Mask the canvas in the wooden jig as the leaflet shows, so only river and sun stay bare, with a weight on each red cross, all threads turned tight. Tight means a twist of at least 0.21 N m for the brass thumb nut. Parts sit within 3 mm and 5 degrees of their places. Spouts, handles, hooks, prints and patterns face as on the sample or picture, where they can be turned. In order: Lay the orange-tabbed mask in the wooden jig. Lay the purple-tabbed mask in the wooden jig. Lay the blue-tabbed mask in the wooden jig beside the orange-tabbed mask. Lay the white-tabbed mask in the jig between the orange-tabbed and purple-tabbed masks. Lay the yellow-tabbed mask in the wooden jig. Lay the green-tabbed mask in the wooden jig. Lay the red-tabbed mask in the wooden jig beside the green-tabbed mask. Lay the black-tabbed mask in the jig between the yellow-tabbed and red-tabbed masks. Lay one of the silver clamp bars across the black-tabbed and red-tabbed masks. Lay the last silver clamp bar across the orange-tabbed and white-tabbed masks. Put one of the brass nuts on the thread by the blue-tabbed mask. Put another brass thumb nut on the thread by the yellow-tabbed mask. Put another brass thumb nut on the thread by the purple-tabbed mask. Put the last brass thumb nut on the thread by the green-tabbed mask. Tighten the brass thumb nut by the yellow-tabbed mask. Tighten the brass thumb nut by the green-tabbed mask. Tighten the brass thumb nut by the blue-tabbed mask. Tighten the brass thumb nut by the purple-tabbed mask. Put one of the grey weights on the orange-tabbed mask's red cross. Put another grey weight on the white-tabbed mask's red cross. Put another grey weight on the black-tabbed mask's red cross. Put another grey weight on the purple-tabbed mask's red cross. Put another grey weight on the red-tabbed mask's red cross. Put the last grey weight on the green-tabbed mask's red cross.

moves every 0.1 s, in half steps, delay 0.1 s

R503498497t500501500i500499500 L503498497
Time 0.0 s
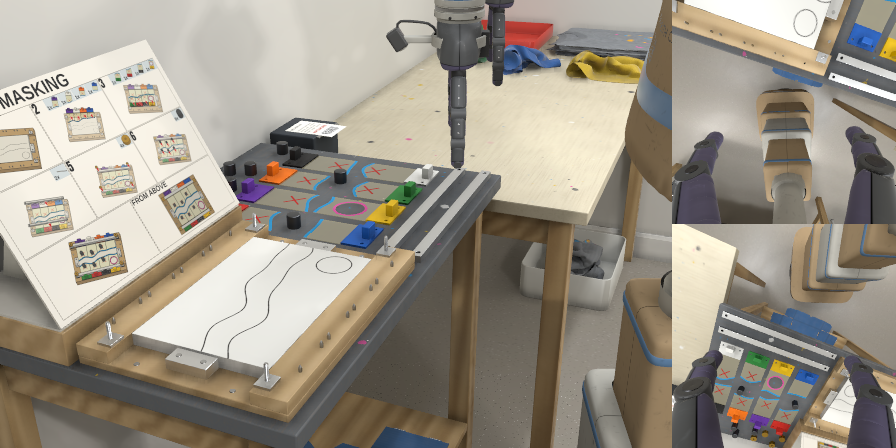C525 R561583576500600500489500401126t500426646i500574647e598495613 L536587503500600500511500599126t500575646i500426647e554501452

R503496497t500512500i500488500
R503494497
Rt500510499i500490499
Rt500507499i500490499
R501496497t500506500i500489500
Rt500505500i500488500
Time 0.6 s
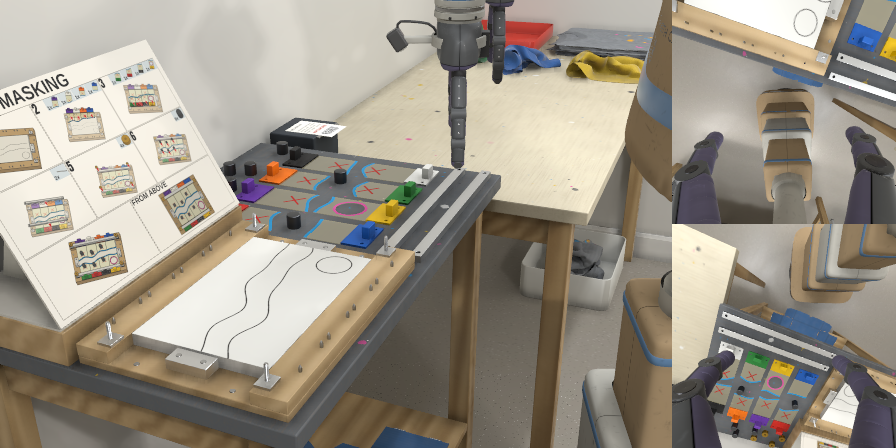C525 R561583576500600500489500401102t500440646i500558647e598495613 L536587503500600500511500599126t500575646i500426647e554501452

Rt500506500i500488500
Rt500507500i500488500
Rt500508500i500488500
R505494496t500508500i500488500
Rt500508500i500488500
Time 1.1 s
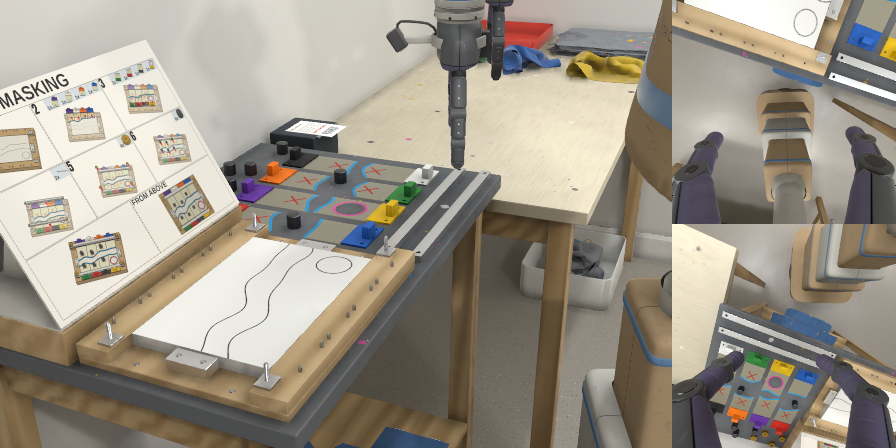C525 R561583576500600500489500401073t500451646i500540647e598495613 L536587503500600500511500599126t500575646i500426647e554501452

R505496496t500508500i500489500
Rt500509500i500495500
Rt500512500i500496500
Rt500512500
Rt500503499i500492498
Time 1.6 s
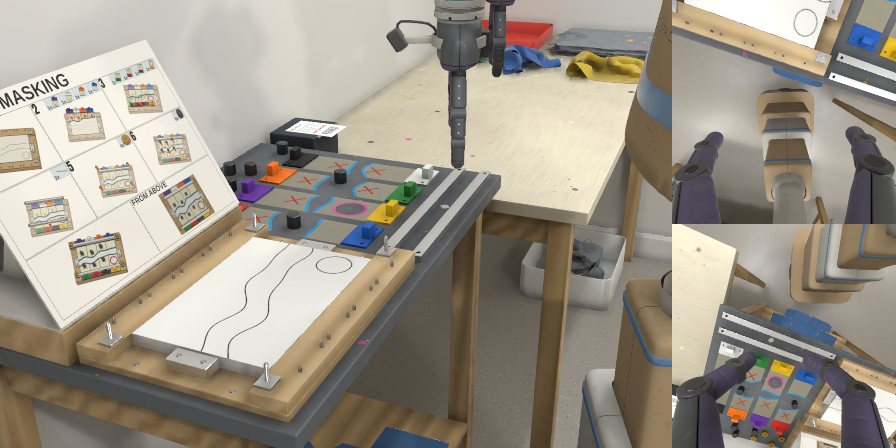C525 R561583576500600500489500401046t500465646i500528647e598494613 L536587503500600500511500599126t500575646i500426647e554501452

R503488497t500503500i500499500e506470483 L501488497e499496503
R503474497t500507498i500490497e517438467 L501474497e496486501
R501460497t500518495i500479492e519422460 L503462497e494476502
R503462497t500501500i500499500e513432467 L505464496e494476502
R501476497t500495502i500510503e507454474 L503478497e495488504
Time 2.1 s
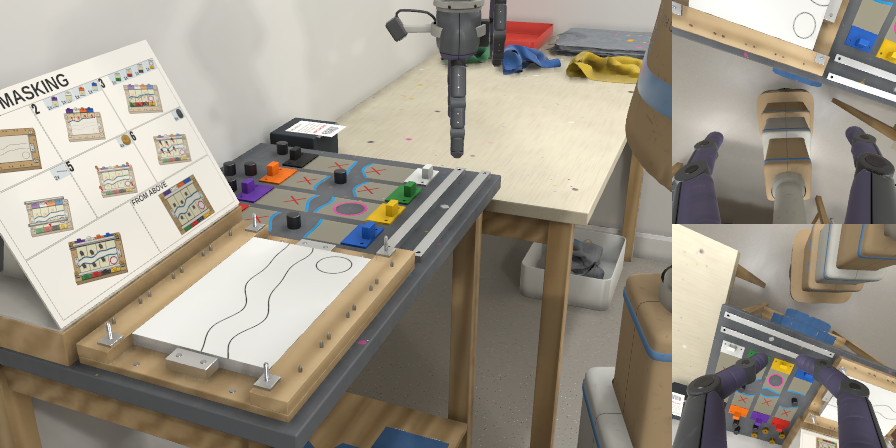C525 R561578576500600500489500401020t500479644i500515643e602484608 L535583503500600500511500599126t500575646i500426647e554498451

Re502480484 Le495502504
Ri500508502
hold
hold
hold
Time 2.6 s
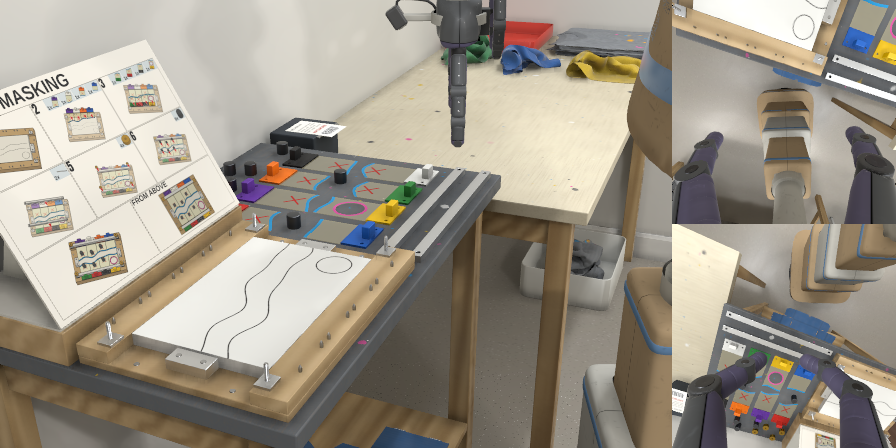C525 R561576576500600500489500401034t500474646i500525646e603478604 L535581503500600500511500599126t500575646i500426647e553497451

B501501504
B504502513
B507503526
B510505540
B513508552
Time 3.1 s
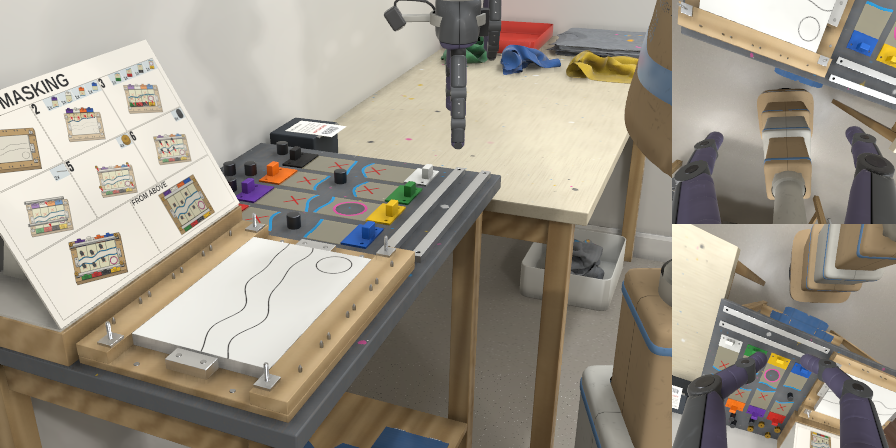C525 R557576573500600500492500400035t500474646i500525646e597478603 L534580499500600500508500600126t500575646i500426647e553497448

B516510562
B519511570
B520512577
B520512579
B520512579
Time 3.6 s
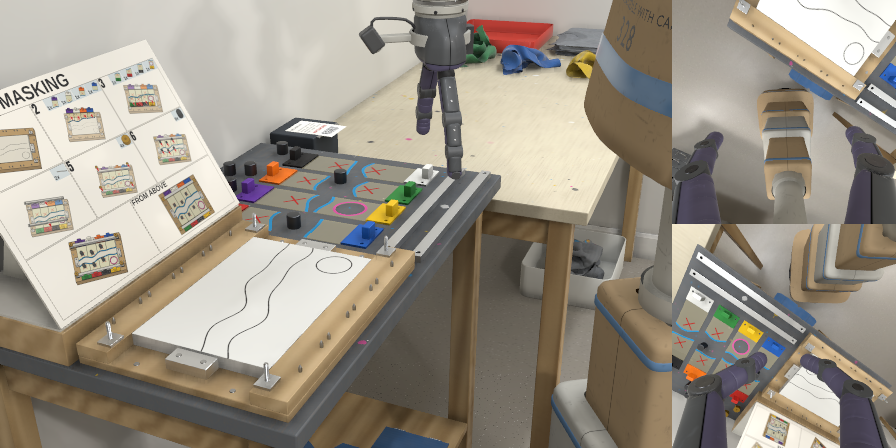C525 R532576552500600500515500401035t500474646i500525646e565478590 L526581475500600500485500599126t500575646i500426647e556497429

B521512579
B519511573
B517510566
B515509557
B512507546
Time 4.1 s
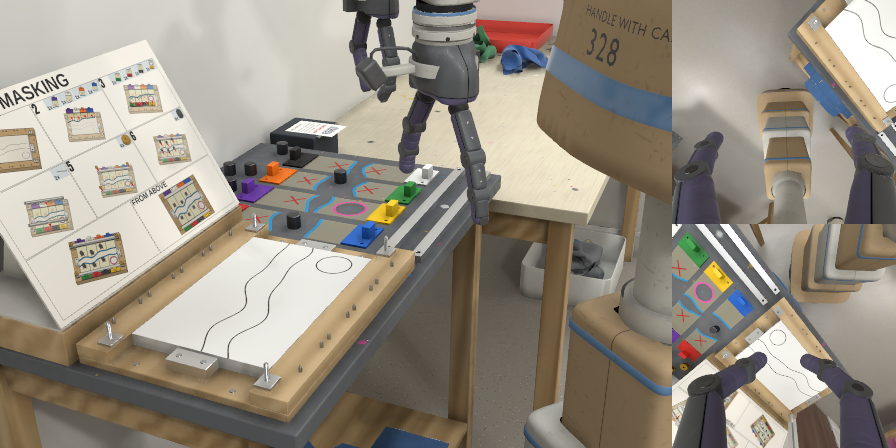C525 R510576521500600500540500408035t500474646i500525646e532478566 L524581445500600500460500591126t500575646i500426647e565497409

B509504533
B505502518
hold
hold
hold
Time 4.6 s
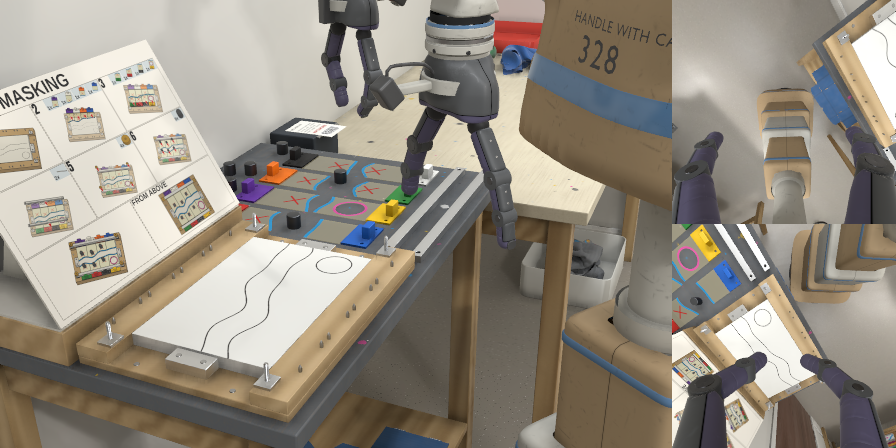C525 R503576507500600500550500413035t500474646i500525646e520478555 L525581433500600500450500587126t500575646i500426647e570497402

hold
hold
hold
hold
hold
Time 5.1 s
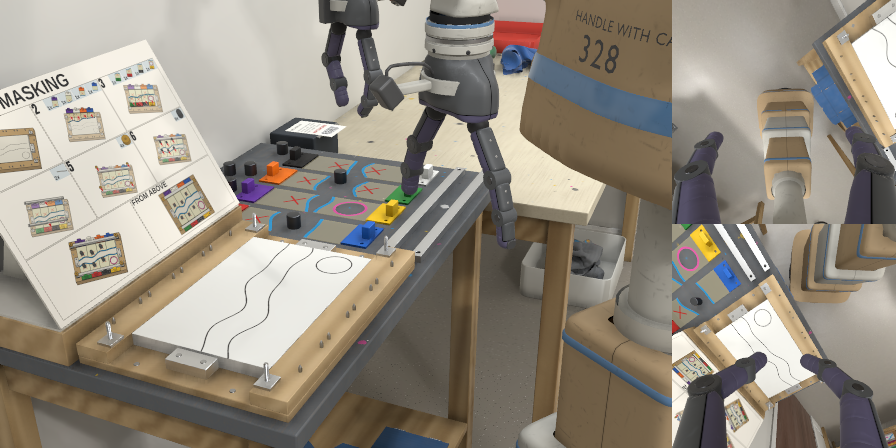C525 R503576507500600500549500413035t500474646i500525646e520478555 L525581433500600500450500587126t500575646i500426647e570497402

R503496501
R497496503501502502500
R486492514500506506500
R473488525500512511500e515496516
R462484541500516515500e524492523
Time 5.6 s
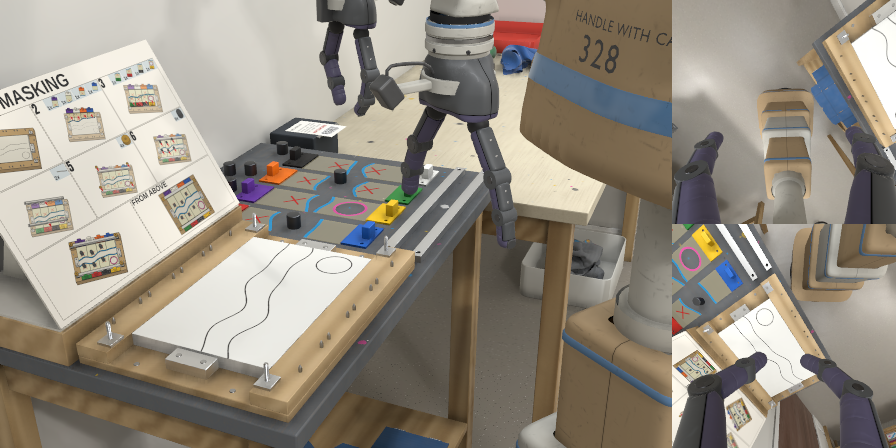C525 R502575509498600500548501412035t500474646i500525646e521478556 L525581434500600500450500587126t500575646i500426647e570497402

R453478555499520520500e533490530
R447472572500526522500e539492539
R444470588501530523500e545496545
R448470602501534523500e549502549
R453470615499536526500e553506554
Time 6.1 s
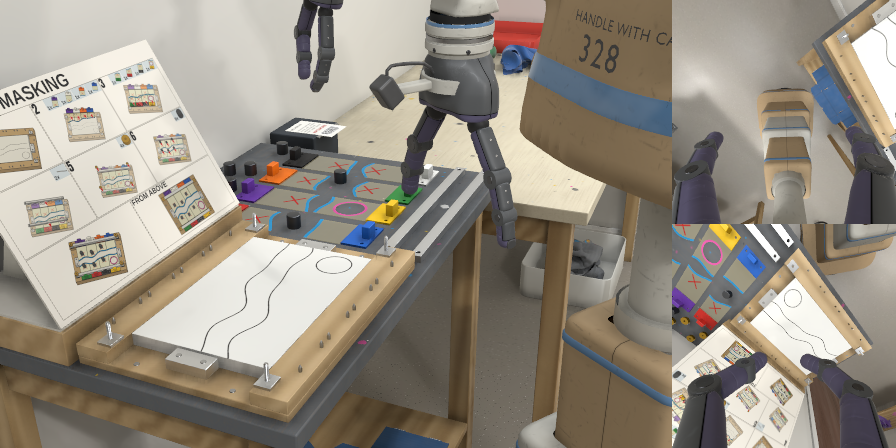C525 R488570525483598501529506404035t500474646i500525646e530477566 L525580434500600500450500587126t500575646i500426647e570497402

R462474629499540526500e557512559
R479484637501540523500e560522560
R494496644499542520500e562532564
R509510645500542515500
R525526636497540510500
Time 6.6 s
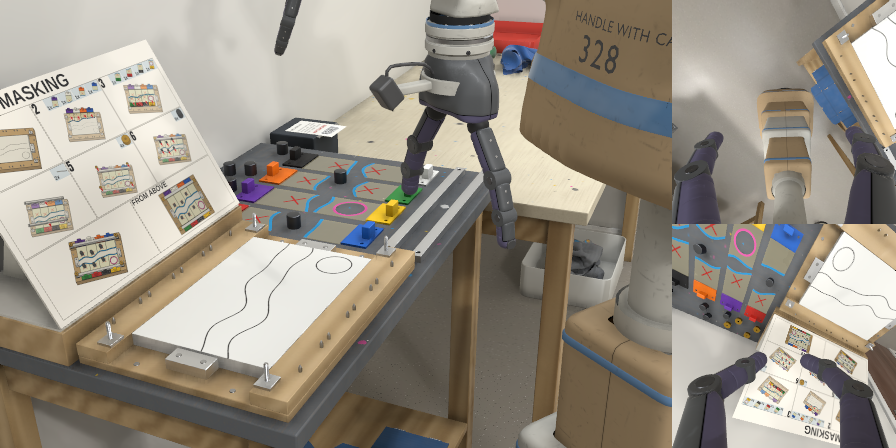C525 R479566558465593507494506400035t500474646i500525646e546482583 L525581434500600500450500587126t500575646i500426647e570497402

R540544624498536505500e553560559
R550558607496534501500e546570557
R557572590494528496500e537574552
R559582569494524491500e528574545
R562588549496518489500e522576539
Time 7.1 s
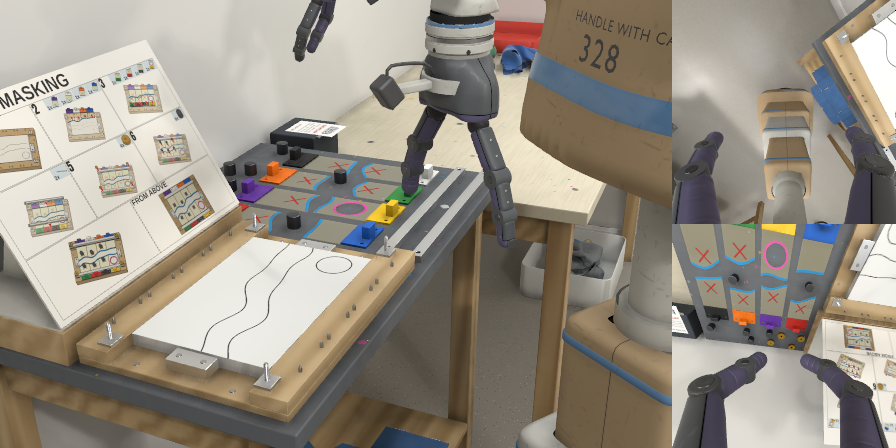C525 R488579588465593513465500407035t500474646i500525646e561497598 L525580434500600500450500587126t500575646i500426647e570497402

R559590531496514489500e515580533
R555584515495510487500e510572526
R550576502495504487500e505566519
R543568494495502487500e502556516
R537558490496500489500e496554512
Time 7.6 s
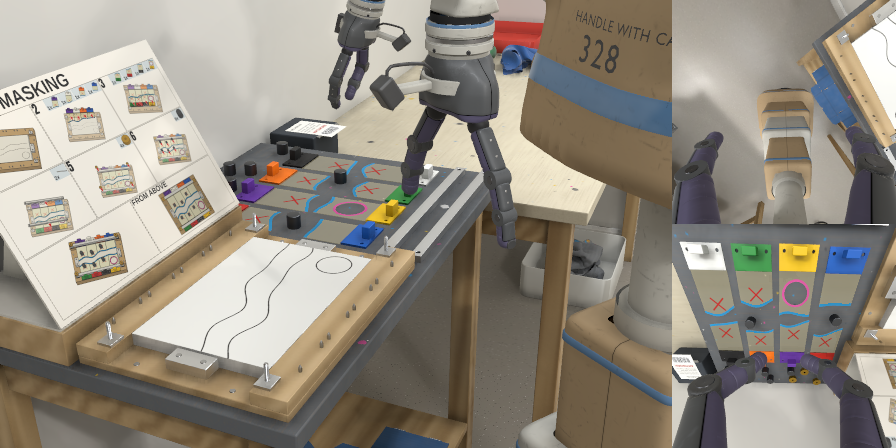C525 R502602595476597511455499411035t500474646i500525646e566516606 L525581434500600500450500587126t500575646i500426647e570497402

R530548488496498491500e495546509
R525536488497498493500e493534505
R517524489498498494500e493520503
R512512491e496512501
hold
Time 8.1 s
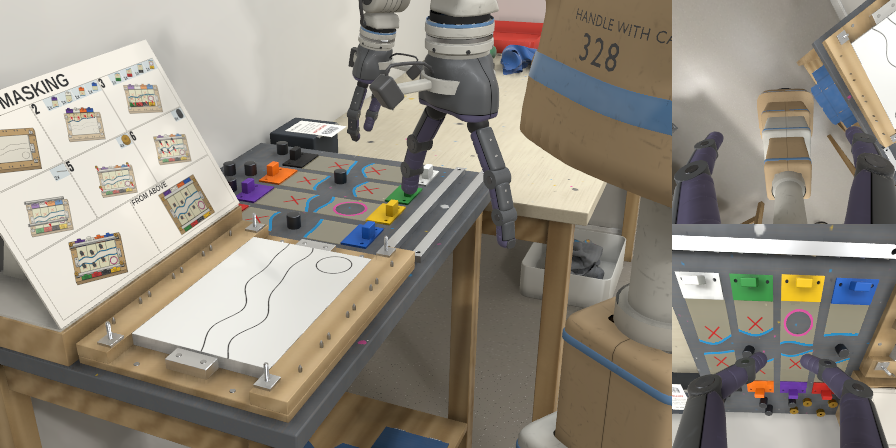C525 R509614593484598508456500410035t500474646i500525646e566526608 L525580434500600500450500587126t500575646i500426647e570497402

hold
hold
hold
R484504515501500502500
R466512533502500506500
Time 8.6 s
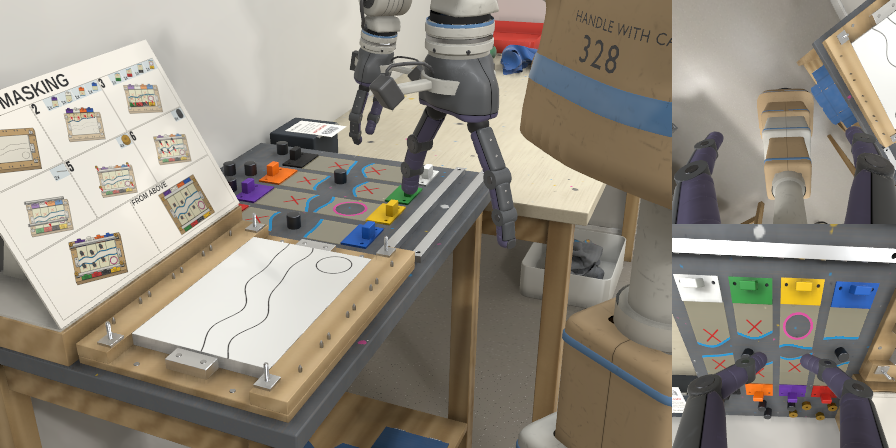C525 R509615593484598508456500410035t500474646i500525646e566527608 L525580434500600500450500587126t500575646i500426647e570497402

R448520548504500509500
R438524556506500510500
R430526564506500510500e460524501
R423530571507500512500
R419530573507500512500
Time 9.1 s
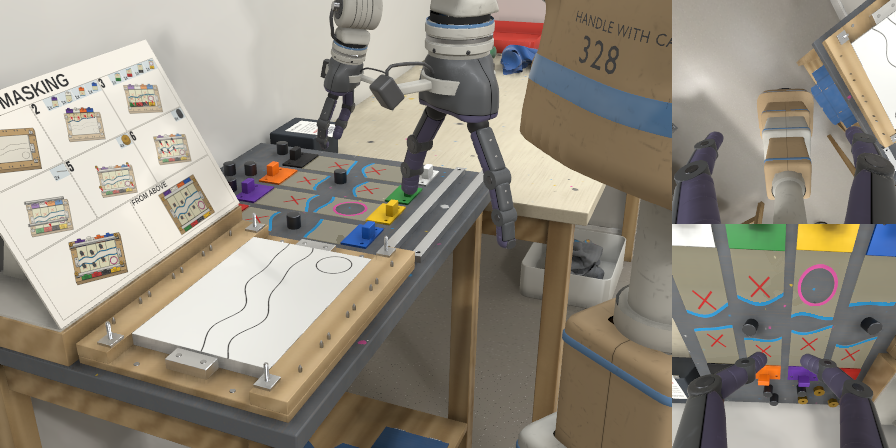C525 R493622607478597511456500410035t500474646i500525646e559531608 L525581434500600500450500587126t500575646i500426647e570497402

R418532575508500514500
R423530571508500514500
R427530567507500512500
R438526554504500511500
R448522544504500509500
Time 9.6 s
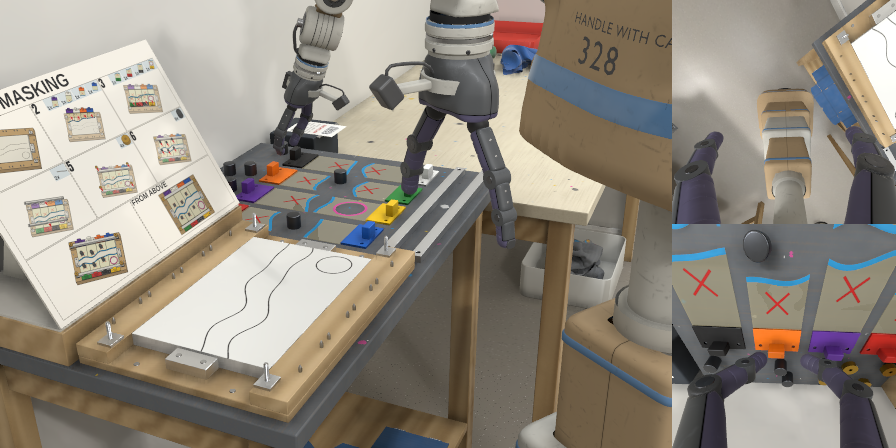C525 R473631625468594515456500410035t500474646i500525646e543535606 L525580434500600500450500587126t500575646i500426647e570497402

R469516529
R486510514503500503500
hold
R502498499
hold
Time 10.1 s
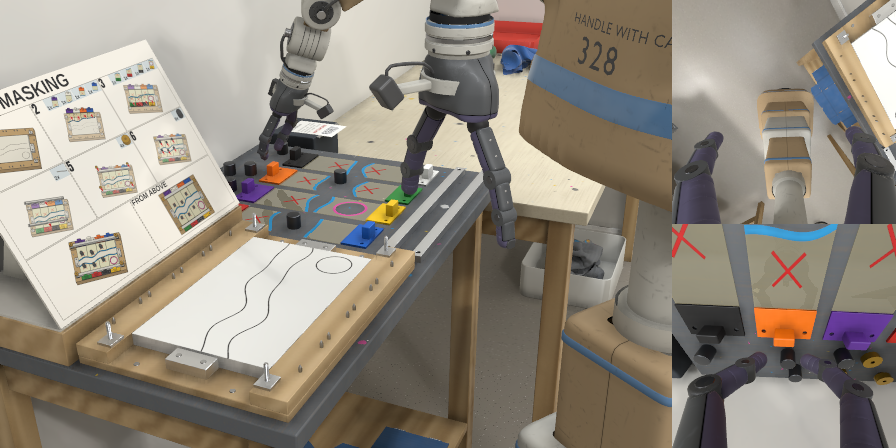C525 R466635631465592517456500410035t500474646i500525646e535538603 L525580434500600500450500587126t500575646i500426647e570497402

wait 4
R503494497
hold
hold
hold
R504502500
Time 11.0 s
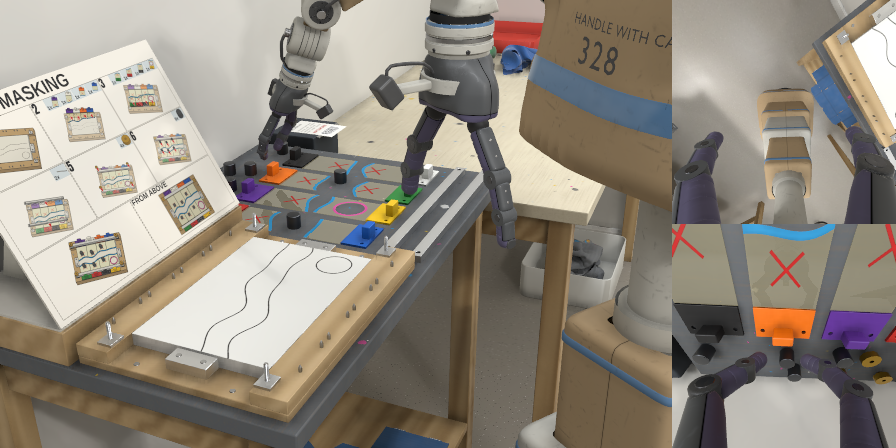C525 R466635630465592517456500410035t500474646i500525646e535538603 L525580434500600500450500587126t500575646i500426647e570497402

R504510500
R504518500
R504524500
R504524500
R504520499t500504500i500495500
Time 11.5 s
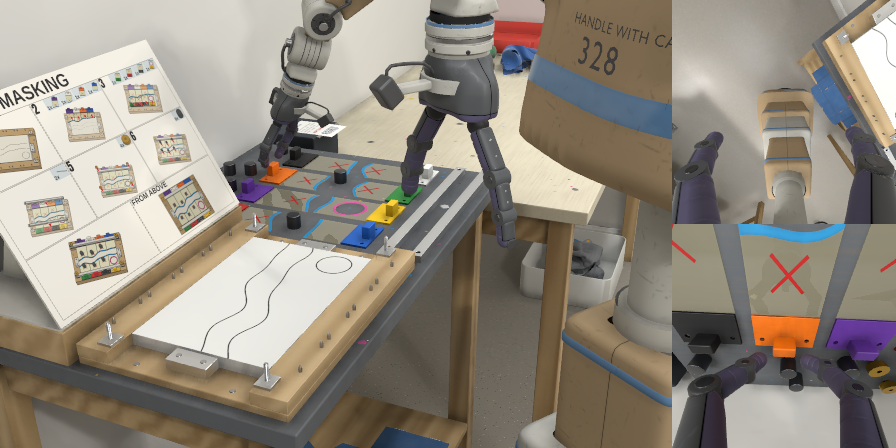C525 R466640631465592517456500410035t500474646i500525646e532539602 L525580434500600500450500587126t500575646i500426647e570497402

R506514498e476500488
R506508498t500504500i500495500
Rt500504500i500495500
Rt500504500i500495500
Rt500501500i500499500
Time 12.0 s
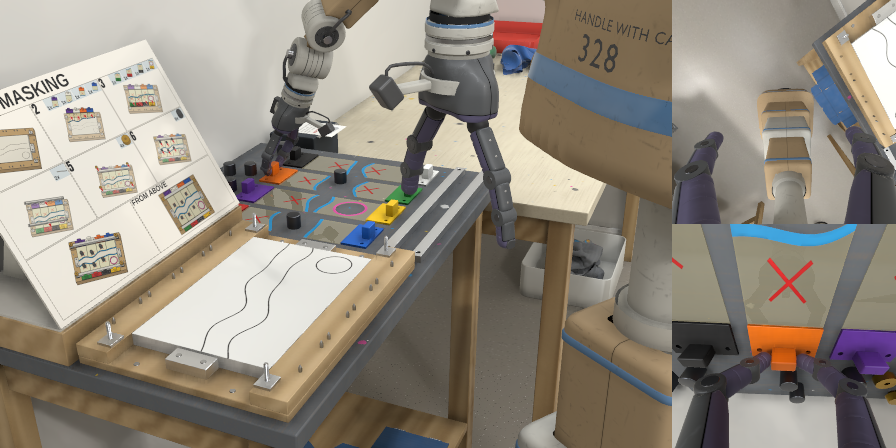C525 R467644631465592517456500410023t500479646i500519647e528539600 L525581434500600500450500587126t500575646i500426647e570497402

R502494499t500510497i500484494
R502492499t500520491i500469485
R504486499t500528485i500460475
R504478499i500461476
R504468499t500528486i500460476
R504458499
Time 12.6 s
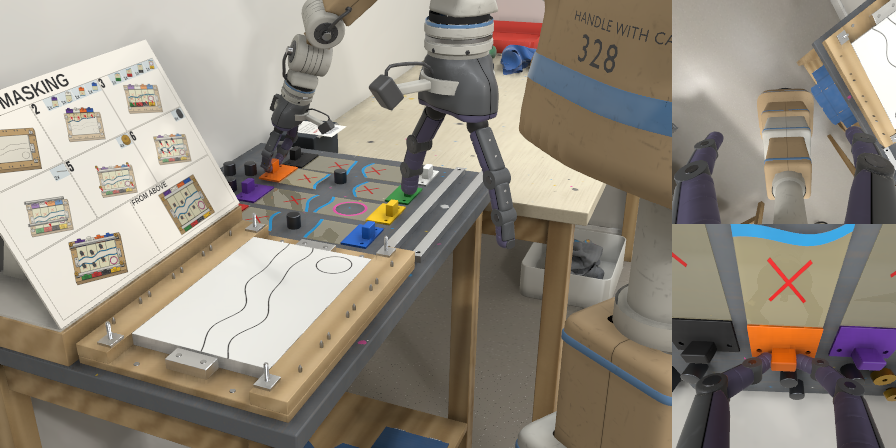C525 R466642631465592517456500410019t500482645i500517646e530539601 L525581434500600500450500587126t500575646i500426647e570497402

R505454496
R505452481
R504458462
R505460442497498499500
R506464429497496499500
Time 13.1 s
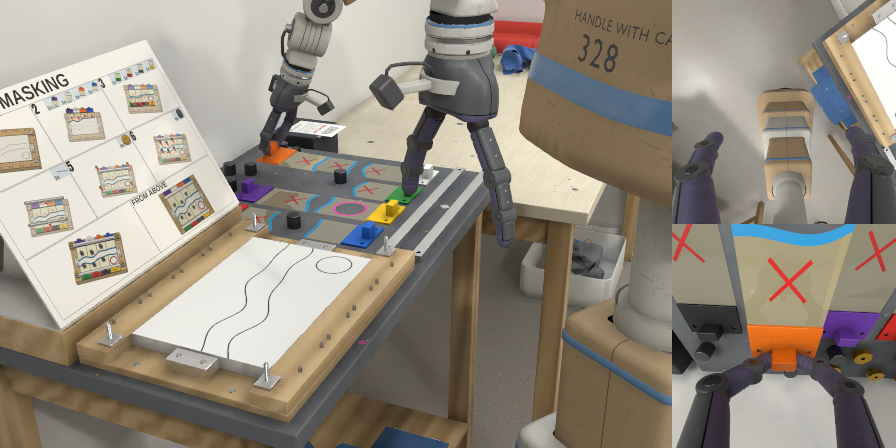C525 R467631627465592517456500410019t500482645i500517646e537535604 L525580434500600500450500587126t500575646i500426647e570497402

R506466416499496498500
R504470406499496498500
R500474397
R500476390497496499500
R497480387
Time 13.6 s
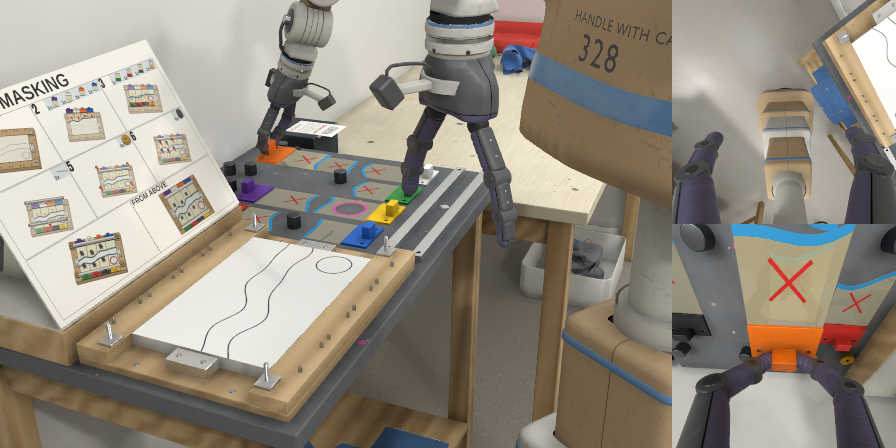C525 R467624605466593515459500409019t500482645i500517646e539533605 L525580434500600500450500587126t500575646i500426647e570497402

R493484384
R488488380500498500500
R483492380
R475498381
R469502383499502498500
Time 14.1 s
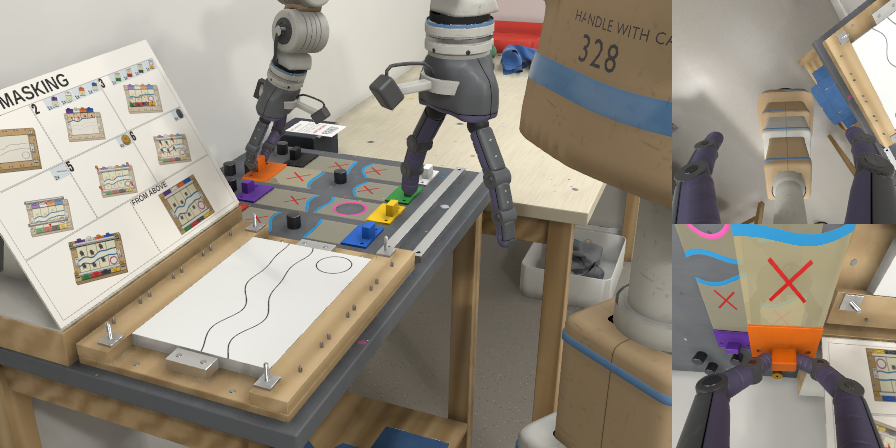C525 R464621575465593514461500408019t500482645i500517646e525536599 L525580434500600500450500587126t500575646i500426647e570497402

R466506386500504500500
R461508391501504502500e412512412
R459512396501504502500e421508408
R458510403501504502500
R461516412500504500500
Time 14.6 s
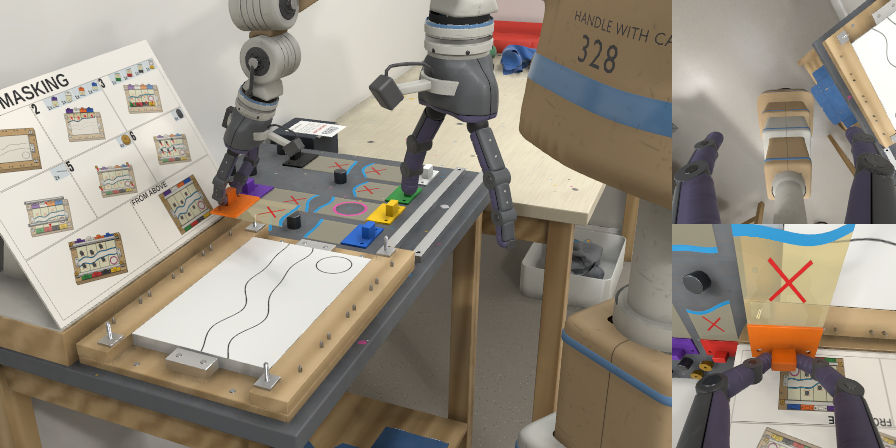C525 R454624547465593516459500409019t500482645i500517646e503539578 L525580434500600500450500587126t500575646i500426647e570497402

R463518422
R468516435501502502500
R473514446
R484512465
R495510481
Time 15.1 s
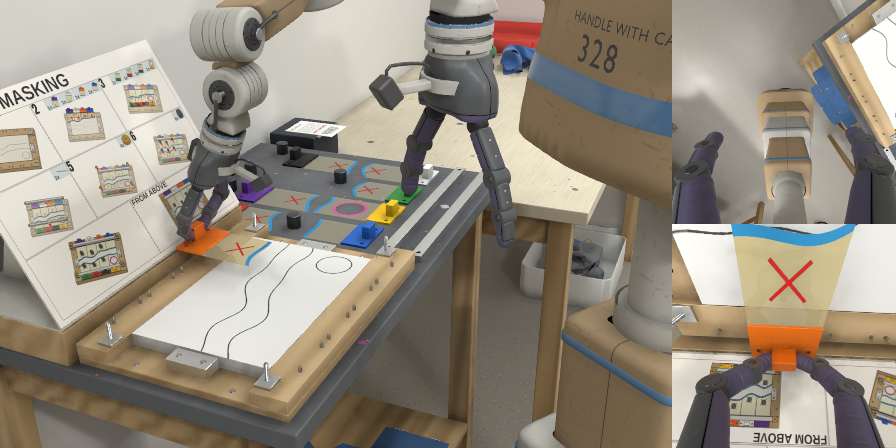C525 R444629528466592517456501410019t500482645i500517646e493543558 L525580434500600500450500587126t500575646i500426647e570497402

R502506493
hold
R504496499
hold
hold
R504500499
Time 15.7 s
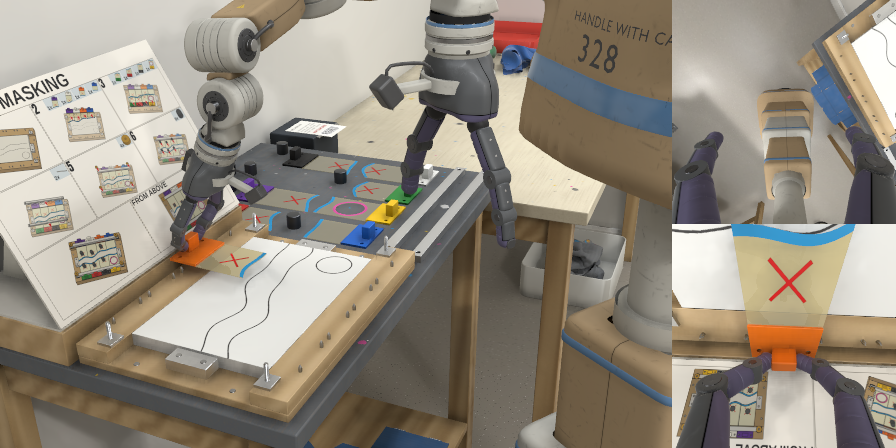C525 R443631525466592517456500410019t500482645i500517646e492544555 L525580434500600500450500587126t500575646i500426647e570497402

R504504499499498503500
R502508499
R503510501500498500500
R504510500
R504510500
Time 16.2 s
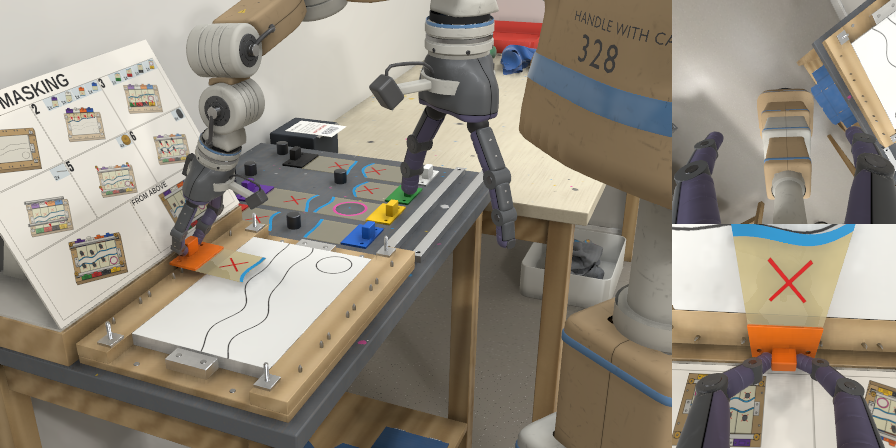C525 R443633525465592516457500410019t500482645i500517646e492546555 L525580434500600500450500587126t500575646i500426647e570497402

R504508499
R504506499
R503504497
hold
hold
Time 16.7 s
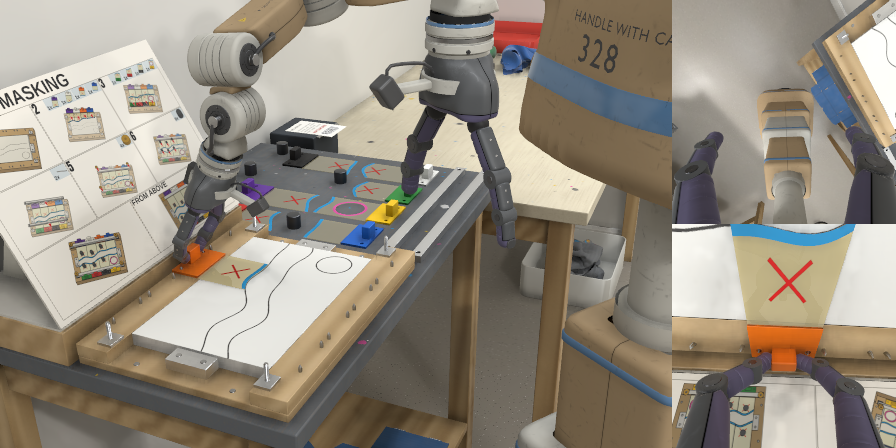C525 R443636525465592516457500410019t500482645i500517646e492547555 L525580434500600500450500587126t500575646i500426647e570497402

R504498499
hold
hold
Rt500521491i500468483
Rt500507498i500488496
Rt500499500i500501500
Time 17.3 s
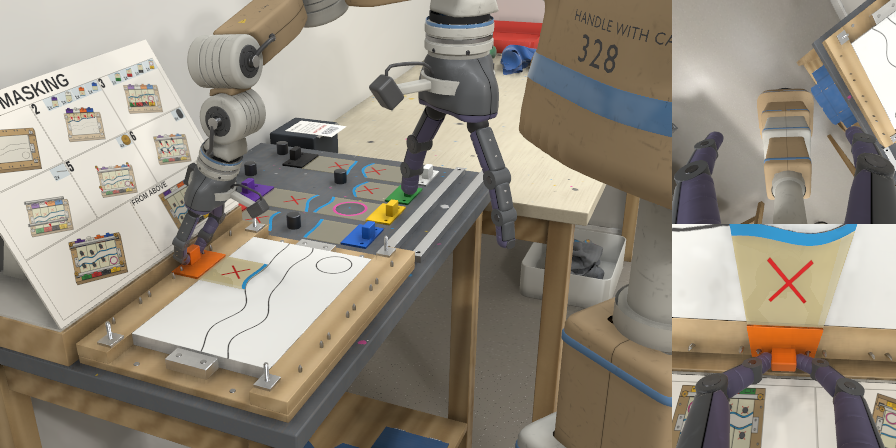C525 R443636525465592516457500410019t500481645i500517646e492547555 L525580434500600500450500587126t500575646i500426647e570497402

Rt500497500i500503500
Rt500496500i500505500
Rt500495500i500507500
Rt500495500
Rt500499500i500503500
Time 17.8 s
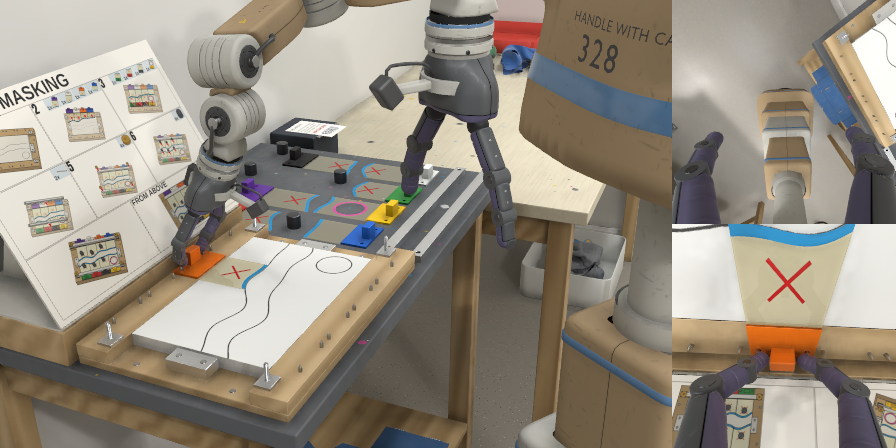C525 R443636525465592516458500409032t500475646i500523646e492547555 L525580434500600500450500587126t500575646i500426647e570497402

Rt500500501
R502490499i500502501
R502482499t500499501
R504472499t500499500
R505464502
R514460518501500502500
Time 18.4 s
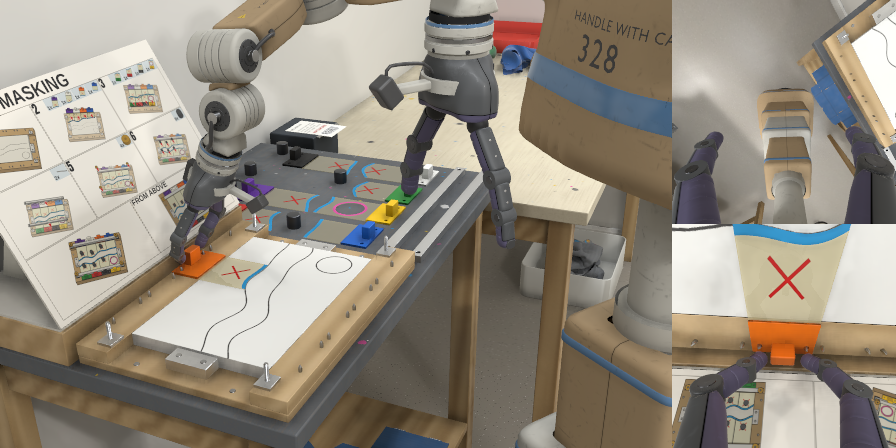C525 R443634525465592516458500409035t500474646i500526647e492546556 L525580434500600500450500587126t500575646i500426647e570497402

R523462538501498504500
R533464558500496506500
R540470575500496506500
R546474589500494506500
R549478597501494508500
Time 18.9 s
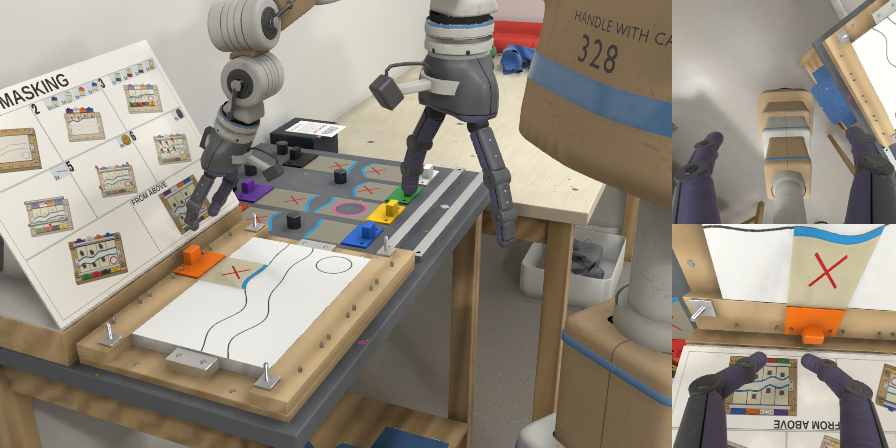C525 R449625536461591516460498409036t500474646i500526647e498542570 L525580434500600500450500587126t500575646i500426647e570497402

R547484604502496510500
R544488607502496510500
R540494613501496508500
R533500616502498510500
R520508612502500510500e594484553
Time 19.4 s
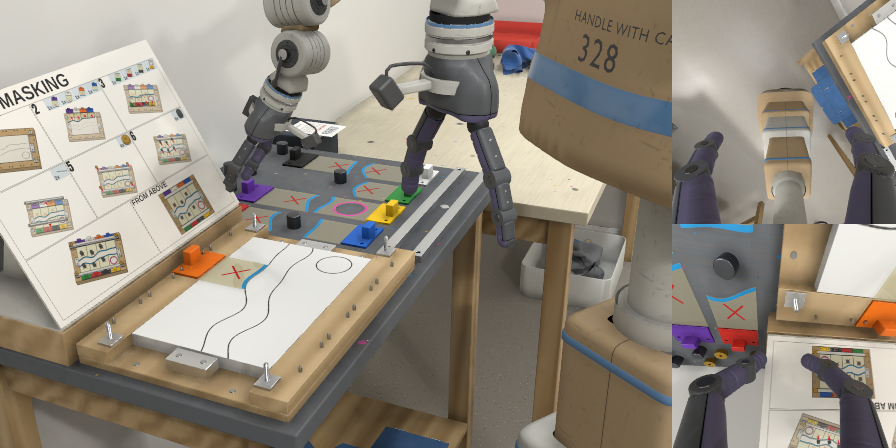C525 R459622564453587515464496407036t500474646i500526647e519537595 L525580434500600500450500587126t500575646i500426647e570497402

R510514612502500510500
R499518608502502510500
R493522602502504510500
R486524591502504510500
R483526584503504507500
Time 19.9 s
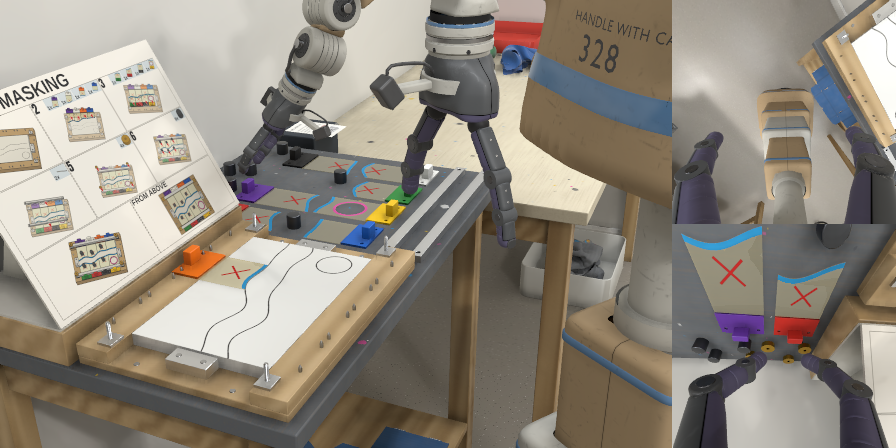C525 R461627592447583517463495407036t500474646i500526647e537534604 L525580434500600500450500587126t500575646i500426647e570497402

R485526570502504506500
R486524553502504506500
R494518534
R500510517
R505504507
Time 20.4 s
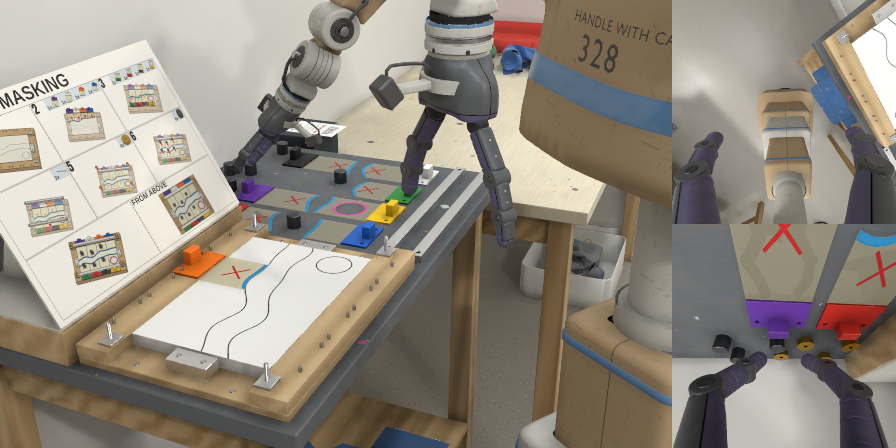C525 R456634609443580520460494408036t500474646i500526647e534535603 L525581434500600500450500587126t500575646i500426647e570497402

hold
hold
hold
R504504499
R504512499
R502520499
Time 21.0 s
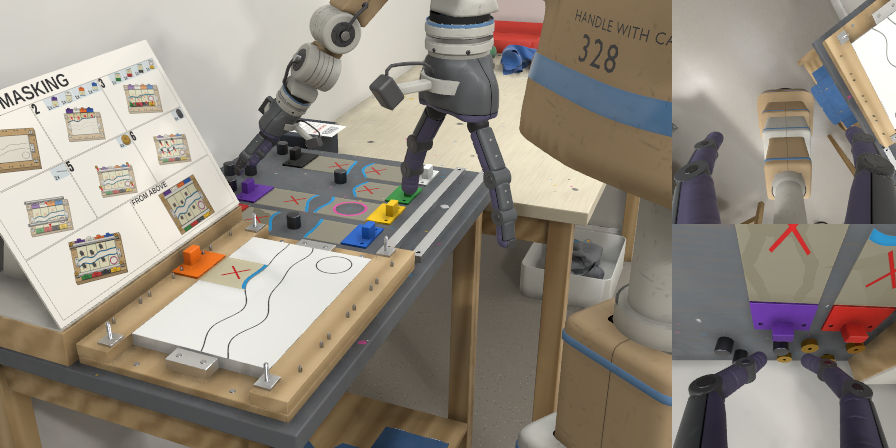C525 R457635610443580520460495408036t500474646i500526647e533535602 L525580434500600500450500587126t500575646i500426647e570497402

R502524499
R504524499
R504520499t500505500i500494500
R504514499
R504508499t500505500i500494500
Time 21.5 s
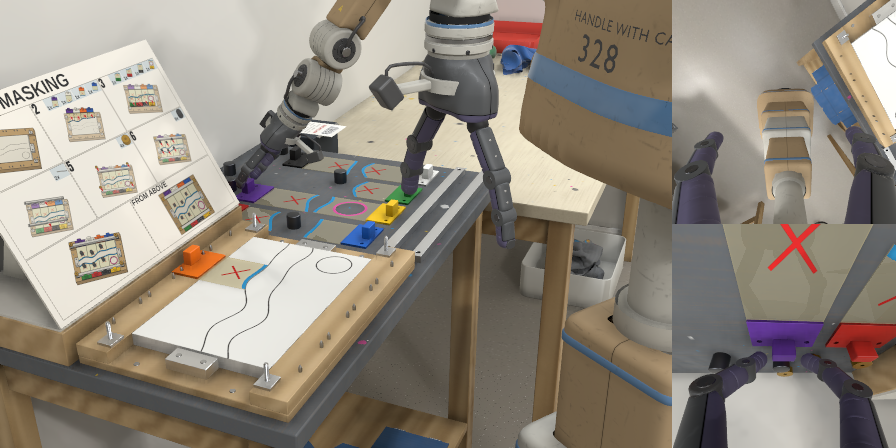C525 R457642610443580520460495408033t500475646i500525647e528538600 L525581434500600500450500587126t500575646i500426647e570497402

R504504499t500505500i500494500
Rt500505500i500494500
R502496499t500505498i500492497
Rt500516493i500476489
R502492499t500526487i500462478
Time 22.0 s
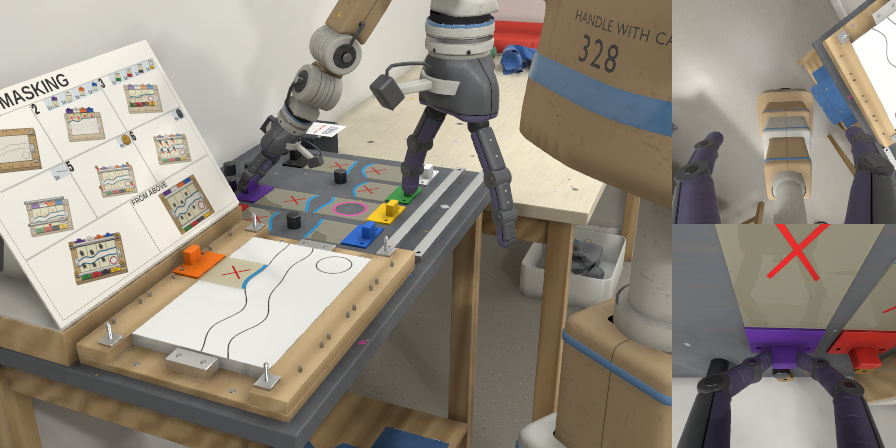C525 R457643610443580520460495408022t500480646i500519647e527539599 L525580434500600500450500587126t500575646i500426647e570497402

R502486499t500529485i500459475
R504478499t500529485i500459475
R505470496
R511464483498498501500
R518458465497496499500
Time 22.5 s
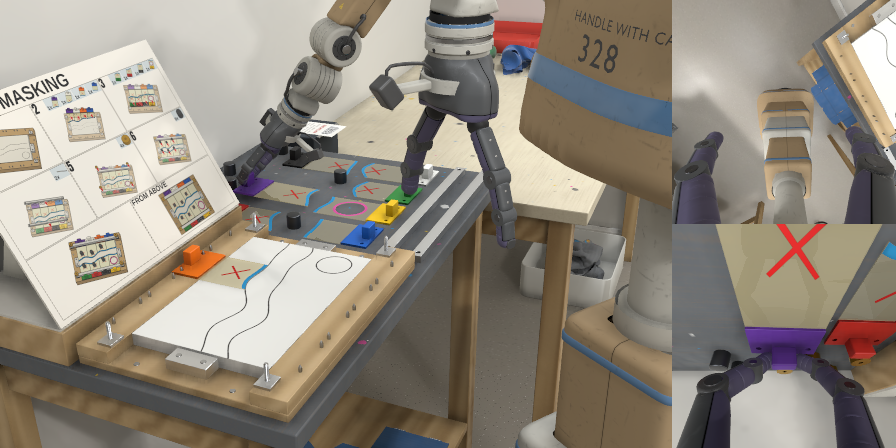C525 R457639609443580520460495408019t500482645i500518646e530537601 L525580434500600500450500587126t500575646i500426647e570497402

R525454447499492498500
R528454433499490498500
R529454420497490499500
R525456411497490499500
R520460404497490499500
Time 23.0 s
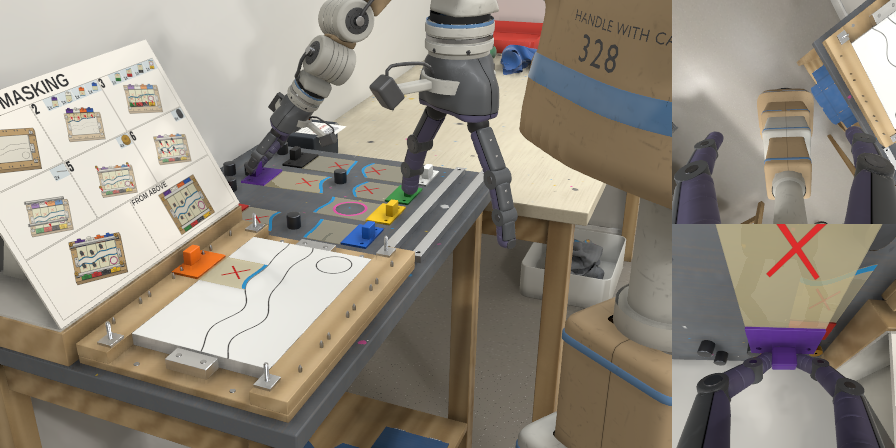C525 R462630595443581515466494406019t500482645i500518646e538532604 L525580434500600500450500587126t500575646i500426647e570497402

R513462396499492498500
R502470390499494498500
R490476381
R479484380
R469486377500502500500
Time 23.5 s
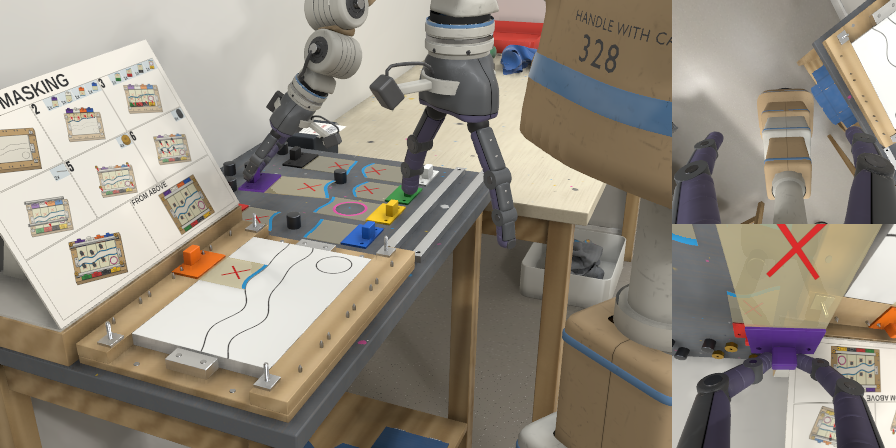C525 R463621565443581511472493404019t500482645i500518646e531534601 L525580434500600500450500587126t500575646i500426647e570497402

R459492379500504500500
R454498376500506500500e379526384
R450502378503506501500e393520368
R446502379503506501500e414516362
R447508381502508499500e430506360
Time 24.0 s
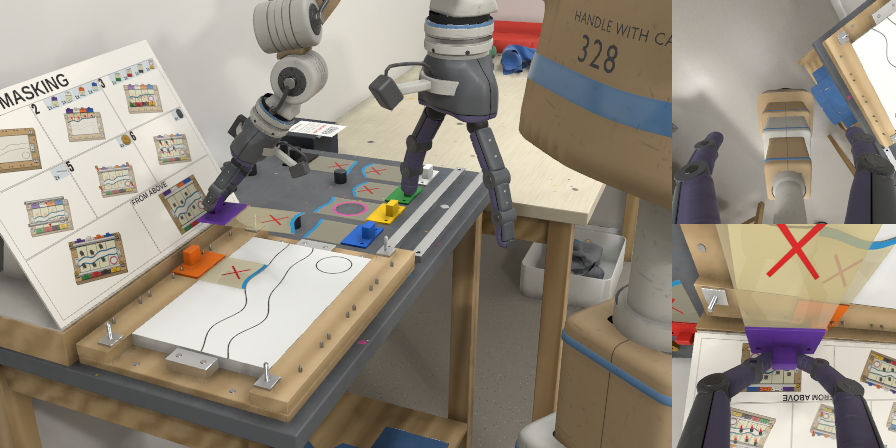C525 R451621534443581513469493405019t500482645i500518646e501542576 L525581434500600500450500587126t500575646i500426647e570497402

R445508386501508502500e449500363
R443510391501506504500e465502368
R447514396501506502500e481516374
R450514406501506502500e493520383
R454516415501504502500
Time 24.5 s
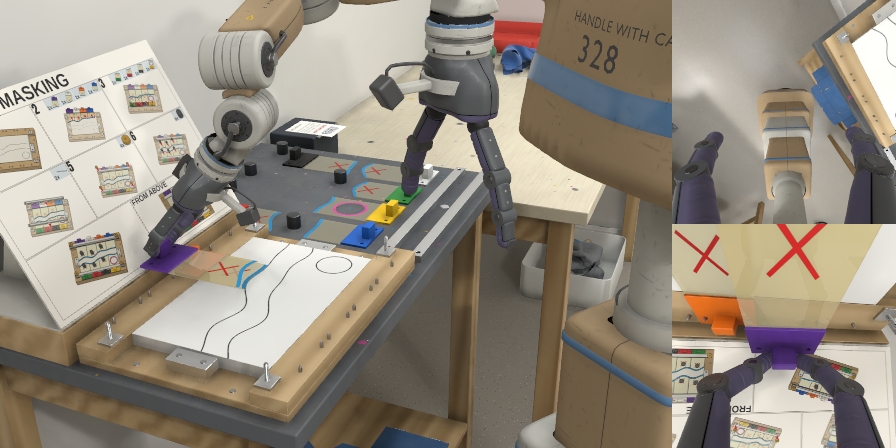C525 R436625506443580518462495408019t500482645i500518646e489544542 L525581434500600500450500587126t500575646i500426647e570497402

R459516428501502502500
R470516445499502503500
R484514463
R495512483
R502506495
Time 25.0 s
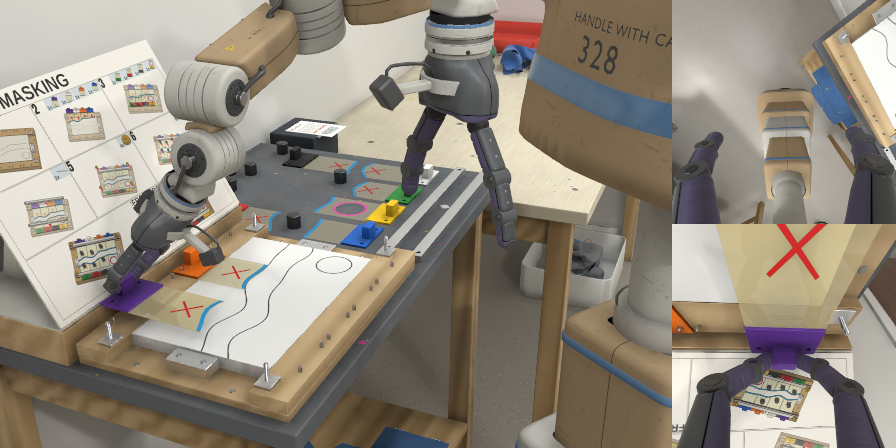C525 R427629491443580520460494409019t500482645i500518646e491548520 L525580434500600500450500587126t500575646i500426647e570497402

hold
hold
hold
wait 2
R505498502
hold
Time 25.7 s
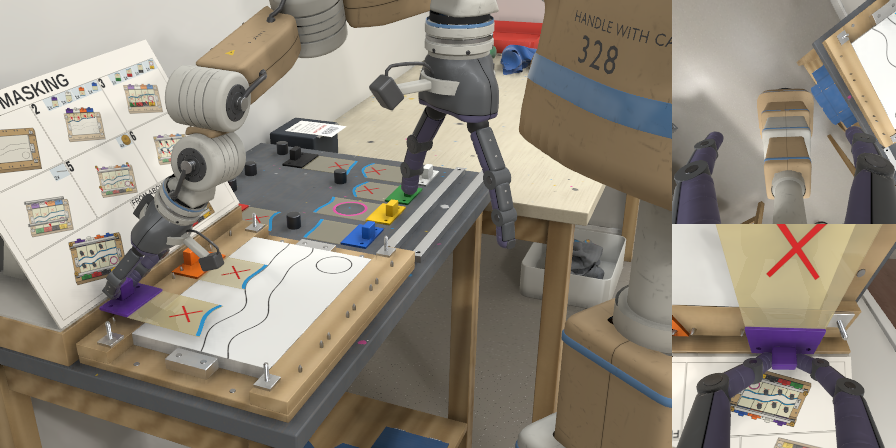C525 R427630491443580520460494409019t500482645i500518646e492549519 L525580434500600500450500587126t500575646i500426647e570497402

hold
hold
R504500500
R503506503
R503510503
R505510502
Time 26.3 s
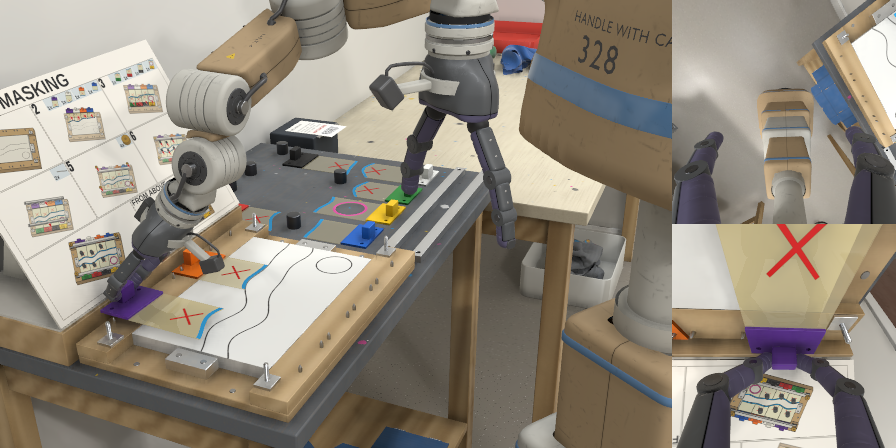C525 R427632492443580520460494409019t500482645i500518646e492550519 L525580434500600500450500587126t500575646i500426647e570497402

R504510500
R504510500
R504508500
R504506500
R504504500
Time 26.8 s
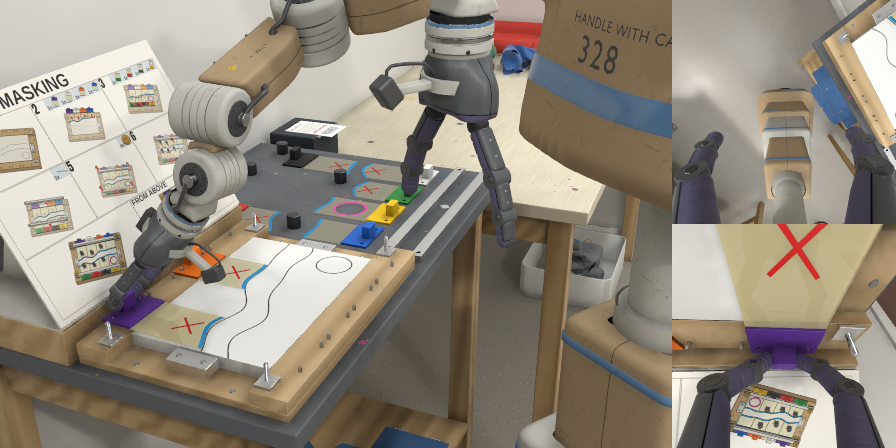C525 R427635492443580520460494409019t500482645i500518646e492552519 L525580434500600500450500587126t500575646i500426647e570497402

R504502500
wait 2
Rt500521490i500467483
Rt500507497i500488496
Rt500499500i500501500
Rt500497500i500503500
Rt500496500i500504500
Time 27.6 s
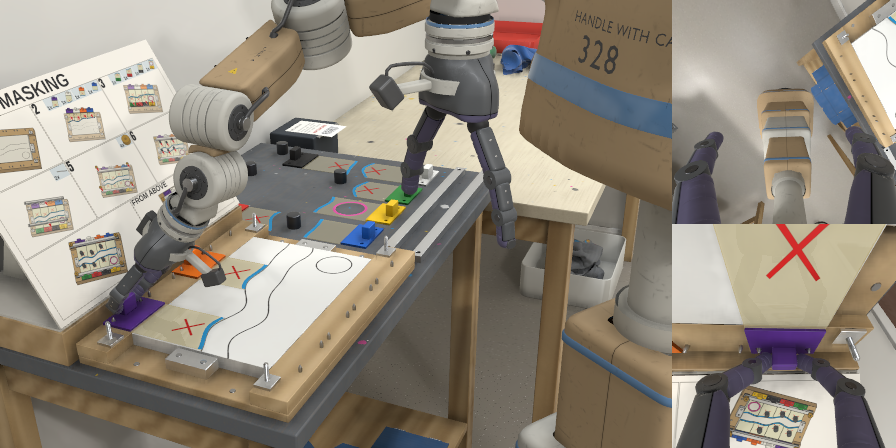C525 R427636492443580520460494409022t500481645i500519647e493553518 L525580434500600500450500587126t500575646i500426647e570497402

Rt500493501i500506500
Rt500492501
Rt500492501i500503500
Rt500491501
R506490504t500491502
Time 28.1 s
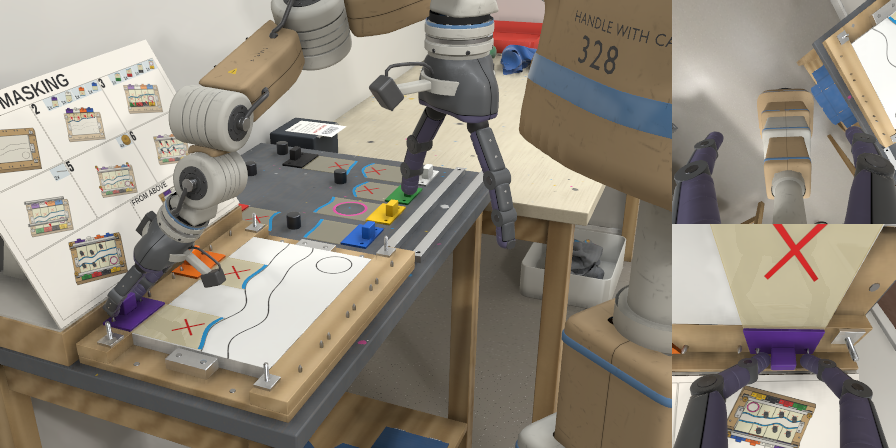C525 R427636491443580520460494409032t500477645i500525647e493553518 L525581434500600500450500587126t500575646i500426647e570497402

R506482504502502499500t500491502
R504472500t500497501
R504464500500498500500t500504500
R515464511499486498500
R530466523498472494500
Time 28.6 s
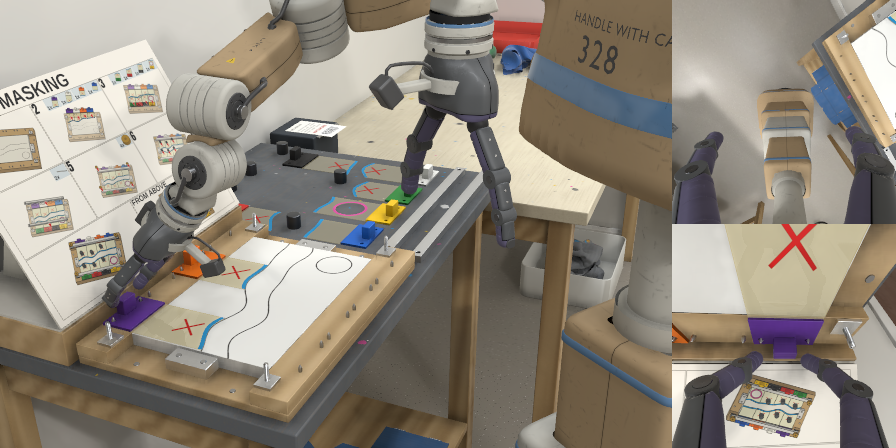C525 R427632492443580520460494409039t500470647i500526647e492550520 L525580434500600500450500587126t500575646i500426647e570497402

R545474538498456490500t500502500
R558478548499444487500
R568486557500434485500
R575490559502426482500
R580492563503418480500
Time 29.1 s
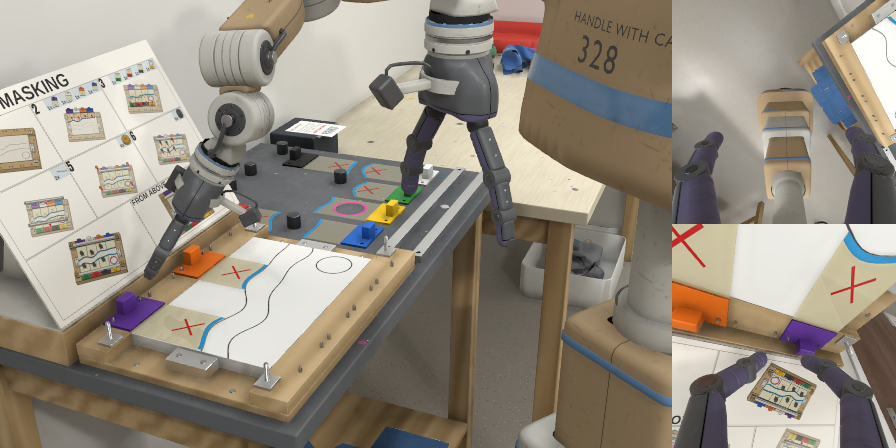C525 R438627501447584497498496400035t500474647i500526647e490543550 L525580434500600500450500587126t500575646i500426647e570497402

R584494566507414480500
R585496570510408481500
R589498573512404482500
R589502573516404485500
R591504574518402486500
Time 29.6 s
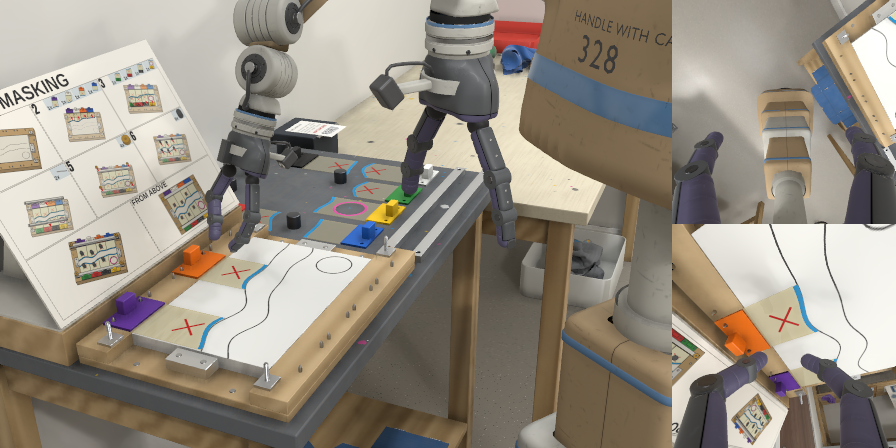C525 R460626518474593473568497426035t500474647i500526647e504539580 L525580434500600500450500587126t500575646i500426647e570497402

R594506575522400489500
R592506571521402494500
R592506569521402498500
R591508568522404502500
R588510565519408505500
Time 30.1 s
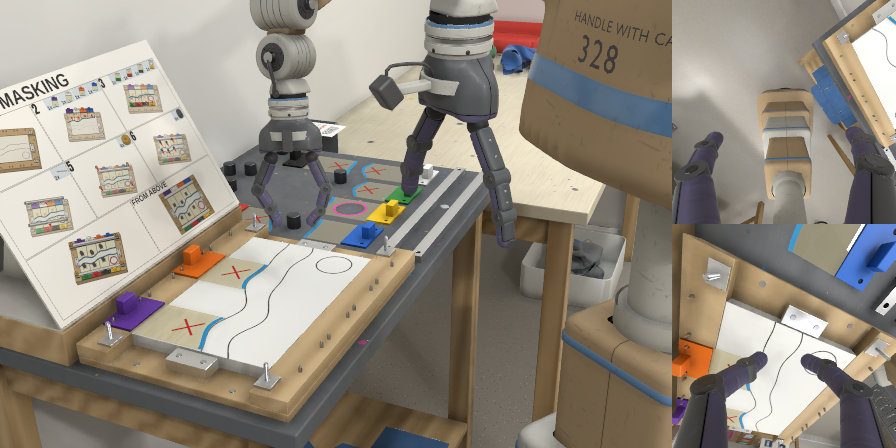C525 R483628537502598480600499503035t500474647i500526647e513537589 L525580434500600500450500587126t500575646i500426647e570497402

R582510560517414506500
R573508555514420508500
R569510550513424510500
R559510541508436510500
R547510533505444507500e540504521
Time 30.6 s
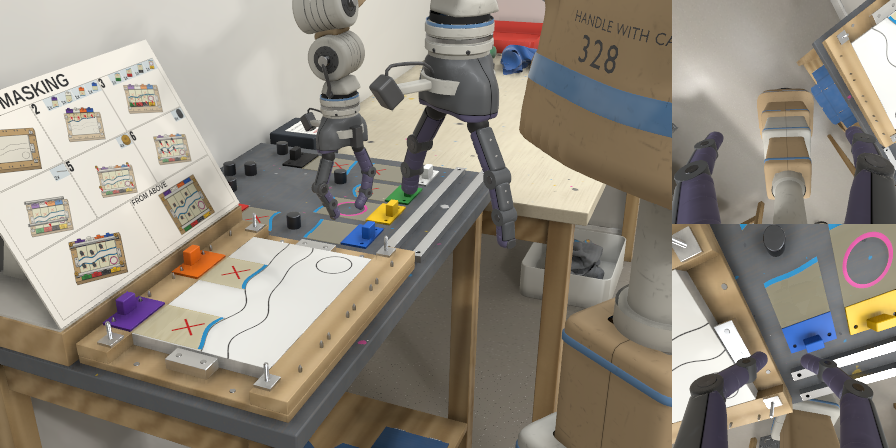C525 R503631552503600497571500570035t500474647i500526647e522538597 L525580434500600500450500587126t500575646i500426647e570497402

R530510523503458503500e529506512
R520510512503470501500
R508504503500484500500
hold
R502496499500500500500
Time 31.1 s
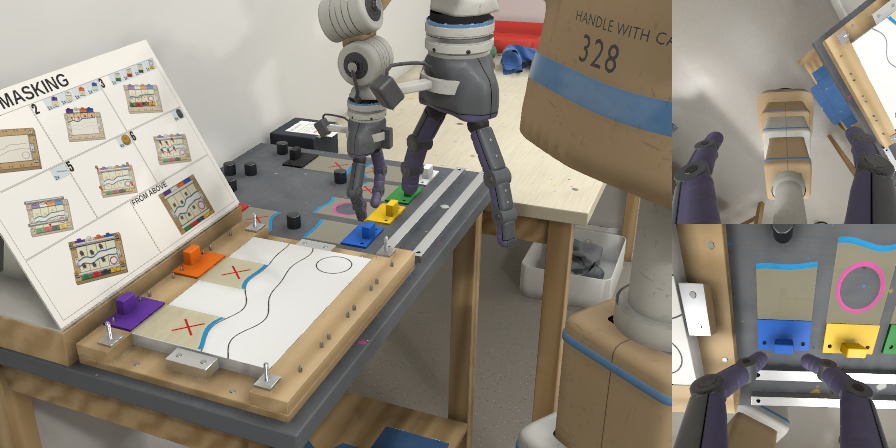C525 R510635558500600500544500590035t500474647i500526647e528538600 L525580434500600500450500587126t500575646i500426647e570497402

hold
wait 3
R502498499
R501498497
hold
hold
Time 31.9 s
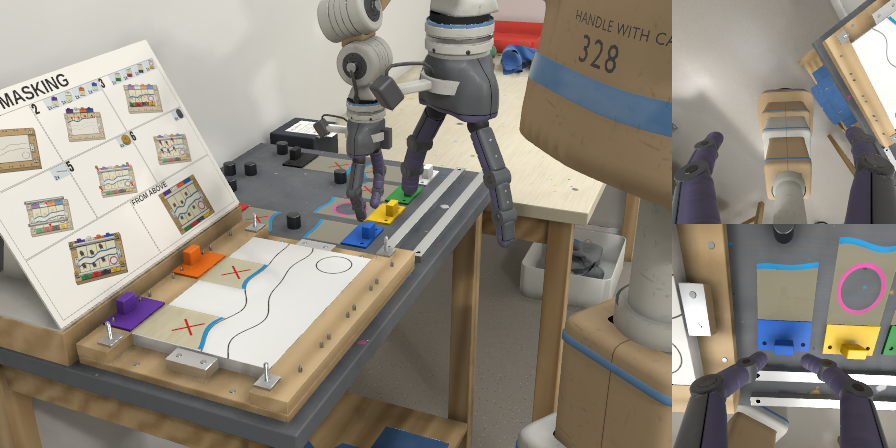C525 R509635558500600500544500590035t500474647i500526647e528538600 L525580434500600500450500587126t500575646i500426647e570497402

hold
R504504499
R504512500
R504522500
R502526499
R502524499
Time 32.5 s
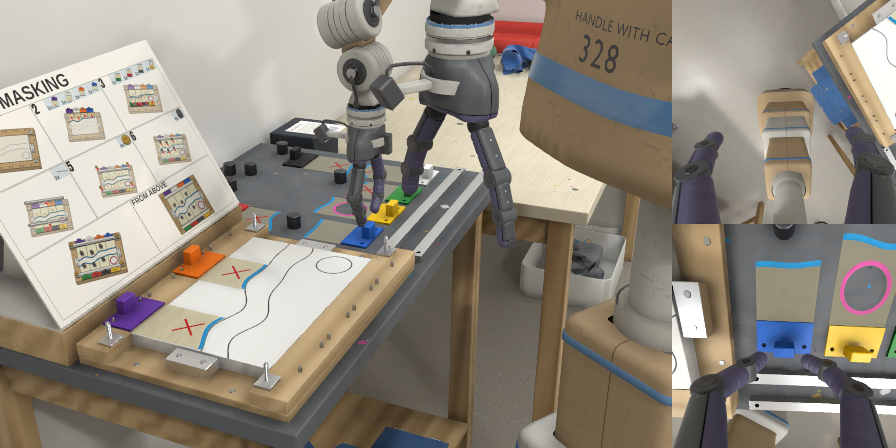C525 R509638558500600500544500590035t500474647i500526647e527539599 L525580434500600500450500587126t500575646i500426647e570497402

R502522499t500506500i500495500
R504516499
R504508499t500506500i500495500
Rt500506500i500495500
Rt500504500i500495500
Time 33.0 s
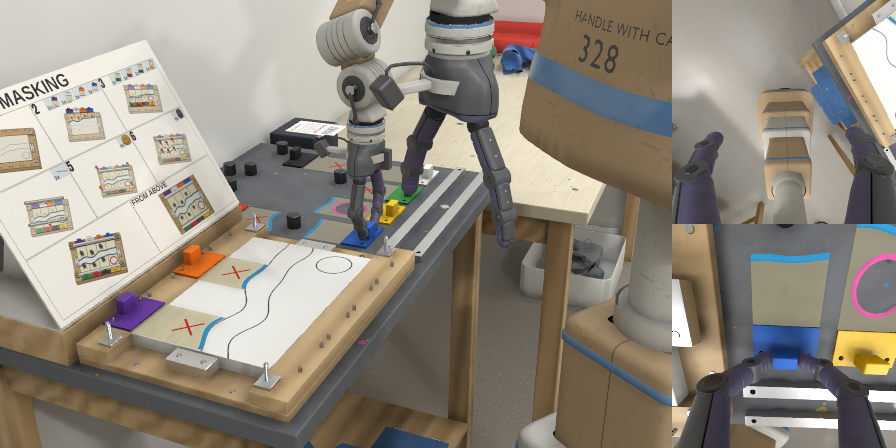C525 R509643558500600500544500590025t500480647i500522647e524539597 L525580434500600500450500587126t500575646i500426647e570497402

Rt500506497i500492497
Rt500517492i500475489
R502494499t500527486i500462479
R504488499t500529484i500459475
R504480499
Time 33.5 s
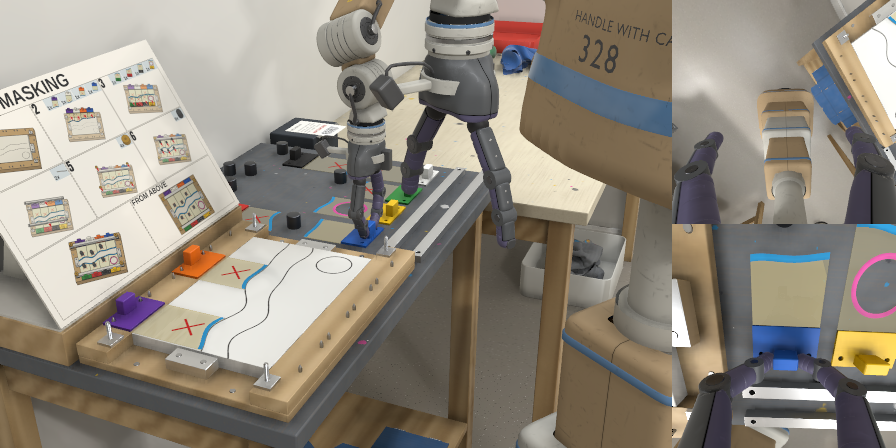C525 R509643558500600500544500590020t500483646i500519646e524539598 L525580434500600500450500587126t500575646i500426647e570497402

R502472499t500528485i500459476
R502462499
R501454497500502500500
R494456496500514500500
R482460492500530500500
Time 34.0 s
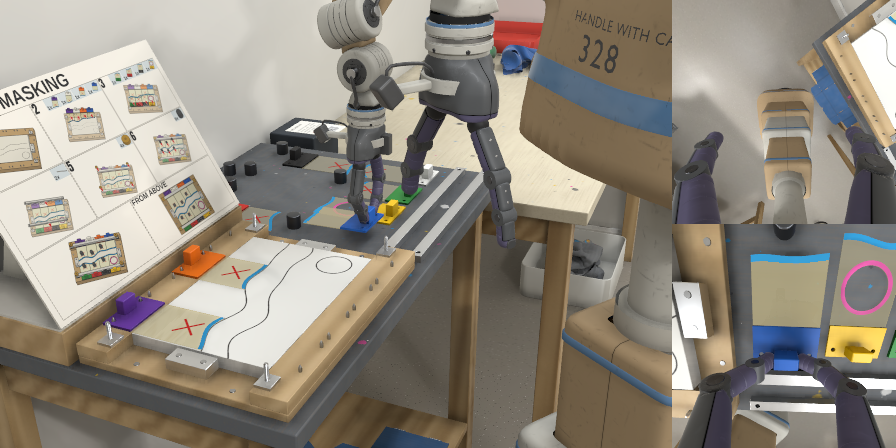C525 R509636558500600500544500590019t500484645i500520646e528538600 L525580434500600500450500587126t500575646i500426647e570497402

R470466488502544499500
R459470484502556499500
R454472481501566502500
R449474479501574502500
R444478479500582500500
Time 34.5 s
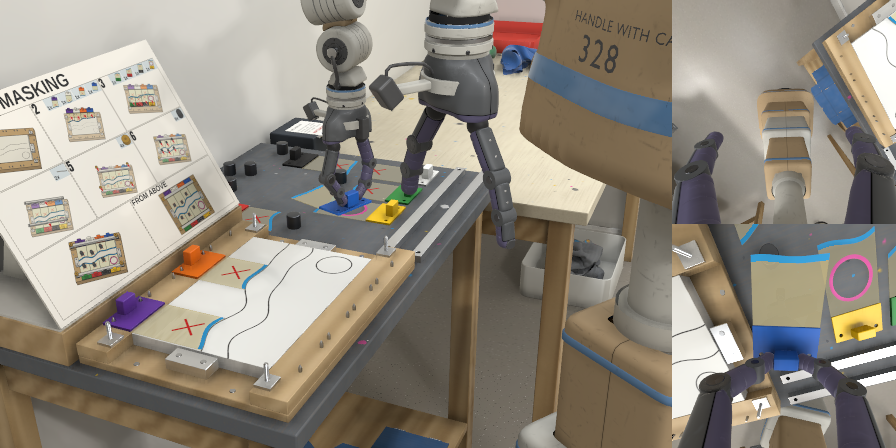C525 R501628555500600500576500565019t500484645i500520646e523537597 L525581434500600500450500587126t500575646i500426647e570497402

R442482478500586500500
R437484477501592502500
R435484476501594502500
R437486477501596502500e456490459 Le498502505
R437490477500596500500
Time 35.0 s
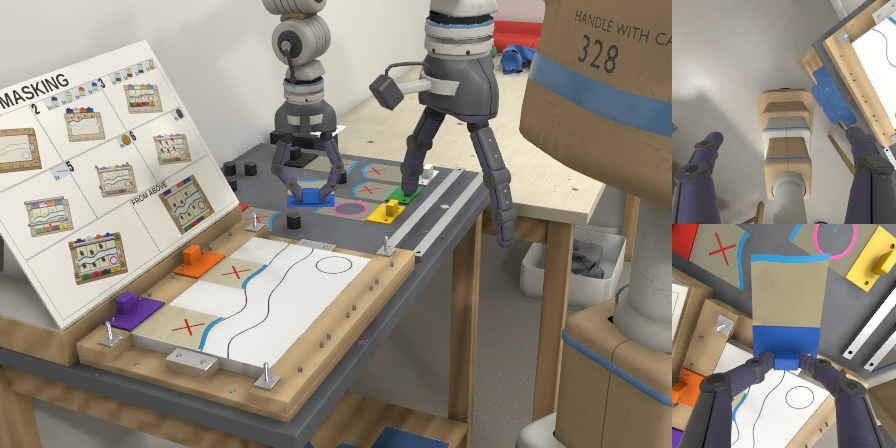C525 R485624549500600500600500493019t500484645i500520646e513536589 L525581434500600500450500587126t500575646i500426647e570497402

R436492480501598502500
R439494481501596502500
R441496482501596502500e462490453 Le498502505
R442500484500594500500
R446502487501590502500
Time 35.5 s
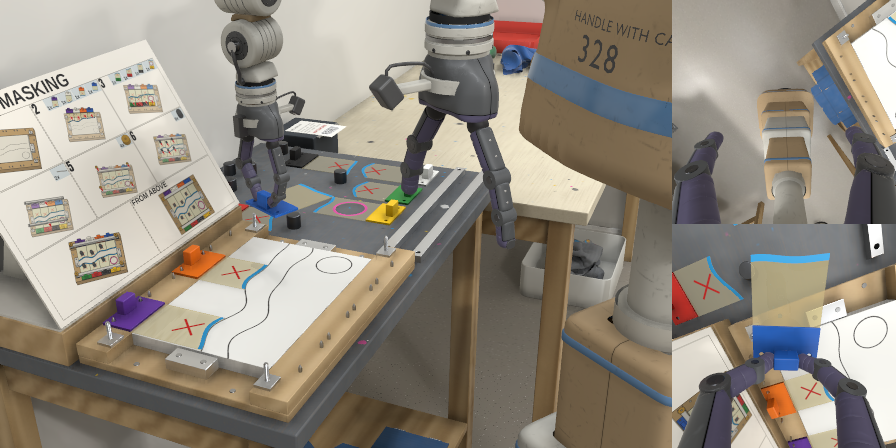C525 R469623544500600500566500425019t500484645i500520646e503534579 L525580434500600500450500587126t500575646i500426647e570497402

R453508490501586502500
R460512496501580502500
R466516500501574502500
R474518504499564503500
R481520507499556503500
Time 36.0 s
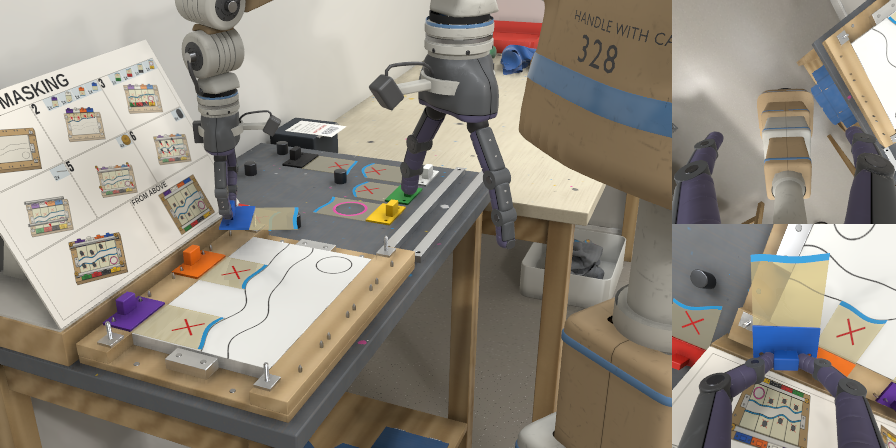C525 R455626542501600500489500401019t500484645i500520646e497536569 L525580434500600500450500587126t500575646i500426647e570497402

R489518504501542502500
R491512499501528502500t500527486i500458475
R497504497500514500500
hold
hold
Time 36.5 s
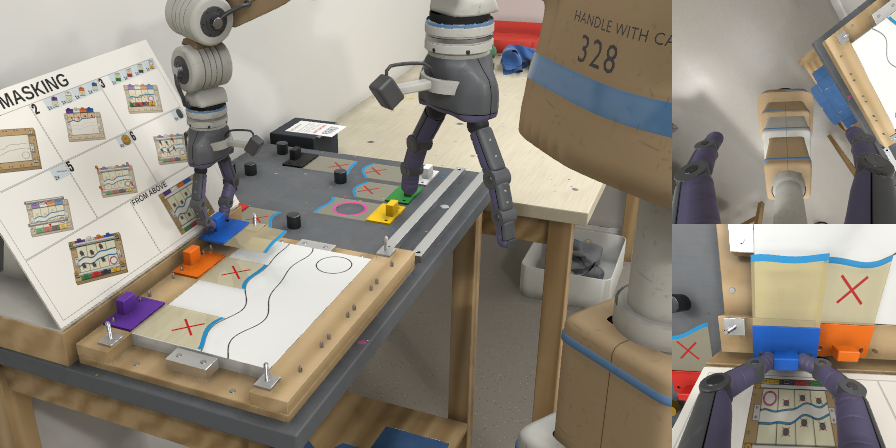C525 R451631543500600500457500410019t500484645i500519646e495540565 L525580434500600500450500587126t500575646i500426647e570497402

R504496500501500502500
hold
hold
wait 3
R506494498
hold
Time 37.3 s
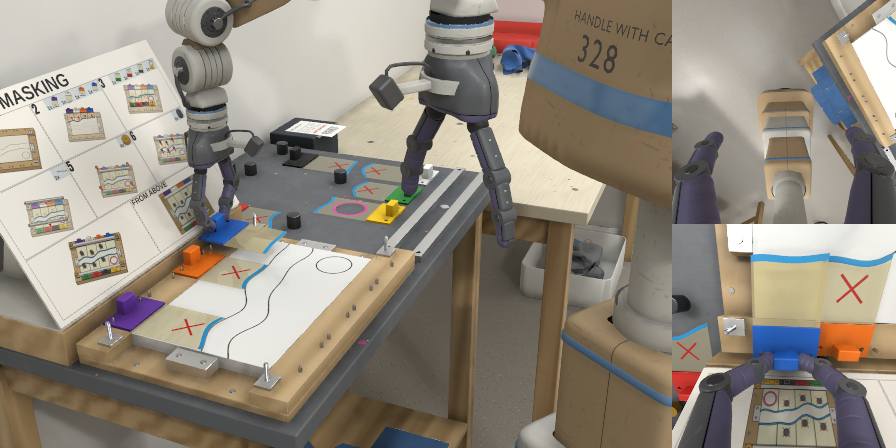C525 R451631543500600500456500410019t500484645i500519646e495540565 L525580434500600500450500587126t500575646i500426647e570497402

hold
hold
R504500500
R505506502
R507510502
R506510500
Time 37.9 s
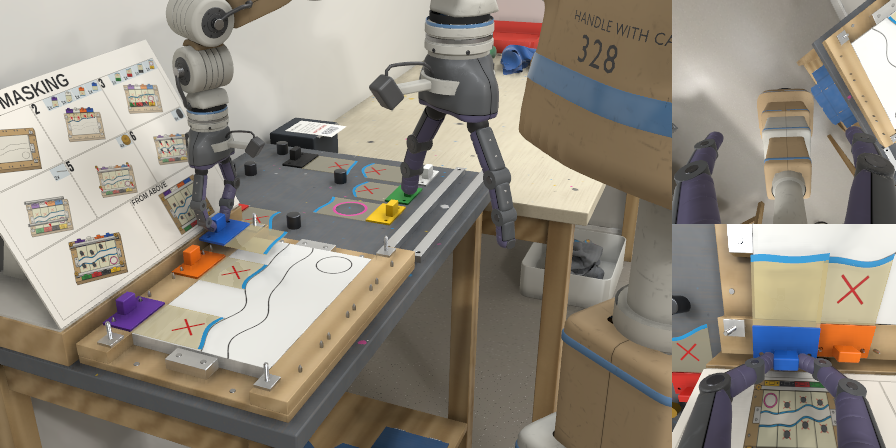C525 R451631543500600500456500410019t500484645i500519646e495540565 L525580434500600500450500587126t500575646i500426647e570497402

R504510499500500500500
R504510499
R504508500
R504506500
R504504499
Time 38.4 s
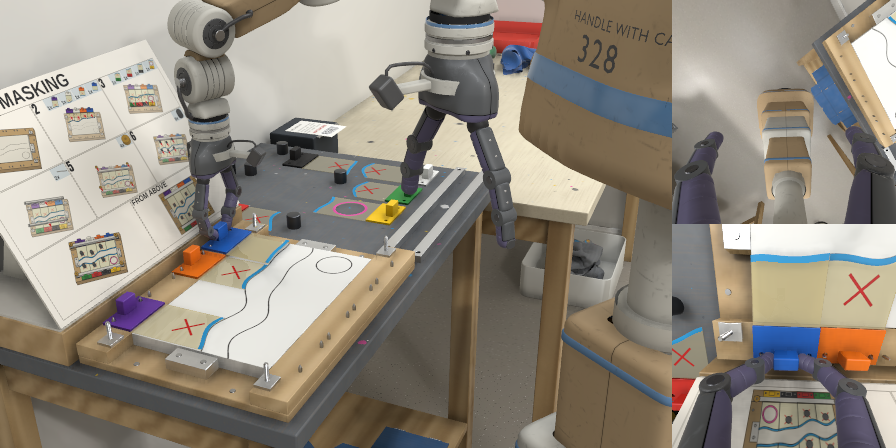C525 R452635543500600500456500410019t500484645i500519646e495542565 L525580434500600500450500587126t500575646i500426647e570497402

hold
hold
hold
R504498500t500514494i500476490
Rt500501500i500499500
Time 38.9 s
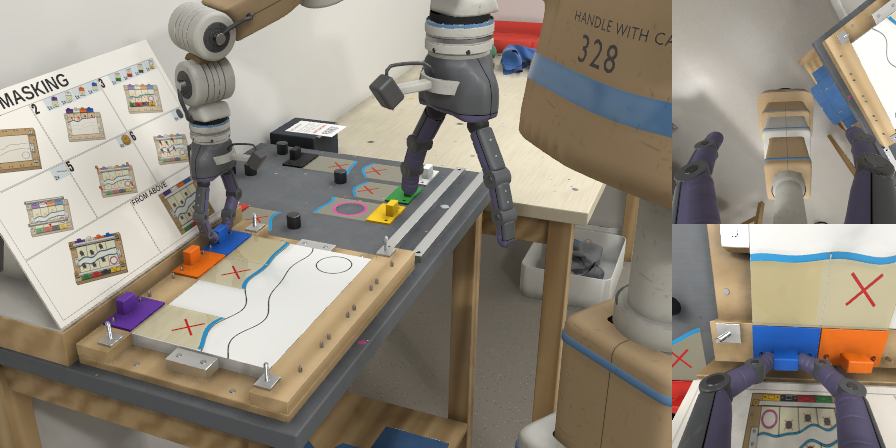C525 R451636543500600500456500410019t500484645i500519646e495542565 L525580434500600500450500587126t500575646i500426647e570497402

Rt500498500i500502500
Rt500497500i500504500
Rt500493500i500505500
Rt500493500i500505500
Ri500502500
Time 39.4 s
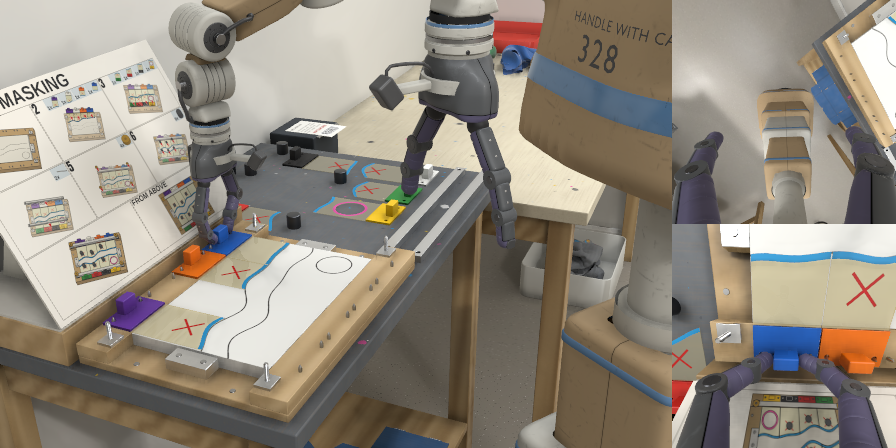C525 R452636543500600500456500410028t500479646i500524646e495542565 L525581434500600500450500587126t500575646i500426647e570497402

hold
R504492500t500496501
R504486500t500495501
R504478499
R504468499t500500501e495484498
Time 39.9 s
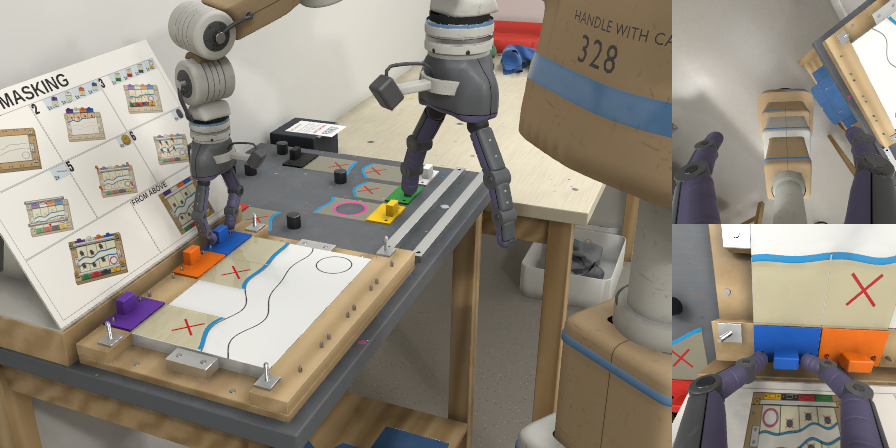C525 R452635543500600500456500410036t500473646i500526646e495542565 L525580434500600500450500587126t500575646i500426647e570497402

R510462503500494500500t500502500e500480506
R523464515501482502500e513478527
R536470527501468504500
R550476540501456504500
R559482548501446504500
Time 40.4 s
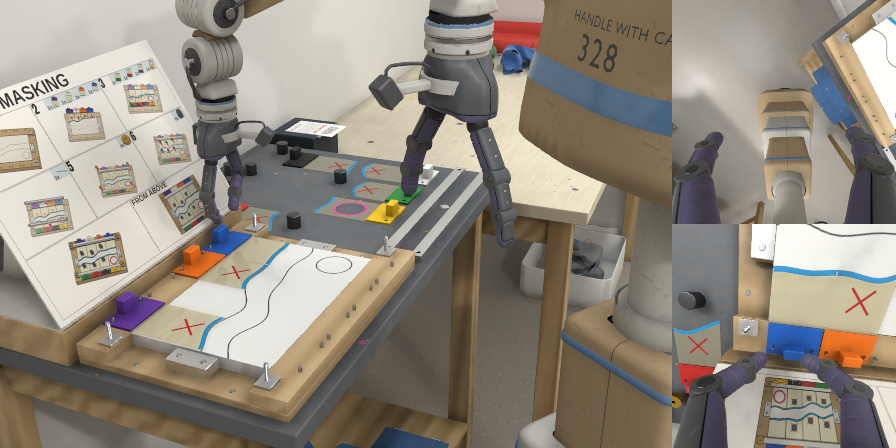C525 R455628546498600501467500405035t500474646i500526646e498537572 L525580434500600500450500587126t500575646i500426647e570496402

R569486555500438504500
R575490561500432506500
R581494565498426507500
R585496570498422507500
R589498575496416506500
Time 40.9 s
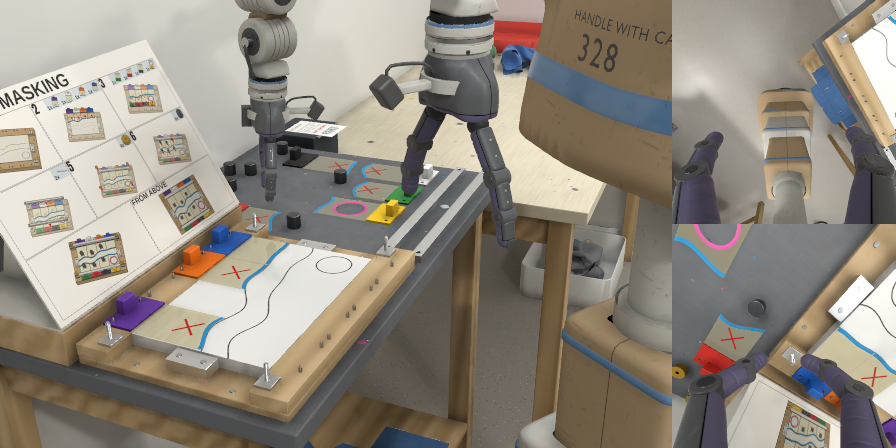C525 R472625561493600498522500403035t500474646i500526646e516536592 L525580434500600500450500587126t500575646i500426647e570497402

R590500576496414506500e614514556
R591502578496412506500
R593506578493410505500
R594506581493408503500
R592506580493410503500
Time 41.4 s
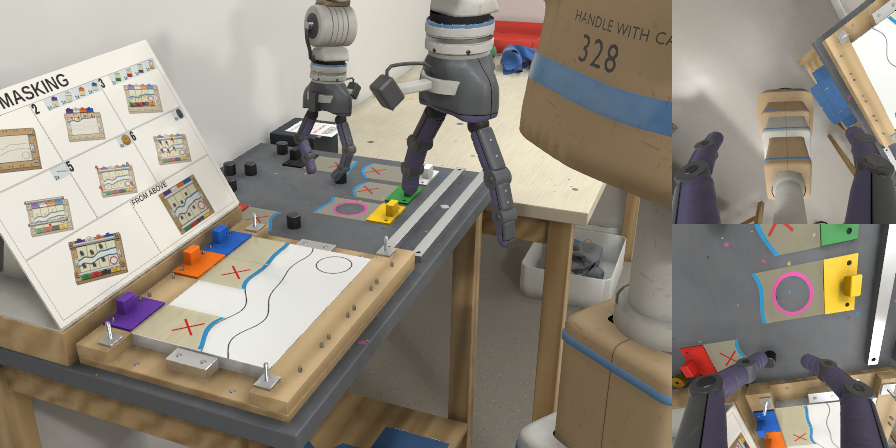C525 R494626580492599488583500445035t500474646i500526646e546538606 L526580434500600500450500587126t500575646i500426647e570497402

R591506578493410503500e556478506
R588506577492412501500e532480500
R585508574493412498500e511476502
R582508571493416498500e496472500
R577508566495420498500e484474498
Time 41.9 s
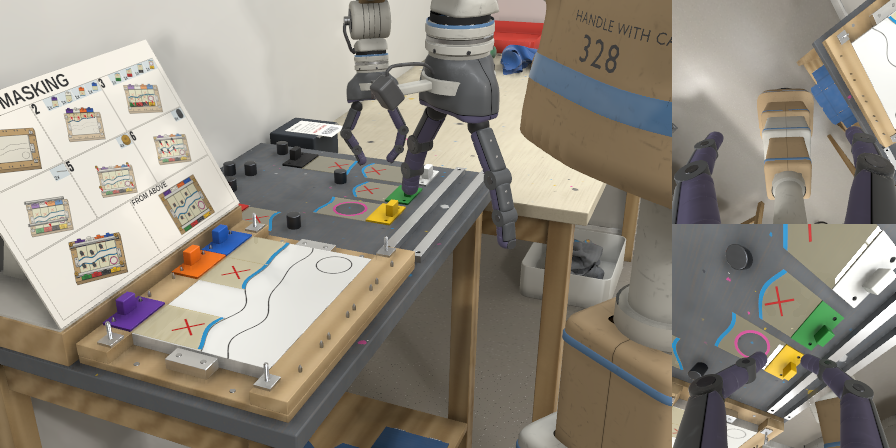C525 R517629601504598479598500519035t500474646i500526646e560532608 L526581434500600500450500587126t500575646i500426647e570497402

R572510562495424498500e482482498
R566510554497430497500
R557510546497436497500
R548510539499442496500
R535510529499454498500
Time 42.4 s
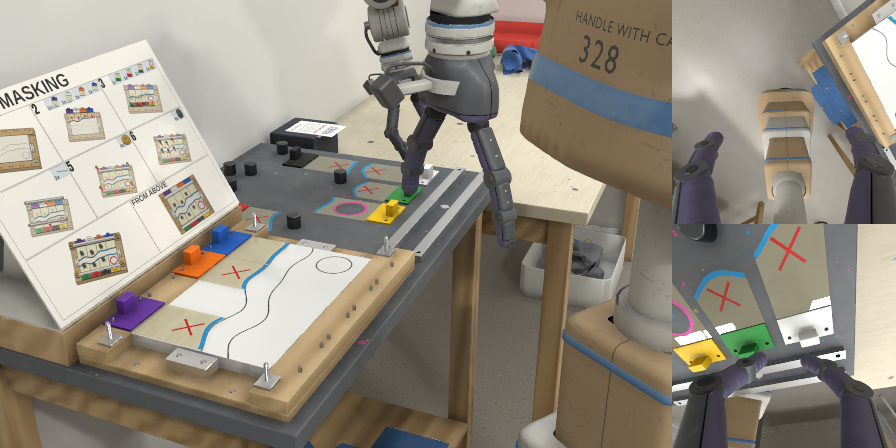C525 R535632616520596482567500575035t500474646i500526646e556527607 L525580434500600500450500587126t500575646i500426647e570497402

R523510515500466500500
R514506508500478500500
hold
hold
hold
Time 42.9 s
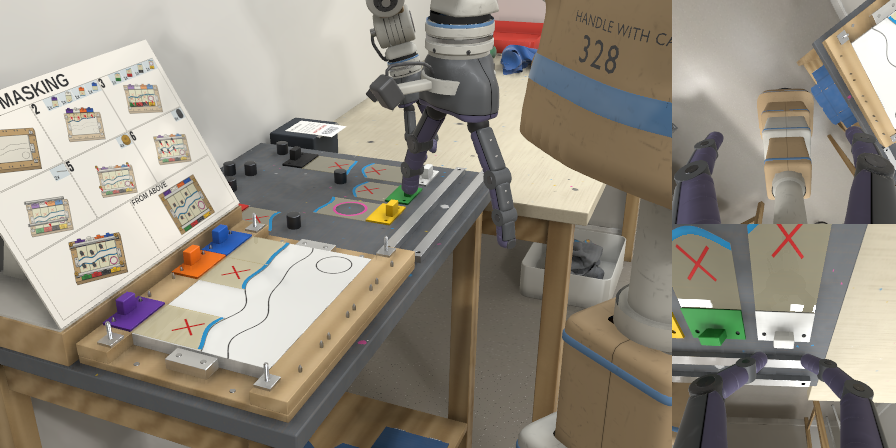C525 R540635621525596487544500590035t500474646i500526646e553526607 L525580434500600500450500587126t500575646i500426647e570497402

hold
hold
R501498497
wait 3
R504504499500498500500
R504512499
R504522499
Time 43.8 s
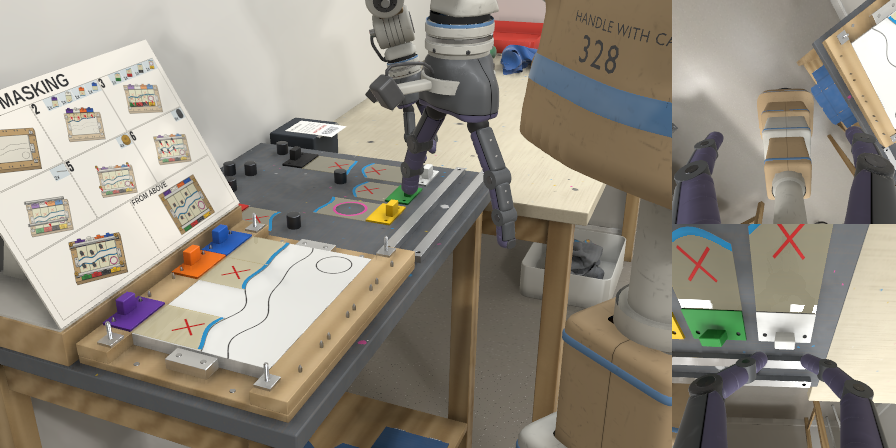C525 R540635621525596487544500590035t500474646i500526646e553526607 L525580434500600500450500587126t500575646i500426647e570497402

R502526499501500502500
R502526499
R502520499t500505500i500496500
R504514499
R504510499t500505500i500496500
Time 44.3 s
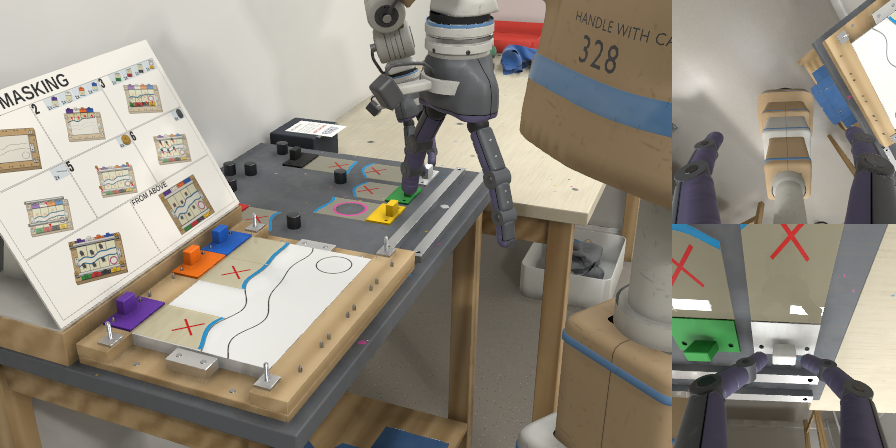C525 R540642621525596488543500590033t500475646i500525646e550530607 L525580434500600500450500587126t500575646i500426647e570497402

Rt500505500i500496500
R502498499t500505500i500496500
Rt500501500i500499500
Rt500510496i500484494
R504494499t500521490i500469485e489492498
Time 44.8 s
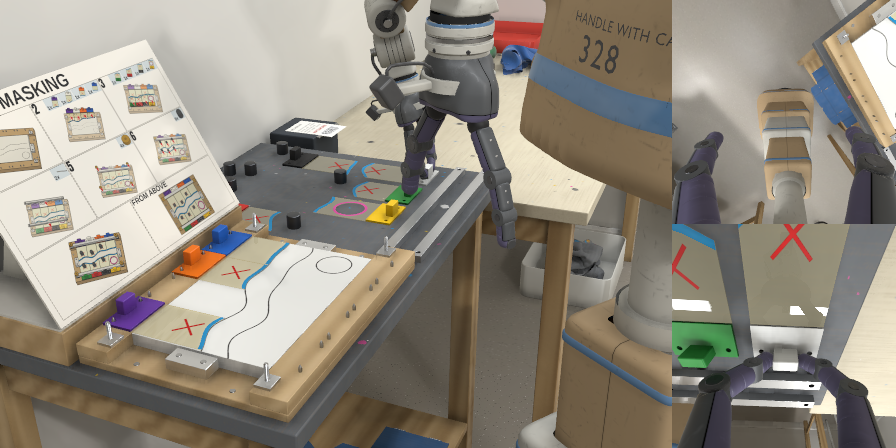C525 R540644621525596488543500590023t500481646i500521647e549531607 L525580434500600500450500587126t500575646i500426647e570497402

R504488499t500529484i500459476
R504478499t500528485i500461477
R501470497500502500500i500460477
R492464490500510500500
R484460481500518500500
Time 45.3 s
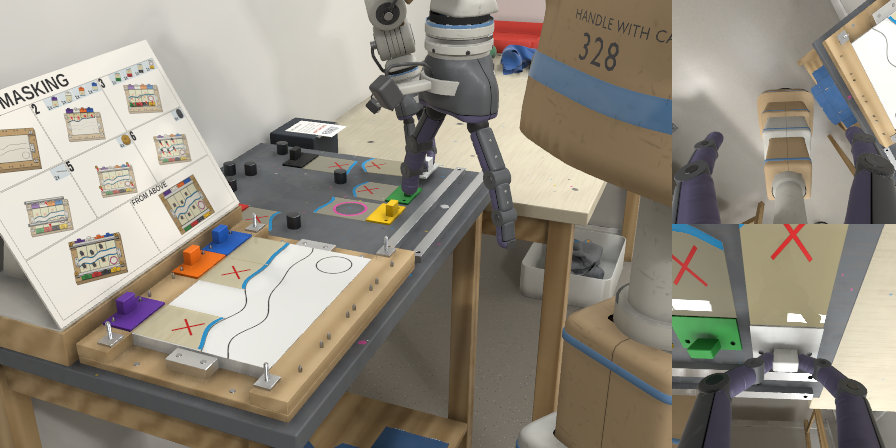C525 R539639620525596488544500590019t500483645i500519646e550528607 L525581434500600500450500587126t500575646i500426647e570497402

R471462469500528500500
R462462459500536500500
R454466447500544500500
R448470439498550501500
R443474430498554501500e505516502
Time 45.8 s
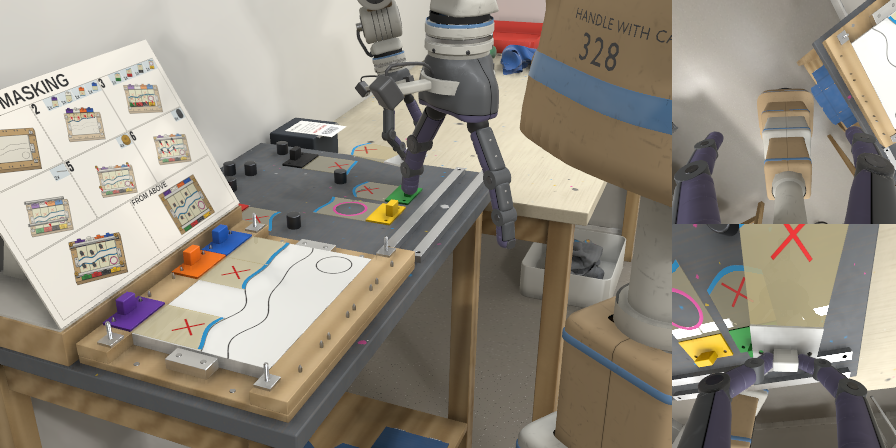C525 R530631610520596481569500572019t500483645i500519646e553524607 L525581434500600500450500587126t500575646i500426647e570497402

R438476423498558501500e505520502
R433480417500562500500e501522504
R430482414500564500500e489526500
R428484408500566500500e486530501
R427486406500568500500
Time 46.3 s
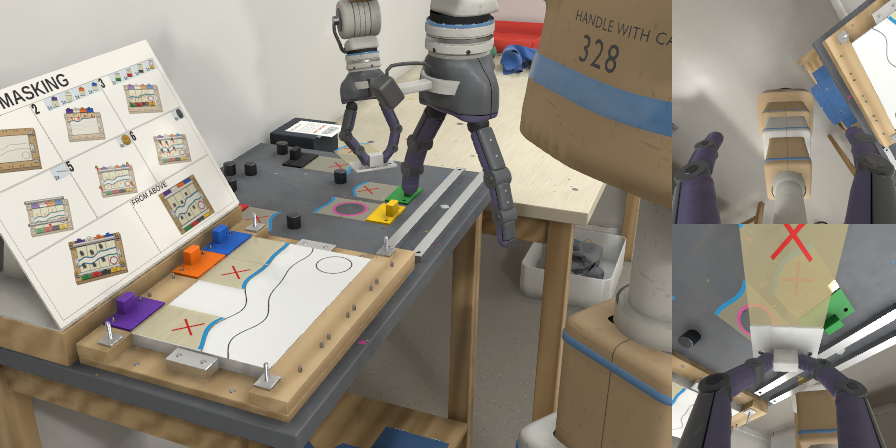C525 R512626590507596474596500527019t500483645i500519646e554529607 L525581434500600500450500587126t500575646i500426647e570497402

R423486403499570503500
R422488404499570503500
R423490401500572500500
R423492401500572500500
R420492400500572500500
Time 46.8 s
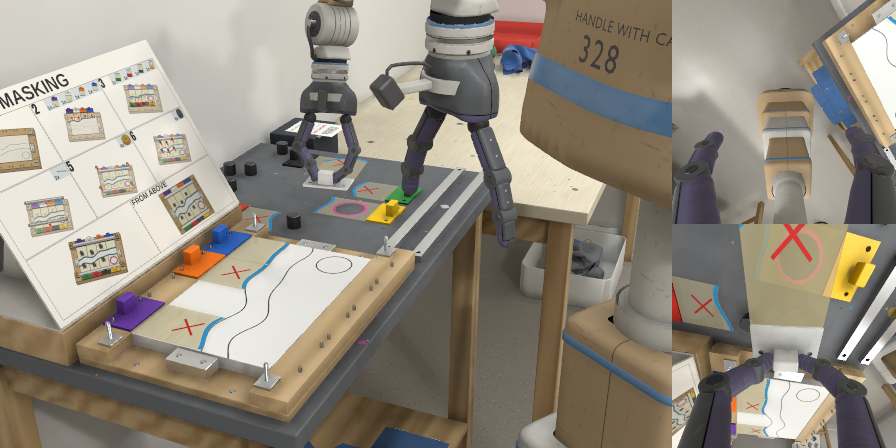C525 R491624565491597476594500466019t500483645i500519646e543535606 L525580434500600500450500587126t500575646i500426647e570497402

R420492400498572501500
R423494403498570501500
R421494402500572500500
R422496404500572500500e385502410
R426498411501568502500e399500402
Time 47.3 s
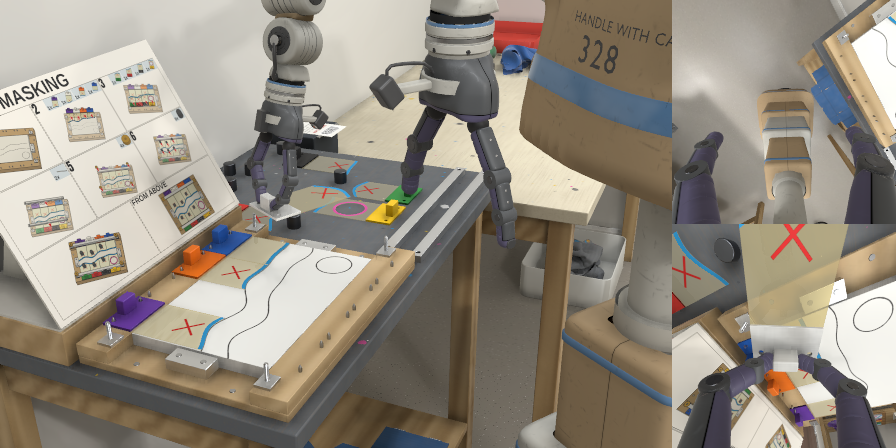C525 R469623540479597486556500417019t500483645i500519646e517537593 L525580434500600500450500587126t500575646i500426647e570497402

R428500414501566502500e408496392
R429502416498566501500e418496379
R431502424499562503500
R434504429501558502500
R441508442501552502500
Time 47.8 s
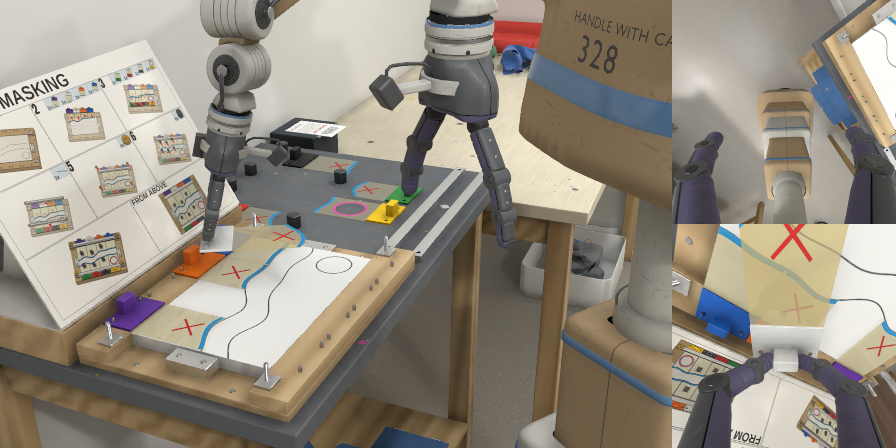C525 R451624521474596498508500400019t500483645i500519646e495536565 L525581434500600500450500587126t500575646i500426647e570497402

R445514448499548503500
R453518463499544503500
R461520477501538502500
R475516486501530502500
R489512489499524503500
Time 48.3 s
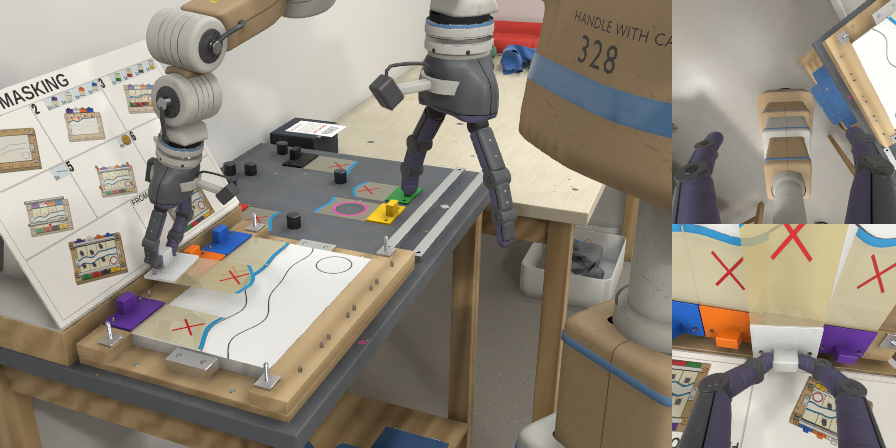C525 R436629509475596510464501407019t500483645i500519646e489541539 L525580434500600500450500587126t500575646i500426647e570497402

R498504494499514503500
hold
hold
hold
hold
hold
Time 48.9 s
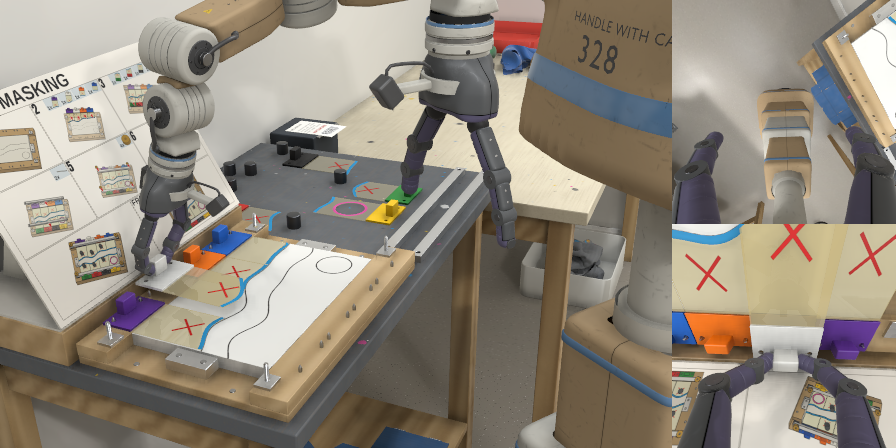C525 R435631508475596512457500410019t500483645i500519646e489543533 L525580434500600500450500587126t500575646i500426647e570497402

R507496502
hold
hold
hold
R505500502
R505506502500502500500
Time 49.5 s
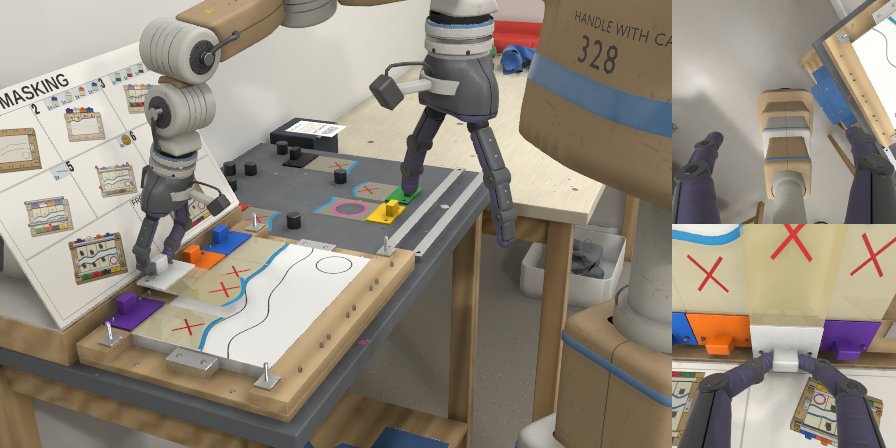C525 R435631508475596512457500410019t500483645i500519646e489543534 L525580434500600500450500587126t500575646i500426647e570497402

R506510504
R507510502
R506508500501500502500
R504508500
R504508500
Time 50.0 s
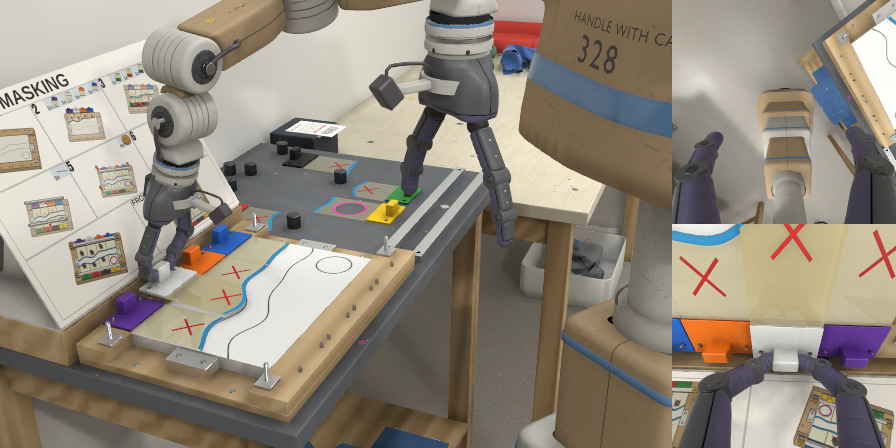C525 R435634509475596512456500410019t500483645i500519646e489545534 L525580434500600500450500587126t500575646i500426647e570497402

R504506500
R504504500
R506502500
hold
hold
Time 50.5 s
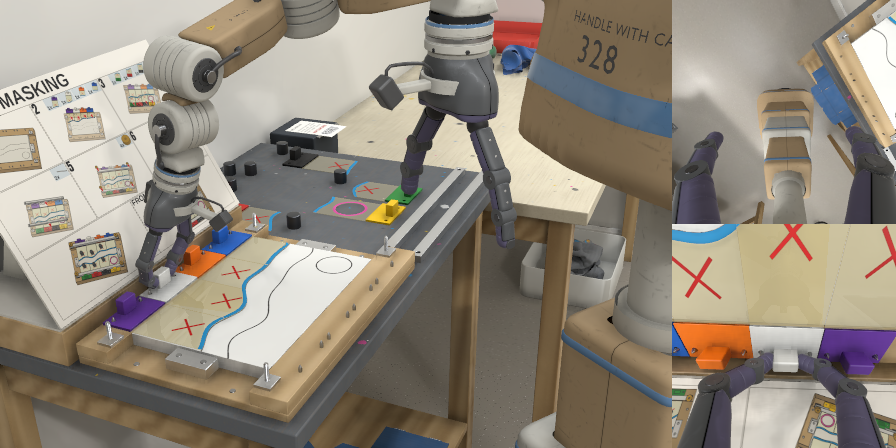C525 R435636509475596512456500410019t500484645i500519646e489546533 L525580434500600500450500587126t500575646i500426647e570497402

hold
Rt500514495i500477491
Rt500501500i500499500
Rt500498500i500502500
Rt500496500i500504500
Rt500496500i500503500
Rt500497500
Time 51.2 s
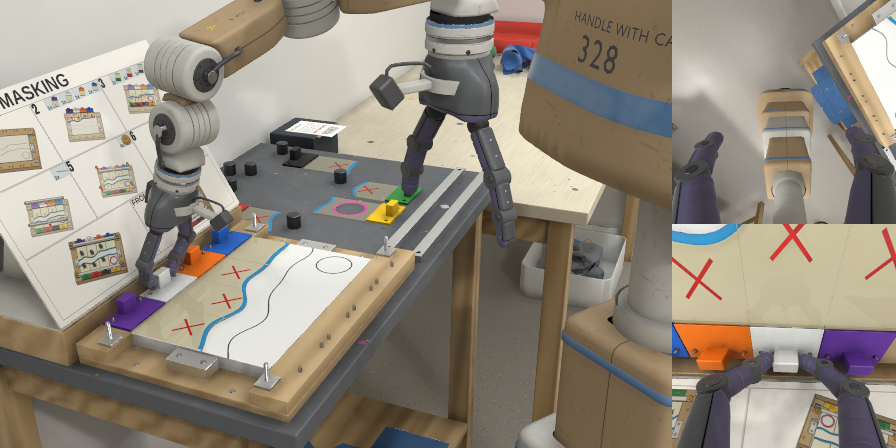C525 R435636509475596512456500410025t500480645i500522646e489546533 L525580434500600500450500587126t500575646i500426647e570497402

Rt500497500
Rt500497500
Rt500496500
hold
R503492501
R503486501t500496501
R504478500
R504468500t500499500
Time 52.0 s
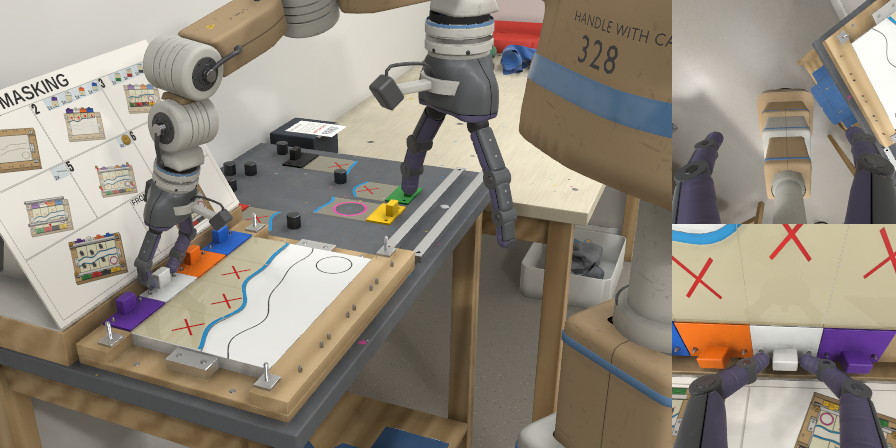C525 R435636509475596512456500410032t500475645i500524646e489546533 L525580434500600500450500587126t500575646i500426647e570497402

R513462506499500498500i500501500
R526462516499500496500t500501500
R539468528497500493500t500500501
R552476540496500489500
R563480551495500487500e508480570
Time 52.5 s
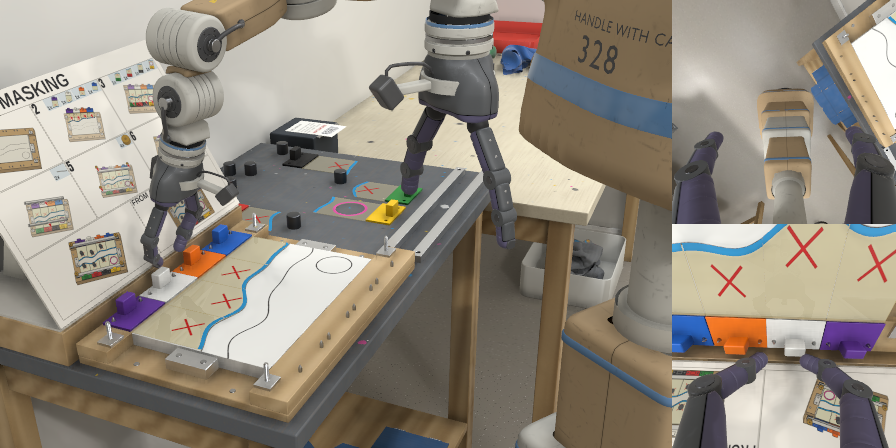C525 R439628512477597511456500410034t500475646i500525646e489541541 L525580434500600500450500587126t500575646i500426647e570497402

R572486558492500486500i500501500e514476578
R581490565492500484500e520476584
R587494569491500482500e527480586
R591500574492500480500
R592500576492500480500
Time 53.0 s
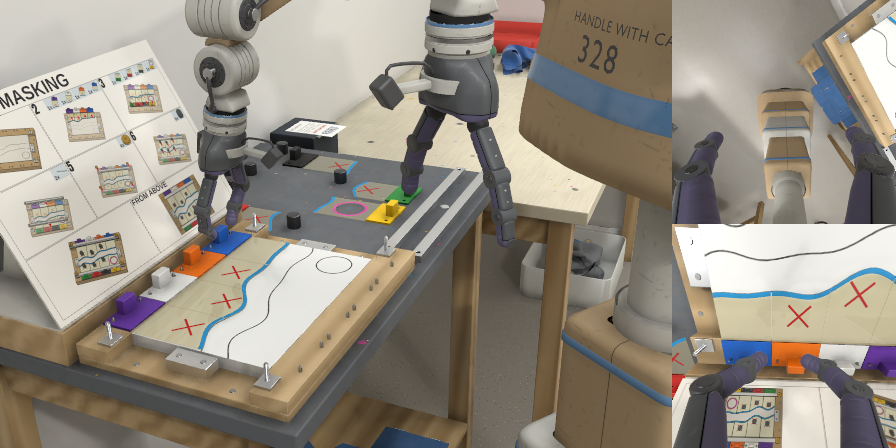C525 R457625527489599505456499410035t500474646i500525646e494536563 L525580434500600500450500587126t500575646i500426647e570497402

R595502579492500480500
R598504580490500480500
R597506578490500480500
R597506578492500480500
R594508577492500480500
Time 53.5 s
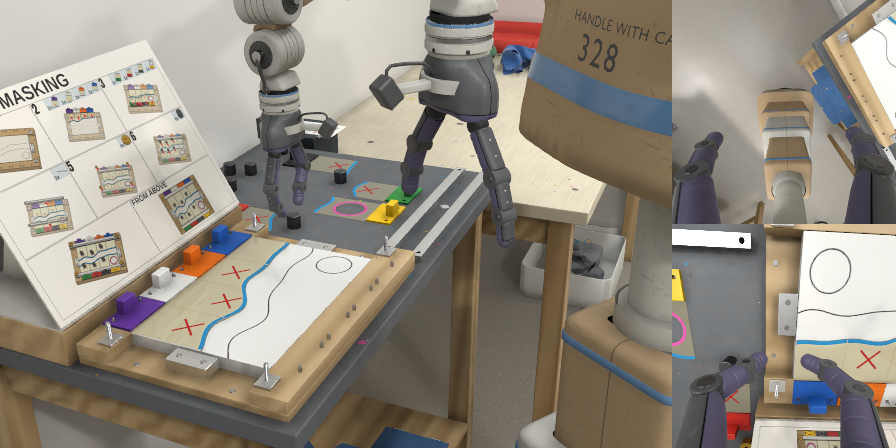C525 R481627547505600497456499410035t500474646i500526646e510537586 L525580434500600500450500587126t500575646i500426647e570497402

R591508574490500480500
R589510573491500482500
R583510570493500483500
R579510566493500483500
R573510560494500485500
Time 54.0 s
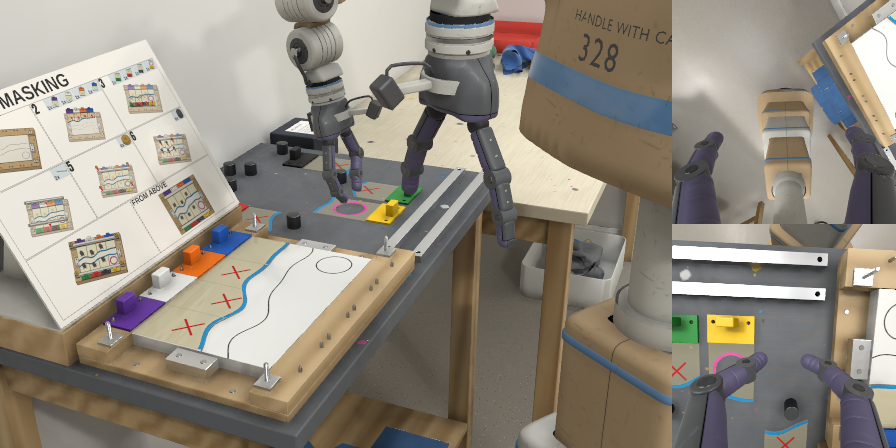C525 R504630566521597489456500410035t500474646i500526646e528536600 L525580434500600500450500587126t500575646i500426647e570497402

R562510549496500489500
R553512542496500491500
R540512530
R524510518499498498500
R514506509
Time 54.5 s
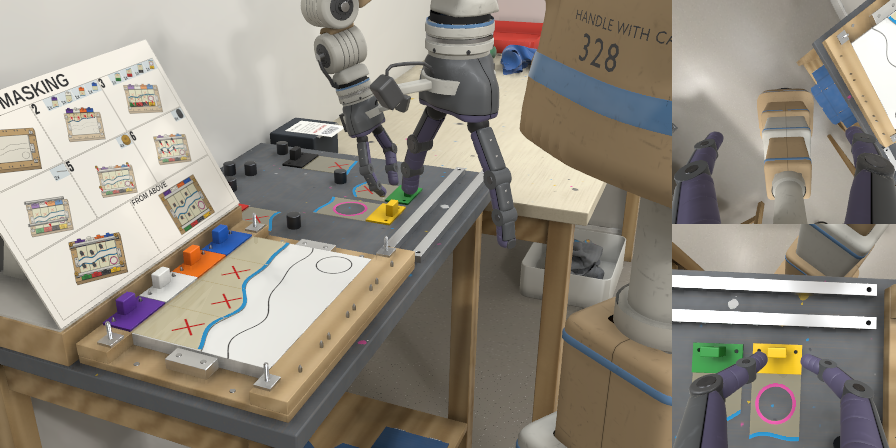C525 R519633578530594485456500410035t500474646i500526646e537535604 L525580434500600500450500587126t500575646i500426647e570497402

hold
hold
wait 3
R501498497
hold
R501498497
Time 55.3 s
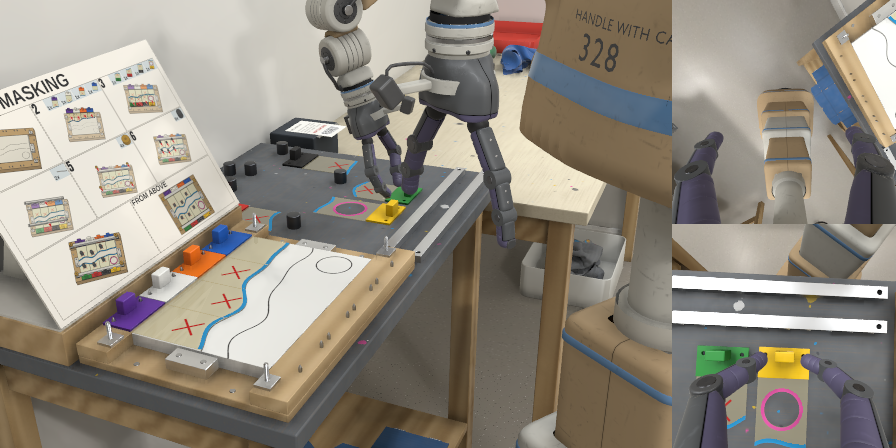C525 R520635579531594485457500410035t500474646i500526646e538534604 L525580434500600500450500587126t500575646i500426647e570497402

hold
hold
R504504499
R504512500500502500500
R503520501
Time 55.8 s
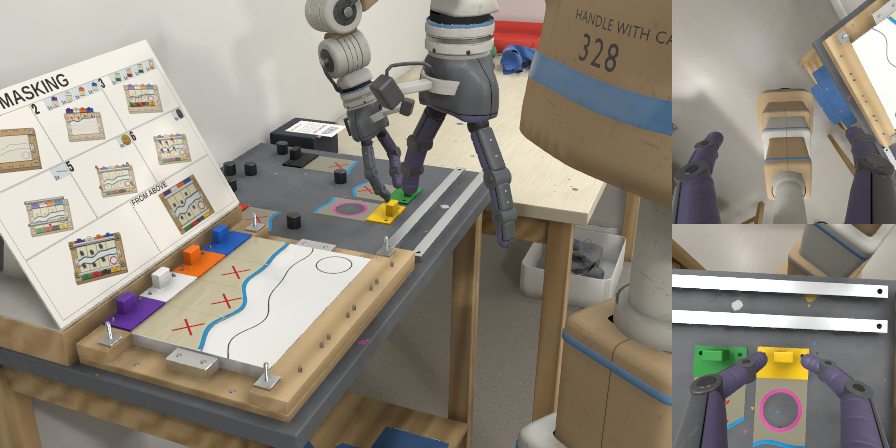C525 R520636579531594485457500410035t500474646i500526646e537535604 L525580434500600500450500587126t500575646i500426647e570497402

R502524499
R504526499
R504522499t500505500i500496500
R502514499
R502508499t500506500i500496501
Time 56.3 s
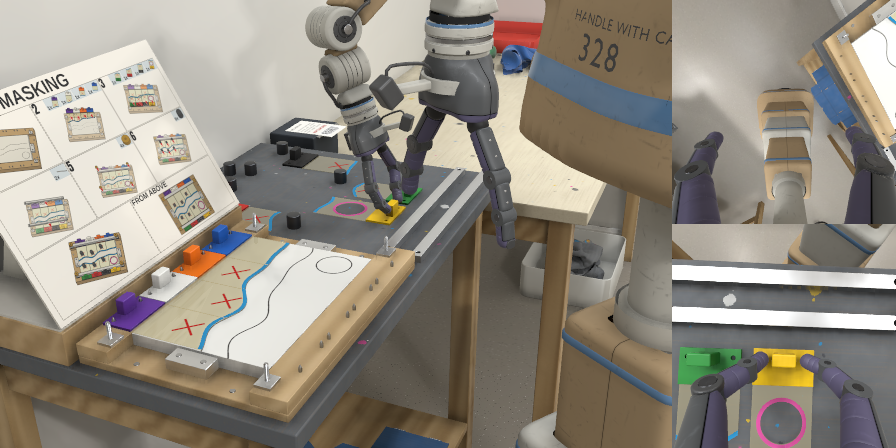C525 R520642579531594485456500410030t500477646i500524646e534536603 L525580434500600500450500587126t500575646i500426647e570497402

R504502499t500505500i500496500
Rt500505500i500495500
Rt500501500i500499500
Rt500511496i500483494
R502494499t500522489i500468484
R502488499t500529484i500458475
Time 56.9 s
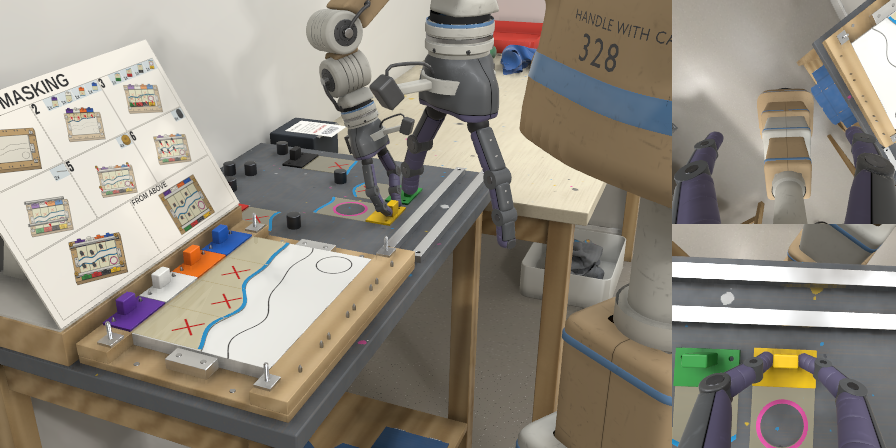C525 R520643579531594485456500410022t500482646i500520647e533536602 L525580434500600500450500587126t500575646i500426647e570497402

R502478499
R502470495
R499464477e509506505
R494460453e498506501
R489456427500498500500
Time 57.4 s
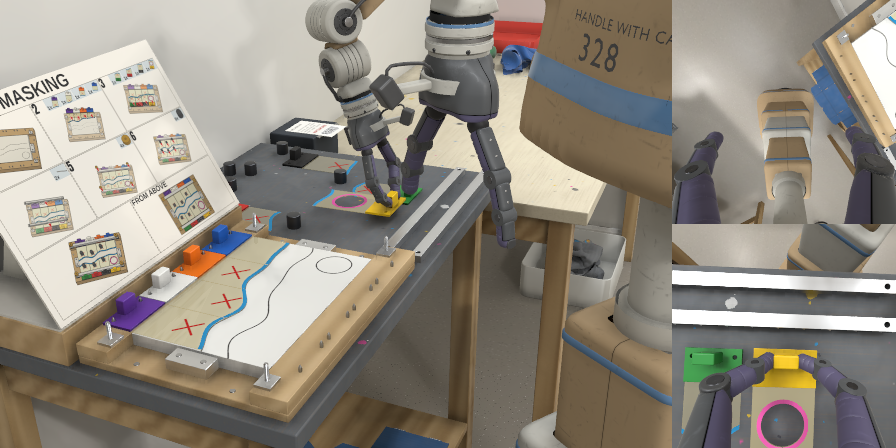C525 R520639579531594485456500410019t500484645i500520646e536536603 L525580434500600500450500587126t500575646i500426647e570497402

R488454410
R485456396500498500500
R484458388
R484462382500498500500
R486468381
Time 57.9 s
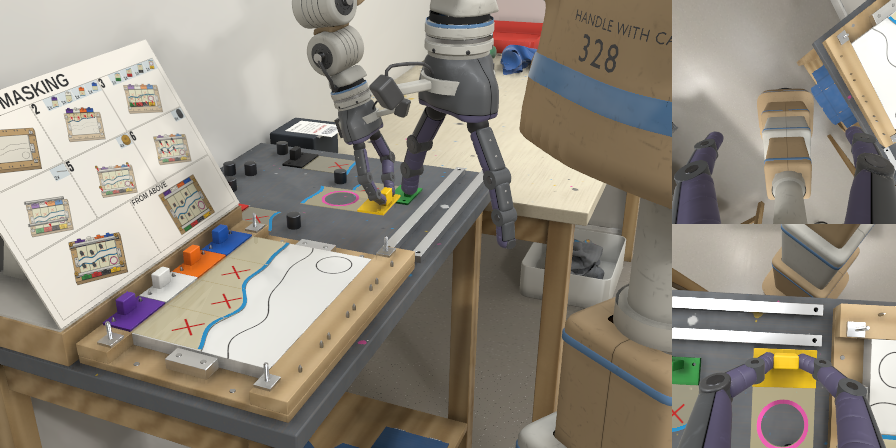C525 R516628555530594486457500410019t500484645i500520646e526537599 L525581434500600500450500587126t500575646i500426647e570497402

R488478382500500500500
R490486388
R495498399
R499510410e439506427
R504526428497502499500
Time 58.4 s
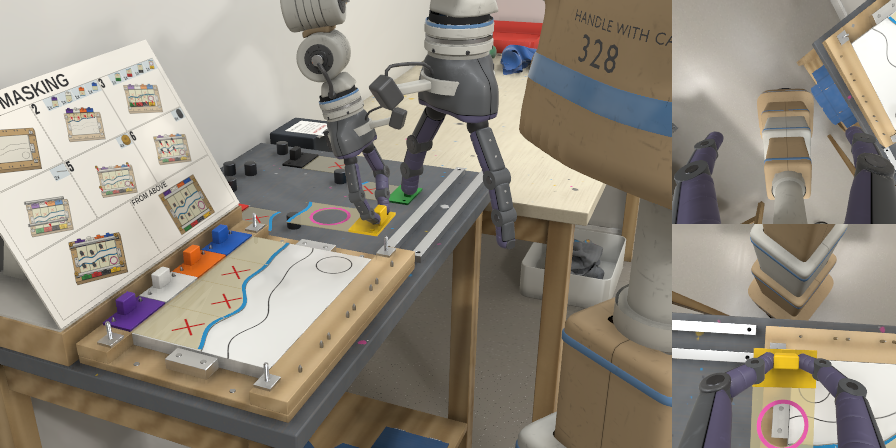C525 R512624526530594487458501409019t500484645i500520646e506539582 L525581434500600500450500587126t500575646i500426647e570497402

R507534448497504499500
R509528469
R504516483498502501500
R503506492
hold
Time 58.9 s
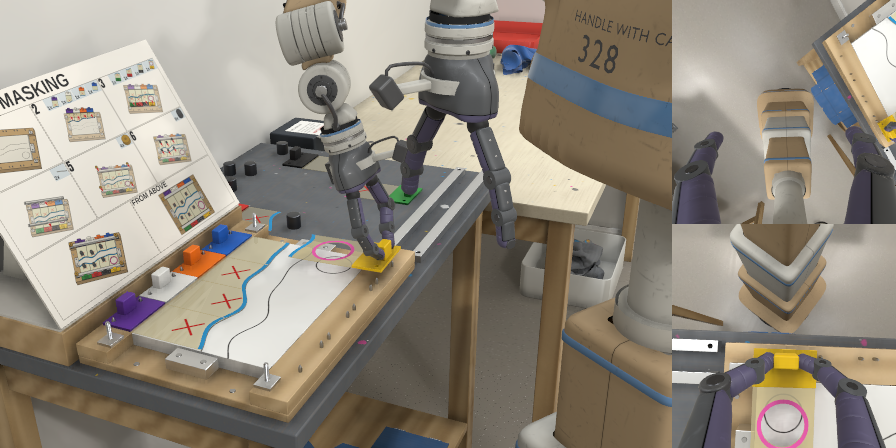C525 R513630513531594486456501410019t500484645i500520646e498542571 L525580434500600500450500587126t500575646i500426647e570497402

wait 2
R502496499
hold
R503500501
R503506501
R503510501499500503500
R503510501
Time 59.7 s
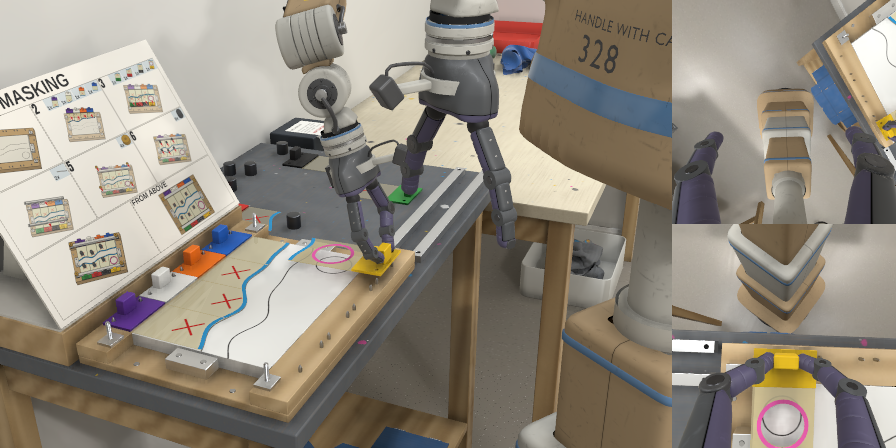C525 R513632513531594485456500410019t500484645i500520646e498543571 L525580434500600500450500587126t500575646i500426647e570497402

R504512500
R504512500
R504508499
R502506499
R502504499
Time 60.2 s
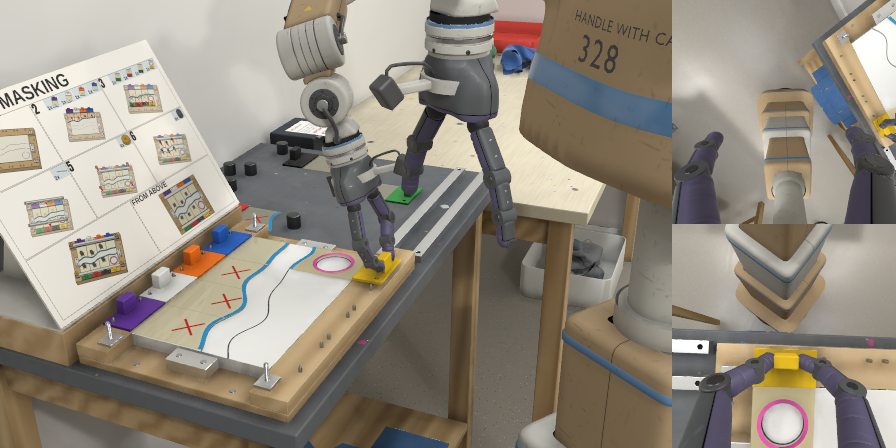C525 R513635513530594485456499410019t500484645i500520646e499544571 L525580434500600500450500587126t500575646i500426647e570497402

R502502499
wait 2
Rt500521490i500467483
Rt500507497i500488496
Rt500499500i500501500
Rt500497500i500503500
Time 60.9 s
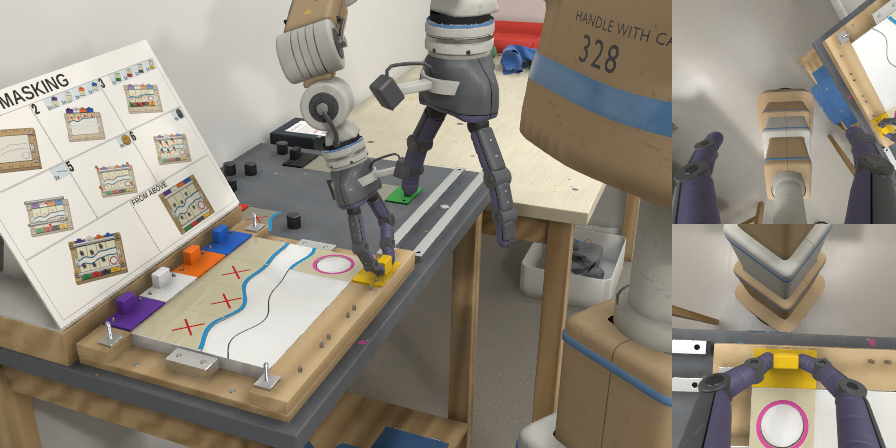C525 R513636513530594485456499410021t500483645i500520646e499545571 L525580434500600500450500587126t500575646i500426647e570497402

Rt500496500i500505500
Rt500493500i500505500
Ri500503500
Ri500501500
Rt500496501
R504492500
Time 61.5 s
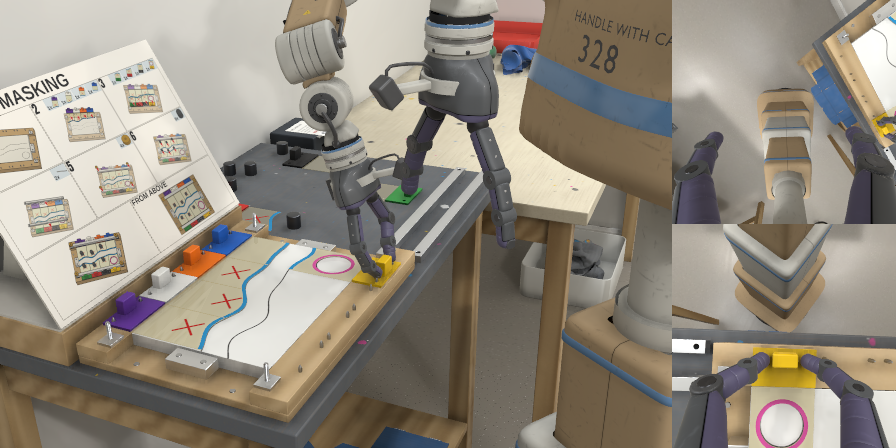C525 R512636513530594485456499410032t500477645i500525646e498545571 L525581434500600500450500587126t500575646i500426647e570497402

R504484500t500496501
R504472500t500495501
R503464503t500499500
R507464517t500501500
R509468535501500502500
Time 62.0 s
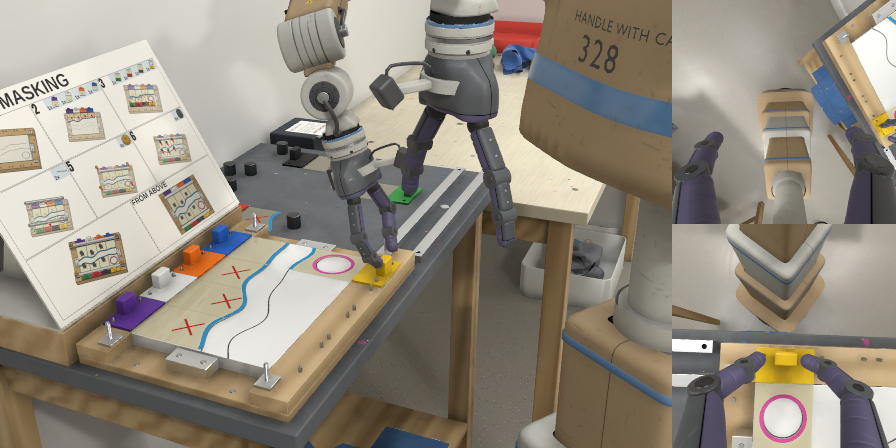C525 R513632514530594485456499410037t500472646i500525646e499543572 L525580434500600500450500587126t500575646i500426647e570497402

R514474557503500503500
R518480573503500503500
R521486586503500503500
R523492596502500506500
R524496606504500505500
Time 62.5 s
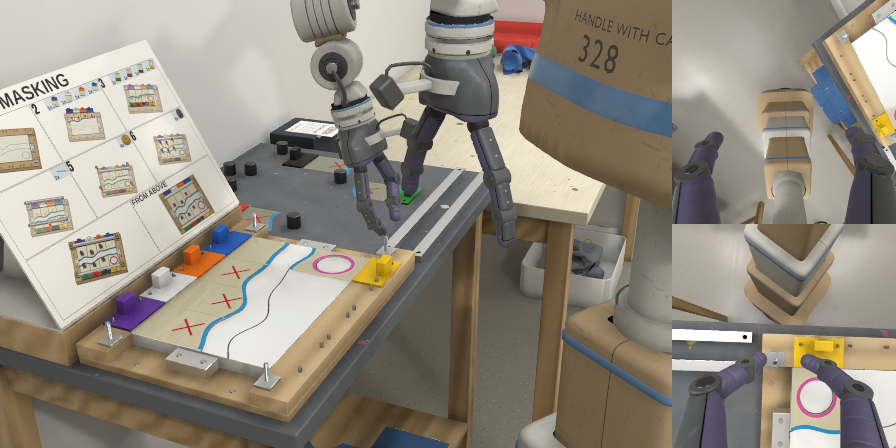C525 R516626529527595486456499410035t500474646i500525646e509539586 L525580434500600500450500587126t500575646i500426647e570497402

R527500612504500505500
R526504616505500507500
R528506616505500507500
R528508616505500507500
R526508615505498507500
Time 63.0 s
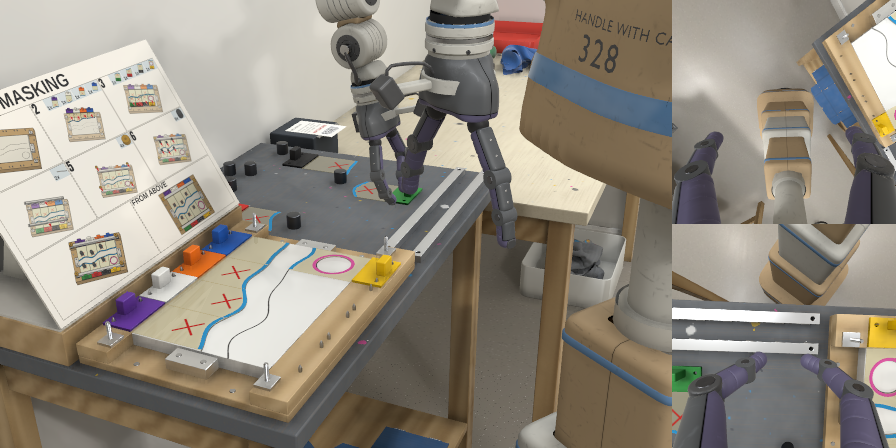C525 R521627558522597488456499410035t500474646i500525646e535535603 L525580434500600500450500587126t500575646i500426647e570497402

R525510613505498507500
R524512606504500505500
R523512598504500505500e554490507
R522512588504500505500e542498503
R518512573504500505500
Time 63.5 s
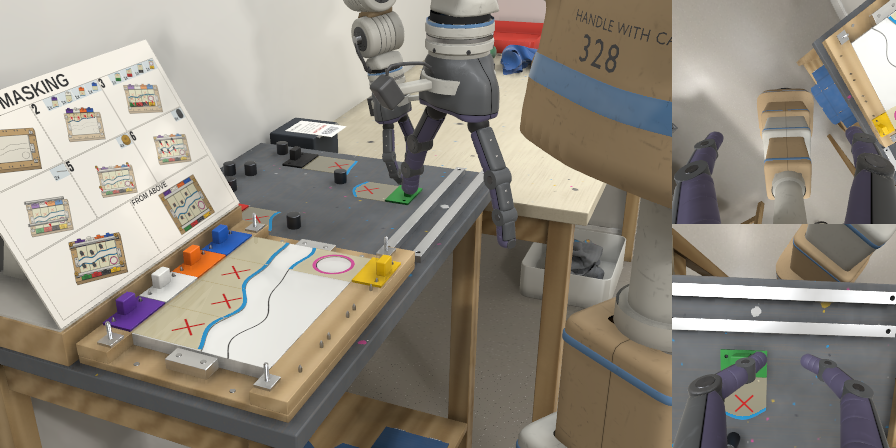C525 R527631586518598491456499410035t500474646i500525646e555530608 L525580434500600500450500587126t500575646i500426647e570497402

R514512559
R510510537
R506510521
hold
hold
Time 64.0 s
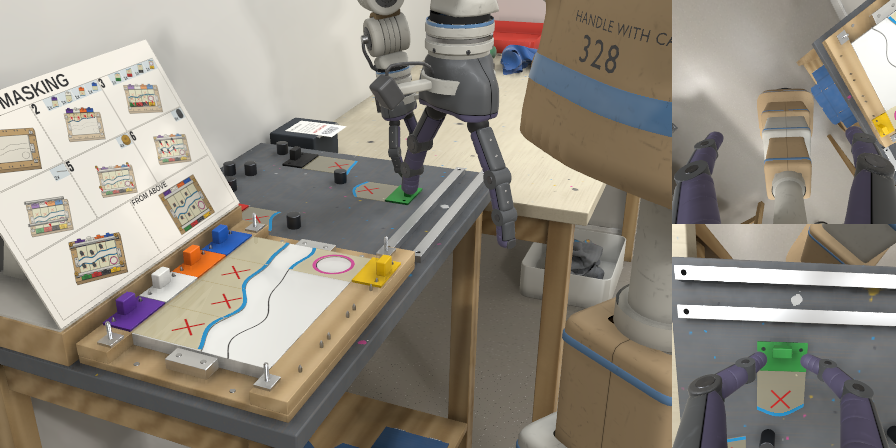C525 R530634600516598492456500410035t500474646i500525646e559529608 L525580434500600500450500587126t500575646i500426647e570497402

R504496499
hold
R504498499
R504504499
R502512499501498502500
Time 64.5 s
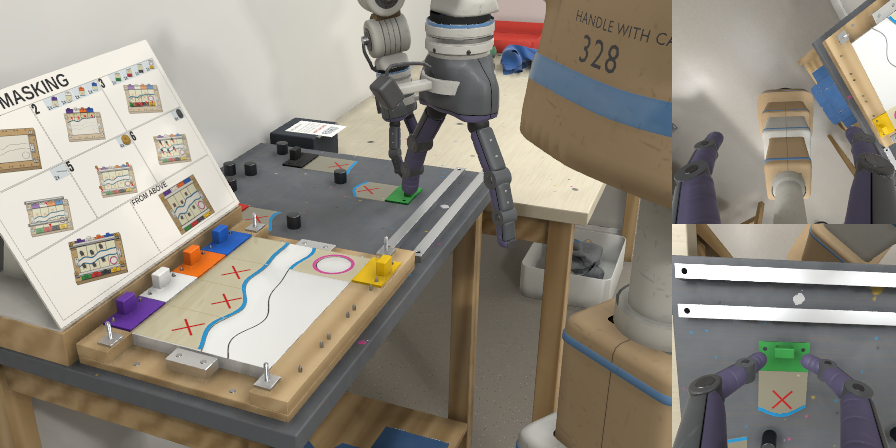C525 R530635600516598492456500410035t500474646i500525646e559529608 L525580434500600500450500587126t500575646i500426647e570497402

R502520499
R501526497
R502526499
R504522499t500505500i500496500
R504516499
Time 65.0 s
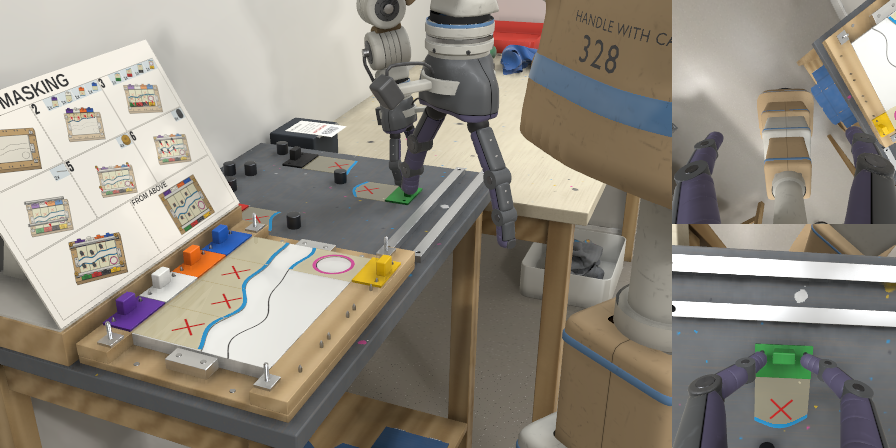C525 R530641600515599493457500410035t500474646i500525646e556532608 L525580434500600500450500587126t500575646i500426647e570497402

R504510499t500505500i500496500
Rt500505500i500496500
Rt500505500i500496500
Rt500501500i500496500
R502496499t500510496i500485495
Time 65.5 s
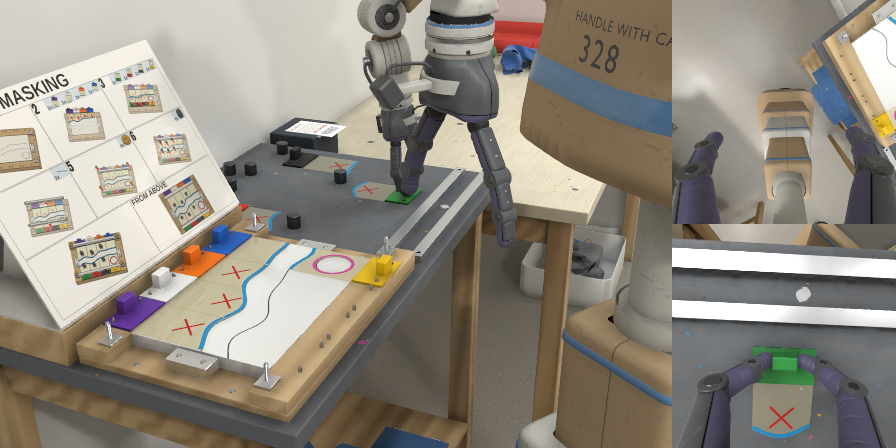C525 R530644600515599493457500410023t500481646i500521647e555533608 L525580434500600500450500587126t500575646i500426647e570497402

R502494499t500521490i500470485
R502488499t500529485i500460476
R504478499
R504470499t500528485
R504462499
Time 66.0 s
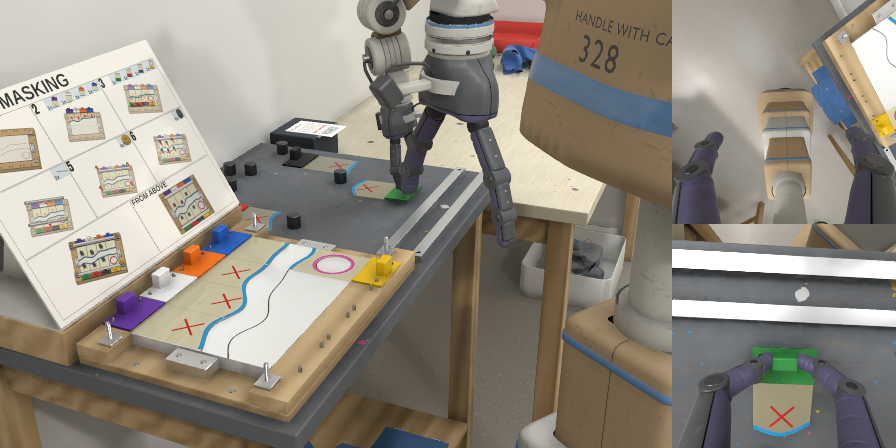C525 R530642600515599493457500410019t500483645i500519646e556532608 L525581434500600500450500587126t500575646i500426647e570497402

R501456497i500460477e513488499
R499456486e513494499
R492462469e502496499
R487468451
R483472440
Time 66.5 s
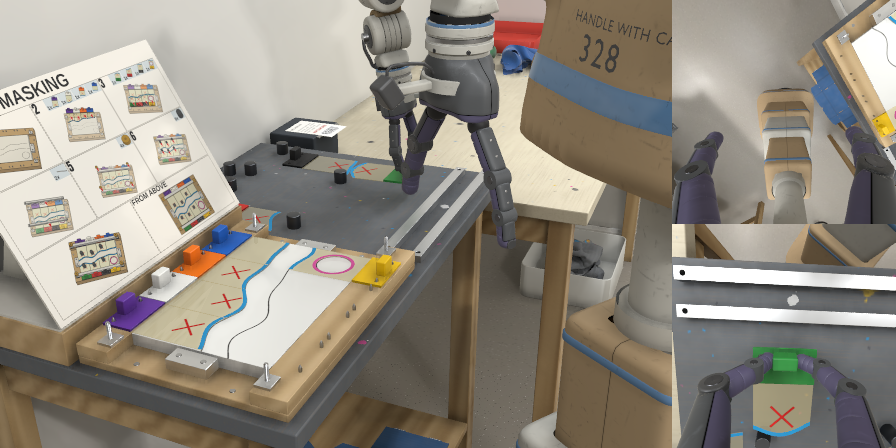C525 R529633598515599493457500410019t500483645i500519646e560529608 L525581434500600500450500587126t500575646i500426647e570497402

R481476430
R478478423
R475482413e440500494
R474486407
R472488401
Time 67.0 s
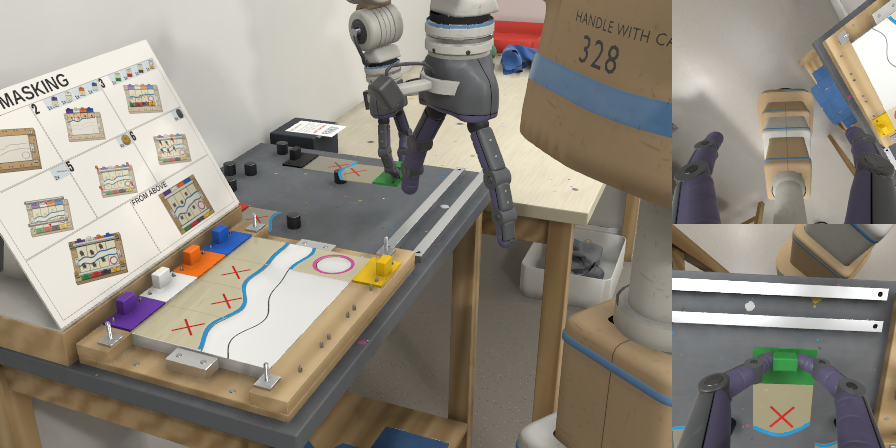C525 R523627579515599493457500410019t500483645i500519646e551529607 L525580434500600500450500587126t500575646i500426647e570497402

R470488396
R470488396
R470490391
R470492389
R470494389
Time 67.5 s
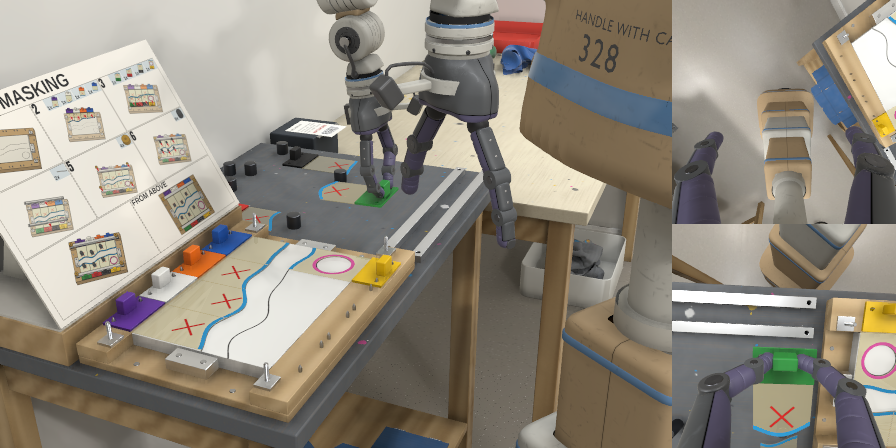C525 R515624552515599493457500410019t500483645i500519646e527535599 L525581434500600500450500587126t500575646i500426647e570497402

R470494389
R469496388e409510409
R470498385e416498400
R470498389e427486395
R472500389e438476391
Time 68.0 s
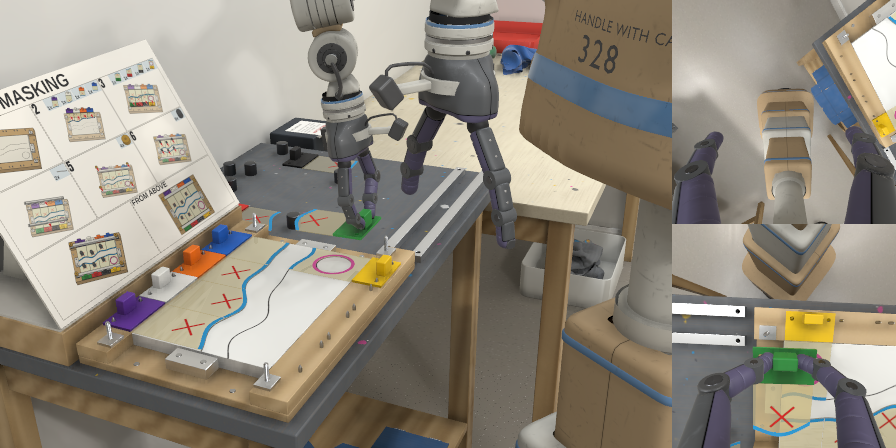C525 R506624523516599493457501410019t500483645i500519646e502539577 L525581434500600500450500587126t500575646i500426647e570497402

R468500390e448482389
R471502393e464496396
R475502398e475504403
R473502399e480504398
R475504403e491504405
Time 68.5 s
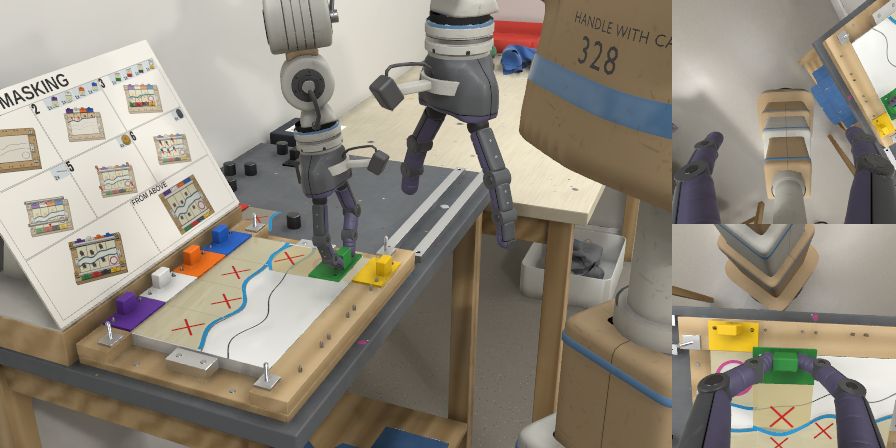C525 R498625496516599493457501410019t500483645i500519646e490537549 L525580434500600500450500587126t500575646i500426647e570497402

R477506408
R480506416
R483506423
R483506429
R486508441
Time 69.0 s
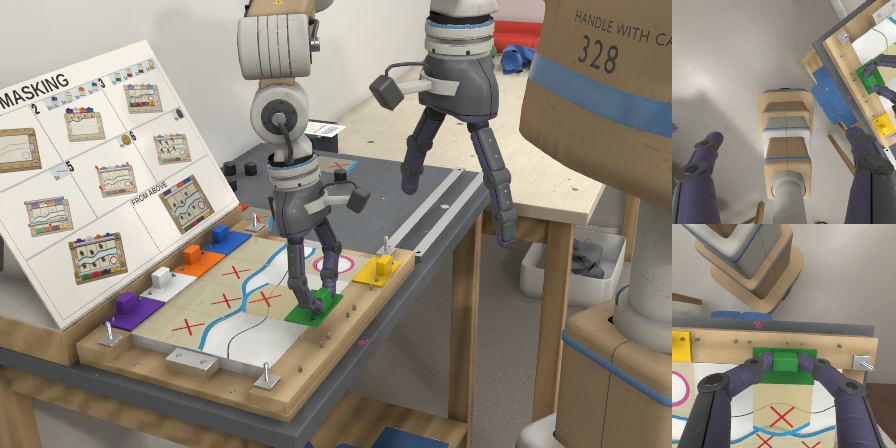C525 R491628472516598493457501410019t500483645i500519646e489538526 L525581434500600500450500587126t500575646i500426647e570497402

R490508452
R494510468
R497510482
hold
hold
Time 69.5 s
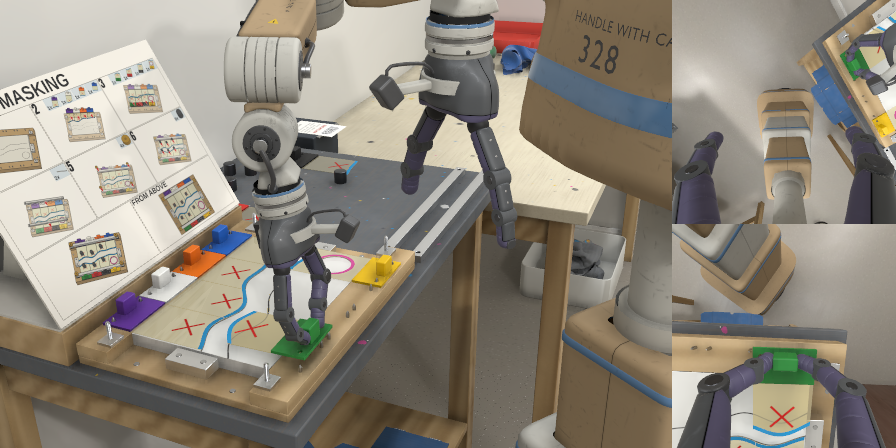C525 R488631462516598493457500410019t500483645i500519646e492540514 L525580434500600500450500587126t500575646i500426647e570497402

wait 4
R504496500
hold
hold
R504502500500502500500
R505506502
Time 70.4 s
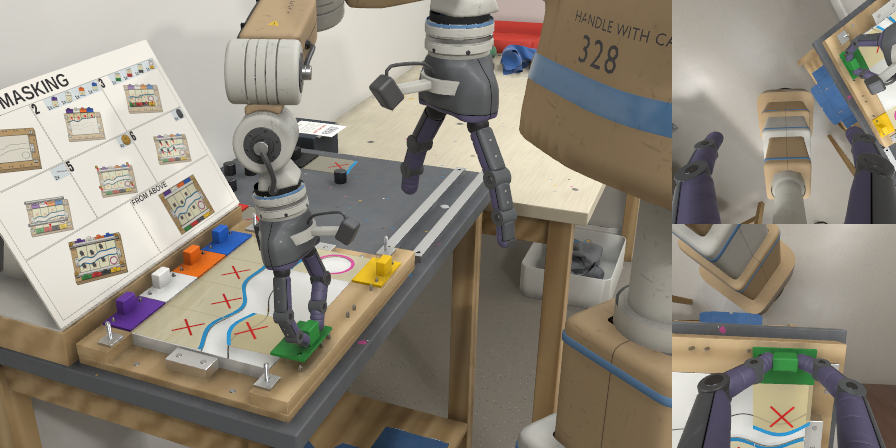C525 R488631461515599493457500410019t500483645i500519646e492540514 L525580434500600500450500587126t500575646i500426647e570497402

R505508502
R504510500
R504512499
R504512499
R504508500
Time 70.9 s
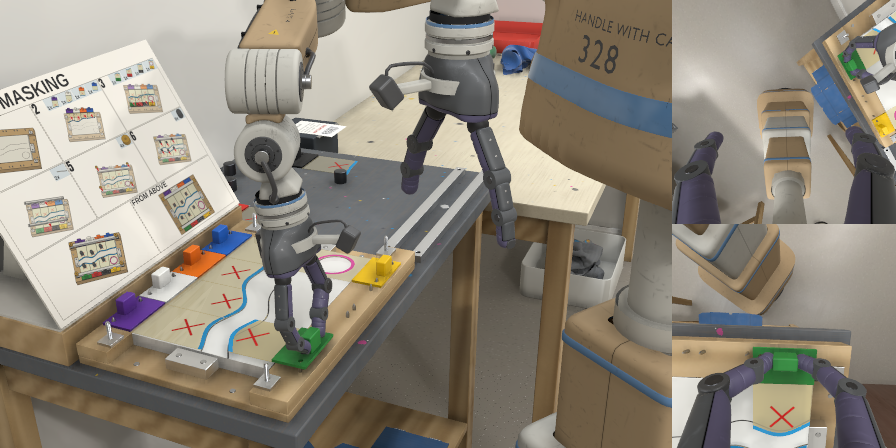C525 R488634462516598492456500410019t500483645i500519646e492542514 L525580434500600500450500587126t500575646i500426647e570497402

R504506500
R504504500t500527487i500460476
R504502500
hold
hold
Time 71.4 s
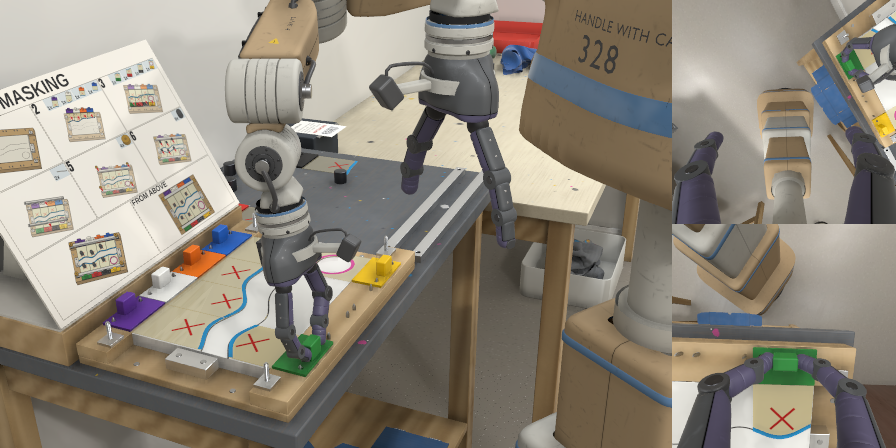C525 R488636462515599492456500410019t500483645i500519646e492544513 L525580434500600500450500587126t500575646i500426647e570497402

hold
Rt500514494i500477490
Rt500500499i500499500
Rt500498500i500502500
Rt500496500i500504500
Rt500494500i500505500
Rt500494500i500505500
Rt500495501i500502501
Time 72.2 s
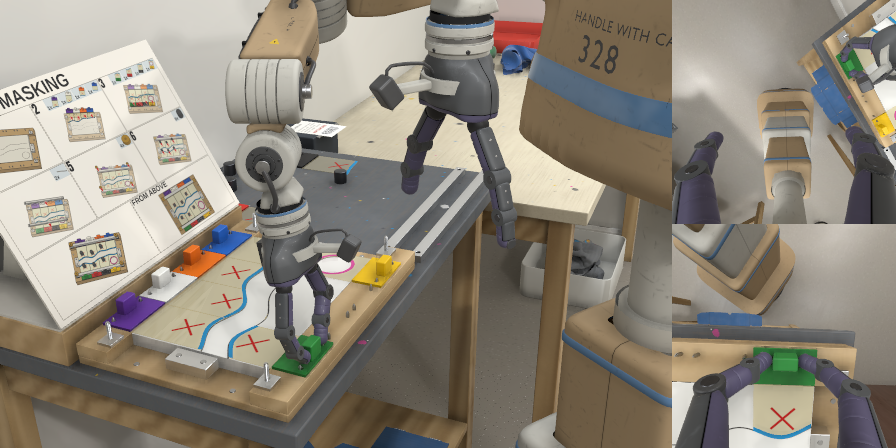C525 R488636462515598492456500410028t500478645i500523646e492544513 L525580434500600500450500587126t500575646i500426647e570497402

Rt500495501i500501500
R503494501
R503488501t500495502
R503478503t500494502
R504468500t500499500
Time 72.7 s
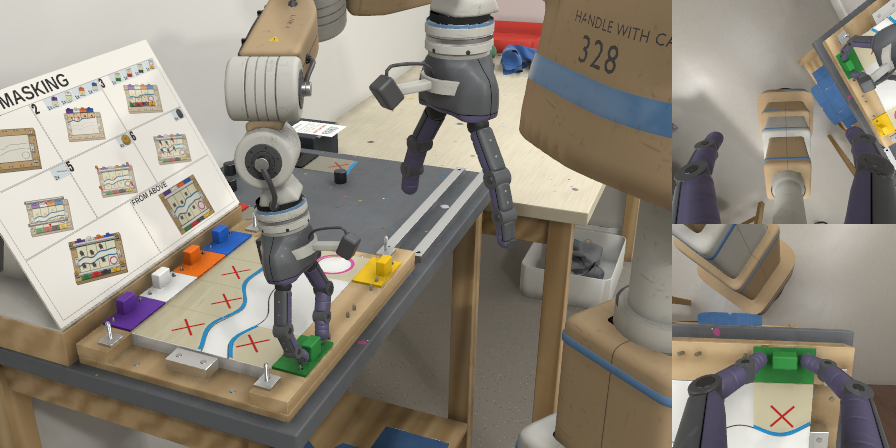C525 R488635462515599492456500410035t500474646i500526646e492543514 L525581434500600500450500587126t500575646i500426647e570497402

R502464510t500501499
R499466526501500502500t500502499
R497470548501500504500e487478544
R494476567500498506500t500501500e485478562
R492480585501498508500e488482578
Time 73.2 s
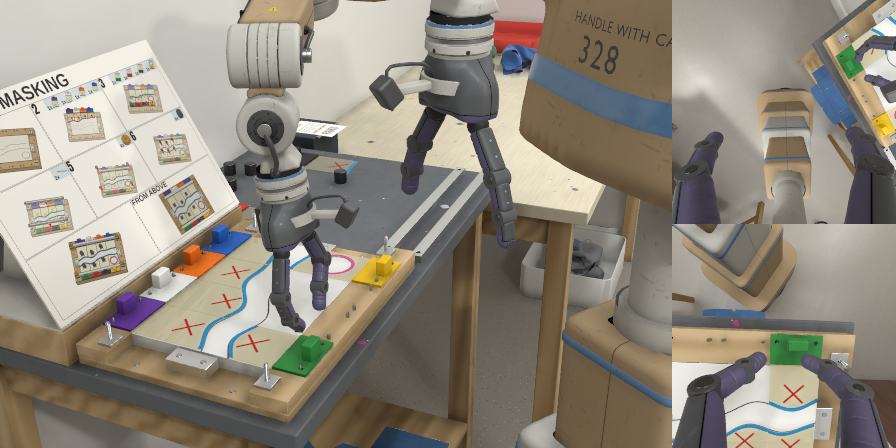C525 R488628467514599493456500410036t500473646i500526646e490539520 L525581434500600500450500587126t500575646i500426647e570497402

R490484596501498508500e491486587
R490488605503498507500
R489490614504498509500
R487494621504498509500
R486496624504498509500
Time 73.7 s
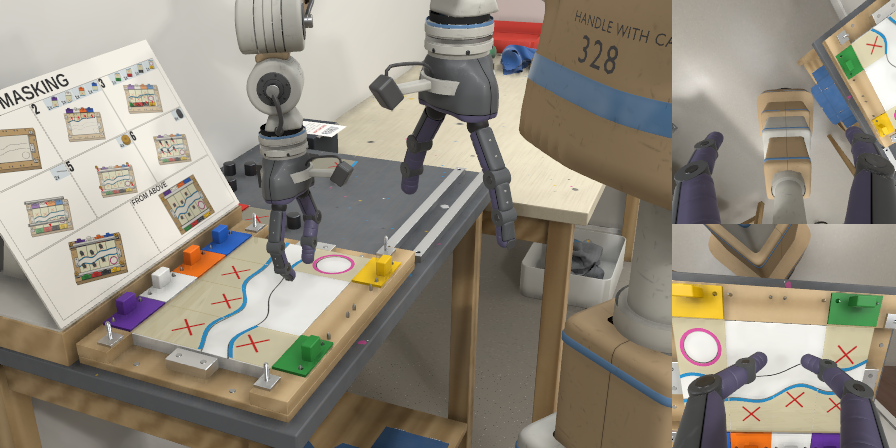C525 R484625495505600494458497409035t500474646i500526646e489535545 L525580434500600500450500587126t500575646i500426647e570497402

R485496626504498509500
R485498631503498512500
R483500631503498512500e552498604
R482502634504498511500
R480502630504498511500
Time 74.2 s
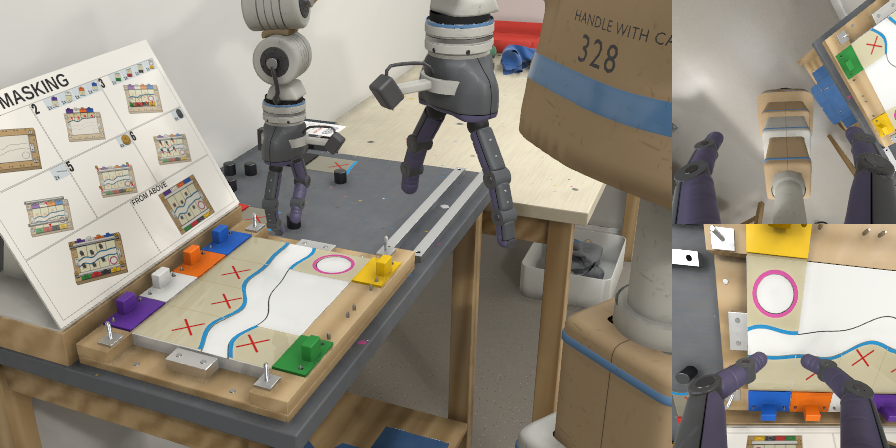C525 R478625529496600495460494409035t500474646i500526646e500535574 L525580434500600500450500587126t500575646i500426647e570497402

R479504628504498511500
R476502625503498512500
R473504622503498514500
R471506617505500513500
R470506610504500511500
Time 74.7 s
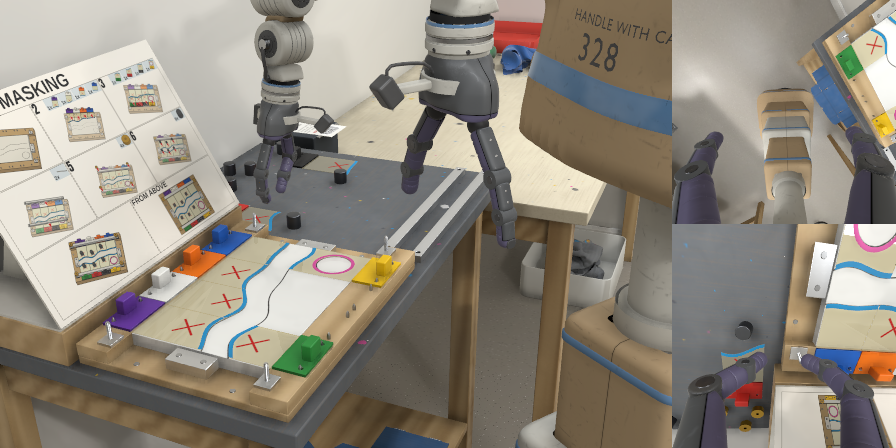C525 R471627562486599497462492408035t500474646i500526646e518536593 L525580434500600500450500587126t500575646i500426647e570497402

R467506601504500511500
R461508588504502511500
R456508573504504511500
R452508558504504509500
R449510539506504509500
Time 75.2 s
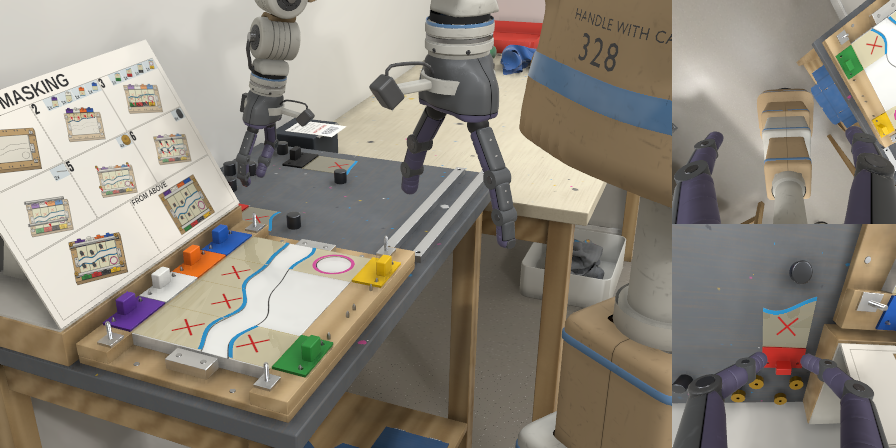C525 R460630586478598501461492408035t500474646i500526646e524537598 L525580434500600500450500587126t500575646i500426647e570497402

R448510520506504509500
R453508501505504507500
R459506488505504507500
R470506488
R484506498503502503500
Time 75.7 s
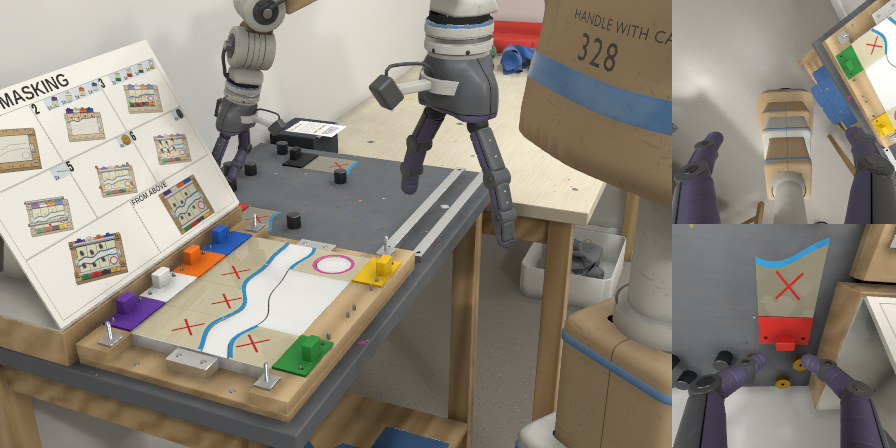C525 R448633589473596505458493409035t500474646i500526646e516538592 L525581434500600500450500587126t500575646i500426647e570497402

R497504503
R503502503
hold
hold
hold
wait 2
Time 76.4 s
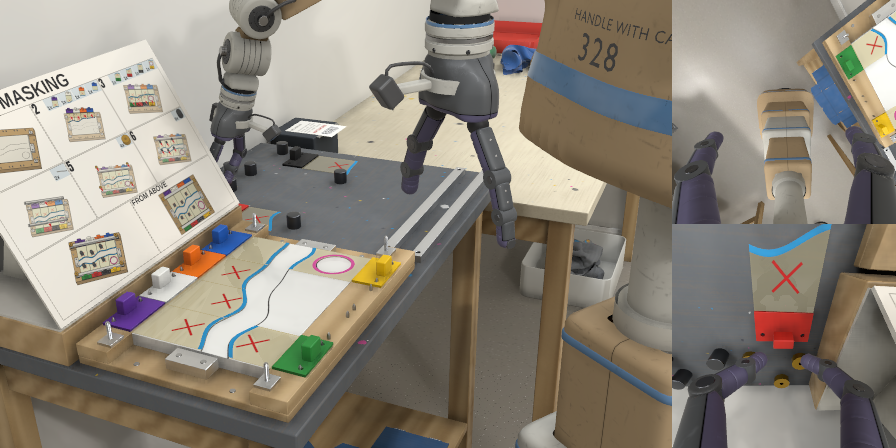C525 R446635589472596506458494410035t500474646i500526646e513539590 L525580434500600500450500587126t500575646i500426647e570497402

R504494499
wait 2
R504496499
hold
R504498499
R504504499
R502510499
R502518499
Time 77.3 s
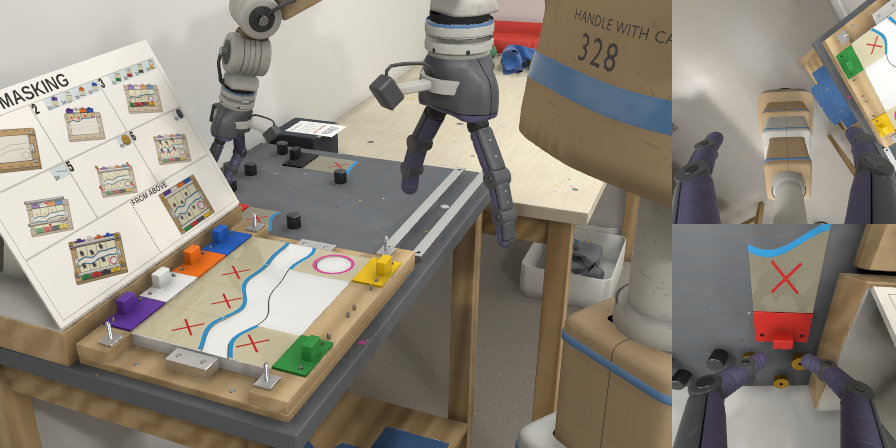C525 R446635589472596506458494410035t500474646i500526646e513539590 L525580434500600500450500587126t500575646i500426647e570497402

R504526499
R504524499
R504520499t500504500i500496500
R504514499
R504508499t500504500i500496500
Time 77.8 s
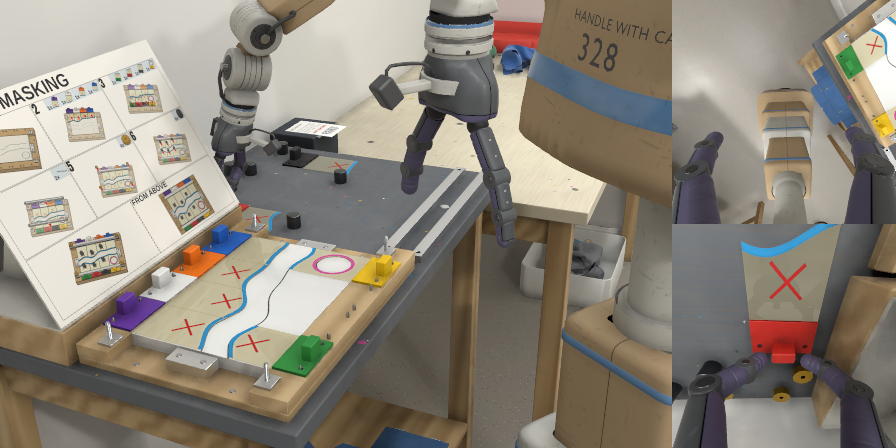C525 R446641589472596506458494409033t500475646i500525646e511541587 L525580434500600500450500587126t500575646i500426647e570497402

R504502499t500504500i500496500
Rt500504500i500496500
Rt500504500i500496500
Rt500504499i500493498
R504492499t500515493i500477490
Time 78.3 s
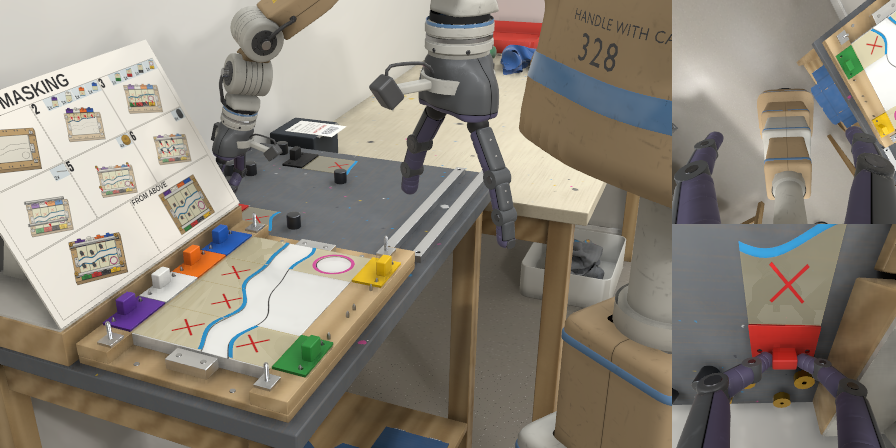C525 R446643589472596506458494410023t500481646i500520647e511542587 L525580434500600500450500587126t500575646i500426647e570497402

R504488499t500525487i500463479
R504478499t500527486i500461477
R504468499t500527486i500460477
R503458501
R504454500498498501500i500461477
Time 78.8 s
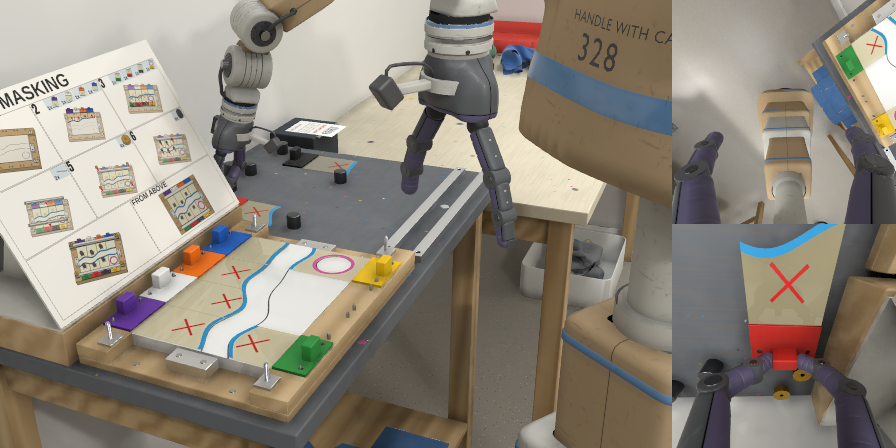C525 R446639589472596506458494410019t500483645i500518645e512541588 L525580434500600500450500587126t500575646i500426647e570497402

R519456503497486499500
R532458505497472497500
R546462497499458496500
R552466480499448496500
R556472461499438498500
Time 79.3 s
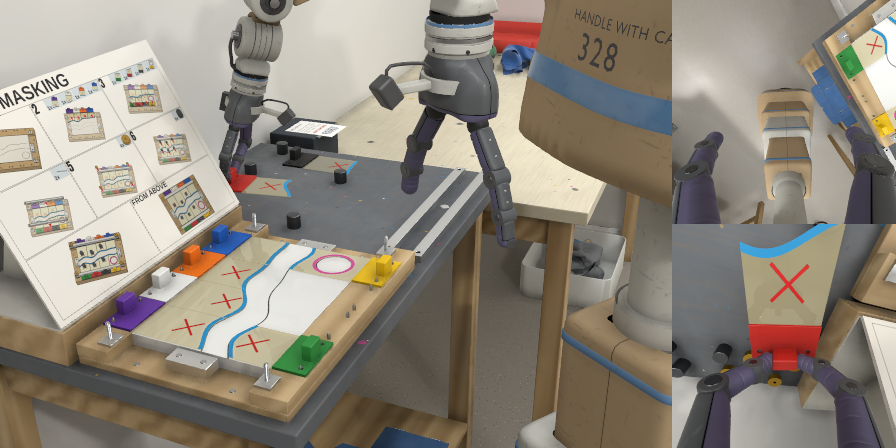C525 R453629589473596499479493402019t500483645i500518645e520537595 L525580434500600500450500587126t500575646i500426647e570497402

R557476443499432498500
R559478425499424498500
R556482412499422498500
R551486400499420498500
R552488387499416498500
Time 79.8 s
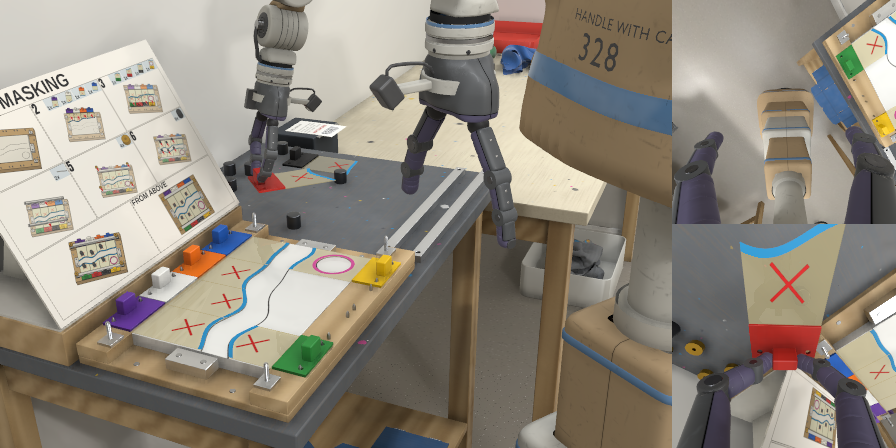C525 R467624571480597484541493409019t500483645i500518645e528536600 L525580434500600500450500587126t500575646i500426647e570497402

R550492380499414498500
R547494374498412501500
R545498373498414501500
R543498369498414501500e425504446
R543502367497414499500e418500429
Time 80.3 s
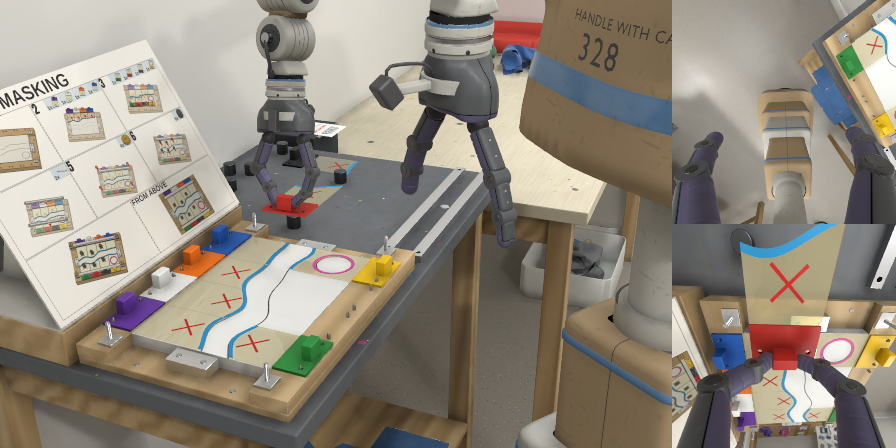C525 R478624540497597474593493463019t500483645i500518645e519537594 L525580434500600500450500587126t500575646i500426647e570497402

R540502366497412499500
R538504371498416501500
R538504371498418501500
R536506378497420499500
R532506384497424499500
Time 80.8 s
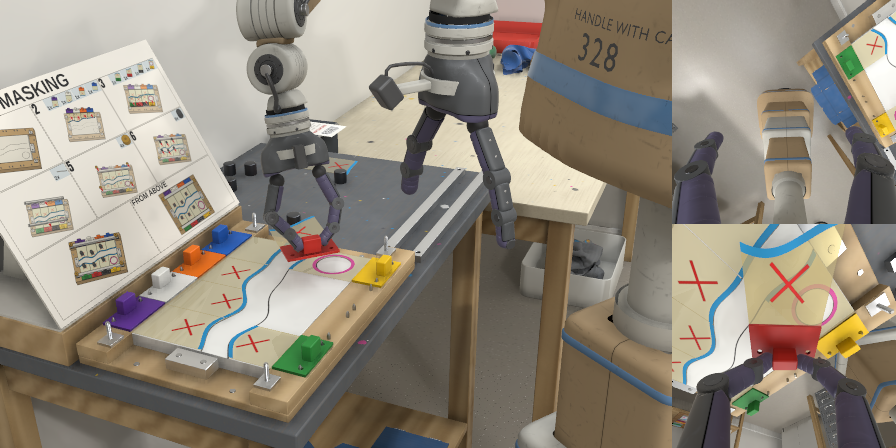C525 R488625507516596479593493537019t500483645i500518645e498537571 L525580434500600500450500587126t500575646i500426647e570497402

R529508394497430499500e460498370
R527508406498436501500
R524508420498444501500
R520508436498450501500
R514510460498462501500
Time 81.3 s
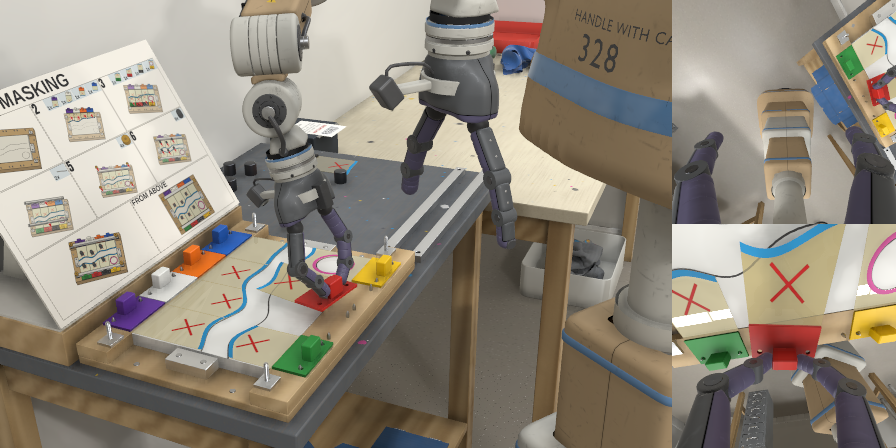C525 R495628482527596490557493582019t500483645i500518645e489538539 L525580434500600500450500587126t500575646i500426647e570497402

R509510479498474501500
R505506491500486500500
hold
hold
hold
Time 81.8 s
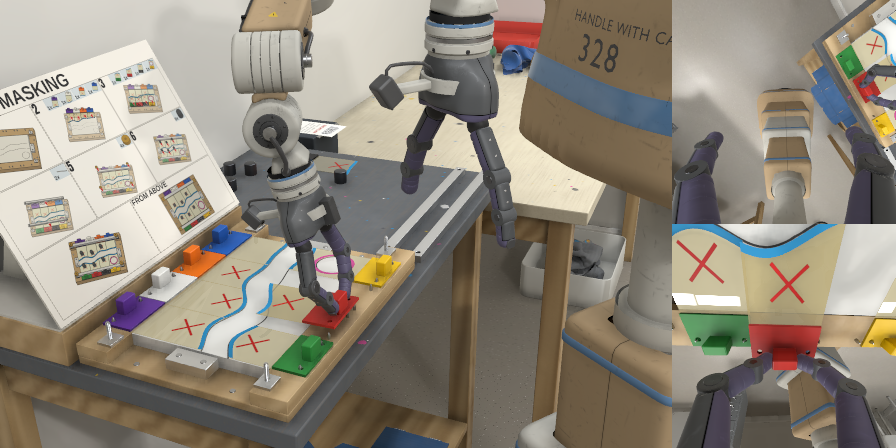C525 R496631479528596495542493591019t500483645i500518645e489538529 L525580434500600500450500587126t500575646i500426647e570497402

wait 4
R503502501
R503508501
R502510499
R504512499499500503500
R504512499
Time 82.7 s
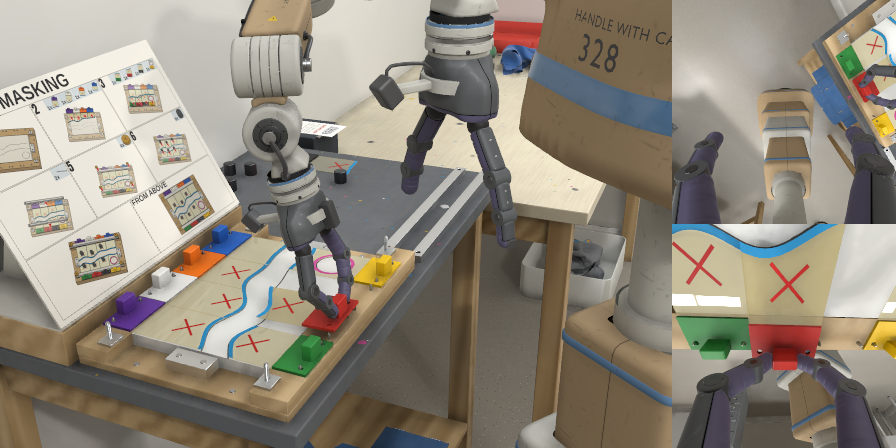C525 R496632479528596494542493590019t500483645i500518645e489539529 L525580434500600500450500587126t500575646i500426647e570497402

R503510501
R502508499
R502508499
hold
R504502500500500500500
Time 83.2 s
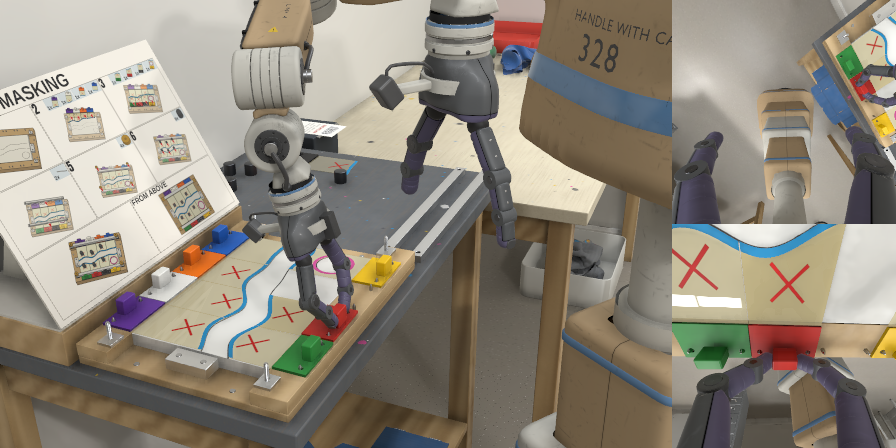C525 R496636478527596494542494590019t500483645i500518645e489541528 L525580434500600500450500587126t500575646i500426647e570497402

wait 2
Rt500520491i500469485
Rt500507497i500488496
Rt500499500i500501500
Rt500497500i500503500
Rt500496500i500504500
hold
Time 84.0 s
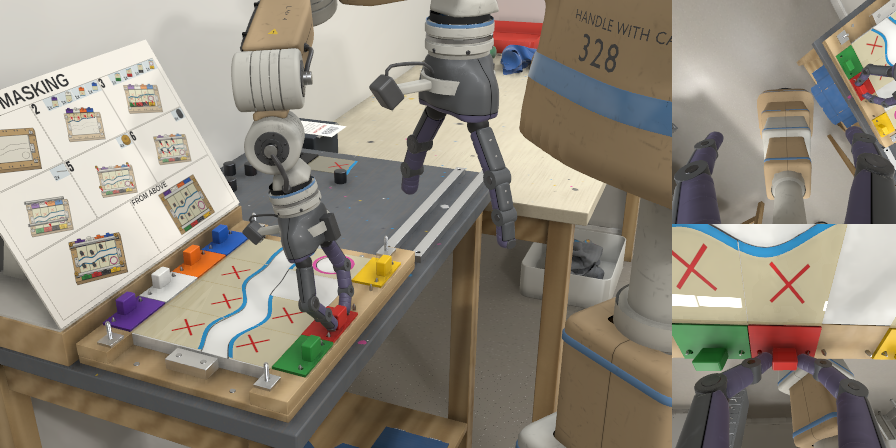C525 R496636478527596494542494590024t500480645i500521646e489542528 L525581434500600500450500587126t500575646i500426647e570497402

hold
Rt500498500i500502500
hold
R502490499t500498501
R502482499
R504472499
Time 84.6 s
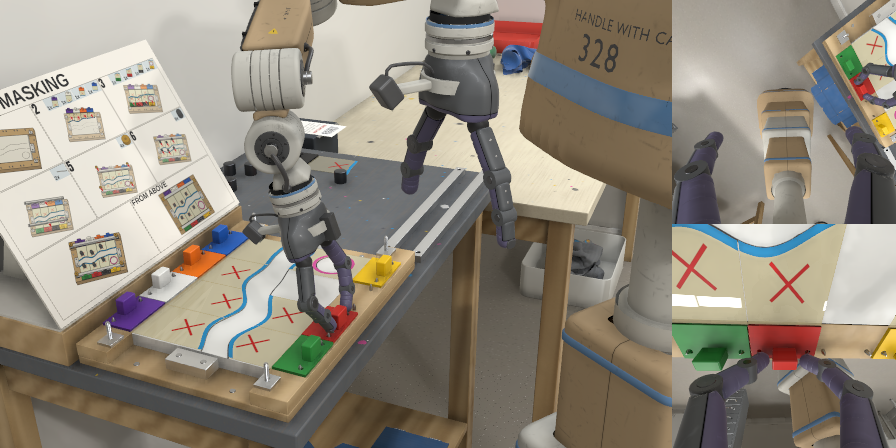C525 R496635478527596494542494590032t500476645i500524646e489542529 L525580434500600500450500587126t500575646i500426647e570497402

R503466503t500499500
R501464514499508498500t500499500i500501501
R499466530499516498500
R497472548499524496500
R496478562497530497500
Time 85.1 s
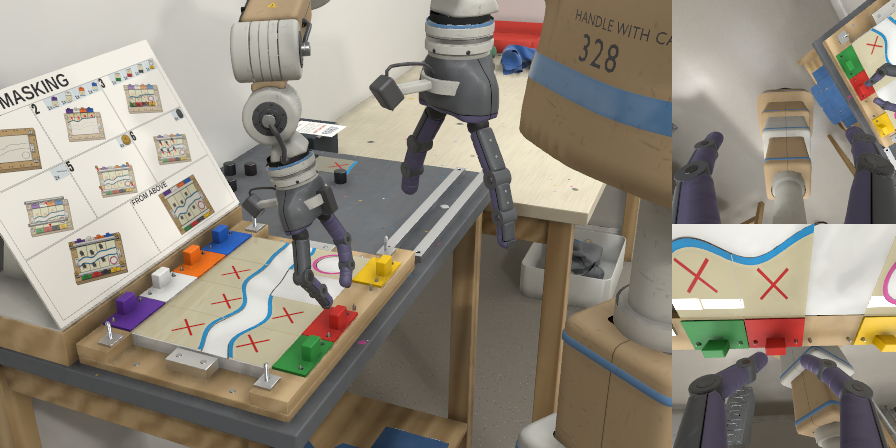C525 R495628482527596491549494587034t500475646i500526647e489538534 L525580434500600500450500587126t500575646i500426647e570497402

R496482577497536497500
R494486584497540497500
R493488593496544495500
R495492597496548495500
R493494602494550496500
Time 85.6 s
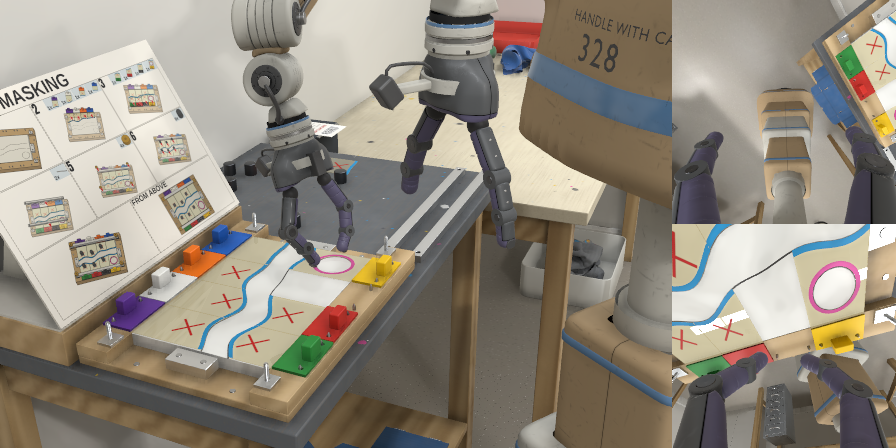C525 R493625503525594478576495565034t500475646i500526647e494537562 L525580434500600500450500587126t500575646i500426647e570497402

R492496606495552498500
R494498612495554498500
R494498616493556498500
R493500619493558498500
R491502620494558500500
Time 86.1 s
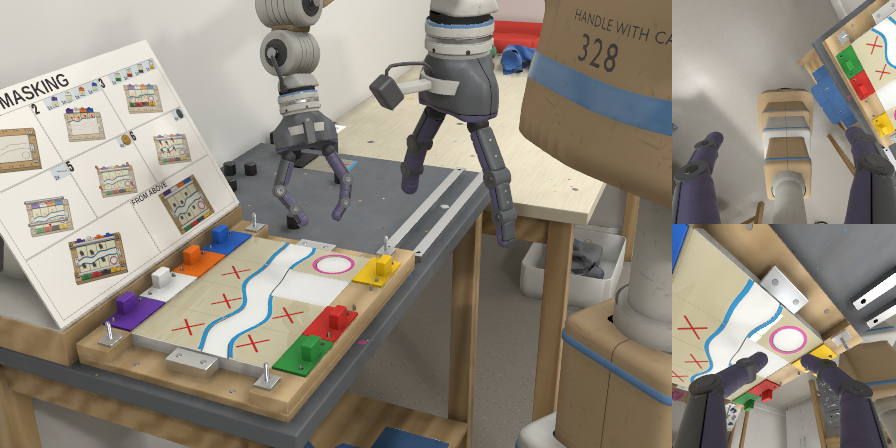C525 R490624532512592463597496522034t500475646i500526647e514537591 L525580434500600500450500587126t500575646i500426647e570497402

R491502620494558502500e597498555
R492502623493560503500e599498545
R494502621493560503500e590502533
R493504625493562505500e583498526
R494504621495560504500e569506518
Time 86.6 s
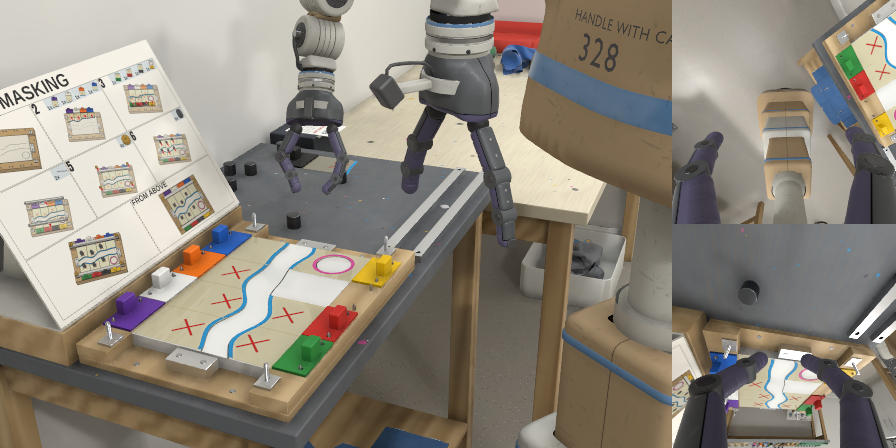C525 R487626563489589456595497470034t500475646i500526647e540536605 L526580434500600500450500587126t500575646i500426647e570497402

R492504621496562506500
R491504620496562506500
R493504619496562506500
R495506618497560508500
R494506616497560508500e534532500
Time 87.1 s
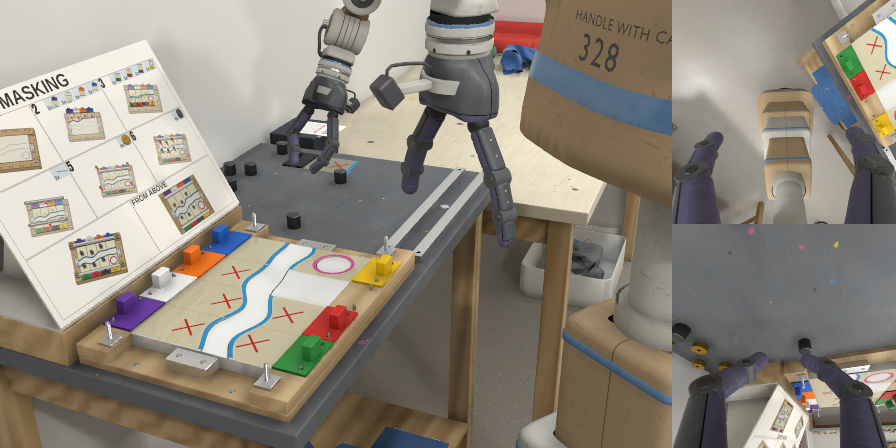C525 R483628594464586465566497425034t500475646i500526647e556538608 L525580434500600500450500587126t500575646i500426647e570497402

R492506612498560507500
R492506606500558506500
R493506604501558508500
R492504600501558508500
R492506595502556506500
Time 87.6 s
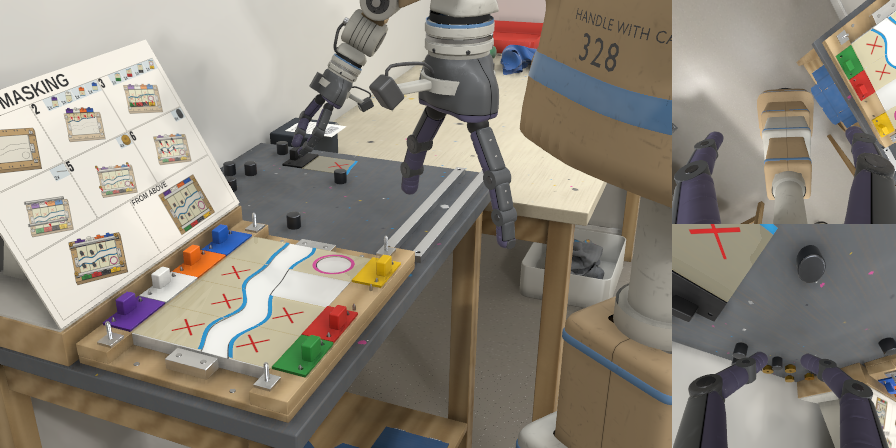C525 R480630623445583487521499402034t500475646i500526647e563545607 L525581434500600500450500587126t500575646i500426647e570497402

R492506589502552506500
R494506578502548506500
R495506571502546506500
R495506558503542503500
R497508546503538503500
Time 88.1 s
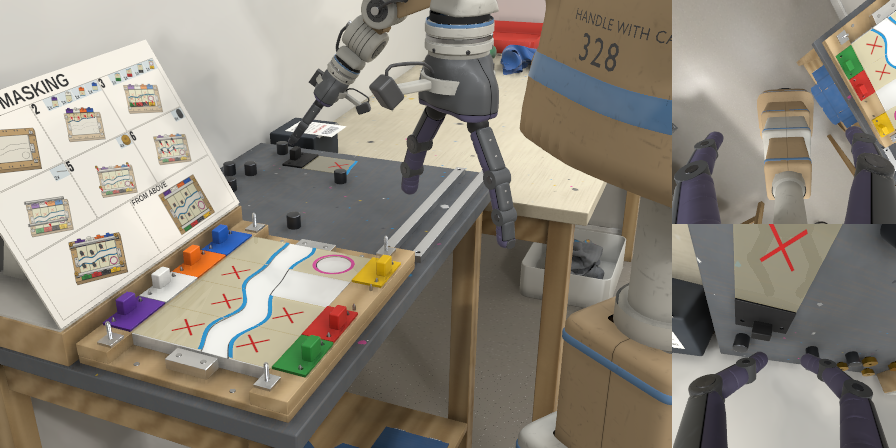C525 R478633645442580513477499403034t500475646i500526647e561551606 L525580434500600500450500587126t500575646i500426647e570497402

R496508529503532501500
R500508515502526499500
hold
R504498500501506502500
R504496499
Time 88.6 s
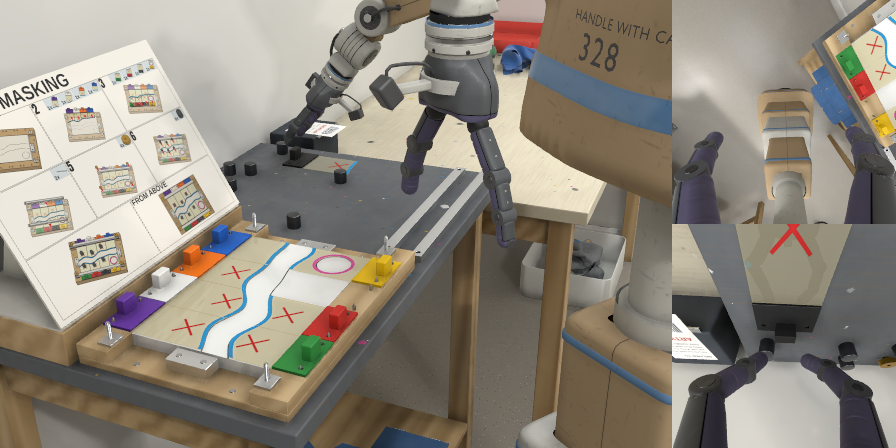C525 R477635652446580526456500410034t500475646i500526647e558555605 L525581434500600500450500587126t500575646i500426647e570497402

R504496499500500500500
hold
hold
R503502497
R503510497
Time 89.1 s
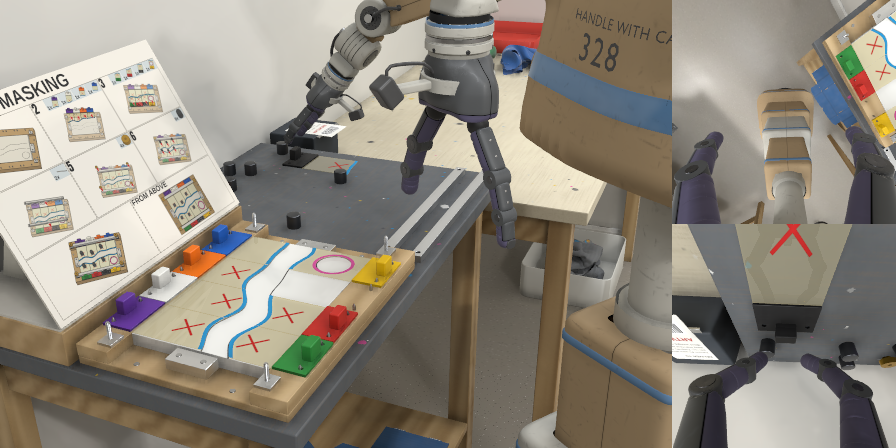C525 R477635652446580526456500410034t500475646i500526647e558555605 L525580434500600500450500587126t500575646i500426647e570497402

R501520497
R502524499
R502524499e485526489
R503520497t500504500i500495500e489528489
R505514496e490522491
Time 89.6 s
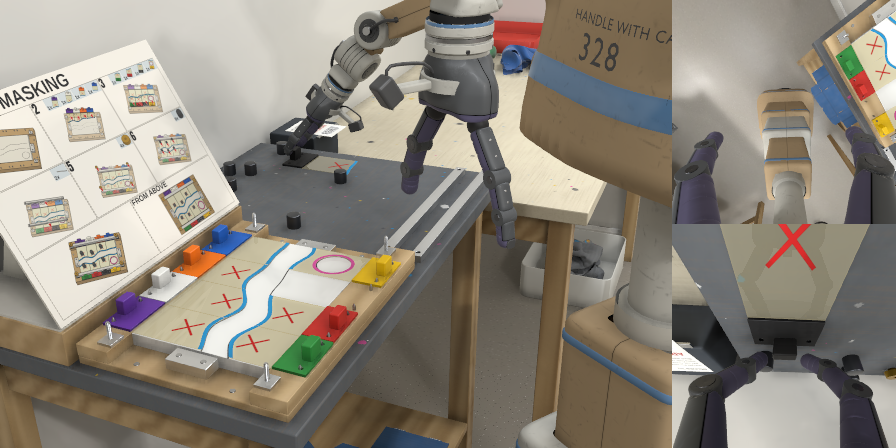C525 R477642652446580526456500410034t500475646i500525647e556559604 L525580434500600500450500587126t500575646i500426647e570497402

R504508499t500504500i500495500e491516493
Rt500504501i500495500
Rt500504501i500495500
Rt500501500i500498500
Rt500511495i500483493
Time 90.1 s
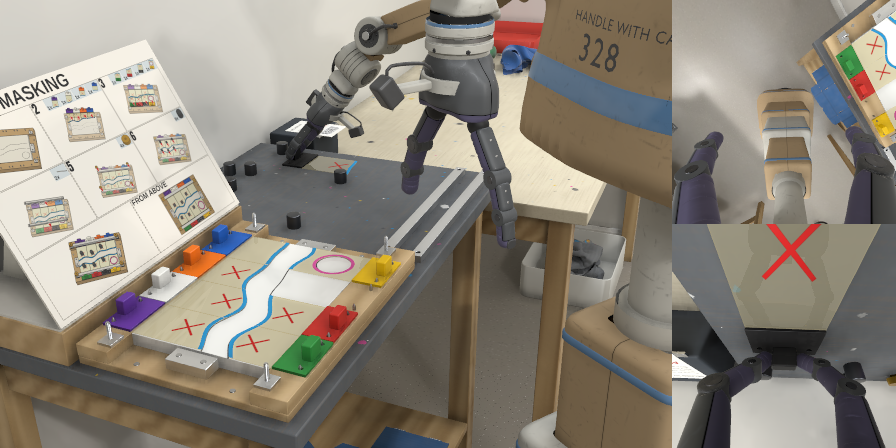C525 R477644651446580526456500410023t500480647i500520647e555563602 L525580434500600500450500587126t500575646i500426647e570497402

R504492499t500521489i500468483
R504488499t500528485i500459475
R504478499
R504470494500498500500t500527486
R506466483500490500500e517490504
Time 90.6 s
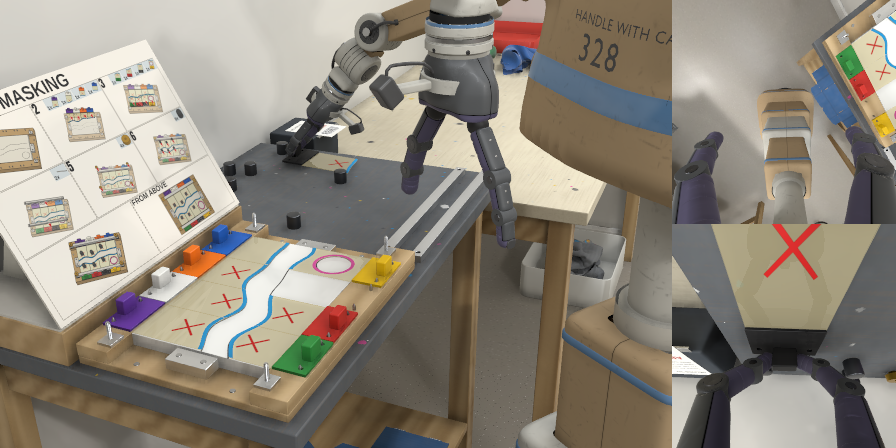C525 R477641652446580526456500410019t500482645i500518646e556562603 L525580434500600500450500587126t500575646i500426647e570497402

R509468469500482500500
R512468453500474500500
R513468439500466500500
R515470428498460501500
R516474421497456499500
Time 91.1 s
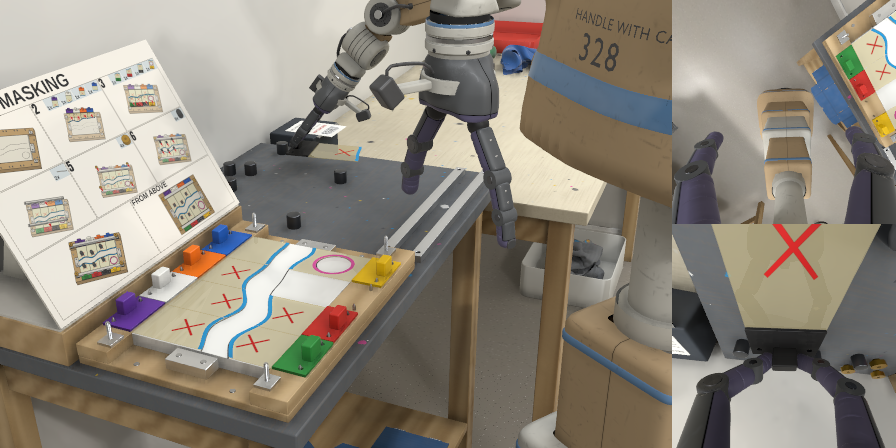C525 R479634640442580515476501403019t500482645i500518646e564557605 L525580434500600500450500587126t500575646i500426647e570497402

R515476412497450499500
R516478404498446501500
R517478397498444501500
R518480392500442500500
R519480389500440500500
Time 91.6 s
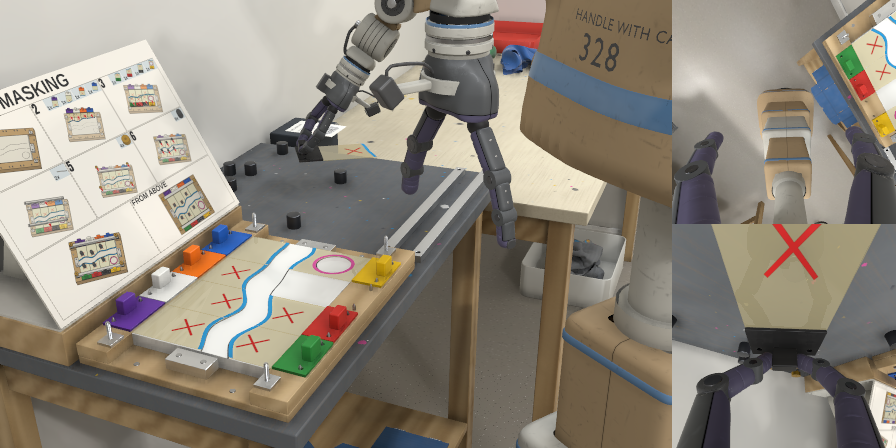C525 R483629616442581488521500402019t500482645i500518646e571551606 L525580434500600500450500587126t500575646i500426647e570497402

R517482390498440501500
R518482388498438501500
R518484381498434501500
R517484379498434501500
R518486381498436501500e446488506
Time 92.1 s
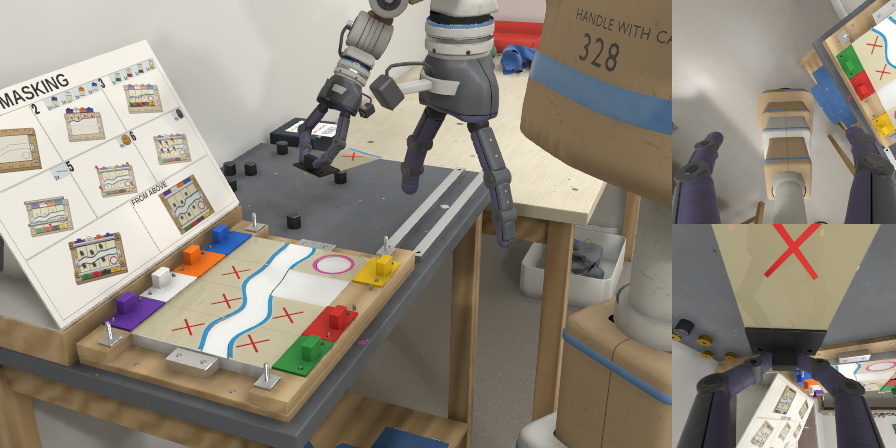C525 R487625586457580459569500428019t500482645i500518646e568543607 L525580434500600500450500587126t500575646i500426647e569497402

R518486381498436501500e439492503
R518486381497436499500e426494499
R518488381499436498500
R518490381498436501500
R517490384498436501500
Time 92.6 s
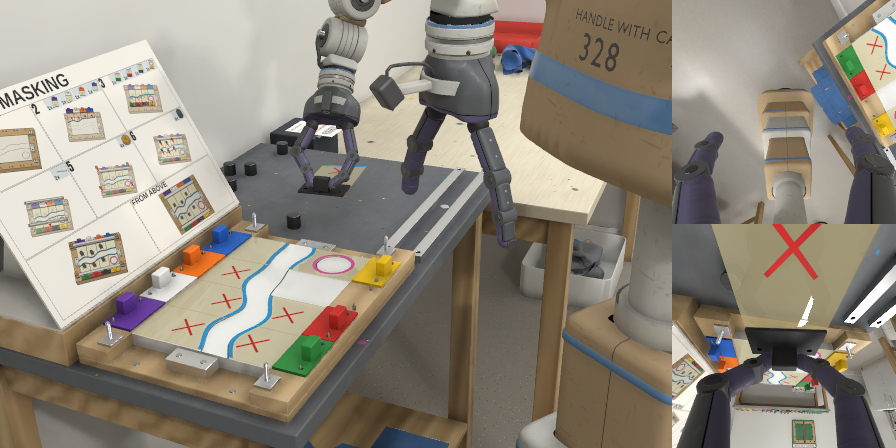C525 R492623555486580442597500477019t500482645i500518646e553540607 L525581434500600500450500587126t500575646i500426647e570497402

R516492386498438501500
R518494388500438500500
R519496389500438500500
R518498392500440500500
R518500398500442500500
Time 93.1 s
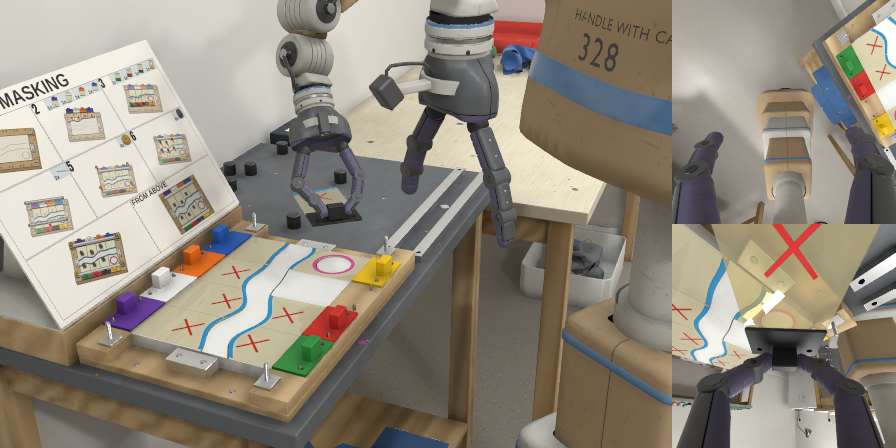C525 R497622526519580443595500532019t500482645i500518646e525538598 L525580434500600500450500587126t500575646i500426647e570497402

R519506405498444501500e399494406
R518510414498446501500e404494398
R517514423500450500500
R519518433501452502500
R519522445501456502500
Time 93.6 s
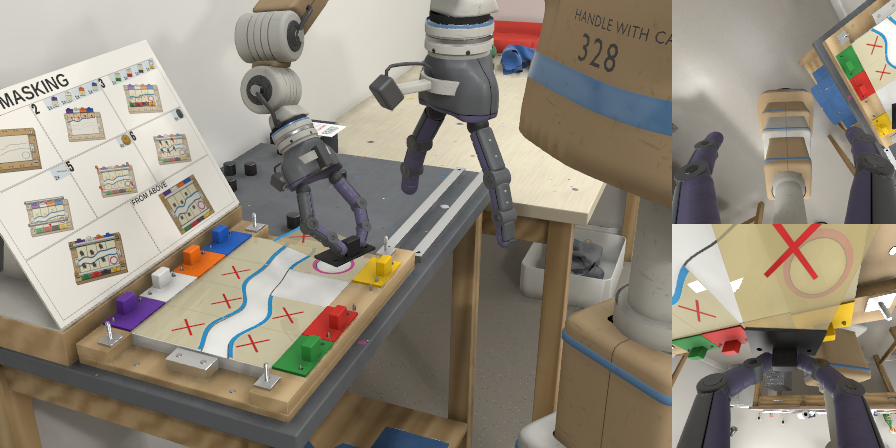C525 R501626504544579458569499572019t500482645i500518646e500537574 L525581434500600500450500587126t500575646i500426647e570497402

R518524459501462502500
R512520471500468500500
R506514483498474501500
hold
R503500497501496502500
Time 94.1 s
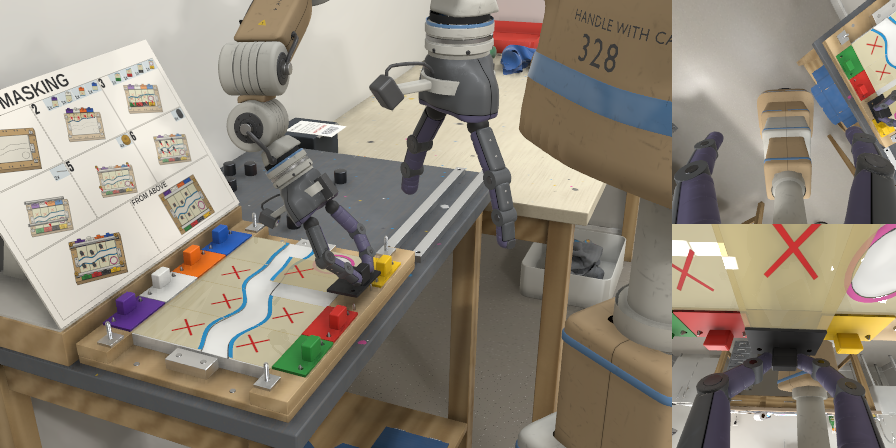C525 R504631496554579473544500590019t500482645i500518646e491539554 L525580434500600500450500587126t500575646i500426647e570497402

R503498501501500502500
R504496499
hold
R504500499
R504506499500498500500
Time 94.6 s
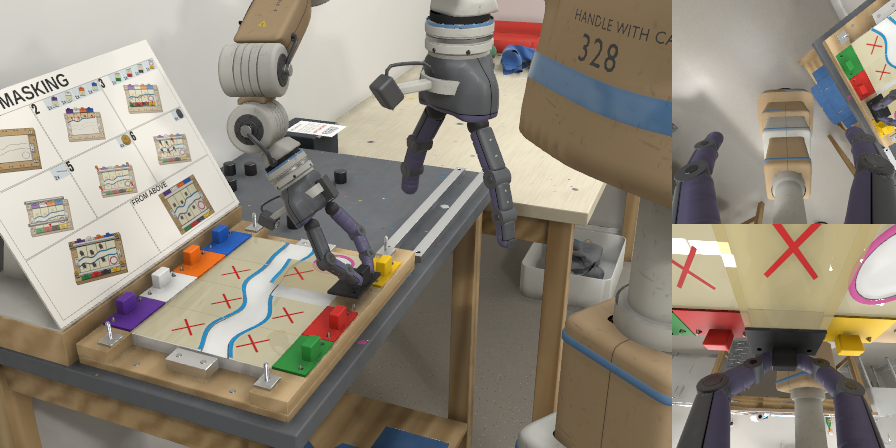C525 R504631496554580473544500590019t500482645i500518646e491539552 L525580434500600500450500587126t500575646i500426647e570497402

R502510499
R502510499
R504510499
R504512499501500502500
R502510499
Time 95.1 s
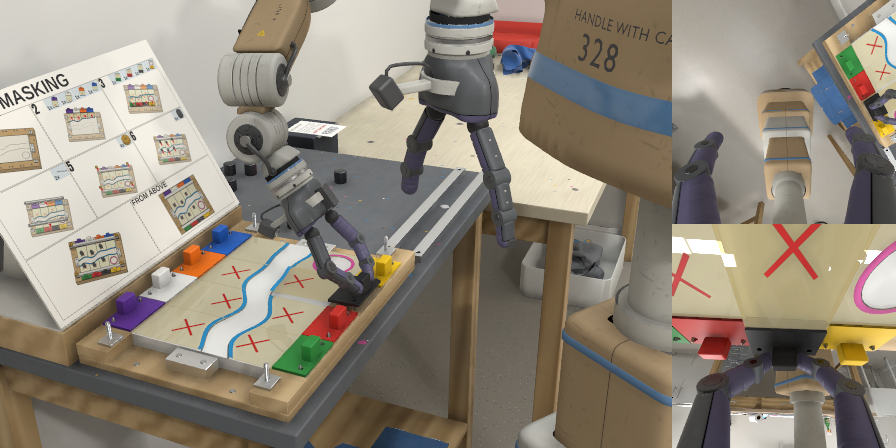C525 R504635496554580474543500590019t500482645i500518646e490541551 L525580434500600500450500587126t500575646i500426647e570497402

R502508499
hold
R503502501
hold
hold
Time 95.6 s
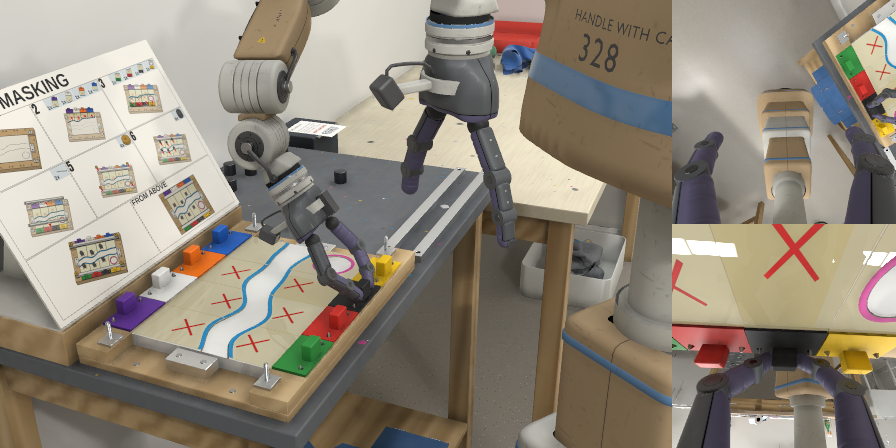C525 R504637496554580474543500590019t500482645i500518646e490542550 L525580434500600500450500587126t500575646i500426647e570497402

hold
Rt500514494i500477490
Rt500501500i500499500
Rt500498500i500502500
R504498499500500500500t500497500i500504500
R504498499t500495500i500506500
Rt500494500
Rt500494501
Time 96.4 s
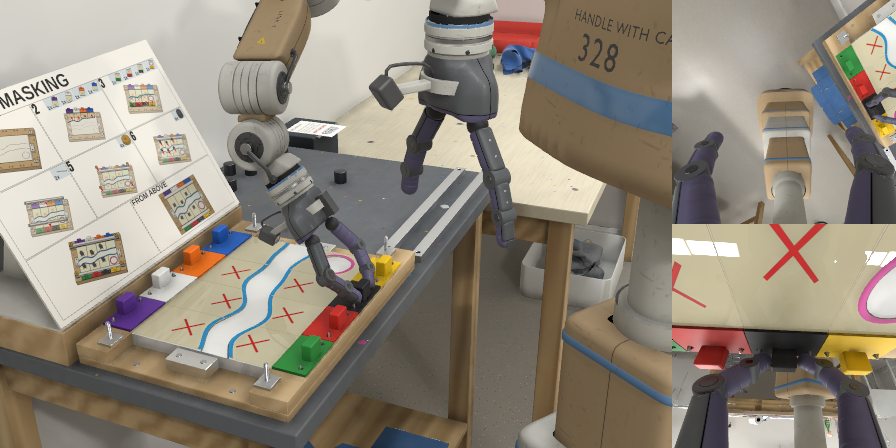C525 R504637496554580474543500590027t500478645i500522646e490542550 L525581434500600500450500587126t500575646i500426647e570497402

Rt500493501i500505501
R504494499t500493502i500505501
R504488499t500492502i500506501
R504478499t500492502
R503468497t500494501
R507464508501504502500t500505500i500496500
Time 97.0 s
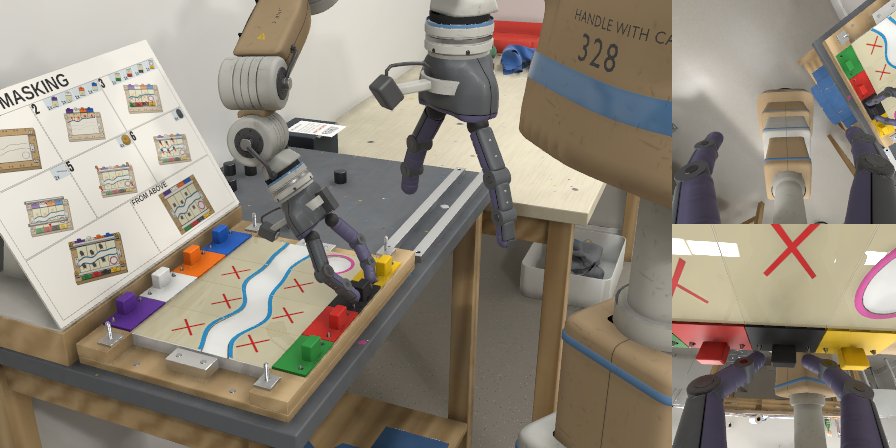C525 R504635496554580474543500590040t500470647i500527647e490541551 L525580434500600500450500587126t500575646i500426647e570497402

R512464525503512503500i500495500
R517468545505520507500t500507499i500495500
R522474562506526509500t500504499i500495499
R529482575508532510500t500512496i500483494
R534488586511538511500t500505499i500493498
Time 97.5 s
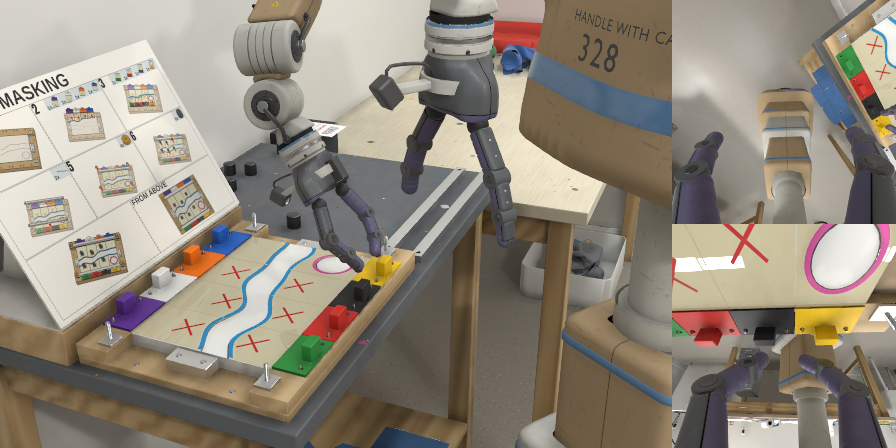C525 R506628502548583471552500585030t500476646i500523647e495536566 L525580434500600500450500587126t500575646i500426647e570497402

R536492593511544513500t500510497i500486496
R539496599513546512500t500495502i500508503
R541500604515548511500
R542504608518550508500
R543506610520550507500e641522569
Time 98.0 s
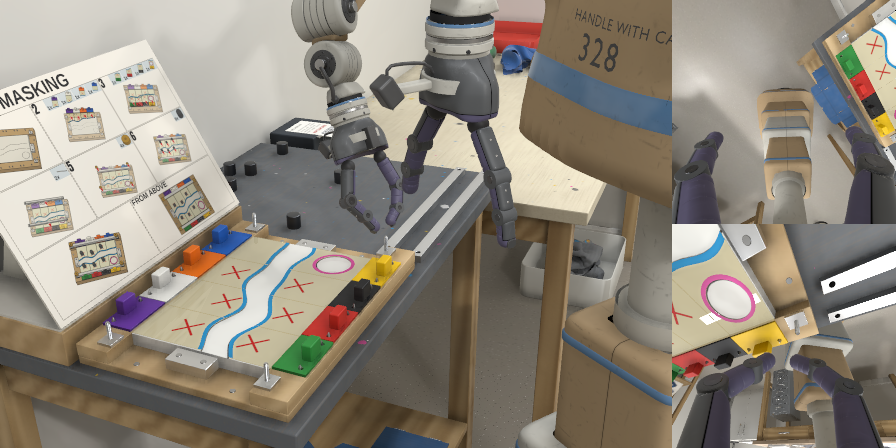C525 R514626528525590465582500557019t500481645i500516645e520538595 L525580434500600500450500587126t500575646i500426647e570497402

R544508607520550507500
R545510603522550506500
R543512604523552504500
R541512600524552501500
R541514594524550501500e590496499
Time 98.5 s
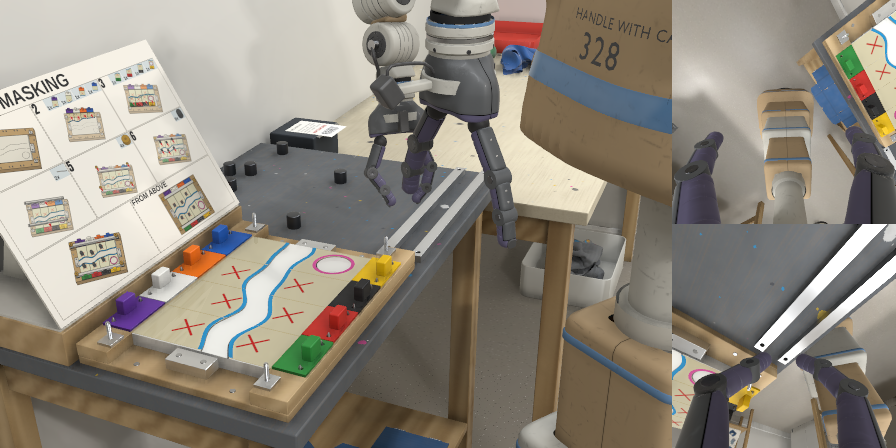C525 R523629553506596473598499520025t500479646i500521646e556541608 L526580434500600500450500587126t500575646i500426647e569497402

R538514586523546499500
R536514576523544498500
R534514564523542498500
R530514550520538496500
R522512534514530497500
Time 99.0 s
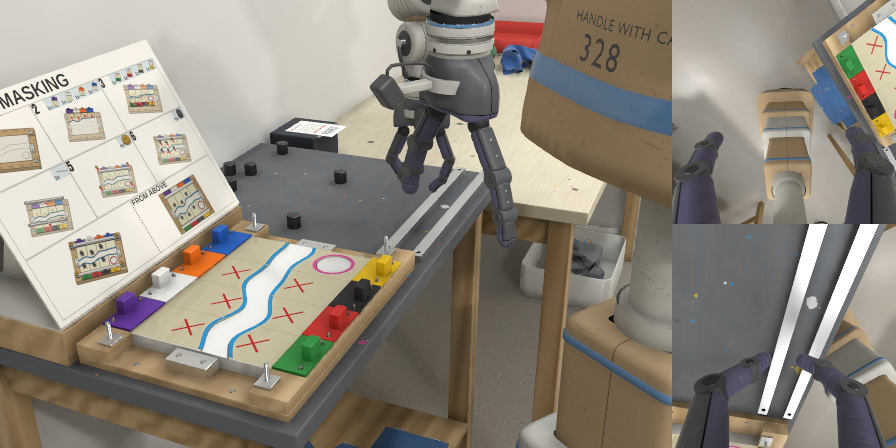C525 R533634578499600494596499473025t500479646i500521646e574539607 L525580434500600500450500587126t500575646i500426647e570497402

R513512523506522498500e512512497
R509508512502514499500e509514496
Re502504499
hold
R501498497500500500500
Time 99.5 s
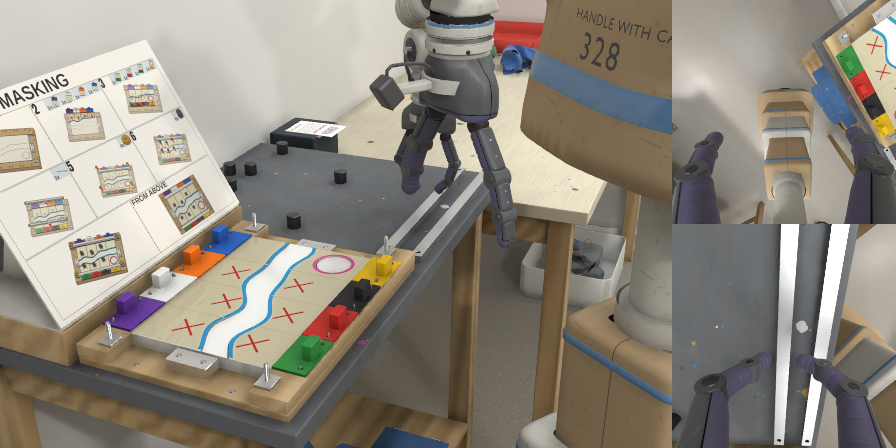C525 R536637584500600500590500456025t500479646i500521646e577540606 L525581434500600500450500587126t500575646i500426647e569497402

hold
R502500499
R502506499
R502516499
R501524497501502502500
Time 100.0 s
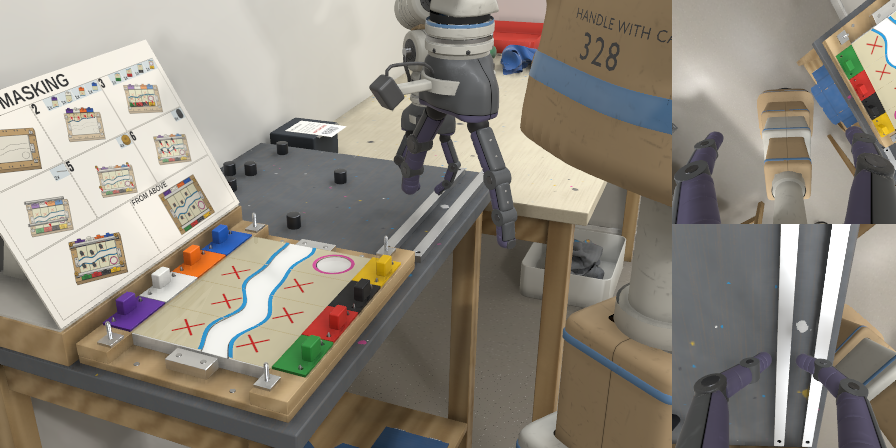C525 R536637584500600500590500456025t500479646i500521646e576540607 L525581434500600500450500587126t500575646i500426647e569497402

R501526497
R502524499
R502518499
R502512499
R502506499t500505500i500496500
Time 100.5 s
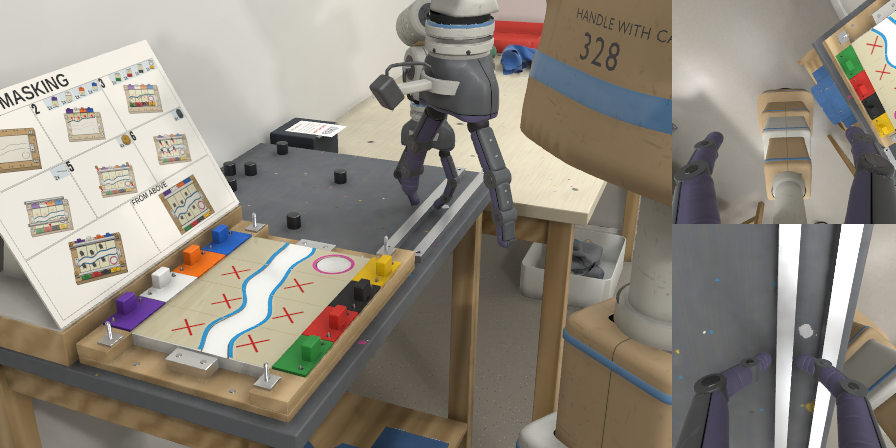C525 R536644584500600500590500456025t500479646i500521646e575544606 L525580434500600500450500587126t500575646i500426647e569497402

hold
Rt500505500i500496500
Rt500505500i500496500
Rt500505500i500496500
Rt500504499i500493498
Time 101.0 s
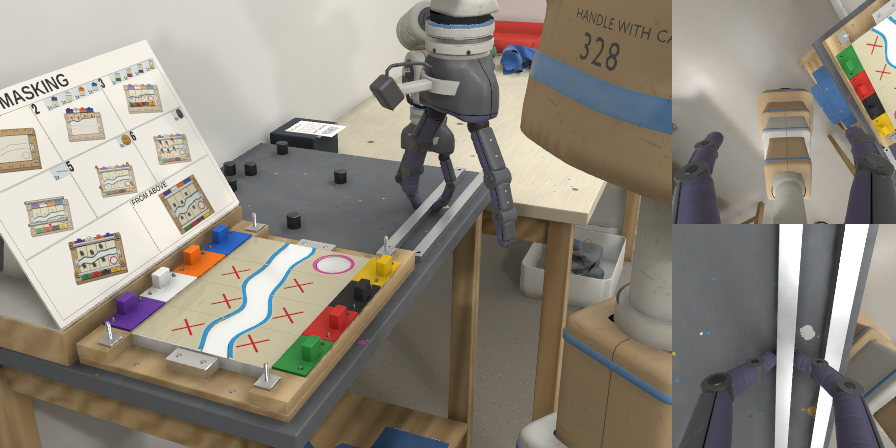C525 R536645584500600500590500456016t500484646i500517647e575545606 L525580434500600500450500587126t500575646i500426647e569497402

Rt500515493i500477489
Rt500524486i500464478
R504496499t500527484i500461475
R504490499t500527484i500460475
R502482499
R502474499e500490500
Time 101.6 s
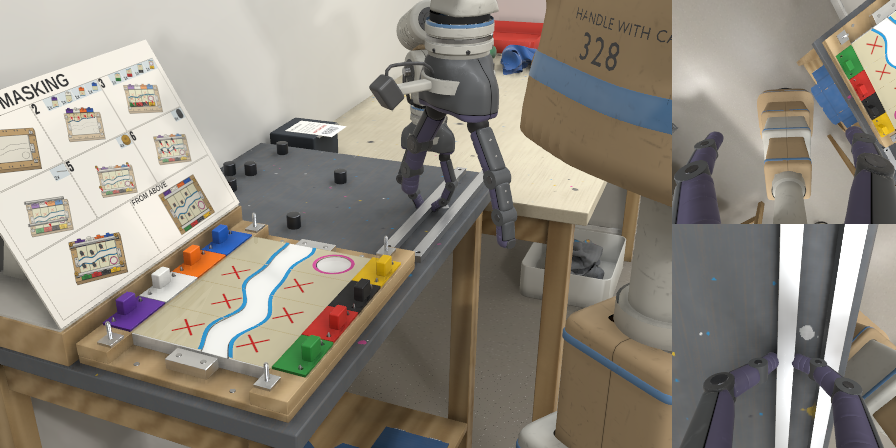C525 R536645584500600500590500456011t500487645i500515646e575545606 L525580434500600500450500587126t500575646i500426647e569497402

R496468495499504498500e491488504
R482464486497510499500e474488506
R466462473496512500500e453490506
R455464457495512498500e430490508
R449466441497508497500e400480507
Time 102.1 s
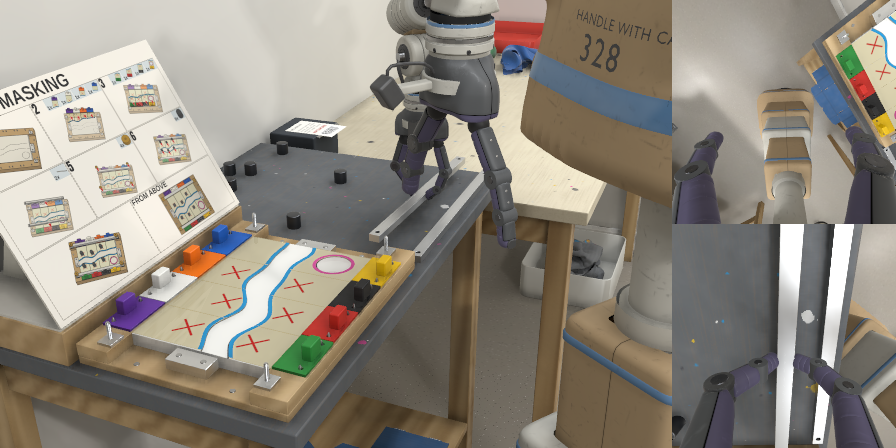C525 R533639582500600499588499452011t500488645i500515646e571542607 L526580434500600500450500587126t500575646i500426647e570497402

R447468426499504496500e374476498
R446470412499502496500e361480486
R448474400499500496500e353492465
R448476389
R453478385499498498500
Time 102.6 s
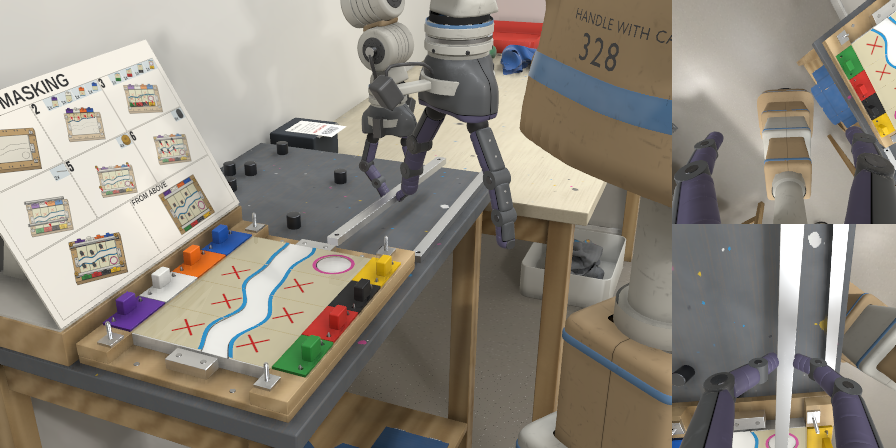C525 R518631561503600497585495448011t500488645i500515646e539537604 L525581434500600500450500587126t500575646i500426647e570497402

R457480379502496499500
R459480374
R461482373503496501500e383490376
R466484376503494501500e404484370
R469488377501494504500e420476368
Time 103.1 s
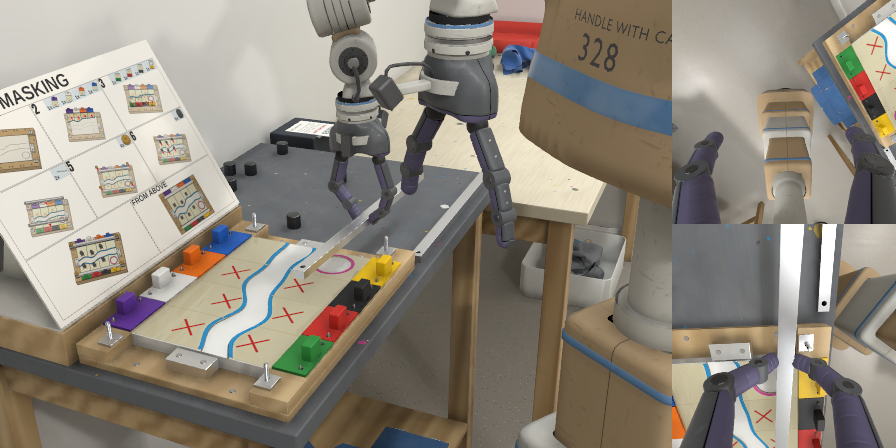C525 R506627530504600498587495450011t500488645i500515646e504537579 L525581434500600500450500587126t500575646i500426647e570497402

R474490384501494504500e445478371
R476492394501494504500e463486383
R478496401500494504500e474492401
R483500412
R487504428497498503500
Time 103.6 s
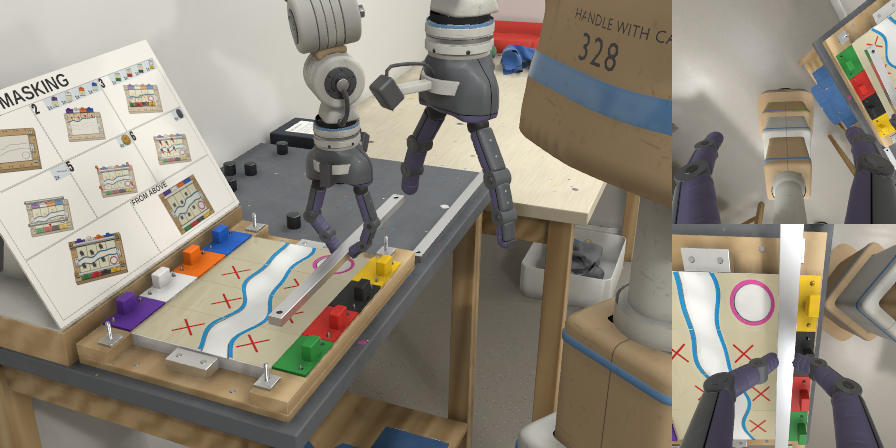C525 R498626502502600501589499455011t500488645i500515646e490532547 L525581434500600500451500587126t500575646i500426647e569496402

R491508450499498503500
R493510471499498503500
R497506486
hold
hold
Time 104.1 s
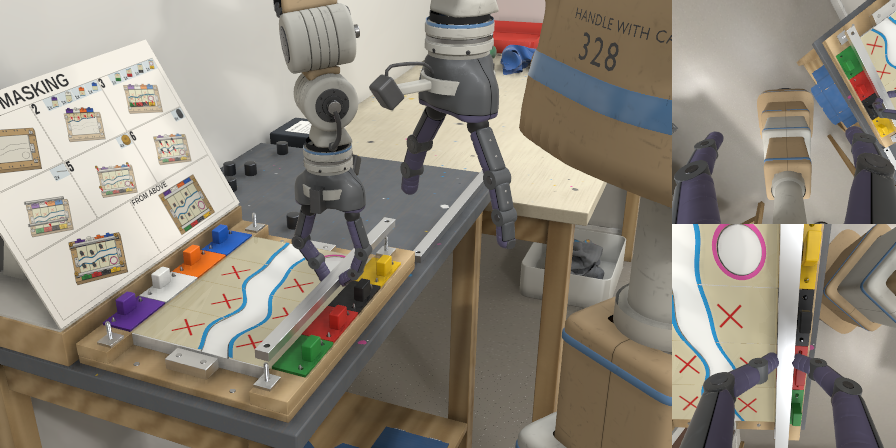C525 R495628490500600500590500456011t500488645i500515646e489534536 L525581434500600500450500587126t500575646i500426647e569496402

R504496500
hold
hold
hold
hold
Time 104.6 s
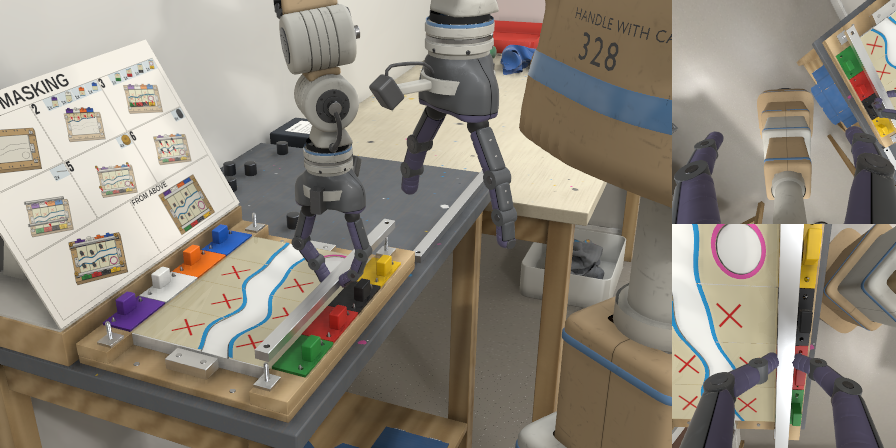C525 R495629490500600500590500456011t500488645i500515646e488534536 L525580434500600500450500587126t500575646i500426647e569496402

R502498499
R502502499
R503504501499500498500
R503504501
R503504501
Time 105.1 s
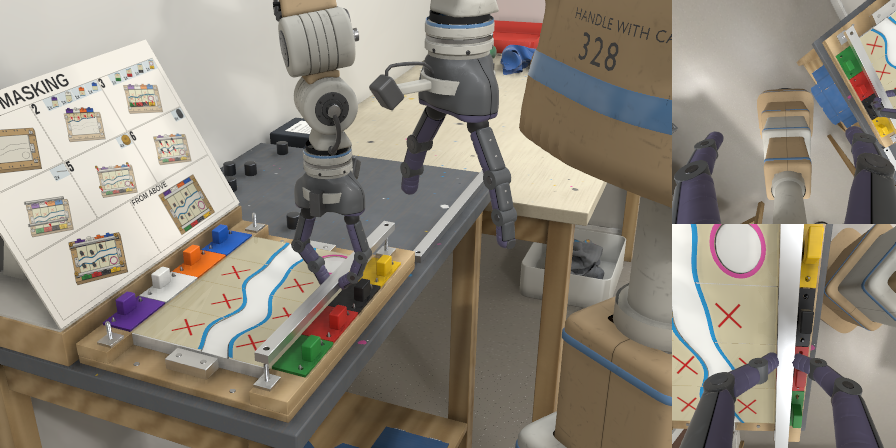C525 R495630490501600500590499456011t500488645i500515646e488535536 L525580434500600500450500587126t500575646i500426647e569496402

R504506499
R504506499
hold
R503500501
hold
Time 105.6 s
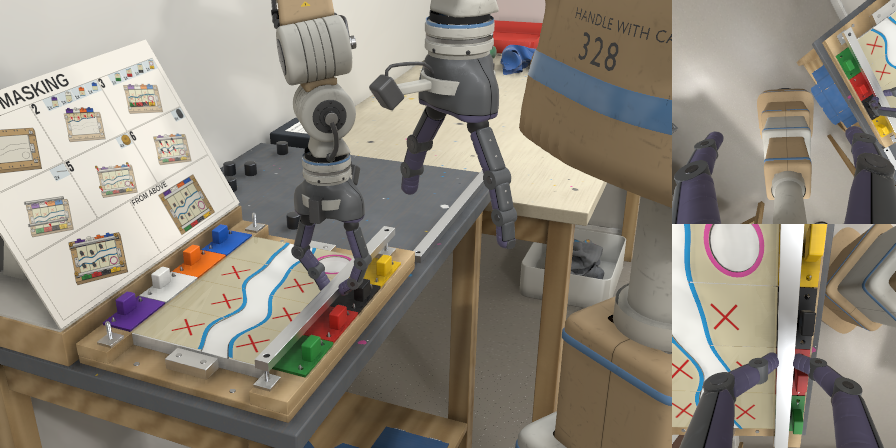C525 R495632490501600500590499456011t500488645i500515646e489536536 L525581434500600500450500587126t500575646i500426647e569496402

hold
hold
R504500500
R504506500
R504510500
R503512501
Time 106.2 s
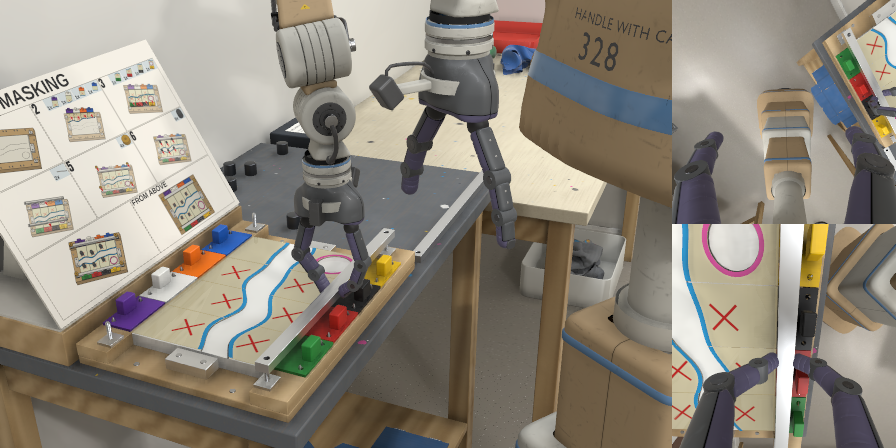C525 R495633490501600499590499456011t500488645i500515646e489537536 L525580434500600500450500587126t500575646i500426647e569496402

R503512501
R503510501
R504506500
R504504500
hold
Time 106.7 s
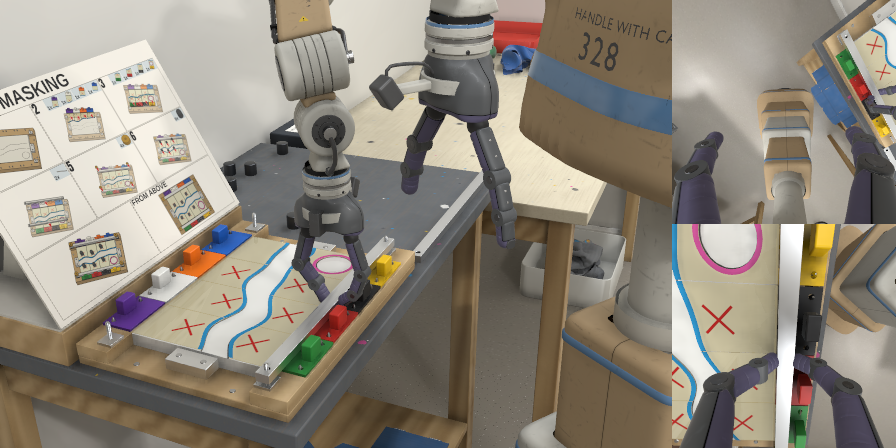C525 R495636490501600499590499456011t500488645i500515646e489539536 L525580434500600500450500587126t500575646i500426647e569496402

hold
hold
Rt500514494i500477490
Rt500501500i500499500
Rt500498500i500502500
Rt500496500i500504500
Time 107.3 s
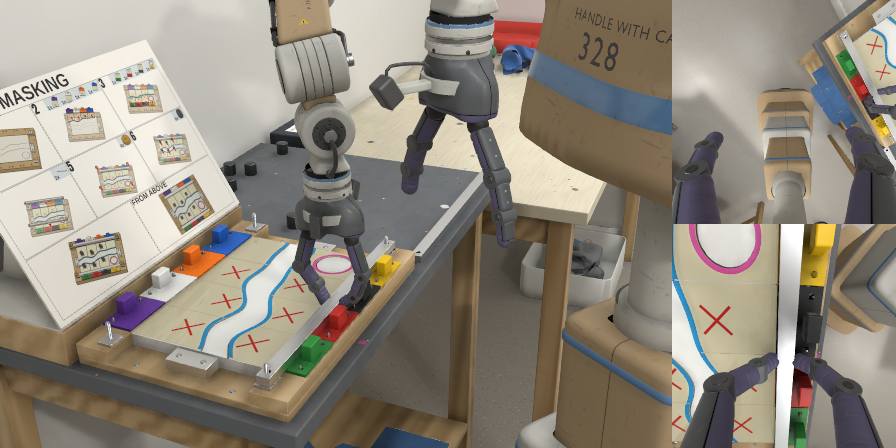C525 R495637490501600499590499456013t500487646i500516646e489540535 L525580434500600500450500587126t500575646i500426647e569496402

hold
hold
Rt500497500
Rt500497500i500501500
Rt500497500
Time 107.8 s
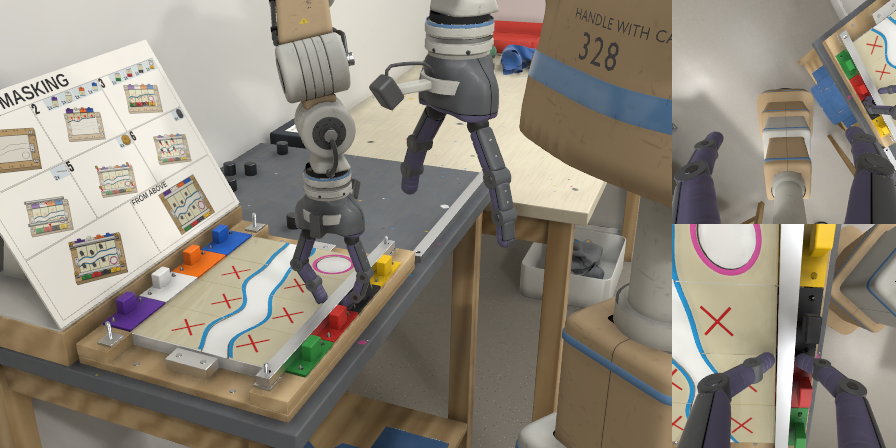C525 R495637490501600500590499456022t500481646i500520646e489540536 L525580434500600500450500587126t500575646i500426647e569496402

hold
R504494499
R504488499
R502478499
R503468501t500499500
R506462510
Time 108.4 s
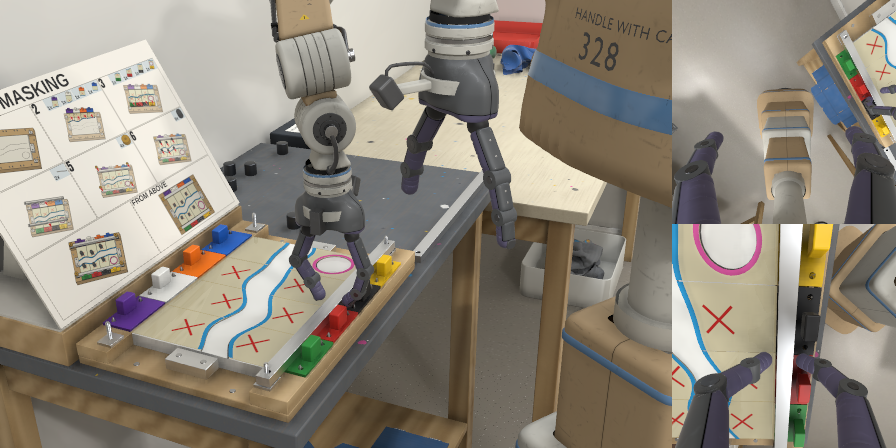C525 R495636490501600499590499456025t500479646i500520647e489539536 L525580434500600500450500587126t500575646i500426647e569496402

R511460528496500500500
R516464552494498500500
R520472572491496499500
R526480589490496497500e526490615
R533486601490494497500
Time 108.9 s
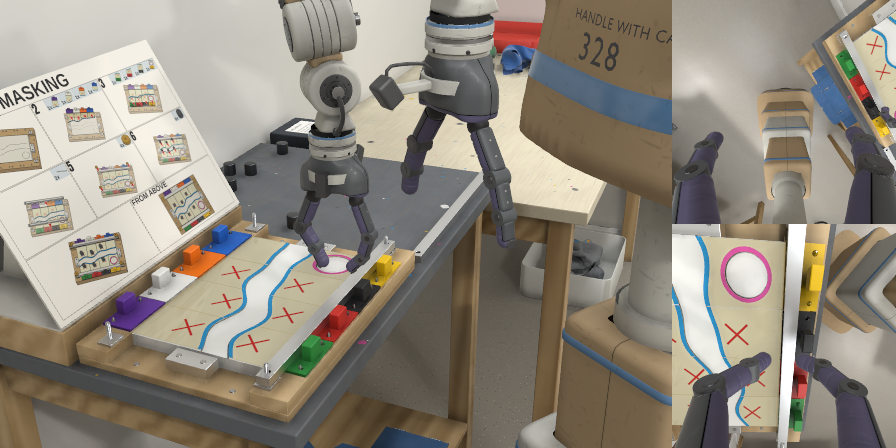C525 R497627497501600496590498457026t500478646i500520647e490534550 L525581434500600500450500587126t500575646i500426647e569496402

R540494609490494497500
R542498612489494498500
R546502617490496497500
R552506621491496499500
R556510620494496500500e654522609
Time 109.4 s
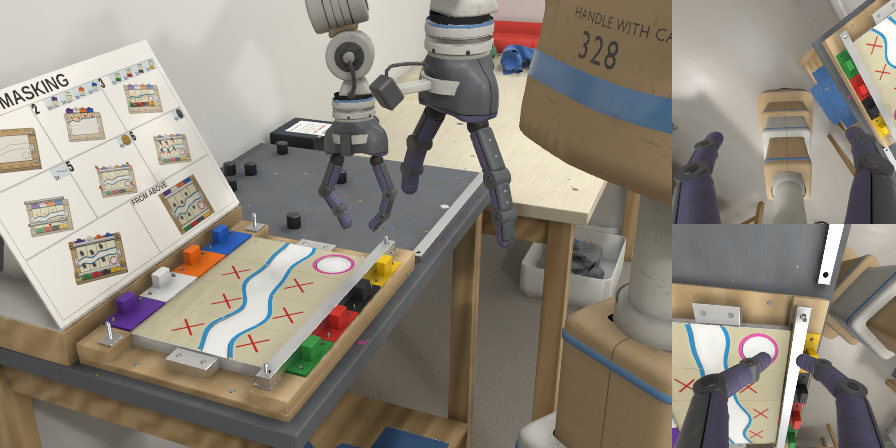C525 R506626527503599485592491462026t500478646i500520647e510536586 L525580434500600500450500587126t500575646i500426647e569496402

R562510620496498500500
R567512611
R571514605503500501500
R574516596508502503500e642496522
R578514583510506505500e628496504
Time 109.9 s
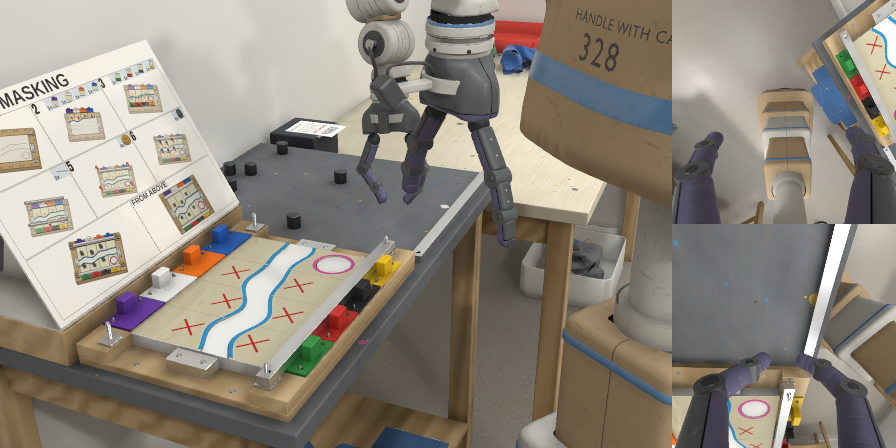C525 R522629557504598481593490464026t500478646i500520647e550539607 L526580434500600500450500587126t500575646i500426647e570497402

R580514567514508503500e609494494
R579516555518508502500e586488490
R572516541520506501500e557480491
R562514532520506501500e539474489
R546512523513504501500e526480494
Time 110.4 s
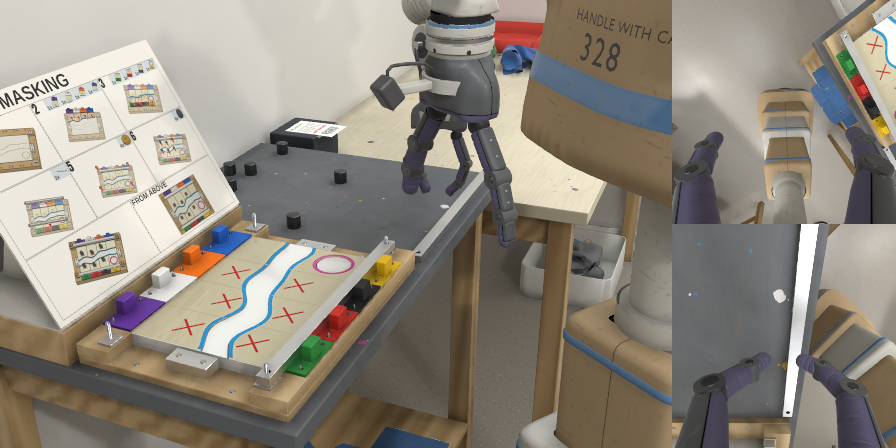C525 R541634574500600493591497458026t500478646i500520647e577536606 L526581434500600500450500587126t500575646i500426647e569497402

R527512515e514488497
R513510510503502501500e503496501
hold
hold
R504496499
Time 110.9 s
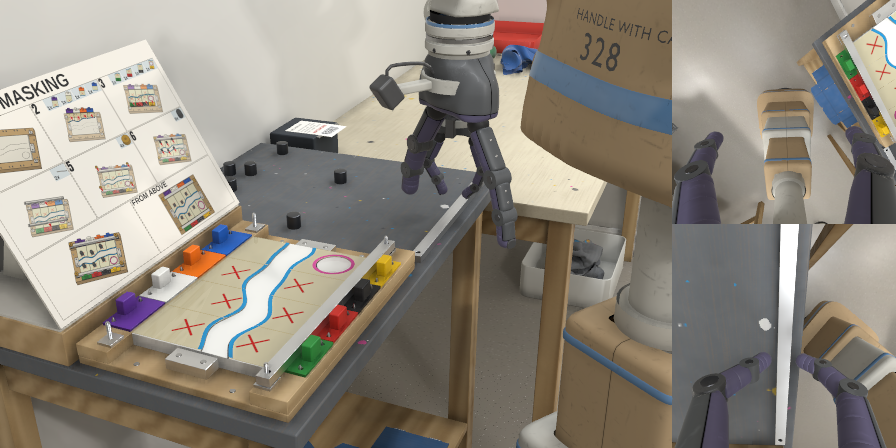C525 R547637578500600500590500456026t500478646i500520647e581533606 L525580434500600500450500587126t500575646i500426647e569497402

hold
hold
R502504499
R502512499500498500500e483504507
R501520497e475504508
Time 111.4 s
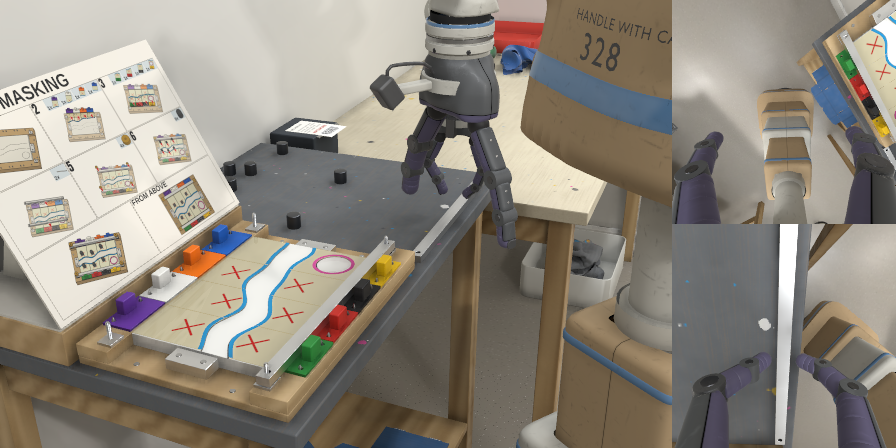C525 R547637578500600500590500456026t500478646i500520647e581533605 L526580434500600500450500587126t500575646i500426647e569497402

R501526497
R504526499500500500500
R504522499
R502514499
R502508499t500504500i500495500
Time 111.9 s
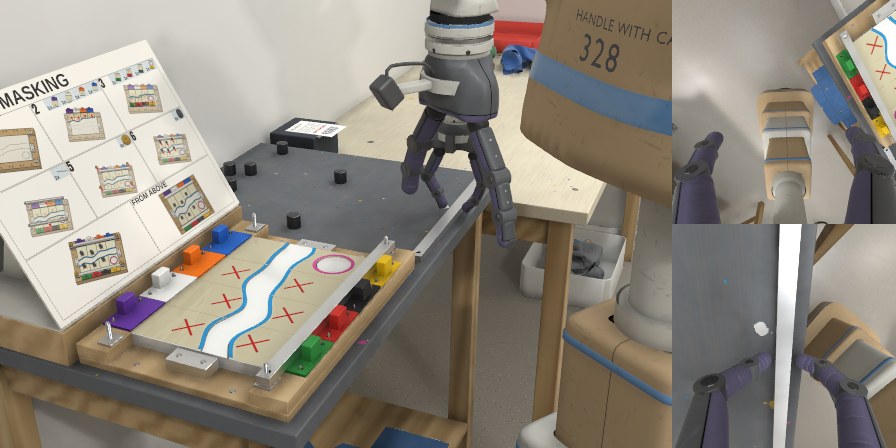C525 R547644578500600500590500457026t500478646i500520647e578537606 L525580434500600500450500587126t500575646i500426647e570497402

hold
R502500499t500504500i500495500
Rt500504500i500495500
Rt500504500i500495500
Rt500499500i500499499
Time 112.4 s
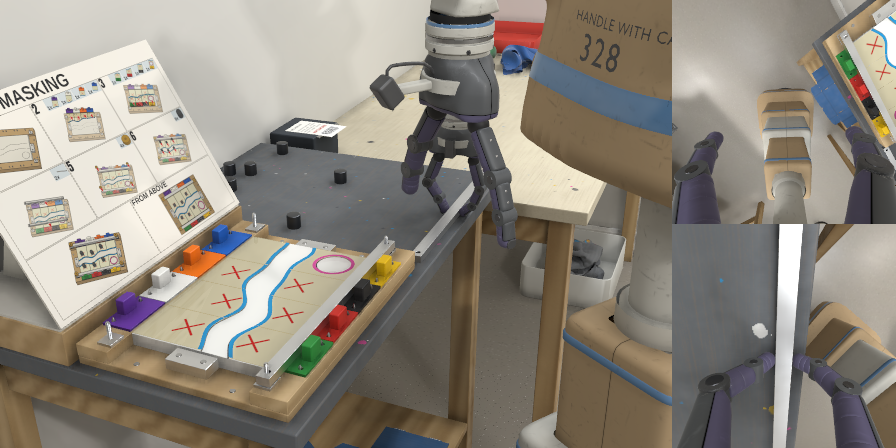C525 R547645578500600500590500457016t500483646i500516647e578538606 L526580434500600500450500587126t500575646i500426647e570497402

Rt500510496i500483493
Rt500521490i500469483
R504496499t500528484i500461474
R504492499t500527485i500462475
R504488499t500527485i500461475
R502478499
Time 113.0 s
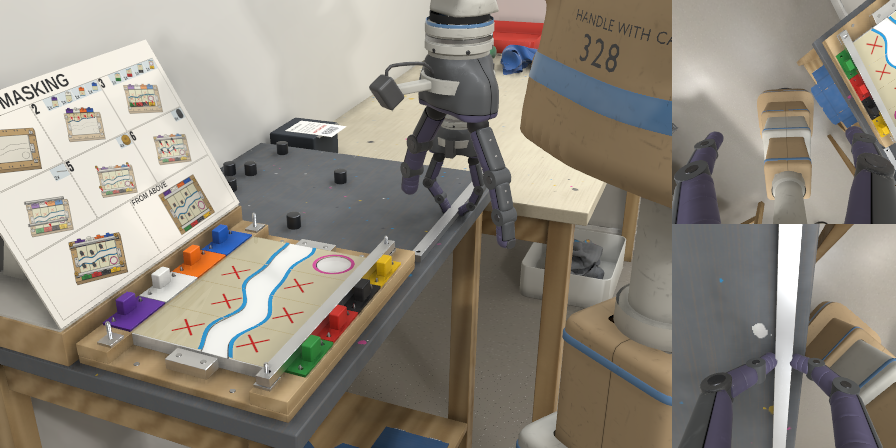C525 R547645578500600500590500457011t500485645i500513646e578538606 L525581434500600500450500587126t500575646i500426647e570497402

R502470499
R493460503494498502500e496462501
R480456504489498504500e491448499
R463454497485498506500
R449458486485498506500
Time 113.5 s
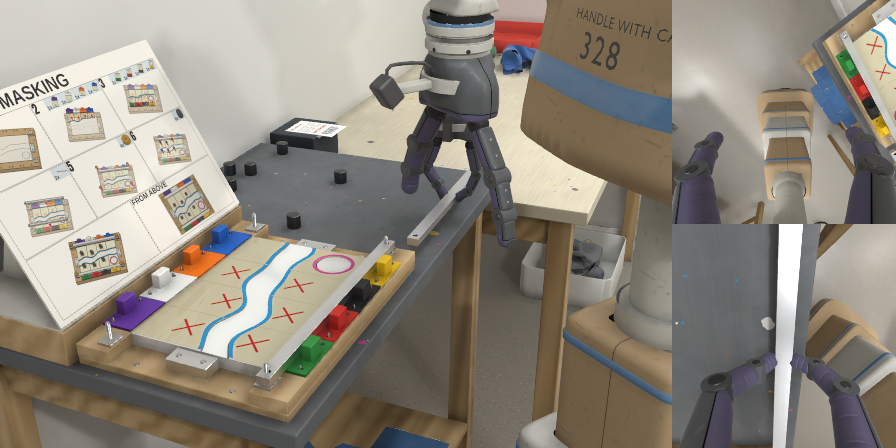C525 R545638578499600496590499457011t500485645i500513646e577529606 L525580434500600500450500587126t500575646i500426647e569497402

R436462474489498504500
R427466466491498504500
R417472457
R411474449496500501500e407518504
R406478440e391528495
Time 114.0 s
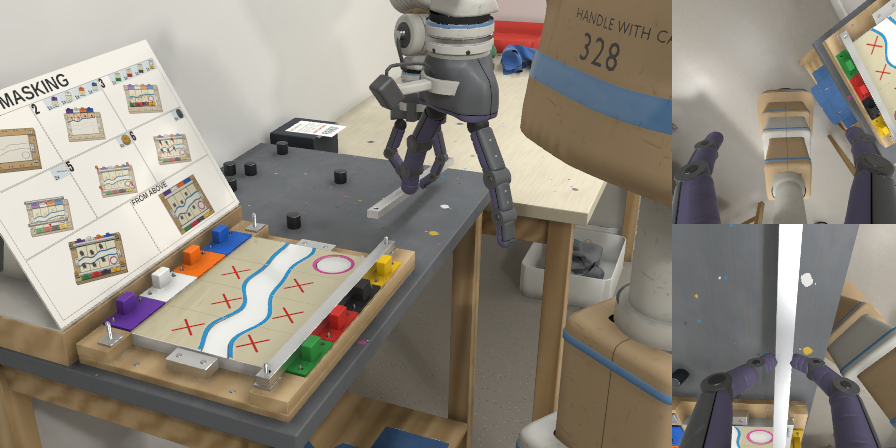C525 R528629572496599487591498459011t500485645i500513646e564525608 L525581434500600500450500587126t500575646i500426647e569497402

R402480435501500502500e385532487
R397484429503500501500
R394486428504502500500
R393488424506502498500
R395488425507502497500
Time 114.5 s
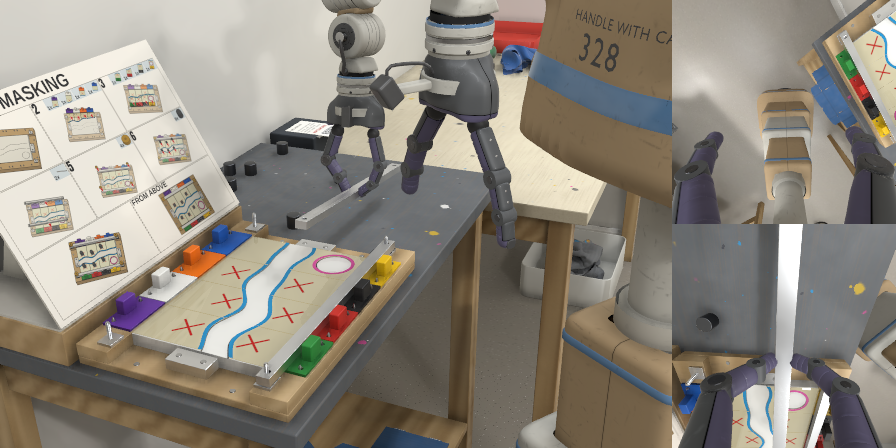C525 R501626555496599487591498458011t500485645i500513646e533533602 L525580434500600500450500587126t500575646i500426647e570497402

R397490424508502499500
R397492422509502501500e395514408
R400494425506500500500
R401494427506500500500e415494392
R410498430508500499500e427486385
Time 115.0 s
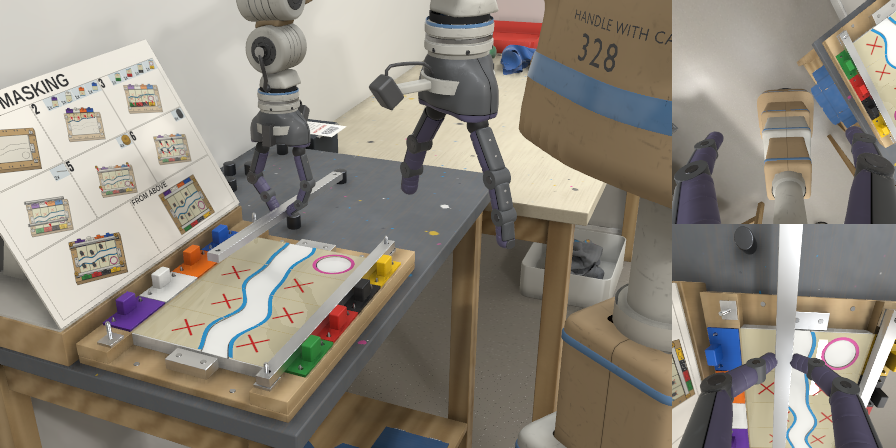C525 R477625538498600493590499457011t500485645i500513646e505538581 L525580434500600500450500587126t500575646i500426647e570497402

R412498435509502501500e437474378
R422500443e453480385
R427502451505500502500e467494388
R441506459
R453510467
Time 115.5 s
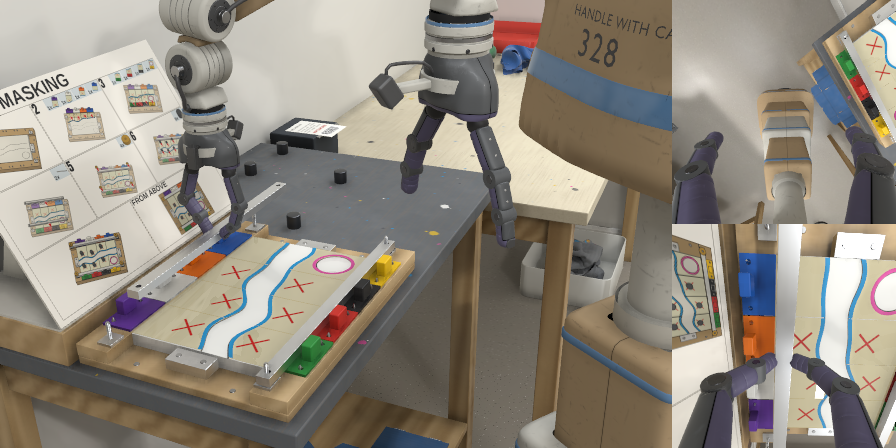C525 R452625520501600499590499456011t500485645i500513646e490534552 L525580434500600500450500587126t500575646i500426647e569496402

R470506477501500502500
R487508490
R497504497
hold
hold
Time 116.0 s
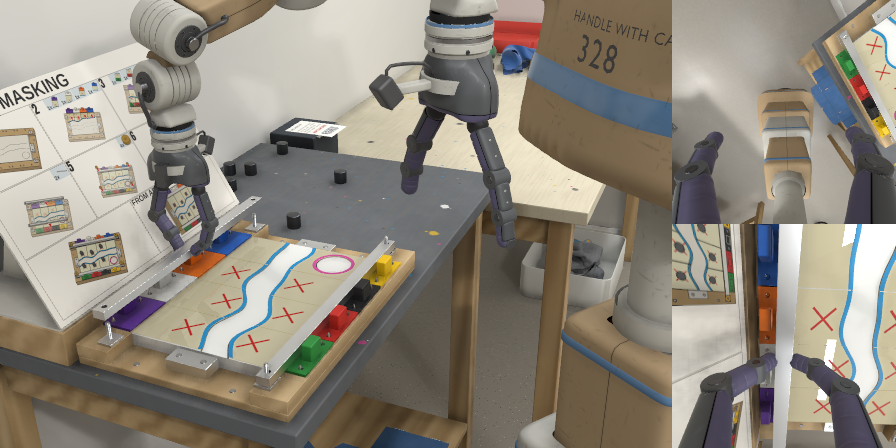C525 R444628515500600500590500456011t500485645i500513646e489538538 L525580434500600500450500587126t500575646i500426647e570497402

hold
hold
R506494500
hold
R509494501
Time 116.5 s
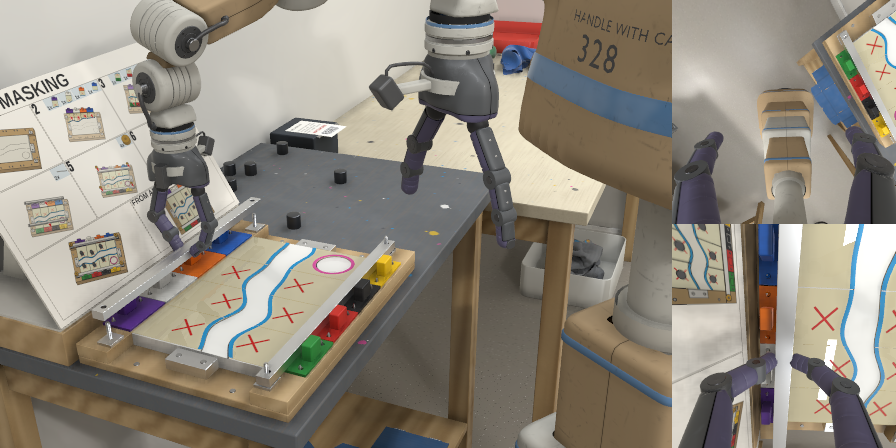C525 R444629515500600500590500456011t500485645i500513646e489538538 L525580434500600500450500587126t500575646i500426647e570497402

hold
R506496500
hold
hold
R506496500
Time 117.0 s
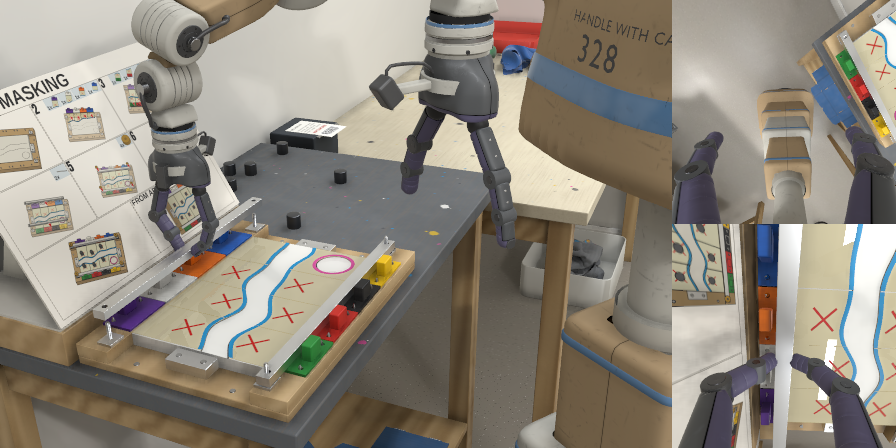C525 R444629515500600500590500456011t500485645i500513646e489538539 L525580434500600500450500587126t500575646i500426647e570497402

R506500500
R506502500
R506504500
R506504500
R504504500
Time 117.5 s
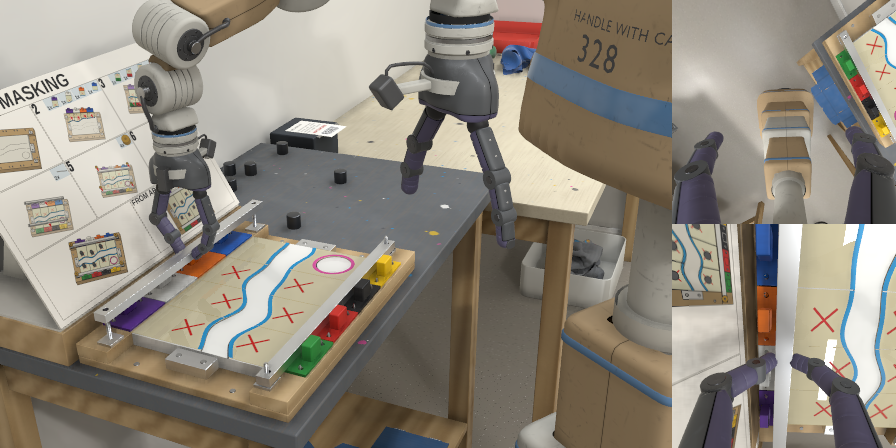C525 R444630515500600500590500456011t500485645i500513646e489538538 L525580434500600500450500587126t500575646i500426647e570497402

R504504500
R504504500
R506500500500500500500
hold
hold
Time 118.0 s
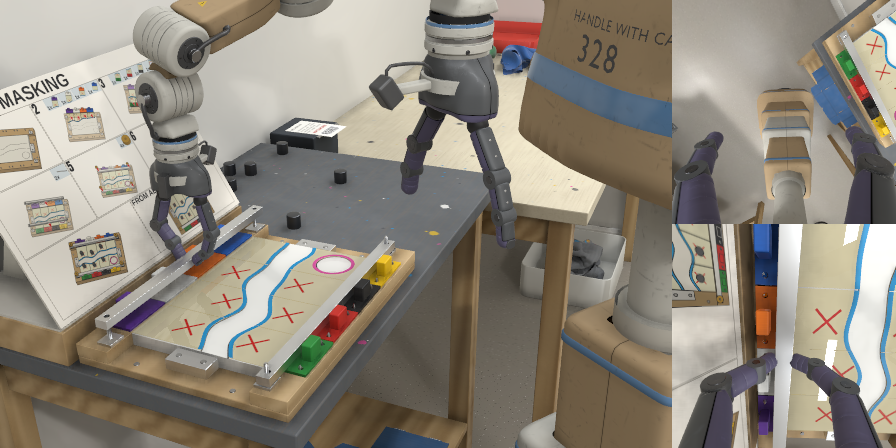C525 R444632515500600500590500456011t500485645i500513646e489540538 L525580434500600500450500587126t500575646i500426647e570497402

hold
R504500500
R504504500
R504510500
R506510500
R506510500
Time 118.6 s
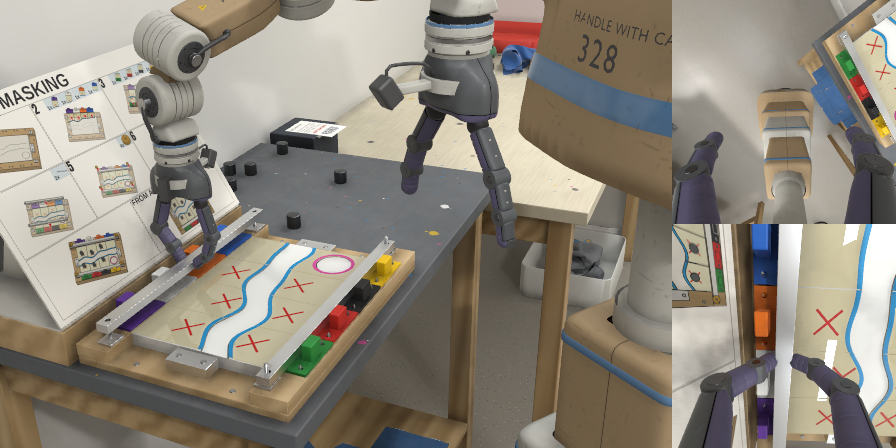C525 R444634515500600500590500456011t500485645i500513646e489541537 L525580434500600500450500587126t500575646i500426647e570497402

R506508500
R504504500
R504502500
hold
hold
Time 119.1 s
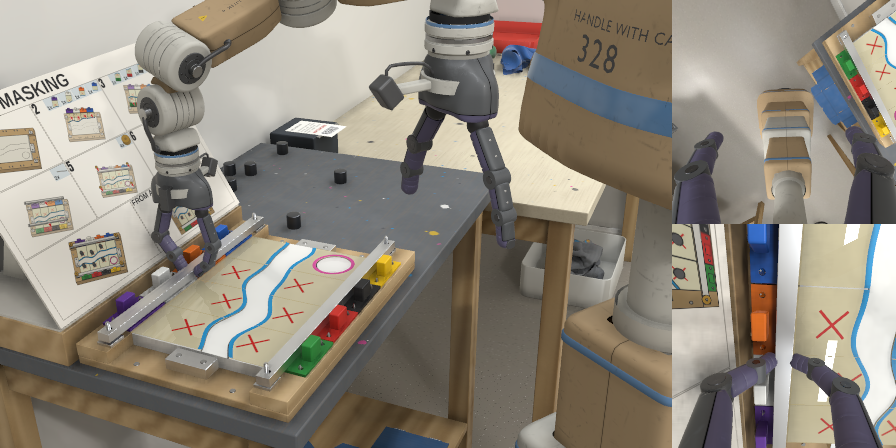C525 R444637515500600500590500456011t500485645i500513646e489543536 L525580434500600500450500587126t500575646i500426647e570497402

hold
R506496500t500514494i500478490
Rt500501500i500499500
Rt500498500i500502500
Rt500496500i500504500
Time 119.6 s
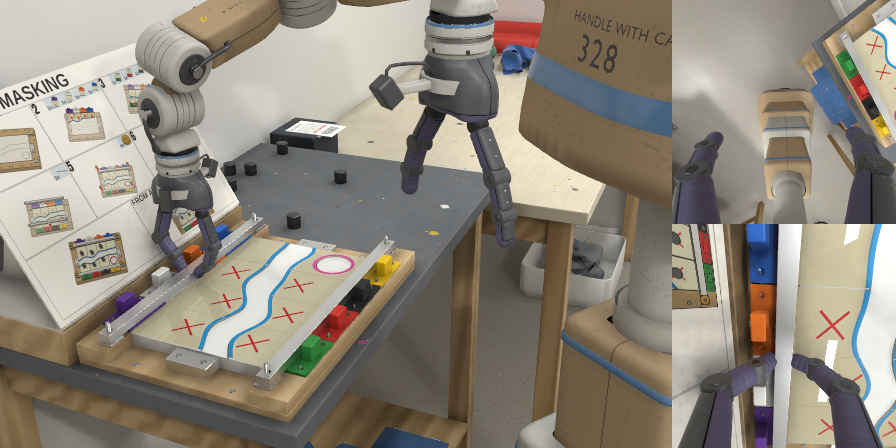C525 R444637515500600500590500456013t500484645i500514646e489543536 L525580434500600500450500587126t500575646i500426647e570497402

hold
hold
Ri500503500
Rt500499500i500503500
R504492500
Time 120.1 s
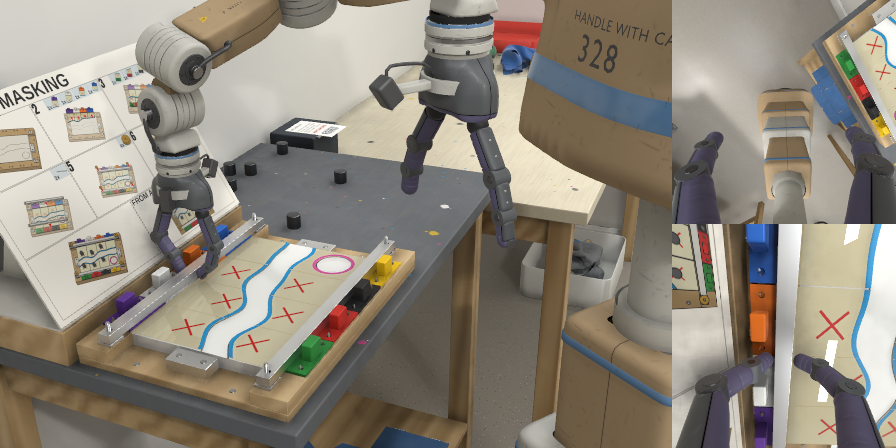C525 R444637515500600500590500456021t500480645i500518646e489543536 L525580434500600500450500587126t500575646i500426647e570497402

R504486500
R504476500i500501500
R506468498t500499500
R513460510498502501500t500494500i500505500
R523454532494508502500
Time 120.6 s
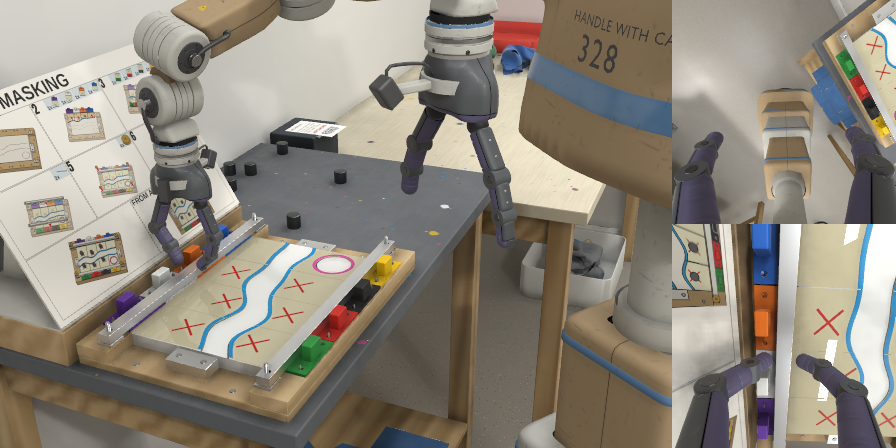C525 R444633515500600500590500456025t500479645i500521646e489541537 L525580434500600500450500587126t500575646i500426647e570497402

R535454557489516504500
R543458576486522508500
R547460593483528511500
R549464603482532514500
R548470612480534514500t500500501
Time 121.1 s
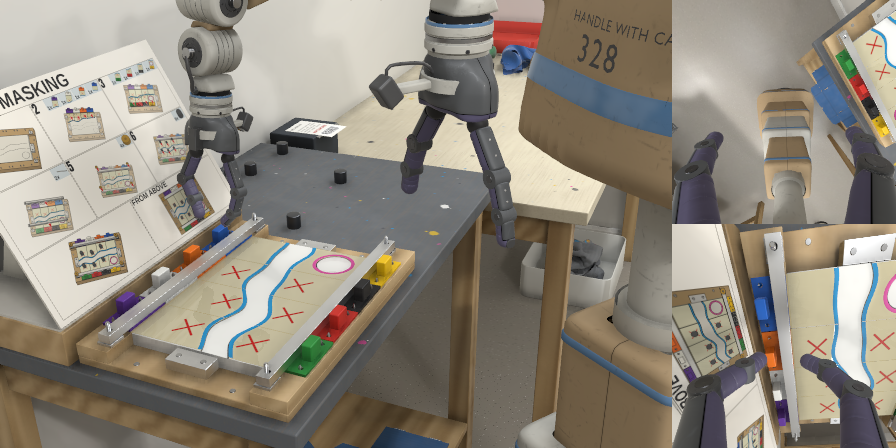C525 R452623530493599491582500443035t500474645i500525646e496535568 L525580434500600500450500587126t500575646i500426647e570497402

R546476617479536517500
R537484621479538519500
R527490625481540523500
R509500623482540524500
R491510615484540526500e588512539 Le498500505
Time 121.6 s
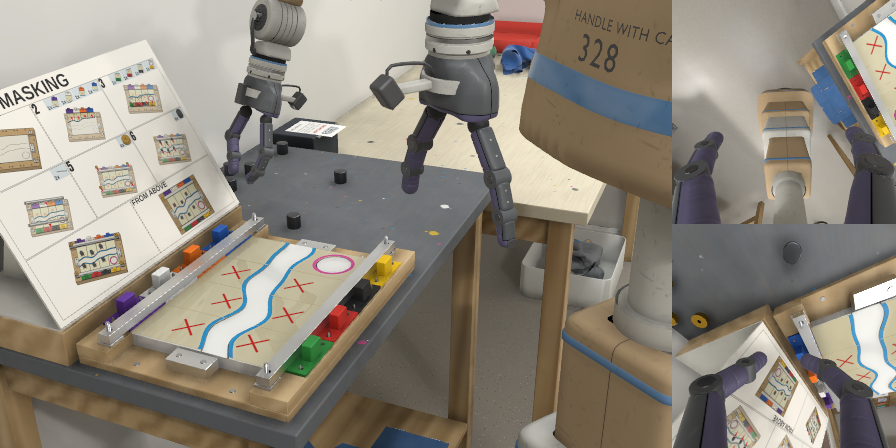C525 R460618563469593479556500417035t500474646i500525646e526536599 L525580434500600500450500587126t500575646i500426647e570497402

R471520602487540527500e553516520
R454528591489542528500e524516508
R441534579492544529500e497516497
R427538567494544528500e459510484
R422536552498542527500e424498470
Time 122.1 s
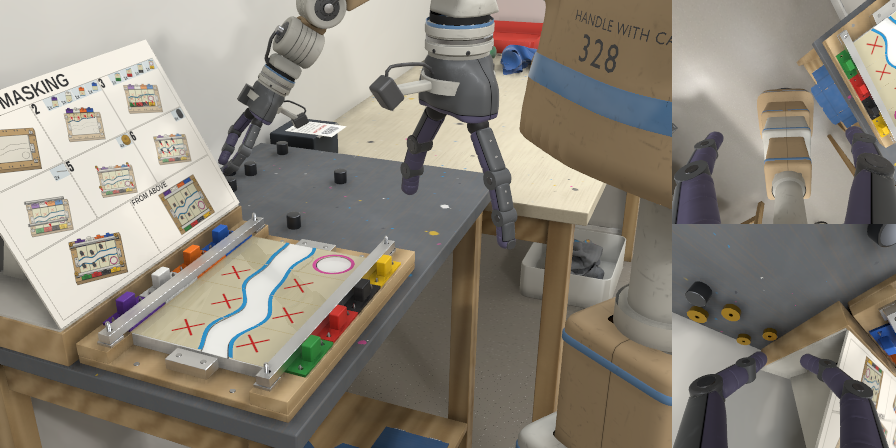C525 R449625587442580486523499403035t500474646i500525646e539540604 L525580434500600500450500587126t500575646i500426647e570497402

R418538543501542525500e397498452
R425538527500540522500e397512439
R433532515501536519500e408528435
R455524511501528513500e440532451
R479520506500522506500e463528465
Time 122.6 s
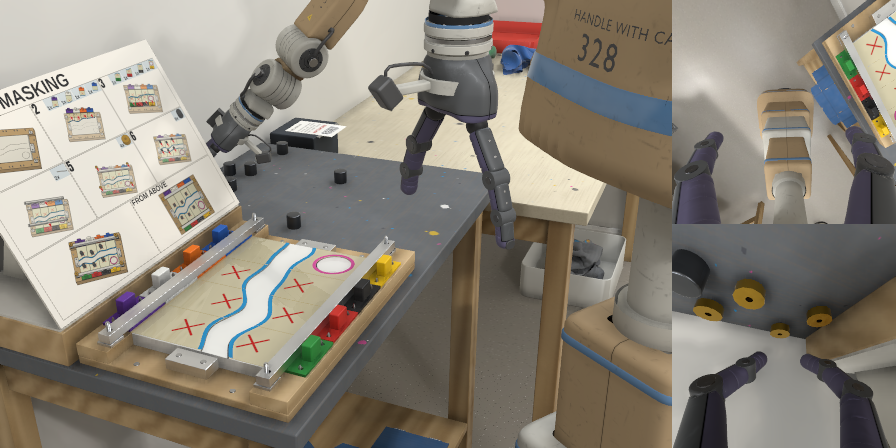C525 R429635597427568508489500401035t500474646i500525646e518541593 L525580434500600500450500587126t500575646i500426647e570497402

R495510504501514502500
hold
R503498497
hold
hold
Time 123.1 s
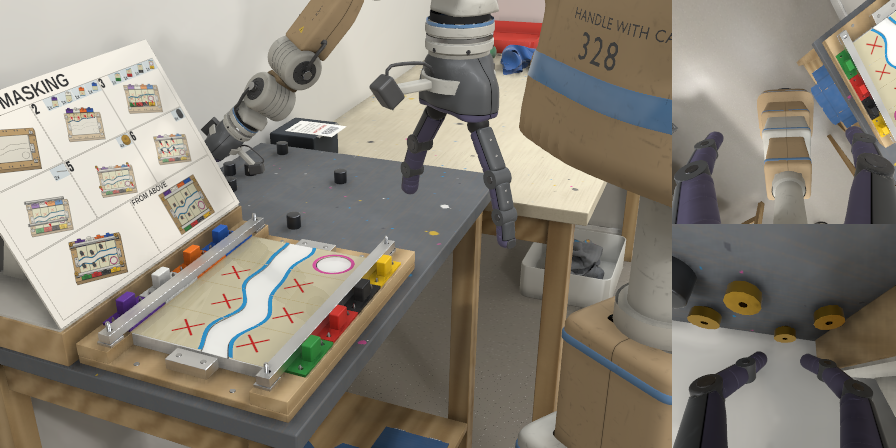C525 R427637599427567514481500402035t500474646i500525646e514545589 L525580434500600500450500587126t500575646i500426647e570496402

hold
hold
R501496497
hold
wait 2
R503500501
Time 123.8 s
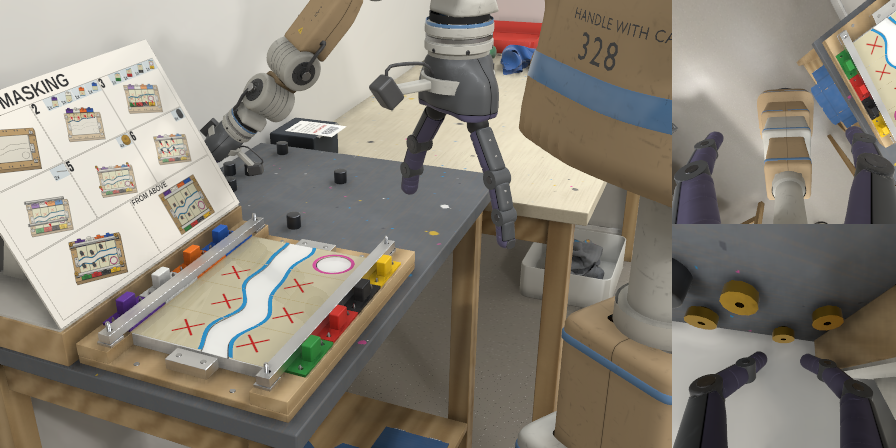C525 R427637598427567514481500402035t500474646i500525646e513545589 L525580434500600500450500587126t500575646i500426647e570496402

R501508502
R498518501
R496522501e488530481
R496524501e491536482
R496520501t500506500i500496500
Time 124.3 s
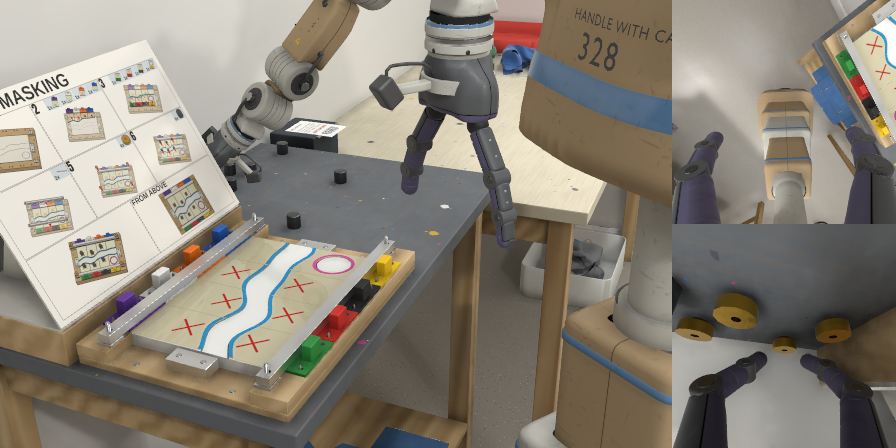C525 R426642599427567514481500402035t500474646i500525646e512548587 L525581434500600500450500587126t500575646i500426647e570496402

R497514499
R500506500t500506500i500496500
R502500499t500506500i500496500
Rt500506500i500496500
Rt500505498i500492498
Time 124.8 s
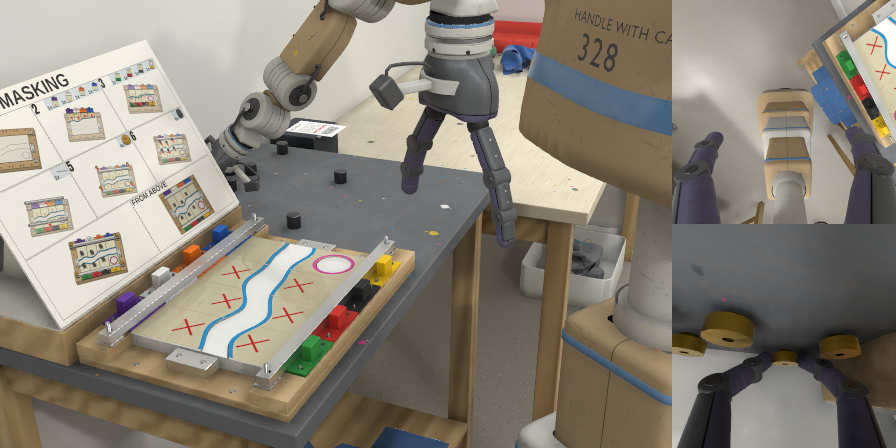C525 R425646599427567514481500402023t500481647i500521647e510553584 L525580434500600500450500587126t500575646i500426647e570496402

Rt500515493i500475490
R504494499t500525486i500462479
R506488498t500528485i500459476
R510476498t500528485i500459475
R517466495
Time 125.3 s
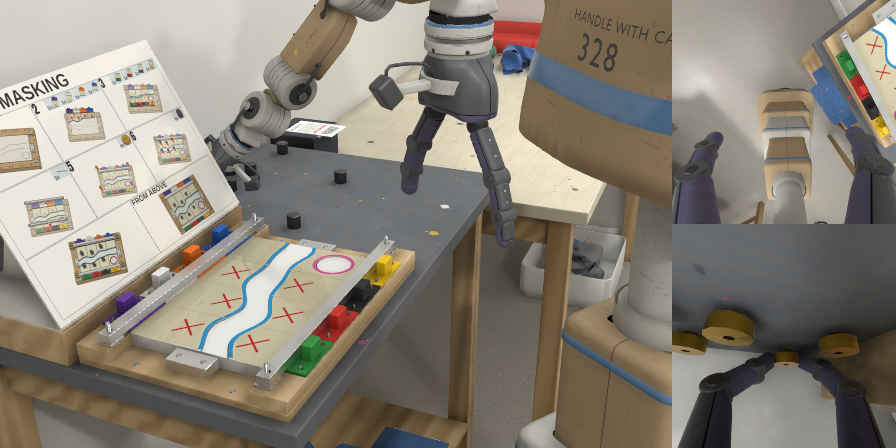C525 R425645599427567514481500402019t500484645i500520646e511552584 L525581434500600500450500587126t500575646i500426647e570497402

R539456491500498500500
R564446482500494500500
R588442472500492500500
R602442460497490499500
R604450447497492499500
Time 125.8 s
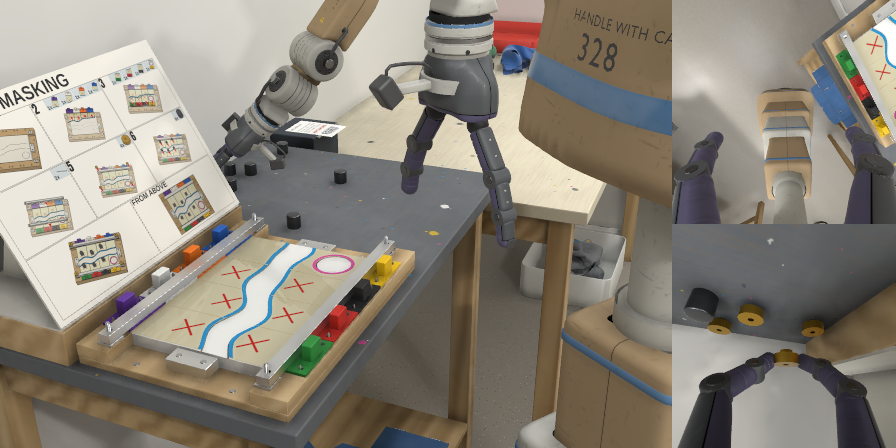C525 R439633595427567511485500401019t500484645i500520646e521541596 L525580434500600500450500587126t500575646i500426647e570496402

R602454432499492498500
R586464419
R571472406500500500500
R549486395498504501500
R531496391498508501500
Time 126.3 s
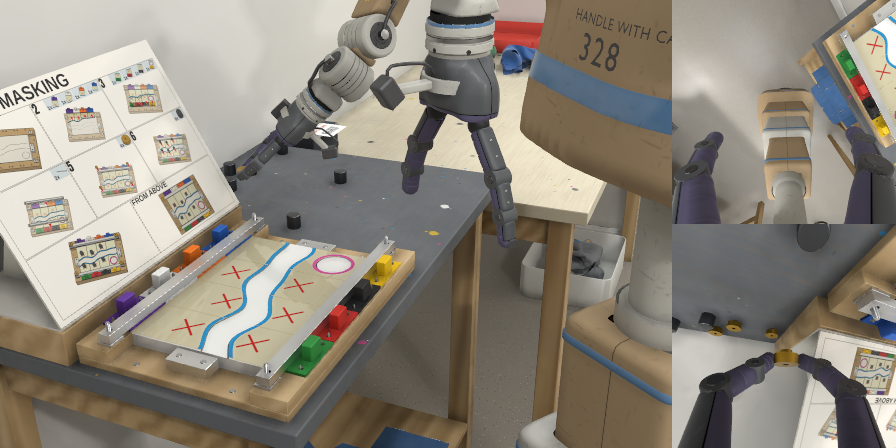C525 R461624575427568509488500401019t500484645i500520646e534533603 L526580434500600500450500587126t500575646i500426647e570497402

R517504401501510502500
R511508412501510504500
R510510443
R511508474
R509504494
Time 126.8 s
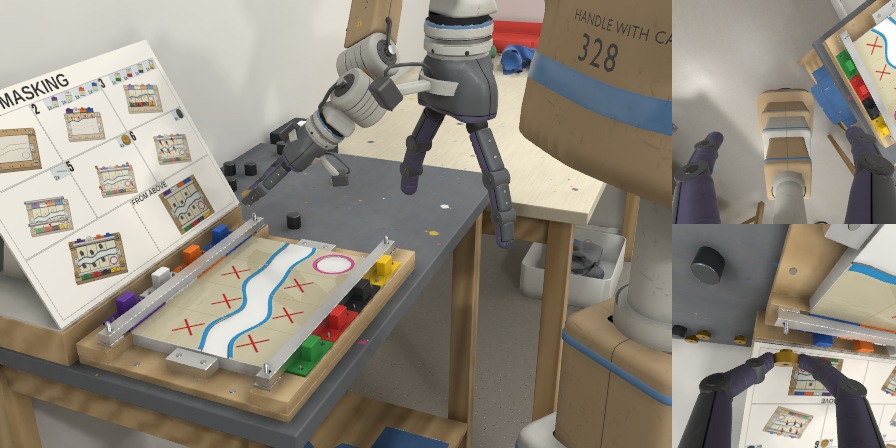C525 R464626555427567514481500402019t500484645i500520646e521541595 L525581434500600500450500587126t500575646i500426647e570497402

hold
R504498500
hold
hold
hold
hold
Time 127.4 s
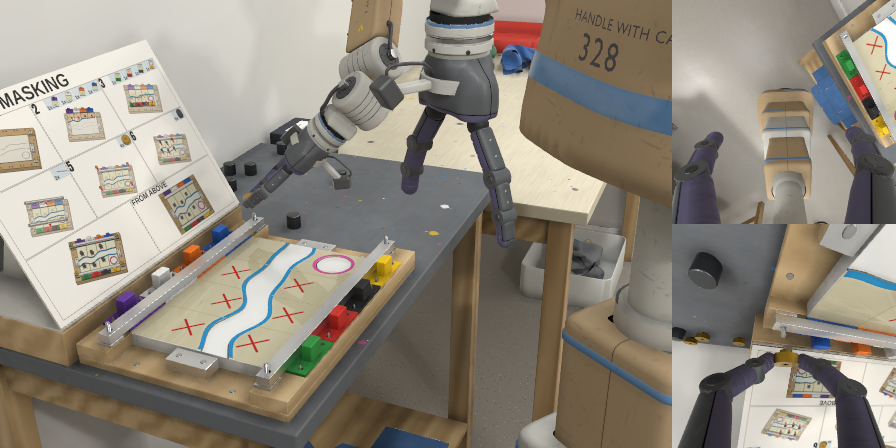C525 R465627554427567514481500402019t500484645i500520646e520542595 L525580434500600500450500587126t500575646i500426647e570497402

R504498500
R507498502
hold
R504498500
hold
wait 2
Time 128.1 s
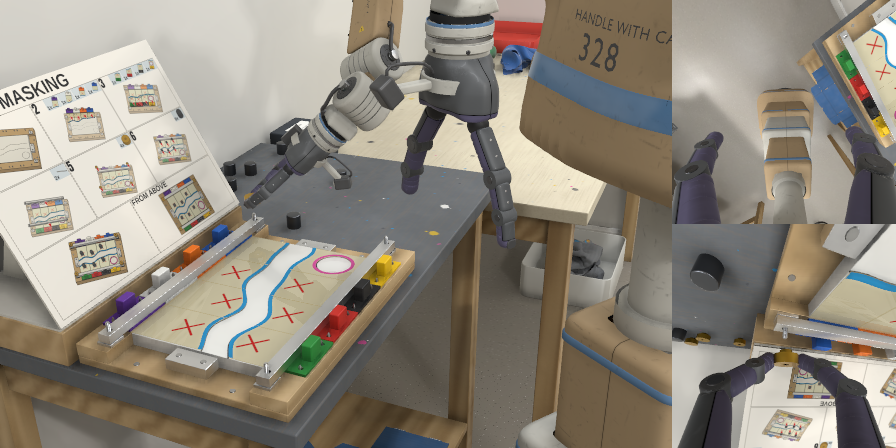C525 R465627555427567514481500402019t500484645i500520646e520542595 L525580434500600500450500587126t500575646i500426647e570497402

R503498501
R503502501
R503506501501500502500t500527486i500458474
R503510501
R503512501
R504512500
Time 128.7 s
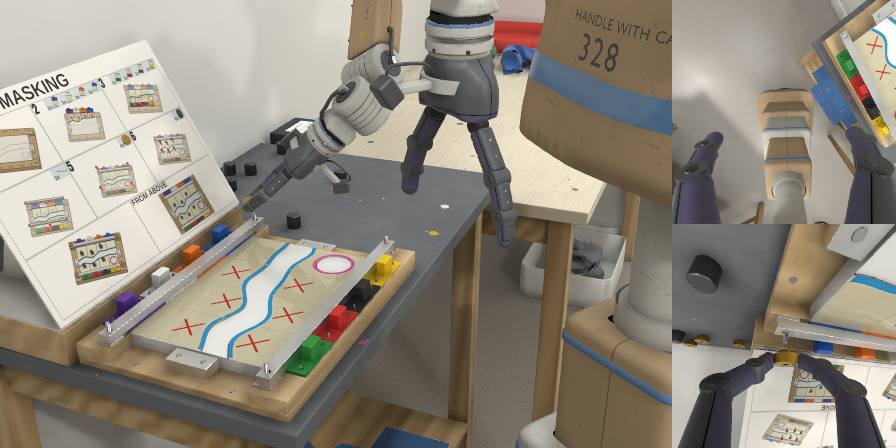C525 R464629555427566514481500402019t500484645i500520646e519544594 L525580434500600500450500587126t500575646i500426647e570497402

R504512500
R504510500
R506508500
R508510499
R506510500
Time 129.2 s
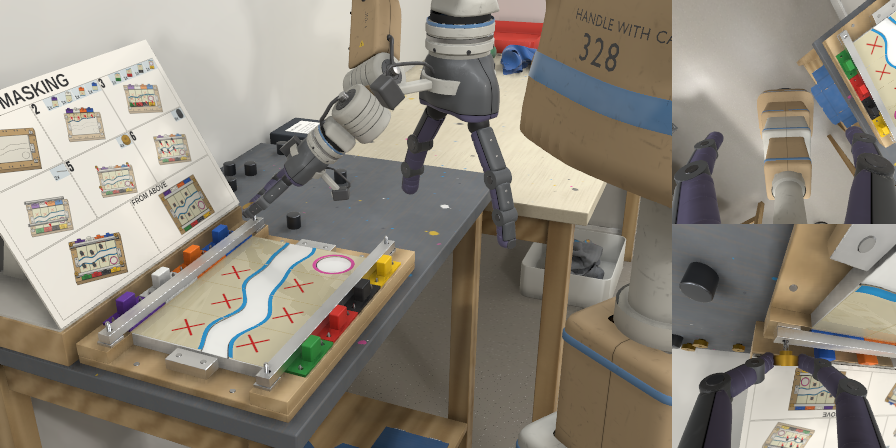C525 R464633555427567514481500402019t500484645i500519646e518545592 L526580434500600500450500587126t500575646i500426647e570497402

hold
Ri500459475
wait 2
R502500499t500514494i500477490
Rt500499500i500499500
Rt500498500i500502500
Rt500497500i500504500
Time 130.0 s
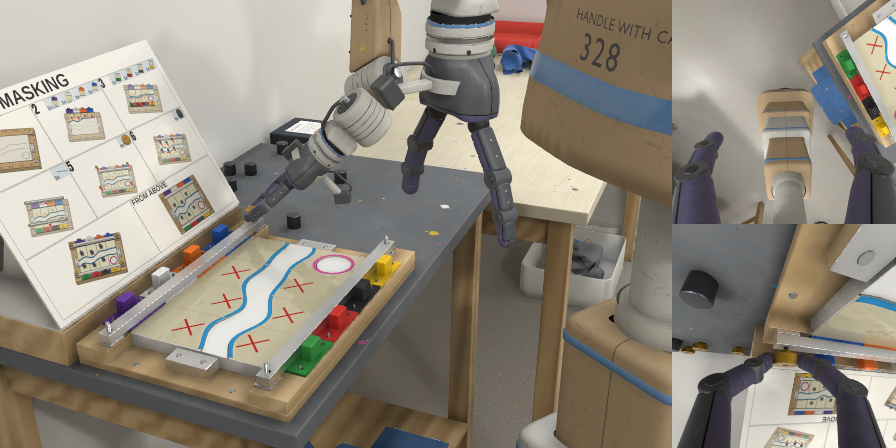C525 R464633555427566514481500402022t500482645i500521646e517546592 L526580434500600500450500587126t500575646i500426647e570497402

R503498501t500493500i500505500
Rt500493500i500505500
Ri500502500
hold
R506494498
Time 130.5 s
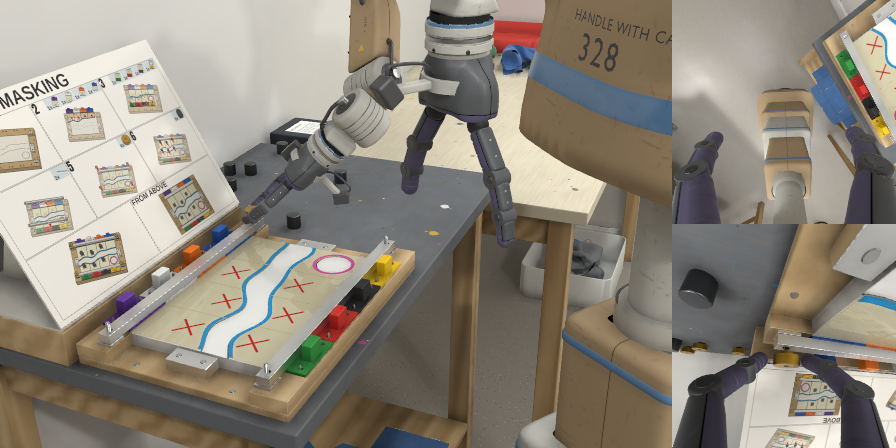C525 R464634555427566514481500402035t500474646i500526646e517546592 L525580434500600500450500587126t500575646i500426647e570497402

R504488499
R504478499
R504468500
R503462512499500498500
R500464534499500496500
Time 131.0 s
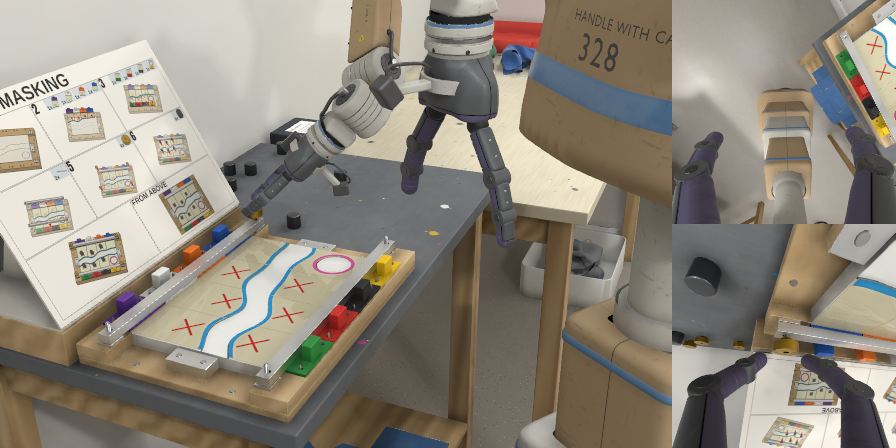C525 R464629555427567514481500402035t500474645i500526646e519544593 L525580434500600500450500587126t500575646i500426647e570497402

R500468560499500492500
R500476582499502492500e564462537
R493486593497504493500e560472532
R481494600497506493500e545480521
R469502602500510494500e523488508
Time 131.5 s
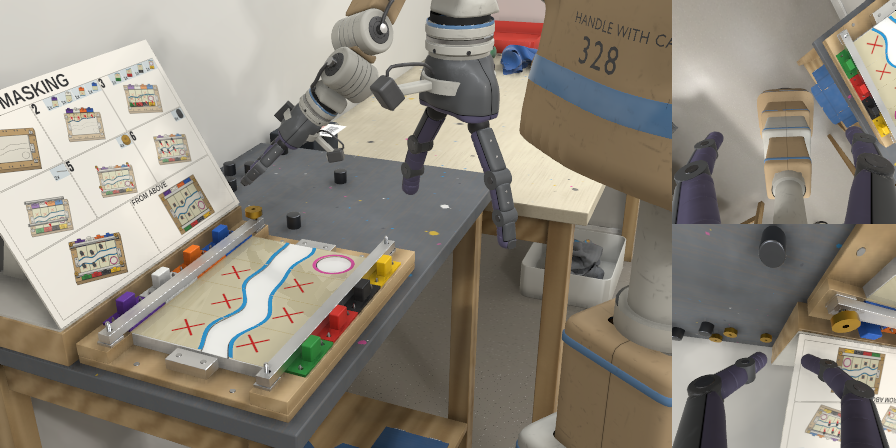C525 R462624574431571514480499402035t500474645i500526646e532535602 L526580434500600500450500587126t500575646i500426647e570497402

R459512604500514494500e498502501
R448520602500516496500
R440524599499516496500
R440526592499516496500
R442526583501516497500
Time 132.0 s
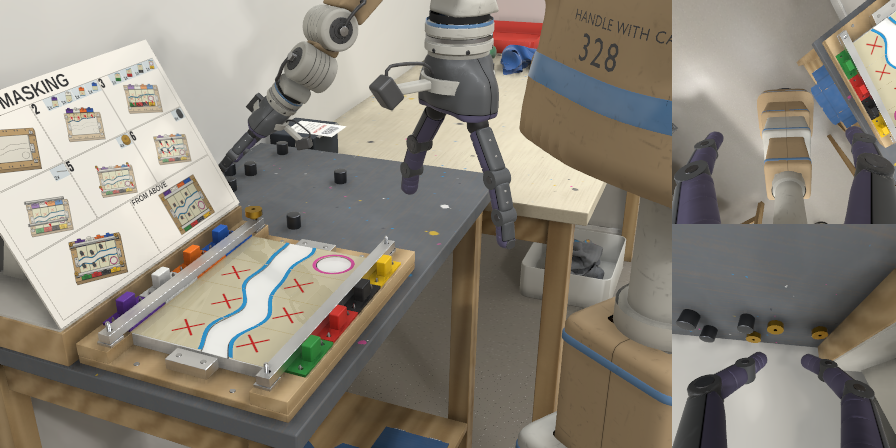C525 R451628598436574520469499405035t500474645i500526646e532535602 L525581434500600500450500587126t500575646i500426647e570497402

R447526572502516499500
R454524559502514499500
R468520540500510500500
R483514524500506500500
R495508510
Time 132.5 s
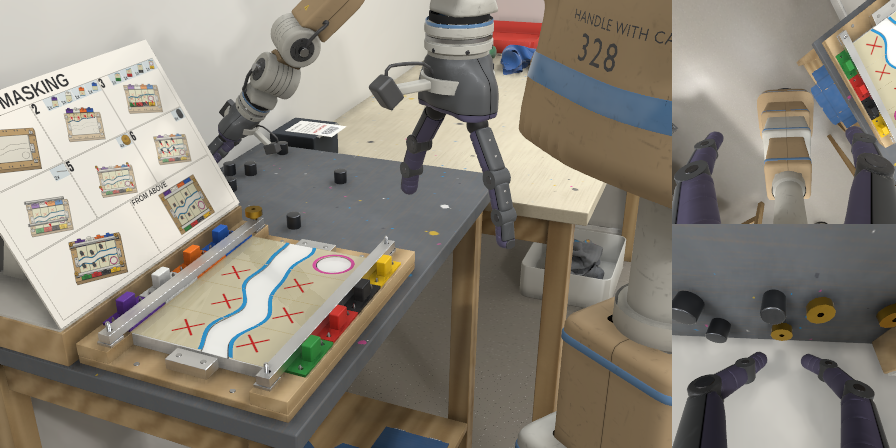C525 R437636616441576528457499410035t500474645i500526646e520541594 L525581434500600500450500587126t500575646i500426647e570497402

hold
hold
hold
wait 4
R502500499
R502508499
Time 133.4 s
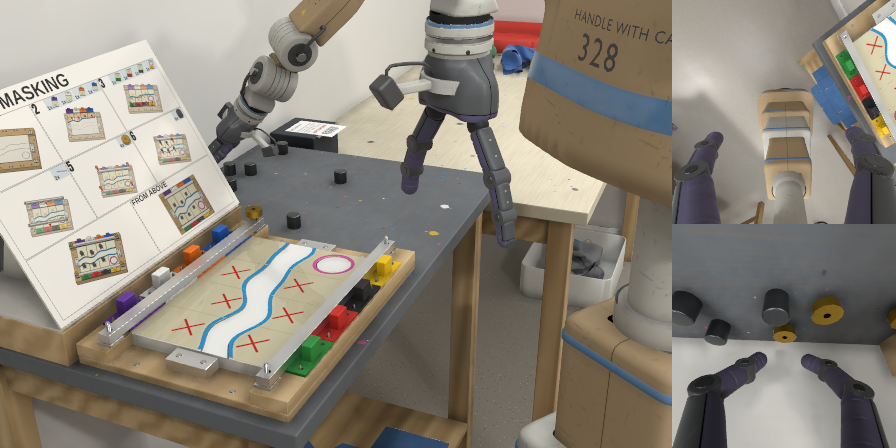C525 R437637617441575528457500410035t500474645i500526646e518543593 L525580434500600500450500587126t500575646i500426647e570497402

R504518499
R503524497
R504524499
R504520499t500504501i500496501
R504512499
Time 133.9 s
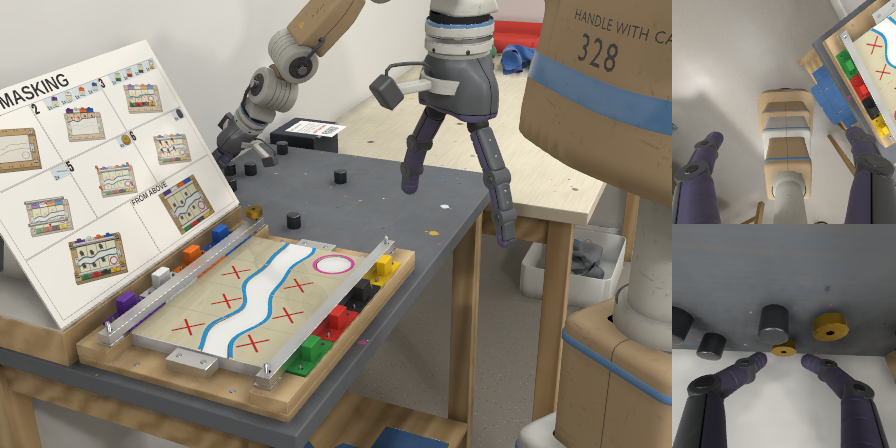C525 R436642617441575528457500410035t500474645i500526646e515546590 L525580434500600500450500587126t500575646i500426647e570497402

R504508499t500504500i500496500
Rt500506500i500494500
R504498499i500494500
Rt500501500i500498500
Rt500511495i500483493
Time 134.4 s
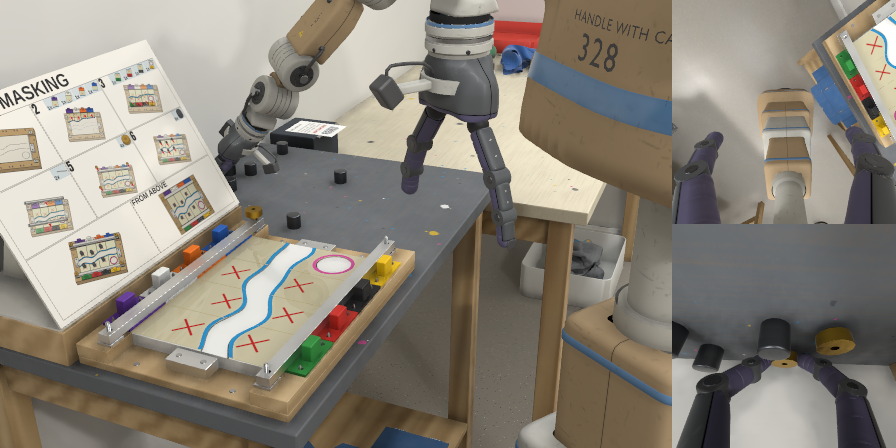C525 R437645617441575528456500410025t500480647i500521648e514548589 L525580434500600500450500587126t500575646i500426647e570497402

R503492497t500522489i500468483
R504486499t500529484i500459475
R502476499t500525488i500463480
R504468499t500515494i500479490
R510464487500494500500t500509498i500488496
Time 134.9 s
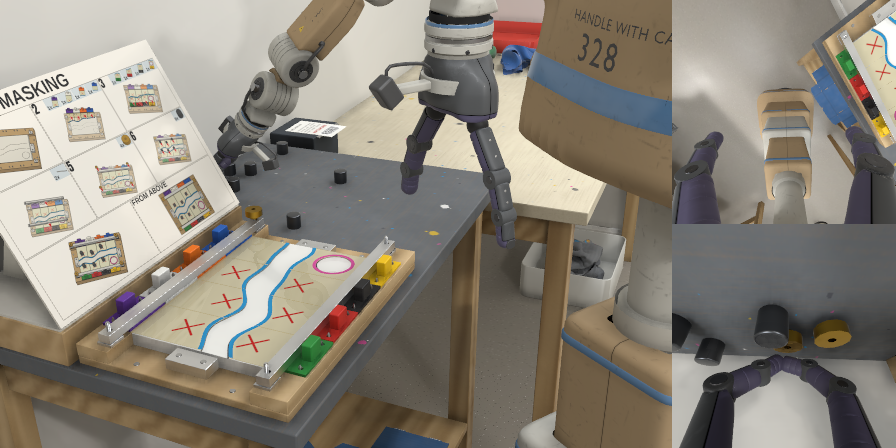C525 R436643617441575528456500410000t500493641i500503639e515547590 L525580434500600500450500587126t500575646i500426647e570497402

R517462476500486500500t500494505i500508507
R514472480500486500500t500496504i500506506
R507486491t500499503i500503504
Rt500503501i500498501
R504496499t500505500i500496500
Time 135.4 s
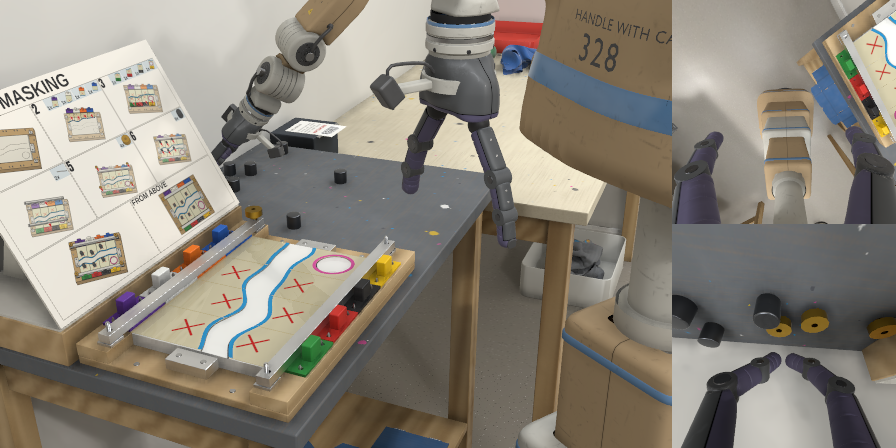C525 R438637614439576524463500407003t500490646i500509646e520542594 L526580434500600500450500587126t500575646i500426647e570497402

R517488500499500498500
R538478498498500494500t500512494i500482491
R561472497496500491500t500522487i500468479
R577468498496500489500t500522487i500469479
R590466499495500487500t500514492i500478487
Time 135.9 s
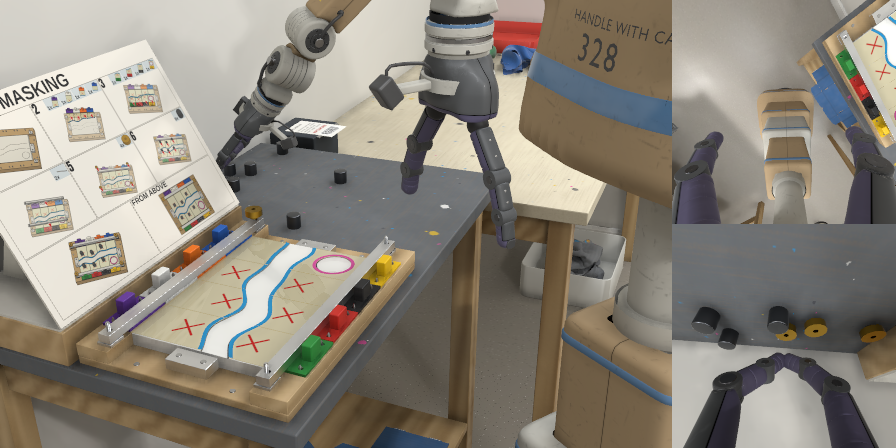C525 R445635613442578523463500407000t500494645i500505646e525538598 L525580434500600500450500587126t500575646i500426647e570497402

R598464498494500485500t500507496i500488494
R604464498494500485500t500500499i500498499
R606466497492500484500t500500499i500499499
R604470498492500484500t500500499e570464514
R598472498494500485500
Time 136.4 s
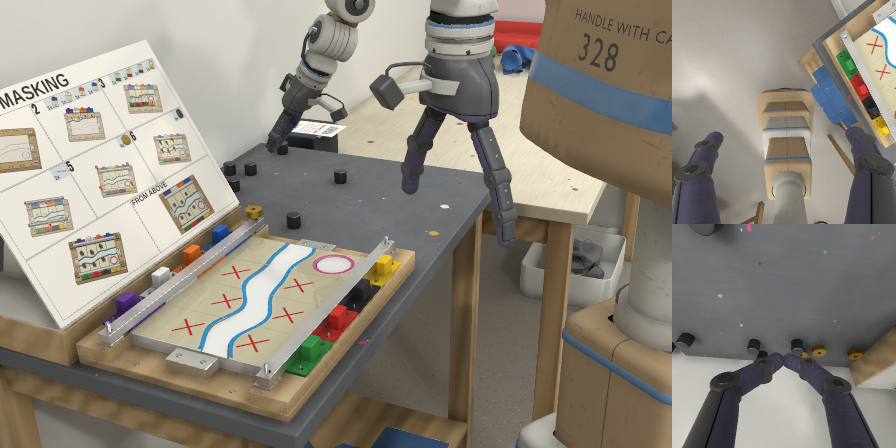C525 R472626613453586519463500407000t500492645i500506646e543527605 L525580434500600500450500587126t500575646i500426647e570497402

R585480499495500487500
R573486499496500489500
R553494499t500496501i500504501
R532504498t500500501i500501501
R514506499i500499501
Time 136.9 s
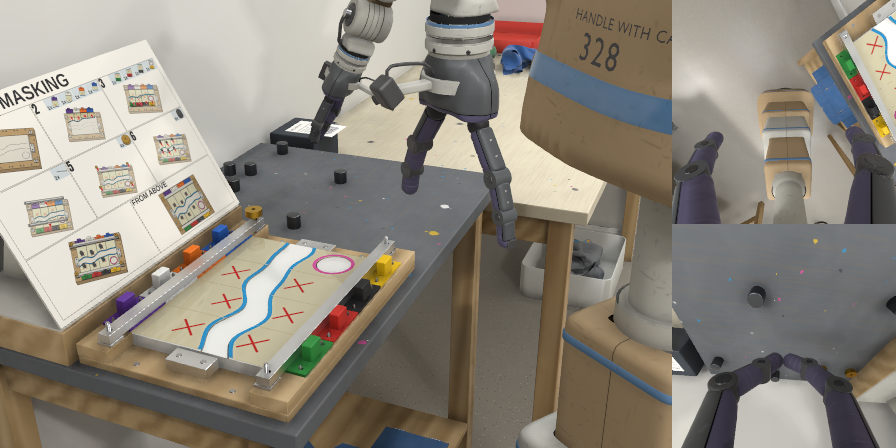C525 R490623613460590516463500407001t500490645i500507646e557519606 L525580434500600500450500587126t500575646i500426647e570497402

hold
Rt500503500
Rt500506497i500490495
Rt500517490i500474484
Ri500474484 B497498505
Rt500509495i500485492 B489493517
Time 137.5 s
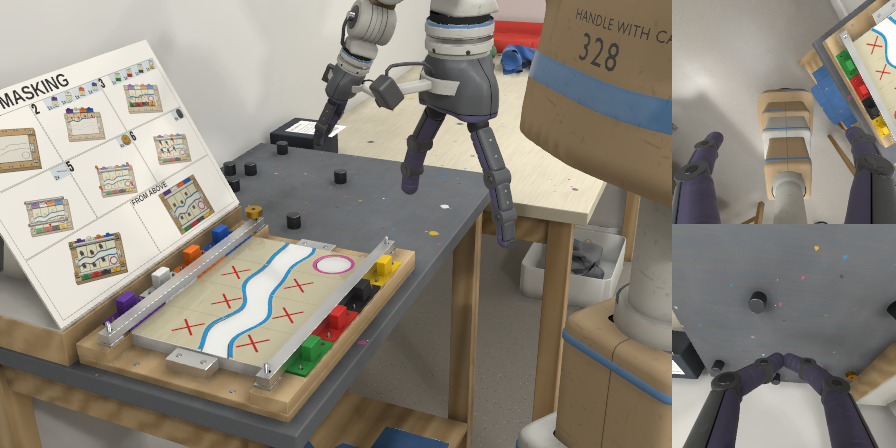C525 R491624613460590516463500407000t500494645i500505646e557519606 L525580434500600500450500587126t500575646i500426647e570497402

Rt500501499i500495498 B479486532
Rt500499500i500498499 B470479546
Ri500499499 B464474556
B461471562
Ri500498499 B460470564
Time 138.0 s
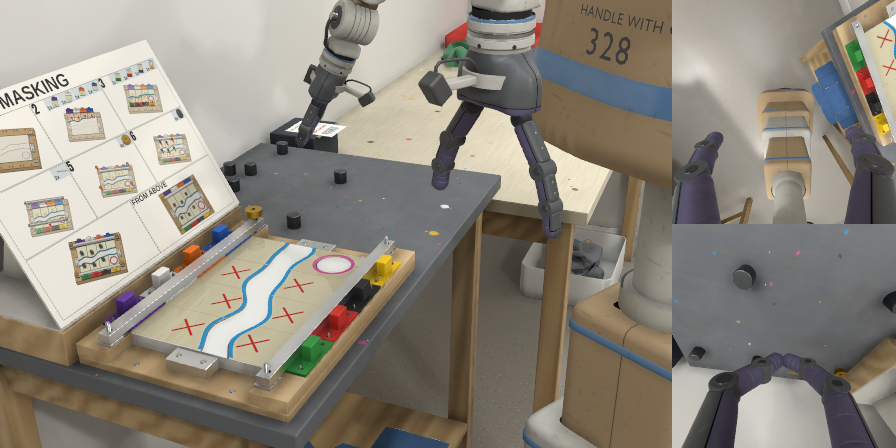C525 R481624611459590511475500403000t500492645i500505646e548519613 L537580438500600500440500580126t500575646i500426647e584496411

B463473560
B467477552
Ri500497499 B474482541
B484488525
hold
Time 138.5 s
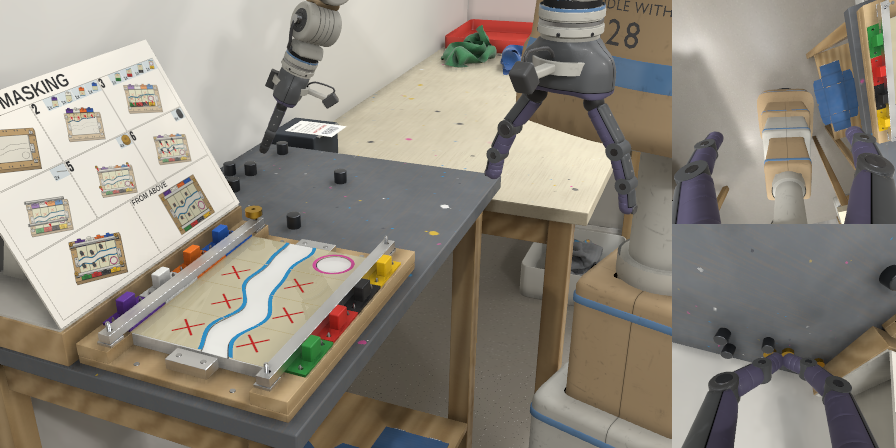C525 R465624605457590503494500400000t500492645i500506646e530519620 L554580446500600500426500567126t500575646i500426647e606497429

hold
hold
hold
Ri500497499
hold
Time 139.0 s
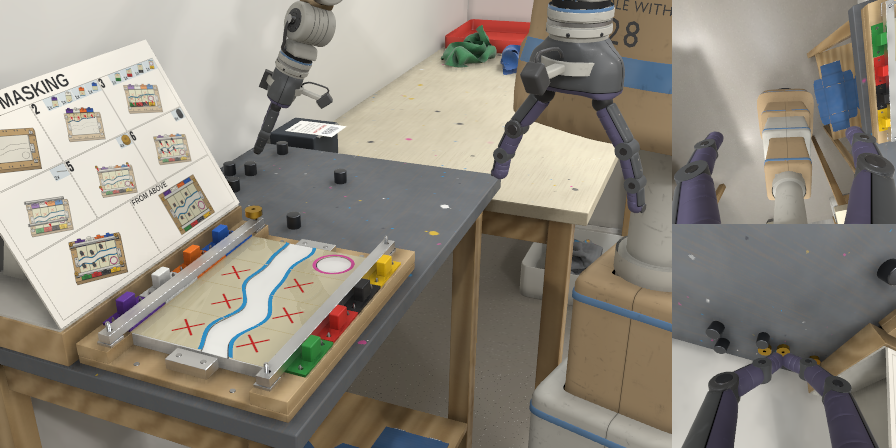C525 R463624604457590502496500400000t500492645i500506646e528519620 L555581446500600500424500565126t500575646i500426647e608497431

Rt500502500
hold
hold
Rt500502499
hold
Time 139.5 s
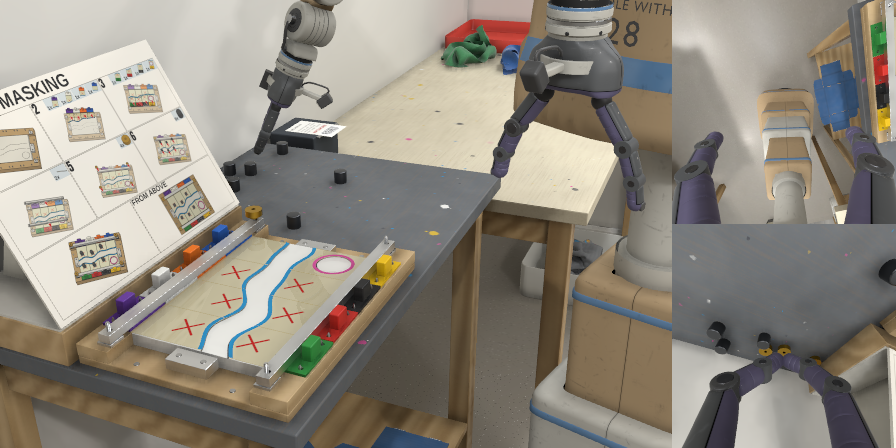C525 R463624604457590502496500400000t500492645i500506646e528519620 L555581447500600500424500566126t500575646i500426647e607497431

R495500504502492499500t500499499i500500499
R484506508504482499500t500490501i500510501
R472512511505472496500t500483501i500519501
R465516514507464495500t500484501i500519501
R459518516507458497500
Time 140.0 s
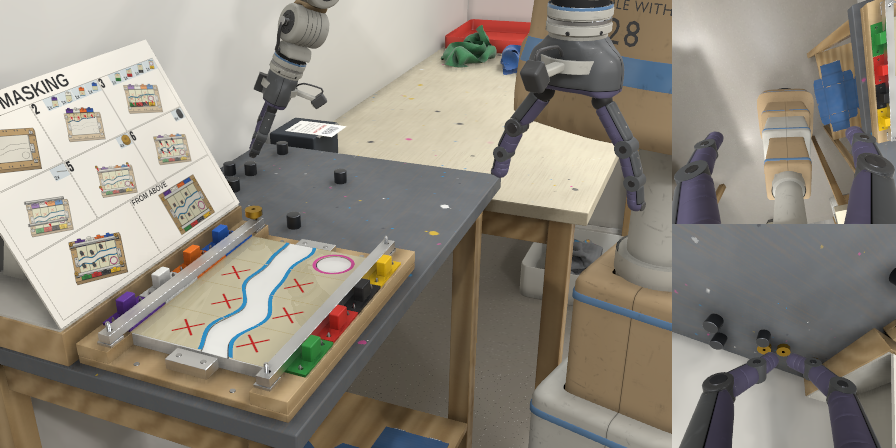C525 R460626605459591499507502400015t500482646i500514647e525520619 L555580447500600500424500566126t500575646i500426647e607497431

R458520519509454496500
R456520519510452498500i500502500
R456520519510454498500t500501500i500500499
R461520515508460499500t500501500i500499500
R465518514507464502500
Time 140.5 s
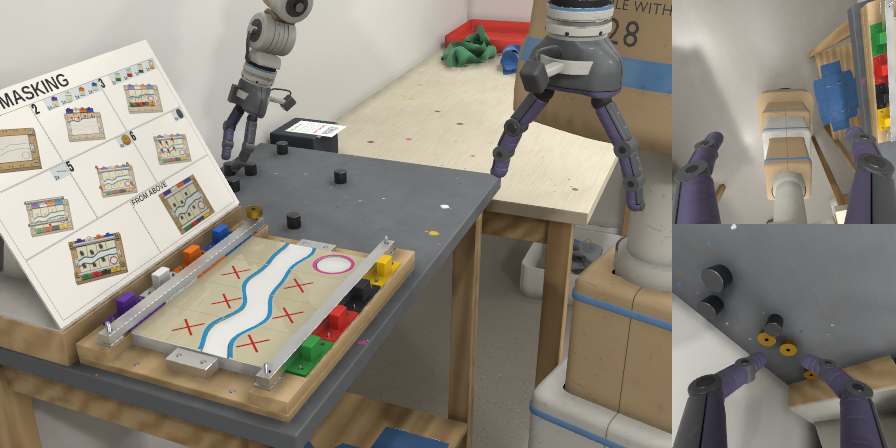C525 R448632610464593490546508411036t500473646i500526647e514526614 L555580447500600500425500566126t500575646i500426647e607497431

R474514510505474502500
R485512506503486501500
R495506504502494499500
R501500502
hold
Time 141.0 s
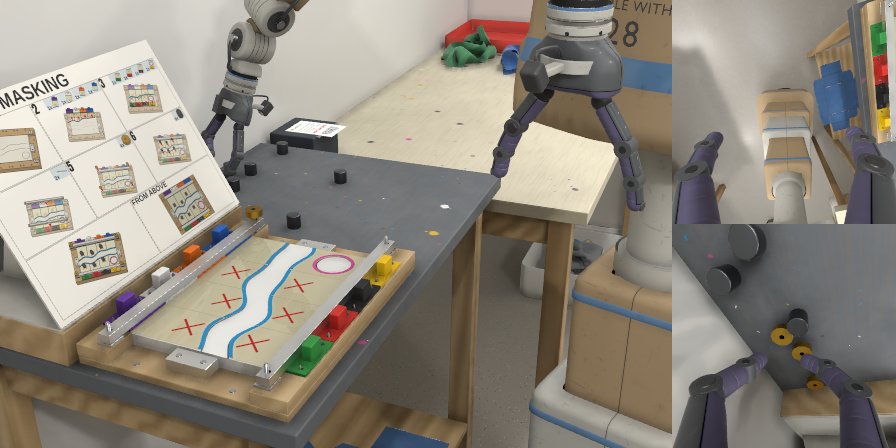C525 R442637612467593486563511423035t500474646i500525647e507532609 L555580447500600500425500566126t500575646i500426647e608497431

hold
R503502503
R503510507
R504520509
R504524511
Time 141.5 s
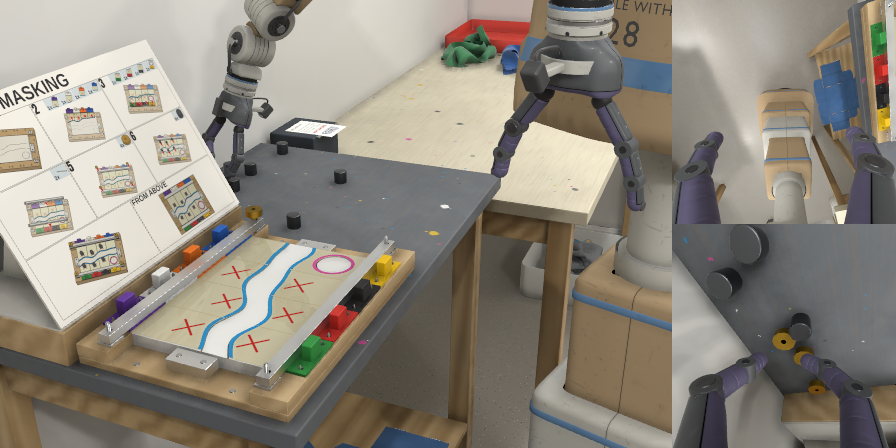C525 R442639613467593487563511423035t500474646i500525647e506533608 L555580447500600500424500566126t500575646i500426647e608497431

R506524509
R505520502
R504512499
R504506499501500502500
R504502499
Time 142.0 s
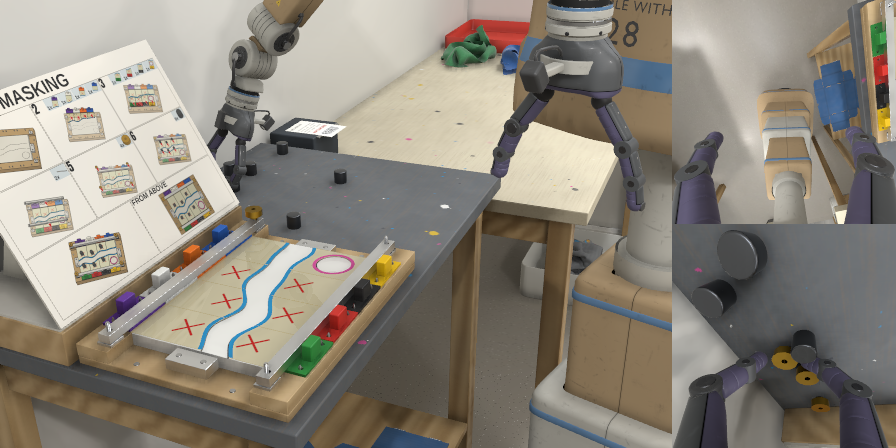C525 R442645614467593487563511423035t500474646i500525647e503537605 L555580447500600500424500566126t500575646i500426647e608497431

hold
R503500501i500501500
Rt500505500i500496501
hold
Rt500505500i500496501
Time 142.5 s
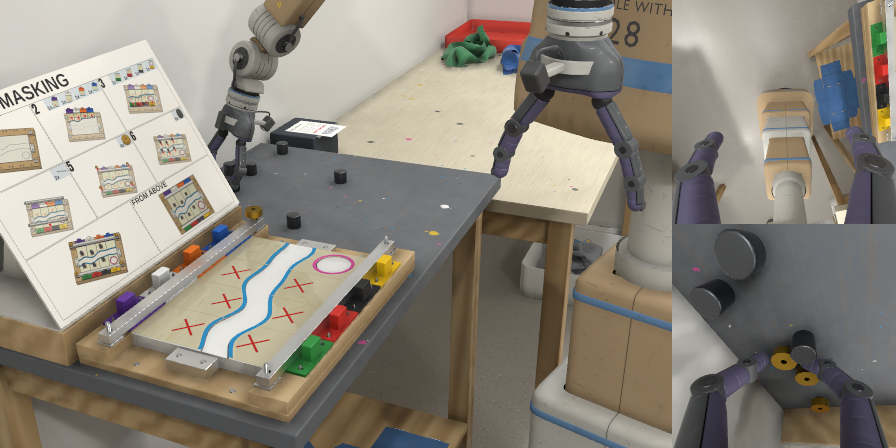C525 R442645614466593486563511423031t500477646i500524646e503538605 L555581447500600500424500566126t500575646i500426647e607497432

Rt500505500i500495500
Rt500505500i500495500
Rt500501500
Rt500510496i500485495
Rt500521490i500469486
Rt500529484i500460476
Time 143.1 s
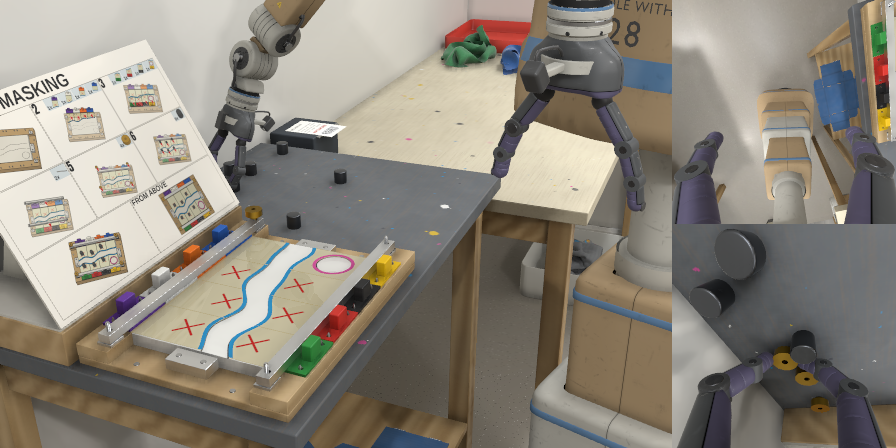C525 R442645614466593486563511423023t500481646i500521647e503538605 L555581447500600500424500566126t500575646i500426647e607497432

Rt500528485i500460477
hold
hold
R504492500
R504488500
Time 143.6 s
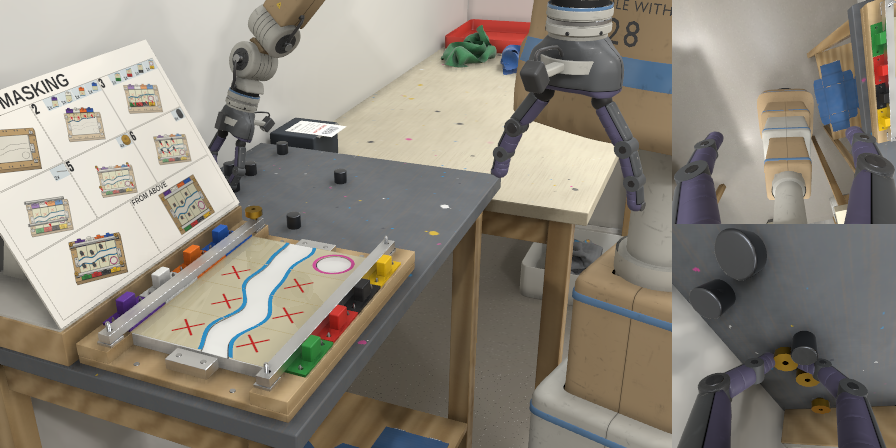C525 R442645614466593487563512423019t500484645i500519645e503538605 L555580447500600500424500566126t500575646i500426647e607497431

R504478499t500525488i500463480
R505468496500498500500t500519492i500471487
R509462486500490500500t500513495i500479492
R514460471500480500500t500512496i500481493
R526460456500470500500t500514495i500478492
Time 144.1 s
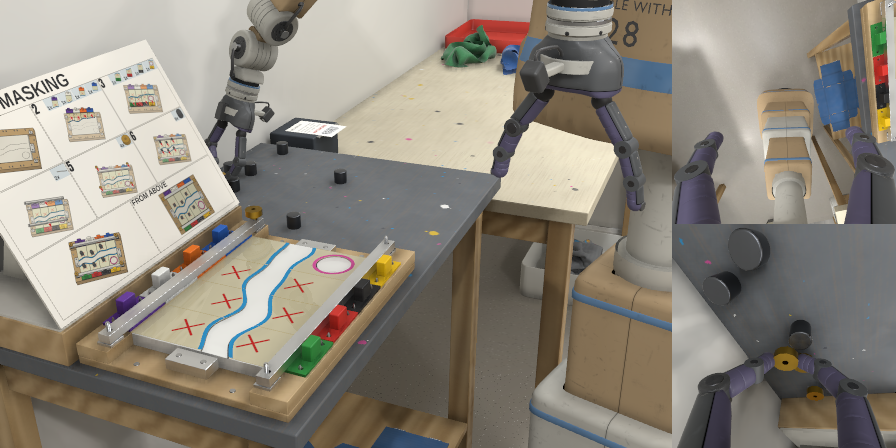C525 R443639612467593485566512426020t500483645i500520646e506534608 L555580447500600500424500566126t500575646i500426647e608497431

R539464446498462501500t500517493i500474489
R551468437498454501500t500520491i500470486
R558472428500448500500t500523489i500466483
R566476423500444500500t500525487i500463480
R572478416497440499500t500528485i500460477
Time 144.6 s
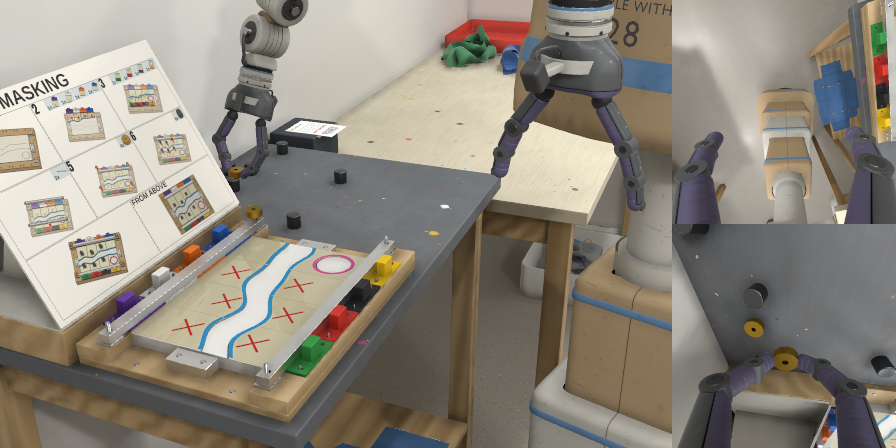C525 R454632596474593474589513456020t500483645i500519646e511524612 L555580447500600500424500566126t500575646i500426647e608497431

R578480414499438498500
R581480410499436498500t500527486
R582482408499436498500
R587484404497432499500
R588486406497432499500e488502492
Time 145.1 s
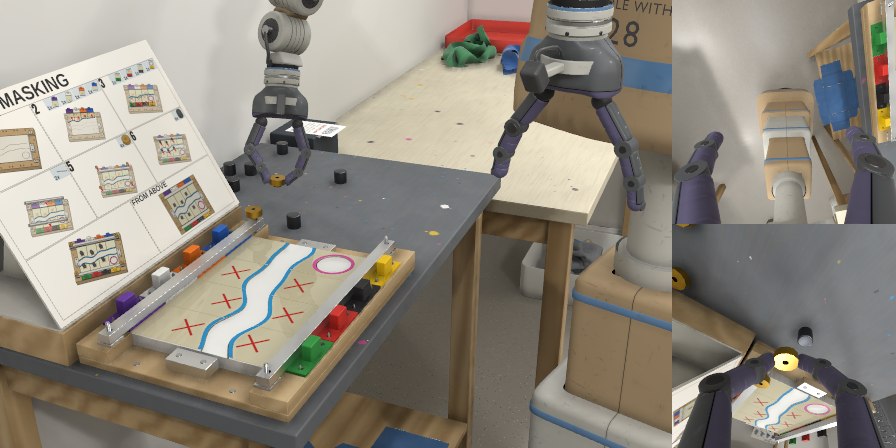C525 R474627573492593465599512510019t500484645i500519646e513517611 L555580447500600500424500566126t500575646i500426647e607497431

R586486406500434500500e483512489
R583488410500436500500
R583490411499434498500
R579492416499436498500
R574494420500440500500
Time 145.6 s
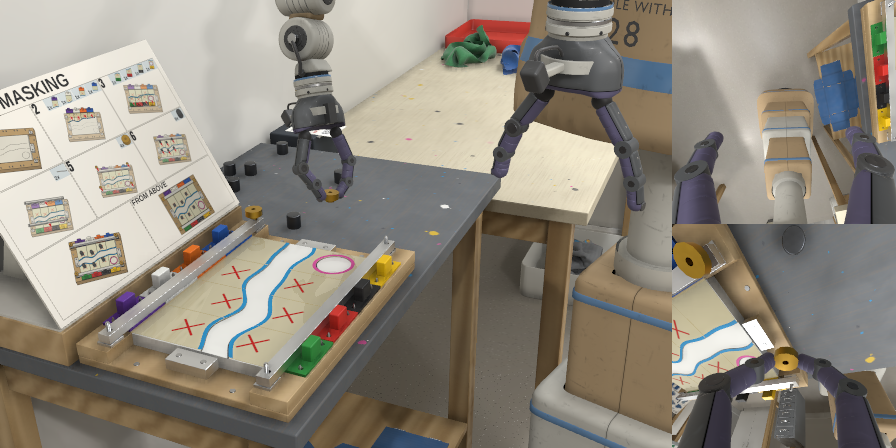C525 R496625550513593467576512564019t500484645i500519646e508519608 L555580447500600500424500566126t500575646i500426647e607497431

R569496424500442500500
R562496433499448498500
R552498445499452498500
R543502455500458500500
R527506470500466500500
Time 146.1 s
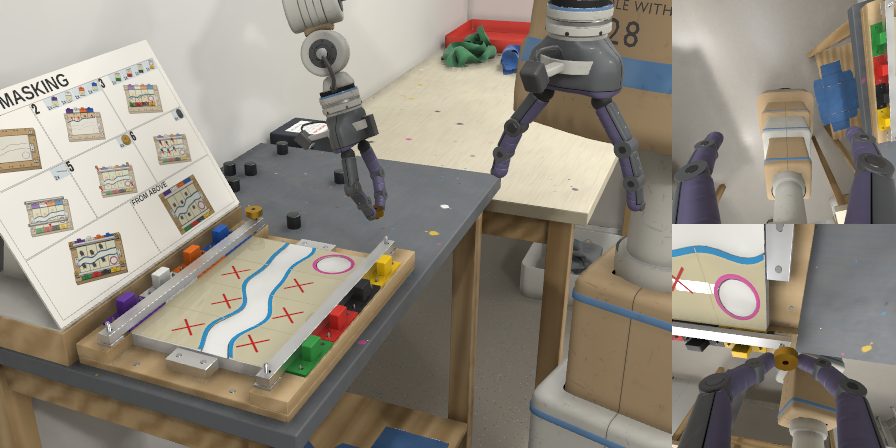C525 R512625533528593477538512592019t500484645i500519646e498535599 L555580447500600500425500566126t500575646i500426647e607497431

R517508483500474500500
R509504494500486500500t500521490i500466483
Rt500515494i500474489
Rt500511496i500480492
R502496499500500500500
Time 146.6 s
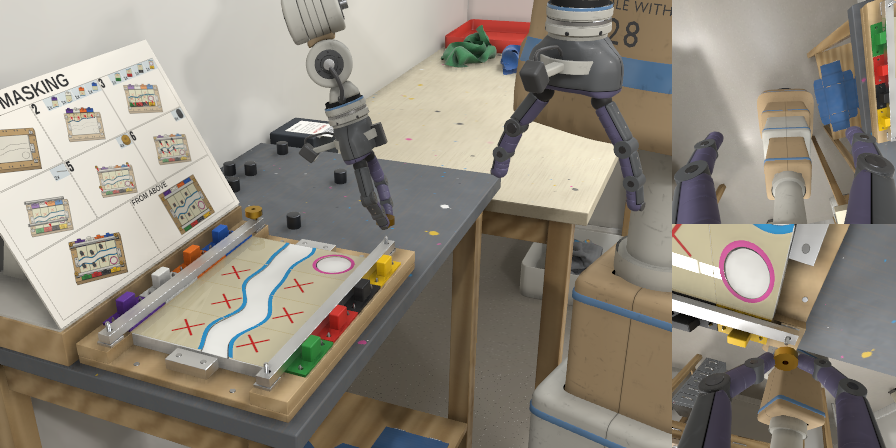C525 R514627530531593481523512597020t500483645i500520646e494543593 L555580447500600500425500566126t500575646i500426647e607496432

Rt500512495
hold
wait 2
R503498503
hold
hold
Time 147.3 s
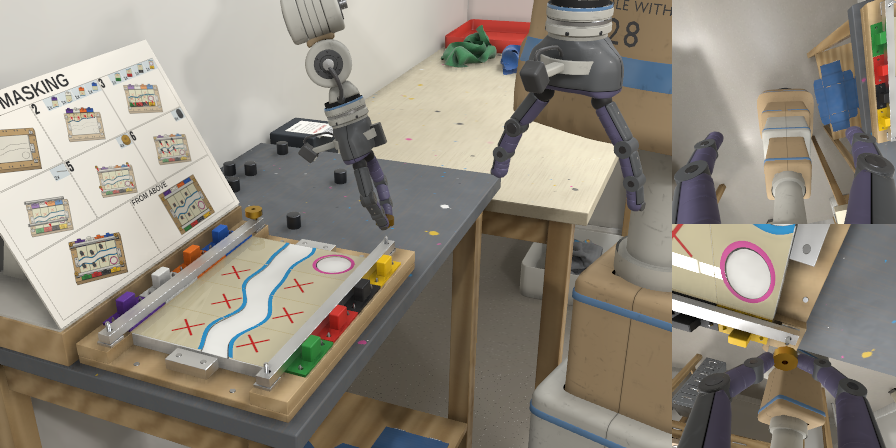C525 R514627530531593481523512597020t500482646i500519646e494543593 L555580447500600500424500566126t500575646i500426647e607497431

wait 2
R504498499503500501500
R504500499
R504504499
R504510499502500499500
R504512499
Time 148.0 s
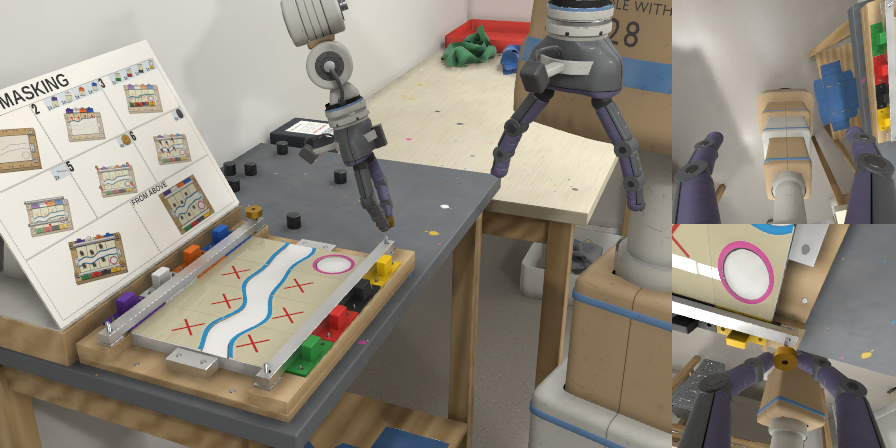C525 R514628530531594482523511597020t500482646i500519646e494544592 L555580447500600500424500566126t500575646i500426647e607497431

R504512499
R504510500
R504508500
R503508501
R502508499
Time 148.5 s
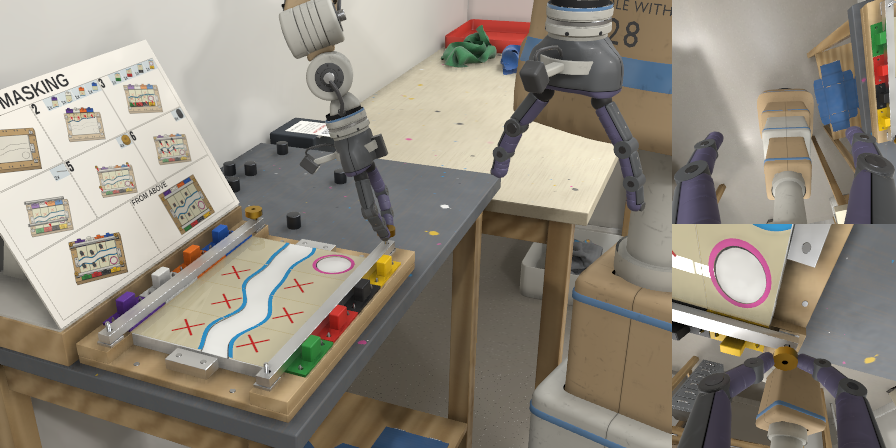C525 R515631530531594483523510597020t500482646i500519646e494546591 L555580447500600500424500566126t500575646i500426647e607497432

R502504499
R503500501
Rt500515494i500479491
Rt500514495i500481493
Rt500516493i500477490
Rt500514495i500481493
Rt500505498i500493498
Rt500499500i500501500
Rt500497500i500503500
Rt500495500i500505500
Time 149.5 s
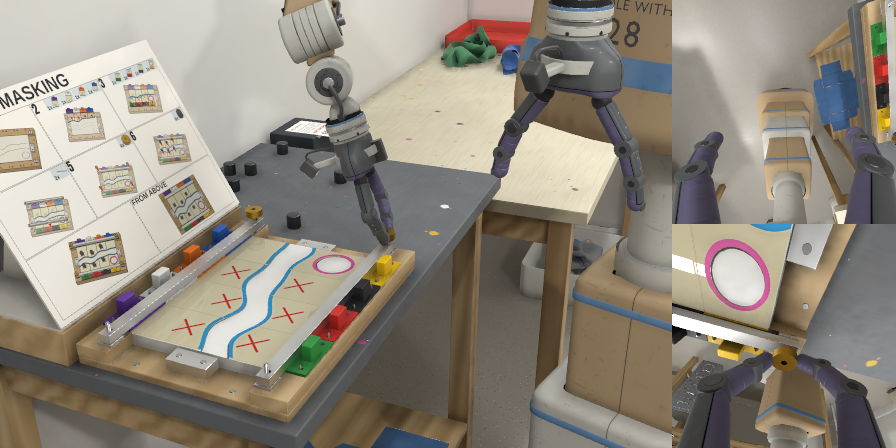C525 R514633530531594483523510597022t500481646i500519646e494547591 L555580447500600500424500566126t500575646i500426647e607497432

R504498499
R504498499t500497500i500502500
Rt500498500i500501500
hold
R503490501t500499500i500501501
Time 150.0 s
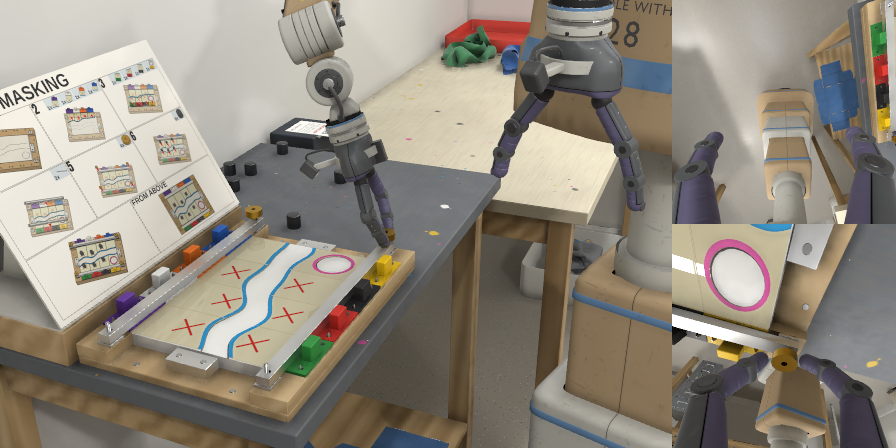C525 R514633530531594483523510597032t500475646i500524646e494547591 L555580447500600500424500566126t500575646i500426647e607497432

R503482501
R504472500
R503466501500502500500
R491468514499512498500
R475474529501524497500
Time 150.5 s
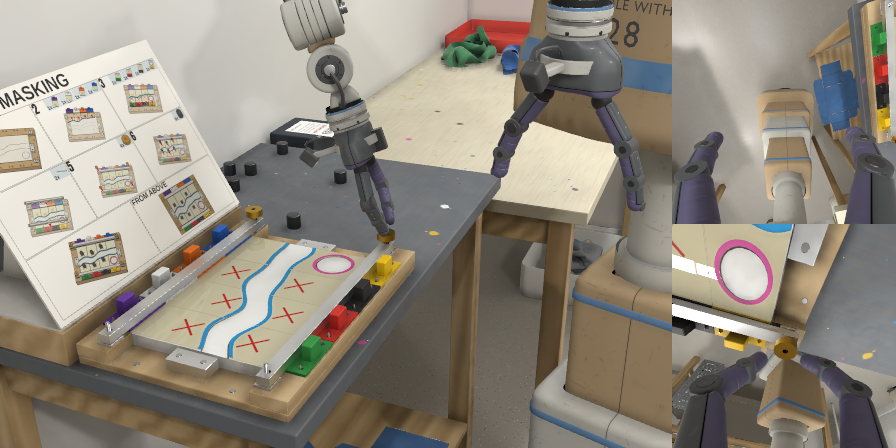C525 R514628530531594483524510596034t500474646i500525647e494545592 L555580447500600500424500566126t500575646i500426647e607497432

R462482545500538496500
R453486555500548494500
R444492565498556494500
R435496570497562493500e540434536
R428500575497568493500e538452530
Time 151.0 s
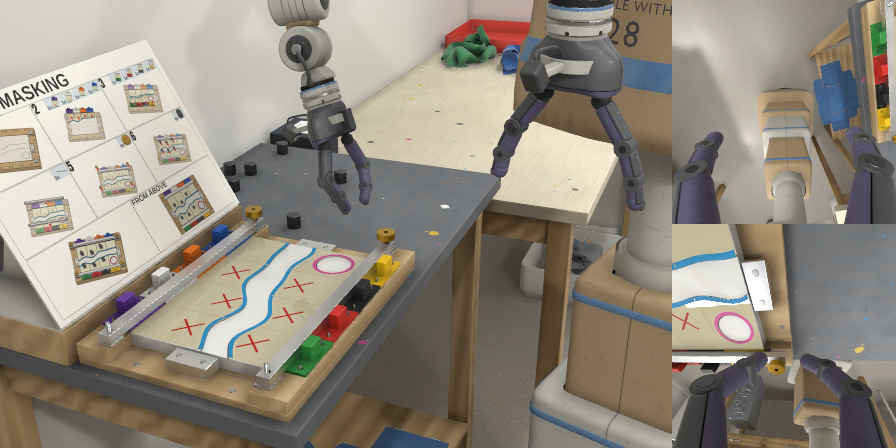C525 R502625543526592471561508579034t500474646i500525647e501528603 L555580447500600500424500566126t500575646i500426647e607497431

R424502579495572493500e533466524
R417506584495576493500e530474523
R414508583493576494500e522494517
R411510580492578497500
R412510577492578497500
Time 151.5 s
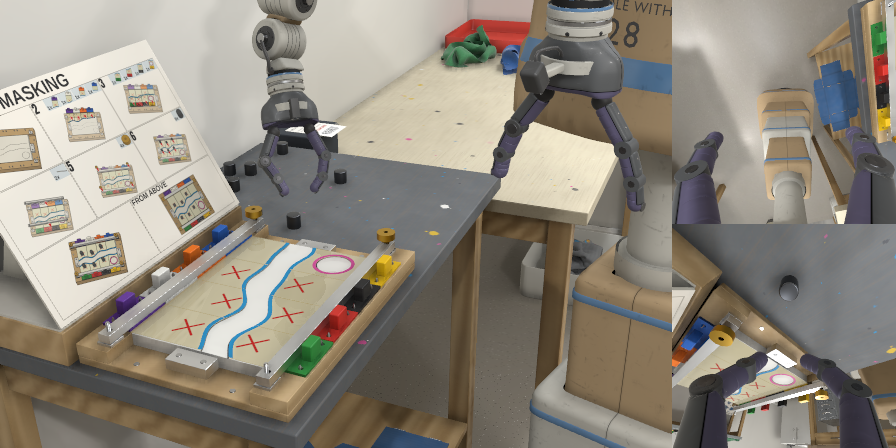C525 R482626561510589456595505532034t500474646i500525647e509519609 L555581447500600500424500566126t500575646i500426647e607497431

R412512571493576498500
R407516564491576499500
R408518555492572501500
R409518548492568501500
R413518541493564503500
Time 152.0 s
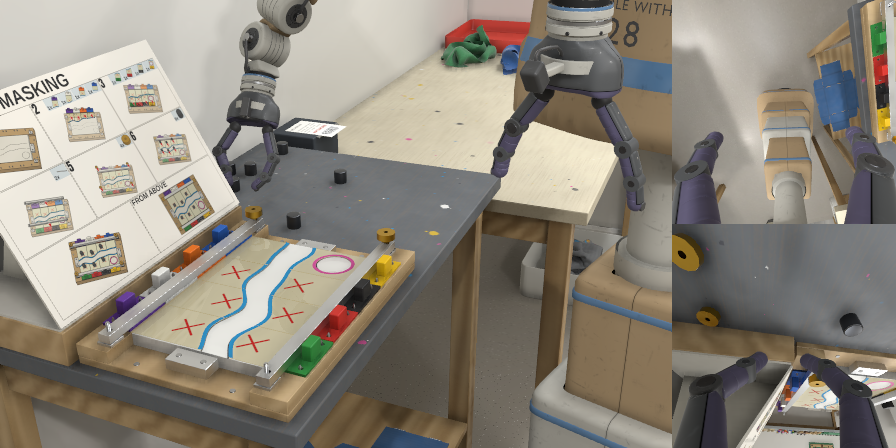C525 R455631580478586453592502461034t500474646i500525647e510525611 L555580447500600500424500566126t500575646i500426647e608497431

R423516532494560502500
R435516526495554504500
R447514519497548503500
R466514513499538503500
R485510506501528502500
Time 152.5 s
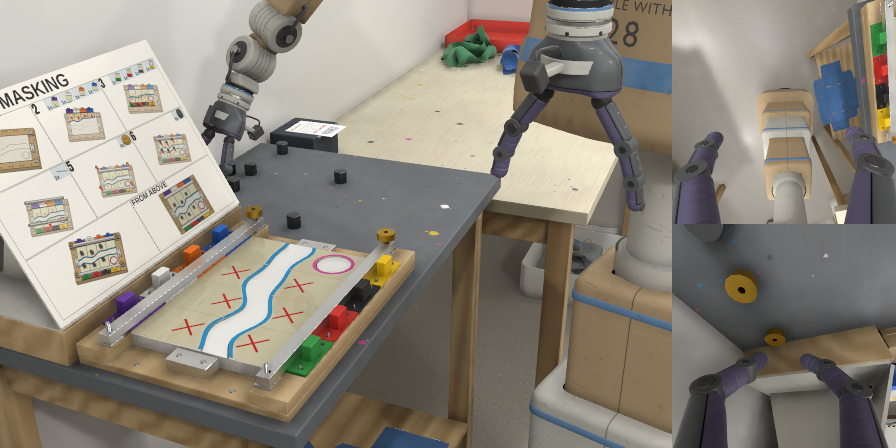C525 R436636588457583464564500423034t500474646i500525647e506534608 L555580447500600500424500566126t500575646i500426647e608497431

R497504503501516502500
hold
hold
hold
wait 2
R503496497
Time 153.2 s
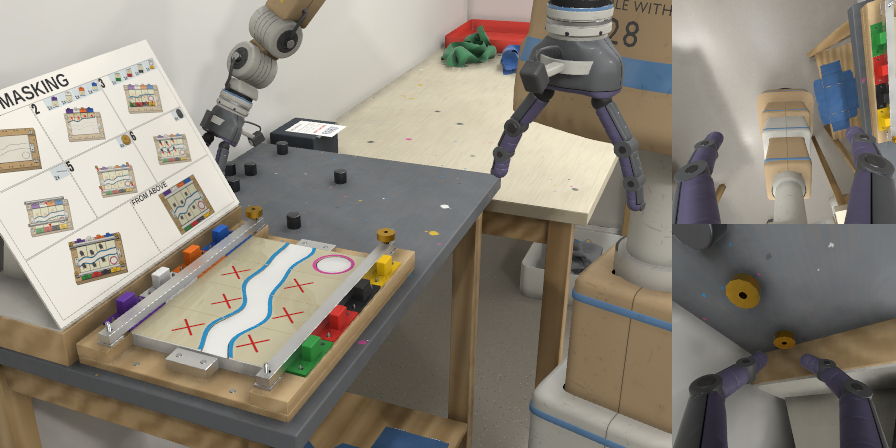C525 R435637589453583469556500417034t500474646i500525647e505535607 L555580447500600500424500566126t500575646i500426647e608497431

hold
hold
hold
R504500499
R501508497
R499518498
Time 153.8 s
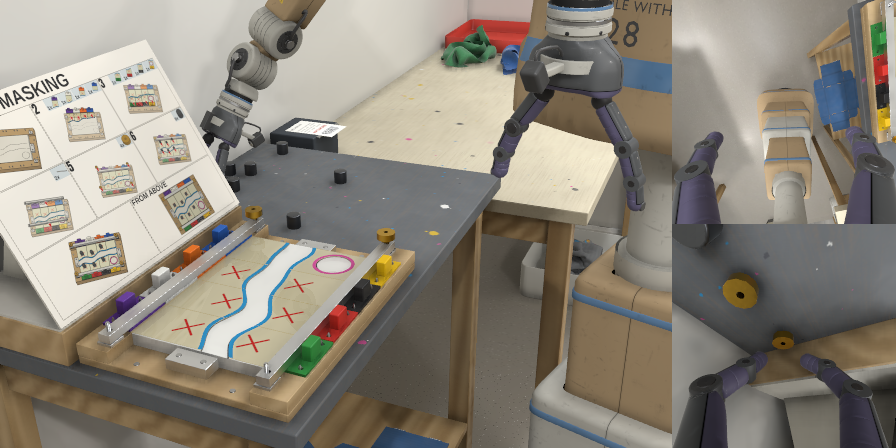C525 R435638589453583469556500417034t500474646i500525647e505535607 L555580447500600500424500566126t500575646i500426647e608497431

R497524499
R497524497
R496520495t500505500i500495500
R499514496
R499508498t500505500i500494500
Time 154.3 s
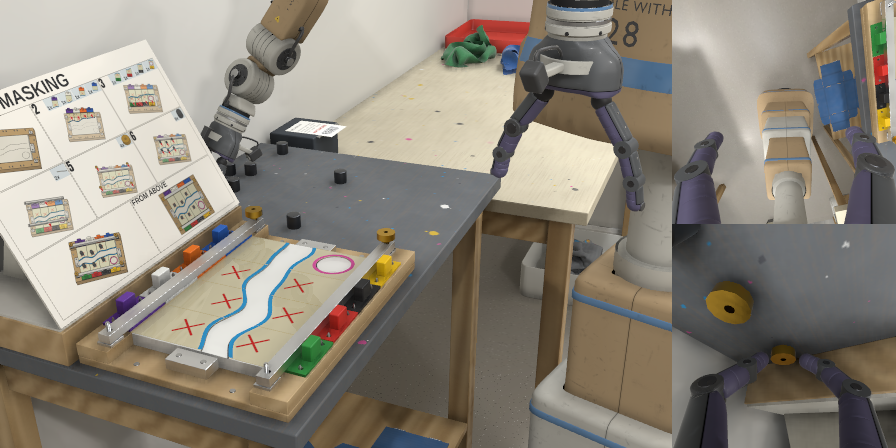C525 R433644588453583469556500417029t500477646i500523647e501540602 L555581447500600500424500566126t500575646i500426647e608497431

Rt500505500i500494500
Rt500505500i500498500
Rt500506498i500490497
Rt500515493i500475489
R504494500t500517492i500472487
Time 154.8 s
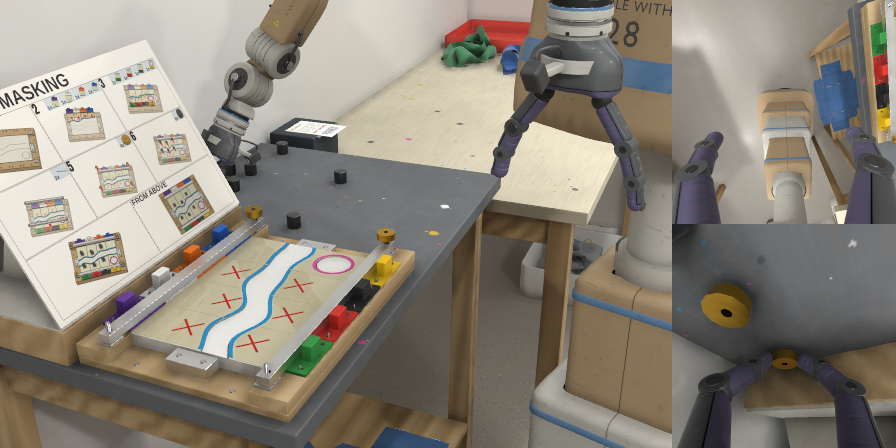C525 R433645588453583469556500417022t500481646i500519647e500541601 L555580447500600500424500566126t500575646i500426647e608497431

R507488502t500512495i500479491
R510476503
R515466505
R528460500i500480492
R545454493
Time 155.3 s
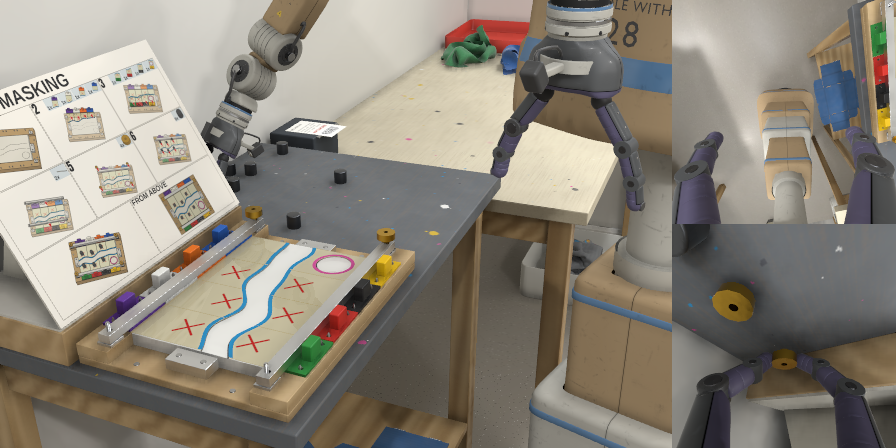C525 R435641589453583469556500417020t500482645i500518646e502538604 L555580447500600500424500566126t500575646i500426647e608497431

R560450487500502500500e539450534
R569446479t500515494i500476489
R575448471t500518492i500472486
R575448460499500498500t500521490i500468483
R568450450499502498500t500523489i500465481
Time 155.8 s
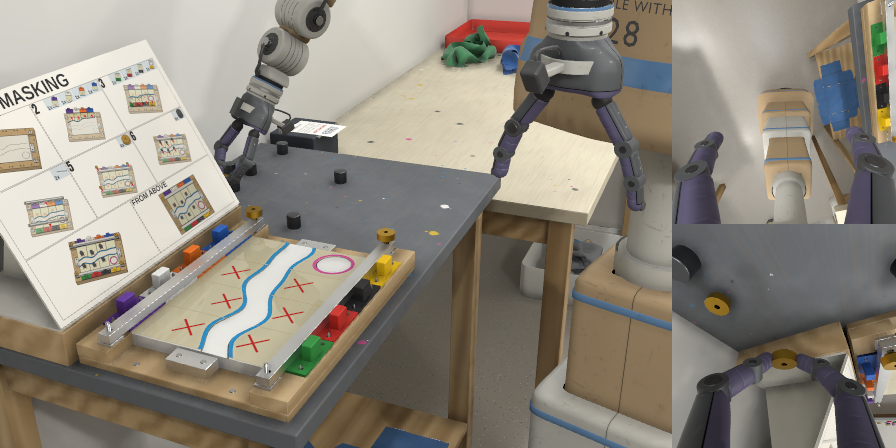C525 R451629584453583470554501416020t500482645i500518646e513525613 L555580447500600500424500566126t500575646i500426647e607497431

R557456441t500526487i500462478
R543464428t500527486i500460476
R527470414
R507476403500500500500
R493482393
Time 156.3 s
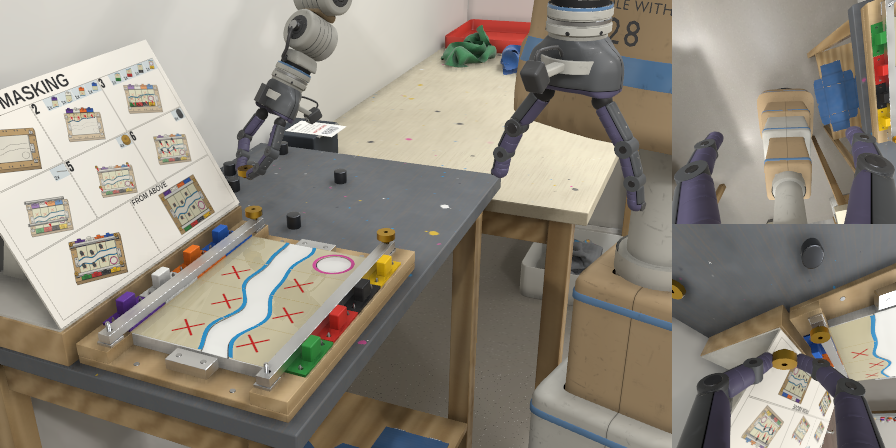C525 R461620568453583471554501416019t500482645i500518646e518518615 L555580447500600500424500566126t500575646i500426647e607497431

R481488385
R470494381
R460496376
R454498372t500524488i500463479
R450502373500498500500t500525488i500461478
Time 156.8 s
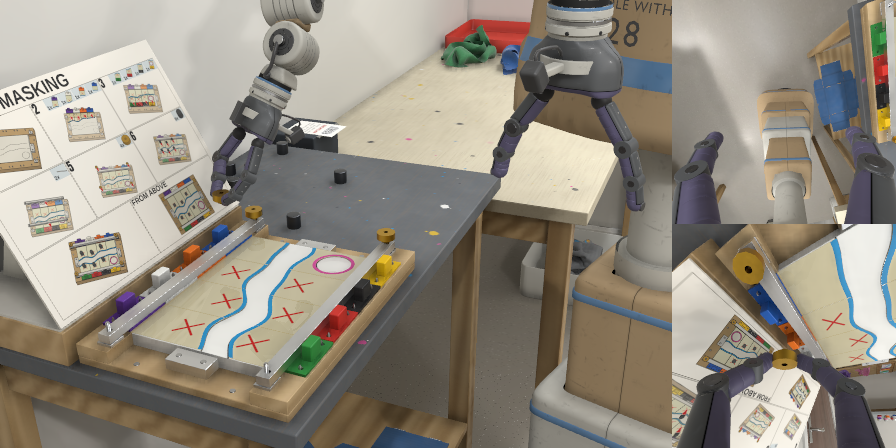C525 R453619535453583470554500416019t500482645i500518646e503530605 L555581447500600500425500566126t500575646i500426647e607497431

R447504370t500522490i500465481
R444506374t500525487i500461477e445562386
R443508376t500526487i500460476e455548380
R443508383499498503500
R449510391
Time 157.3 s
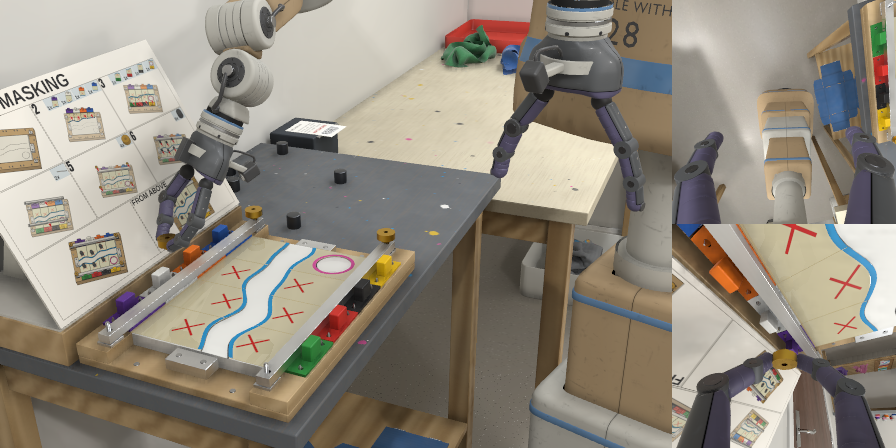C525 R438621502454583470555500416019t500482645i500518646e488547578 L555580447500600500424500566126t500575646i500426647e608496431

R453510402
R457510412501498502500
R465510426
R473510442
R484510463
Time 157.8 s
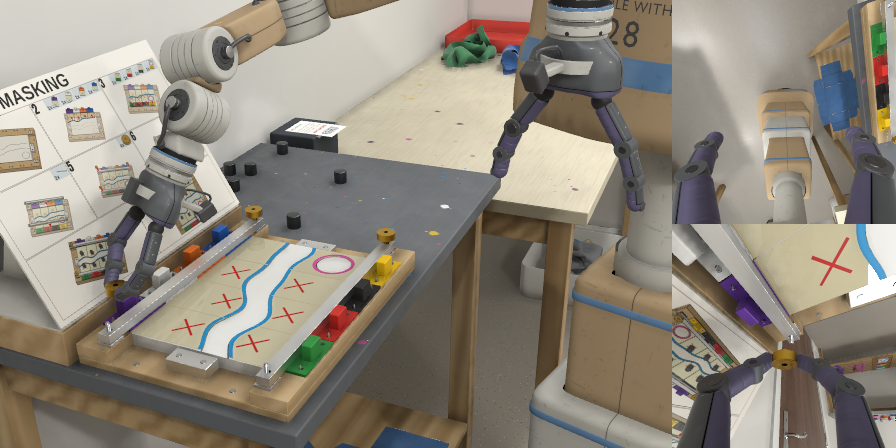C525 R427625479455584469556500417019t500482645i500518646e485553550 L555581447500600500424500566126t500575646i500426647e607496431

R493508483
Rt500524488i500463479
R503500501t500518492i500470485
Rt500512495i500479491
Rt500511496i500480492
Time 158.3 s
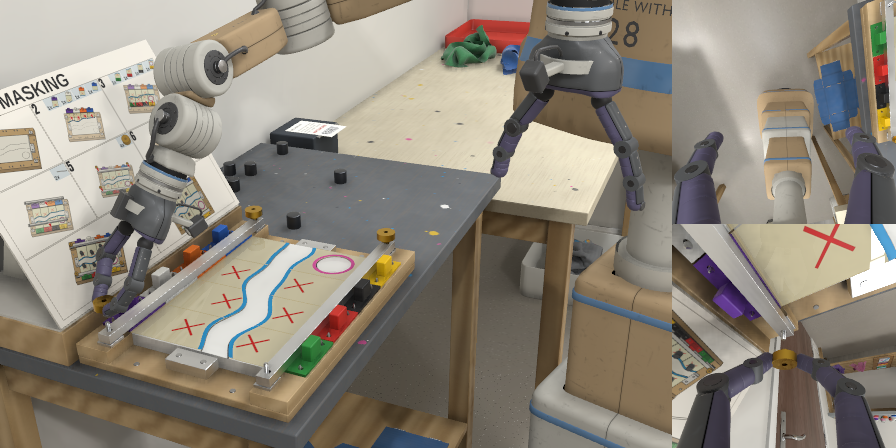C525 R425627475454583469556500417019t500482645i500518646e486554543 L555580447500600500425500566126t500575646i500426647e607496432

hold
hold
hold
R504494505
hold
hold
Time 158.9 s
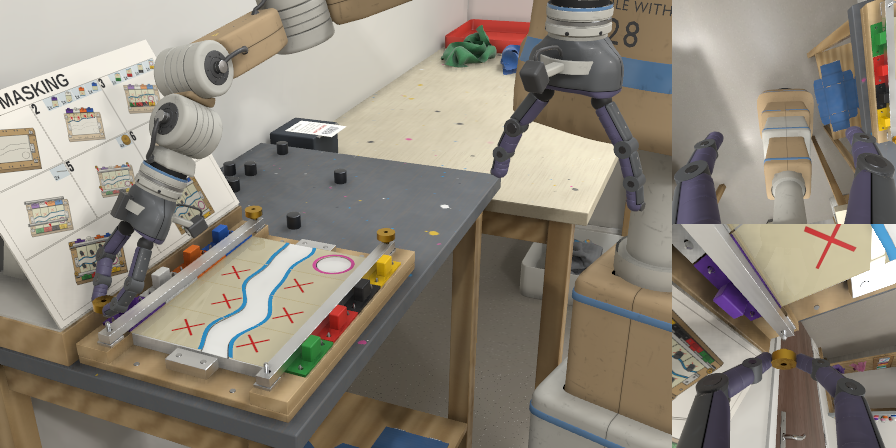C525 R425627475454583469556500417020t500481645i500518646e486554543 L555580447500600500424500566126t500575646i500426647e607496431

hold
R506502500
R506506500
R504510500
R503510501
R504512500
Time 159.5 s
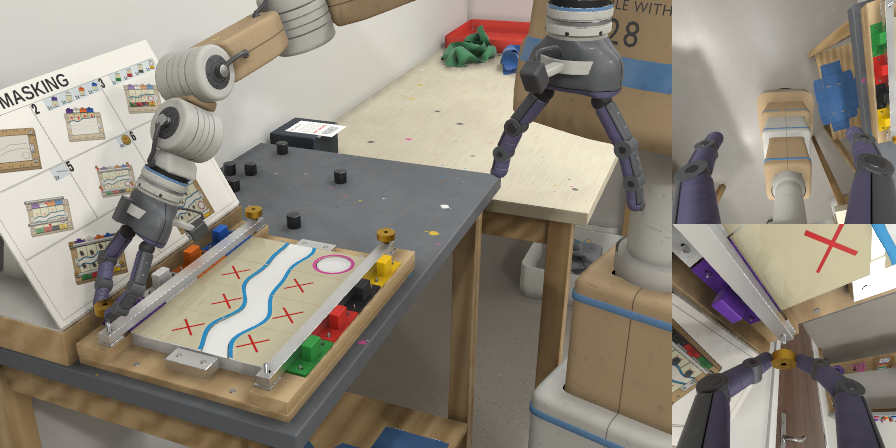C525 R425629475454583469556500417020t500481645i500518646e487555543 L555580447500600500424500566126t500575646i500426647e607496431

R504510500
R504508500
R505506502
R505504502
R504502500
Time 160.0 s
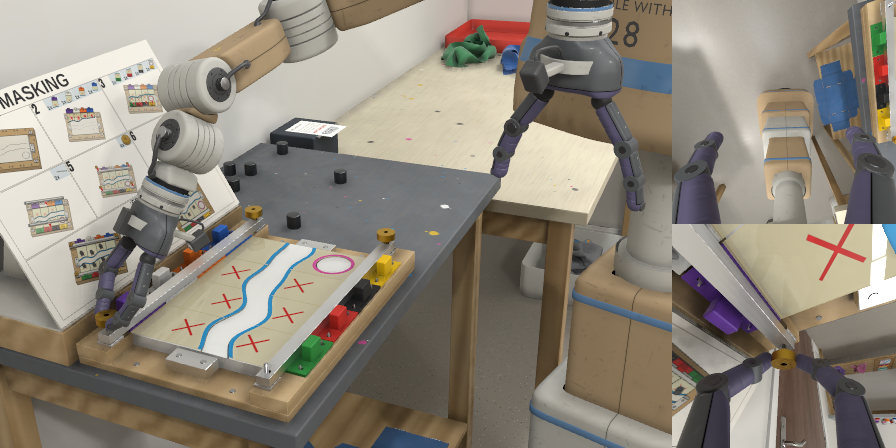C525 R425632475454583469556500417020t500481645i500518646e487557542 L555580447500600500424500566126t500575646i500426647e607496431

R504500500
hold
Rt500516494i500477490
Rt500519492i500473487
Rt500515494i500478490
Rt500505498i500492497
Rt500499500i500501500
Rt500497500i500503500
Rt500495500i500505500
Rt500494500i500506500
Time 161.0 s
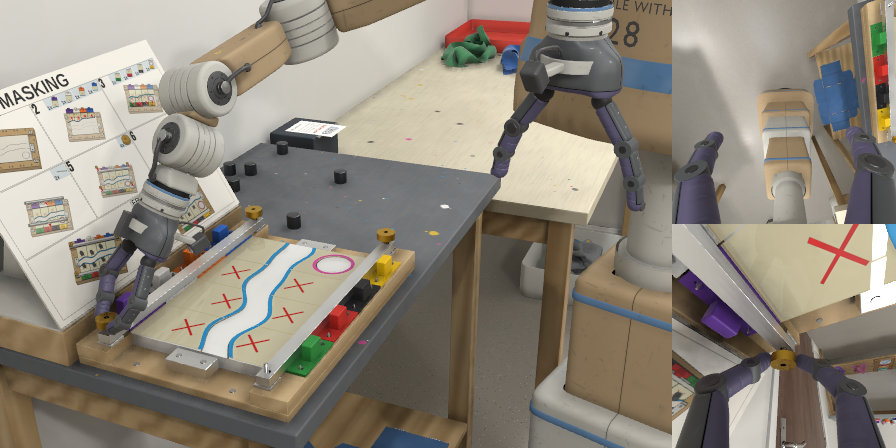C525 R425633475454583469556500417024t500479646i500520646e488557541 L555580447500600500424500566126t500575646i500426647e607496432

Rt500497500
hold
hold
R504488500
R504482500
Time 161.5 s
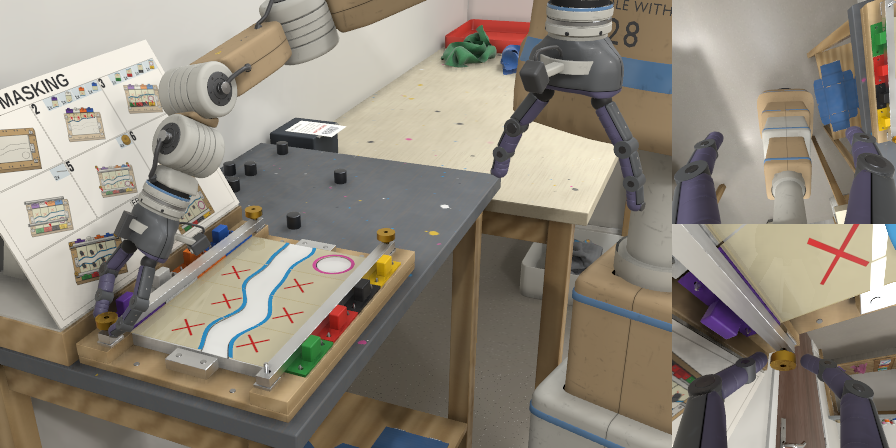C525 R425633475454583469556500417035t500474646i500525646e488557541 L555580447500600500425500566126t500575646i500426647e607496432

R504470500
R506464504
R514462518
R522464534500502500500
R531466552500506500500
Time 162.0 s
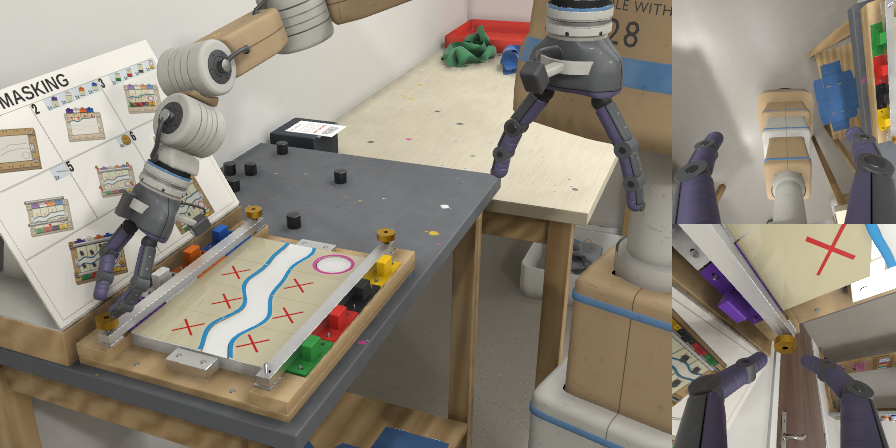C525 R427626477453583469556500417035t500474646i500526646e486555545 L555581447500600500424500566126t500575646i500426647e607496432

R537470567502506499500
R543474578501506497500e497480574
R548476584503508497500
R552480594503508497500
R553480602503508497500
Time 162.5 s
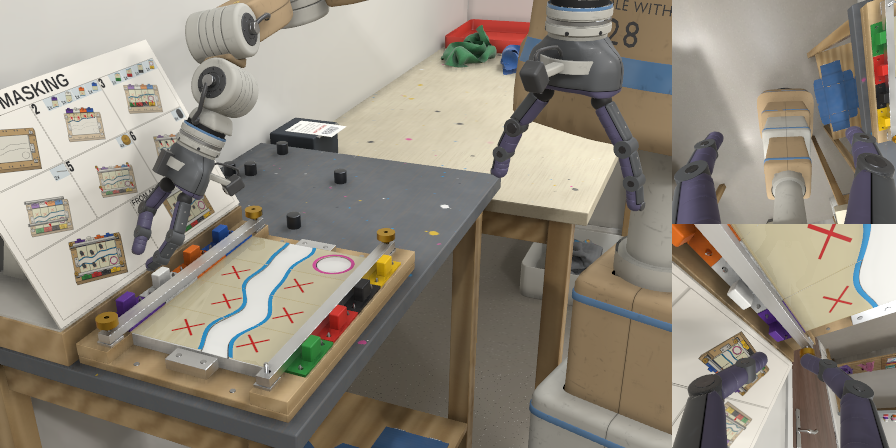C525 R436620496452584473550501414035t500474646i500526646e485550564 L555580447500600500424500566126t500575646i500426647e607496432

R553482608502508495500
R554484610502510495500
R553486614502510495500
R552490617502510495500
R548492617502508495500
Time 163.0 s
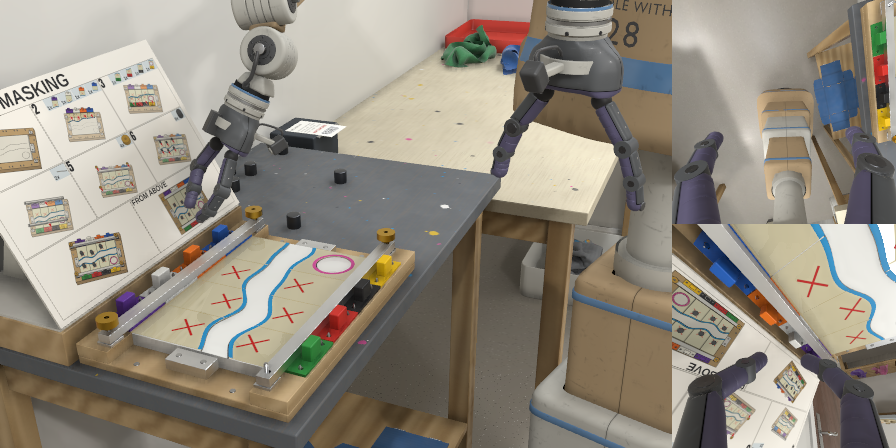C525 R449616524452585478543501410035t500474646i500526646e491542589 L555580447500600500424500566126t500575646i500426647e607496431

R544494618502508495500
R538496618503508497500
R533502616501506497500e570442563
R524506615500506496500e568450553
R513510611e560460539
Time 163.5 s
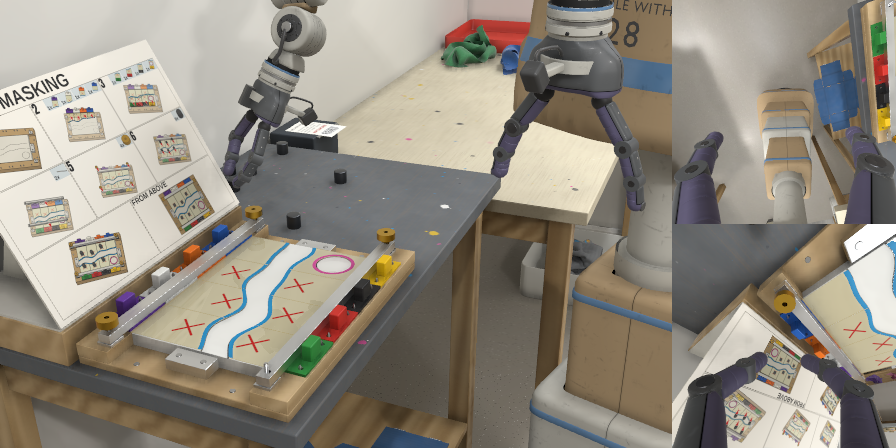C525 R458616555454587483537501407035t500474646i500526646e507526609 L555580447500600500424500566126t500575646i500426647e607497431

R501516607501504497500e544470526
R490522605501502497500e533486519
R477526599e514500509
R468532594501500497500
R463534586
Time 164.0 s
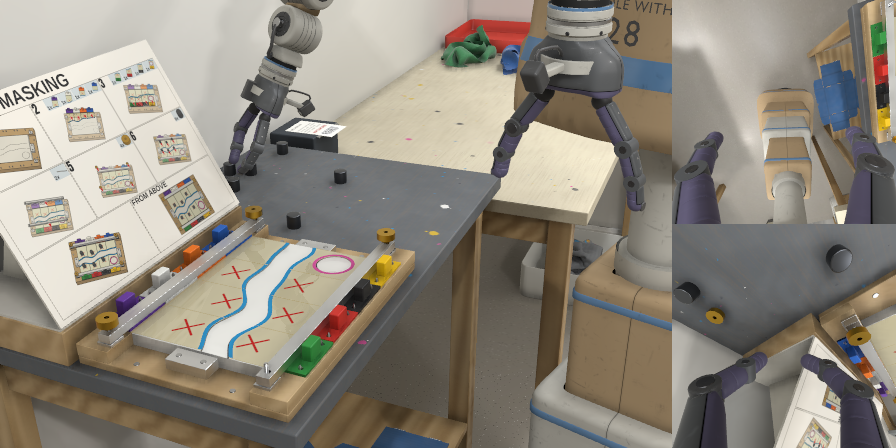C525 R456622581456588484535501406035t500474646i500526646e518519616 L555580447500600500424500566126t500575646i500426647e607497431

R460534578
R459534570500502500500
R461532560
R467530552500502500500
R473526541502502499500
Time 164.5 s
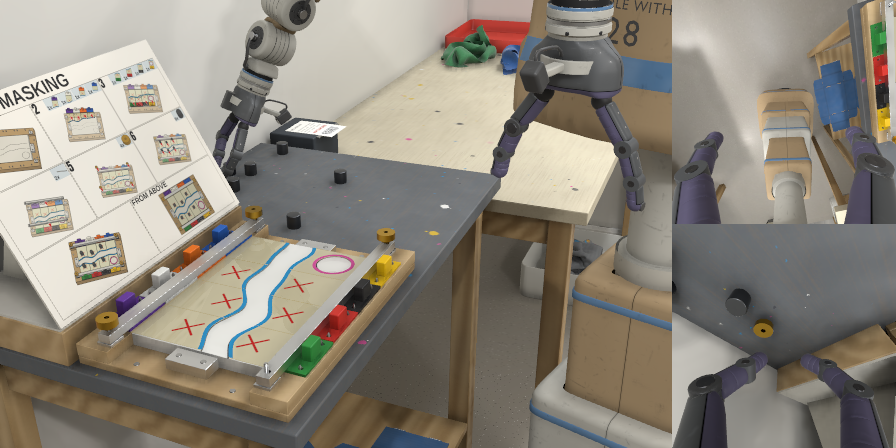C525 R445632600457589484535500406035t500474646i500526646e513525613 L555580447500600500424500566126t500575646i500426647e607497431

R486520529502504499500
R498512516
R505502507
R505498502
hold
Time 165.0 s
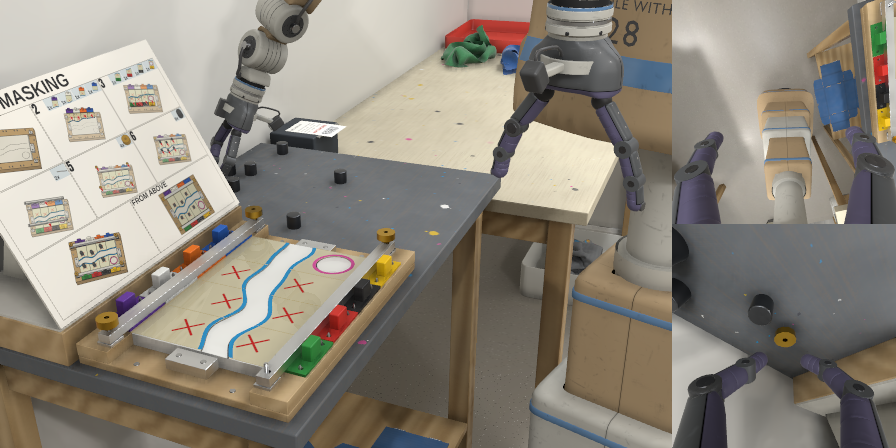C525 R442637605457589485533500406035t500474646i500526646e509530610 L555580447500600500425500566126t500575646i500426647e608496431

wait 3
R504496499
R503498497
hold
R502496499
hold
hold
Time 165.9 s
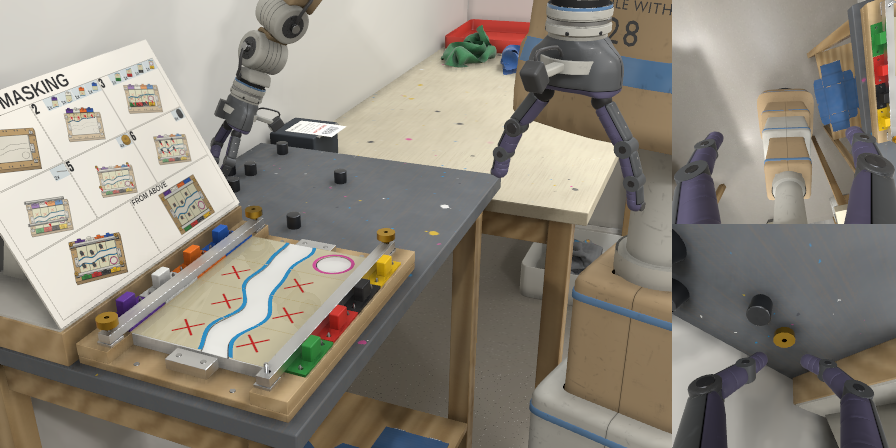C525 R442637605457589485533500406035t500474646i500526646e509530610 L555580447500600500424500566126t500575646i500426647e607496431

R503502501
R503510501
R502520499
R502524499
R504524499
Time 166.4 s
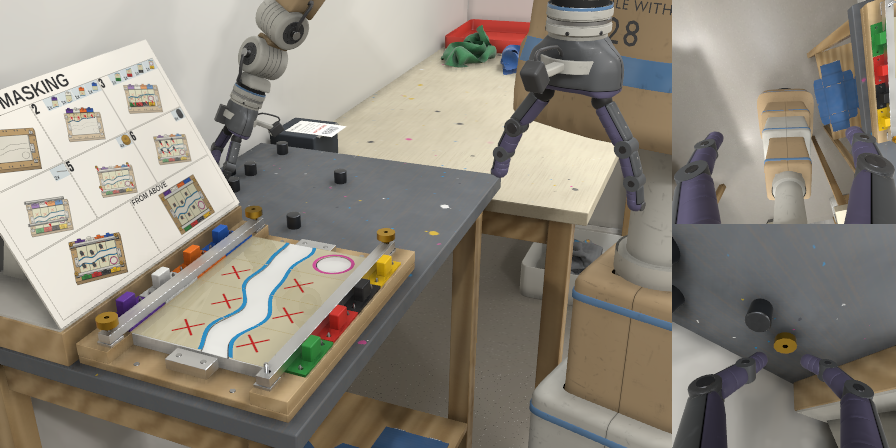C525 R441640605457589485533500406035t500474646i500526646e507532609 L555580447500600500424500566126t500575646i500426647e607496431

R504520500t500504500i500496500
R504514500
R504508500t500504500i500496500
R503502501t500504500i500496500
Rt500504500i500496500
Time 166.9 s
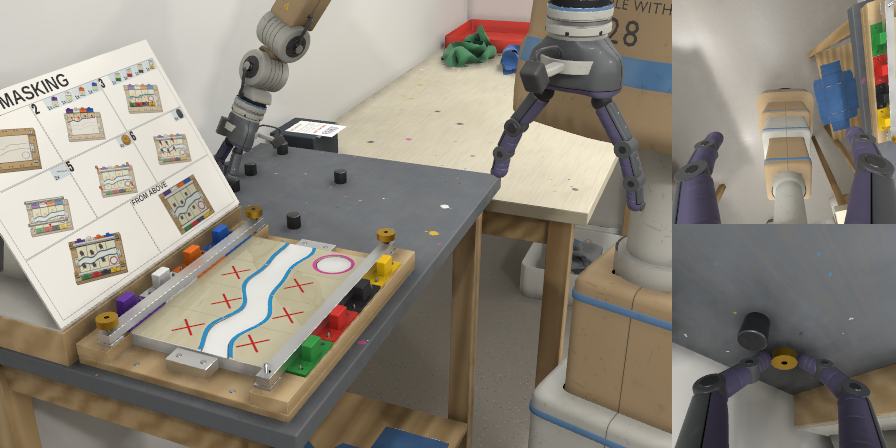C525 R442645605457589485533500406027t500479646i500522646e504535606 L555580447500600500424500566126t500575646i500426647e607496431

Rt500499500i500499500
Rt500510496i500484494
R504492499t500521491i500469485
R504486499t500528486i500460477
R502478499
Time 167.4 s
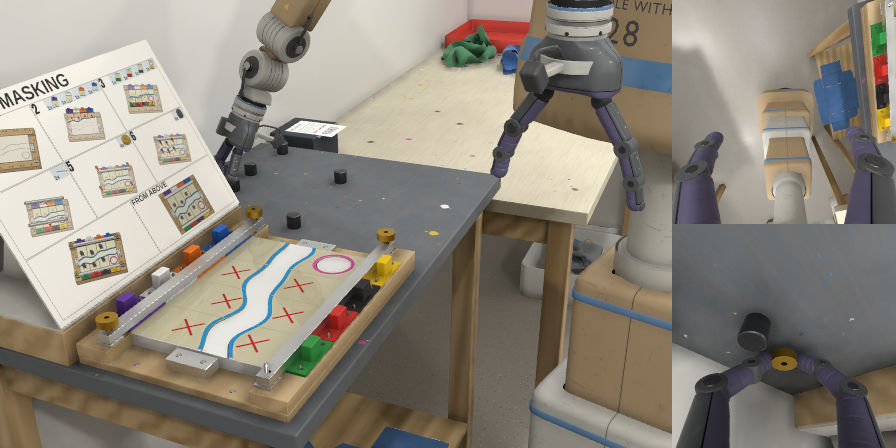C525 R442645605457589485533500406021t500481645i500519645e504536606 L555581447500600500424500566126t500575646i500426647e607496431

R504470499t500527486i500461478
R513464489t500524489i500464481
R523462476500498500500t500518493i500471487
R535462463500496500500t500512496i500480493
R539462452498494501500i500479492
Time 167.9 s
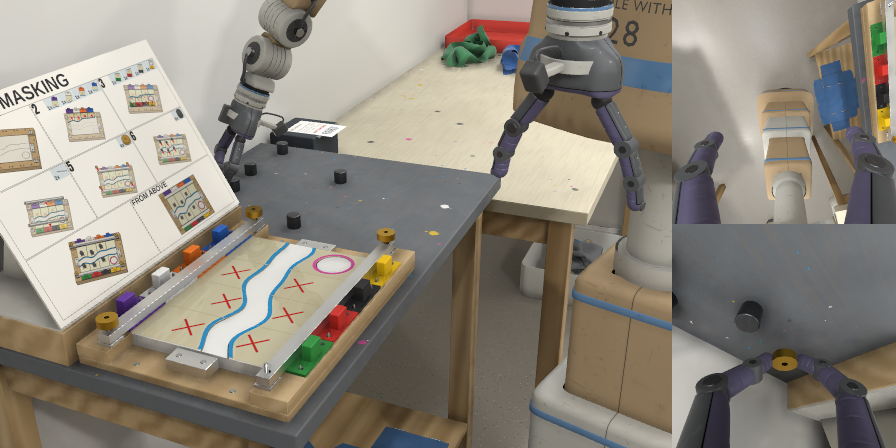C525 R444638602457589485534501406021t500482645i500519646e508530610 L555580447500600500424500566126t500575646i500426647e607496431

R545464444498492501500t500516493i500475489e529476519
R548466436500492500500t500520491i500471486
R550466429500492500500t500522490i500467484
R550466420499490498500t500525488i500464480
R547470413499490498500t500527487i500460477
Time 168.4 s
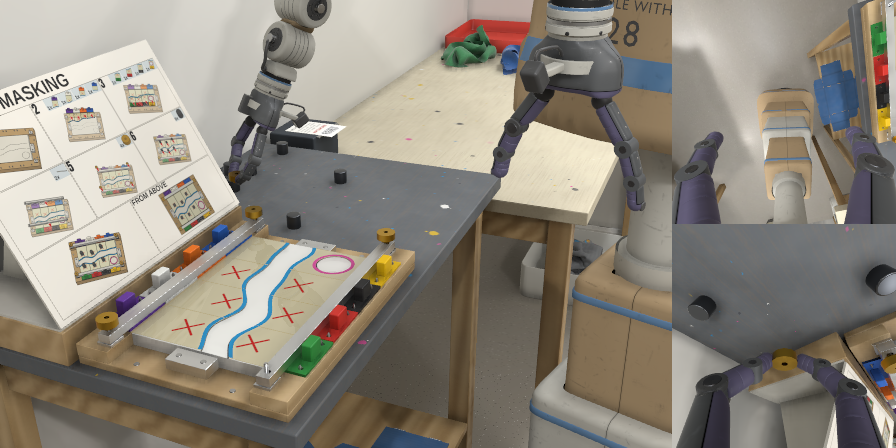C525 R456630586458589483539501408020t500482645i500519646e516523615 L555580447500600500424500566126t500575646i500426647e607497431

R545474407499490498500
R541476402500490500500
R536478396498490501500
R530484390498490501500
R528486384499490498500
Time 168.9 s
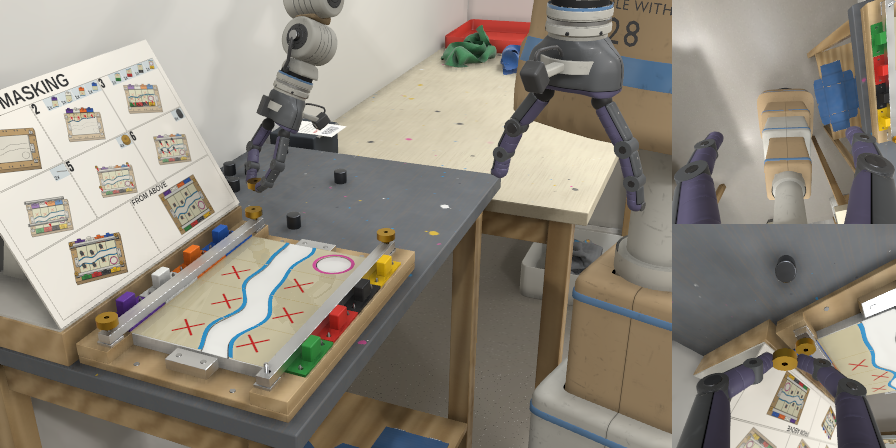C525 R465624561460589479547500412020t500482645i500519646e514522613 L555580447500600500424500566126t500575646i500426647e607497431

R524488379499490498500
R522490380500490500500
R519492379500490500500t500521490i500467483
R518492375500488500500t500515494i500475489
R514494376500490500500t500511496i500481492
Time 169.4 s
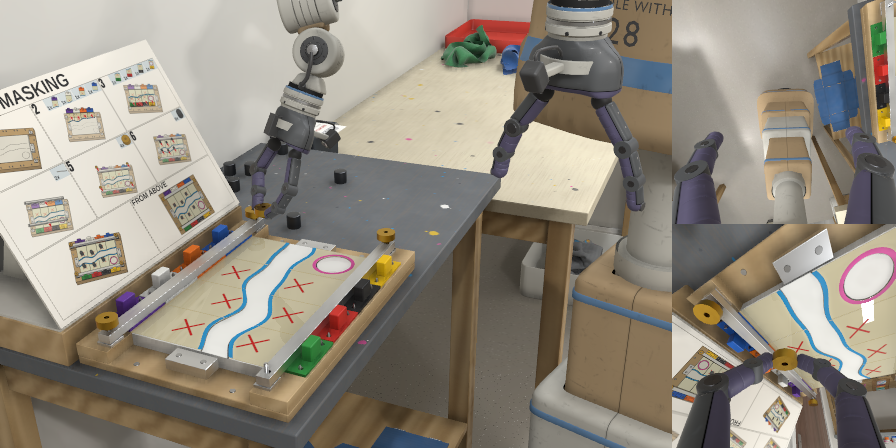C525 R471622529463589475555500417020t500482645i500519646e498535600 L555580447500600500425500566126t500575646i500426647e607496431

R514496376500490500500e448556383
R514496376501490502500i500481493e454542378
R513498379501490502500
R512498382500490500500t500514495i500479492
R512500383500490500500i500479491e489514388
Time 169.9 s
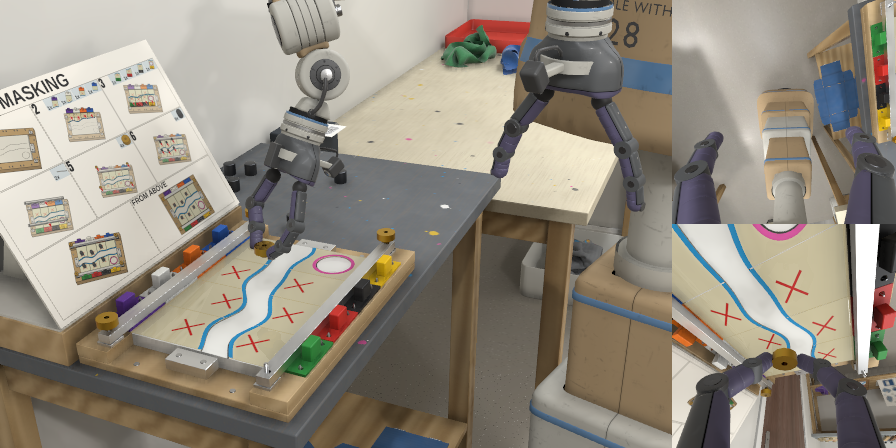C525 R473622498465589472563500422021t500481645i500519646e486548571 L555581447500600500425500566126t500575646i500426647e607496431

R510500389500490500500t500516493i500474488e495504394
R510500393499490503500t500519492i500471486e503502402
R509502398499490503500t500522490i500467483
R509500402498492501500t500524488i500464480
R507502414500492500500t500527486i500460477
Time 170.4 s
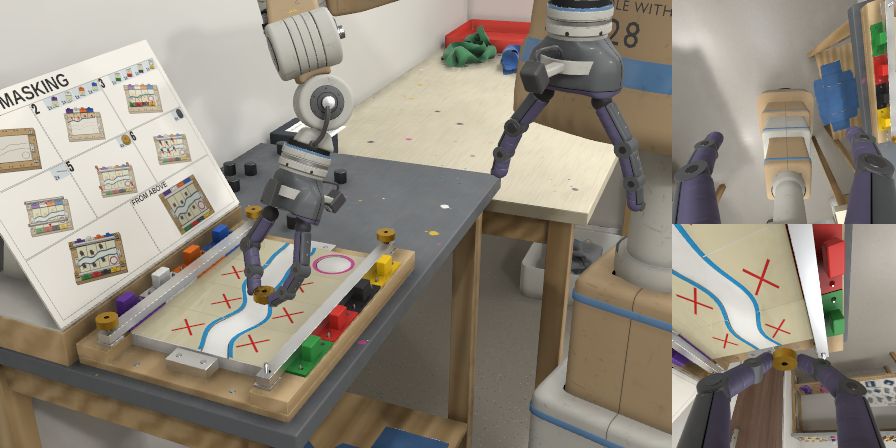C525 R475624469467589469569500428020t500482645i500519646e485551544 L555581447500600500425500566126t500575646i500426647e607496432

R508502422498492501500
R507506435498492501500t500526487
R506506450498492501500
R507506467499492503500
R506506483
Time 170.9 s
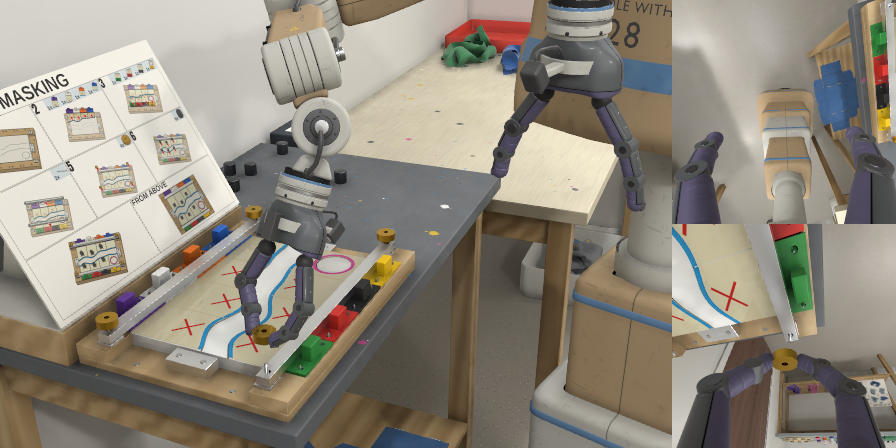C525 R476626452470589466574500433020t500483645i500519646e490552528 L555580447500600500424500566126t500575646i500426647e607496432

R504504494500498500500t500521491i500467483
Rt500515494i500475489
R504498500t500510496i500481492
Rt500511496
hold
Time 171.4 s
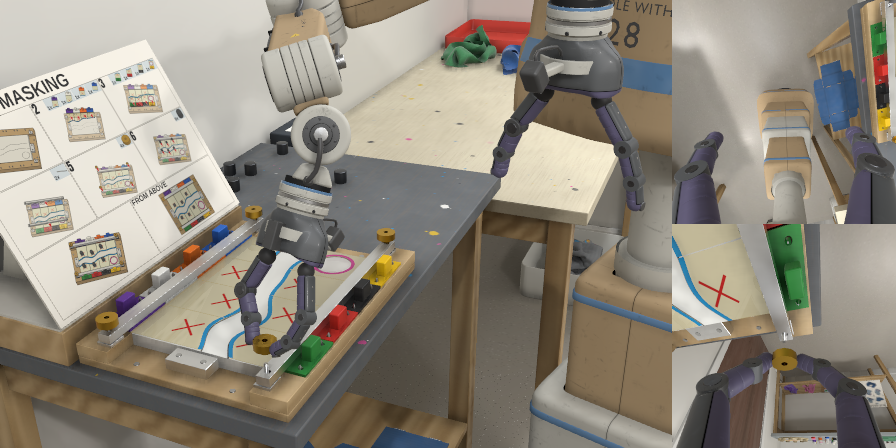C525 R476627450470589466575500434021t500481645i500519646e491553526 L555580447500600500425500566126t500575646i500426647e607496432

hold
R503496503
hold
hold
hold
R504500500
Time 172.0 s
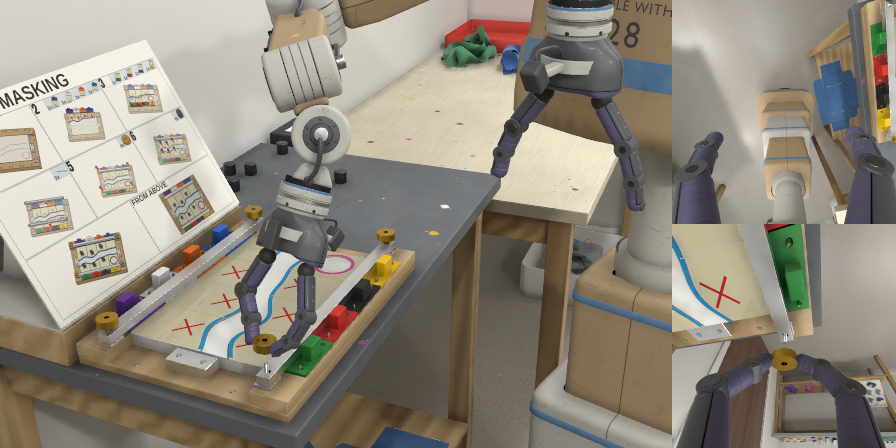C525 R476627450470589466575500434021t500481645i500519646e491553527 L555580447500600500424500566126t500575646i500426647e607496432

R504504500
R503510501
R503512501
R503512501
R503508501
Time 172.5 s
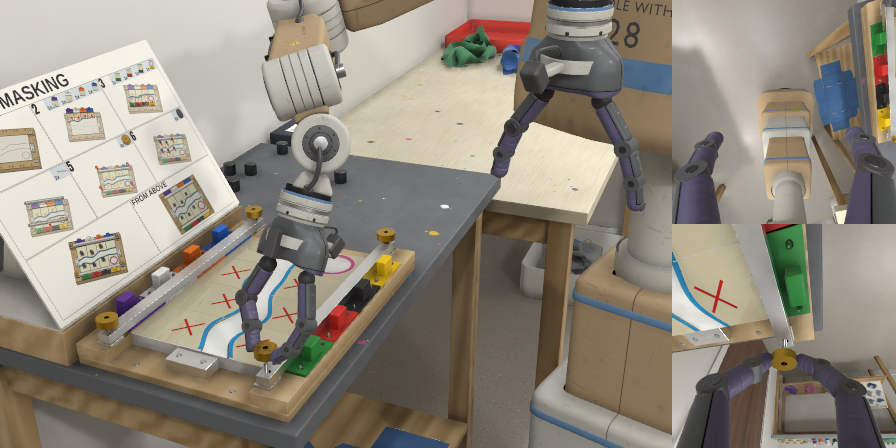C525 R476630450470589466575500434021t500481645i500519646e491554527 L555580447500600500424500566126t500575646i500426647e607496432

R503508501
R504508500
R504506500
R503502501
R503500501
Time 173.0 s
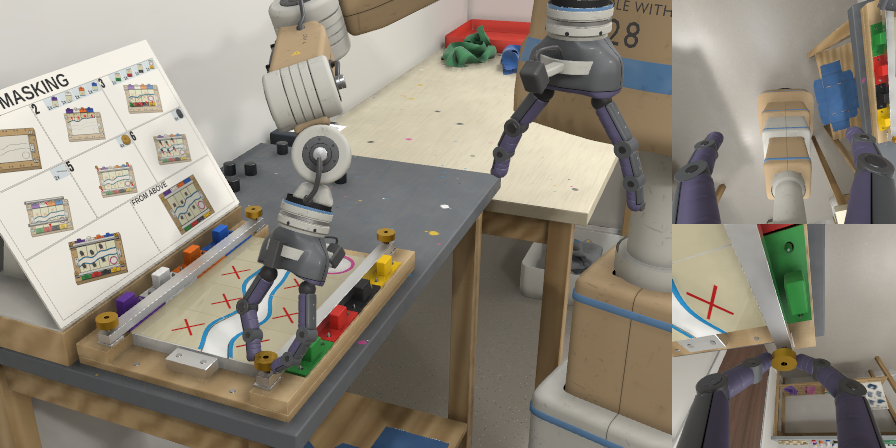C525 R476633450470589466575500434021t500481645i500519646e492556527 L555580447500600500424500566126t500575646i500426647e607496432

Ri500482493
Rt500513495
Rt500516494i500478491
Rt500513495i500481493
Rt500504499i500493498
Rt500499500i500501500
Rt500497500i500503500
Rt500496500i500504500
hold
Rt500497500
Ri500502500
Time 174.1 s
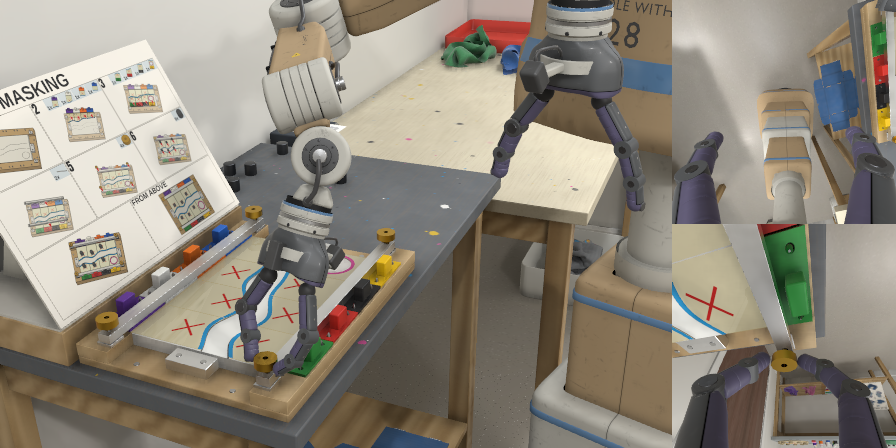C525 R476633450470589466575500434030t500476646i500523646e492556527 L555581447500600500424500566126t500575646i500426647e607496432

hold
R503490501t500499500
R503482501i500501500
R503470501
R504464500
R504458500
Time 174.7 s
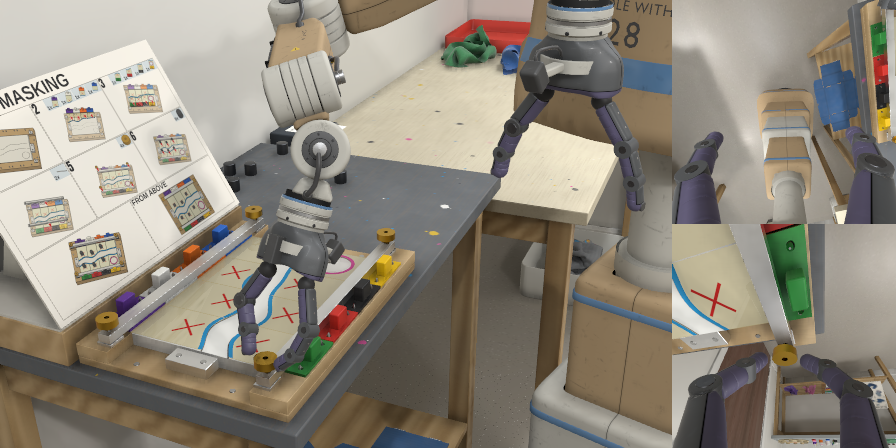C525 R476630450470589466575500434034t500474646i500525646e491555527 L555580447500600500424500566126t500575646i500426647e607496432

R504458500502500499500
R504458499504500499500
R504464499503500497500
R503468501503500497500
R503474501
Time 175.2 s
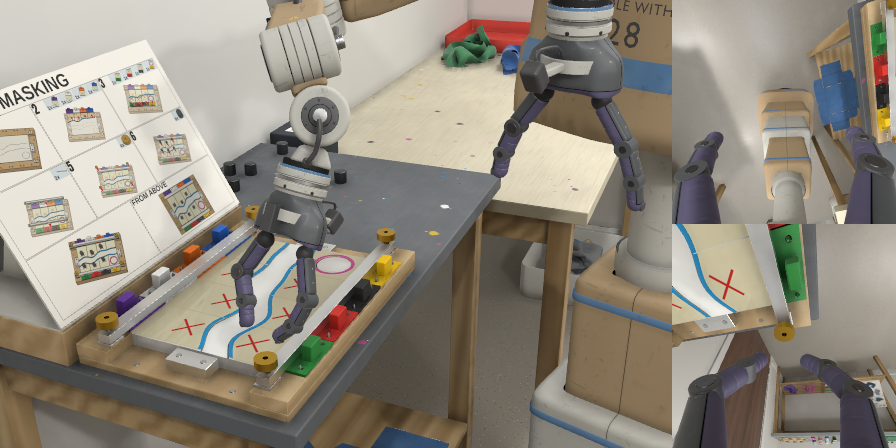C525 R476621450471590467575500434034t500474646i500525646e490550526 L555580447500600500424500566126t500575646i500426647e607496432

R503482501
hold
hold
hold
R504492500 L504492500
R504478500e507500495 L504480500e496488500
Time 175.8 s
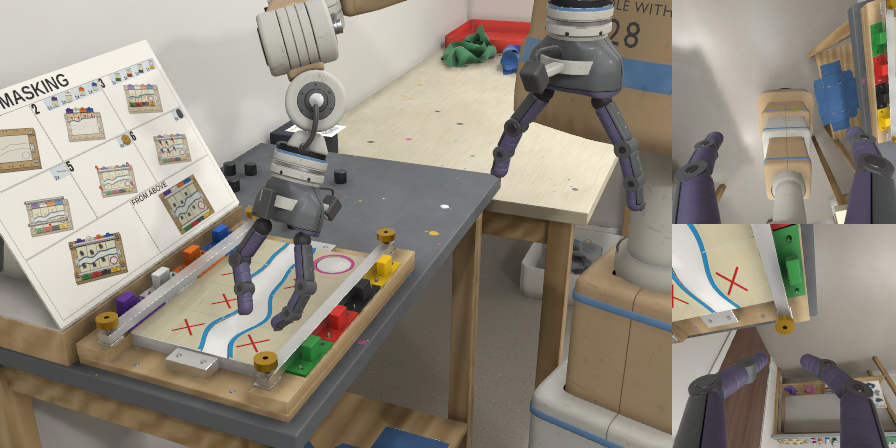C525 R476618450472590468575500434034t500474646i500525646e490548525 L555580447500600500425500566126t500575646i500426647e607496432

R504462500e509492496 L504462500e495472498
R503452501e509480496 L504452500e495462498
R503456501e509478494 L505458502e496466500
R504466500e509486494 L504468500e494476500
R504482500e507498495
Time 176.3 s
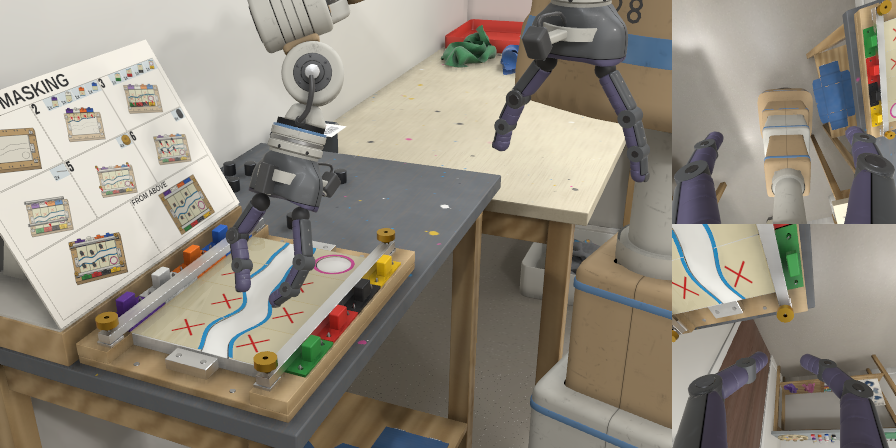C525 R476609450472591468575500434034t500474646i500525646e491545525 L555572447500600500424500566126t500575646i500426647e607489431

Re505504496
hold
hold
hold
B501501499
B504502498
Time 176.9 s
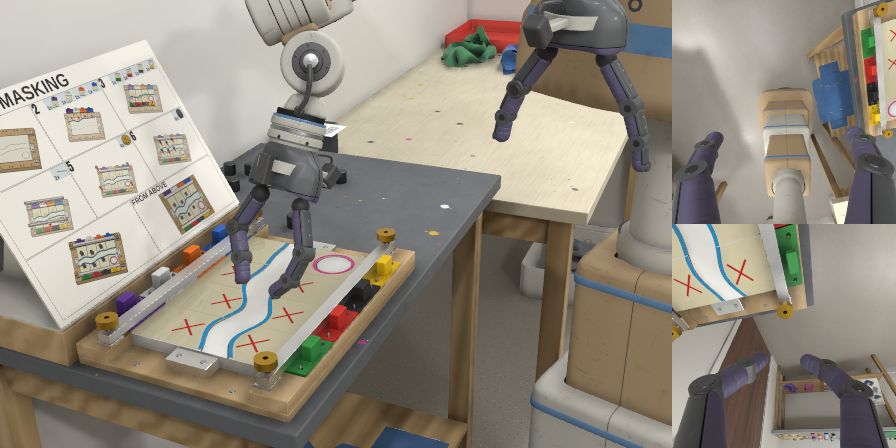C525 R476608450472591468575500434034t500474646i500525646e492545525 L555570447500600500424500566126t500575646i500426647e607488431

B508504496
B512507493
B516510490
B520512488
B524513487
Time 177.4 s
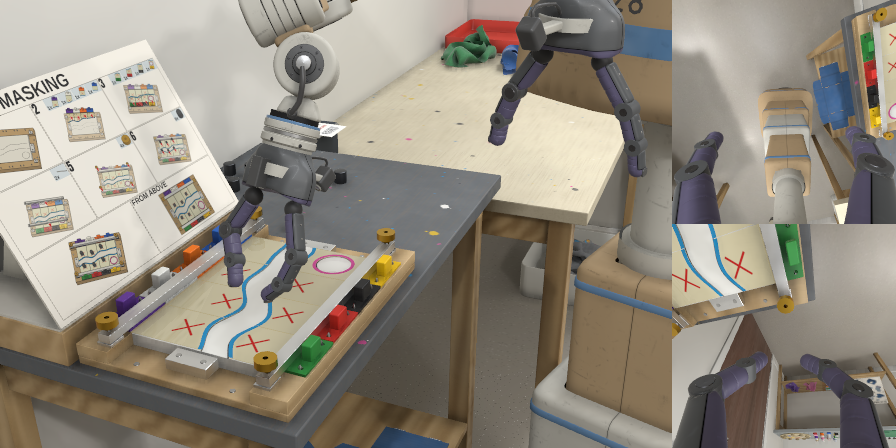C525 R474608448471590468574500433034t500474646i500525646e492544522 L553570443500600500426500567126t500575646i500426647e604488426

B527515485
B530517482
B534519480
B537521479
B538522478
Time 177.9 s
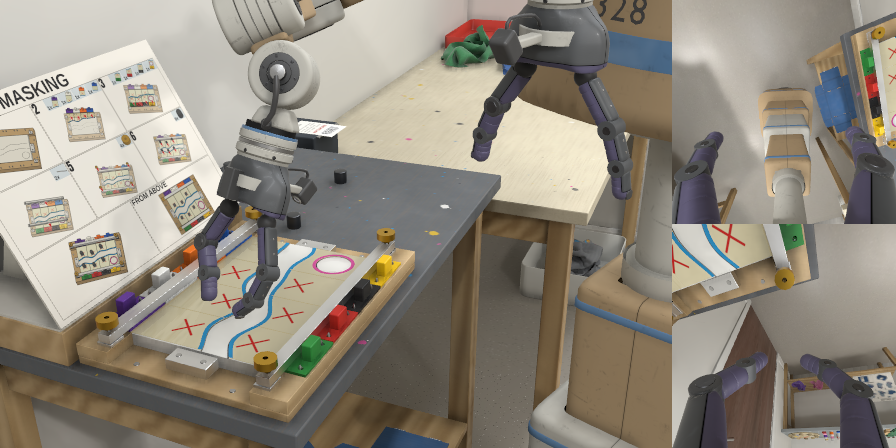C525 R467607440470590470570500429034t500474646i500525646e489544513 L545570430500600500430500571126t500575646i500426647e596488410

B541523476
B543524476
B545525475
B545525474
B546525473
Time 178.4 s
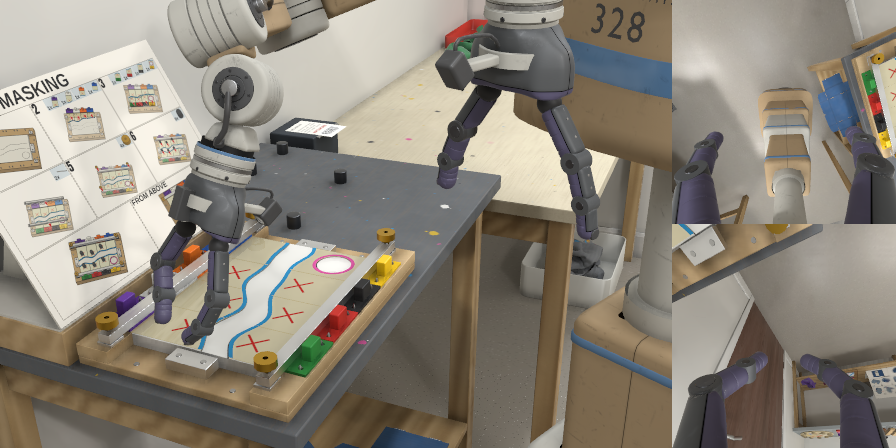C525 R456608428467591473564500423034t500474646i500525646e484544500 L533570412500600500436500577126t500575646i500426647e582488388

B546525474
B546525474
B545525474
B545525474
B542524476
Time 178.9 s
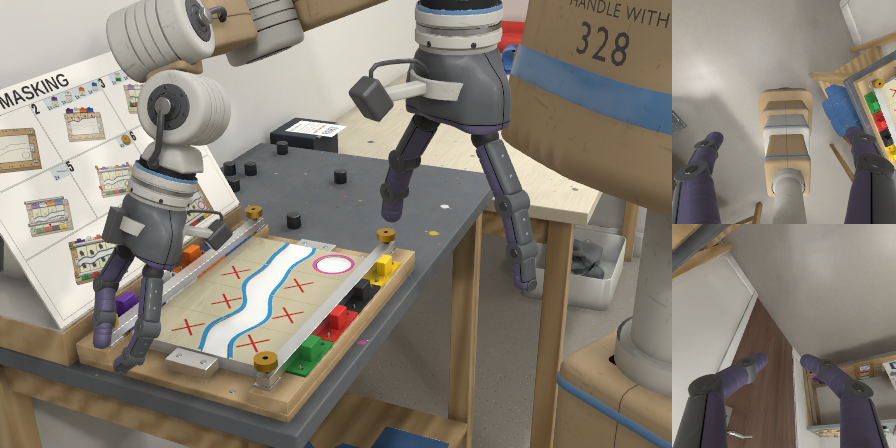C525 R442608418465590476556500417034t500474646i500525646e477544486 L518570394500600500444500583126t500575646i500426647e564488366

B540522477
B539522478
B536520480
B534519481
B530517482
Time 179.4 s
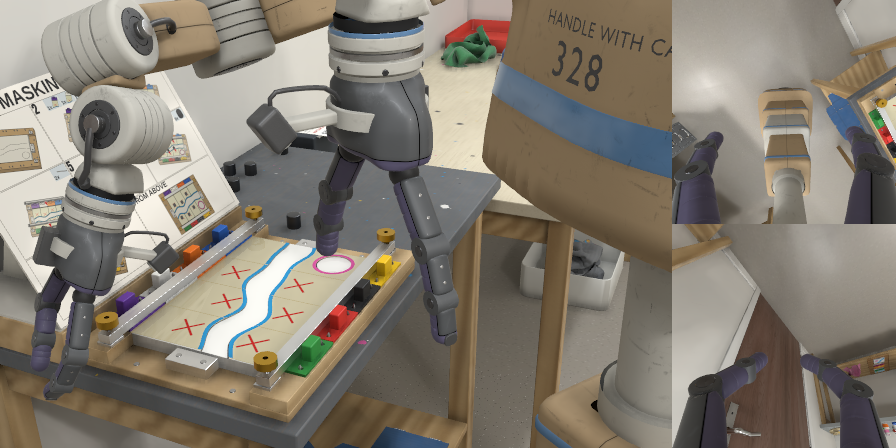C525 R430608409463590479549500413034t500474646i500525646e470544474 L503570379500600500451500587126t500575646i500426647e547488347

B528516484
B524514486
B520511489
B516509491
B512507493
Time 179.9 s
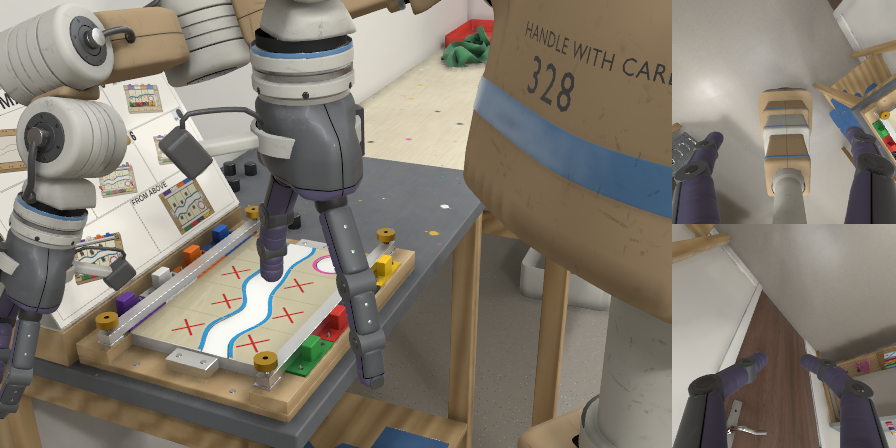C525 R421608403462591481544500410034t500474646i500525646e464544467 L493570370500600500455500589126t500575646i500426647e534488336

B508505495
hold
hold
hold
R513498512500494500500e499496513
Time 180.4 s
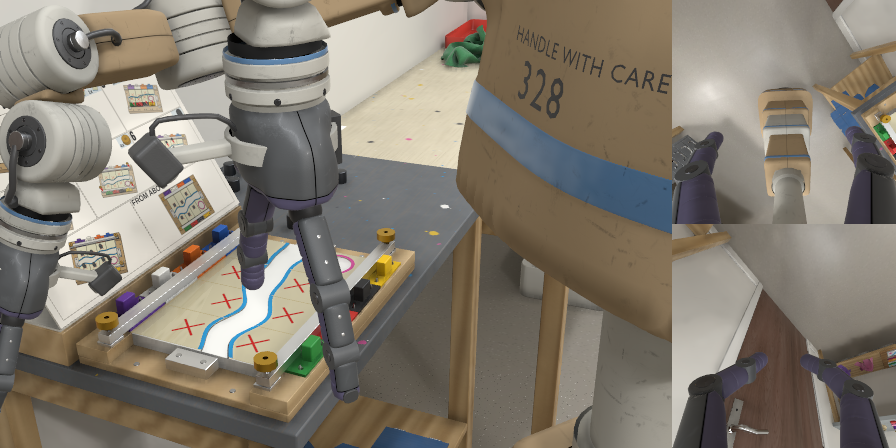C525 R419608402462590482543500410034t500474646i500525646e463544465 L490570368500600500457500590126t500575646i500426647e531487333

R522500524501488497500e497488531
R531500540503480497500e497480553
R539500551503476497500e500478565
R547502561504470494500e506484577
R554504567503468492500
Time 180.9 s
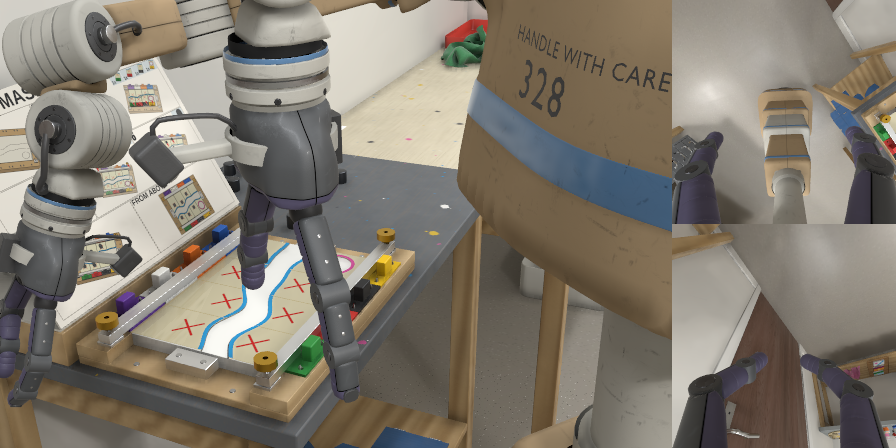C525 R424608410465591478554501416034t500474646i500525646e463541475 L490570368500600500457500590126t500575646i500426647e531488333

R558504572505464491500
R560504575506462493500
R564504582507458495500
R568506585509456494500
R569506589509456494500
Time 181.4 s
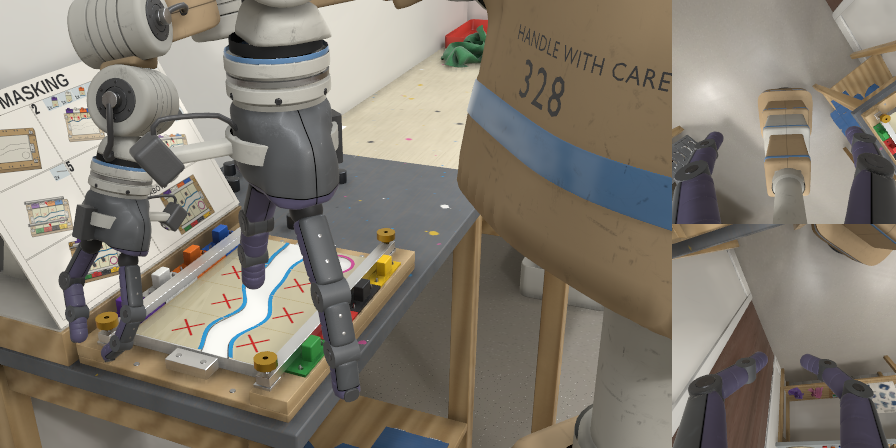C525 R438610429478594473578501437034t500474646i500525646e469540497 L490570368500600500457500590126t500575646i500426647e531488332

R570506591509454494500
R570506591509454494500
R572508592510452494500
R574508596511452496500
R577508597510452498500
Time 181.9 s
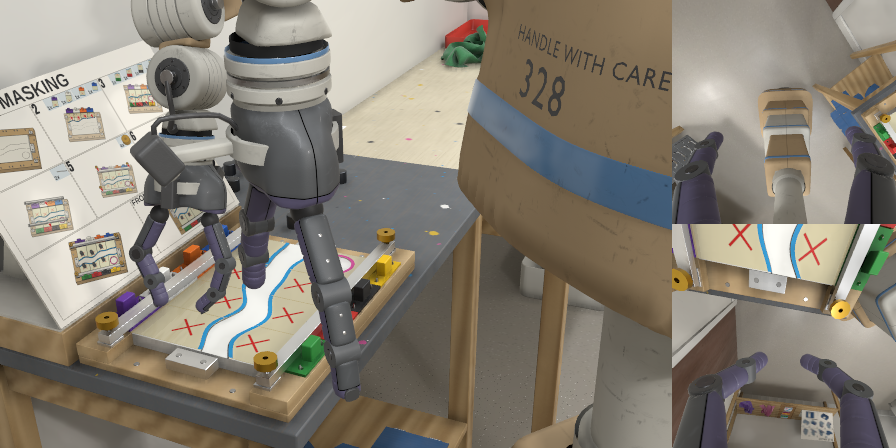C525 R454612450491596474595501469034t500474646i500525646e482534517 L490570368500600500457500590126t500575646i500426647e531488332

R576506595510452498500
R575506593510452498500
R573508594511450500500
R572508592511450502500
R572508592510452503500e567458528
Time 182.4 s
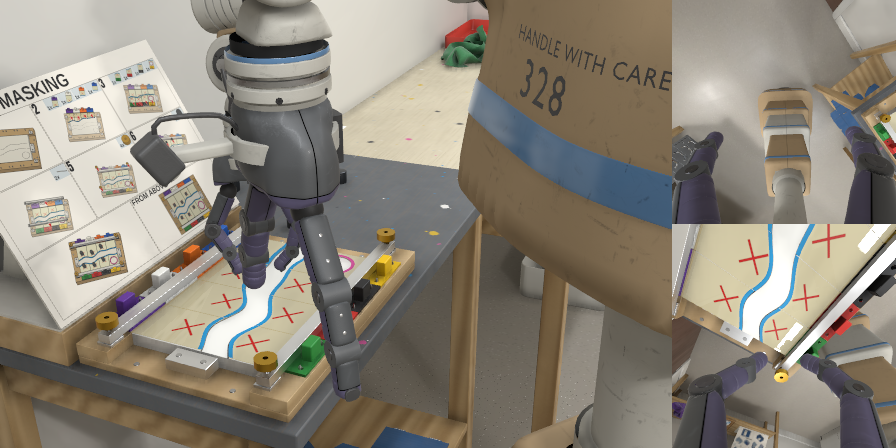C525 R475615477502598482599501516034t500474646i500525646e499524531 L490570368500600500457500590126t500575646i500426647e531488332

R572508590510452503500
R571508588508452503500
R573508587508452503500
R568508585509454505500
R564508580507454506500
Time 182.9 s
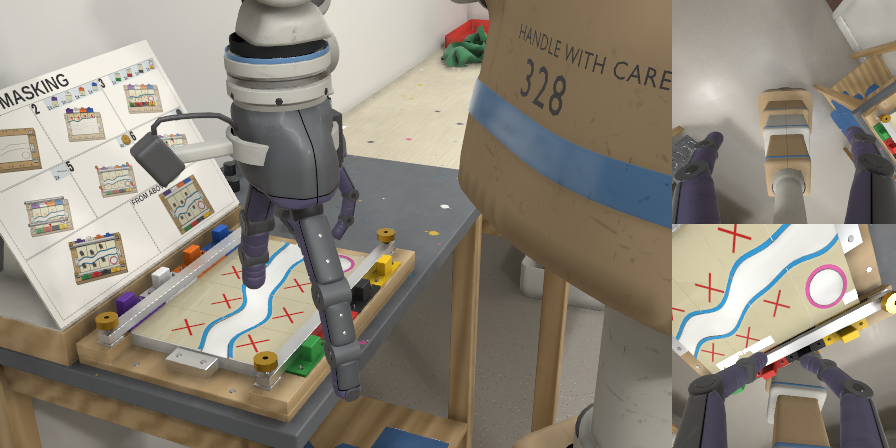C525 R493618501505600492583500555034t500474646i500525646e517512537 L490570368500600500457500590126t500575646i500426647e531488332

R562508577507454506500e563472501
R561508573505456507500e559476498
R553508563504460505500e549482498
R549508558504460505500
R540510547503462503500
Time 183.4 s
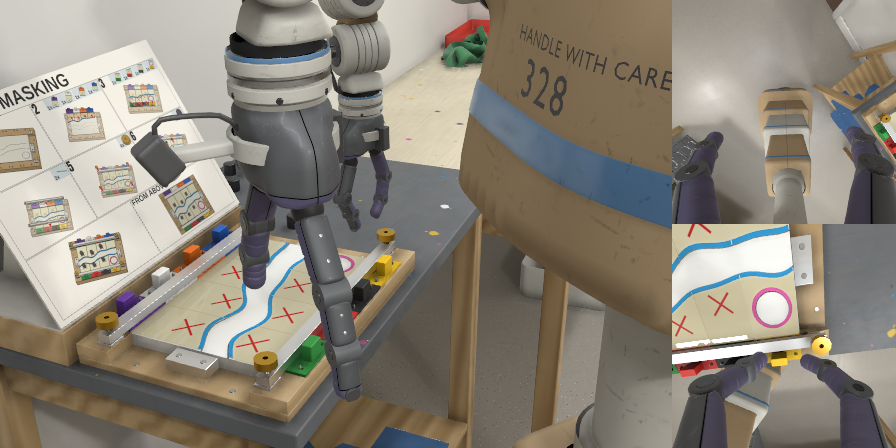C525 R508621521502600498556500583034t500474646i500525646e532503537 L490570368500600500457500590126t500575646i500426647e531488332

R535510540501466504500
R523510525501470502500
R514510514501474502500
R506506504
R503500501500494500500
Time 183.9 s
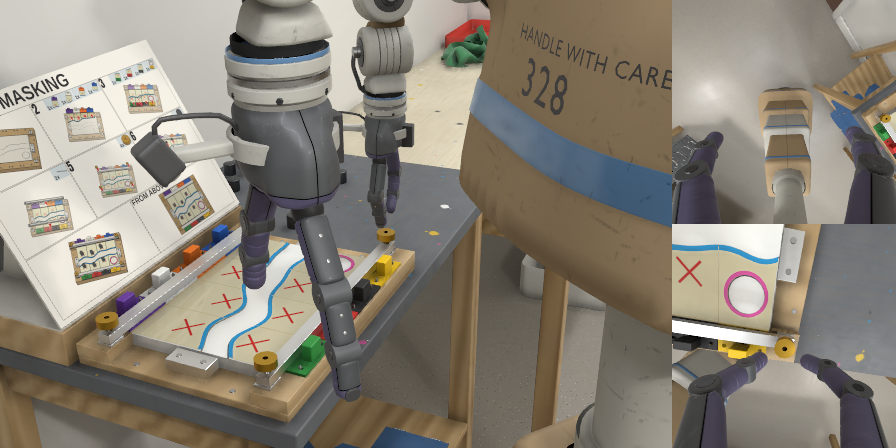C525 R515625530500600500531500595034t500474646i500525646e536503536 L490570368500600500457500590126t500575646i500426647e531488332

hold
hold
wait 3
R501498497
hold
hold
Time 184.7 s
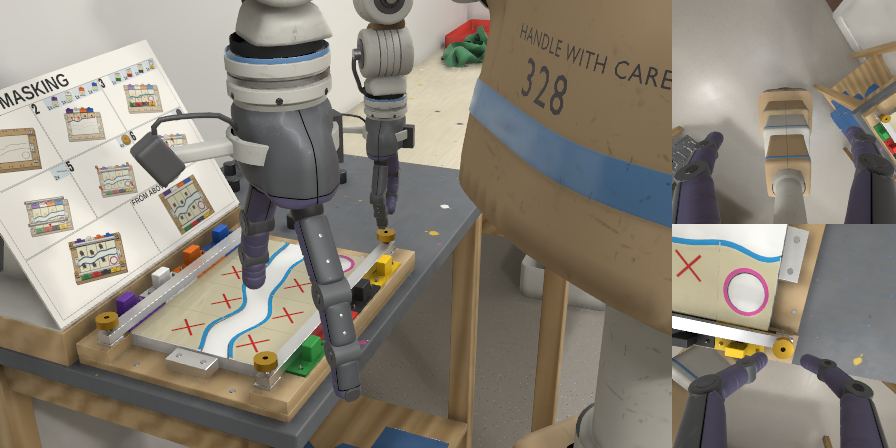C525 R515625530500600500528500596034t500474646i500525646e536503536 L490570368500600500457500590126t500575646i500426647e531488332

hold
R504502499
R503510497
R501518497
R502524499
R502524499
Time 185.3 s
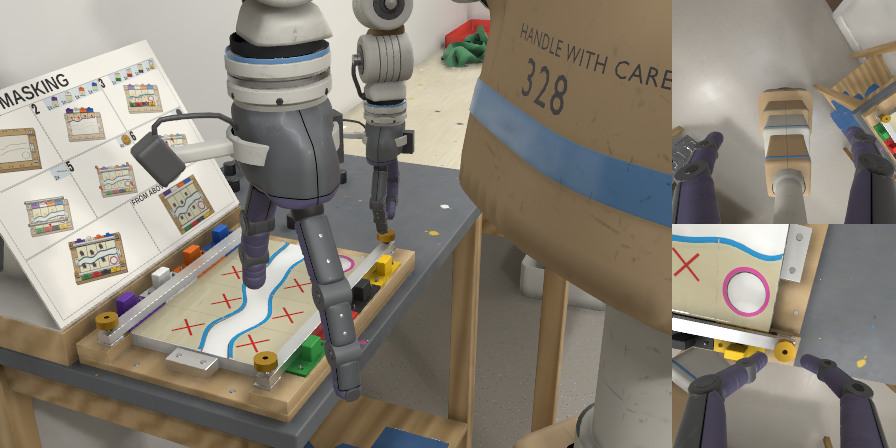C525 R515627529500600499528500596034t500474646i500525646e535505537 L490570368500600500457500590126t500575646i500426647e531488332

R502522499t500504500i500496500
R502514499
R502508499t500504500i500496500
R504502499t500504500i500496500e503508501
R504500499t500504500i500496500
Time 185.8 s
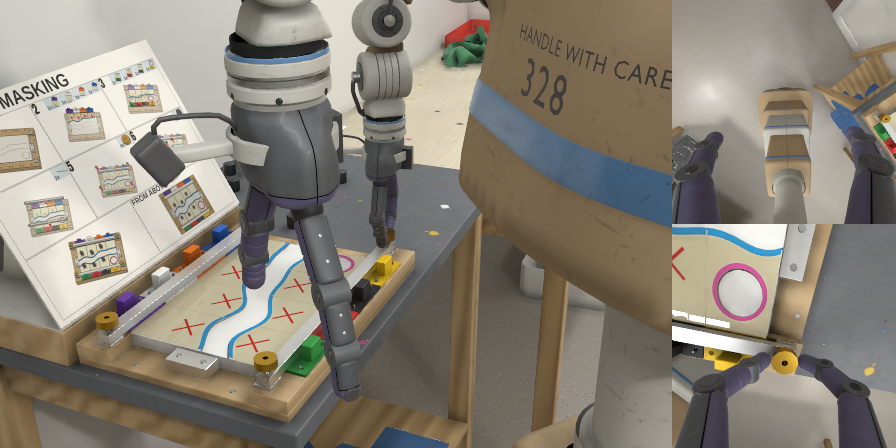C525 R515633529500600500528500596028t500478646i500522646e531509538 L490570368500600500457500590126t500575646i500426647e531488332

Rt500504500i500501500
R502496499501508502500t500502499i500496499
R502498499500548500500t500507497i500488496
R504498499500590500500t500511496i500481493e511506502
R504498499500612500500t500512496i500481493
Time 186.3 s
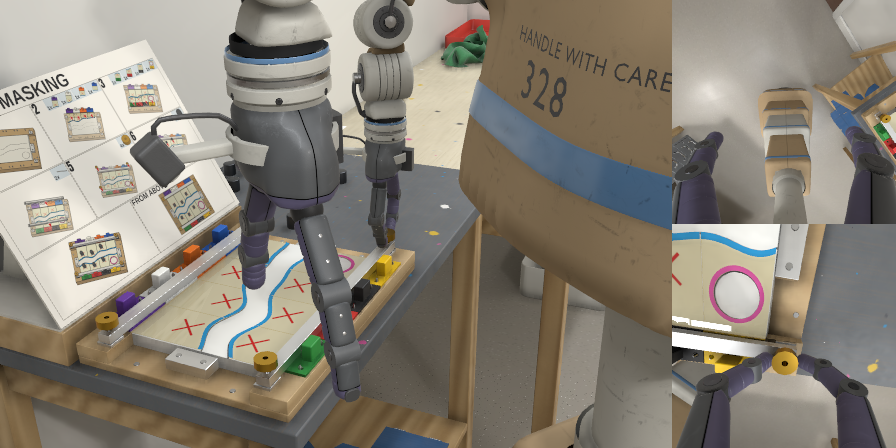C525 R515633529500600500540500592022t500481646i500520646e533510538 L490570368500600500457500590126t500575646i500426647e531488332

R504496499500618500500t500512496i500481493e522510502
R504496499500618500500
R504496499500618500500e520514501
R504496499500618500500
R501496497500620500500e522516500
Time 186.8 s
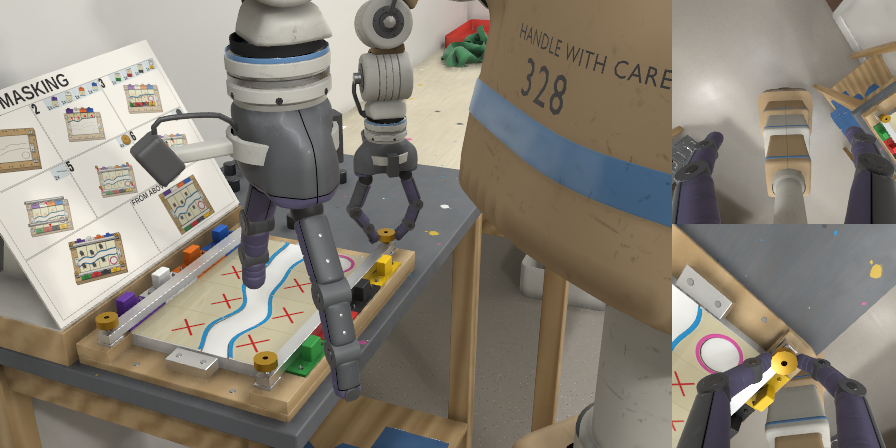C525 R515633530500600500599500514021t500481646i500519646e538512539 L490570368500600500457500590126t500575646i500426647e531488332

R501496497500620500500
R501496497500616500500
R501496497500618500500e517514500
R501496497500620500500
R501496497498620501500e521520498
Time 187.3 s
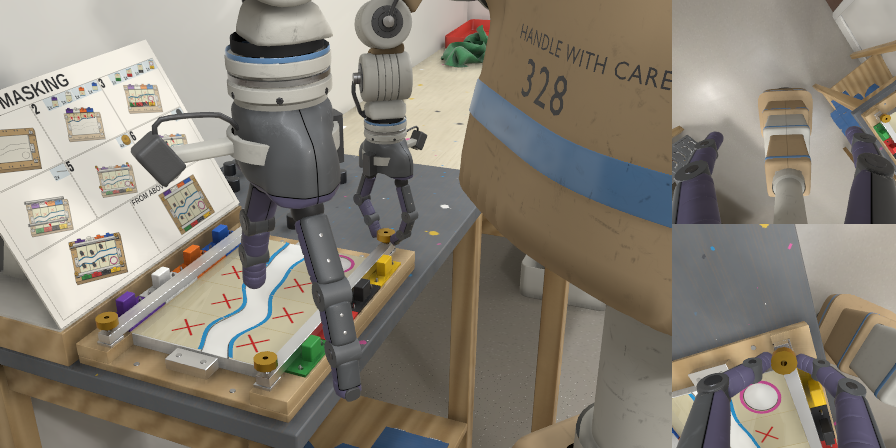C525 R515633530500600500570500428021t500481646i500518646e543516538 L490570368500600500457500590126t500575646i500426647e531488332

R502496499498620501500
R502496499500620500500e523518498
R501496497500618500500
R501496497500620500500
R502496499500618500500e516516496
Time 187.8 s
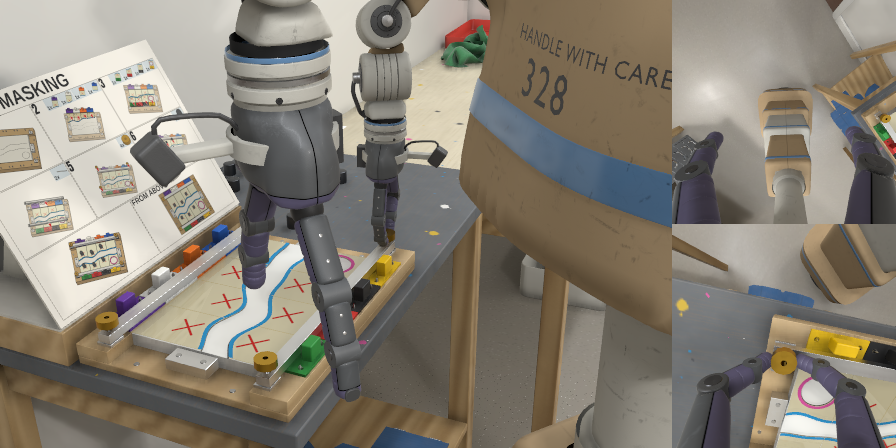C525 R515633530500600500462500408021t500481646i500518646e549520538 L490570368500600500457500590126t500575646i500426647e531488332

R502496499500618500500
R502496499498616501500e520522496
R502496499499620503500
R503496497500618500500
R501496497500618500500e498504501
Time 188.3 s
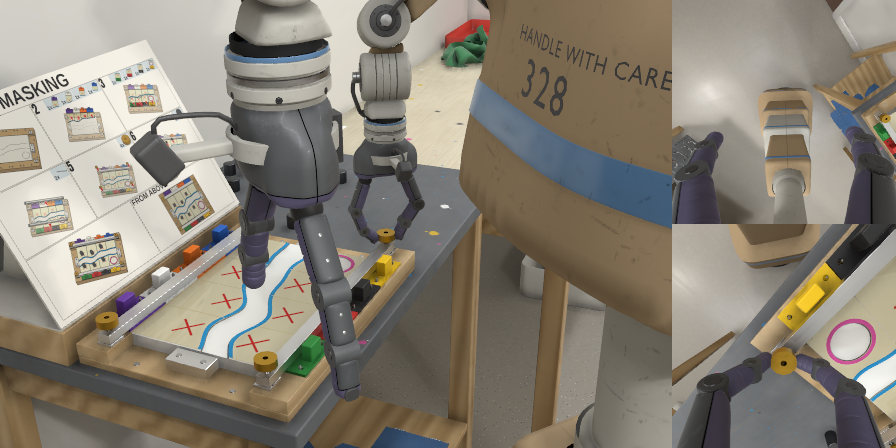C525 R515633530500600500401500487021t500481646i500518646e554525537 L490570368500600500457500590126t500575646i500426647e531488332

R502496499500616500500
R502496499500618500500
R503496497500612500500t500510496i500487495
R503496497501568502500t500503499i500495499
R502496499501512502500t500499500i500501500
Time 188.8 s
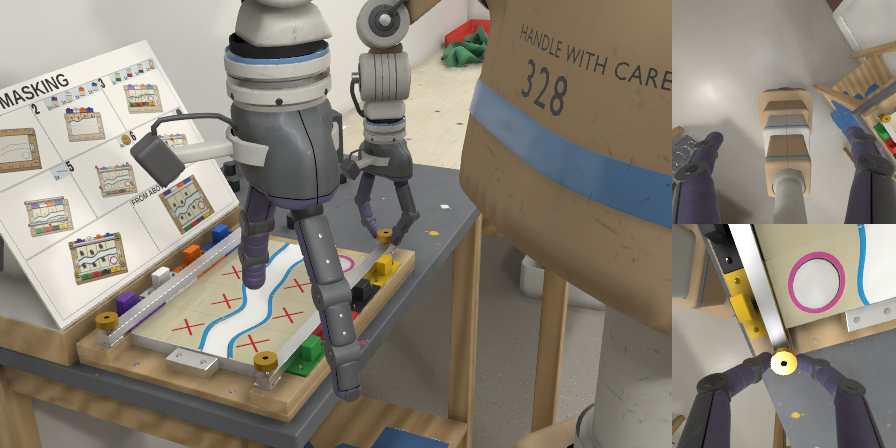C525 R515633530500600500437500577021t500481646i500519646e555527536 L490570368500600500457500590126t500575646i500426647e531488332

R502496499500452500500t500496500i500502500
R502496499500410500500t500495500i500504500e487486505
R504498499500390500500t500497500
R504498499500384500500t500498500i500502500
R504498499500384500500i500501500e481484505
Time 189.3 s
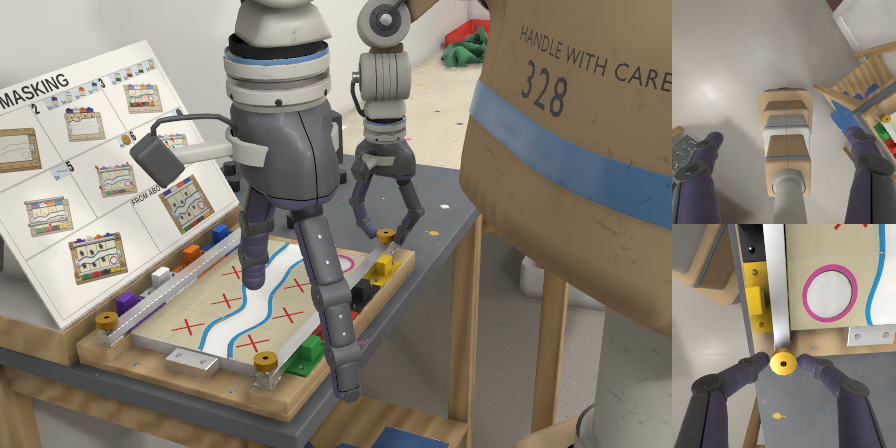C525 R515633529500600500410500545030t500476646i500523647e554525537 L490570368500600500457500590126t500575646i500426647e531488333

R502496499500384500500i500501500
R502496499500386500500e486488503
R502496499500386500500
R502498499501384502500
R504498499501384502500
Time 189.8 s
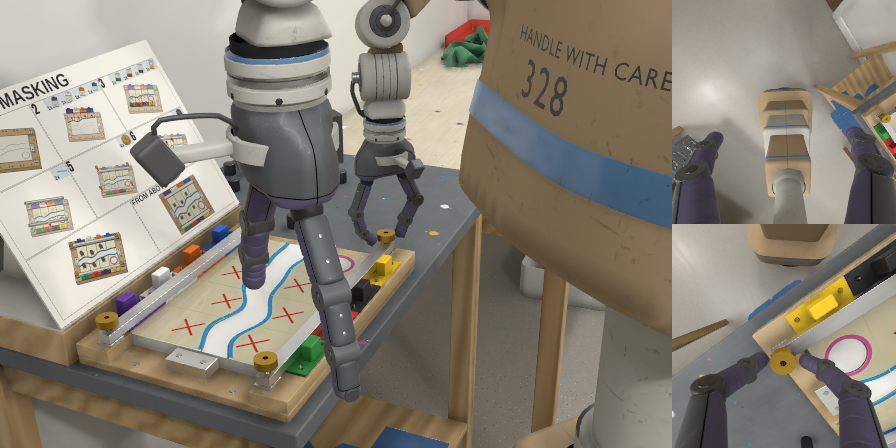C525 R515633529500600500416500446032t500475646i500524647e549520538 L490570368500600500457500590126t500575646i500426647e531488332

R504498499500384500500e482488503
R504496499500384500500
R503496501500386500500
R502498499500384500500
R502498499501382502500e475488501
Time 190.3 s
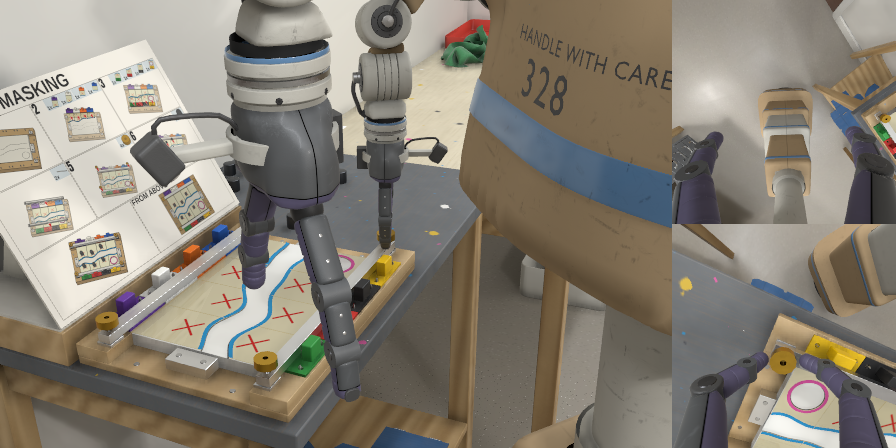C525 R515633529500600500501500400032t500475646i500524647e544516538 L490570368500600500457500590126t500575646i500426647e531488332

R504496499501384502500e483490500
R504496499501386502500
R504496499500386500500e478494500
R502498499500384500500
R502498499501386502500
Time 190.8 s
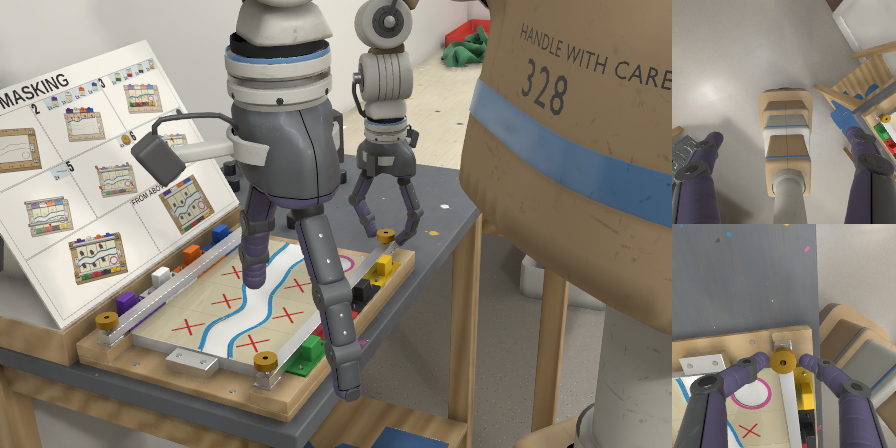C525 R515633529500600500587500451032t500475646i500524647e538513539 L490570368500600500457500590126t500575646i500426647e531488332

R502496499501384502500e478490500
R504496499500384500500
R504496499502382499500e480494499
R502498499501384502500
R502498499501386502500
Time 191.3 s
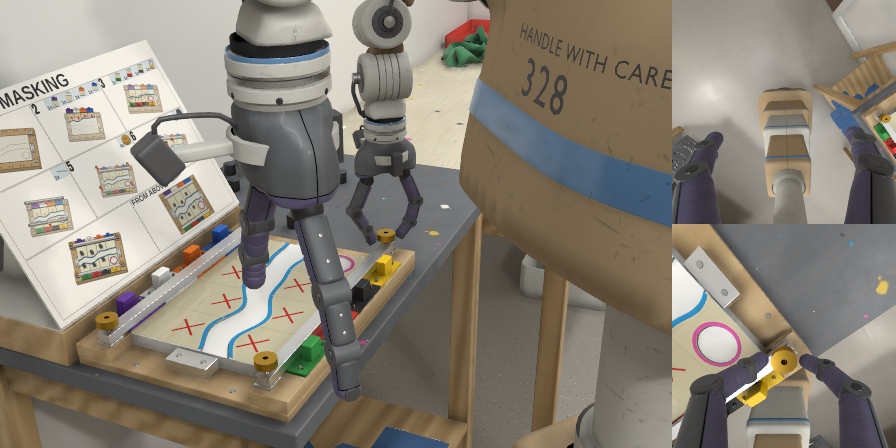C525 R515633529500600500587500549032t500475646i500524647e533510538 L490570368500600500457500590126t500575646i500426647e531488332

R502498499500390500500t500505500i500495500e480496499
R502498499500424500500
R504496499500460500500t500505500i500495500
R504496499500488500500t500505500i500500499
Rt500504499i500493498
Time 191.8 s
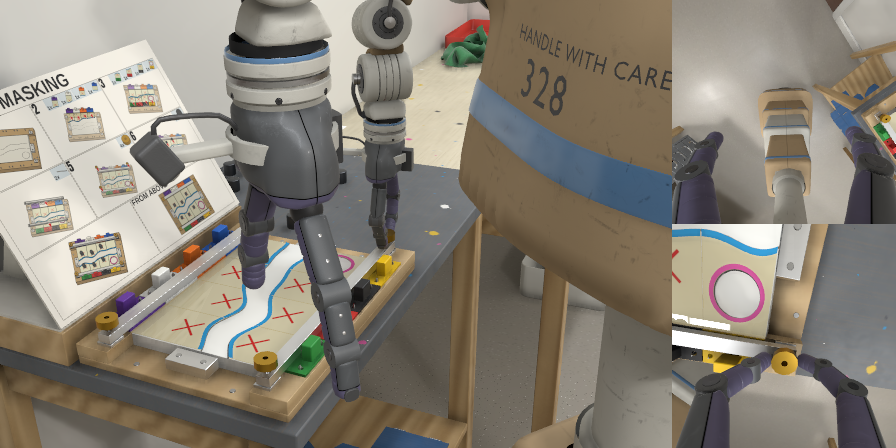C525 R515633530500600500531500595025t500479646i500521647e530509538 L490570368500600500457500590126t500575646i500426647e531488332

Rt500508497i500485495
Rt500512495i500479492
R502498499501508502500
R502496499501546502500t500513495i500480493
R504496499500590500500
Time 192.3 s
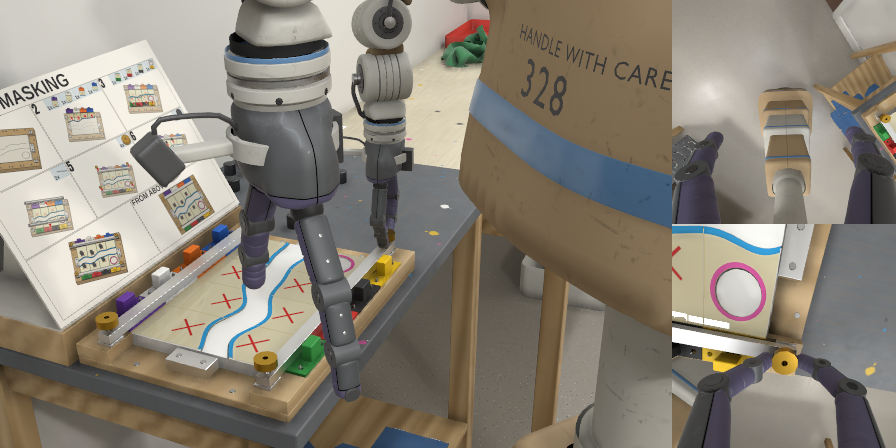C525 R515633529500600500530500595021t500481646i500519646e530509538 L490570368500600500457500590126t500575646i500426647e531488332

R504496499500612500500e518510502
R502496499500616500500
R504496499500618500500e522510502
R504496499500616500500
R504496499500618500500e522512502
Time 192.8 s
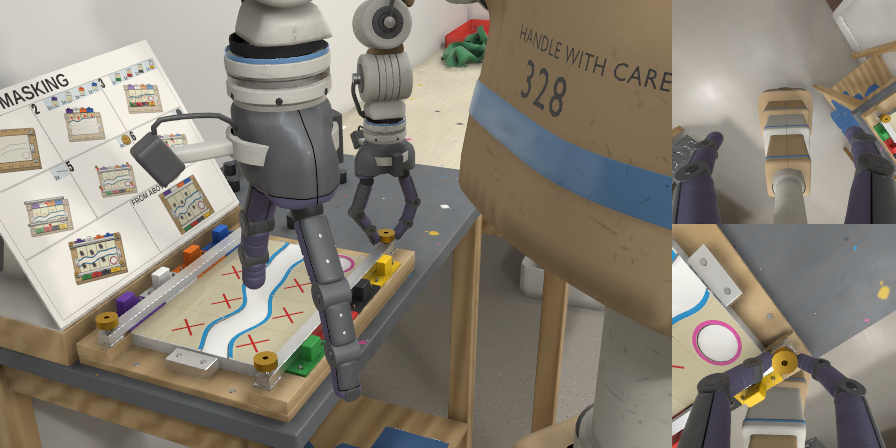C525 R515633530500600500590500543021t500481646i500519647e534511538 L490570368500600500457500590126t500575646i500426647e531488332

R504496499500618500500
R504496499500620500500
R503496497500618500500e520510501
R501496497500616500500
R501496497500620500500
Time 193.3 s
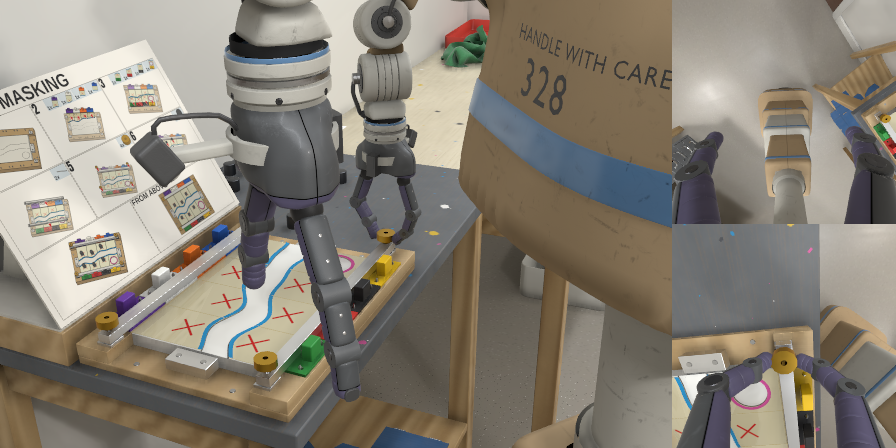C525 R515633530500600500577500436021t500481646i500519647e539513539 L490570368500600500457500590126t500575646i500426647e531488332

R502496499500618500500e523516499
R501496497501618502500
R503496497501618502500
R504496499500618500500
R502496499498620501500e516518498
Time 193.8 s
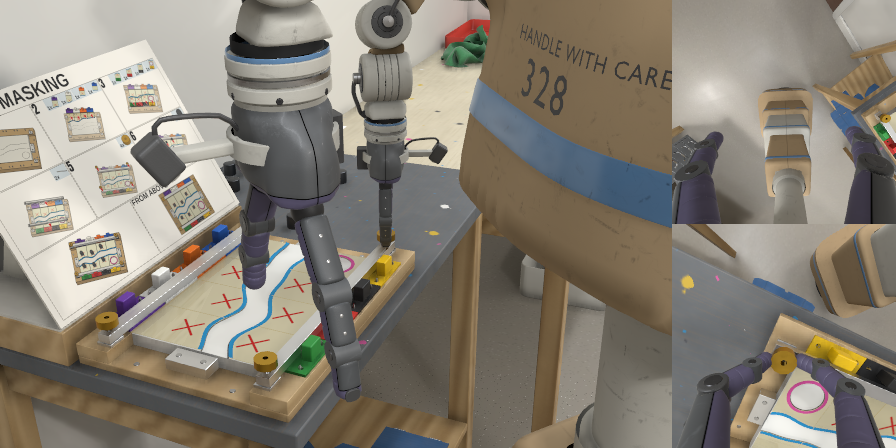C525 R515633530500600501483500401021t500481646i500518646e545517538 L490570368500600500457500590126t500575646i500426647e531488332

R501496497498620501500
R501496497500620500500e520524496
R502496499500618500500
R502496499500616500500
R503496497500616500500e514520499
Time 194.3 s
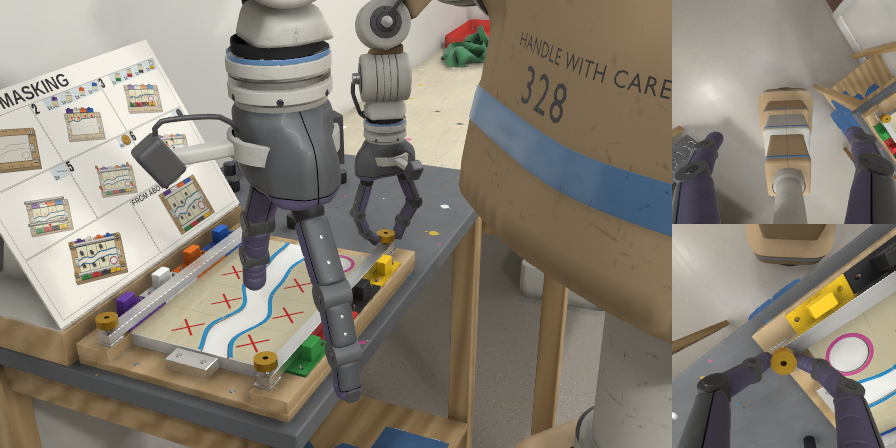C525 R515633530500600500406500467021t500481646i500518647e550521537 L490570368500600500457500590126t500575646i500426647e532489333

R501496497500618500500
R502496499501618502500
R502496499501616502500
R501496497500610500500t500511496i500486495e516522496
R501496497498566501500t500504499i500495499
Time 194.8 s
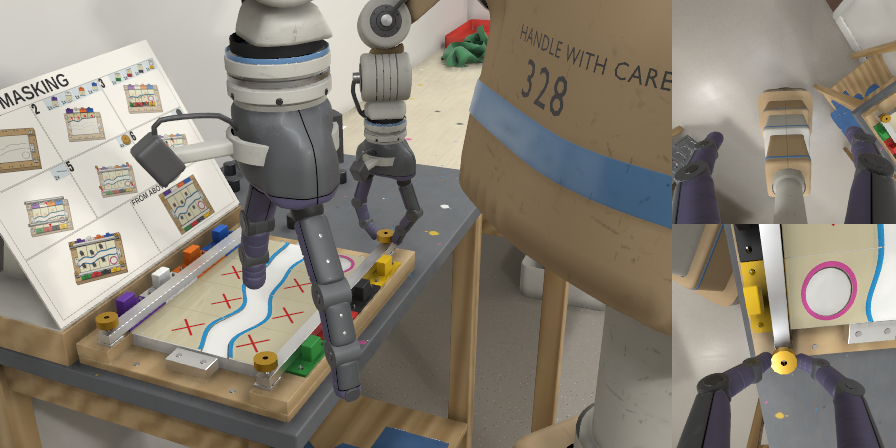C525 R515633530500600500417500556021t500481646i500519647e554526537 L490570368500600500457500590126t500575646i500426647e531488332

R502496499500514500500t500499500i500501500
R502496499500452500500t500497500i500503500
R501496497500408500500t500495500i500504500
R504498499500388500500t500495500i500505500
R504498499500384500500t500497500i500503500e485486506
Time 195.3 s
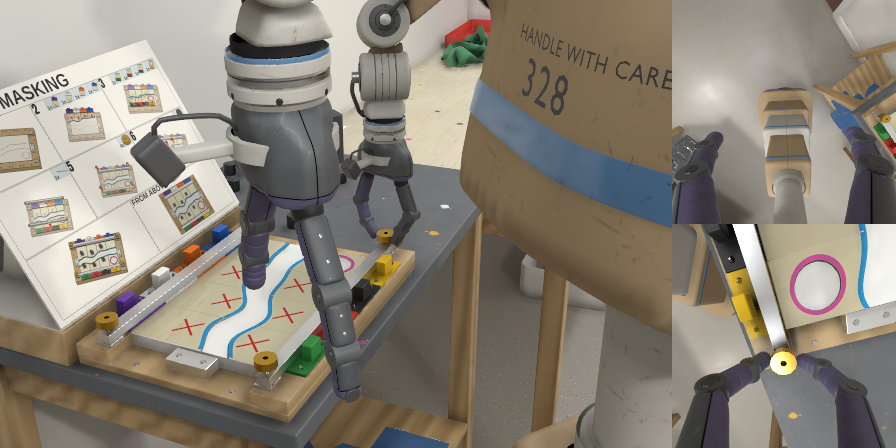C525 R515633529500600500421500562028t500477646i500522647e554526537 L490570368500600500457500590126t500575646i500426647e531488332

R504498500501384502500
R503496501501384502500
R504496499500384500500
R501496497500384500500e478486504
R502498499500384500500
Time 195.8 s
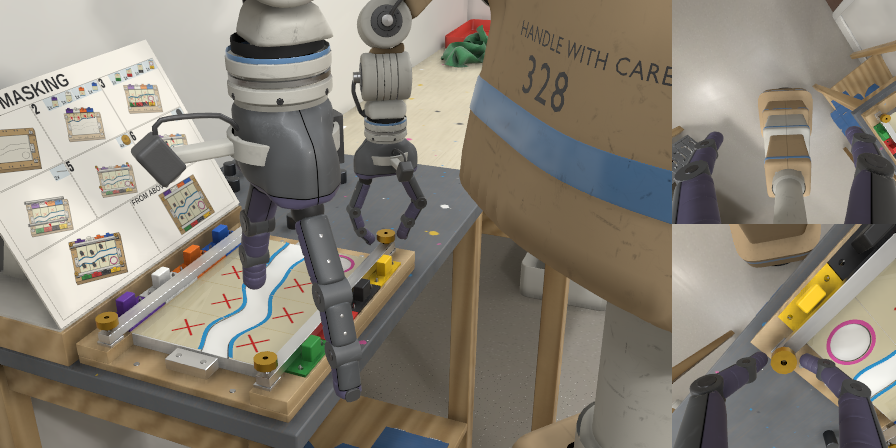C525 R515633530500600500406500465033t500474646i500525647e550521538 L490570368500600500457500590126t500575646i500426647e531488332

R502498499500382500500
R504496499500384500500e482484503
R504496499501384502500
R504496499501384502500
R504498499502384499500e477488502
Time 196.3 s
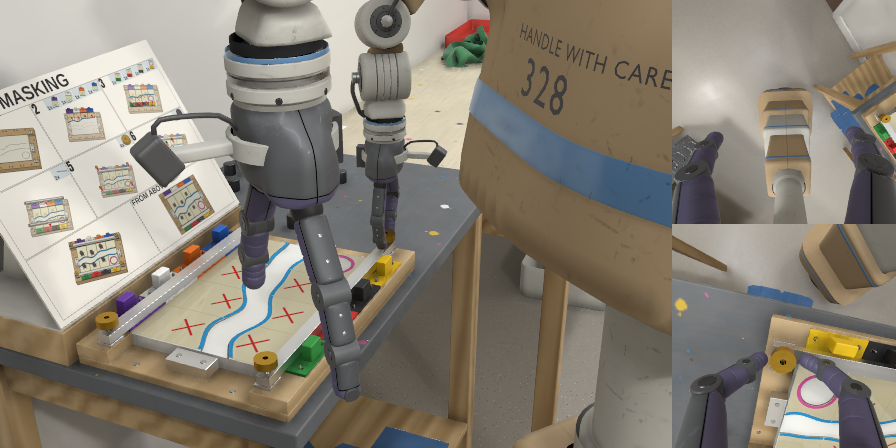C525 R515633529500600500482500402033t500474646i500525647e545517538 L490570368500600500457500590126t500575646i500426647e531488332

R502498499502386499500
R502498499500382500500
R502496499500384500500e477488501
R502496499501386502500
R504496499501386502500
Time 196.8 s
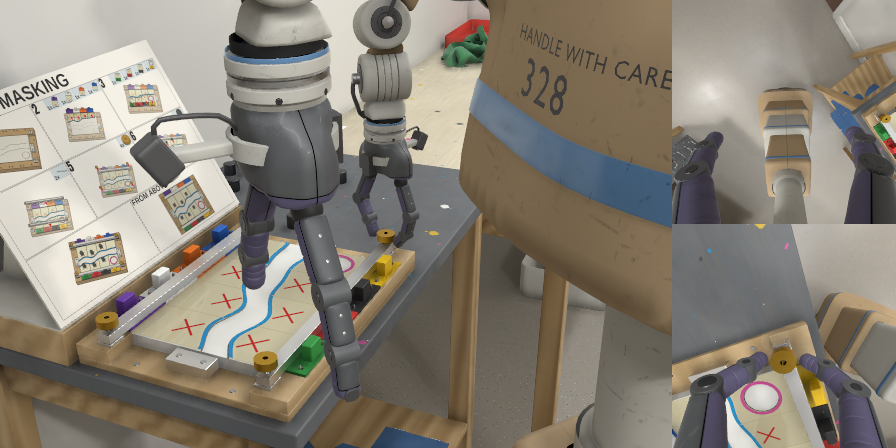C525 R515633529500600500575500434033t500474646i500525647e539513539 L490570368500600500457500590126t500575646i500426647e531488332

R504498499500384500500e478492500
R502498499500384500500
R502498499500384500500e480496499
R504496499500384500500
R502496499500384500500
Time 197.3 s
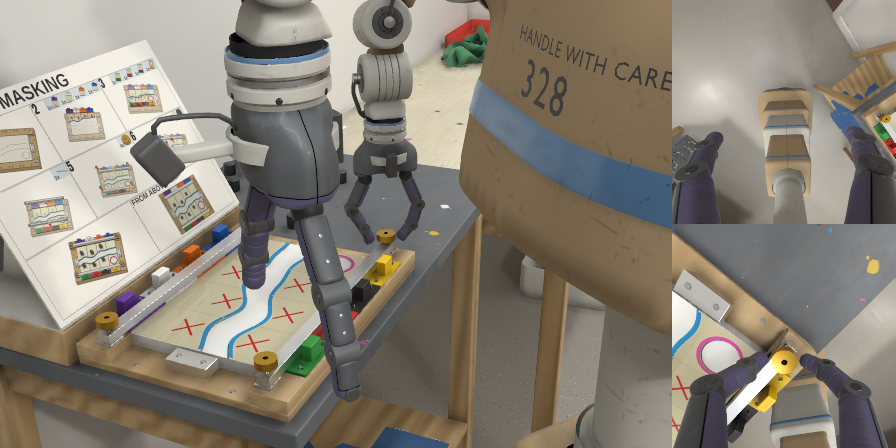C525 R515633529500600500596500530033t500474646i500525647e534511538 L490570368500600500457500590126t500575646i500426647e531488332

R502496499500384500500e480494499
R502498499501390502500t500506500i500494500
R504498499501424502500
R504498500500462500500t500506500i500494500
Rt500501499i500498499
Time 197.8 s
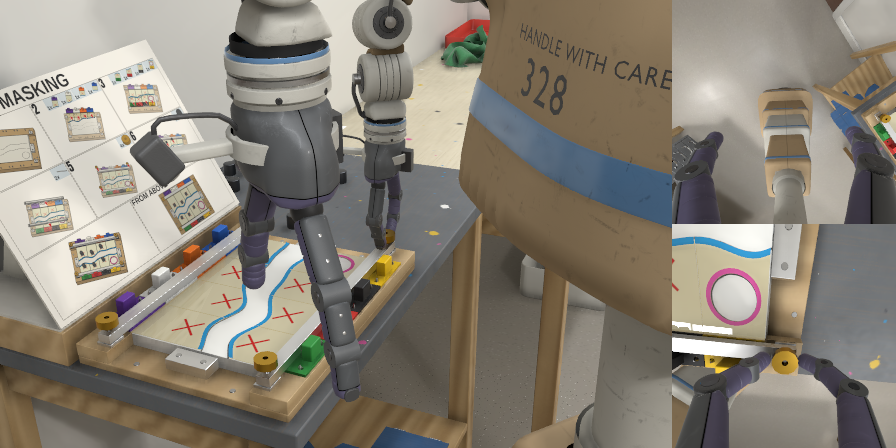C525 R515633529500600500538500593028t500478646i500522647e529509538 L490570368500600500457500590126t500575646i500426647e531488332

Rt500505498i500490497
R504496499500500500500t500510496i500483494
Rt500514495i500479492
R503496497500508500500
R503496497500546500500i500480492
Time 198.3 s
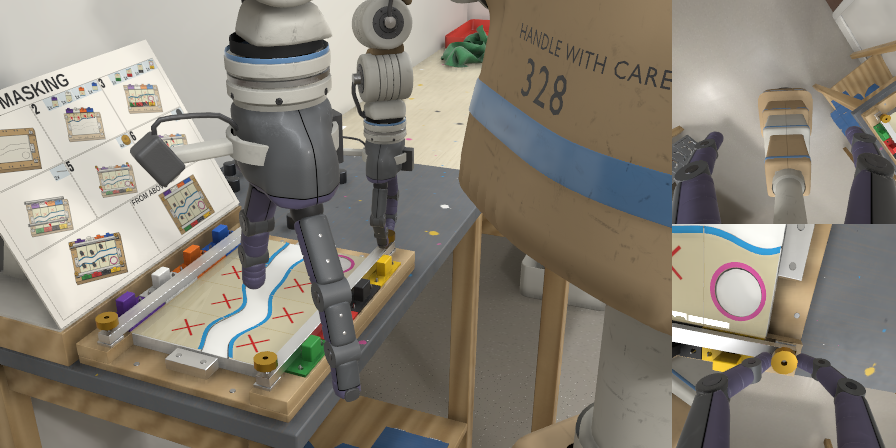C525 R515633530500600500528500596022t500480646i500519647e529509538 L490570368500600500457500590126t500575646i500426647e531488332

R502496499500588500500t500513495e520508503
R502496499501612502500
R504496499501620502500
R504496499500620500500
R502496499498620501500e520510501
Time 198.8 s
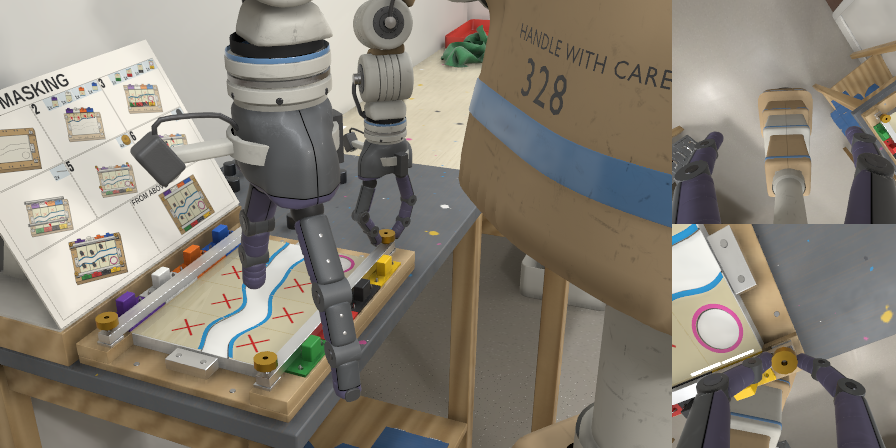C525 R515633530500600500584500554022t500481646i500519647e533510538 L490570368500600500457500590126t500575646i500426647e531488332

R501496497500618500500
R503496497500620500500e524514501
R503496497500618500500
R504496499500618500500
R503496497500618500500e522516500
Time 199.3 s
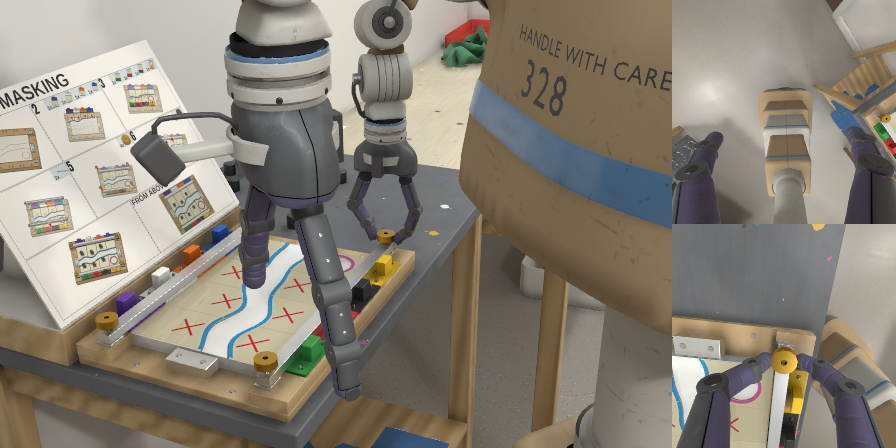C525 R515633530500600500588500453022t500481646i500519647e538513539 L490570368500600500457500590126t500575646i500426647e531488332

R501496497500618500500
R501496497498616501500
R502496499498616501500
R502496499500618500500e519516499
R501496497500622500500
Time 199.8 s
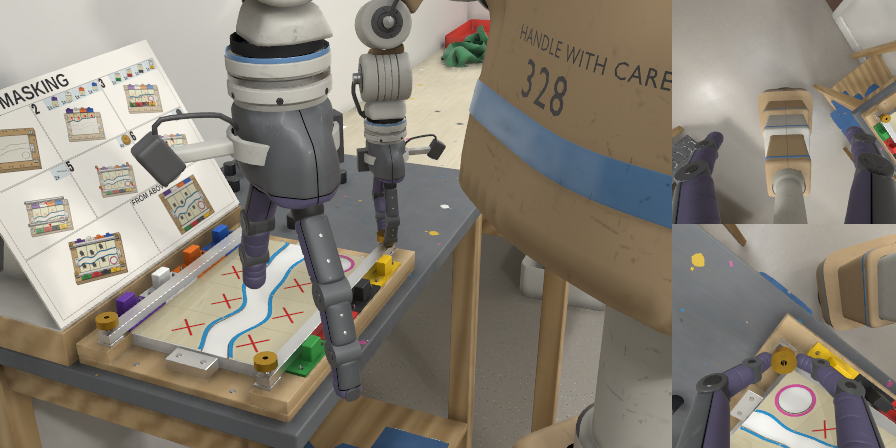C525 R515633530500600500515500401021t500480646i500519647e543516538 L490570368500600500457500590126t500575646i500426647e531488332

R501496497500618500500
R501496497500618500500e518520497
R502496499500620500500
R504494499500618500500
R502494499500618500500e518520497
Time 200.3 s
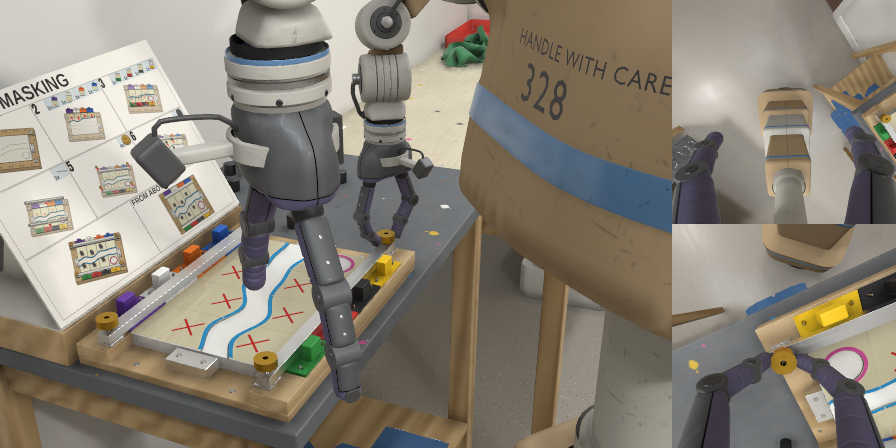C525 R515633530500600500415500448021t500480646i500519647e549520538 L490571368500600500457500590126t500575646i500426647e531488332

R502496499500620500500
R503496497501620502500
R503496497501618502500
R502494499500618500500e516520496
R502494499498608501500t500510497i500485495
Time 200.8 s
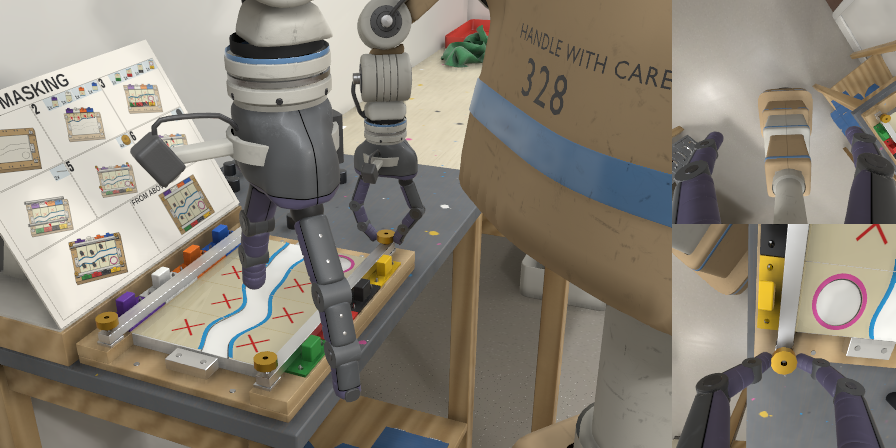C525 R515633530500600500412499548021t500481646i500519647e554525537 L490570368500600500457500590126t500575646i500426647e531488332

R501496497500564500500t500503499i500495498
R503494497500510500500t500499500i500501500
R501496497500452500500t500497500i500503500
R502496499500410500500t500495500i500504500
R504496500500390500500e487484505
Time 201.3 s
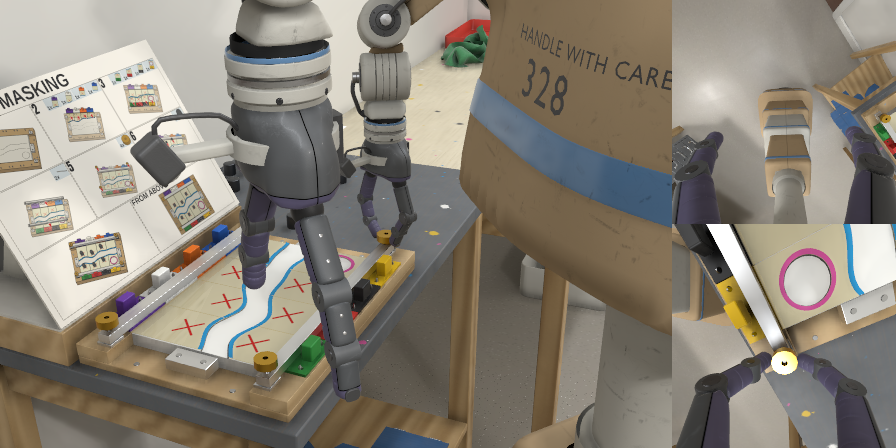C525 R515633529500600500434500575026t500479646i500521647e555526536 L490570368500600500457500590126t500575646i500426647e531488332

R504496500500386500500t500498500
R504498499501384502500
R504498499500382500500e483486505
R502496499500384500500
R502496499500384500500
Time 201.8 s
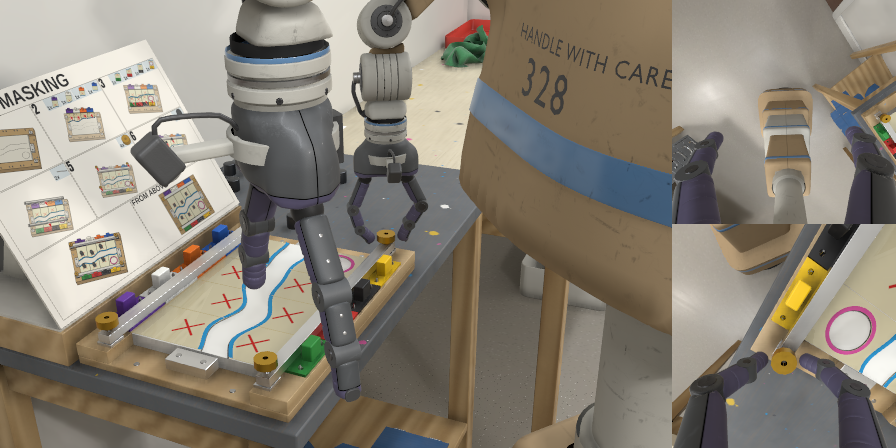C525 R515633529500600500401500485033t500475646i500524647e551522537 L490570368500600500457500590126t500575646i500426647e531488332

R504498499500386500500i500500499
R504498499500386500500e482486503
R502498499501384502500
R502496499501382502500
R504496499500384500500e477486502
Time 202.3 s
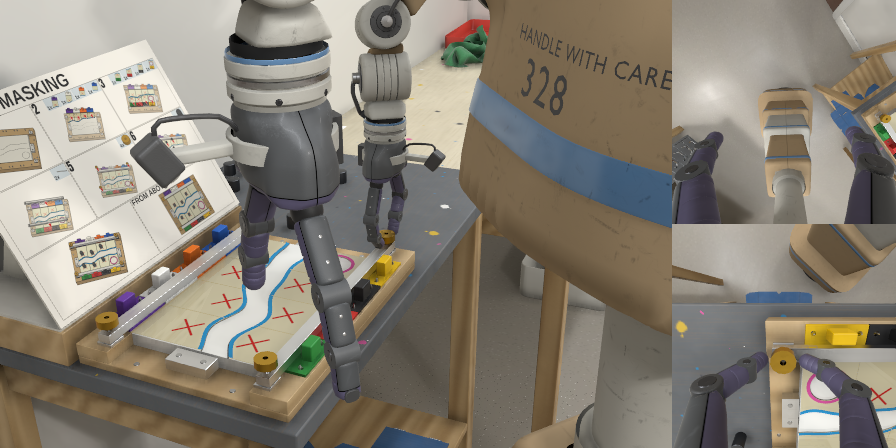C525 R515633529500600500462500407032t500475646i500524646e546518538 L490570368500600500457500590126t500575646i500426647e531488332

R502496499500386500500
R502498499501386502500
R502498499501384502500e481490501
R504496499500384500500
R504496499502386499500
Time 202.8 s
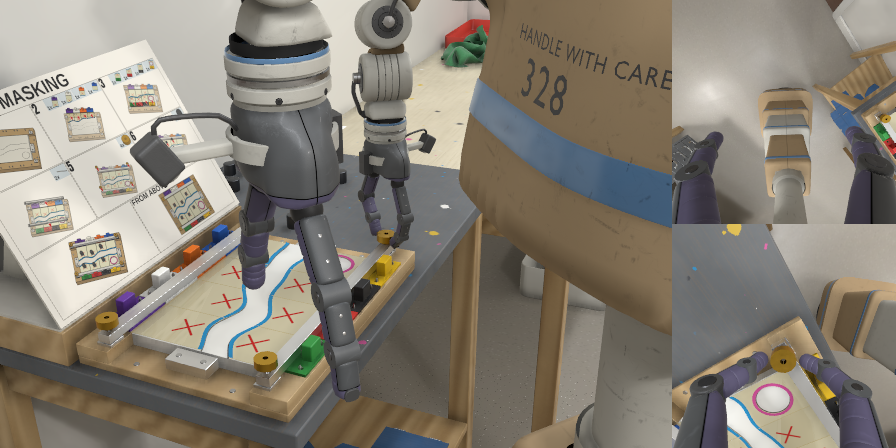C525 R515633529500600500560500420033t500475646i500524646e541514539 L490570368500600500457500590126t500575646i500426647e531488332

R502498499500382500500e477492501
R502498499501384502500
R502496499501384502500
R504496499500386500500e480492499
R504498499500382500500
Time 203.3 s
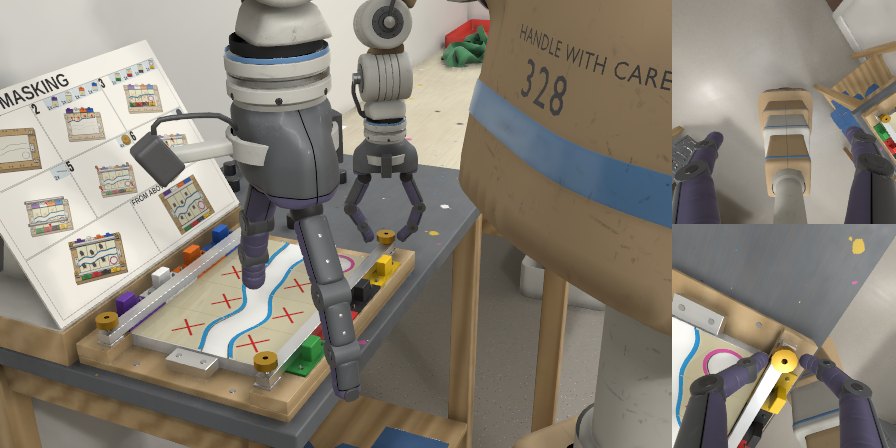C525 R515633529500600500600500509033t500475646i500524646e535511538 L490570368500600500457500590126t500575646i500426647e531488332

R502498499500382500500
R502496499501382502500e478494498
R502496499501392502500t500505500i500496500
R504498499500424500500
R504498499500460500500t500505500i500496500
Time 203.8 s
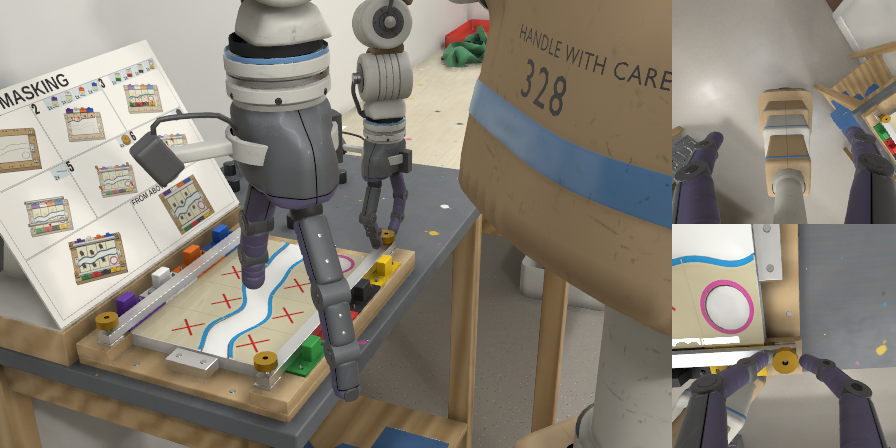C525 R515633529500600500545500589031t500476646i500523646e530509538 L490570368500600500457500590126t500575646i500426647e531488332

Rt500505500i500501500
Rt500502499i500497499
Rt500507497i500489496
Rt500511495i500481493
R504496500500508500500t500512495i500480493
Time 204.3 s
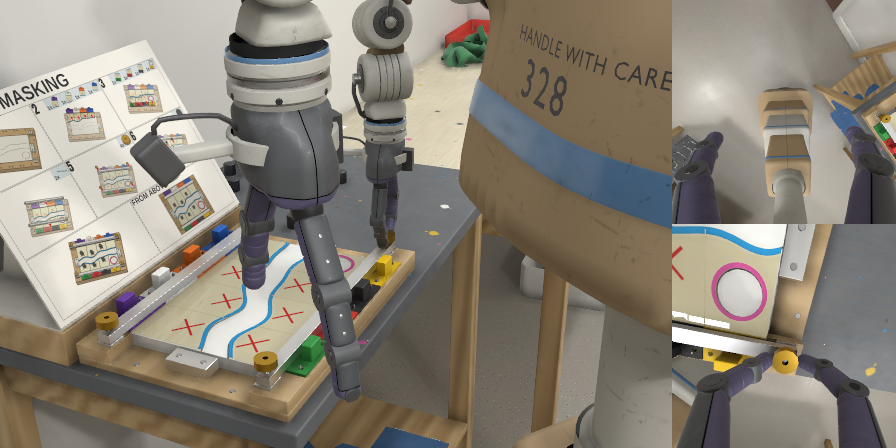C525 R515633529500600500529500596024t500481646i500521646e529509538 L490570368500600500457500590126t500575646i500426647e531488332

R504496499500546500500e516506502
R504496499500588500500t500512496
R504496499500612500500i500482494
R504496499500618500500e518508502
R502496499500620500500
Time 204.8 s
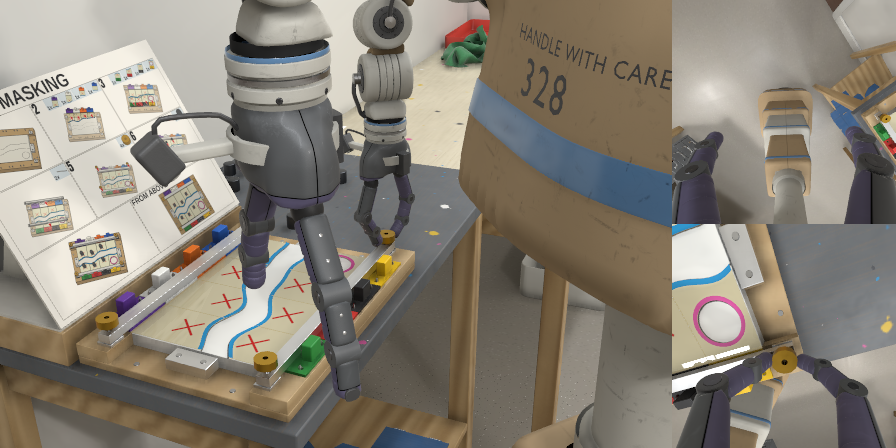C525 R515633529500600500578500562023t500481646i500520646e532510538 L490570368500600500457500590126t500575646i500426647e531488332

R504496499500620500500
R504496499500616500500e518510502
R503496497500618500500
R503496497500620500500e520514501
R503496497500618500500
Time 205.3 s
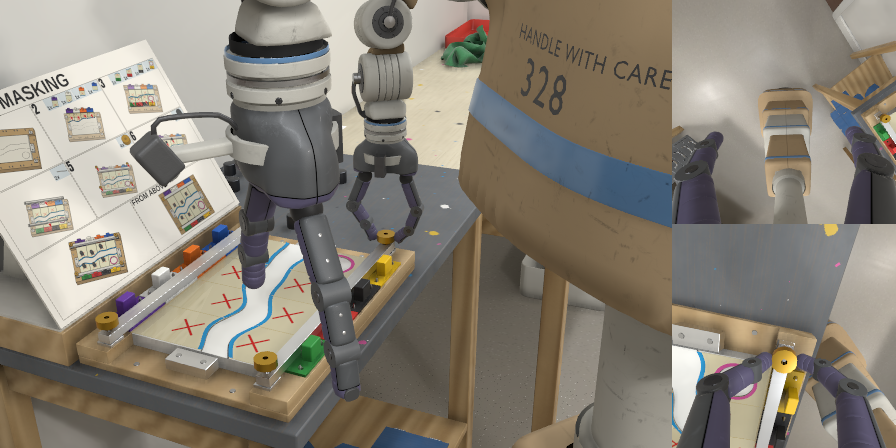C525 R515633530500600500593500462022t500480646i500519646e537512539 L490570368500600500457500590126t500575646i500426647e531488332

R501496497500618500500e522518500
R501496497500618500500
R501496497498618501500
R501496497498618501500e519516499
R501496497500618500500
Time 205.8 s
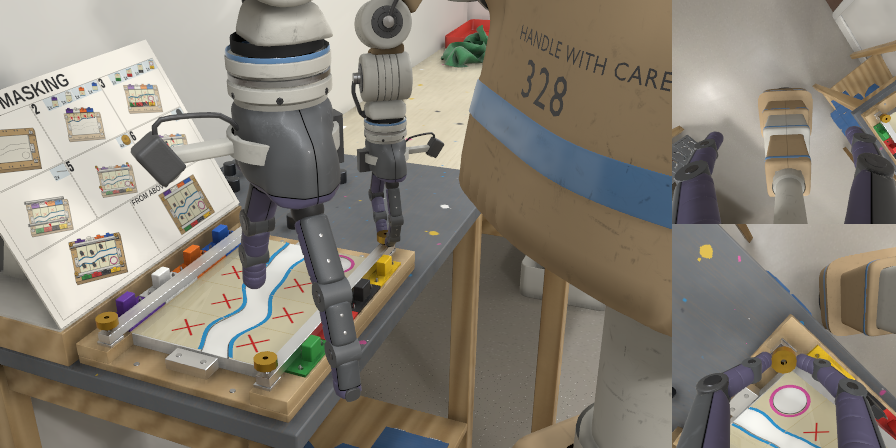C525 R515633530500600500524500403022t500480646i500519646e543515538 L490570368500600500457500590126t500575646i500426647e531488332

R501496497500618500500
R501496497500618500500e521518498
R501496497500618500500
R502496499501618502500
R502496499501618502500t500514495
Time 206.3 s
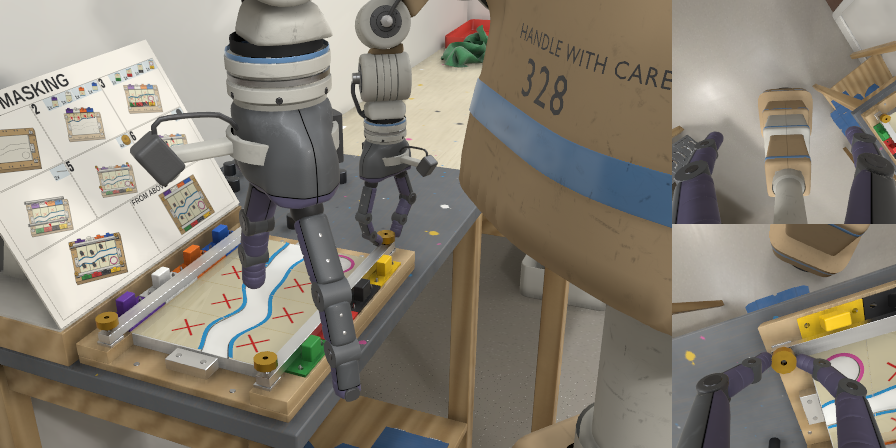C525 R515633529500600500421500438022t500480646i500519646e548520538 L490570368500600500457500590126t500575646i500426647e531488332

R502496499498620501500e518522497
R502496499498618501500
R502496499500618500500
R502496499500618500500e516520496
R502496499500618500500
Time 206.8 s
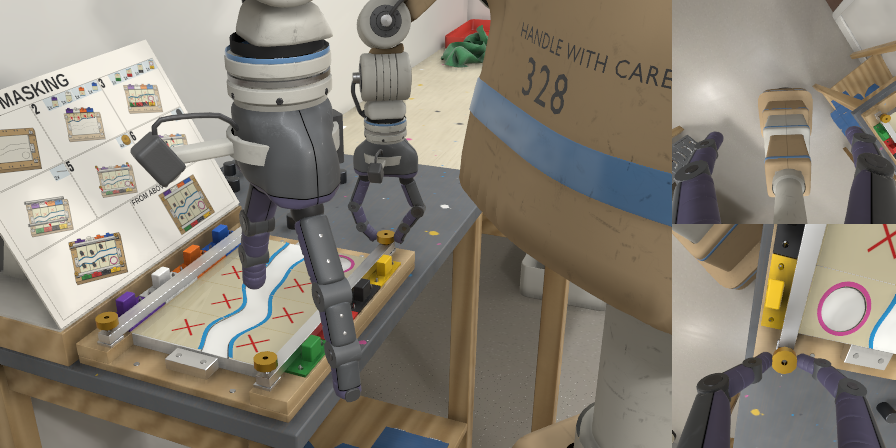C525 R515633529500600500407500537022t500481646i500520646e553524537 L490570368500600500457500590126t500575646i500426647e531488332

R502496499501610502500t500510496i500487495
R502496499500566500500t500503499i500495499
R502496499500512500500t500499500i500501500
R502496499500452500500t500497500i500503500e497496503
R504496499500408500500t500496500i500504500
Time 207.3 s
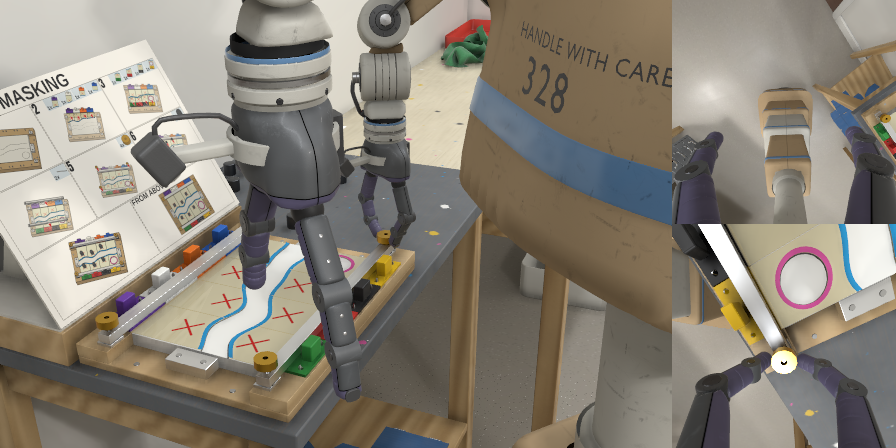C525 R515633529500600500440500580026t500479646i500521647e555527536 L490570368500600500457500590126t500575646i500426647e531488332

R504496499500388500500i500503500
R502498499500382500500
R502498499501382502500e483484505
R502498499501386502500
R504496499500384500500e486484503
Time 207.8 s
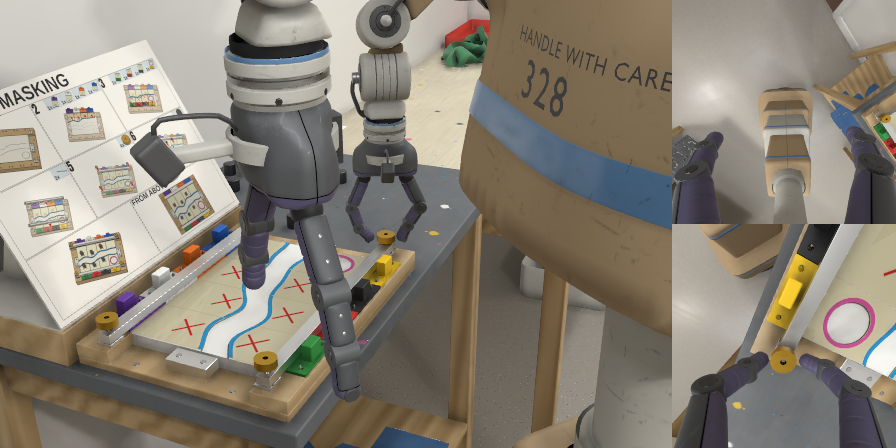C525 R515633530500600500400500494032t500475646i500524647e551523537 L490570368500600500457500590126t500575646i500426647e531488332

R504496499500384500500
R501496497500384500500
R504498499500384500500e480484504
R504498499500386500500
R504498499501382502500
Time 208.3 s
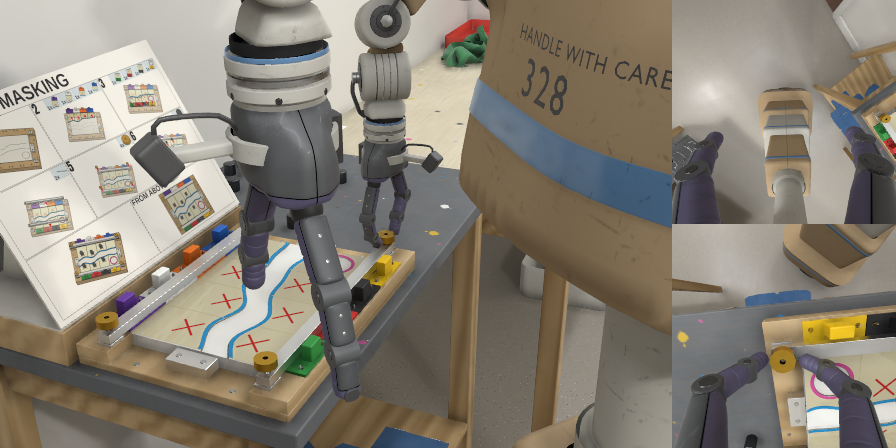C525 R515633529500600500452500412032t500475646i500524647e547518538 L490570368500600500457500590126t500575646i500426647e531488332

R502496499501382502500e479486502
R502496499500384500500
R502496499502384499500e479488502
R502498499501382502500
R504498499501384502500
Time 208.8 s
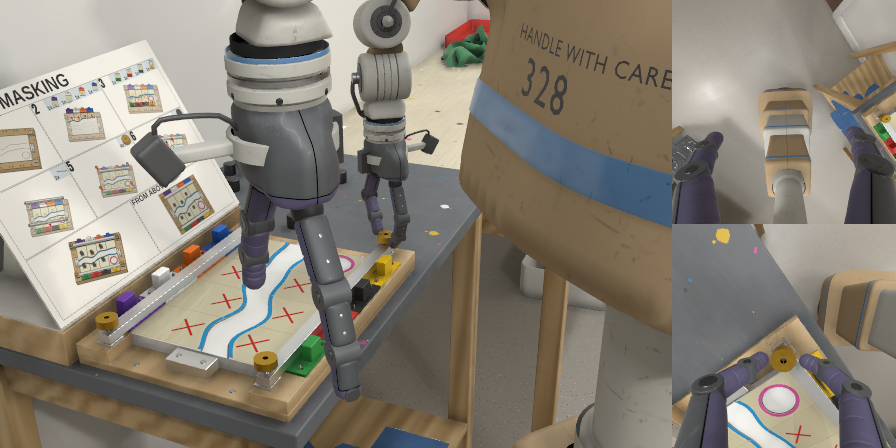C525 R515633529500600500552500414032t500475646i500524647e541514539 L490570368500600500457500590126t500575646i500426647e531488332

R504498500500386500500e477490501
R504496499500384500500
R502496499500384500500e483490500
R502496499501382502500
R502498499501382502500
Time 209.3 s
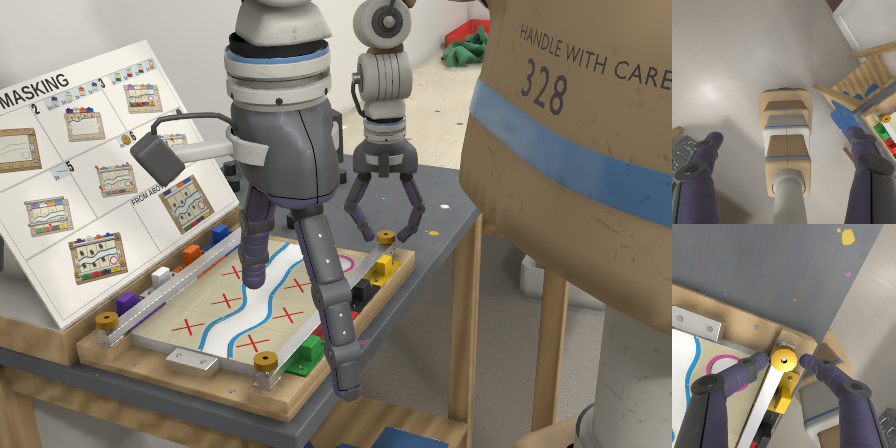C525 R515633529500600500600500499032t500475646i500524647e536511539 L490570368500600500457500590126t500575646i500426647e531488332

R504498499501382502500e478496498
R504498499500382500500
R502496499500386500500e482496498
R502496499500390500500t500506500i500495500
R502498499501422502500
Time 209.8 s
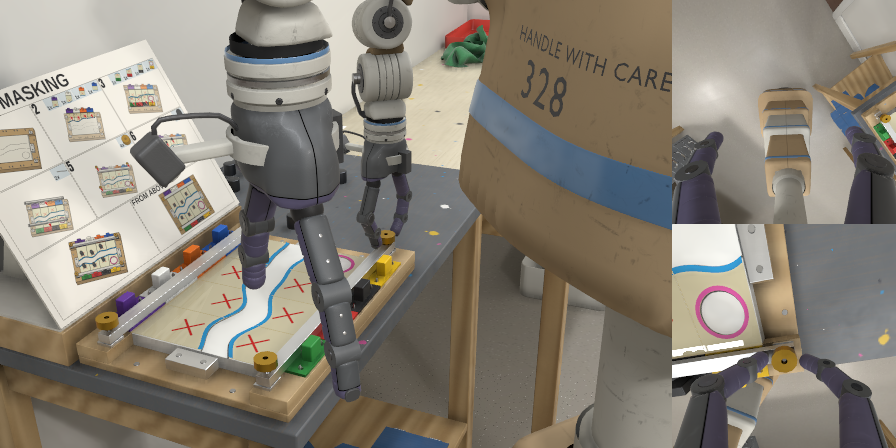C525 R515633529500600500553500585032t500475646i500524647e531509538 L490570368500600500457500590126t500575646i500426647e531488332

R504498499501460502500t500506500i500495500
Rt500501500i500499500
R504496499500496500500t500506498i500491497
Rt500510496i500484494
Rt500514494i500479492
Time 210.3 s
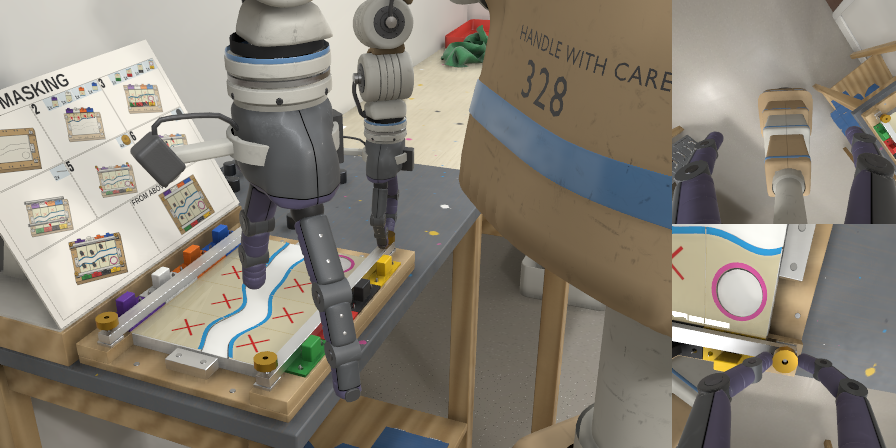C525 R515633529500600500528500596023t500481646i500521647e529509538 L490570368500600500457500590126t500575646i500426647e531488332

R502496499500508500500t500516493i500477490
R504496499500546500500t500523489i500466483
R504496499500586500500t500524488i500465481e516508502
R504496499500606500500t500524488i500464481
R504496499500612500500e520508503
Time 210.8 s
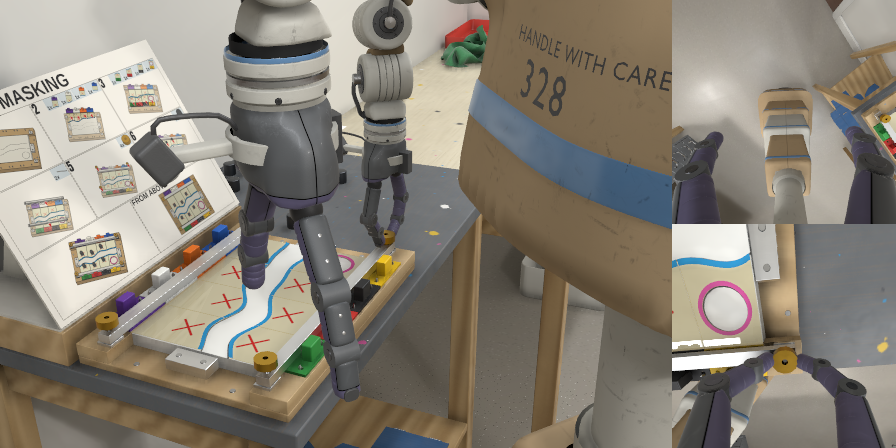C525 R515633529500600500563500578020t500482645i500519646e530509538 L490570368500600500457500590126t500575646i500426647e531488332

R504496499500614500500
R504496499500612500500e518508502
R504496499500612500500
R504496499500614500500e520514501
R503494497500612500500
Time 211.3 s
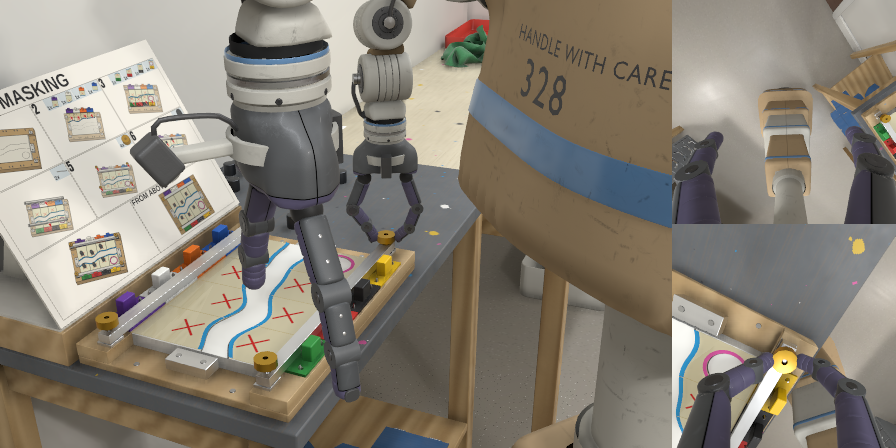C525 R515633530500600500599500489020t500482645i500519646e535511538 L490570368500600500457500590126t500575646i500426647e531488332

R503494497500614500500e522514500
R503496497500612500500
R503496497498612501500
R503494497498610501500e517510500
R503494497500612500500
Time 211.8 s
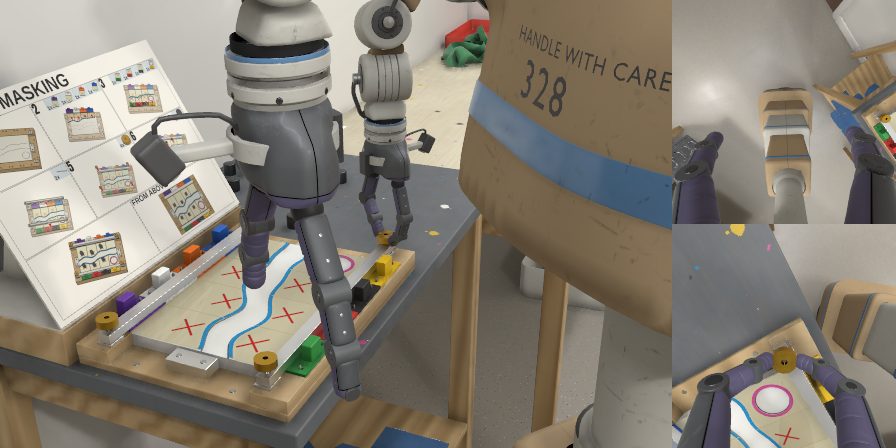C525 R515633530500600500553500415020t500482645i500518646e541514539 L490570368500600500457500590126t500575646i500426647e531488332

R501496497500614500500e523518499
R501496497500614500500
R501494497500614500500
R501494497500614500500
R501494497500614500500e518518497
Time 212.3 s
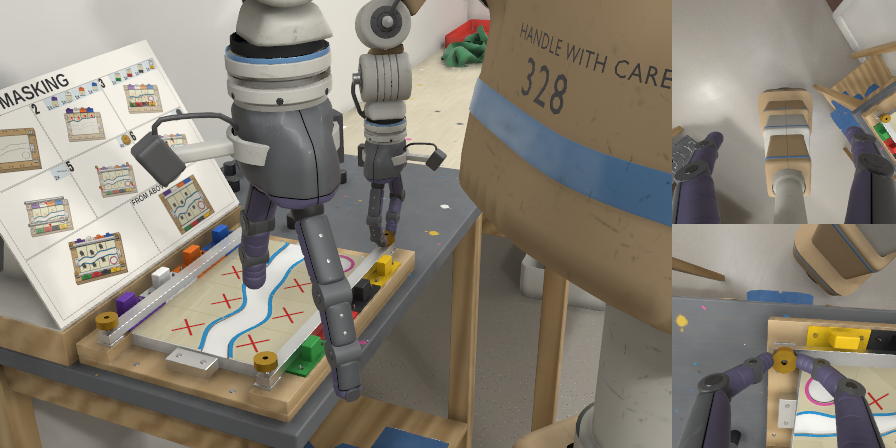C525 R515633530500600500449500414020t500482645i500518646e546518538 L490570368500600500457500590126t500575646i500426647e531488332

R501494497501614502500
R501494497501612502500
R501494497498608501500e516520498
R501496497498592501500
R501496497501574502500
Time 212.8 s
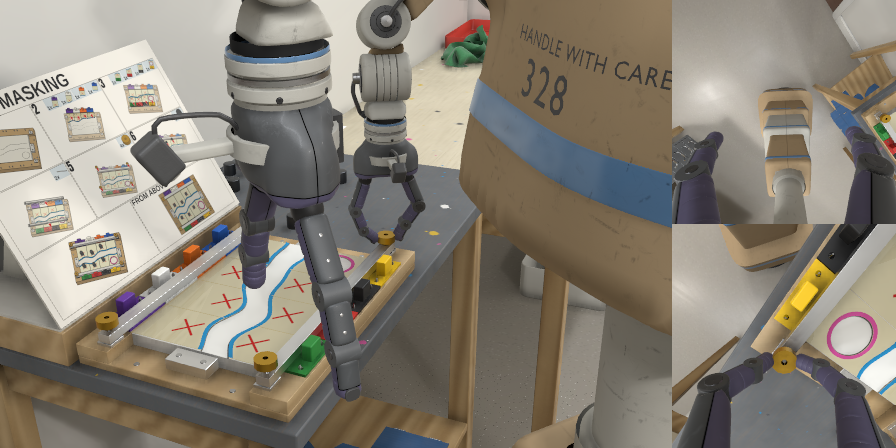C525 R515633529500600500400500495019t500482645i500518646e551522537 L490570368500600500457500590126t500575646i500426647e531488332

R502494499500564500500
R502494499500562500500
R502494499500558500500
R502494499500552500500
R502496499500534500500
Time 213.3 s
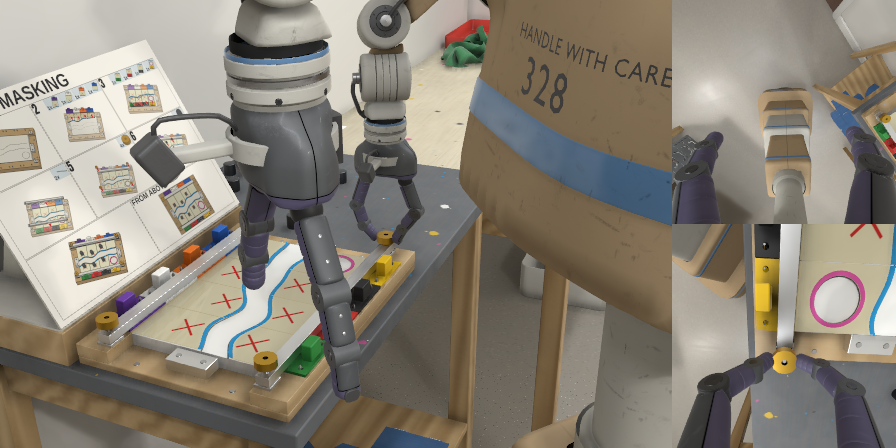C525 R515633529500600500412500548019t500482645i500518646e553525537 L490570368500600500457500590126t500575646i500426647e531488332

hold
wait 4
R503494501
hold
hold
R502494499501526502500
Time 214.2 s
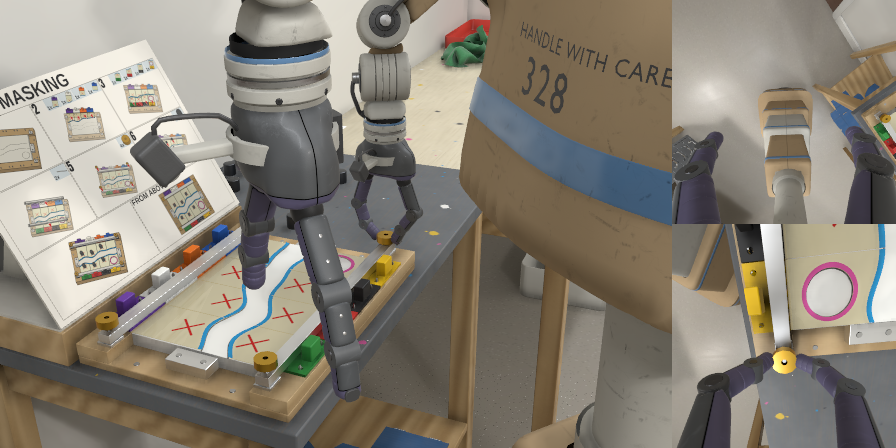C525 R515633529500600500417500556019t500482645i500518646e554525537 L490570368500600500457500590126t500575646i500426647e531488332

R502494499501544502500e509510496
R502494499500536500500
R502494499500516500500
hold
hold
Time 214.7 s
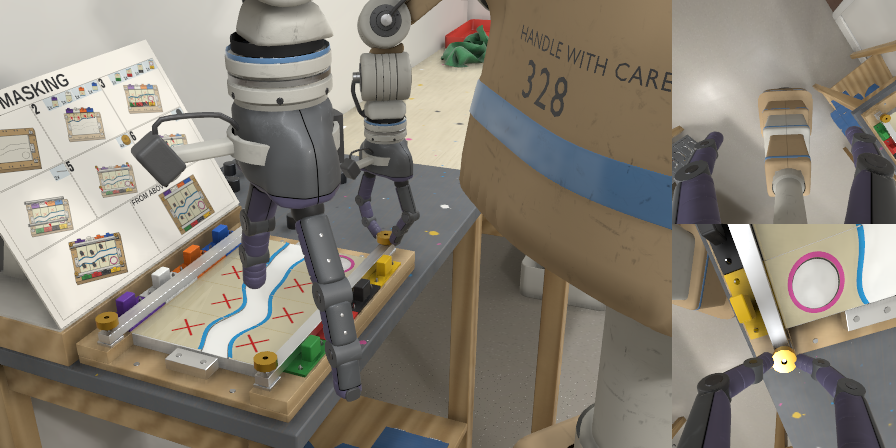C525 R515633530500600500431500572019t500482645i500518646e555526536 L490570368500600500457500590126t500575646i500426647e531488332

R502496499500524500500
R502496499500544500500
R502494499500536500500
hold
hold
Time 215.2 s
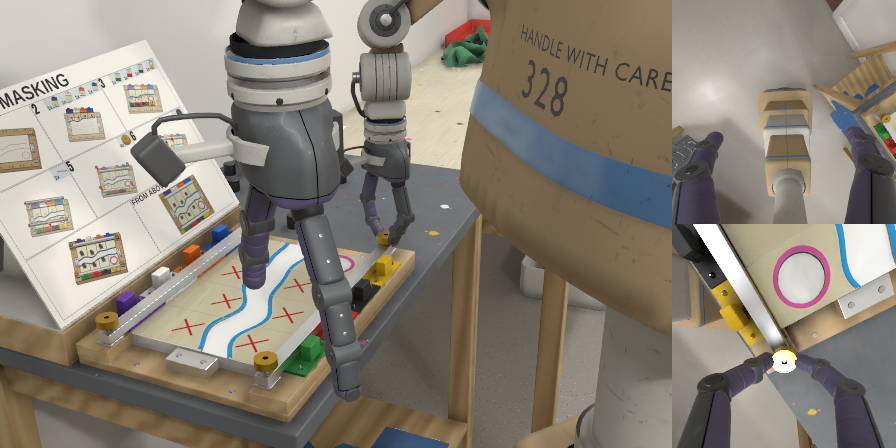C525 R515633529500600500447500585020t500482645i500518646e555527536 L490570368500600500457500590126t500575646i500426647e531488332

hold
R502496499500496500500t500513495i500481492
R502496499500486500500t500499500i500499500
R502494499500450500500t500498500i500502500e496496501
R502496499500414500500t500497500i500504500
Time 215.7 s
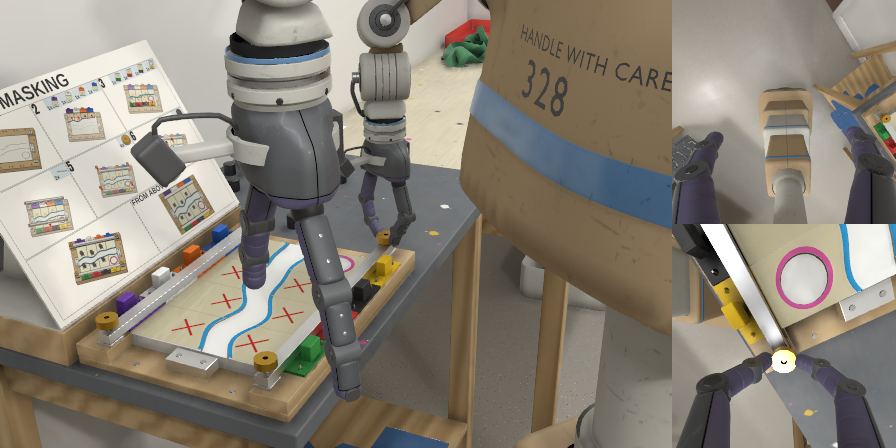C525 R515633530500600500443500582021t500481646i500519646e555527536 L490570368500600500457500590126t500575646i500426647e531488332

R504496499500394500500t500497500i500504500
R504498499500390500500i500503500
R504498499500388500500e484482504
R504498499500388500500t500499500i500501500
R502496499500390500500t500499500
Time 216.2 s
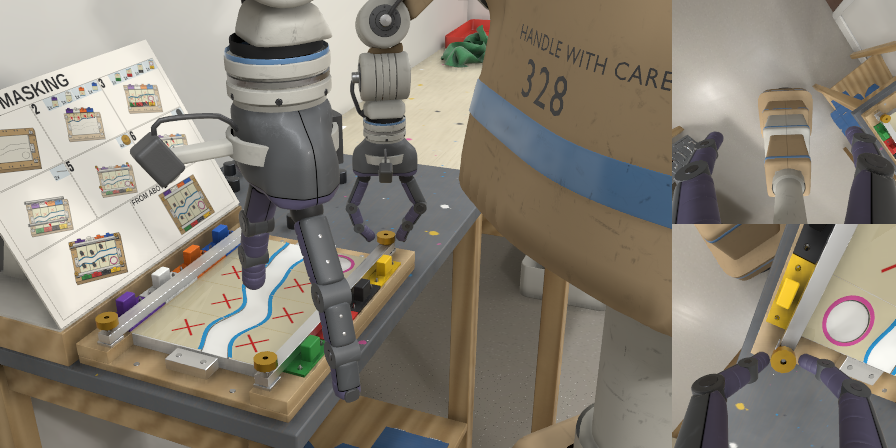C525 R515633529500600500400500499030t500476646i500523646e552523537 L490570368500600500457500590126t500575646i500426647e531488332

R502496499501394502500t500505500i500496500e488488503
R502496499501426502500t500505500
R504496500500464500500t500505500i500496500
Rt500499500i500496500
R502498499t500504499i500494499
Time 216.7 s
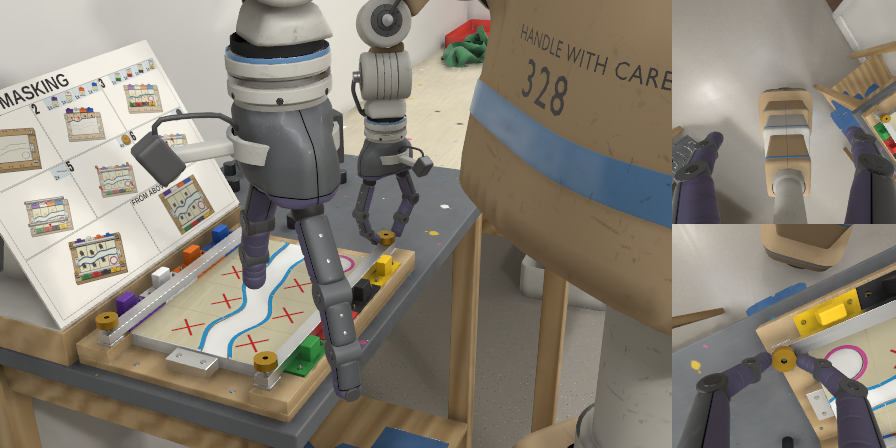C525 R515633530500600500421500439024t500480646i500520646e549520538 L490570368500600500457500590126t500575646i500426647e531488332

Rt500514494i500481492
R502498499500508500500t500524489i500469484
R502496499500546500500t500526488i500465481
R502496499501582502500
R502496499501566502500
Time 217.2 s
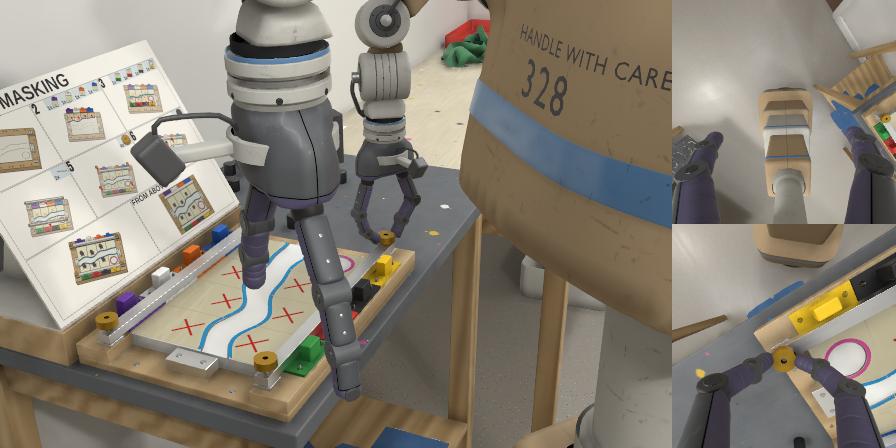C525 R515633530500600500414500449020t500481645i500518646e549520538 L490570368500600500457500590126t500575646i500426647e531488332

R503496497500530500500i500466482
hold
hold
R503496497500524500500e506512500
R503496497500544500500
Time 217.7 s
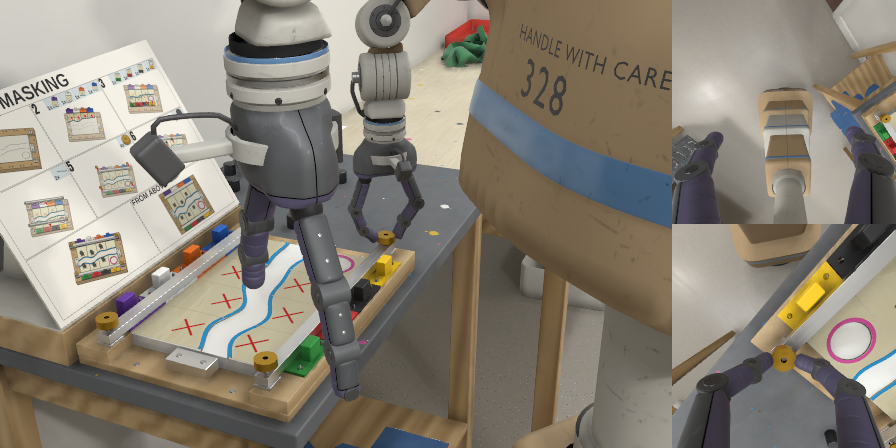C525 R515633530500600500403500477021t500481645i500518646e550521538 L490570368500600500457500590126t500575646i500426647e531488332

R503496492498536501500
R503496490
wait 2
Rt500518492i500474488
Rt500506498i500490497
Rt500499500i500501500
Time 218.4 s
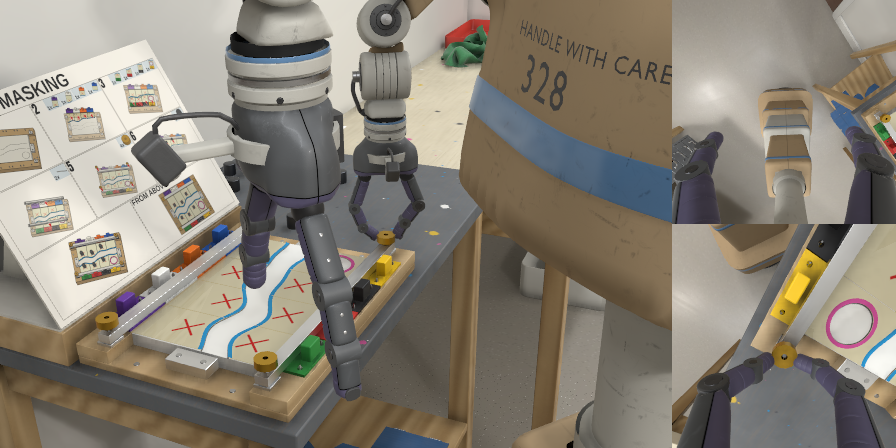C525 R515633531500600501400500497019t500482645i500517646e552522537 L490570368500600500457500590126t500575646i500426647e531487332

Rt500497500i500503500
Rt500496500i500504500
Rt500496500i500505500
Rt500496500i500505500
Rt500498500
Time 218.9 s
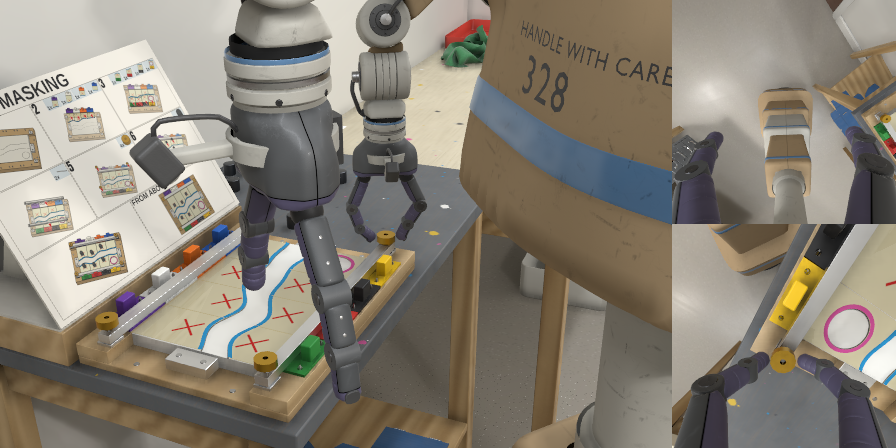C525 R515633529500600500400500497031t500476646i500523646e552523537 L490570367500600500457500590126t500575646i500426647e531488332

hold
R504490499
R504482499
R504472499
R502466499500498500500
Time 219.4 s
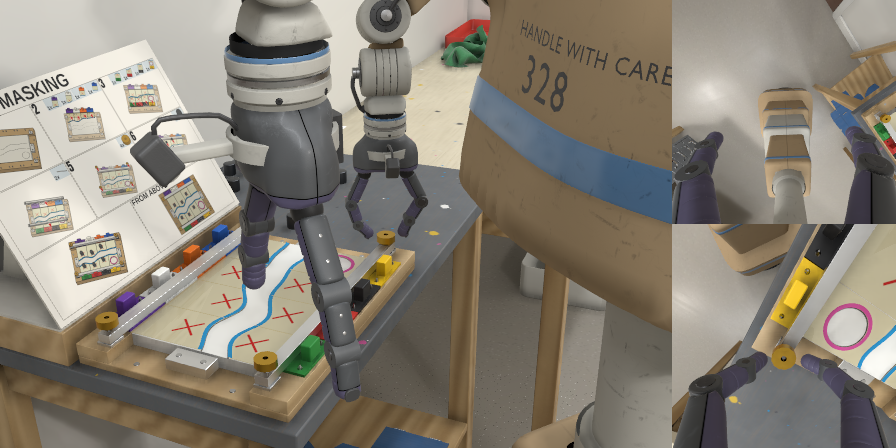C525 R515631530500600500400500497035t500474646i500526646e552521537 L490570368500600500457500590126t500575646i500426647e531487332

R498466494501488502500
R493470488501474502500
R489474483501460502500
R485478478501450502500
R483482474501442502500e482494503
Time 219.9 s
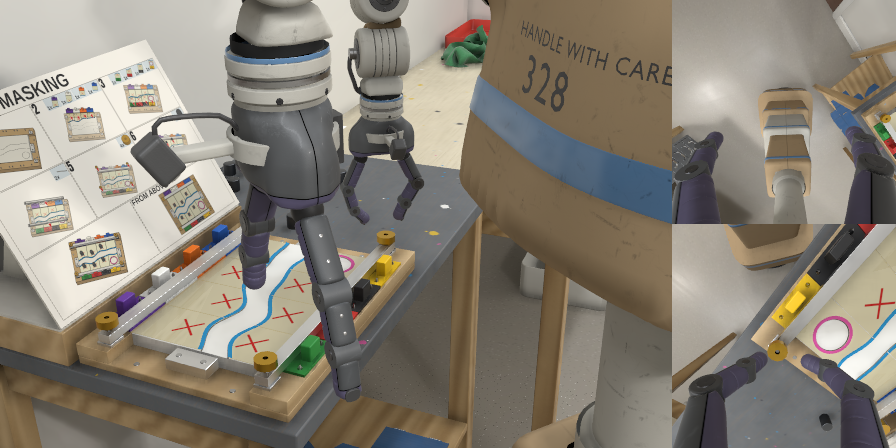C525 R513624527499600500403499476035t500474646i500526646e552516537 L490570368500600500457500590126t500575646i500426647e531487332

R480484471501432502500e478498504
R479486469501426502500e476500505
R479488468499422503500
R477490464499416503500
R474490461500412504500
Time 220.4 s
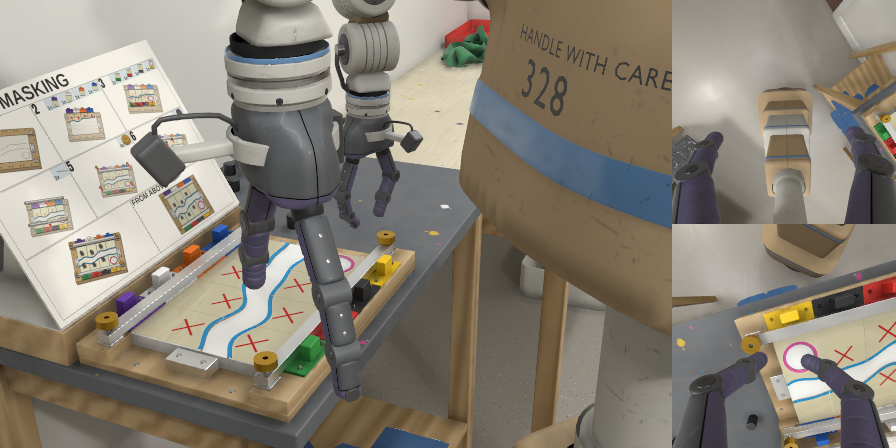C525 R508621521497600500430498428035t500474646i500526646e547515538 L490570368500600500457500590126t500575646i500426647e531488332

R474492461500410504500e461508505
R474494461499408503500e459512505
R473494459498404501500e453512506
R474494456498402501500e450512504
R474496454496400501500
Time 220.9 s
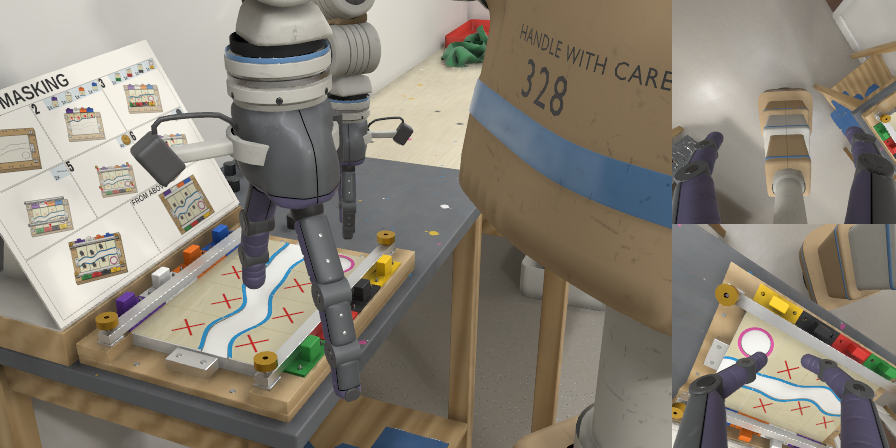C525 R499620509497600496514496401035t500474646i500526646e536516539 L490570368500600500457500590126t500575646i500426647e531488332

R474496456498402501500
R475496454498402501500
R477496451498400501500
R477498451498400501500
R478498449499398503500
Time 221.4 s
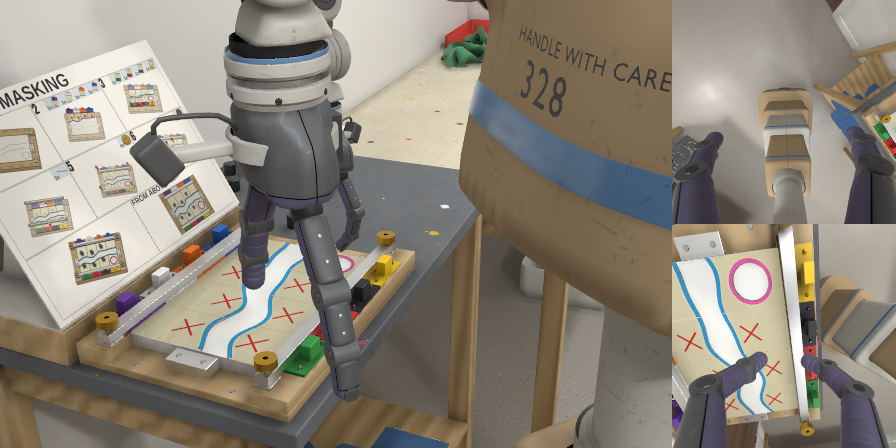C525 R492619497502600493586495449035t500474646i500526646e520519538 L490570368500600500457500590126t500575646i500426647e531488332

R480498450499400503500
R480498450501400502500
R481498447500400500500
R481498445501400502500
R483498445501398502500
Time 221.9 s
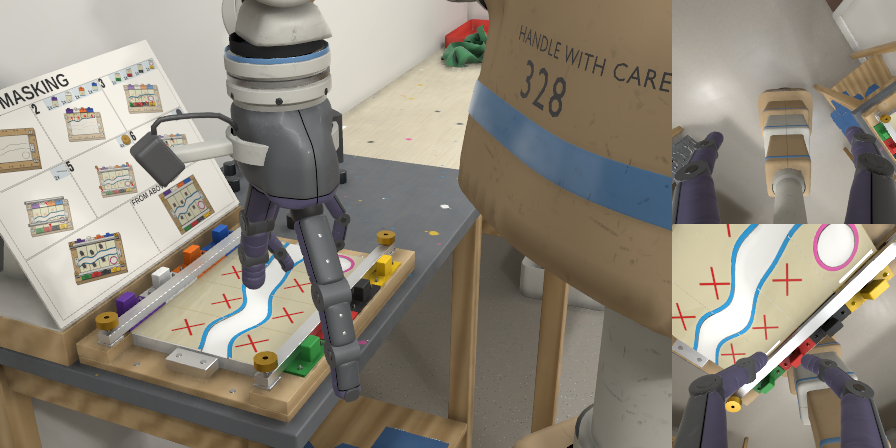C525 R487620484506600496593495536035t500474646i500526646e501525532 L490570368500600500457500590126t500575646i500426647e531488332

R486498448501402502500e427518451
R488498447499402503500e437518448
R486498448500404504500e441516448
R490502448499406503500e444510445
R489500449499406503500e444494440
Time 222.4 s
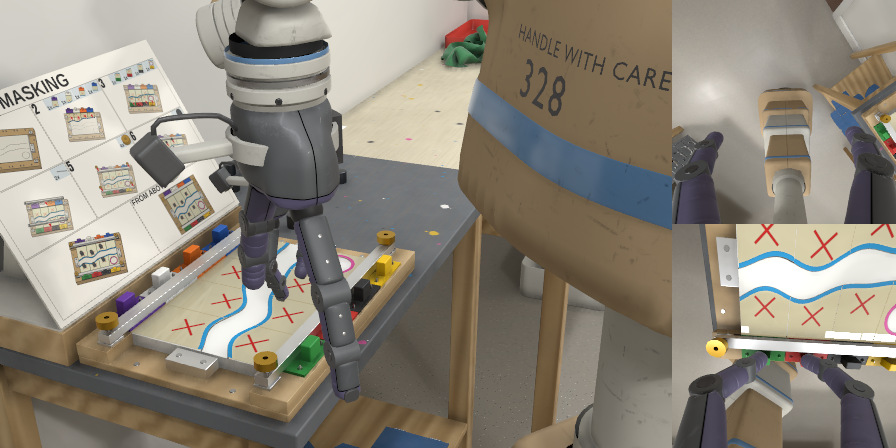C525 R482620471505600502533497594035t500474646i500526646e483531519 L490570368500600500457500590126t500575646i500426647e531488332

R489500451497410503500e453484445
R490500452497414503500e460486447
R491502456497418503500e467488453
R492502458497422503500e473494459
R494504462496428501500e480498465
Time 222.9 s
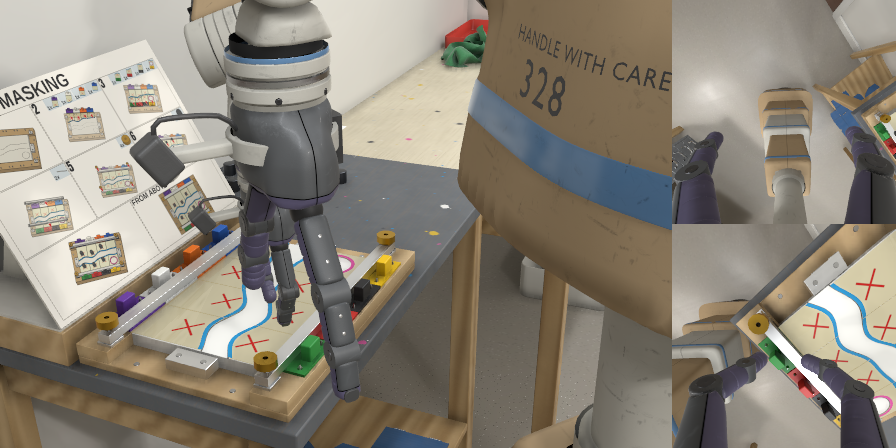C525 R479621459501600502457498590035t500474646i500526646e471529505 L490570368500600500457500590126t500575646i500426647e531488333

R495504465498434501500
R495504470498442501500
R495506472498450501500
R496508480498462501500
R497508486500472500500
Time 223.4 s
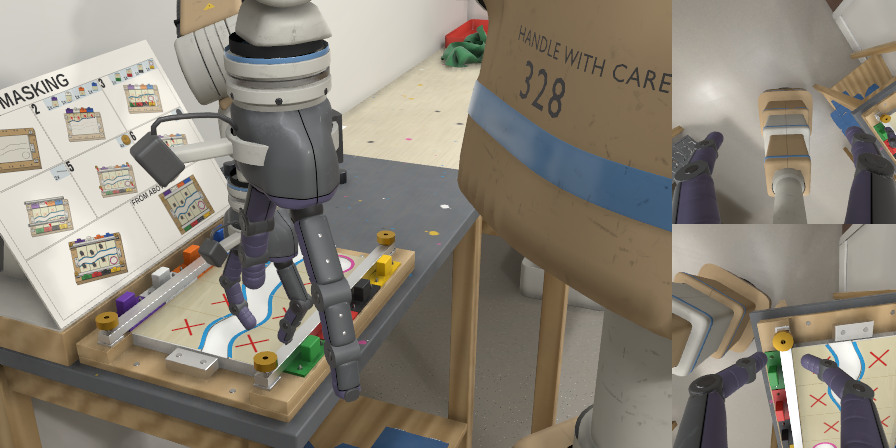C525 R476623451500600500417499556035t500474646i500526646e467529497 L490570368500600500457500590126t500575646i500426647e531488333

R499504492500486500500
hold
hold
R504496500500500500500
R504498500
R502504499
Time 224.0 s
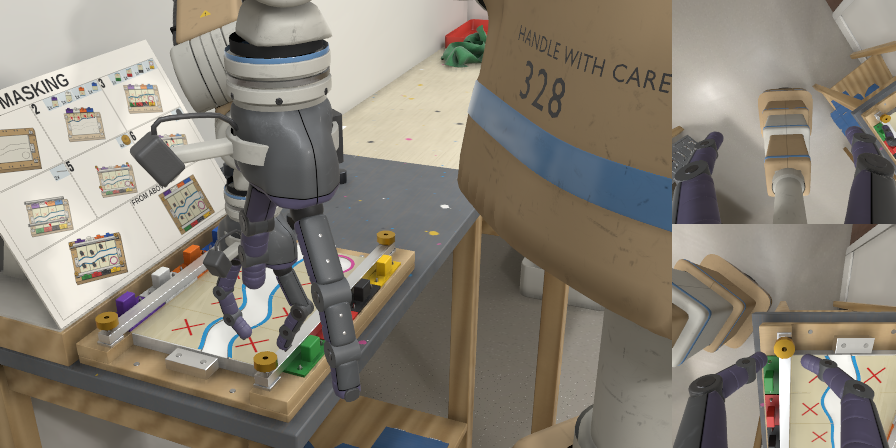C525 R476625450500600500412500548035t500474646i500526646e466530495 L490570368500600500457500590126t500575646i500426647e531488333

R502512499
R502518499
R504522499
R504524499
R504522499t500505500i500496500
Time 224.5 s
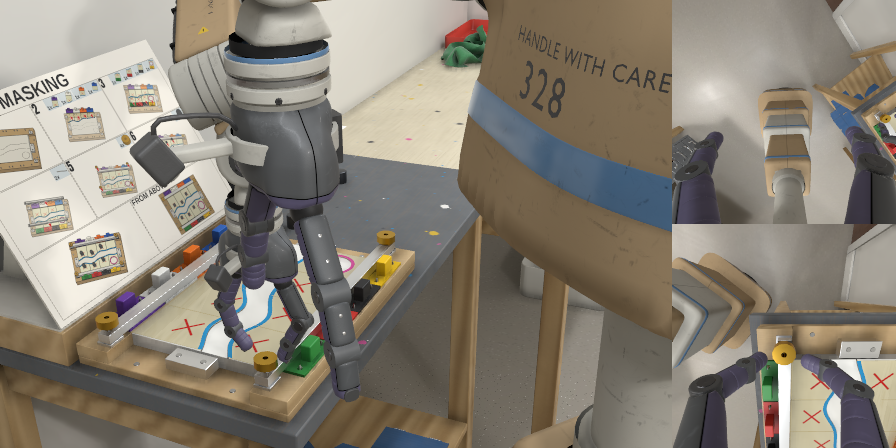C525 R476629450500600501412500548035t500474646i500526646e466533494 L490570368500600500457500590126t500575646i500426647e531488333

R503516501
R502508499t500505500
R504502499t500505500i500496500
Rt500502500
Rt500499500i500496501
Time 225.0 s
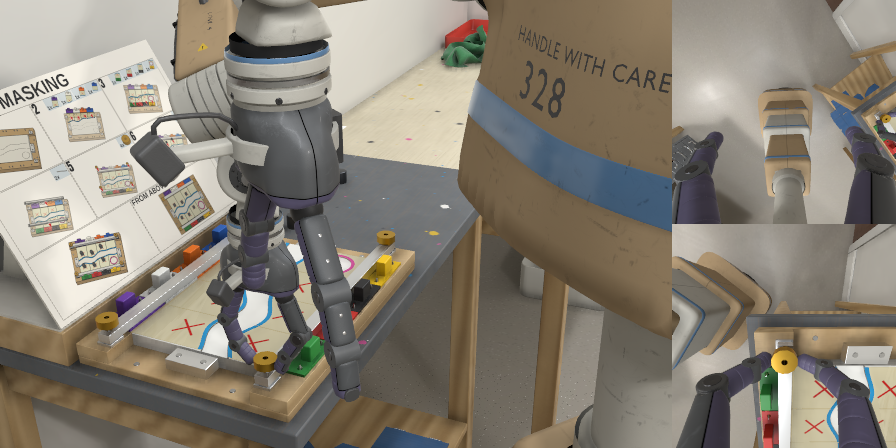C525 R476633450500600500412500548024t500481646i500521646e466535494 L490570368500600500457500590126t500575646i500426647e531488333

R502496499498508501500t500503499i500497499
R502498499498546501500t500509497i500490496
R502498499500588500500t500514495i500483493e500500500
R502496499500612500500t500513495i500482493
R502496499500618500500t500513495
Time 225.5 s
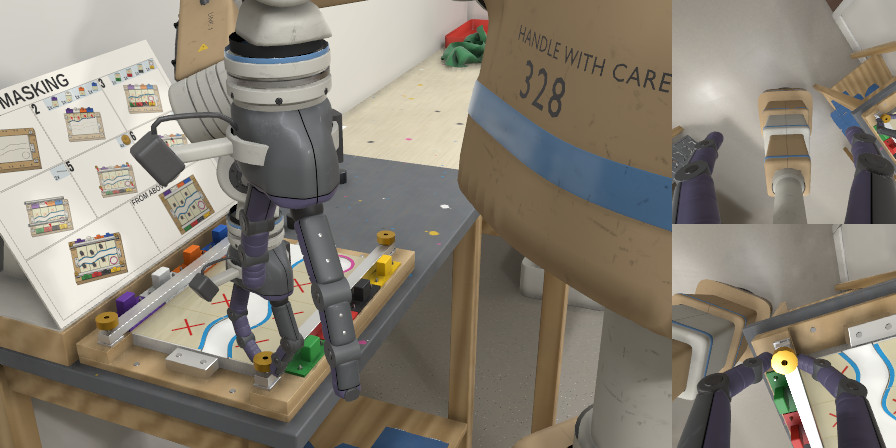C525 R476633450500600500438500579021t500482646i500519646e467536494 L490570368500600500457500590126t500575646i500426647e531488333

R502496499500618500500
R503496501500620500500
R503496501500618500500e502502499
R503496501500620500500
R504496500502620499500
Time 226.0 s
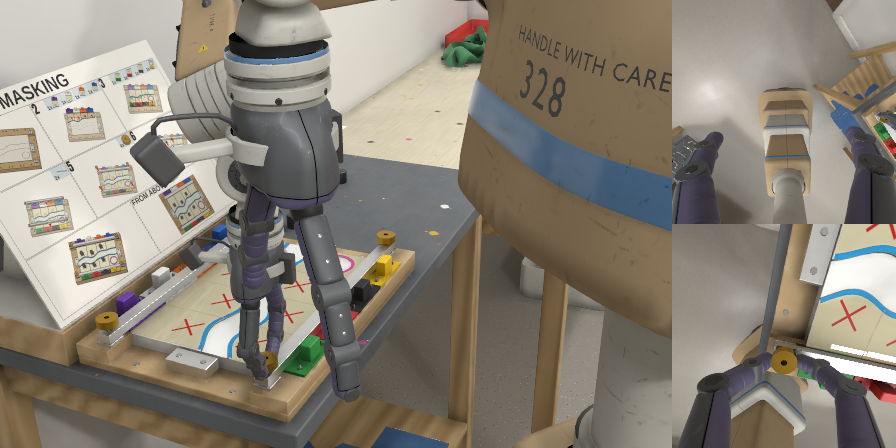C525 R476633450500600499537501593020t500481646i500518646e467537496 L490570368500600500457500590126t500575646i500426647e531488333

R504496500502618499500
R504496500502620499500
R504496500500618500500
R504496500500616500500e500500500
R504496500500618500500
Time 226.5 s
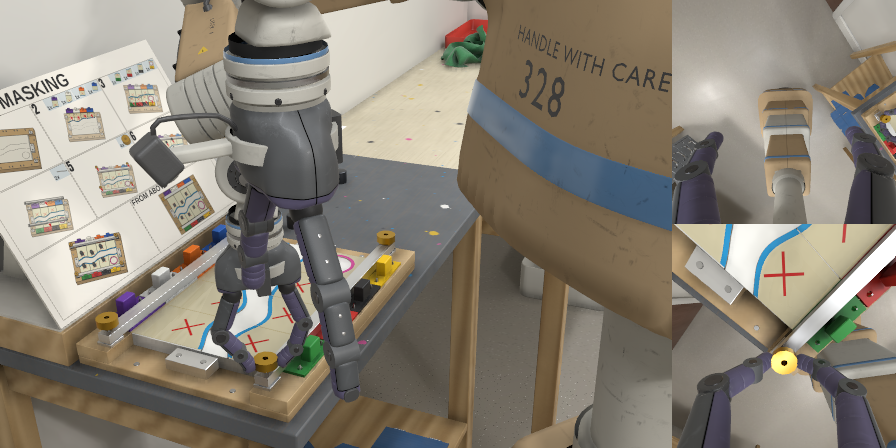C525 R476633450500600499599500513020t500482646i500518646e468539496 L490570368500600500457500590126t500575646i500426647e531488333

R504496500502618499500
R504496500500618500500
R504496500500618500500
R504496500500618500500
R504496500500620500500e499500498
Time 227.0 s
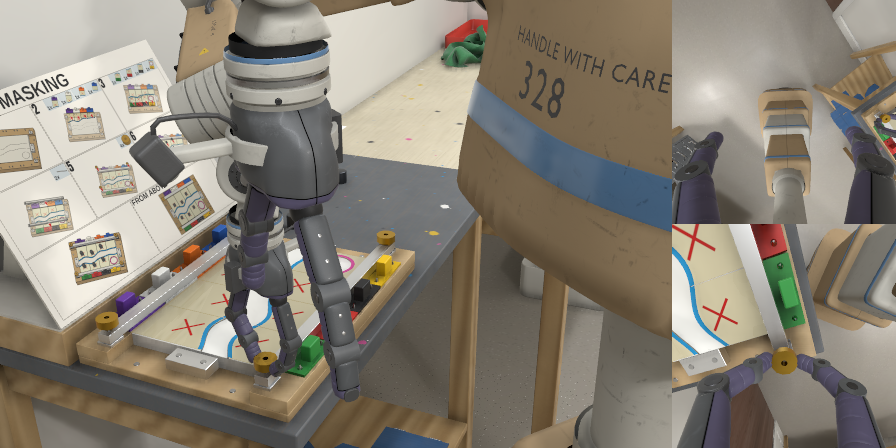C525 R475633450499600500570500429020t500482646i500519646e469540497 L490570368500600500457500590126t500575646i500426647e531488333

R506496500500618500500
R506496498499616498500
R504496499499620498500
R504496499500618500500
R506496498500618500500e500500500
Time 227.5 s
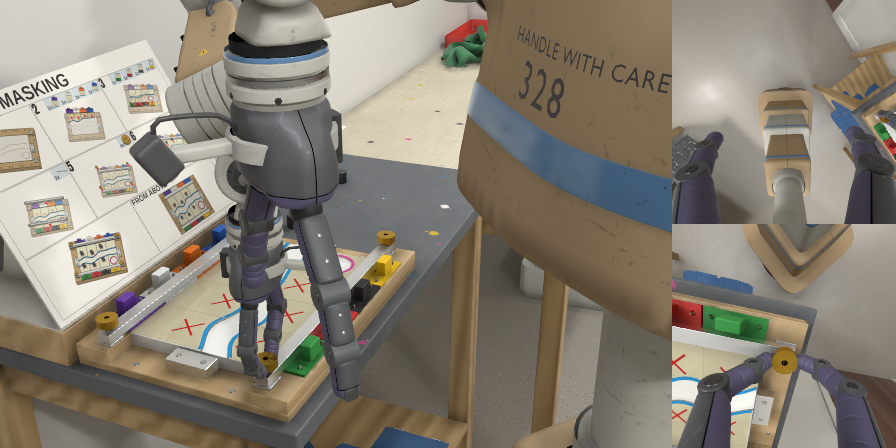C525 R476633450500600500463500407020t500482646i500519646e469541497 L490570368500600500457500590126t500575646i500426647e531488333

R504496499500620500500
R504494499500610500500t500510497i500487496
R504494499500566500500t500504499i500496499
R504496499500514500500t500499500i500501500
R504496499500452500500t500497500i500503500
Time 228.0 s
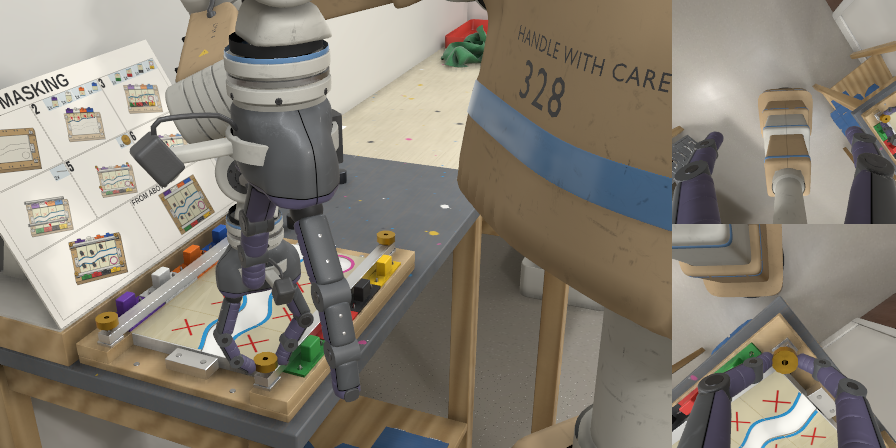C525 R476633450500600500407500463022t500482646i500520646e469542497 L490570368500600500457500590126t500575646i500426647e531488332

R504496499501408502500t500496500i500503500
R502496499500386500500
R502498499500384500500e496490501
R502498499500386500500t500498500
R504496499500384500500
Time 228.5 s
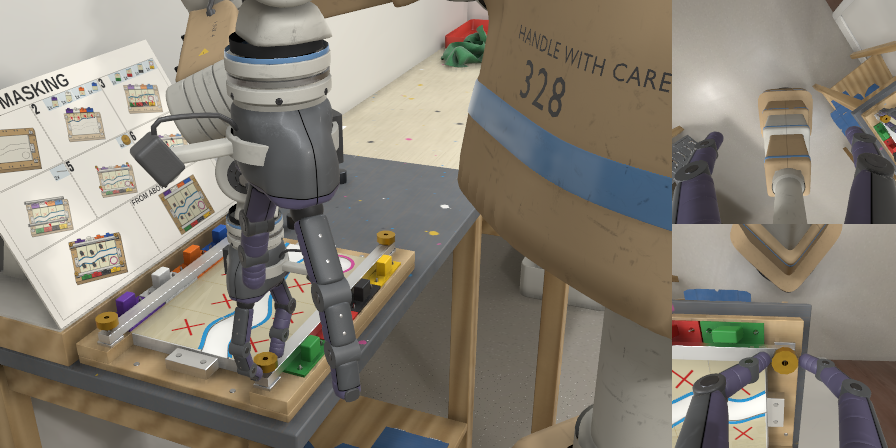C525 R476633450500600500465500406030t500477646i500523647e469541497 L490570368500600500457500590126t500575646i500426647e531488333

R504496499500384500500t500498500i500501500
R504496499500382500500
R502496499500384500500e497492497
R502496499500382500500
R504498499500382500500
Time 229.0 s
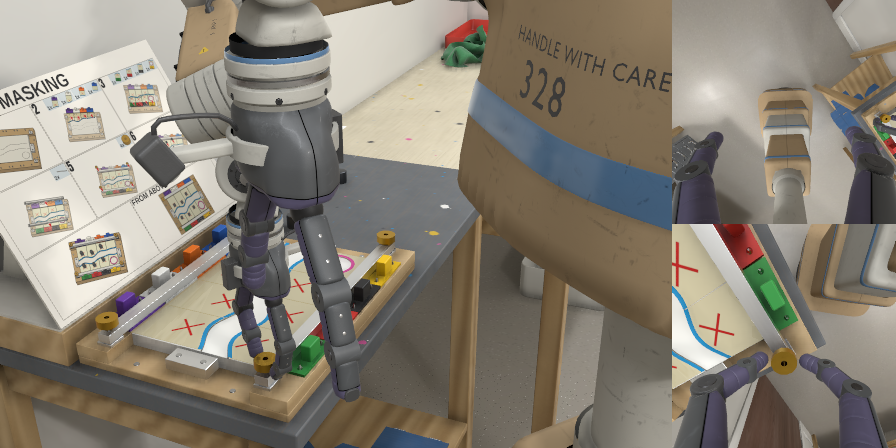C525 R476633450500600500562500422033t500475646i500524647e469540496 L490570368500600500457500590126t500575646i500426647e531488333

R504498499500386500500
R502498499501384502500e496492495
R502496499501386502500
R504496499500384500500
R504496499500384500500
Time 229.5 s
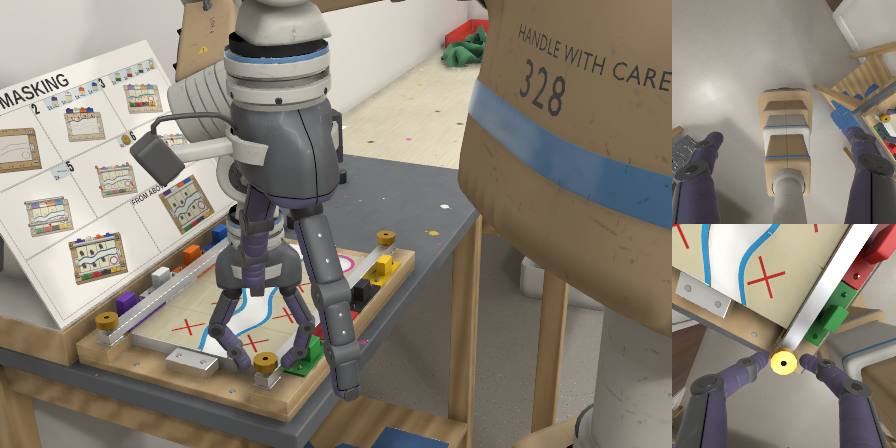C525 R476633450500600500599500512033t500475646i500524647e468539496 L490570368500600500457500590126t500575646i500426647e531488333

R502496499500384500500
R502498499500384500500e497492497
R504498499500382500500
R504496499500384500500
R504496500500382500500
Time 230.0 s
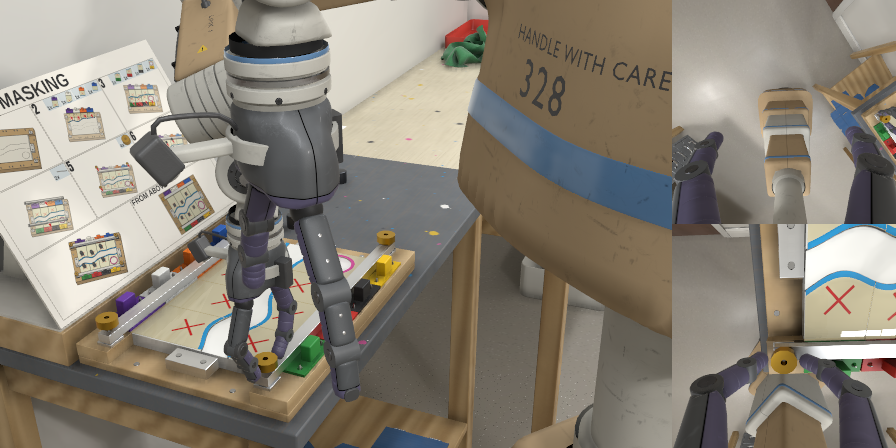C525 R476633450500600500540500591033t500475646i500524647e467537495 L490570368500600500457500590126t500575646i500426647e531488333

R503496501500386500500
R502498499500384500500e496492495
R502498499500384500500
R502496499498386501500
R504496499498390501500t500505500i500495500
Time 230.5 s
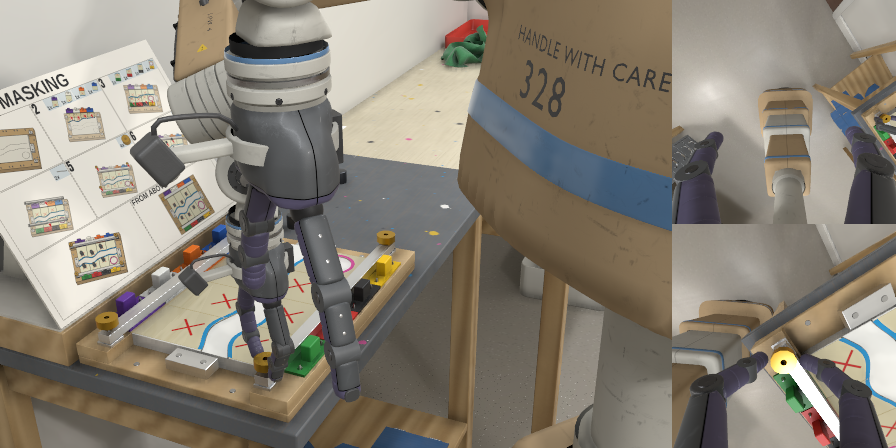C525 R476633450500600500443500582033t500475646i500524647e467536494 L490570368500600500457500590126t500575646i500426647e531488333

R504496499500424500500
R504498499500460500500t500505500i500495500
Rt500505500i500499500
Rt500505500
R502496499501500502500t500504498i500492497
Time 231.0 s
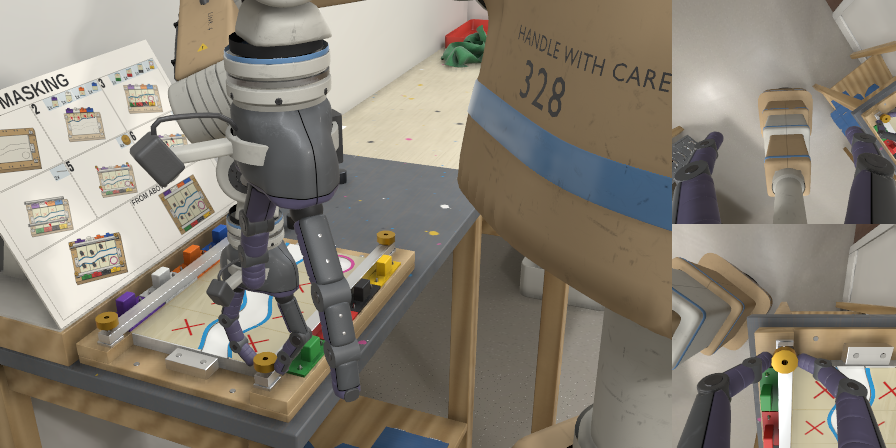C525 R476633450500600500412500548024t500481647i500521647e467536495 L490570368500600500457500590126t500575646i500426647e531488333

Rt500508496i500484494
Rt500512495i500479492
R502496499500508500500t500513495
R504496499500546500500e497494499
R504496499500590500500i500482493
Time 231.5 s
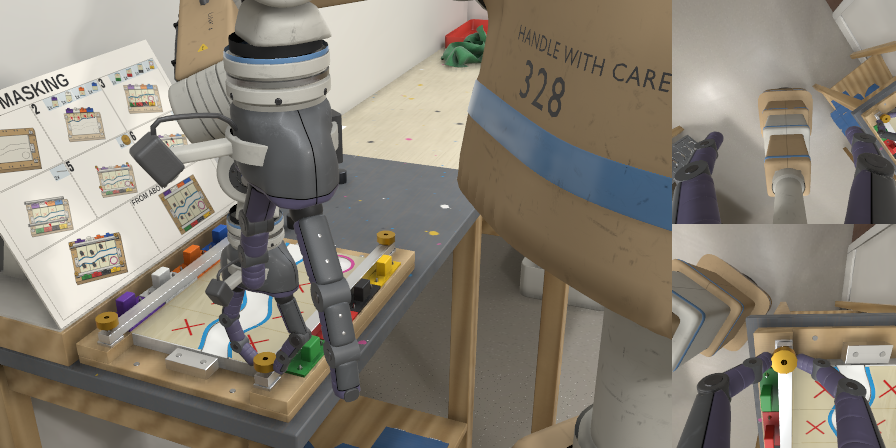C525 R476633450500600500413500549021t500481646i500519646e467536494 L490570368500600500457500590126t500575646i500426647e531488333

R504496499500614500500
R504496499500616500500
R502496499500618500500
R502496499500618500500
R502496499500618500500e501502504
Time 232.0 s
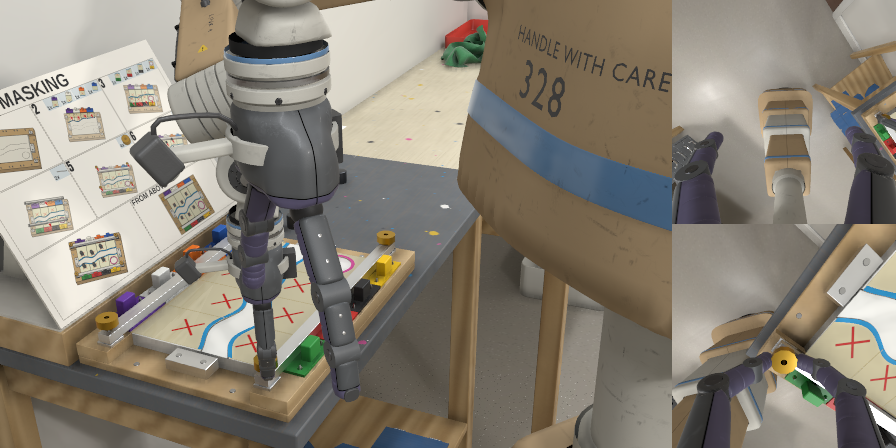C525 R476633450500600500497500600021t500481646i500519646e467537495 L490570368500600500457500590126t500575646i500426647e531488333

R503496501500616500500
R503496501500618500500
R504496500502618499500
R504496500502620499500
R504496500500618500500e499498498
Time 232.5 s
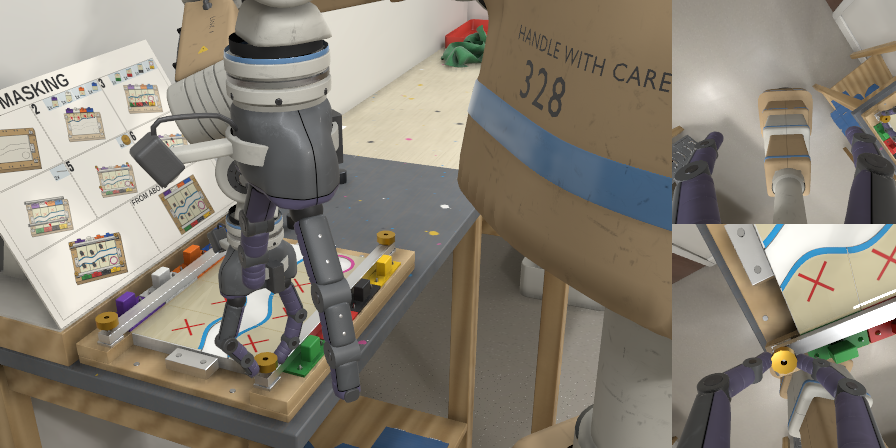C525 R476633450500600500585500553021t500481646i500518646e468538496 L490570368500600500457500590126t500575646i500426647e531488333

R504496500500620500500
R504496500500618500500
R504496500502618499500
R504494500502620499500
R504496500500618500500
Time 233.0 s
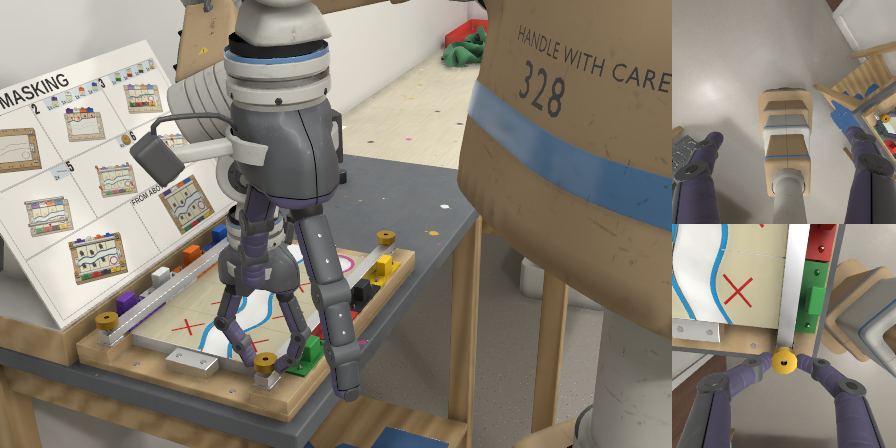C525 R476633450500600500588500453021t500481646i500519646e468539496 L490570368500600500457500590126t500575646i500426647e531488333

R504496500500618500500
R504494500500620500500e501500502
R504496500500616500500
R504496500500618500500
R506494500500618500500
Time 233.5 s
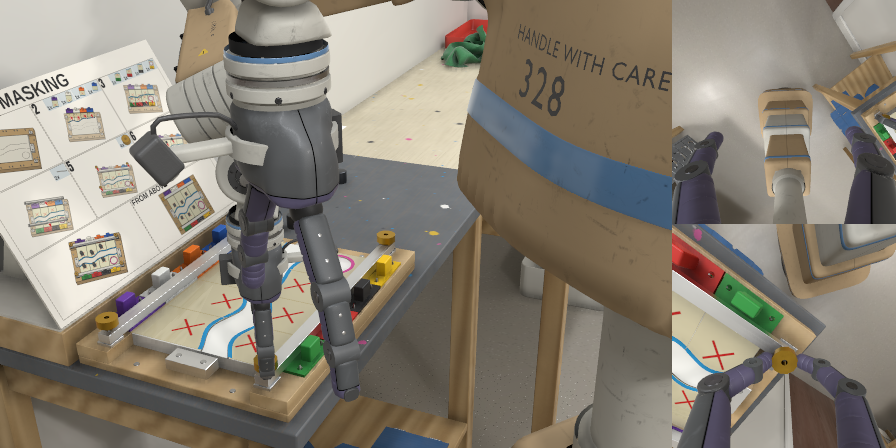C525 R475633450500600500503500400021t500482646i500519646e469541497 L490570368500600500457500590126t500575646i500426647e531487333

R504494499500618500500
R504496499500618500500e500502500
R504496499500620500500
R504494499498610501500t500510496i500486495
R504496499498564501500t500503499i500495499
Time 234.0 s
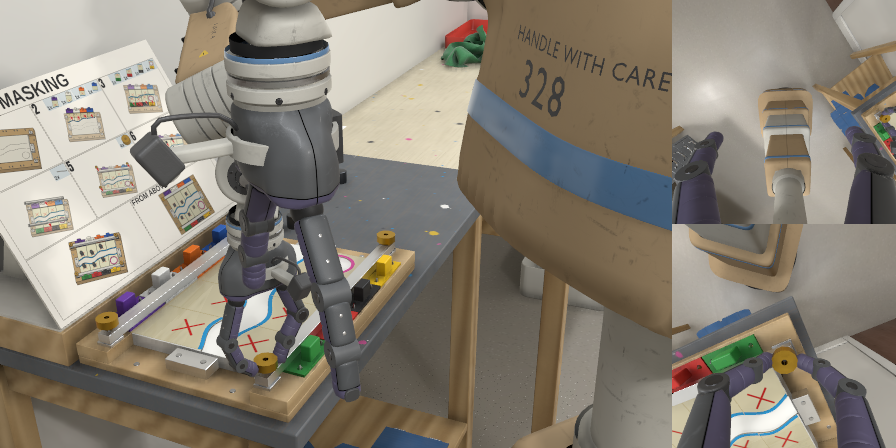C525 R476633450500600500415500447021t500482646i500519646e469542497 L490570368500600500457500590126t500575646i500426647e531488332

R504496499500512500500t500499500i500501500
R504496499500452500500t500497500i500503500
R504496499500408500500t500496500i500504500e496492495
R502496499500388500500
R502496499500384500500t500498500
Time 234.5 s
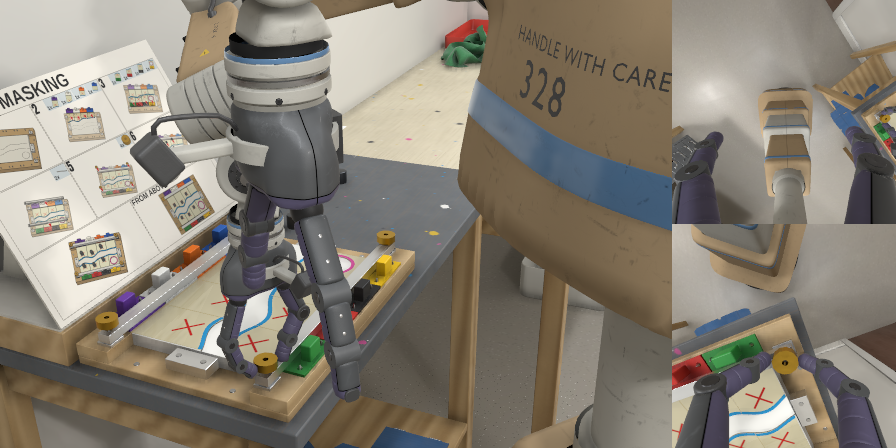C525 R476633450500600500431500428029t500478646i500523647e469542497 L490570368500600500457500590126t500575646i500426647e531488332

R504498500501386502500t500498500
R504498499501384502500
R504498499500386500500e495490493
R502496499502384499500
R502496499500386500500
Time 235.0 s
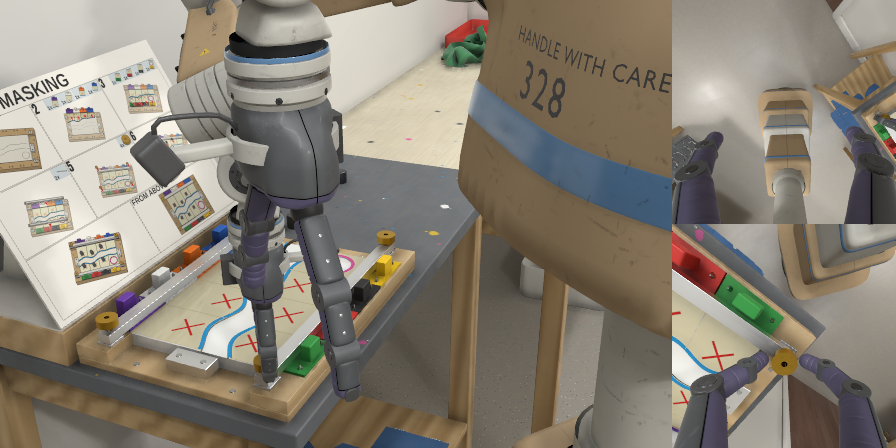C525 R476633450500600500525500403032t500475646i500524647e469541497 L490570368500600500457500590126t500575646i500426647e531488333

R502496499500382500500
R502496499500384500500
R504496499501382502500
R504498499501384502500e496492495
R504498499500382500500
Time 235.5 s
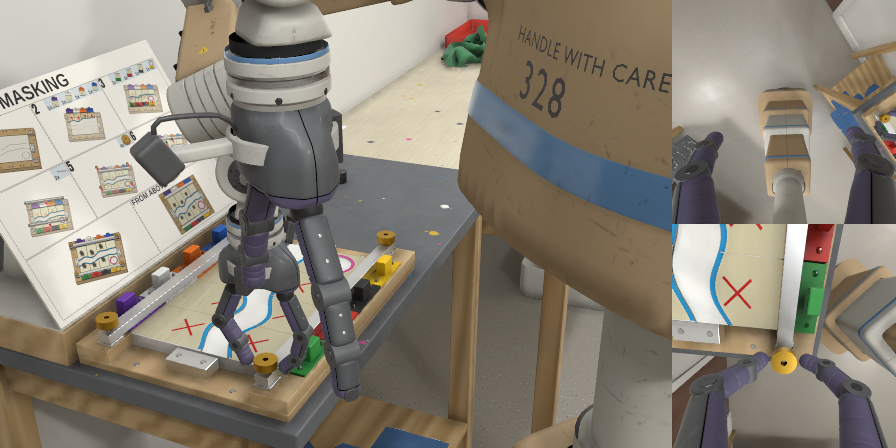C525 R476633450500600500596500472032t500475646i500524647e468540496 L490570368500600500457500590126t500575646i500426647e531488333

R502496499500384500500
R502496499500386500500
R504496499500384500500
R504498499500382500500e496492495
R504498499501382502500
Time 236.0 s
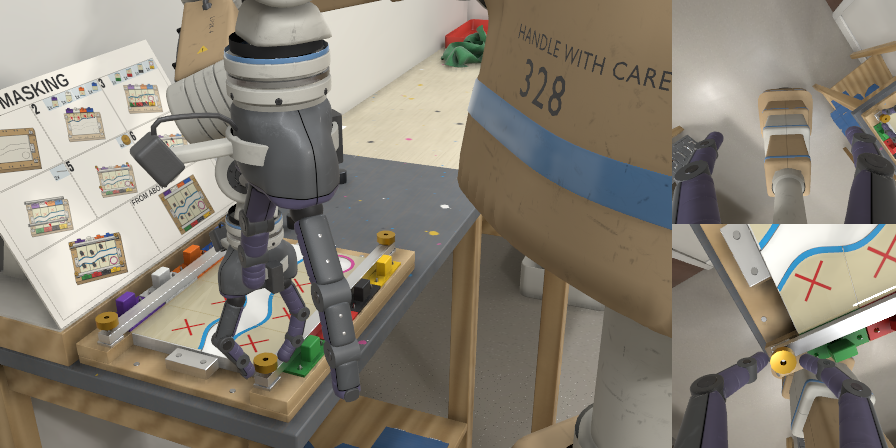C525 R476633450500600500574500567032t500475646i500524647e468538496 L490570368500600500457500590126t500575646i500426647e531488333

R502496499501384502500
R503496501500386500500
R502496499500384500500
R504498499500384500500e496492495
R504498499500384500500
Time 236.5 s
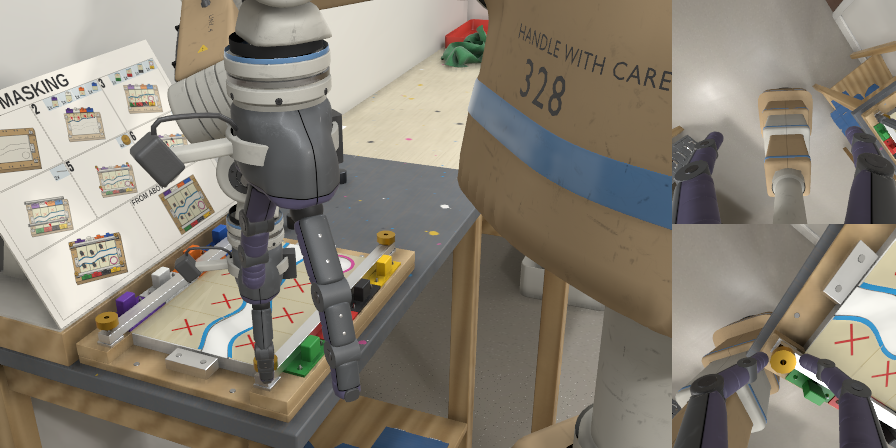C525 R476633450500600500480500598032t500475646i500524647e467537495 L490570368500600500457500590126t500575646i500426647e531488333

R502496499500384500500
R502496499500392500500t500505500i500495500
R504496499500426500500
R504496499500460500500t500505500i500495500
Rt500505500i500499500
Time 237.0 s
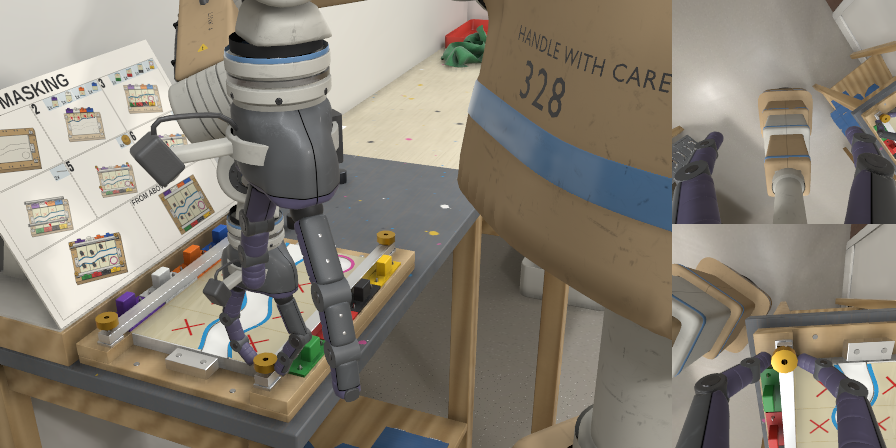C525 R476633450500600500414500550025t500479646i500521647e467536494 L490570368500600500457500590126t500575646i500426647e531488333

R502498499500496500500t500502499i500495498
Rt500507497i500488496
Rt500511495i500481493
R504496499500508500500t500513495i500480492
R504496499500548500500
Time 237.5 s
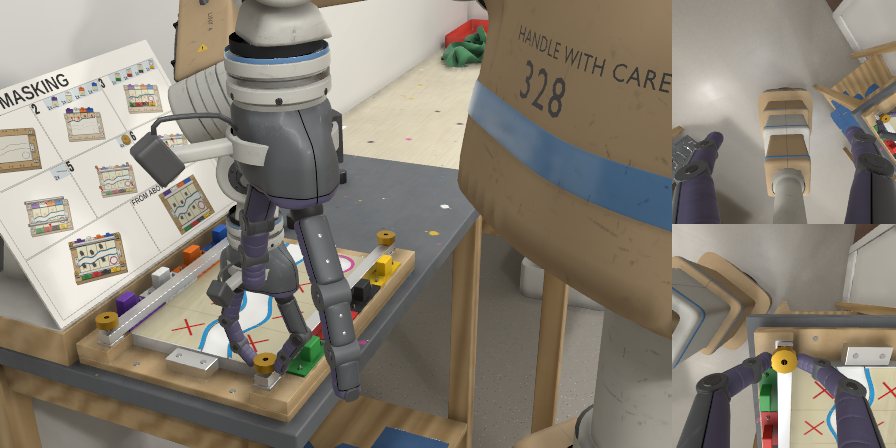C525 R476633450500600500412500548021t500481646i500519646e467536494 L490570368500600500457500590126t500575646i500426647e531488333

R504496499500590500500e500500500
R504496499500612500500i500481493
R504496499501616502500
R502496499501620502500
R502496499500618500500
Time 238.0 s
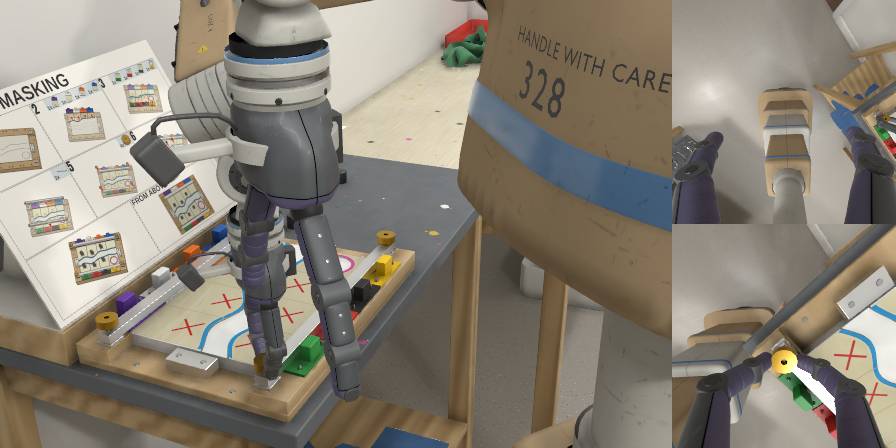C525 R476633450500600500476500597021t500481646i500519646e467536495 L490570368500600500457500590126t500575646i500426647e531488333

R502496499500618500500e501500502
R503496501500618500500
R503496501500618500500
R503496501500616500500
R503496501500618500500
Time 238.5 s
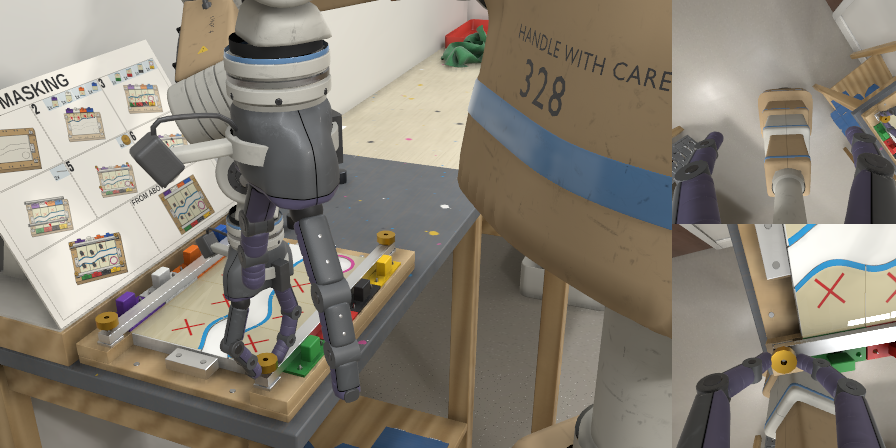C525 R476633450500600500572500570021t500481646i500519646e468538496 L490570368500600500457500590126t500575646i500426647e531488333

R504496500500618500500e500502496
R504496500502620499500
R504496500502618499500
R504496500500616500500
R504496500500618500500
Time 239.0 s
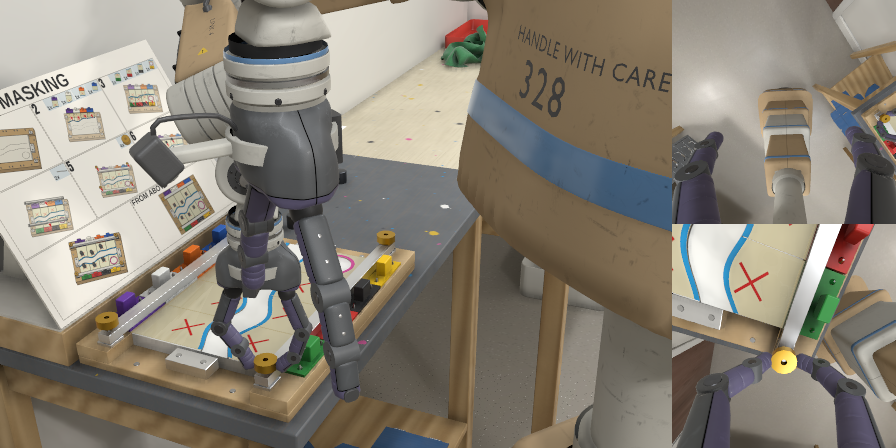C525 R476633450500600500596500473021t500481646i500519646e468539496 L490570368500600500457500590126t500575646i500426647e531488333

R504496500500620500500
R504496500500618500500e500500500
R504496500500618500500
R504496500500618500500
R504496500500618500500
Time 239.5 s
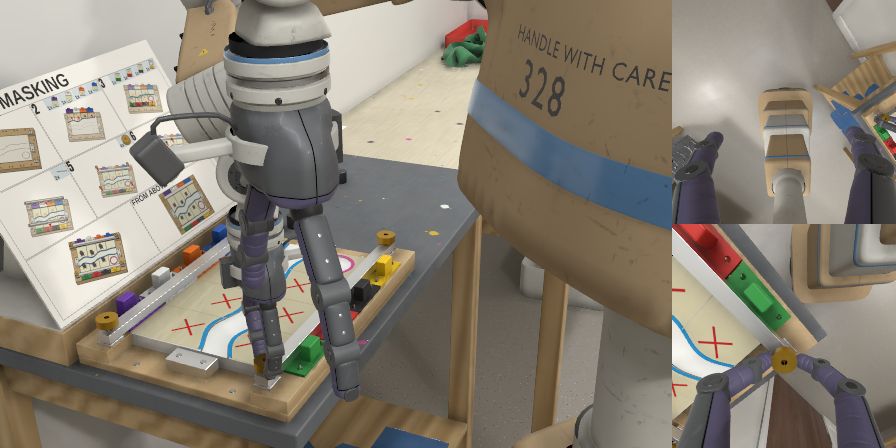C525 R475633450500600500524500403021t500481646i500519646e469540496 L490570368500600500457500590126t500575646i500426647e531488333

R504494500500618500500
R504494500500620500500e500500500
R506496498500618500500
R504496499500616500500
R504496499500608500500t500509497i500485495
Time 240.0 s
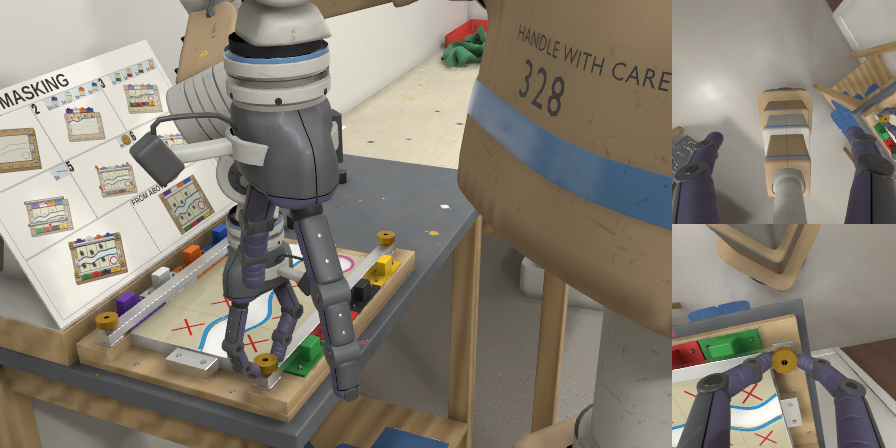C525 R476633450500600500428500430021t500481646i500519647e469542497 L490570368500600500457500590126t500575646i500426647e531488332

R504494499500568500500t500503499i500495499
R504494499500510500500t500499500i500501500
R504496499500452500500t500497500i500503500
R504496499500410500500t500496500i500504500e496490500
R504496499500386500500
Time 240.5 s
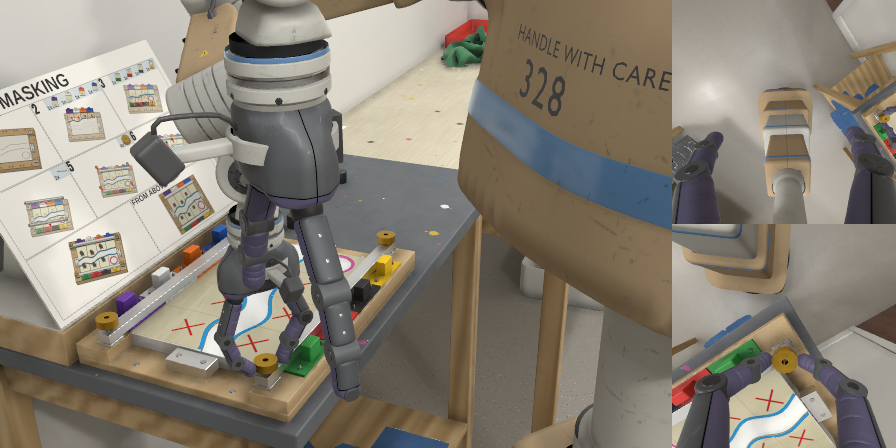C525 R476633450500600500418500443026t500479646i500522647e469543497 L490570368500600500457500590126t500575646i500426647e531488332

R502496499500386500500
R502498499500384500500t500499500
R502498499500384500500t500499500i500500499
R504498499500382500500t500499500
R504496499500384500500t500499500e496490495
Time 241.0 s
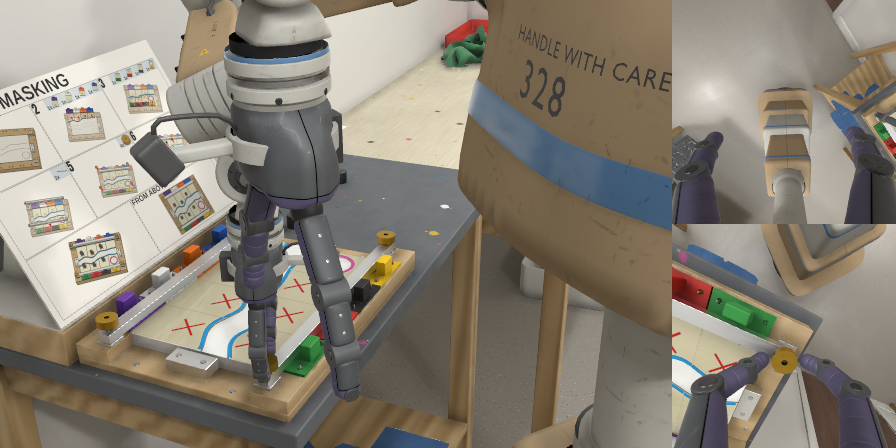C525 R476633450500600500505500400032t500476646i500524647e469541497 L490570368500600500457500590126t500575646i500426647e531488333

R504496499500384500500
R502496499500384500500
R502498499500384500500
R502496499501386502500
R504496499501384502500e495492498
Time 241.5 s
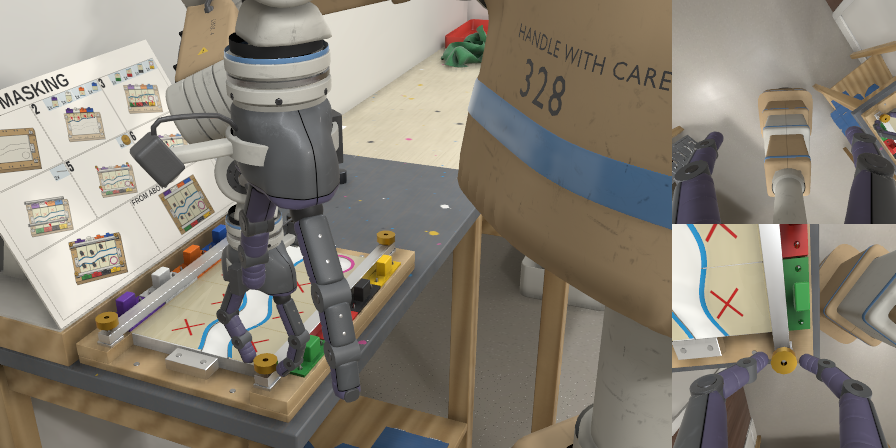C525 R476633450500600500588500453032t500475646i500524646e468540496 L490570368500600500457500590126t500575646i500426647e531488333

R504496499500384500500
R504498499500384500500
R502498499500384500500
R502496499500384500500e496490495
R504496499500384500500
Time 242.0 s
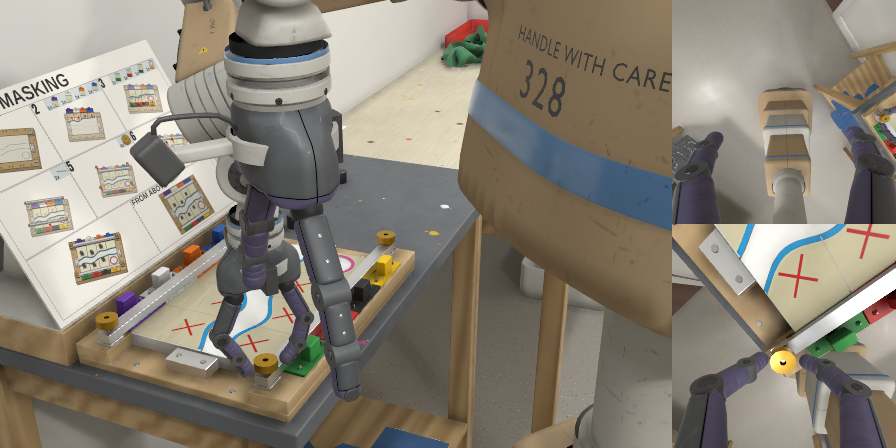C525 R476633450500600500586500550032t500475646i500524646e468539496 L490570368500600500457500590126t500575646i500426647e531488333

R504496499500384500500
R504498500501384502500
R502498499501386502500
R502496499500384500500
R502496499500384500500e497488497
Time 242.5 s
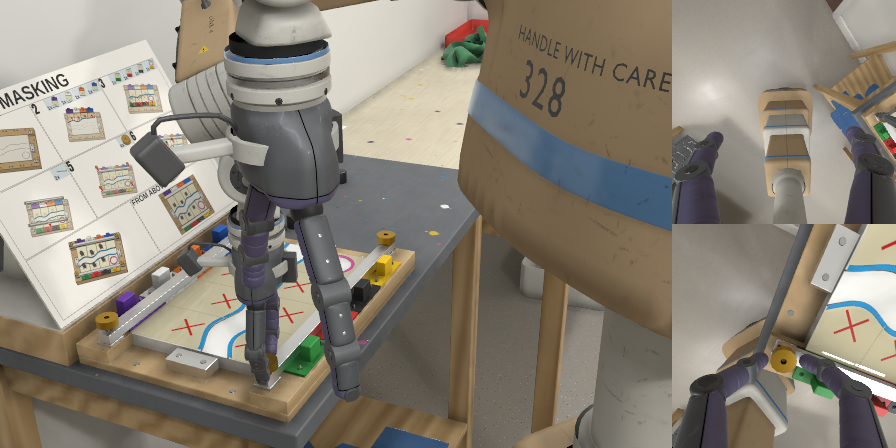C525 R476633450500600500511500599032t500475646i500524646e467537495 L490570368500600500457500590126t500575646i500426647e531488333

R503496501500386500500
R504496499500386500500
R504498499500392500500t500505500i500496500
R504498499500422500500
R502496499500462500500t500505500i500496500
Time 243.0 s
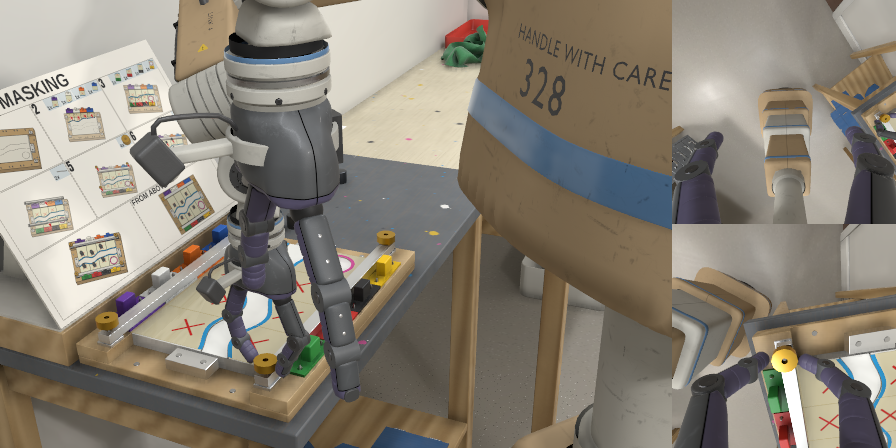C525 R476633450500600500417500556028t500478646i500522646e467535494 L490570368500600500457500590126t500575646i500426647e531488333

Rt500505500i500501500
R502496499500496500500t500503499i500495499
Rt500507497i500489496
R502498499t500511495i500483494
hold
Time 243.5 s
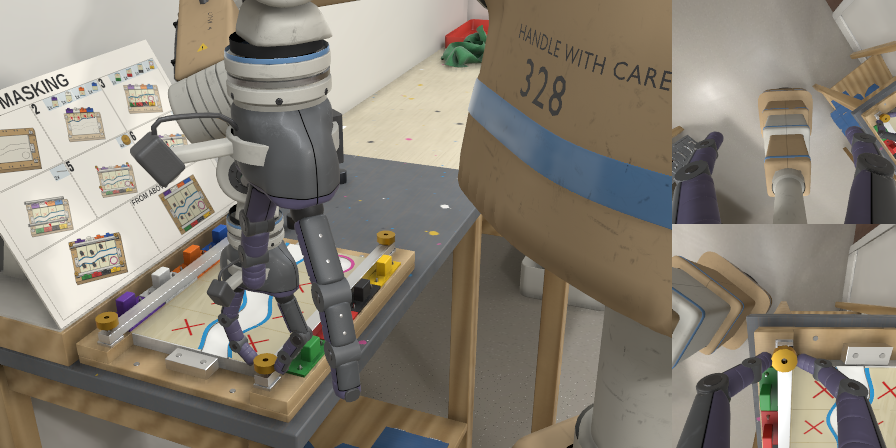C525 R476633450500600500412500547023t500480646i500520646e467535494 L490570368500600500457500590126t500575646i500426647e531488333

Rt500512496i500484495
R503496497500526500500i500483494
R503496497500570500500
R502496499500604500500i500482494e501502504
R502496499501616502500t500512495
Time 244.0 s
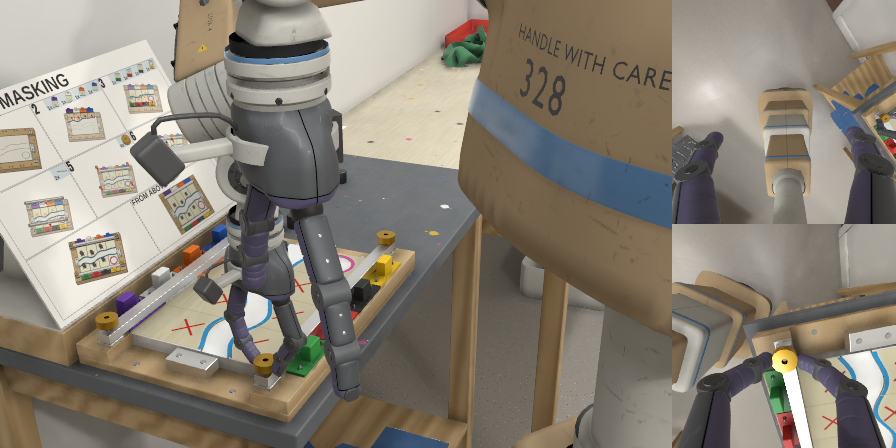C525 R476633450500600500431500572022t500481646i500520646e467536494 L490570368500600500457500590126t500575646i500426647e531488333

R502496499501618502500t500513495
R502496499500618500500
R502496499500618500500e501502504
R503496501500618500500
R503496501501618502500
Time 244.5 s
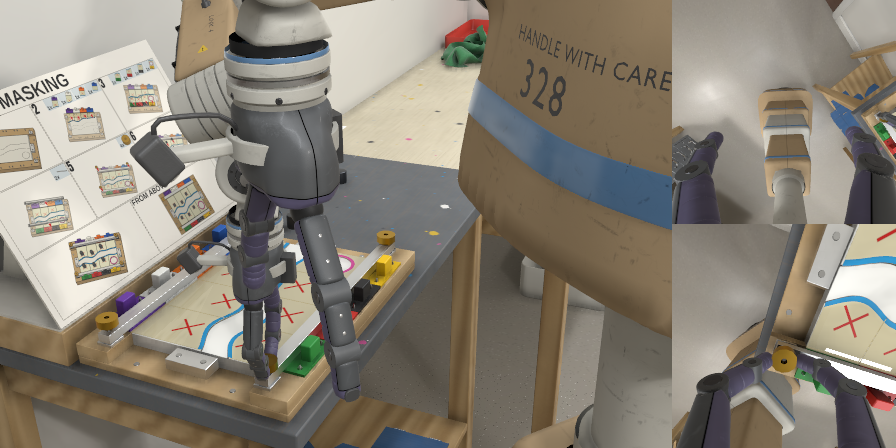C525 R476633450500600500528500596022t500481646i500519646e467537495 L490570368500600500457500590126t500575646i500426647e531488333

R503496501501616502500
R503496501500620500500e502504499
R503496501500618500500
R503496501500618500500
R504496500500618500500
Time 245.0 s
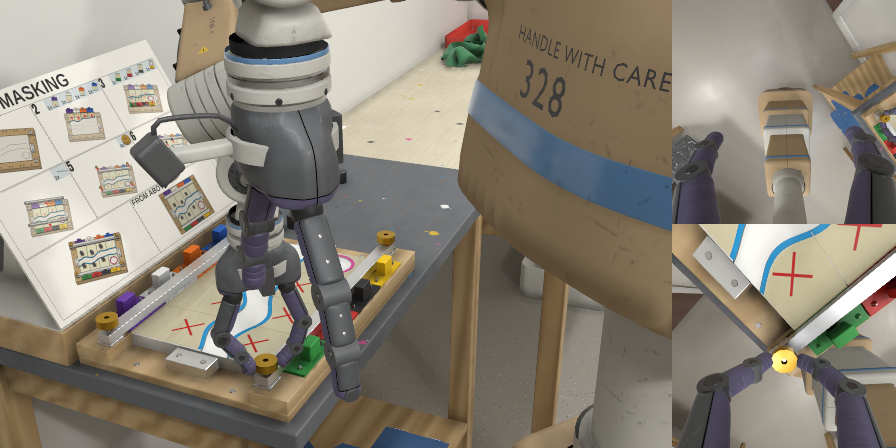C525 R476633450500600500597500524022t500481646i500519646e468538496 L490570368500600500457500590126t500575646i500426647e531488333

R504496500500618500500e500502500
R504496500500618500500
R504496500500618500500
R504496500499620498500
R504496500499618498500
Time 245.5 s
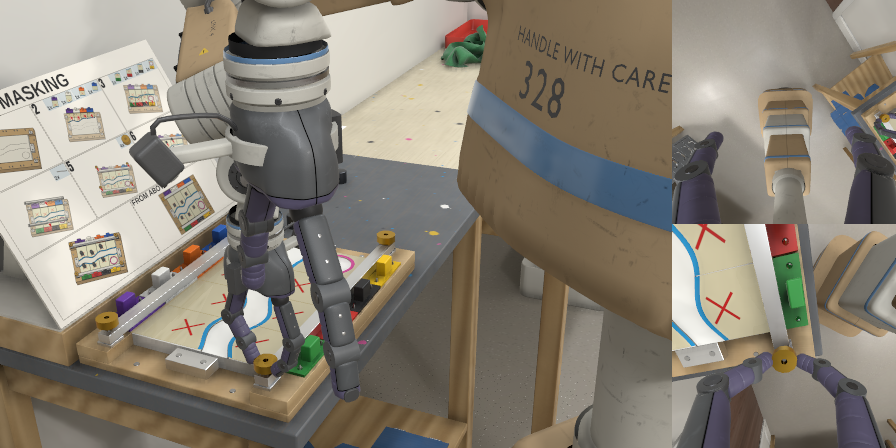C525 R475633450499600500569500428022t500481646i500519646e468540496 L490570368500600500457500590126t500575646i500426647e531488333

R506496500500618500500e499500498
R506496500500618500500
R506496500500620500500
R504496500500620500500
R504496499500620500500
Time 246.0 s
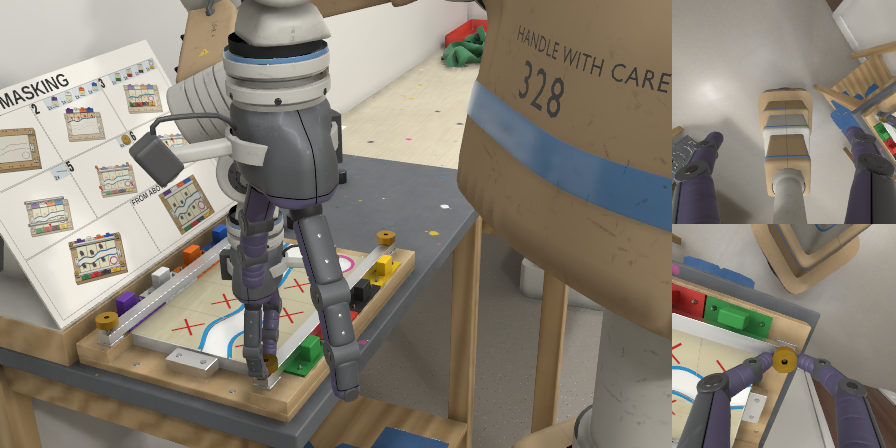C525 R476633450499600500473500404022t500481646i500520646e469541497 L490570368500600500457500590126t500575646i500426647e531488332

R504496499500620500500
R506496498500618500500e500502500
R504496499500590500500t500506498i500490497
R504496499500538500500t500499500i500499500
R504496499500480500500t500498500i500502500
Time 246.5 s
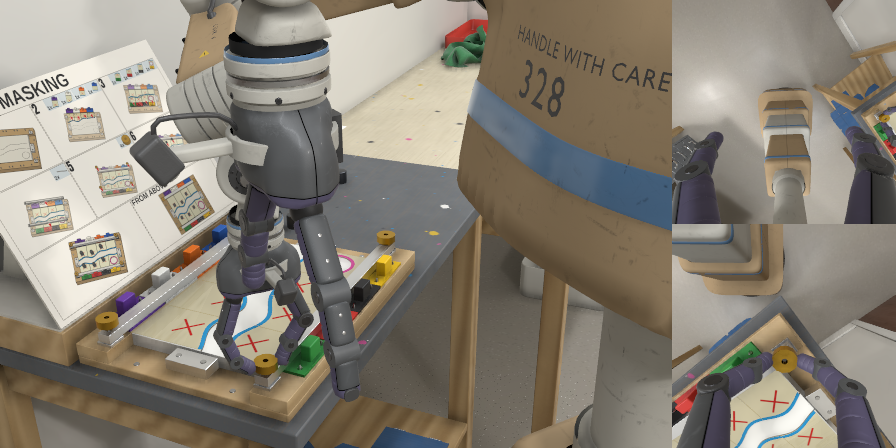C525 R476633450500600500407500463023t500481646i500520647e469542497 L490570368500600500457500590126t500575646i500426647e531488332

R504496499500426500500t500496500i500504500
R504496499500396500500
R502496499500386500500t500497500e497490497
R502496499500384500500
R502496499500384500500t500499500
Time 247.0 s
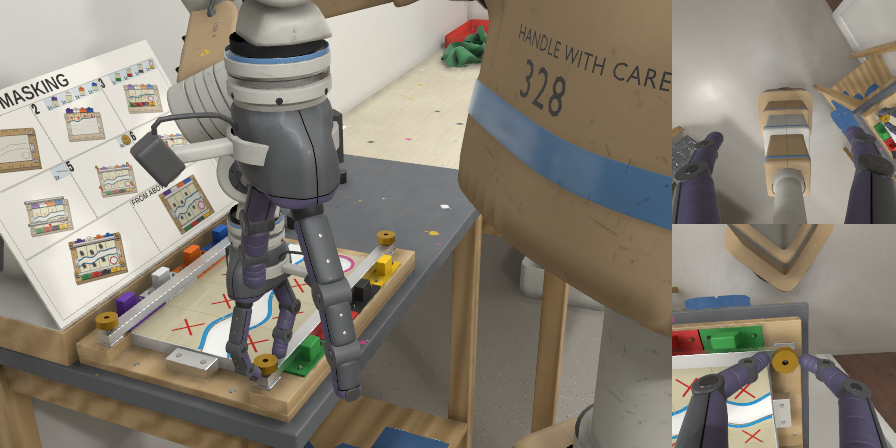C525 R476633450500600500455500411031t500476646i500524647e469542497 L490570368500600500457500590126t500575646i500426647e531488333

R504498499500382500500t500499500
R504498499500384500500
R502496499500382500500
R502496499501386502500e494490491
R504496499501386502500
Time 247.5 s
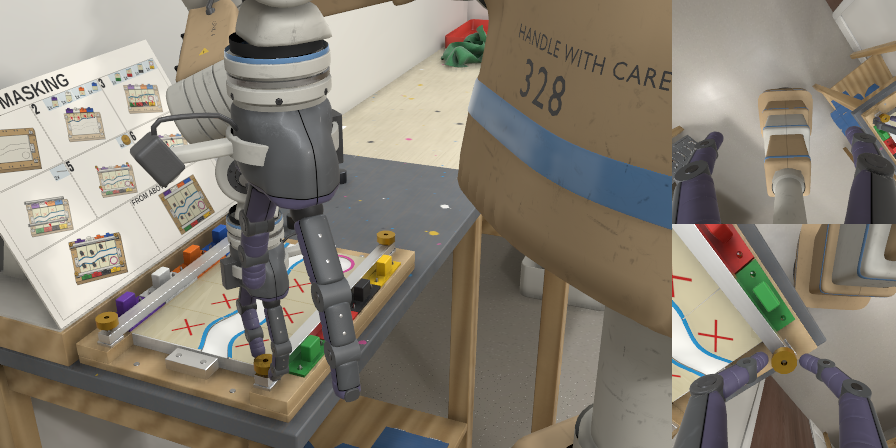C525 R476633450500600500554500416032t500475646i500524647e469541497 L490570368500600500457500590126t500575646i500426647e531488333

R504496499500384500500
R504496499500384500500
R502498499500384500500
R502498499500384500500
R502498499500384500500e495490493
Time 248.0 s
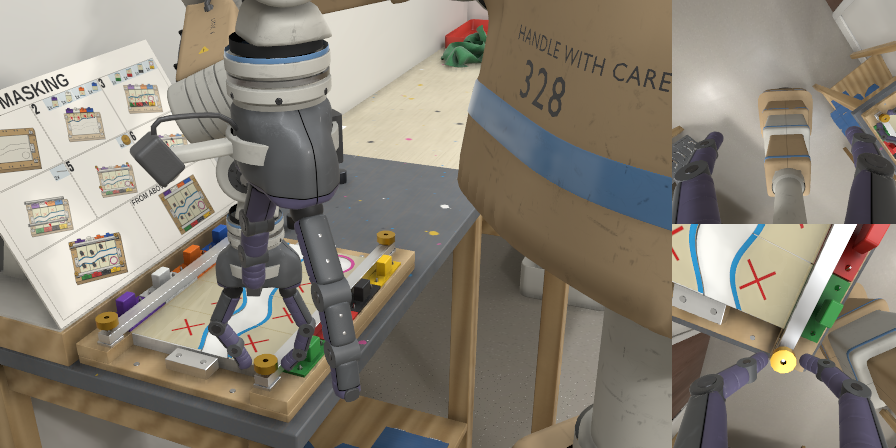C525 R476633450500600500600500502032t500475646i500524647e468539496 L490570368500600500457500590126t500575646i500426647e531488333

R504496499501384502500
R504496499501382502500
R504496499500386500500
R502498499500384500500
R502498499500386500500
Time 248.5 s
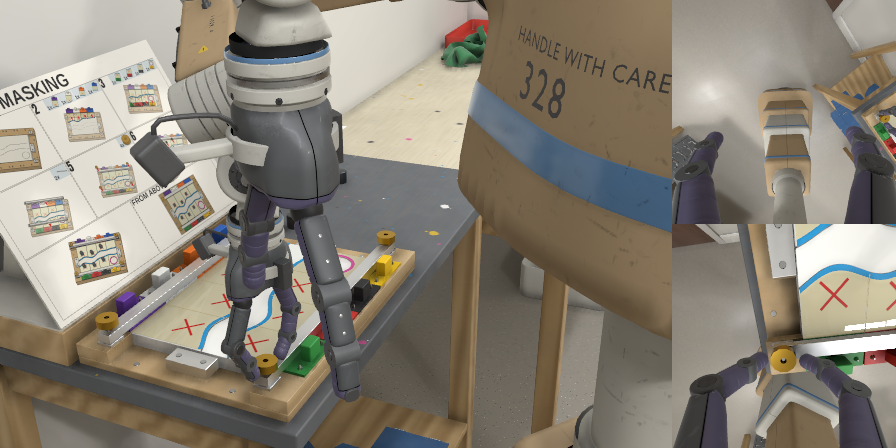C525 R476633450500600500558500581033t500475646i500524647e467538495 L490570368500600500457500590126t500575646i500426647e531488333

R503496501500384500500e497490499
R504496500500384500500
R504496499500382500500
R504498499500382500500
R502496499498386501500
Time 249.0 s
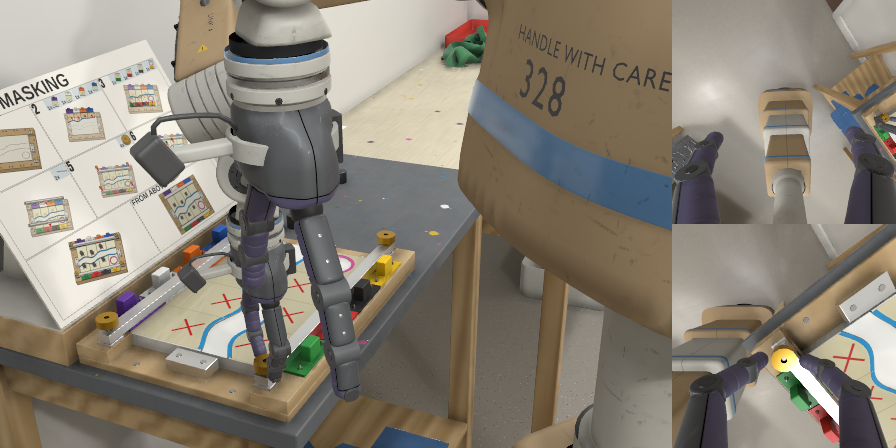C525 R476633450500600500452500588033t500475646i500524647e467536494 L490570368500600500457500590126t500575646i500426647e531488333

R502496499498406501500t500505500i500495500e497488499
R502496499501442502500
R502498499501474502500t500505500i500495500
R504498499500492500500t500501500i500499500
Rt500505498i500492497
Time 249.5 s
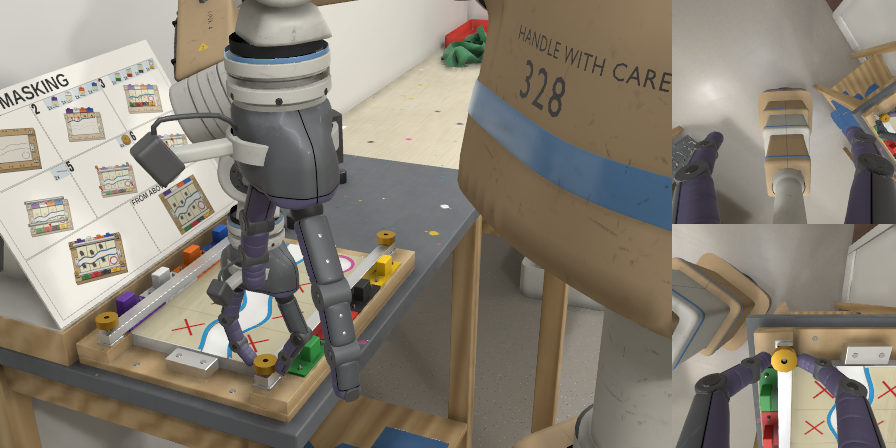C525 R476633450500600500412500547025t500479646i500521647e466535494 L490570368500600500457500590126t500575646i500426647e531488333

Rt500510496i500485494
Rt500513495i500480492
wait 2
R503496497t500510497i500484495
Rt500506498i500489497
Rt500504499i500491498
Rt500506498i500489496
Ri500487496
R504496499500508500500t500510497i500483494
R504496499500544500500t500517493i500473488
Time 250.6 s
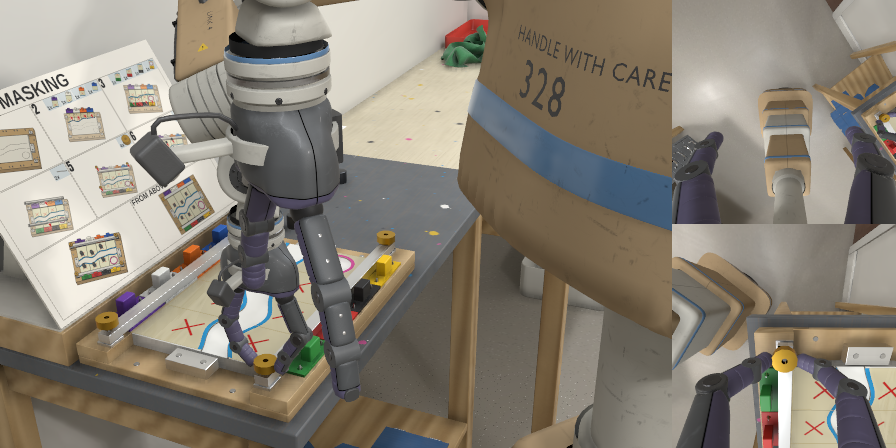C525 R476633450500600500412500547023t500480646i500520646e466535494 L490570368500600500457500590126t500575646i500426647e531488332

R504496499500584500500t500523489i500465482
R503496497500608500500t500524488i500464480
R501496497500616500500i500464481
R501496497500614500500
R499496498501614502500
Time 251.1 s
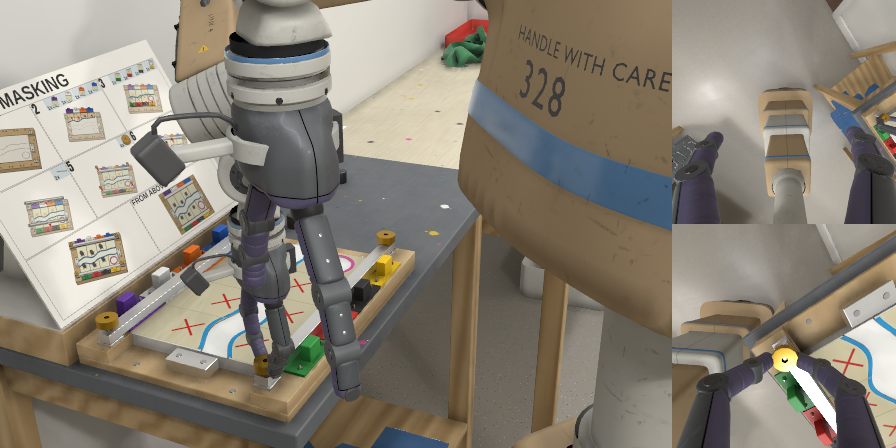C525 R476633450500600500462500593020t500482645i500519646e467536494 L490570368500600500457500590126t500575646i500426647e531488332

R499496498501614502500e499500498
R500496500501614502500
R500496500500614500500
R501496502500612500500
R501496502500612500500
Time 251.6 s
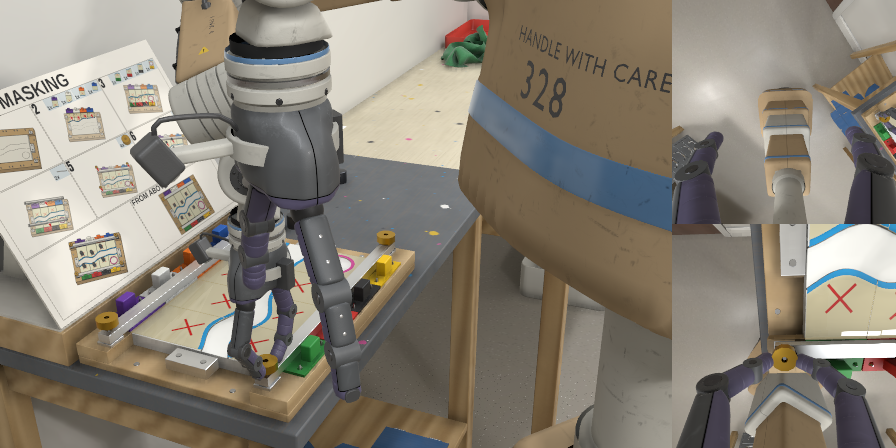C525 R476633449500600500558500581020t500482645i500519646e467538495 L490570368500600500457500590126t500575646i500426647e531488333

R501496504501614502500
R503496503501614502500e501500502
R503496503500612500500
R503496503502612499500
R506496504502614499500
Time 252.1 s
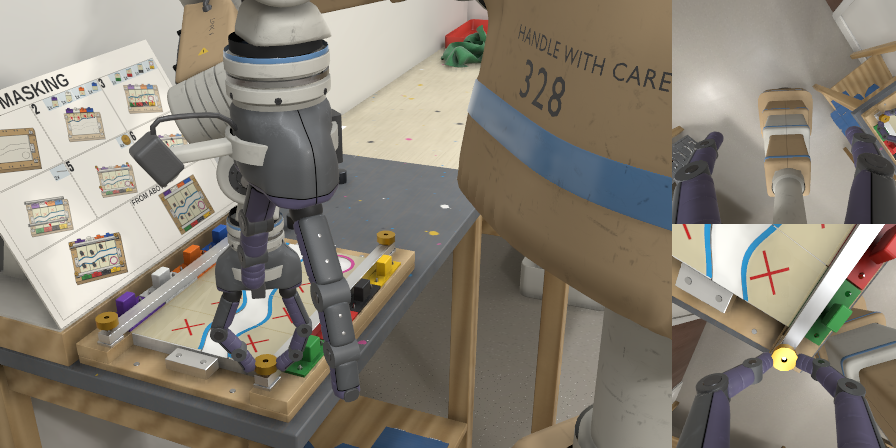C525 R475633449500600499600500496020t500482645i500518646e468539496 L490570368500600500457500590126t500575646i500426647e531488333

R506496504500612500500
R508496503500612500500
R508494503500614500500e500500500
R509496501501614497500
R509496501501612497500
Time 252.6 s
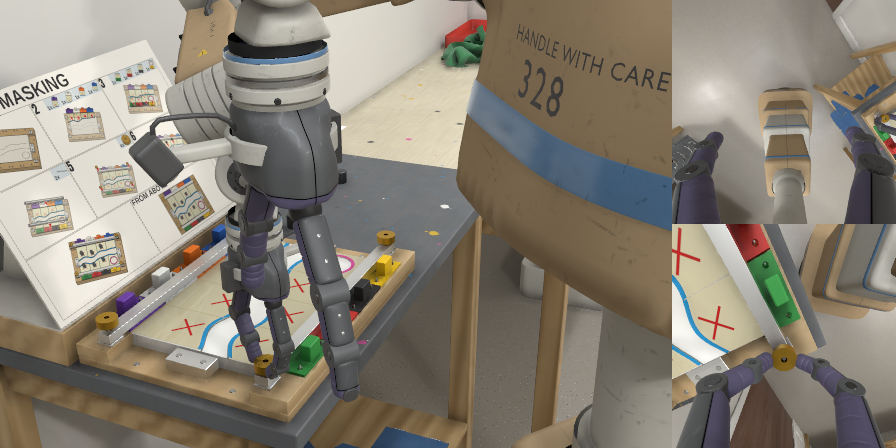C525 R475633449499600500550500413020t500482645i500518646e469540496 L490570368500600500457500590126t500575646i500426647e531488332

R509494501499608498500
R510494498500592500500
R510494498500576500500
R509496496500564500500
R507496497499560498500
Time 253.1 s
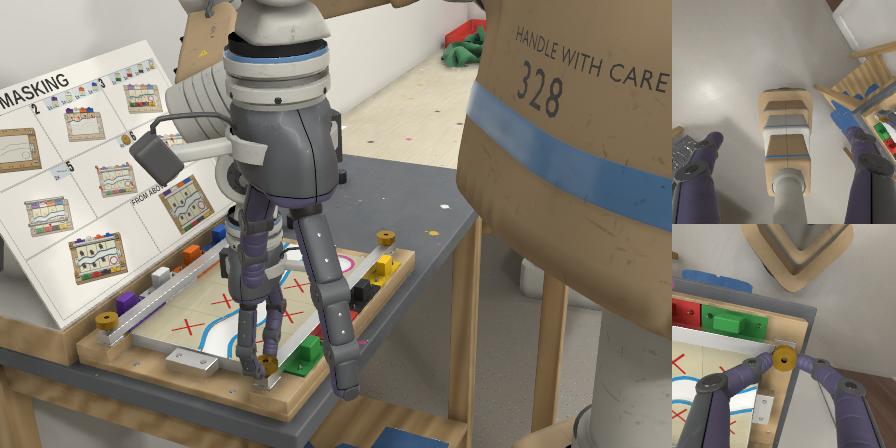C525 R475633450499600500466500406020t500481645i500518646e469542497 L490570368500600500457500590126t500575646i500426647e531488332

R506494498500556500500e499496498
R504496499500552500500
R504496499500534500500
hold
hold
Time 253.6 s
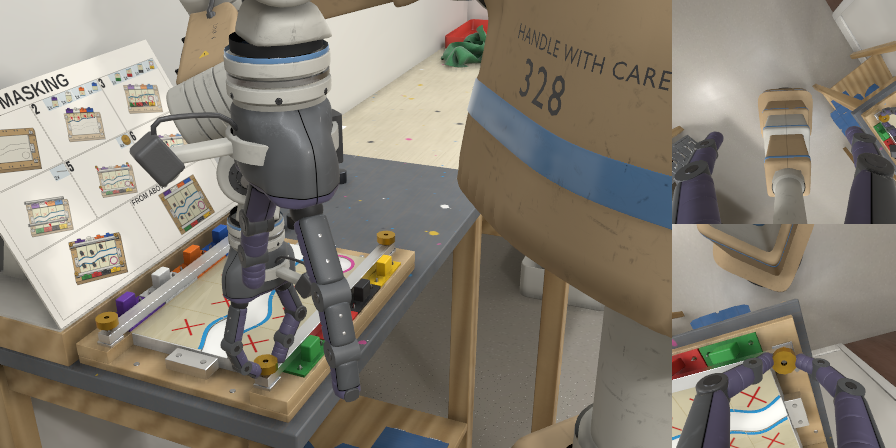C525 R476633450500600500428500430019t500482645i500518646e469542497 L490570368500600500457500590126t500575646i500426647e531488332

hold
R502496499500524500500
R502496499500544500500
R502494499500536500500
hold
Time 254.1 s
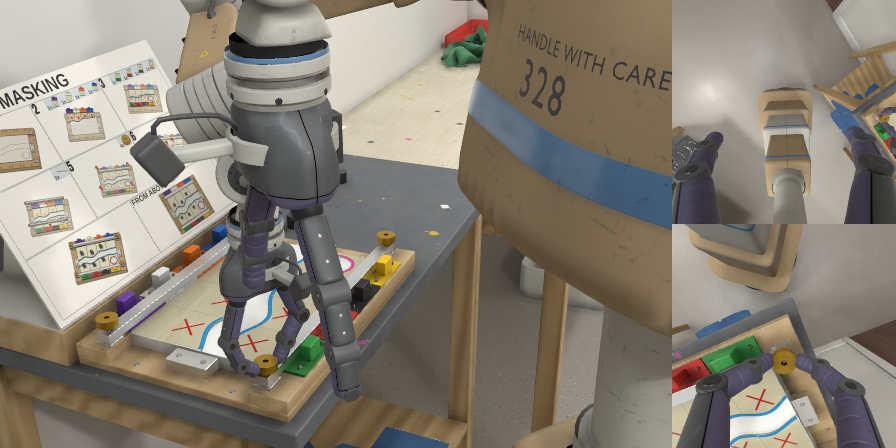C525 R476633450500600500418500442019t500482645i500518646e469542497 L490570368500600500457500590126t500575646i500426647e531488332

R504496499500504500500
hold
hold
R504496500500524500500
R504496500500544500500
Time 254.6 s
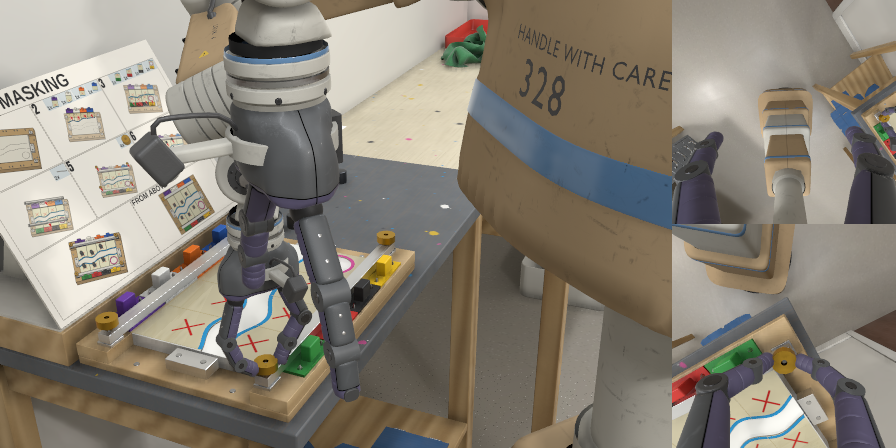C525 R476633450500600500415500447019t500482645i500518646e469542497 L490570368500600500457500590126t500575646i500426647e531488332

R502496499500536500500
hold
hold
hold
hold
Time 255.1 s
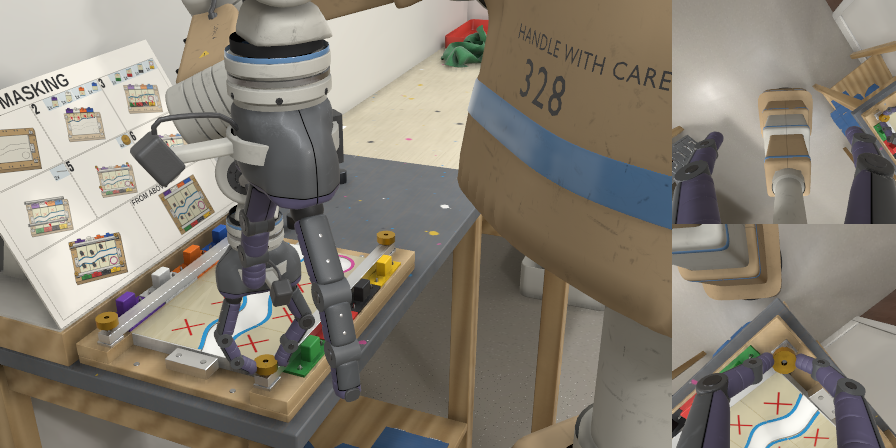C525 R476633450500600499406500466019t500482645i500518646e470543497 L490570368500600500457500590126t500575646i500426647e531488332

R503496501
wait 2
R503494501503496501500t500512495i500481492
R503494501503484501500t500499500i500499500
R503496501500450500500t500498500i500502500
R503496501500414500500t500496500i500504500e496488500
R504496500500394500500
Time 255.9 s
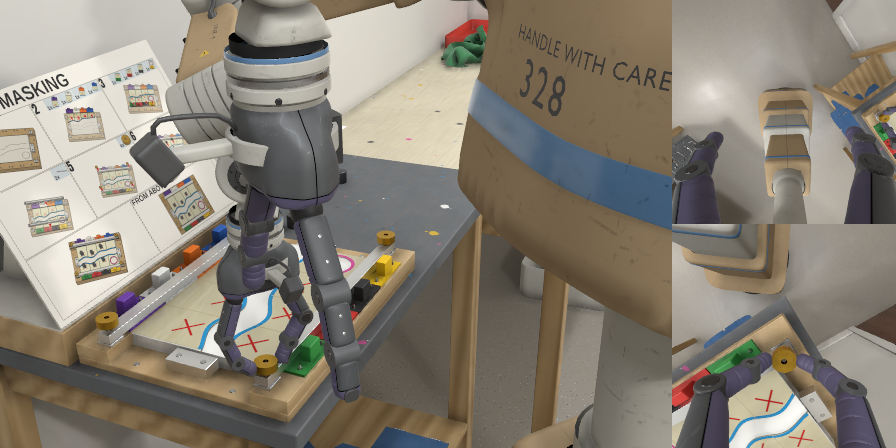C525 R476633450500600500417500444024t500480645i500521646e470543497 L490570368500600500457500590126t500575646i500426647e531488333

R503496497500390500500
R504496499500388500500t500501500
R504496499500390500500t500501500i500501500
R504496499500388500500t500499500
R502498499500394500500t500502501i500496500
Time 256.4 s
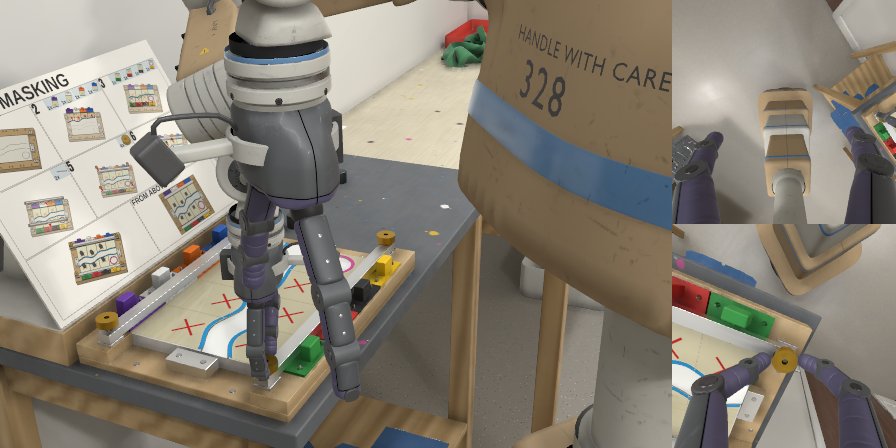C525 R476633450500600500490500401028t500478645i500523646e469541497 L490570368500600500457500590126t500575646i500426647e531488333

R502498499501426502500
R502496499501464502500t500503501i500496500
R504496499t500504500i500501500
Rt500505500i500501500
Rt500505498i500491497
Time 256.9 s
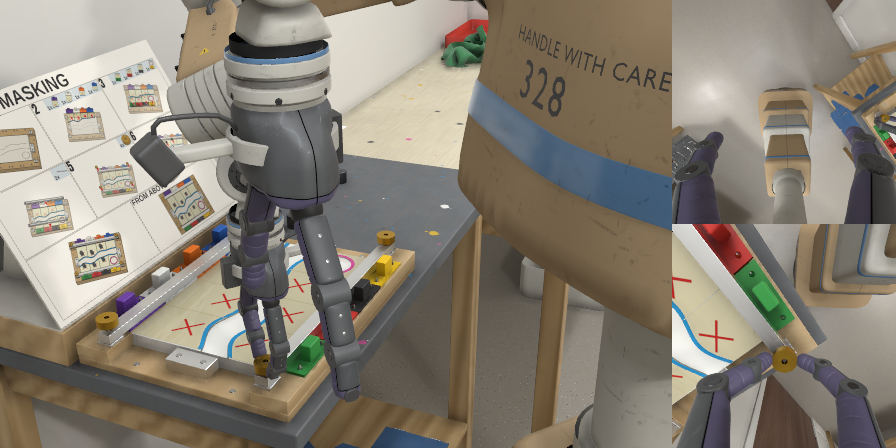C525 R476633450500600500543500410024t500481646i500521647e469541497 L490570368500600500457500590126t500575646i500426647e531488333

R503496497500508500500t500514494i500477491
R503496497500546500500t500523489i500466483e497496499
R504496499500582500500t500525487i500465481
R504496499500568500500t500525487
Ri500465482
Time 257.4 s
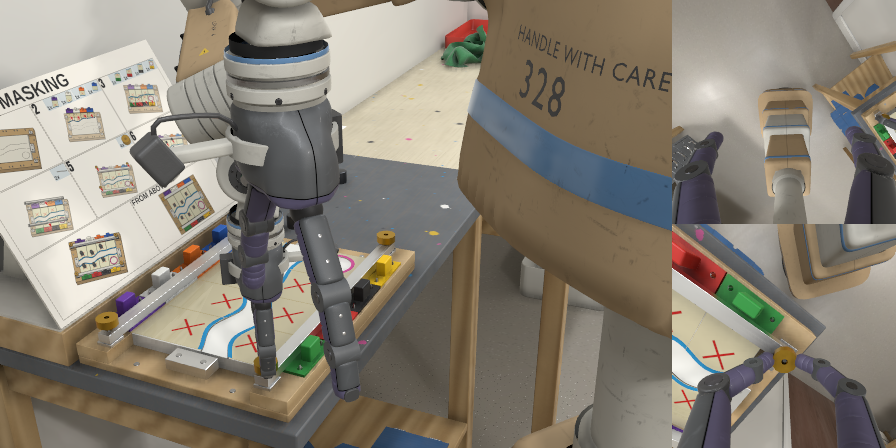C525 R476633450500600500509500400020t500482646i500519646e469541497 L490570368500600500457500590126t500575646i500426647e531488332

Rt500525488
hold
R502496499500506500500
R502496499500526500500
R504496499500544500500
R504496499500536500500
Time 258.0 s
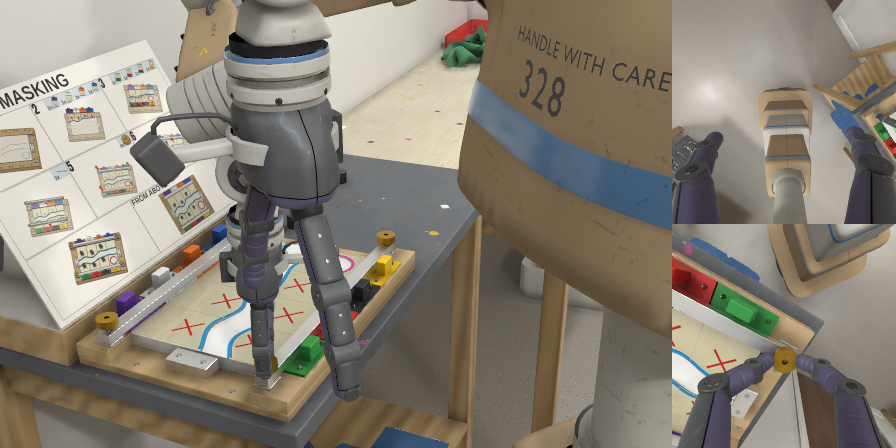C525 R476633450500600500498500400020t500482646i500519646e469541497 L490570368500600500457500590126t500575646i500426647e531488332

R504496499500518500500
hold
hold
R504496499501526502500
R504496499500546500500
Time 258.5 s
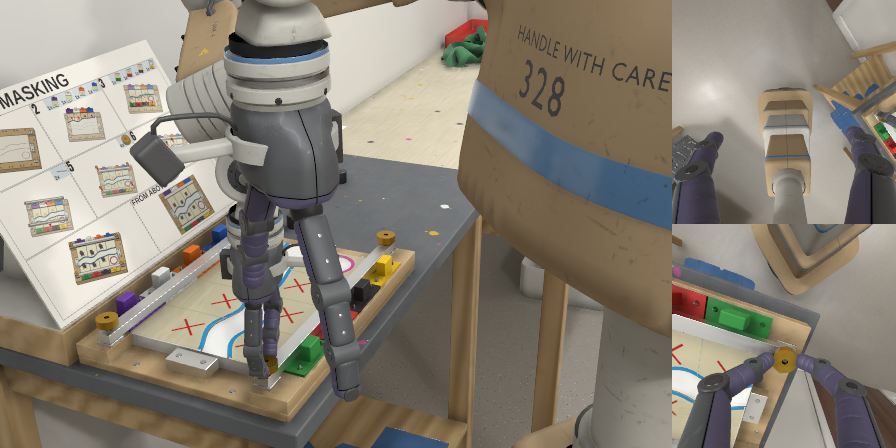C525 R476633450500600500483500401020t500482646i500519646e469541497 L490570368500600500457500590126t500575646i500426647e531488332

R501496497500538500500
R496496500501518502500
R494496502
hold
Rt500518492i500473487
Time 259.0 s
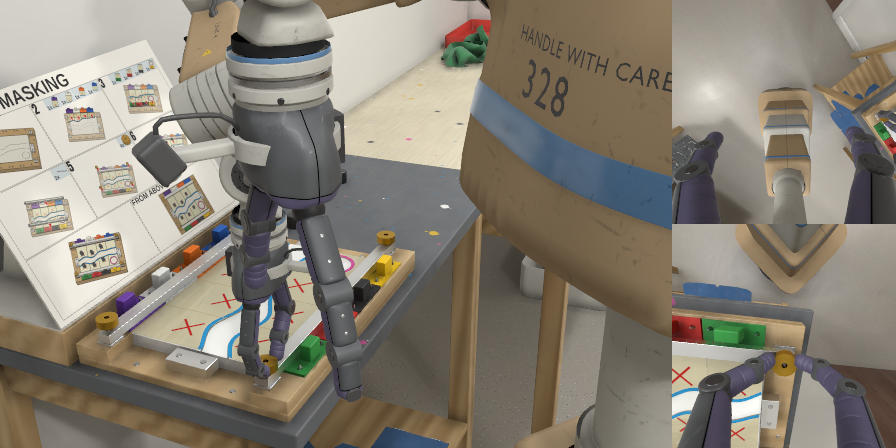C525 R477633449500600500462500407018t500483645i500518646e469542497 L490570368500600500457500590126t500575646i500426647e531488333

Rt500506498i500490497
Rt500499500i500501500
Rt500497500i500503500
Rt500496500i500504500
Rt500494500i500505500
Rt500493500
Rt500496500i500502500
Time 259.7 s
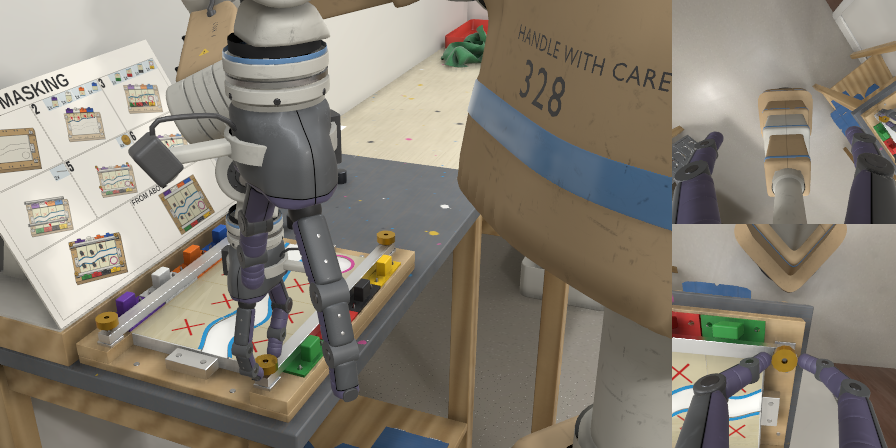C525 R475633450500600500462500408029t500477646i500523647e469542497 L490570368500600500457500590126t500575646i500426647e531488333

Rt500499500
R504492499e495488498
R502484499e494482496
R502472499e494478502
R503466503500498500500
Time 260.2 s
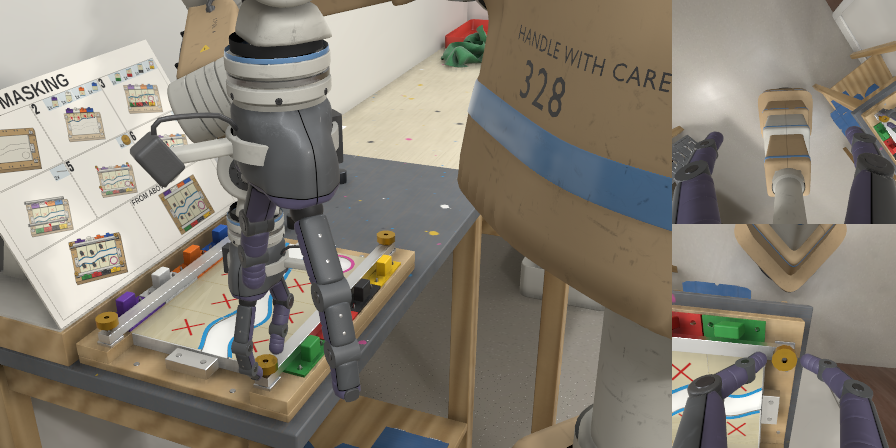C525 R476632450499600500462500408035t500474646i500525647e469540497 L490570368500600500457500590126t500575646i500426647e531488333

R502466516500486500500
R500468534500470500500
R497474553502456499500
R494478567502444499500
R493482580500434500500
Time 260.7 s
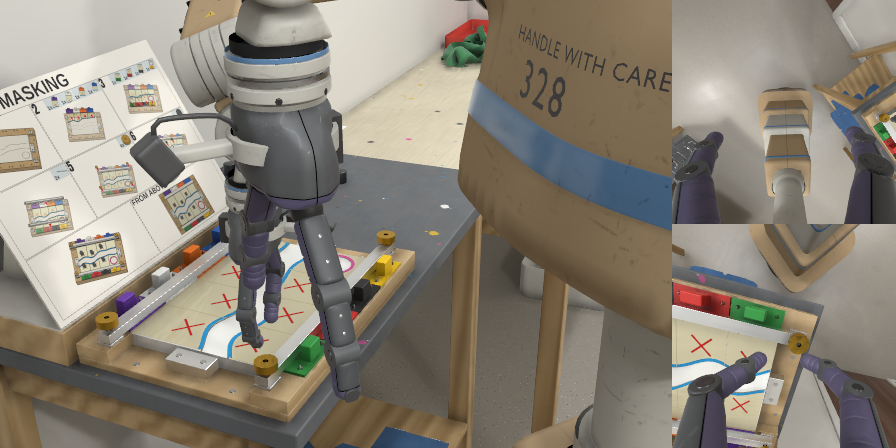C525 R475624456500600500480500402035t500474646i500525647e472534504 L490570368500600500457500590126t500575646i500426647e531488333

R492486589500426500500
R492488600500418500500
R491490602501414502500
R490492607501408502500
R490492611503404501500
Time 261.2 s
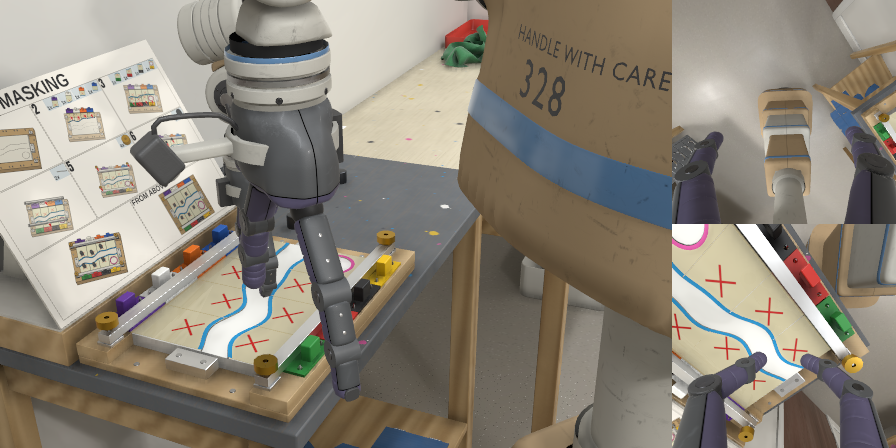C525 R472621480500600499544499410035t500474646i500525647e489529525 L490570368500600500457500590126t500575646i500426647e531488332

R491494613503404501500
R489494616501400502500
R488496618500398500500e556492523 Le498504505
R491498613503402501500
R489500609503404501500
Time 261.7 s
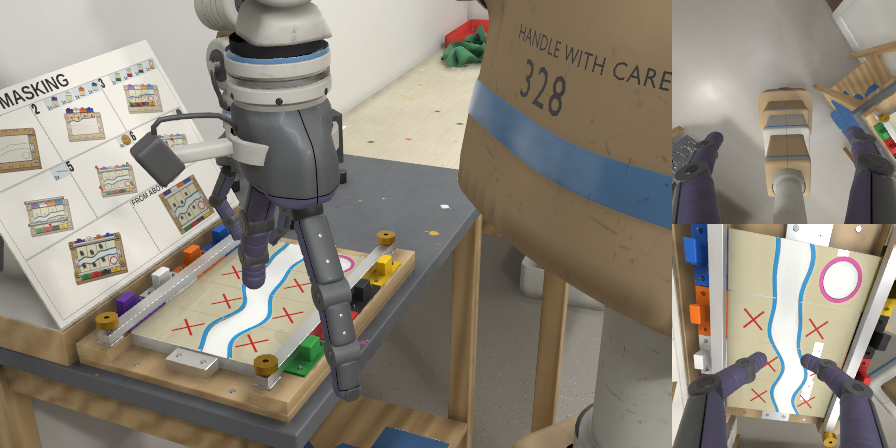C525 R469621510500600499597499475035t500474646i500525647e508524535 L490570368500600500457500590126t500575646i500426647e531488332

R489498609503404501500
R491500602501408502500
R492500600501410502500
R492502589501418502500
R493502580503424501500
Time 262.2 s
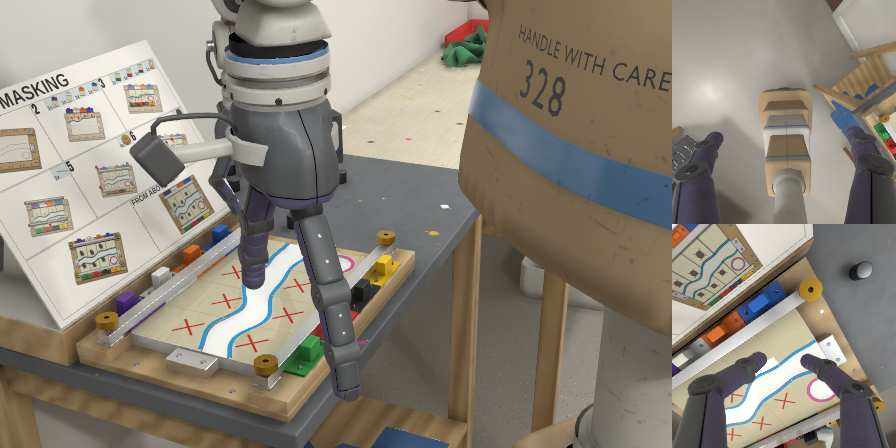C525 R465622537500600499585500553035t500474646i500525647e511522536 L490570368500600500457500590126t500575646i500426647e531488332

R495504569503432501500
R497506553503442501500
R499508535501456502500
R500508517501470502500
R502504506
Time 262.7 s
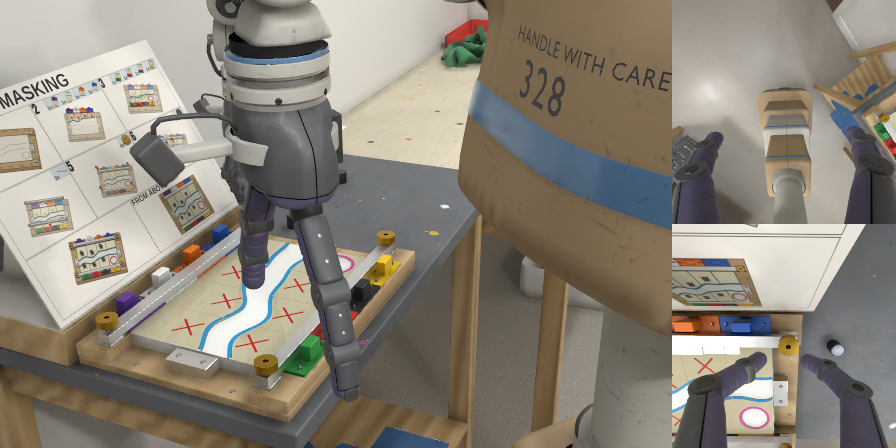C525 R463624554500600500544500590035t500474646i500525647e506523534 L490570368500600500457500590126t500575646i500426647e531488332

R503500501502494499500
hold
R504496499500500500500
hold
hold
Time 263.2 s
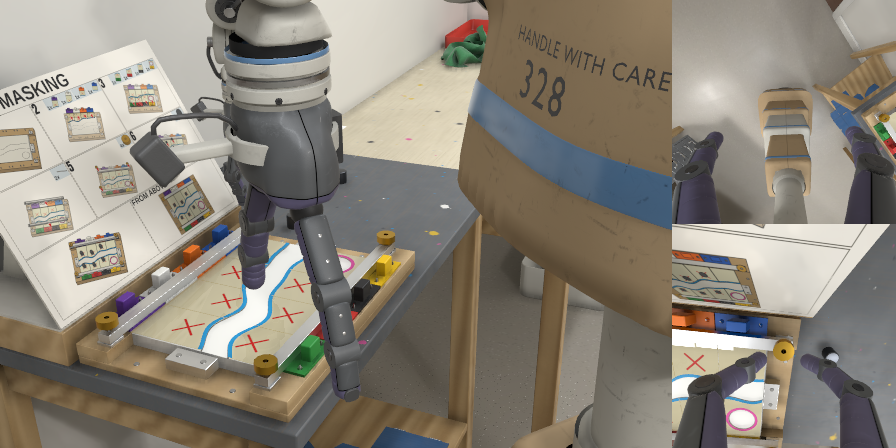C525 R463625555500600500538500593035t500474646i500525647e505524534 L490570368500600500457500590126t500575646i500426647e531488332

hold
hold
R505496496
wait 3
R504504499
R506510498
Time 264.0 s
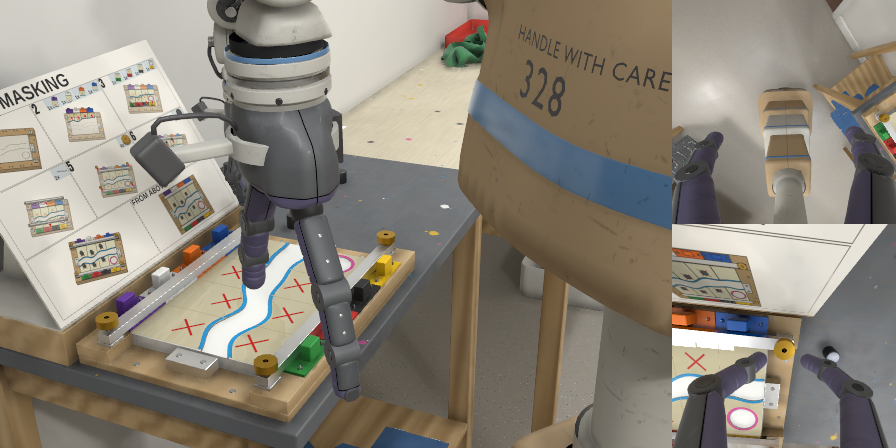C525 R463625555500600500538500592035t500474646i500525647e505523534 L490570368500600500457500590126t500575646i500426647e531488332

R506518498
R504522499
R504524499
R503522497t500505500i500495500
R503514497501500502500
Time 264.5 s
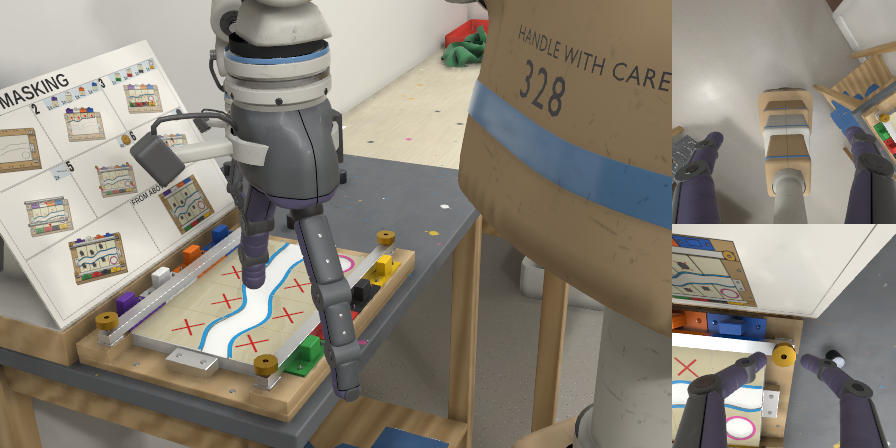C525 R464630555500600500538500592035t500474646i500525647e503525533 L490570368500600500457500590126t500575646i500426647e531488332

R504508499t500505500i500495500
Rt500505500i500495500
Rt500505500i500495500
Rt500502499i500495498
R502496499500508500500t500507497i500488495
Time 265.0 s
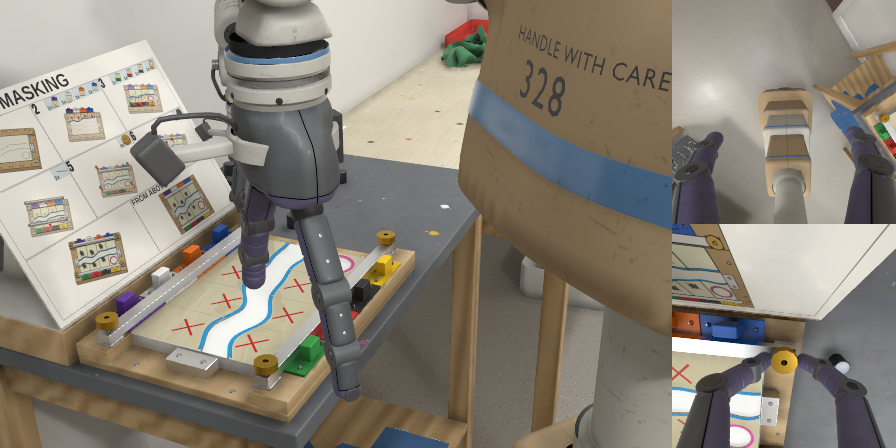C525 R464633555500600500538500592024t500480646i500521647e502526533 L490570368500600500457500590126t500575646i500426647e531488332

R502498499500546500500t500512495i500481492
R502496499500590500500
R504496499500612500500t500513495i500481493
R504496499500618500500
R504496499500618500500
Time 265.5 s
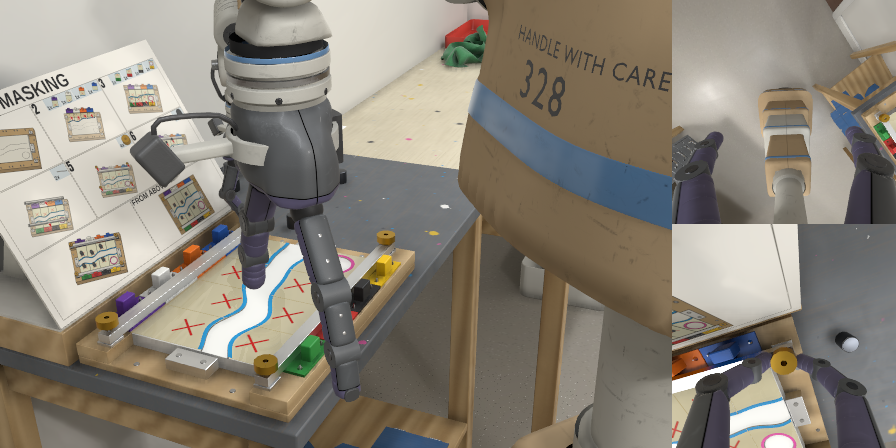C525 R464633555500600500579500561021t500481645i500519646e502527532 L490570368500600500457500590126t500575646i500426647e531488332

R504494499500618500500
R504494499500618500500
R504496499500618500500
R504496499500620500500
R504494499500618500500
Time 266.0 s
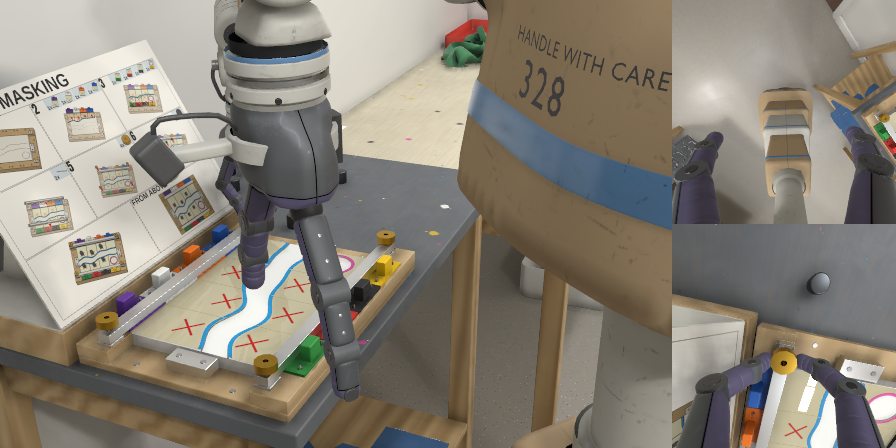C525 R464633555500600500596500472021t500481645i500519646e502526533 L490570368500600500457500590126t500575646i500426647e531488332

R504494499500618500500
R504496499500618500500
R504496499500618500500e495510498
R504494499500618500500
R504494499500618500500
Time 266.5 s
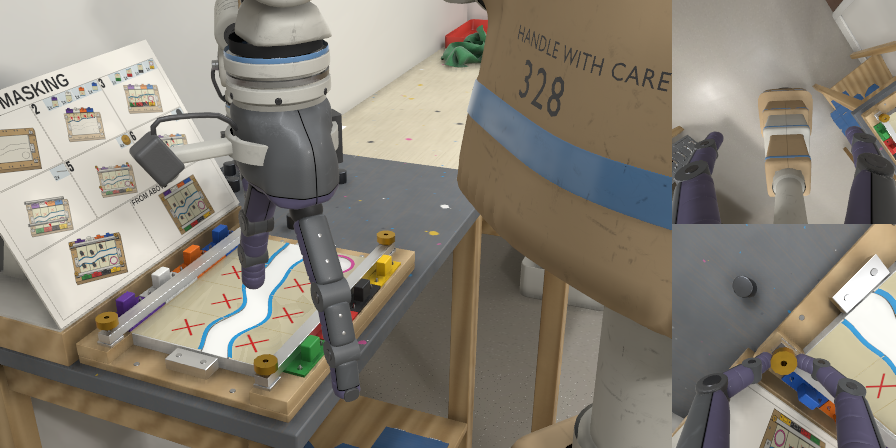C525 R464633555500600500514500401021t500481645i500519646e502527533 L490570368500600500457500590126t500575646i500426647e531488332

R504496499500618500500
R504496499500620500500
R504494499500618500500
R503494497498620501500
R503494497498618501500
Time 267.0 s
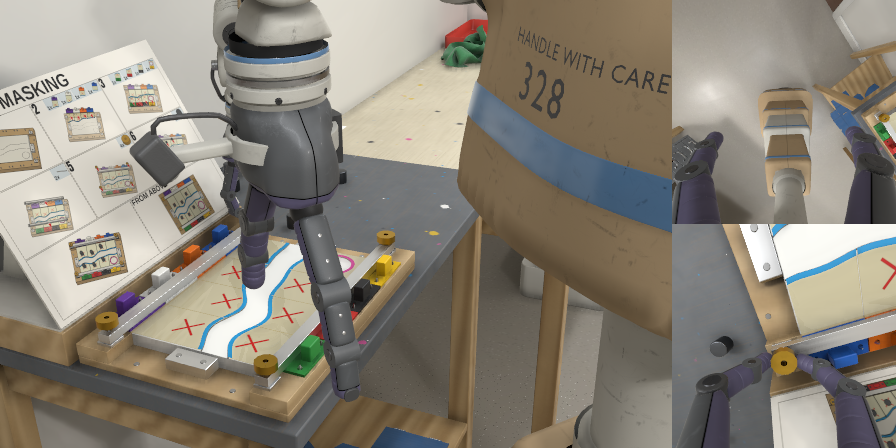C525 R464633555500600500421500439021t500481645i500519646e502527533 L490570368500600500457500590126t500575646i500426647e531488332

R503494497500618500500
R503494497500620500500
R503494497500618500500
R503494497500618500500
R503494497500620500500
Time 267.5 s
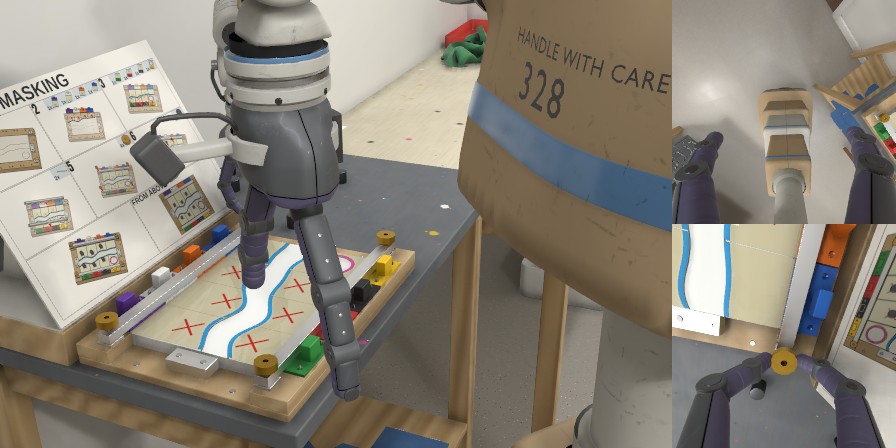C525 R464633555500600500407500537021t500481645i500519646e502527533 L490570368500600500457500590126t500575646i500426647e531488332

R503494497501612502500t500509497i500486495
R503494497501566502500t500503499i500495499
R503494497500510500500t500499500i500501500
R504496499500452500500t500497500i500503500
R504496499500410500500t500496500i500503500
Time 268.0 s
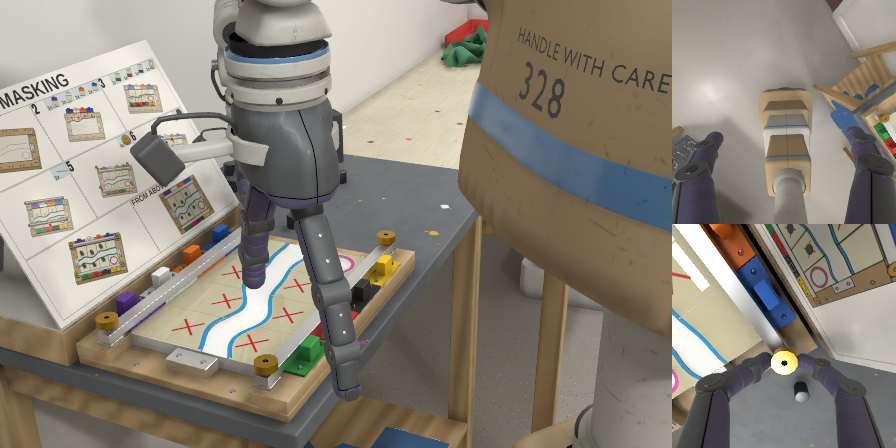C525 R464633555500600500452500588024t500480646i500520647e503527533 L490570368500600500457500590126t500575646i500426647e531488332

R504496499500390500500t500497500
R504496499500384500500i500502500
R504496499500382500500t500499500
R504496499500384500500
R504496499500384500500i500501500e494506496
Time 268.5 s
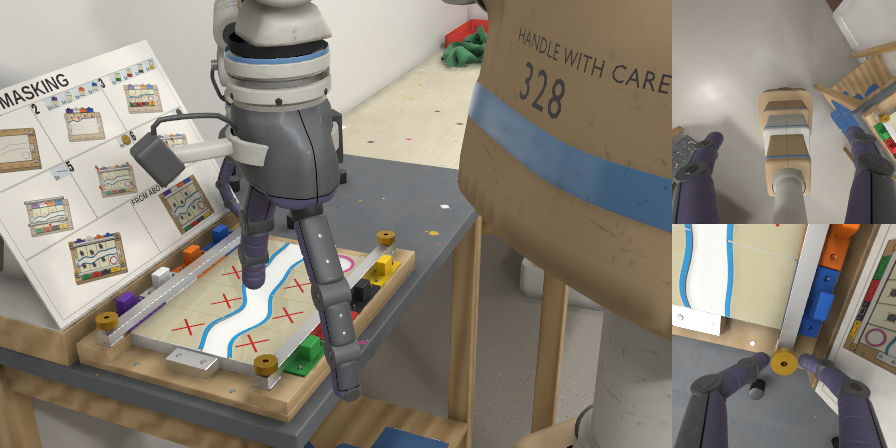C525 R464633555500600500401500515031t500476646i500524647e502527533 L490570368500600500457500590126t500575646i500426647e531488332

R504496499500384500500t500499500
R502496499500384500500
R504496499500384500500
R503496497500384500500
R504496499501382502500
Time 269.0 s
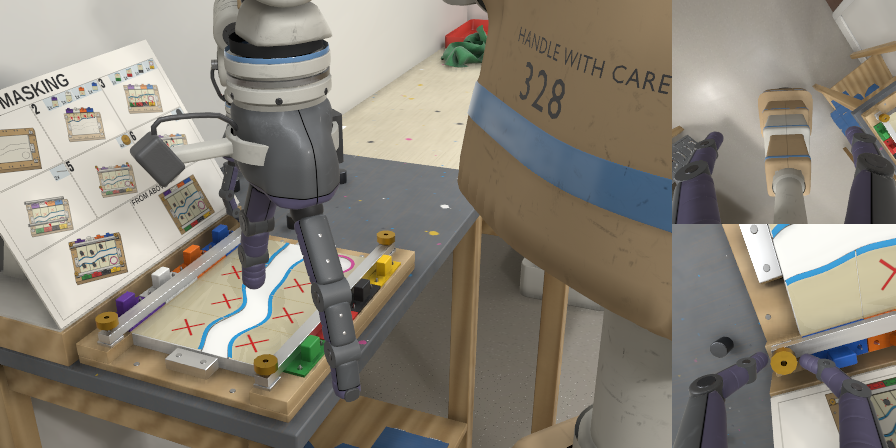C525 R464633555500600500435500424033t500475646i500524647e502527533 L490570368500600500457500590126t500575646i500426647e531488332

R504496499501386502500
R504496499500384500500
R504496499502386499500
R504498499500386500500
R502496499500386500500e497510499 Le497502508
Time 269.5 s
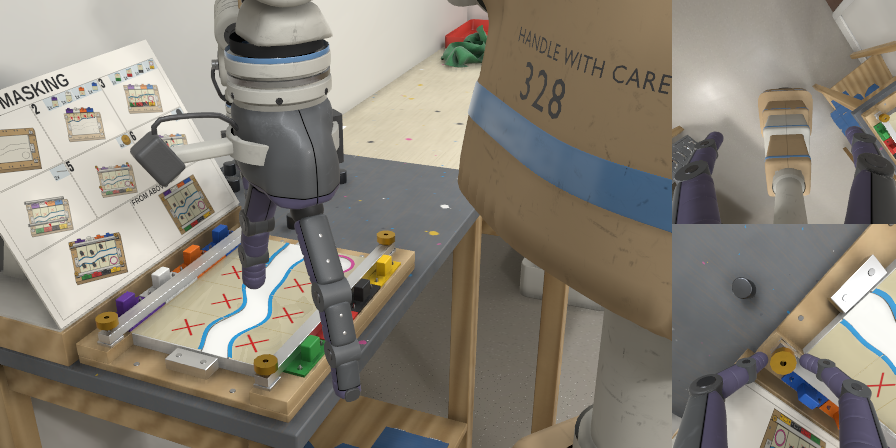C525 R464633555500600500533500406033t500475646i500524647e502526532 L490570368500600500457500590126t500575646i500426647e531488332

R502496499500384500500
R501496497501384502500
R506496498502386499500
R504496499500384500500
R504496499500382500500
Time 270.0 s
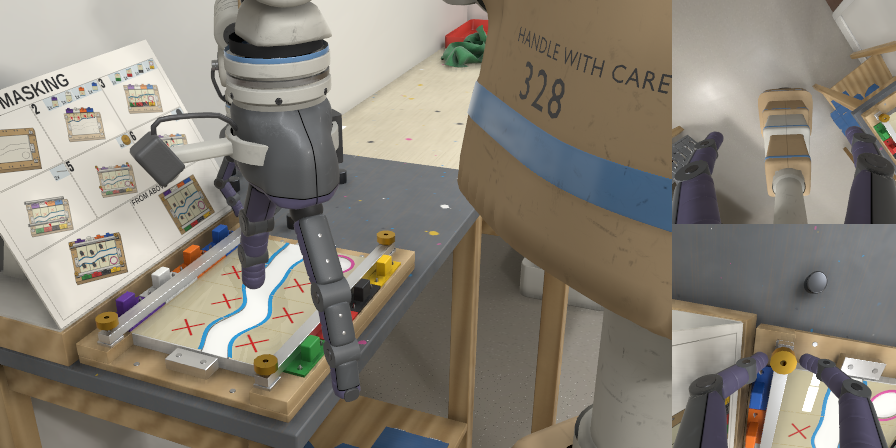C525 R464633555500600500595500469033t500475646i500524647e502527533 L490570368500600500457500590126t500575646i500426647e531488332

R504496499501384502500
R502496499501386502500
R504496499500386500500
R503496497500392500500t500504500i500495500
R503496497500426500500
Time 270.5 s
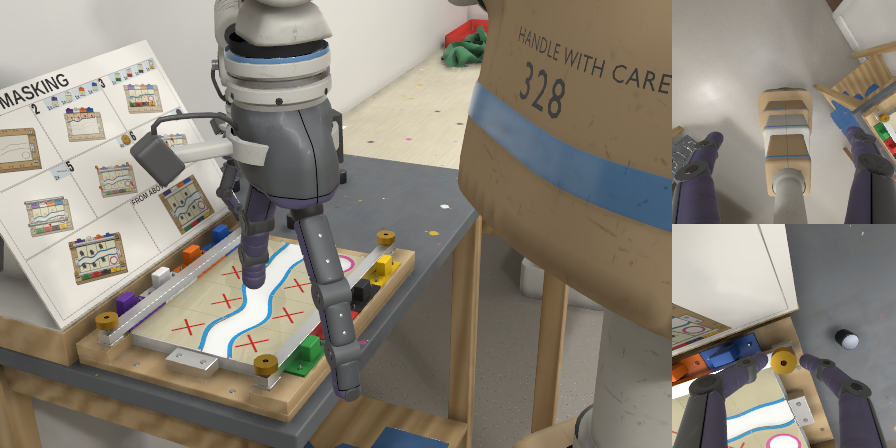C525 R464633555500600500568500573033t500475646i500524647e502526532 L490570368500600500457500590126t500575646i500426647e531488332

R504496499500460500500t500504501i500495500
Rt500504501i500499500
Rt500501500i500498499
Rt500505498i500491497
Rt500509496i500483494
R502498499500508500500t500513495i500479492
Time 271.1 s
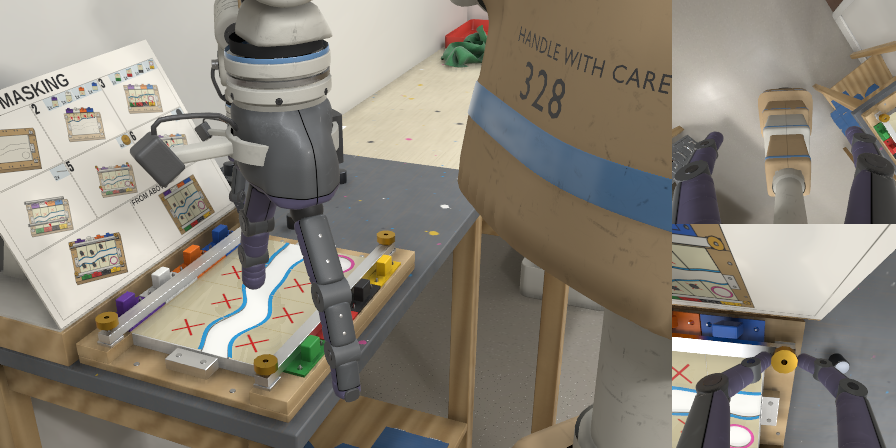C525 R464633555500600500538500592025t500479646i500521647e502526532 L490570368500600500457500590126t500575646i500426647e531488332

R502496499500546500500
R502496499500588500500t500513495
R502496499501614502500
R504496499501618502500
R504496499500618500500
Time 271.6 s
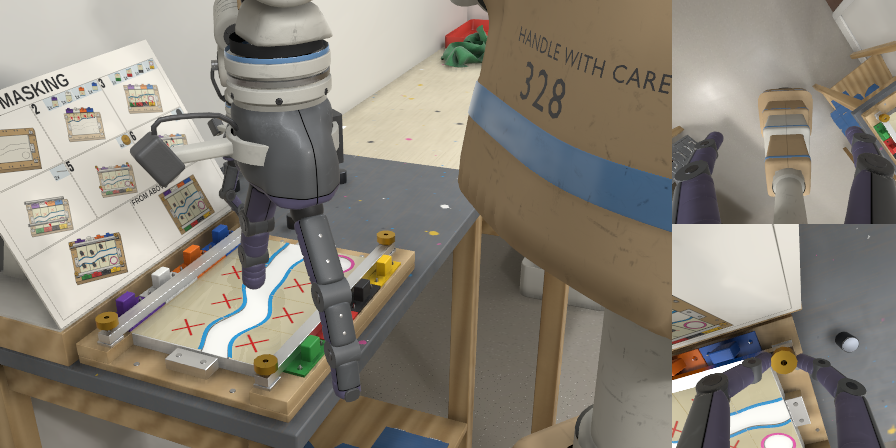C525 R464633555500600500579500561022t500481646i500519646e501526532 L490570368500600500457500590126t500575646i500426647e531488332

R502496499500618500500
R502496499500620500500
R504496499500618500500
R504496499500618500500
R504496499500620500500
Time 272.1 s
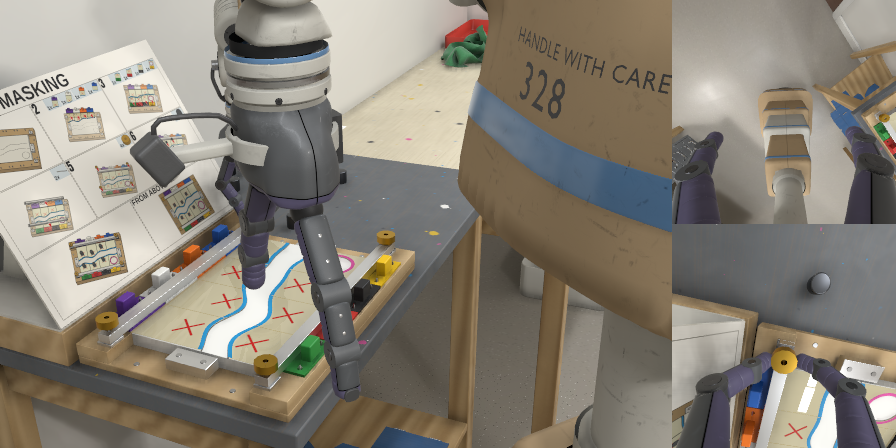C525 R464633555500600500593500463022t500481646i500519646e502526532 L490570368500600500457500590126t500575646i500426647e531488332

R504496499500618500500
R504496499500620500500
R506496498500618500500
R506494498500620500500
R506494498500618500500
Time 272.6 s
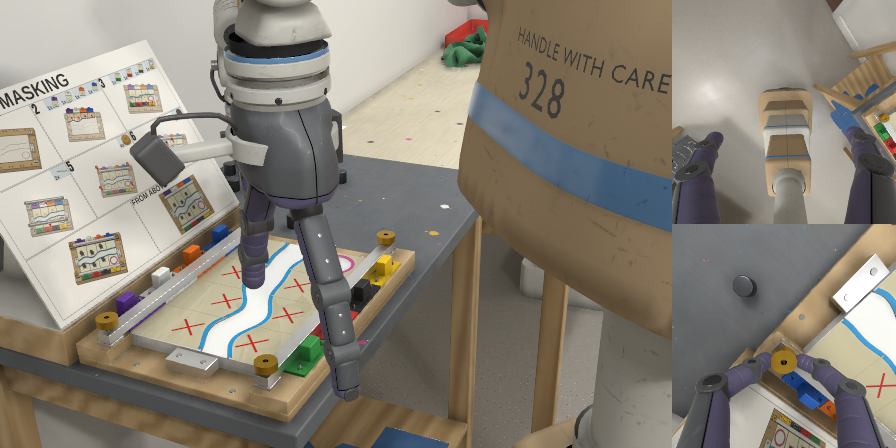C525 R463633555500600500514500401022t500480646i500519646e502526532 L490570368500600500457500590126t500575646i500426647e531488332

R504496499500618500500
R506496498500620500500
R506494498500620500500
R504494499500620500500
R504496499498618501500
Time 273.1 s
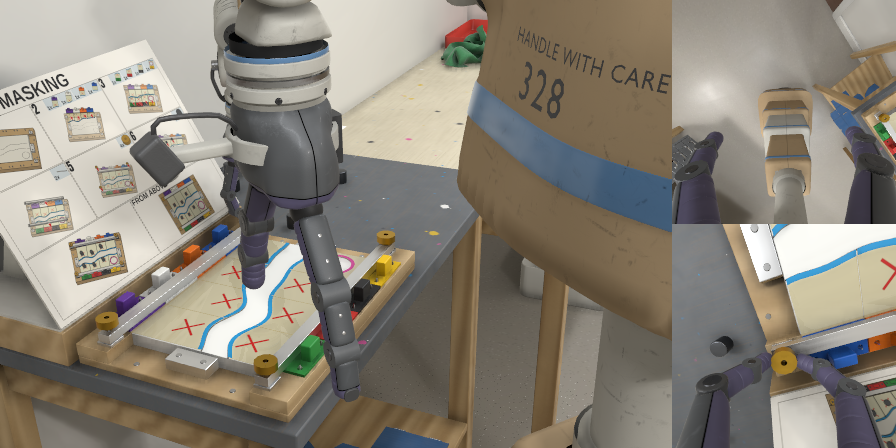C525 R464633555500600500421500439022t500481646i500519646e502526533 L490570368500600500457500590126t500575646i500426647e531488332

R505496496498616501500
R503494497500618500500
R503494497500618500500e497510499
R503494497500620500500
R503494497501620502500
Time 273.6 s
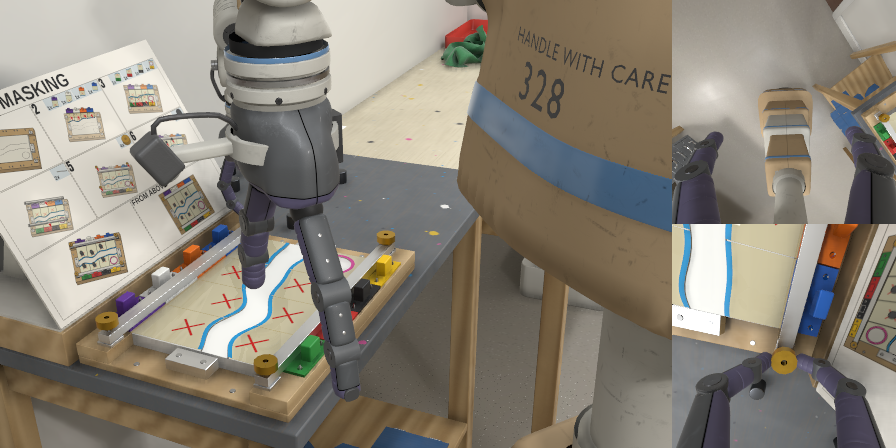C525 R464633555500600500407500537022t500481646i500519646e502527533 L490570368500600500457500590126t500575646i500426647e531488332

R503496497500610500500t500510497i500485495
R503496497500566500500t500503499i500495499
R503496497500514500500t500499500i500501500
R503496497500450500500t500497500i500503500
R502496499500408500500t500496500i500503500
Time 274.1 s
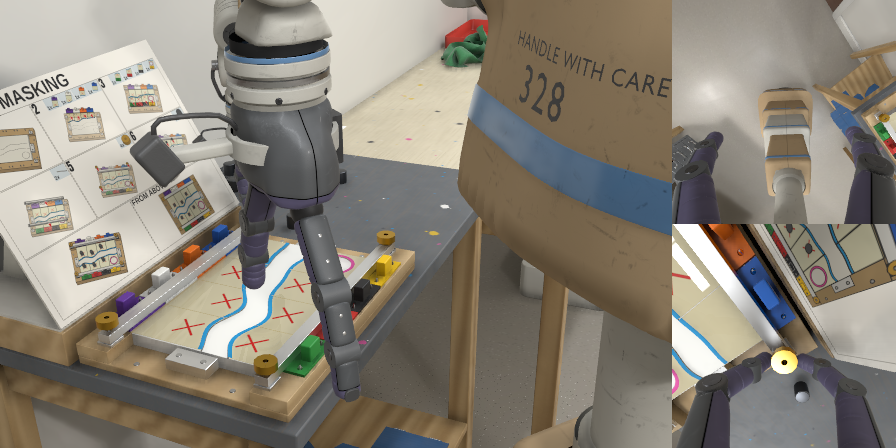C525 R464633555500600500452500588024t500480646i500521647e502527533 L490570368500600500457500590126t500575646i500426647e531489332

R504496499500390500500t500497500
R504496499500384500500
R504496499500382500500t500499500i500501500
R504496499500384500500
R504496499500384500500i500501500
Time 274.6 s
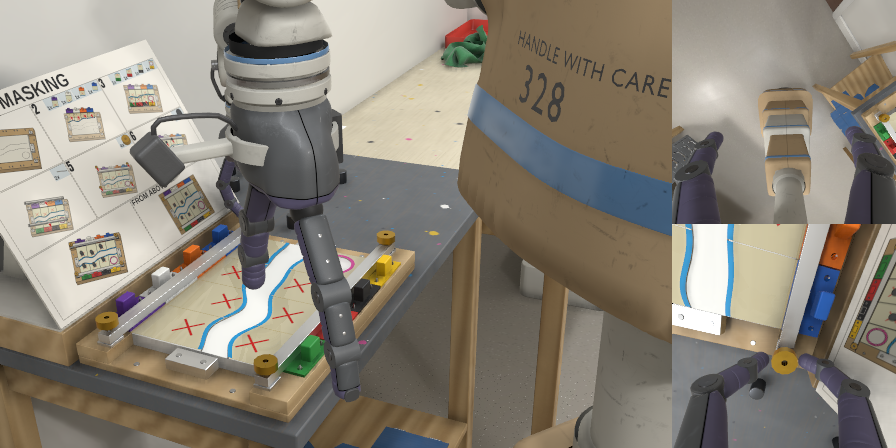C525 R464633555500600500401500515031t500476646i500523647e502527533 L490570368500600500457500590126t500575646i500426647e531489332

R504496499500384500500
R502496499500382500500
R504498499500384500500
R504498499500386500500
R504496499501384502500
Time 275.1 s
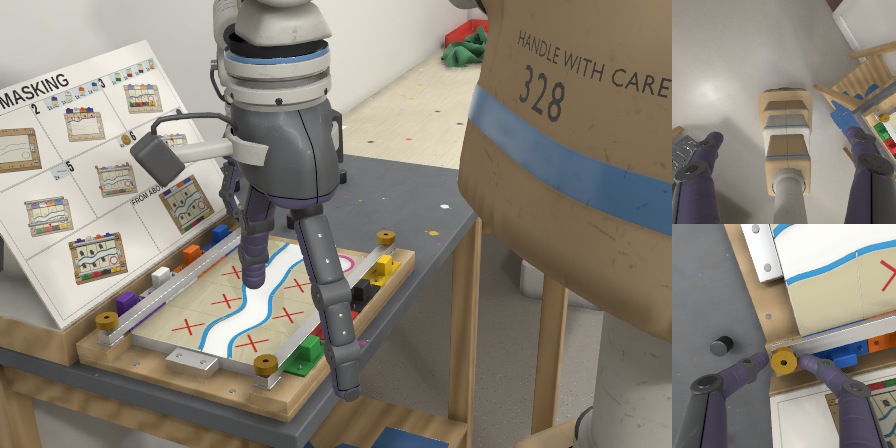C525 R464633555500600500436500423032t500475646i500524647e502526532 L490570368500600500457500590126t500575646i500426647e531489332

R504496499501384502500
R504496499500386500500
R504496499500384500500e494510496
R501496497500386500500
R501496497501384502500
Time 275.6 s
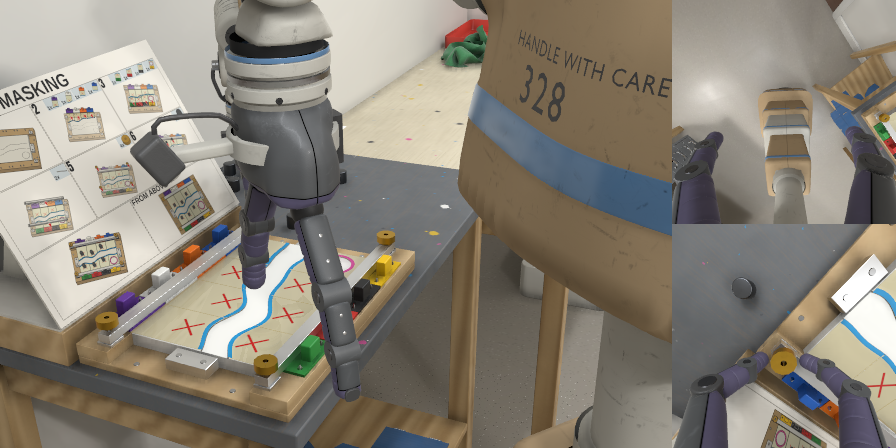C525 R464633555500600500533500406032t500475646i500524647e502526532 L490570368500600500457500590126t500575646i500426647e531489332

R504498499502382499500
R504496499500384500500
R504496499500384500500
R504496500501384502500
R504496499501386502500
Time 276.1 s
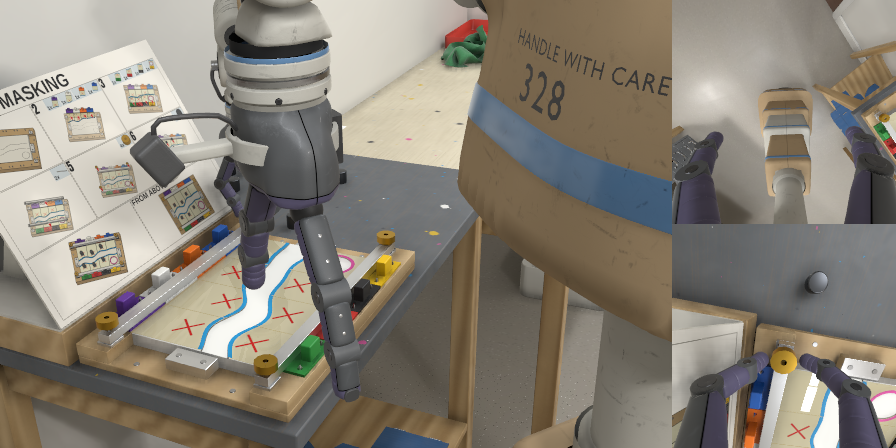C525 R464633555500600500598500480032t500475646i500524647e501526532 L490570368500600500457500590126t500575646i500426647e531488332

R504496499500384500500
R503496497500384500500e495512498
R503496497500384500500
R501496497501392502500t500505500i500494500
R504496500500422500500
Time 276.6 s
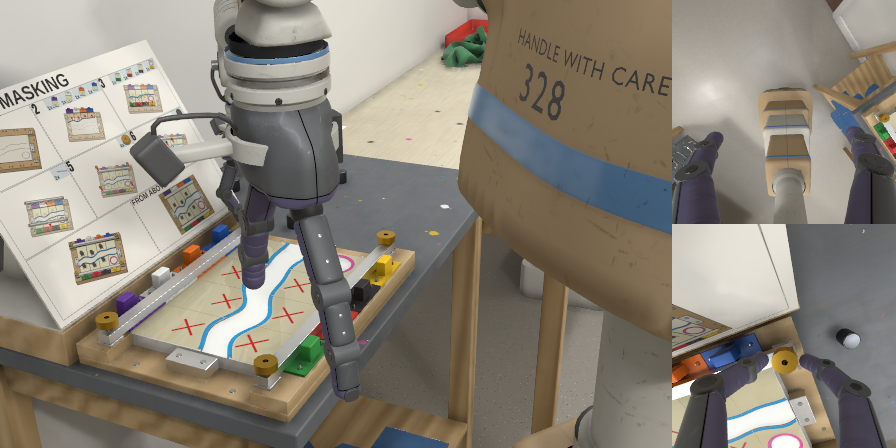C525 R463633554500600500569500572032t500475646i500524647e501526532 L490570368500600500457500590126t500575646i500426647e531488332

R504496499500458500500t500505500i500494500
Rt500501500i500497499
Rt500505498i500490496
Rt500510496i500483493
Rt500513495i500479492
R504496499500508500500i500480492
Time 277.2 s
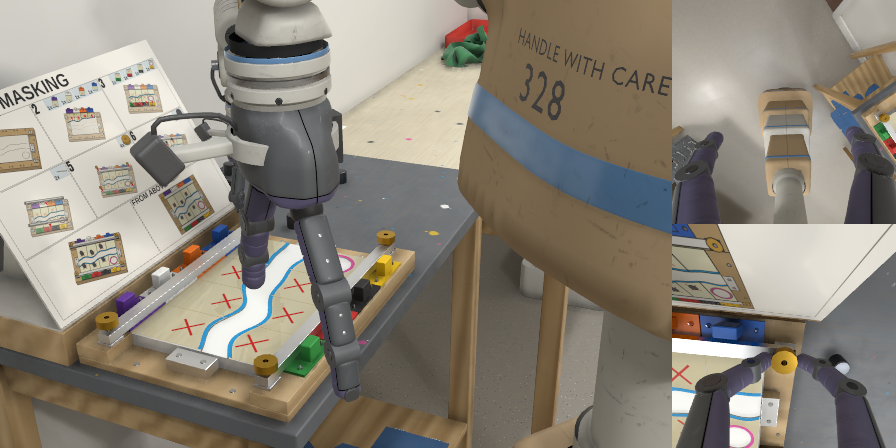C525 R464633555500600500538500592023t500480646i500520647e501526532 L490570368500600500457500590126t500575646i500426647e531488332

R504496499500546500500
R504496499500588500500
R504496499500612500500
R504496499500618500500
R504496499500620500500
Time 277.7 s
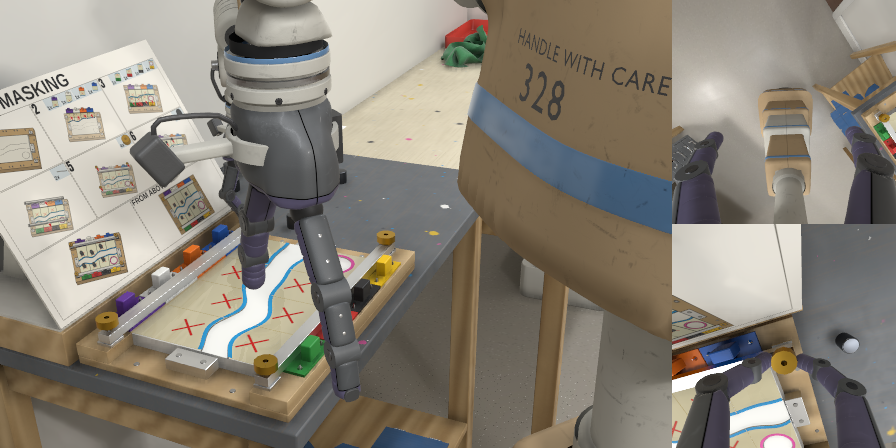C525 R464633555500600500578500562022t500480646i500519646e501526532 L490570368500600500457500590126t500575646i500426647e531488332

R504496499500618500500
R504494499500620500500
R504494499500620500500
R504496499500620500500
R504496499500618500500
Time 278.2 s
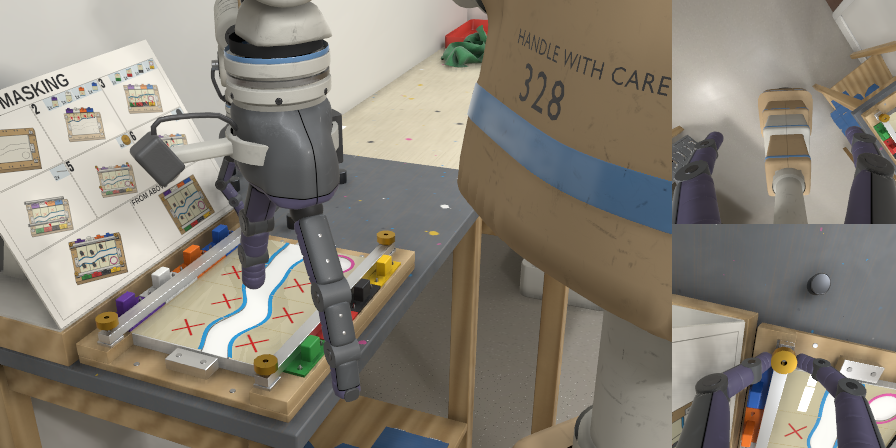C525 R464633555500600499593500463022t500480646i500519646e501526532 L490570368500600500457500590126t500575646i500426647e531488332

R503496497500620500500
R504496499500620500500
R504494499500618500500
R504494499500620500500
R504496499500618500500
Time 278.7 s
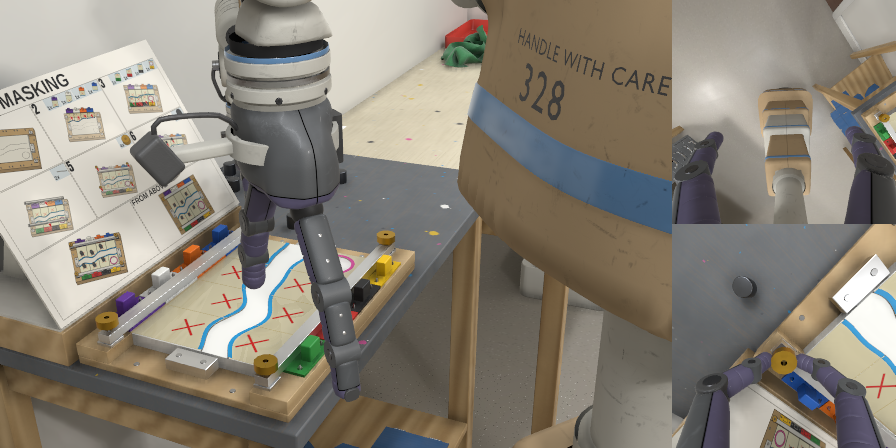C525 R464633555499600500524500403022t500480646i500519646e502526532 L490570368500600500457500590126t500575646i500426647e531488332

R504496499500618500500
R504494499500620500500
R504494499500620500500
R504496499500618500500
R504496499500618500500
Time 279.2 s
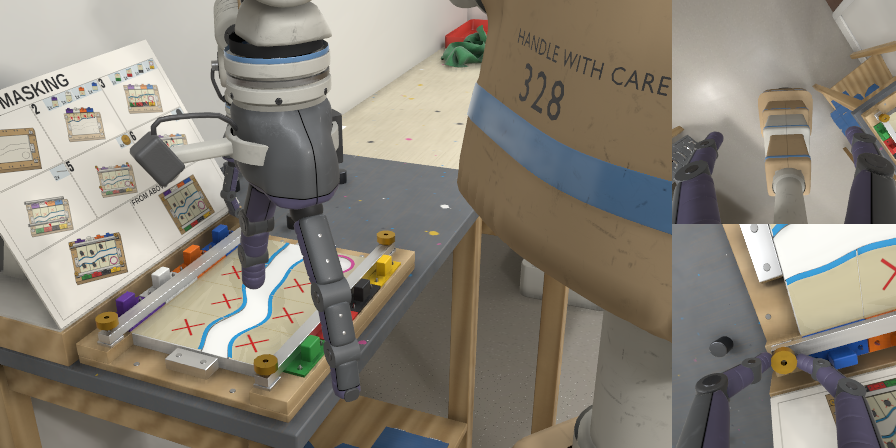C525 R464633555500600500421500438022t500480646i500519646e502526532 L490570368500600500457500590126t500575646i500426647e531488332

R504494499498620501500
R504494499498618501500
R504494499500618500500
R503494497500618500500
R503494497501616502500
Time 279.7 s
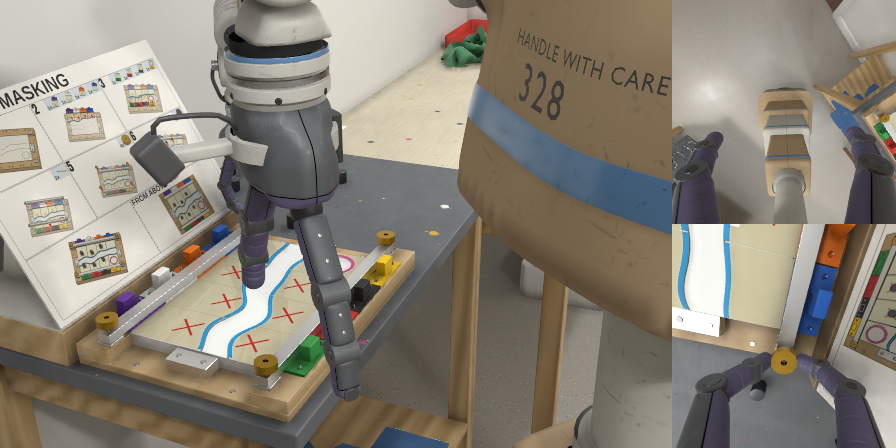C525 R464633555500600500407500538022t500480646i500519646e502526532 L490570368500600500457500590126t500575646i500426647e531488332

R504494499501608502500t500510496i500486495
R504494499500566500500t500503499i500495499
R504494499500512500500t500499500i500501500
R503496497500452500500t500497500i500503500
R503496497500410500500t500496500i500503500e497510499 Le497502510
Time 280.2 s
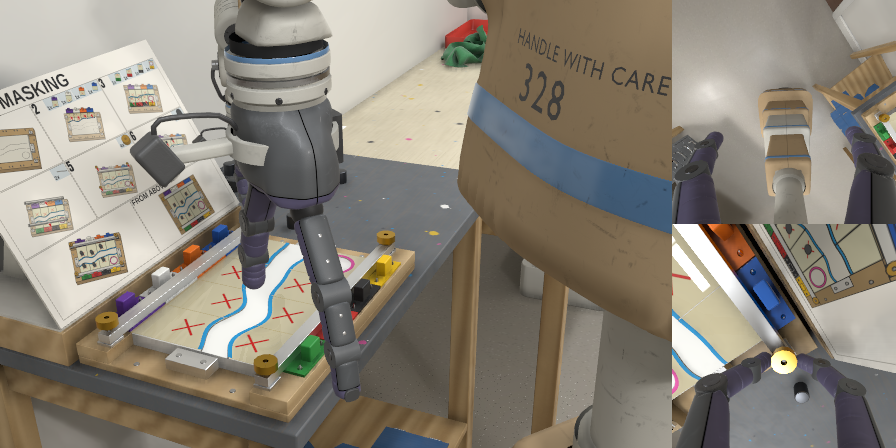C525 R464633555500600500452500588024t500479646i500520647e502526533 L490570368500600500457500590126t500575646i500426647e531488332

R504496499500388500500
R502496499500384500500t500499500
R504496500502384499500i500501500
R503496497500384500500t500499500i500502500
R504496499500384500500
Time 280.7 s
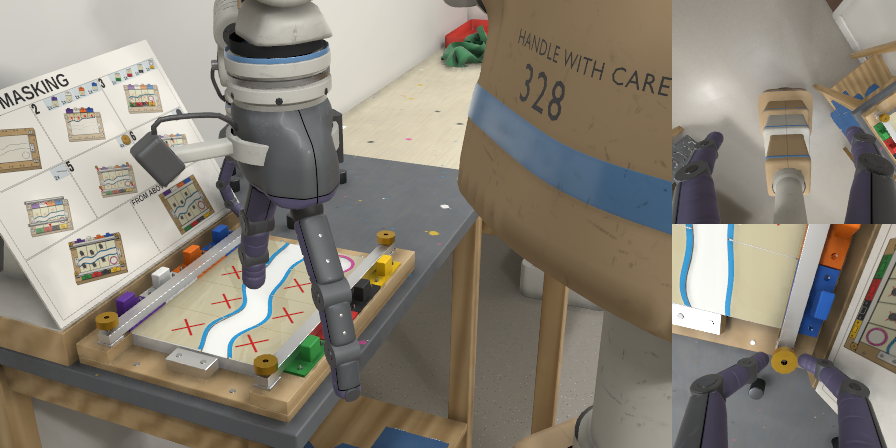C525 R464633555500600500401500515030t500476646i500523647e502527533 L490570368500600500457500590126t500575646i500426647e531489332

R504498499500384500500
R504498499500386500500
R503496497500384500500
R503496497500382500500
R504496499501386502500
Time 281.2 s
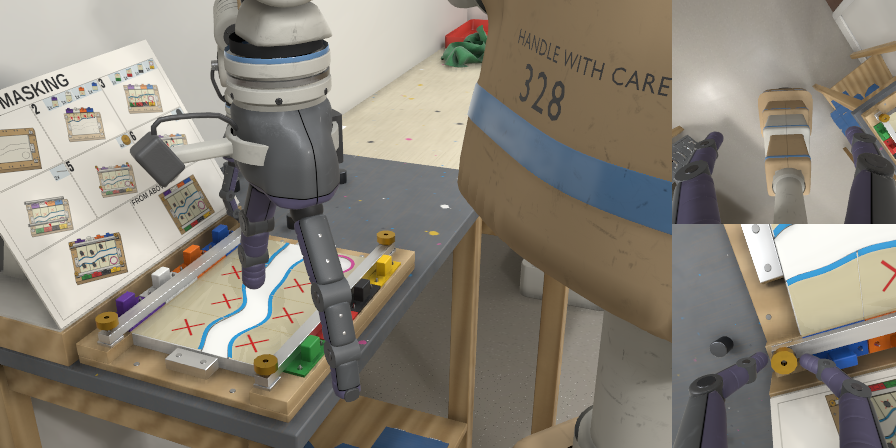C525 R464633555500600500436500423033t500475646i500525647e502526532 L490570368500600500457500590126t500575646i500426647e531489332

R504496499500386500500
R504496499500384500500
R502496499500384500500
R502496499501382502500
R504496499500384500500
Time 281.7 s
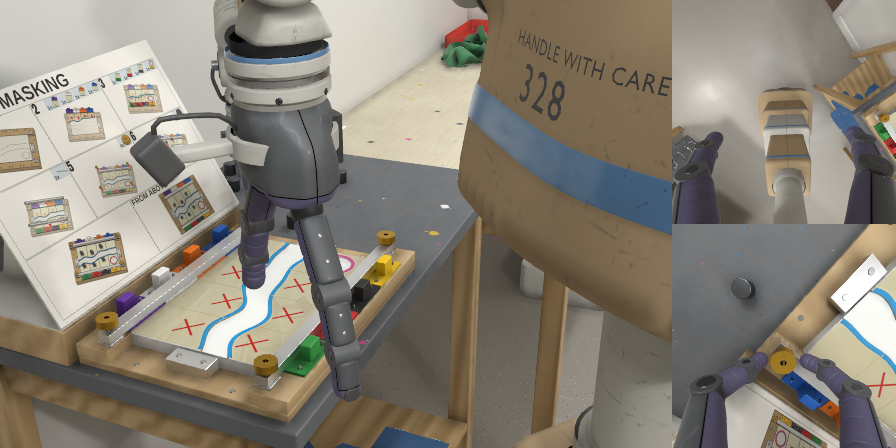C525 R464633555500600500532500405033t500475646i500525647e501526532 L490570368500600500457500590126t500575646i500426647e531489332

R506496498500384500500
R503496497500386500500
R504496499501384502500
R504496499501382502500
R504496499500384500500
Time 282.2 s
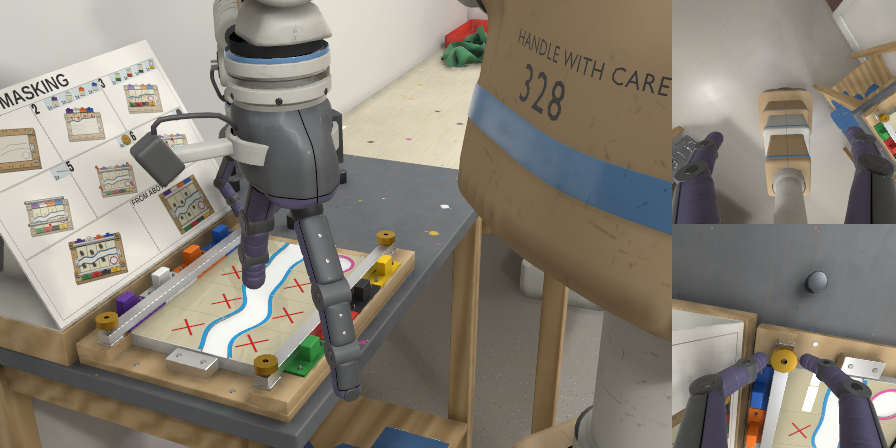C525 R464633555500600500598500479033t500475646i500525647e501525532 L490570368500600500457500590126t500575646i500426647e531489332

R504496499500384500500
R504498499500386500500e500512500 Le498500507
R504496499501384502500
R500496496501390502500t500504500i500494500
R506496500502424499500
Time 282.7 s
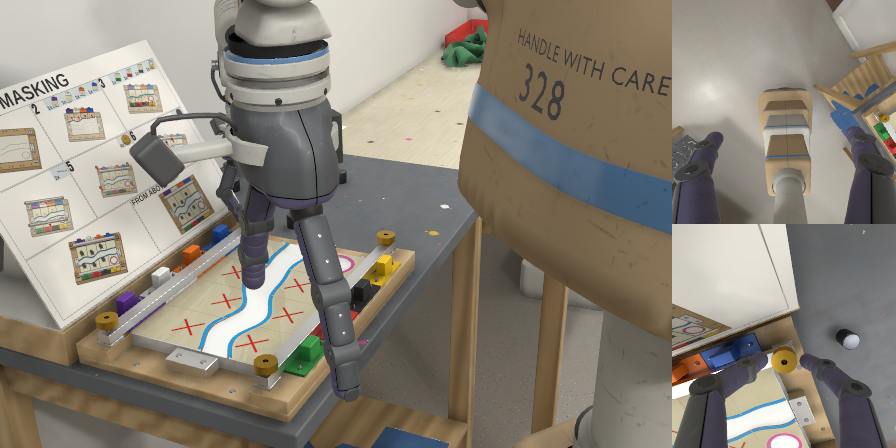C525 R464633555500600500576500565033t500475646i500525647e502526532 L490570368500600500457500590126t500575646i500426647e531488332

R504496499500460500500t500504500i500494500
R502496499t500504500i500494499
R502498499500498500500t500504500i500499499
Rt500502499i500495498
Rt500506498i500488496
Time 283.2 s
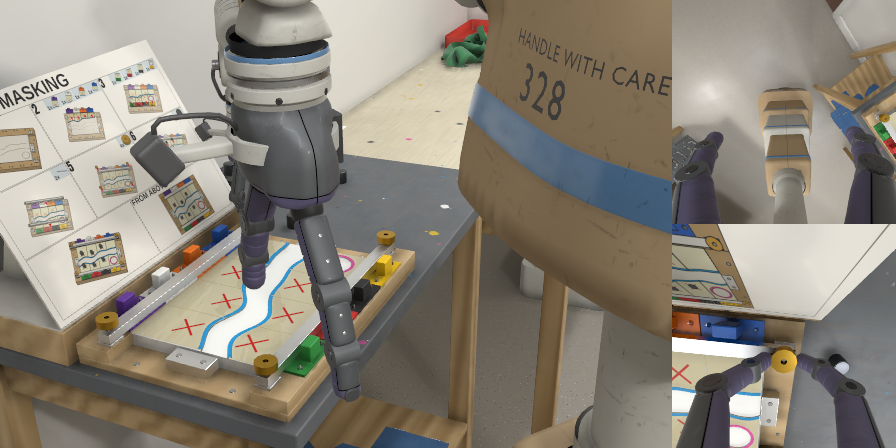C525 R464633555500600500538500592023t500480646i500520647e501526532 L490570368500600500457500590126t500575646i500426647e531488332

R504496499500508500500t500511496i500481493
R504496499500546500500t500512495i500479492
R503496497500588500500t500512495
R503496497500614500500
R504496499501618502500
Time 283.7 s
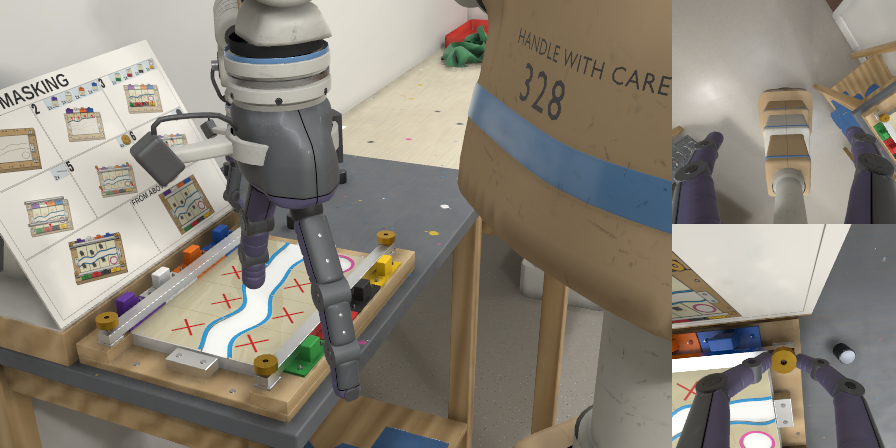C525 R464633555500600500565500576020t500481645i500518646e501526532 L490570368500600500457500590126t500575646i500426647e531488332

R504496499501620502500
R504496499500618500500
R502496499500620500500
R502496499500618500500
R504496499500620500500
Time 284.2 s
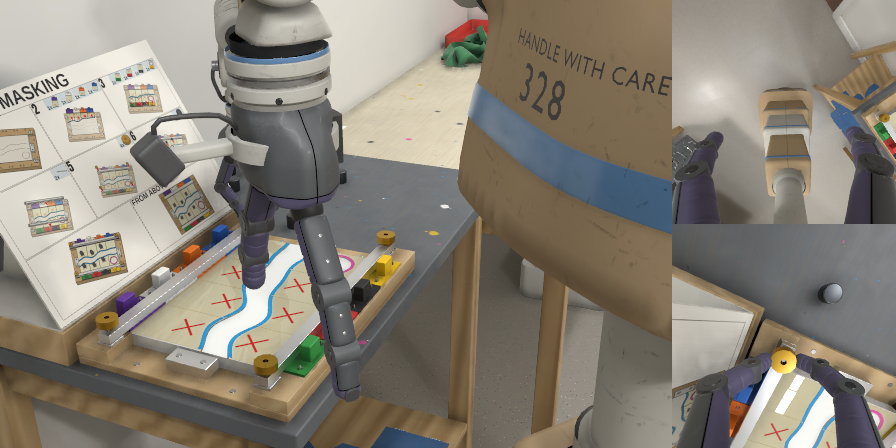C525 R464633555500600500599500483020t500481645i500518646e501526532 L490570368500600500457500590126t500575646i500426647e531488332

R504494499500616500500
R504494499500620500500
R504496499500620500500
R504496499500620500500
R504494499500618500500
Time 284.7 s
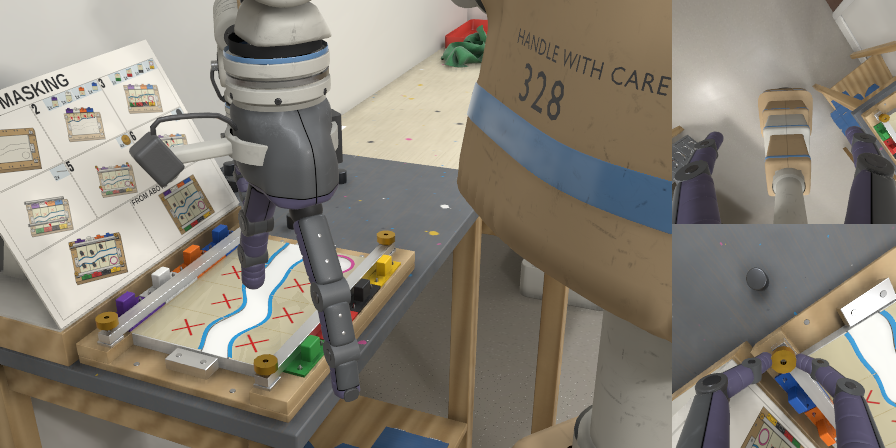C525 R464633555500600500534500406020t500481645i500518646e501526532 L490570368500600500457500590126t500575646i500426647e531488332

R504494499500620500500
R504496499500618500500
R504496499500620500500
R506494498500620500500
R506494498500618500500
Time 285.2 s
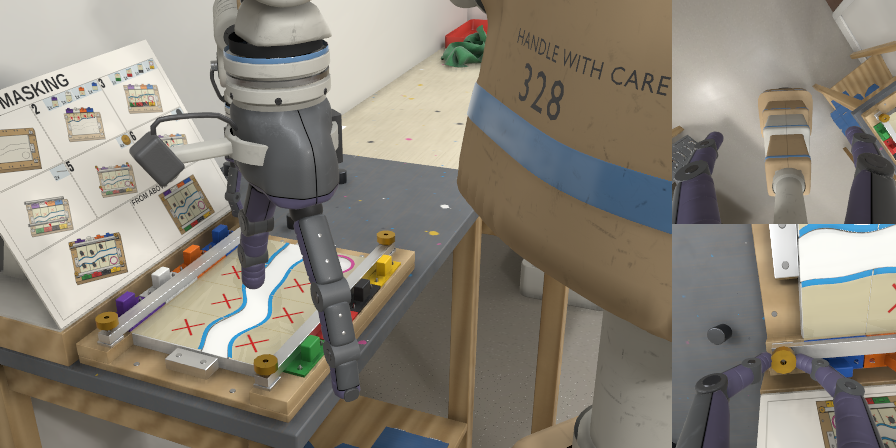C525 R463633555500600500436500423020t500481645i500518646e501526532 L490570368500600500457500590126t500575646i500426647e531488332

R506496498500620500500
R506494498500620500500
R506494498500618500500
R503496497500620500500
R503494497500618500500
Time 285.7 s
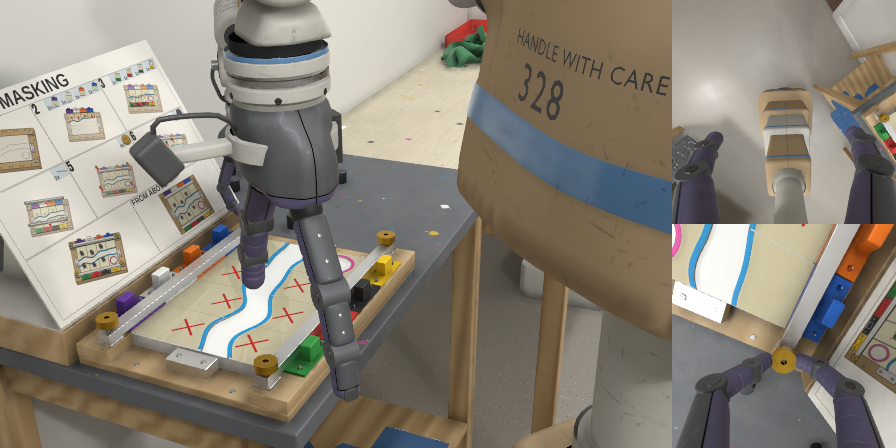C525 R464633555500600500400500507020t500481645i500518646e502526532 L490570368500600500457500590126t500575646i500426647e531488332

R503494497500618500500
R503494497500610500500t500509497i500485495e500512500 Le497502510
R503494497500566500500t500503499i500495499
R503494497501512502500t500499500i500501500
R504496499500450500500t500497500i500503500
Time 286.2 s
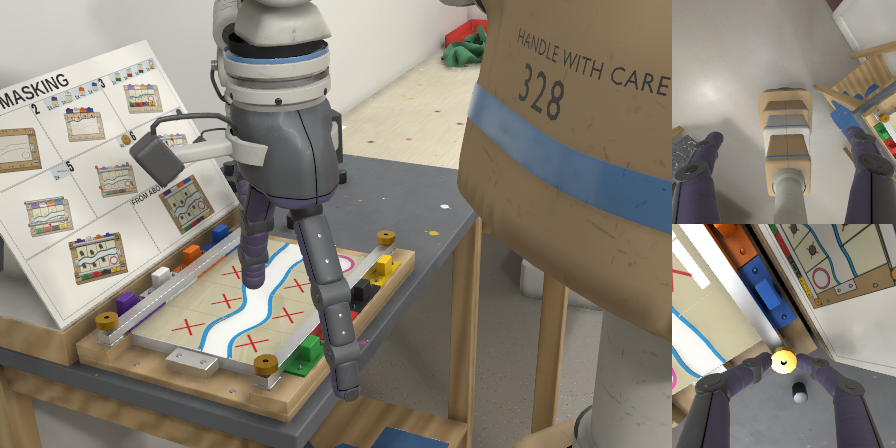C525 R464633555500600500453500589021t500480645i500519647e502527533 L490570368500600500457500590126t500575646i500426647e531488332

R504496499500408500500t500496500i500503499
R503496497500390500500
R504496499500384500500t500499500i500501500
R504496499500384500500i500502500
R504496499500382500500t500499500i500502500
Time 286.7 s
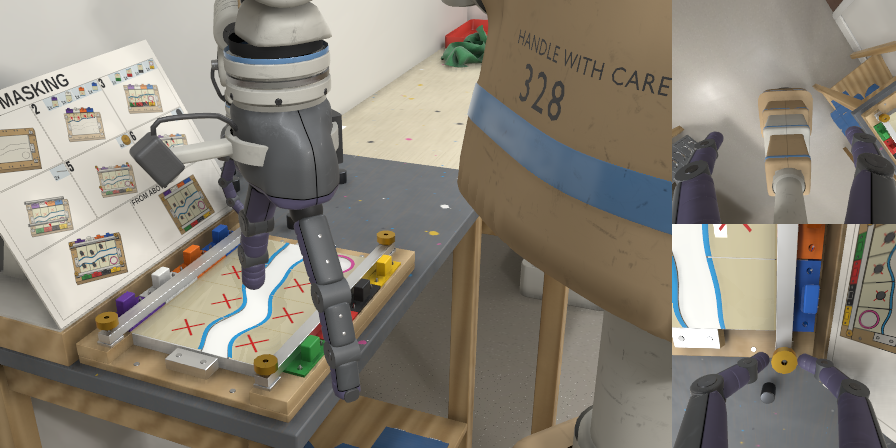C525 R464633555500600500407500536029t500476646i500522646e502527533 L490570368500600500457500590126t500575646i500426647e531488332

R504496499500382500500
R502496499500386500500
R502496499501384502500
R504496499501384502500
R504496499500384500500
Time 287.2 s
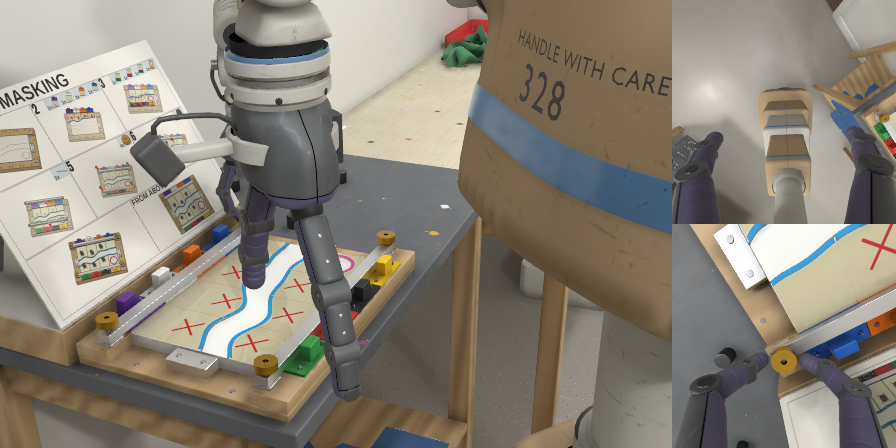C525 R464633555500600500422500438032t500475646i500524646e502526533 L490570368500600500457500590126t500575646i500426647e531488332

R503498497500386500500
R503498497500384500500
R504496499500384500500
R504496499500384500500
R504496499501386502500
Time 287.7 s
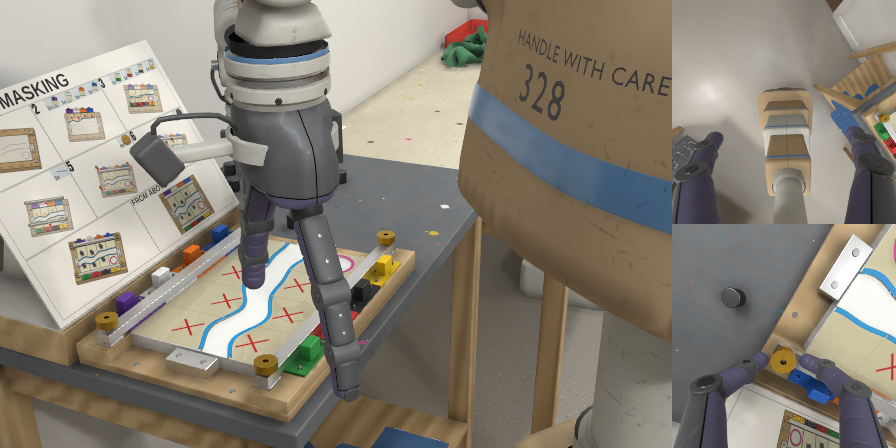C525 R464633555500600500513500401032t500475646i500524646e501526532 L490570368500600500457500590126t500575646i500426647e531488332

R504496499501384502500
R504496499502386499500
R503496497500386500500
R504496499500382500500
R504496500501384502500
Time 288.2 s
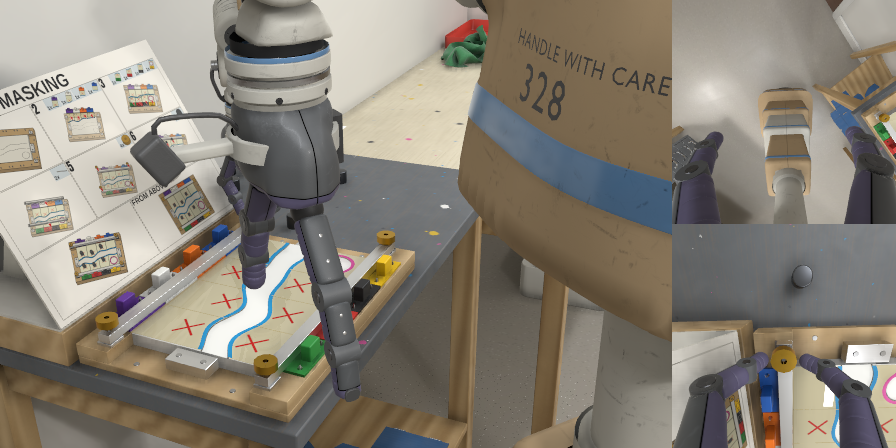C525 R464633554500600500591500459032t500475646i500524646e501526532 L490570368500600500457500590126t500575646i500426647e531488332

R504496499501382502500
R504496499500384500500
R504496499500384500500
R504498499500382500500
R504496499500390500500t500504500i500495500e500510500 Le498500507
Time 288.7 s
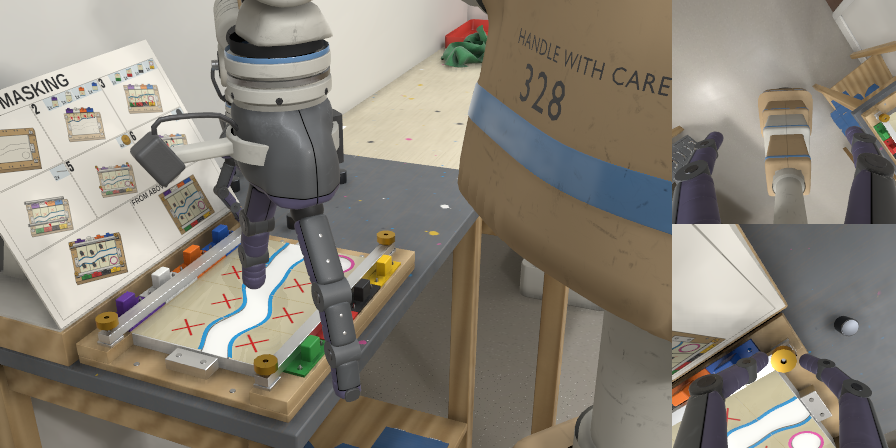C525 R464633555500600500582500557032t500475646i500524646e501525532 L490570368500600500457500590126t500575646i500426647e531488332

R502496499501424502500
R501496497501462502500t500504500i500495500
Rt500504500i500495500
R503496497500496500500t500499500i500499500
Rt500503499i500492498
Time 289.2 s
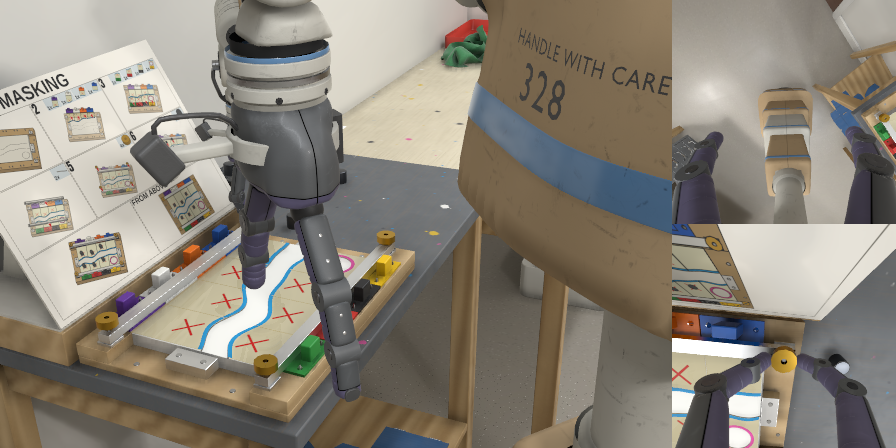C525 R464633555500600500538500592024t500480646i500520647e501525532 L490570368500600500457500590126t500575646i500426647e531488332

Rt500508497i500485494
R504498499500508500500t500514494i500477490
R504496499500546500500t500521490i500468483
R503496497500586500500t500523489i500466481
R504496499500608500500i500465481
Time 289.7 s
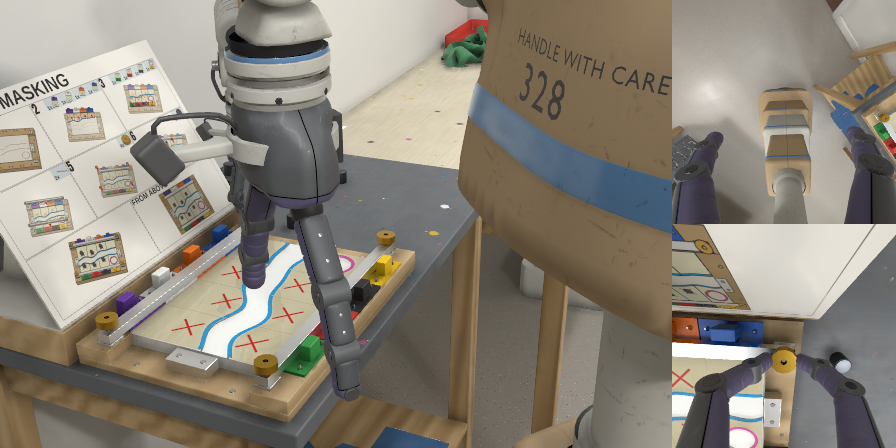C525 R464633555500600500549500587020t500481645i500518646e501526532 L490570368500600500457500590126t500575646i500426647e531488332

R504494499500610500500t500523490
R504494499500612500500
R504496499500614500500
R504494499501612502500
R504494499501612502500
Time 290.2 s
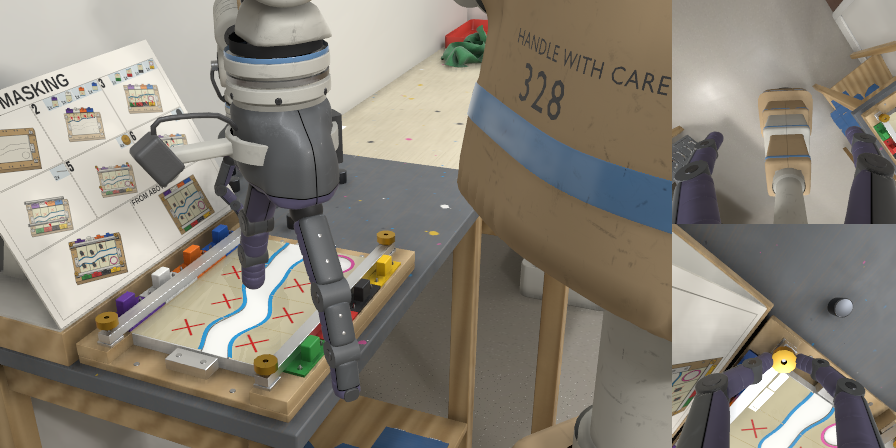C525 R464633555500600500600500508019t500482645i500518646e501526532 L490570368500600500457500590126t500575646i500426647e531488332

R504496499500612500500
R504496499500614500500
R504494499500614500500
R504494499500614500500
R504496499500612500500
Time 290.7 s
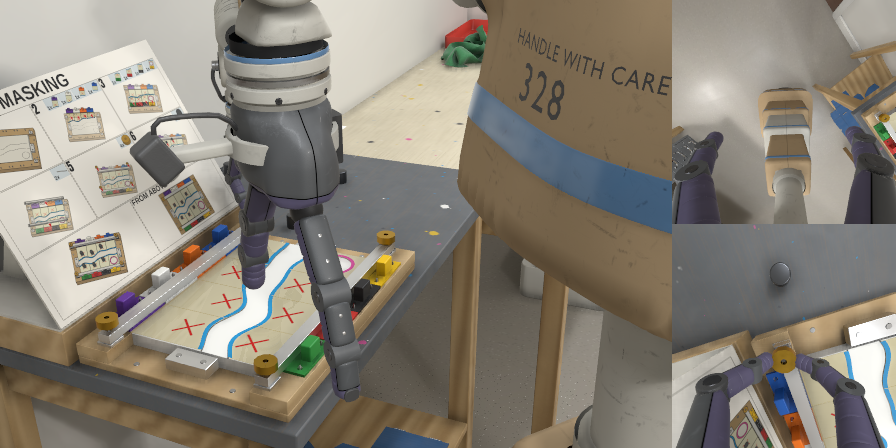C525 R464633555500600500561500421019t500482645i500517646e501526532 L490570368500600500457500590126t500575646i500426647e531488332

R504494499500612500500
R504494499500614500500
R504496499500616500500
R504494499500612500500
R504494499500614500500
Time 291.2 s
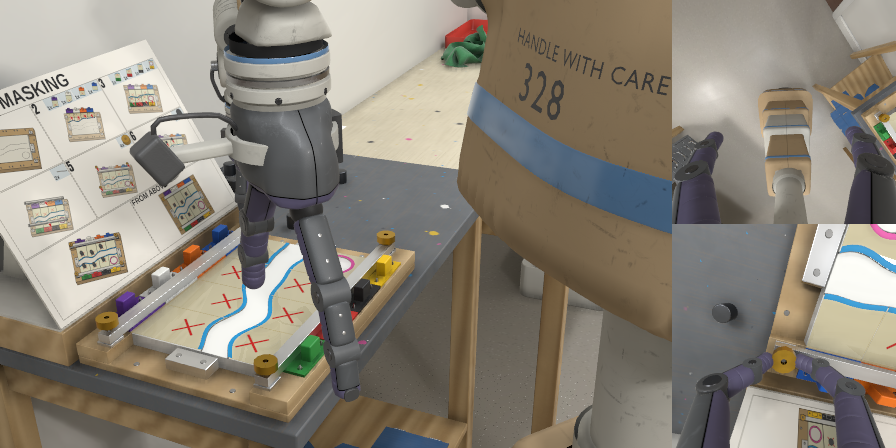C525 R464633555500600500467500406019t500482645i500518646e501526532 L490570368500600500457500590126t500575646i500426647e531488332

R504494499501614502500
R504494499501614502500
R504494499500614500500
R504494499498608501500
R503494497500594500500
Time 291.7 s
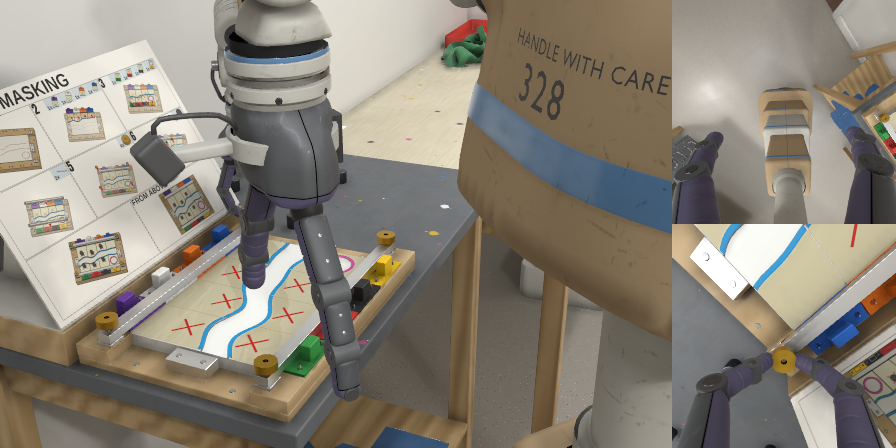C525 R464633555500600500403500477019t500482645i500518646e501526532 L490570368500600500457500590126t500575646i500426647e531488332

R503494497500574500500
R503494497500564500500
R504494499501562502500
R504494499501558502500
R503494497500552500500
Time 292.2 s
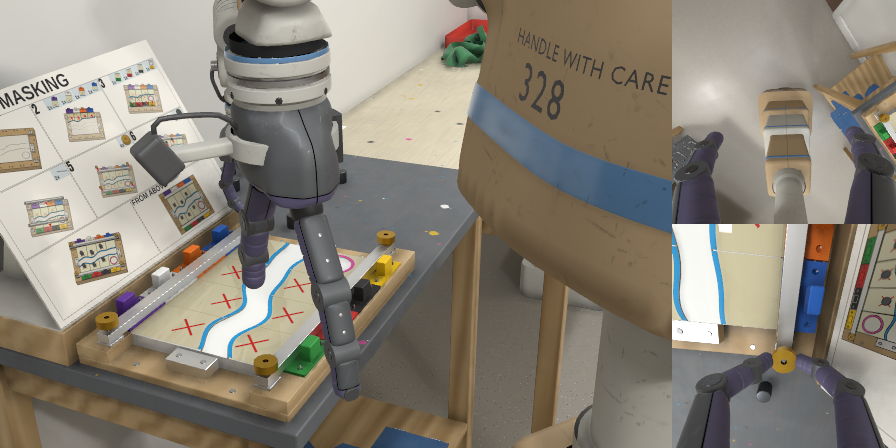C525 R464633555500600500410500544019t500482645i500518646e502526532 L490570368500600500457500590126t500575646i500426647e531488332

R503494497500534500500e497512499
hold
hold
hold
R503494497500524500500
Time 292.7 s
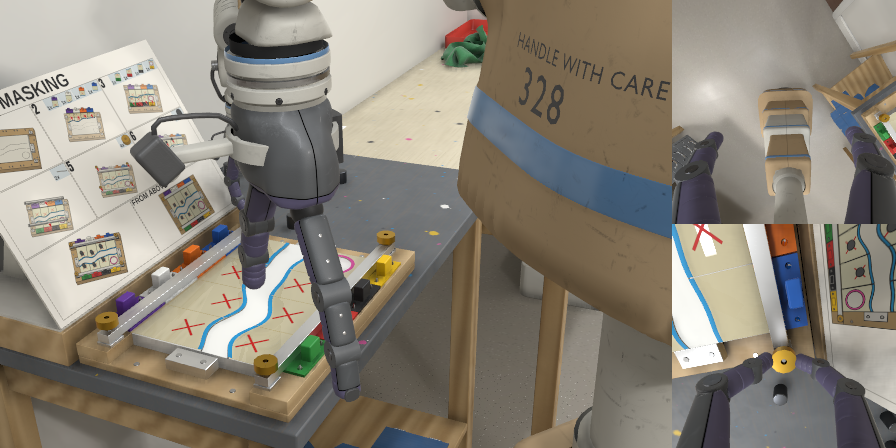C525 R464633555500600500424500564019t500482645i500518646e502527533 L490570368500600500457500590126t500575646i500426647e532489332

R504494499500544500500
R504494499500536500500
hold
R503494497501504502500
hold
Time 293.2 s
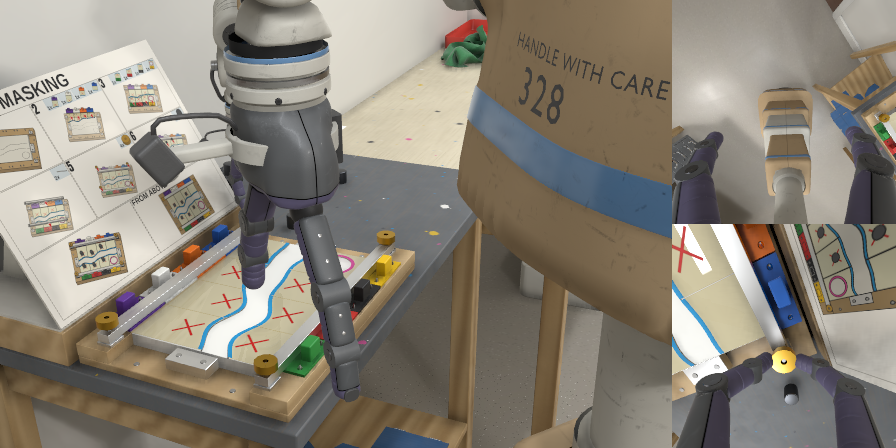C525 R464633555500600500438500578020t500482645i500518646e502527533 L490570368500600500457500590126t500575646i500426647e532489332

hold
R504494499500526500500
R504494499500546500500
R504494499500536500500
hold
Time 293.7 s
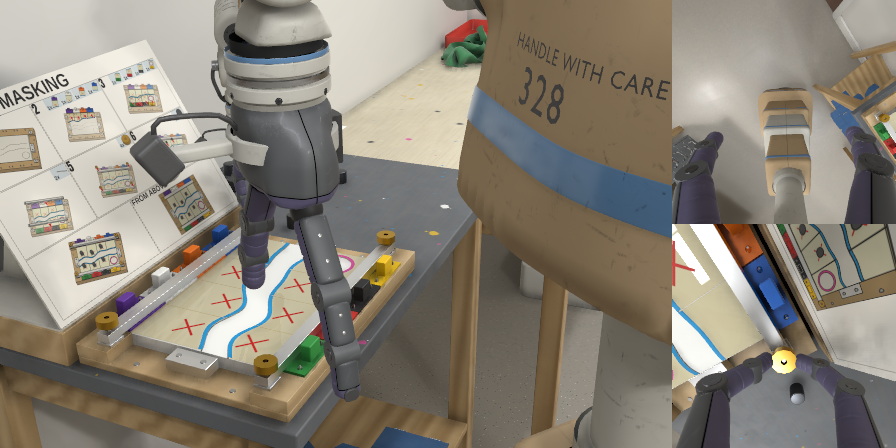C525 R464633555500600500451500587020t500481645i500518646e502527533 L490570368500600500457500590126t500575646i500426647e532489332

hold
hold
R504494499500504500500
R504494499500500500500t500512495i500481493
R504494499500494500500t500501500i500499500
R504494499500470500500t500498500i500502500
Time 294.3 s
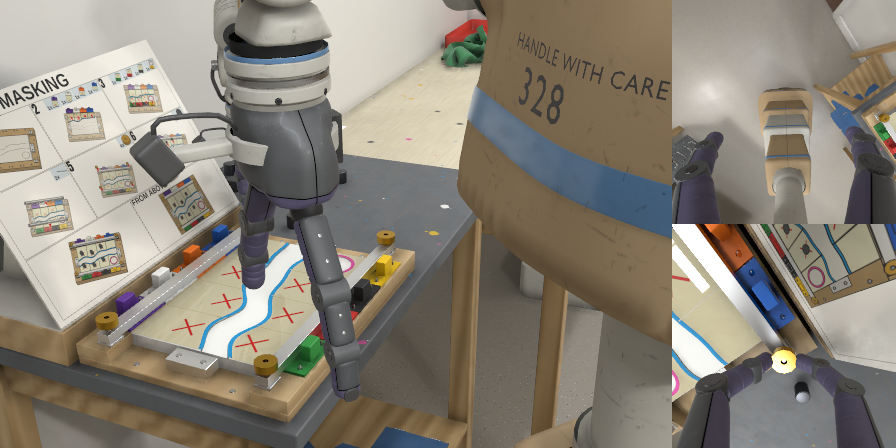C525 R464633555500600500454500589021t500481645i500518646e502527533 L490570368500600500457500590126t500575646i500426647e532489332

R504496499500432500500t500496500i500504500
R504496499500402500500
R503496497500390500500
R503496497500390500500i500502500
R504496499500390500500t500499500
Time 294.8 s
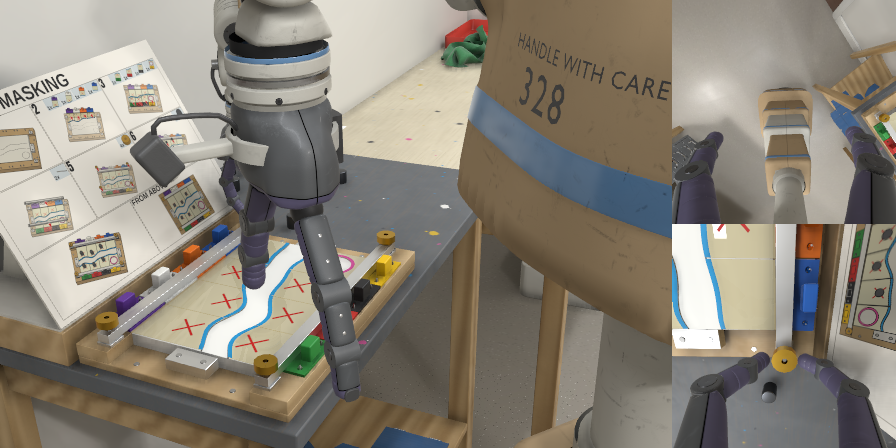C525 R464633555500600500408500538029t500477645i500523647e502527533 L490570368500600500457500590126t500575646i500426647e532489332

R504496499500388500500
R504496499500390500500i500501500
R502496499501410502500t500504501i500495500
R502498499501446502500
R504498499500476500500t500504500i500495500
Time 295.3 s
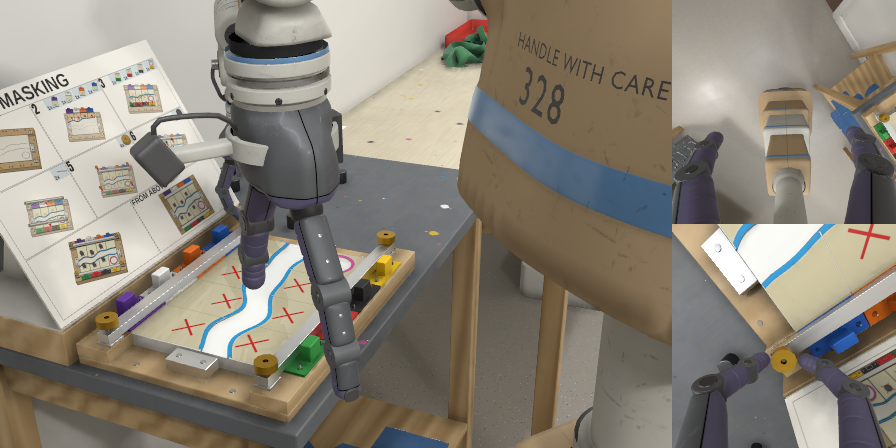C525 R464633555500600500412500453027t500478646i500522647e502526533 L490570368500600500457500590126t500575646i500426647e532489332

Rt500505500i500495500
Rt500510497i500487495
Rt500518492i500473487
R504496499500526500500t500525487i500463479
R504496499500570500500i500465481
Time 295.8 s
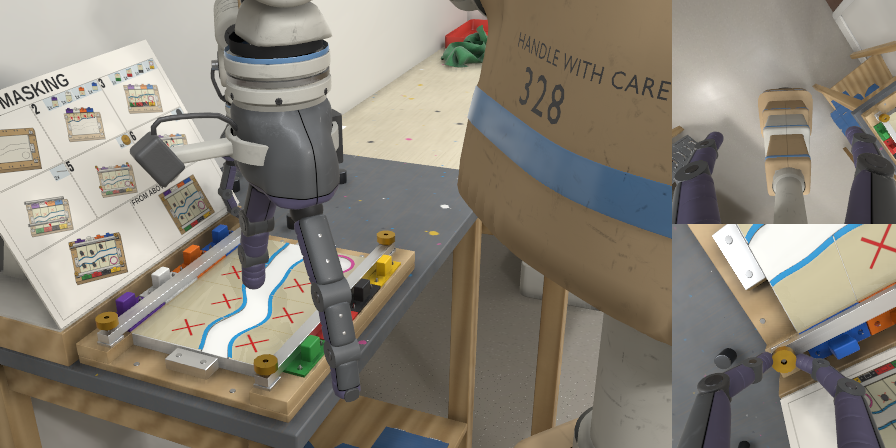C525 R464633555500600500414500448020t500481646i500518646e502526532 L490570368500600500457500590126t500575646i500426647e532489332

R504494499500580500500t500525488i500464480
R504494499500548500500
hold
hold
Rt500519492i500472487
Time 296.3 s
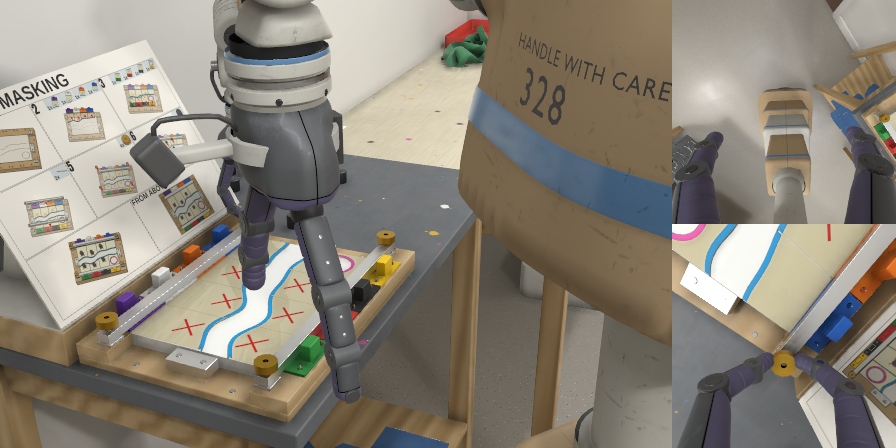C525 R464633554500600499401500486019t500482645i500517646e502526532 L490570368500600500457500590126t500575646i500426647e532489332

R502494506t500507498i500490497
Rt500499500i500501500
Rt500497500i500503500
Rt500496499i500504499
Rt500495500i500505500
Rt500495500i500505500
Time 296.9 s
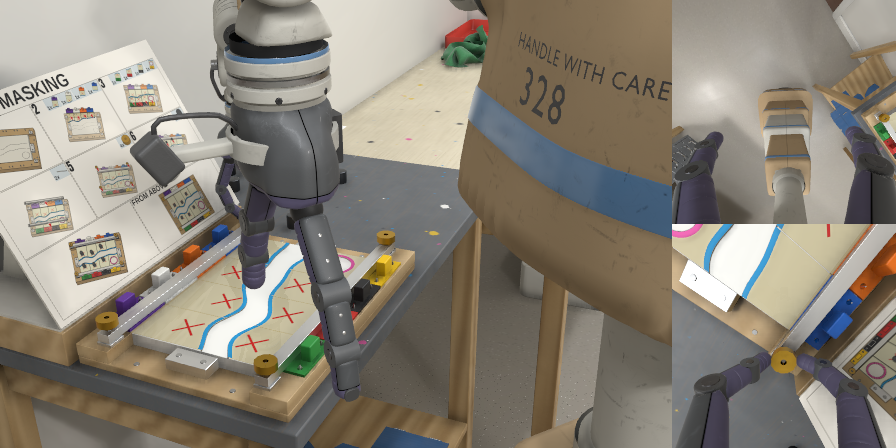C525 R464633555500600500401500487027t500478646i500521646e502526532 L490570368500600500457500590126t500575646i500426647e532489333

Rt500497500i500503500
Rt500499500i500501500
R504490499
R504484499
R504472499
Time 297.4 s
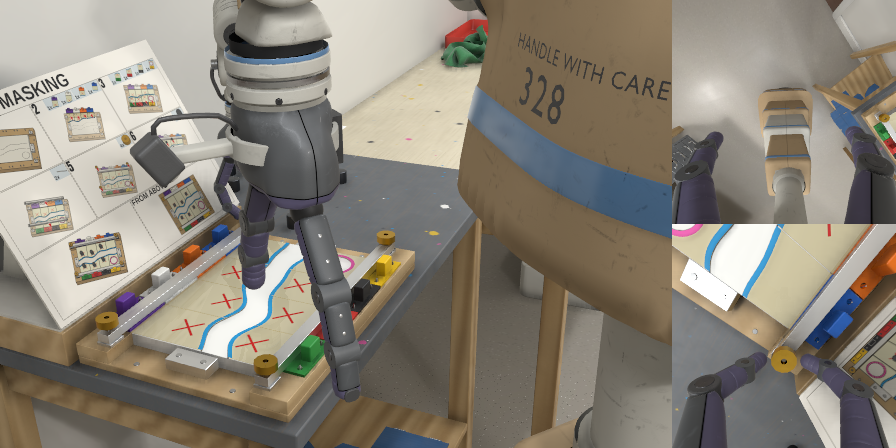C525 R464633555500600500401500487035t500474646i500525646e502526533 L490570368500600500457500590126t500575646i500426647e532489332

R503464497501498502500
R501464491501488502500
R495470483500474500500
R489474472500458500500e501506502
R486478465500448500500e500506500
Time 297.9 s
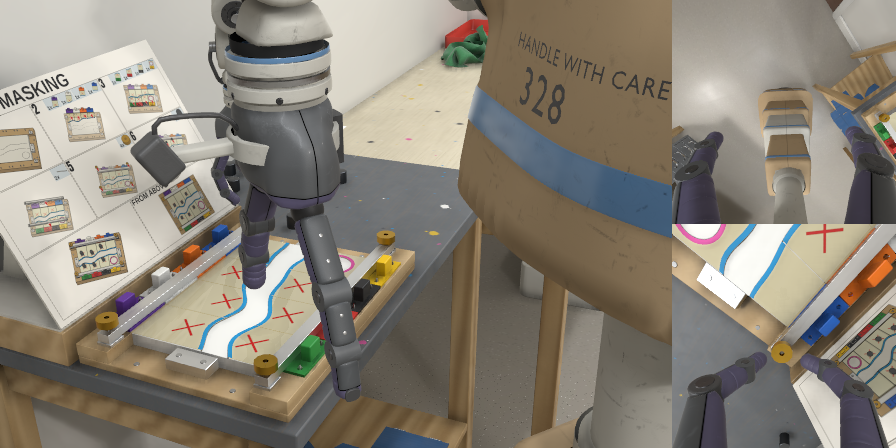C525 R463626553500600500403500478035t500474646i500525646e505522534 L490570368500600500457500590126t500575646i500426647e532489332

R483480457500436500500
R484484455500430500500
R480486450500424500500
R477488447500416500500
R476490445500412500500
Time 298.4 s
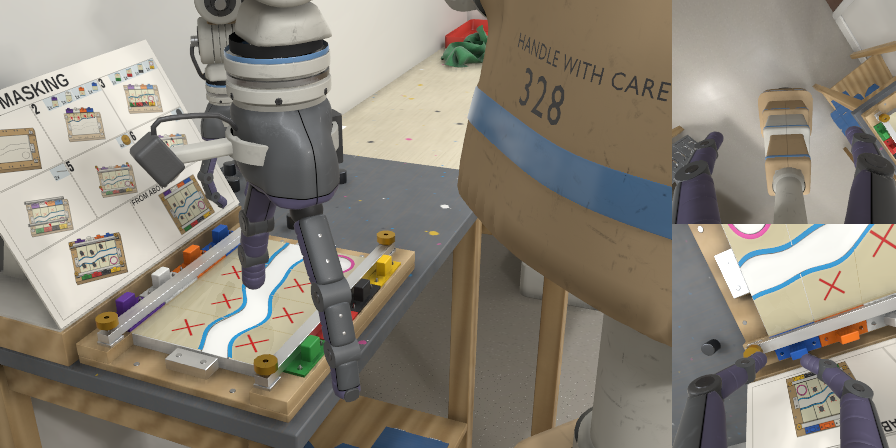C525 R458622542499600500430500428035t500474646i500525646e504522534 L490570368500600500457500590126t500575646i500426647e532489332

R476492439500408500500
R473492437500404500500
R473494437500404500500
R473494437500400500500
R473496437500400500500
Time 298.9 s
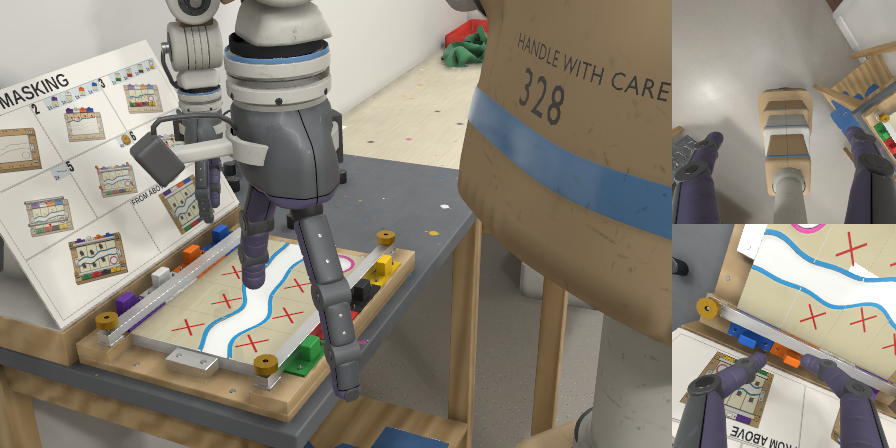C525 R450620527500600500505500400035t500474646i500525646e499525531 L490570368500600500457500590126t500575646i500426647e532489332

R473496436502398499500
R473496436502398499500
R472496434500398500500
R472498434500396500500
R473498436501398502500e461518466
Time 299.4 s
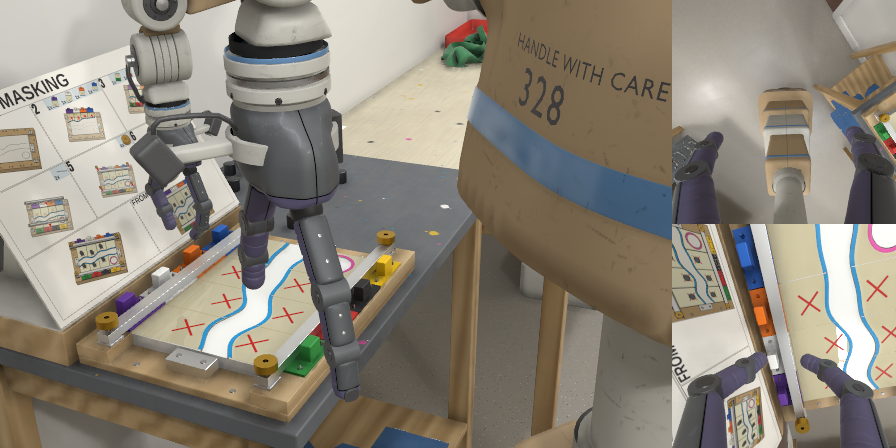C525 R443620513500600500576500435035t500474646i500525646e490532525 L490570368500600500457500590126t500575646i500426647e532489332

R473498437500400500500e459508462
R473498437500402500500e456500459
R474500439500404500500e457498457
R475500441501404502500e460490458
R476500445500408500500e463492454
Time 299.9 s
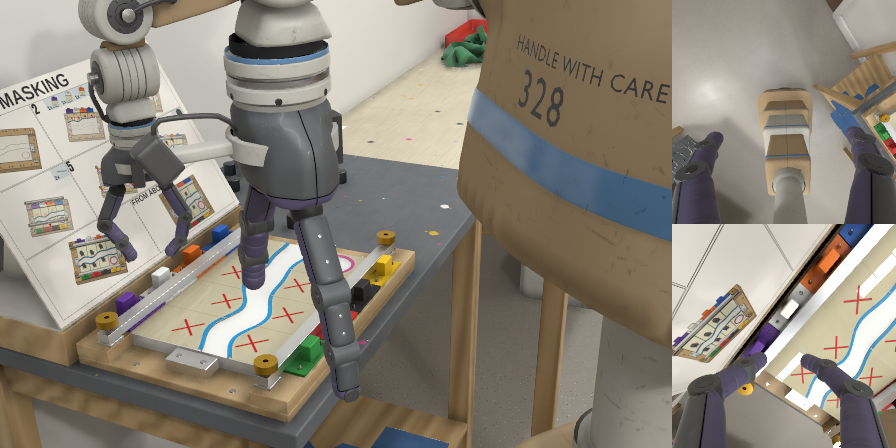C525 R435621495500600500596500527035t500474646i500525646e480534516 L490570368500600500457500590126t500575646i500426647e532489333

R477500447500414500500
R480502448500418500500
R482502453498424501500
R483504457498428501500
R487504462501436502500e474494461
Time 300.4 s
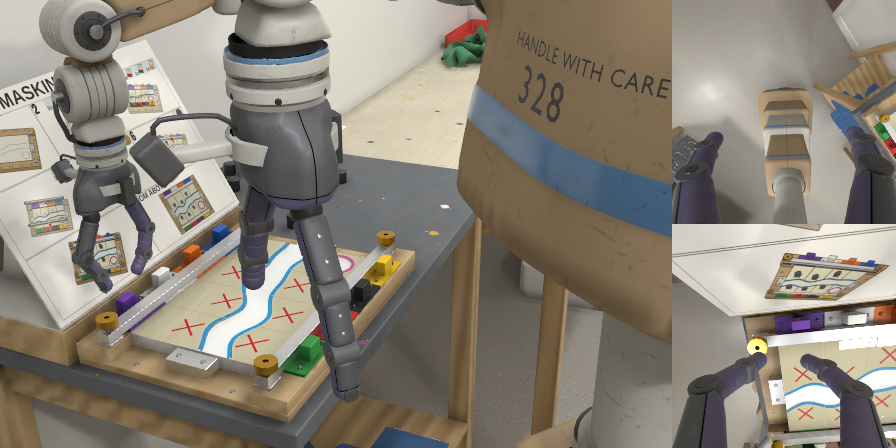C525 R428622482500600500551500586035t500474646i500525646e472534505 L490570368500600500457500590126t500575646i500426647e531488332

R489506468501446502500e477492464
R493506477500460500500
R497508486500472500500
R502504493
R504500499500494500500
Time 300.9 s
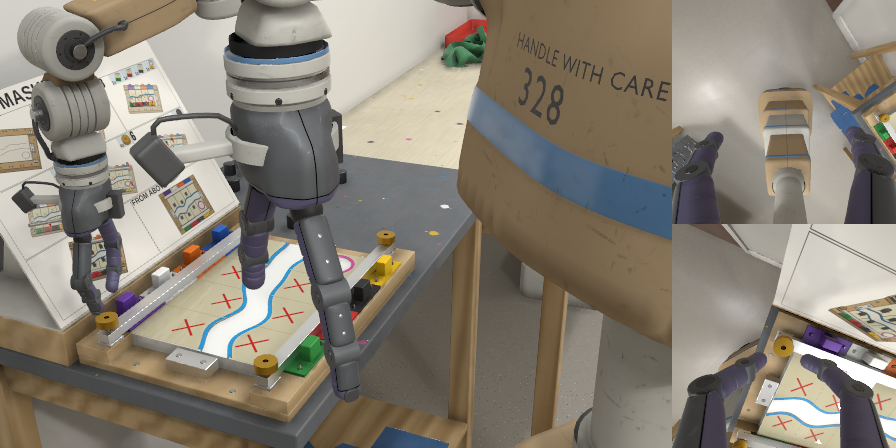C525 R425624475500600500510500600035t500474646i500525646e468533498 L490570368500600500457500590126t500575646i500426647e532488333

hold
R504496499
hold
R504502499
R503510501
R503518501
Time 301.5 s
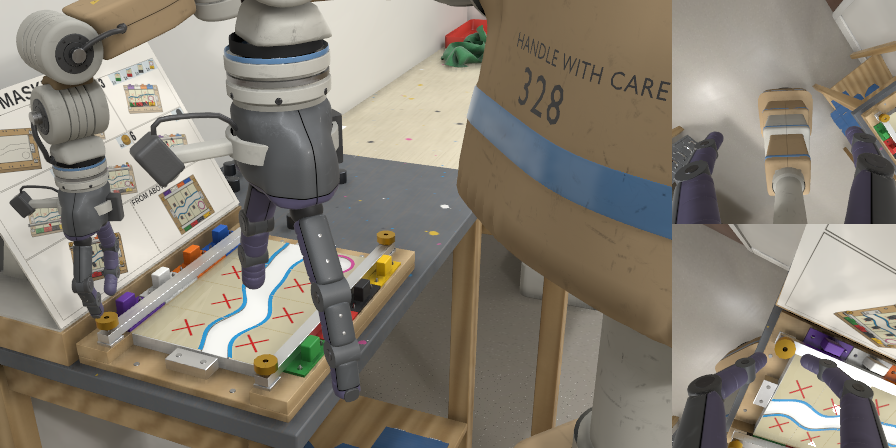C525 R425625474500600500507500600035t500474646i500525646e468533498 L490570368500600500457500590126t500575646i500426647e532488333

R502524499499502503500
R504524499
R504520500t500504500i500496500
R504514500
R504508499t500504500i500496500
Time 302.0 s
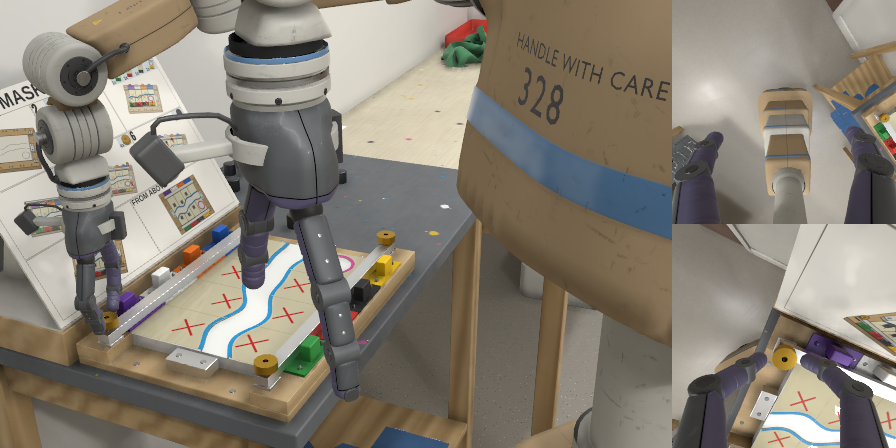C525 R424631475500600500508500600033t500475646i500525646e467536497 L490570368500600500457500590126t500575646i500426647e532488333

R504502499t500504500i500496500
Rt500504500i500496500
Rt500504500i500496500
R504496499500506500500t500501499i500497499
R504496499500546500500t500506498i500490497
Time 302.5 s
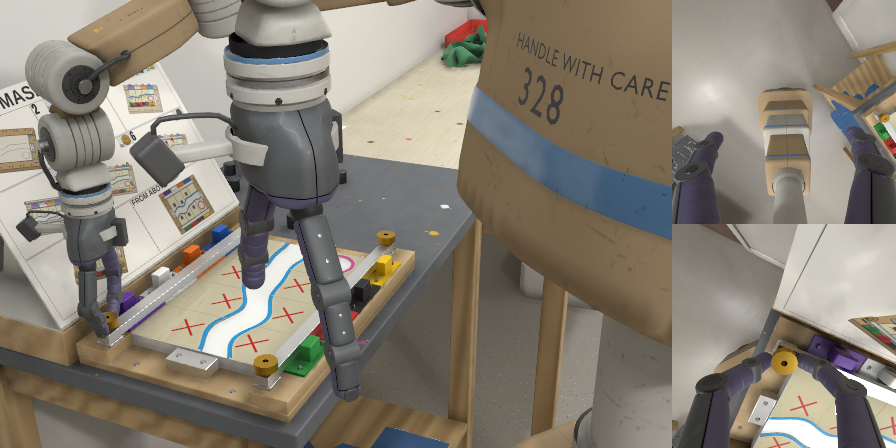C525 R424633475499600500508500600023t500480646i500520647e467537496 L490570368500600500457500590126t500575646i500426647e532488333

R504496499500588500500t500511496i500483493
R504496499500614500500t500512496i500481493
R504496499500616500500t500512496i500481493
R506496498500618500500
R506496498500618500500
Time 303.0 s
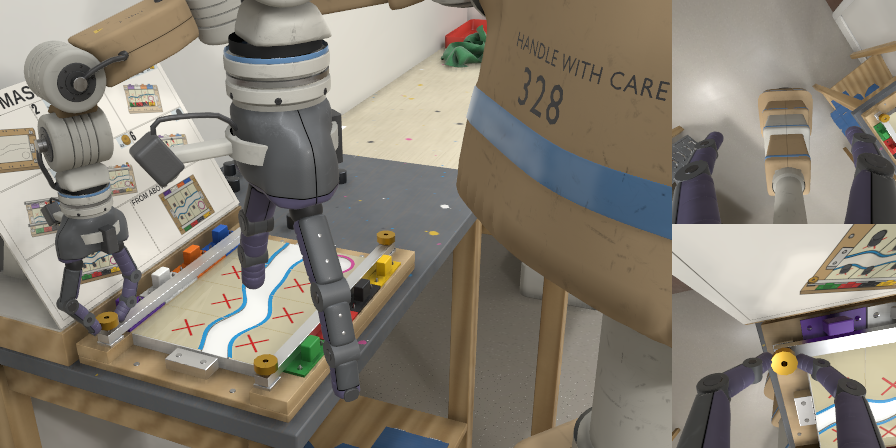C525 R424633475500600500564500577021t500481645i500519646e468540496 L490570368500600500457500590126t500575646i500426647e532488333

R504496499500620500500
R504496499500618500500
R504496499500616500500
R506496498500620500500
R504496499500618500500
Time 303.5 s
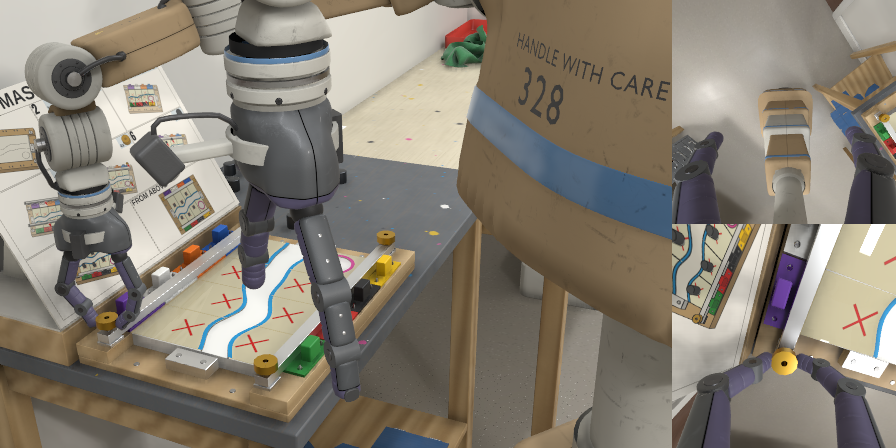C525 R424633475500600500596500472020t500481646i500518646e469543496 L490570368500600500457500590126t500575646i500426647e532488332

R504496499500620500500
R504494499500618500500e500500496
R504494499500618500500
R504496499500620500500
R504496499500620500500e500502494
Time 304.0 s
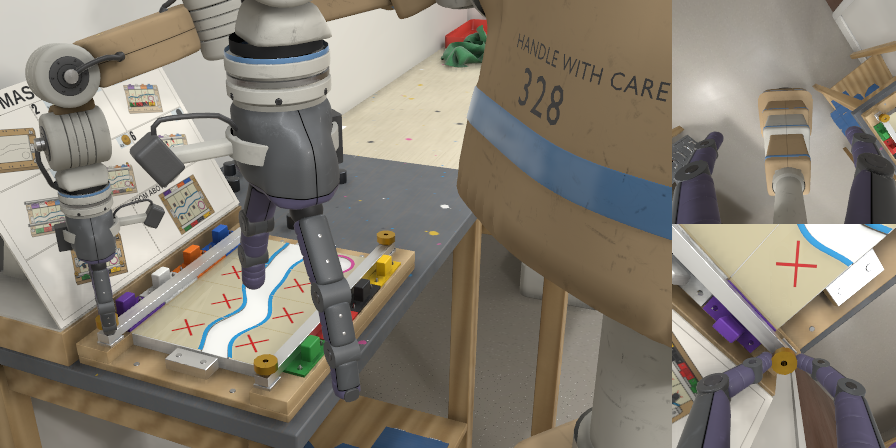C525 R424633475500600500525500403020t500481646i500518646e469545496 L490570368500600500457500590126t500575646i500426647e532488333

R504494499499618503500
R504494499501618502500e496496495
R504496499500616500500
R504496499500618500500e497498493
R504496499498620501500
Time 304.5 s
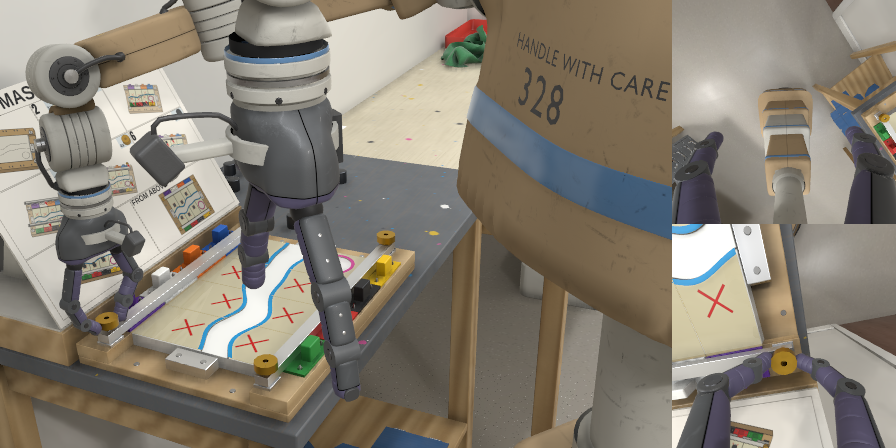C525 R424633475500600500429500430020t500481646i500518646e469545496 L490570368500600500457500590126t500575646i500426647e532488333

R504494499498618501500e499498498
R504494499500620500500
R504494499500620500500e494498491
R504496499500618500500
R504494499501608502500t500510496i500486495
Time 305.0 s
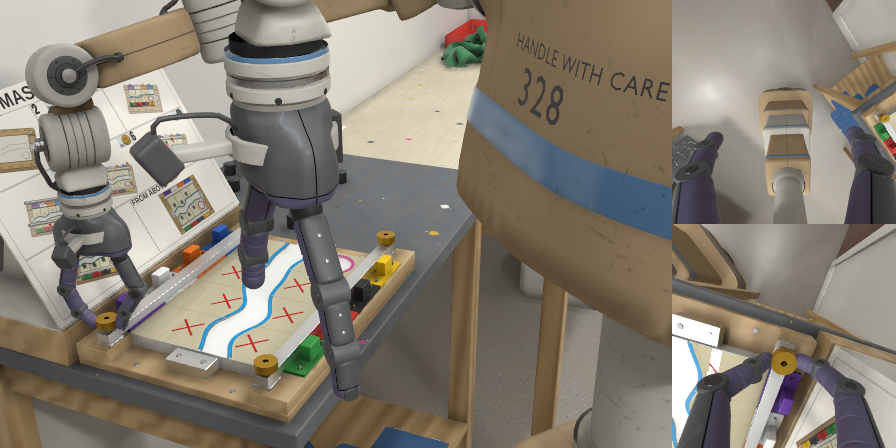C525 R424633475500600500404500528020t500481646i500518646e469545496 L490570368500600500457500590126t500575646i500426647e532488333

R504494499501568502500t500503499i500495499
R504496499500514500500t500499500i500501500
R504496500500452500500t500497500i500503500
R504496499500408500500t500496500i500504500
R506496500500386500500
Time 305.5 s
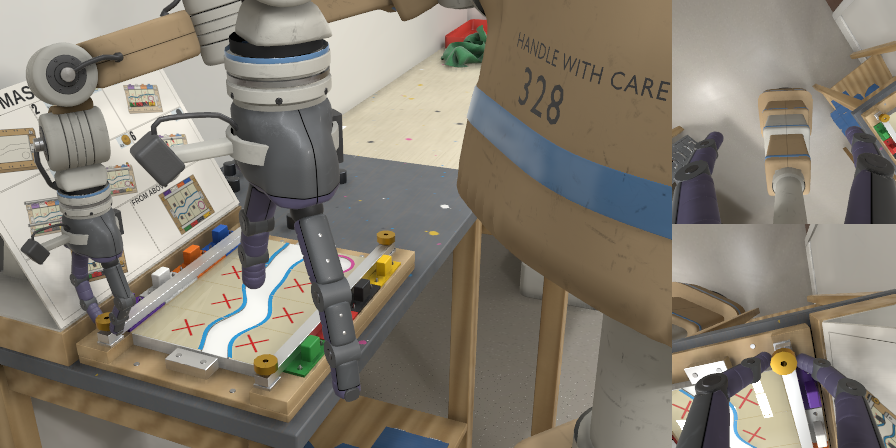C525 R424633475500600500420500561025t500479646i500520647e469546496 L490570368500600500457500590126t500575646i500426647e532488332

R504496500500384500500
R504496500500384500500t500499500i500502500e494482496
R504496499500384500500t500499500
R504494499500382500500
R506496498500386500500
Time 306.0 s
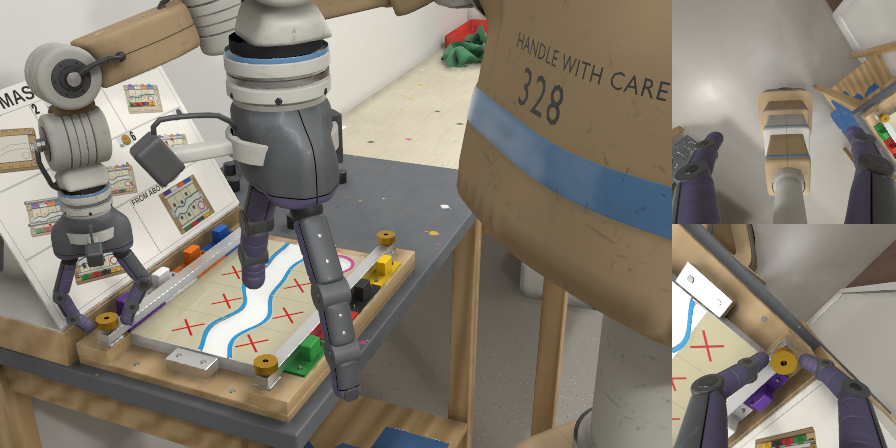C525 R424633475500600500404500474031t500476646i500524647e469543496 L490570368500600500457500590126t500575646i500426647e532488333

R506496498501386502500
R504496500501384502500
R504496500500384500500
R504496499500382500500
R504496499500384500500
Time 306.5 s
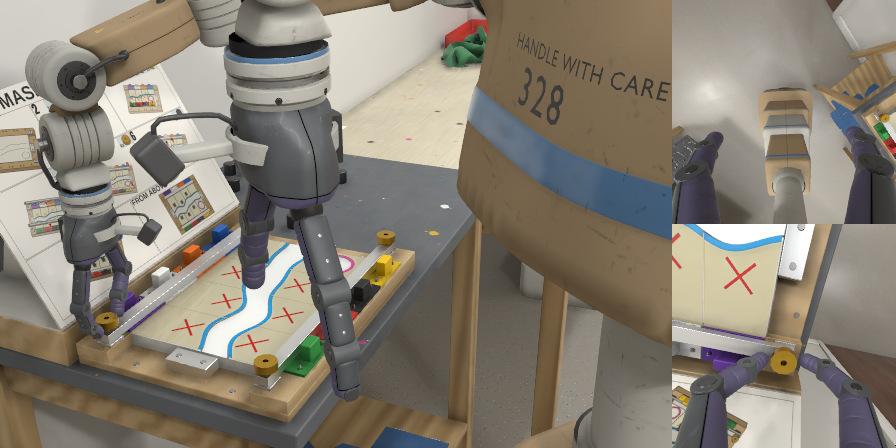C525 R425633475500600500482500402032t500475646i500524647e468540497 L490570368500600500457500590126t500575646i500426647e532488333

R504496499500386500500e491484488
R504496499500386500500
R504496499501382502500
R504496499501384502500
R504496500503384501500
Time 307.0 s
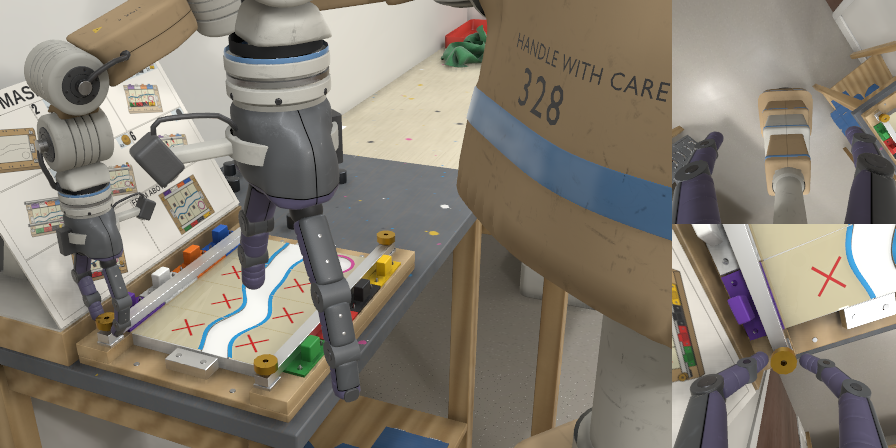C525 R424633475500600499575500434032t500475646i500524647e467536496 L490570368500600500457500590126t500575646i500426647e532488333

R504496499500384500500
R504496499500384500500
R504496499500384500500
R504496499501384502500
R504496500501384502500
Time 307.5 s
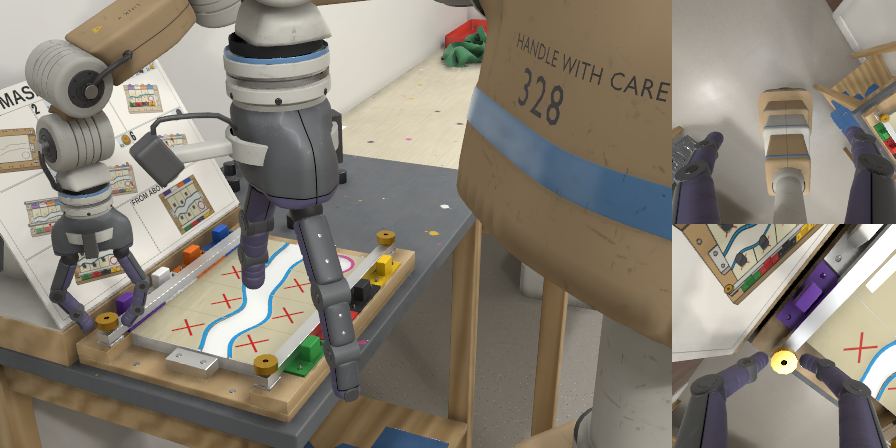C525 R424633475500600500595500530032t500475646i500524647e466533495 L490570368500600500457500590126t500575646i500426647e532488333

R504494500500384500500
R504496500500384500500
R502496499500392500500t500505500i500494500e496498489
R504496499501424502500
R504496499501460502500t500505500i500494500
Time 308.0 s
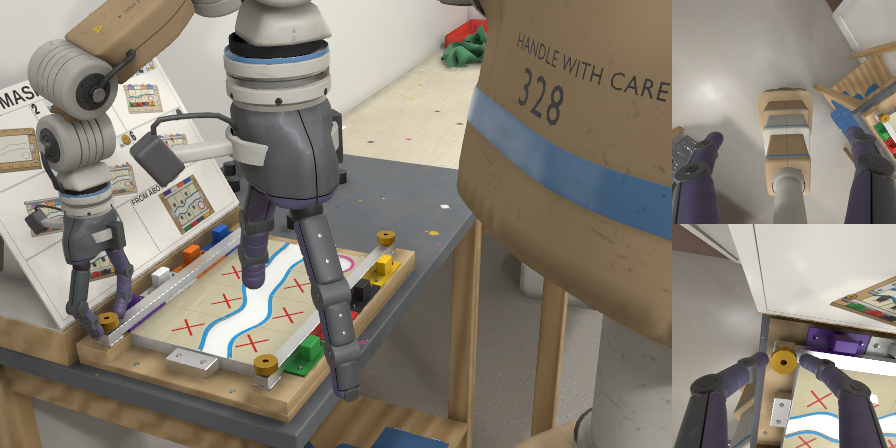C525 R424633475500600500526500597030t500476646i500523647e466530494 L490570368500600500457500590126t500575646i500426647e532488333

R504496499500486500500t500505500i500499500
R504496499t500503499i500494498
Rt500507497i500486495
Rt500511495i500479491
Rt500512495i500479491
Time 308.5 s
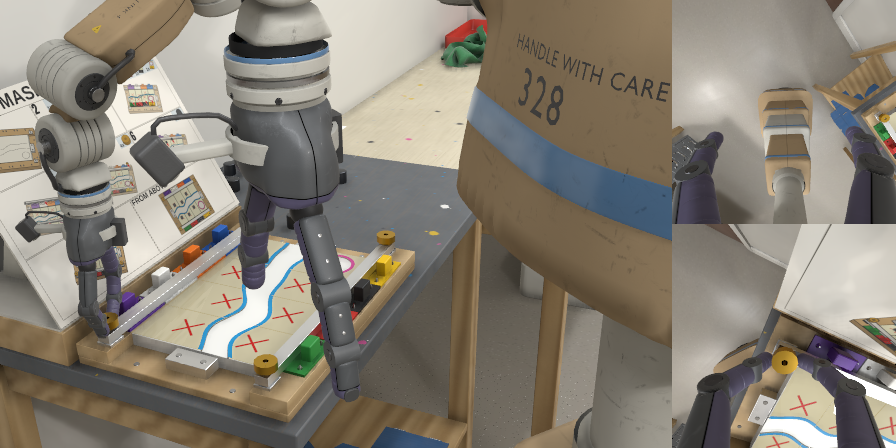C525 R424633475500600500507500600021t500481646i500519647e465530493 L490570368500600500457500590126t500575646i500426647e532488333

Rt500513495
R504494499501526502500i500480492
R504494499500570500500
R504496499500604500500
R504496499500618500500
R504494499500620500500
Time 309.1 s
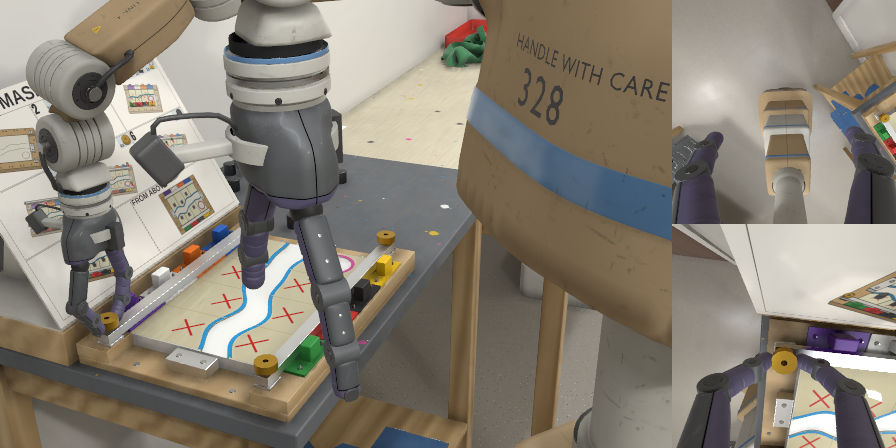C525 R424633475500600500537500593021t500481646i500519646e466532494 L490570368500600500457500590126t500575646i500426647e532488333

R504494499500618500500
R504494499500618500500
R504494499500616500500
R504494499500616500500
R504494499500618500500
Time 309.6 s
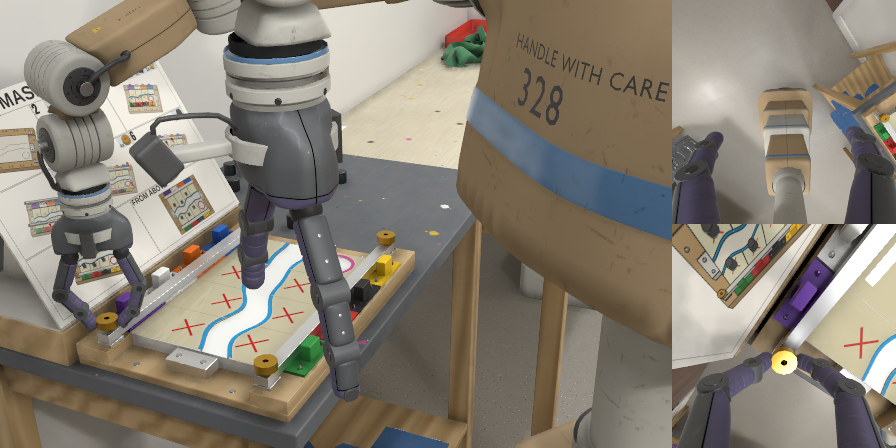C525 R424633475500600500600500503021t500481646i500519646e467536496 L490570368500600500457500590126t500575646i500426647e532488332

R504494499500620500500
R504494499500620500500
R504494499500618500500
R504494499500620500500
R506494498500618500500
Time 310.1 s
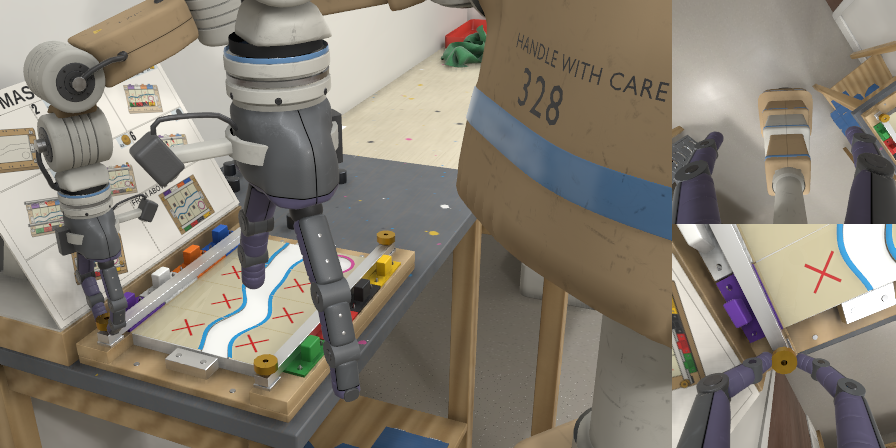C525 R424633475500600500553500415021t500481646i500518646e468540496 L490570368500600500457500590126t500575646i500426647e532488332

R504494499500620500500e500506494
R504494499500618500500
R504494499500620500500
R504494499500620500500
R504494499500618500500
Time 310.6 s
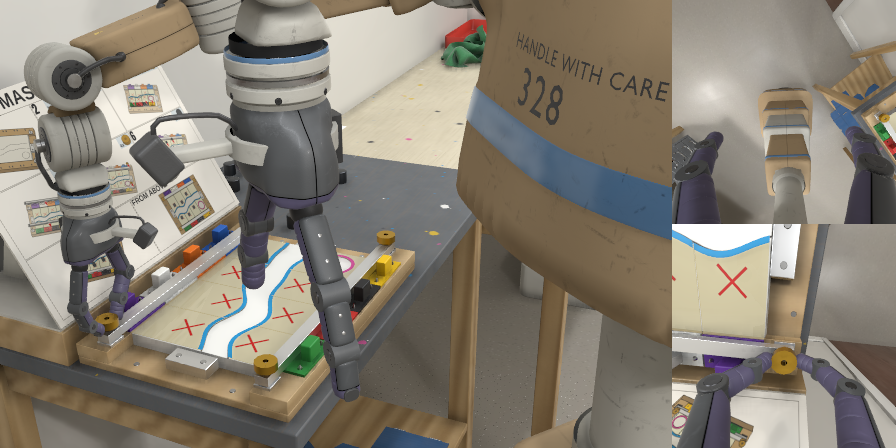C525 R424633475500600500453500412020t500481646i500518646e469543496 L490570368500600500457500590126t500575646i500426647e532488332

R504494499501618502500
R504494499501620502500
R504494499498618501500e499502496
R504494499498618501500
R504494499500616500500
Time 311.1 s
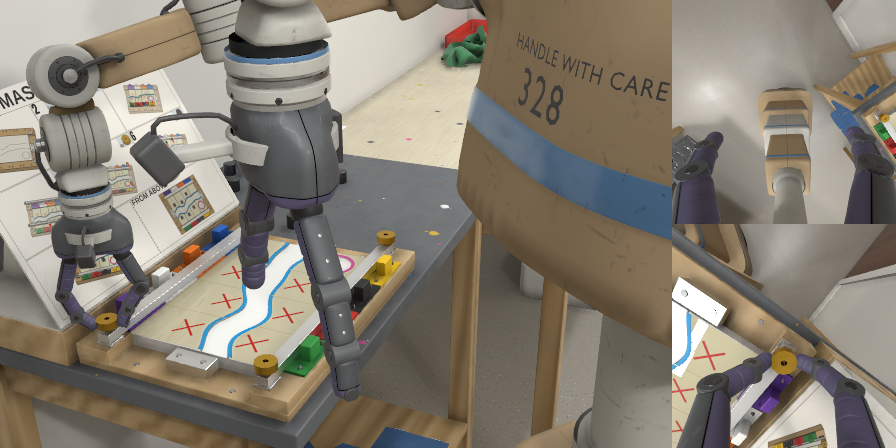C525 R424633475500600500400500497020t500481646i500518646e469545496 L490570368500600500457500590126t500575646i500426647e532488332

R504494499500618500500
R504494499500590500500t500507498i500490497
R504494499501540502500t500499500i500499500
R504494499501480502500t500498500i500502500
R504494499500428500500t500496500i500504500
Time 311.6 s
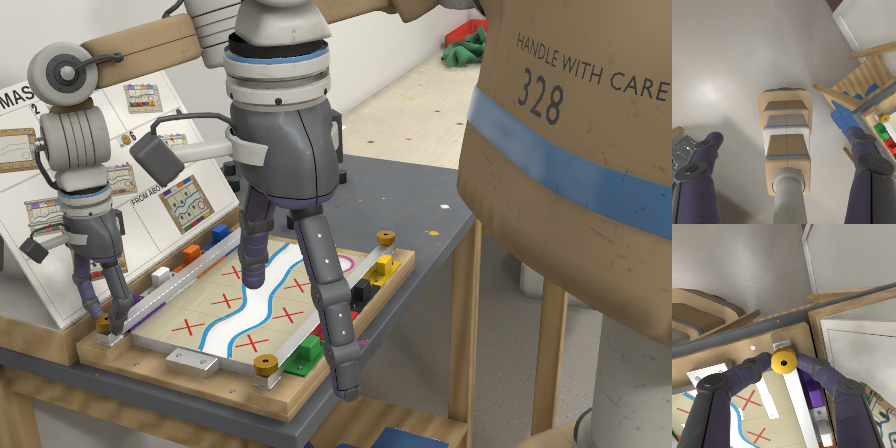C525 R424633475500600500429500570022t500480646i500519647e470547496 L490570368500600500457500590126t500575646i500426647e532488332

R504496499500396500500t500496500e491484495
R506496500500384500500i500503500
R504496500500384500500i500502500
R504496500500386500500
R504496499501384502500
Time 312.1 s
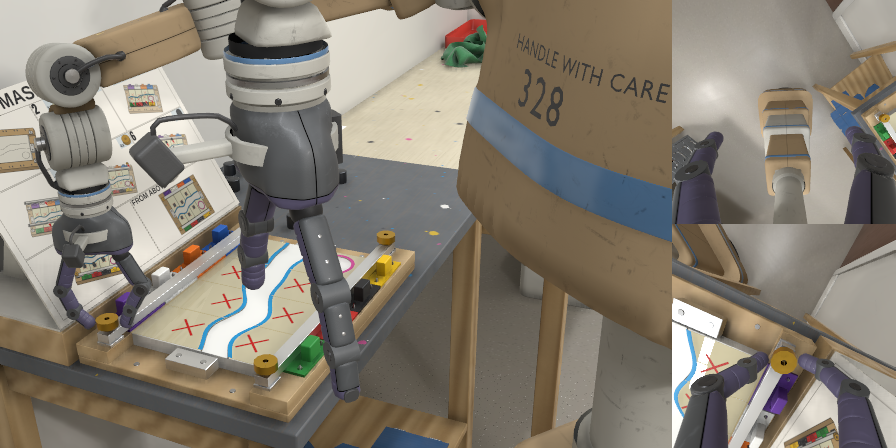C525 R424633475500600500400500495031t500475646i500523647e469544496 L490570368500600500457500590126t500575646i500426647e532489333

R506496500501384502500
R506496498500384500500i500501500
R504496499502384499500
R504496499502382499500
R504496499500384500500e494486491
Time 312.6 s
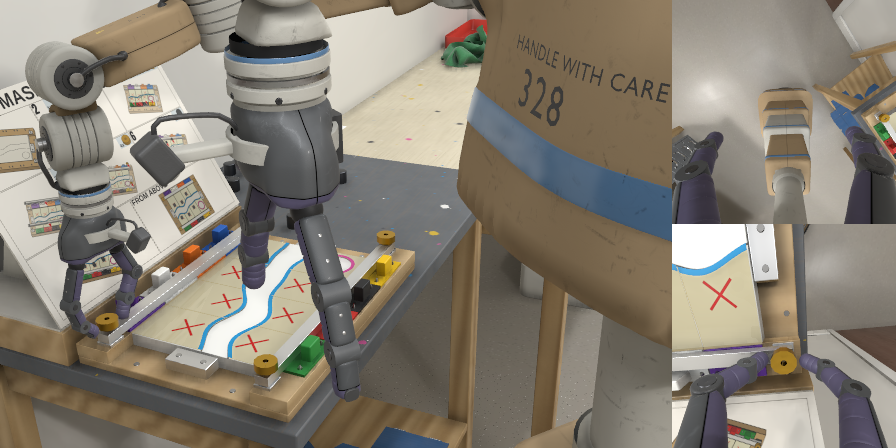C525 R424633475500600500454500411033t500475646i500524647e469542496 L490570368500600500457500590126t500575646i500426647e532489333

R504496500500386500500
R504496500501386502500
R504496499501386502500
R504496499500386500500
R504496499500384500500
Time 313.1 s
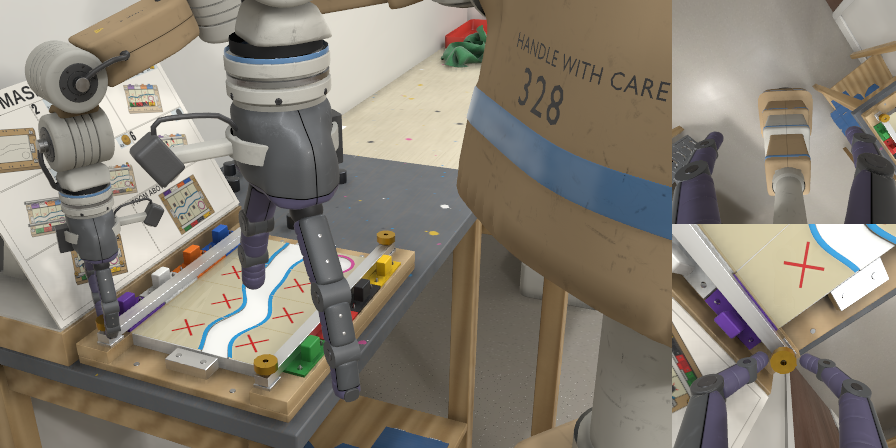C525 R424633475499600500552500414033t500475646i500525647e468539496 L490570368500600500457500590126t500575646i500426647e532488333

R504496499500384500500e490480487
R504496500501386502500
R504494499501384502500
R504496500500382500500
R504496499502384499500
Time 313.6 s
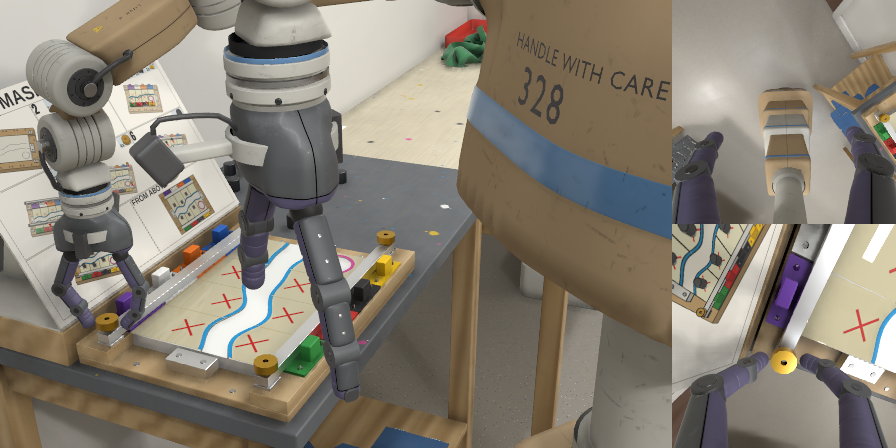C525 R424633475500600500600500500033t500475646i500525647e467534496 L490570368500600500457500590126t500575646i500426647e532488333

R504496499501386502500
R504496499501384502500
R504496500500384500500
R504496499500384500500
R504496499500406500500t500505500i500494500e497502493
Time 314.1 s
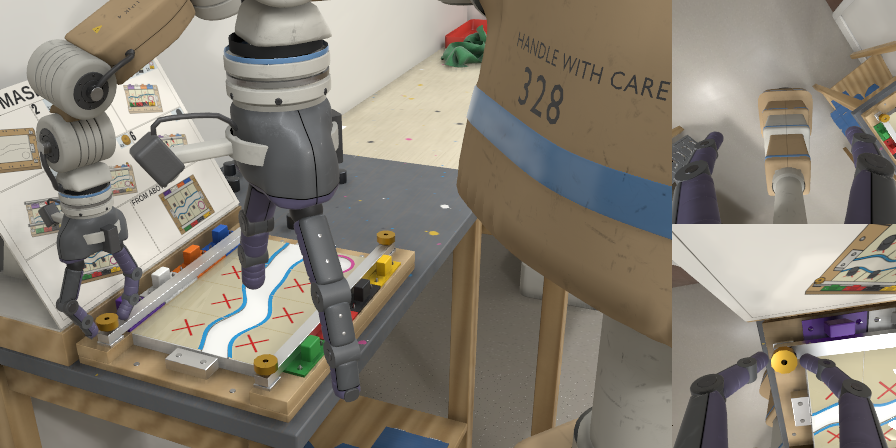C525 R424633475500600500551500586033t500475646i500525647e466531494 L490570368500600500457500590126t500575646i500426647e532488333

R502496499500442500500
R505496502500476500500t500505500i500494500
Ri500494500
R504496499t500505498i500492497
Rt500510496i500486494
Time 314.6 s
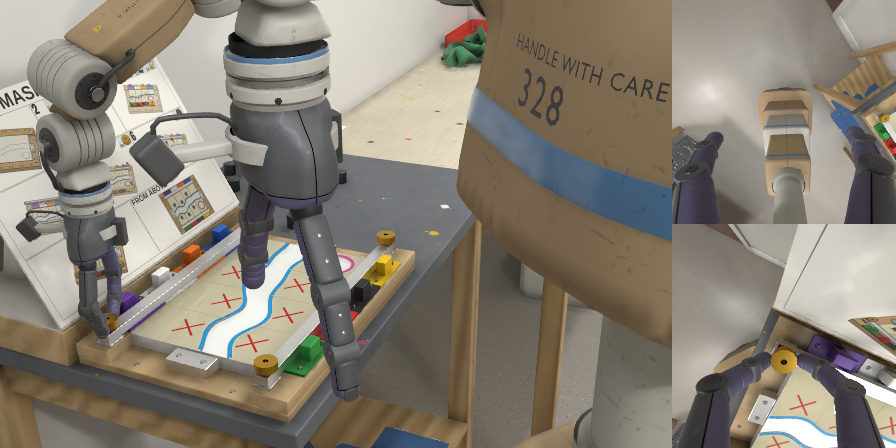C525 R425633475500600500507500600024t500479647i500520648e466530494 L490570368500600500457500590126t500575646i500426647e532488333

Rt500514494i500480491
R504496499501526502500t500513495
R504494499500570500500t500513495
R504494499500604500500
R504496499500618500500i500480492
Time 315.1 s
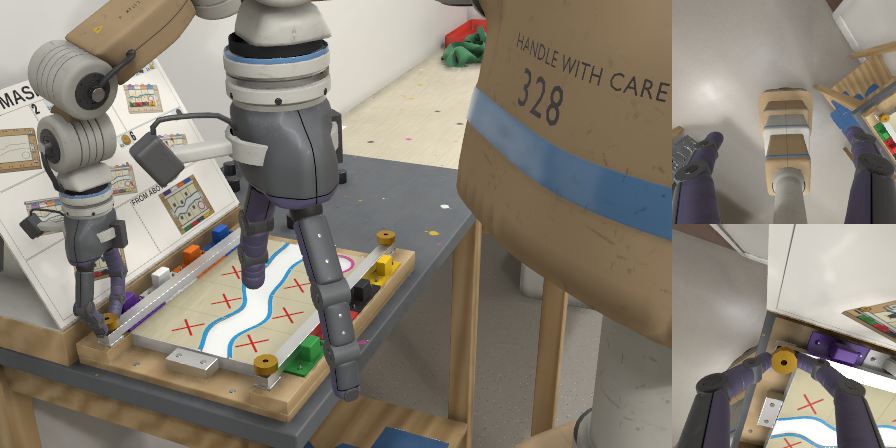C525 R425633475499600500519500598021t500481646i500519646e466531494 L490570368500600500457500590126t500575646i500426647e532488333

R504494499500620500500
R504494499500618500500
R504494499500616500500
R504494499500618500500
R504494499500618500500
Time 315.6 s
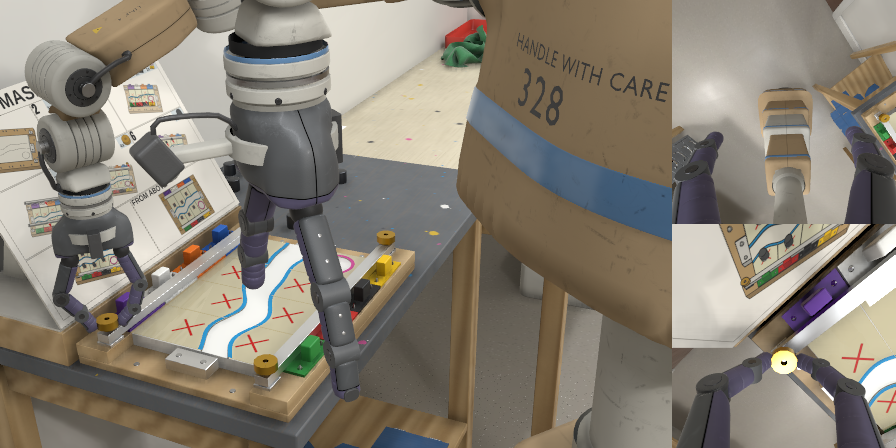C525 R424633475500600500597500524021t500481646i500519647e467536496 L490570368500600500457500590126t500575646i500426647e532488332

R504494499500618500500
R504494499500620500500
R504494499500620500500
R504494499500618500500
R504494499500620500500
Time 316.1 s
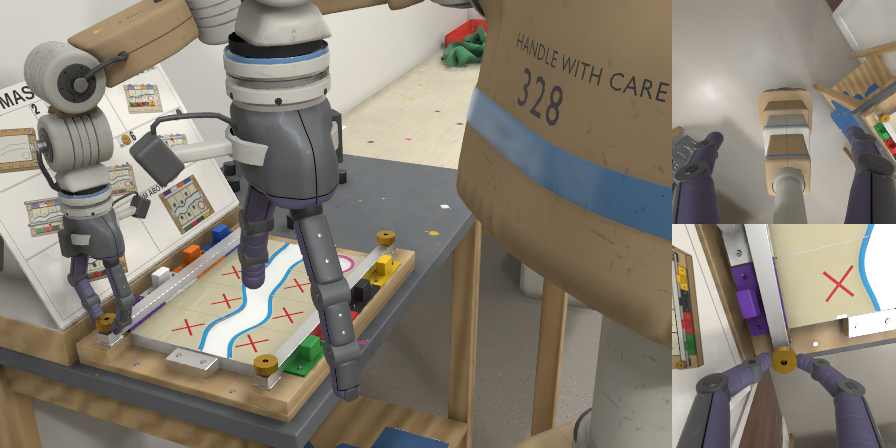C525 R424633475500600500570500428021t500481646i500519647e468540496 L490570368500600500457500590126t500575646i500426647e532488332

R504494499500620500500
R504494499500618500500e502506495
R504494499500618500500
R504494499500618500500
R506494498500618500500
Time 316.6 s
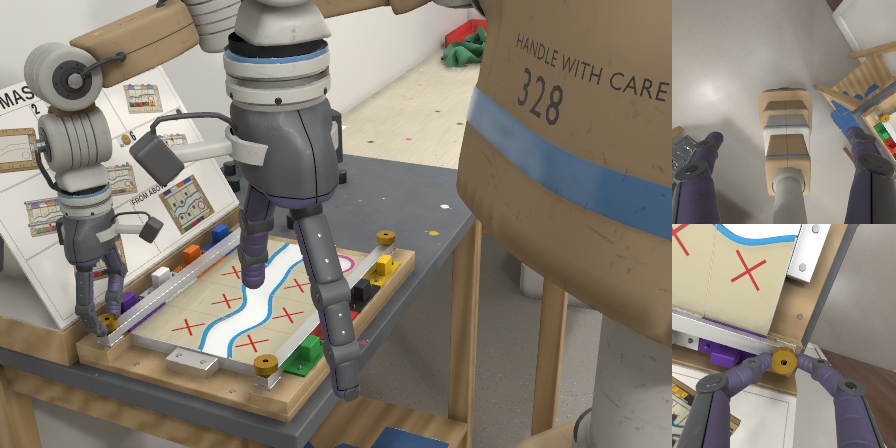C525 R424633475500600500473500404021t500481646i500518646e468542496 L490570368500600500457500590126t500575646i500426647e532488332

R506494498501616502500
R506494498501618502500
R504494499498618501500
R504494499498618501500e498500494
R504494499500618500500
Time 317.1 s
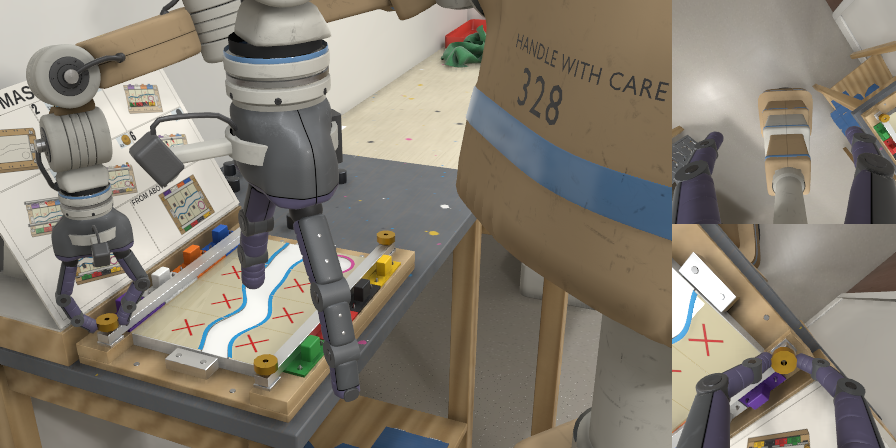C525 R424633475500600500403500476021t500481646i500518646e470546496 L490570368500600500457500590126t500575646i500426647e532488332

R504494499500620500500
R504494499500620500500
R504494499500592500500t500507498i500490497
R504494499501538502500t500501500i500499500
R504494499501480502500t500498500i500502500
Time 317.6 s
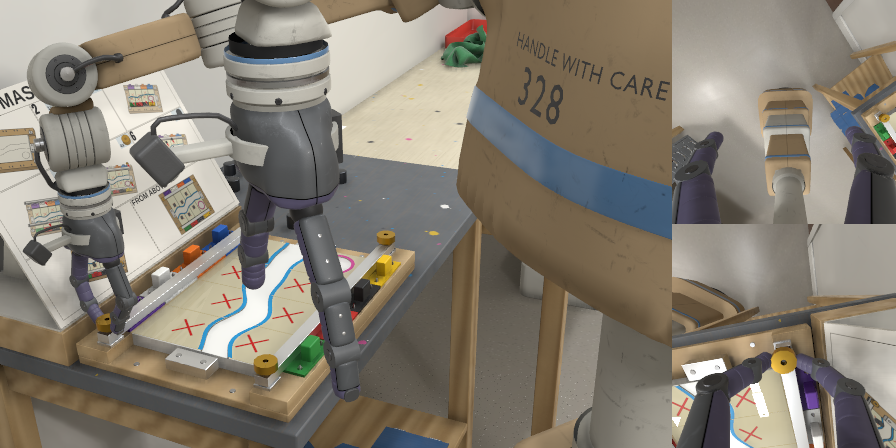C525 R424633475500600500426500568021t500481646i500519647e470547496 L490570368500600500457500590126t500575646i500426647e532488332

R504494499500426500500t500496500i500504500
R504496499500396500500
R504496499500386500500i500503500
R504496500500386500500t500499500e495482498
R504496500500384500500t500499500
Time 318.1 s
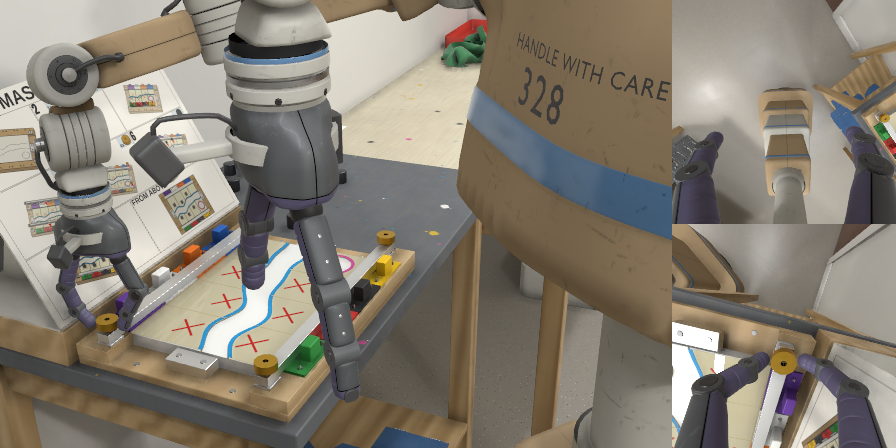C525 R424633475500600500401500514030t500476646i500523647e470546496 L490570368500600500457500590126t500575646i500426647e532488333

R506496500500384500500i500501500
R506496498500384500500
R504496499500384500500
R504496499501386502500
R504496500500384500500
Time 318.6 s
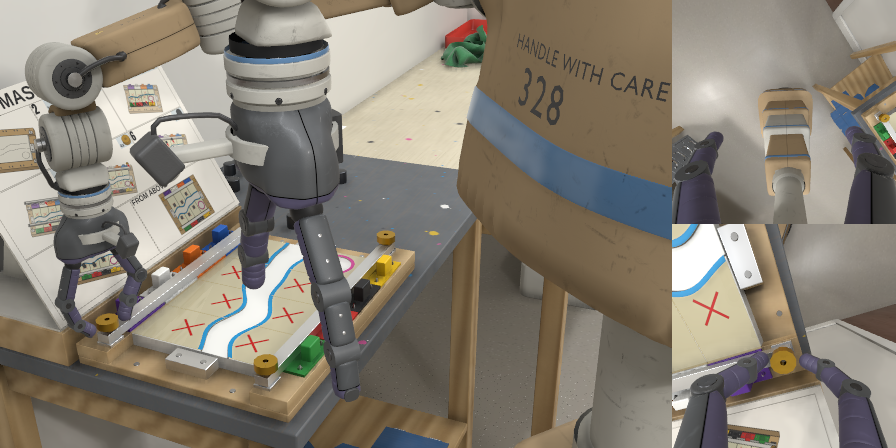C525 R424633475500600500436500423032t500475646i500524647e469542496 L490570368500600500457500590126t500575646i500426647e532488333

R504496500500386500500
R504496499500386500500
R504496499501384502500
R504496499501382502500e493482492
R504496500503382501500
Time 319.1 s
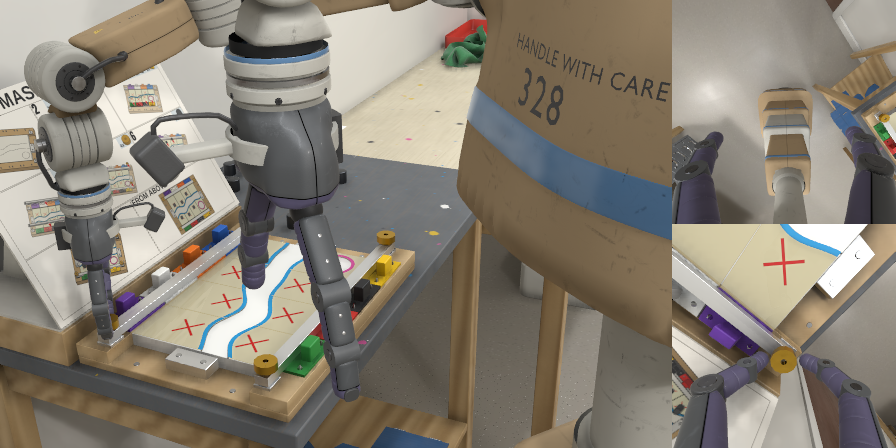C525 R424633475500600499532499405032t500475646i500524647e468540496 L490570368500600500457500590126t500575646i500426647e532488333

R504494499502382499500
R506496498500384500500
R504496499500384500500
R504496500500386500500
R504496499501384502500
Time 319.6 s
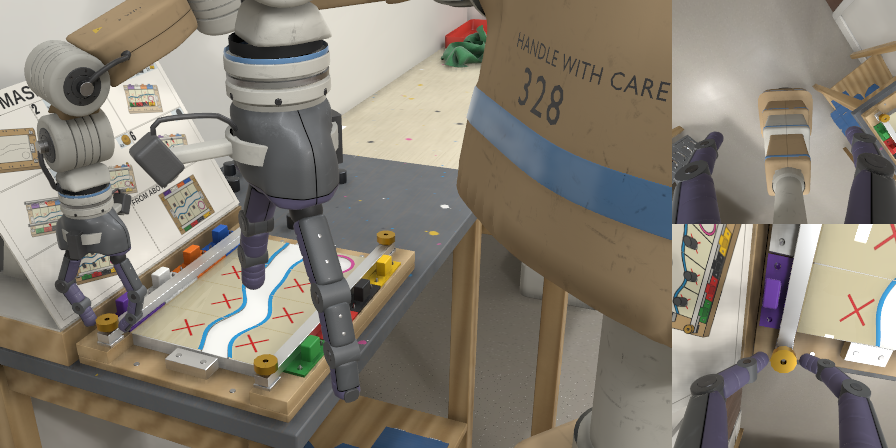C525 R425633475500600500598500480032t500475646i500524647e467536495 L490570368500600500457500590126t500575646i500426647e532488333

R504496499501384502500
R504496499500384500500
R504496499500386500500
R504496500500382500500
R504496500500386500500
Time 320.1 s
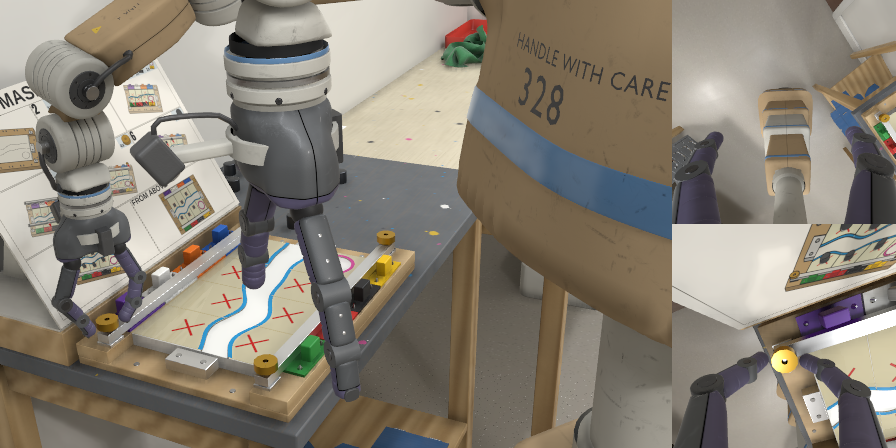C525 R424633475500600500568500573032t500475646i500524647e466533494 L490570368500600500457500590126t500575646i500426647e532488333

R504496499500408500500t500505500i500494500
R504496499501444502500
R504496499501474502500t500505500i500494500
Rt500501500i500498499
Rt500505498i500491497
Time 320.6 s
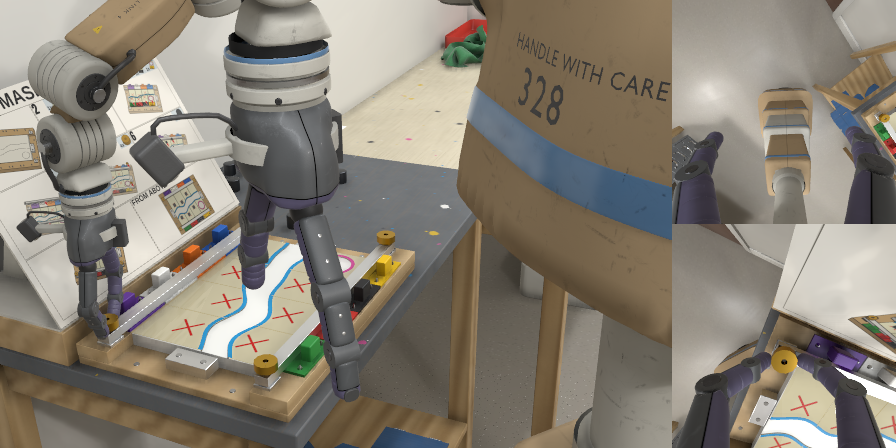C525 R425633475499600500508500600025t500479646i500521648e466530494 L490570368500600500457500590126t500575646i500426647e532488333

Rt500510496i500483493
Rt500513495i500479492
R504494499500526500500
R504494499500570500500
R504494499500606500500
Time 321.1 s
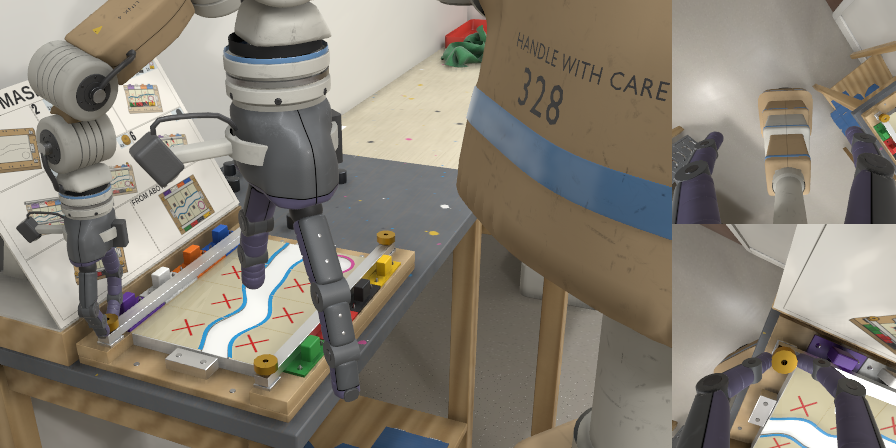C525 R425633475500600500513500599022t500481646i500519646e466530494 L490570368500600500457500590126t500575646i500426647e532488333

R504494499500618500500
R504494499500616500500
R504494499500618500500
R504494499500620500500
R504494499500616500500
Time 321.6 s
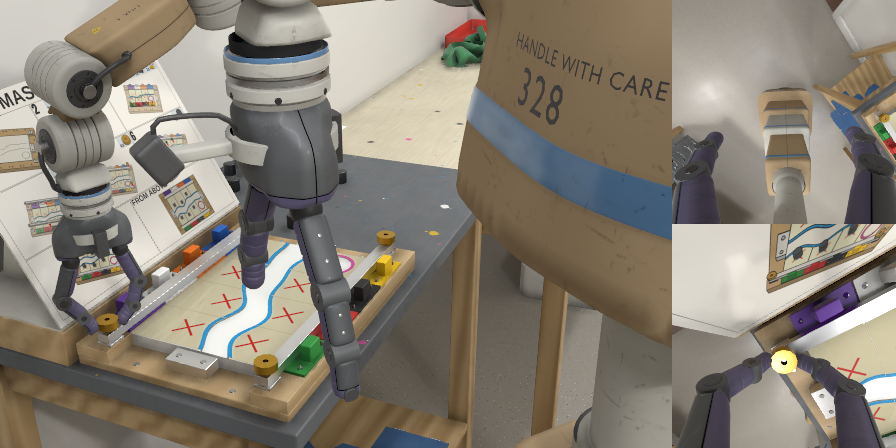C525 R424633475500600500590500543022t500481646i500519647e467535495 L490570368500600500457500590126t500575646i500426647e532488332

R504494499500618500500
R504494499501616502500
R504494499501618502500
R504494499500620500500
R504494499498620501500
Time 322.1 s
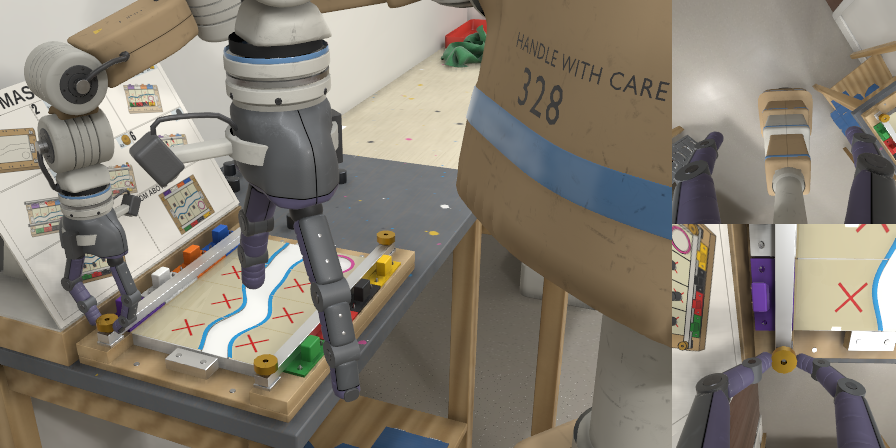C525 R424633475499600500583501444022t500481646i500519647e468539496 L490570368500600500457500590126t500575646i500426647e532488332

R504494499498618501500
R504494499500618500500e499510492
R504494499500616500500
R504494499500618500500
R504494499500620500500
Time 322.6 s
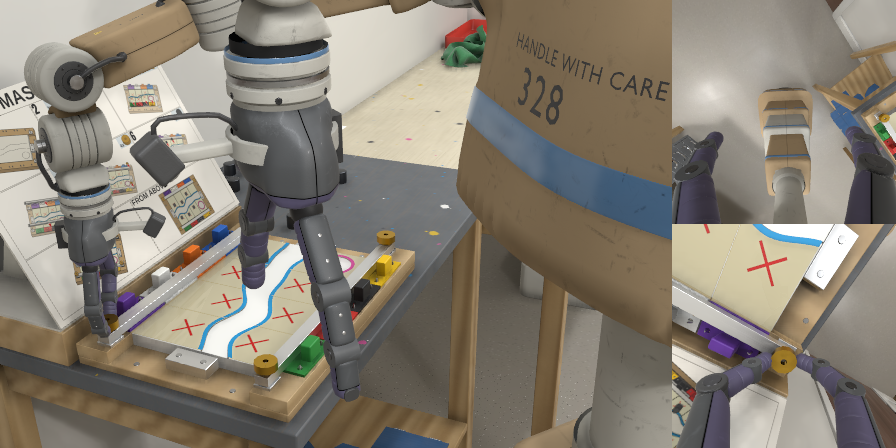C525 R424633475500600500494500400021t500480646i500519647e468542496 L490570368500600500457500590126t500575646i500426647e532488332

R506494498500618500500
R506494498498616501500
R506494498498618501500
R504494499500620500500e499506492
R504494499500618500500
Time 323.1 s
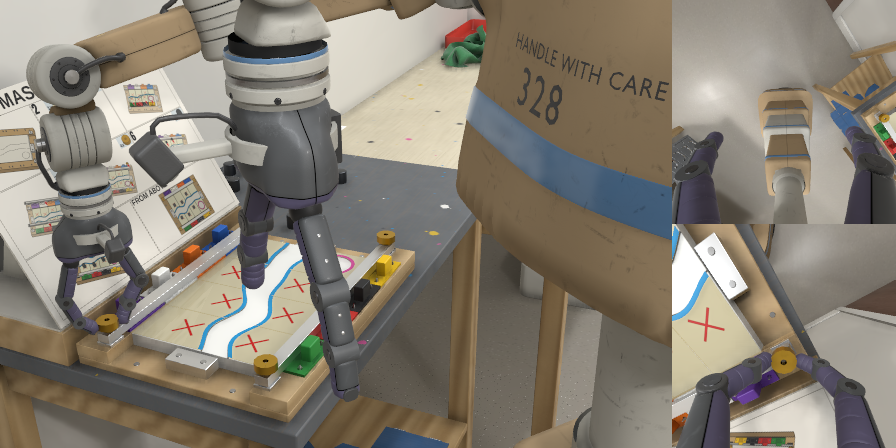C525 R424633475500600500410500456021t500480646i500519647e470545496 L490570368500600500457500590126t500575646i500426647e532488332

R504494499500620500500e498498494
R504494499500618500500
R504494499500620500500
R504494499501590502500t500507498i500490497
R504494499501542502500t500501500i500499500
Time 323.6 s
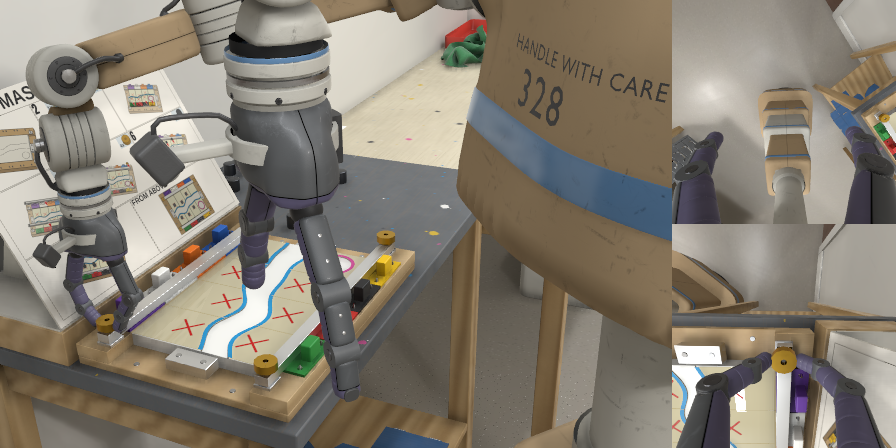C525 R424633475500600500417500555021t500480646i500519647e469546496 L490570368500600500457500590126t500575646i500426647e532489332

R504494499500480500500t500498500i500502500
R504494499500428500500t500496500i500504500
R504496499500396500500
R504496500500386500500i500503500
R504496500500384500500
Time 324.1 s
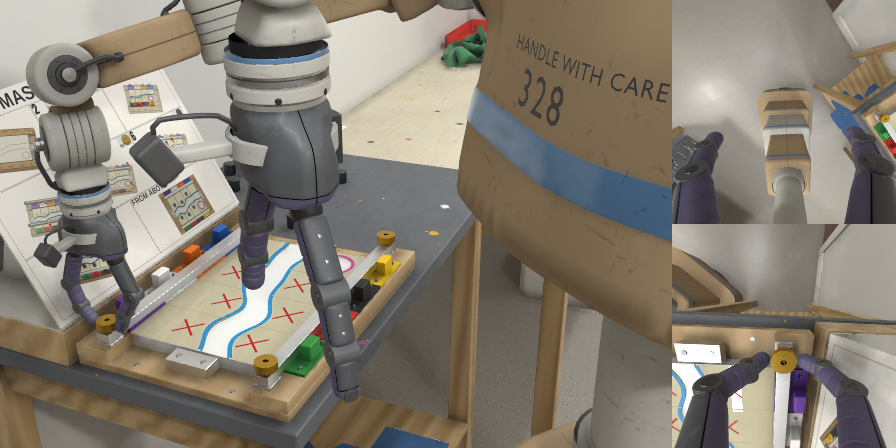C525 R424633475500600500406500534029t500476646i500522647e469546496 L490570368500600500457500590126t500575646i500426647e532489333

R506496500500386500500t500499500
R506496500500384500500e493486494
R504496499501382502500
R504496499501384502500
R504496499500384500500
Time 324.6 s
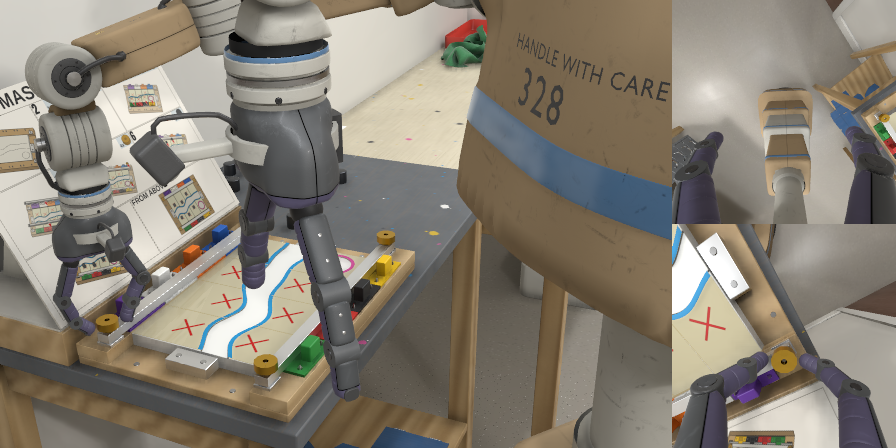C525 R424633475500600500422500438032t500475646i500524647e469543496 L490570368500600500457500590126t500575646i500426647e532488333

R504496500500386500500
R504496499500386500500
R506496500502382499500
R504496499501382502500e490482491
R504496499501386502500
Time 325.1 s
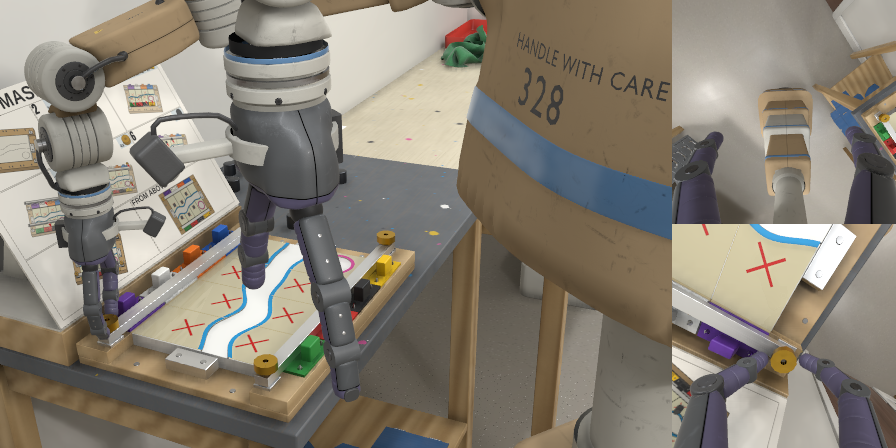C525 R424633475500600500503500400032t500475646i500524647e468540496 L490570368500600500457500590126t500575646i500426647e532488333

R504494499500386500500
R504496499500384500500
R504496500500384500500
R504496499501382502500
R504496499501382502500
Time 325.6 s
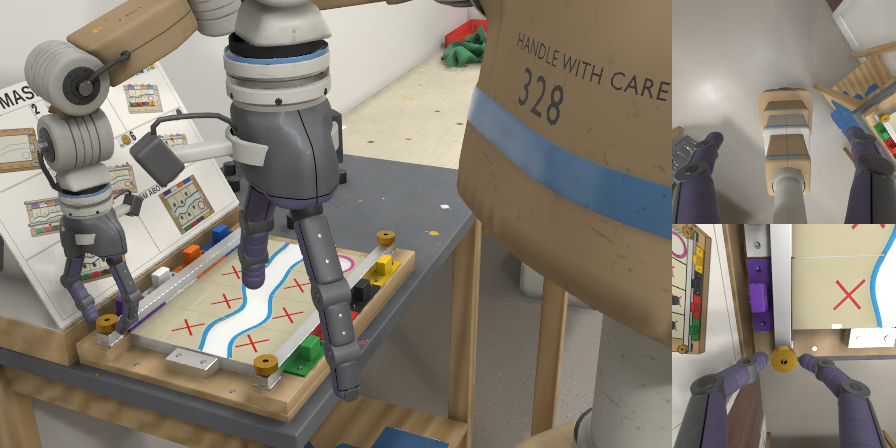C525 R424633475500600500587500450032t500475646i500524647e467536496 L490570368500600500457500590126t500575646i500426647e532488333

R504496499500384500500
R504496499500384500500
R504496499501384502500
R504496499501382502500
R504496500503384501500
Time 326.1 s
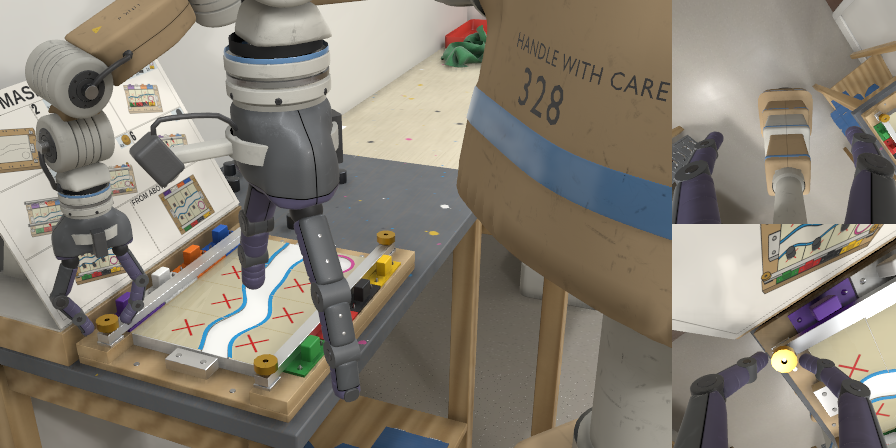C525 R424633474500600499582501558032t500475646i500524647e466533495 L490570368500600500457500590126t500575646i500426647e532488333

R504496499500384500500
R504496499500408500500t500505500i500494500
R504496500500442500500
R504496500500476500500t500505500i500494500
Rt500506500i500499499
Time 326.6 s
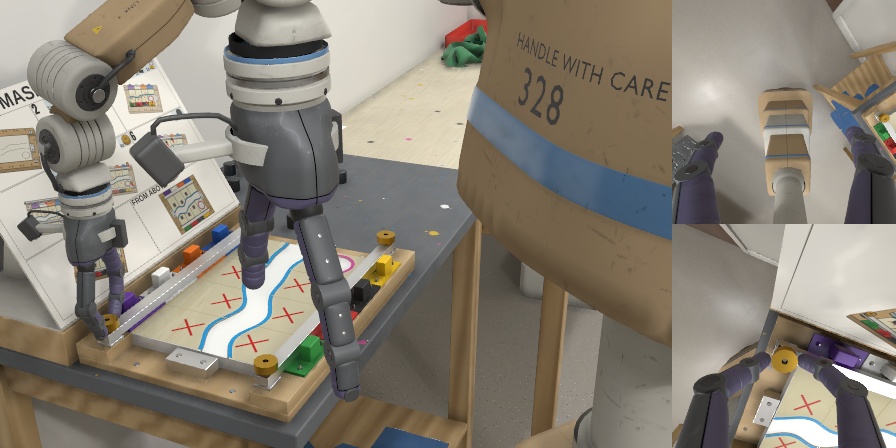C525 R425633475500600500511500599026t500479646i500521647e465530493 L490570368500600500457500590126t500575646i500426647e532488333

R504496499t500505498i500491497
Rt500509496i500484494
Rt500509496i500483494
Rt500505498i500489497
R502494499501508502500t500507498i500488496
R502494499501544502500t500511496i500482493
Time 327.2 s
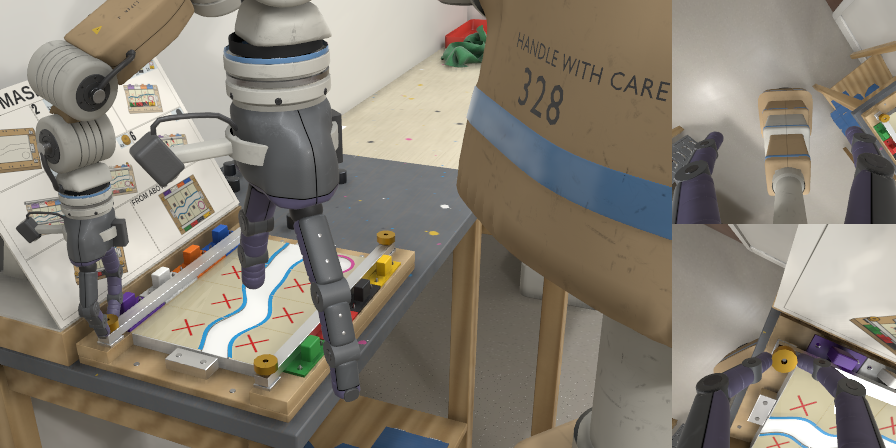C525 R425633475500600500508500600023t500480646i500520647e465530493 L490570368500600500457500590126t500575646i500426647e532488333

R504496499500584500500t500512496
R504496499500608500500i500481493
R502496499500612500500t500513495i500479492
R502494499500612500500t500516494i500476490
R502494499500612500500t500518492i500472487
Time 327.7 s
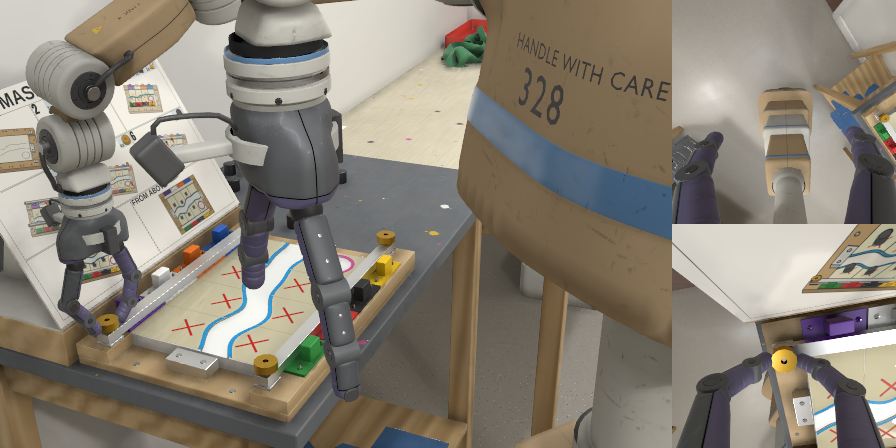C525 R425633475500600500570500572022t500481646i500519647e466533495 L490570368500600500457500590126t500575646i500426647e532488333

R504496499500614500500t500521491i500469485
R504496500501614502500t500523489i500466482
R504494500501614502500t500524488i500463480
R504494500500612500500
R504494500500614500500
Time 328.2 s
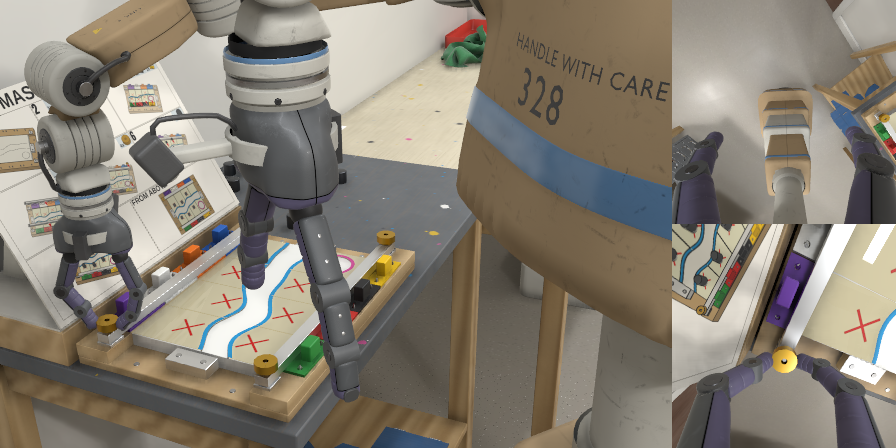C525 R424633475499600500598501480021t500481646i500519646e467537496 L490570368500600500457500590126t500575646i500426647e532488333

R504494499500612500500
R504494499500614500500
R506494498498614501500
R506494498498612501500
R506494498500612500500
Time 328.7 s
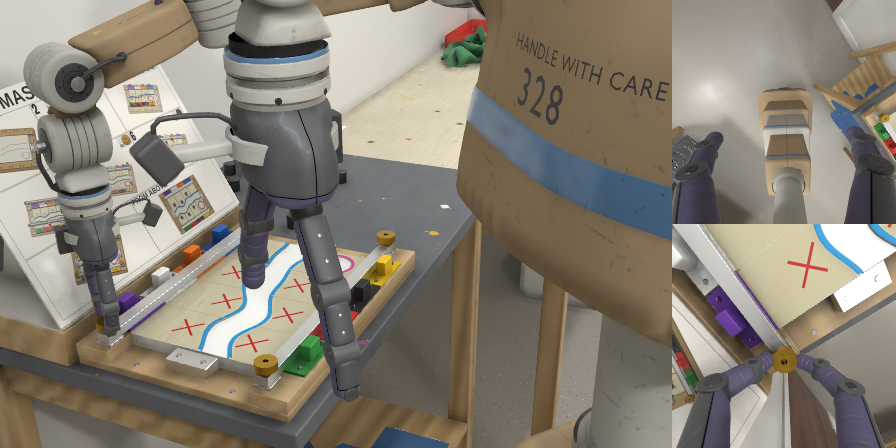C525 R424633475500600500546500411020t500482645i500519646e468541496 L490570368500600500457500590126t500575646i500426647e532488332

R506494498500614500500
R506494498500614500500
R506494498500614500500
R504494499500612500500e496508489
R504494499500612500500
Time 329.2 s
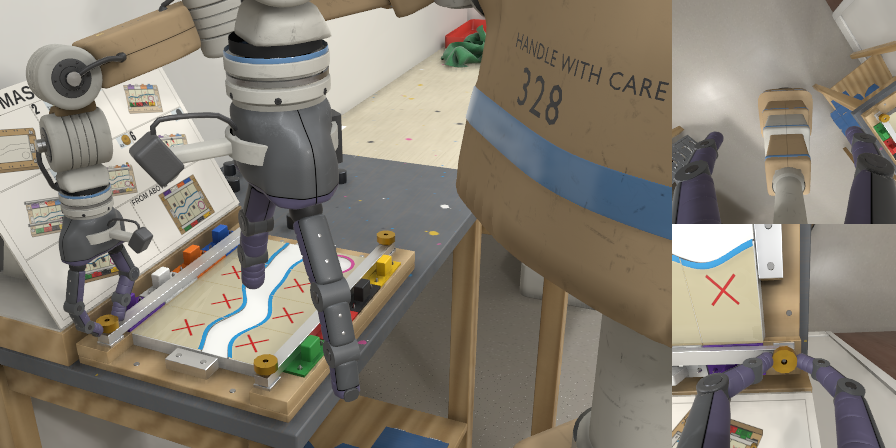C525 R424633475500600500441500419020t500482645i500519646e469544496 L490570368500600500457500590126t500575646i500426647e532488332

R503494497500610500500
R503494497500594500500
R504492499498576501500e497496497
R504494499499564503500e498494501
R503494497501560502500
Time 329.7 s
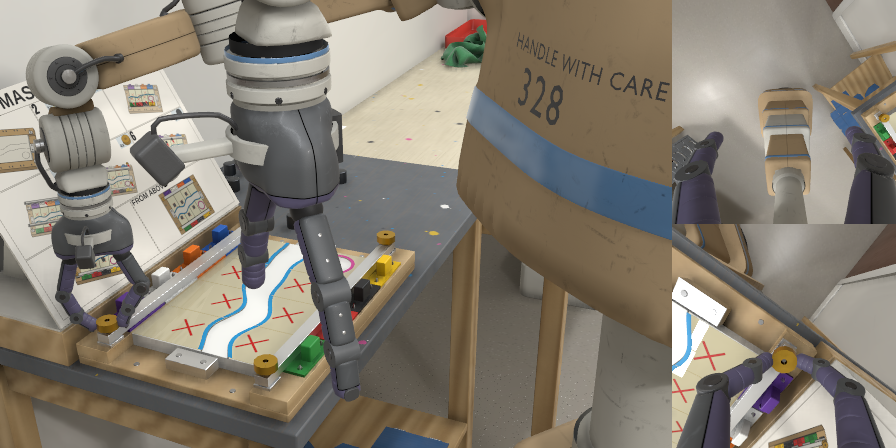C525 R424633475500600500400500493021t500481645i500519646e469546496 L490570368500600500457500590126t500575646i500426647e532488332

R504492494500558500500
R503492492498552501500
R502494493498534501500
R503494497
hold
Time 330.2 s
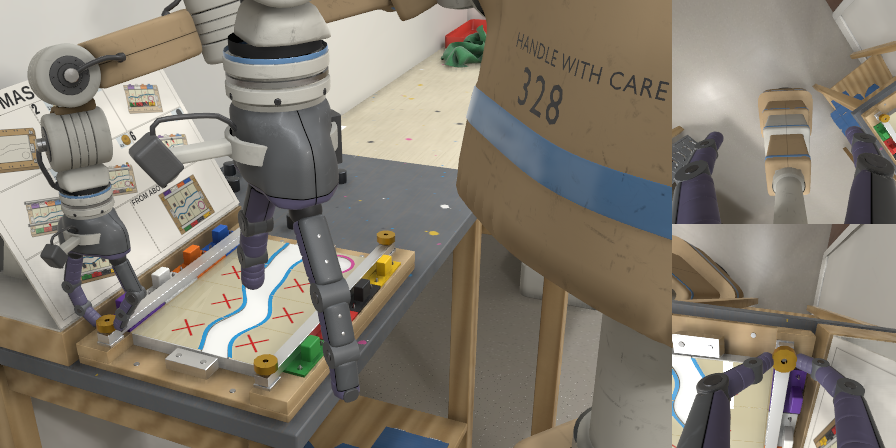C525 R425633475500600500407500537019t500482645i500518646e470546496 L490570368500600500457500590126t500575646i500426647e532488332

hold
R503494497500522500500
R503494497500542500500
R504494499500536500500
R504494499
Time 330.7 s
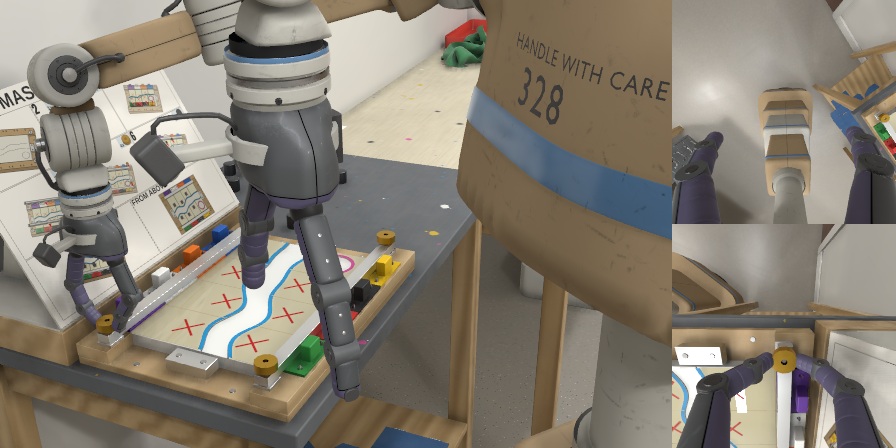C525 R424633475500600500414500551019t500482645i500518646e470547496 L490570368500600500457500590126t500575646i500426647e532488332

hold
hold
R504494499501524502500
R504494499500544500500
R504494499500536500500
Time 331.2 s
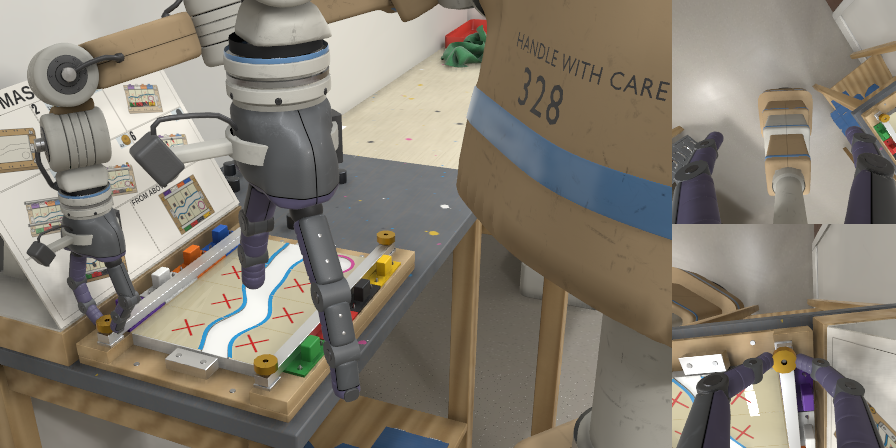C525 R424633475500600500420500560019t500482645i500518646e470547496 L490570368500600500457500590126t500575646i500426647e532488332

R504494499500516500500
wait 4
R504494500
R504492500
hold
hold
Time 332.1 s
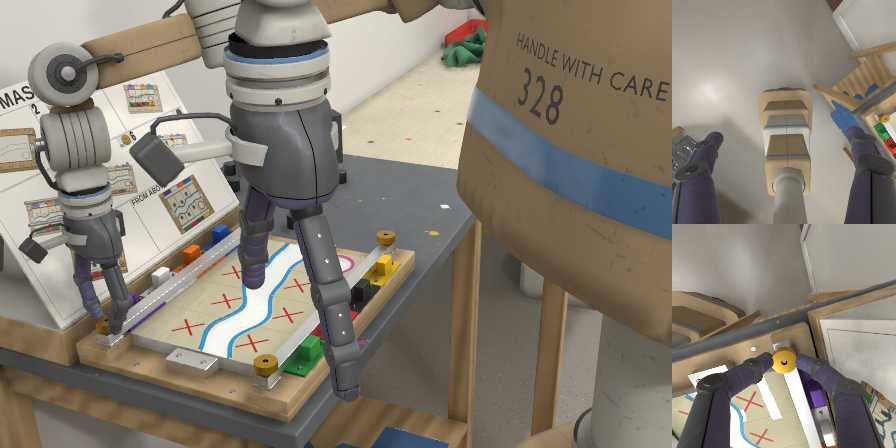C525 R424633475500600500430500572019t500482645i500518646e470547496 L490570368500600500457500590126t500575646i500426647e532488332

R504492500500496500500t500518492i500472487
R504492500500484500500t500506498i500490497
R504492500501450502500t500499500i500501500
R504494500501414502500t500497500i500503500
R506494500500396500500t500496500i500504500
R506496500502390499500
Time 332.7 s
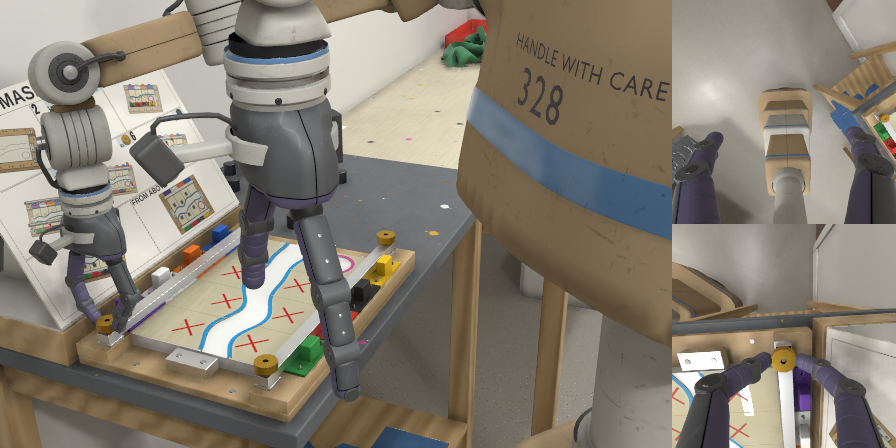C525 R424633475499600500411499545025t500479646i500520647e470547497 L490570368500600500457500590126t500575646i500426647e532488332

R504496499500388500500t500499500
R504496499500386500500i500502500e491484493
R504496499500390500500
R504496499500396500500t500504501i500494500
R506496498500426500500i500494500
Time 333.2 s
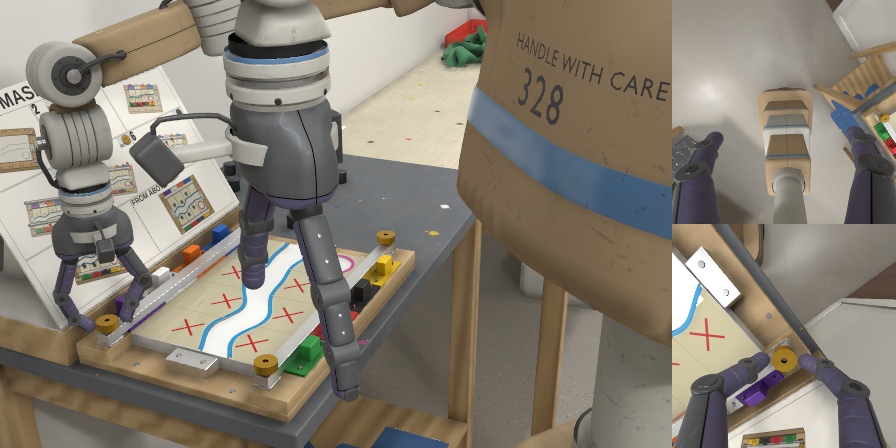C525 R424633475500600500409500459030t500476646i500523647e469543497 L490570368500600500457500590126t500575646i500426647e532488333

R504496499501462502500t500505500i500494500
Rt500502499i500498499
R504496500500498500500t500511496i500485494
Rt500520491i500471486
R504496500500508500500t500526487i500463479
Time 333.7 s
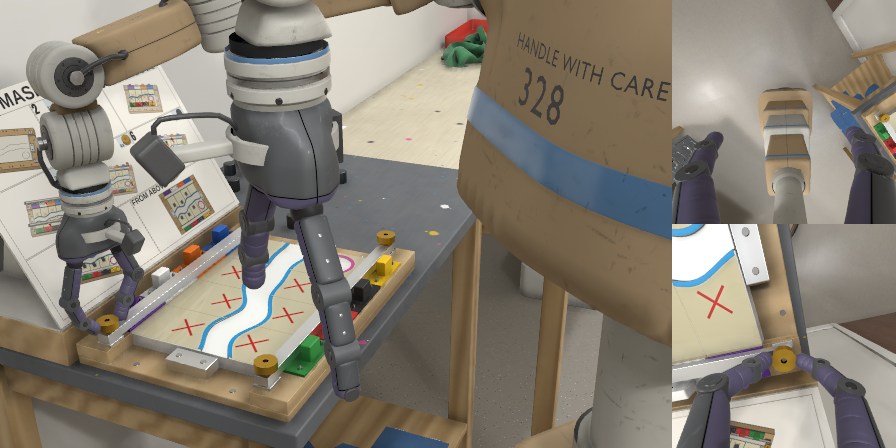C525 R424633475499600500435499424022t500480646i500519647e469542497 L490570368500600500457500590126t500575646i500426647e532488333

R504496499500546500500t500525488i500464480
R504494499500582500500i500464480
R504494499500568500500
hold
hold
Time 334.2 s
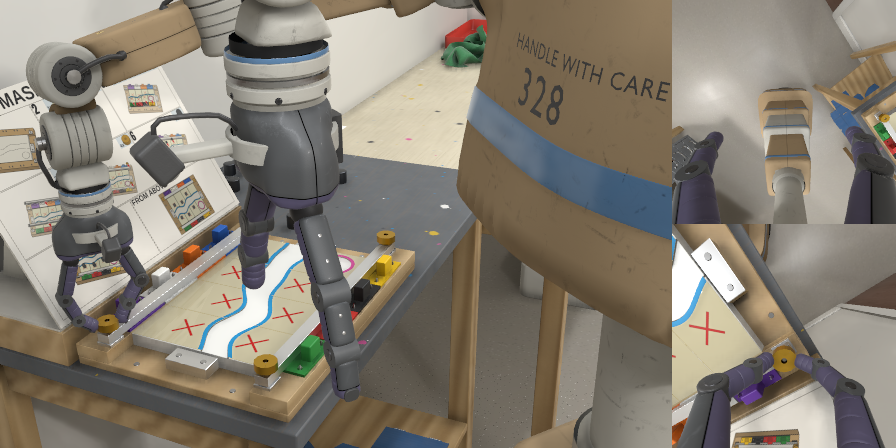C525 R424633475500600500411500454020t500482645i500518646e469544497 L490570368500600500457500590126t500575646i500426647e532488333

hold
R504496499500526500500
R504496499500546500500
R504494499500538500500
hold
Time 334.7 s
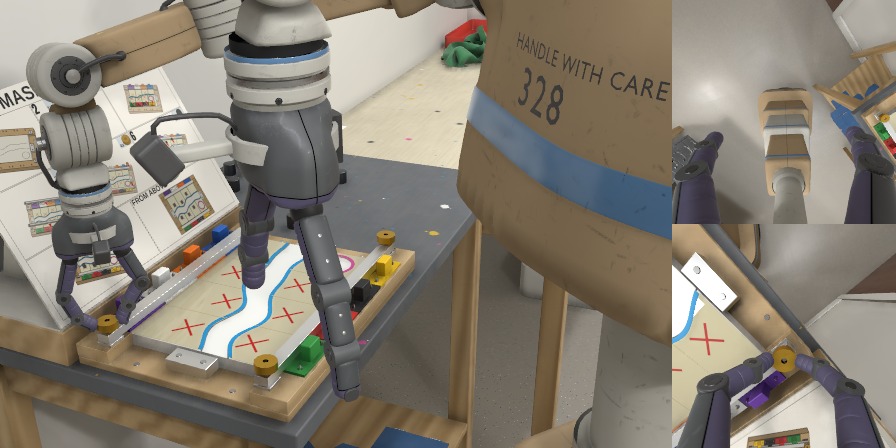C525 R424633475500600500405500469020t500482645i500518646e469544497 L490570368500600500457500590126t500575646i500426647e532488332

hold
hold
R504496499500526500500
R504496499500546500500
R504496499500540500500
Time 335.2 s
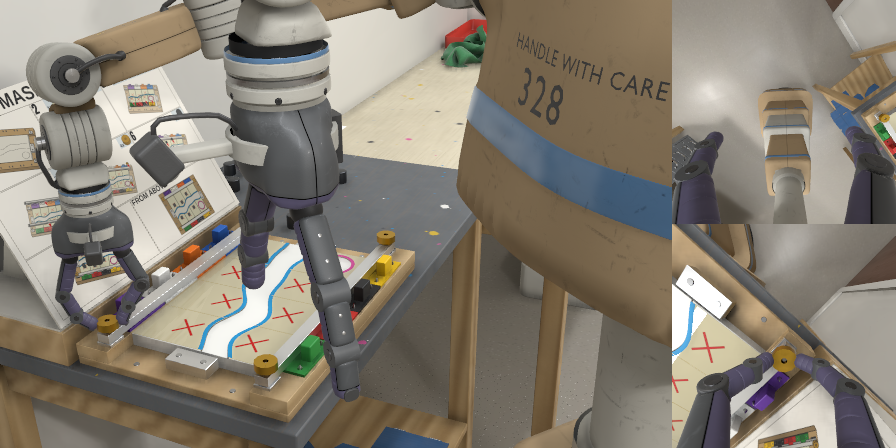C525 R424633475500600500402500480020t500481646i500518646e469545497 L490570368500600500457500590126t500575646i500426647e532488332

hold
hold
hold
R505494491t500519492i500472487
Rt500507498i500490497
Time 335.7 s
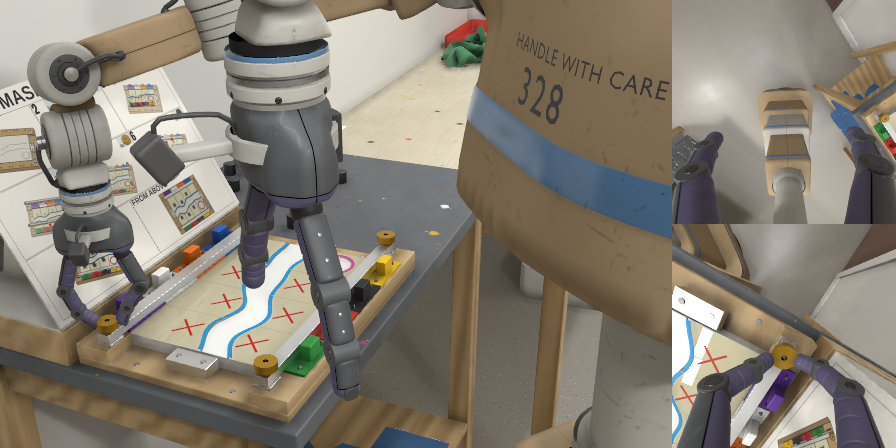C525 R424633476500600500400500497019t500482645i500518646e469545497 L490570368500600500457500590126t500575646i500426647e532488332

Rt500499500i500501500
Rt500497500i500503500
R504496494t500495500i500504500
Rt500494500i500505500
hold
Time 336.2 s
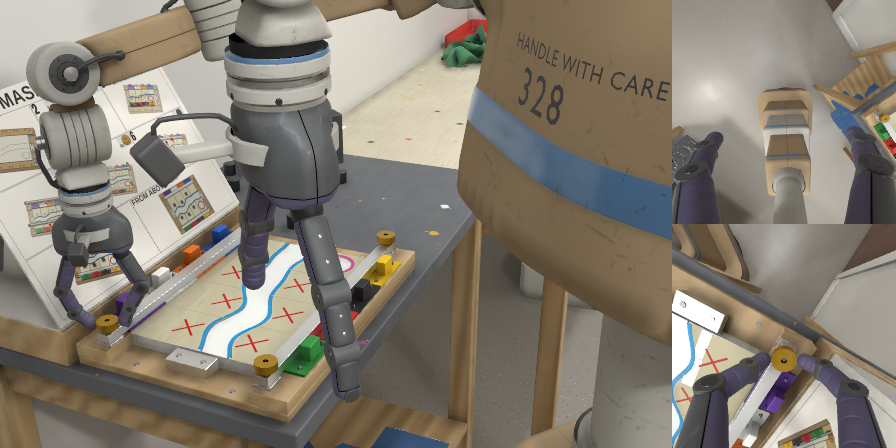C525 R424633475500600500400500497029t500477646i500522647e469545496 L490570368500600500457500590126t500575646i500426647e532488332

Rt500498500
hold
R504490499e496490495
R506482498e496484500
R504470499e494478500
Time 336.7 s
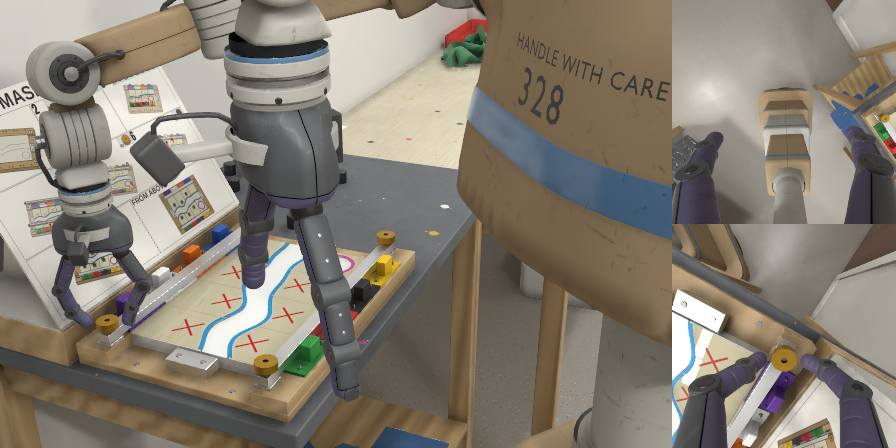C525 R424632475500600500400500497035t500474646i500526647e469545497 L490570368500600500457500590126t500575646i500426647e532488333

R505464502t500501500i500498500e498476505
R514462518503500501500i500499500e503474518
R524468534t500501500e513478534
R534474553503500501500
R541476568504500499500
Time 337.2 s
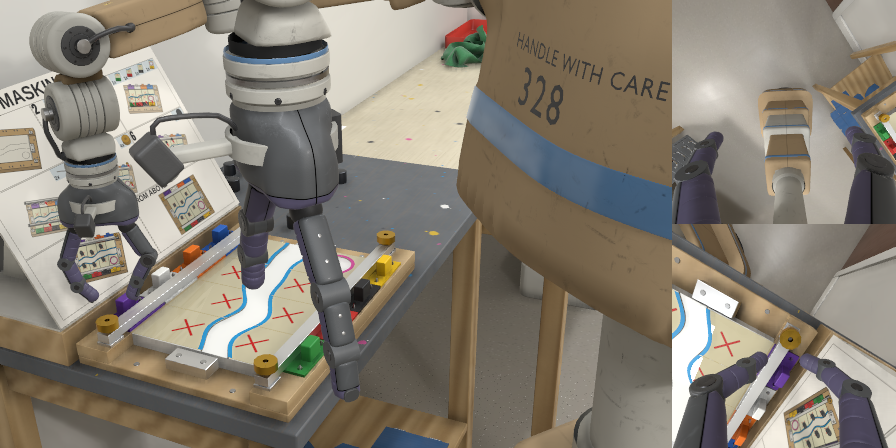C525 R426625478499600501400499497033t500475646i500525647e471538502 L490570368500600500457500590126t500575646i500426647e532488333

R550480579504500499500
R552484585504500500500
R557486596504500500500
R559488601506500500500
R562490603506500500500
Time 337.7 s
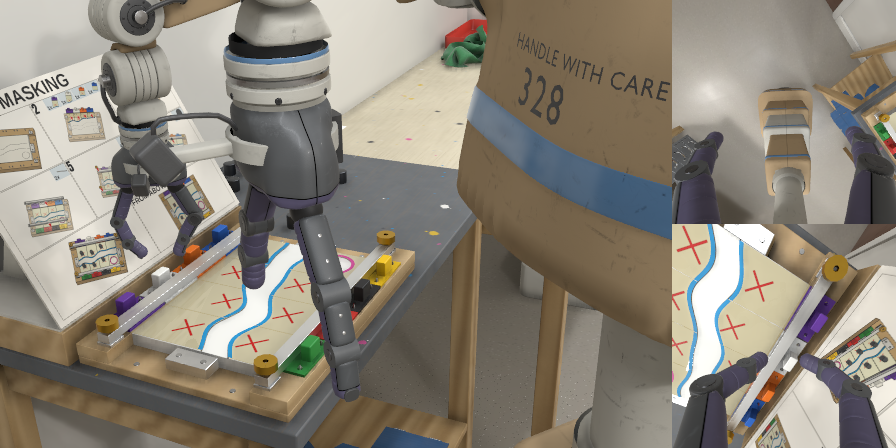C525 R439621502499600504400499497033t500475646i500525647e483534519 L490570368500600500457500590126t500575646i500426647e532488333

R566492607506500500500
R566496609506500500500
R567500611506500500500
R564502608506500500500
R562504604504498500500
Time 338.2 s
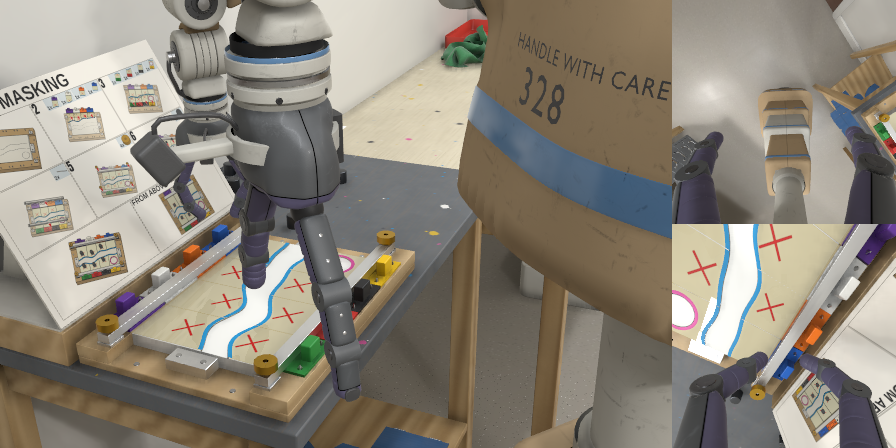C525 R455621530499600510400499497033t500475646i500525647e500526532 L490570368500600500457500590126t500575646i500426647e532489332

R562508604504498500500e549482520
R560510599507498502500
R555516590
R552520583506498500500
R546528572
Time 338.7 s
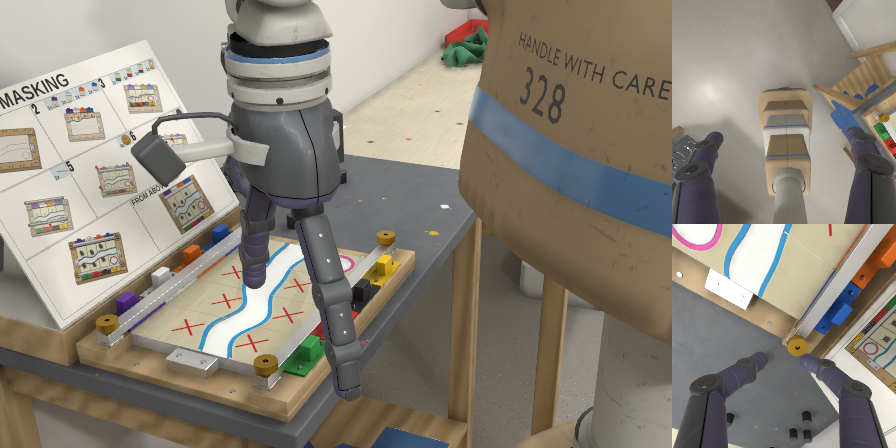C525 R470625556499599514400499496033t500475646i500525647e512520536 L490570368500600500457500590126t500575646i500426647e532489332

R539532562504498500500
R532534548
R526532535503496501500
R517522521
R512512515
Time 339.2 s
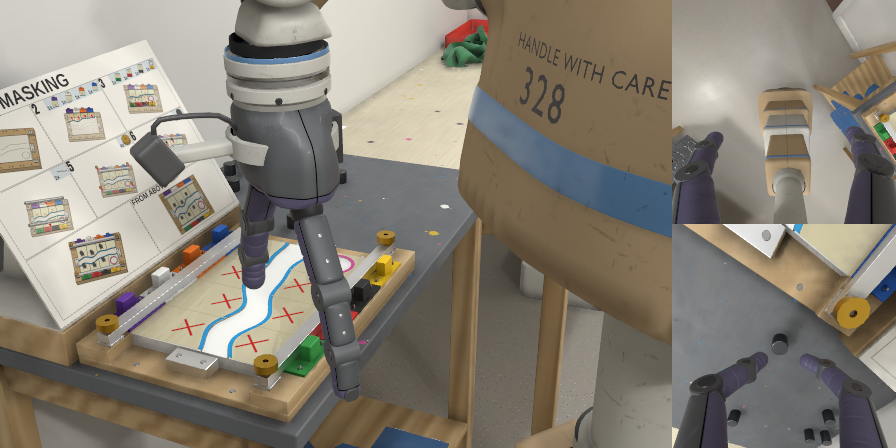C525 R478634570499599517400500493033t500475646i500525647e511522536 L490570368500600500457500590126t500575646i500426647e532489332

R506504504
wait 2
R504496499
hold
R504500499
R504506499
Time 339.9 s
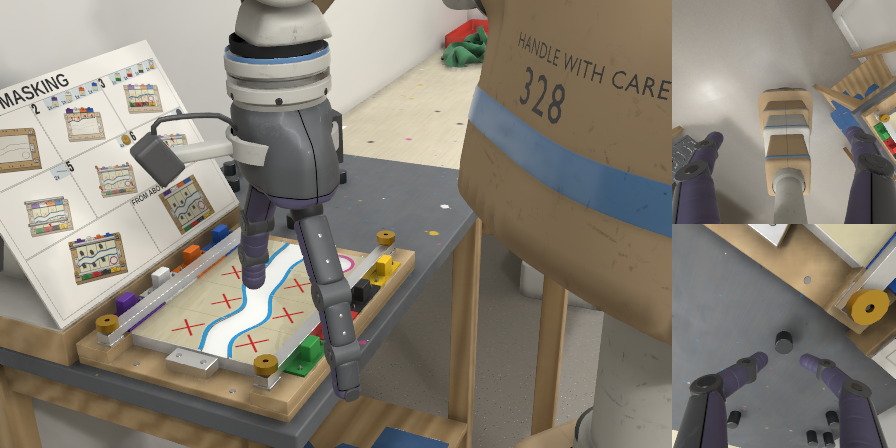C525 R478635571498599517400499493033t500475646i500525647e510524536 L490570368500600500457500590126t500575646i500426647e532489332

R504514499502500499500
R504522499
R501526497
R502524499
R504516499t500505500i500495500
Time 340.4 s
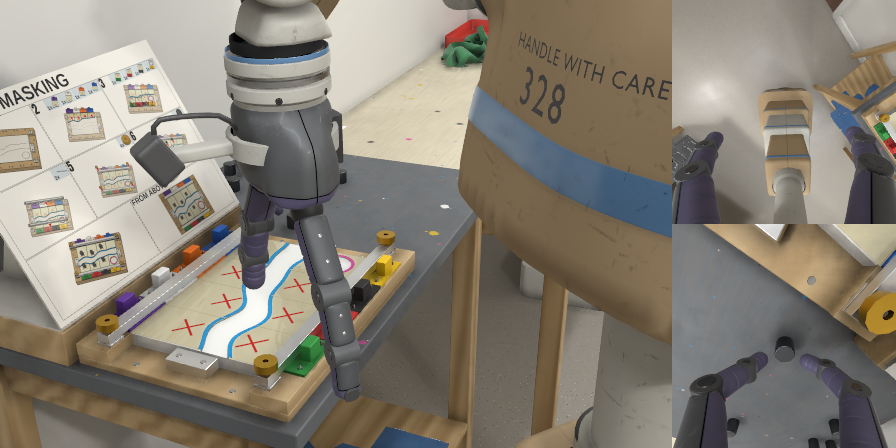C525 R479640571499598518400500493033t500475646i500525647e506527534 L490570368500600500457500590126t500575646i500426647e532489332

R504510499
R503504497t500505500i500495500
R503500497t500505500i500494500
Rt500505500i500495500
Rt500501500i500498500
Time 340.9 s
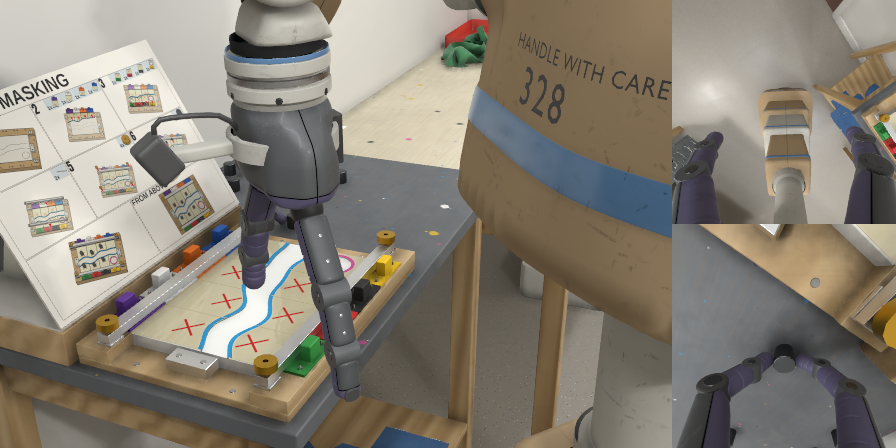C525 R479644571499598518400500493022t500481646i500519647e504529533 L490570368500600500457500590126t500575646i500426647e532489332

R502494499t500506497i500489495
R502492499t500513494i500480491
R502484499t500518492i500474488
R503472497t500517493i500476489
R506462487
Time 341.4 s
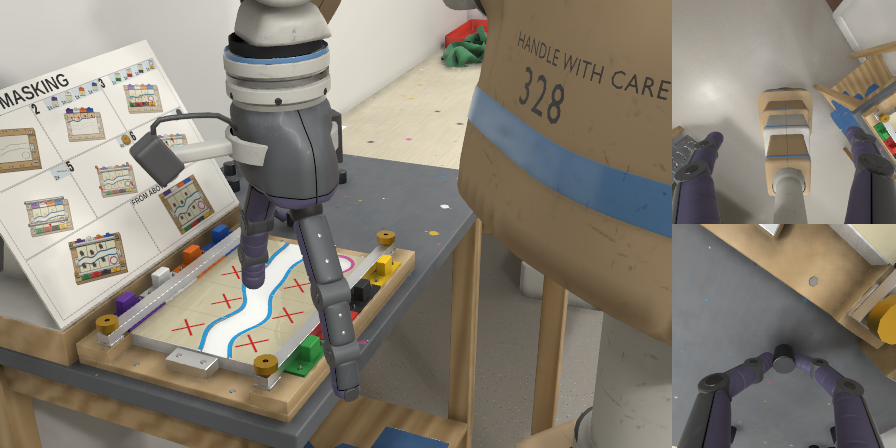C525 R478642571499598518400500493018t500483645i500517646e505528534 L490570368500600500457500590126t500575646i500426647e532489332

R507450469i500476489
R503444447498502501500
R498442428
R488452414500500500500
R477462402
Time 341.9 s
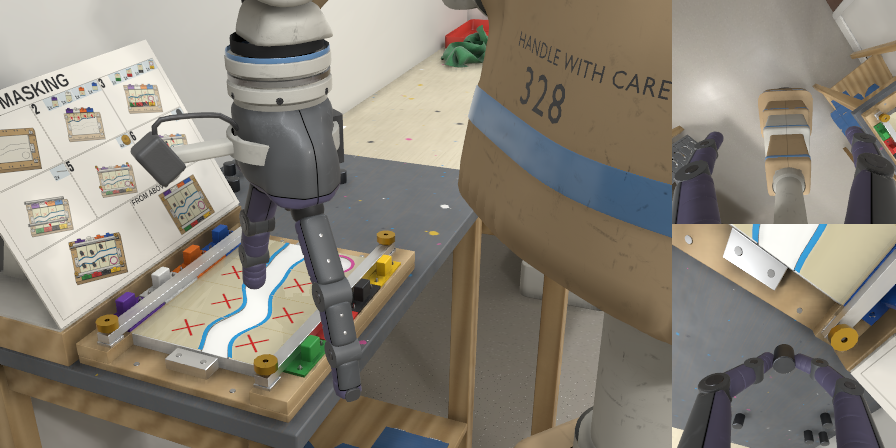C525 R478630559498598517400499494017t500483645i500517646e514519537 L490570368500600500457500590126t500575646i500426647e532489332

R465478394
R456488388
R453498392
R451506397
R455510408
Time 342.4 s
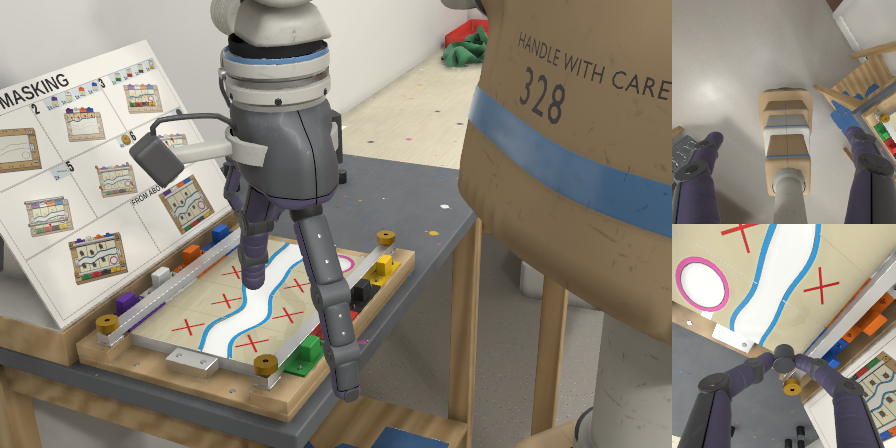C525 R468627533498598518400499493017t500483645i500517646e509521535 L490570368500600500457500590126t500575646i500426647e531489333

R463512422
R473512442
R487512466
R497508486
hold
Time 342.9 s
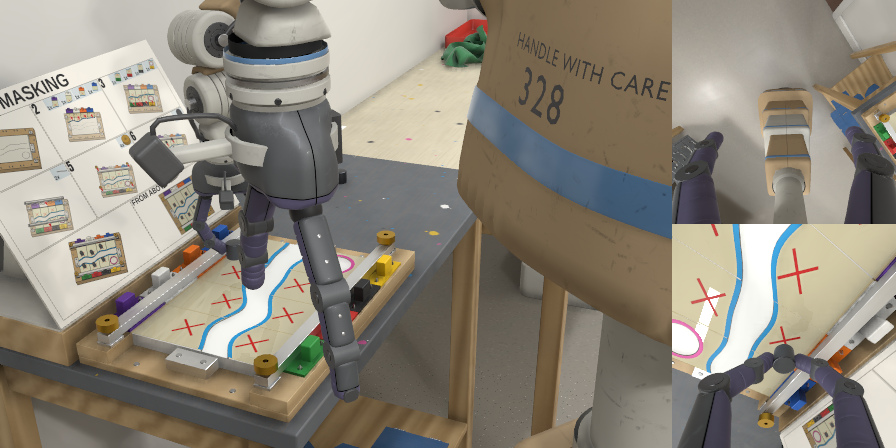C525 R460630518498598518400500493017t500483645i500517646e497529530 L490570368500600500457500590126t500575646i500426647e532488332

hold
hold
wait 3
R501498497
hold
hold
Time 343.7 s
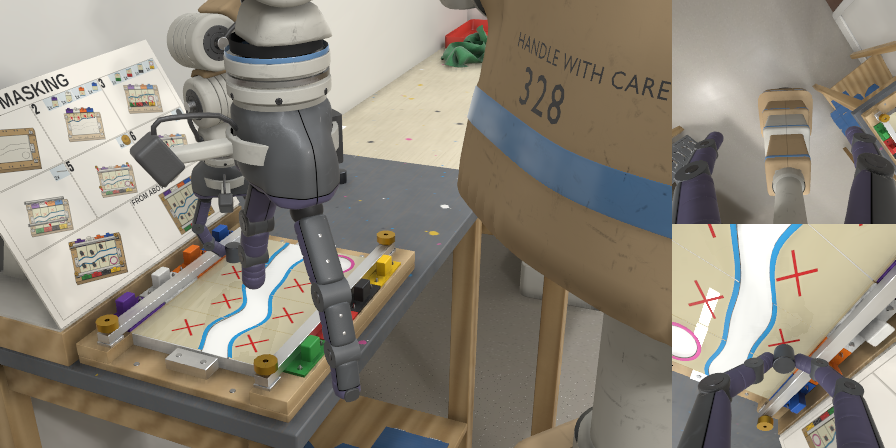C525 R460631517498598517400500493017t500483645i500517646e496529529 L490570368500600500457500590126t500575646i500426647e532489332

hold
R504500499
R504506499
R504512499
R504514500
R504512500
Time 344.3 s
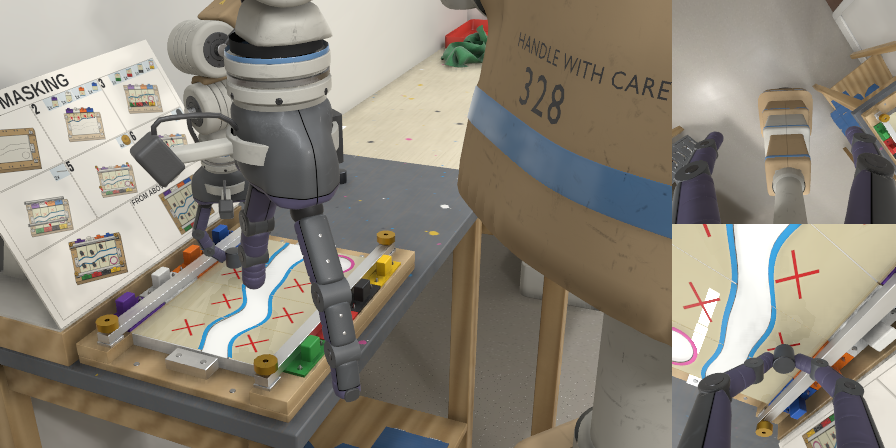C525 R460634517499598517400500493017t500483645i500517646e495530529 L490570368500600500457500590126t500575646i500426647e532489332

R504510499
R504504499
R502502499t500513495i500481493
Rt500504499i500493498
Rt500499500i500501500
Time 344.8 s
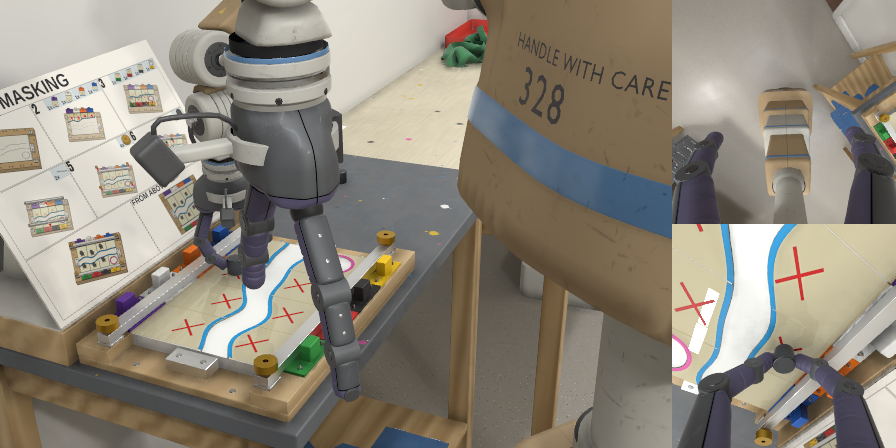C525 R460636517498598517400500493018t500483645i500517646e495531528 L490570368500600500457500590126t500575646i500426647e532488332

Rt500497500i500503500
Rt500495500i500505500
Rt500494500i500506500
Rt500496500
hold
R504496499i500501500
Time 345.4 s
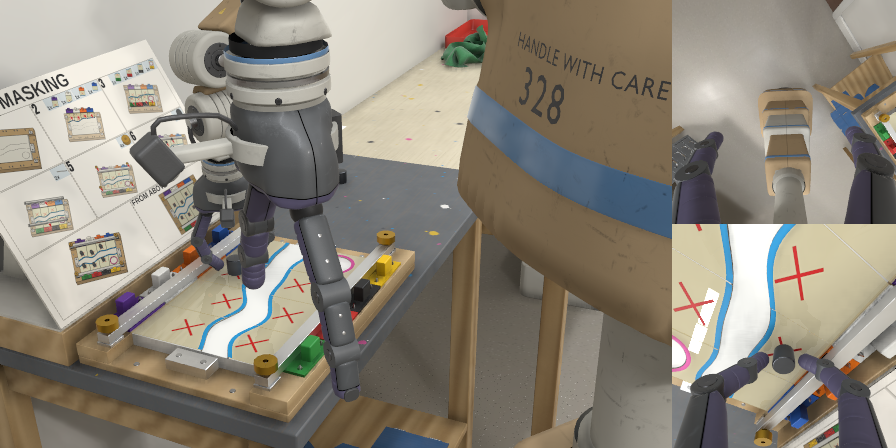C525 R460636517498598517400500493032t500475646i500524647e494532528 L490570368500600500457500590126t500575646i500426647e532489333

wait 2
R504490499
R504482499
R502472499
R502464499
R502456499
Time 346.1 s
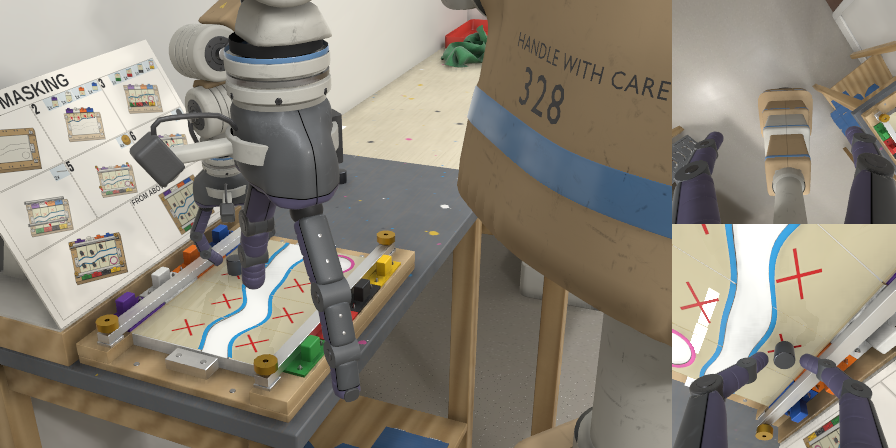C525 R460634517498598517400500493033t500475646i500525647e495530529 L490570368500600500457500590126t500575646i500426647e532489332

R504452499
R504450499
R504452499
R502454499
R502458499
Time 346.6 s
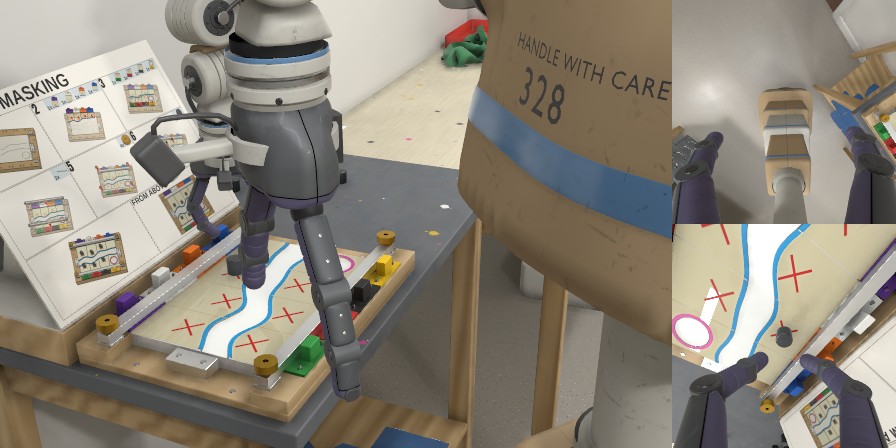C525 R460622517498598517400499493033t500475646i500525647e499527531 L490570368500600500457500590126t500575646i500426647e532489332

R504464499
R504470499
R504480499
hold
hold
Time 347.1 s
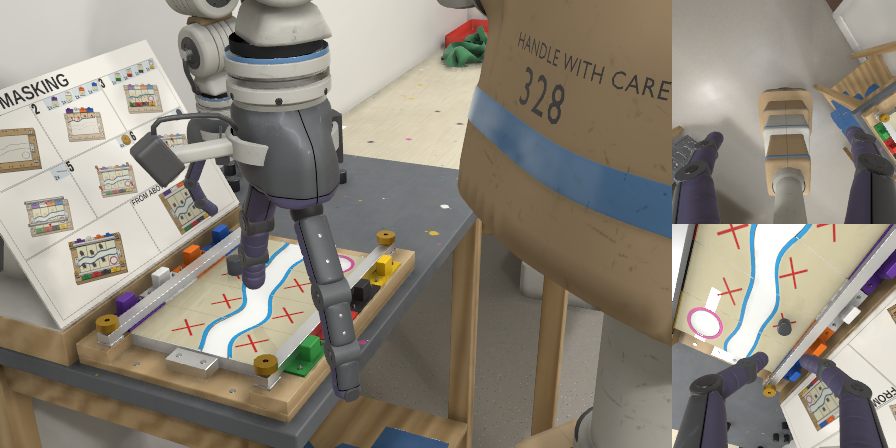C525 R460615517498598517400499493033t500475646i500525647e501525532 L490570368500600500457500590126t500575646i500426647e532489333

hold
B499499500
B496497502
B490494504
B484490506
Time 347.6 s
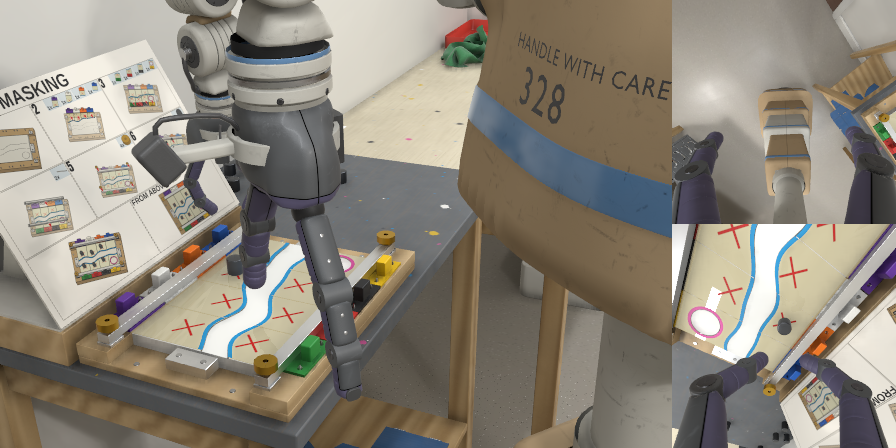C525 R460614518498598517400500493033t500475646i500525647e501525533 L491570368500600500456500590126t500575646i500426647e532489333

B479485507
R505498502 B474482509
B469479511
B464476513
B461473514
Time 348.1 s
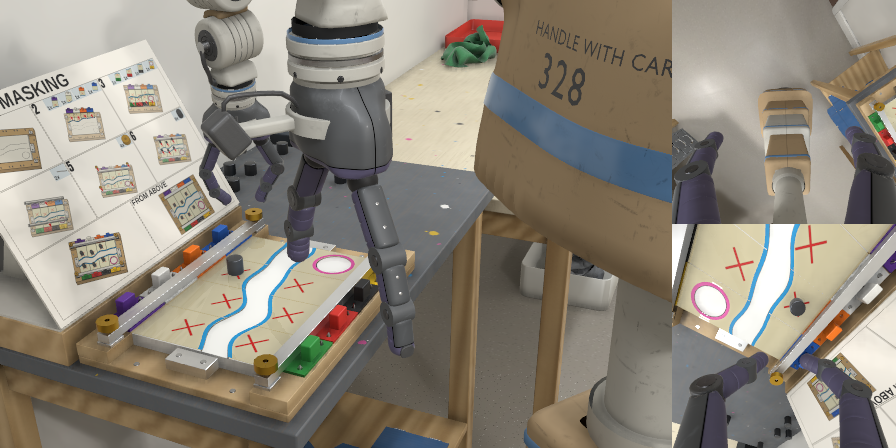C525 R464615528498598517401500490033t500475646i500525647e504525543 L500570380500600500454500589126t500575646i500426647e541488344

B457471515
B455469516
B453468517
B452467518
B450465518
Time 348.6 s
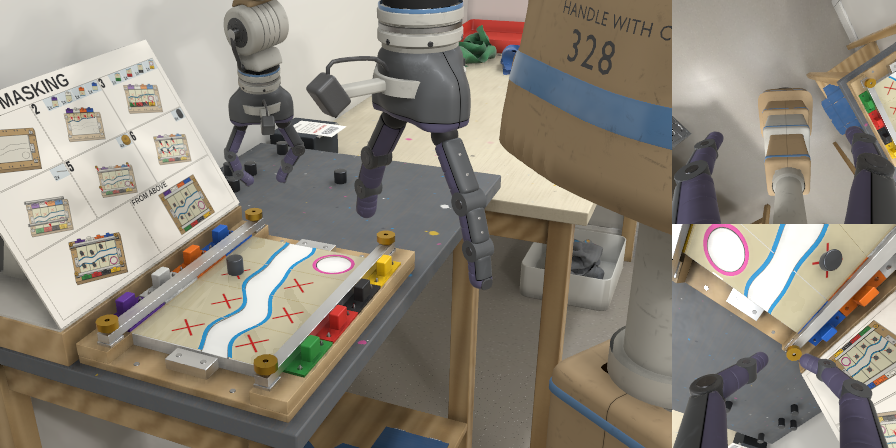C525 R471615546497598517401500484033t500475646i500525647e510525562 L515570400500600500449500586126t500575646i500426647e557488366

B449464518
B449465518
B451467518
B452467518
B455469516
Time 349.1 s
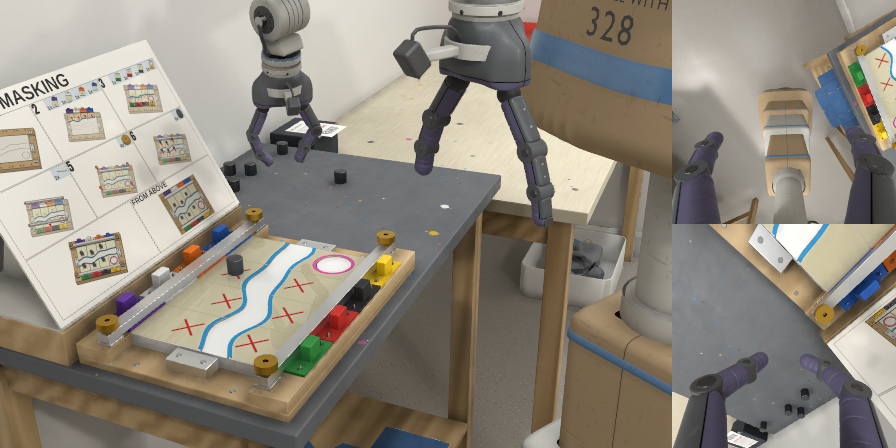C525 R477615567496598517403500478033t500475646i500525647e515525585 L530570424500600500443500582126t500575646i500426647e575489393

B457470515
B460472514
B464475513
B468479512
B472482510
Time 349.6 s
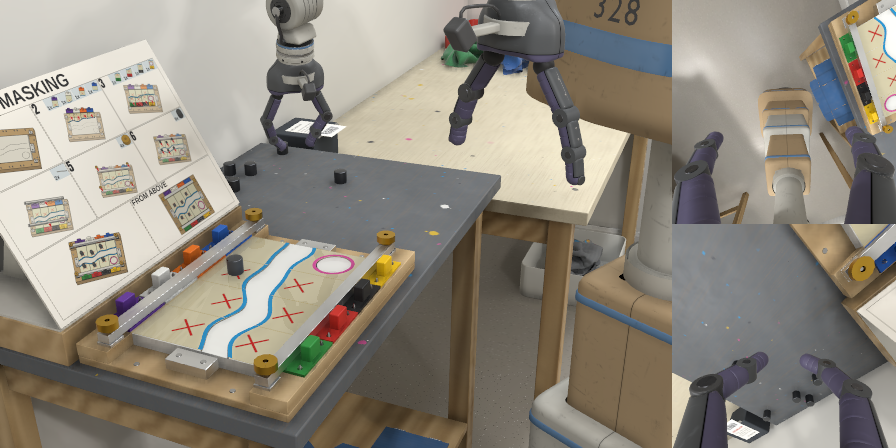C525 R481615584495598517404500473033t500475646i500525647e517525605 L541570444500600500439500579126t500575646i500426647e588489416

B478485508
B483488506
B489492504
B494496502
hold
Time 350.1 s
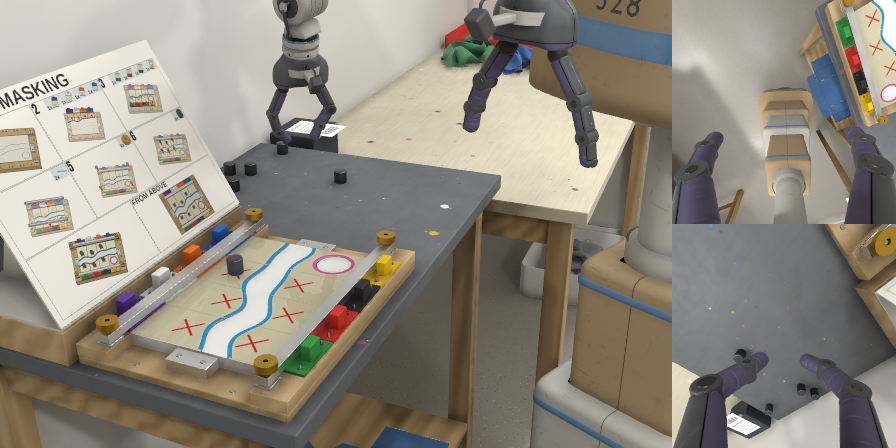C525 R482615592495598516404500471033t500475646i500525647e518525614 L546570453500600500437500578126t500575646i500426647e595489428

hold
hold
hold
hold
R503502501 L504504500
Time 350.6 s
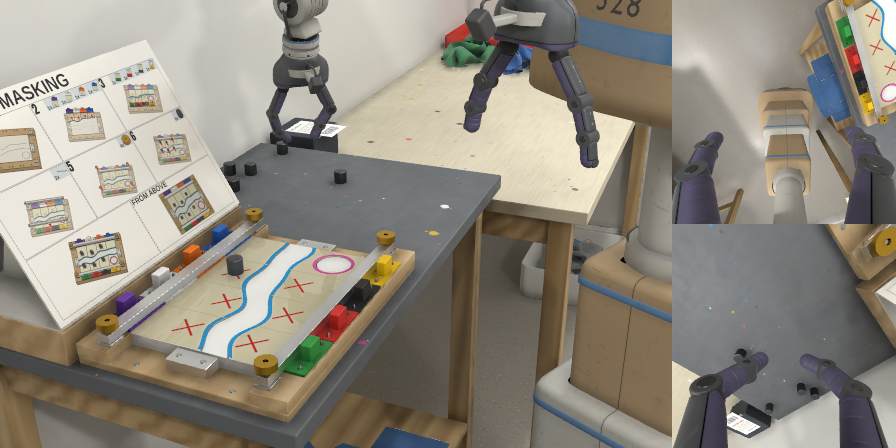C525 R482615591494598517404500470033t500475646i500525647e519525615 L546570453500600500437500578126t500575646i500426647e595489428

R504516499e494512496 L504518499e495524504
R504532499e494526496 L504534499e494542502
R504540499e496536495 L504542500e494550502
R502534499e497532497 L504536500e497544503
R504524499e497522497 L504524500e498532505
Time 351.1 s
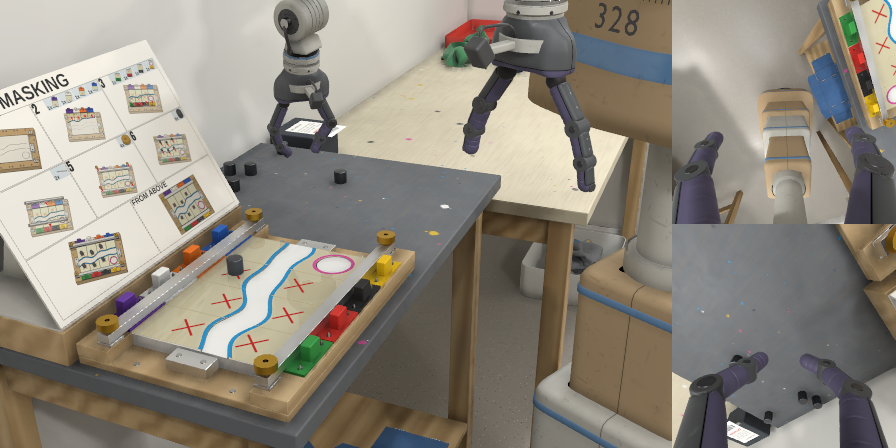C525 R482622591495598517404500470033t500475646i500525647e518529615 L546578453500600500437500578126t500575646i500426647e594495428

Re497508497 Le498516505
hold
hold
hold
hold
R489500511503488501500
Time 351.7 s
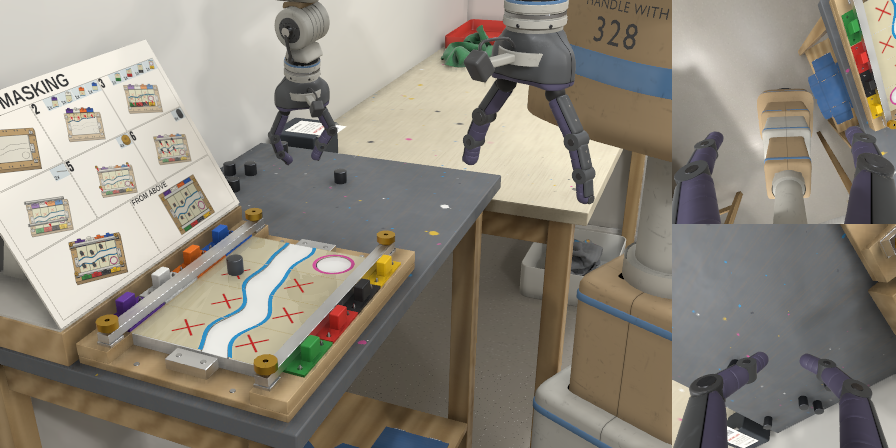C525 R482624591494598517404500470033t500475646i500525647e518531614 L546580453500600500437500578126t500575646i500426647e594499428

R476504520505476502500
R462508528505466502500
R453510533506458504500
R444512539509452505500
R441512542509448507500
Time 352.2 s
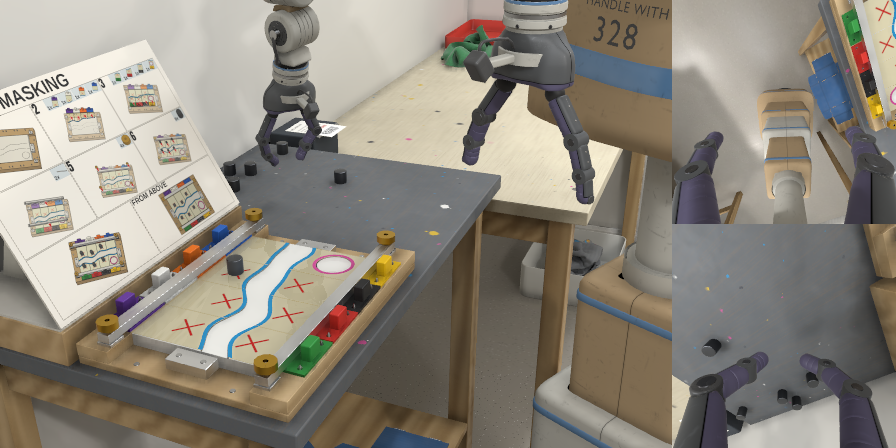C525 R474626597489598518413500450033t500475646i500525647e517532614 L546580453500600500437500578126t500575646i500426647e594499428

R440514543507446508500
R438514546506444510500
R441514542506448510500
R445514541506450509500
R453514533503456507500
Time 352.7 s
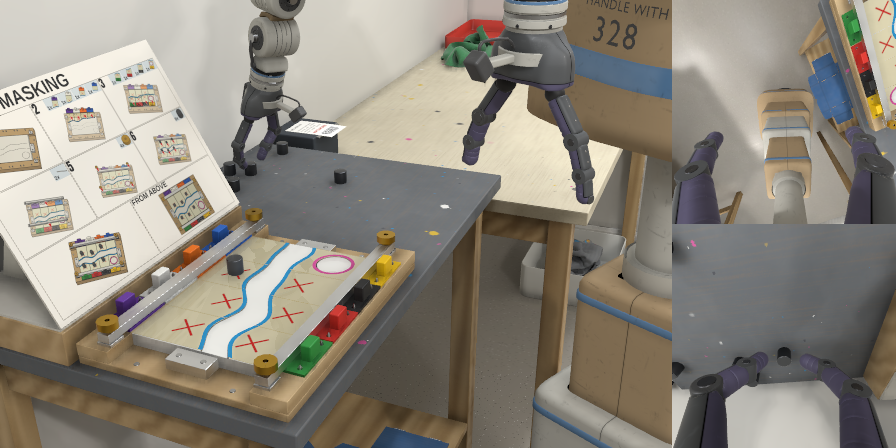C525 R459630607476596516442500419033t500475646i500525647e517533614 L546580453500600500437500578126t500575646i500426647e594499428

R460514529503462507500
R475512518502474506500
R489510511501484504500
R498504505501492502500
hold
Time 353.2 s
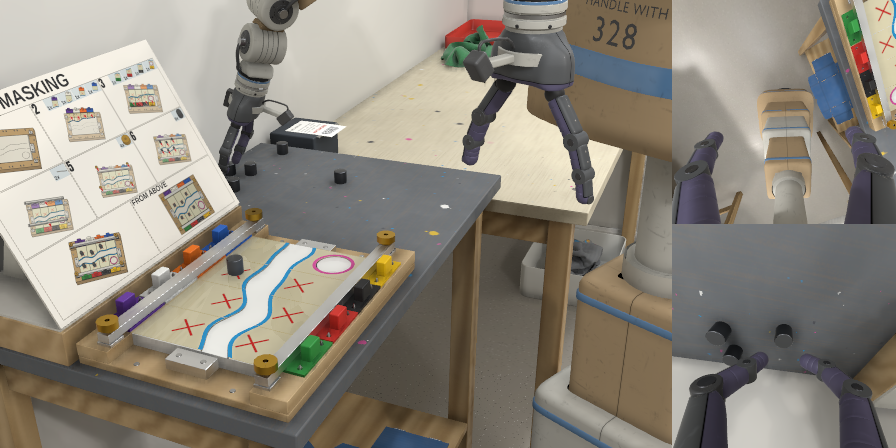C525 R448635614467594510471500404033t500475646i500525647e516536613 L546580453500600500437500578126t500575646i500426647e594499428

hold
hold
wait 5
R508502499
R510510498
R510520498
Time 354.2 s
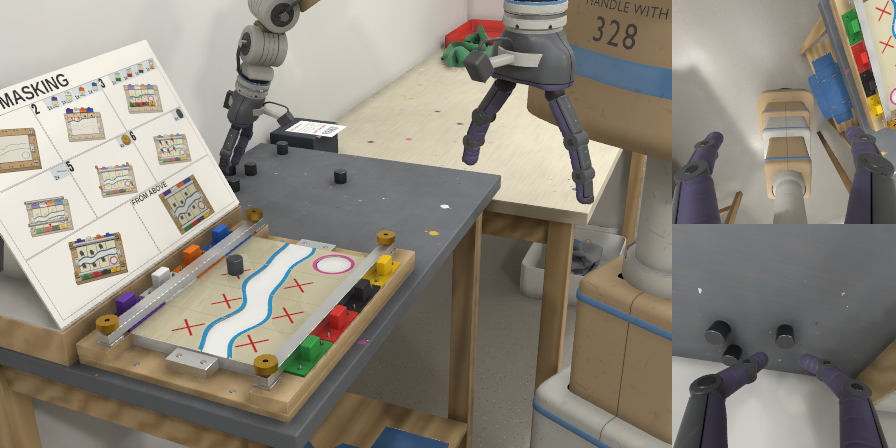C525 R448636614467594509472500404033t500475646i500525647e516536613 L546580453500600500437500578126t500575646i500426647e594499428

R507526497
R506526498
R506522498t500504500i500495500
R504514500
R504508500t500504500i500495500
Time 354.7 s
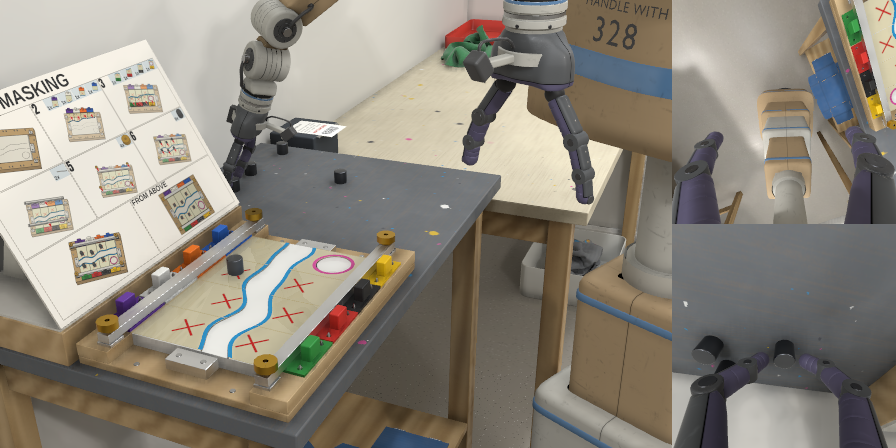C525 R449643614467594509472500404029t500477646i500522647e515540612 L546580453500600500437500578126t500575646i500426647e594499428

Rt500504500i500495500
R504498499t500504500i500495500
Rt500504500i500495500
Rt500503499i500495498
R504492500t500509496i500485494
R504488500t500516493i500477489
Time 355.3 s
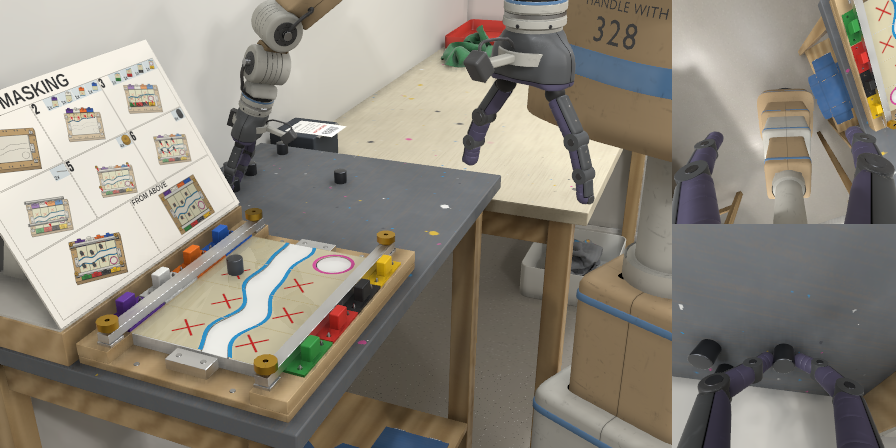C525 R449644614467594509472500404020t500481646i500518647e515542612 L546580453500600500437500578126t500575646i500426647e594499428

R504478500t500517493i500476489
R505470496i500475488
R511464483500494500500
R517462467500488500500i500475489
R525460449500484500500
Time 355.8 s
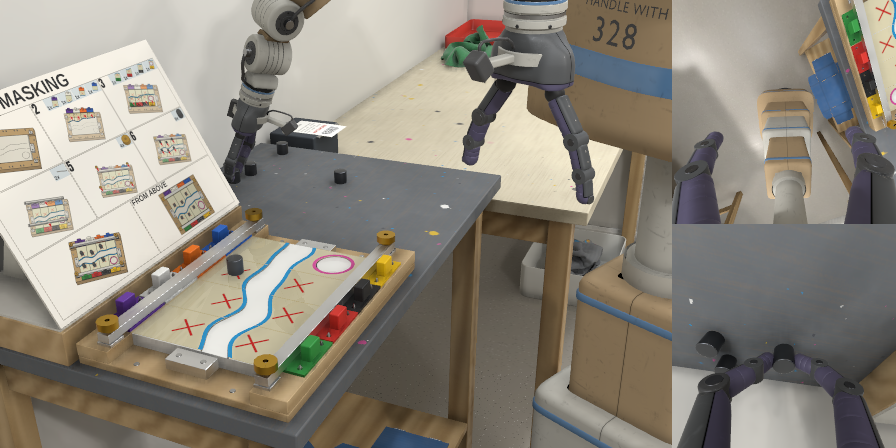C525 R450638612467594509475500403017t500483645i500517646e516537613 L546580453500600500437500578126t500575646i500426647e594499428

R529462437499480498500
R531462426499476498500
R533464414499472498500
R535466407499468498500
R532466401499466498500
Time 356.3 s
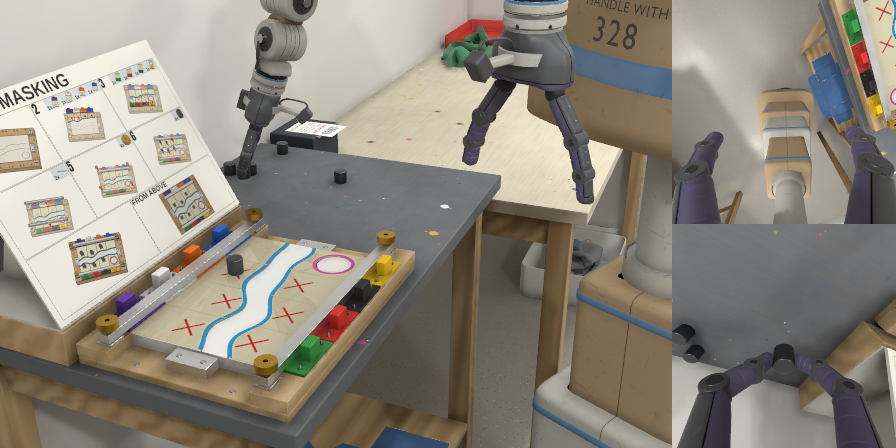C525 R456630596467594503492500400017t500483645i500516646e518530615 L546580453500600500437500578126t500575646i500426647e594499428

R529470394497466499500
R525474389498466501500
R521476382500462500500
R514480383500462500500
R509486380500462500500
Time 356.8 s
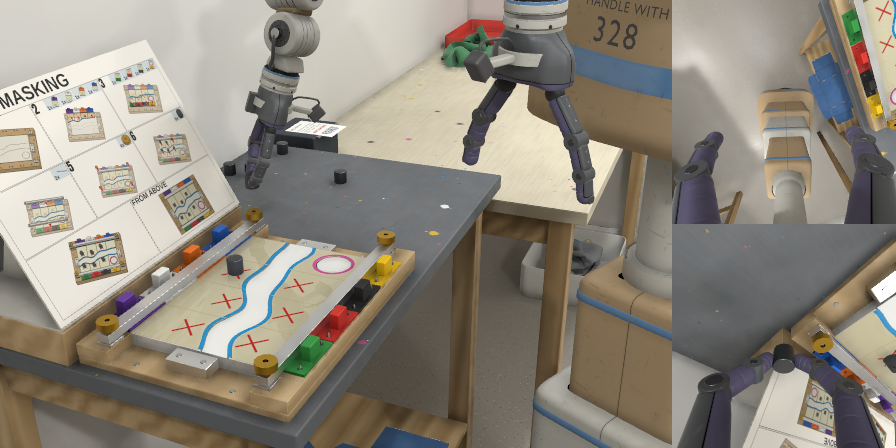C525 R463623565468594491527500404017t500483645i500516646e516535612 L546580453500600500437500578126t500575646i500426647e594499428

R504490378500462500500
R499494376500462500500e453570424
R496496381500462500500e453542419
R493500384498462501500e457524418
R492502391498464501500e462512420
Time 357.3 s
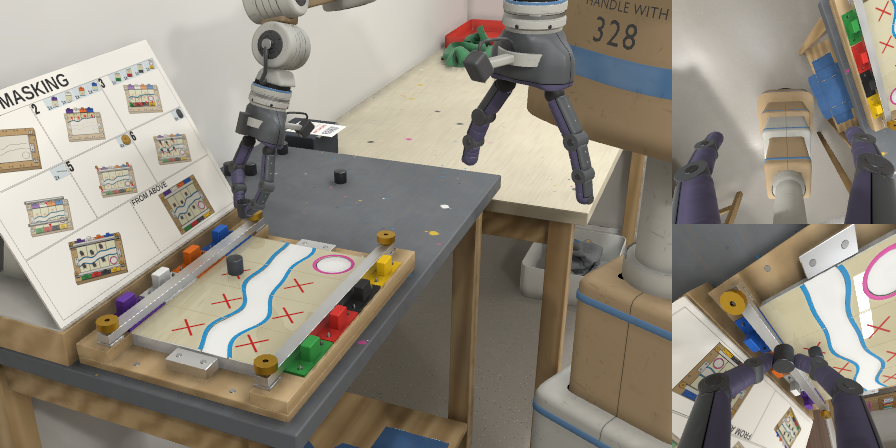C525 R463622534473594481558500418017t500483645i500516646e505552596 L546580453500600500437500578126t500575646i500426647e594499428

R492506396499466503500e467512416
R492510402499466503500e474516418
R492514409499466503500e481516424
R493516421498470501500
R494518436498474501500
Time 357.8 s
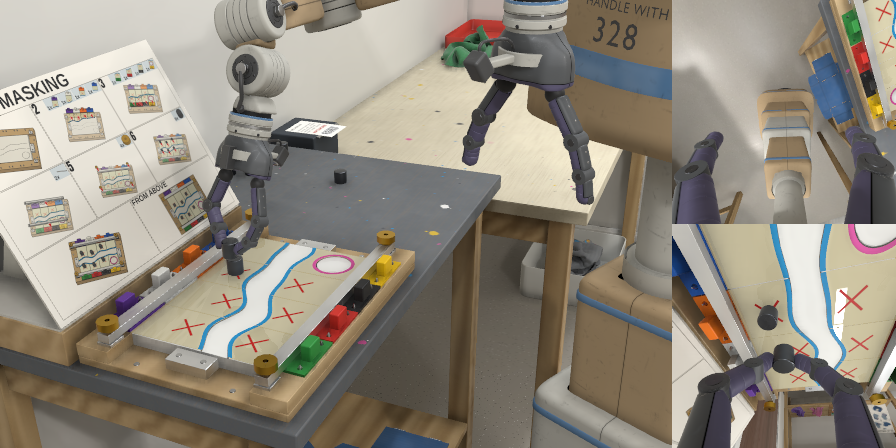C525 R460626510479594474578500438017t500483645i500516646e497555576 L546580453500600500437500578126t500575646i500426647e594499428

R497518448499476503500
R500514466499480503500
R503510481501484502500
R504504494500490500500
hold
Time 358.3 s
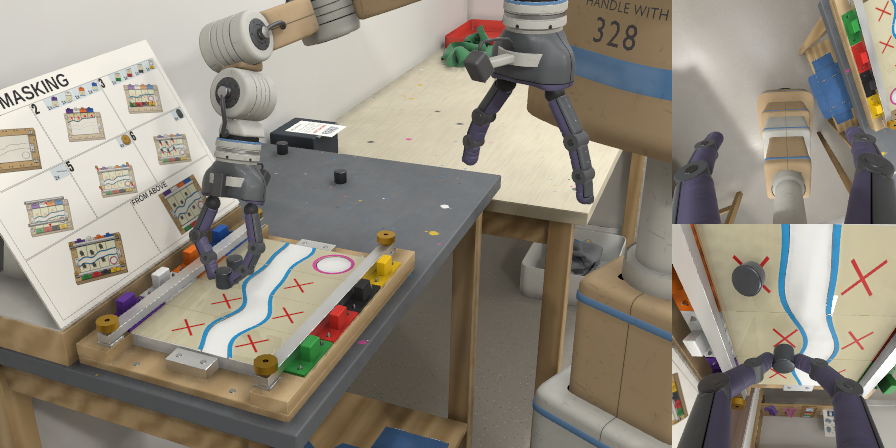C525 R459631498485594469590500456017t500483645i500516646e496557565 L546580453500600500437500578126t500575646i500426647e594499428

hold
hold
R504502499
R504510499
R504514500
R503514501
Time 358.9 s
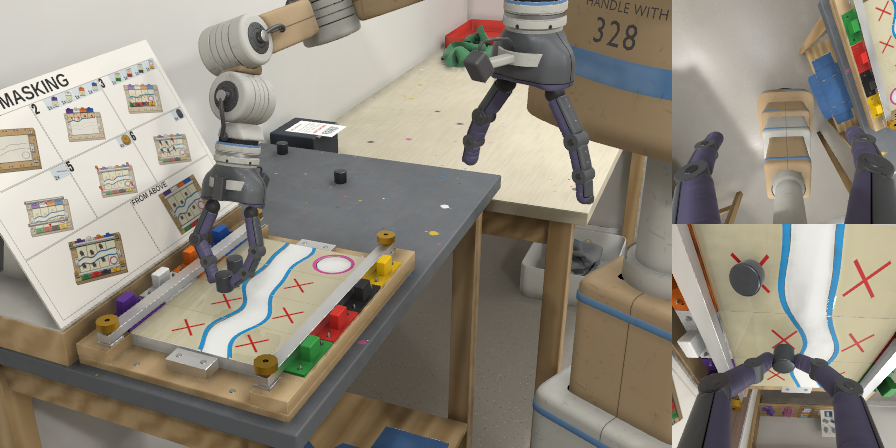C525 R459632497485594469590500456017t500483645i500516646e496558565 L546580453500600500437500578126t500575646i500426647e594499428

R503512501
R503510501
R504506500
R504502500t500513495i500481492
Rt500504499i500493498
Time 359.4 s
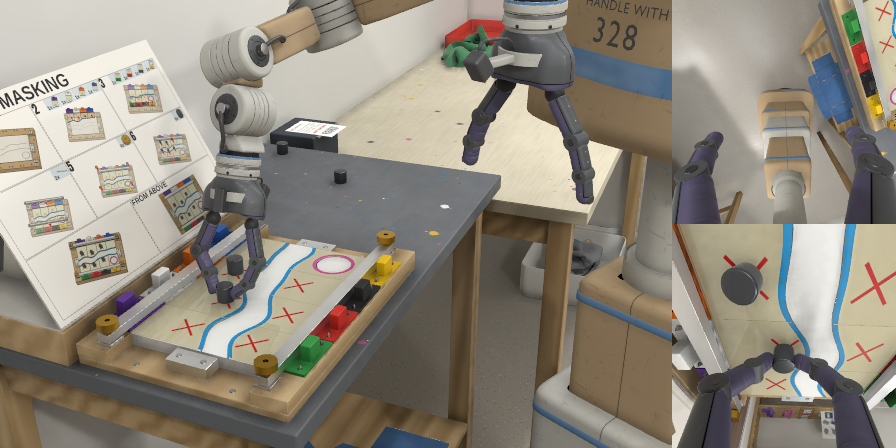C525 R459636498485594469590500456017t500483645i500516646e497560564 L546580453500600500437500578126t500575646i500426647e594499428

Rt500499500i500501500
Rt500497500i500503500
Rt500495500i500505500
Rt500494500i500507500
Rt500496500i500505500
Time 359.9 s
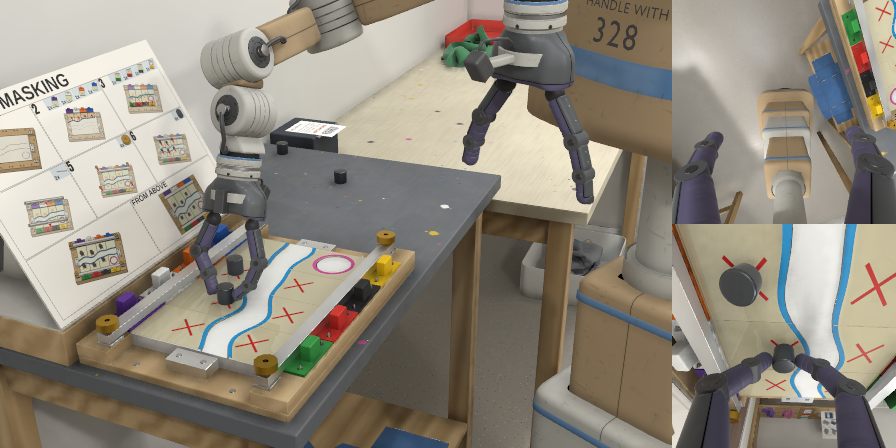C525 R459636498485594469590500456024t500479646i500520647e497560564 L546580453500600500437500578126t500575646i500426647e594499428

hold
hold
hold
R504490500
R504482500
R502472499
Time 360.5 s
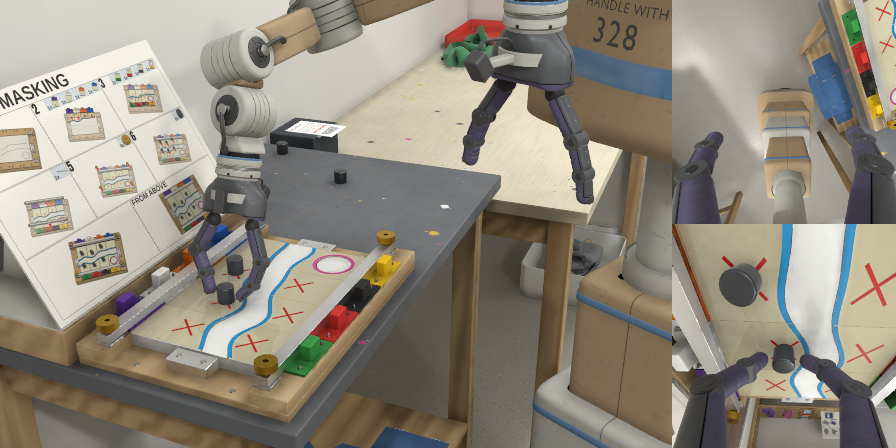C525 R459636498485594469590500456033t500475646i500525647e497560564 L546580453500600500437500578126t500575646i500426647e594499428

R503464503
R507464517498504501500
R509468533499508503500
R510474552500512500500
R510476565498516501500
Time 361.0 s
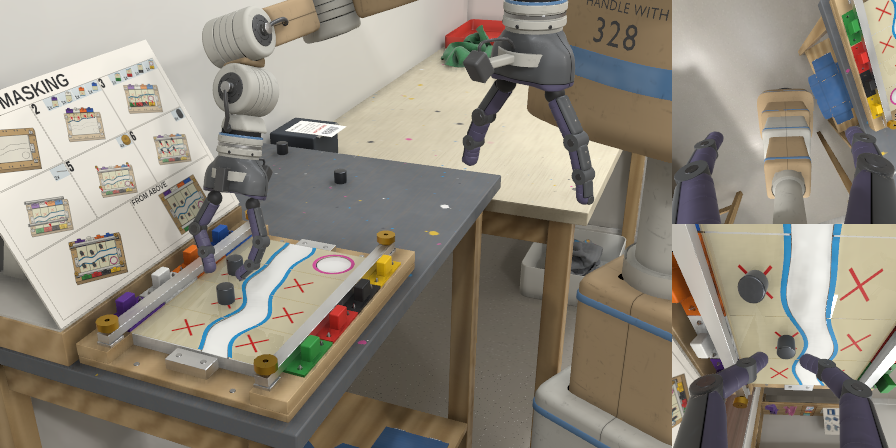C525 R459629501483594469589501454033t500475646i500525647e496557569 L546580453500600500437500578126t500575646i500426647e594499428

R513480577498520501500
R515484587498522501500
R515486593498522501500
R514488602498524501500
R514490606498526501500
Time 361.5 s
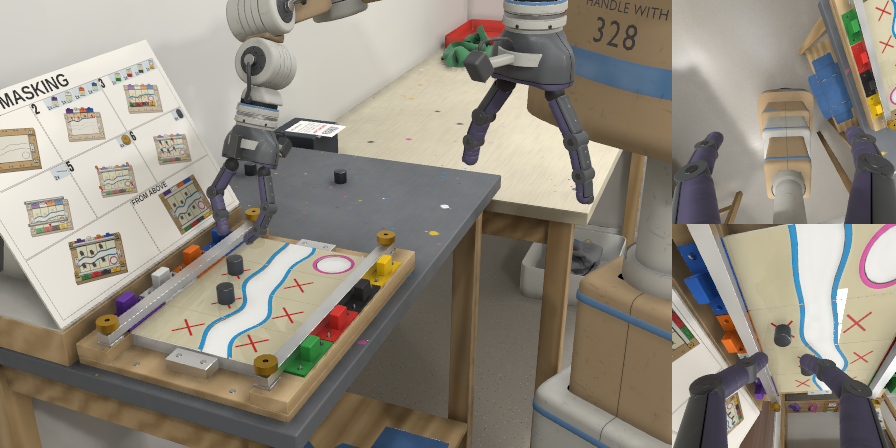C525 R461625521477593471579501439033t500475646i500525647e501553589 L546580453500600500437500578126t500575646i500426647e594499428

R513492609498526501500
R512494613498528501500
R511496616498528501500
R508498615499528503500
R505500618499528503500
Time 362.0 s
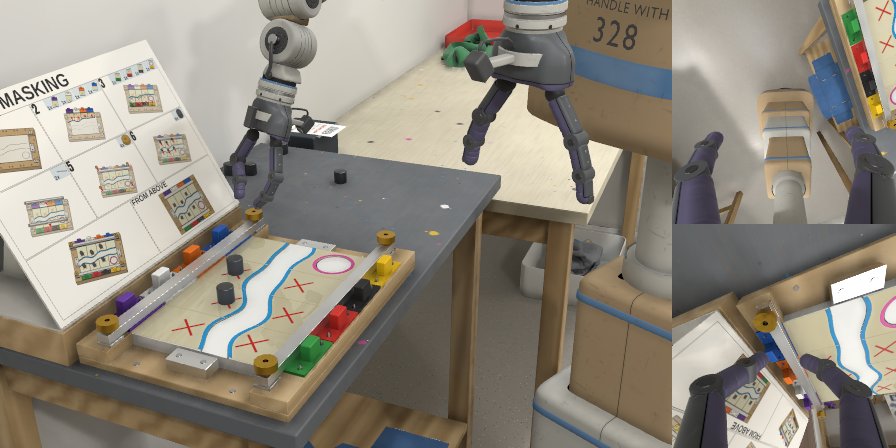C525 R464624550470592476562500422033t500475646i500525647e513540610 L546580453500600500437500578126t500575646i500426647e594499428

R501502618499528503500
R497504619499528503500
R495508618499528503500
R493508614499526503500e525478514
R491510613500526504500
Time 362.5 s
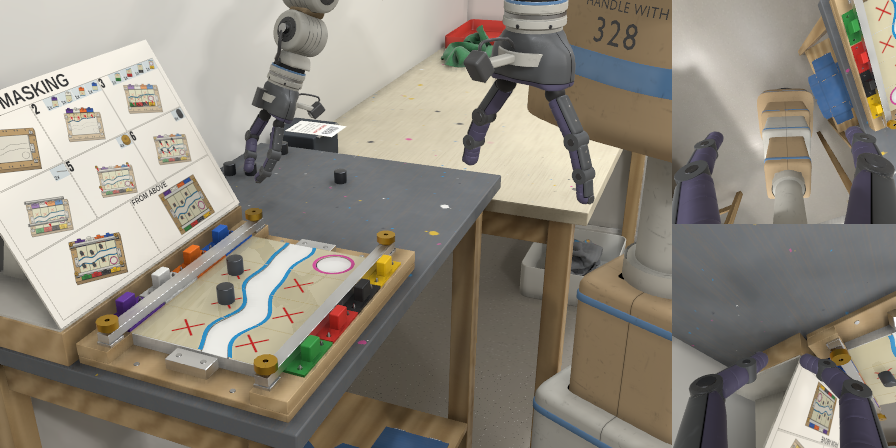C525 R463625581463591483541500409033t500475646i500525647e523525618 L546580453500600500437500578126t500575646i500426647e594499428

R490510607500526504500
R491512604500526504500
R491510602499526503500
R490512596499524503500
R488512591501524504500
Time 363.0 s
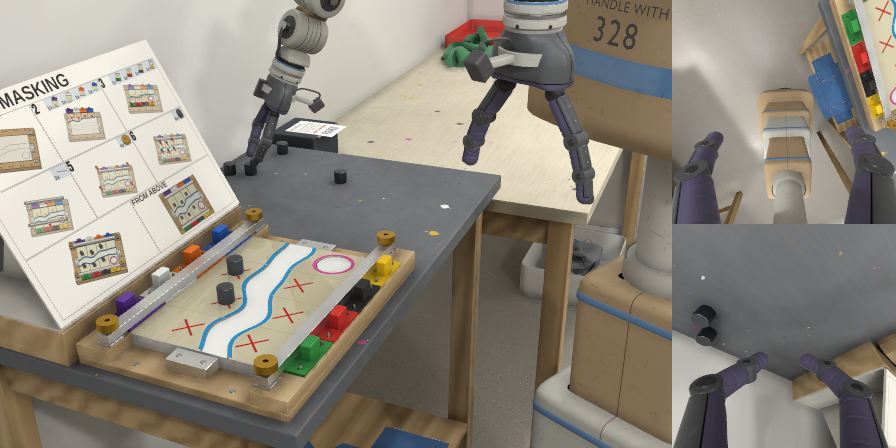C525 R459629609457590492519500402033t500475646i500525647e527523620 L546580453500600500437500578126t500575646i500426647e594499428

R490512579501522504500
R492512572501522502500
R494512562501520502500
R496510549501518502500
R497510531501516502500
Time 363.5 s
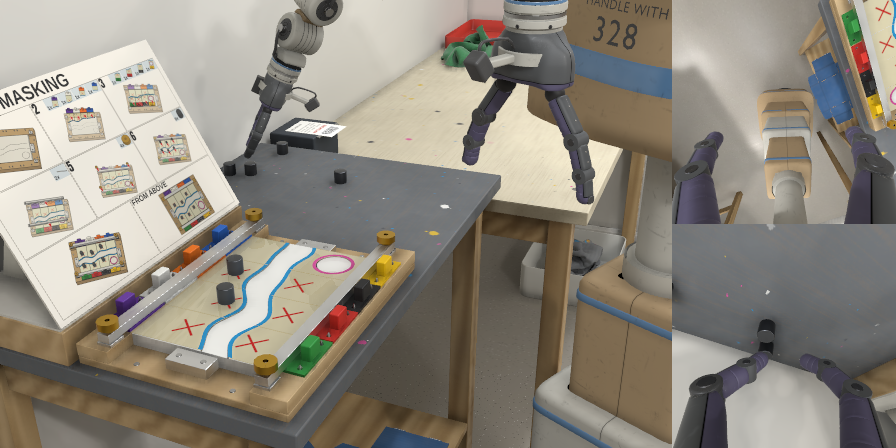C525 R456633628455589499501500400033t500475646i500525647e525527619 L546580453500600500437500578126t500575646i500426647e594499428

R500510517501514502500
R502504506501510502500
hold
hold
R504502499
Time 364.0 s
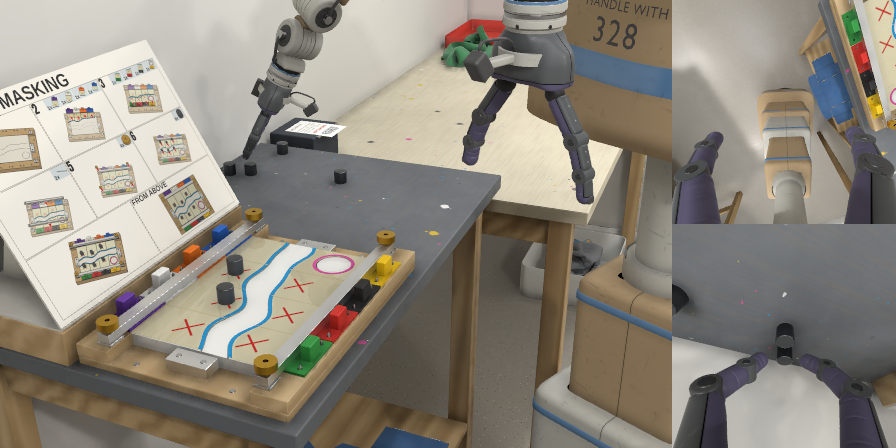C525 R455636634455589505489500401033t500475646i500525647e523530619 L546580453500600500437500578126t500575646i500426647e594499427

R504510499
R504520500
R504524500
R504524499
R504522499t500504500i500495500
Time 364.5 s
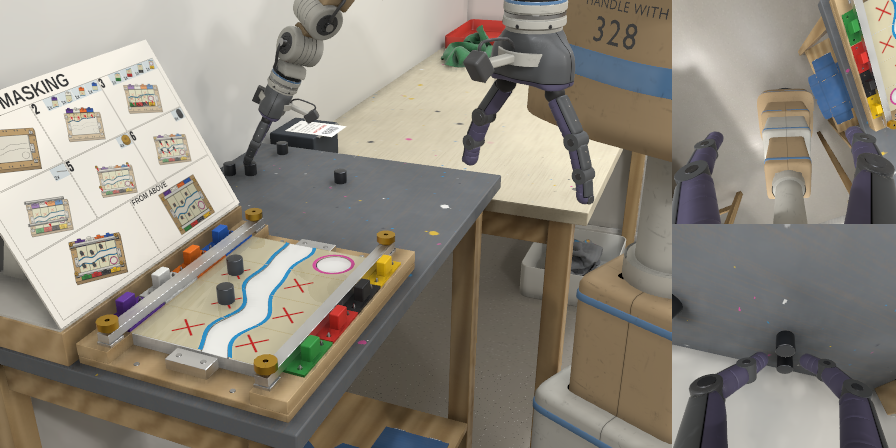C525 R456640635455589505489500401033t500475646i500525647e522533618 L546580453500600500437500578126t500575646i500426647e594499428

R504514499
R504508500t500504500i500495500
Rt500504500i500495500
Rt500504500i500495500
R502496499t500504500i500495500
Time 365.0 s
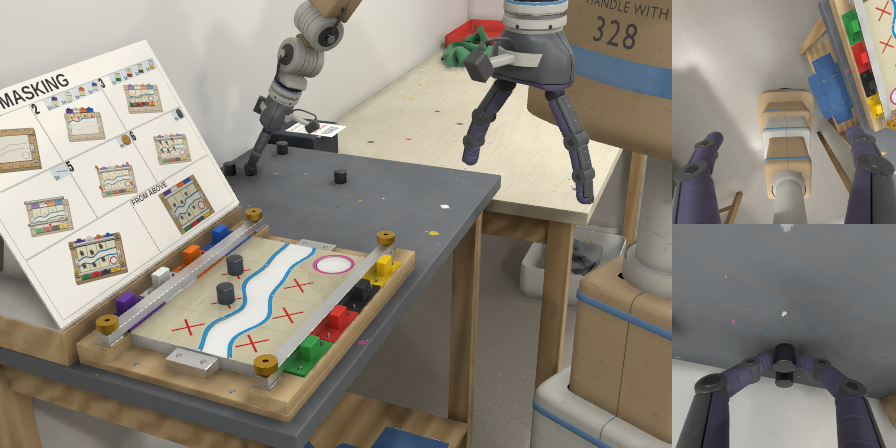C525 R456644634455589505489500401023t500480646i500519647e520536616 L546580453500600500437500578126t500575646i500426647e594499428

Rt500503499i500495498
R502492499t500509496i500485494
R504488499t500516493i500477489
R504478499t500517493i500476489
R505470496500498500500i500475488
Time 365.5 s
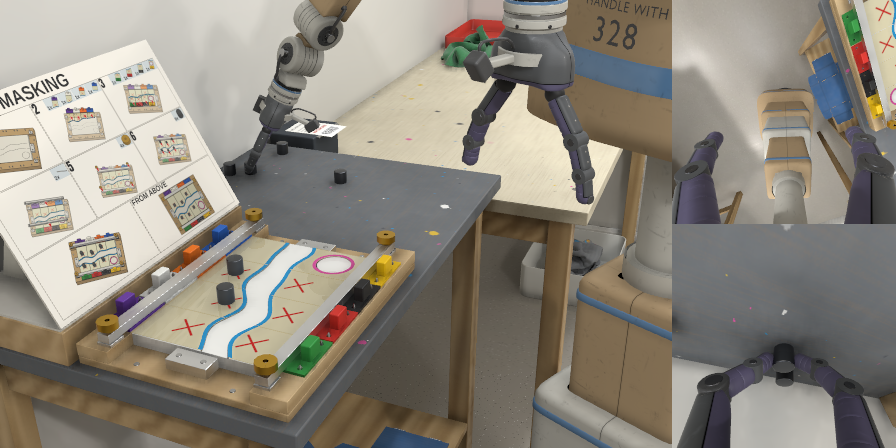C525 R456643635455589505489500401018t500482645i500517646e521536617 L546580453500600500437500578126t500575646i500426647e594499428

R507466484500496500500
R512470465500494500500i500475489
R518474448500490500500
R522476436500486500500
R524478424500484500500
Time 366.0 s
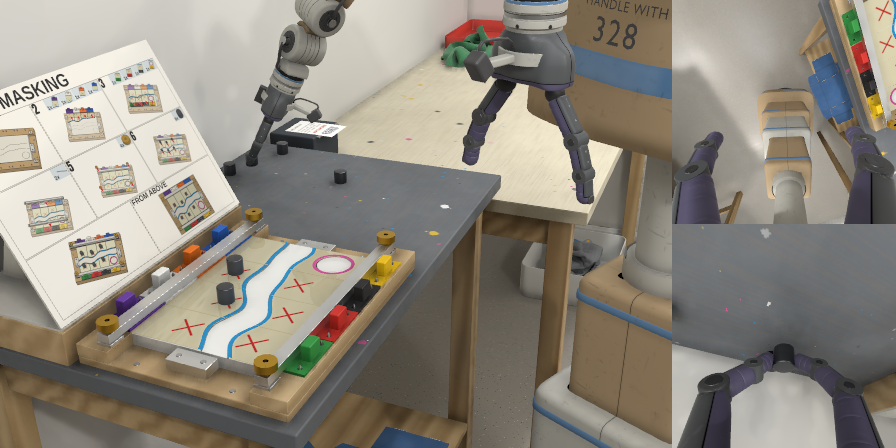C525 R458637628455589503494500400017t500483645i500516646e524529619 L546580453500600500437500578126t500575646i500426647e594499428

R527480416499482498500
R529482405499482498500
R532482400498480501500e508492503
R532484395498478501500e506502504
R533484393500478500500
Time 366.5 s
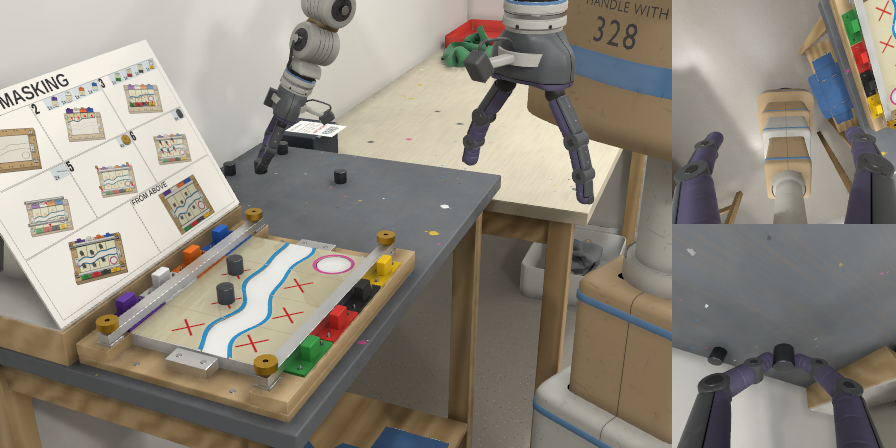C525 R463633608455589497507501400017t500482645i500516646e527524620 L546580453500600500437500578126t500575646i500426647e594499428

R533486386500476500500
R532488384499476498500 L504498499
R532490380499476498500
R532488380500476500500
R531490381498476501500
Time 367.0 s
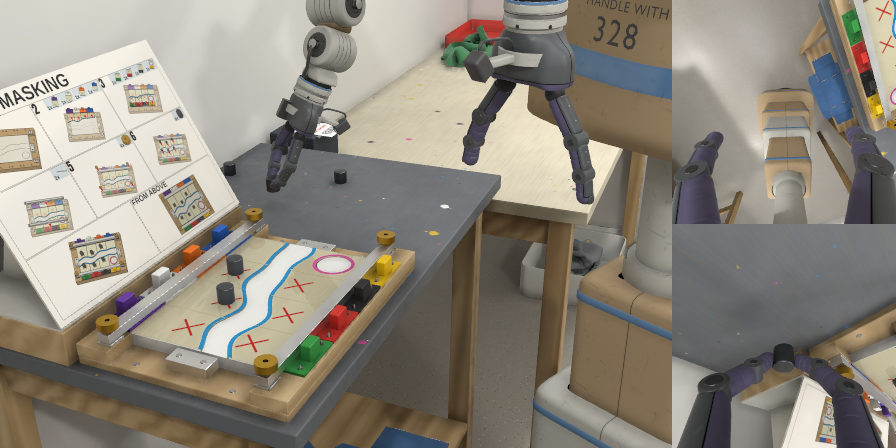C525 R472630577457589487529500404017t500482645i500516646e524527619 L546580453500600500437500578126t500575646i500426647e594499428

R529490381498476501500
R525492383500476500500
R522492386499476498500
R520494387499476498500
R521494389500476500500
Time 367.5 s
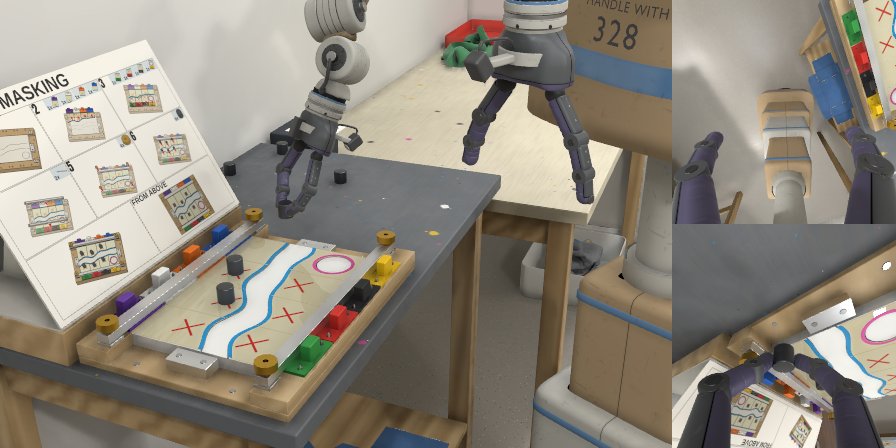C525 R478629546461589478549500413017t500482645i500516646e514540611 L546580453500600500437500578126t500575646i500426647e594499428

R517496397501478502500
R517496401500478500500
R514498411500480500500e466534430
R513498418498482501500
R512502431499482503500
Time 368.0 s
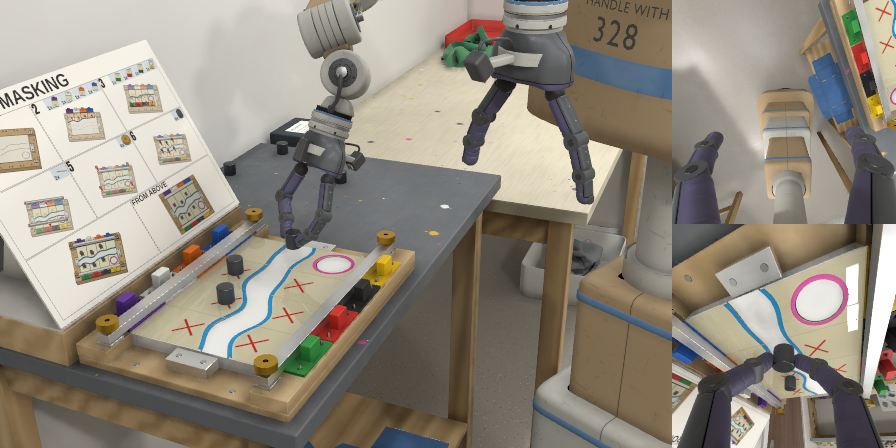C525 R482629520466589471565500424017t500482645i500516646e504554593 L546580453500600500437500578126t500575646i500426647e594499428

R511504446500484500500
R508506467500486500500
R505506481500488500500
R506504493
hold
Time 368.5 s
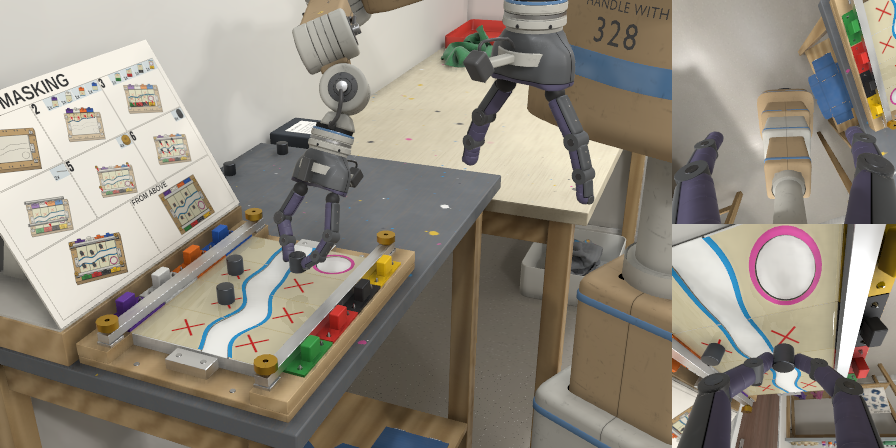C525 R484631507470589466575500434017t500482645i500516646e501558584 L546580453500600500437500578126t500575646i500426647e594499428

hold
R502496499
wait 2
R502498499
R502504499
R501508497
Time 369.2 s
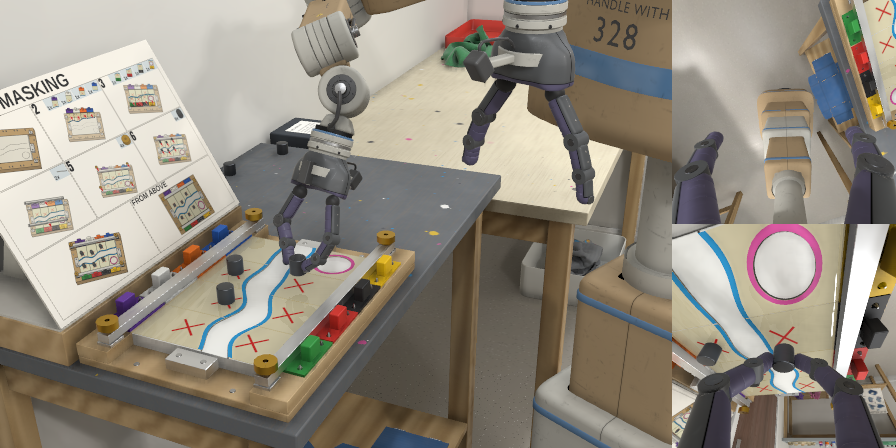C525 R483631507470589466576500434017t500482645i500516646e501558584 L546580453500600500437500578126t500575646i500426647e594499428

R501512497
R502514499
R503514501
R502510499499500503500
R504504499
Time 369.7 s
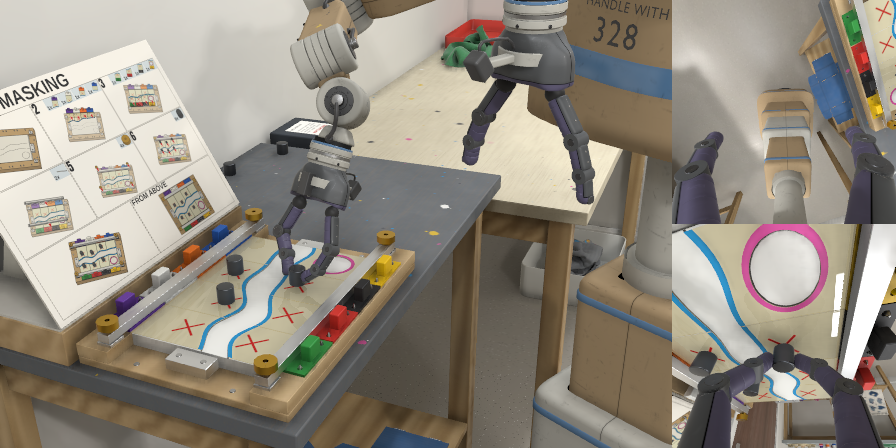C525 R483636507470589466575500434017t500482645i500516646e501560584 L546580453500600500437500578126t500575646i500426647e594499428

R504502500t500513495i500481492
Rt500504499i500493498
Rt500499500i500501500
Rt500497500i500503500
Rt500495500i500505500
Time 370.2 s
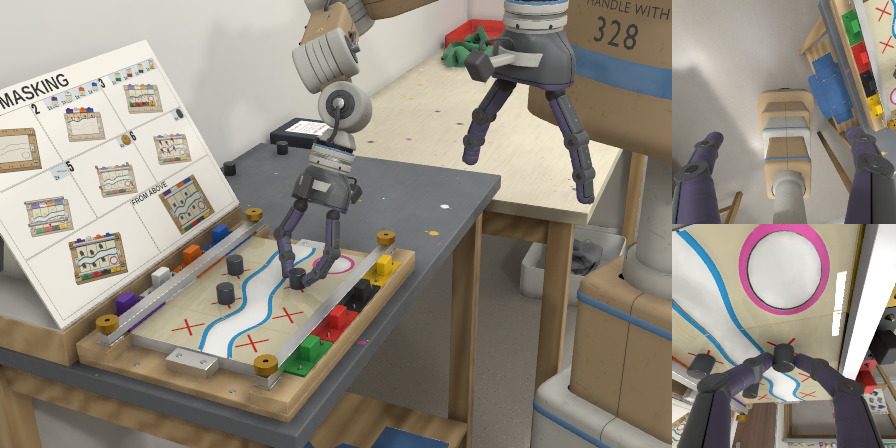C525 R483636507469589465576500434021t500481646i500518647e502561584 L546580453500600500437500578126t500575646i500426647e594499428

Rt500494500i500507500
Rt500496500i500505500
hold
hold
hold
R502490499
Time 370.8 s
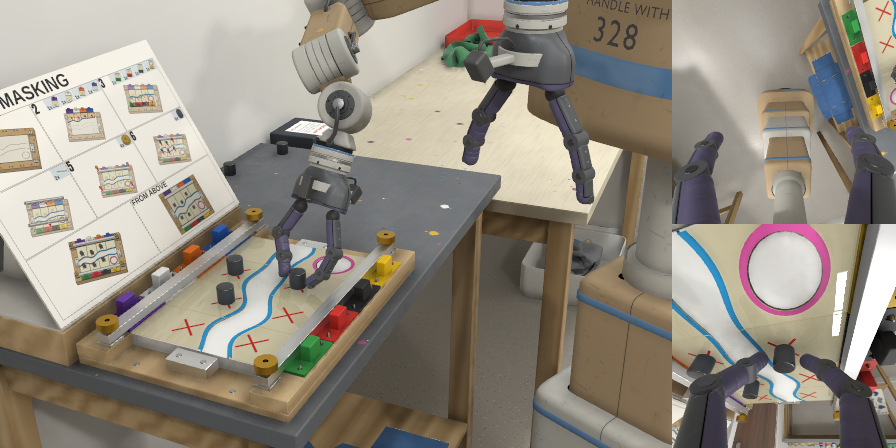C525 R483637507470589465576500434033t500475646i500525647e502561584 L546580453500600500437500578126t500575646i500426647e594499428

R502482499
R502472499
R503466503
R500464515500504500500
R495466532500510500500
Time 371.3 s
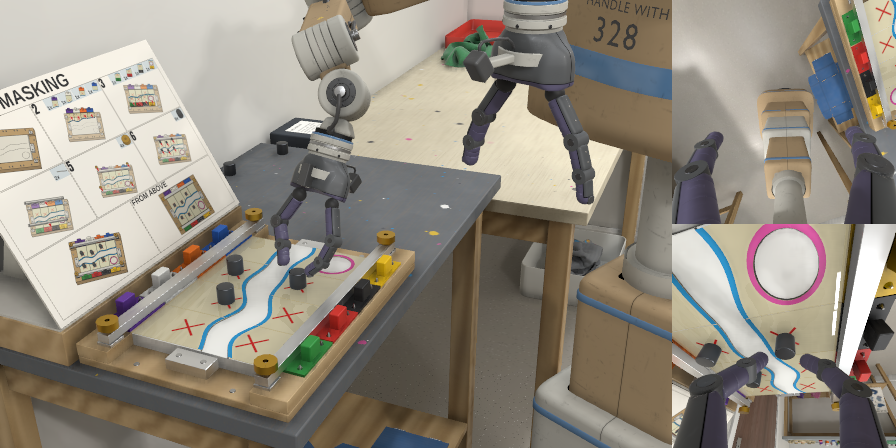C525 R483631507469589465575500434033t500475646i500525647e501559584 L546580453500600500437500578126t500575646i500426647e594499428

R490474551499514498500
R485478566500518500500
R481482578500520500500
R479486588502522499500
R475488596502526499500
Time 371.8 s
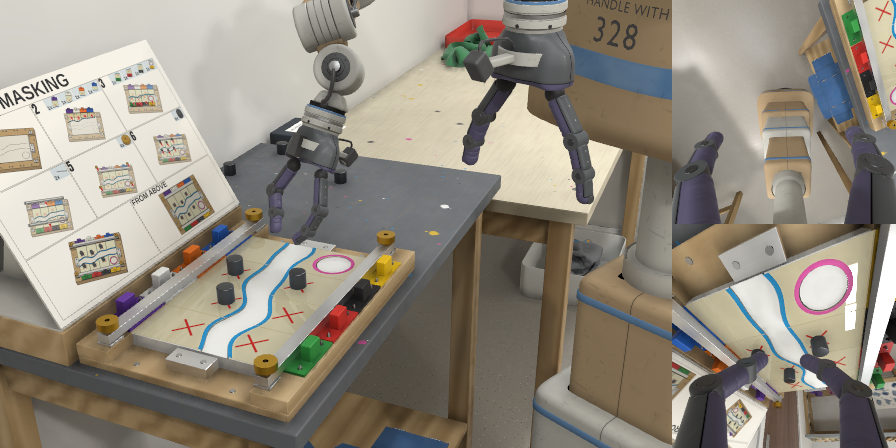C525 R479626523465589470565500424033t500475646i500525647e504552595 L546580453500600500437500578126t500575646i500426647e594499428

R475492600500528500500
R471494608500528500500
R471496612500530500500
R468498616500532500500
R470500615500532500500
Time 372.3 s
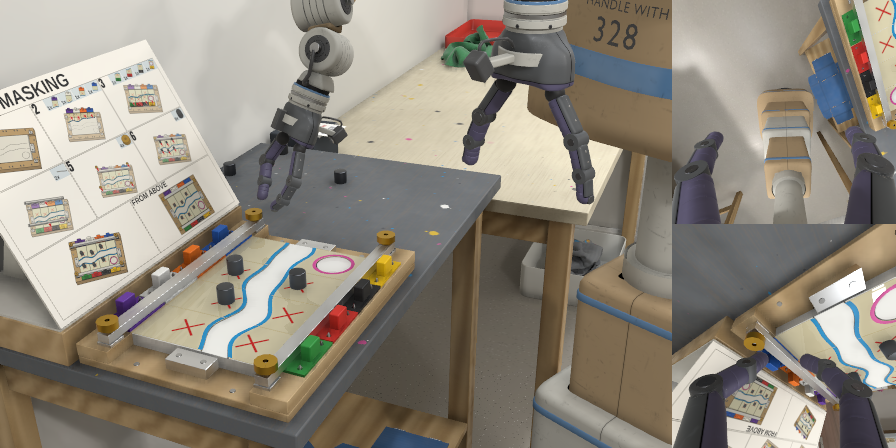C525 R470625551459589480543500410033t500475646i500525647e514539611 L546580453500600500437500578126t500575646i500426647e594499428

R469502617500532500500
R468504620501532502500
R467504618501532502500
R468506620500534500500e518490512
R469508617500534500500
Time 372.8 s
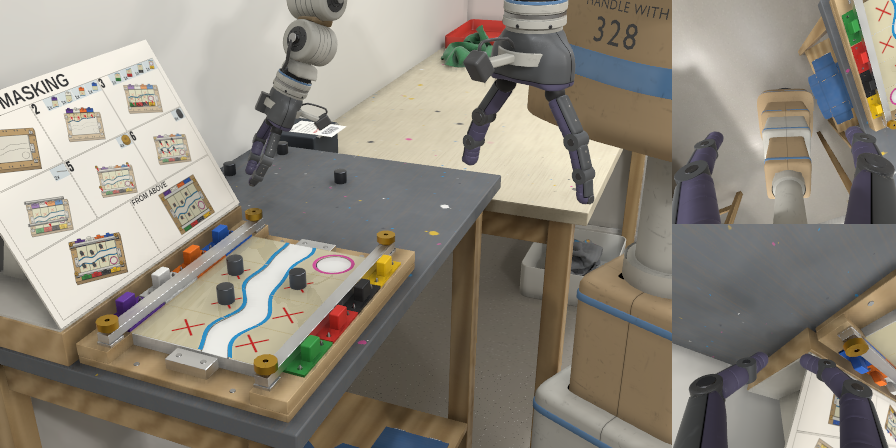C525 R461627581455589492516500401033t500475646i500525647e522528617 L546580453500600500437500578126t500575646i500426647e594499428

R468508616501532502500
R470508610502532499500
R469508609500532500500
R473510601500532500500
R475510596501530502500
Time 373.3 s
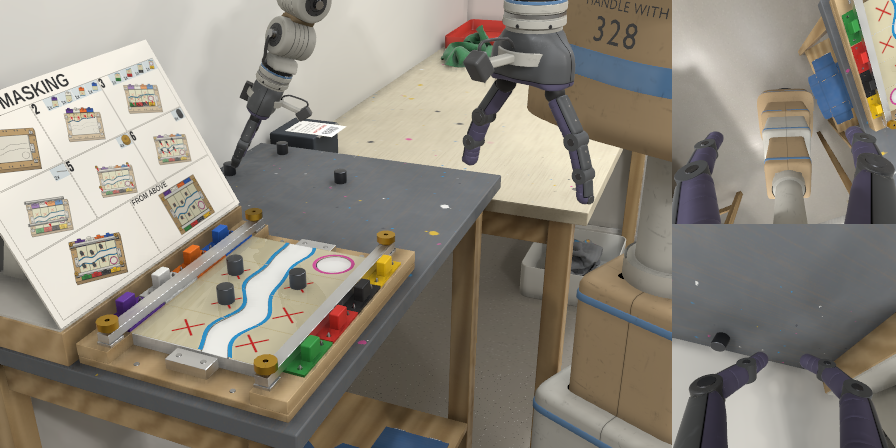C525 R452630611455589505488499401033t500475646i500525647e524528619 L546580453500600500437500578126t500575646i500426647e594499428

R478510586503528501500
R479510577503526501500
R482510565500524500500
R486510553500522500500
R493510533503520501500
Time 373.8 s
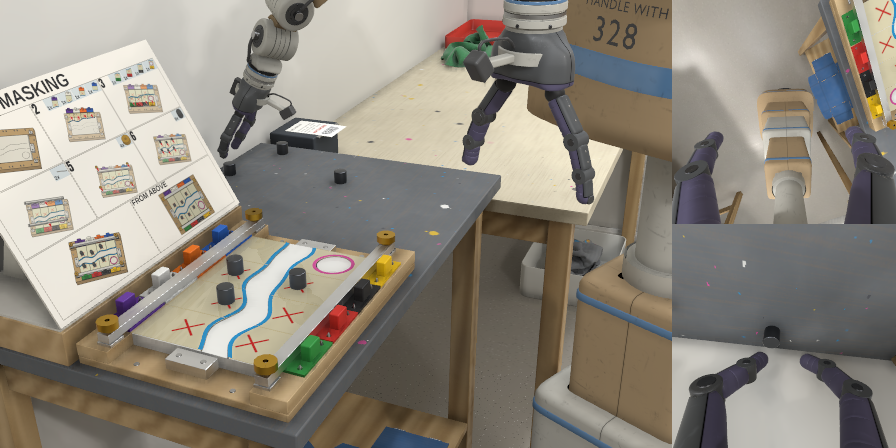C525 R446634631458589515465499406033t500475646i500525647e520534616 L546580453500600500437500578126t500575646i500426647e594499427

R498508518503516501500
hold
R503498501500504500500
hold
hold
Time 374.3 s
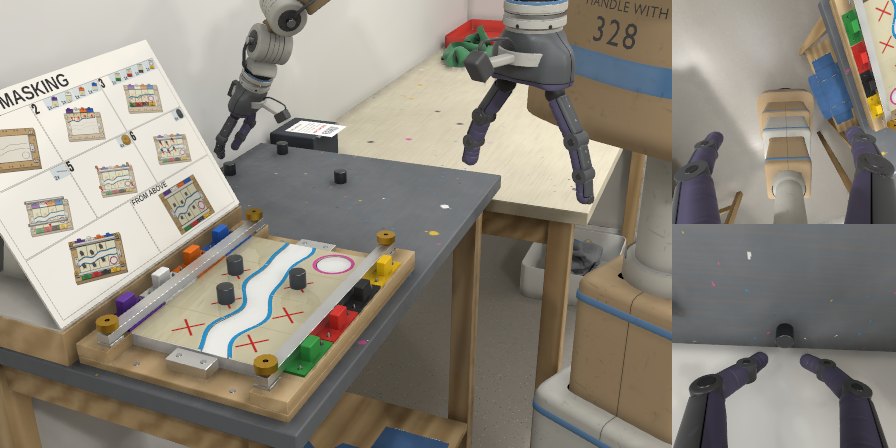C525 R445636635459589520456500410033t500475646i500525647e518537614 L546580453500600500437500578126t500575646i500426647e594499427

R504502499
R504510499
R504520500
R503524501
R502526499
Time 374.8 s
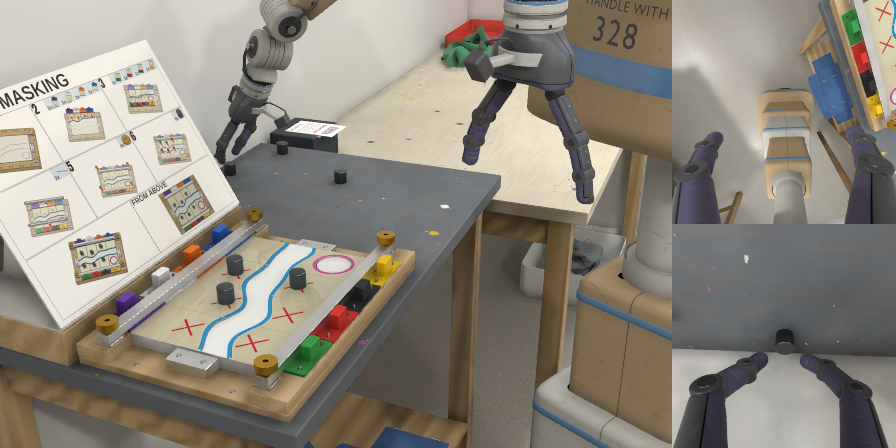C525 R445639635459589520456500410033t500475646i500525647e517539613 L546580453500600500437500578126t500575646i500426647e594499427

R504520499t500504500i500495500
R506514498
R504506500t500504500i500495500
R504502499t500504500i500495500
Rt500504500i500495500
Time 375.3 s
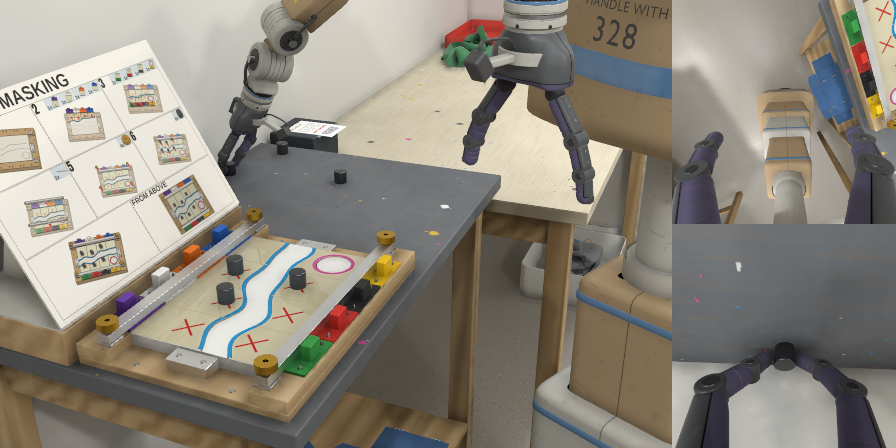C525 R445644635459589520456500410024t500479646i500520647e515543612 L546580453500600500437500578126t500575646i500426647e594499427

Rt500504500i500495500
Rt500503499i500494498
R502492499t500509496i500485494
R502488499t500516493i500476489
R502478499t500517493i500476489
R505470496t500517493i500475488
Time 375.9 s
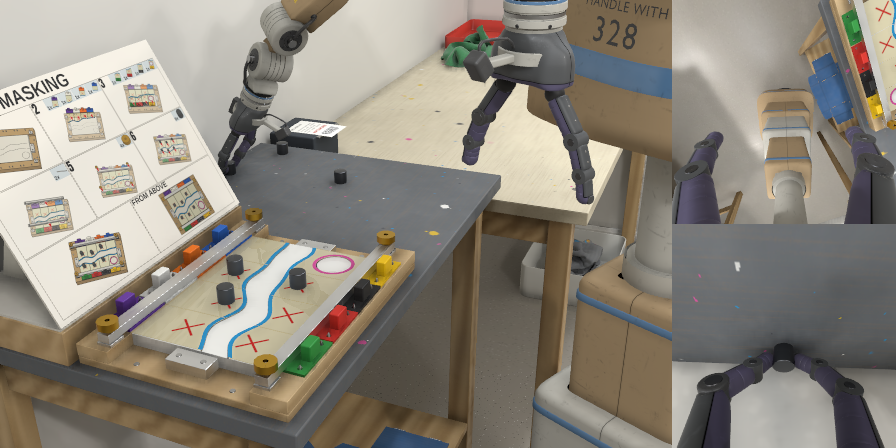C525 R445643635459589520456500410018t500482645i500517646e515543612 L546580453500600500437500578126t500575646i500426647e594499428

R511464485500498500500
R516462470500496500500
R522464451500494500500
R525466439500492500500
R528468429499490498500
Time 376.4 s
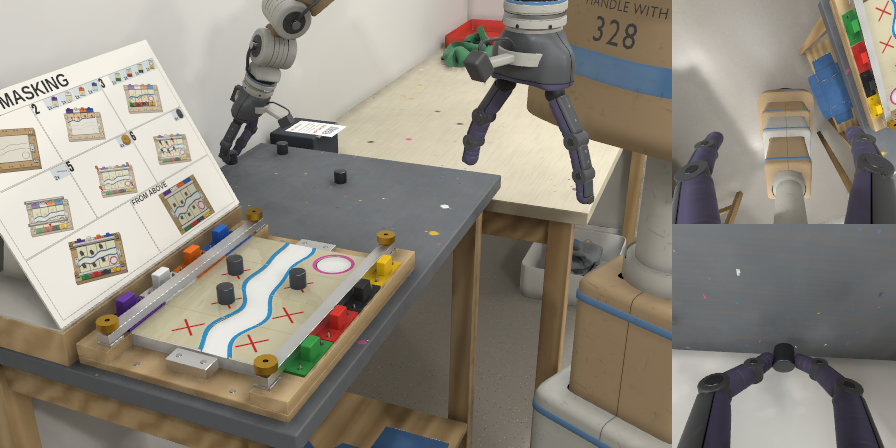C525 R447636629459589519459500409017t500482645i500516646e519535615 L546580453500600500437500578126t500575646i500426647e594499427

R531468419499488498500
R533468408499488498500
R533468403499488498500
R532470400499486498500
R529472394497486499500
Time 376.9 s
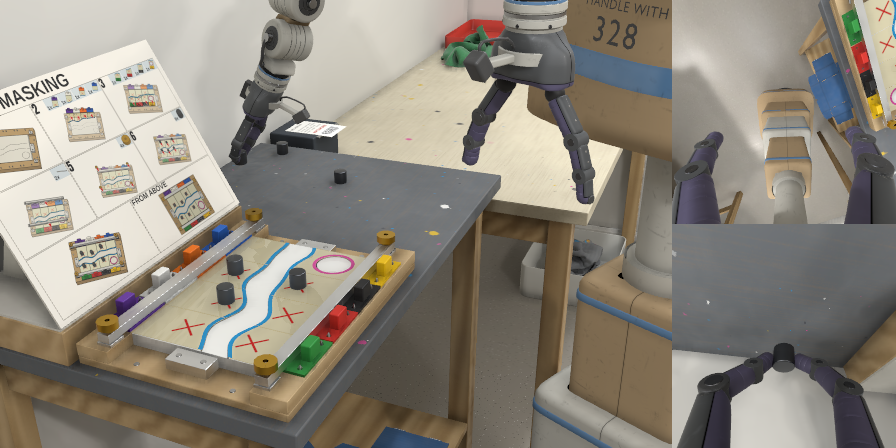C525 R455628608458590515468501405017t500482645i500516646e522529617 L546580453500600500437500578126t500575646i500426647e594499428

R529474388497484499500
R525476387499484498500
R522480380499484498500
R517484379500484500500
R508486377500484500500
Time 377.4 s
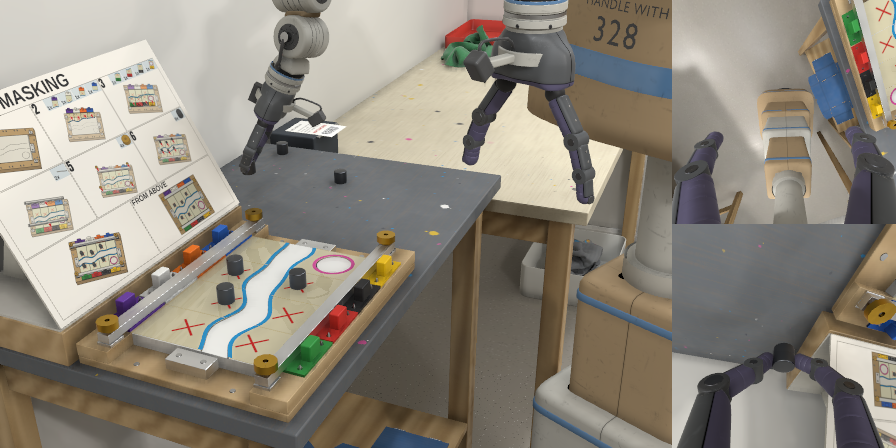C525 R461623579457590508481500402017t500482645i500516646e517534614 L546580453500600500437500578126t500575646i500426647e594499428

R502490374500484500500e440560425
R495494373500484500500e440552412
R491496373500482500500e442532402
R489500373500482500500e447512398
R485500375501482502500e453496396
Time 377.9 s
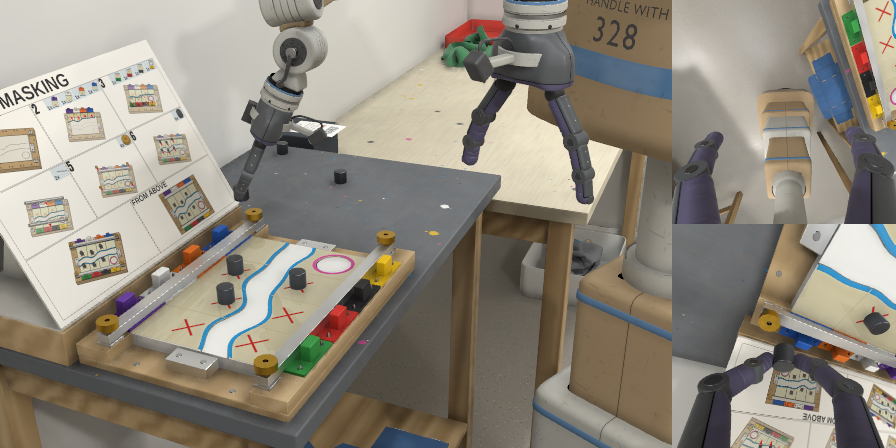C525 R460621550457590502494500400017t500482645i500516646e503547595 L546580453500600500437500578126t500575646i500426647e594499428

R483502380501484502500e461484395
R481504381499484503500e470480396
R480506383499484503500e480494400
R480508390499482503500e491506405
R483510395498482501500
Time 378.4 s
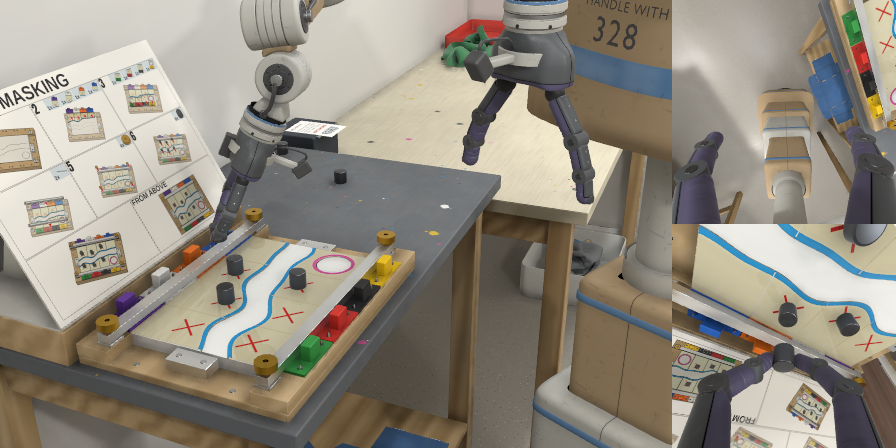C525 R455623515456590496510500401017t500482645i500516646e494545568 L546580453500600500437500578126t500575646i500426647e594499428

R484510399499484503500
R488514408499486503500
R490516420498486501500
R493516432498486501500
R496516446498488501500
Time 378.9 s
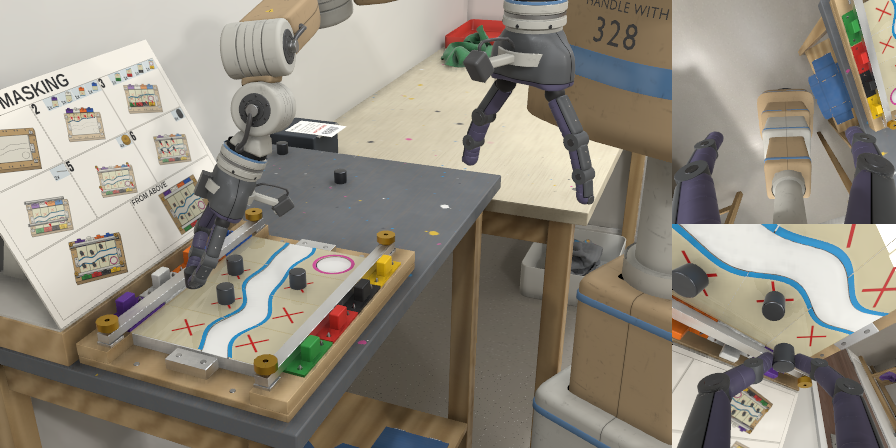C525 R450627490456589490524500403017t500482645i500516646e494547547 L546580453500600500437500578126t500575646i500426647e594499428

R500514466498488501500
R504510483500490500500
R504504494
hold
R504498500498500501500
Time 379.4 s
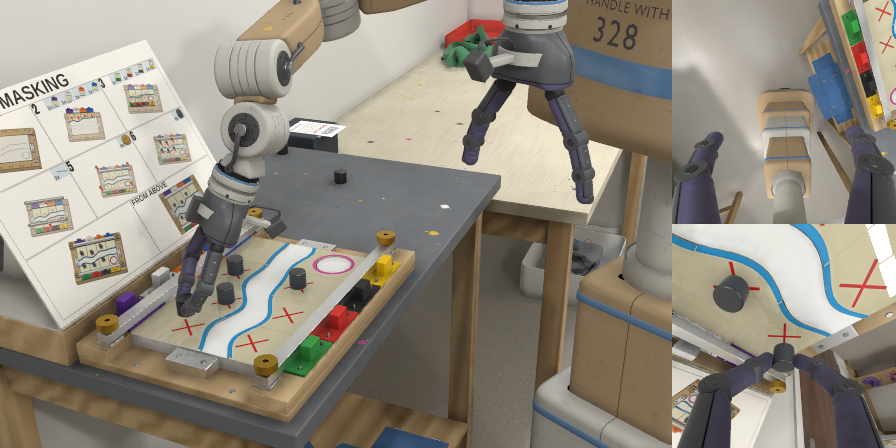C525 R449631481457589486533500405017t500482645i500516646e497549539 L546580453500600500437500578126t500575646i500426647e594499428

hold
hold
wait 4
R503496503
hold
hold
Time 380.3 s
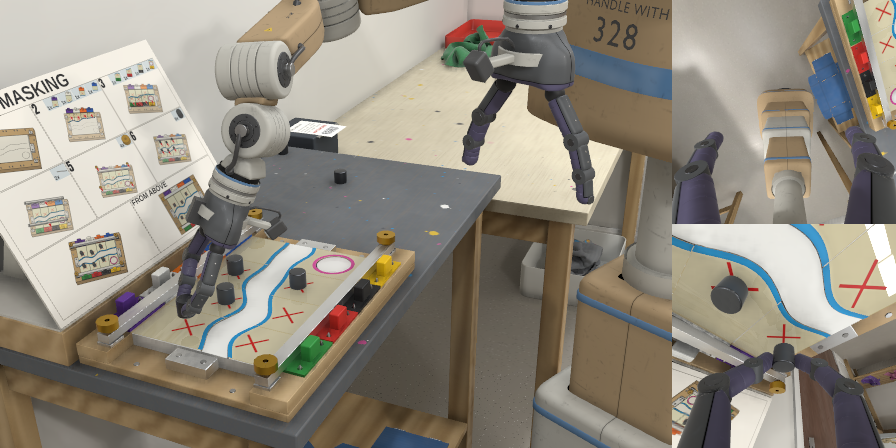C525 R449631481457589485533500405017t500482645i500516646e496550540 L546580453500600500437500578126t500575646i500426647e594499428

R504494500
R504498500
R504502500
R504508500501500502500
R504512500
R504514500
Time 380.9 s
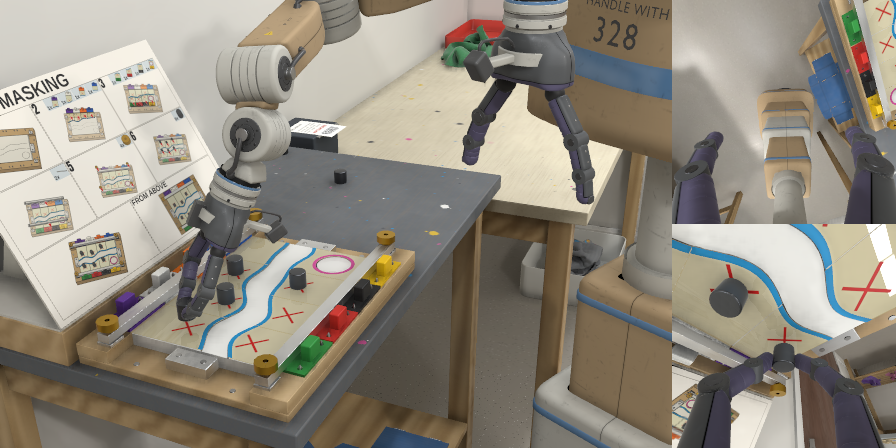C525 R449633481457589485533500405017t500482645i500516646e497550540 L546580453500600500437500578126t500575646i500426647e594499428

R503510501
R503506501
R504502500
R504500500t500509497i500487496
Rt500501500i500499500
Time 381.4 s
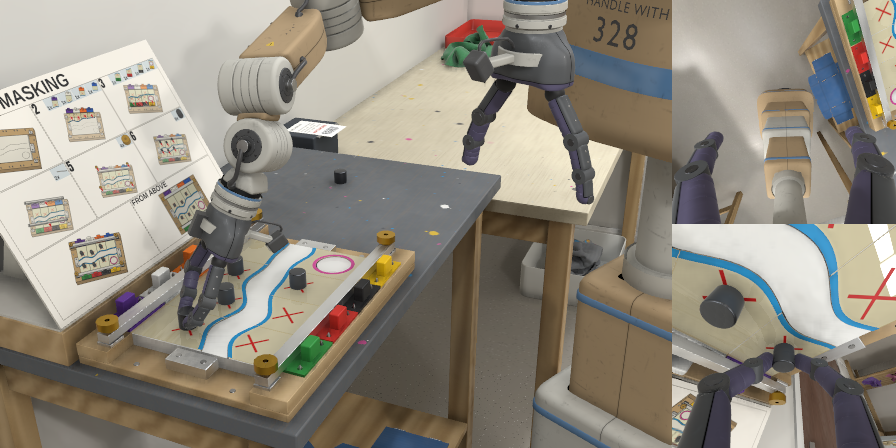C525 R449636481457589485533500405017t500482645i500516646e497552539 L546580453500600500437500578126t500575646i500426647e594499428

Rt500498500i500502500
Rt500496500i500504500
Rt500494500i500506500
Rt500495500
hold
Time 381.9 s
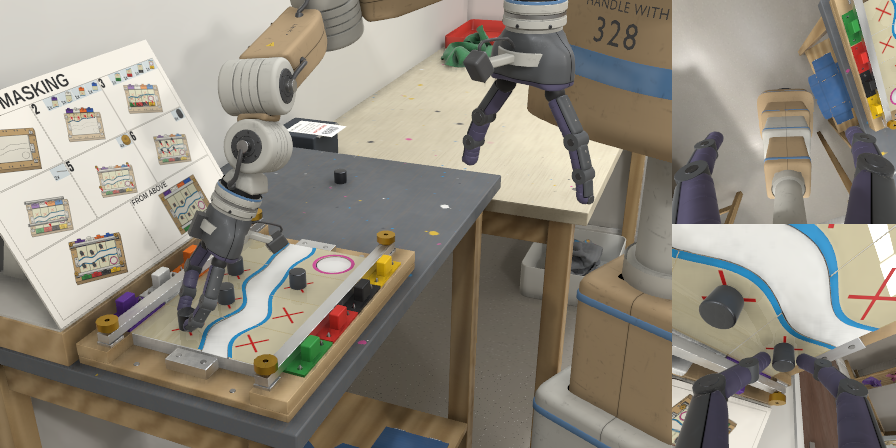C525 R449636481457589485533500405029t500476646i500522647e497552539 L546580453500600500437500578126t500575646i500426647e594499428

hold
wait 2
R504490500
R504482500
R504472500
R503464503
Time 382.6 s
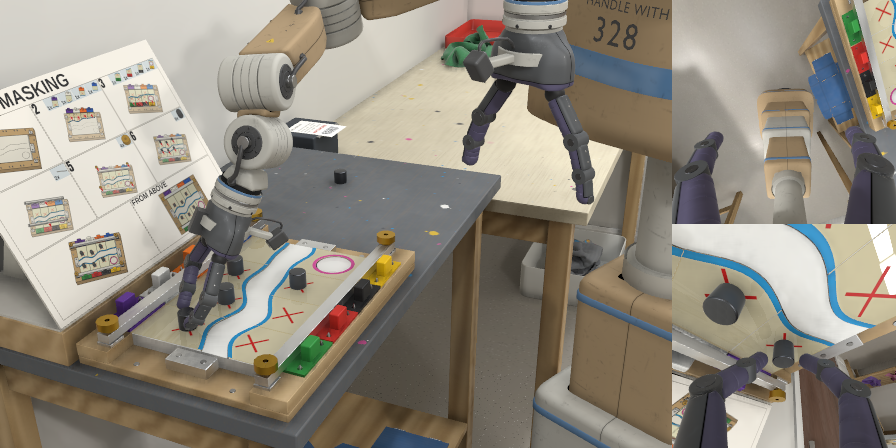C525 R449634481457589485533500405033t500475646i500524647e497552540 L546580453500600500437500578126t500575646i500426647e594499428

R508464514
R514468531501498497500
R521474548
R525480559502498495500
R530484570502496495500
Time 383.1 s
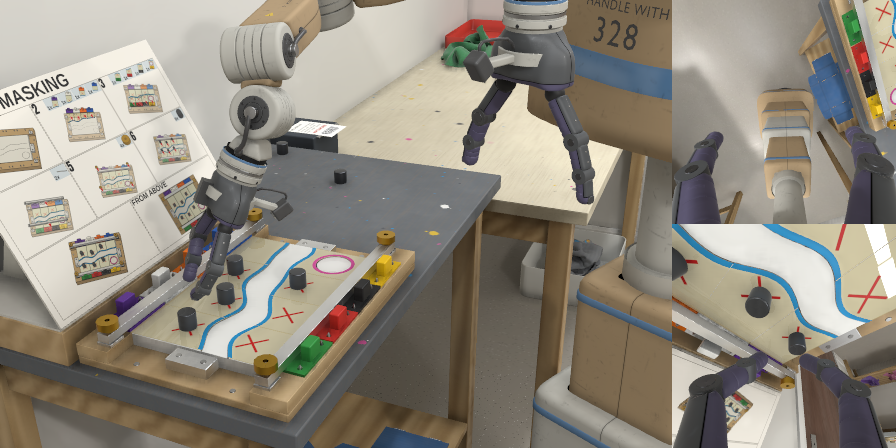C525 R451627489458589485534500406033t500475646i500524647e494548547 L546580453500600500437500578126t500575646i500426647e594499428

R532486576502496495500
R536490587502496495500
R538492592503496492500
R539494599503496492500
R539496601503496492500
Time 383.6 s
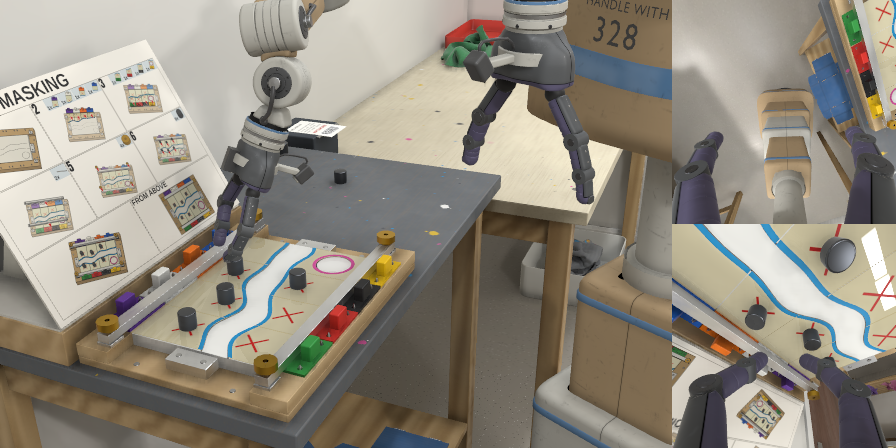C525 R459625510463592485537500407033t500475646i500524647e494546569 L546580453500600500437500578126t500575646i500426647e594499428

R542498606504494494500
R541498604504494494500
R542500606503494492500
R542500608503494492500
R543502610503494492500
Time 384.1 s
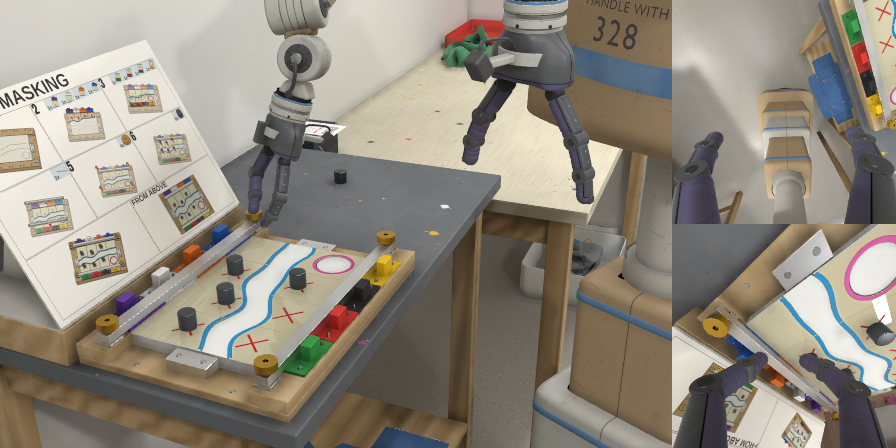C525 R468625535468594486541501409033t500475646i500524647e502543594 L546580453500600500437500578126t500575646i500426647e594499428

R544502612503496492500
R544504614503496492500
R541504611502494495500
R541504611502494495500e578472562 Le498502505
R541504611503494492500
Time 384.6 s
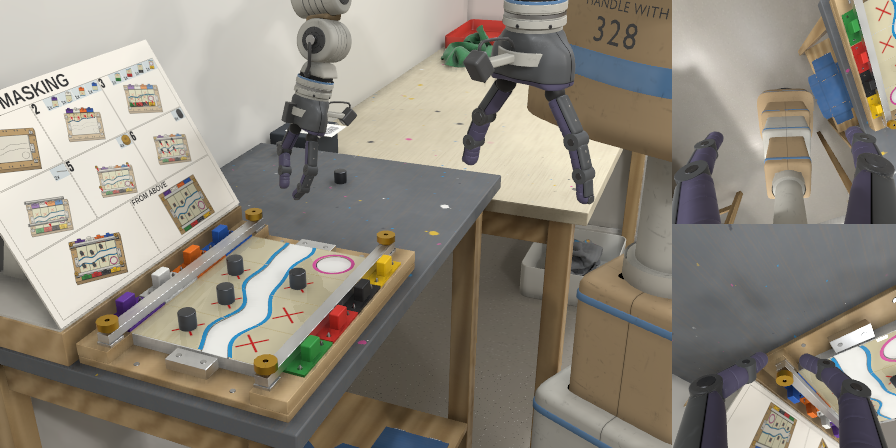C525 R480627566474596487546500411033t500475646i500524647e519535616 L546580453500600500437500578126t500575646i500426647e594499428

R542506608503494492500
R542508606504494494500
R538508603502494495500
R535508596502494495500e550482519
R533508590505496496500e539488513
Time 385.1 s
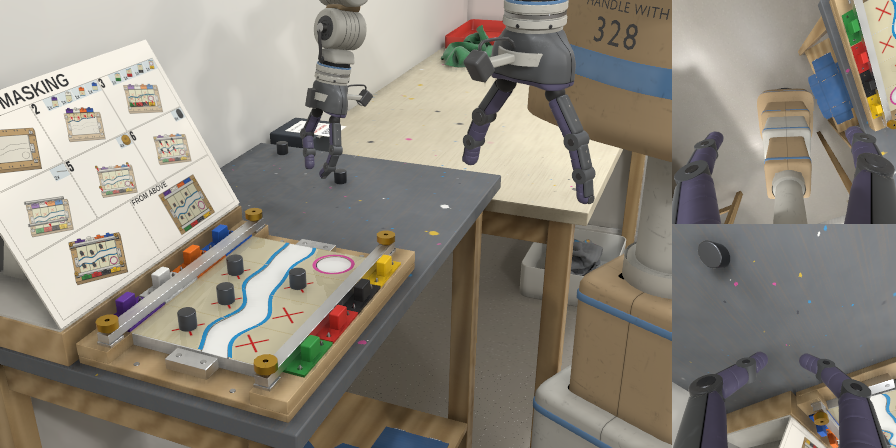C525 R490630594480597488551500414033t500475646i500524647e538528626 L546580453500600500437500578126t500575646i500426647e594499428

R534508586505496496500e534490510
R531508578503496497500
R528508571503496497500
R525508559503496497500
R521508548501496497500
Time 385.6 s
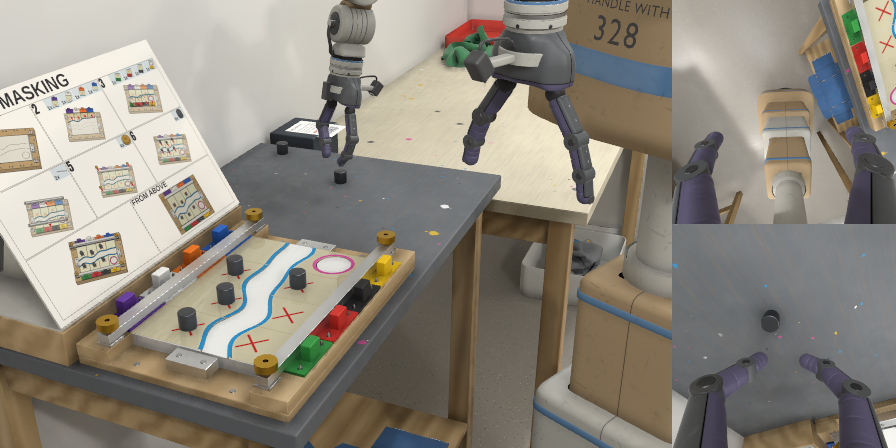C525 R497633614484598490554500416033t500475646i500524647e547525629 L546580453500600500437500578126t500575646i500426647e594499428

R512508532502496499500
R509510518
R505504507
R504500500500500500500
hold
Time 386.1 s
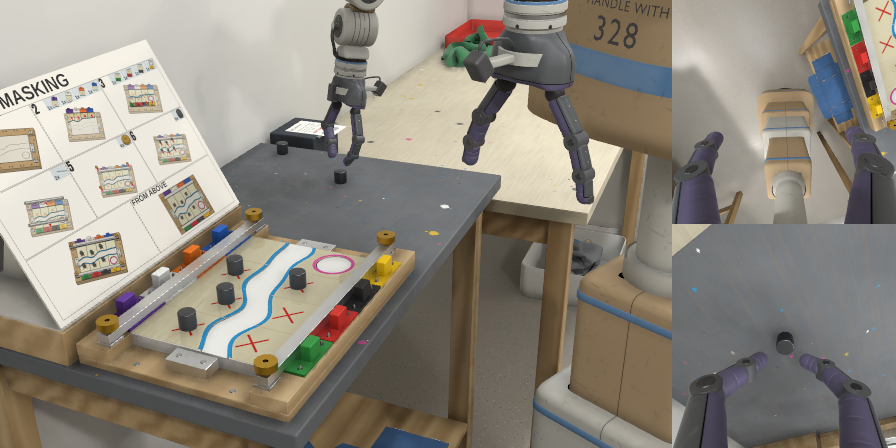C525 R499635621486599491556500417033t500475646i500524647e548525629 L546580453500600500437500578126t500575646i500426647e594499428

hold
R502496499
hold
R502496499
R501496497
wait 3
R502504499
R502512499
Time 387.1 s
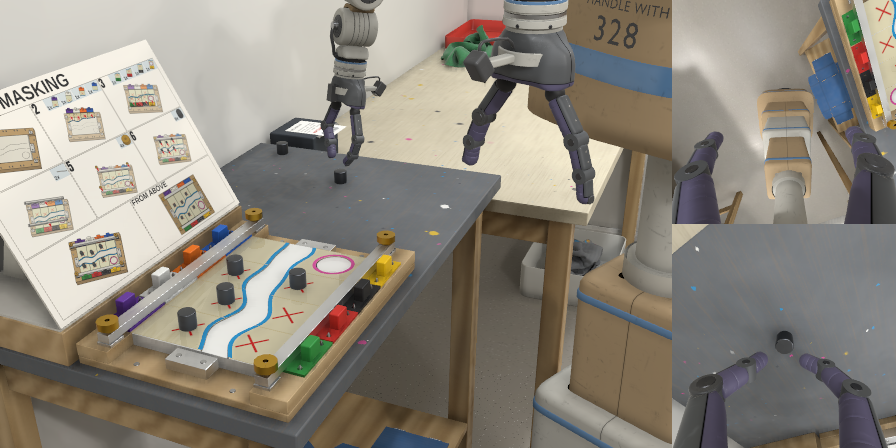C525 R499635620486599491556500417033t500475646i500524647e547525629 L546580453500600500437500578126t500575646i500426647e594499428

R502520499
R502524499
R504524500
R504520499t500505500i500494500
R503514501
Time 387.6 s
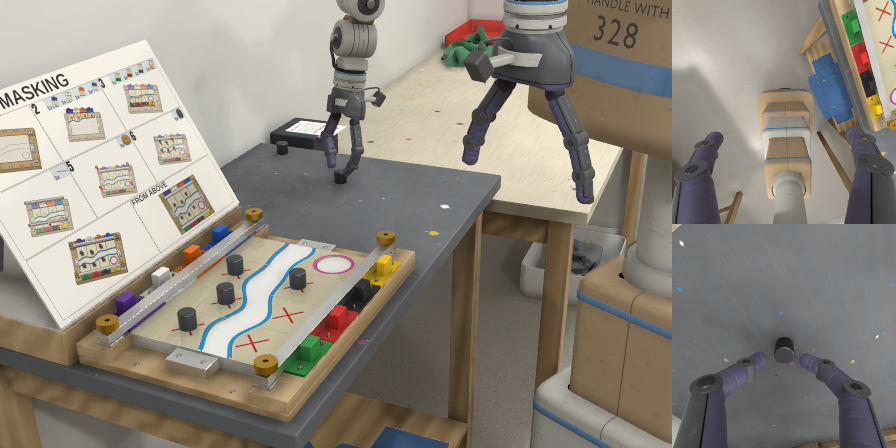C525 R499641620486599490556500417033t500475646i500524647e544528629 L546580453500600500437500578126t500575646i500426647e594499428

R502508499t500505500i500494500
R504502499t500505500i500494500
Rt500504500i500494500
Rt500502499i500495498
Rt500509497i500486494
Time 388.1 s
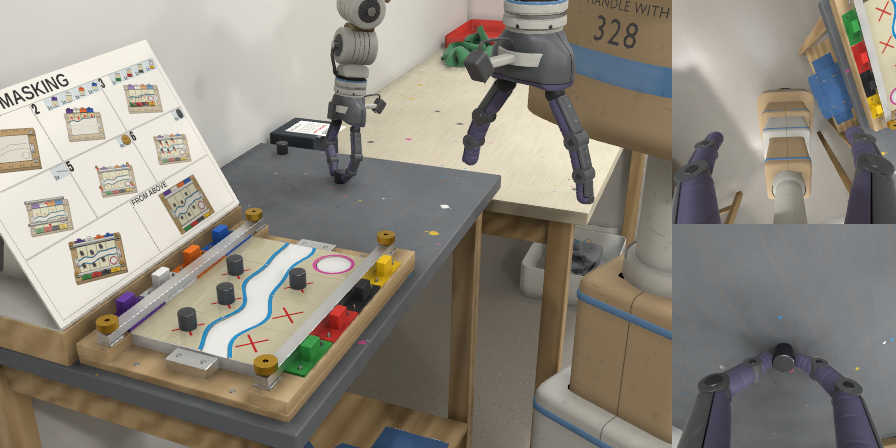C525 R499644620486598491556500417020t500481646i500517648e543529628 L546580453500600500437500578126t500575646i500426647e594499428

R503494501t500515493i500477489
R502488499t500517492i500476488
R502478499t500518493i500475489
R503470497t500517493i500475488
R502468484500498500500
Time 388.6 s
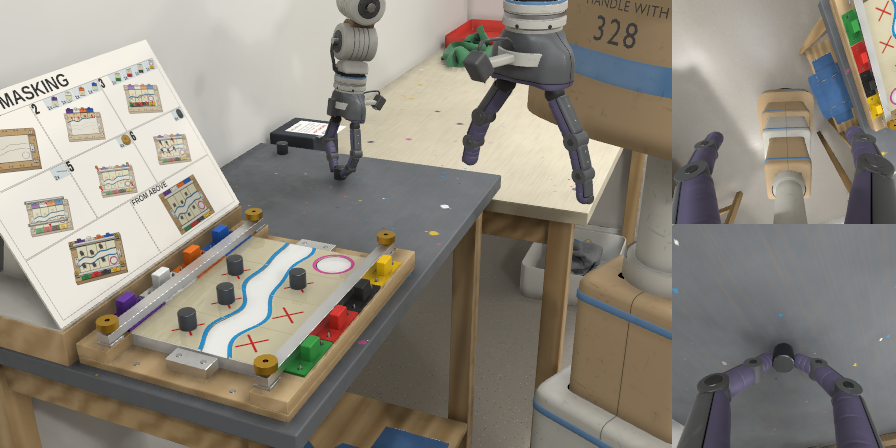C525 R499641620486599491556500417017t500482645i500516646e544528628 L546580453500600500437500578126t500575646i500426647e594499428

R498470468500496500500e507496502
R496472450500494500500
R492472436498494501500
R492472424500492500500
R491474416500492500500
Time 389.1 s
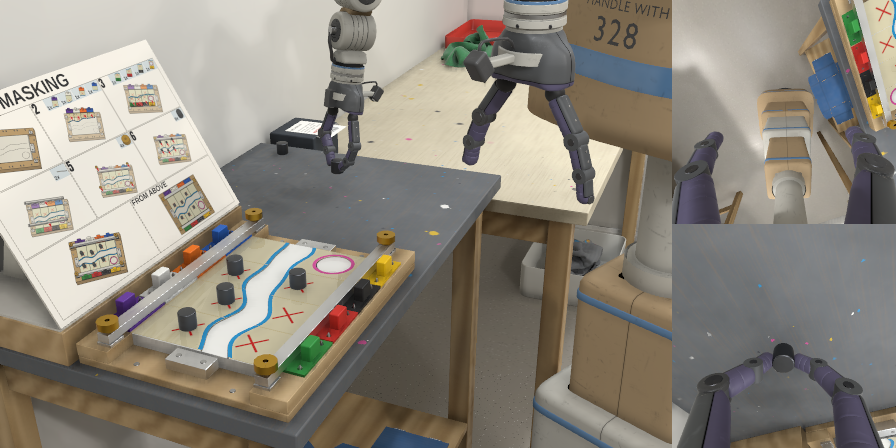C525 R497634609486598490559500419017t500482645i500516646e545526629 L546580453500600500437500578126t500575646i500426647e594499428

R490478409500490500500
R487478402498490501500
R487478396498490501500
R488478393500490500500
R487478389500488500500
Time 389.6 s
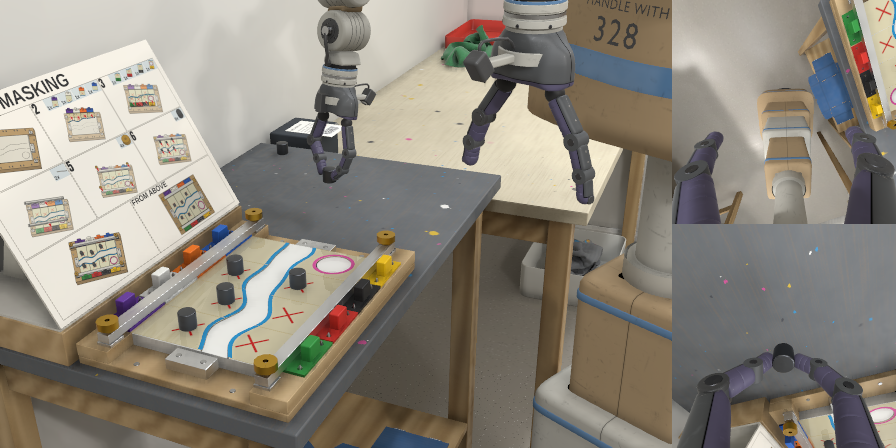C525 R494629584486598489566500425017t500482645i500516646e536528625 L546580453500600500437500578126t500575646i500426647e594499428

R486480387500488500500
R486482383499488498500
R486482383499488498500
R486484383500488500500
R486484383501488502500
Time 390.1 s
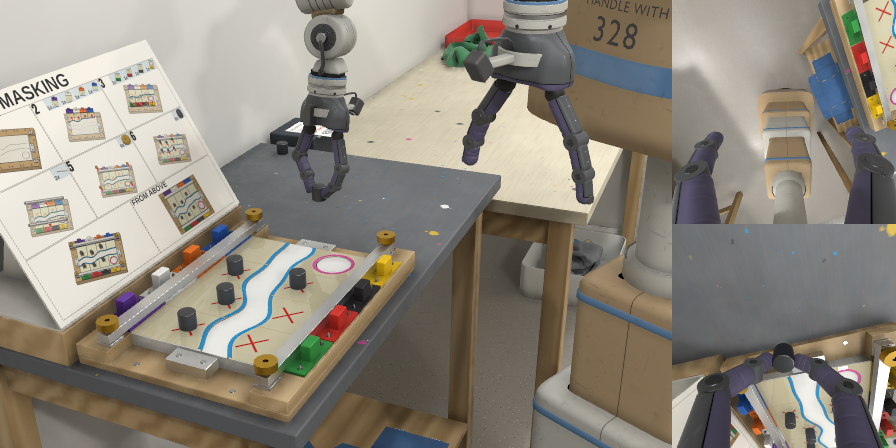C525 R490625555489599487573500432017t500482645i500516646e516537613 L546580453500600500437500578126t500575646i500426647e594499428

R486486383500488500500e429526401
R486488383500488500500e437516400
R487490389498488501500e448502396
R488492393498488501500e457488396
R489496395498488501500e465478394
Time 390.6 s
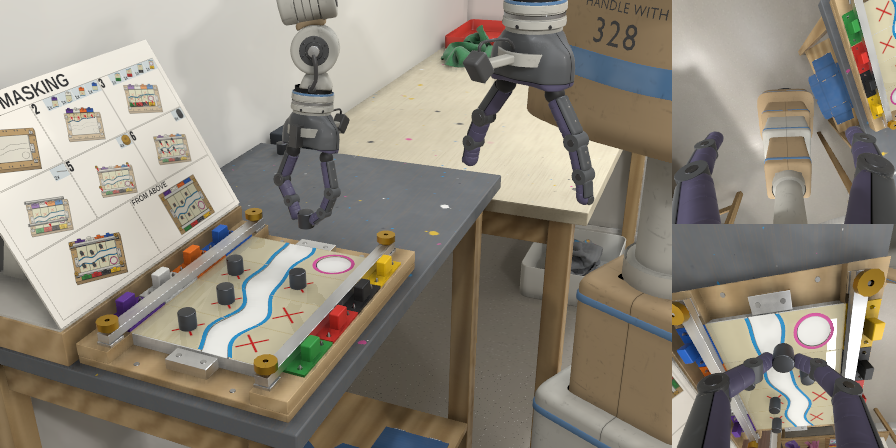C525 R485623525490599486580500440017t500482645i500516646e499542588 L546580453500600500437500578126t500575646i500426647e594499428

R488500397501488502500e474484394
R488502404501488502500
R492508413498490501500
R493514421498490501500
R493516428498490501500
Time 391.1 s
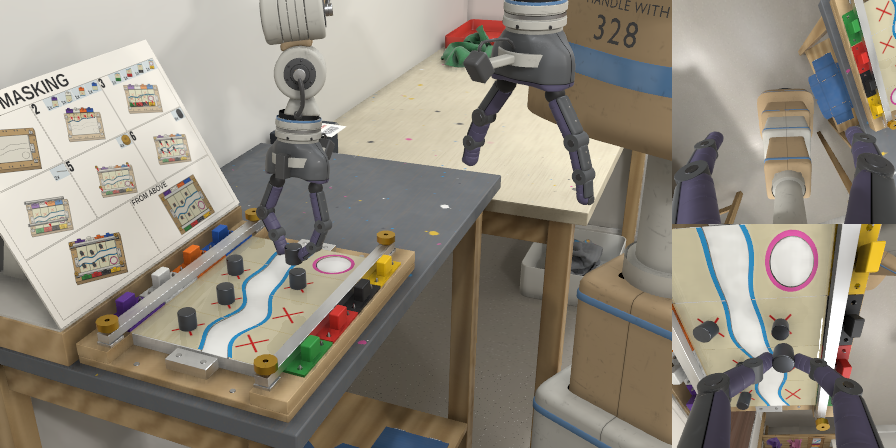C525 R482625500492599485586500449017t500482645i500516646e493540563 L546580453500600500437500578126t500575646i500426647e594499428

R496518439499492503500
R498518451499492503500
R500516468499492503500
R500510483500494500500
R502504493
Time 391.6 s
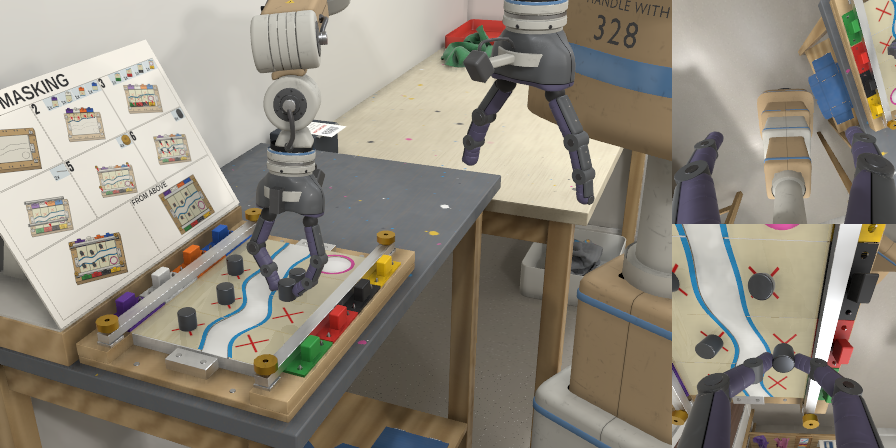C525 R480631487492598485590500456017t500482645i500516646e494543548 L546580453500600500437500578126t500575646i500426647e594499428

hold
hold
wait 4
R505496502
hold
hold
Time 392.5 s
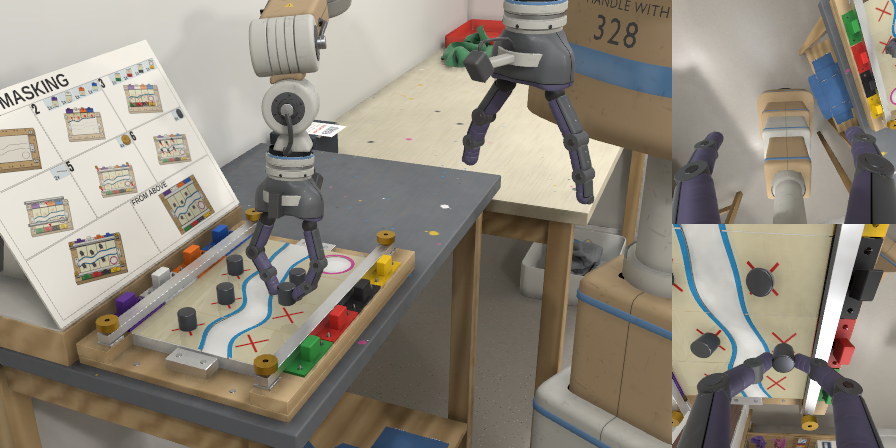C525 R480631487493599485590500456017t500482645i500516646e494543547 L546580453500600500437500578126t500575646i500426647e594499428

hold
R502500499
R501506497
R502512499
R502514499
R504512499
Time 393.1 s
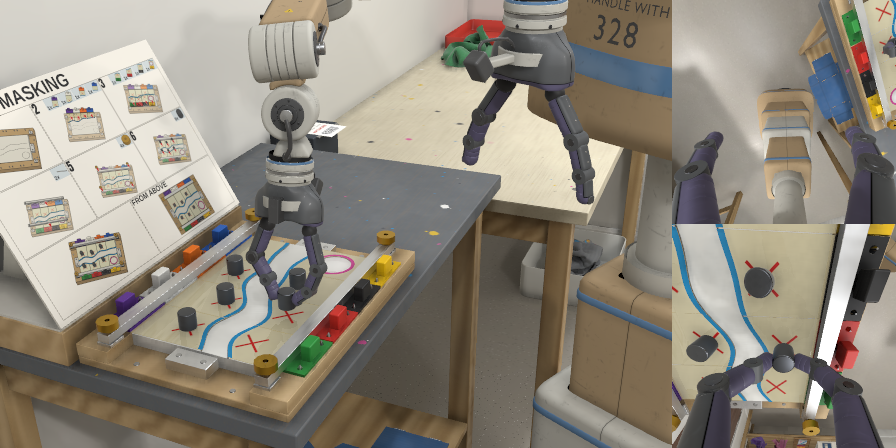C525 R480633487493599485590500456017t500482645i500516646e494544546 L546580453500600500437500578126t500575646i500426647e594499428

R504508499
R504504500
R503502501t500513495i500481492
R503500501t500504499i500493498
Rt500499500i500501500
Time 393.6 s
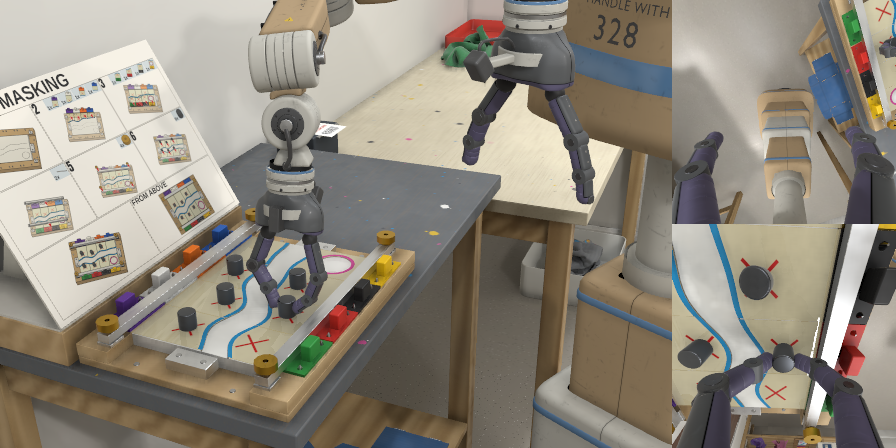C525 R480636487493599485590500456018t500482645i500516646e494546546 L546580453500600500437500578126t500575646i500426647e594499428

Rt500497500i500503500
Rt500495500i500505500
Rt500494500i500507500
Rt500497500
Ri500503500
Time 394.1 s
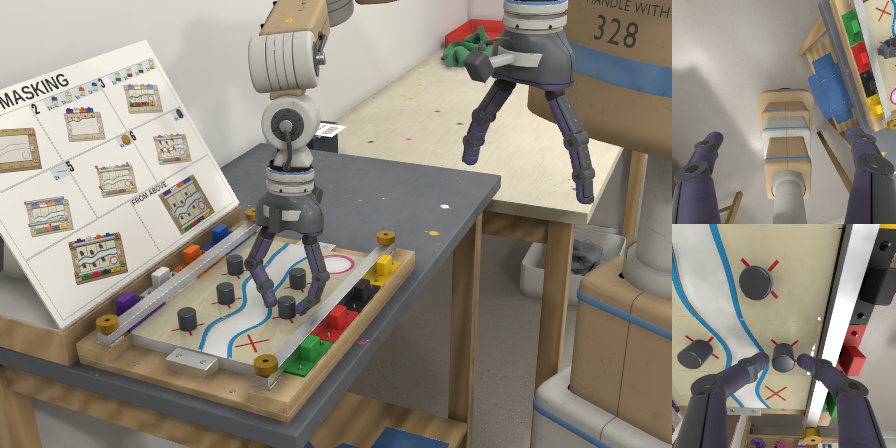C525 R480636487493599485590500456031t500475646i500523647e495546546 L546580453500600500437500578126t500575646i500426647e594499428

hold
hold
R504490500
R504482500
R503472501
R503466503498500501500
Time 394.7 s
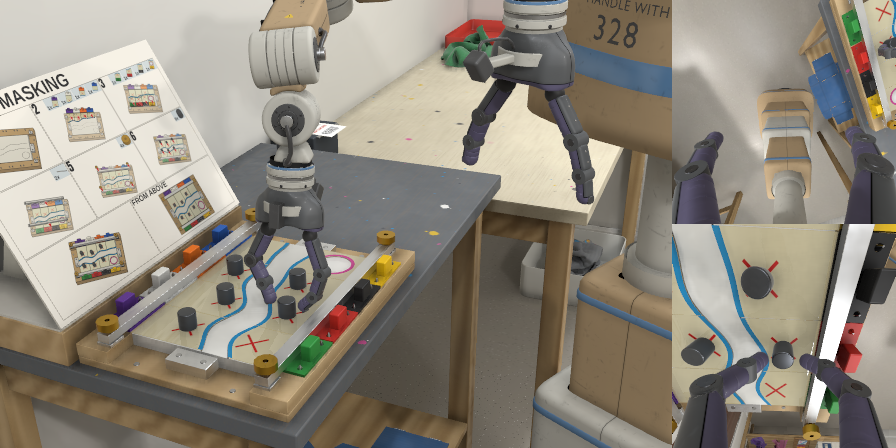C525 R480634487493599485590500456033t500475646i500524647e494545546 L546580453500600500437500578126t500575646i500426647e594499428

R503464514498504501500
R501470530498510501500
R501476547497514503500
R501480558495518504500
R500484571495520504500
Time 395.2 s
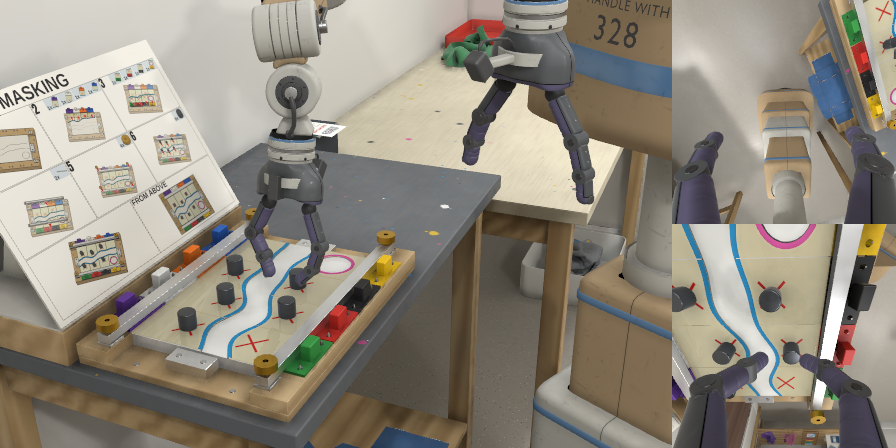C525 R480627494489598483586500450033t500475646i500524647e493542554 L546580453500600500437500578126t500575646i500426647e594499428

R498488578494522502500
R499490586495526504500e509492589
R500492592493528505500e517492592
R500494594493530505500
R500496599494530507500
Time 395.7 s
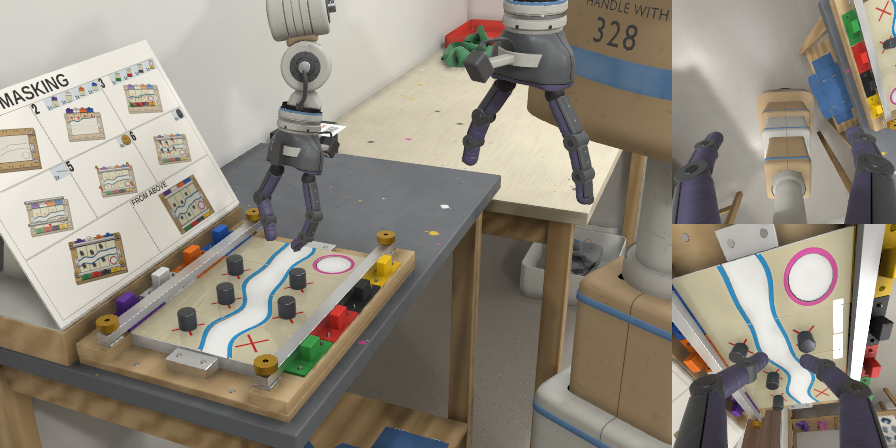C525 R478625515482596480573500432033t500475646i500524647e495541577 L546580453500600500437500578126t500575646i500426647e594499428

R498498606494532507500
R497498608494534507500
R496500611495534509500
R499500612497534510500
R499500612497536510500
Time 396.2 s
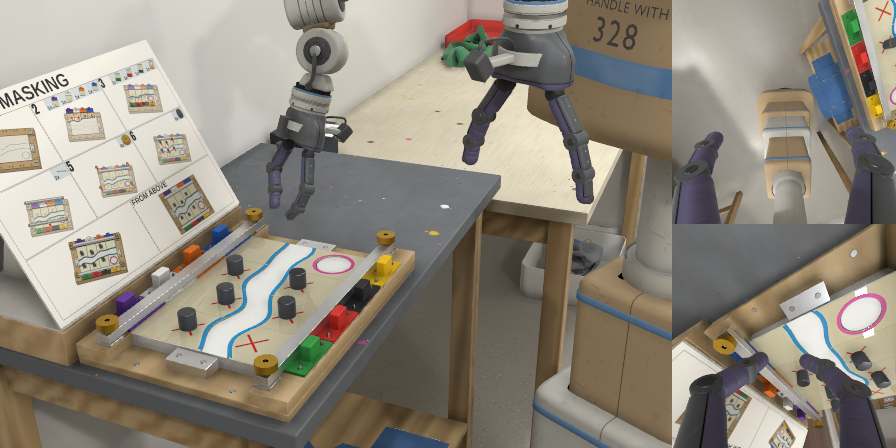C525 R477625543470594482550500413033t500475646i500524647e507540602 L546580453500600500437500578126t500575646i500426647e594499428

R497500613495536509500
R498502615495536510500
R497502617498536511500
R498504615498536511500e569482546
R497504613498536511500e568488538
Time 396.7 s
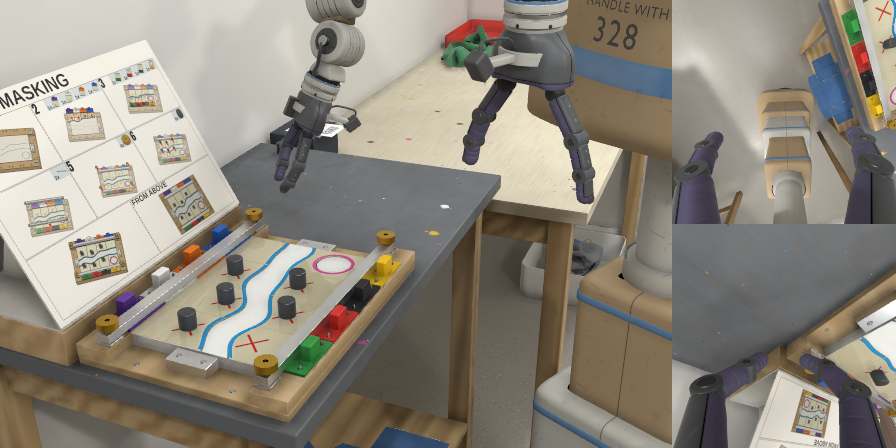C525 R475627573458590491520500402033t500475646i500524647e525535620 L546580453500600500437500578126t500575646i500426647e594499428

R498502615500536511500e561488530
R497502613500536511500e550492523
R496504611500536511500
R496504611502536510500
R498504610504536509500
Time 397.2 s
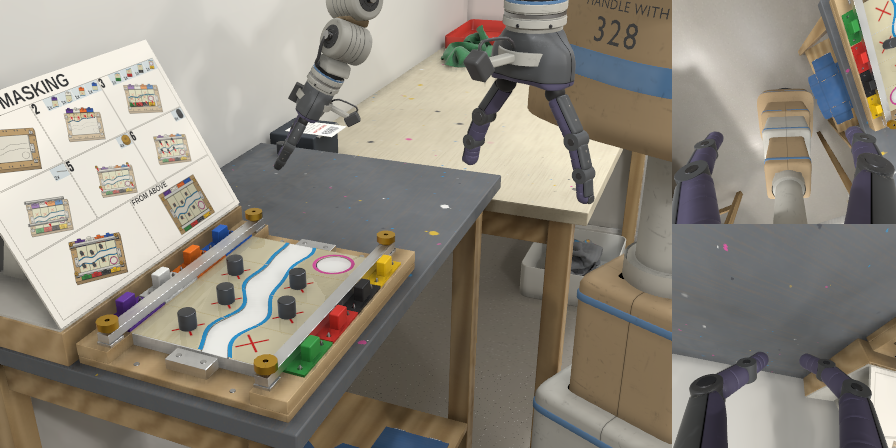C525 R473628602449586506488499401033t500475646i500524647e541532628 L546580453500600500437500578126t500575646i500426647e594499428

R497504608502536510500
R497504607504536511500e515508505
R497504602504536511500e506516504
R497506596504536509500
R497506596505536507500
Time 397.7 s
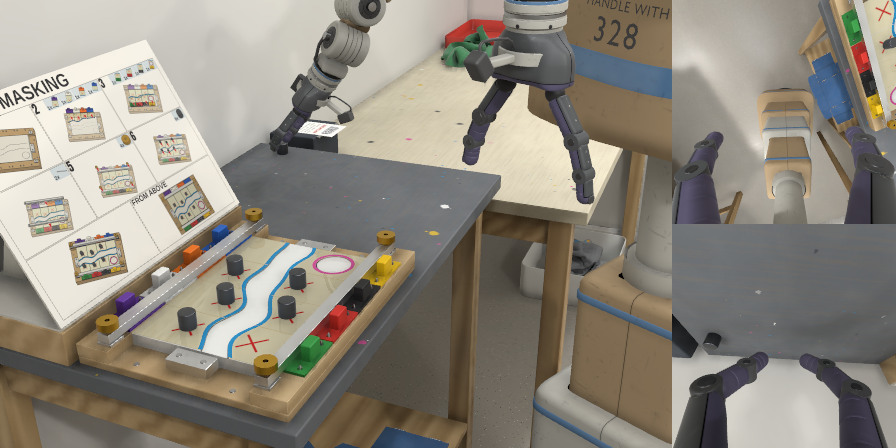C525 R472630630447581525457500410033t500475646i500524647e546532629 L546580453500600500437500578126t500575646i500426647e594499428

R496504589505534507500
R498504582505532507500
R499506574505532507500
R498506567506532504500
R498508555505530502500
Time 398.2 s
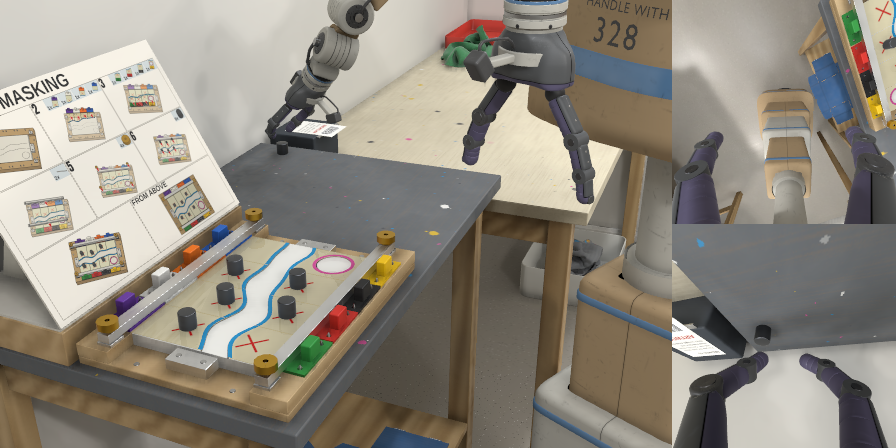C525 R470633653452577542433499426033t500475646i500524647e542535628 L546580453500600500437500578126t500575646i500426647e594499428

R499508546503528503500
R501508530503526501500e469520486
R500506517501524502500
R502502506
R503500501500506500500
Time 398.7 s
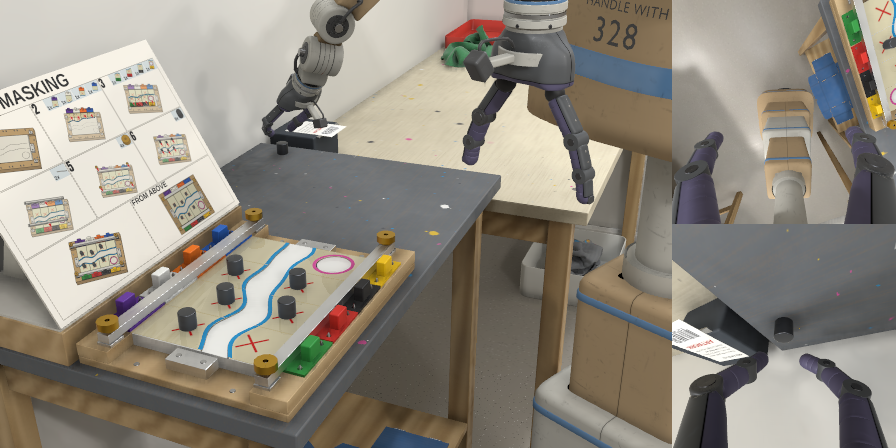C525 R469636662462575554418499443033t500475646i500524647e535539625 L546580453500600500437500578126t500575646i500426647e594499428

R504496500
hold
hold
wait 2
R504504499
R504512499
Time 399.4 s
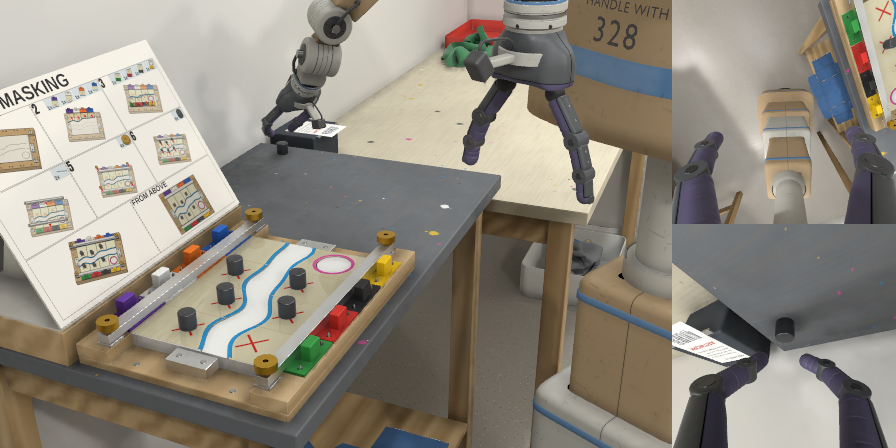C525 R469636662463576554417500444032t500475646i500524647e534540625 L546580453500600500437500578126t500575646i500426647e594499428

R504520499
R504522499e459504477
R501520502e450496470
R504520499t500504500i500495500e446498467
R505514496e459504473
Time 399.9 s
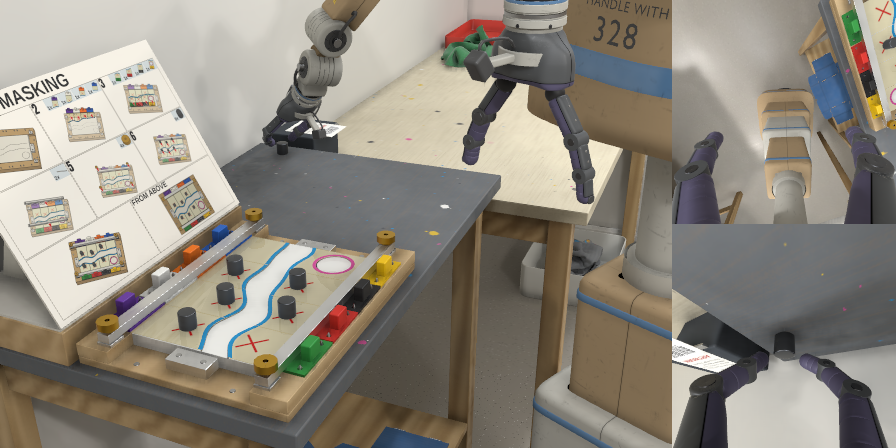C525 R469641662463575554417500444032t500475646i500524647e527540621 L546580453500600500437500578126t500575646i500426647e594499428

R506508498t500504500i500495500
R504502500t500504500i500495500
Rt500504500i500495500
Rt500504500i500499500
R504494499t500505498i500491496
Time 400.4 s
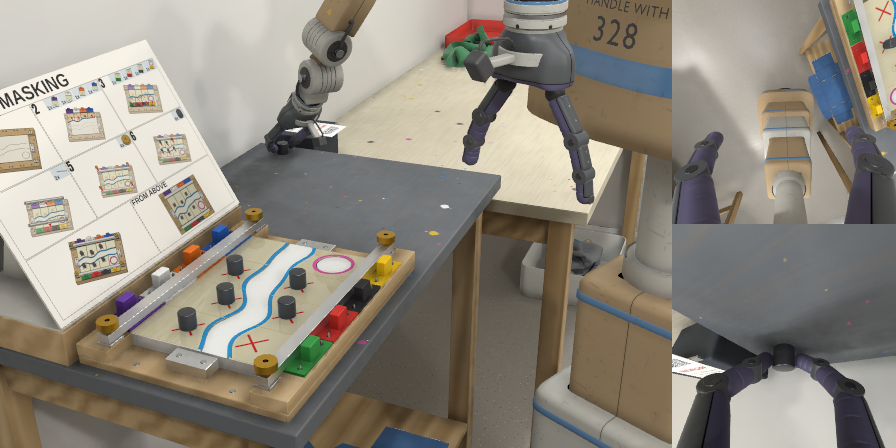C525 R470645662463575554417500444021t500481646i500518647e521541617 L546580453500600500437500578126t500575646i500426647e594499427

R504492499t500511495i500481492
R504486499t500516493i500473488
R504478499i500475489
R503470497t500516493e514488514
R504466483500496500500e516486513
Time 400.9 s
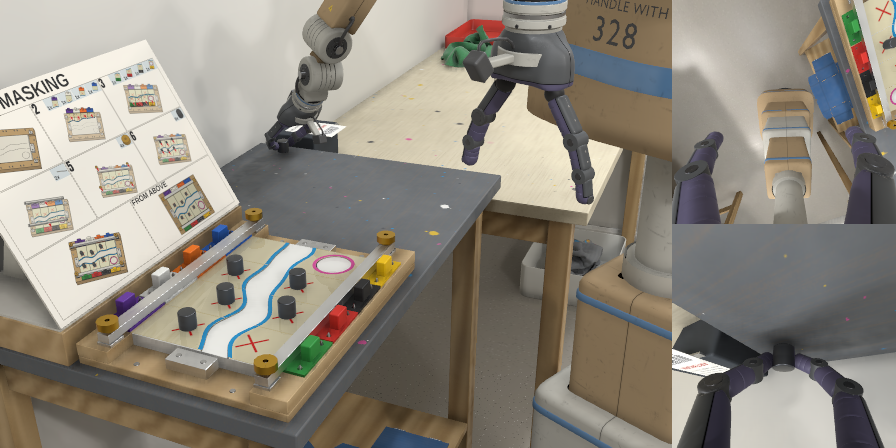C525 R470643662463576554417500444017t500482645i500516646e524540619 L546580453500600500437500578126t500575646i500426647e594499428

R504468471502494499500
R501470454500490500500
R503472441500488500500
R503474430500486500500
R502476422500484500500
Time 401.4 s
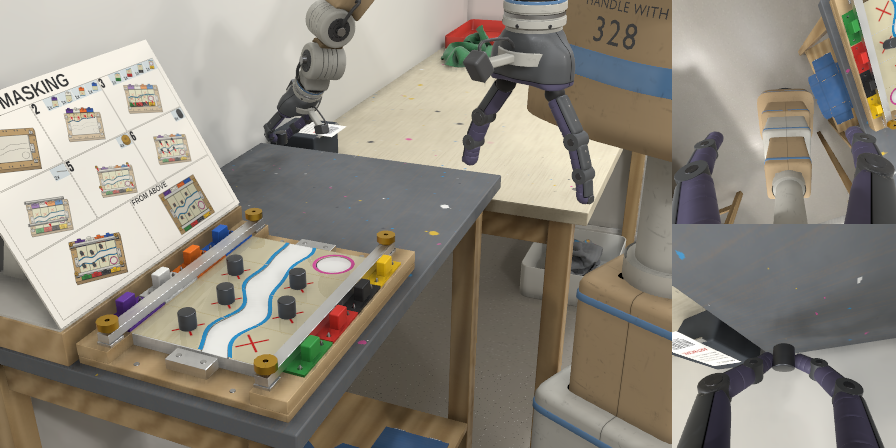C525 R470636653460576552421500439017t500482645i500516646e530535623 L546580453500600500437500578126t500575646i500426647e594499428

R503476413500482500500
R504478406500482500500
R503480402498480501500
R501480399497480499500
R502480396499480498500
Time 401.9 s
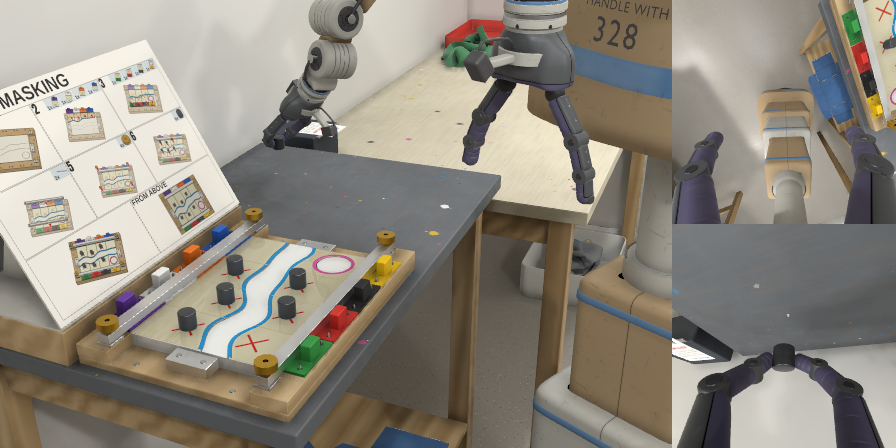C525 R469631630453576545432500427017t500482645i500516646e532533624 L546580453500600500437500578126t500575646i500426647e594499428

R503480392500478500500
R502482390500476500500
R502482383500476500500
R502484385499478498500
R503484383499476498500
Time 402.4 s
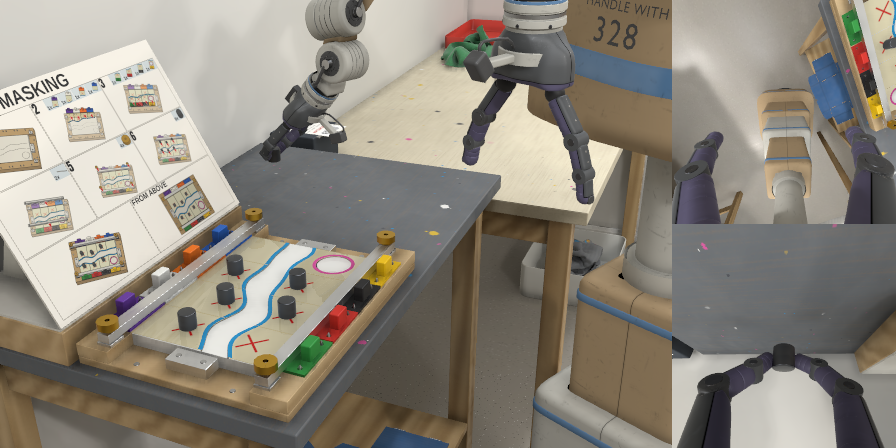C525 R469627605446576535446500416017t500482645i500516646e524536619 L546580453500600500437500578126t500575646i500426647e594499428

R503486383500476500500
R503488383500476500500e424520416
R505488382500476500500e423510401
R504488378500476500500e424492382
R506492379500474500500e431476374
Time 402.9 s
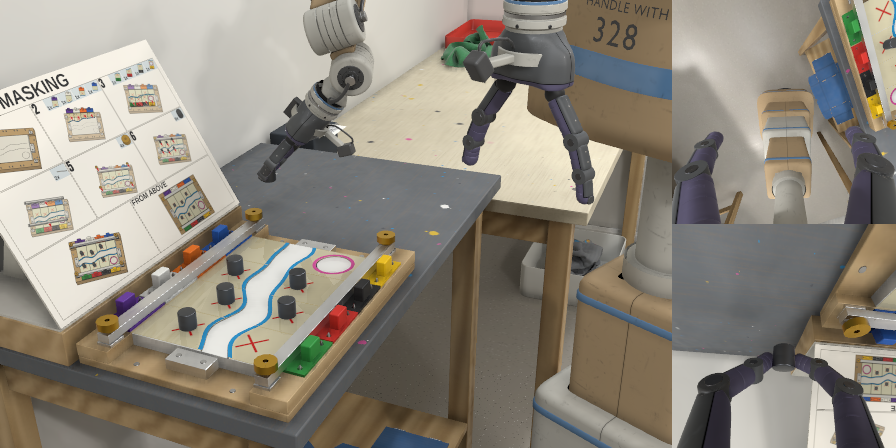C525 R469624575440577522465500406017t500482645i500516646e506541600 L546580453500600500437500578126t500575646i500426647e594499428

R505492380501474502500e446470368
R504492385501474502500e461468378
R505496382500474500500e477478391
R506500384500474500500
R508500383500474500500
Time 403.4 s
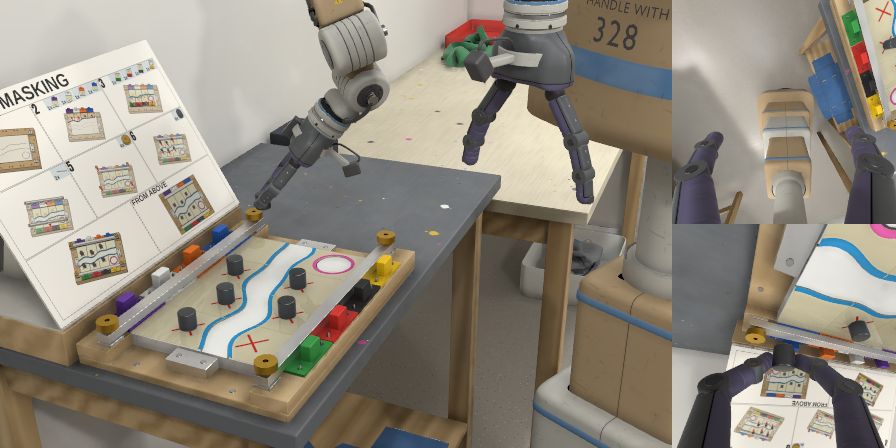C525 R469623541436576507490500401017t500483645i500516646e493535568 L546580453500600500437500578126t500575646i500426647e594499428

R509502385500474500500
R508504389500474500500
R505502393498474501500
R507504396498474501500
R505504397498472501500
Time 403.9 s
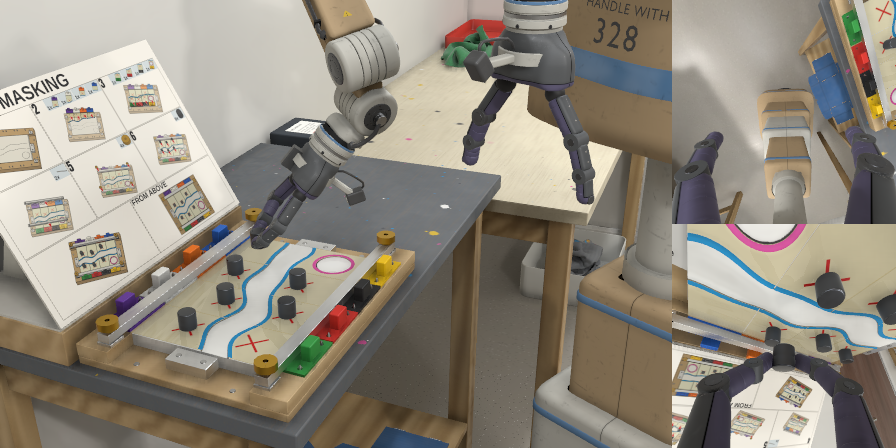C525 R470625511436576493512501401017t500483645i500516646e493537550 L546580453500600500437500578126t500575646i500426647e594499428

R505504403498474501500
R506506410498474501500
R505506414498474501500
R504506423498476501500
R505508429500476500500e508500471
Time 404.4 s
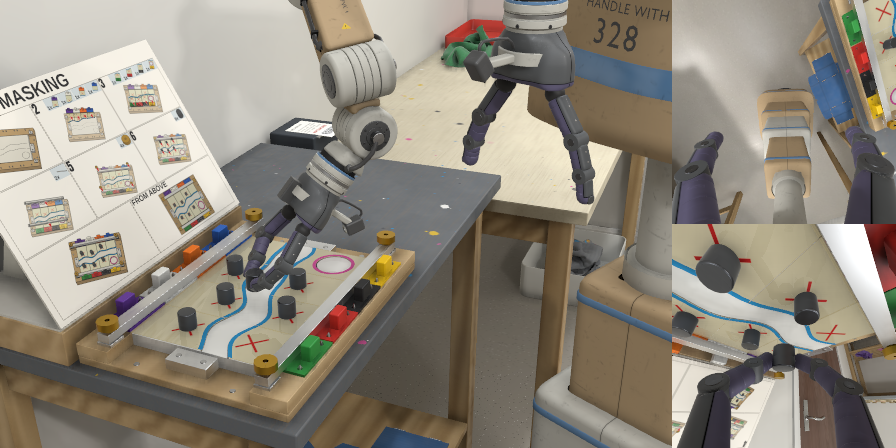C525 R470628486439576478534500406017t500483645i500516646e495539541 L546580453500600500437500578126t500575646i500426647e594499428

R503508443500476500500
R503506454498478501500
R504510471498480501500
R504508483498482501500e497512514
R502504495
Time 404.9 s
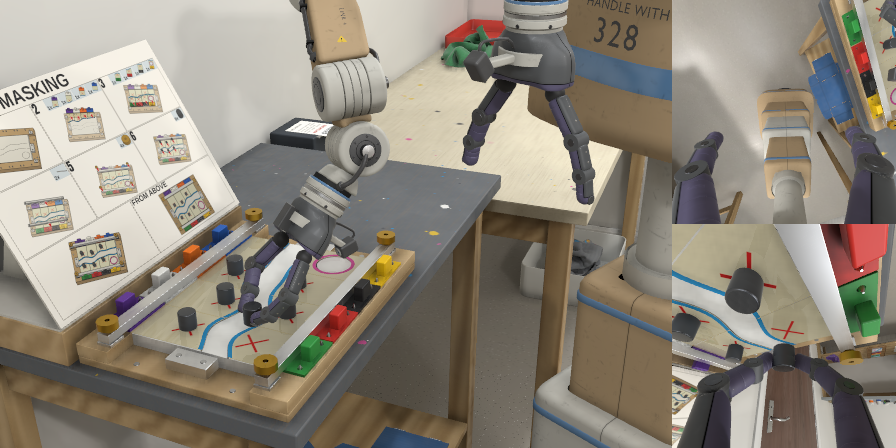C525 R471631472444576466552500415017t500483645i500516646e496540536 L546580453500600500437500578126t500575646i500426647e594499428

R502498499500496500500
hold
hold
R503502501
R500508500498500501500
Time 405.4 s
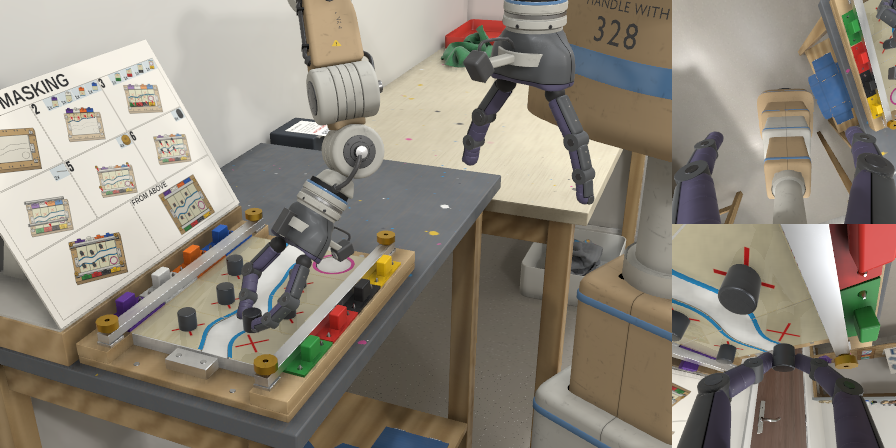C525 R471632471446576463556500417017t500483645i500516646e496541538 L546580453500600500437500578126t500575646i500426647e594499428

R502514499
R503514501e501522504
R502512499e501522504
R503510501e502524506
R504504499
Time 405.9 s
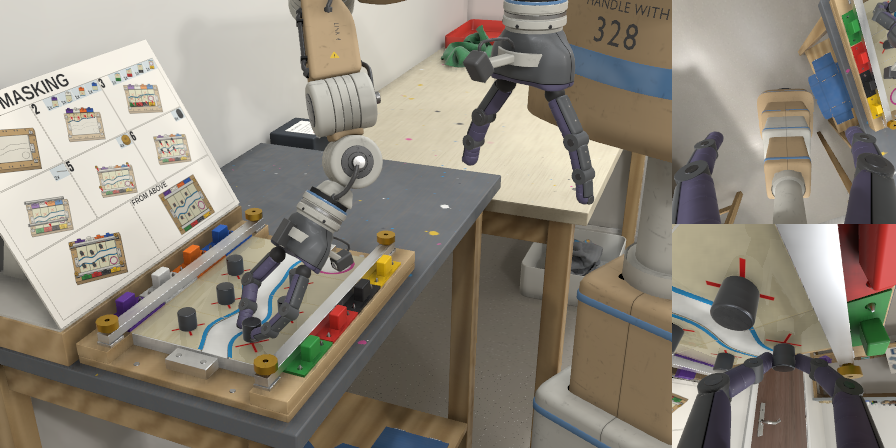C525 R470636471446575463556500417017t500483645i500516646e496545539 L546580453500600500437500578126t500575646i500426647e594499428

R503502501t500513495i500482493
Rt500504498i500494498
Rt500499500i500501500
Rt500497500i500503500
Rt500495500i500504500
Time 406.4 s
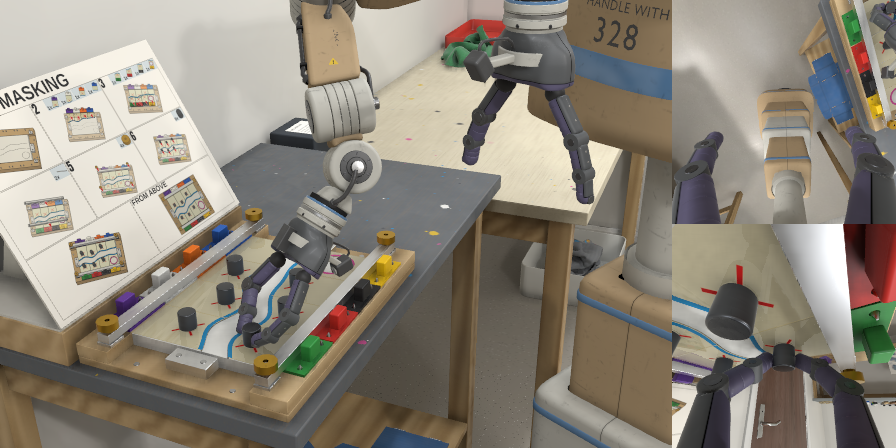C525 R470637471445575463556500417020t500481645i500518646e496546539 L546580453500600500437500578126t500575646i500426647e594499428

Rt500494500i500506500
Rt500496500
hold
hold
Rt500500501
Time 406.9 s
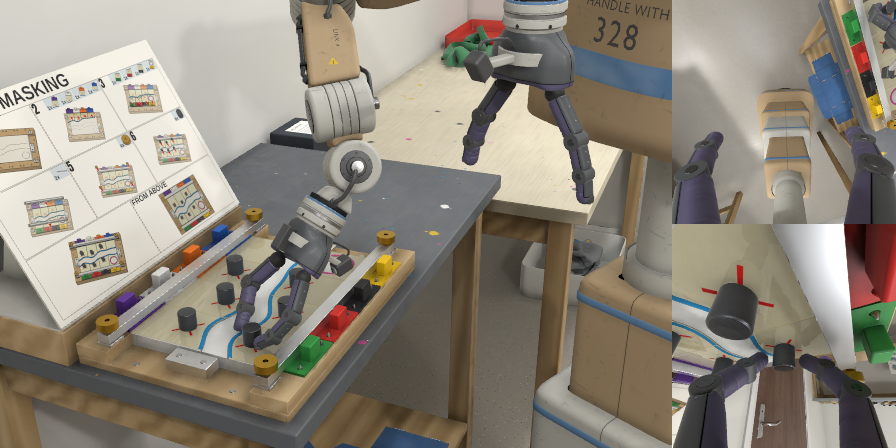C525 R470637471446575463556500417033t500475646i500524647e496546539 L546580453500600500437500578126t500575646i500426647e594499428

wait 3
R504490500
R504482500
R502472499
R503464501t500494500i500506500
R505456502505500496500t500486500i500514500
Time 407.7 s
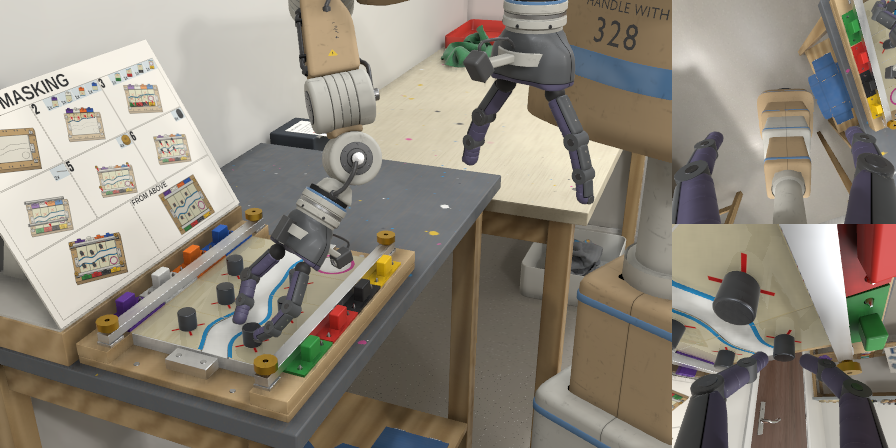C525 R470633471445575463556500417033t500475646i500525647e496545540 L546580453500600500437500578126t500575646i500426647e594499428

R506450504509500490500
R506448509511500485500i500508500
R507448512512500482500e497452499
R507448512514500480500e498454494
R508452510514500480500
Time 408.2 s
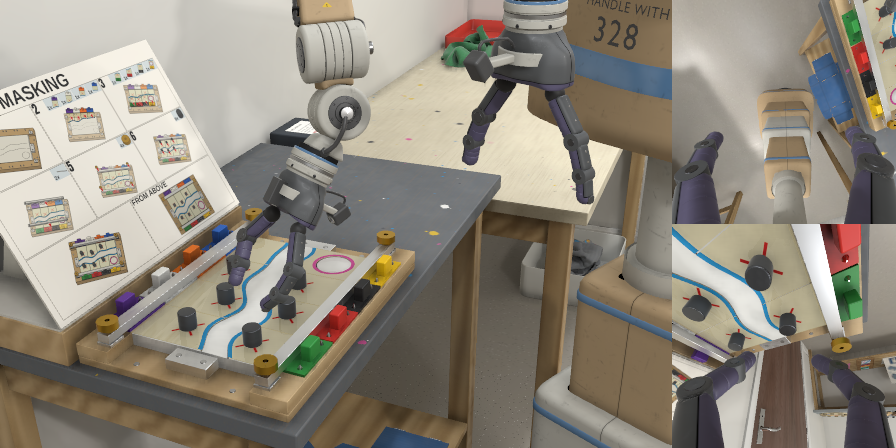C525 R471622473454583469556500417059t500461646i500537647e495536542 L546580453500600500437500578126t500575646i500426647e594499428

R506460510512502482500
R506466509511500485500
R507478506
hold
hold
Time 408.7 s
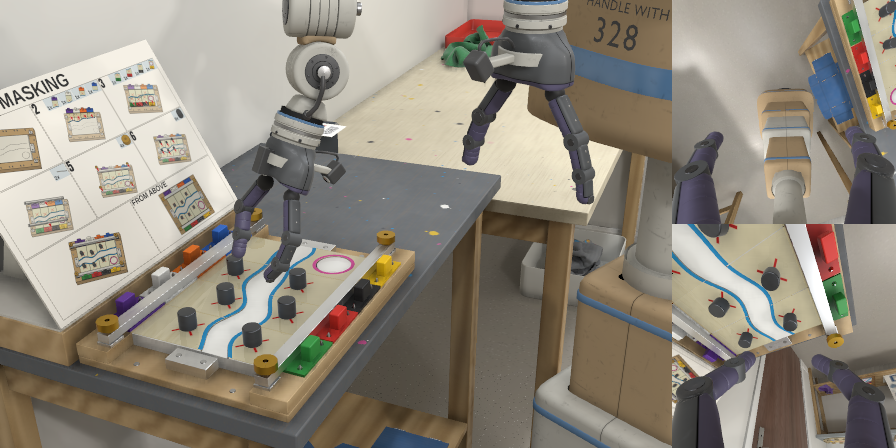C525 R472614475465591476557500418060t500461646i500538647e495528541 L546580453500600500437500578126t500575646i500426647e594499428

hold
hold
hold
hold
hold
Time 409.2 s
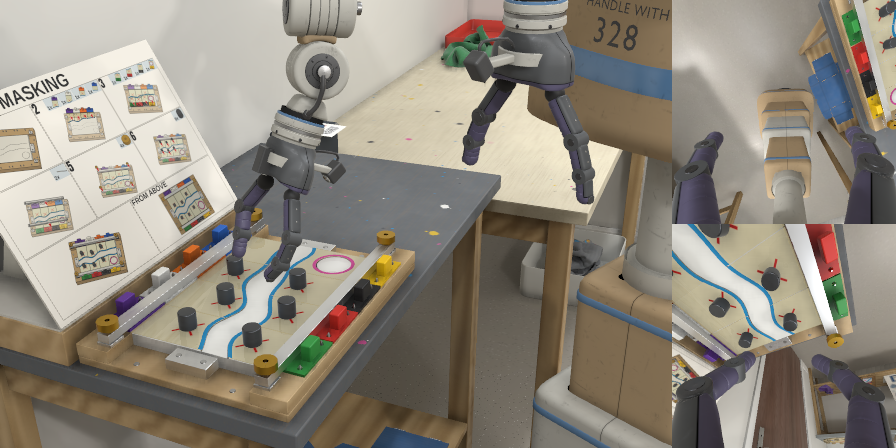C525 R472614475465591476556500417060t500461646i500538647e495528541 L546580453500600500437500578126t500575646i500426647e594499428

hold
hold
hold
hold
hold
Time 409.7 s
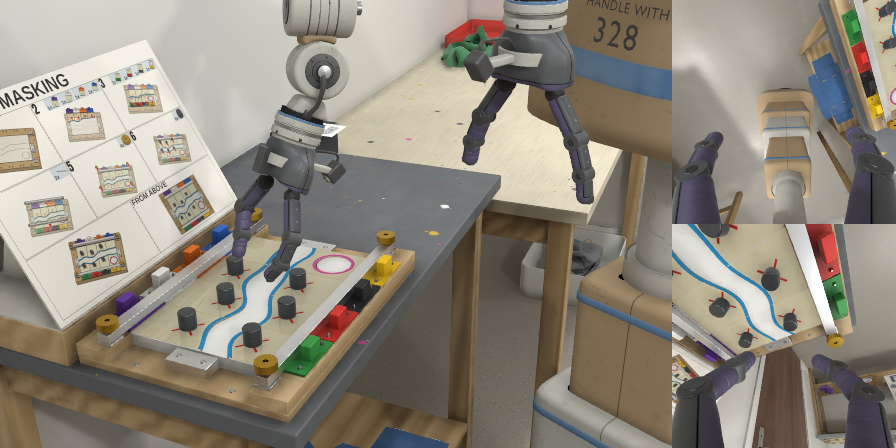C525 R472614475465591476556500417060t500461646i500538647e495528541 L546580453500600500437500578126t500575646i500426647e594499428

done
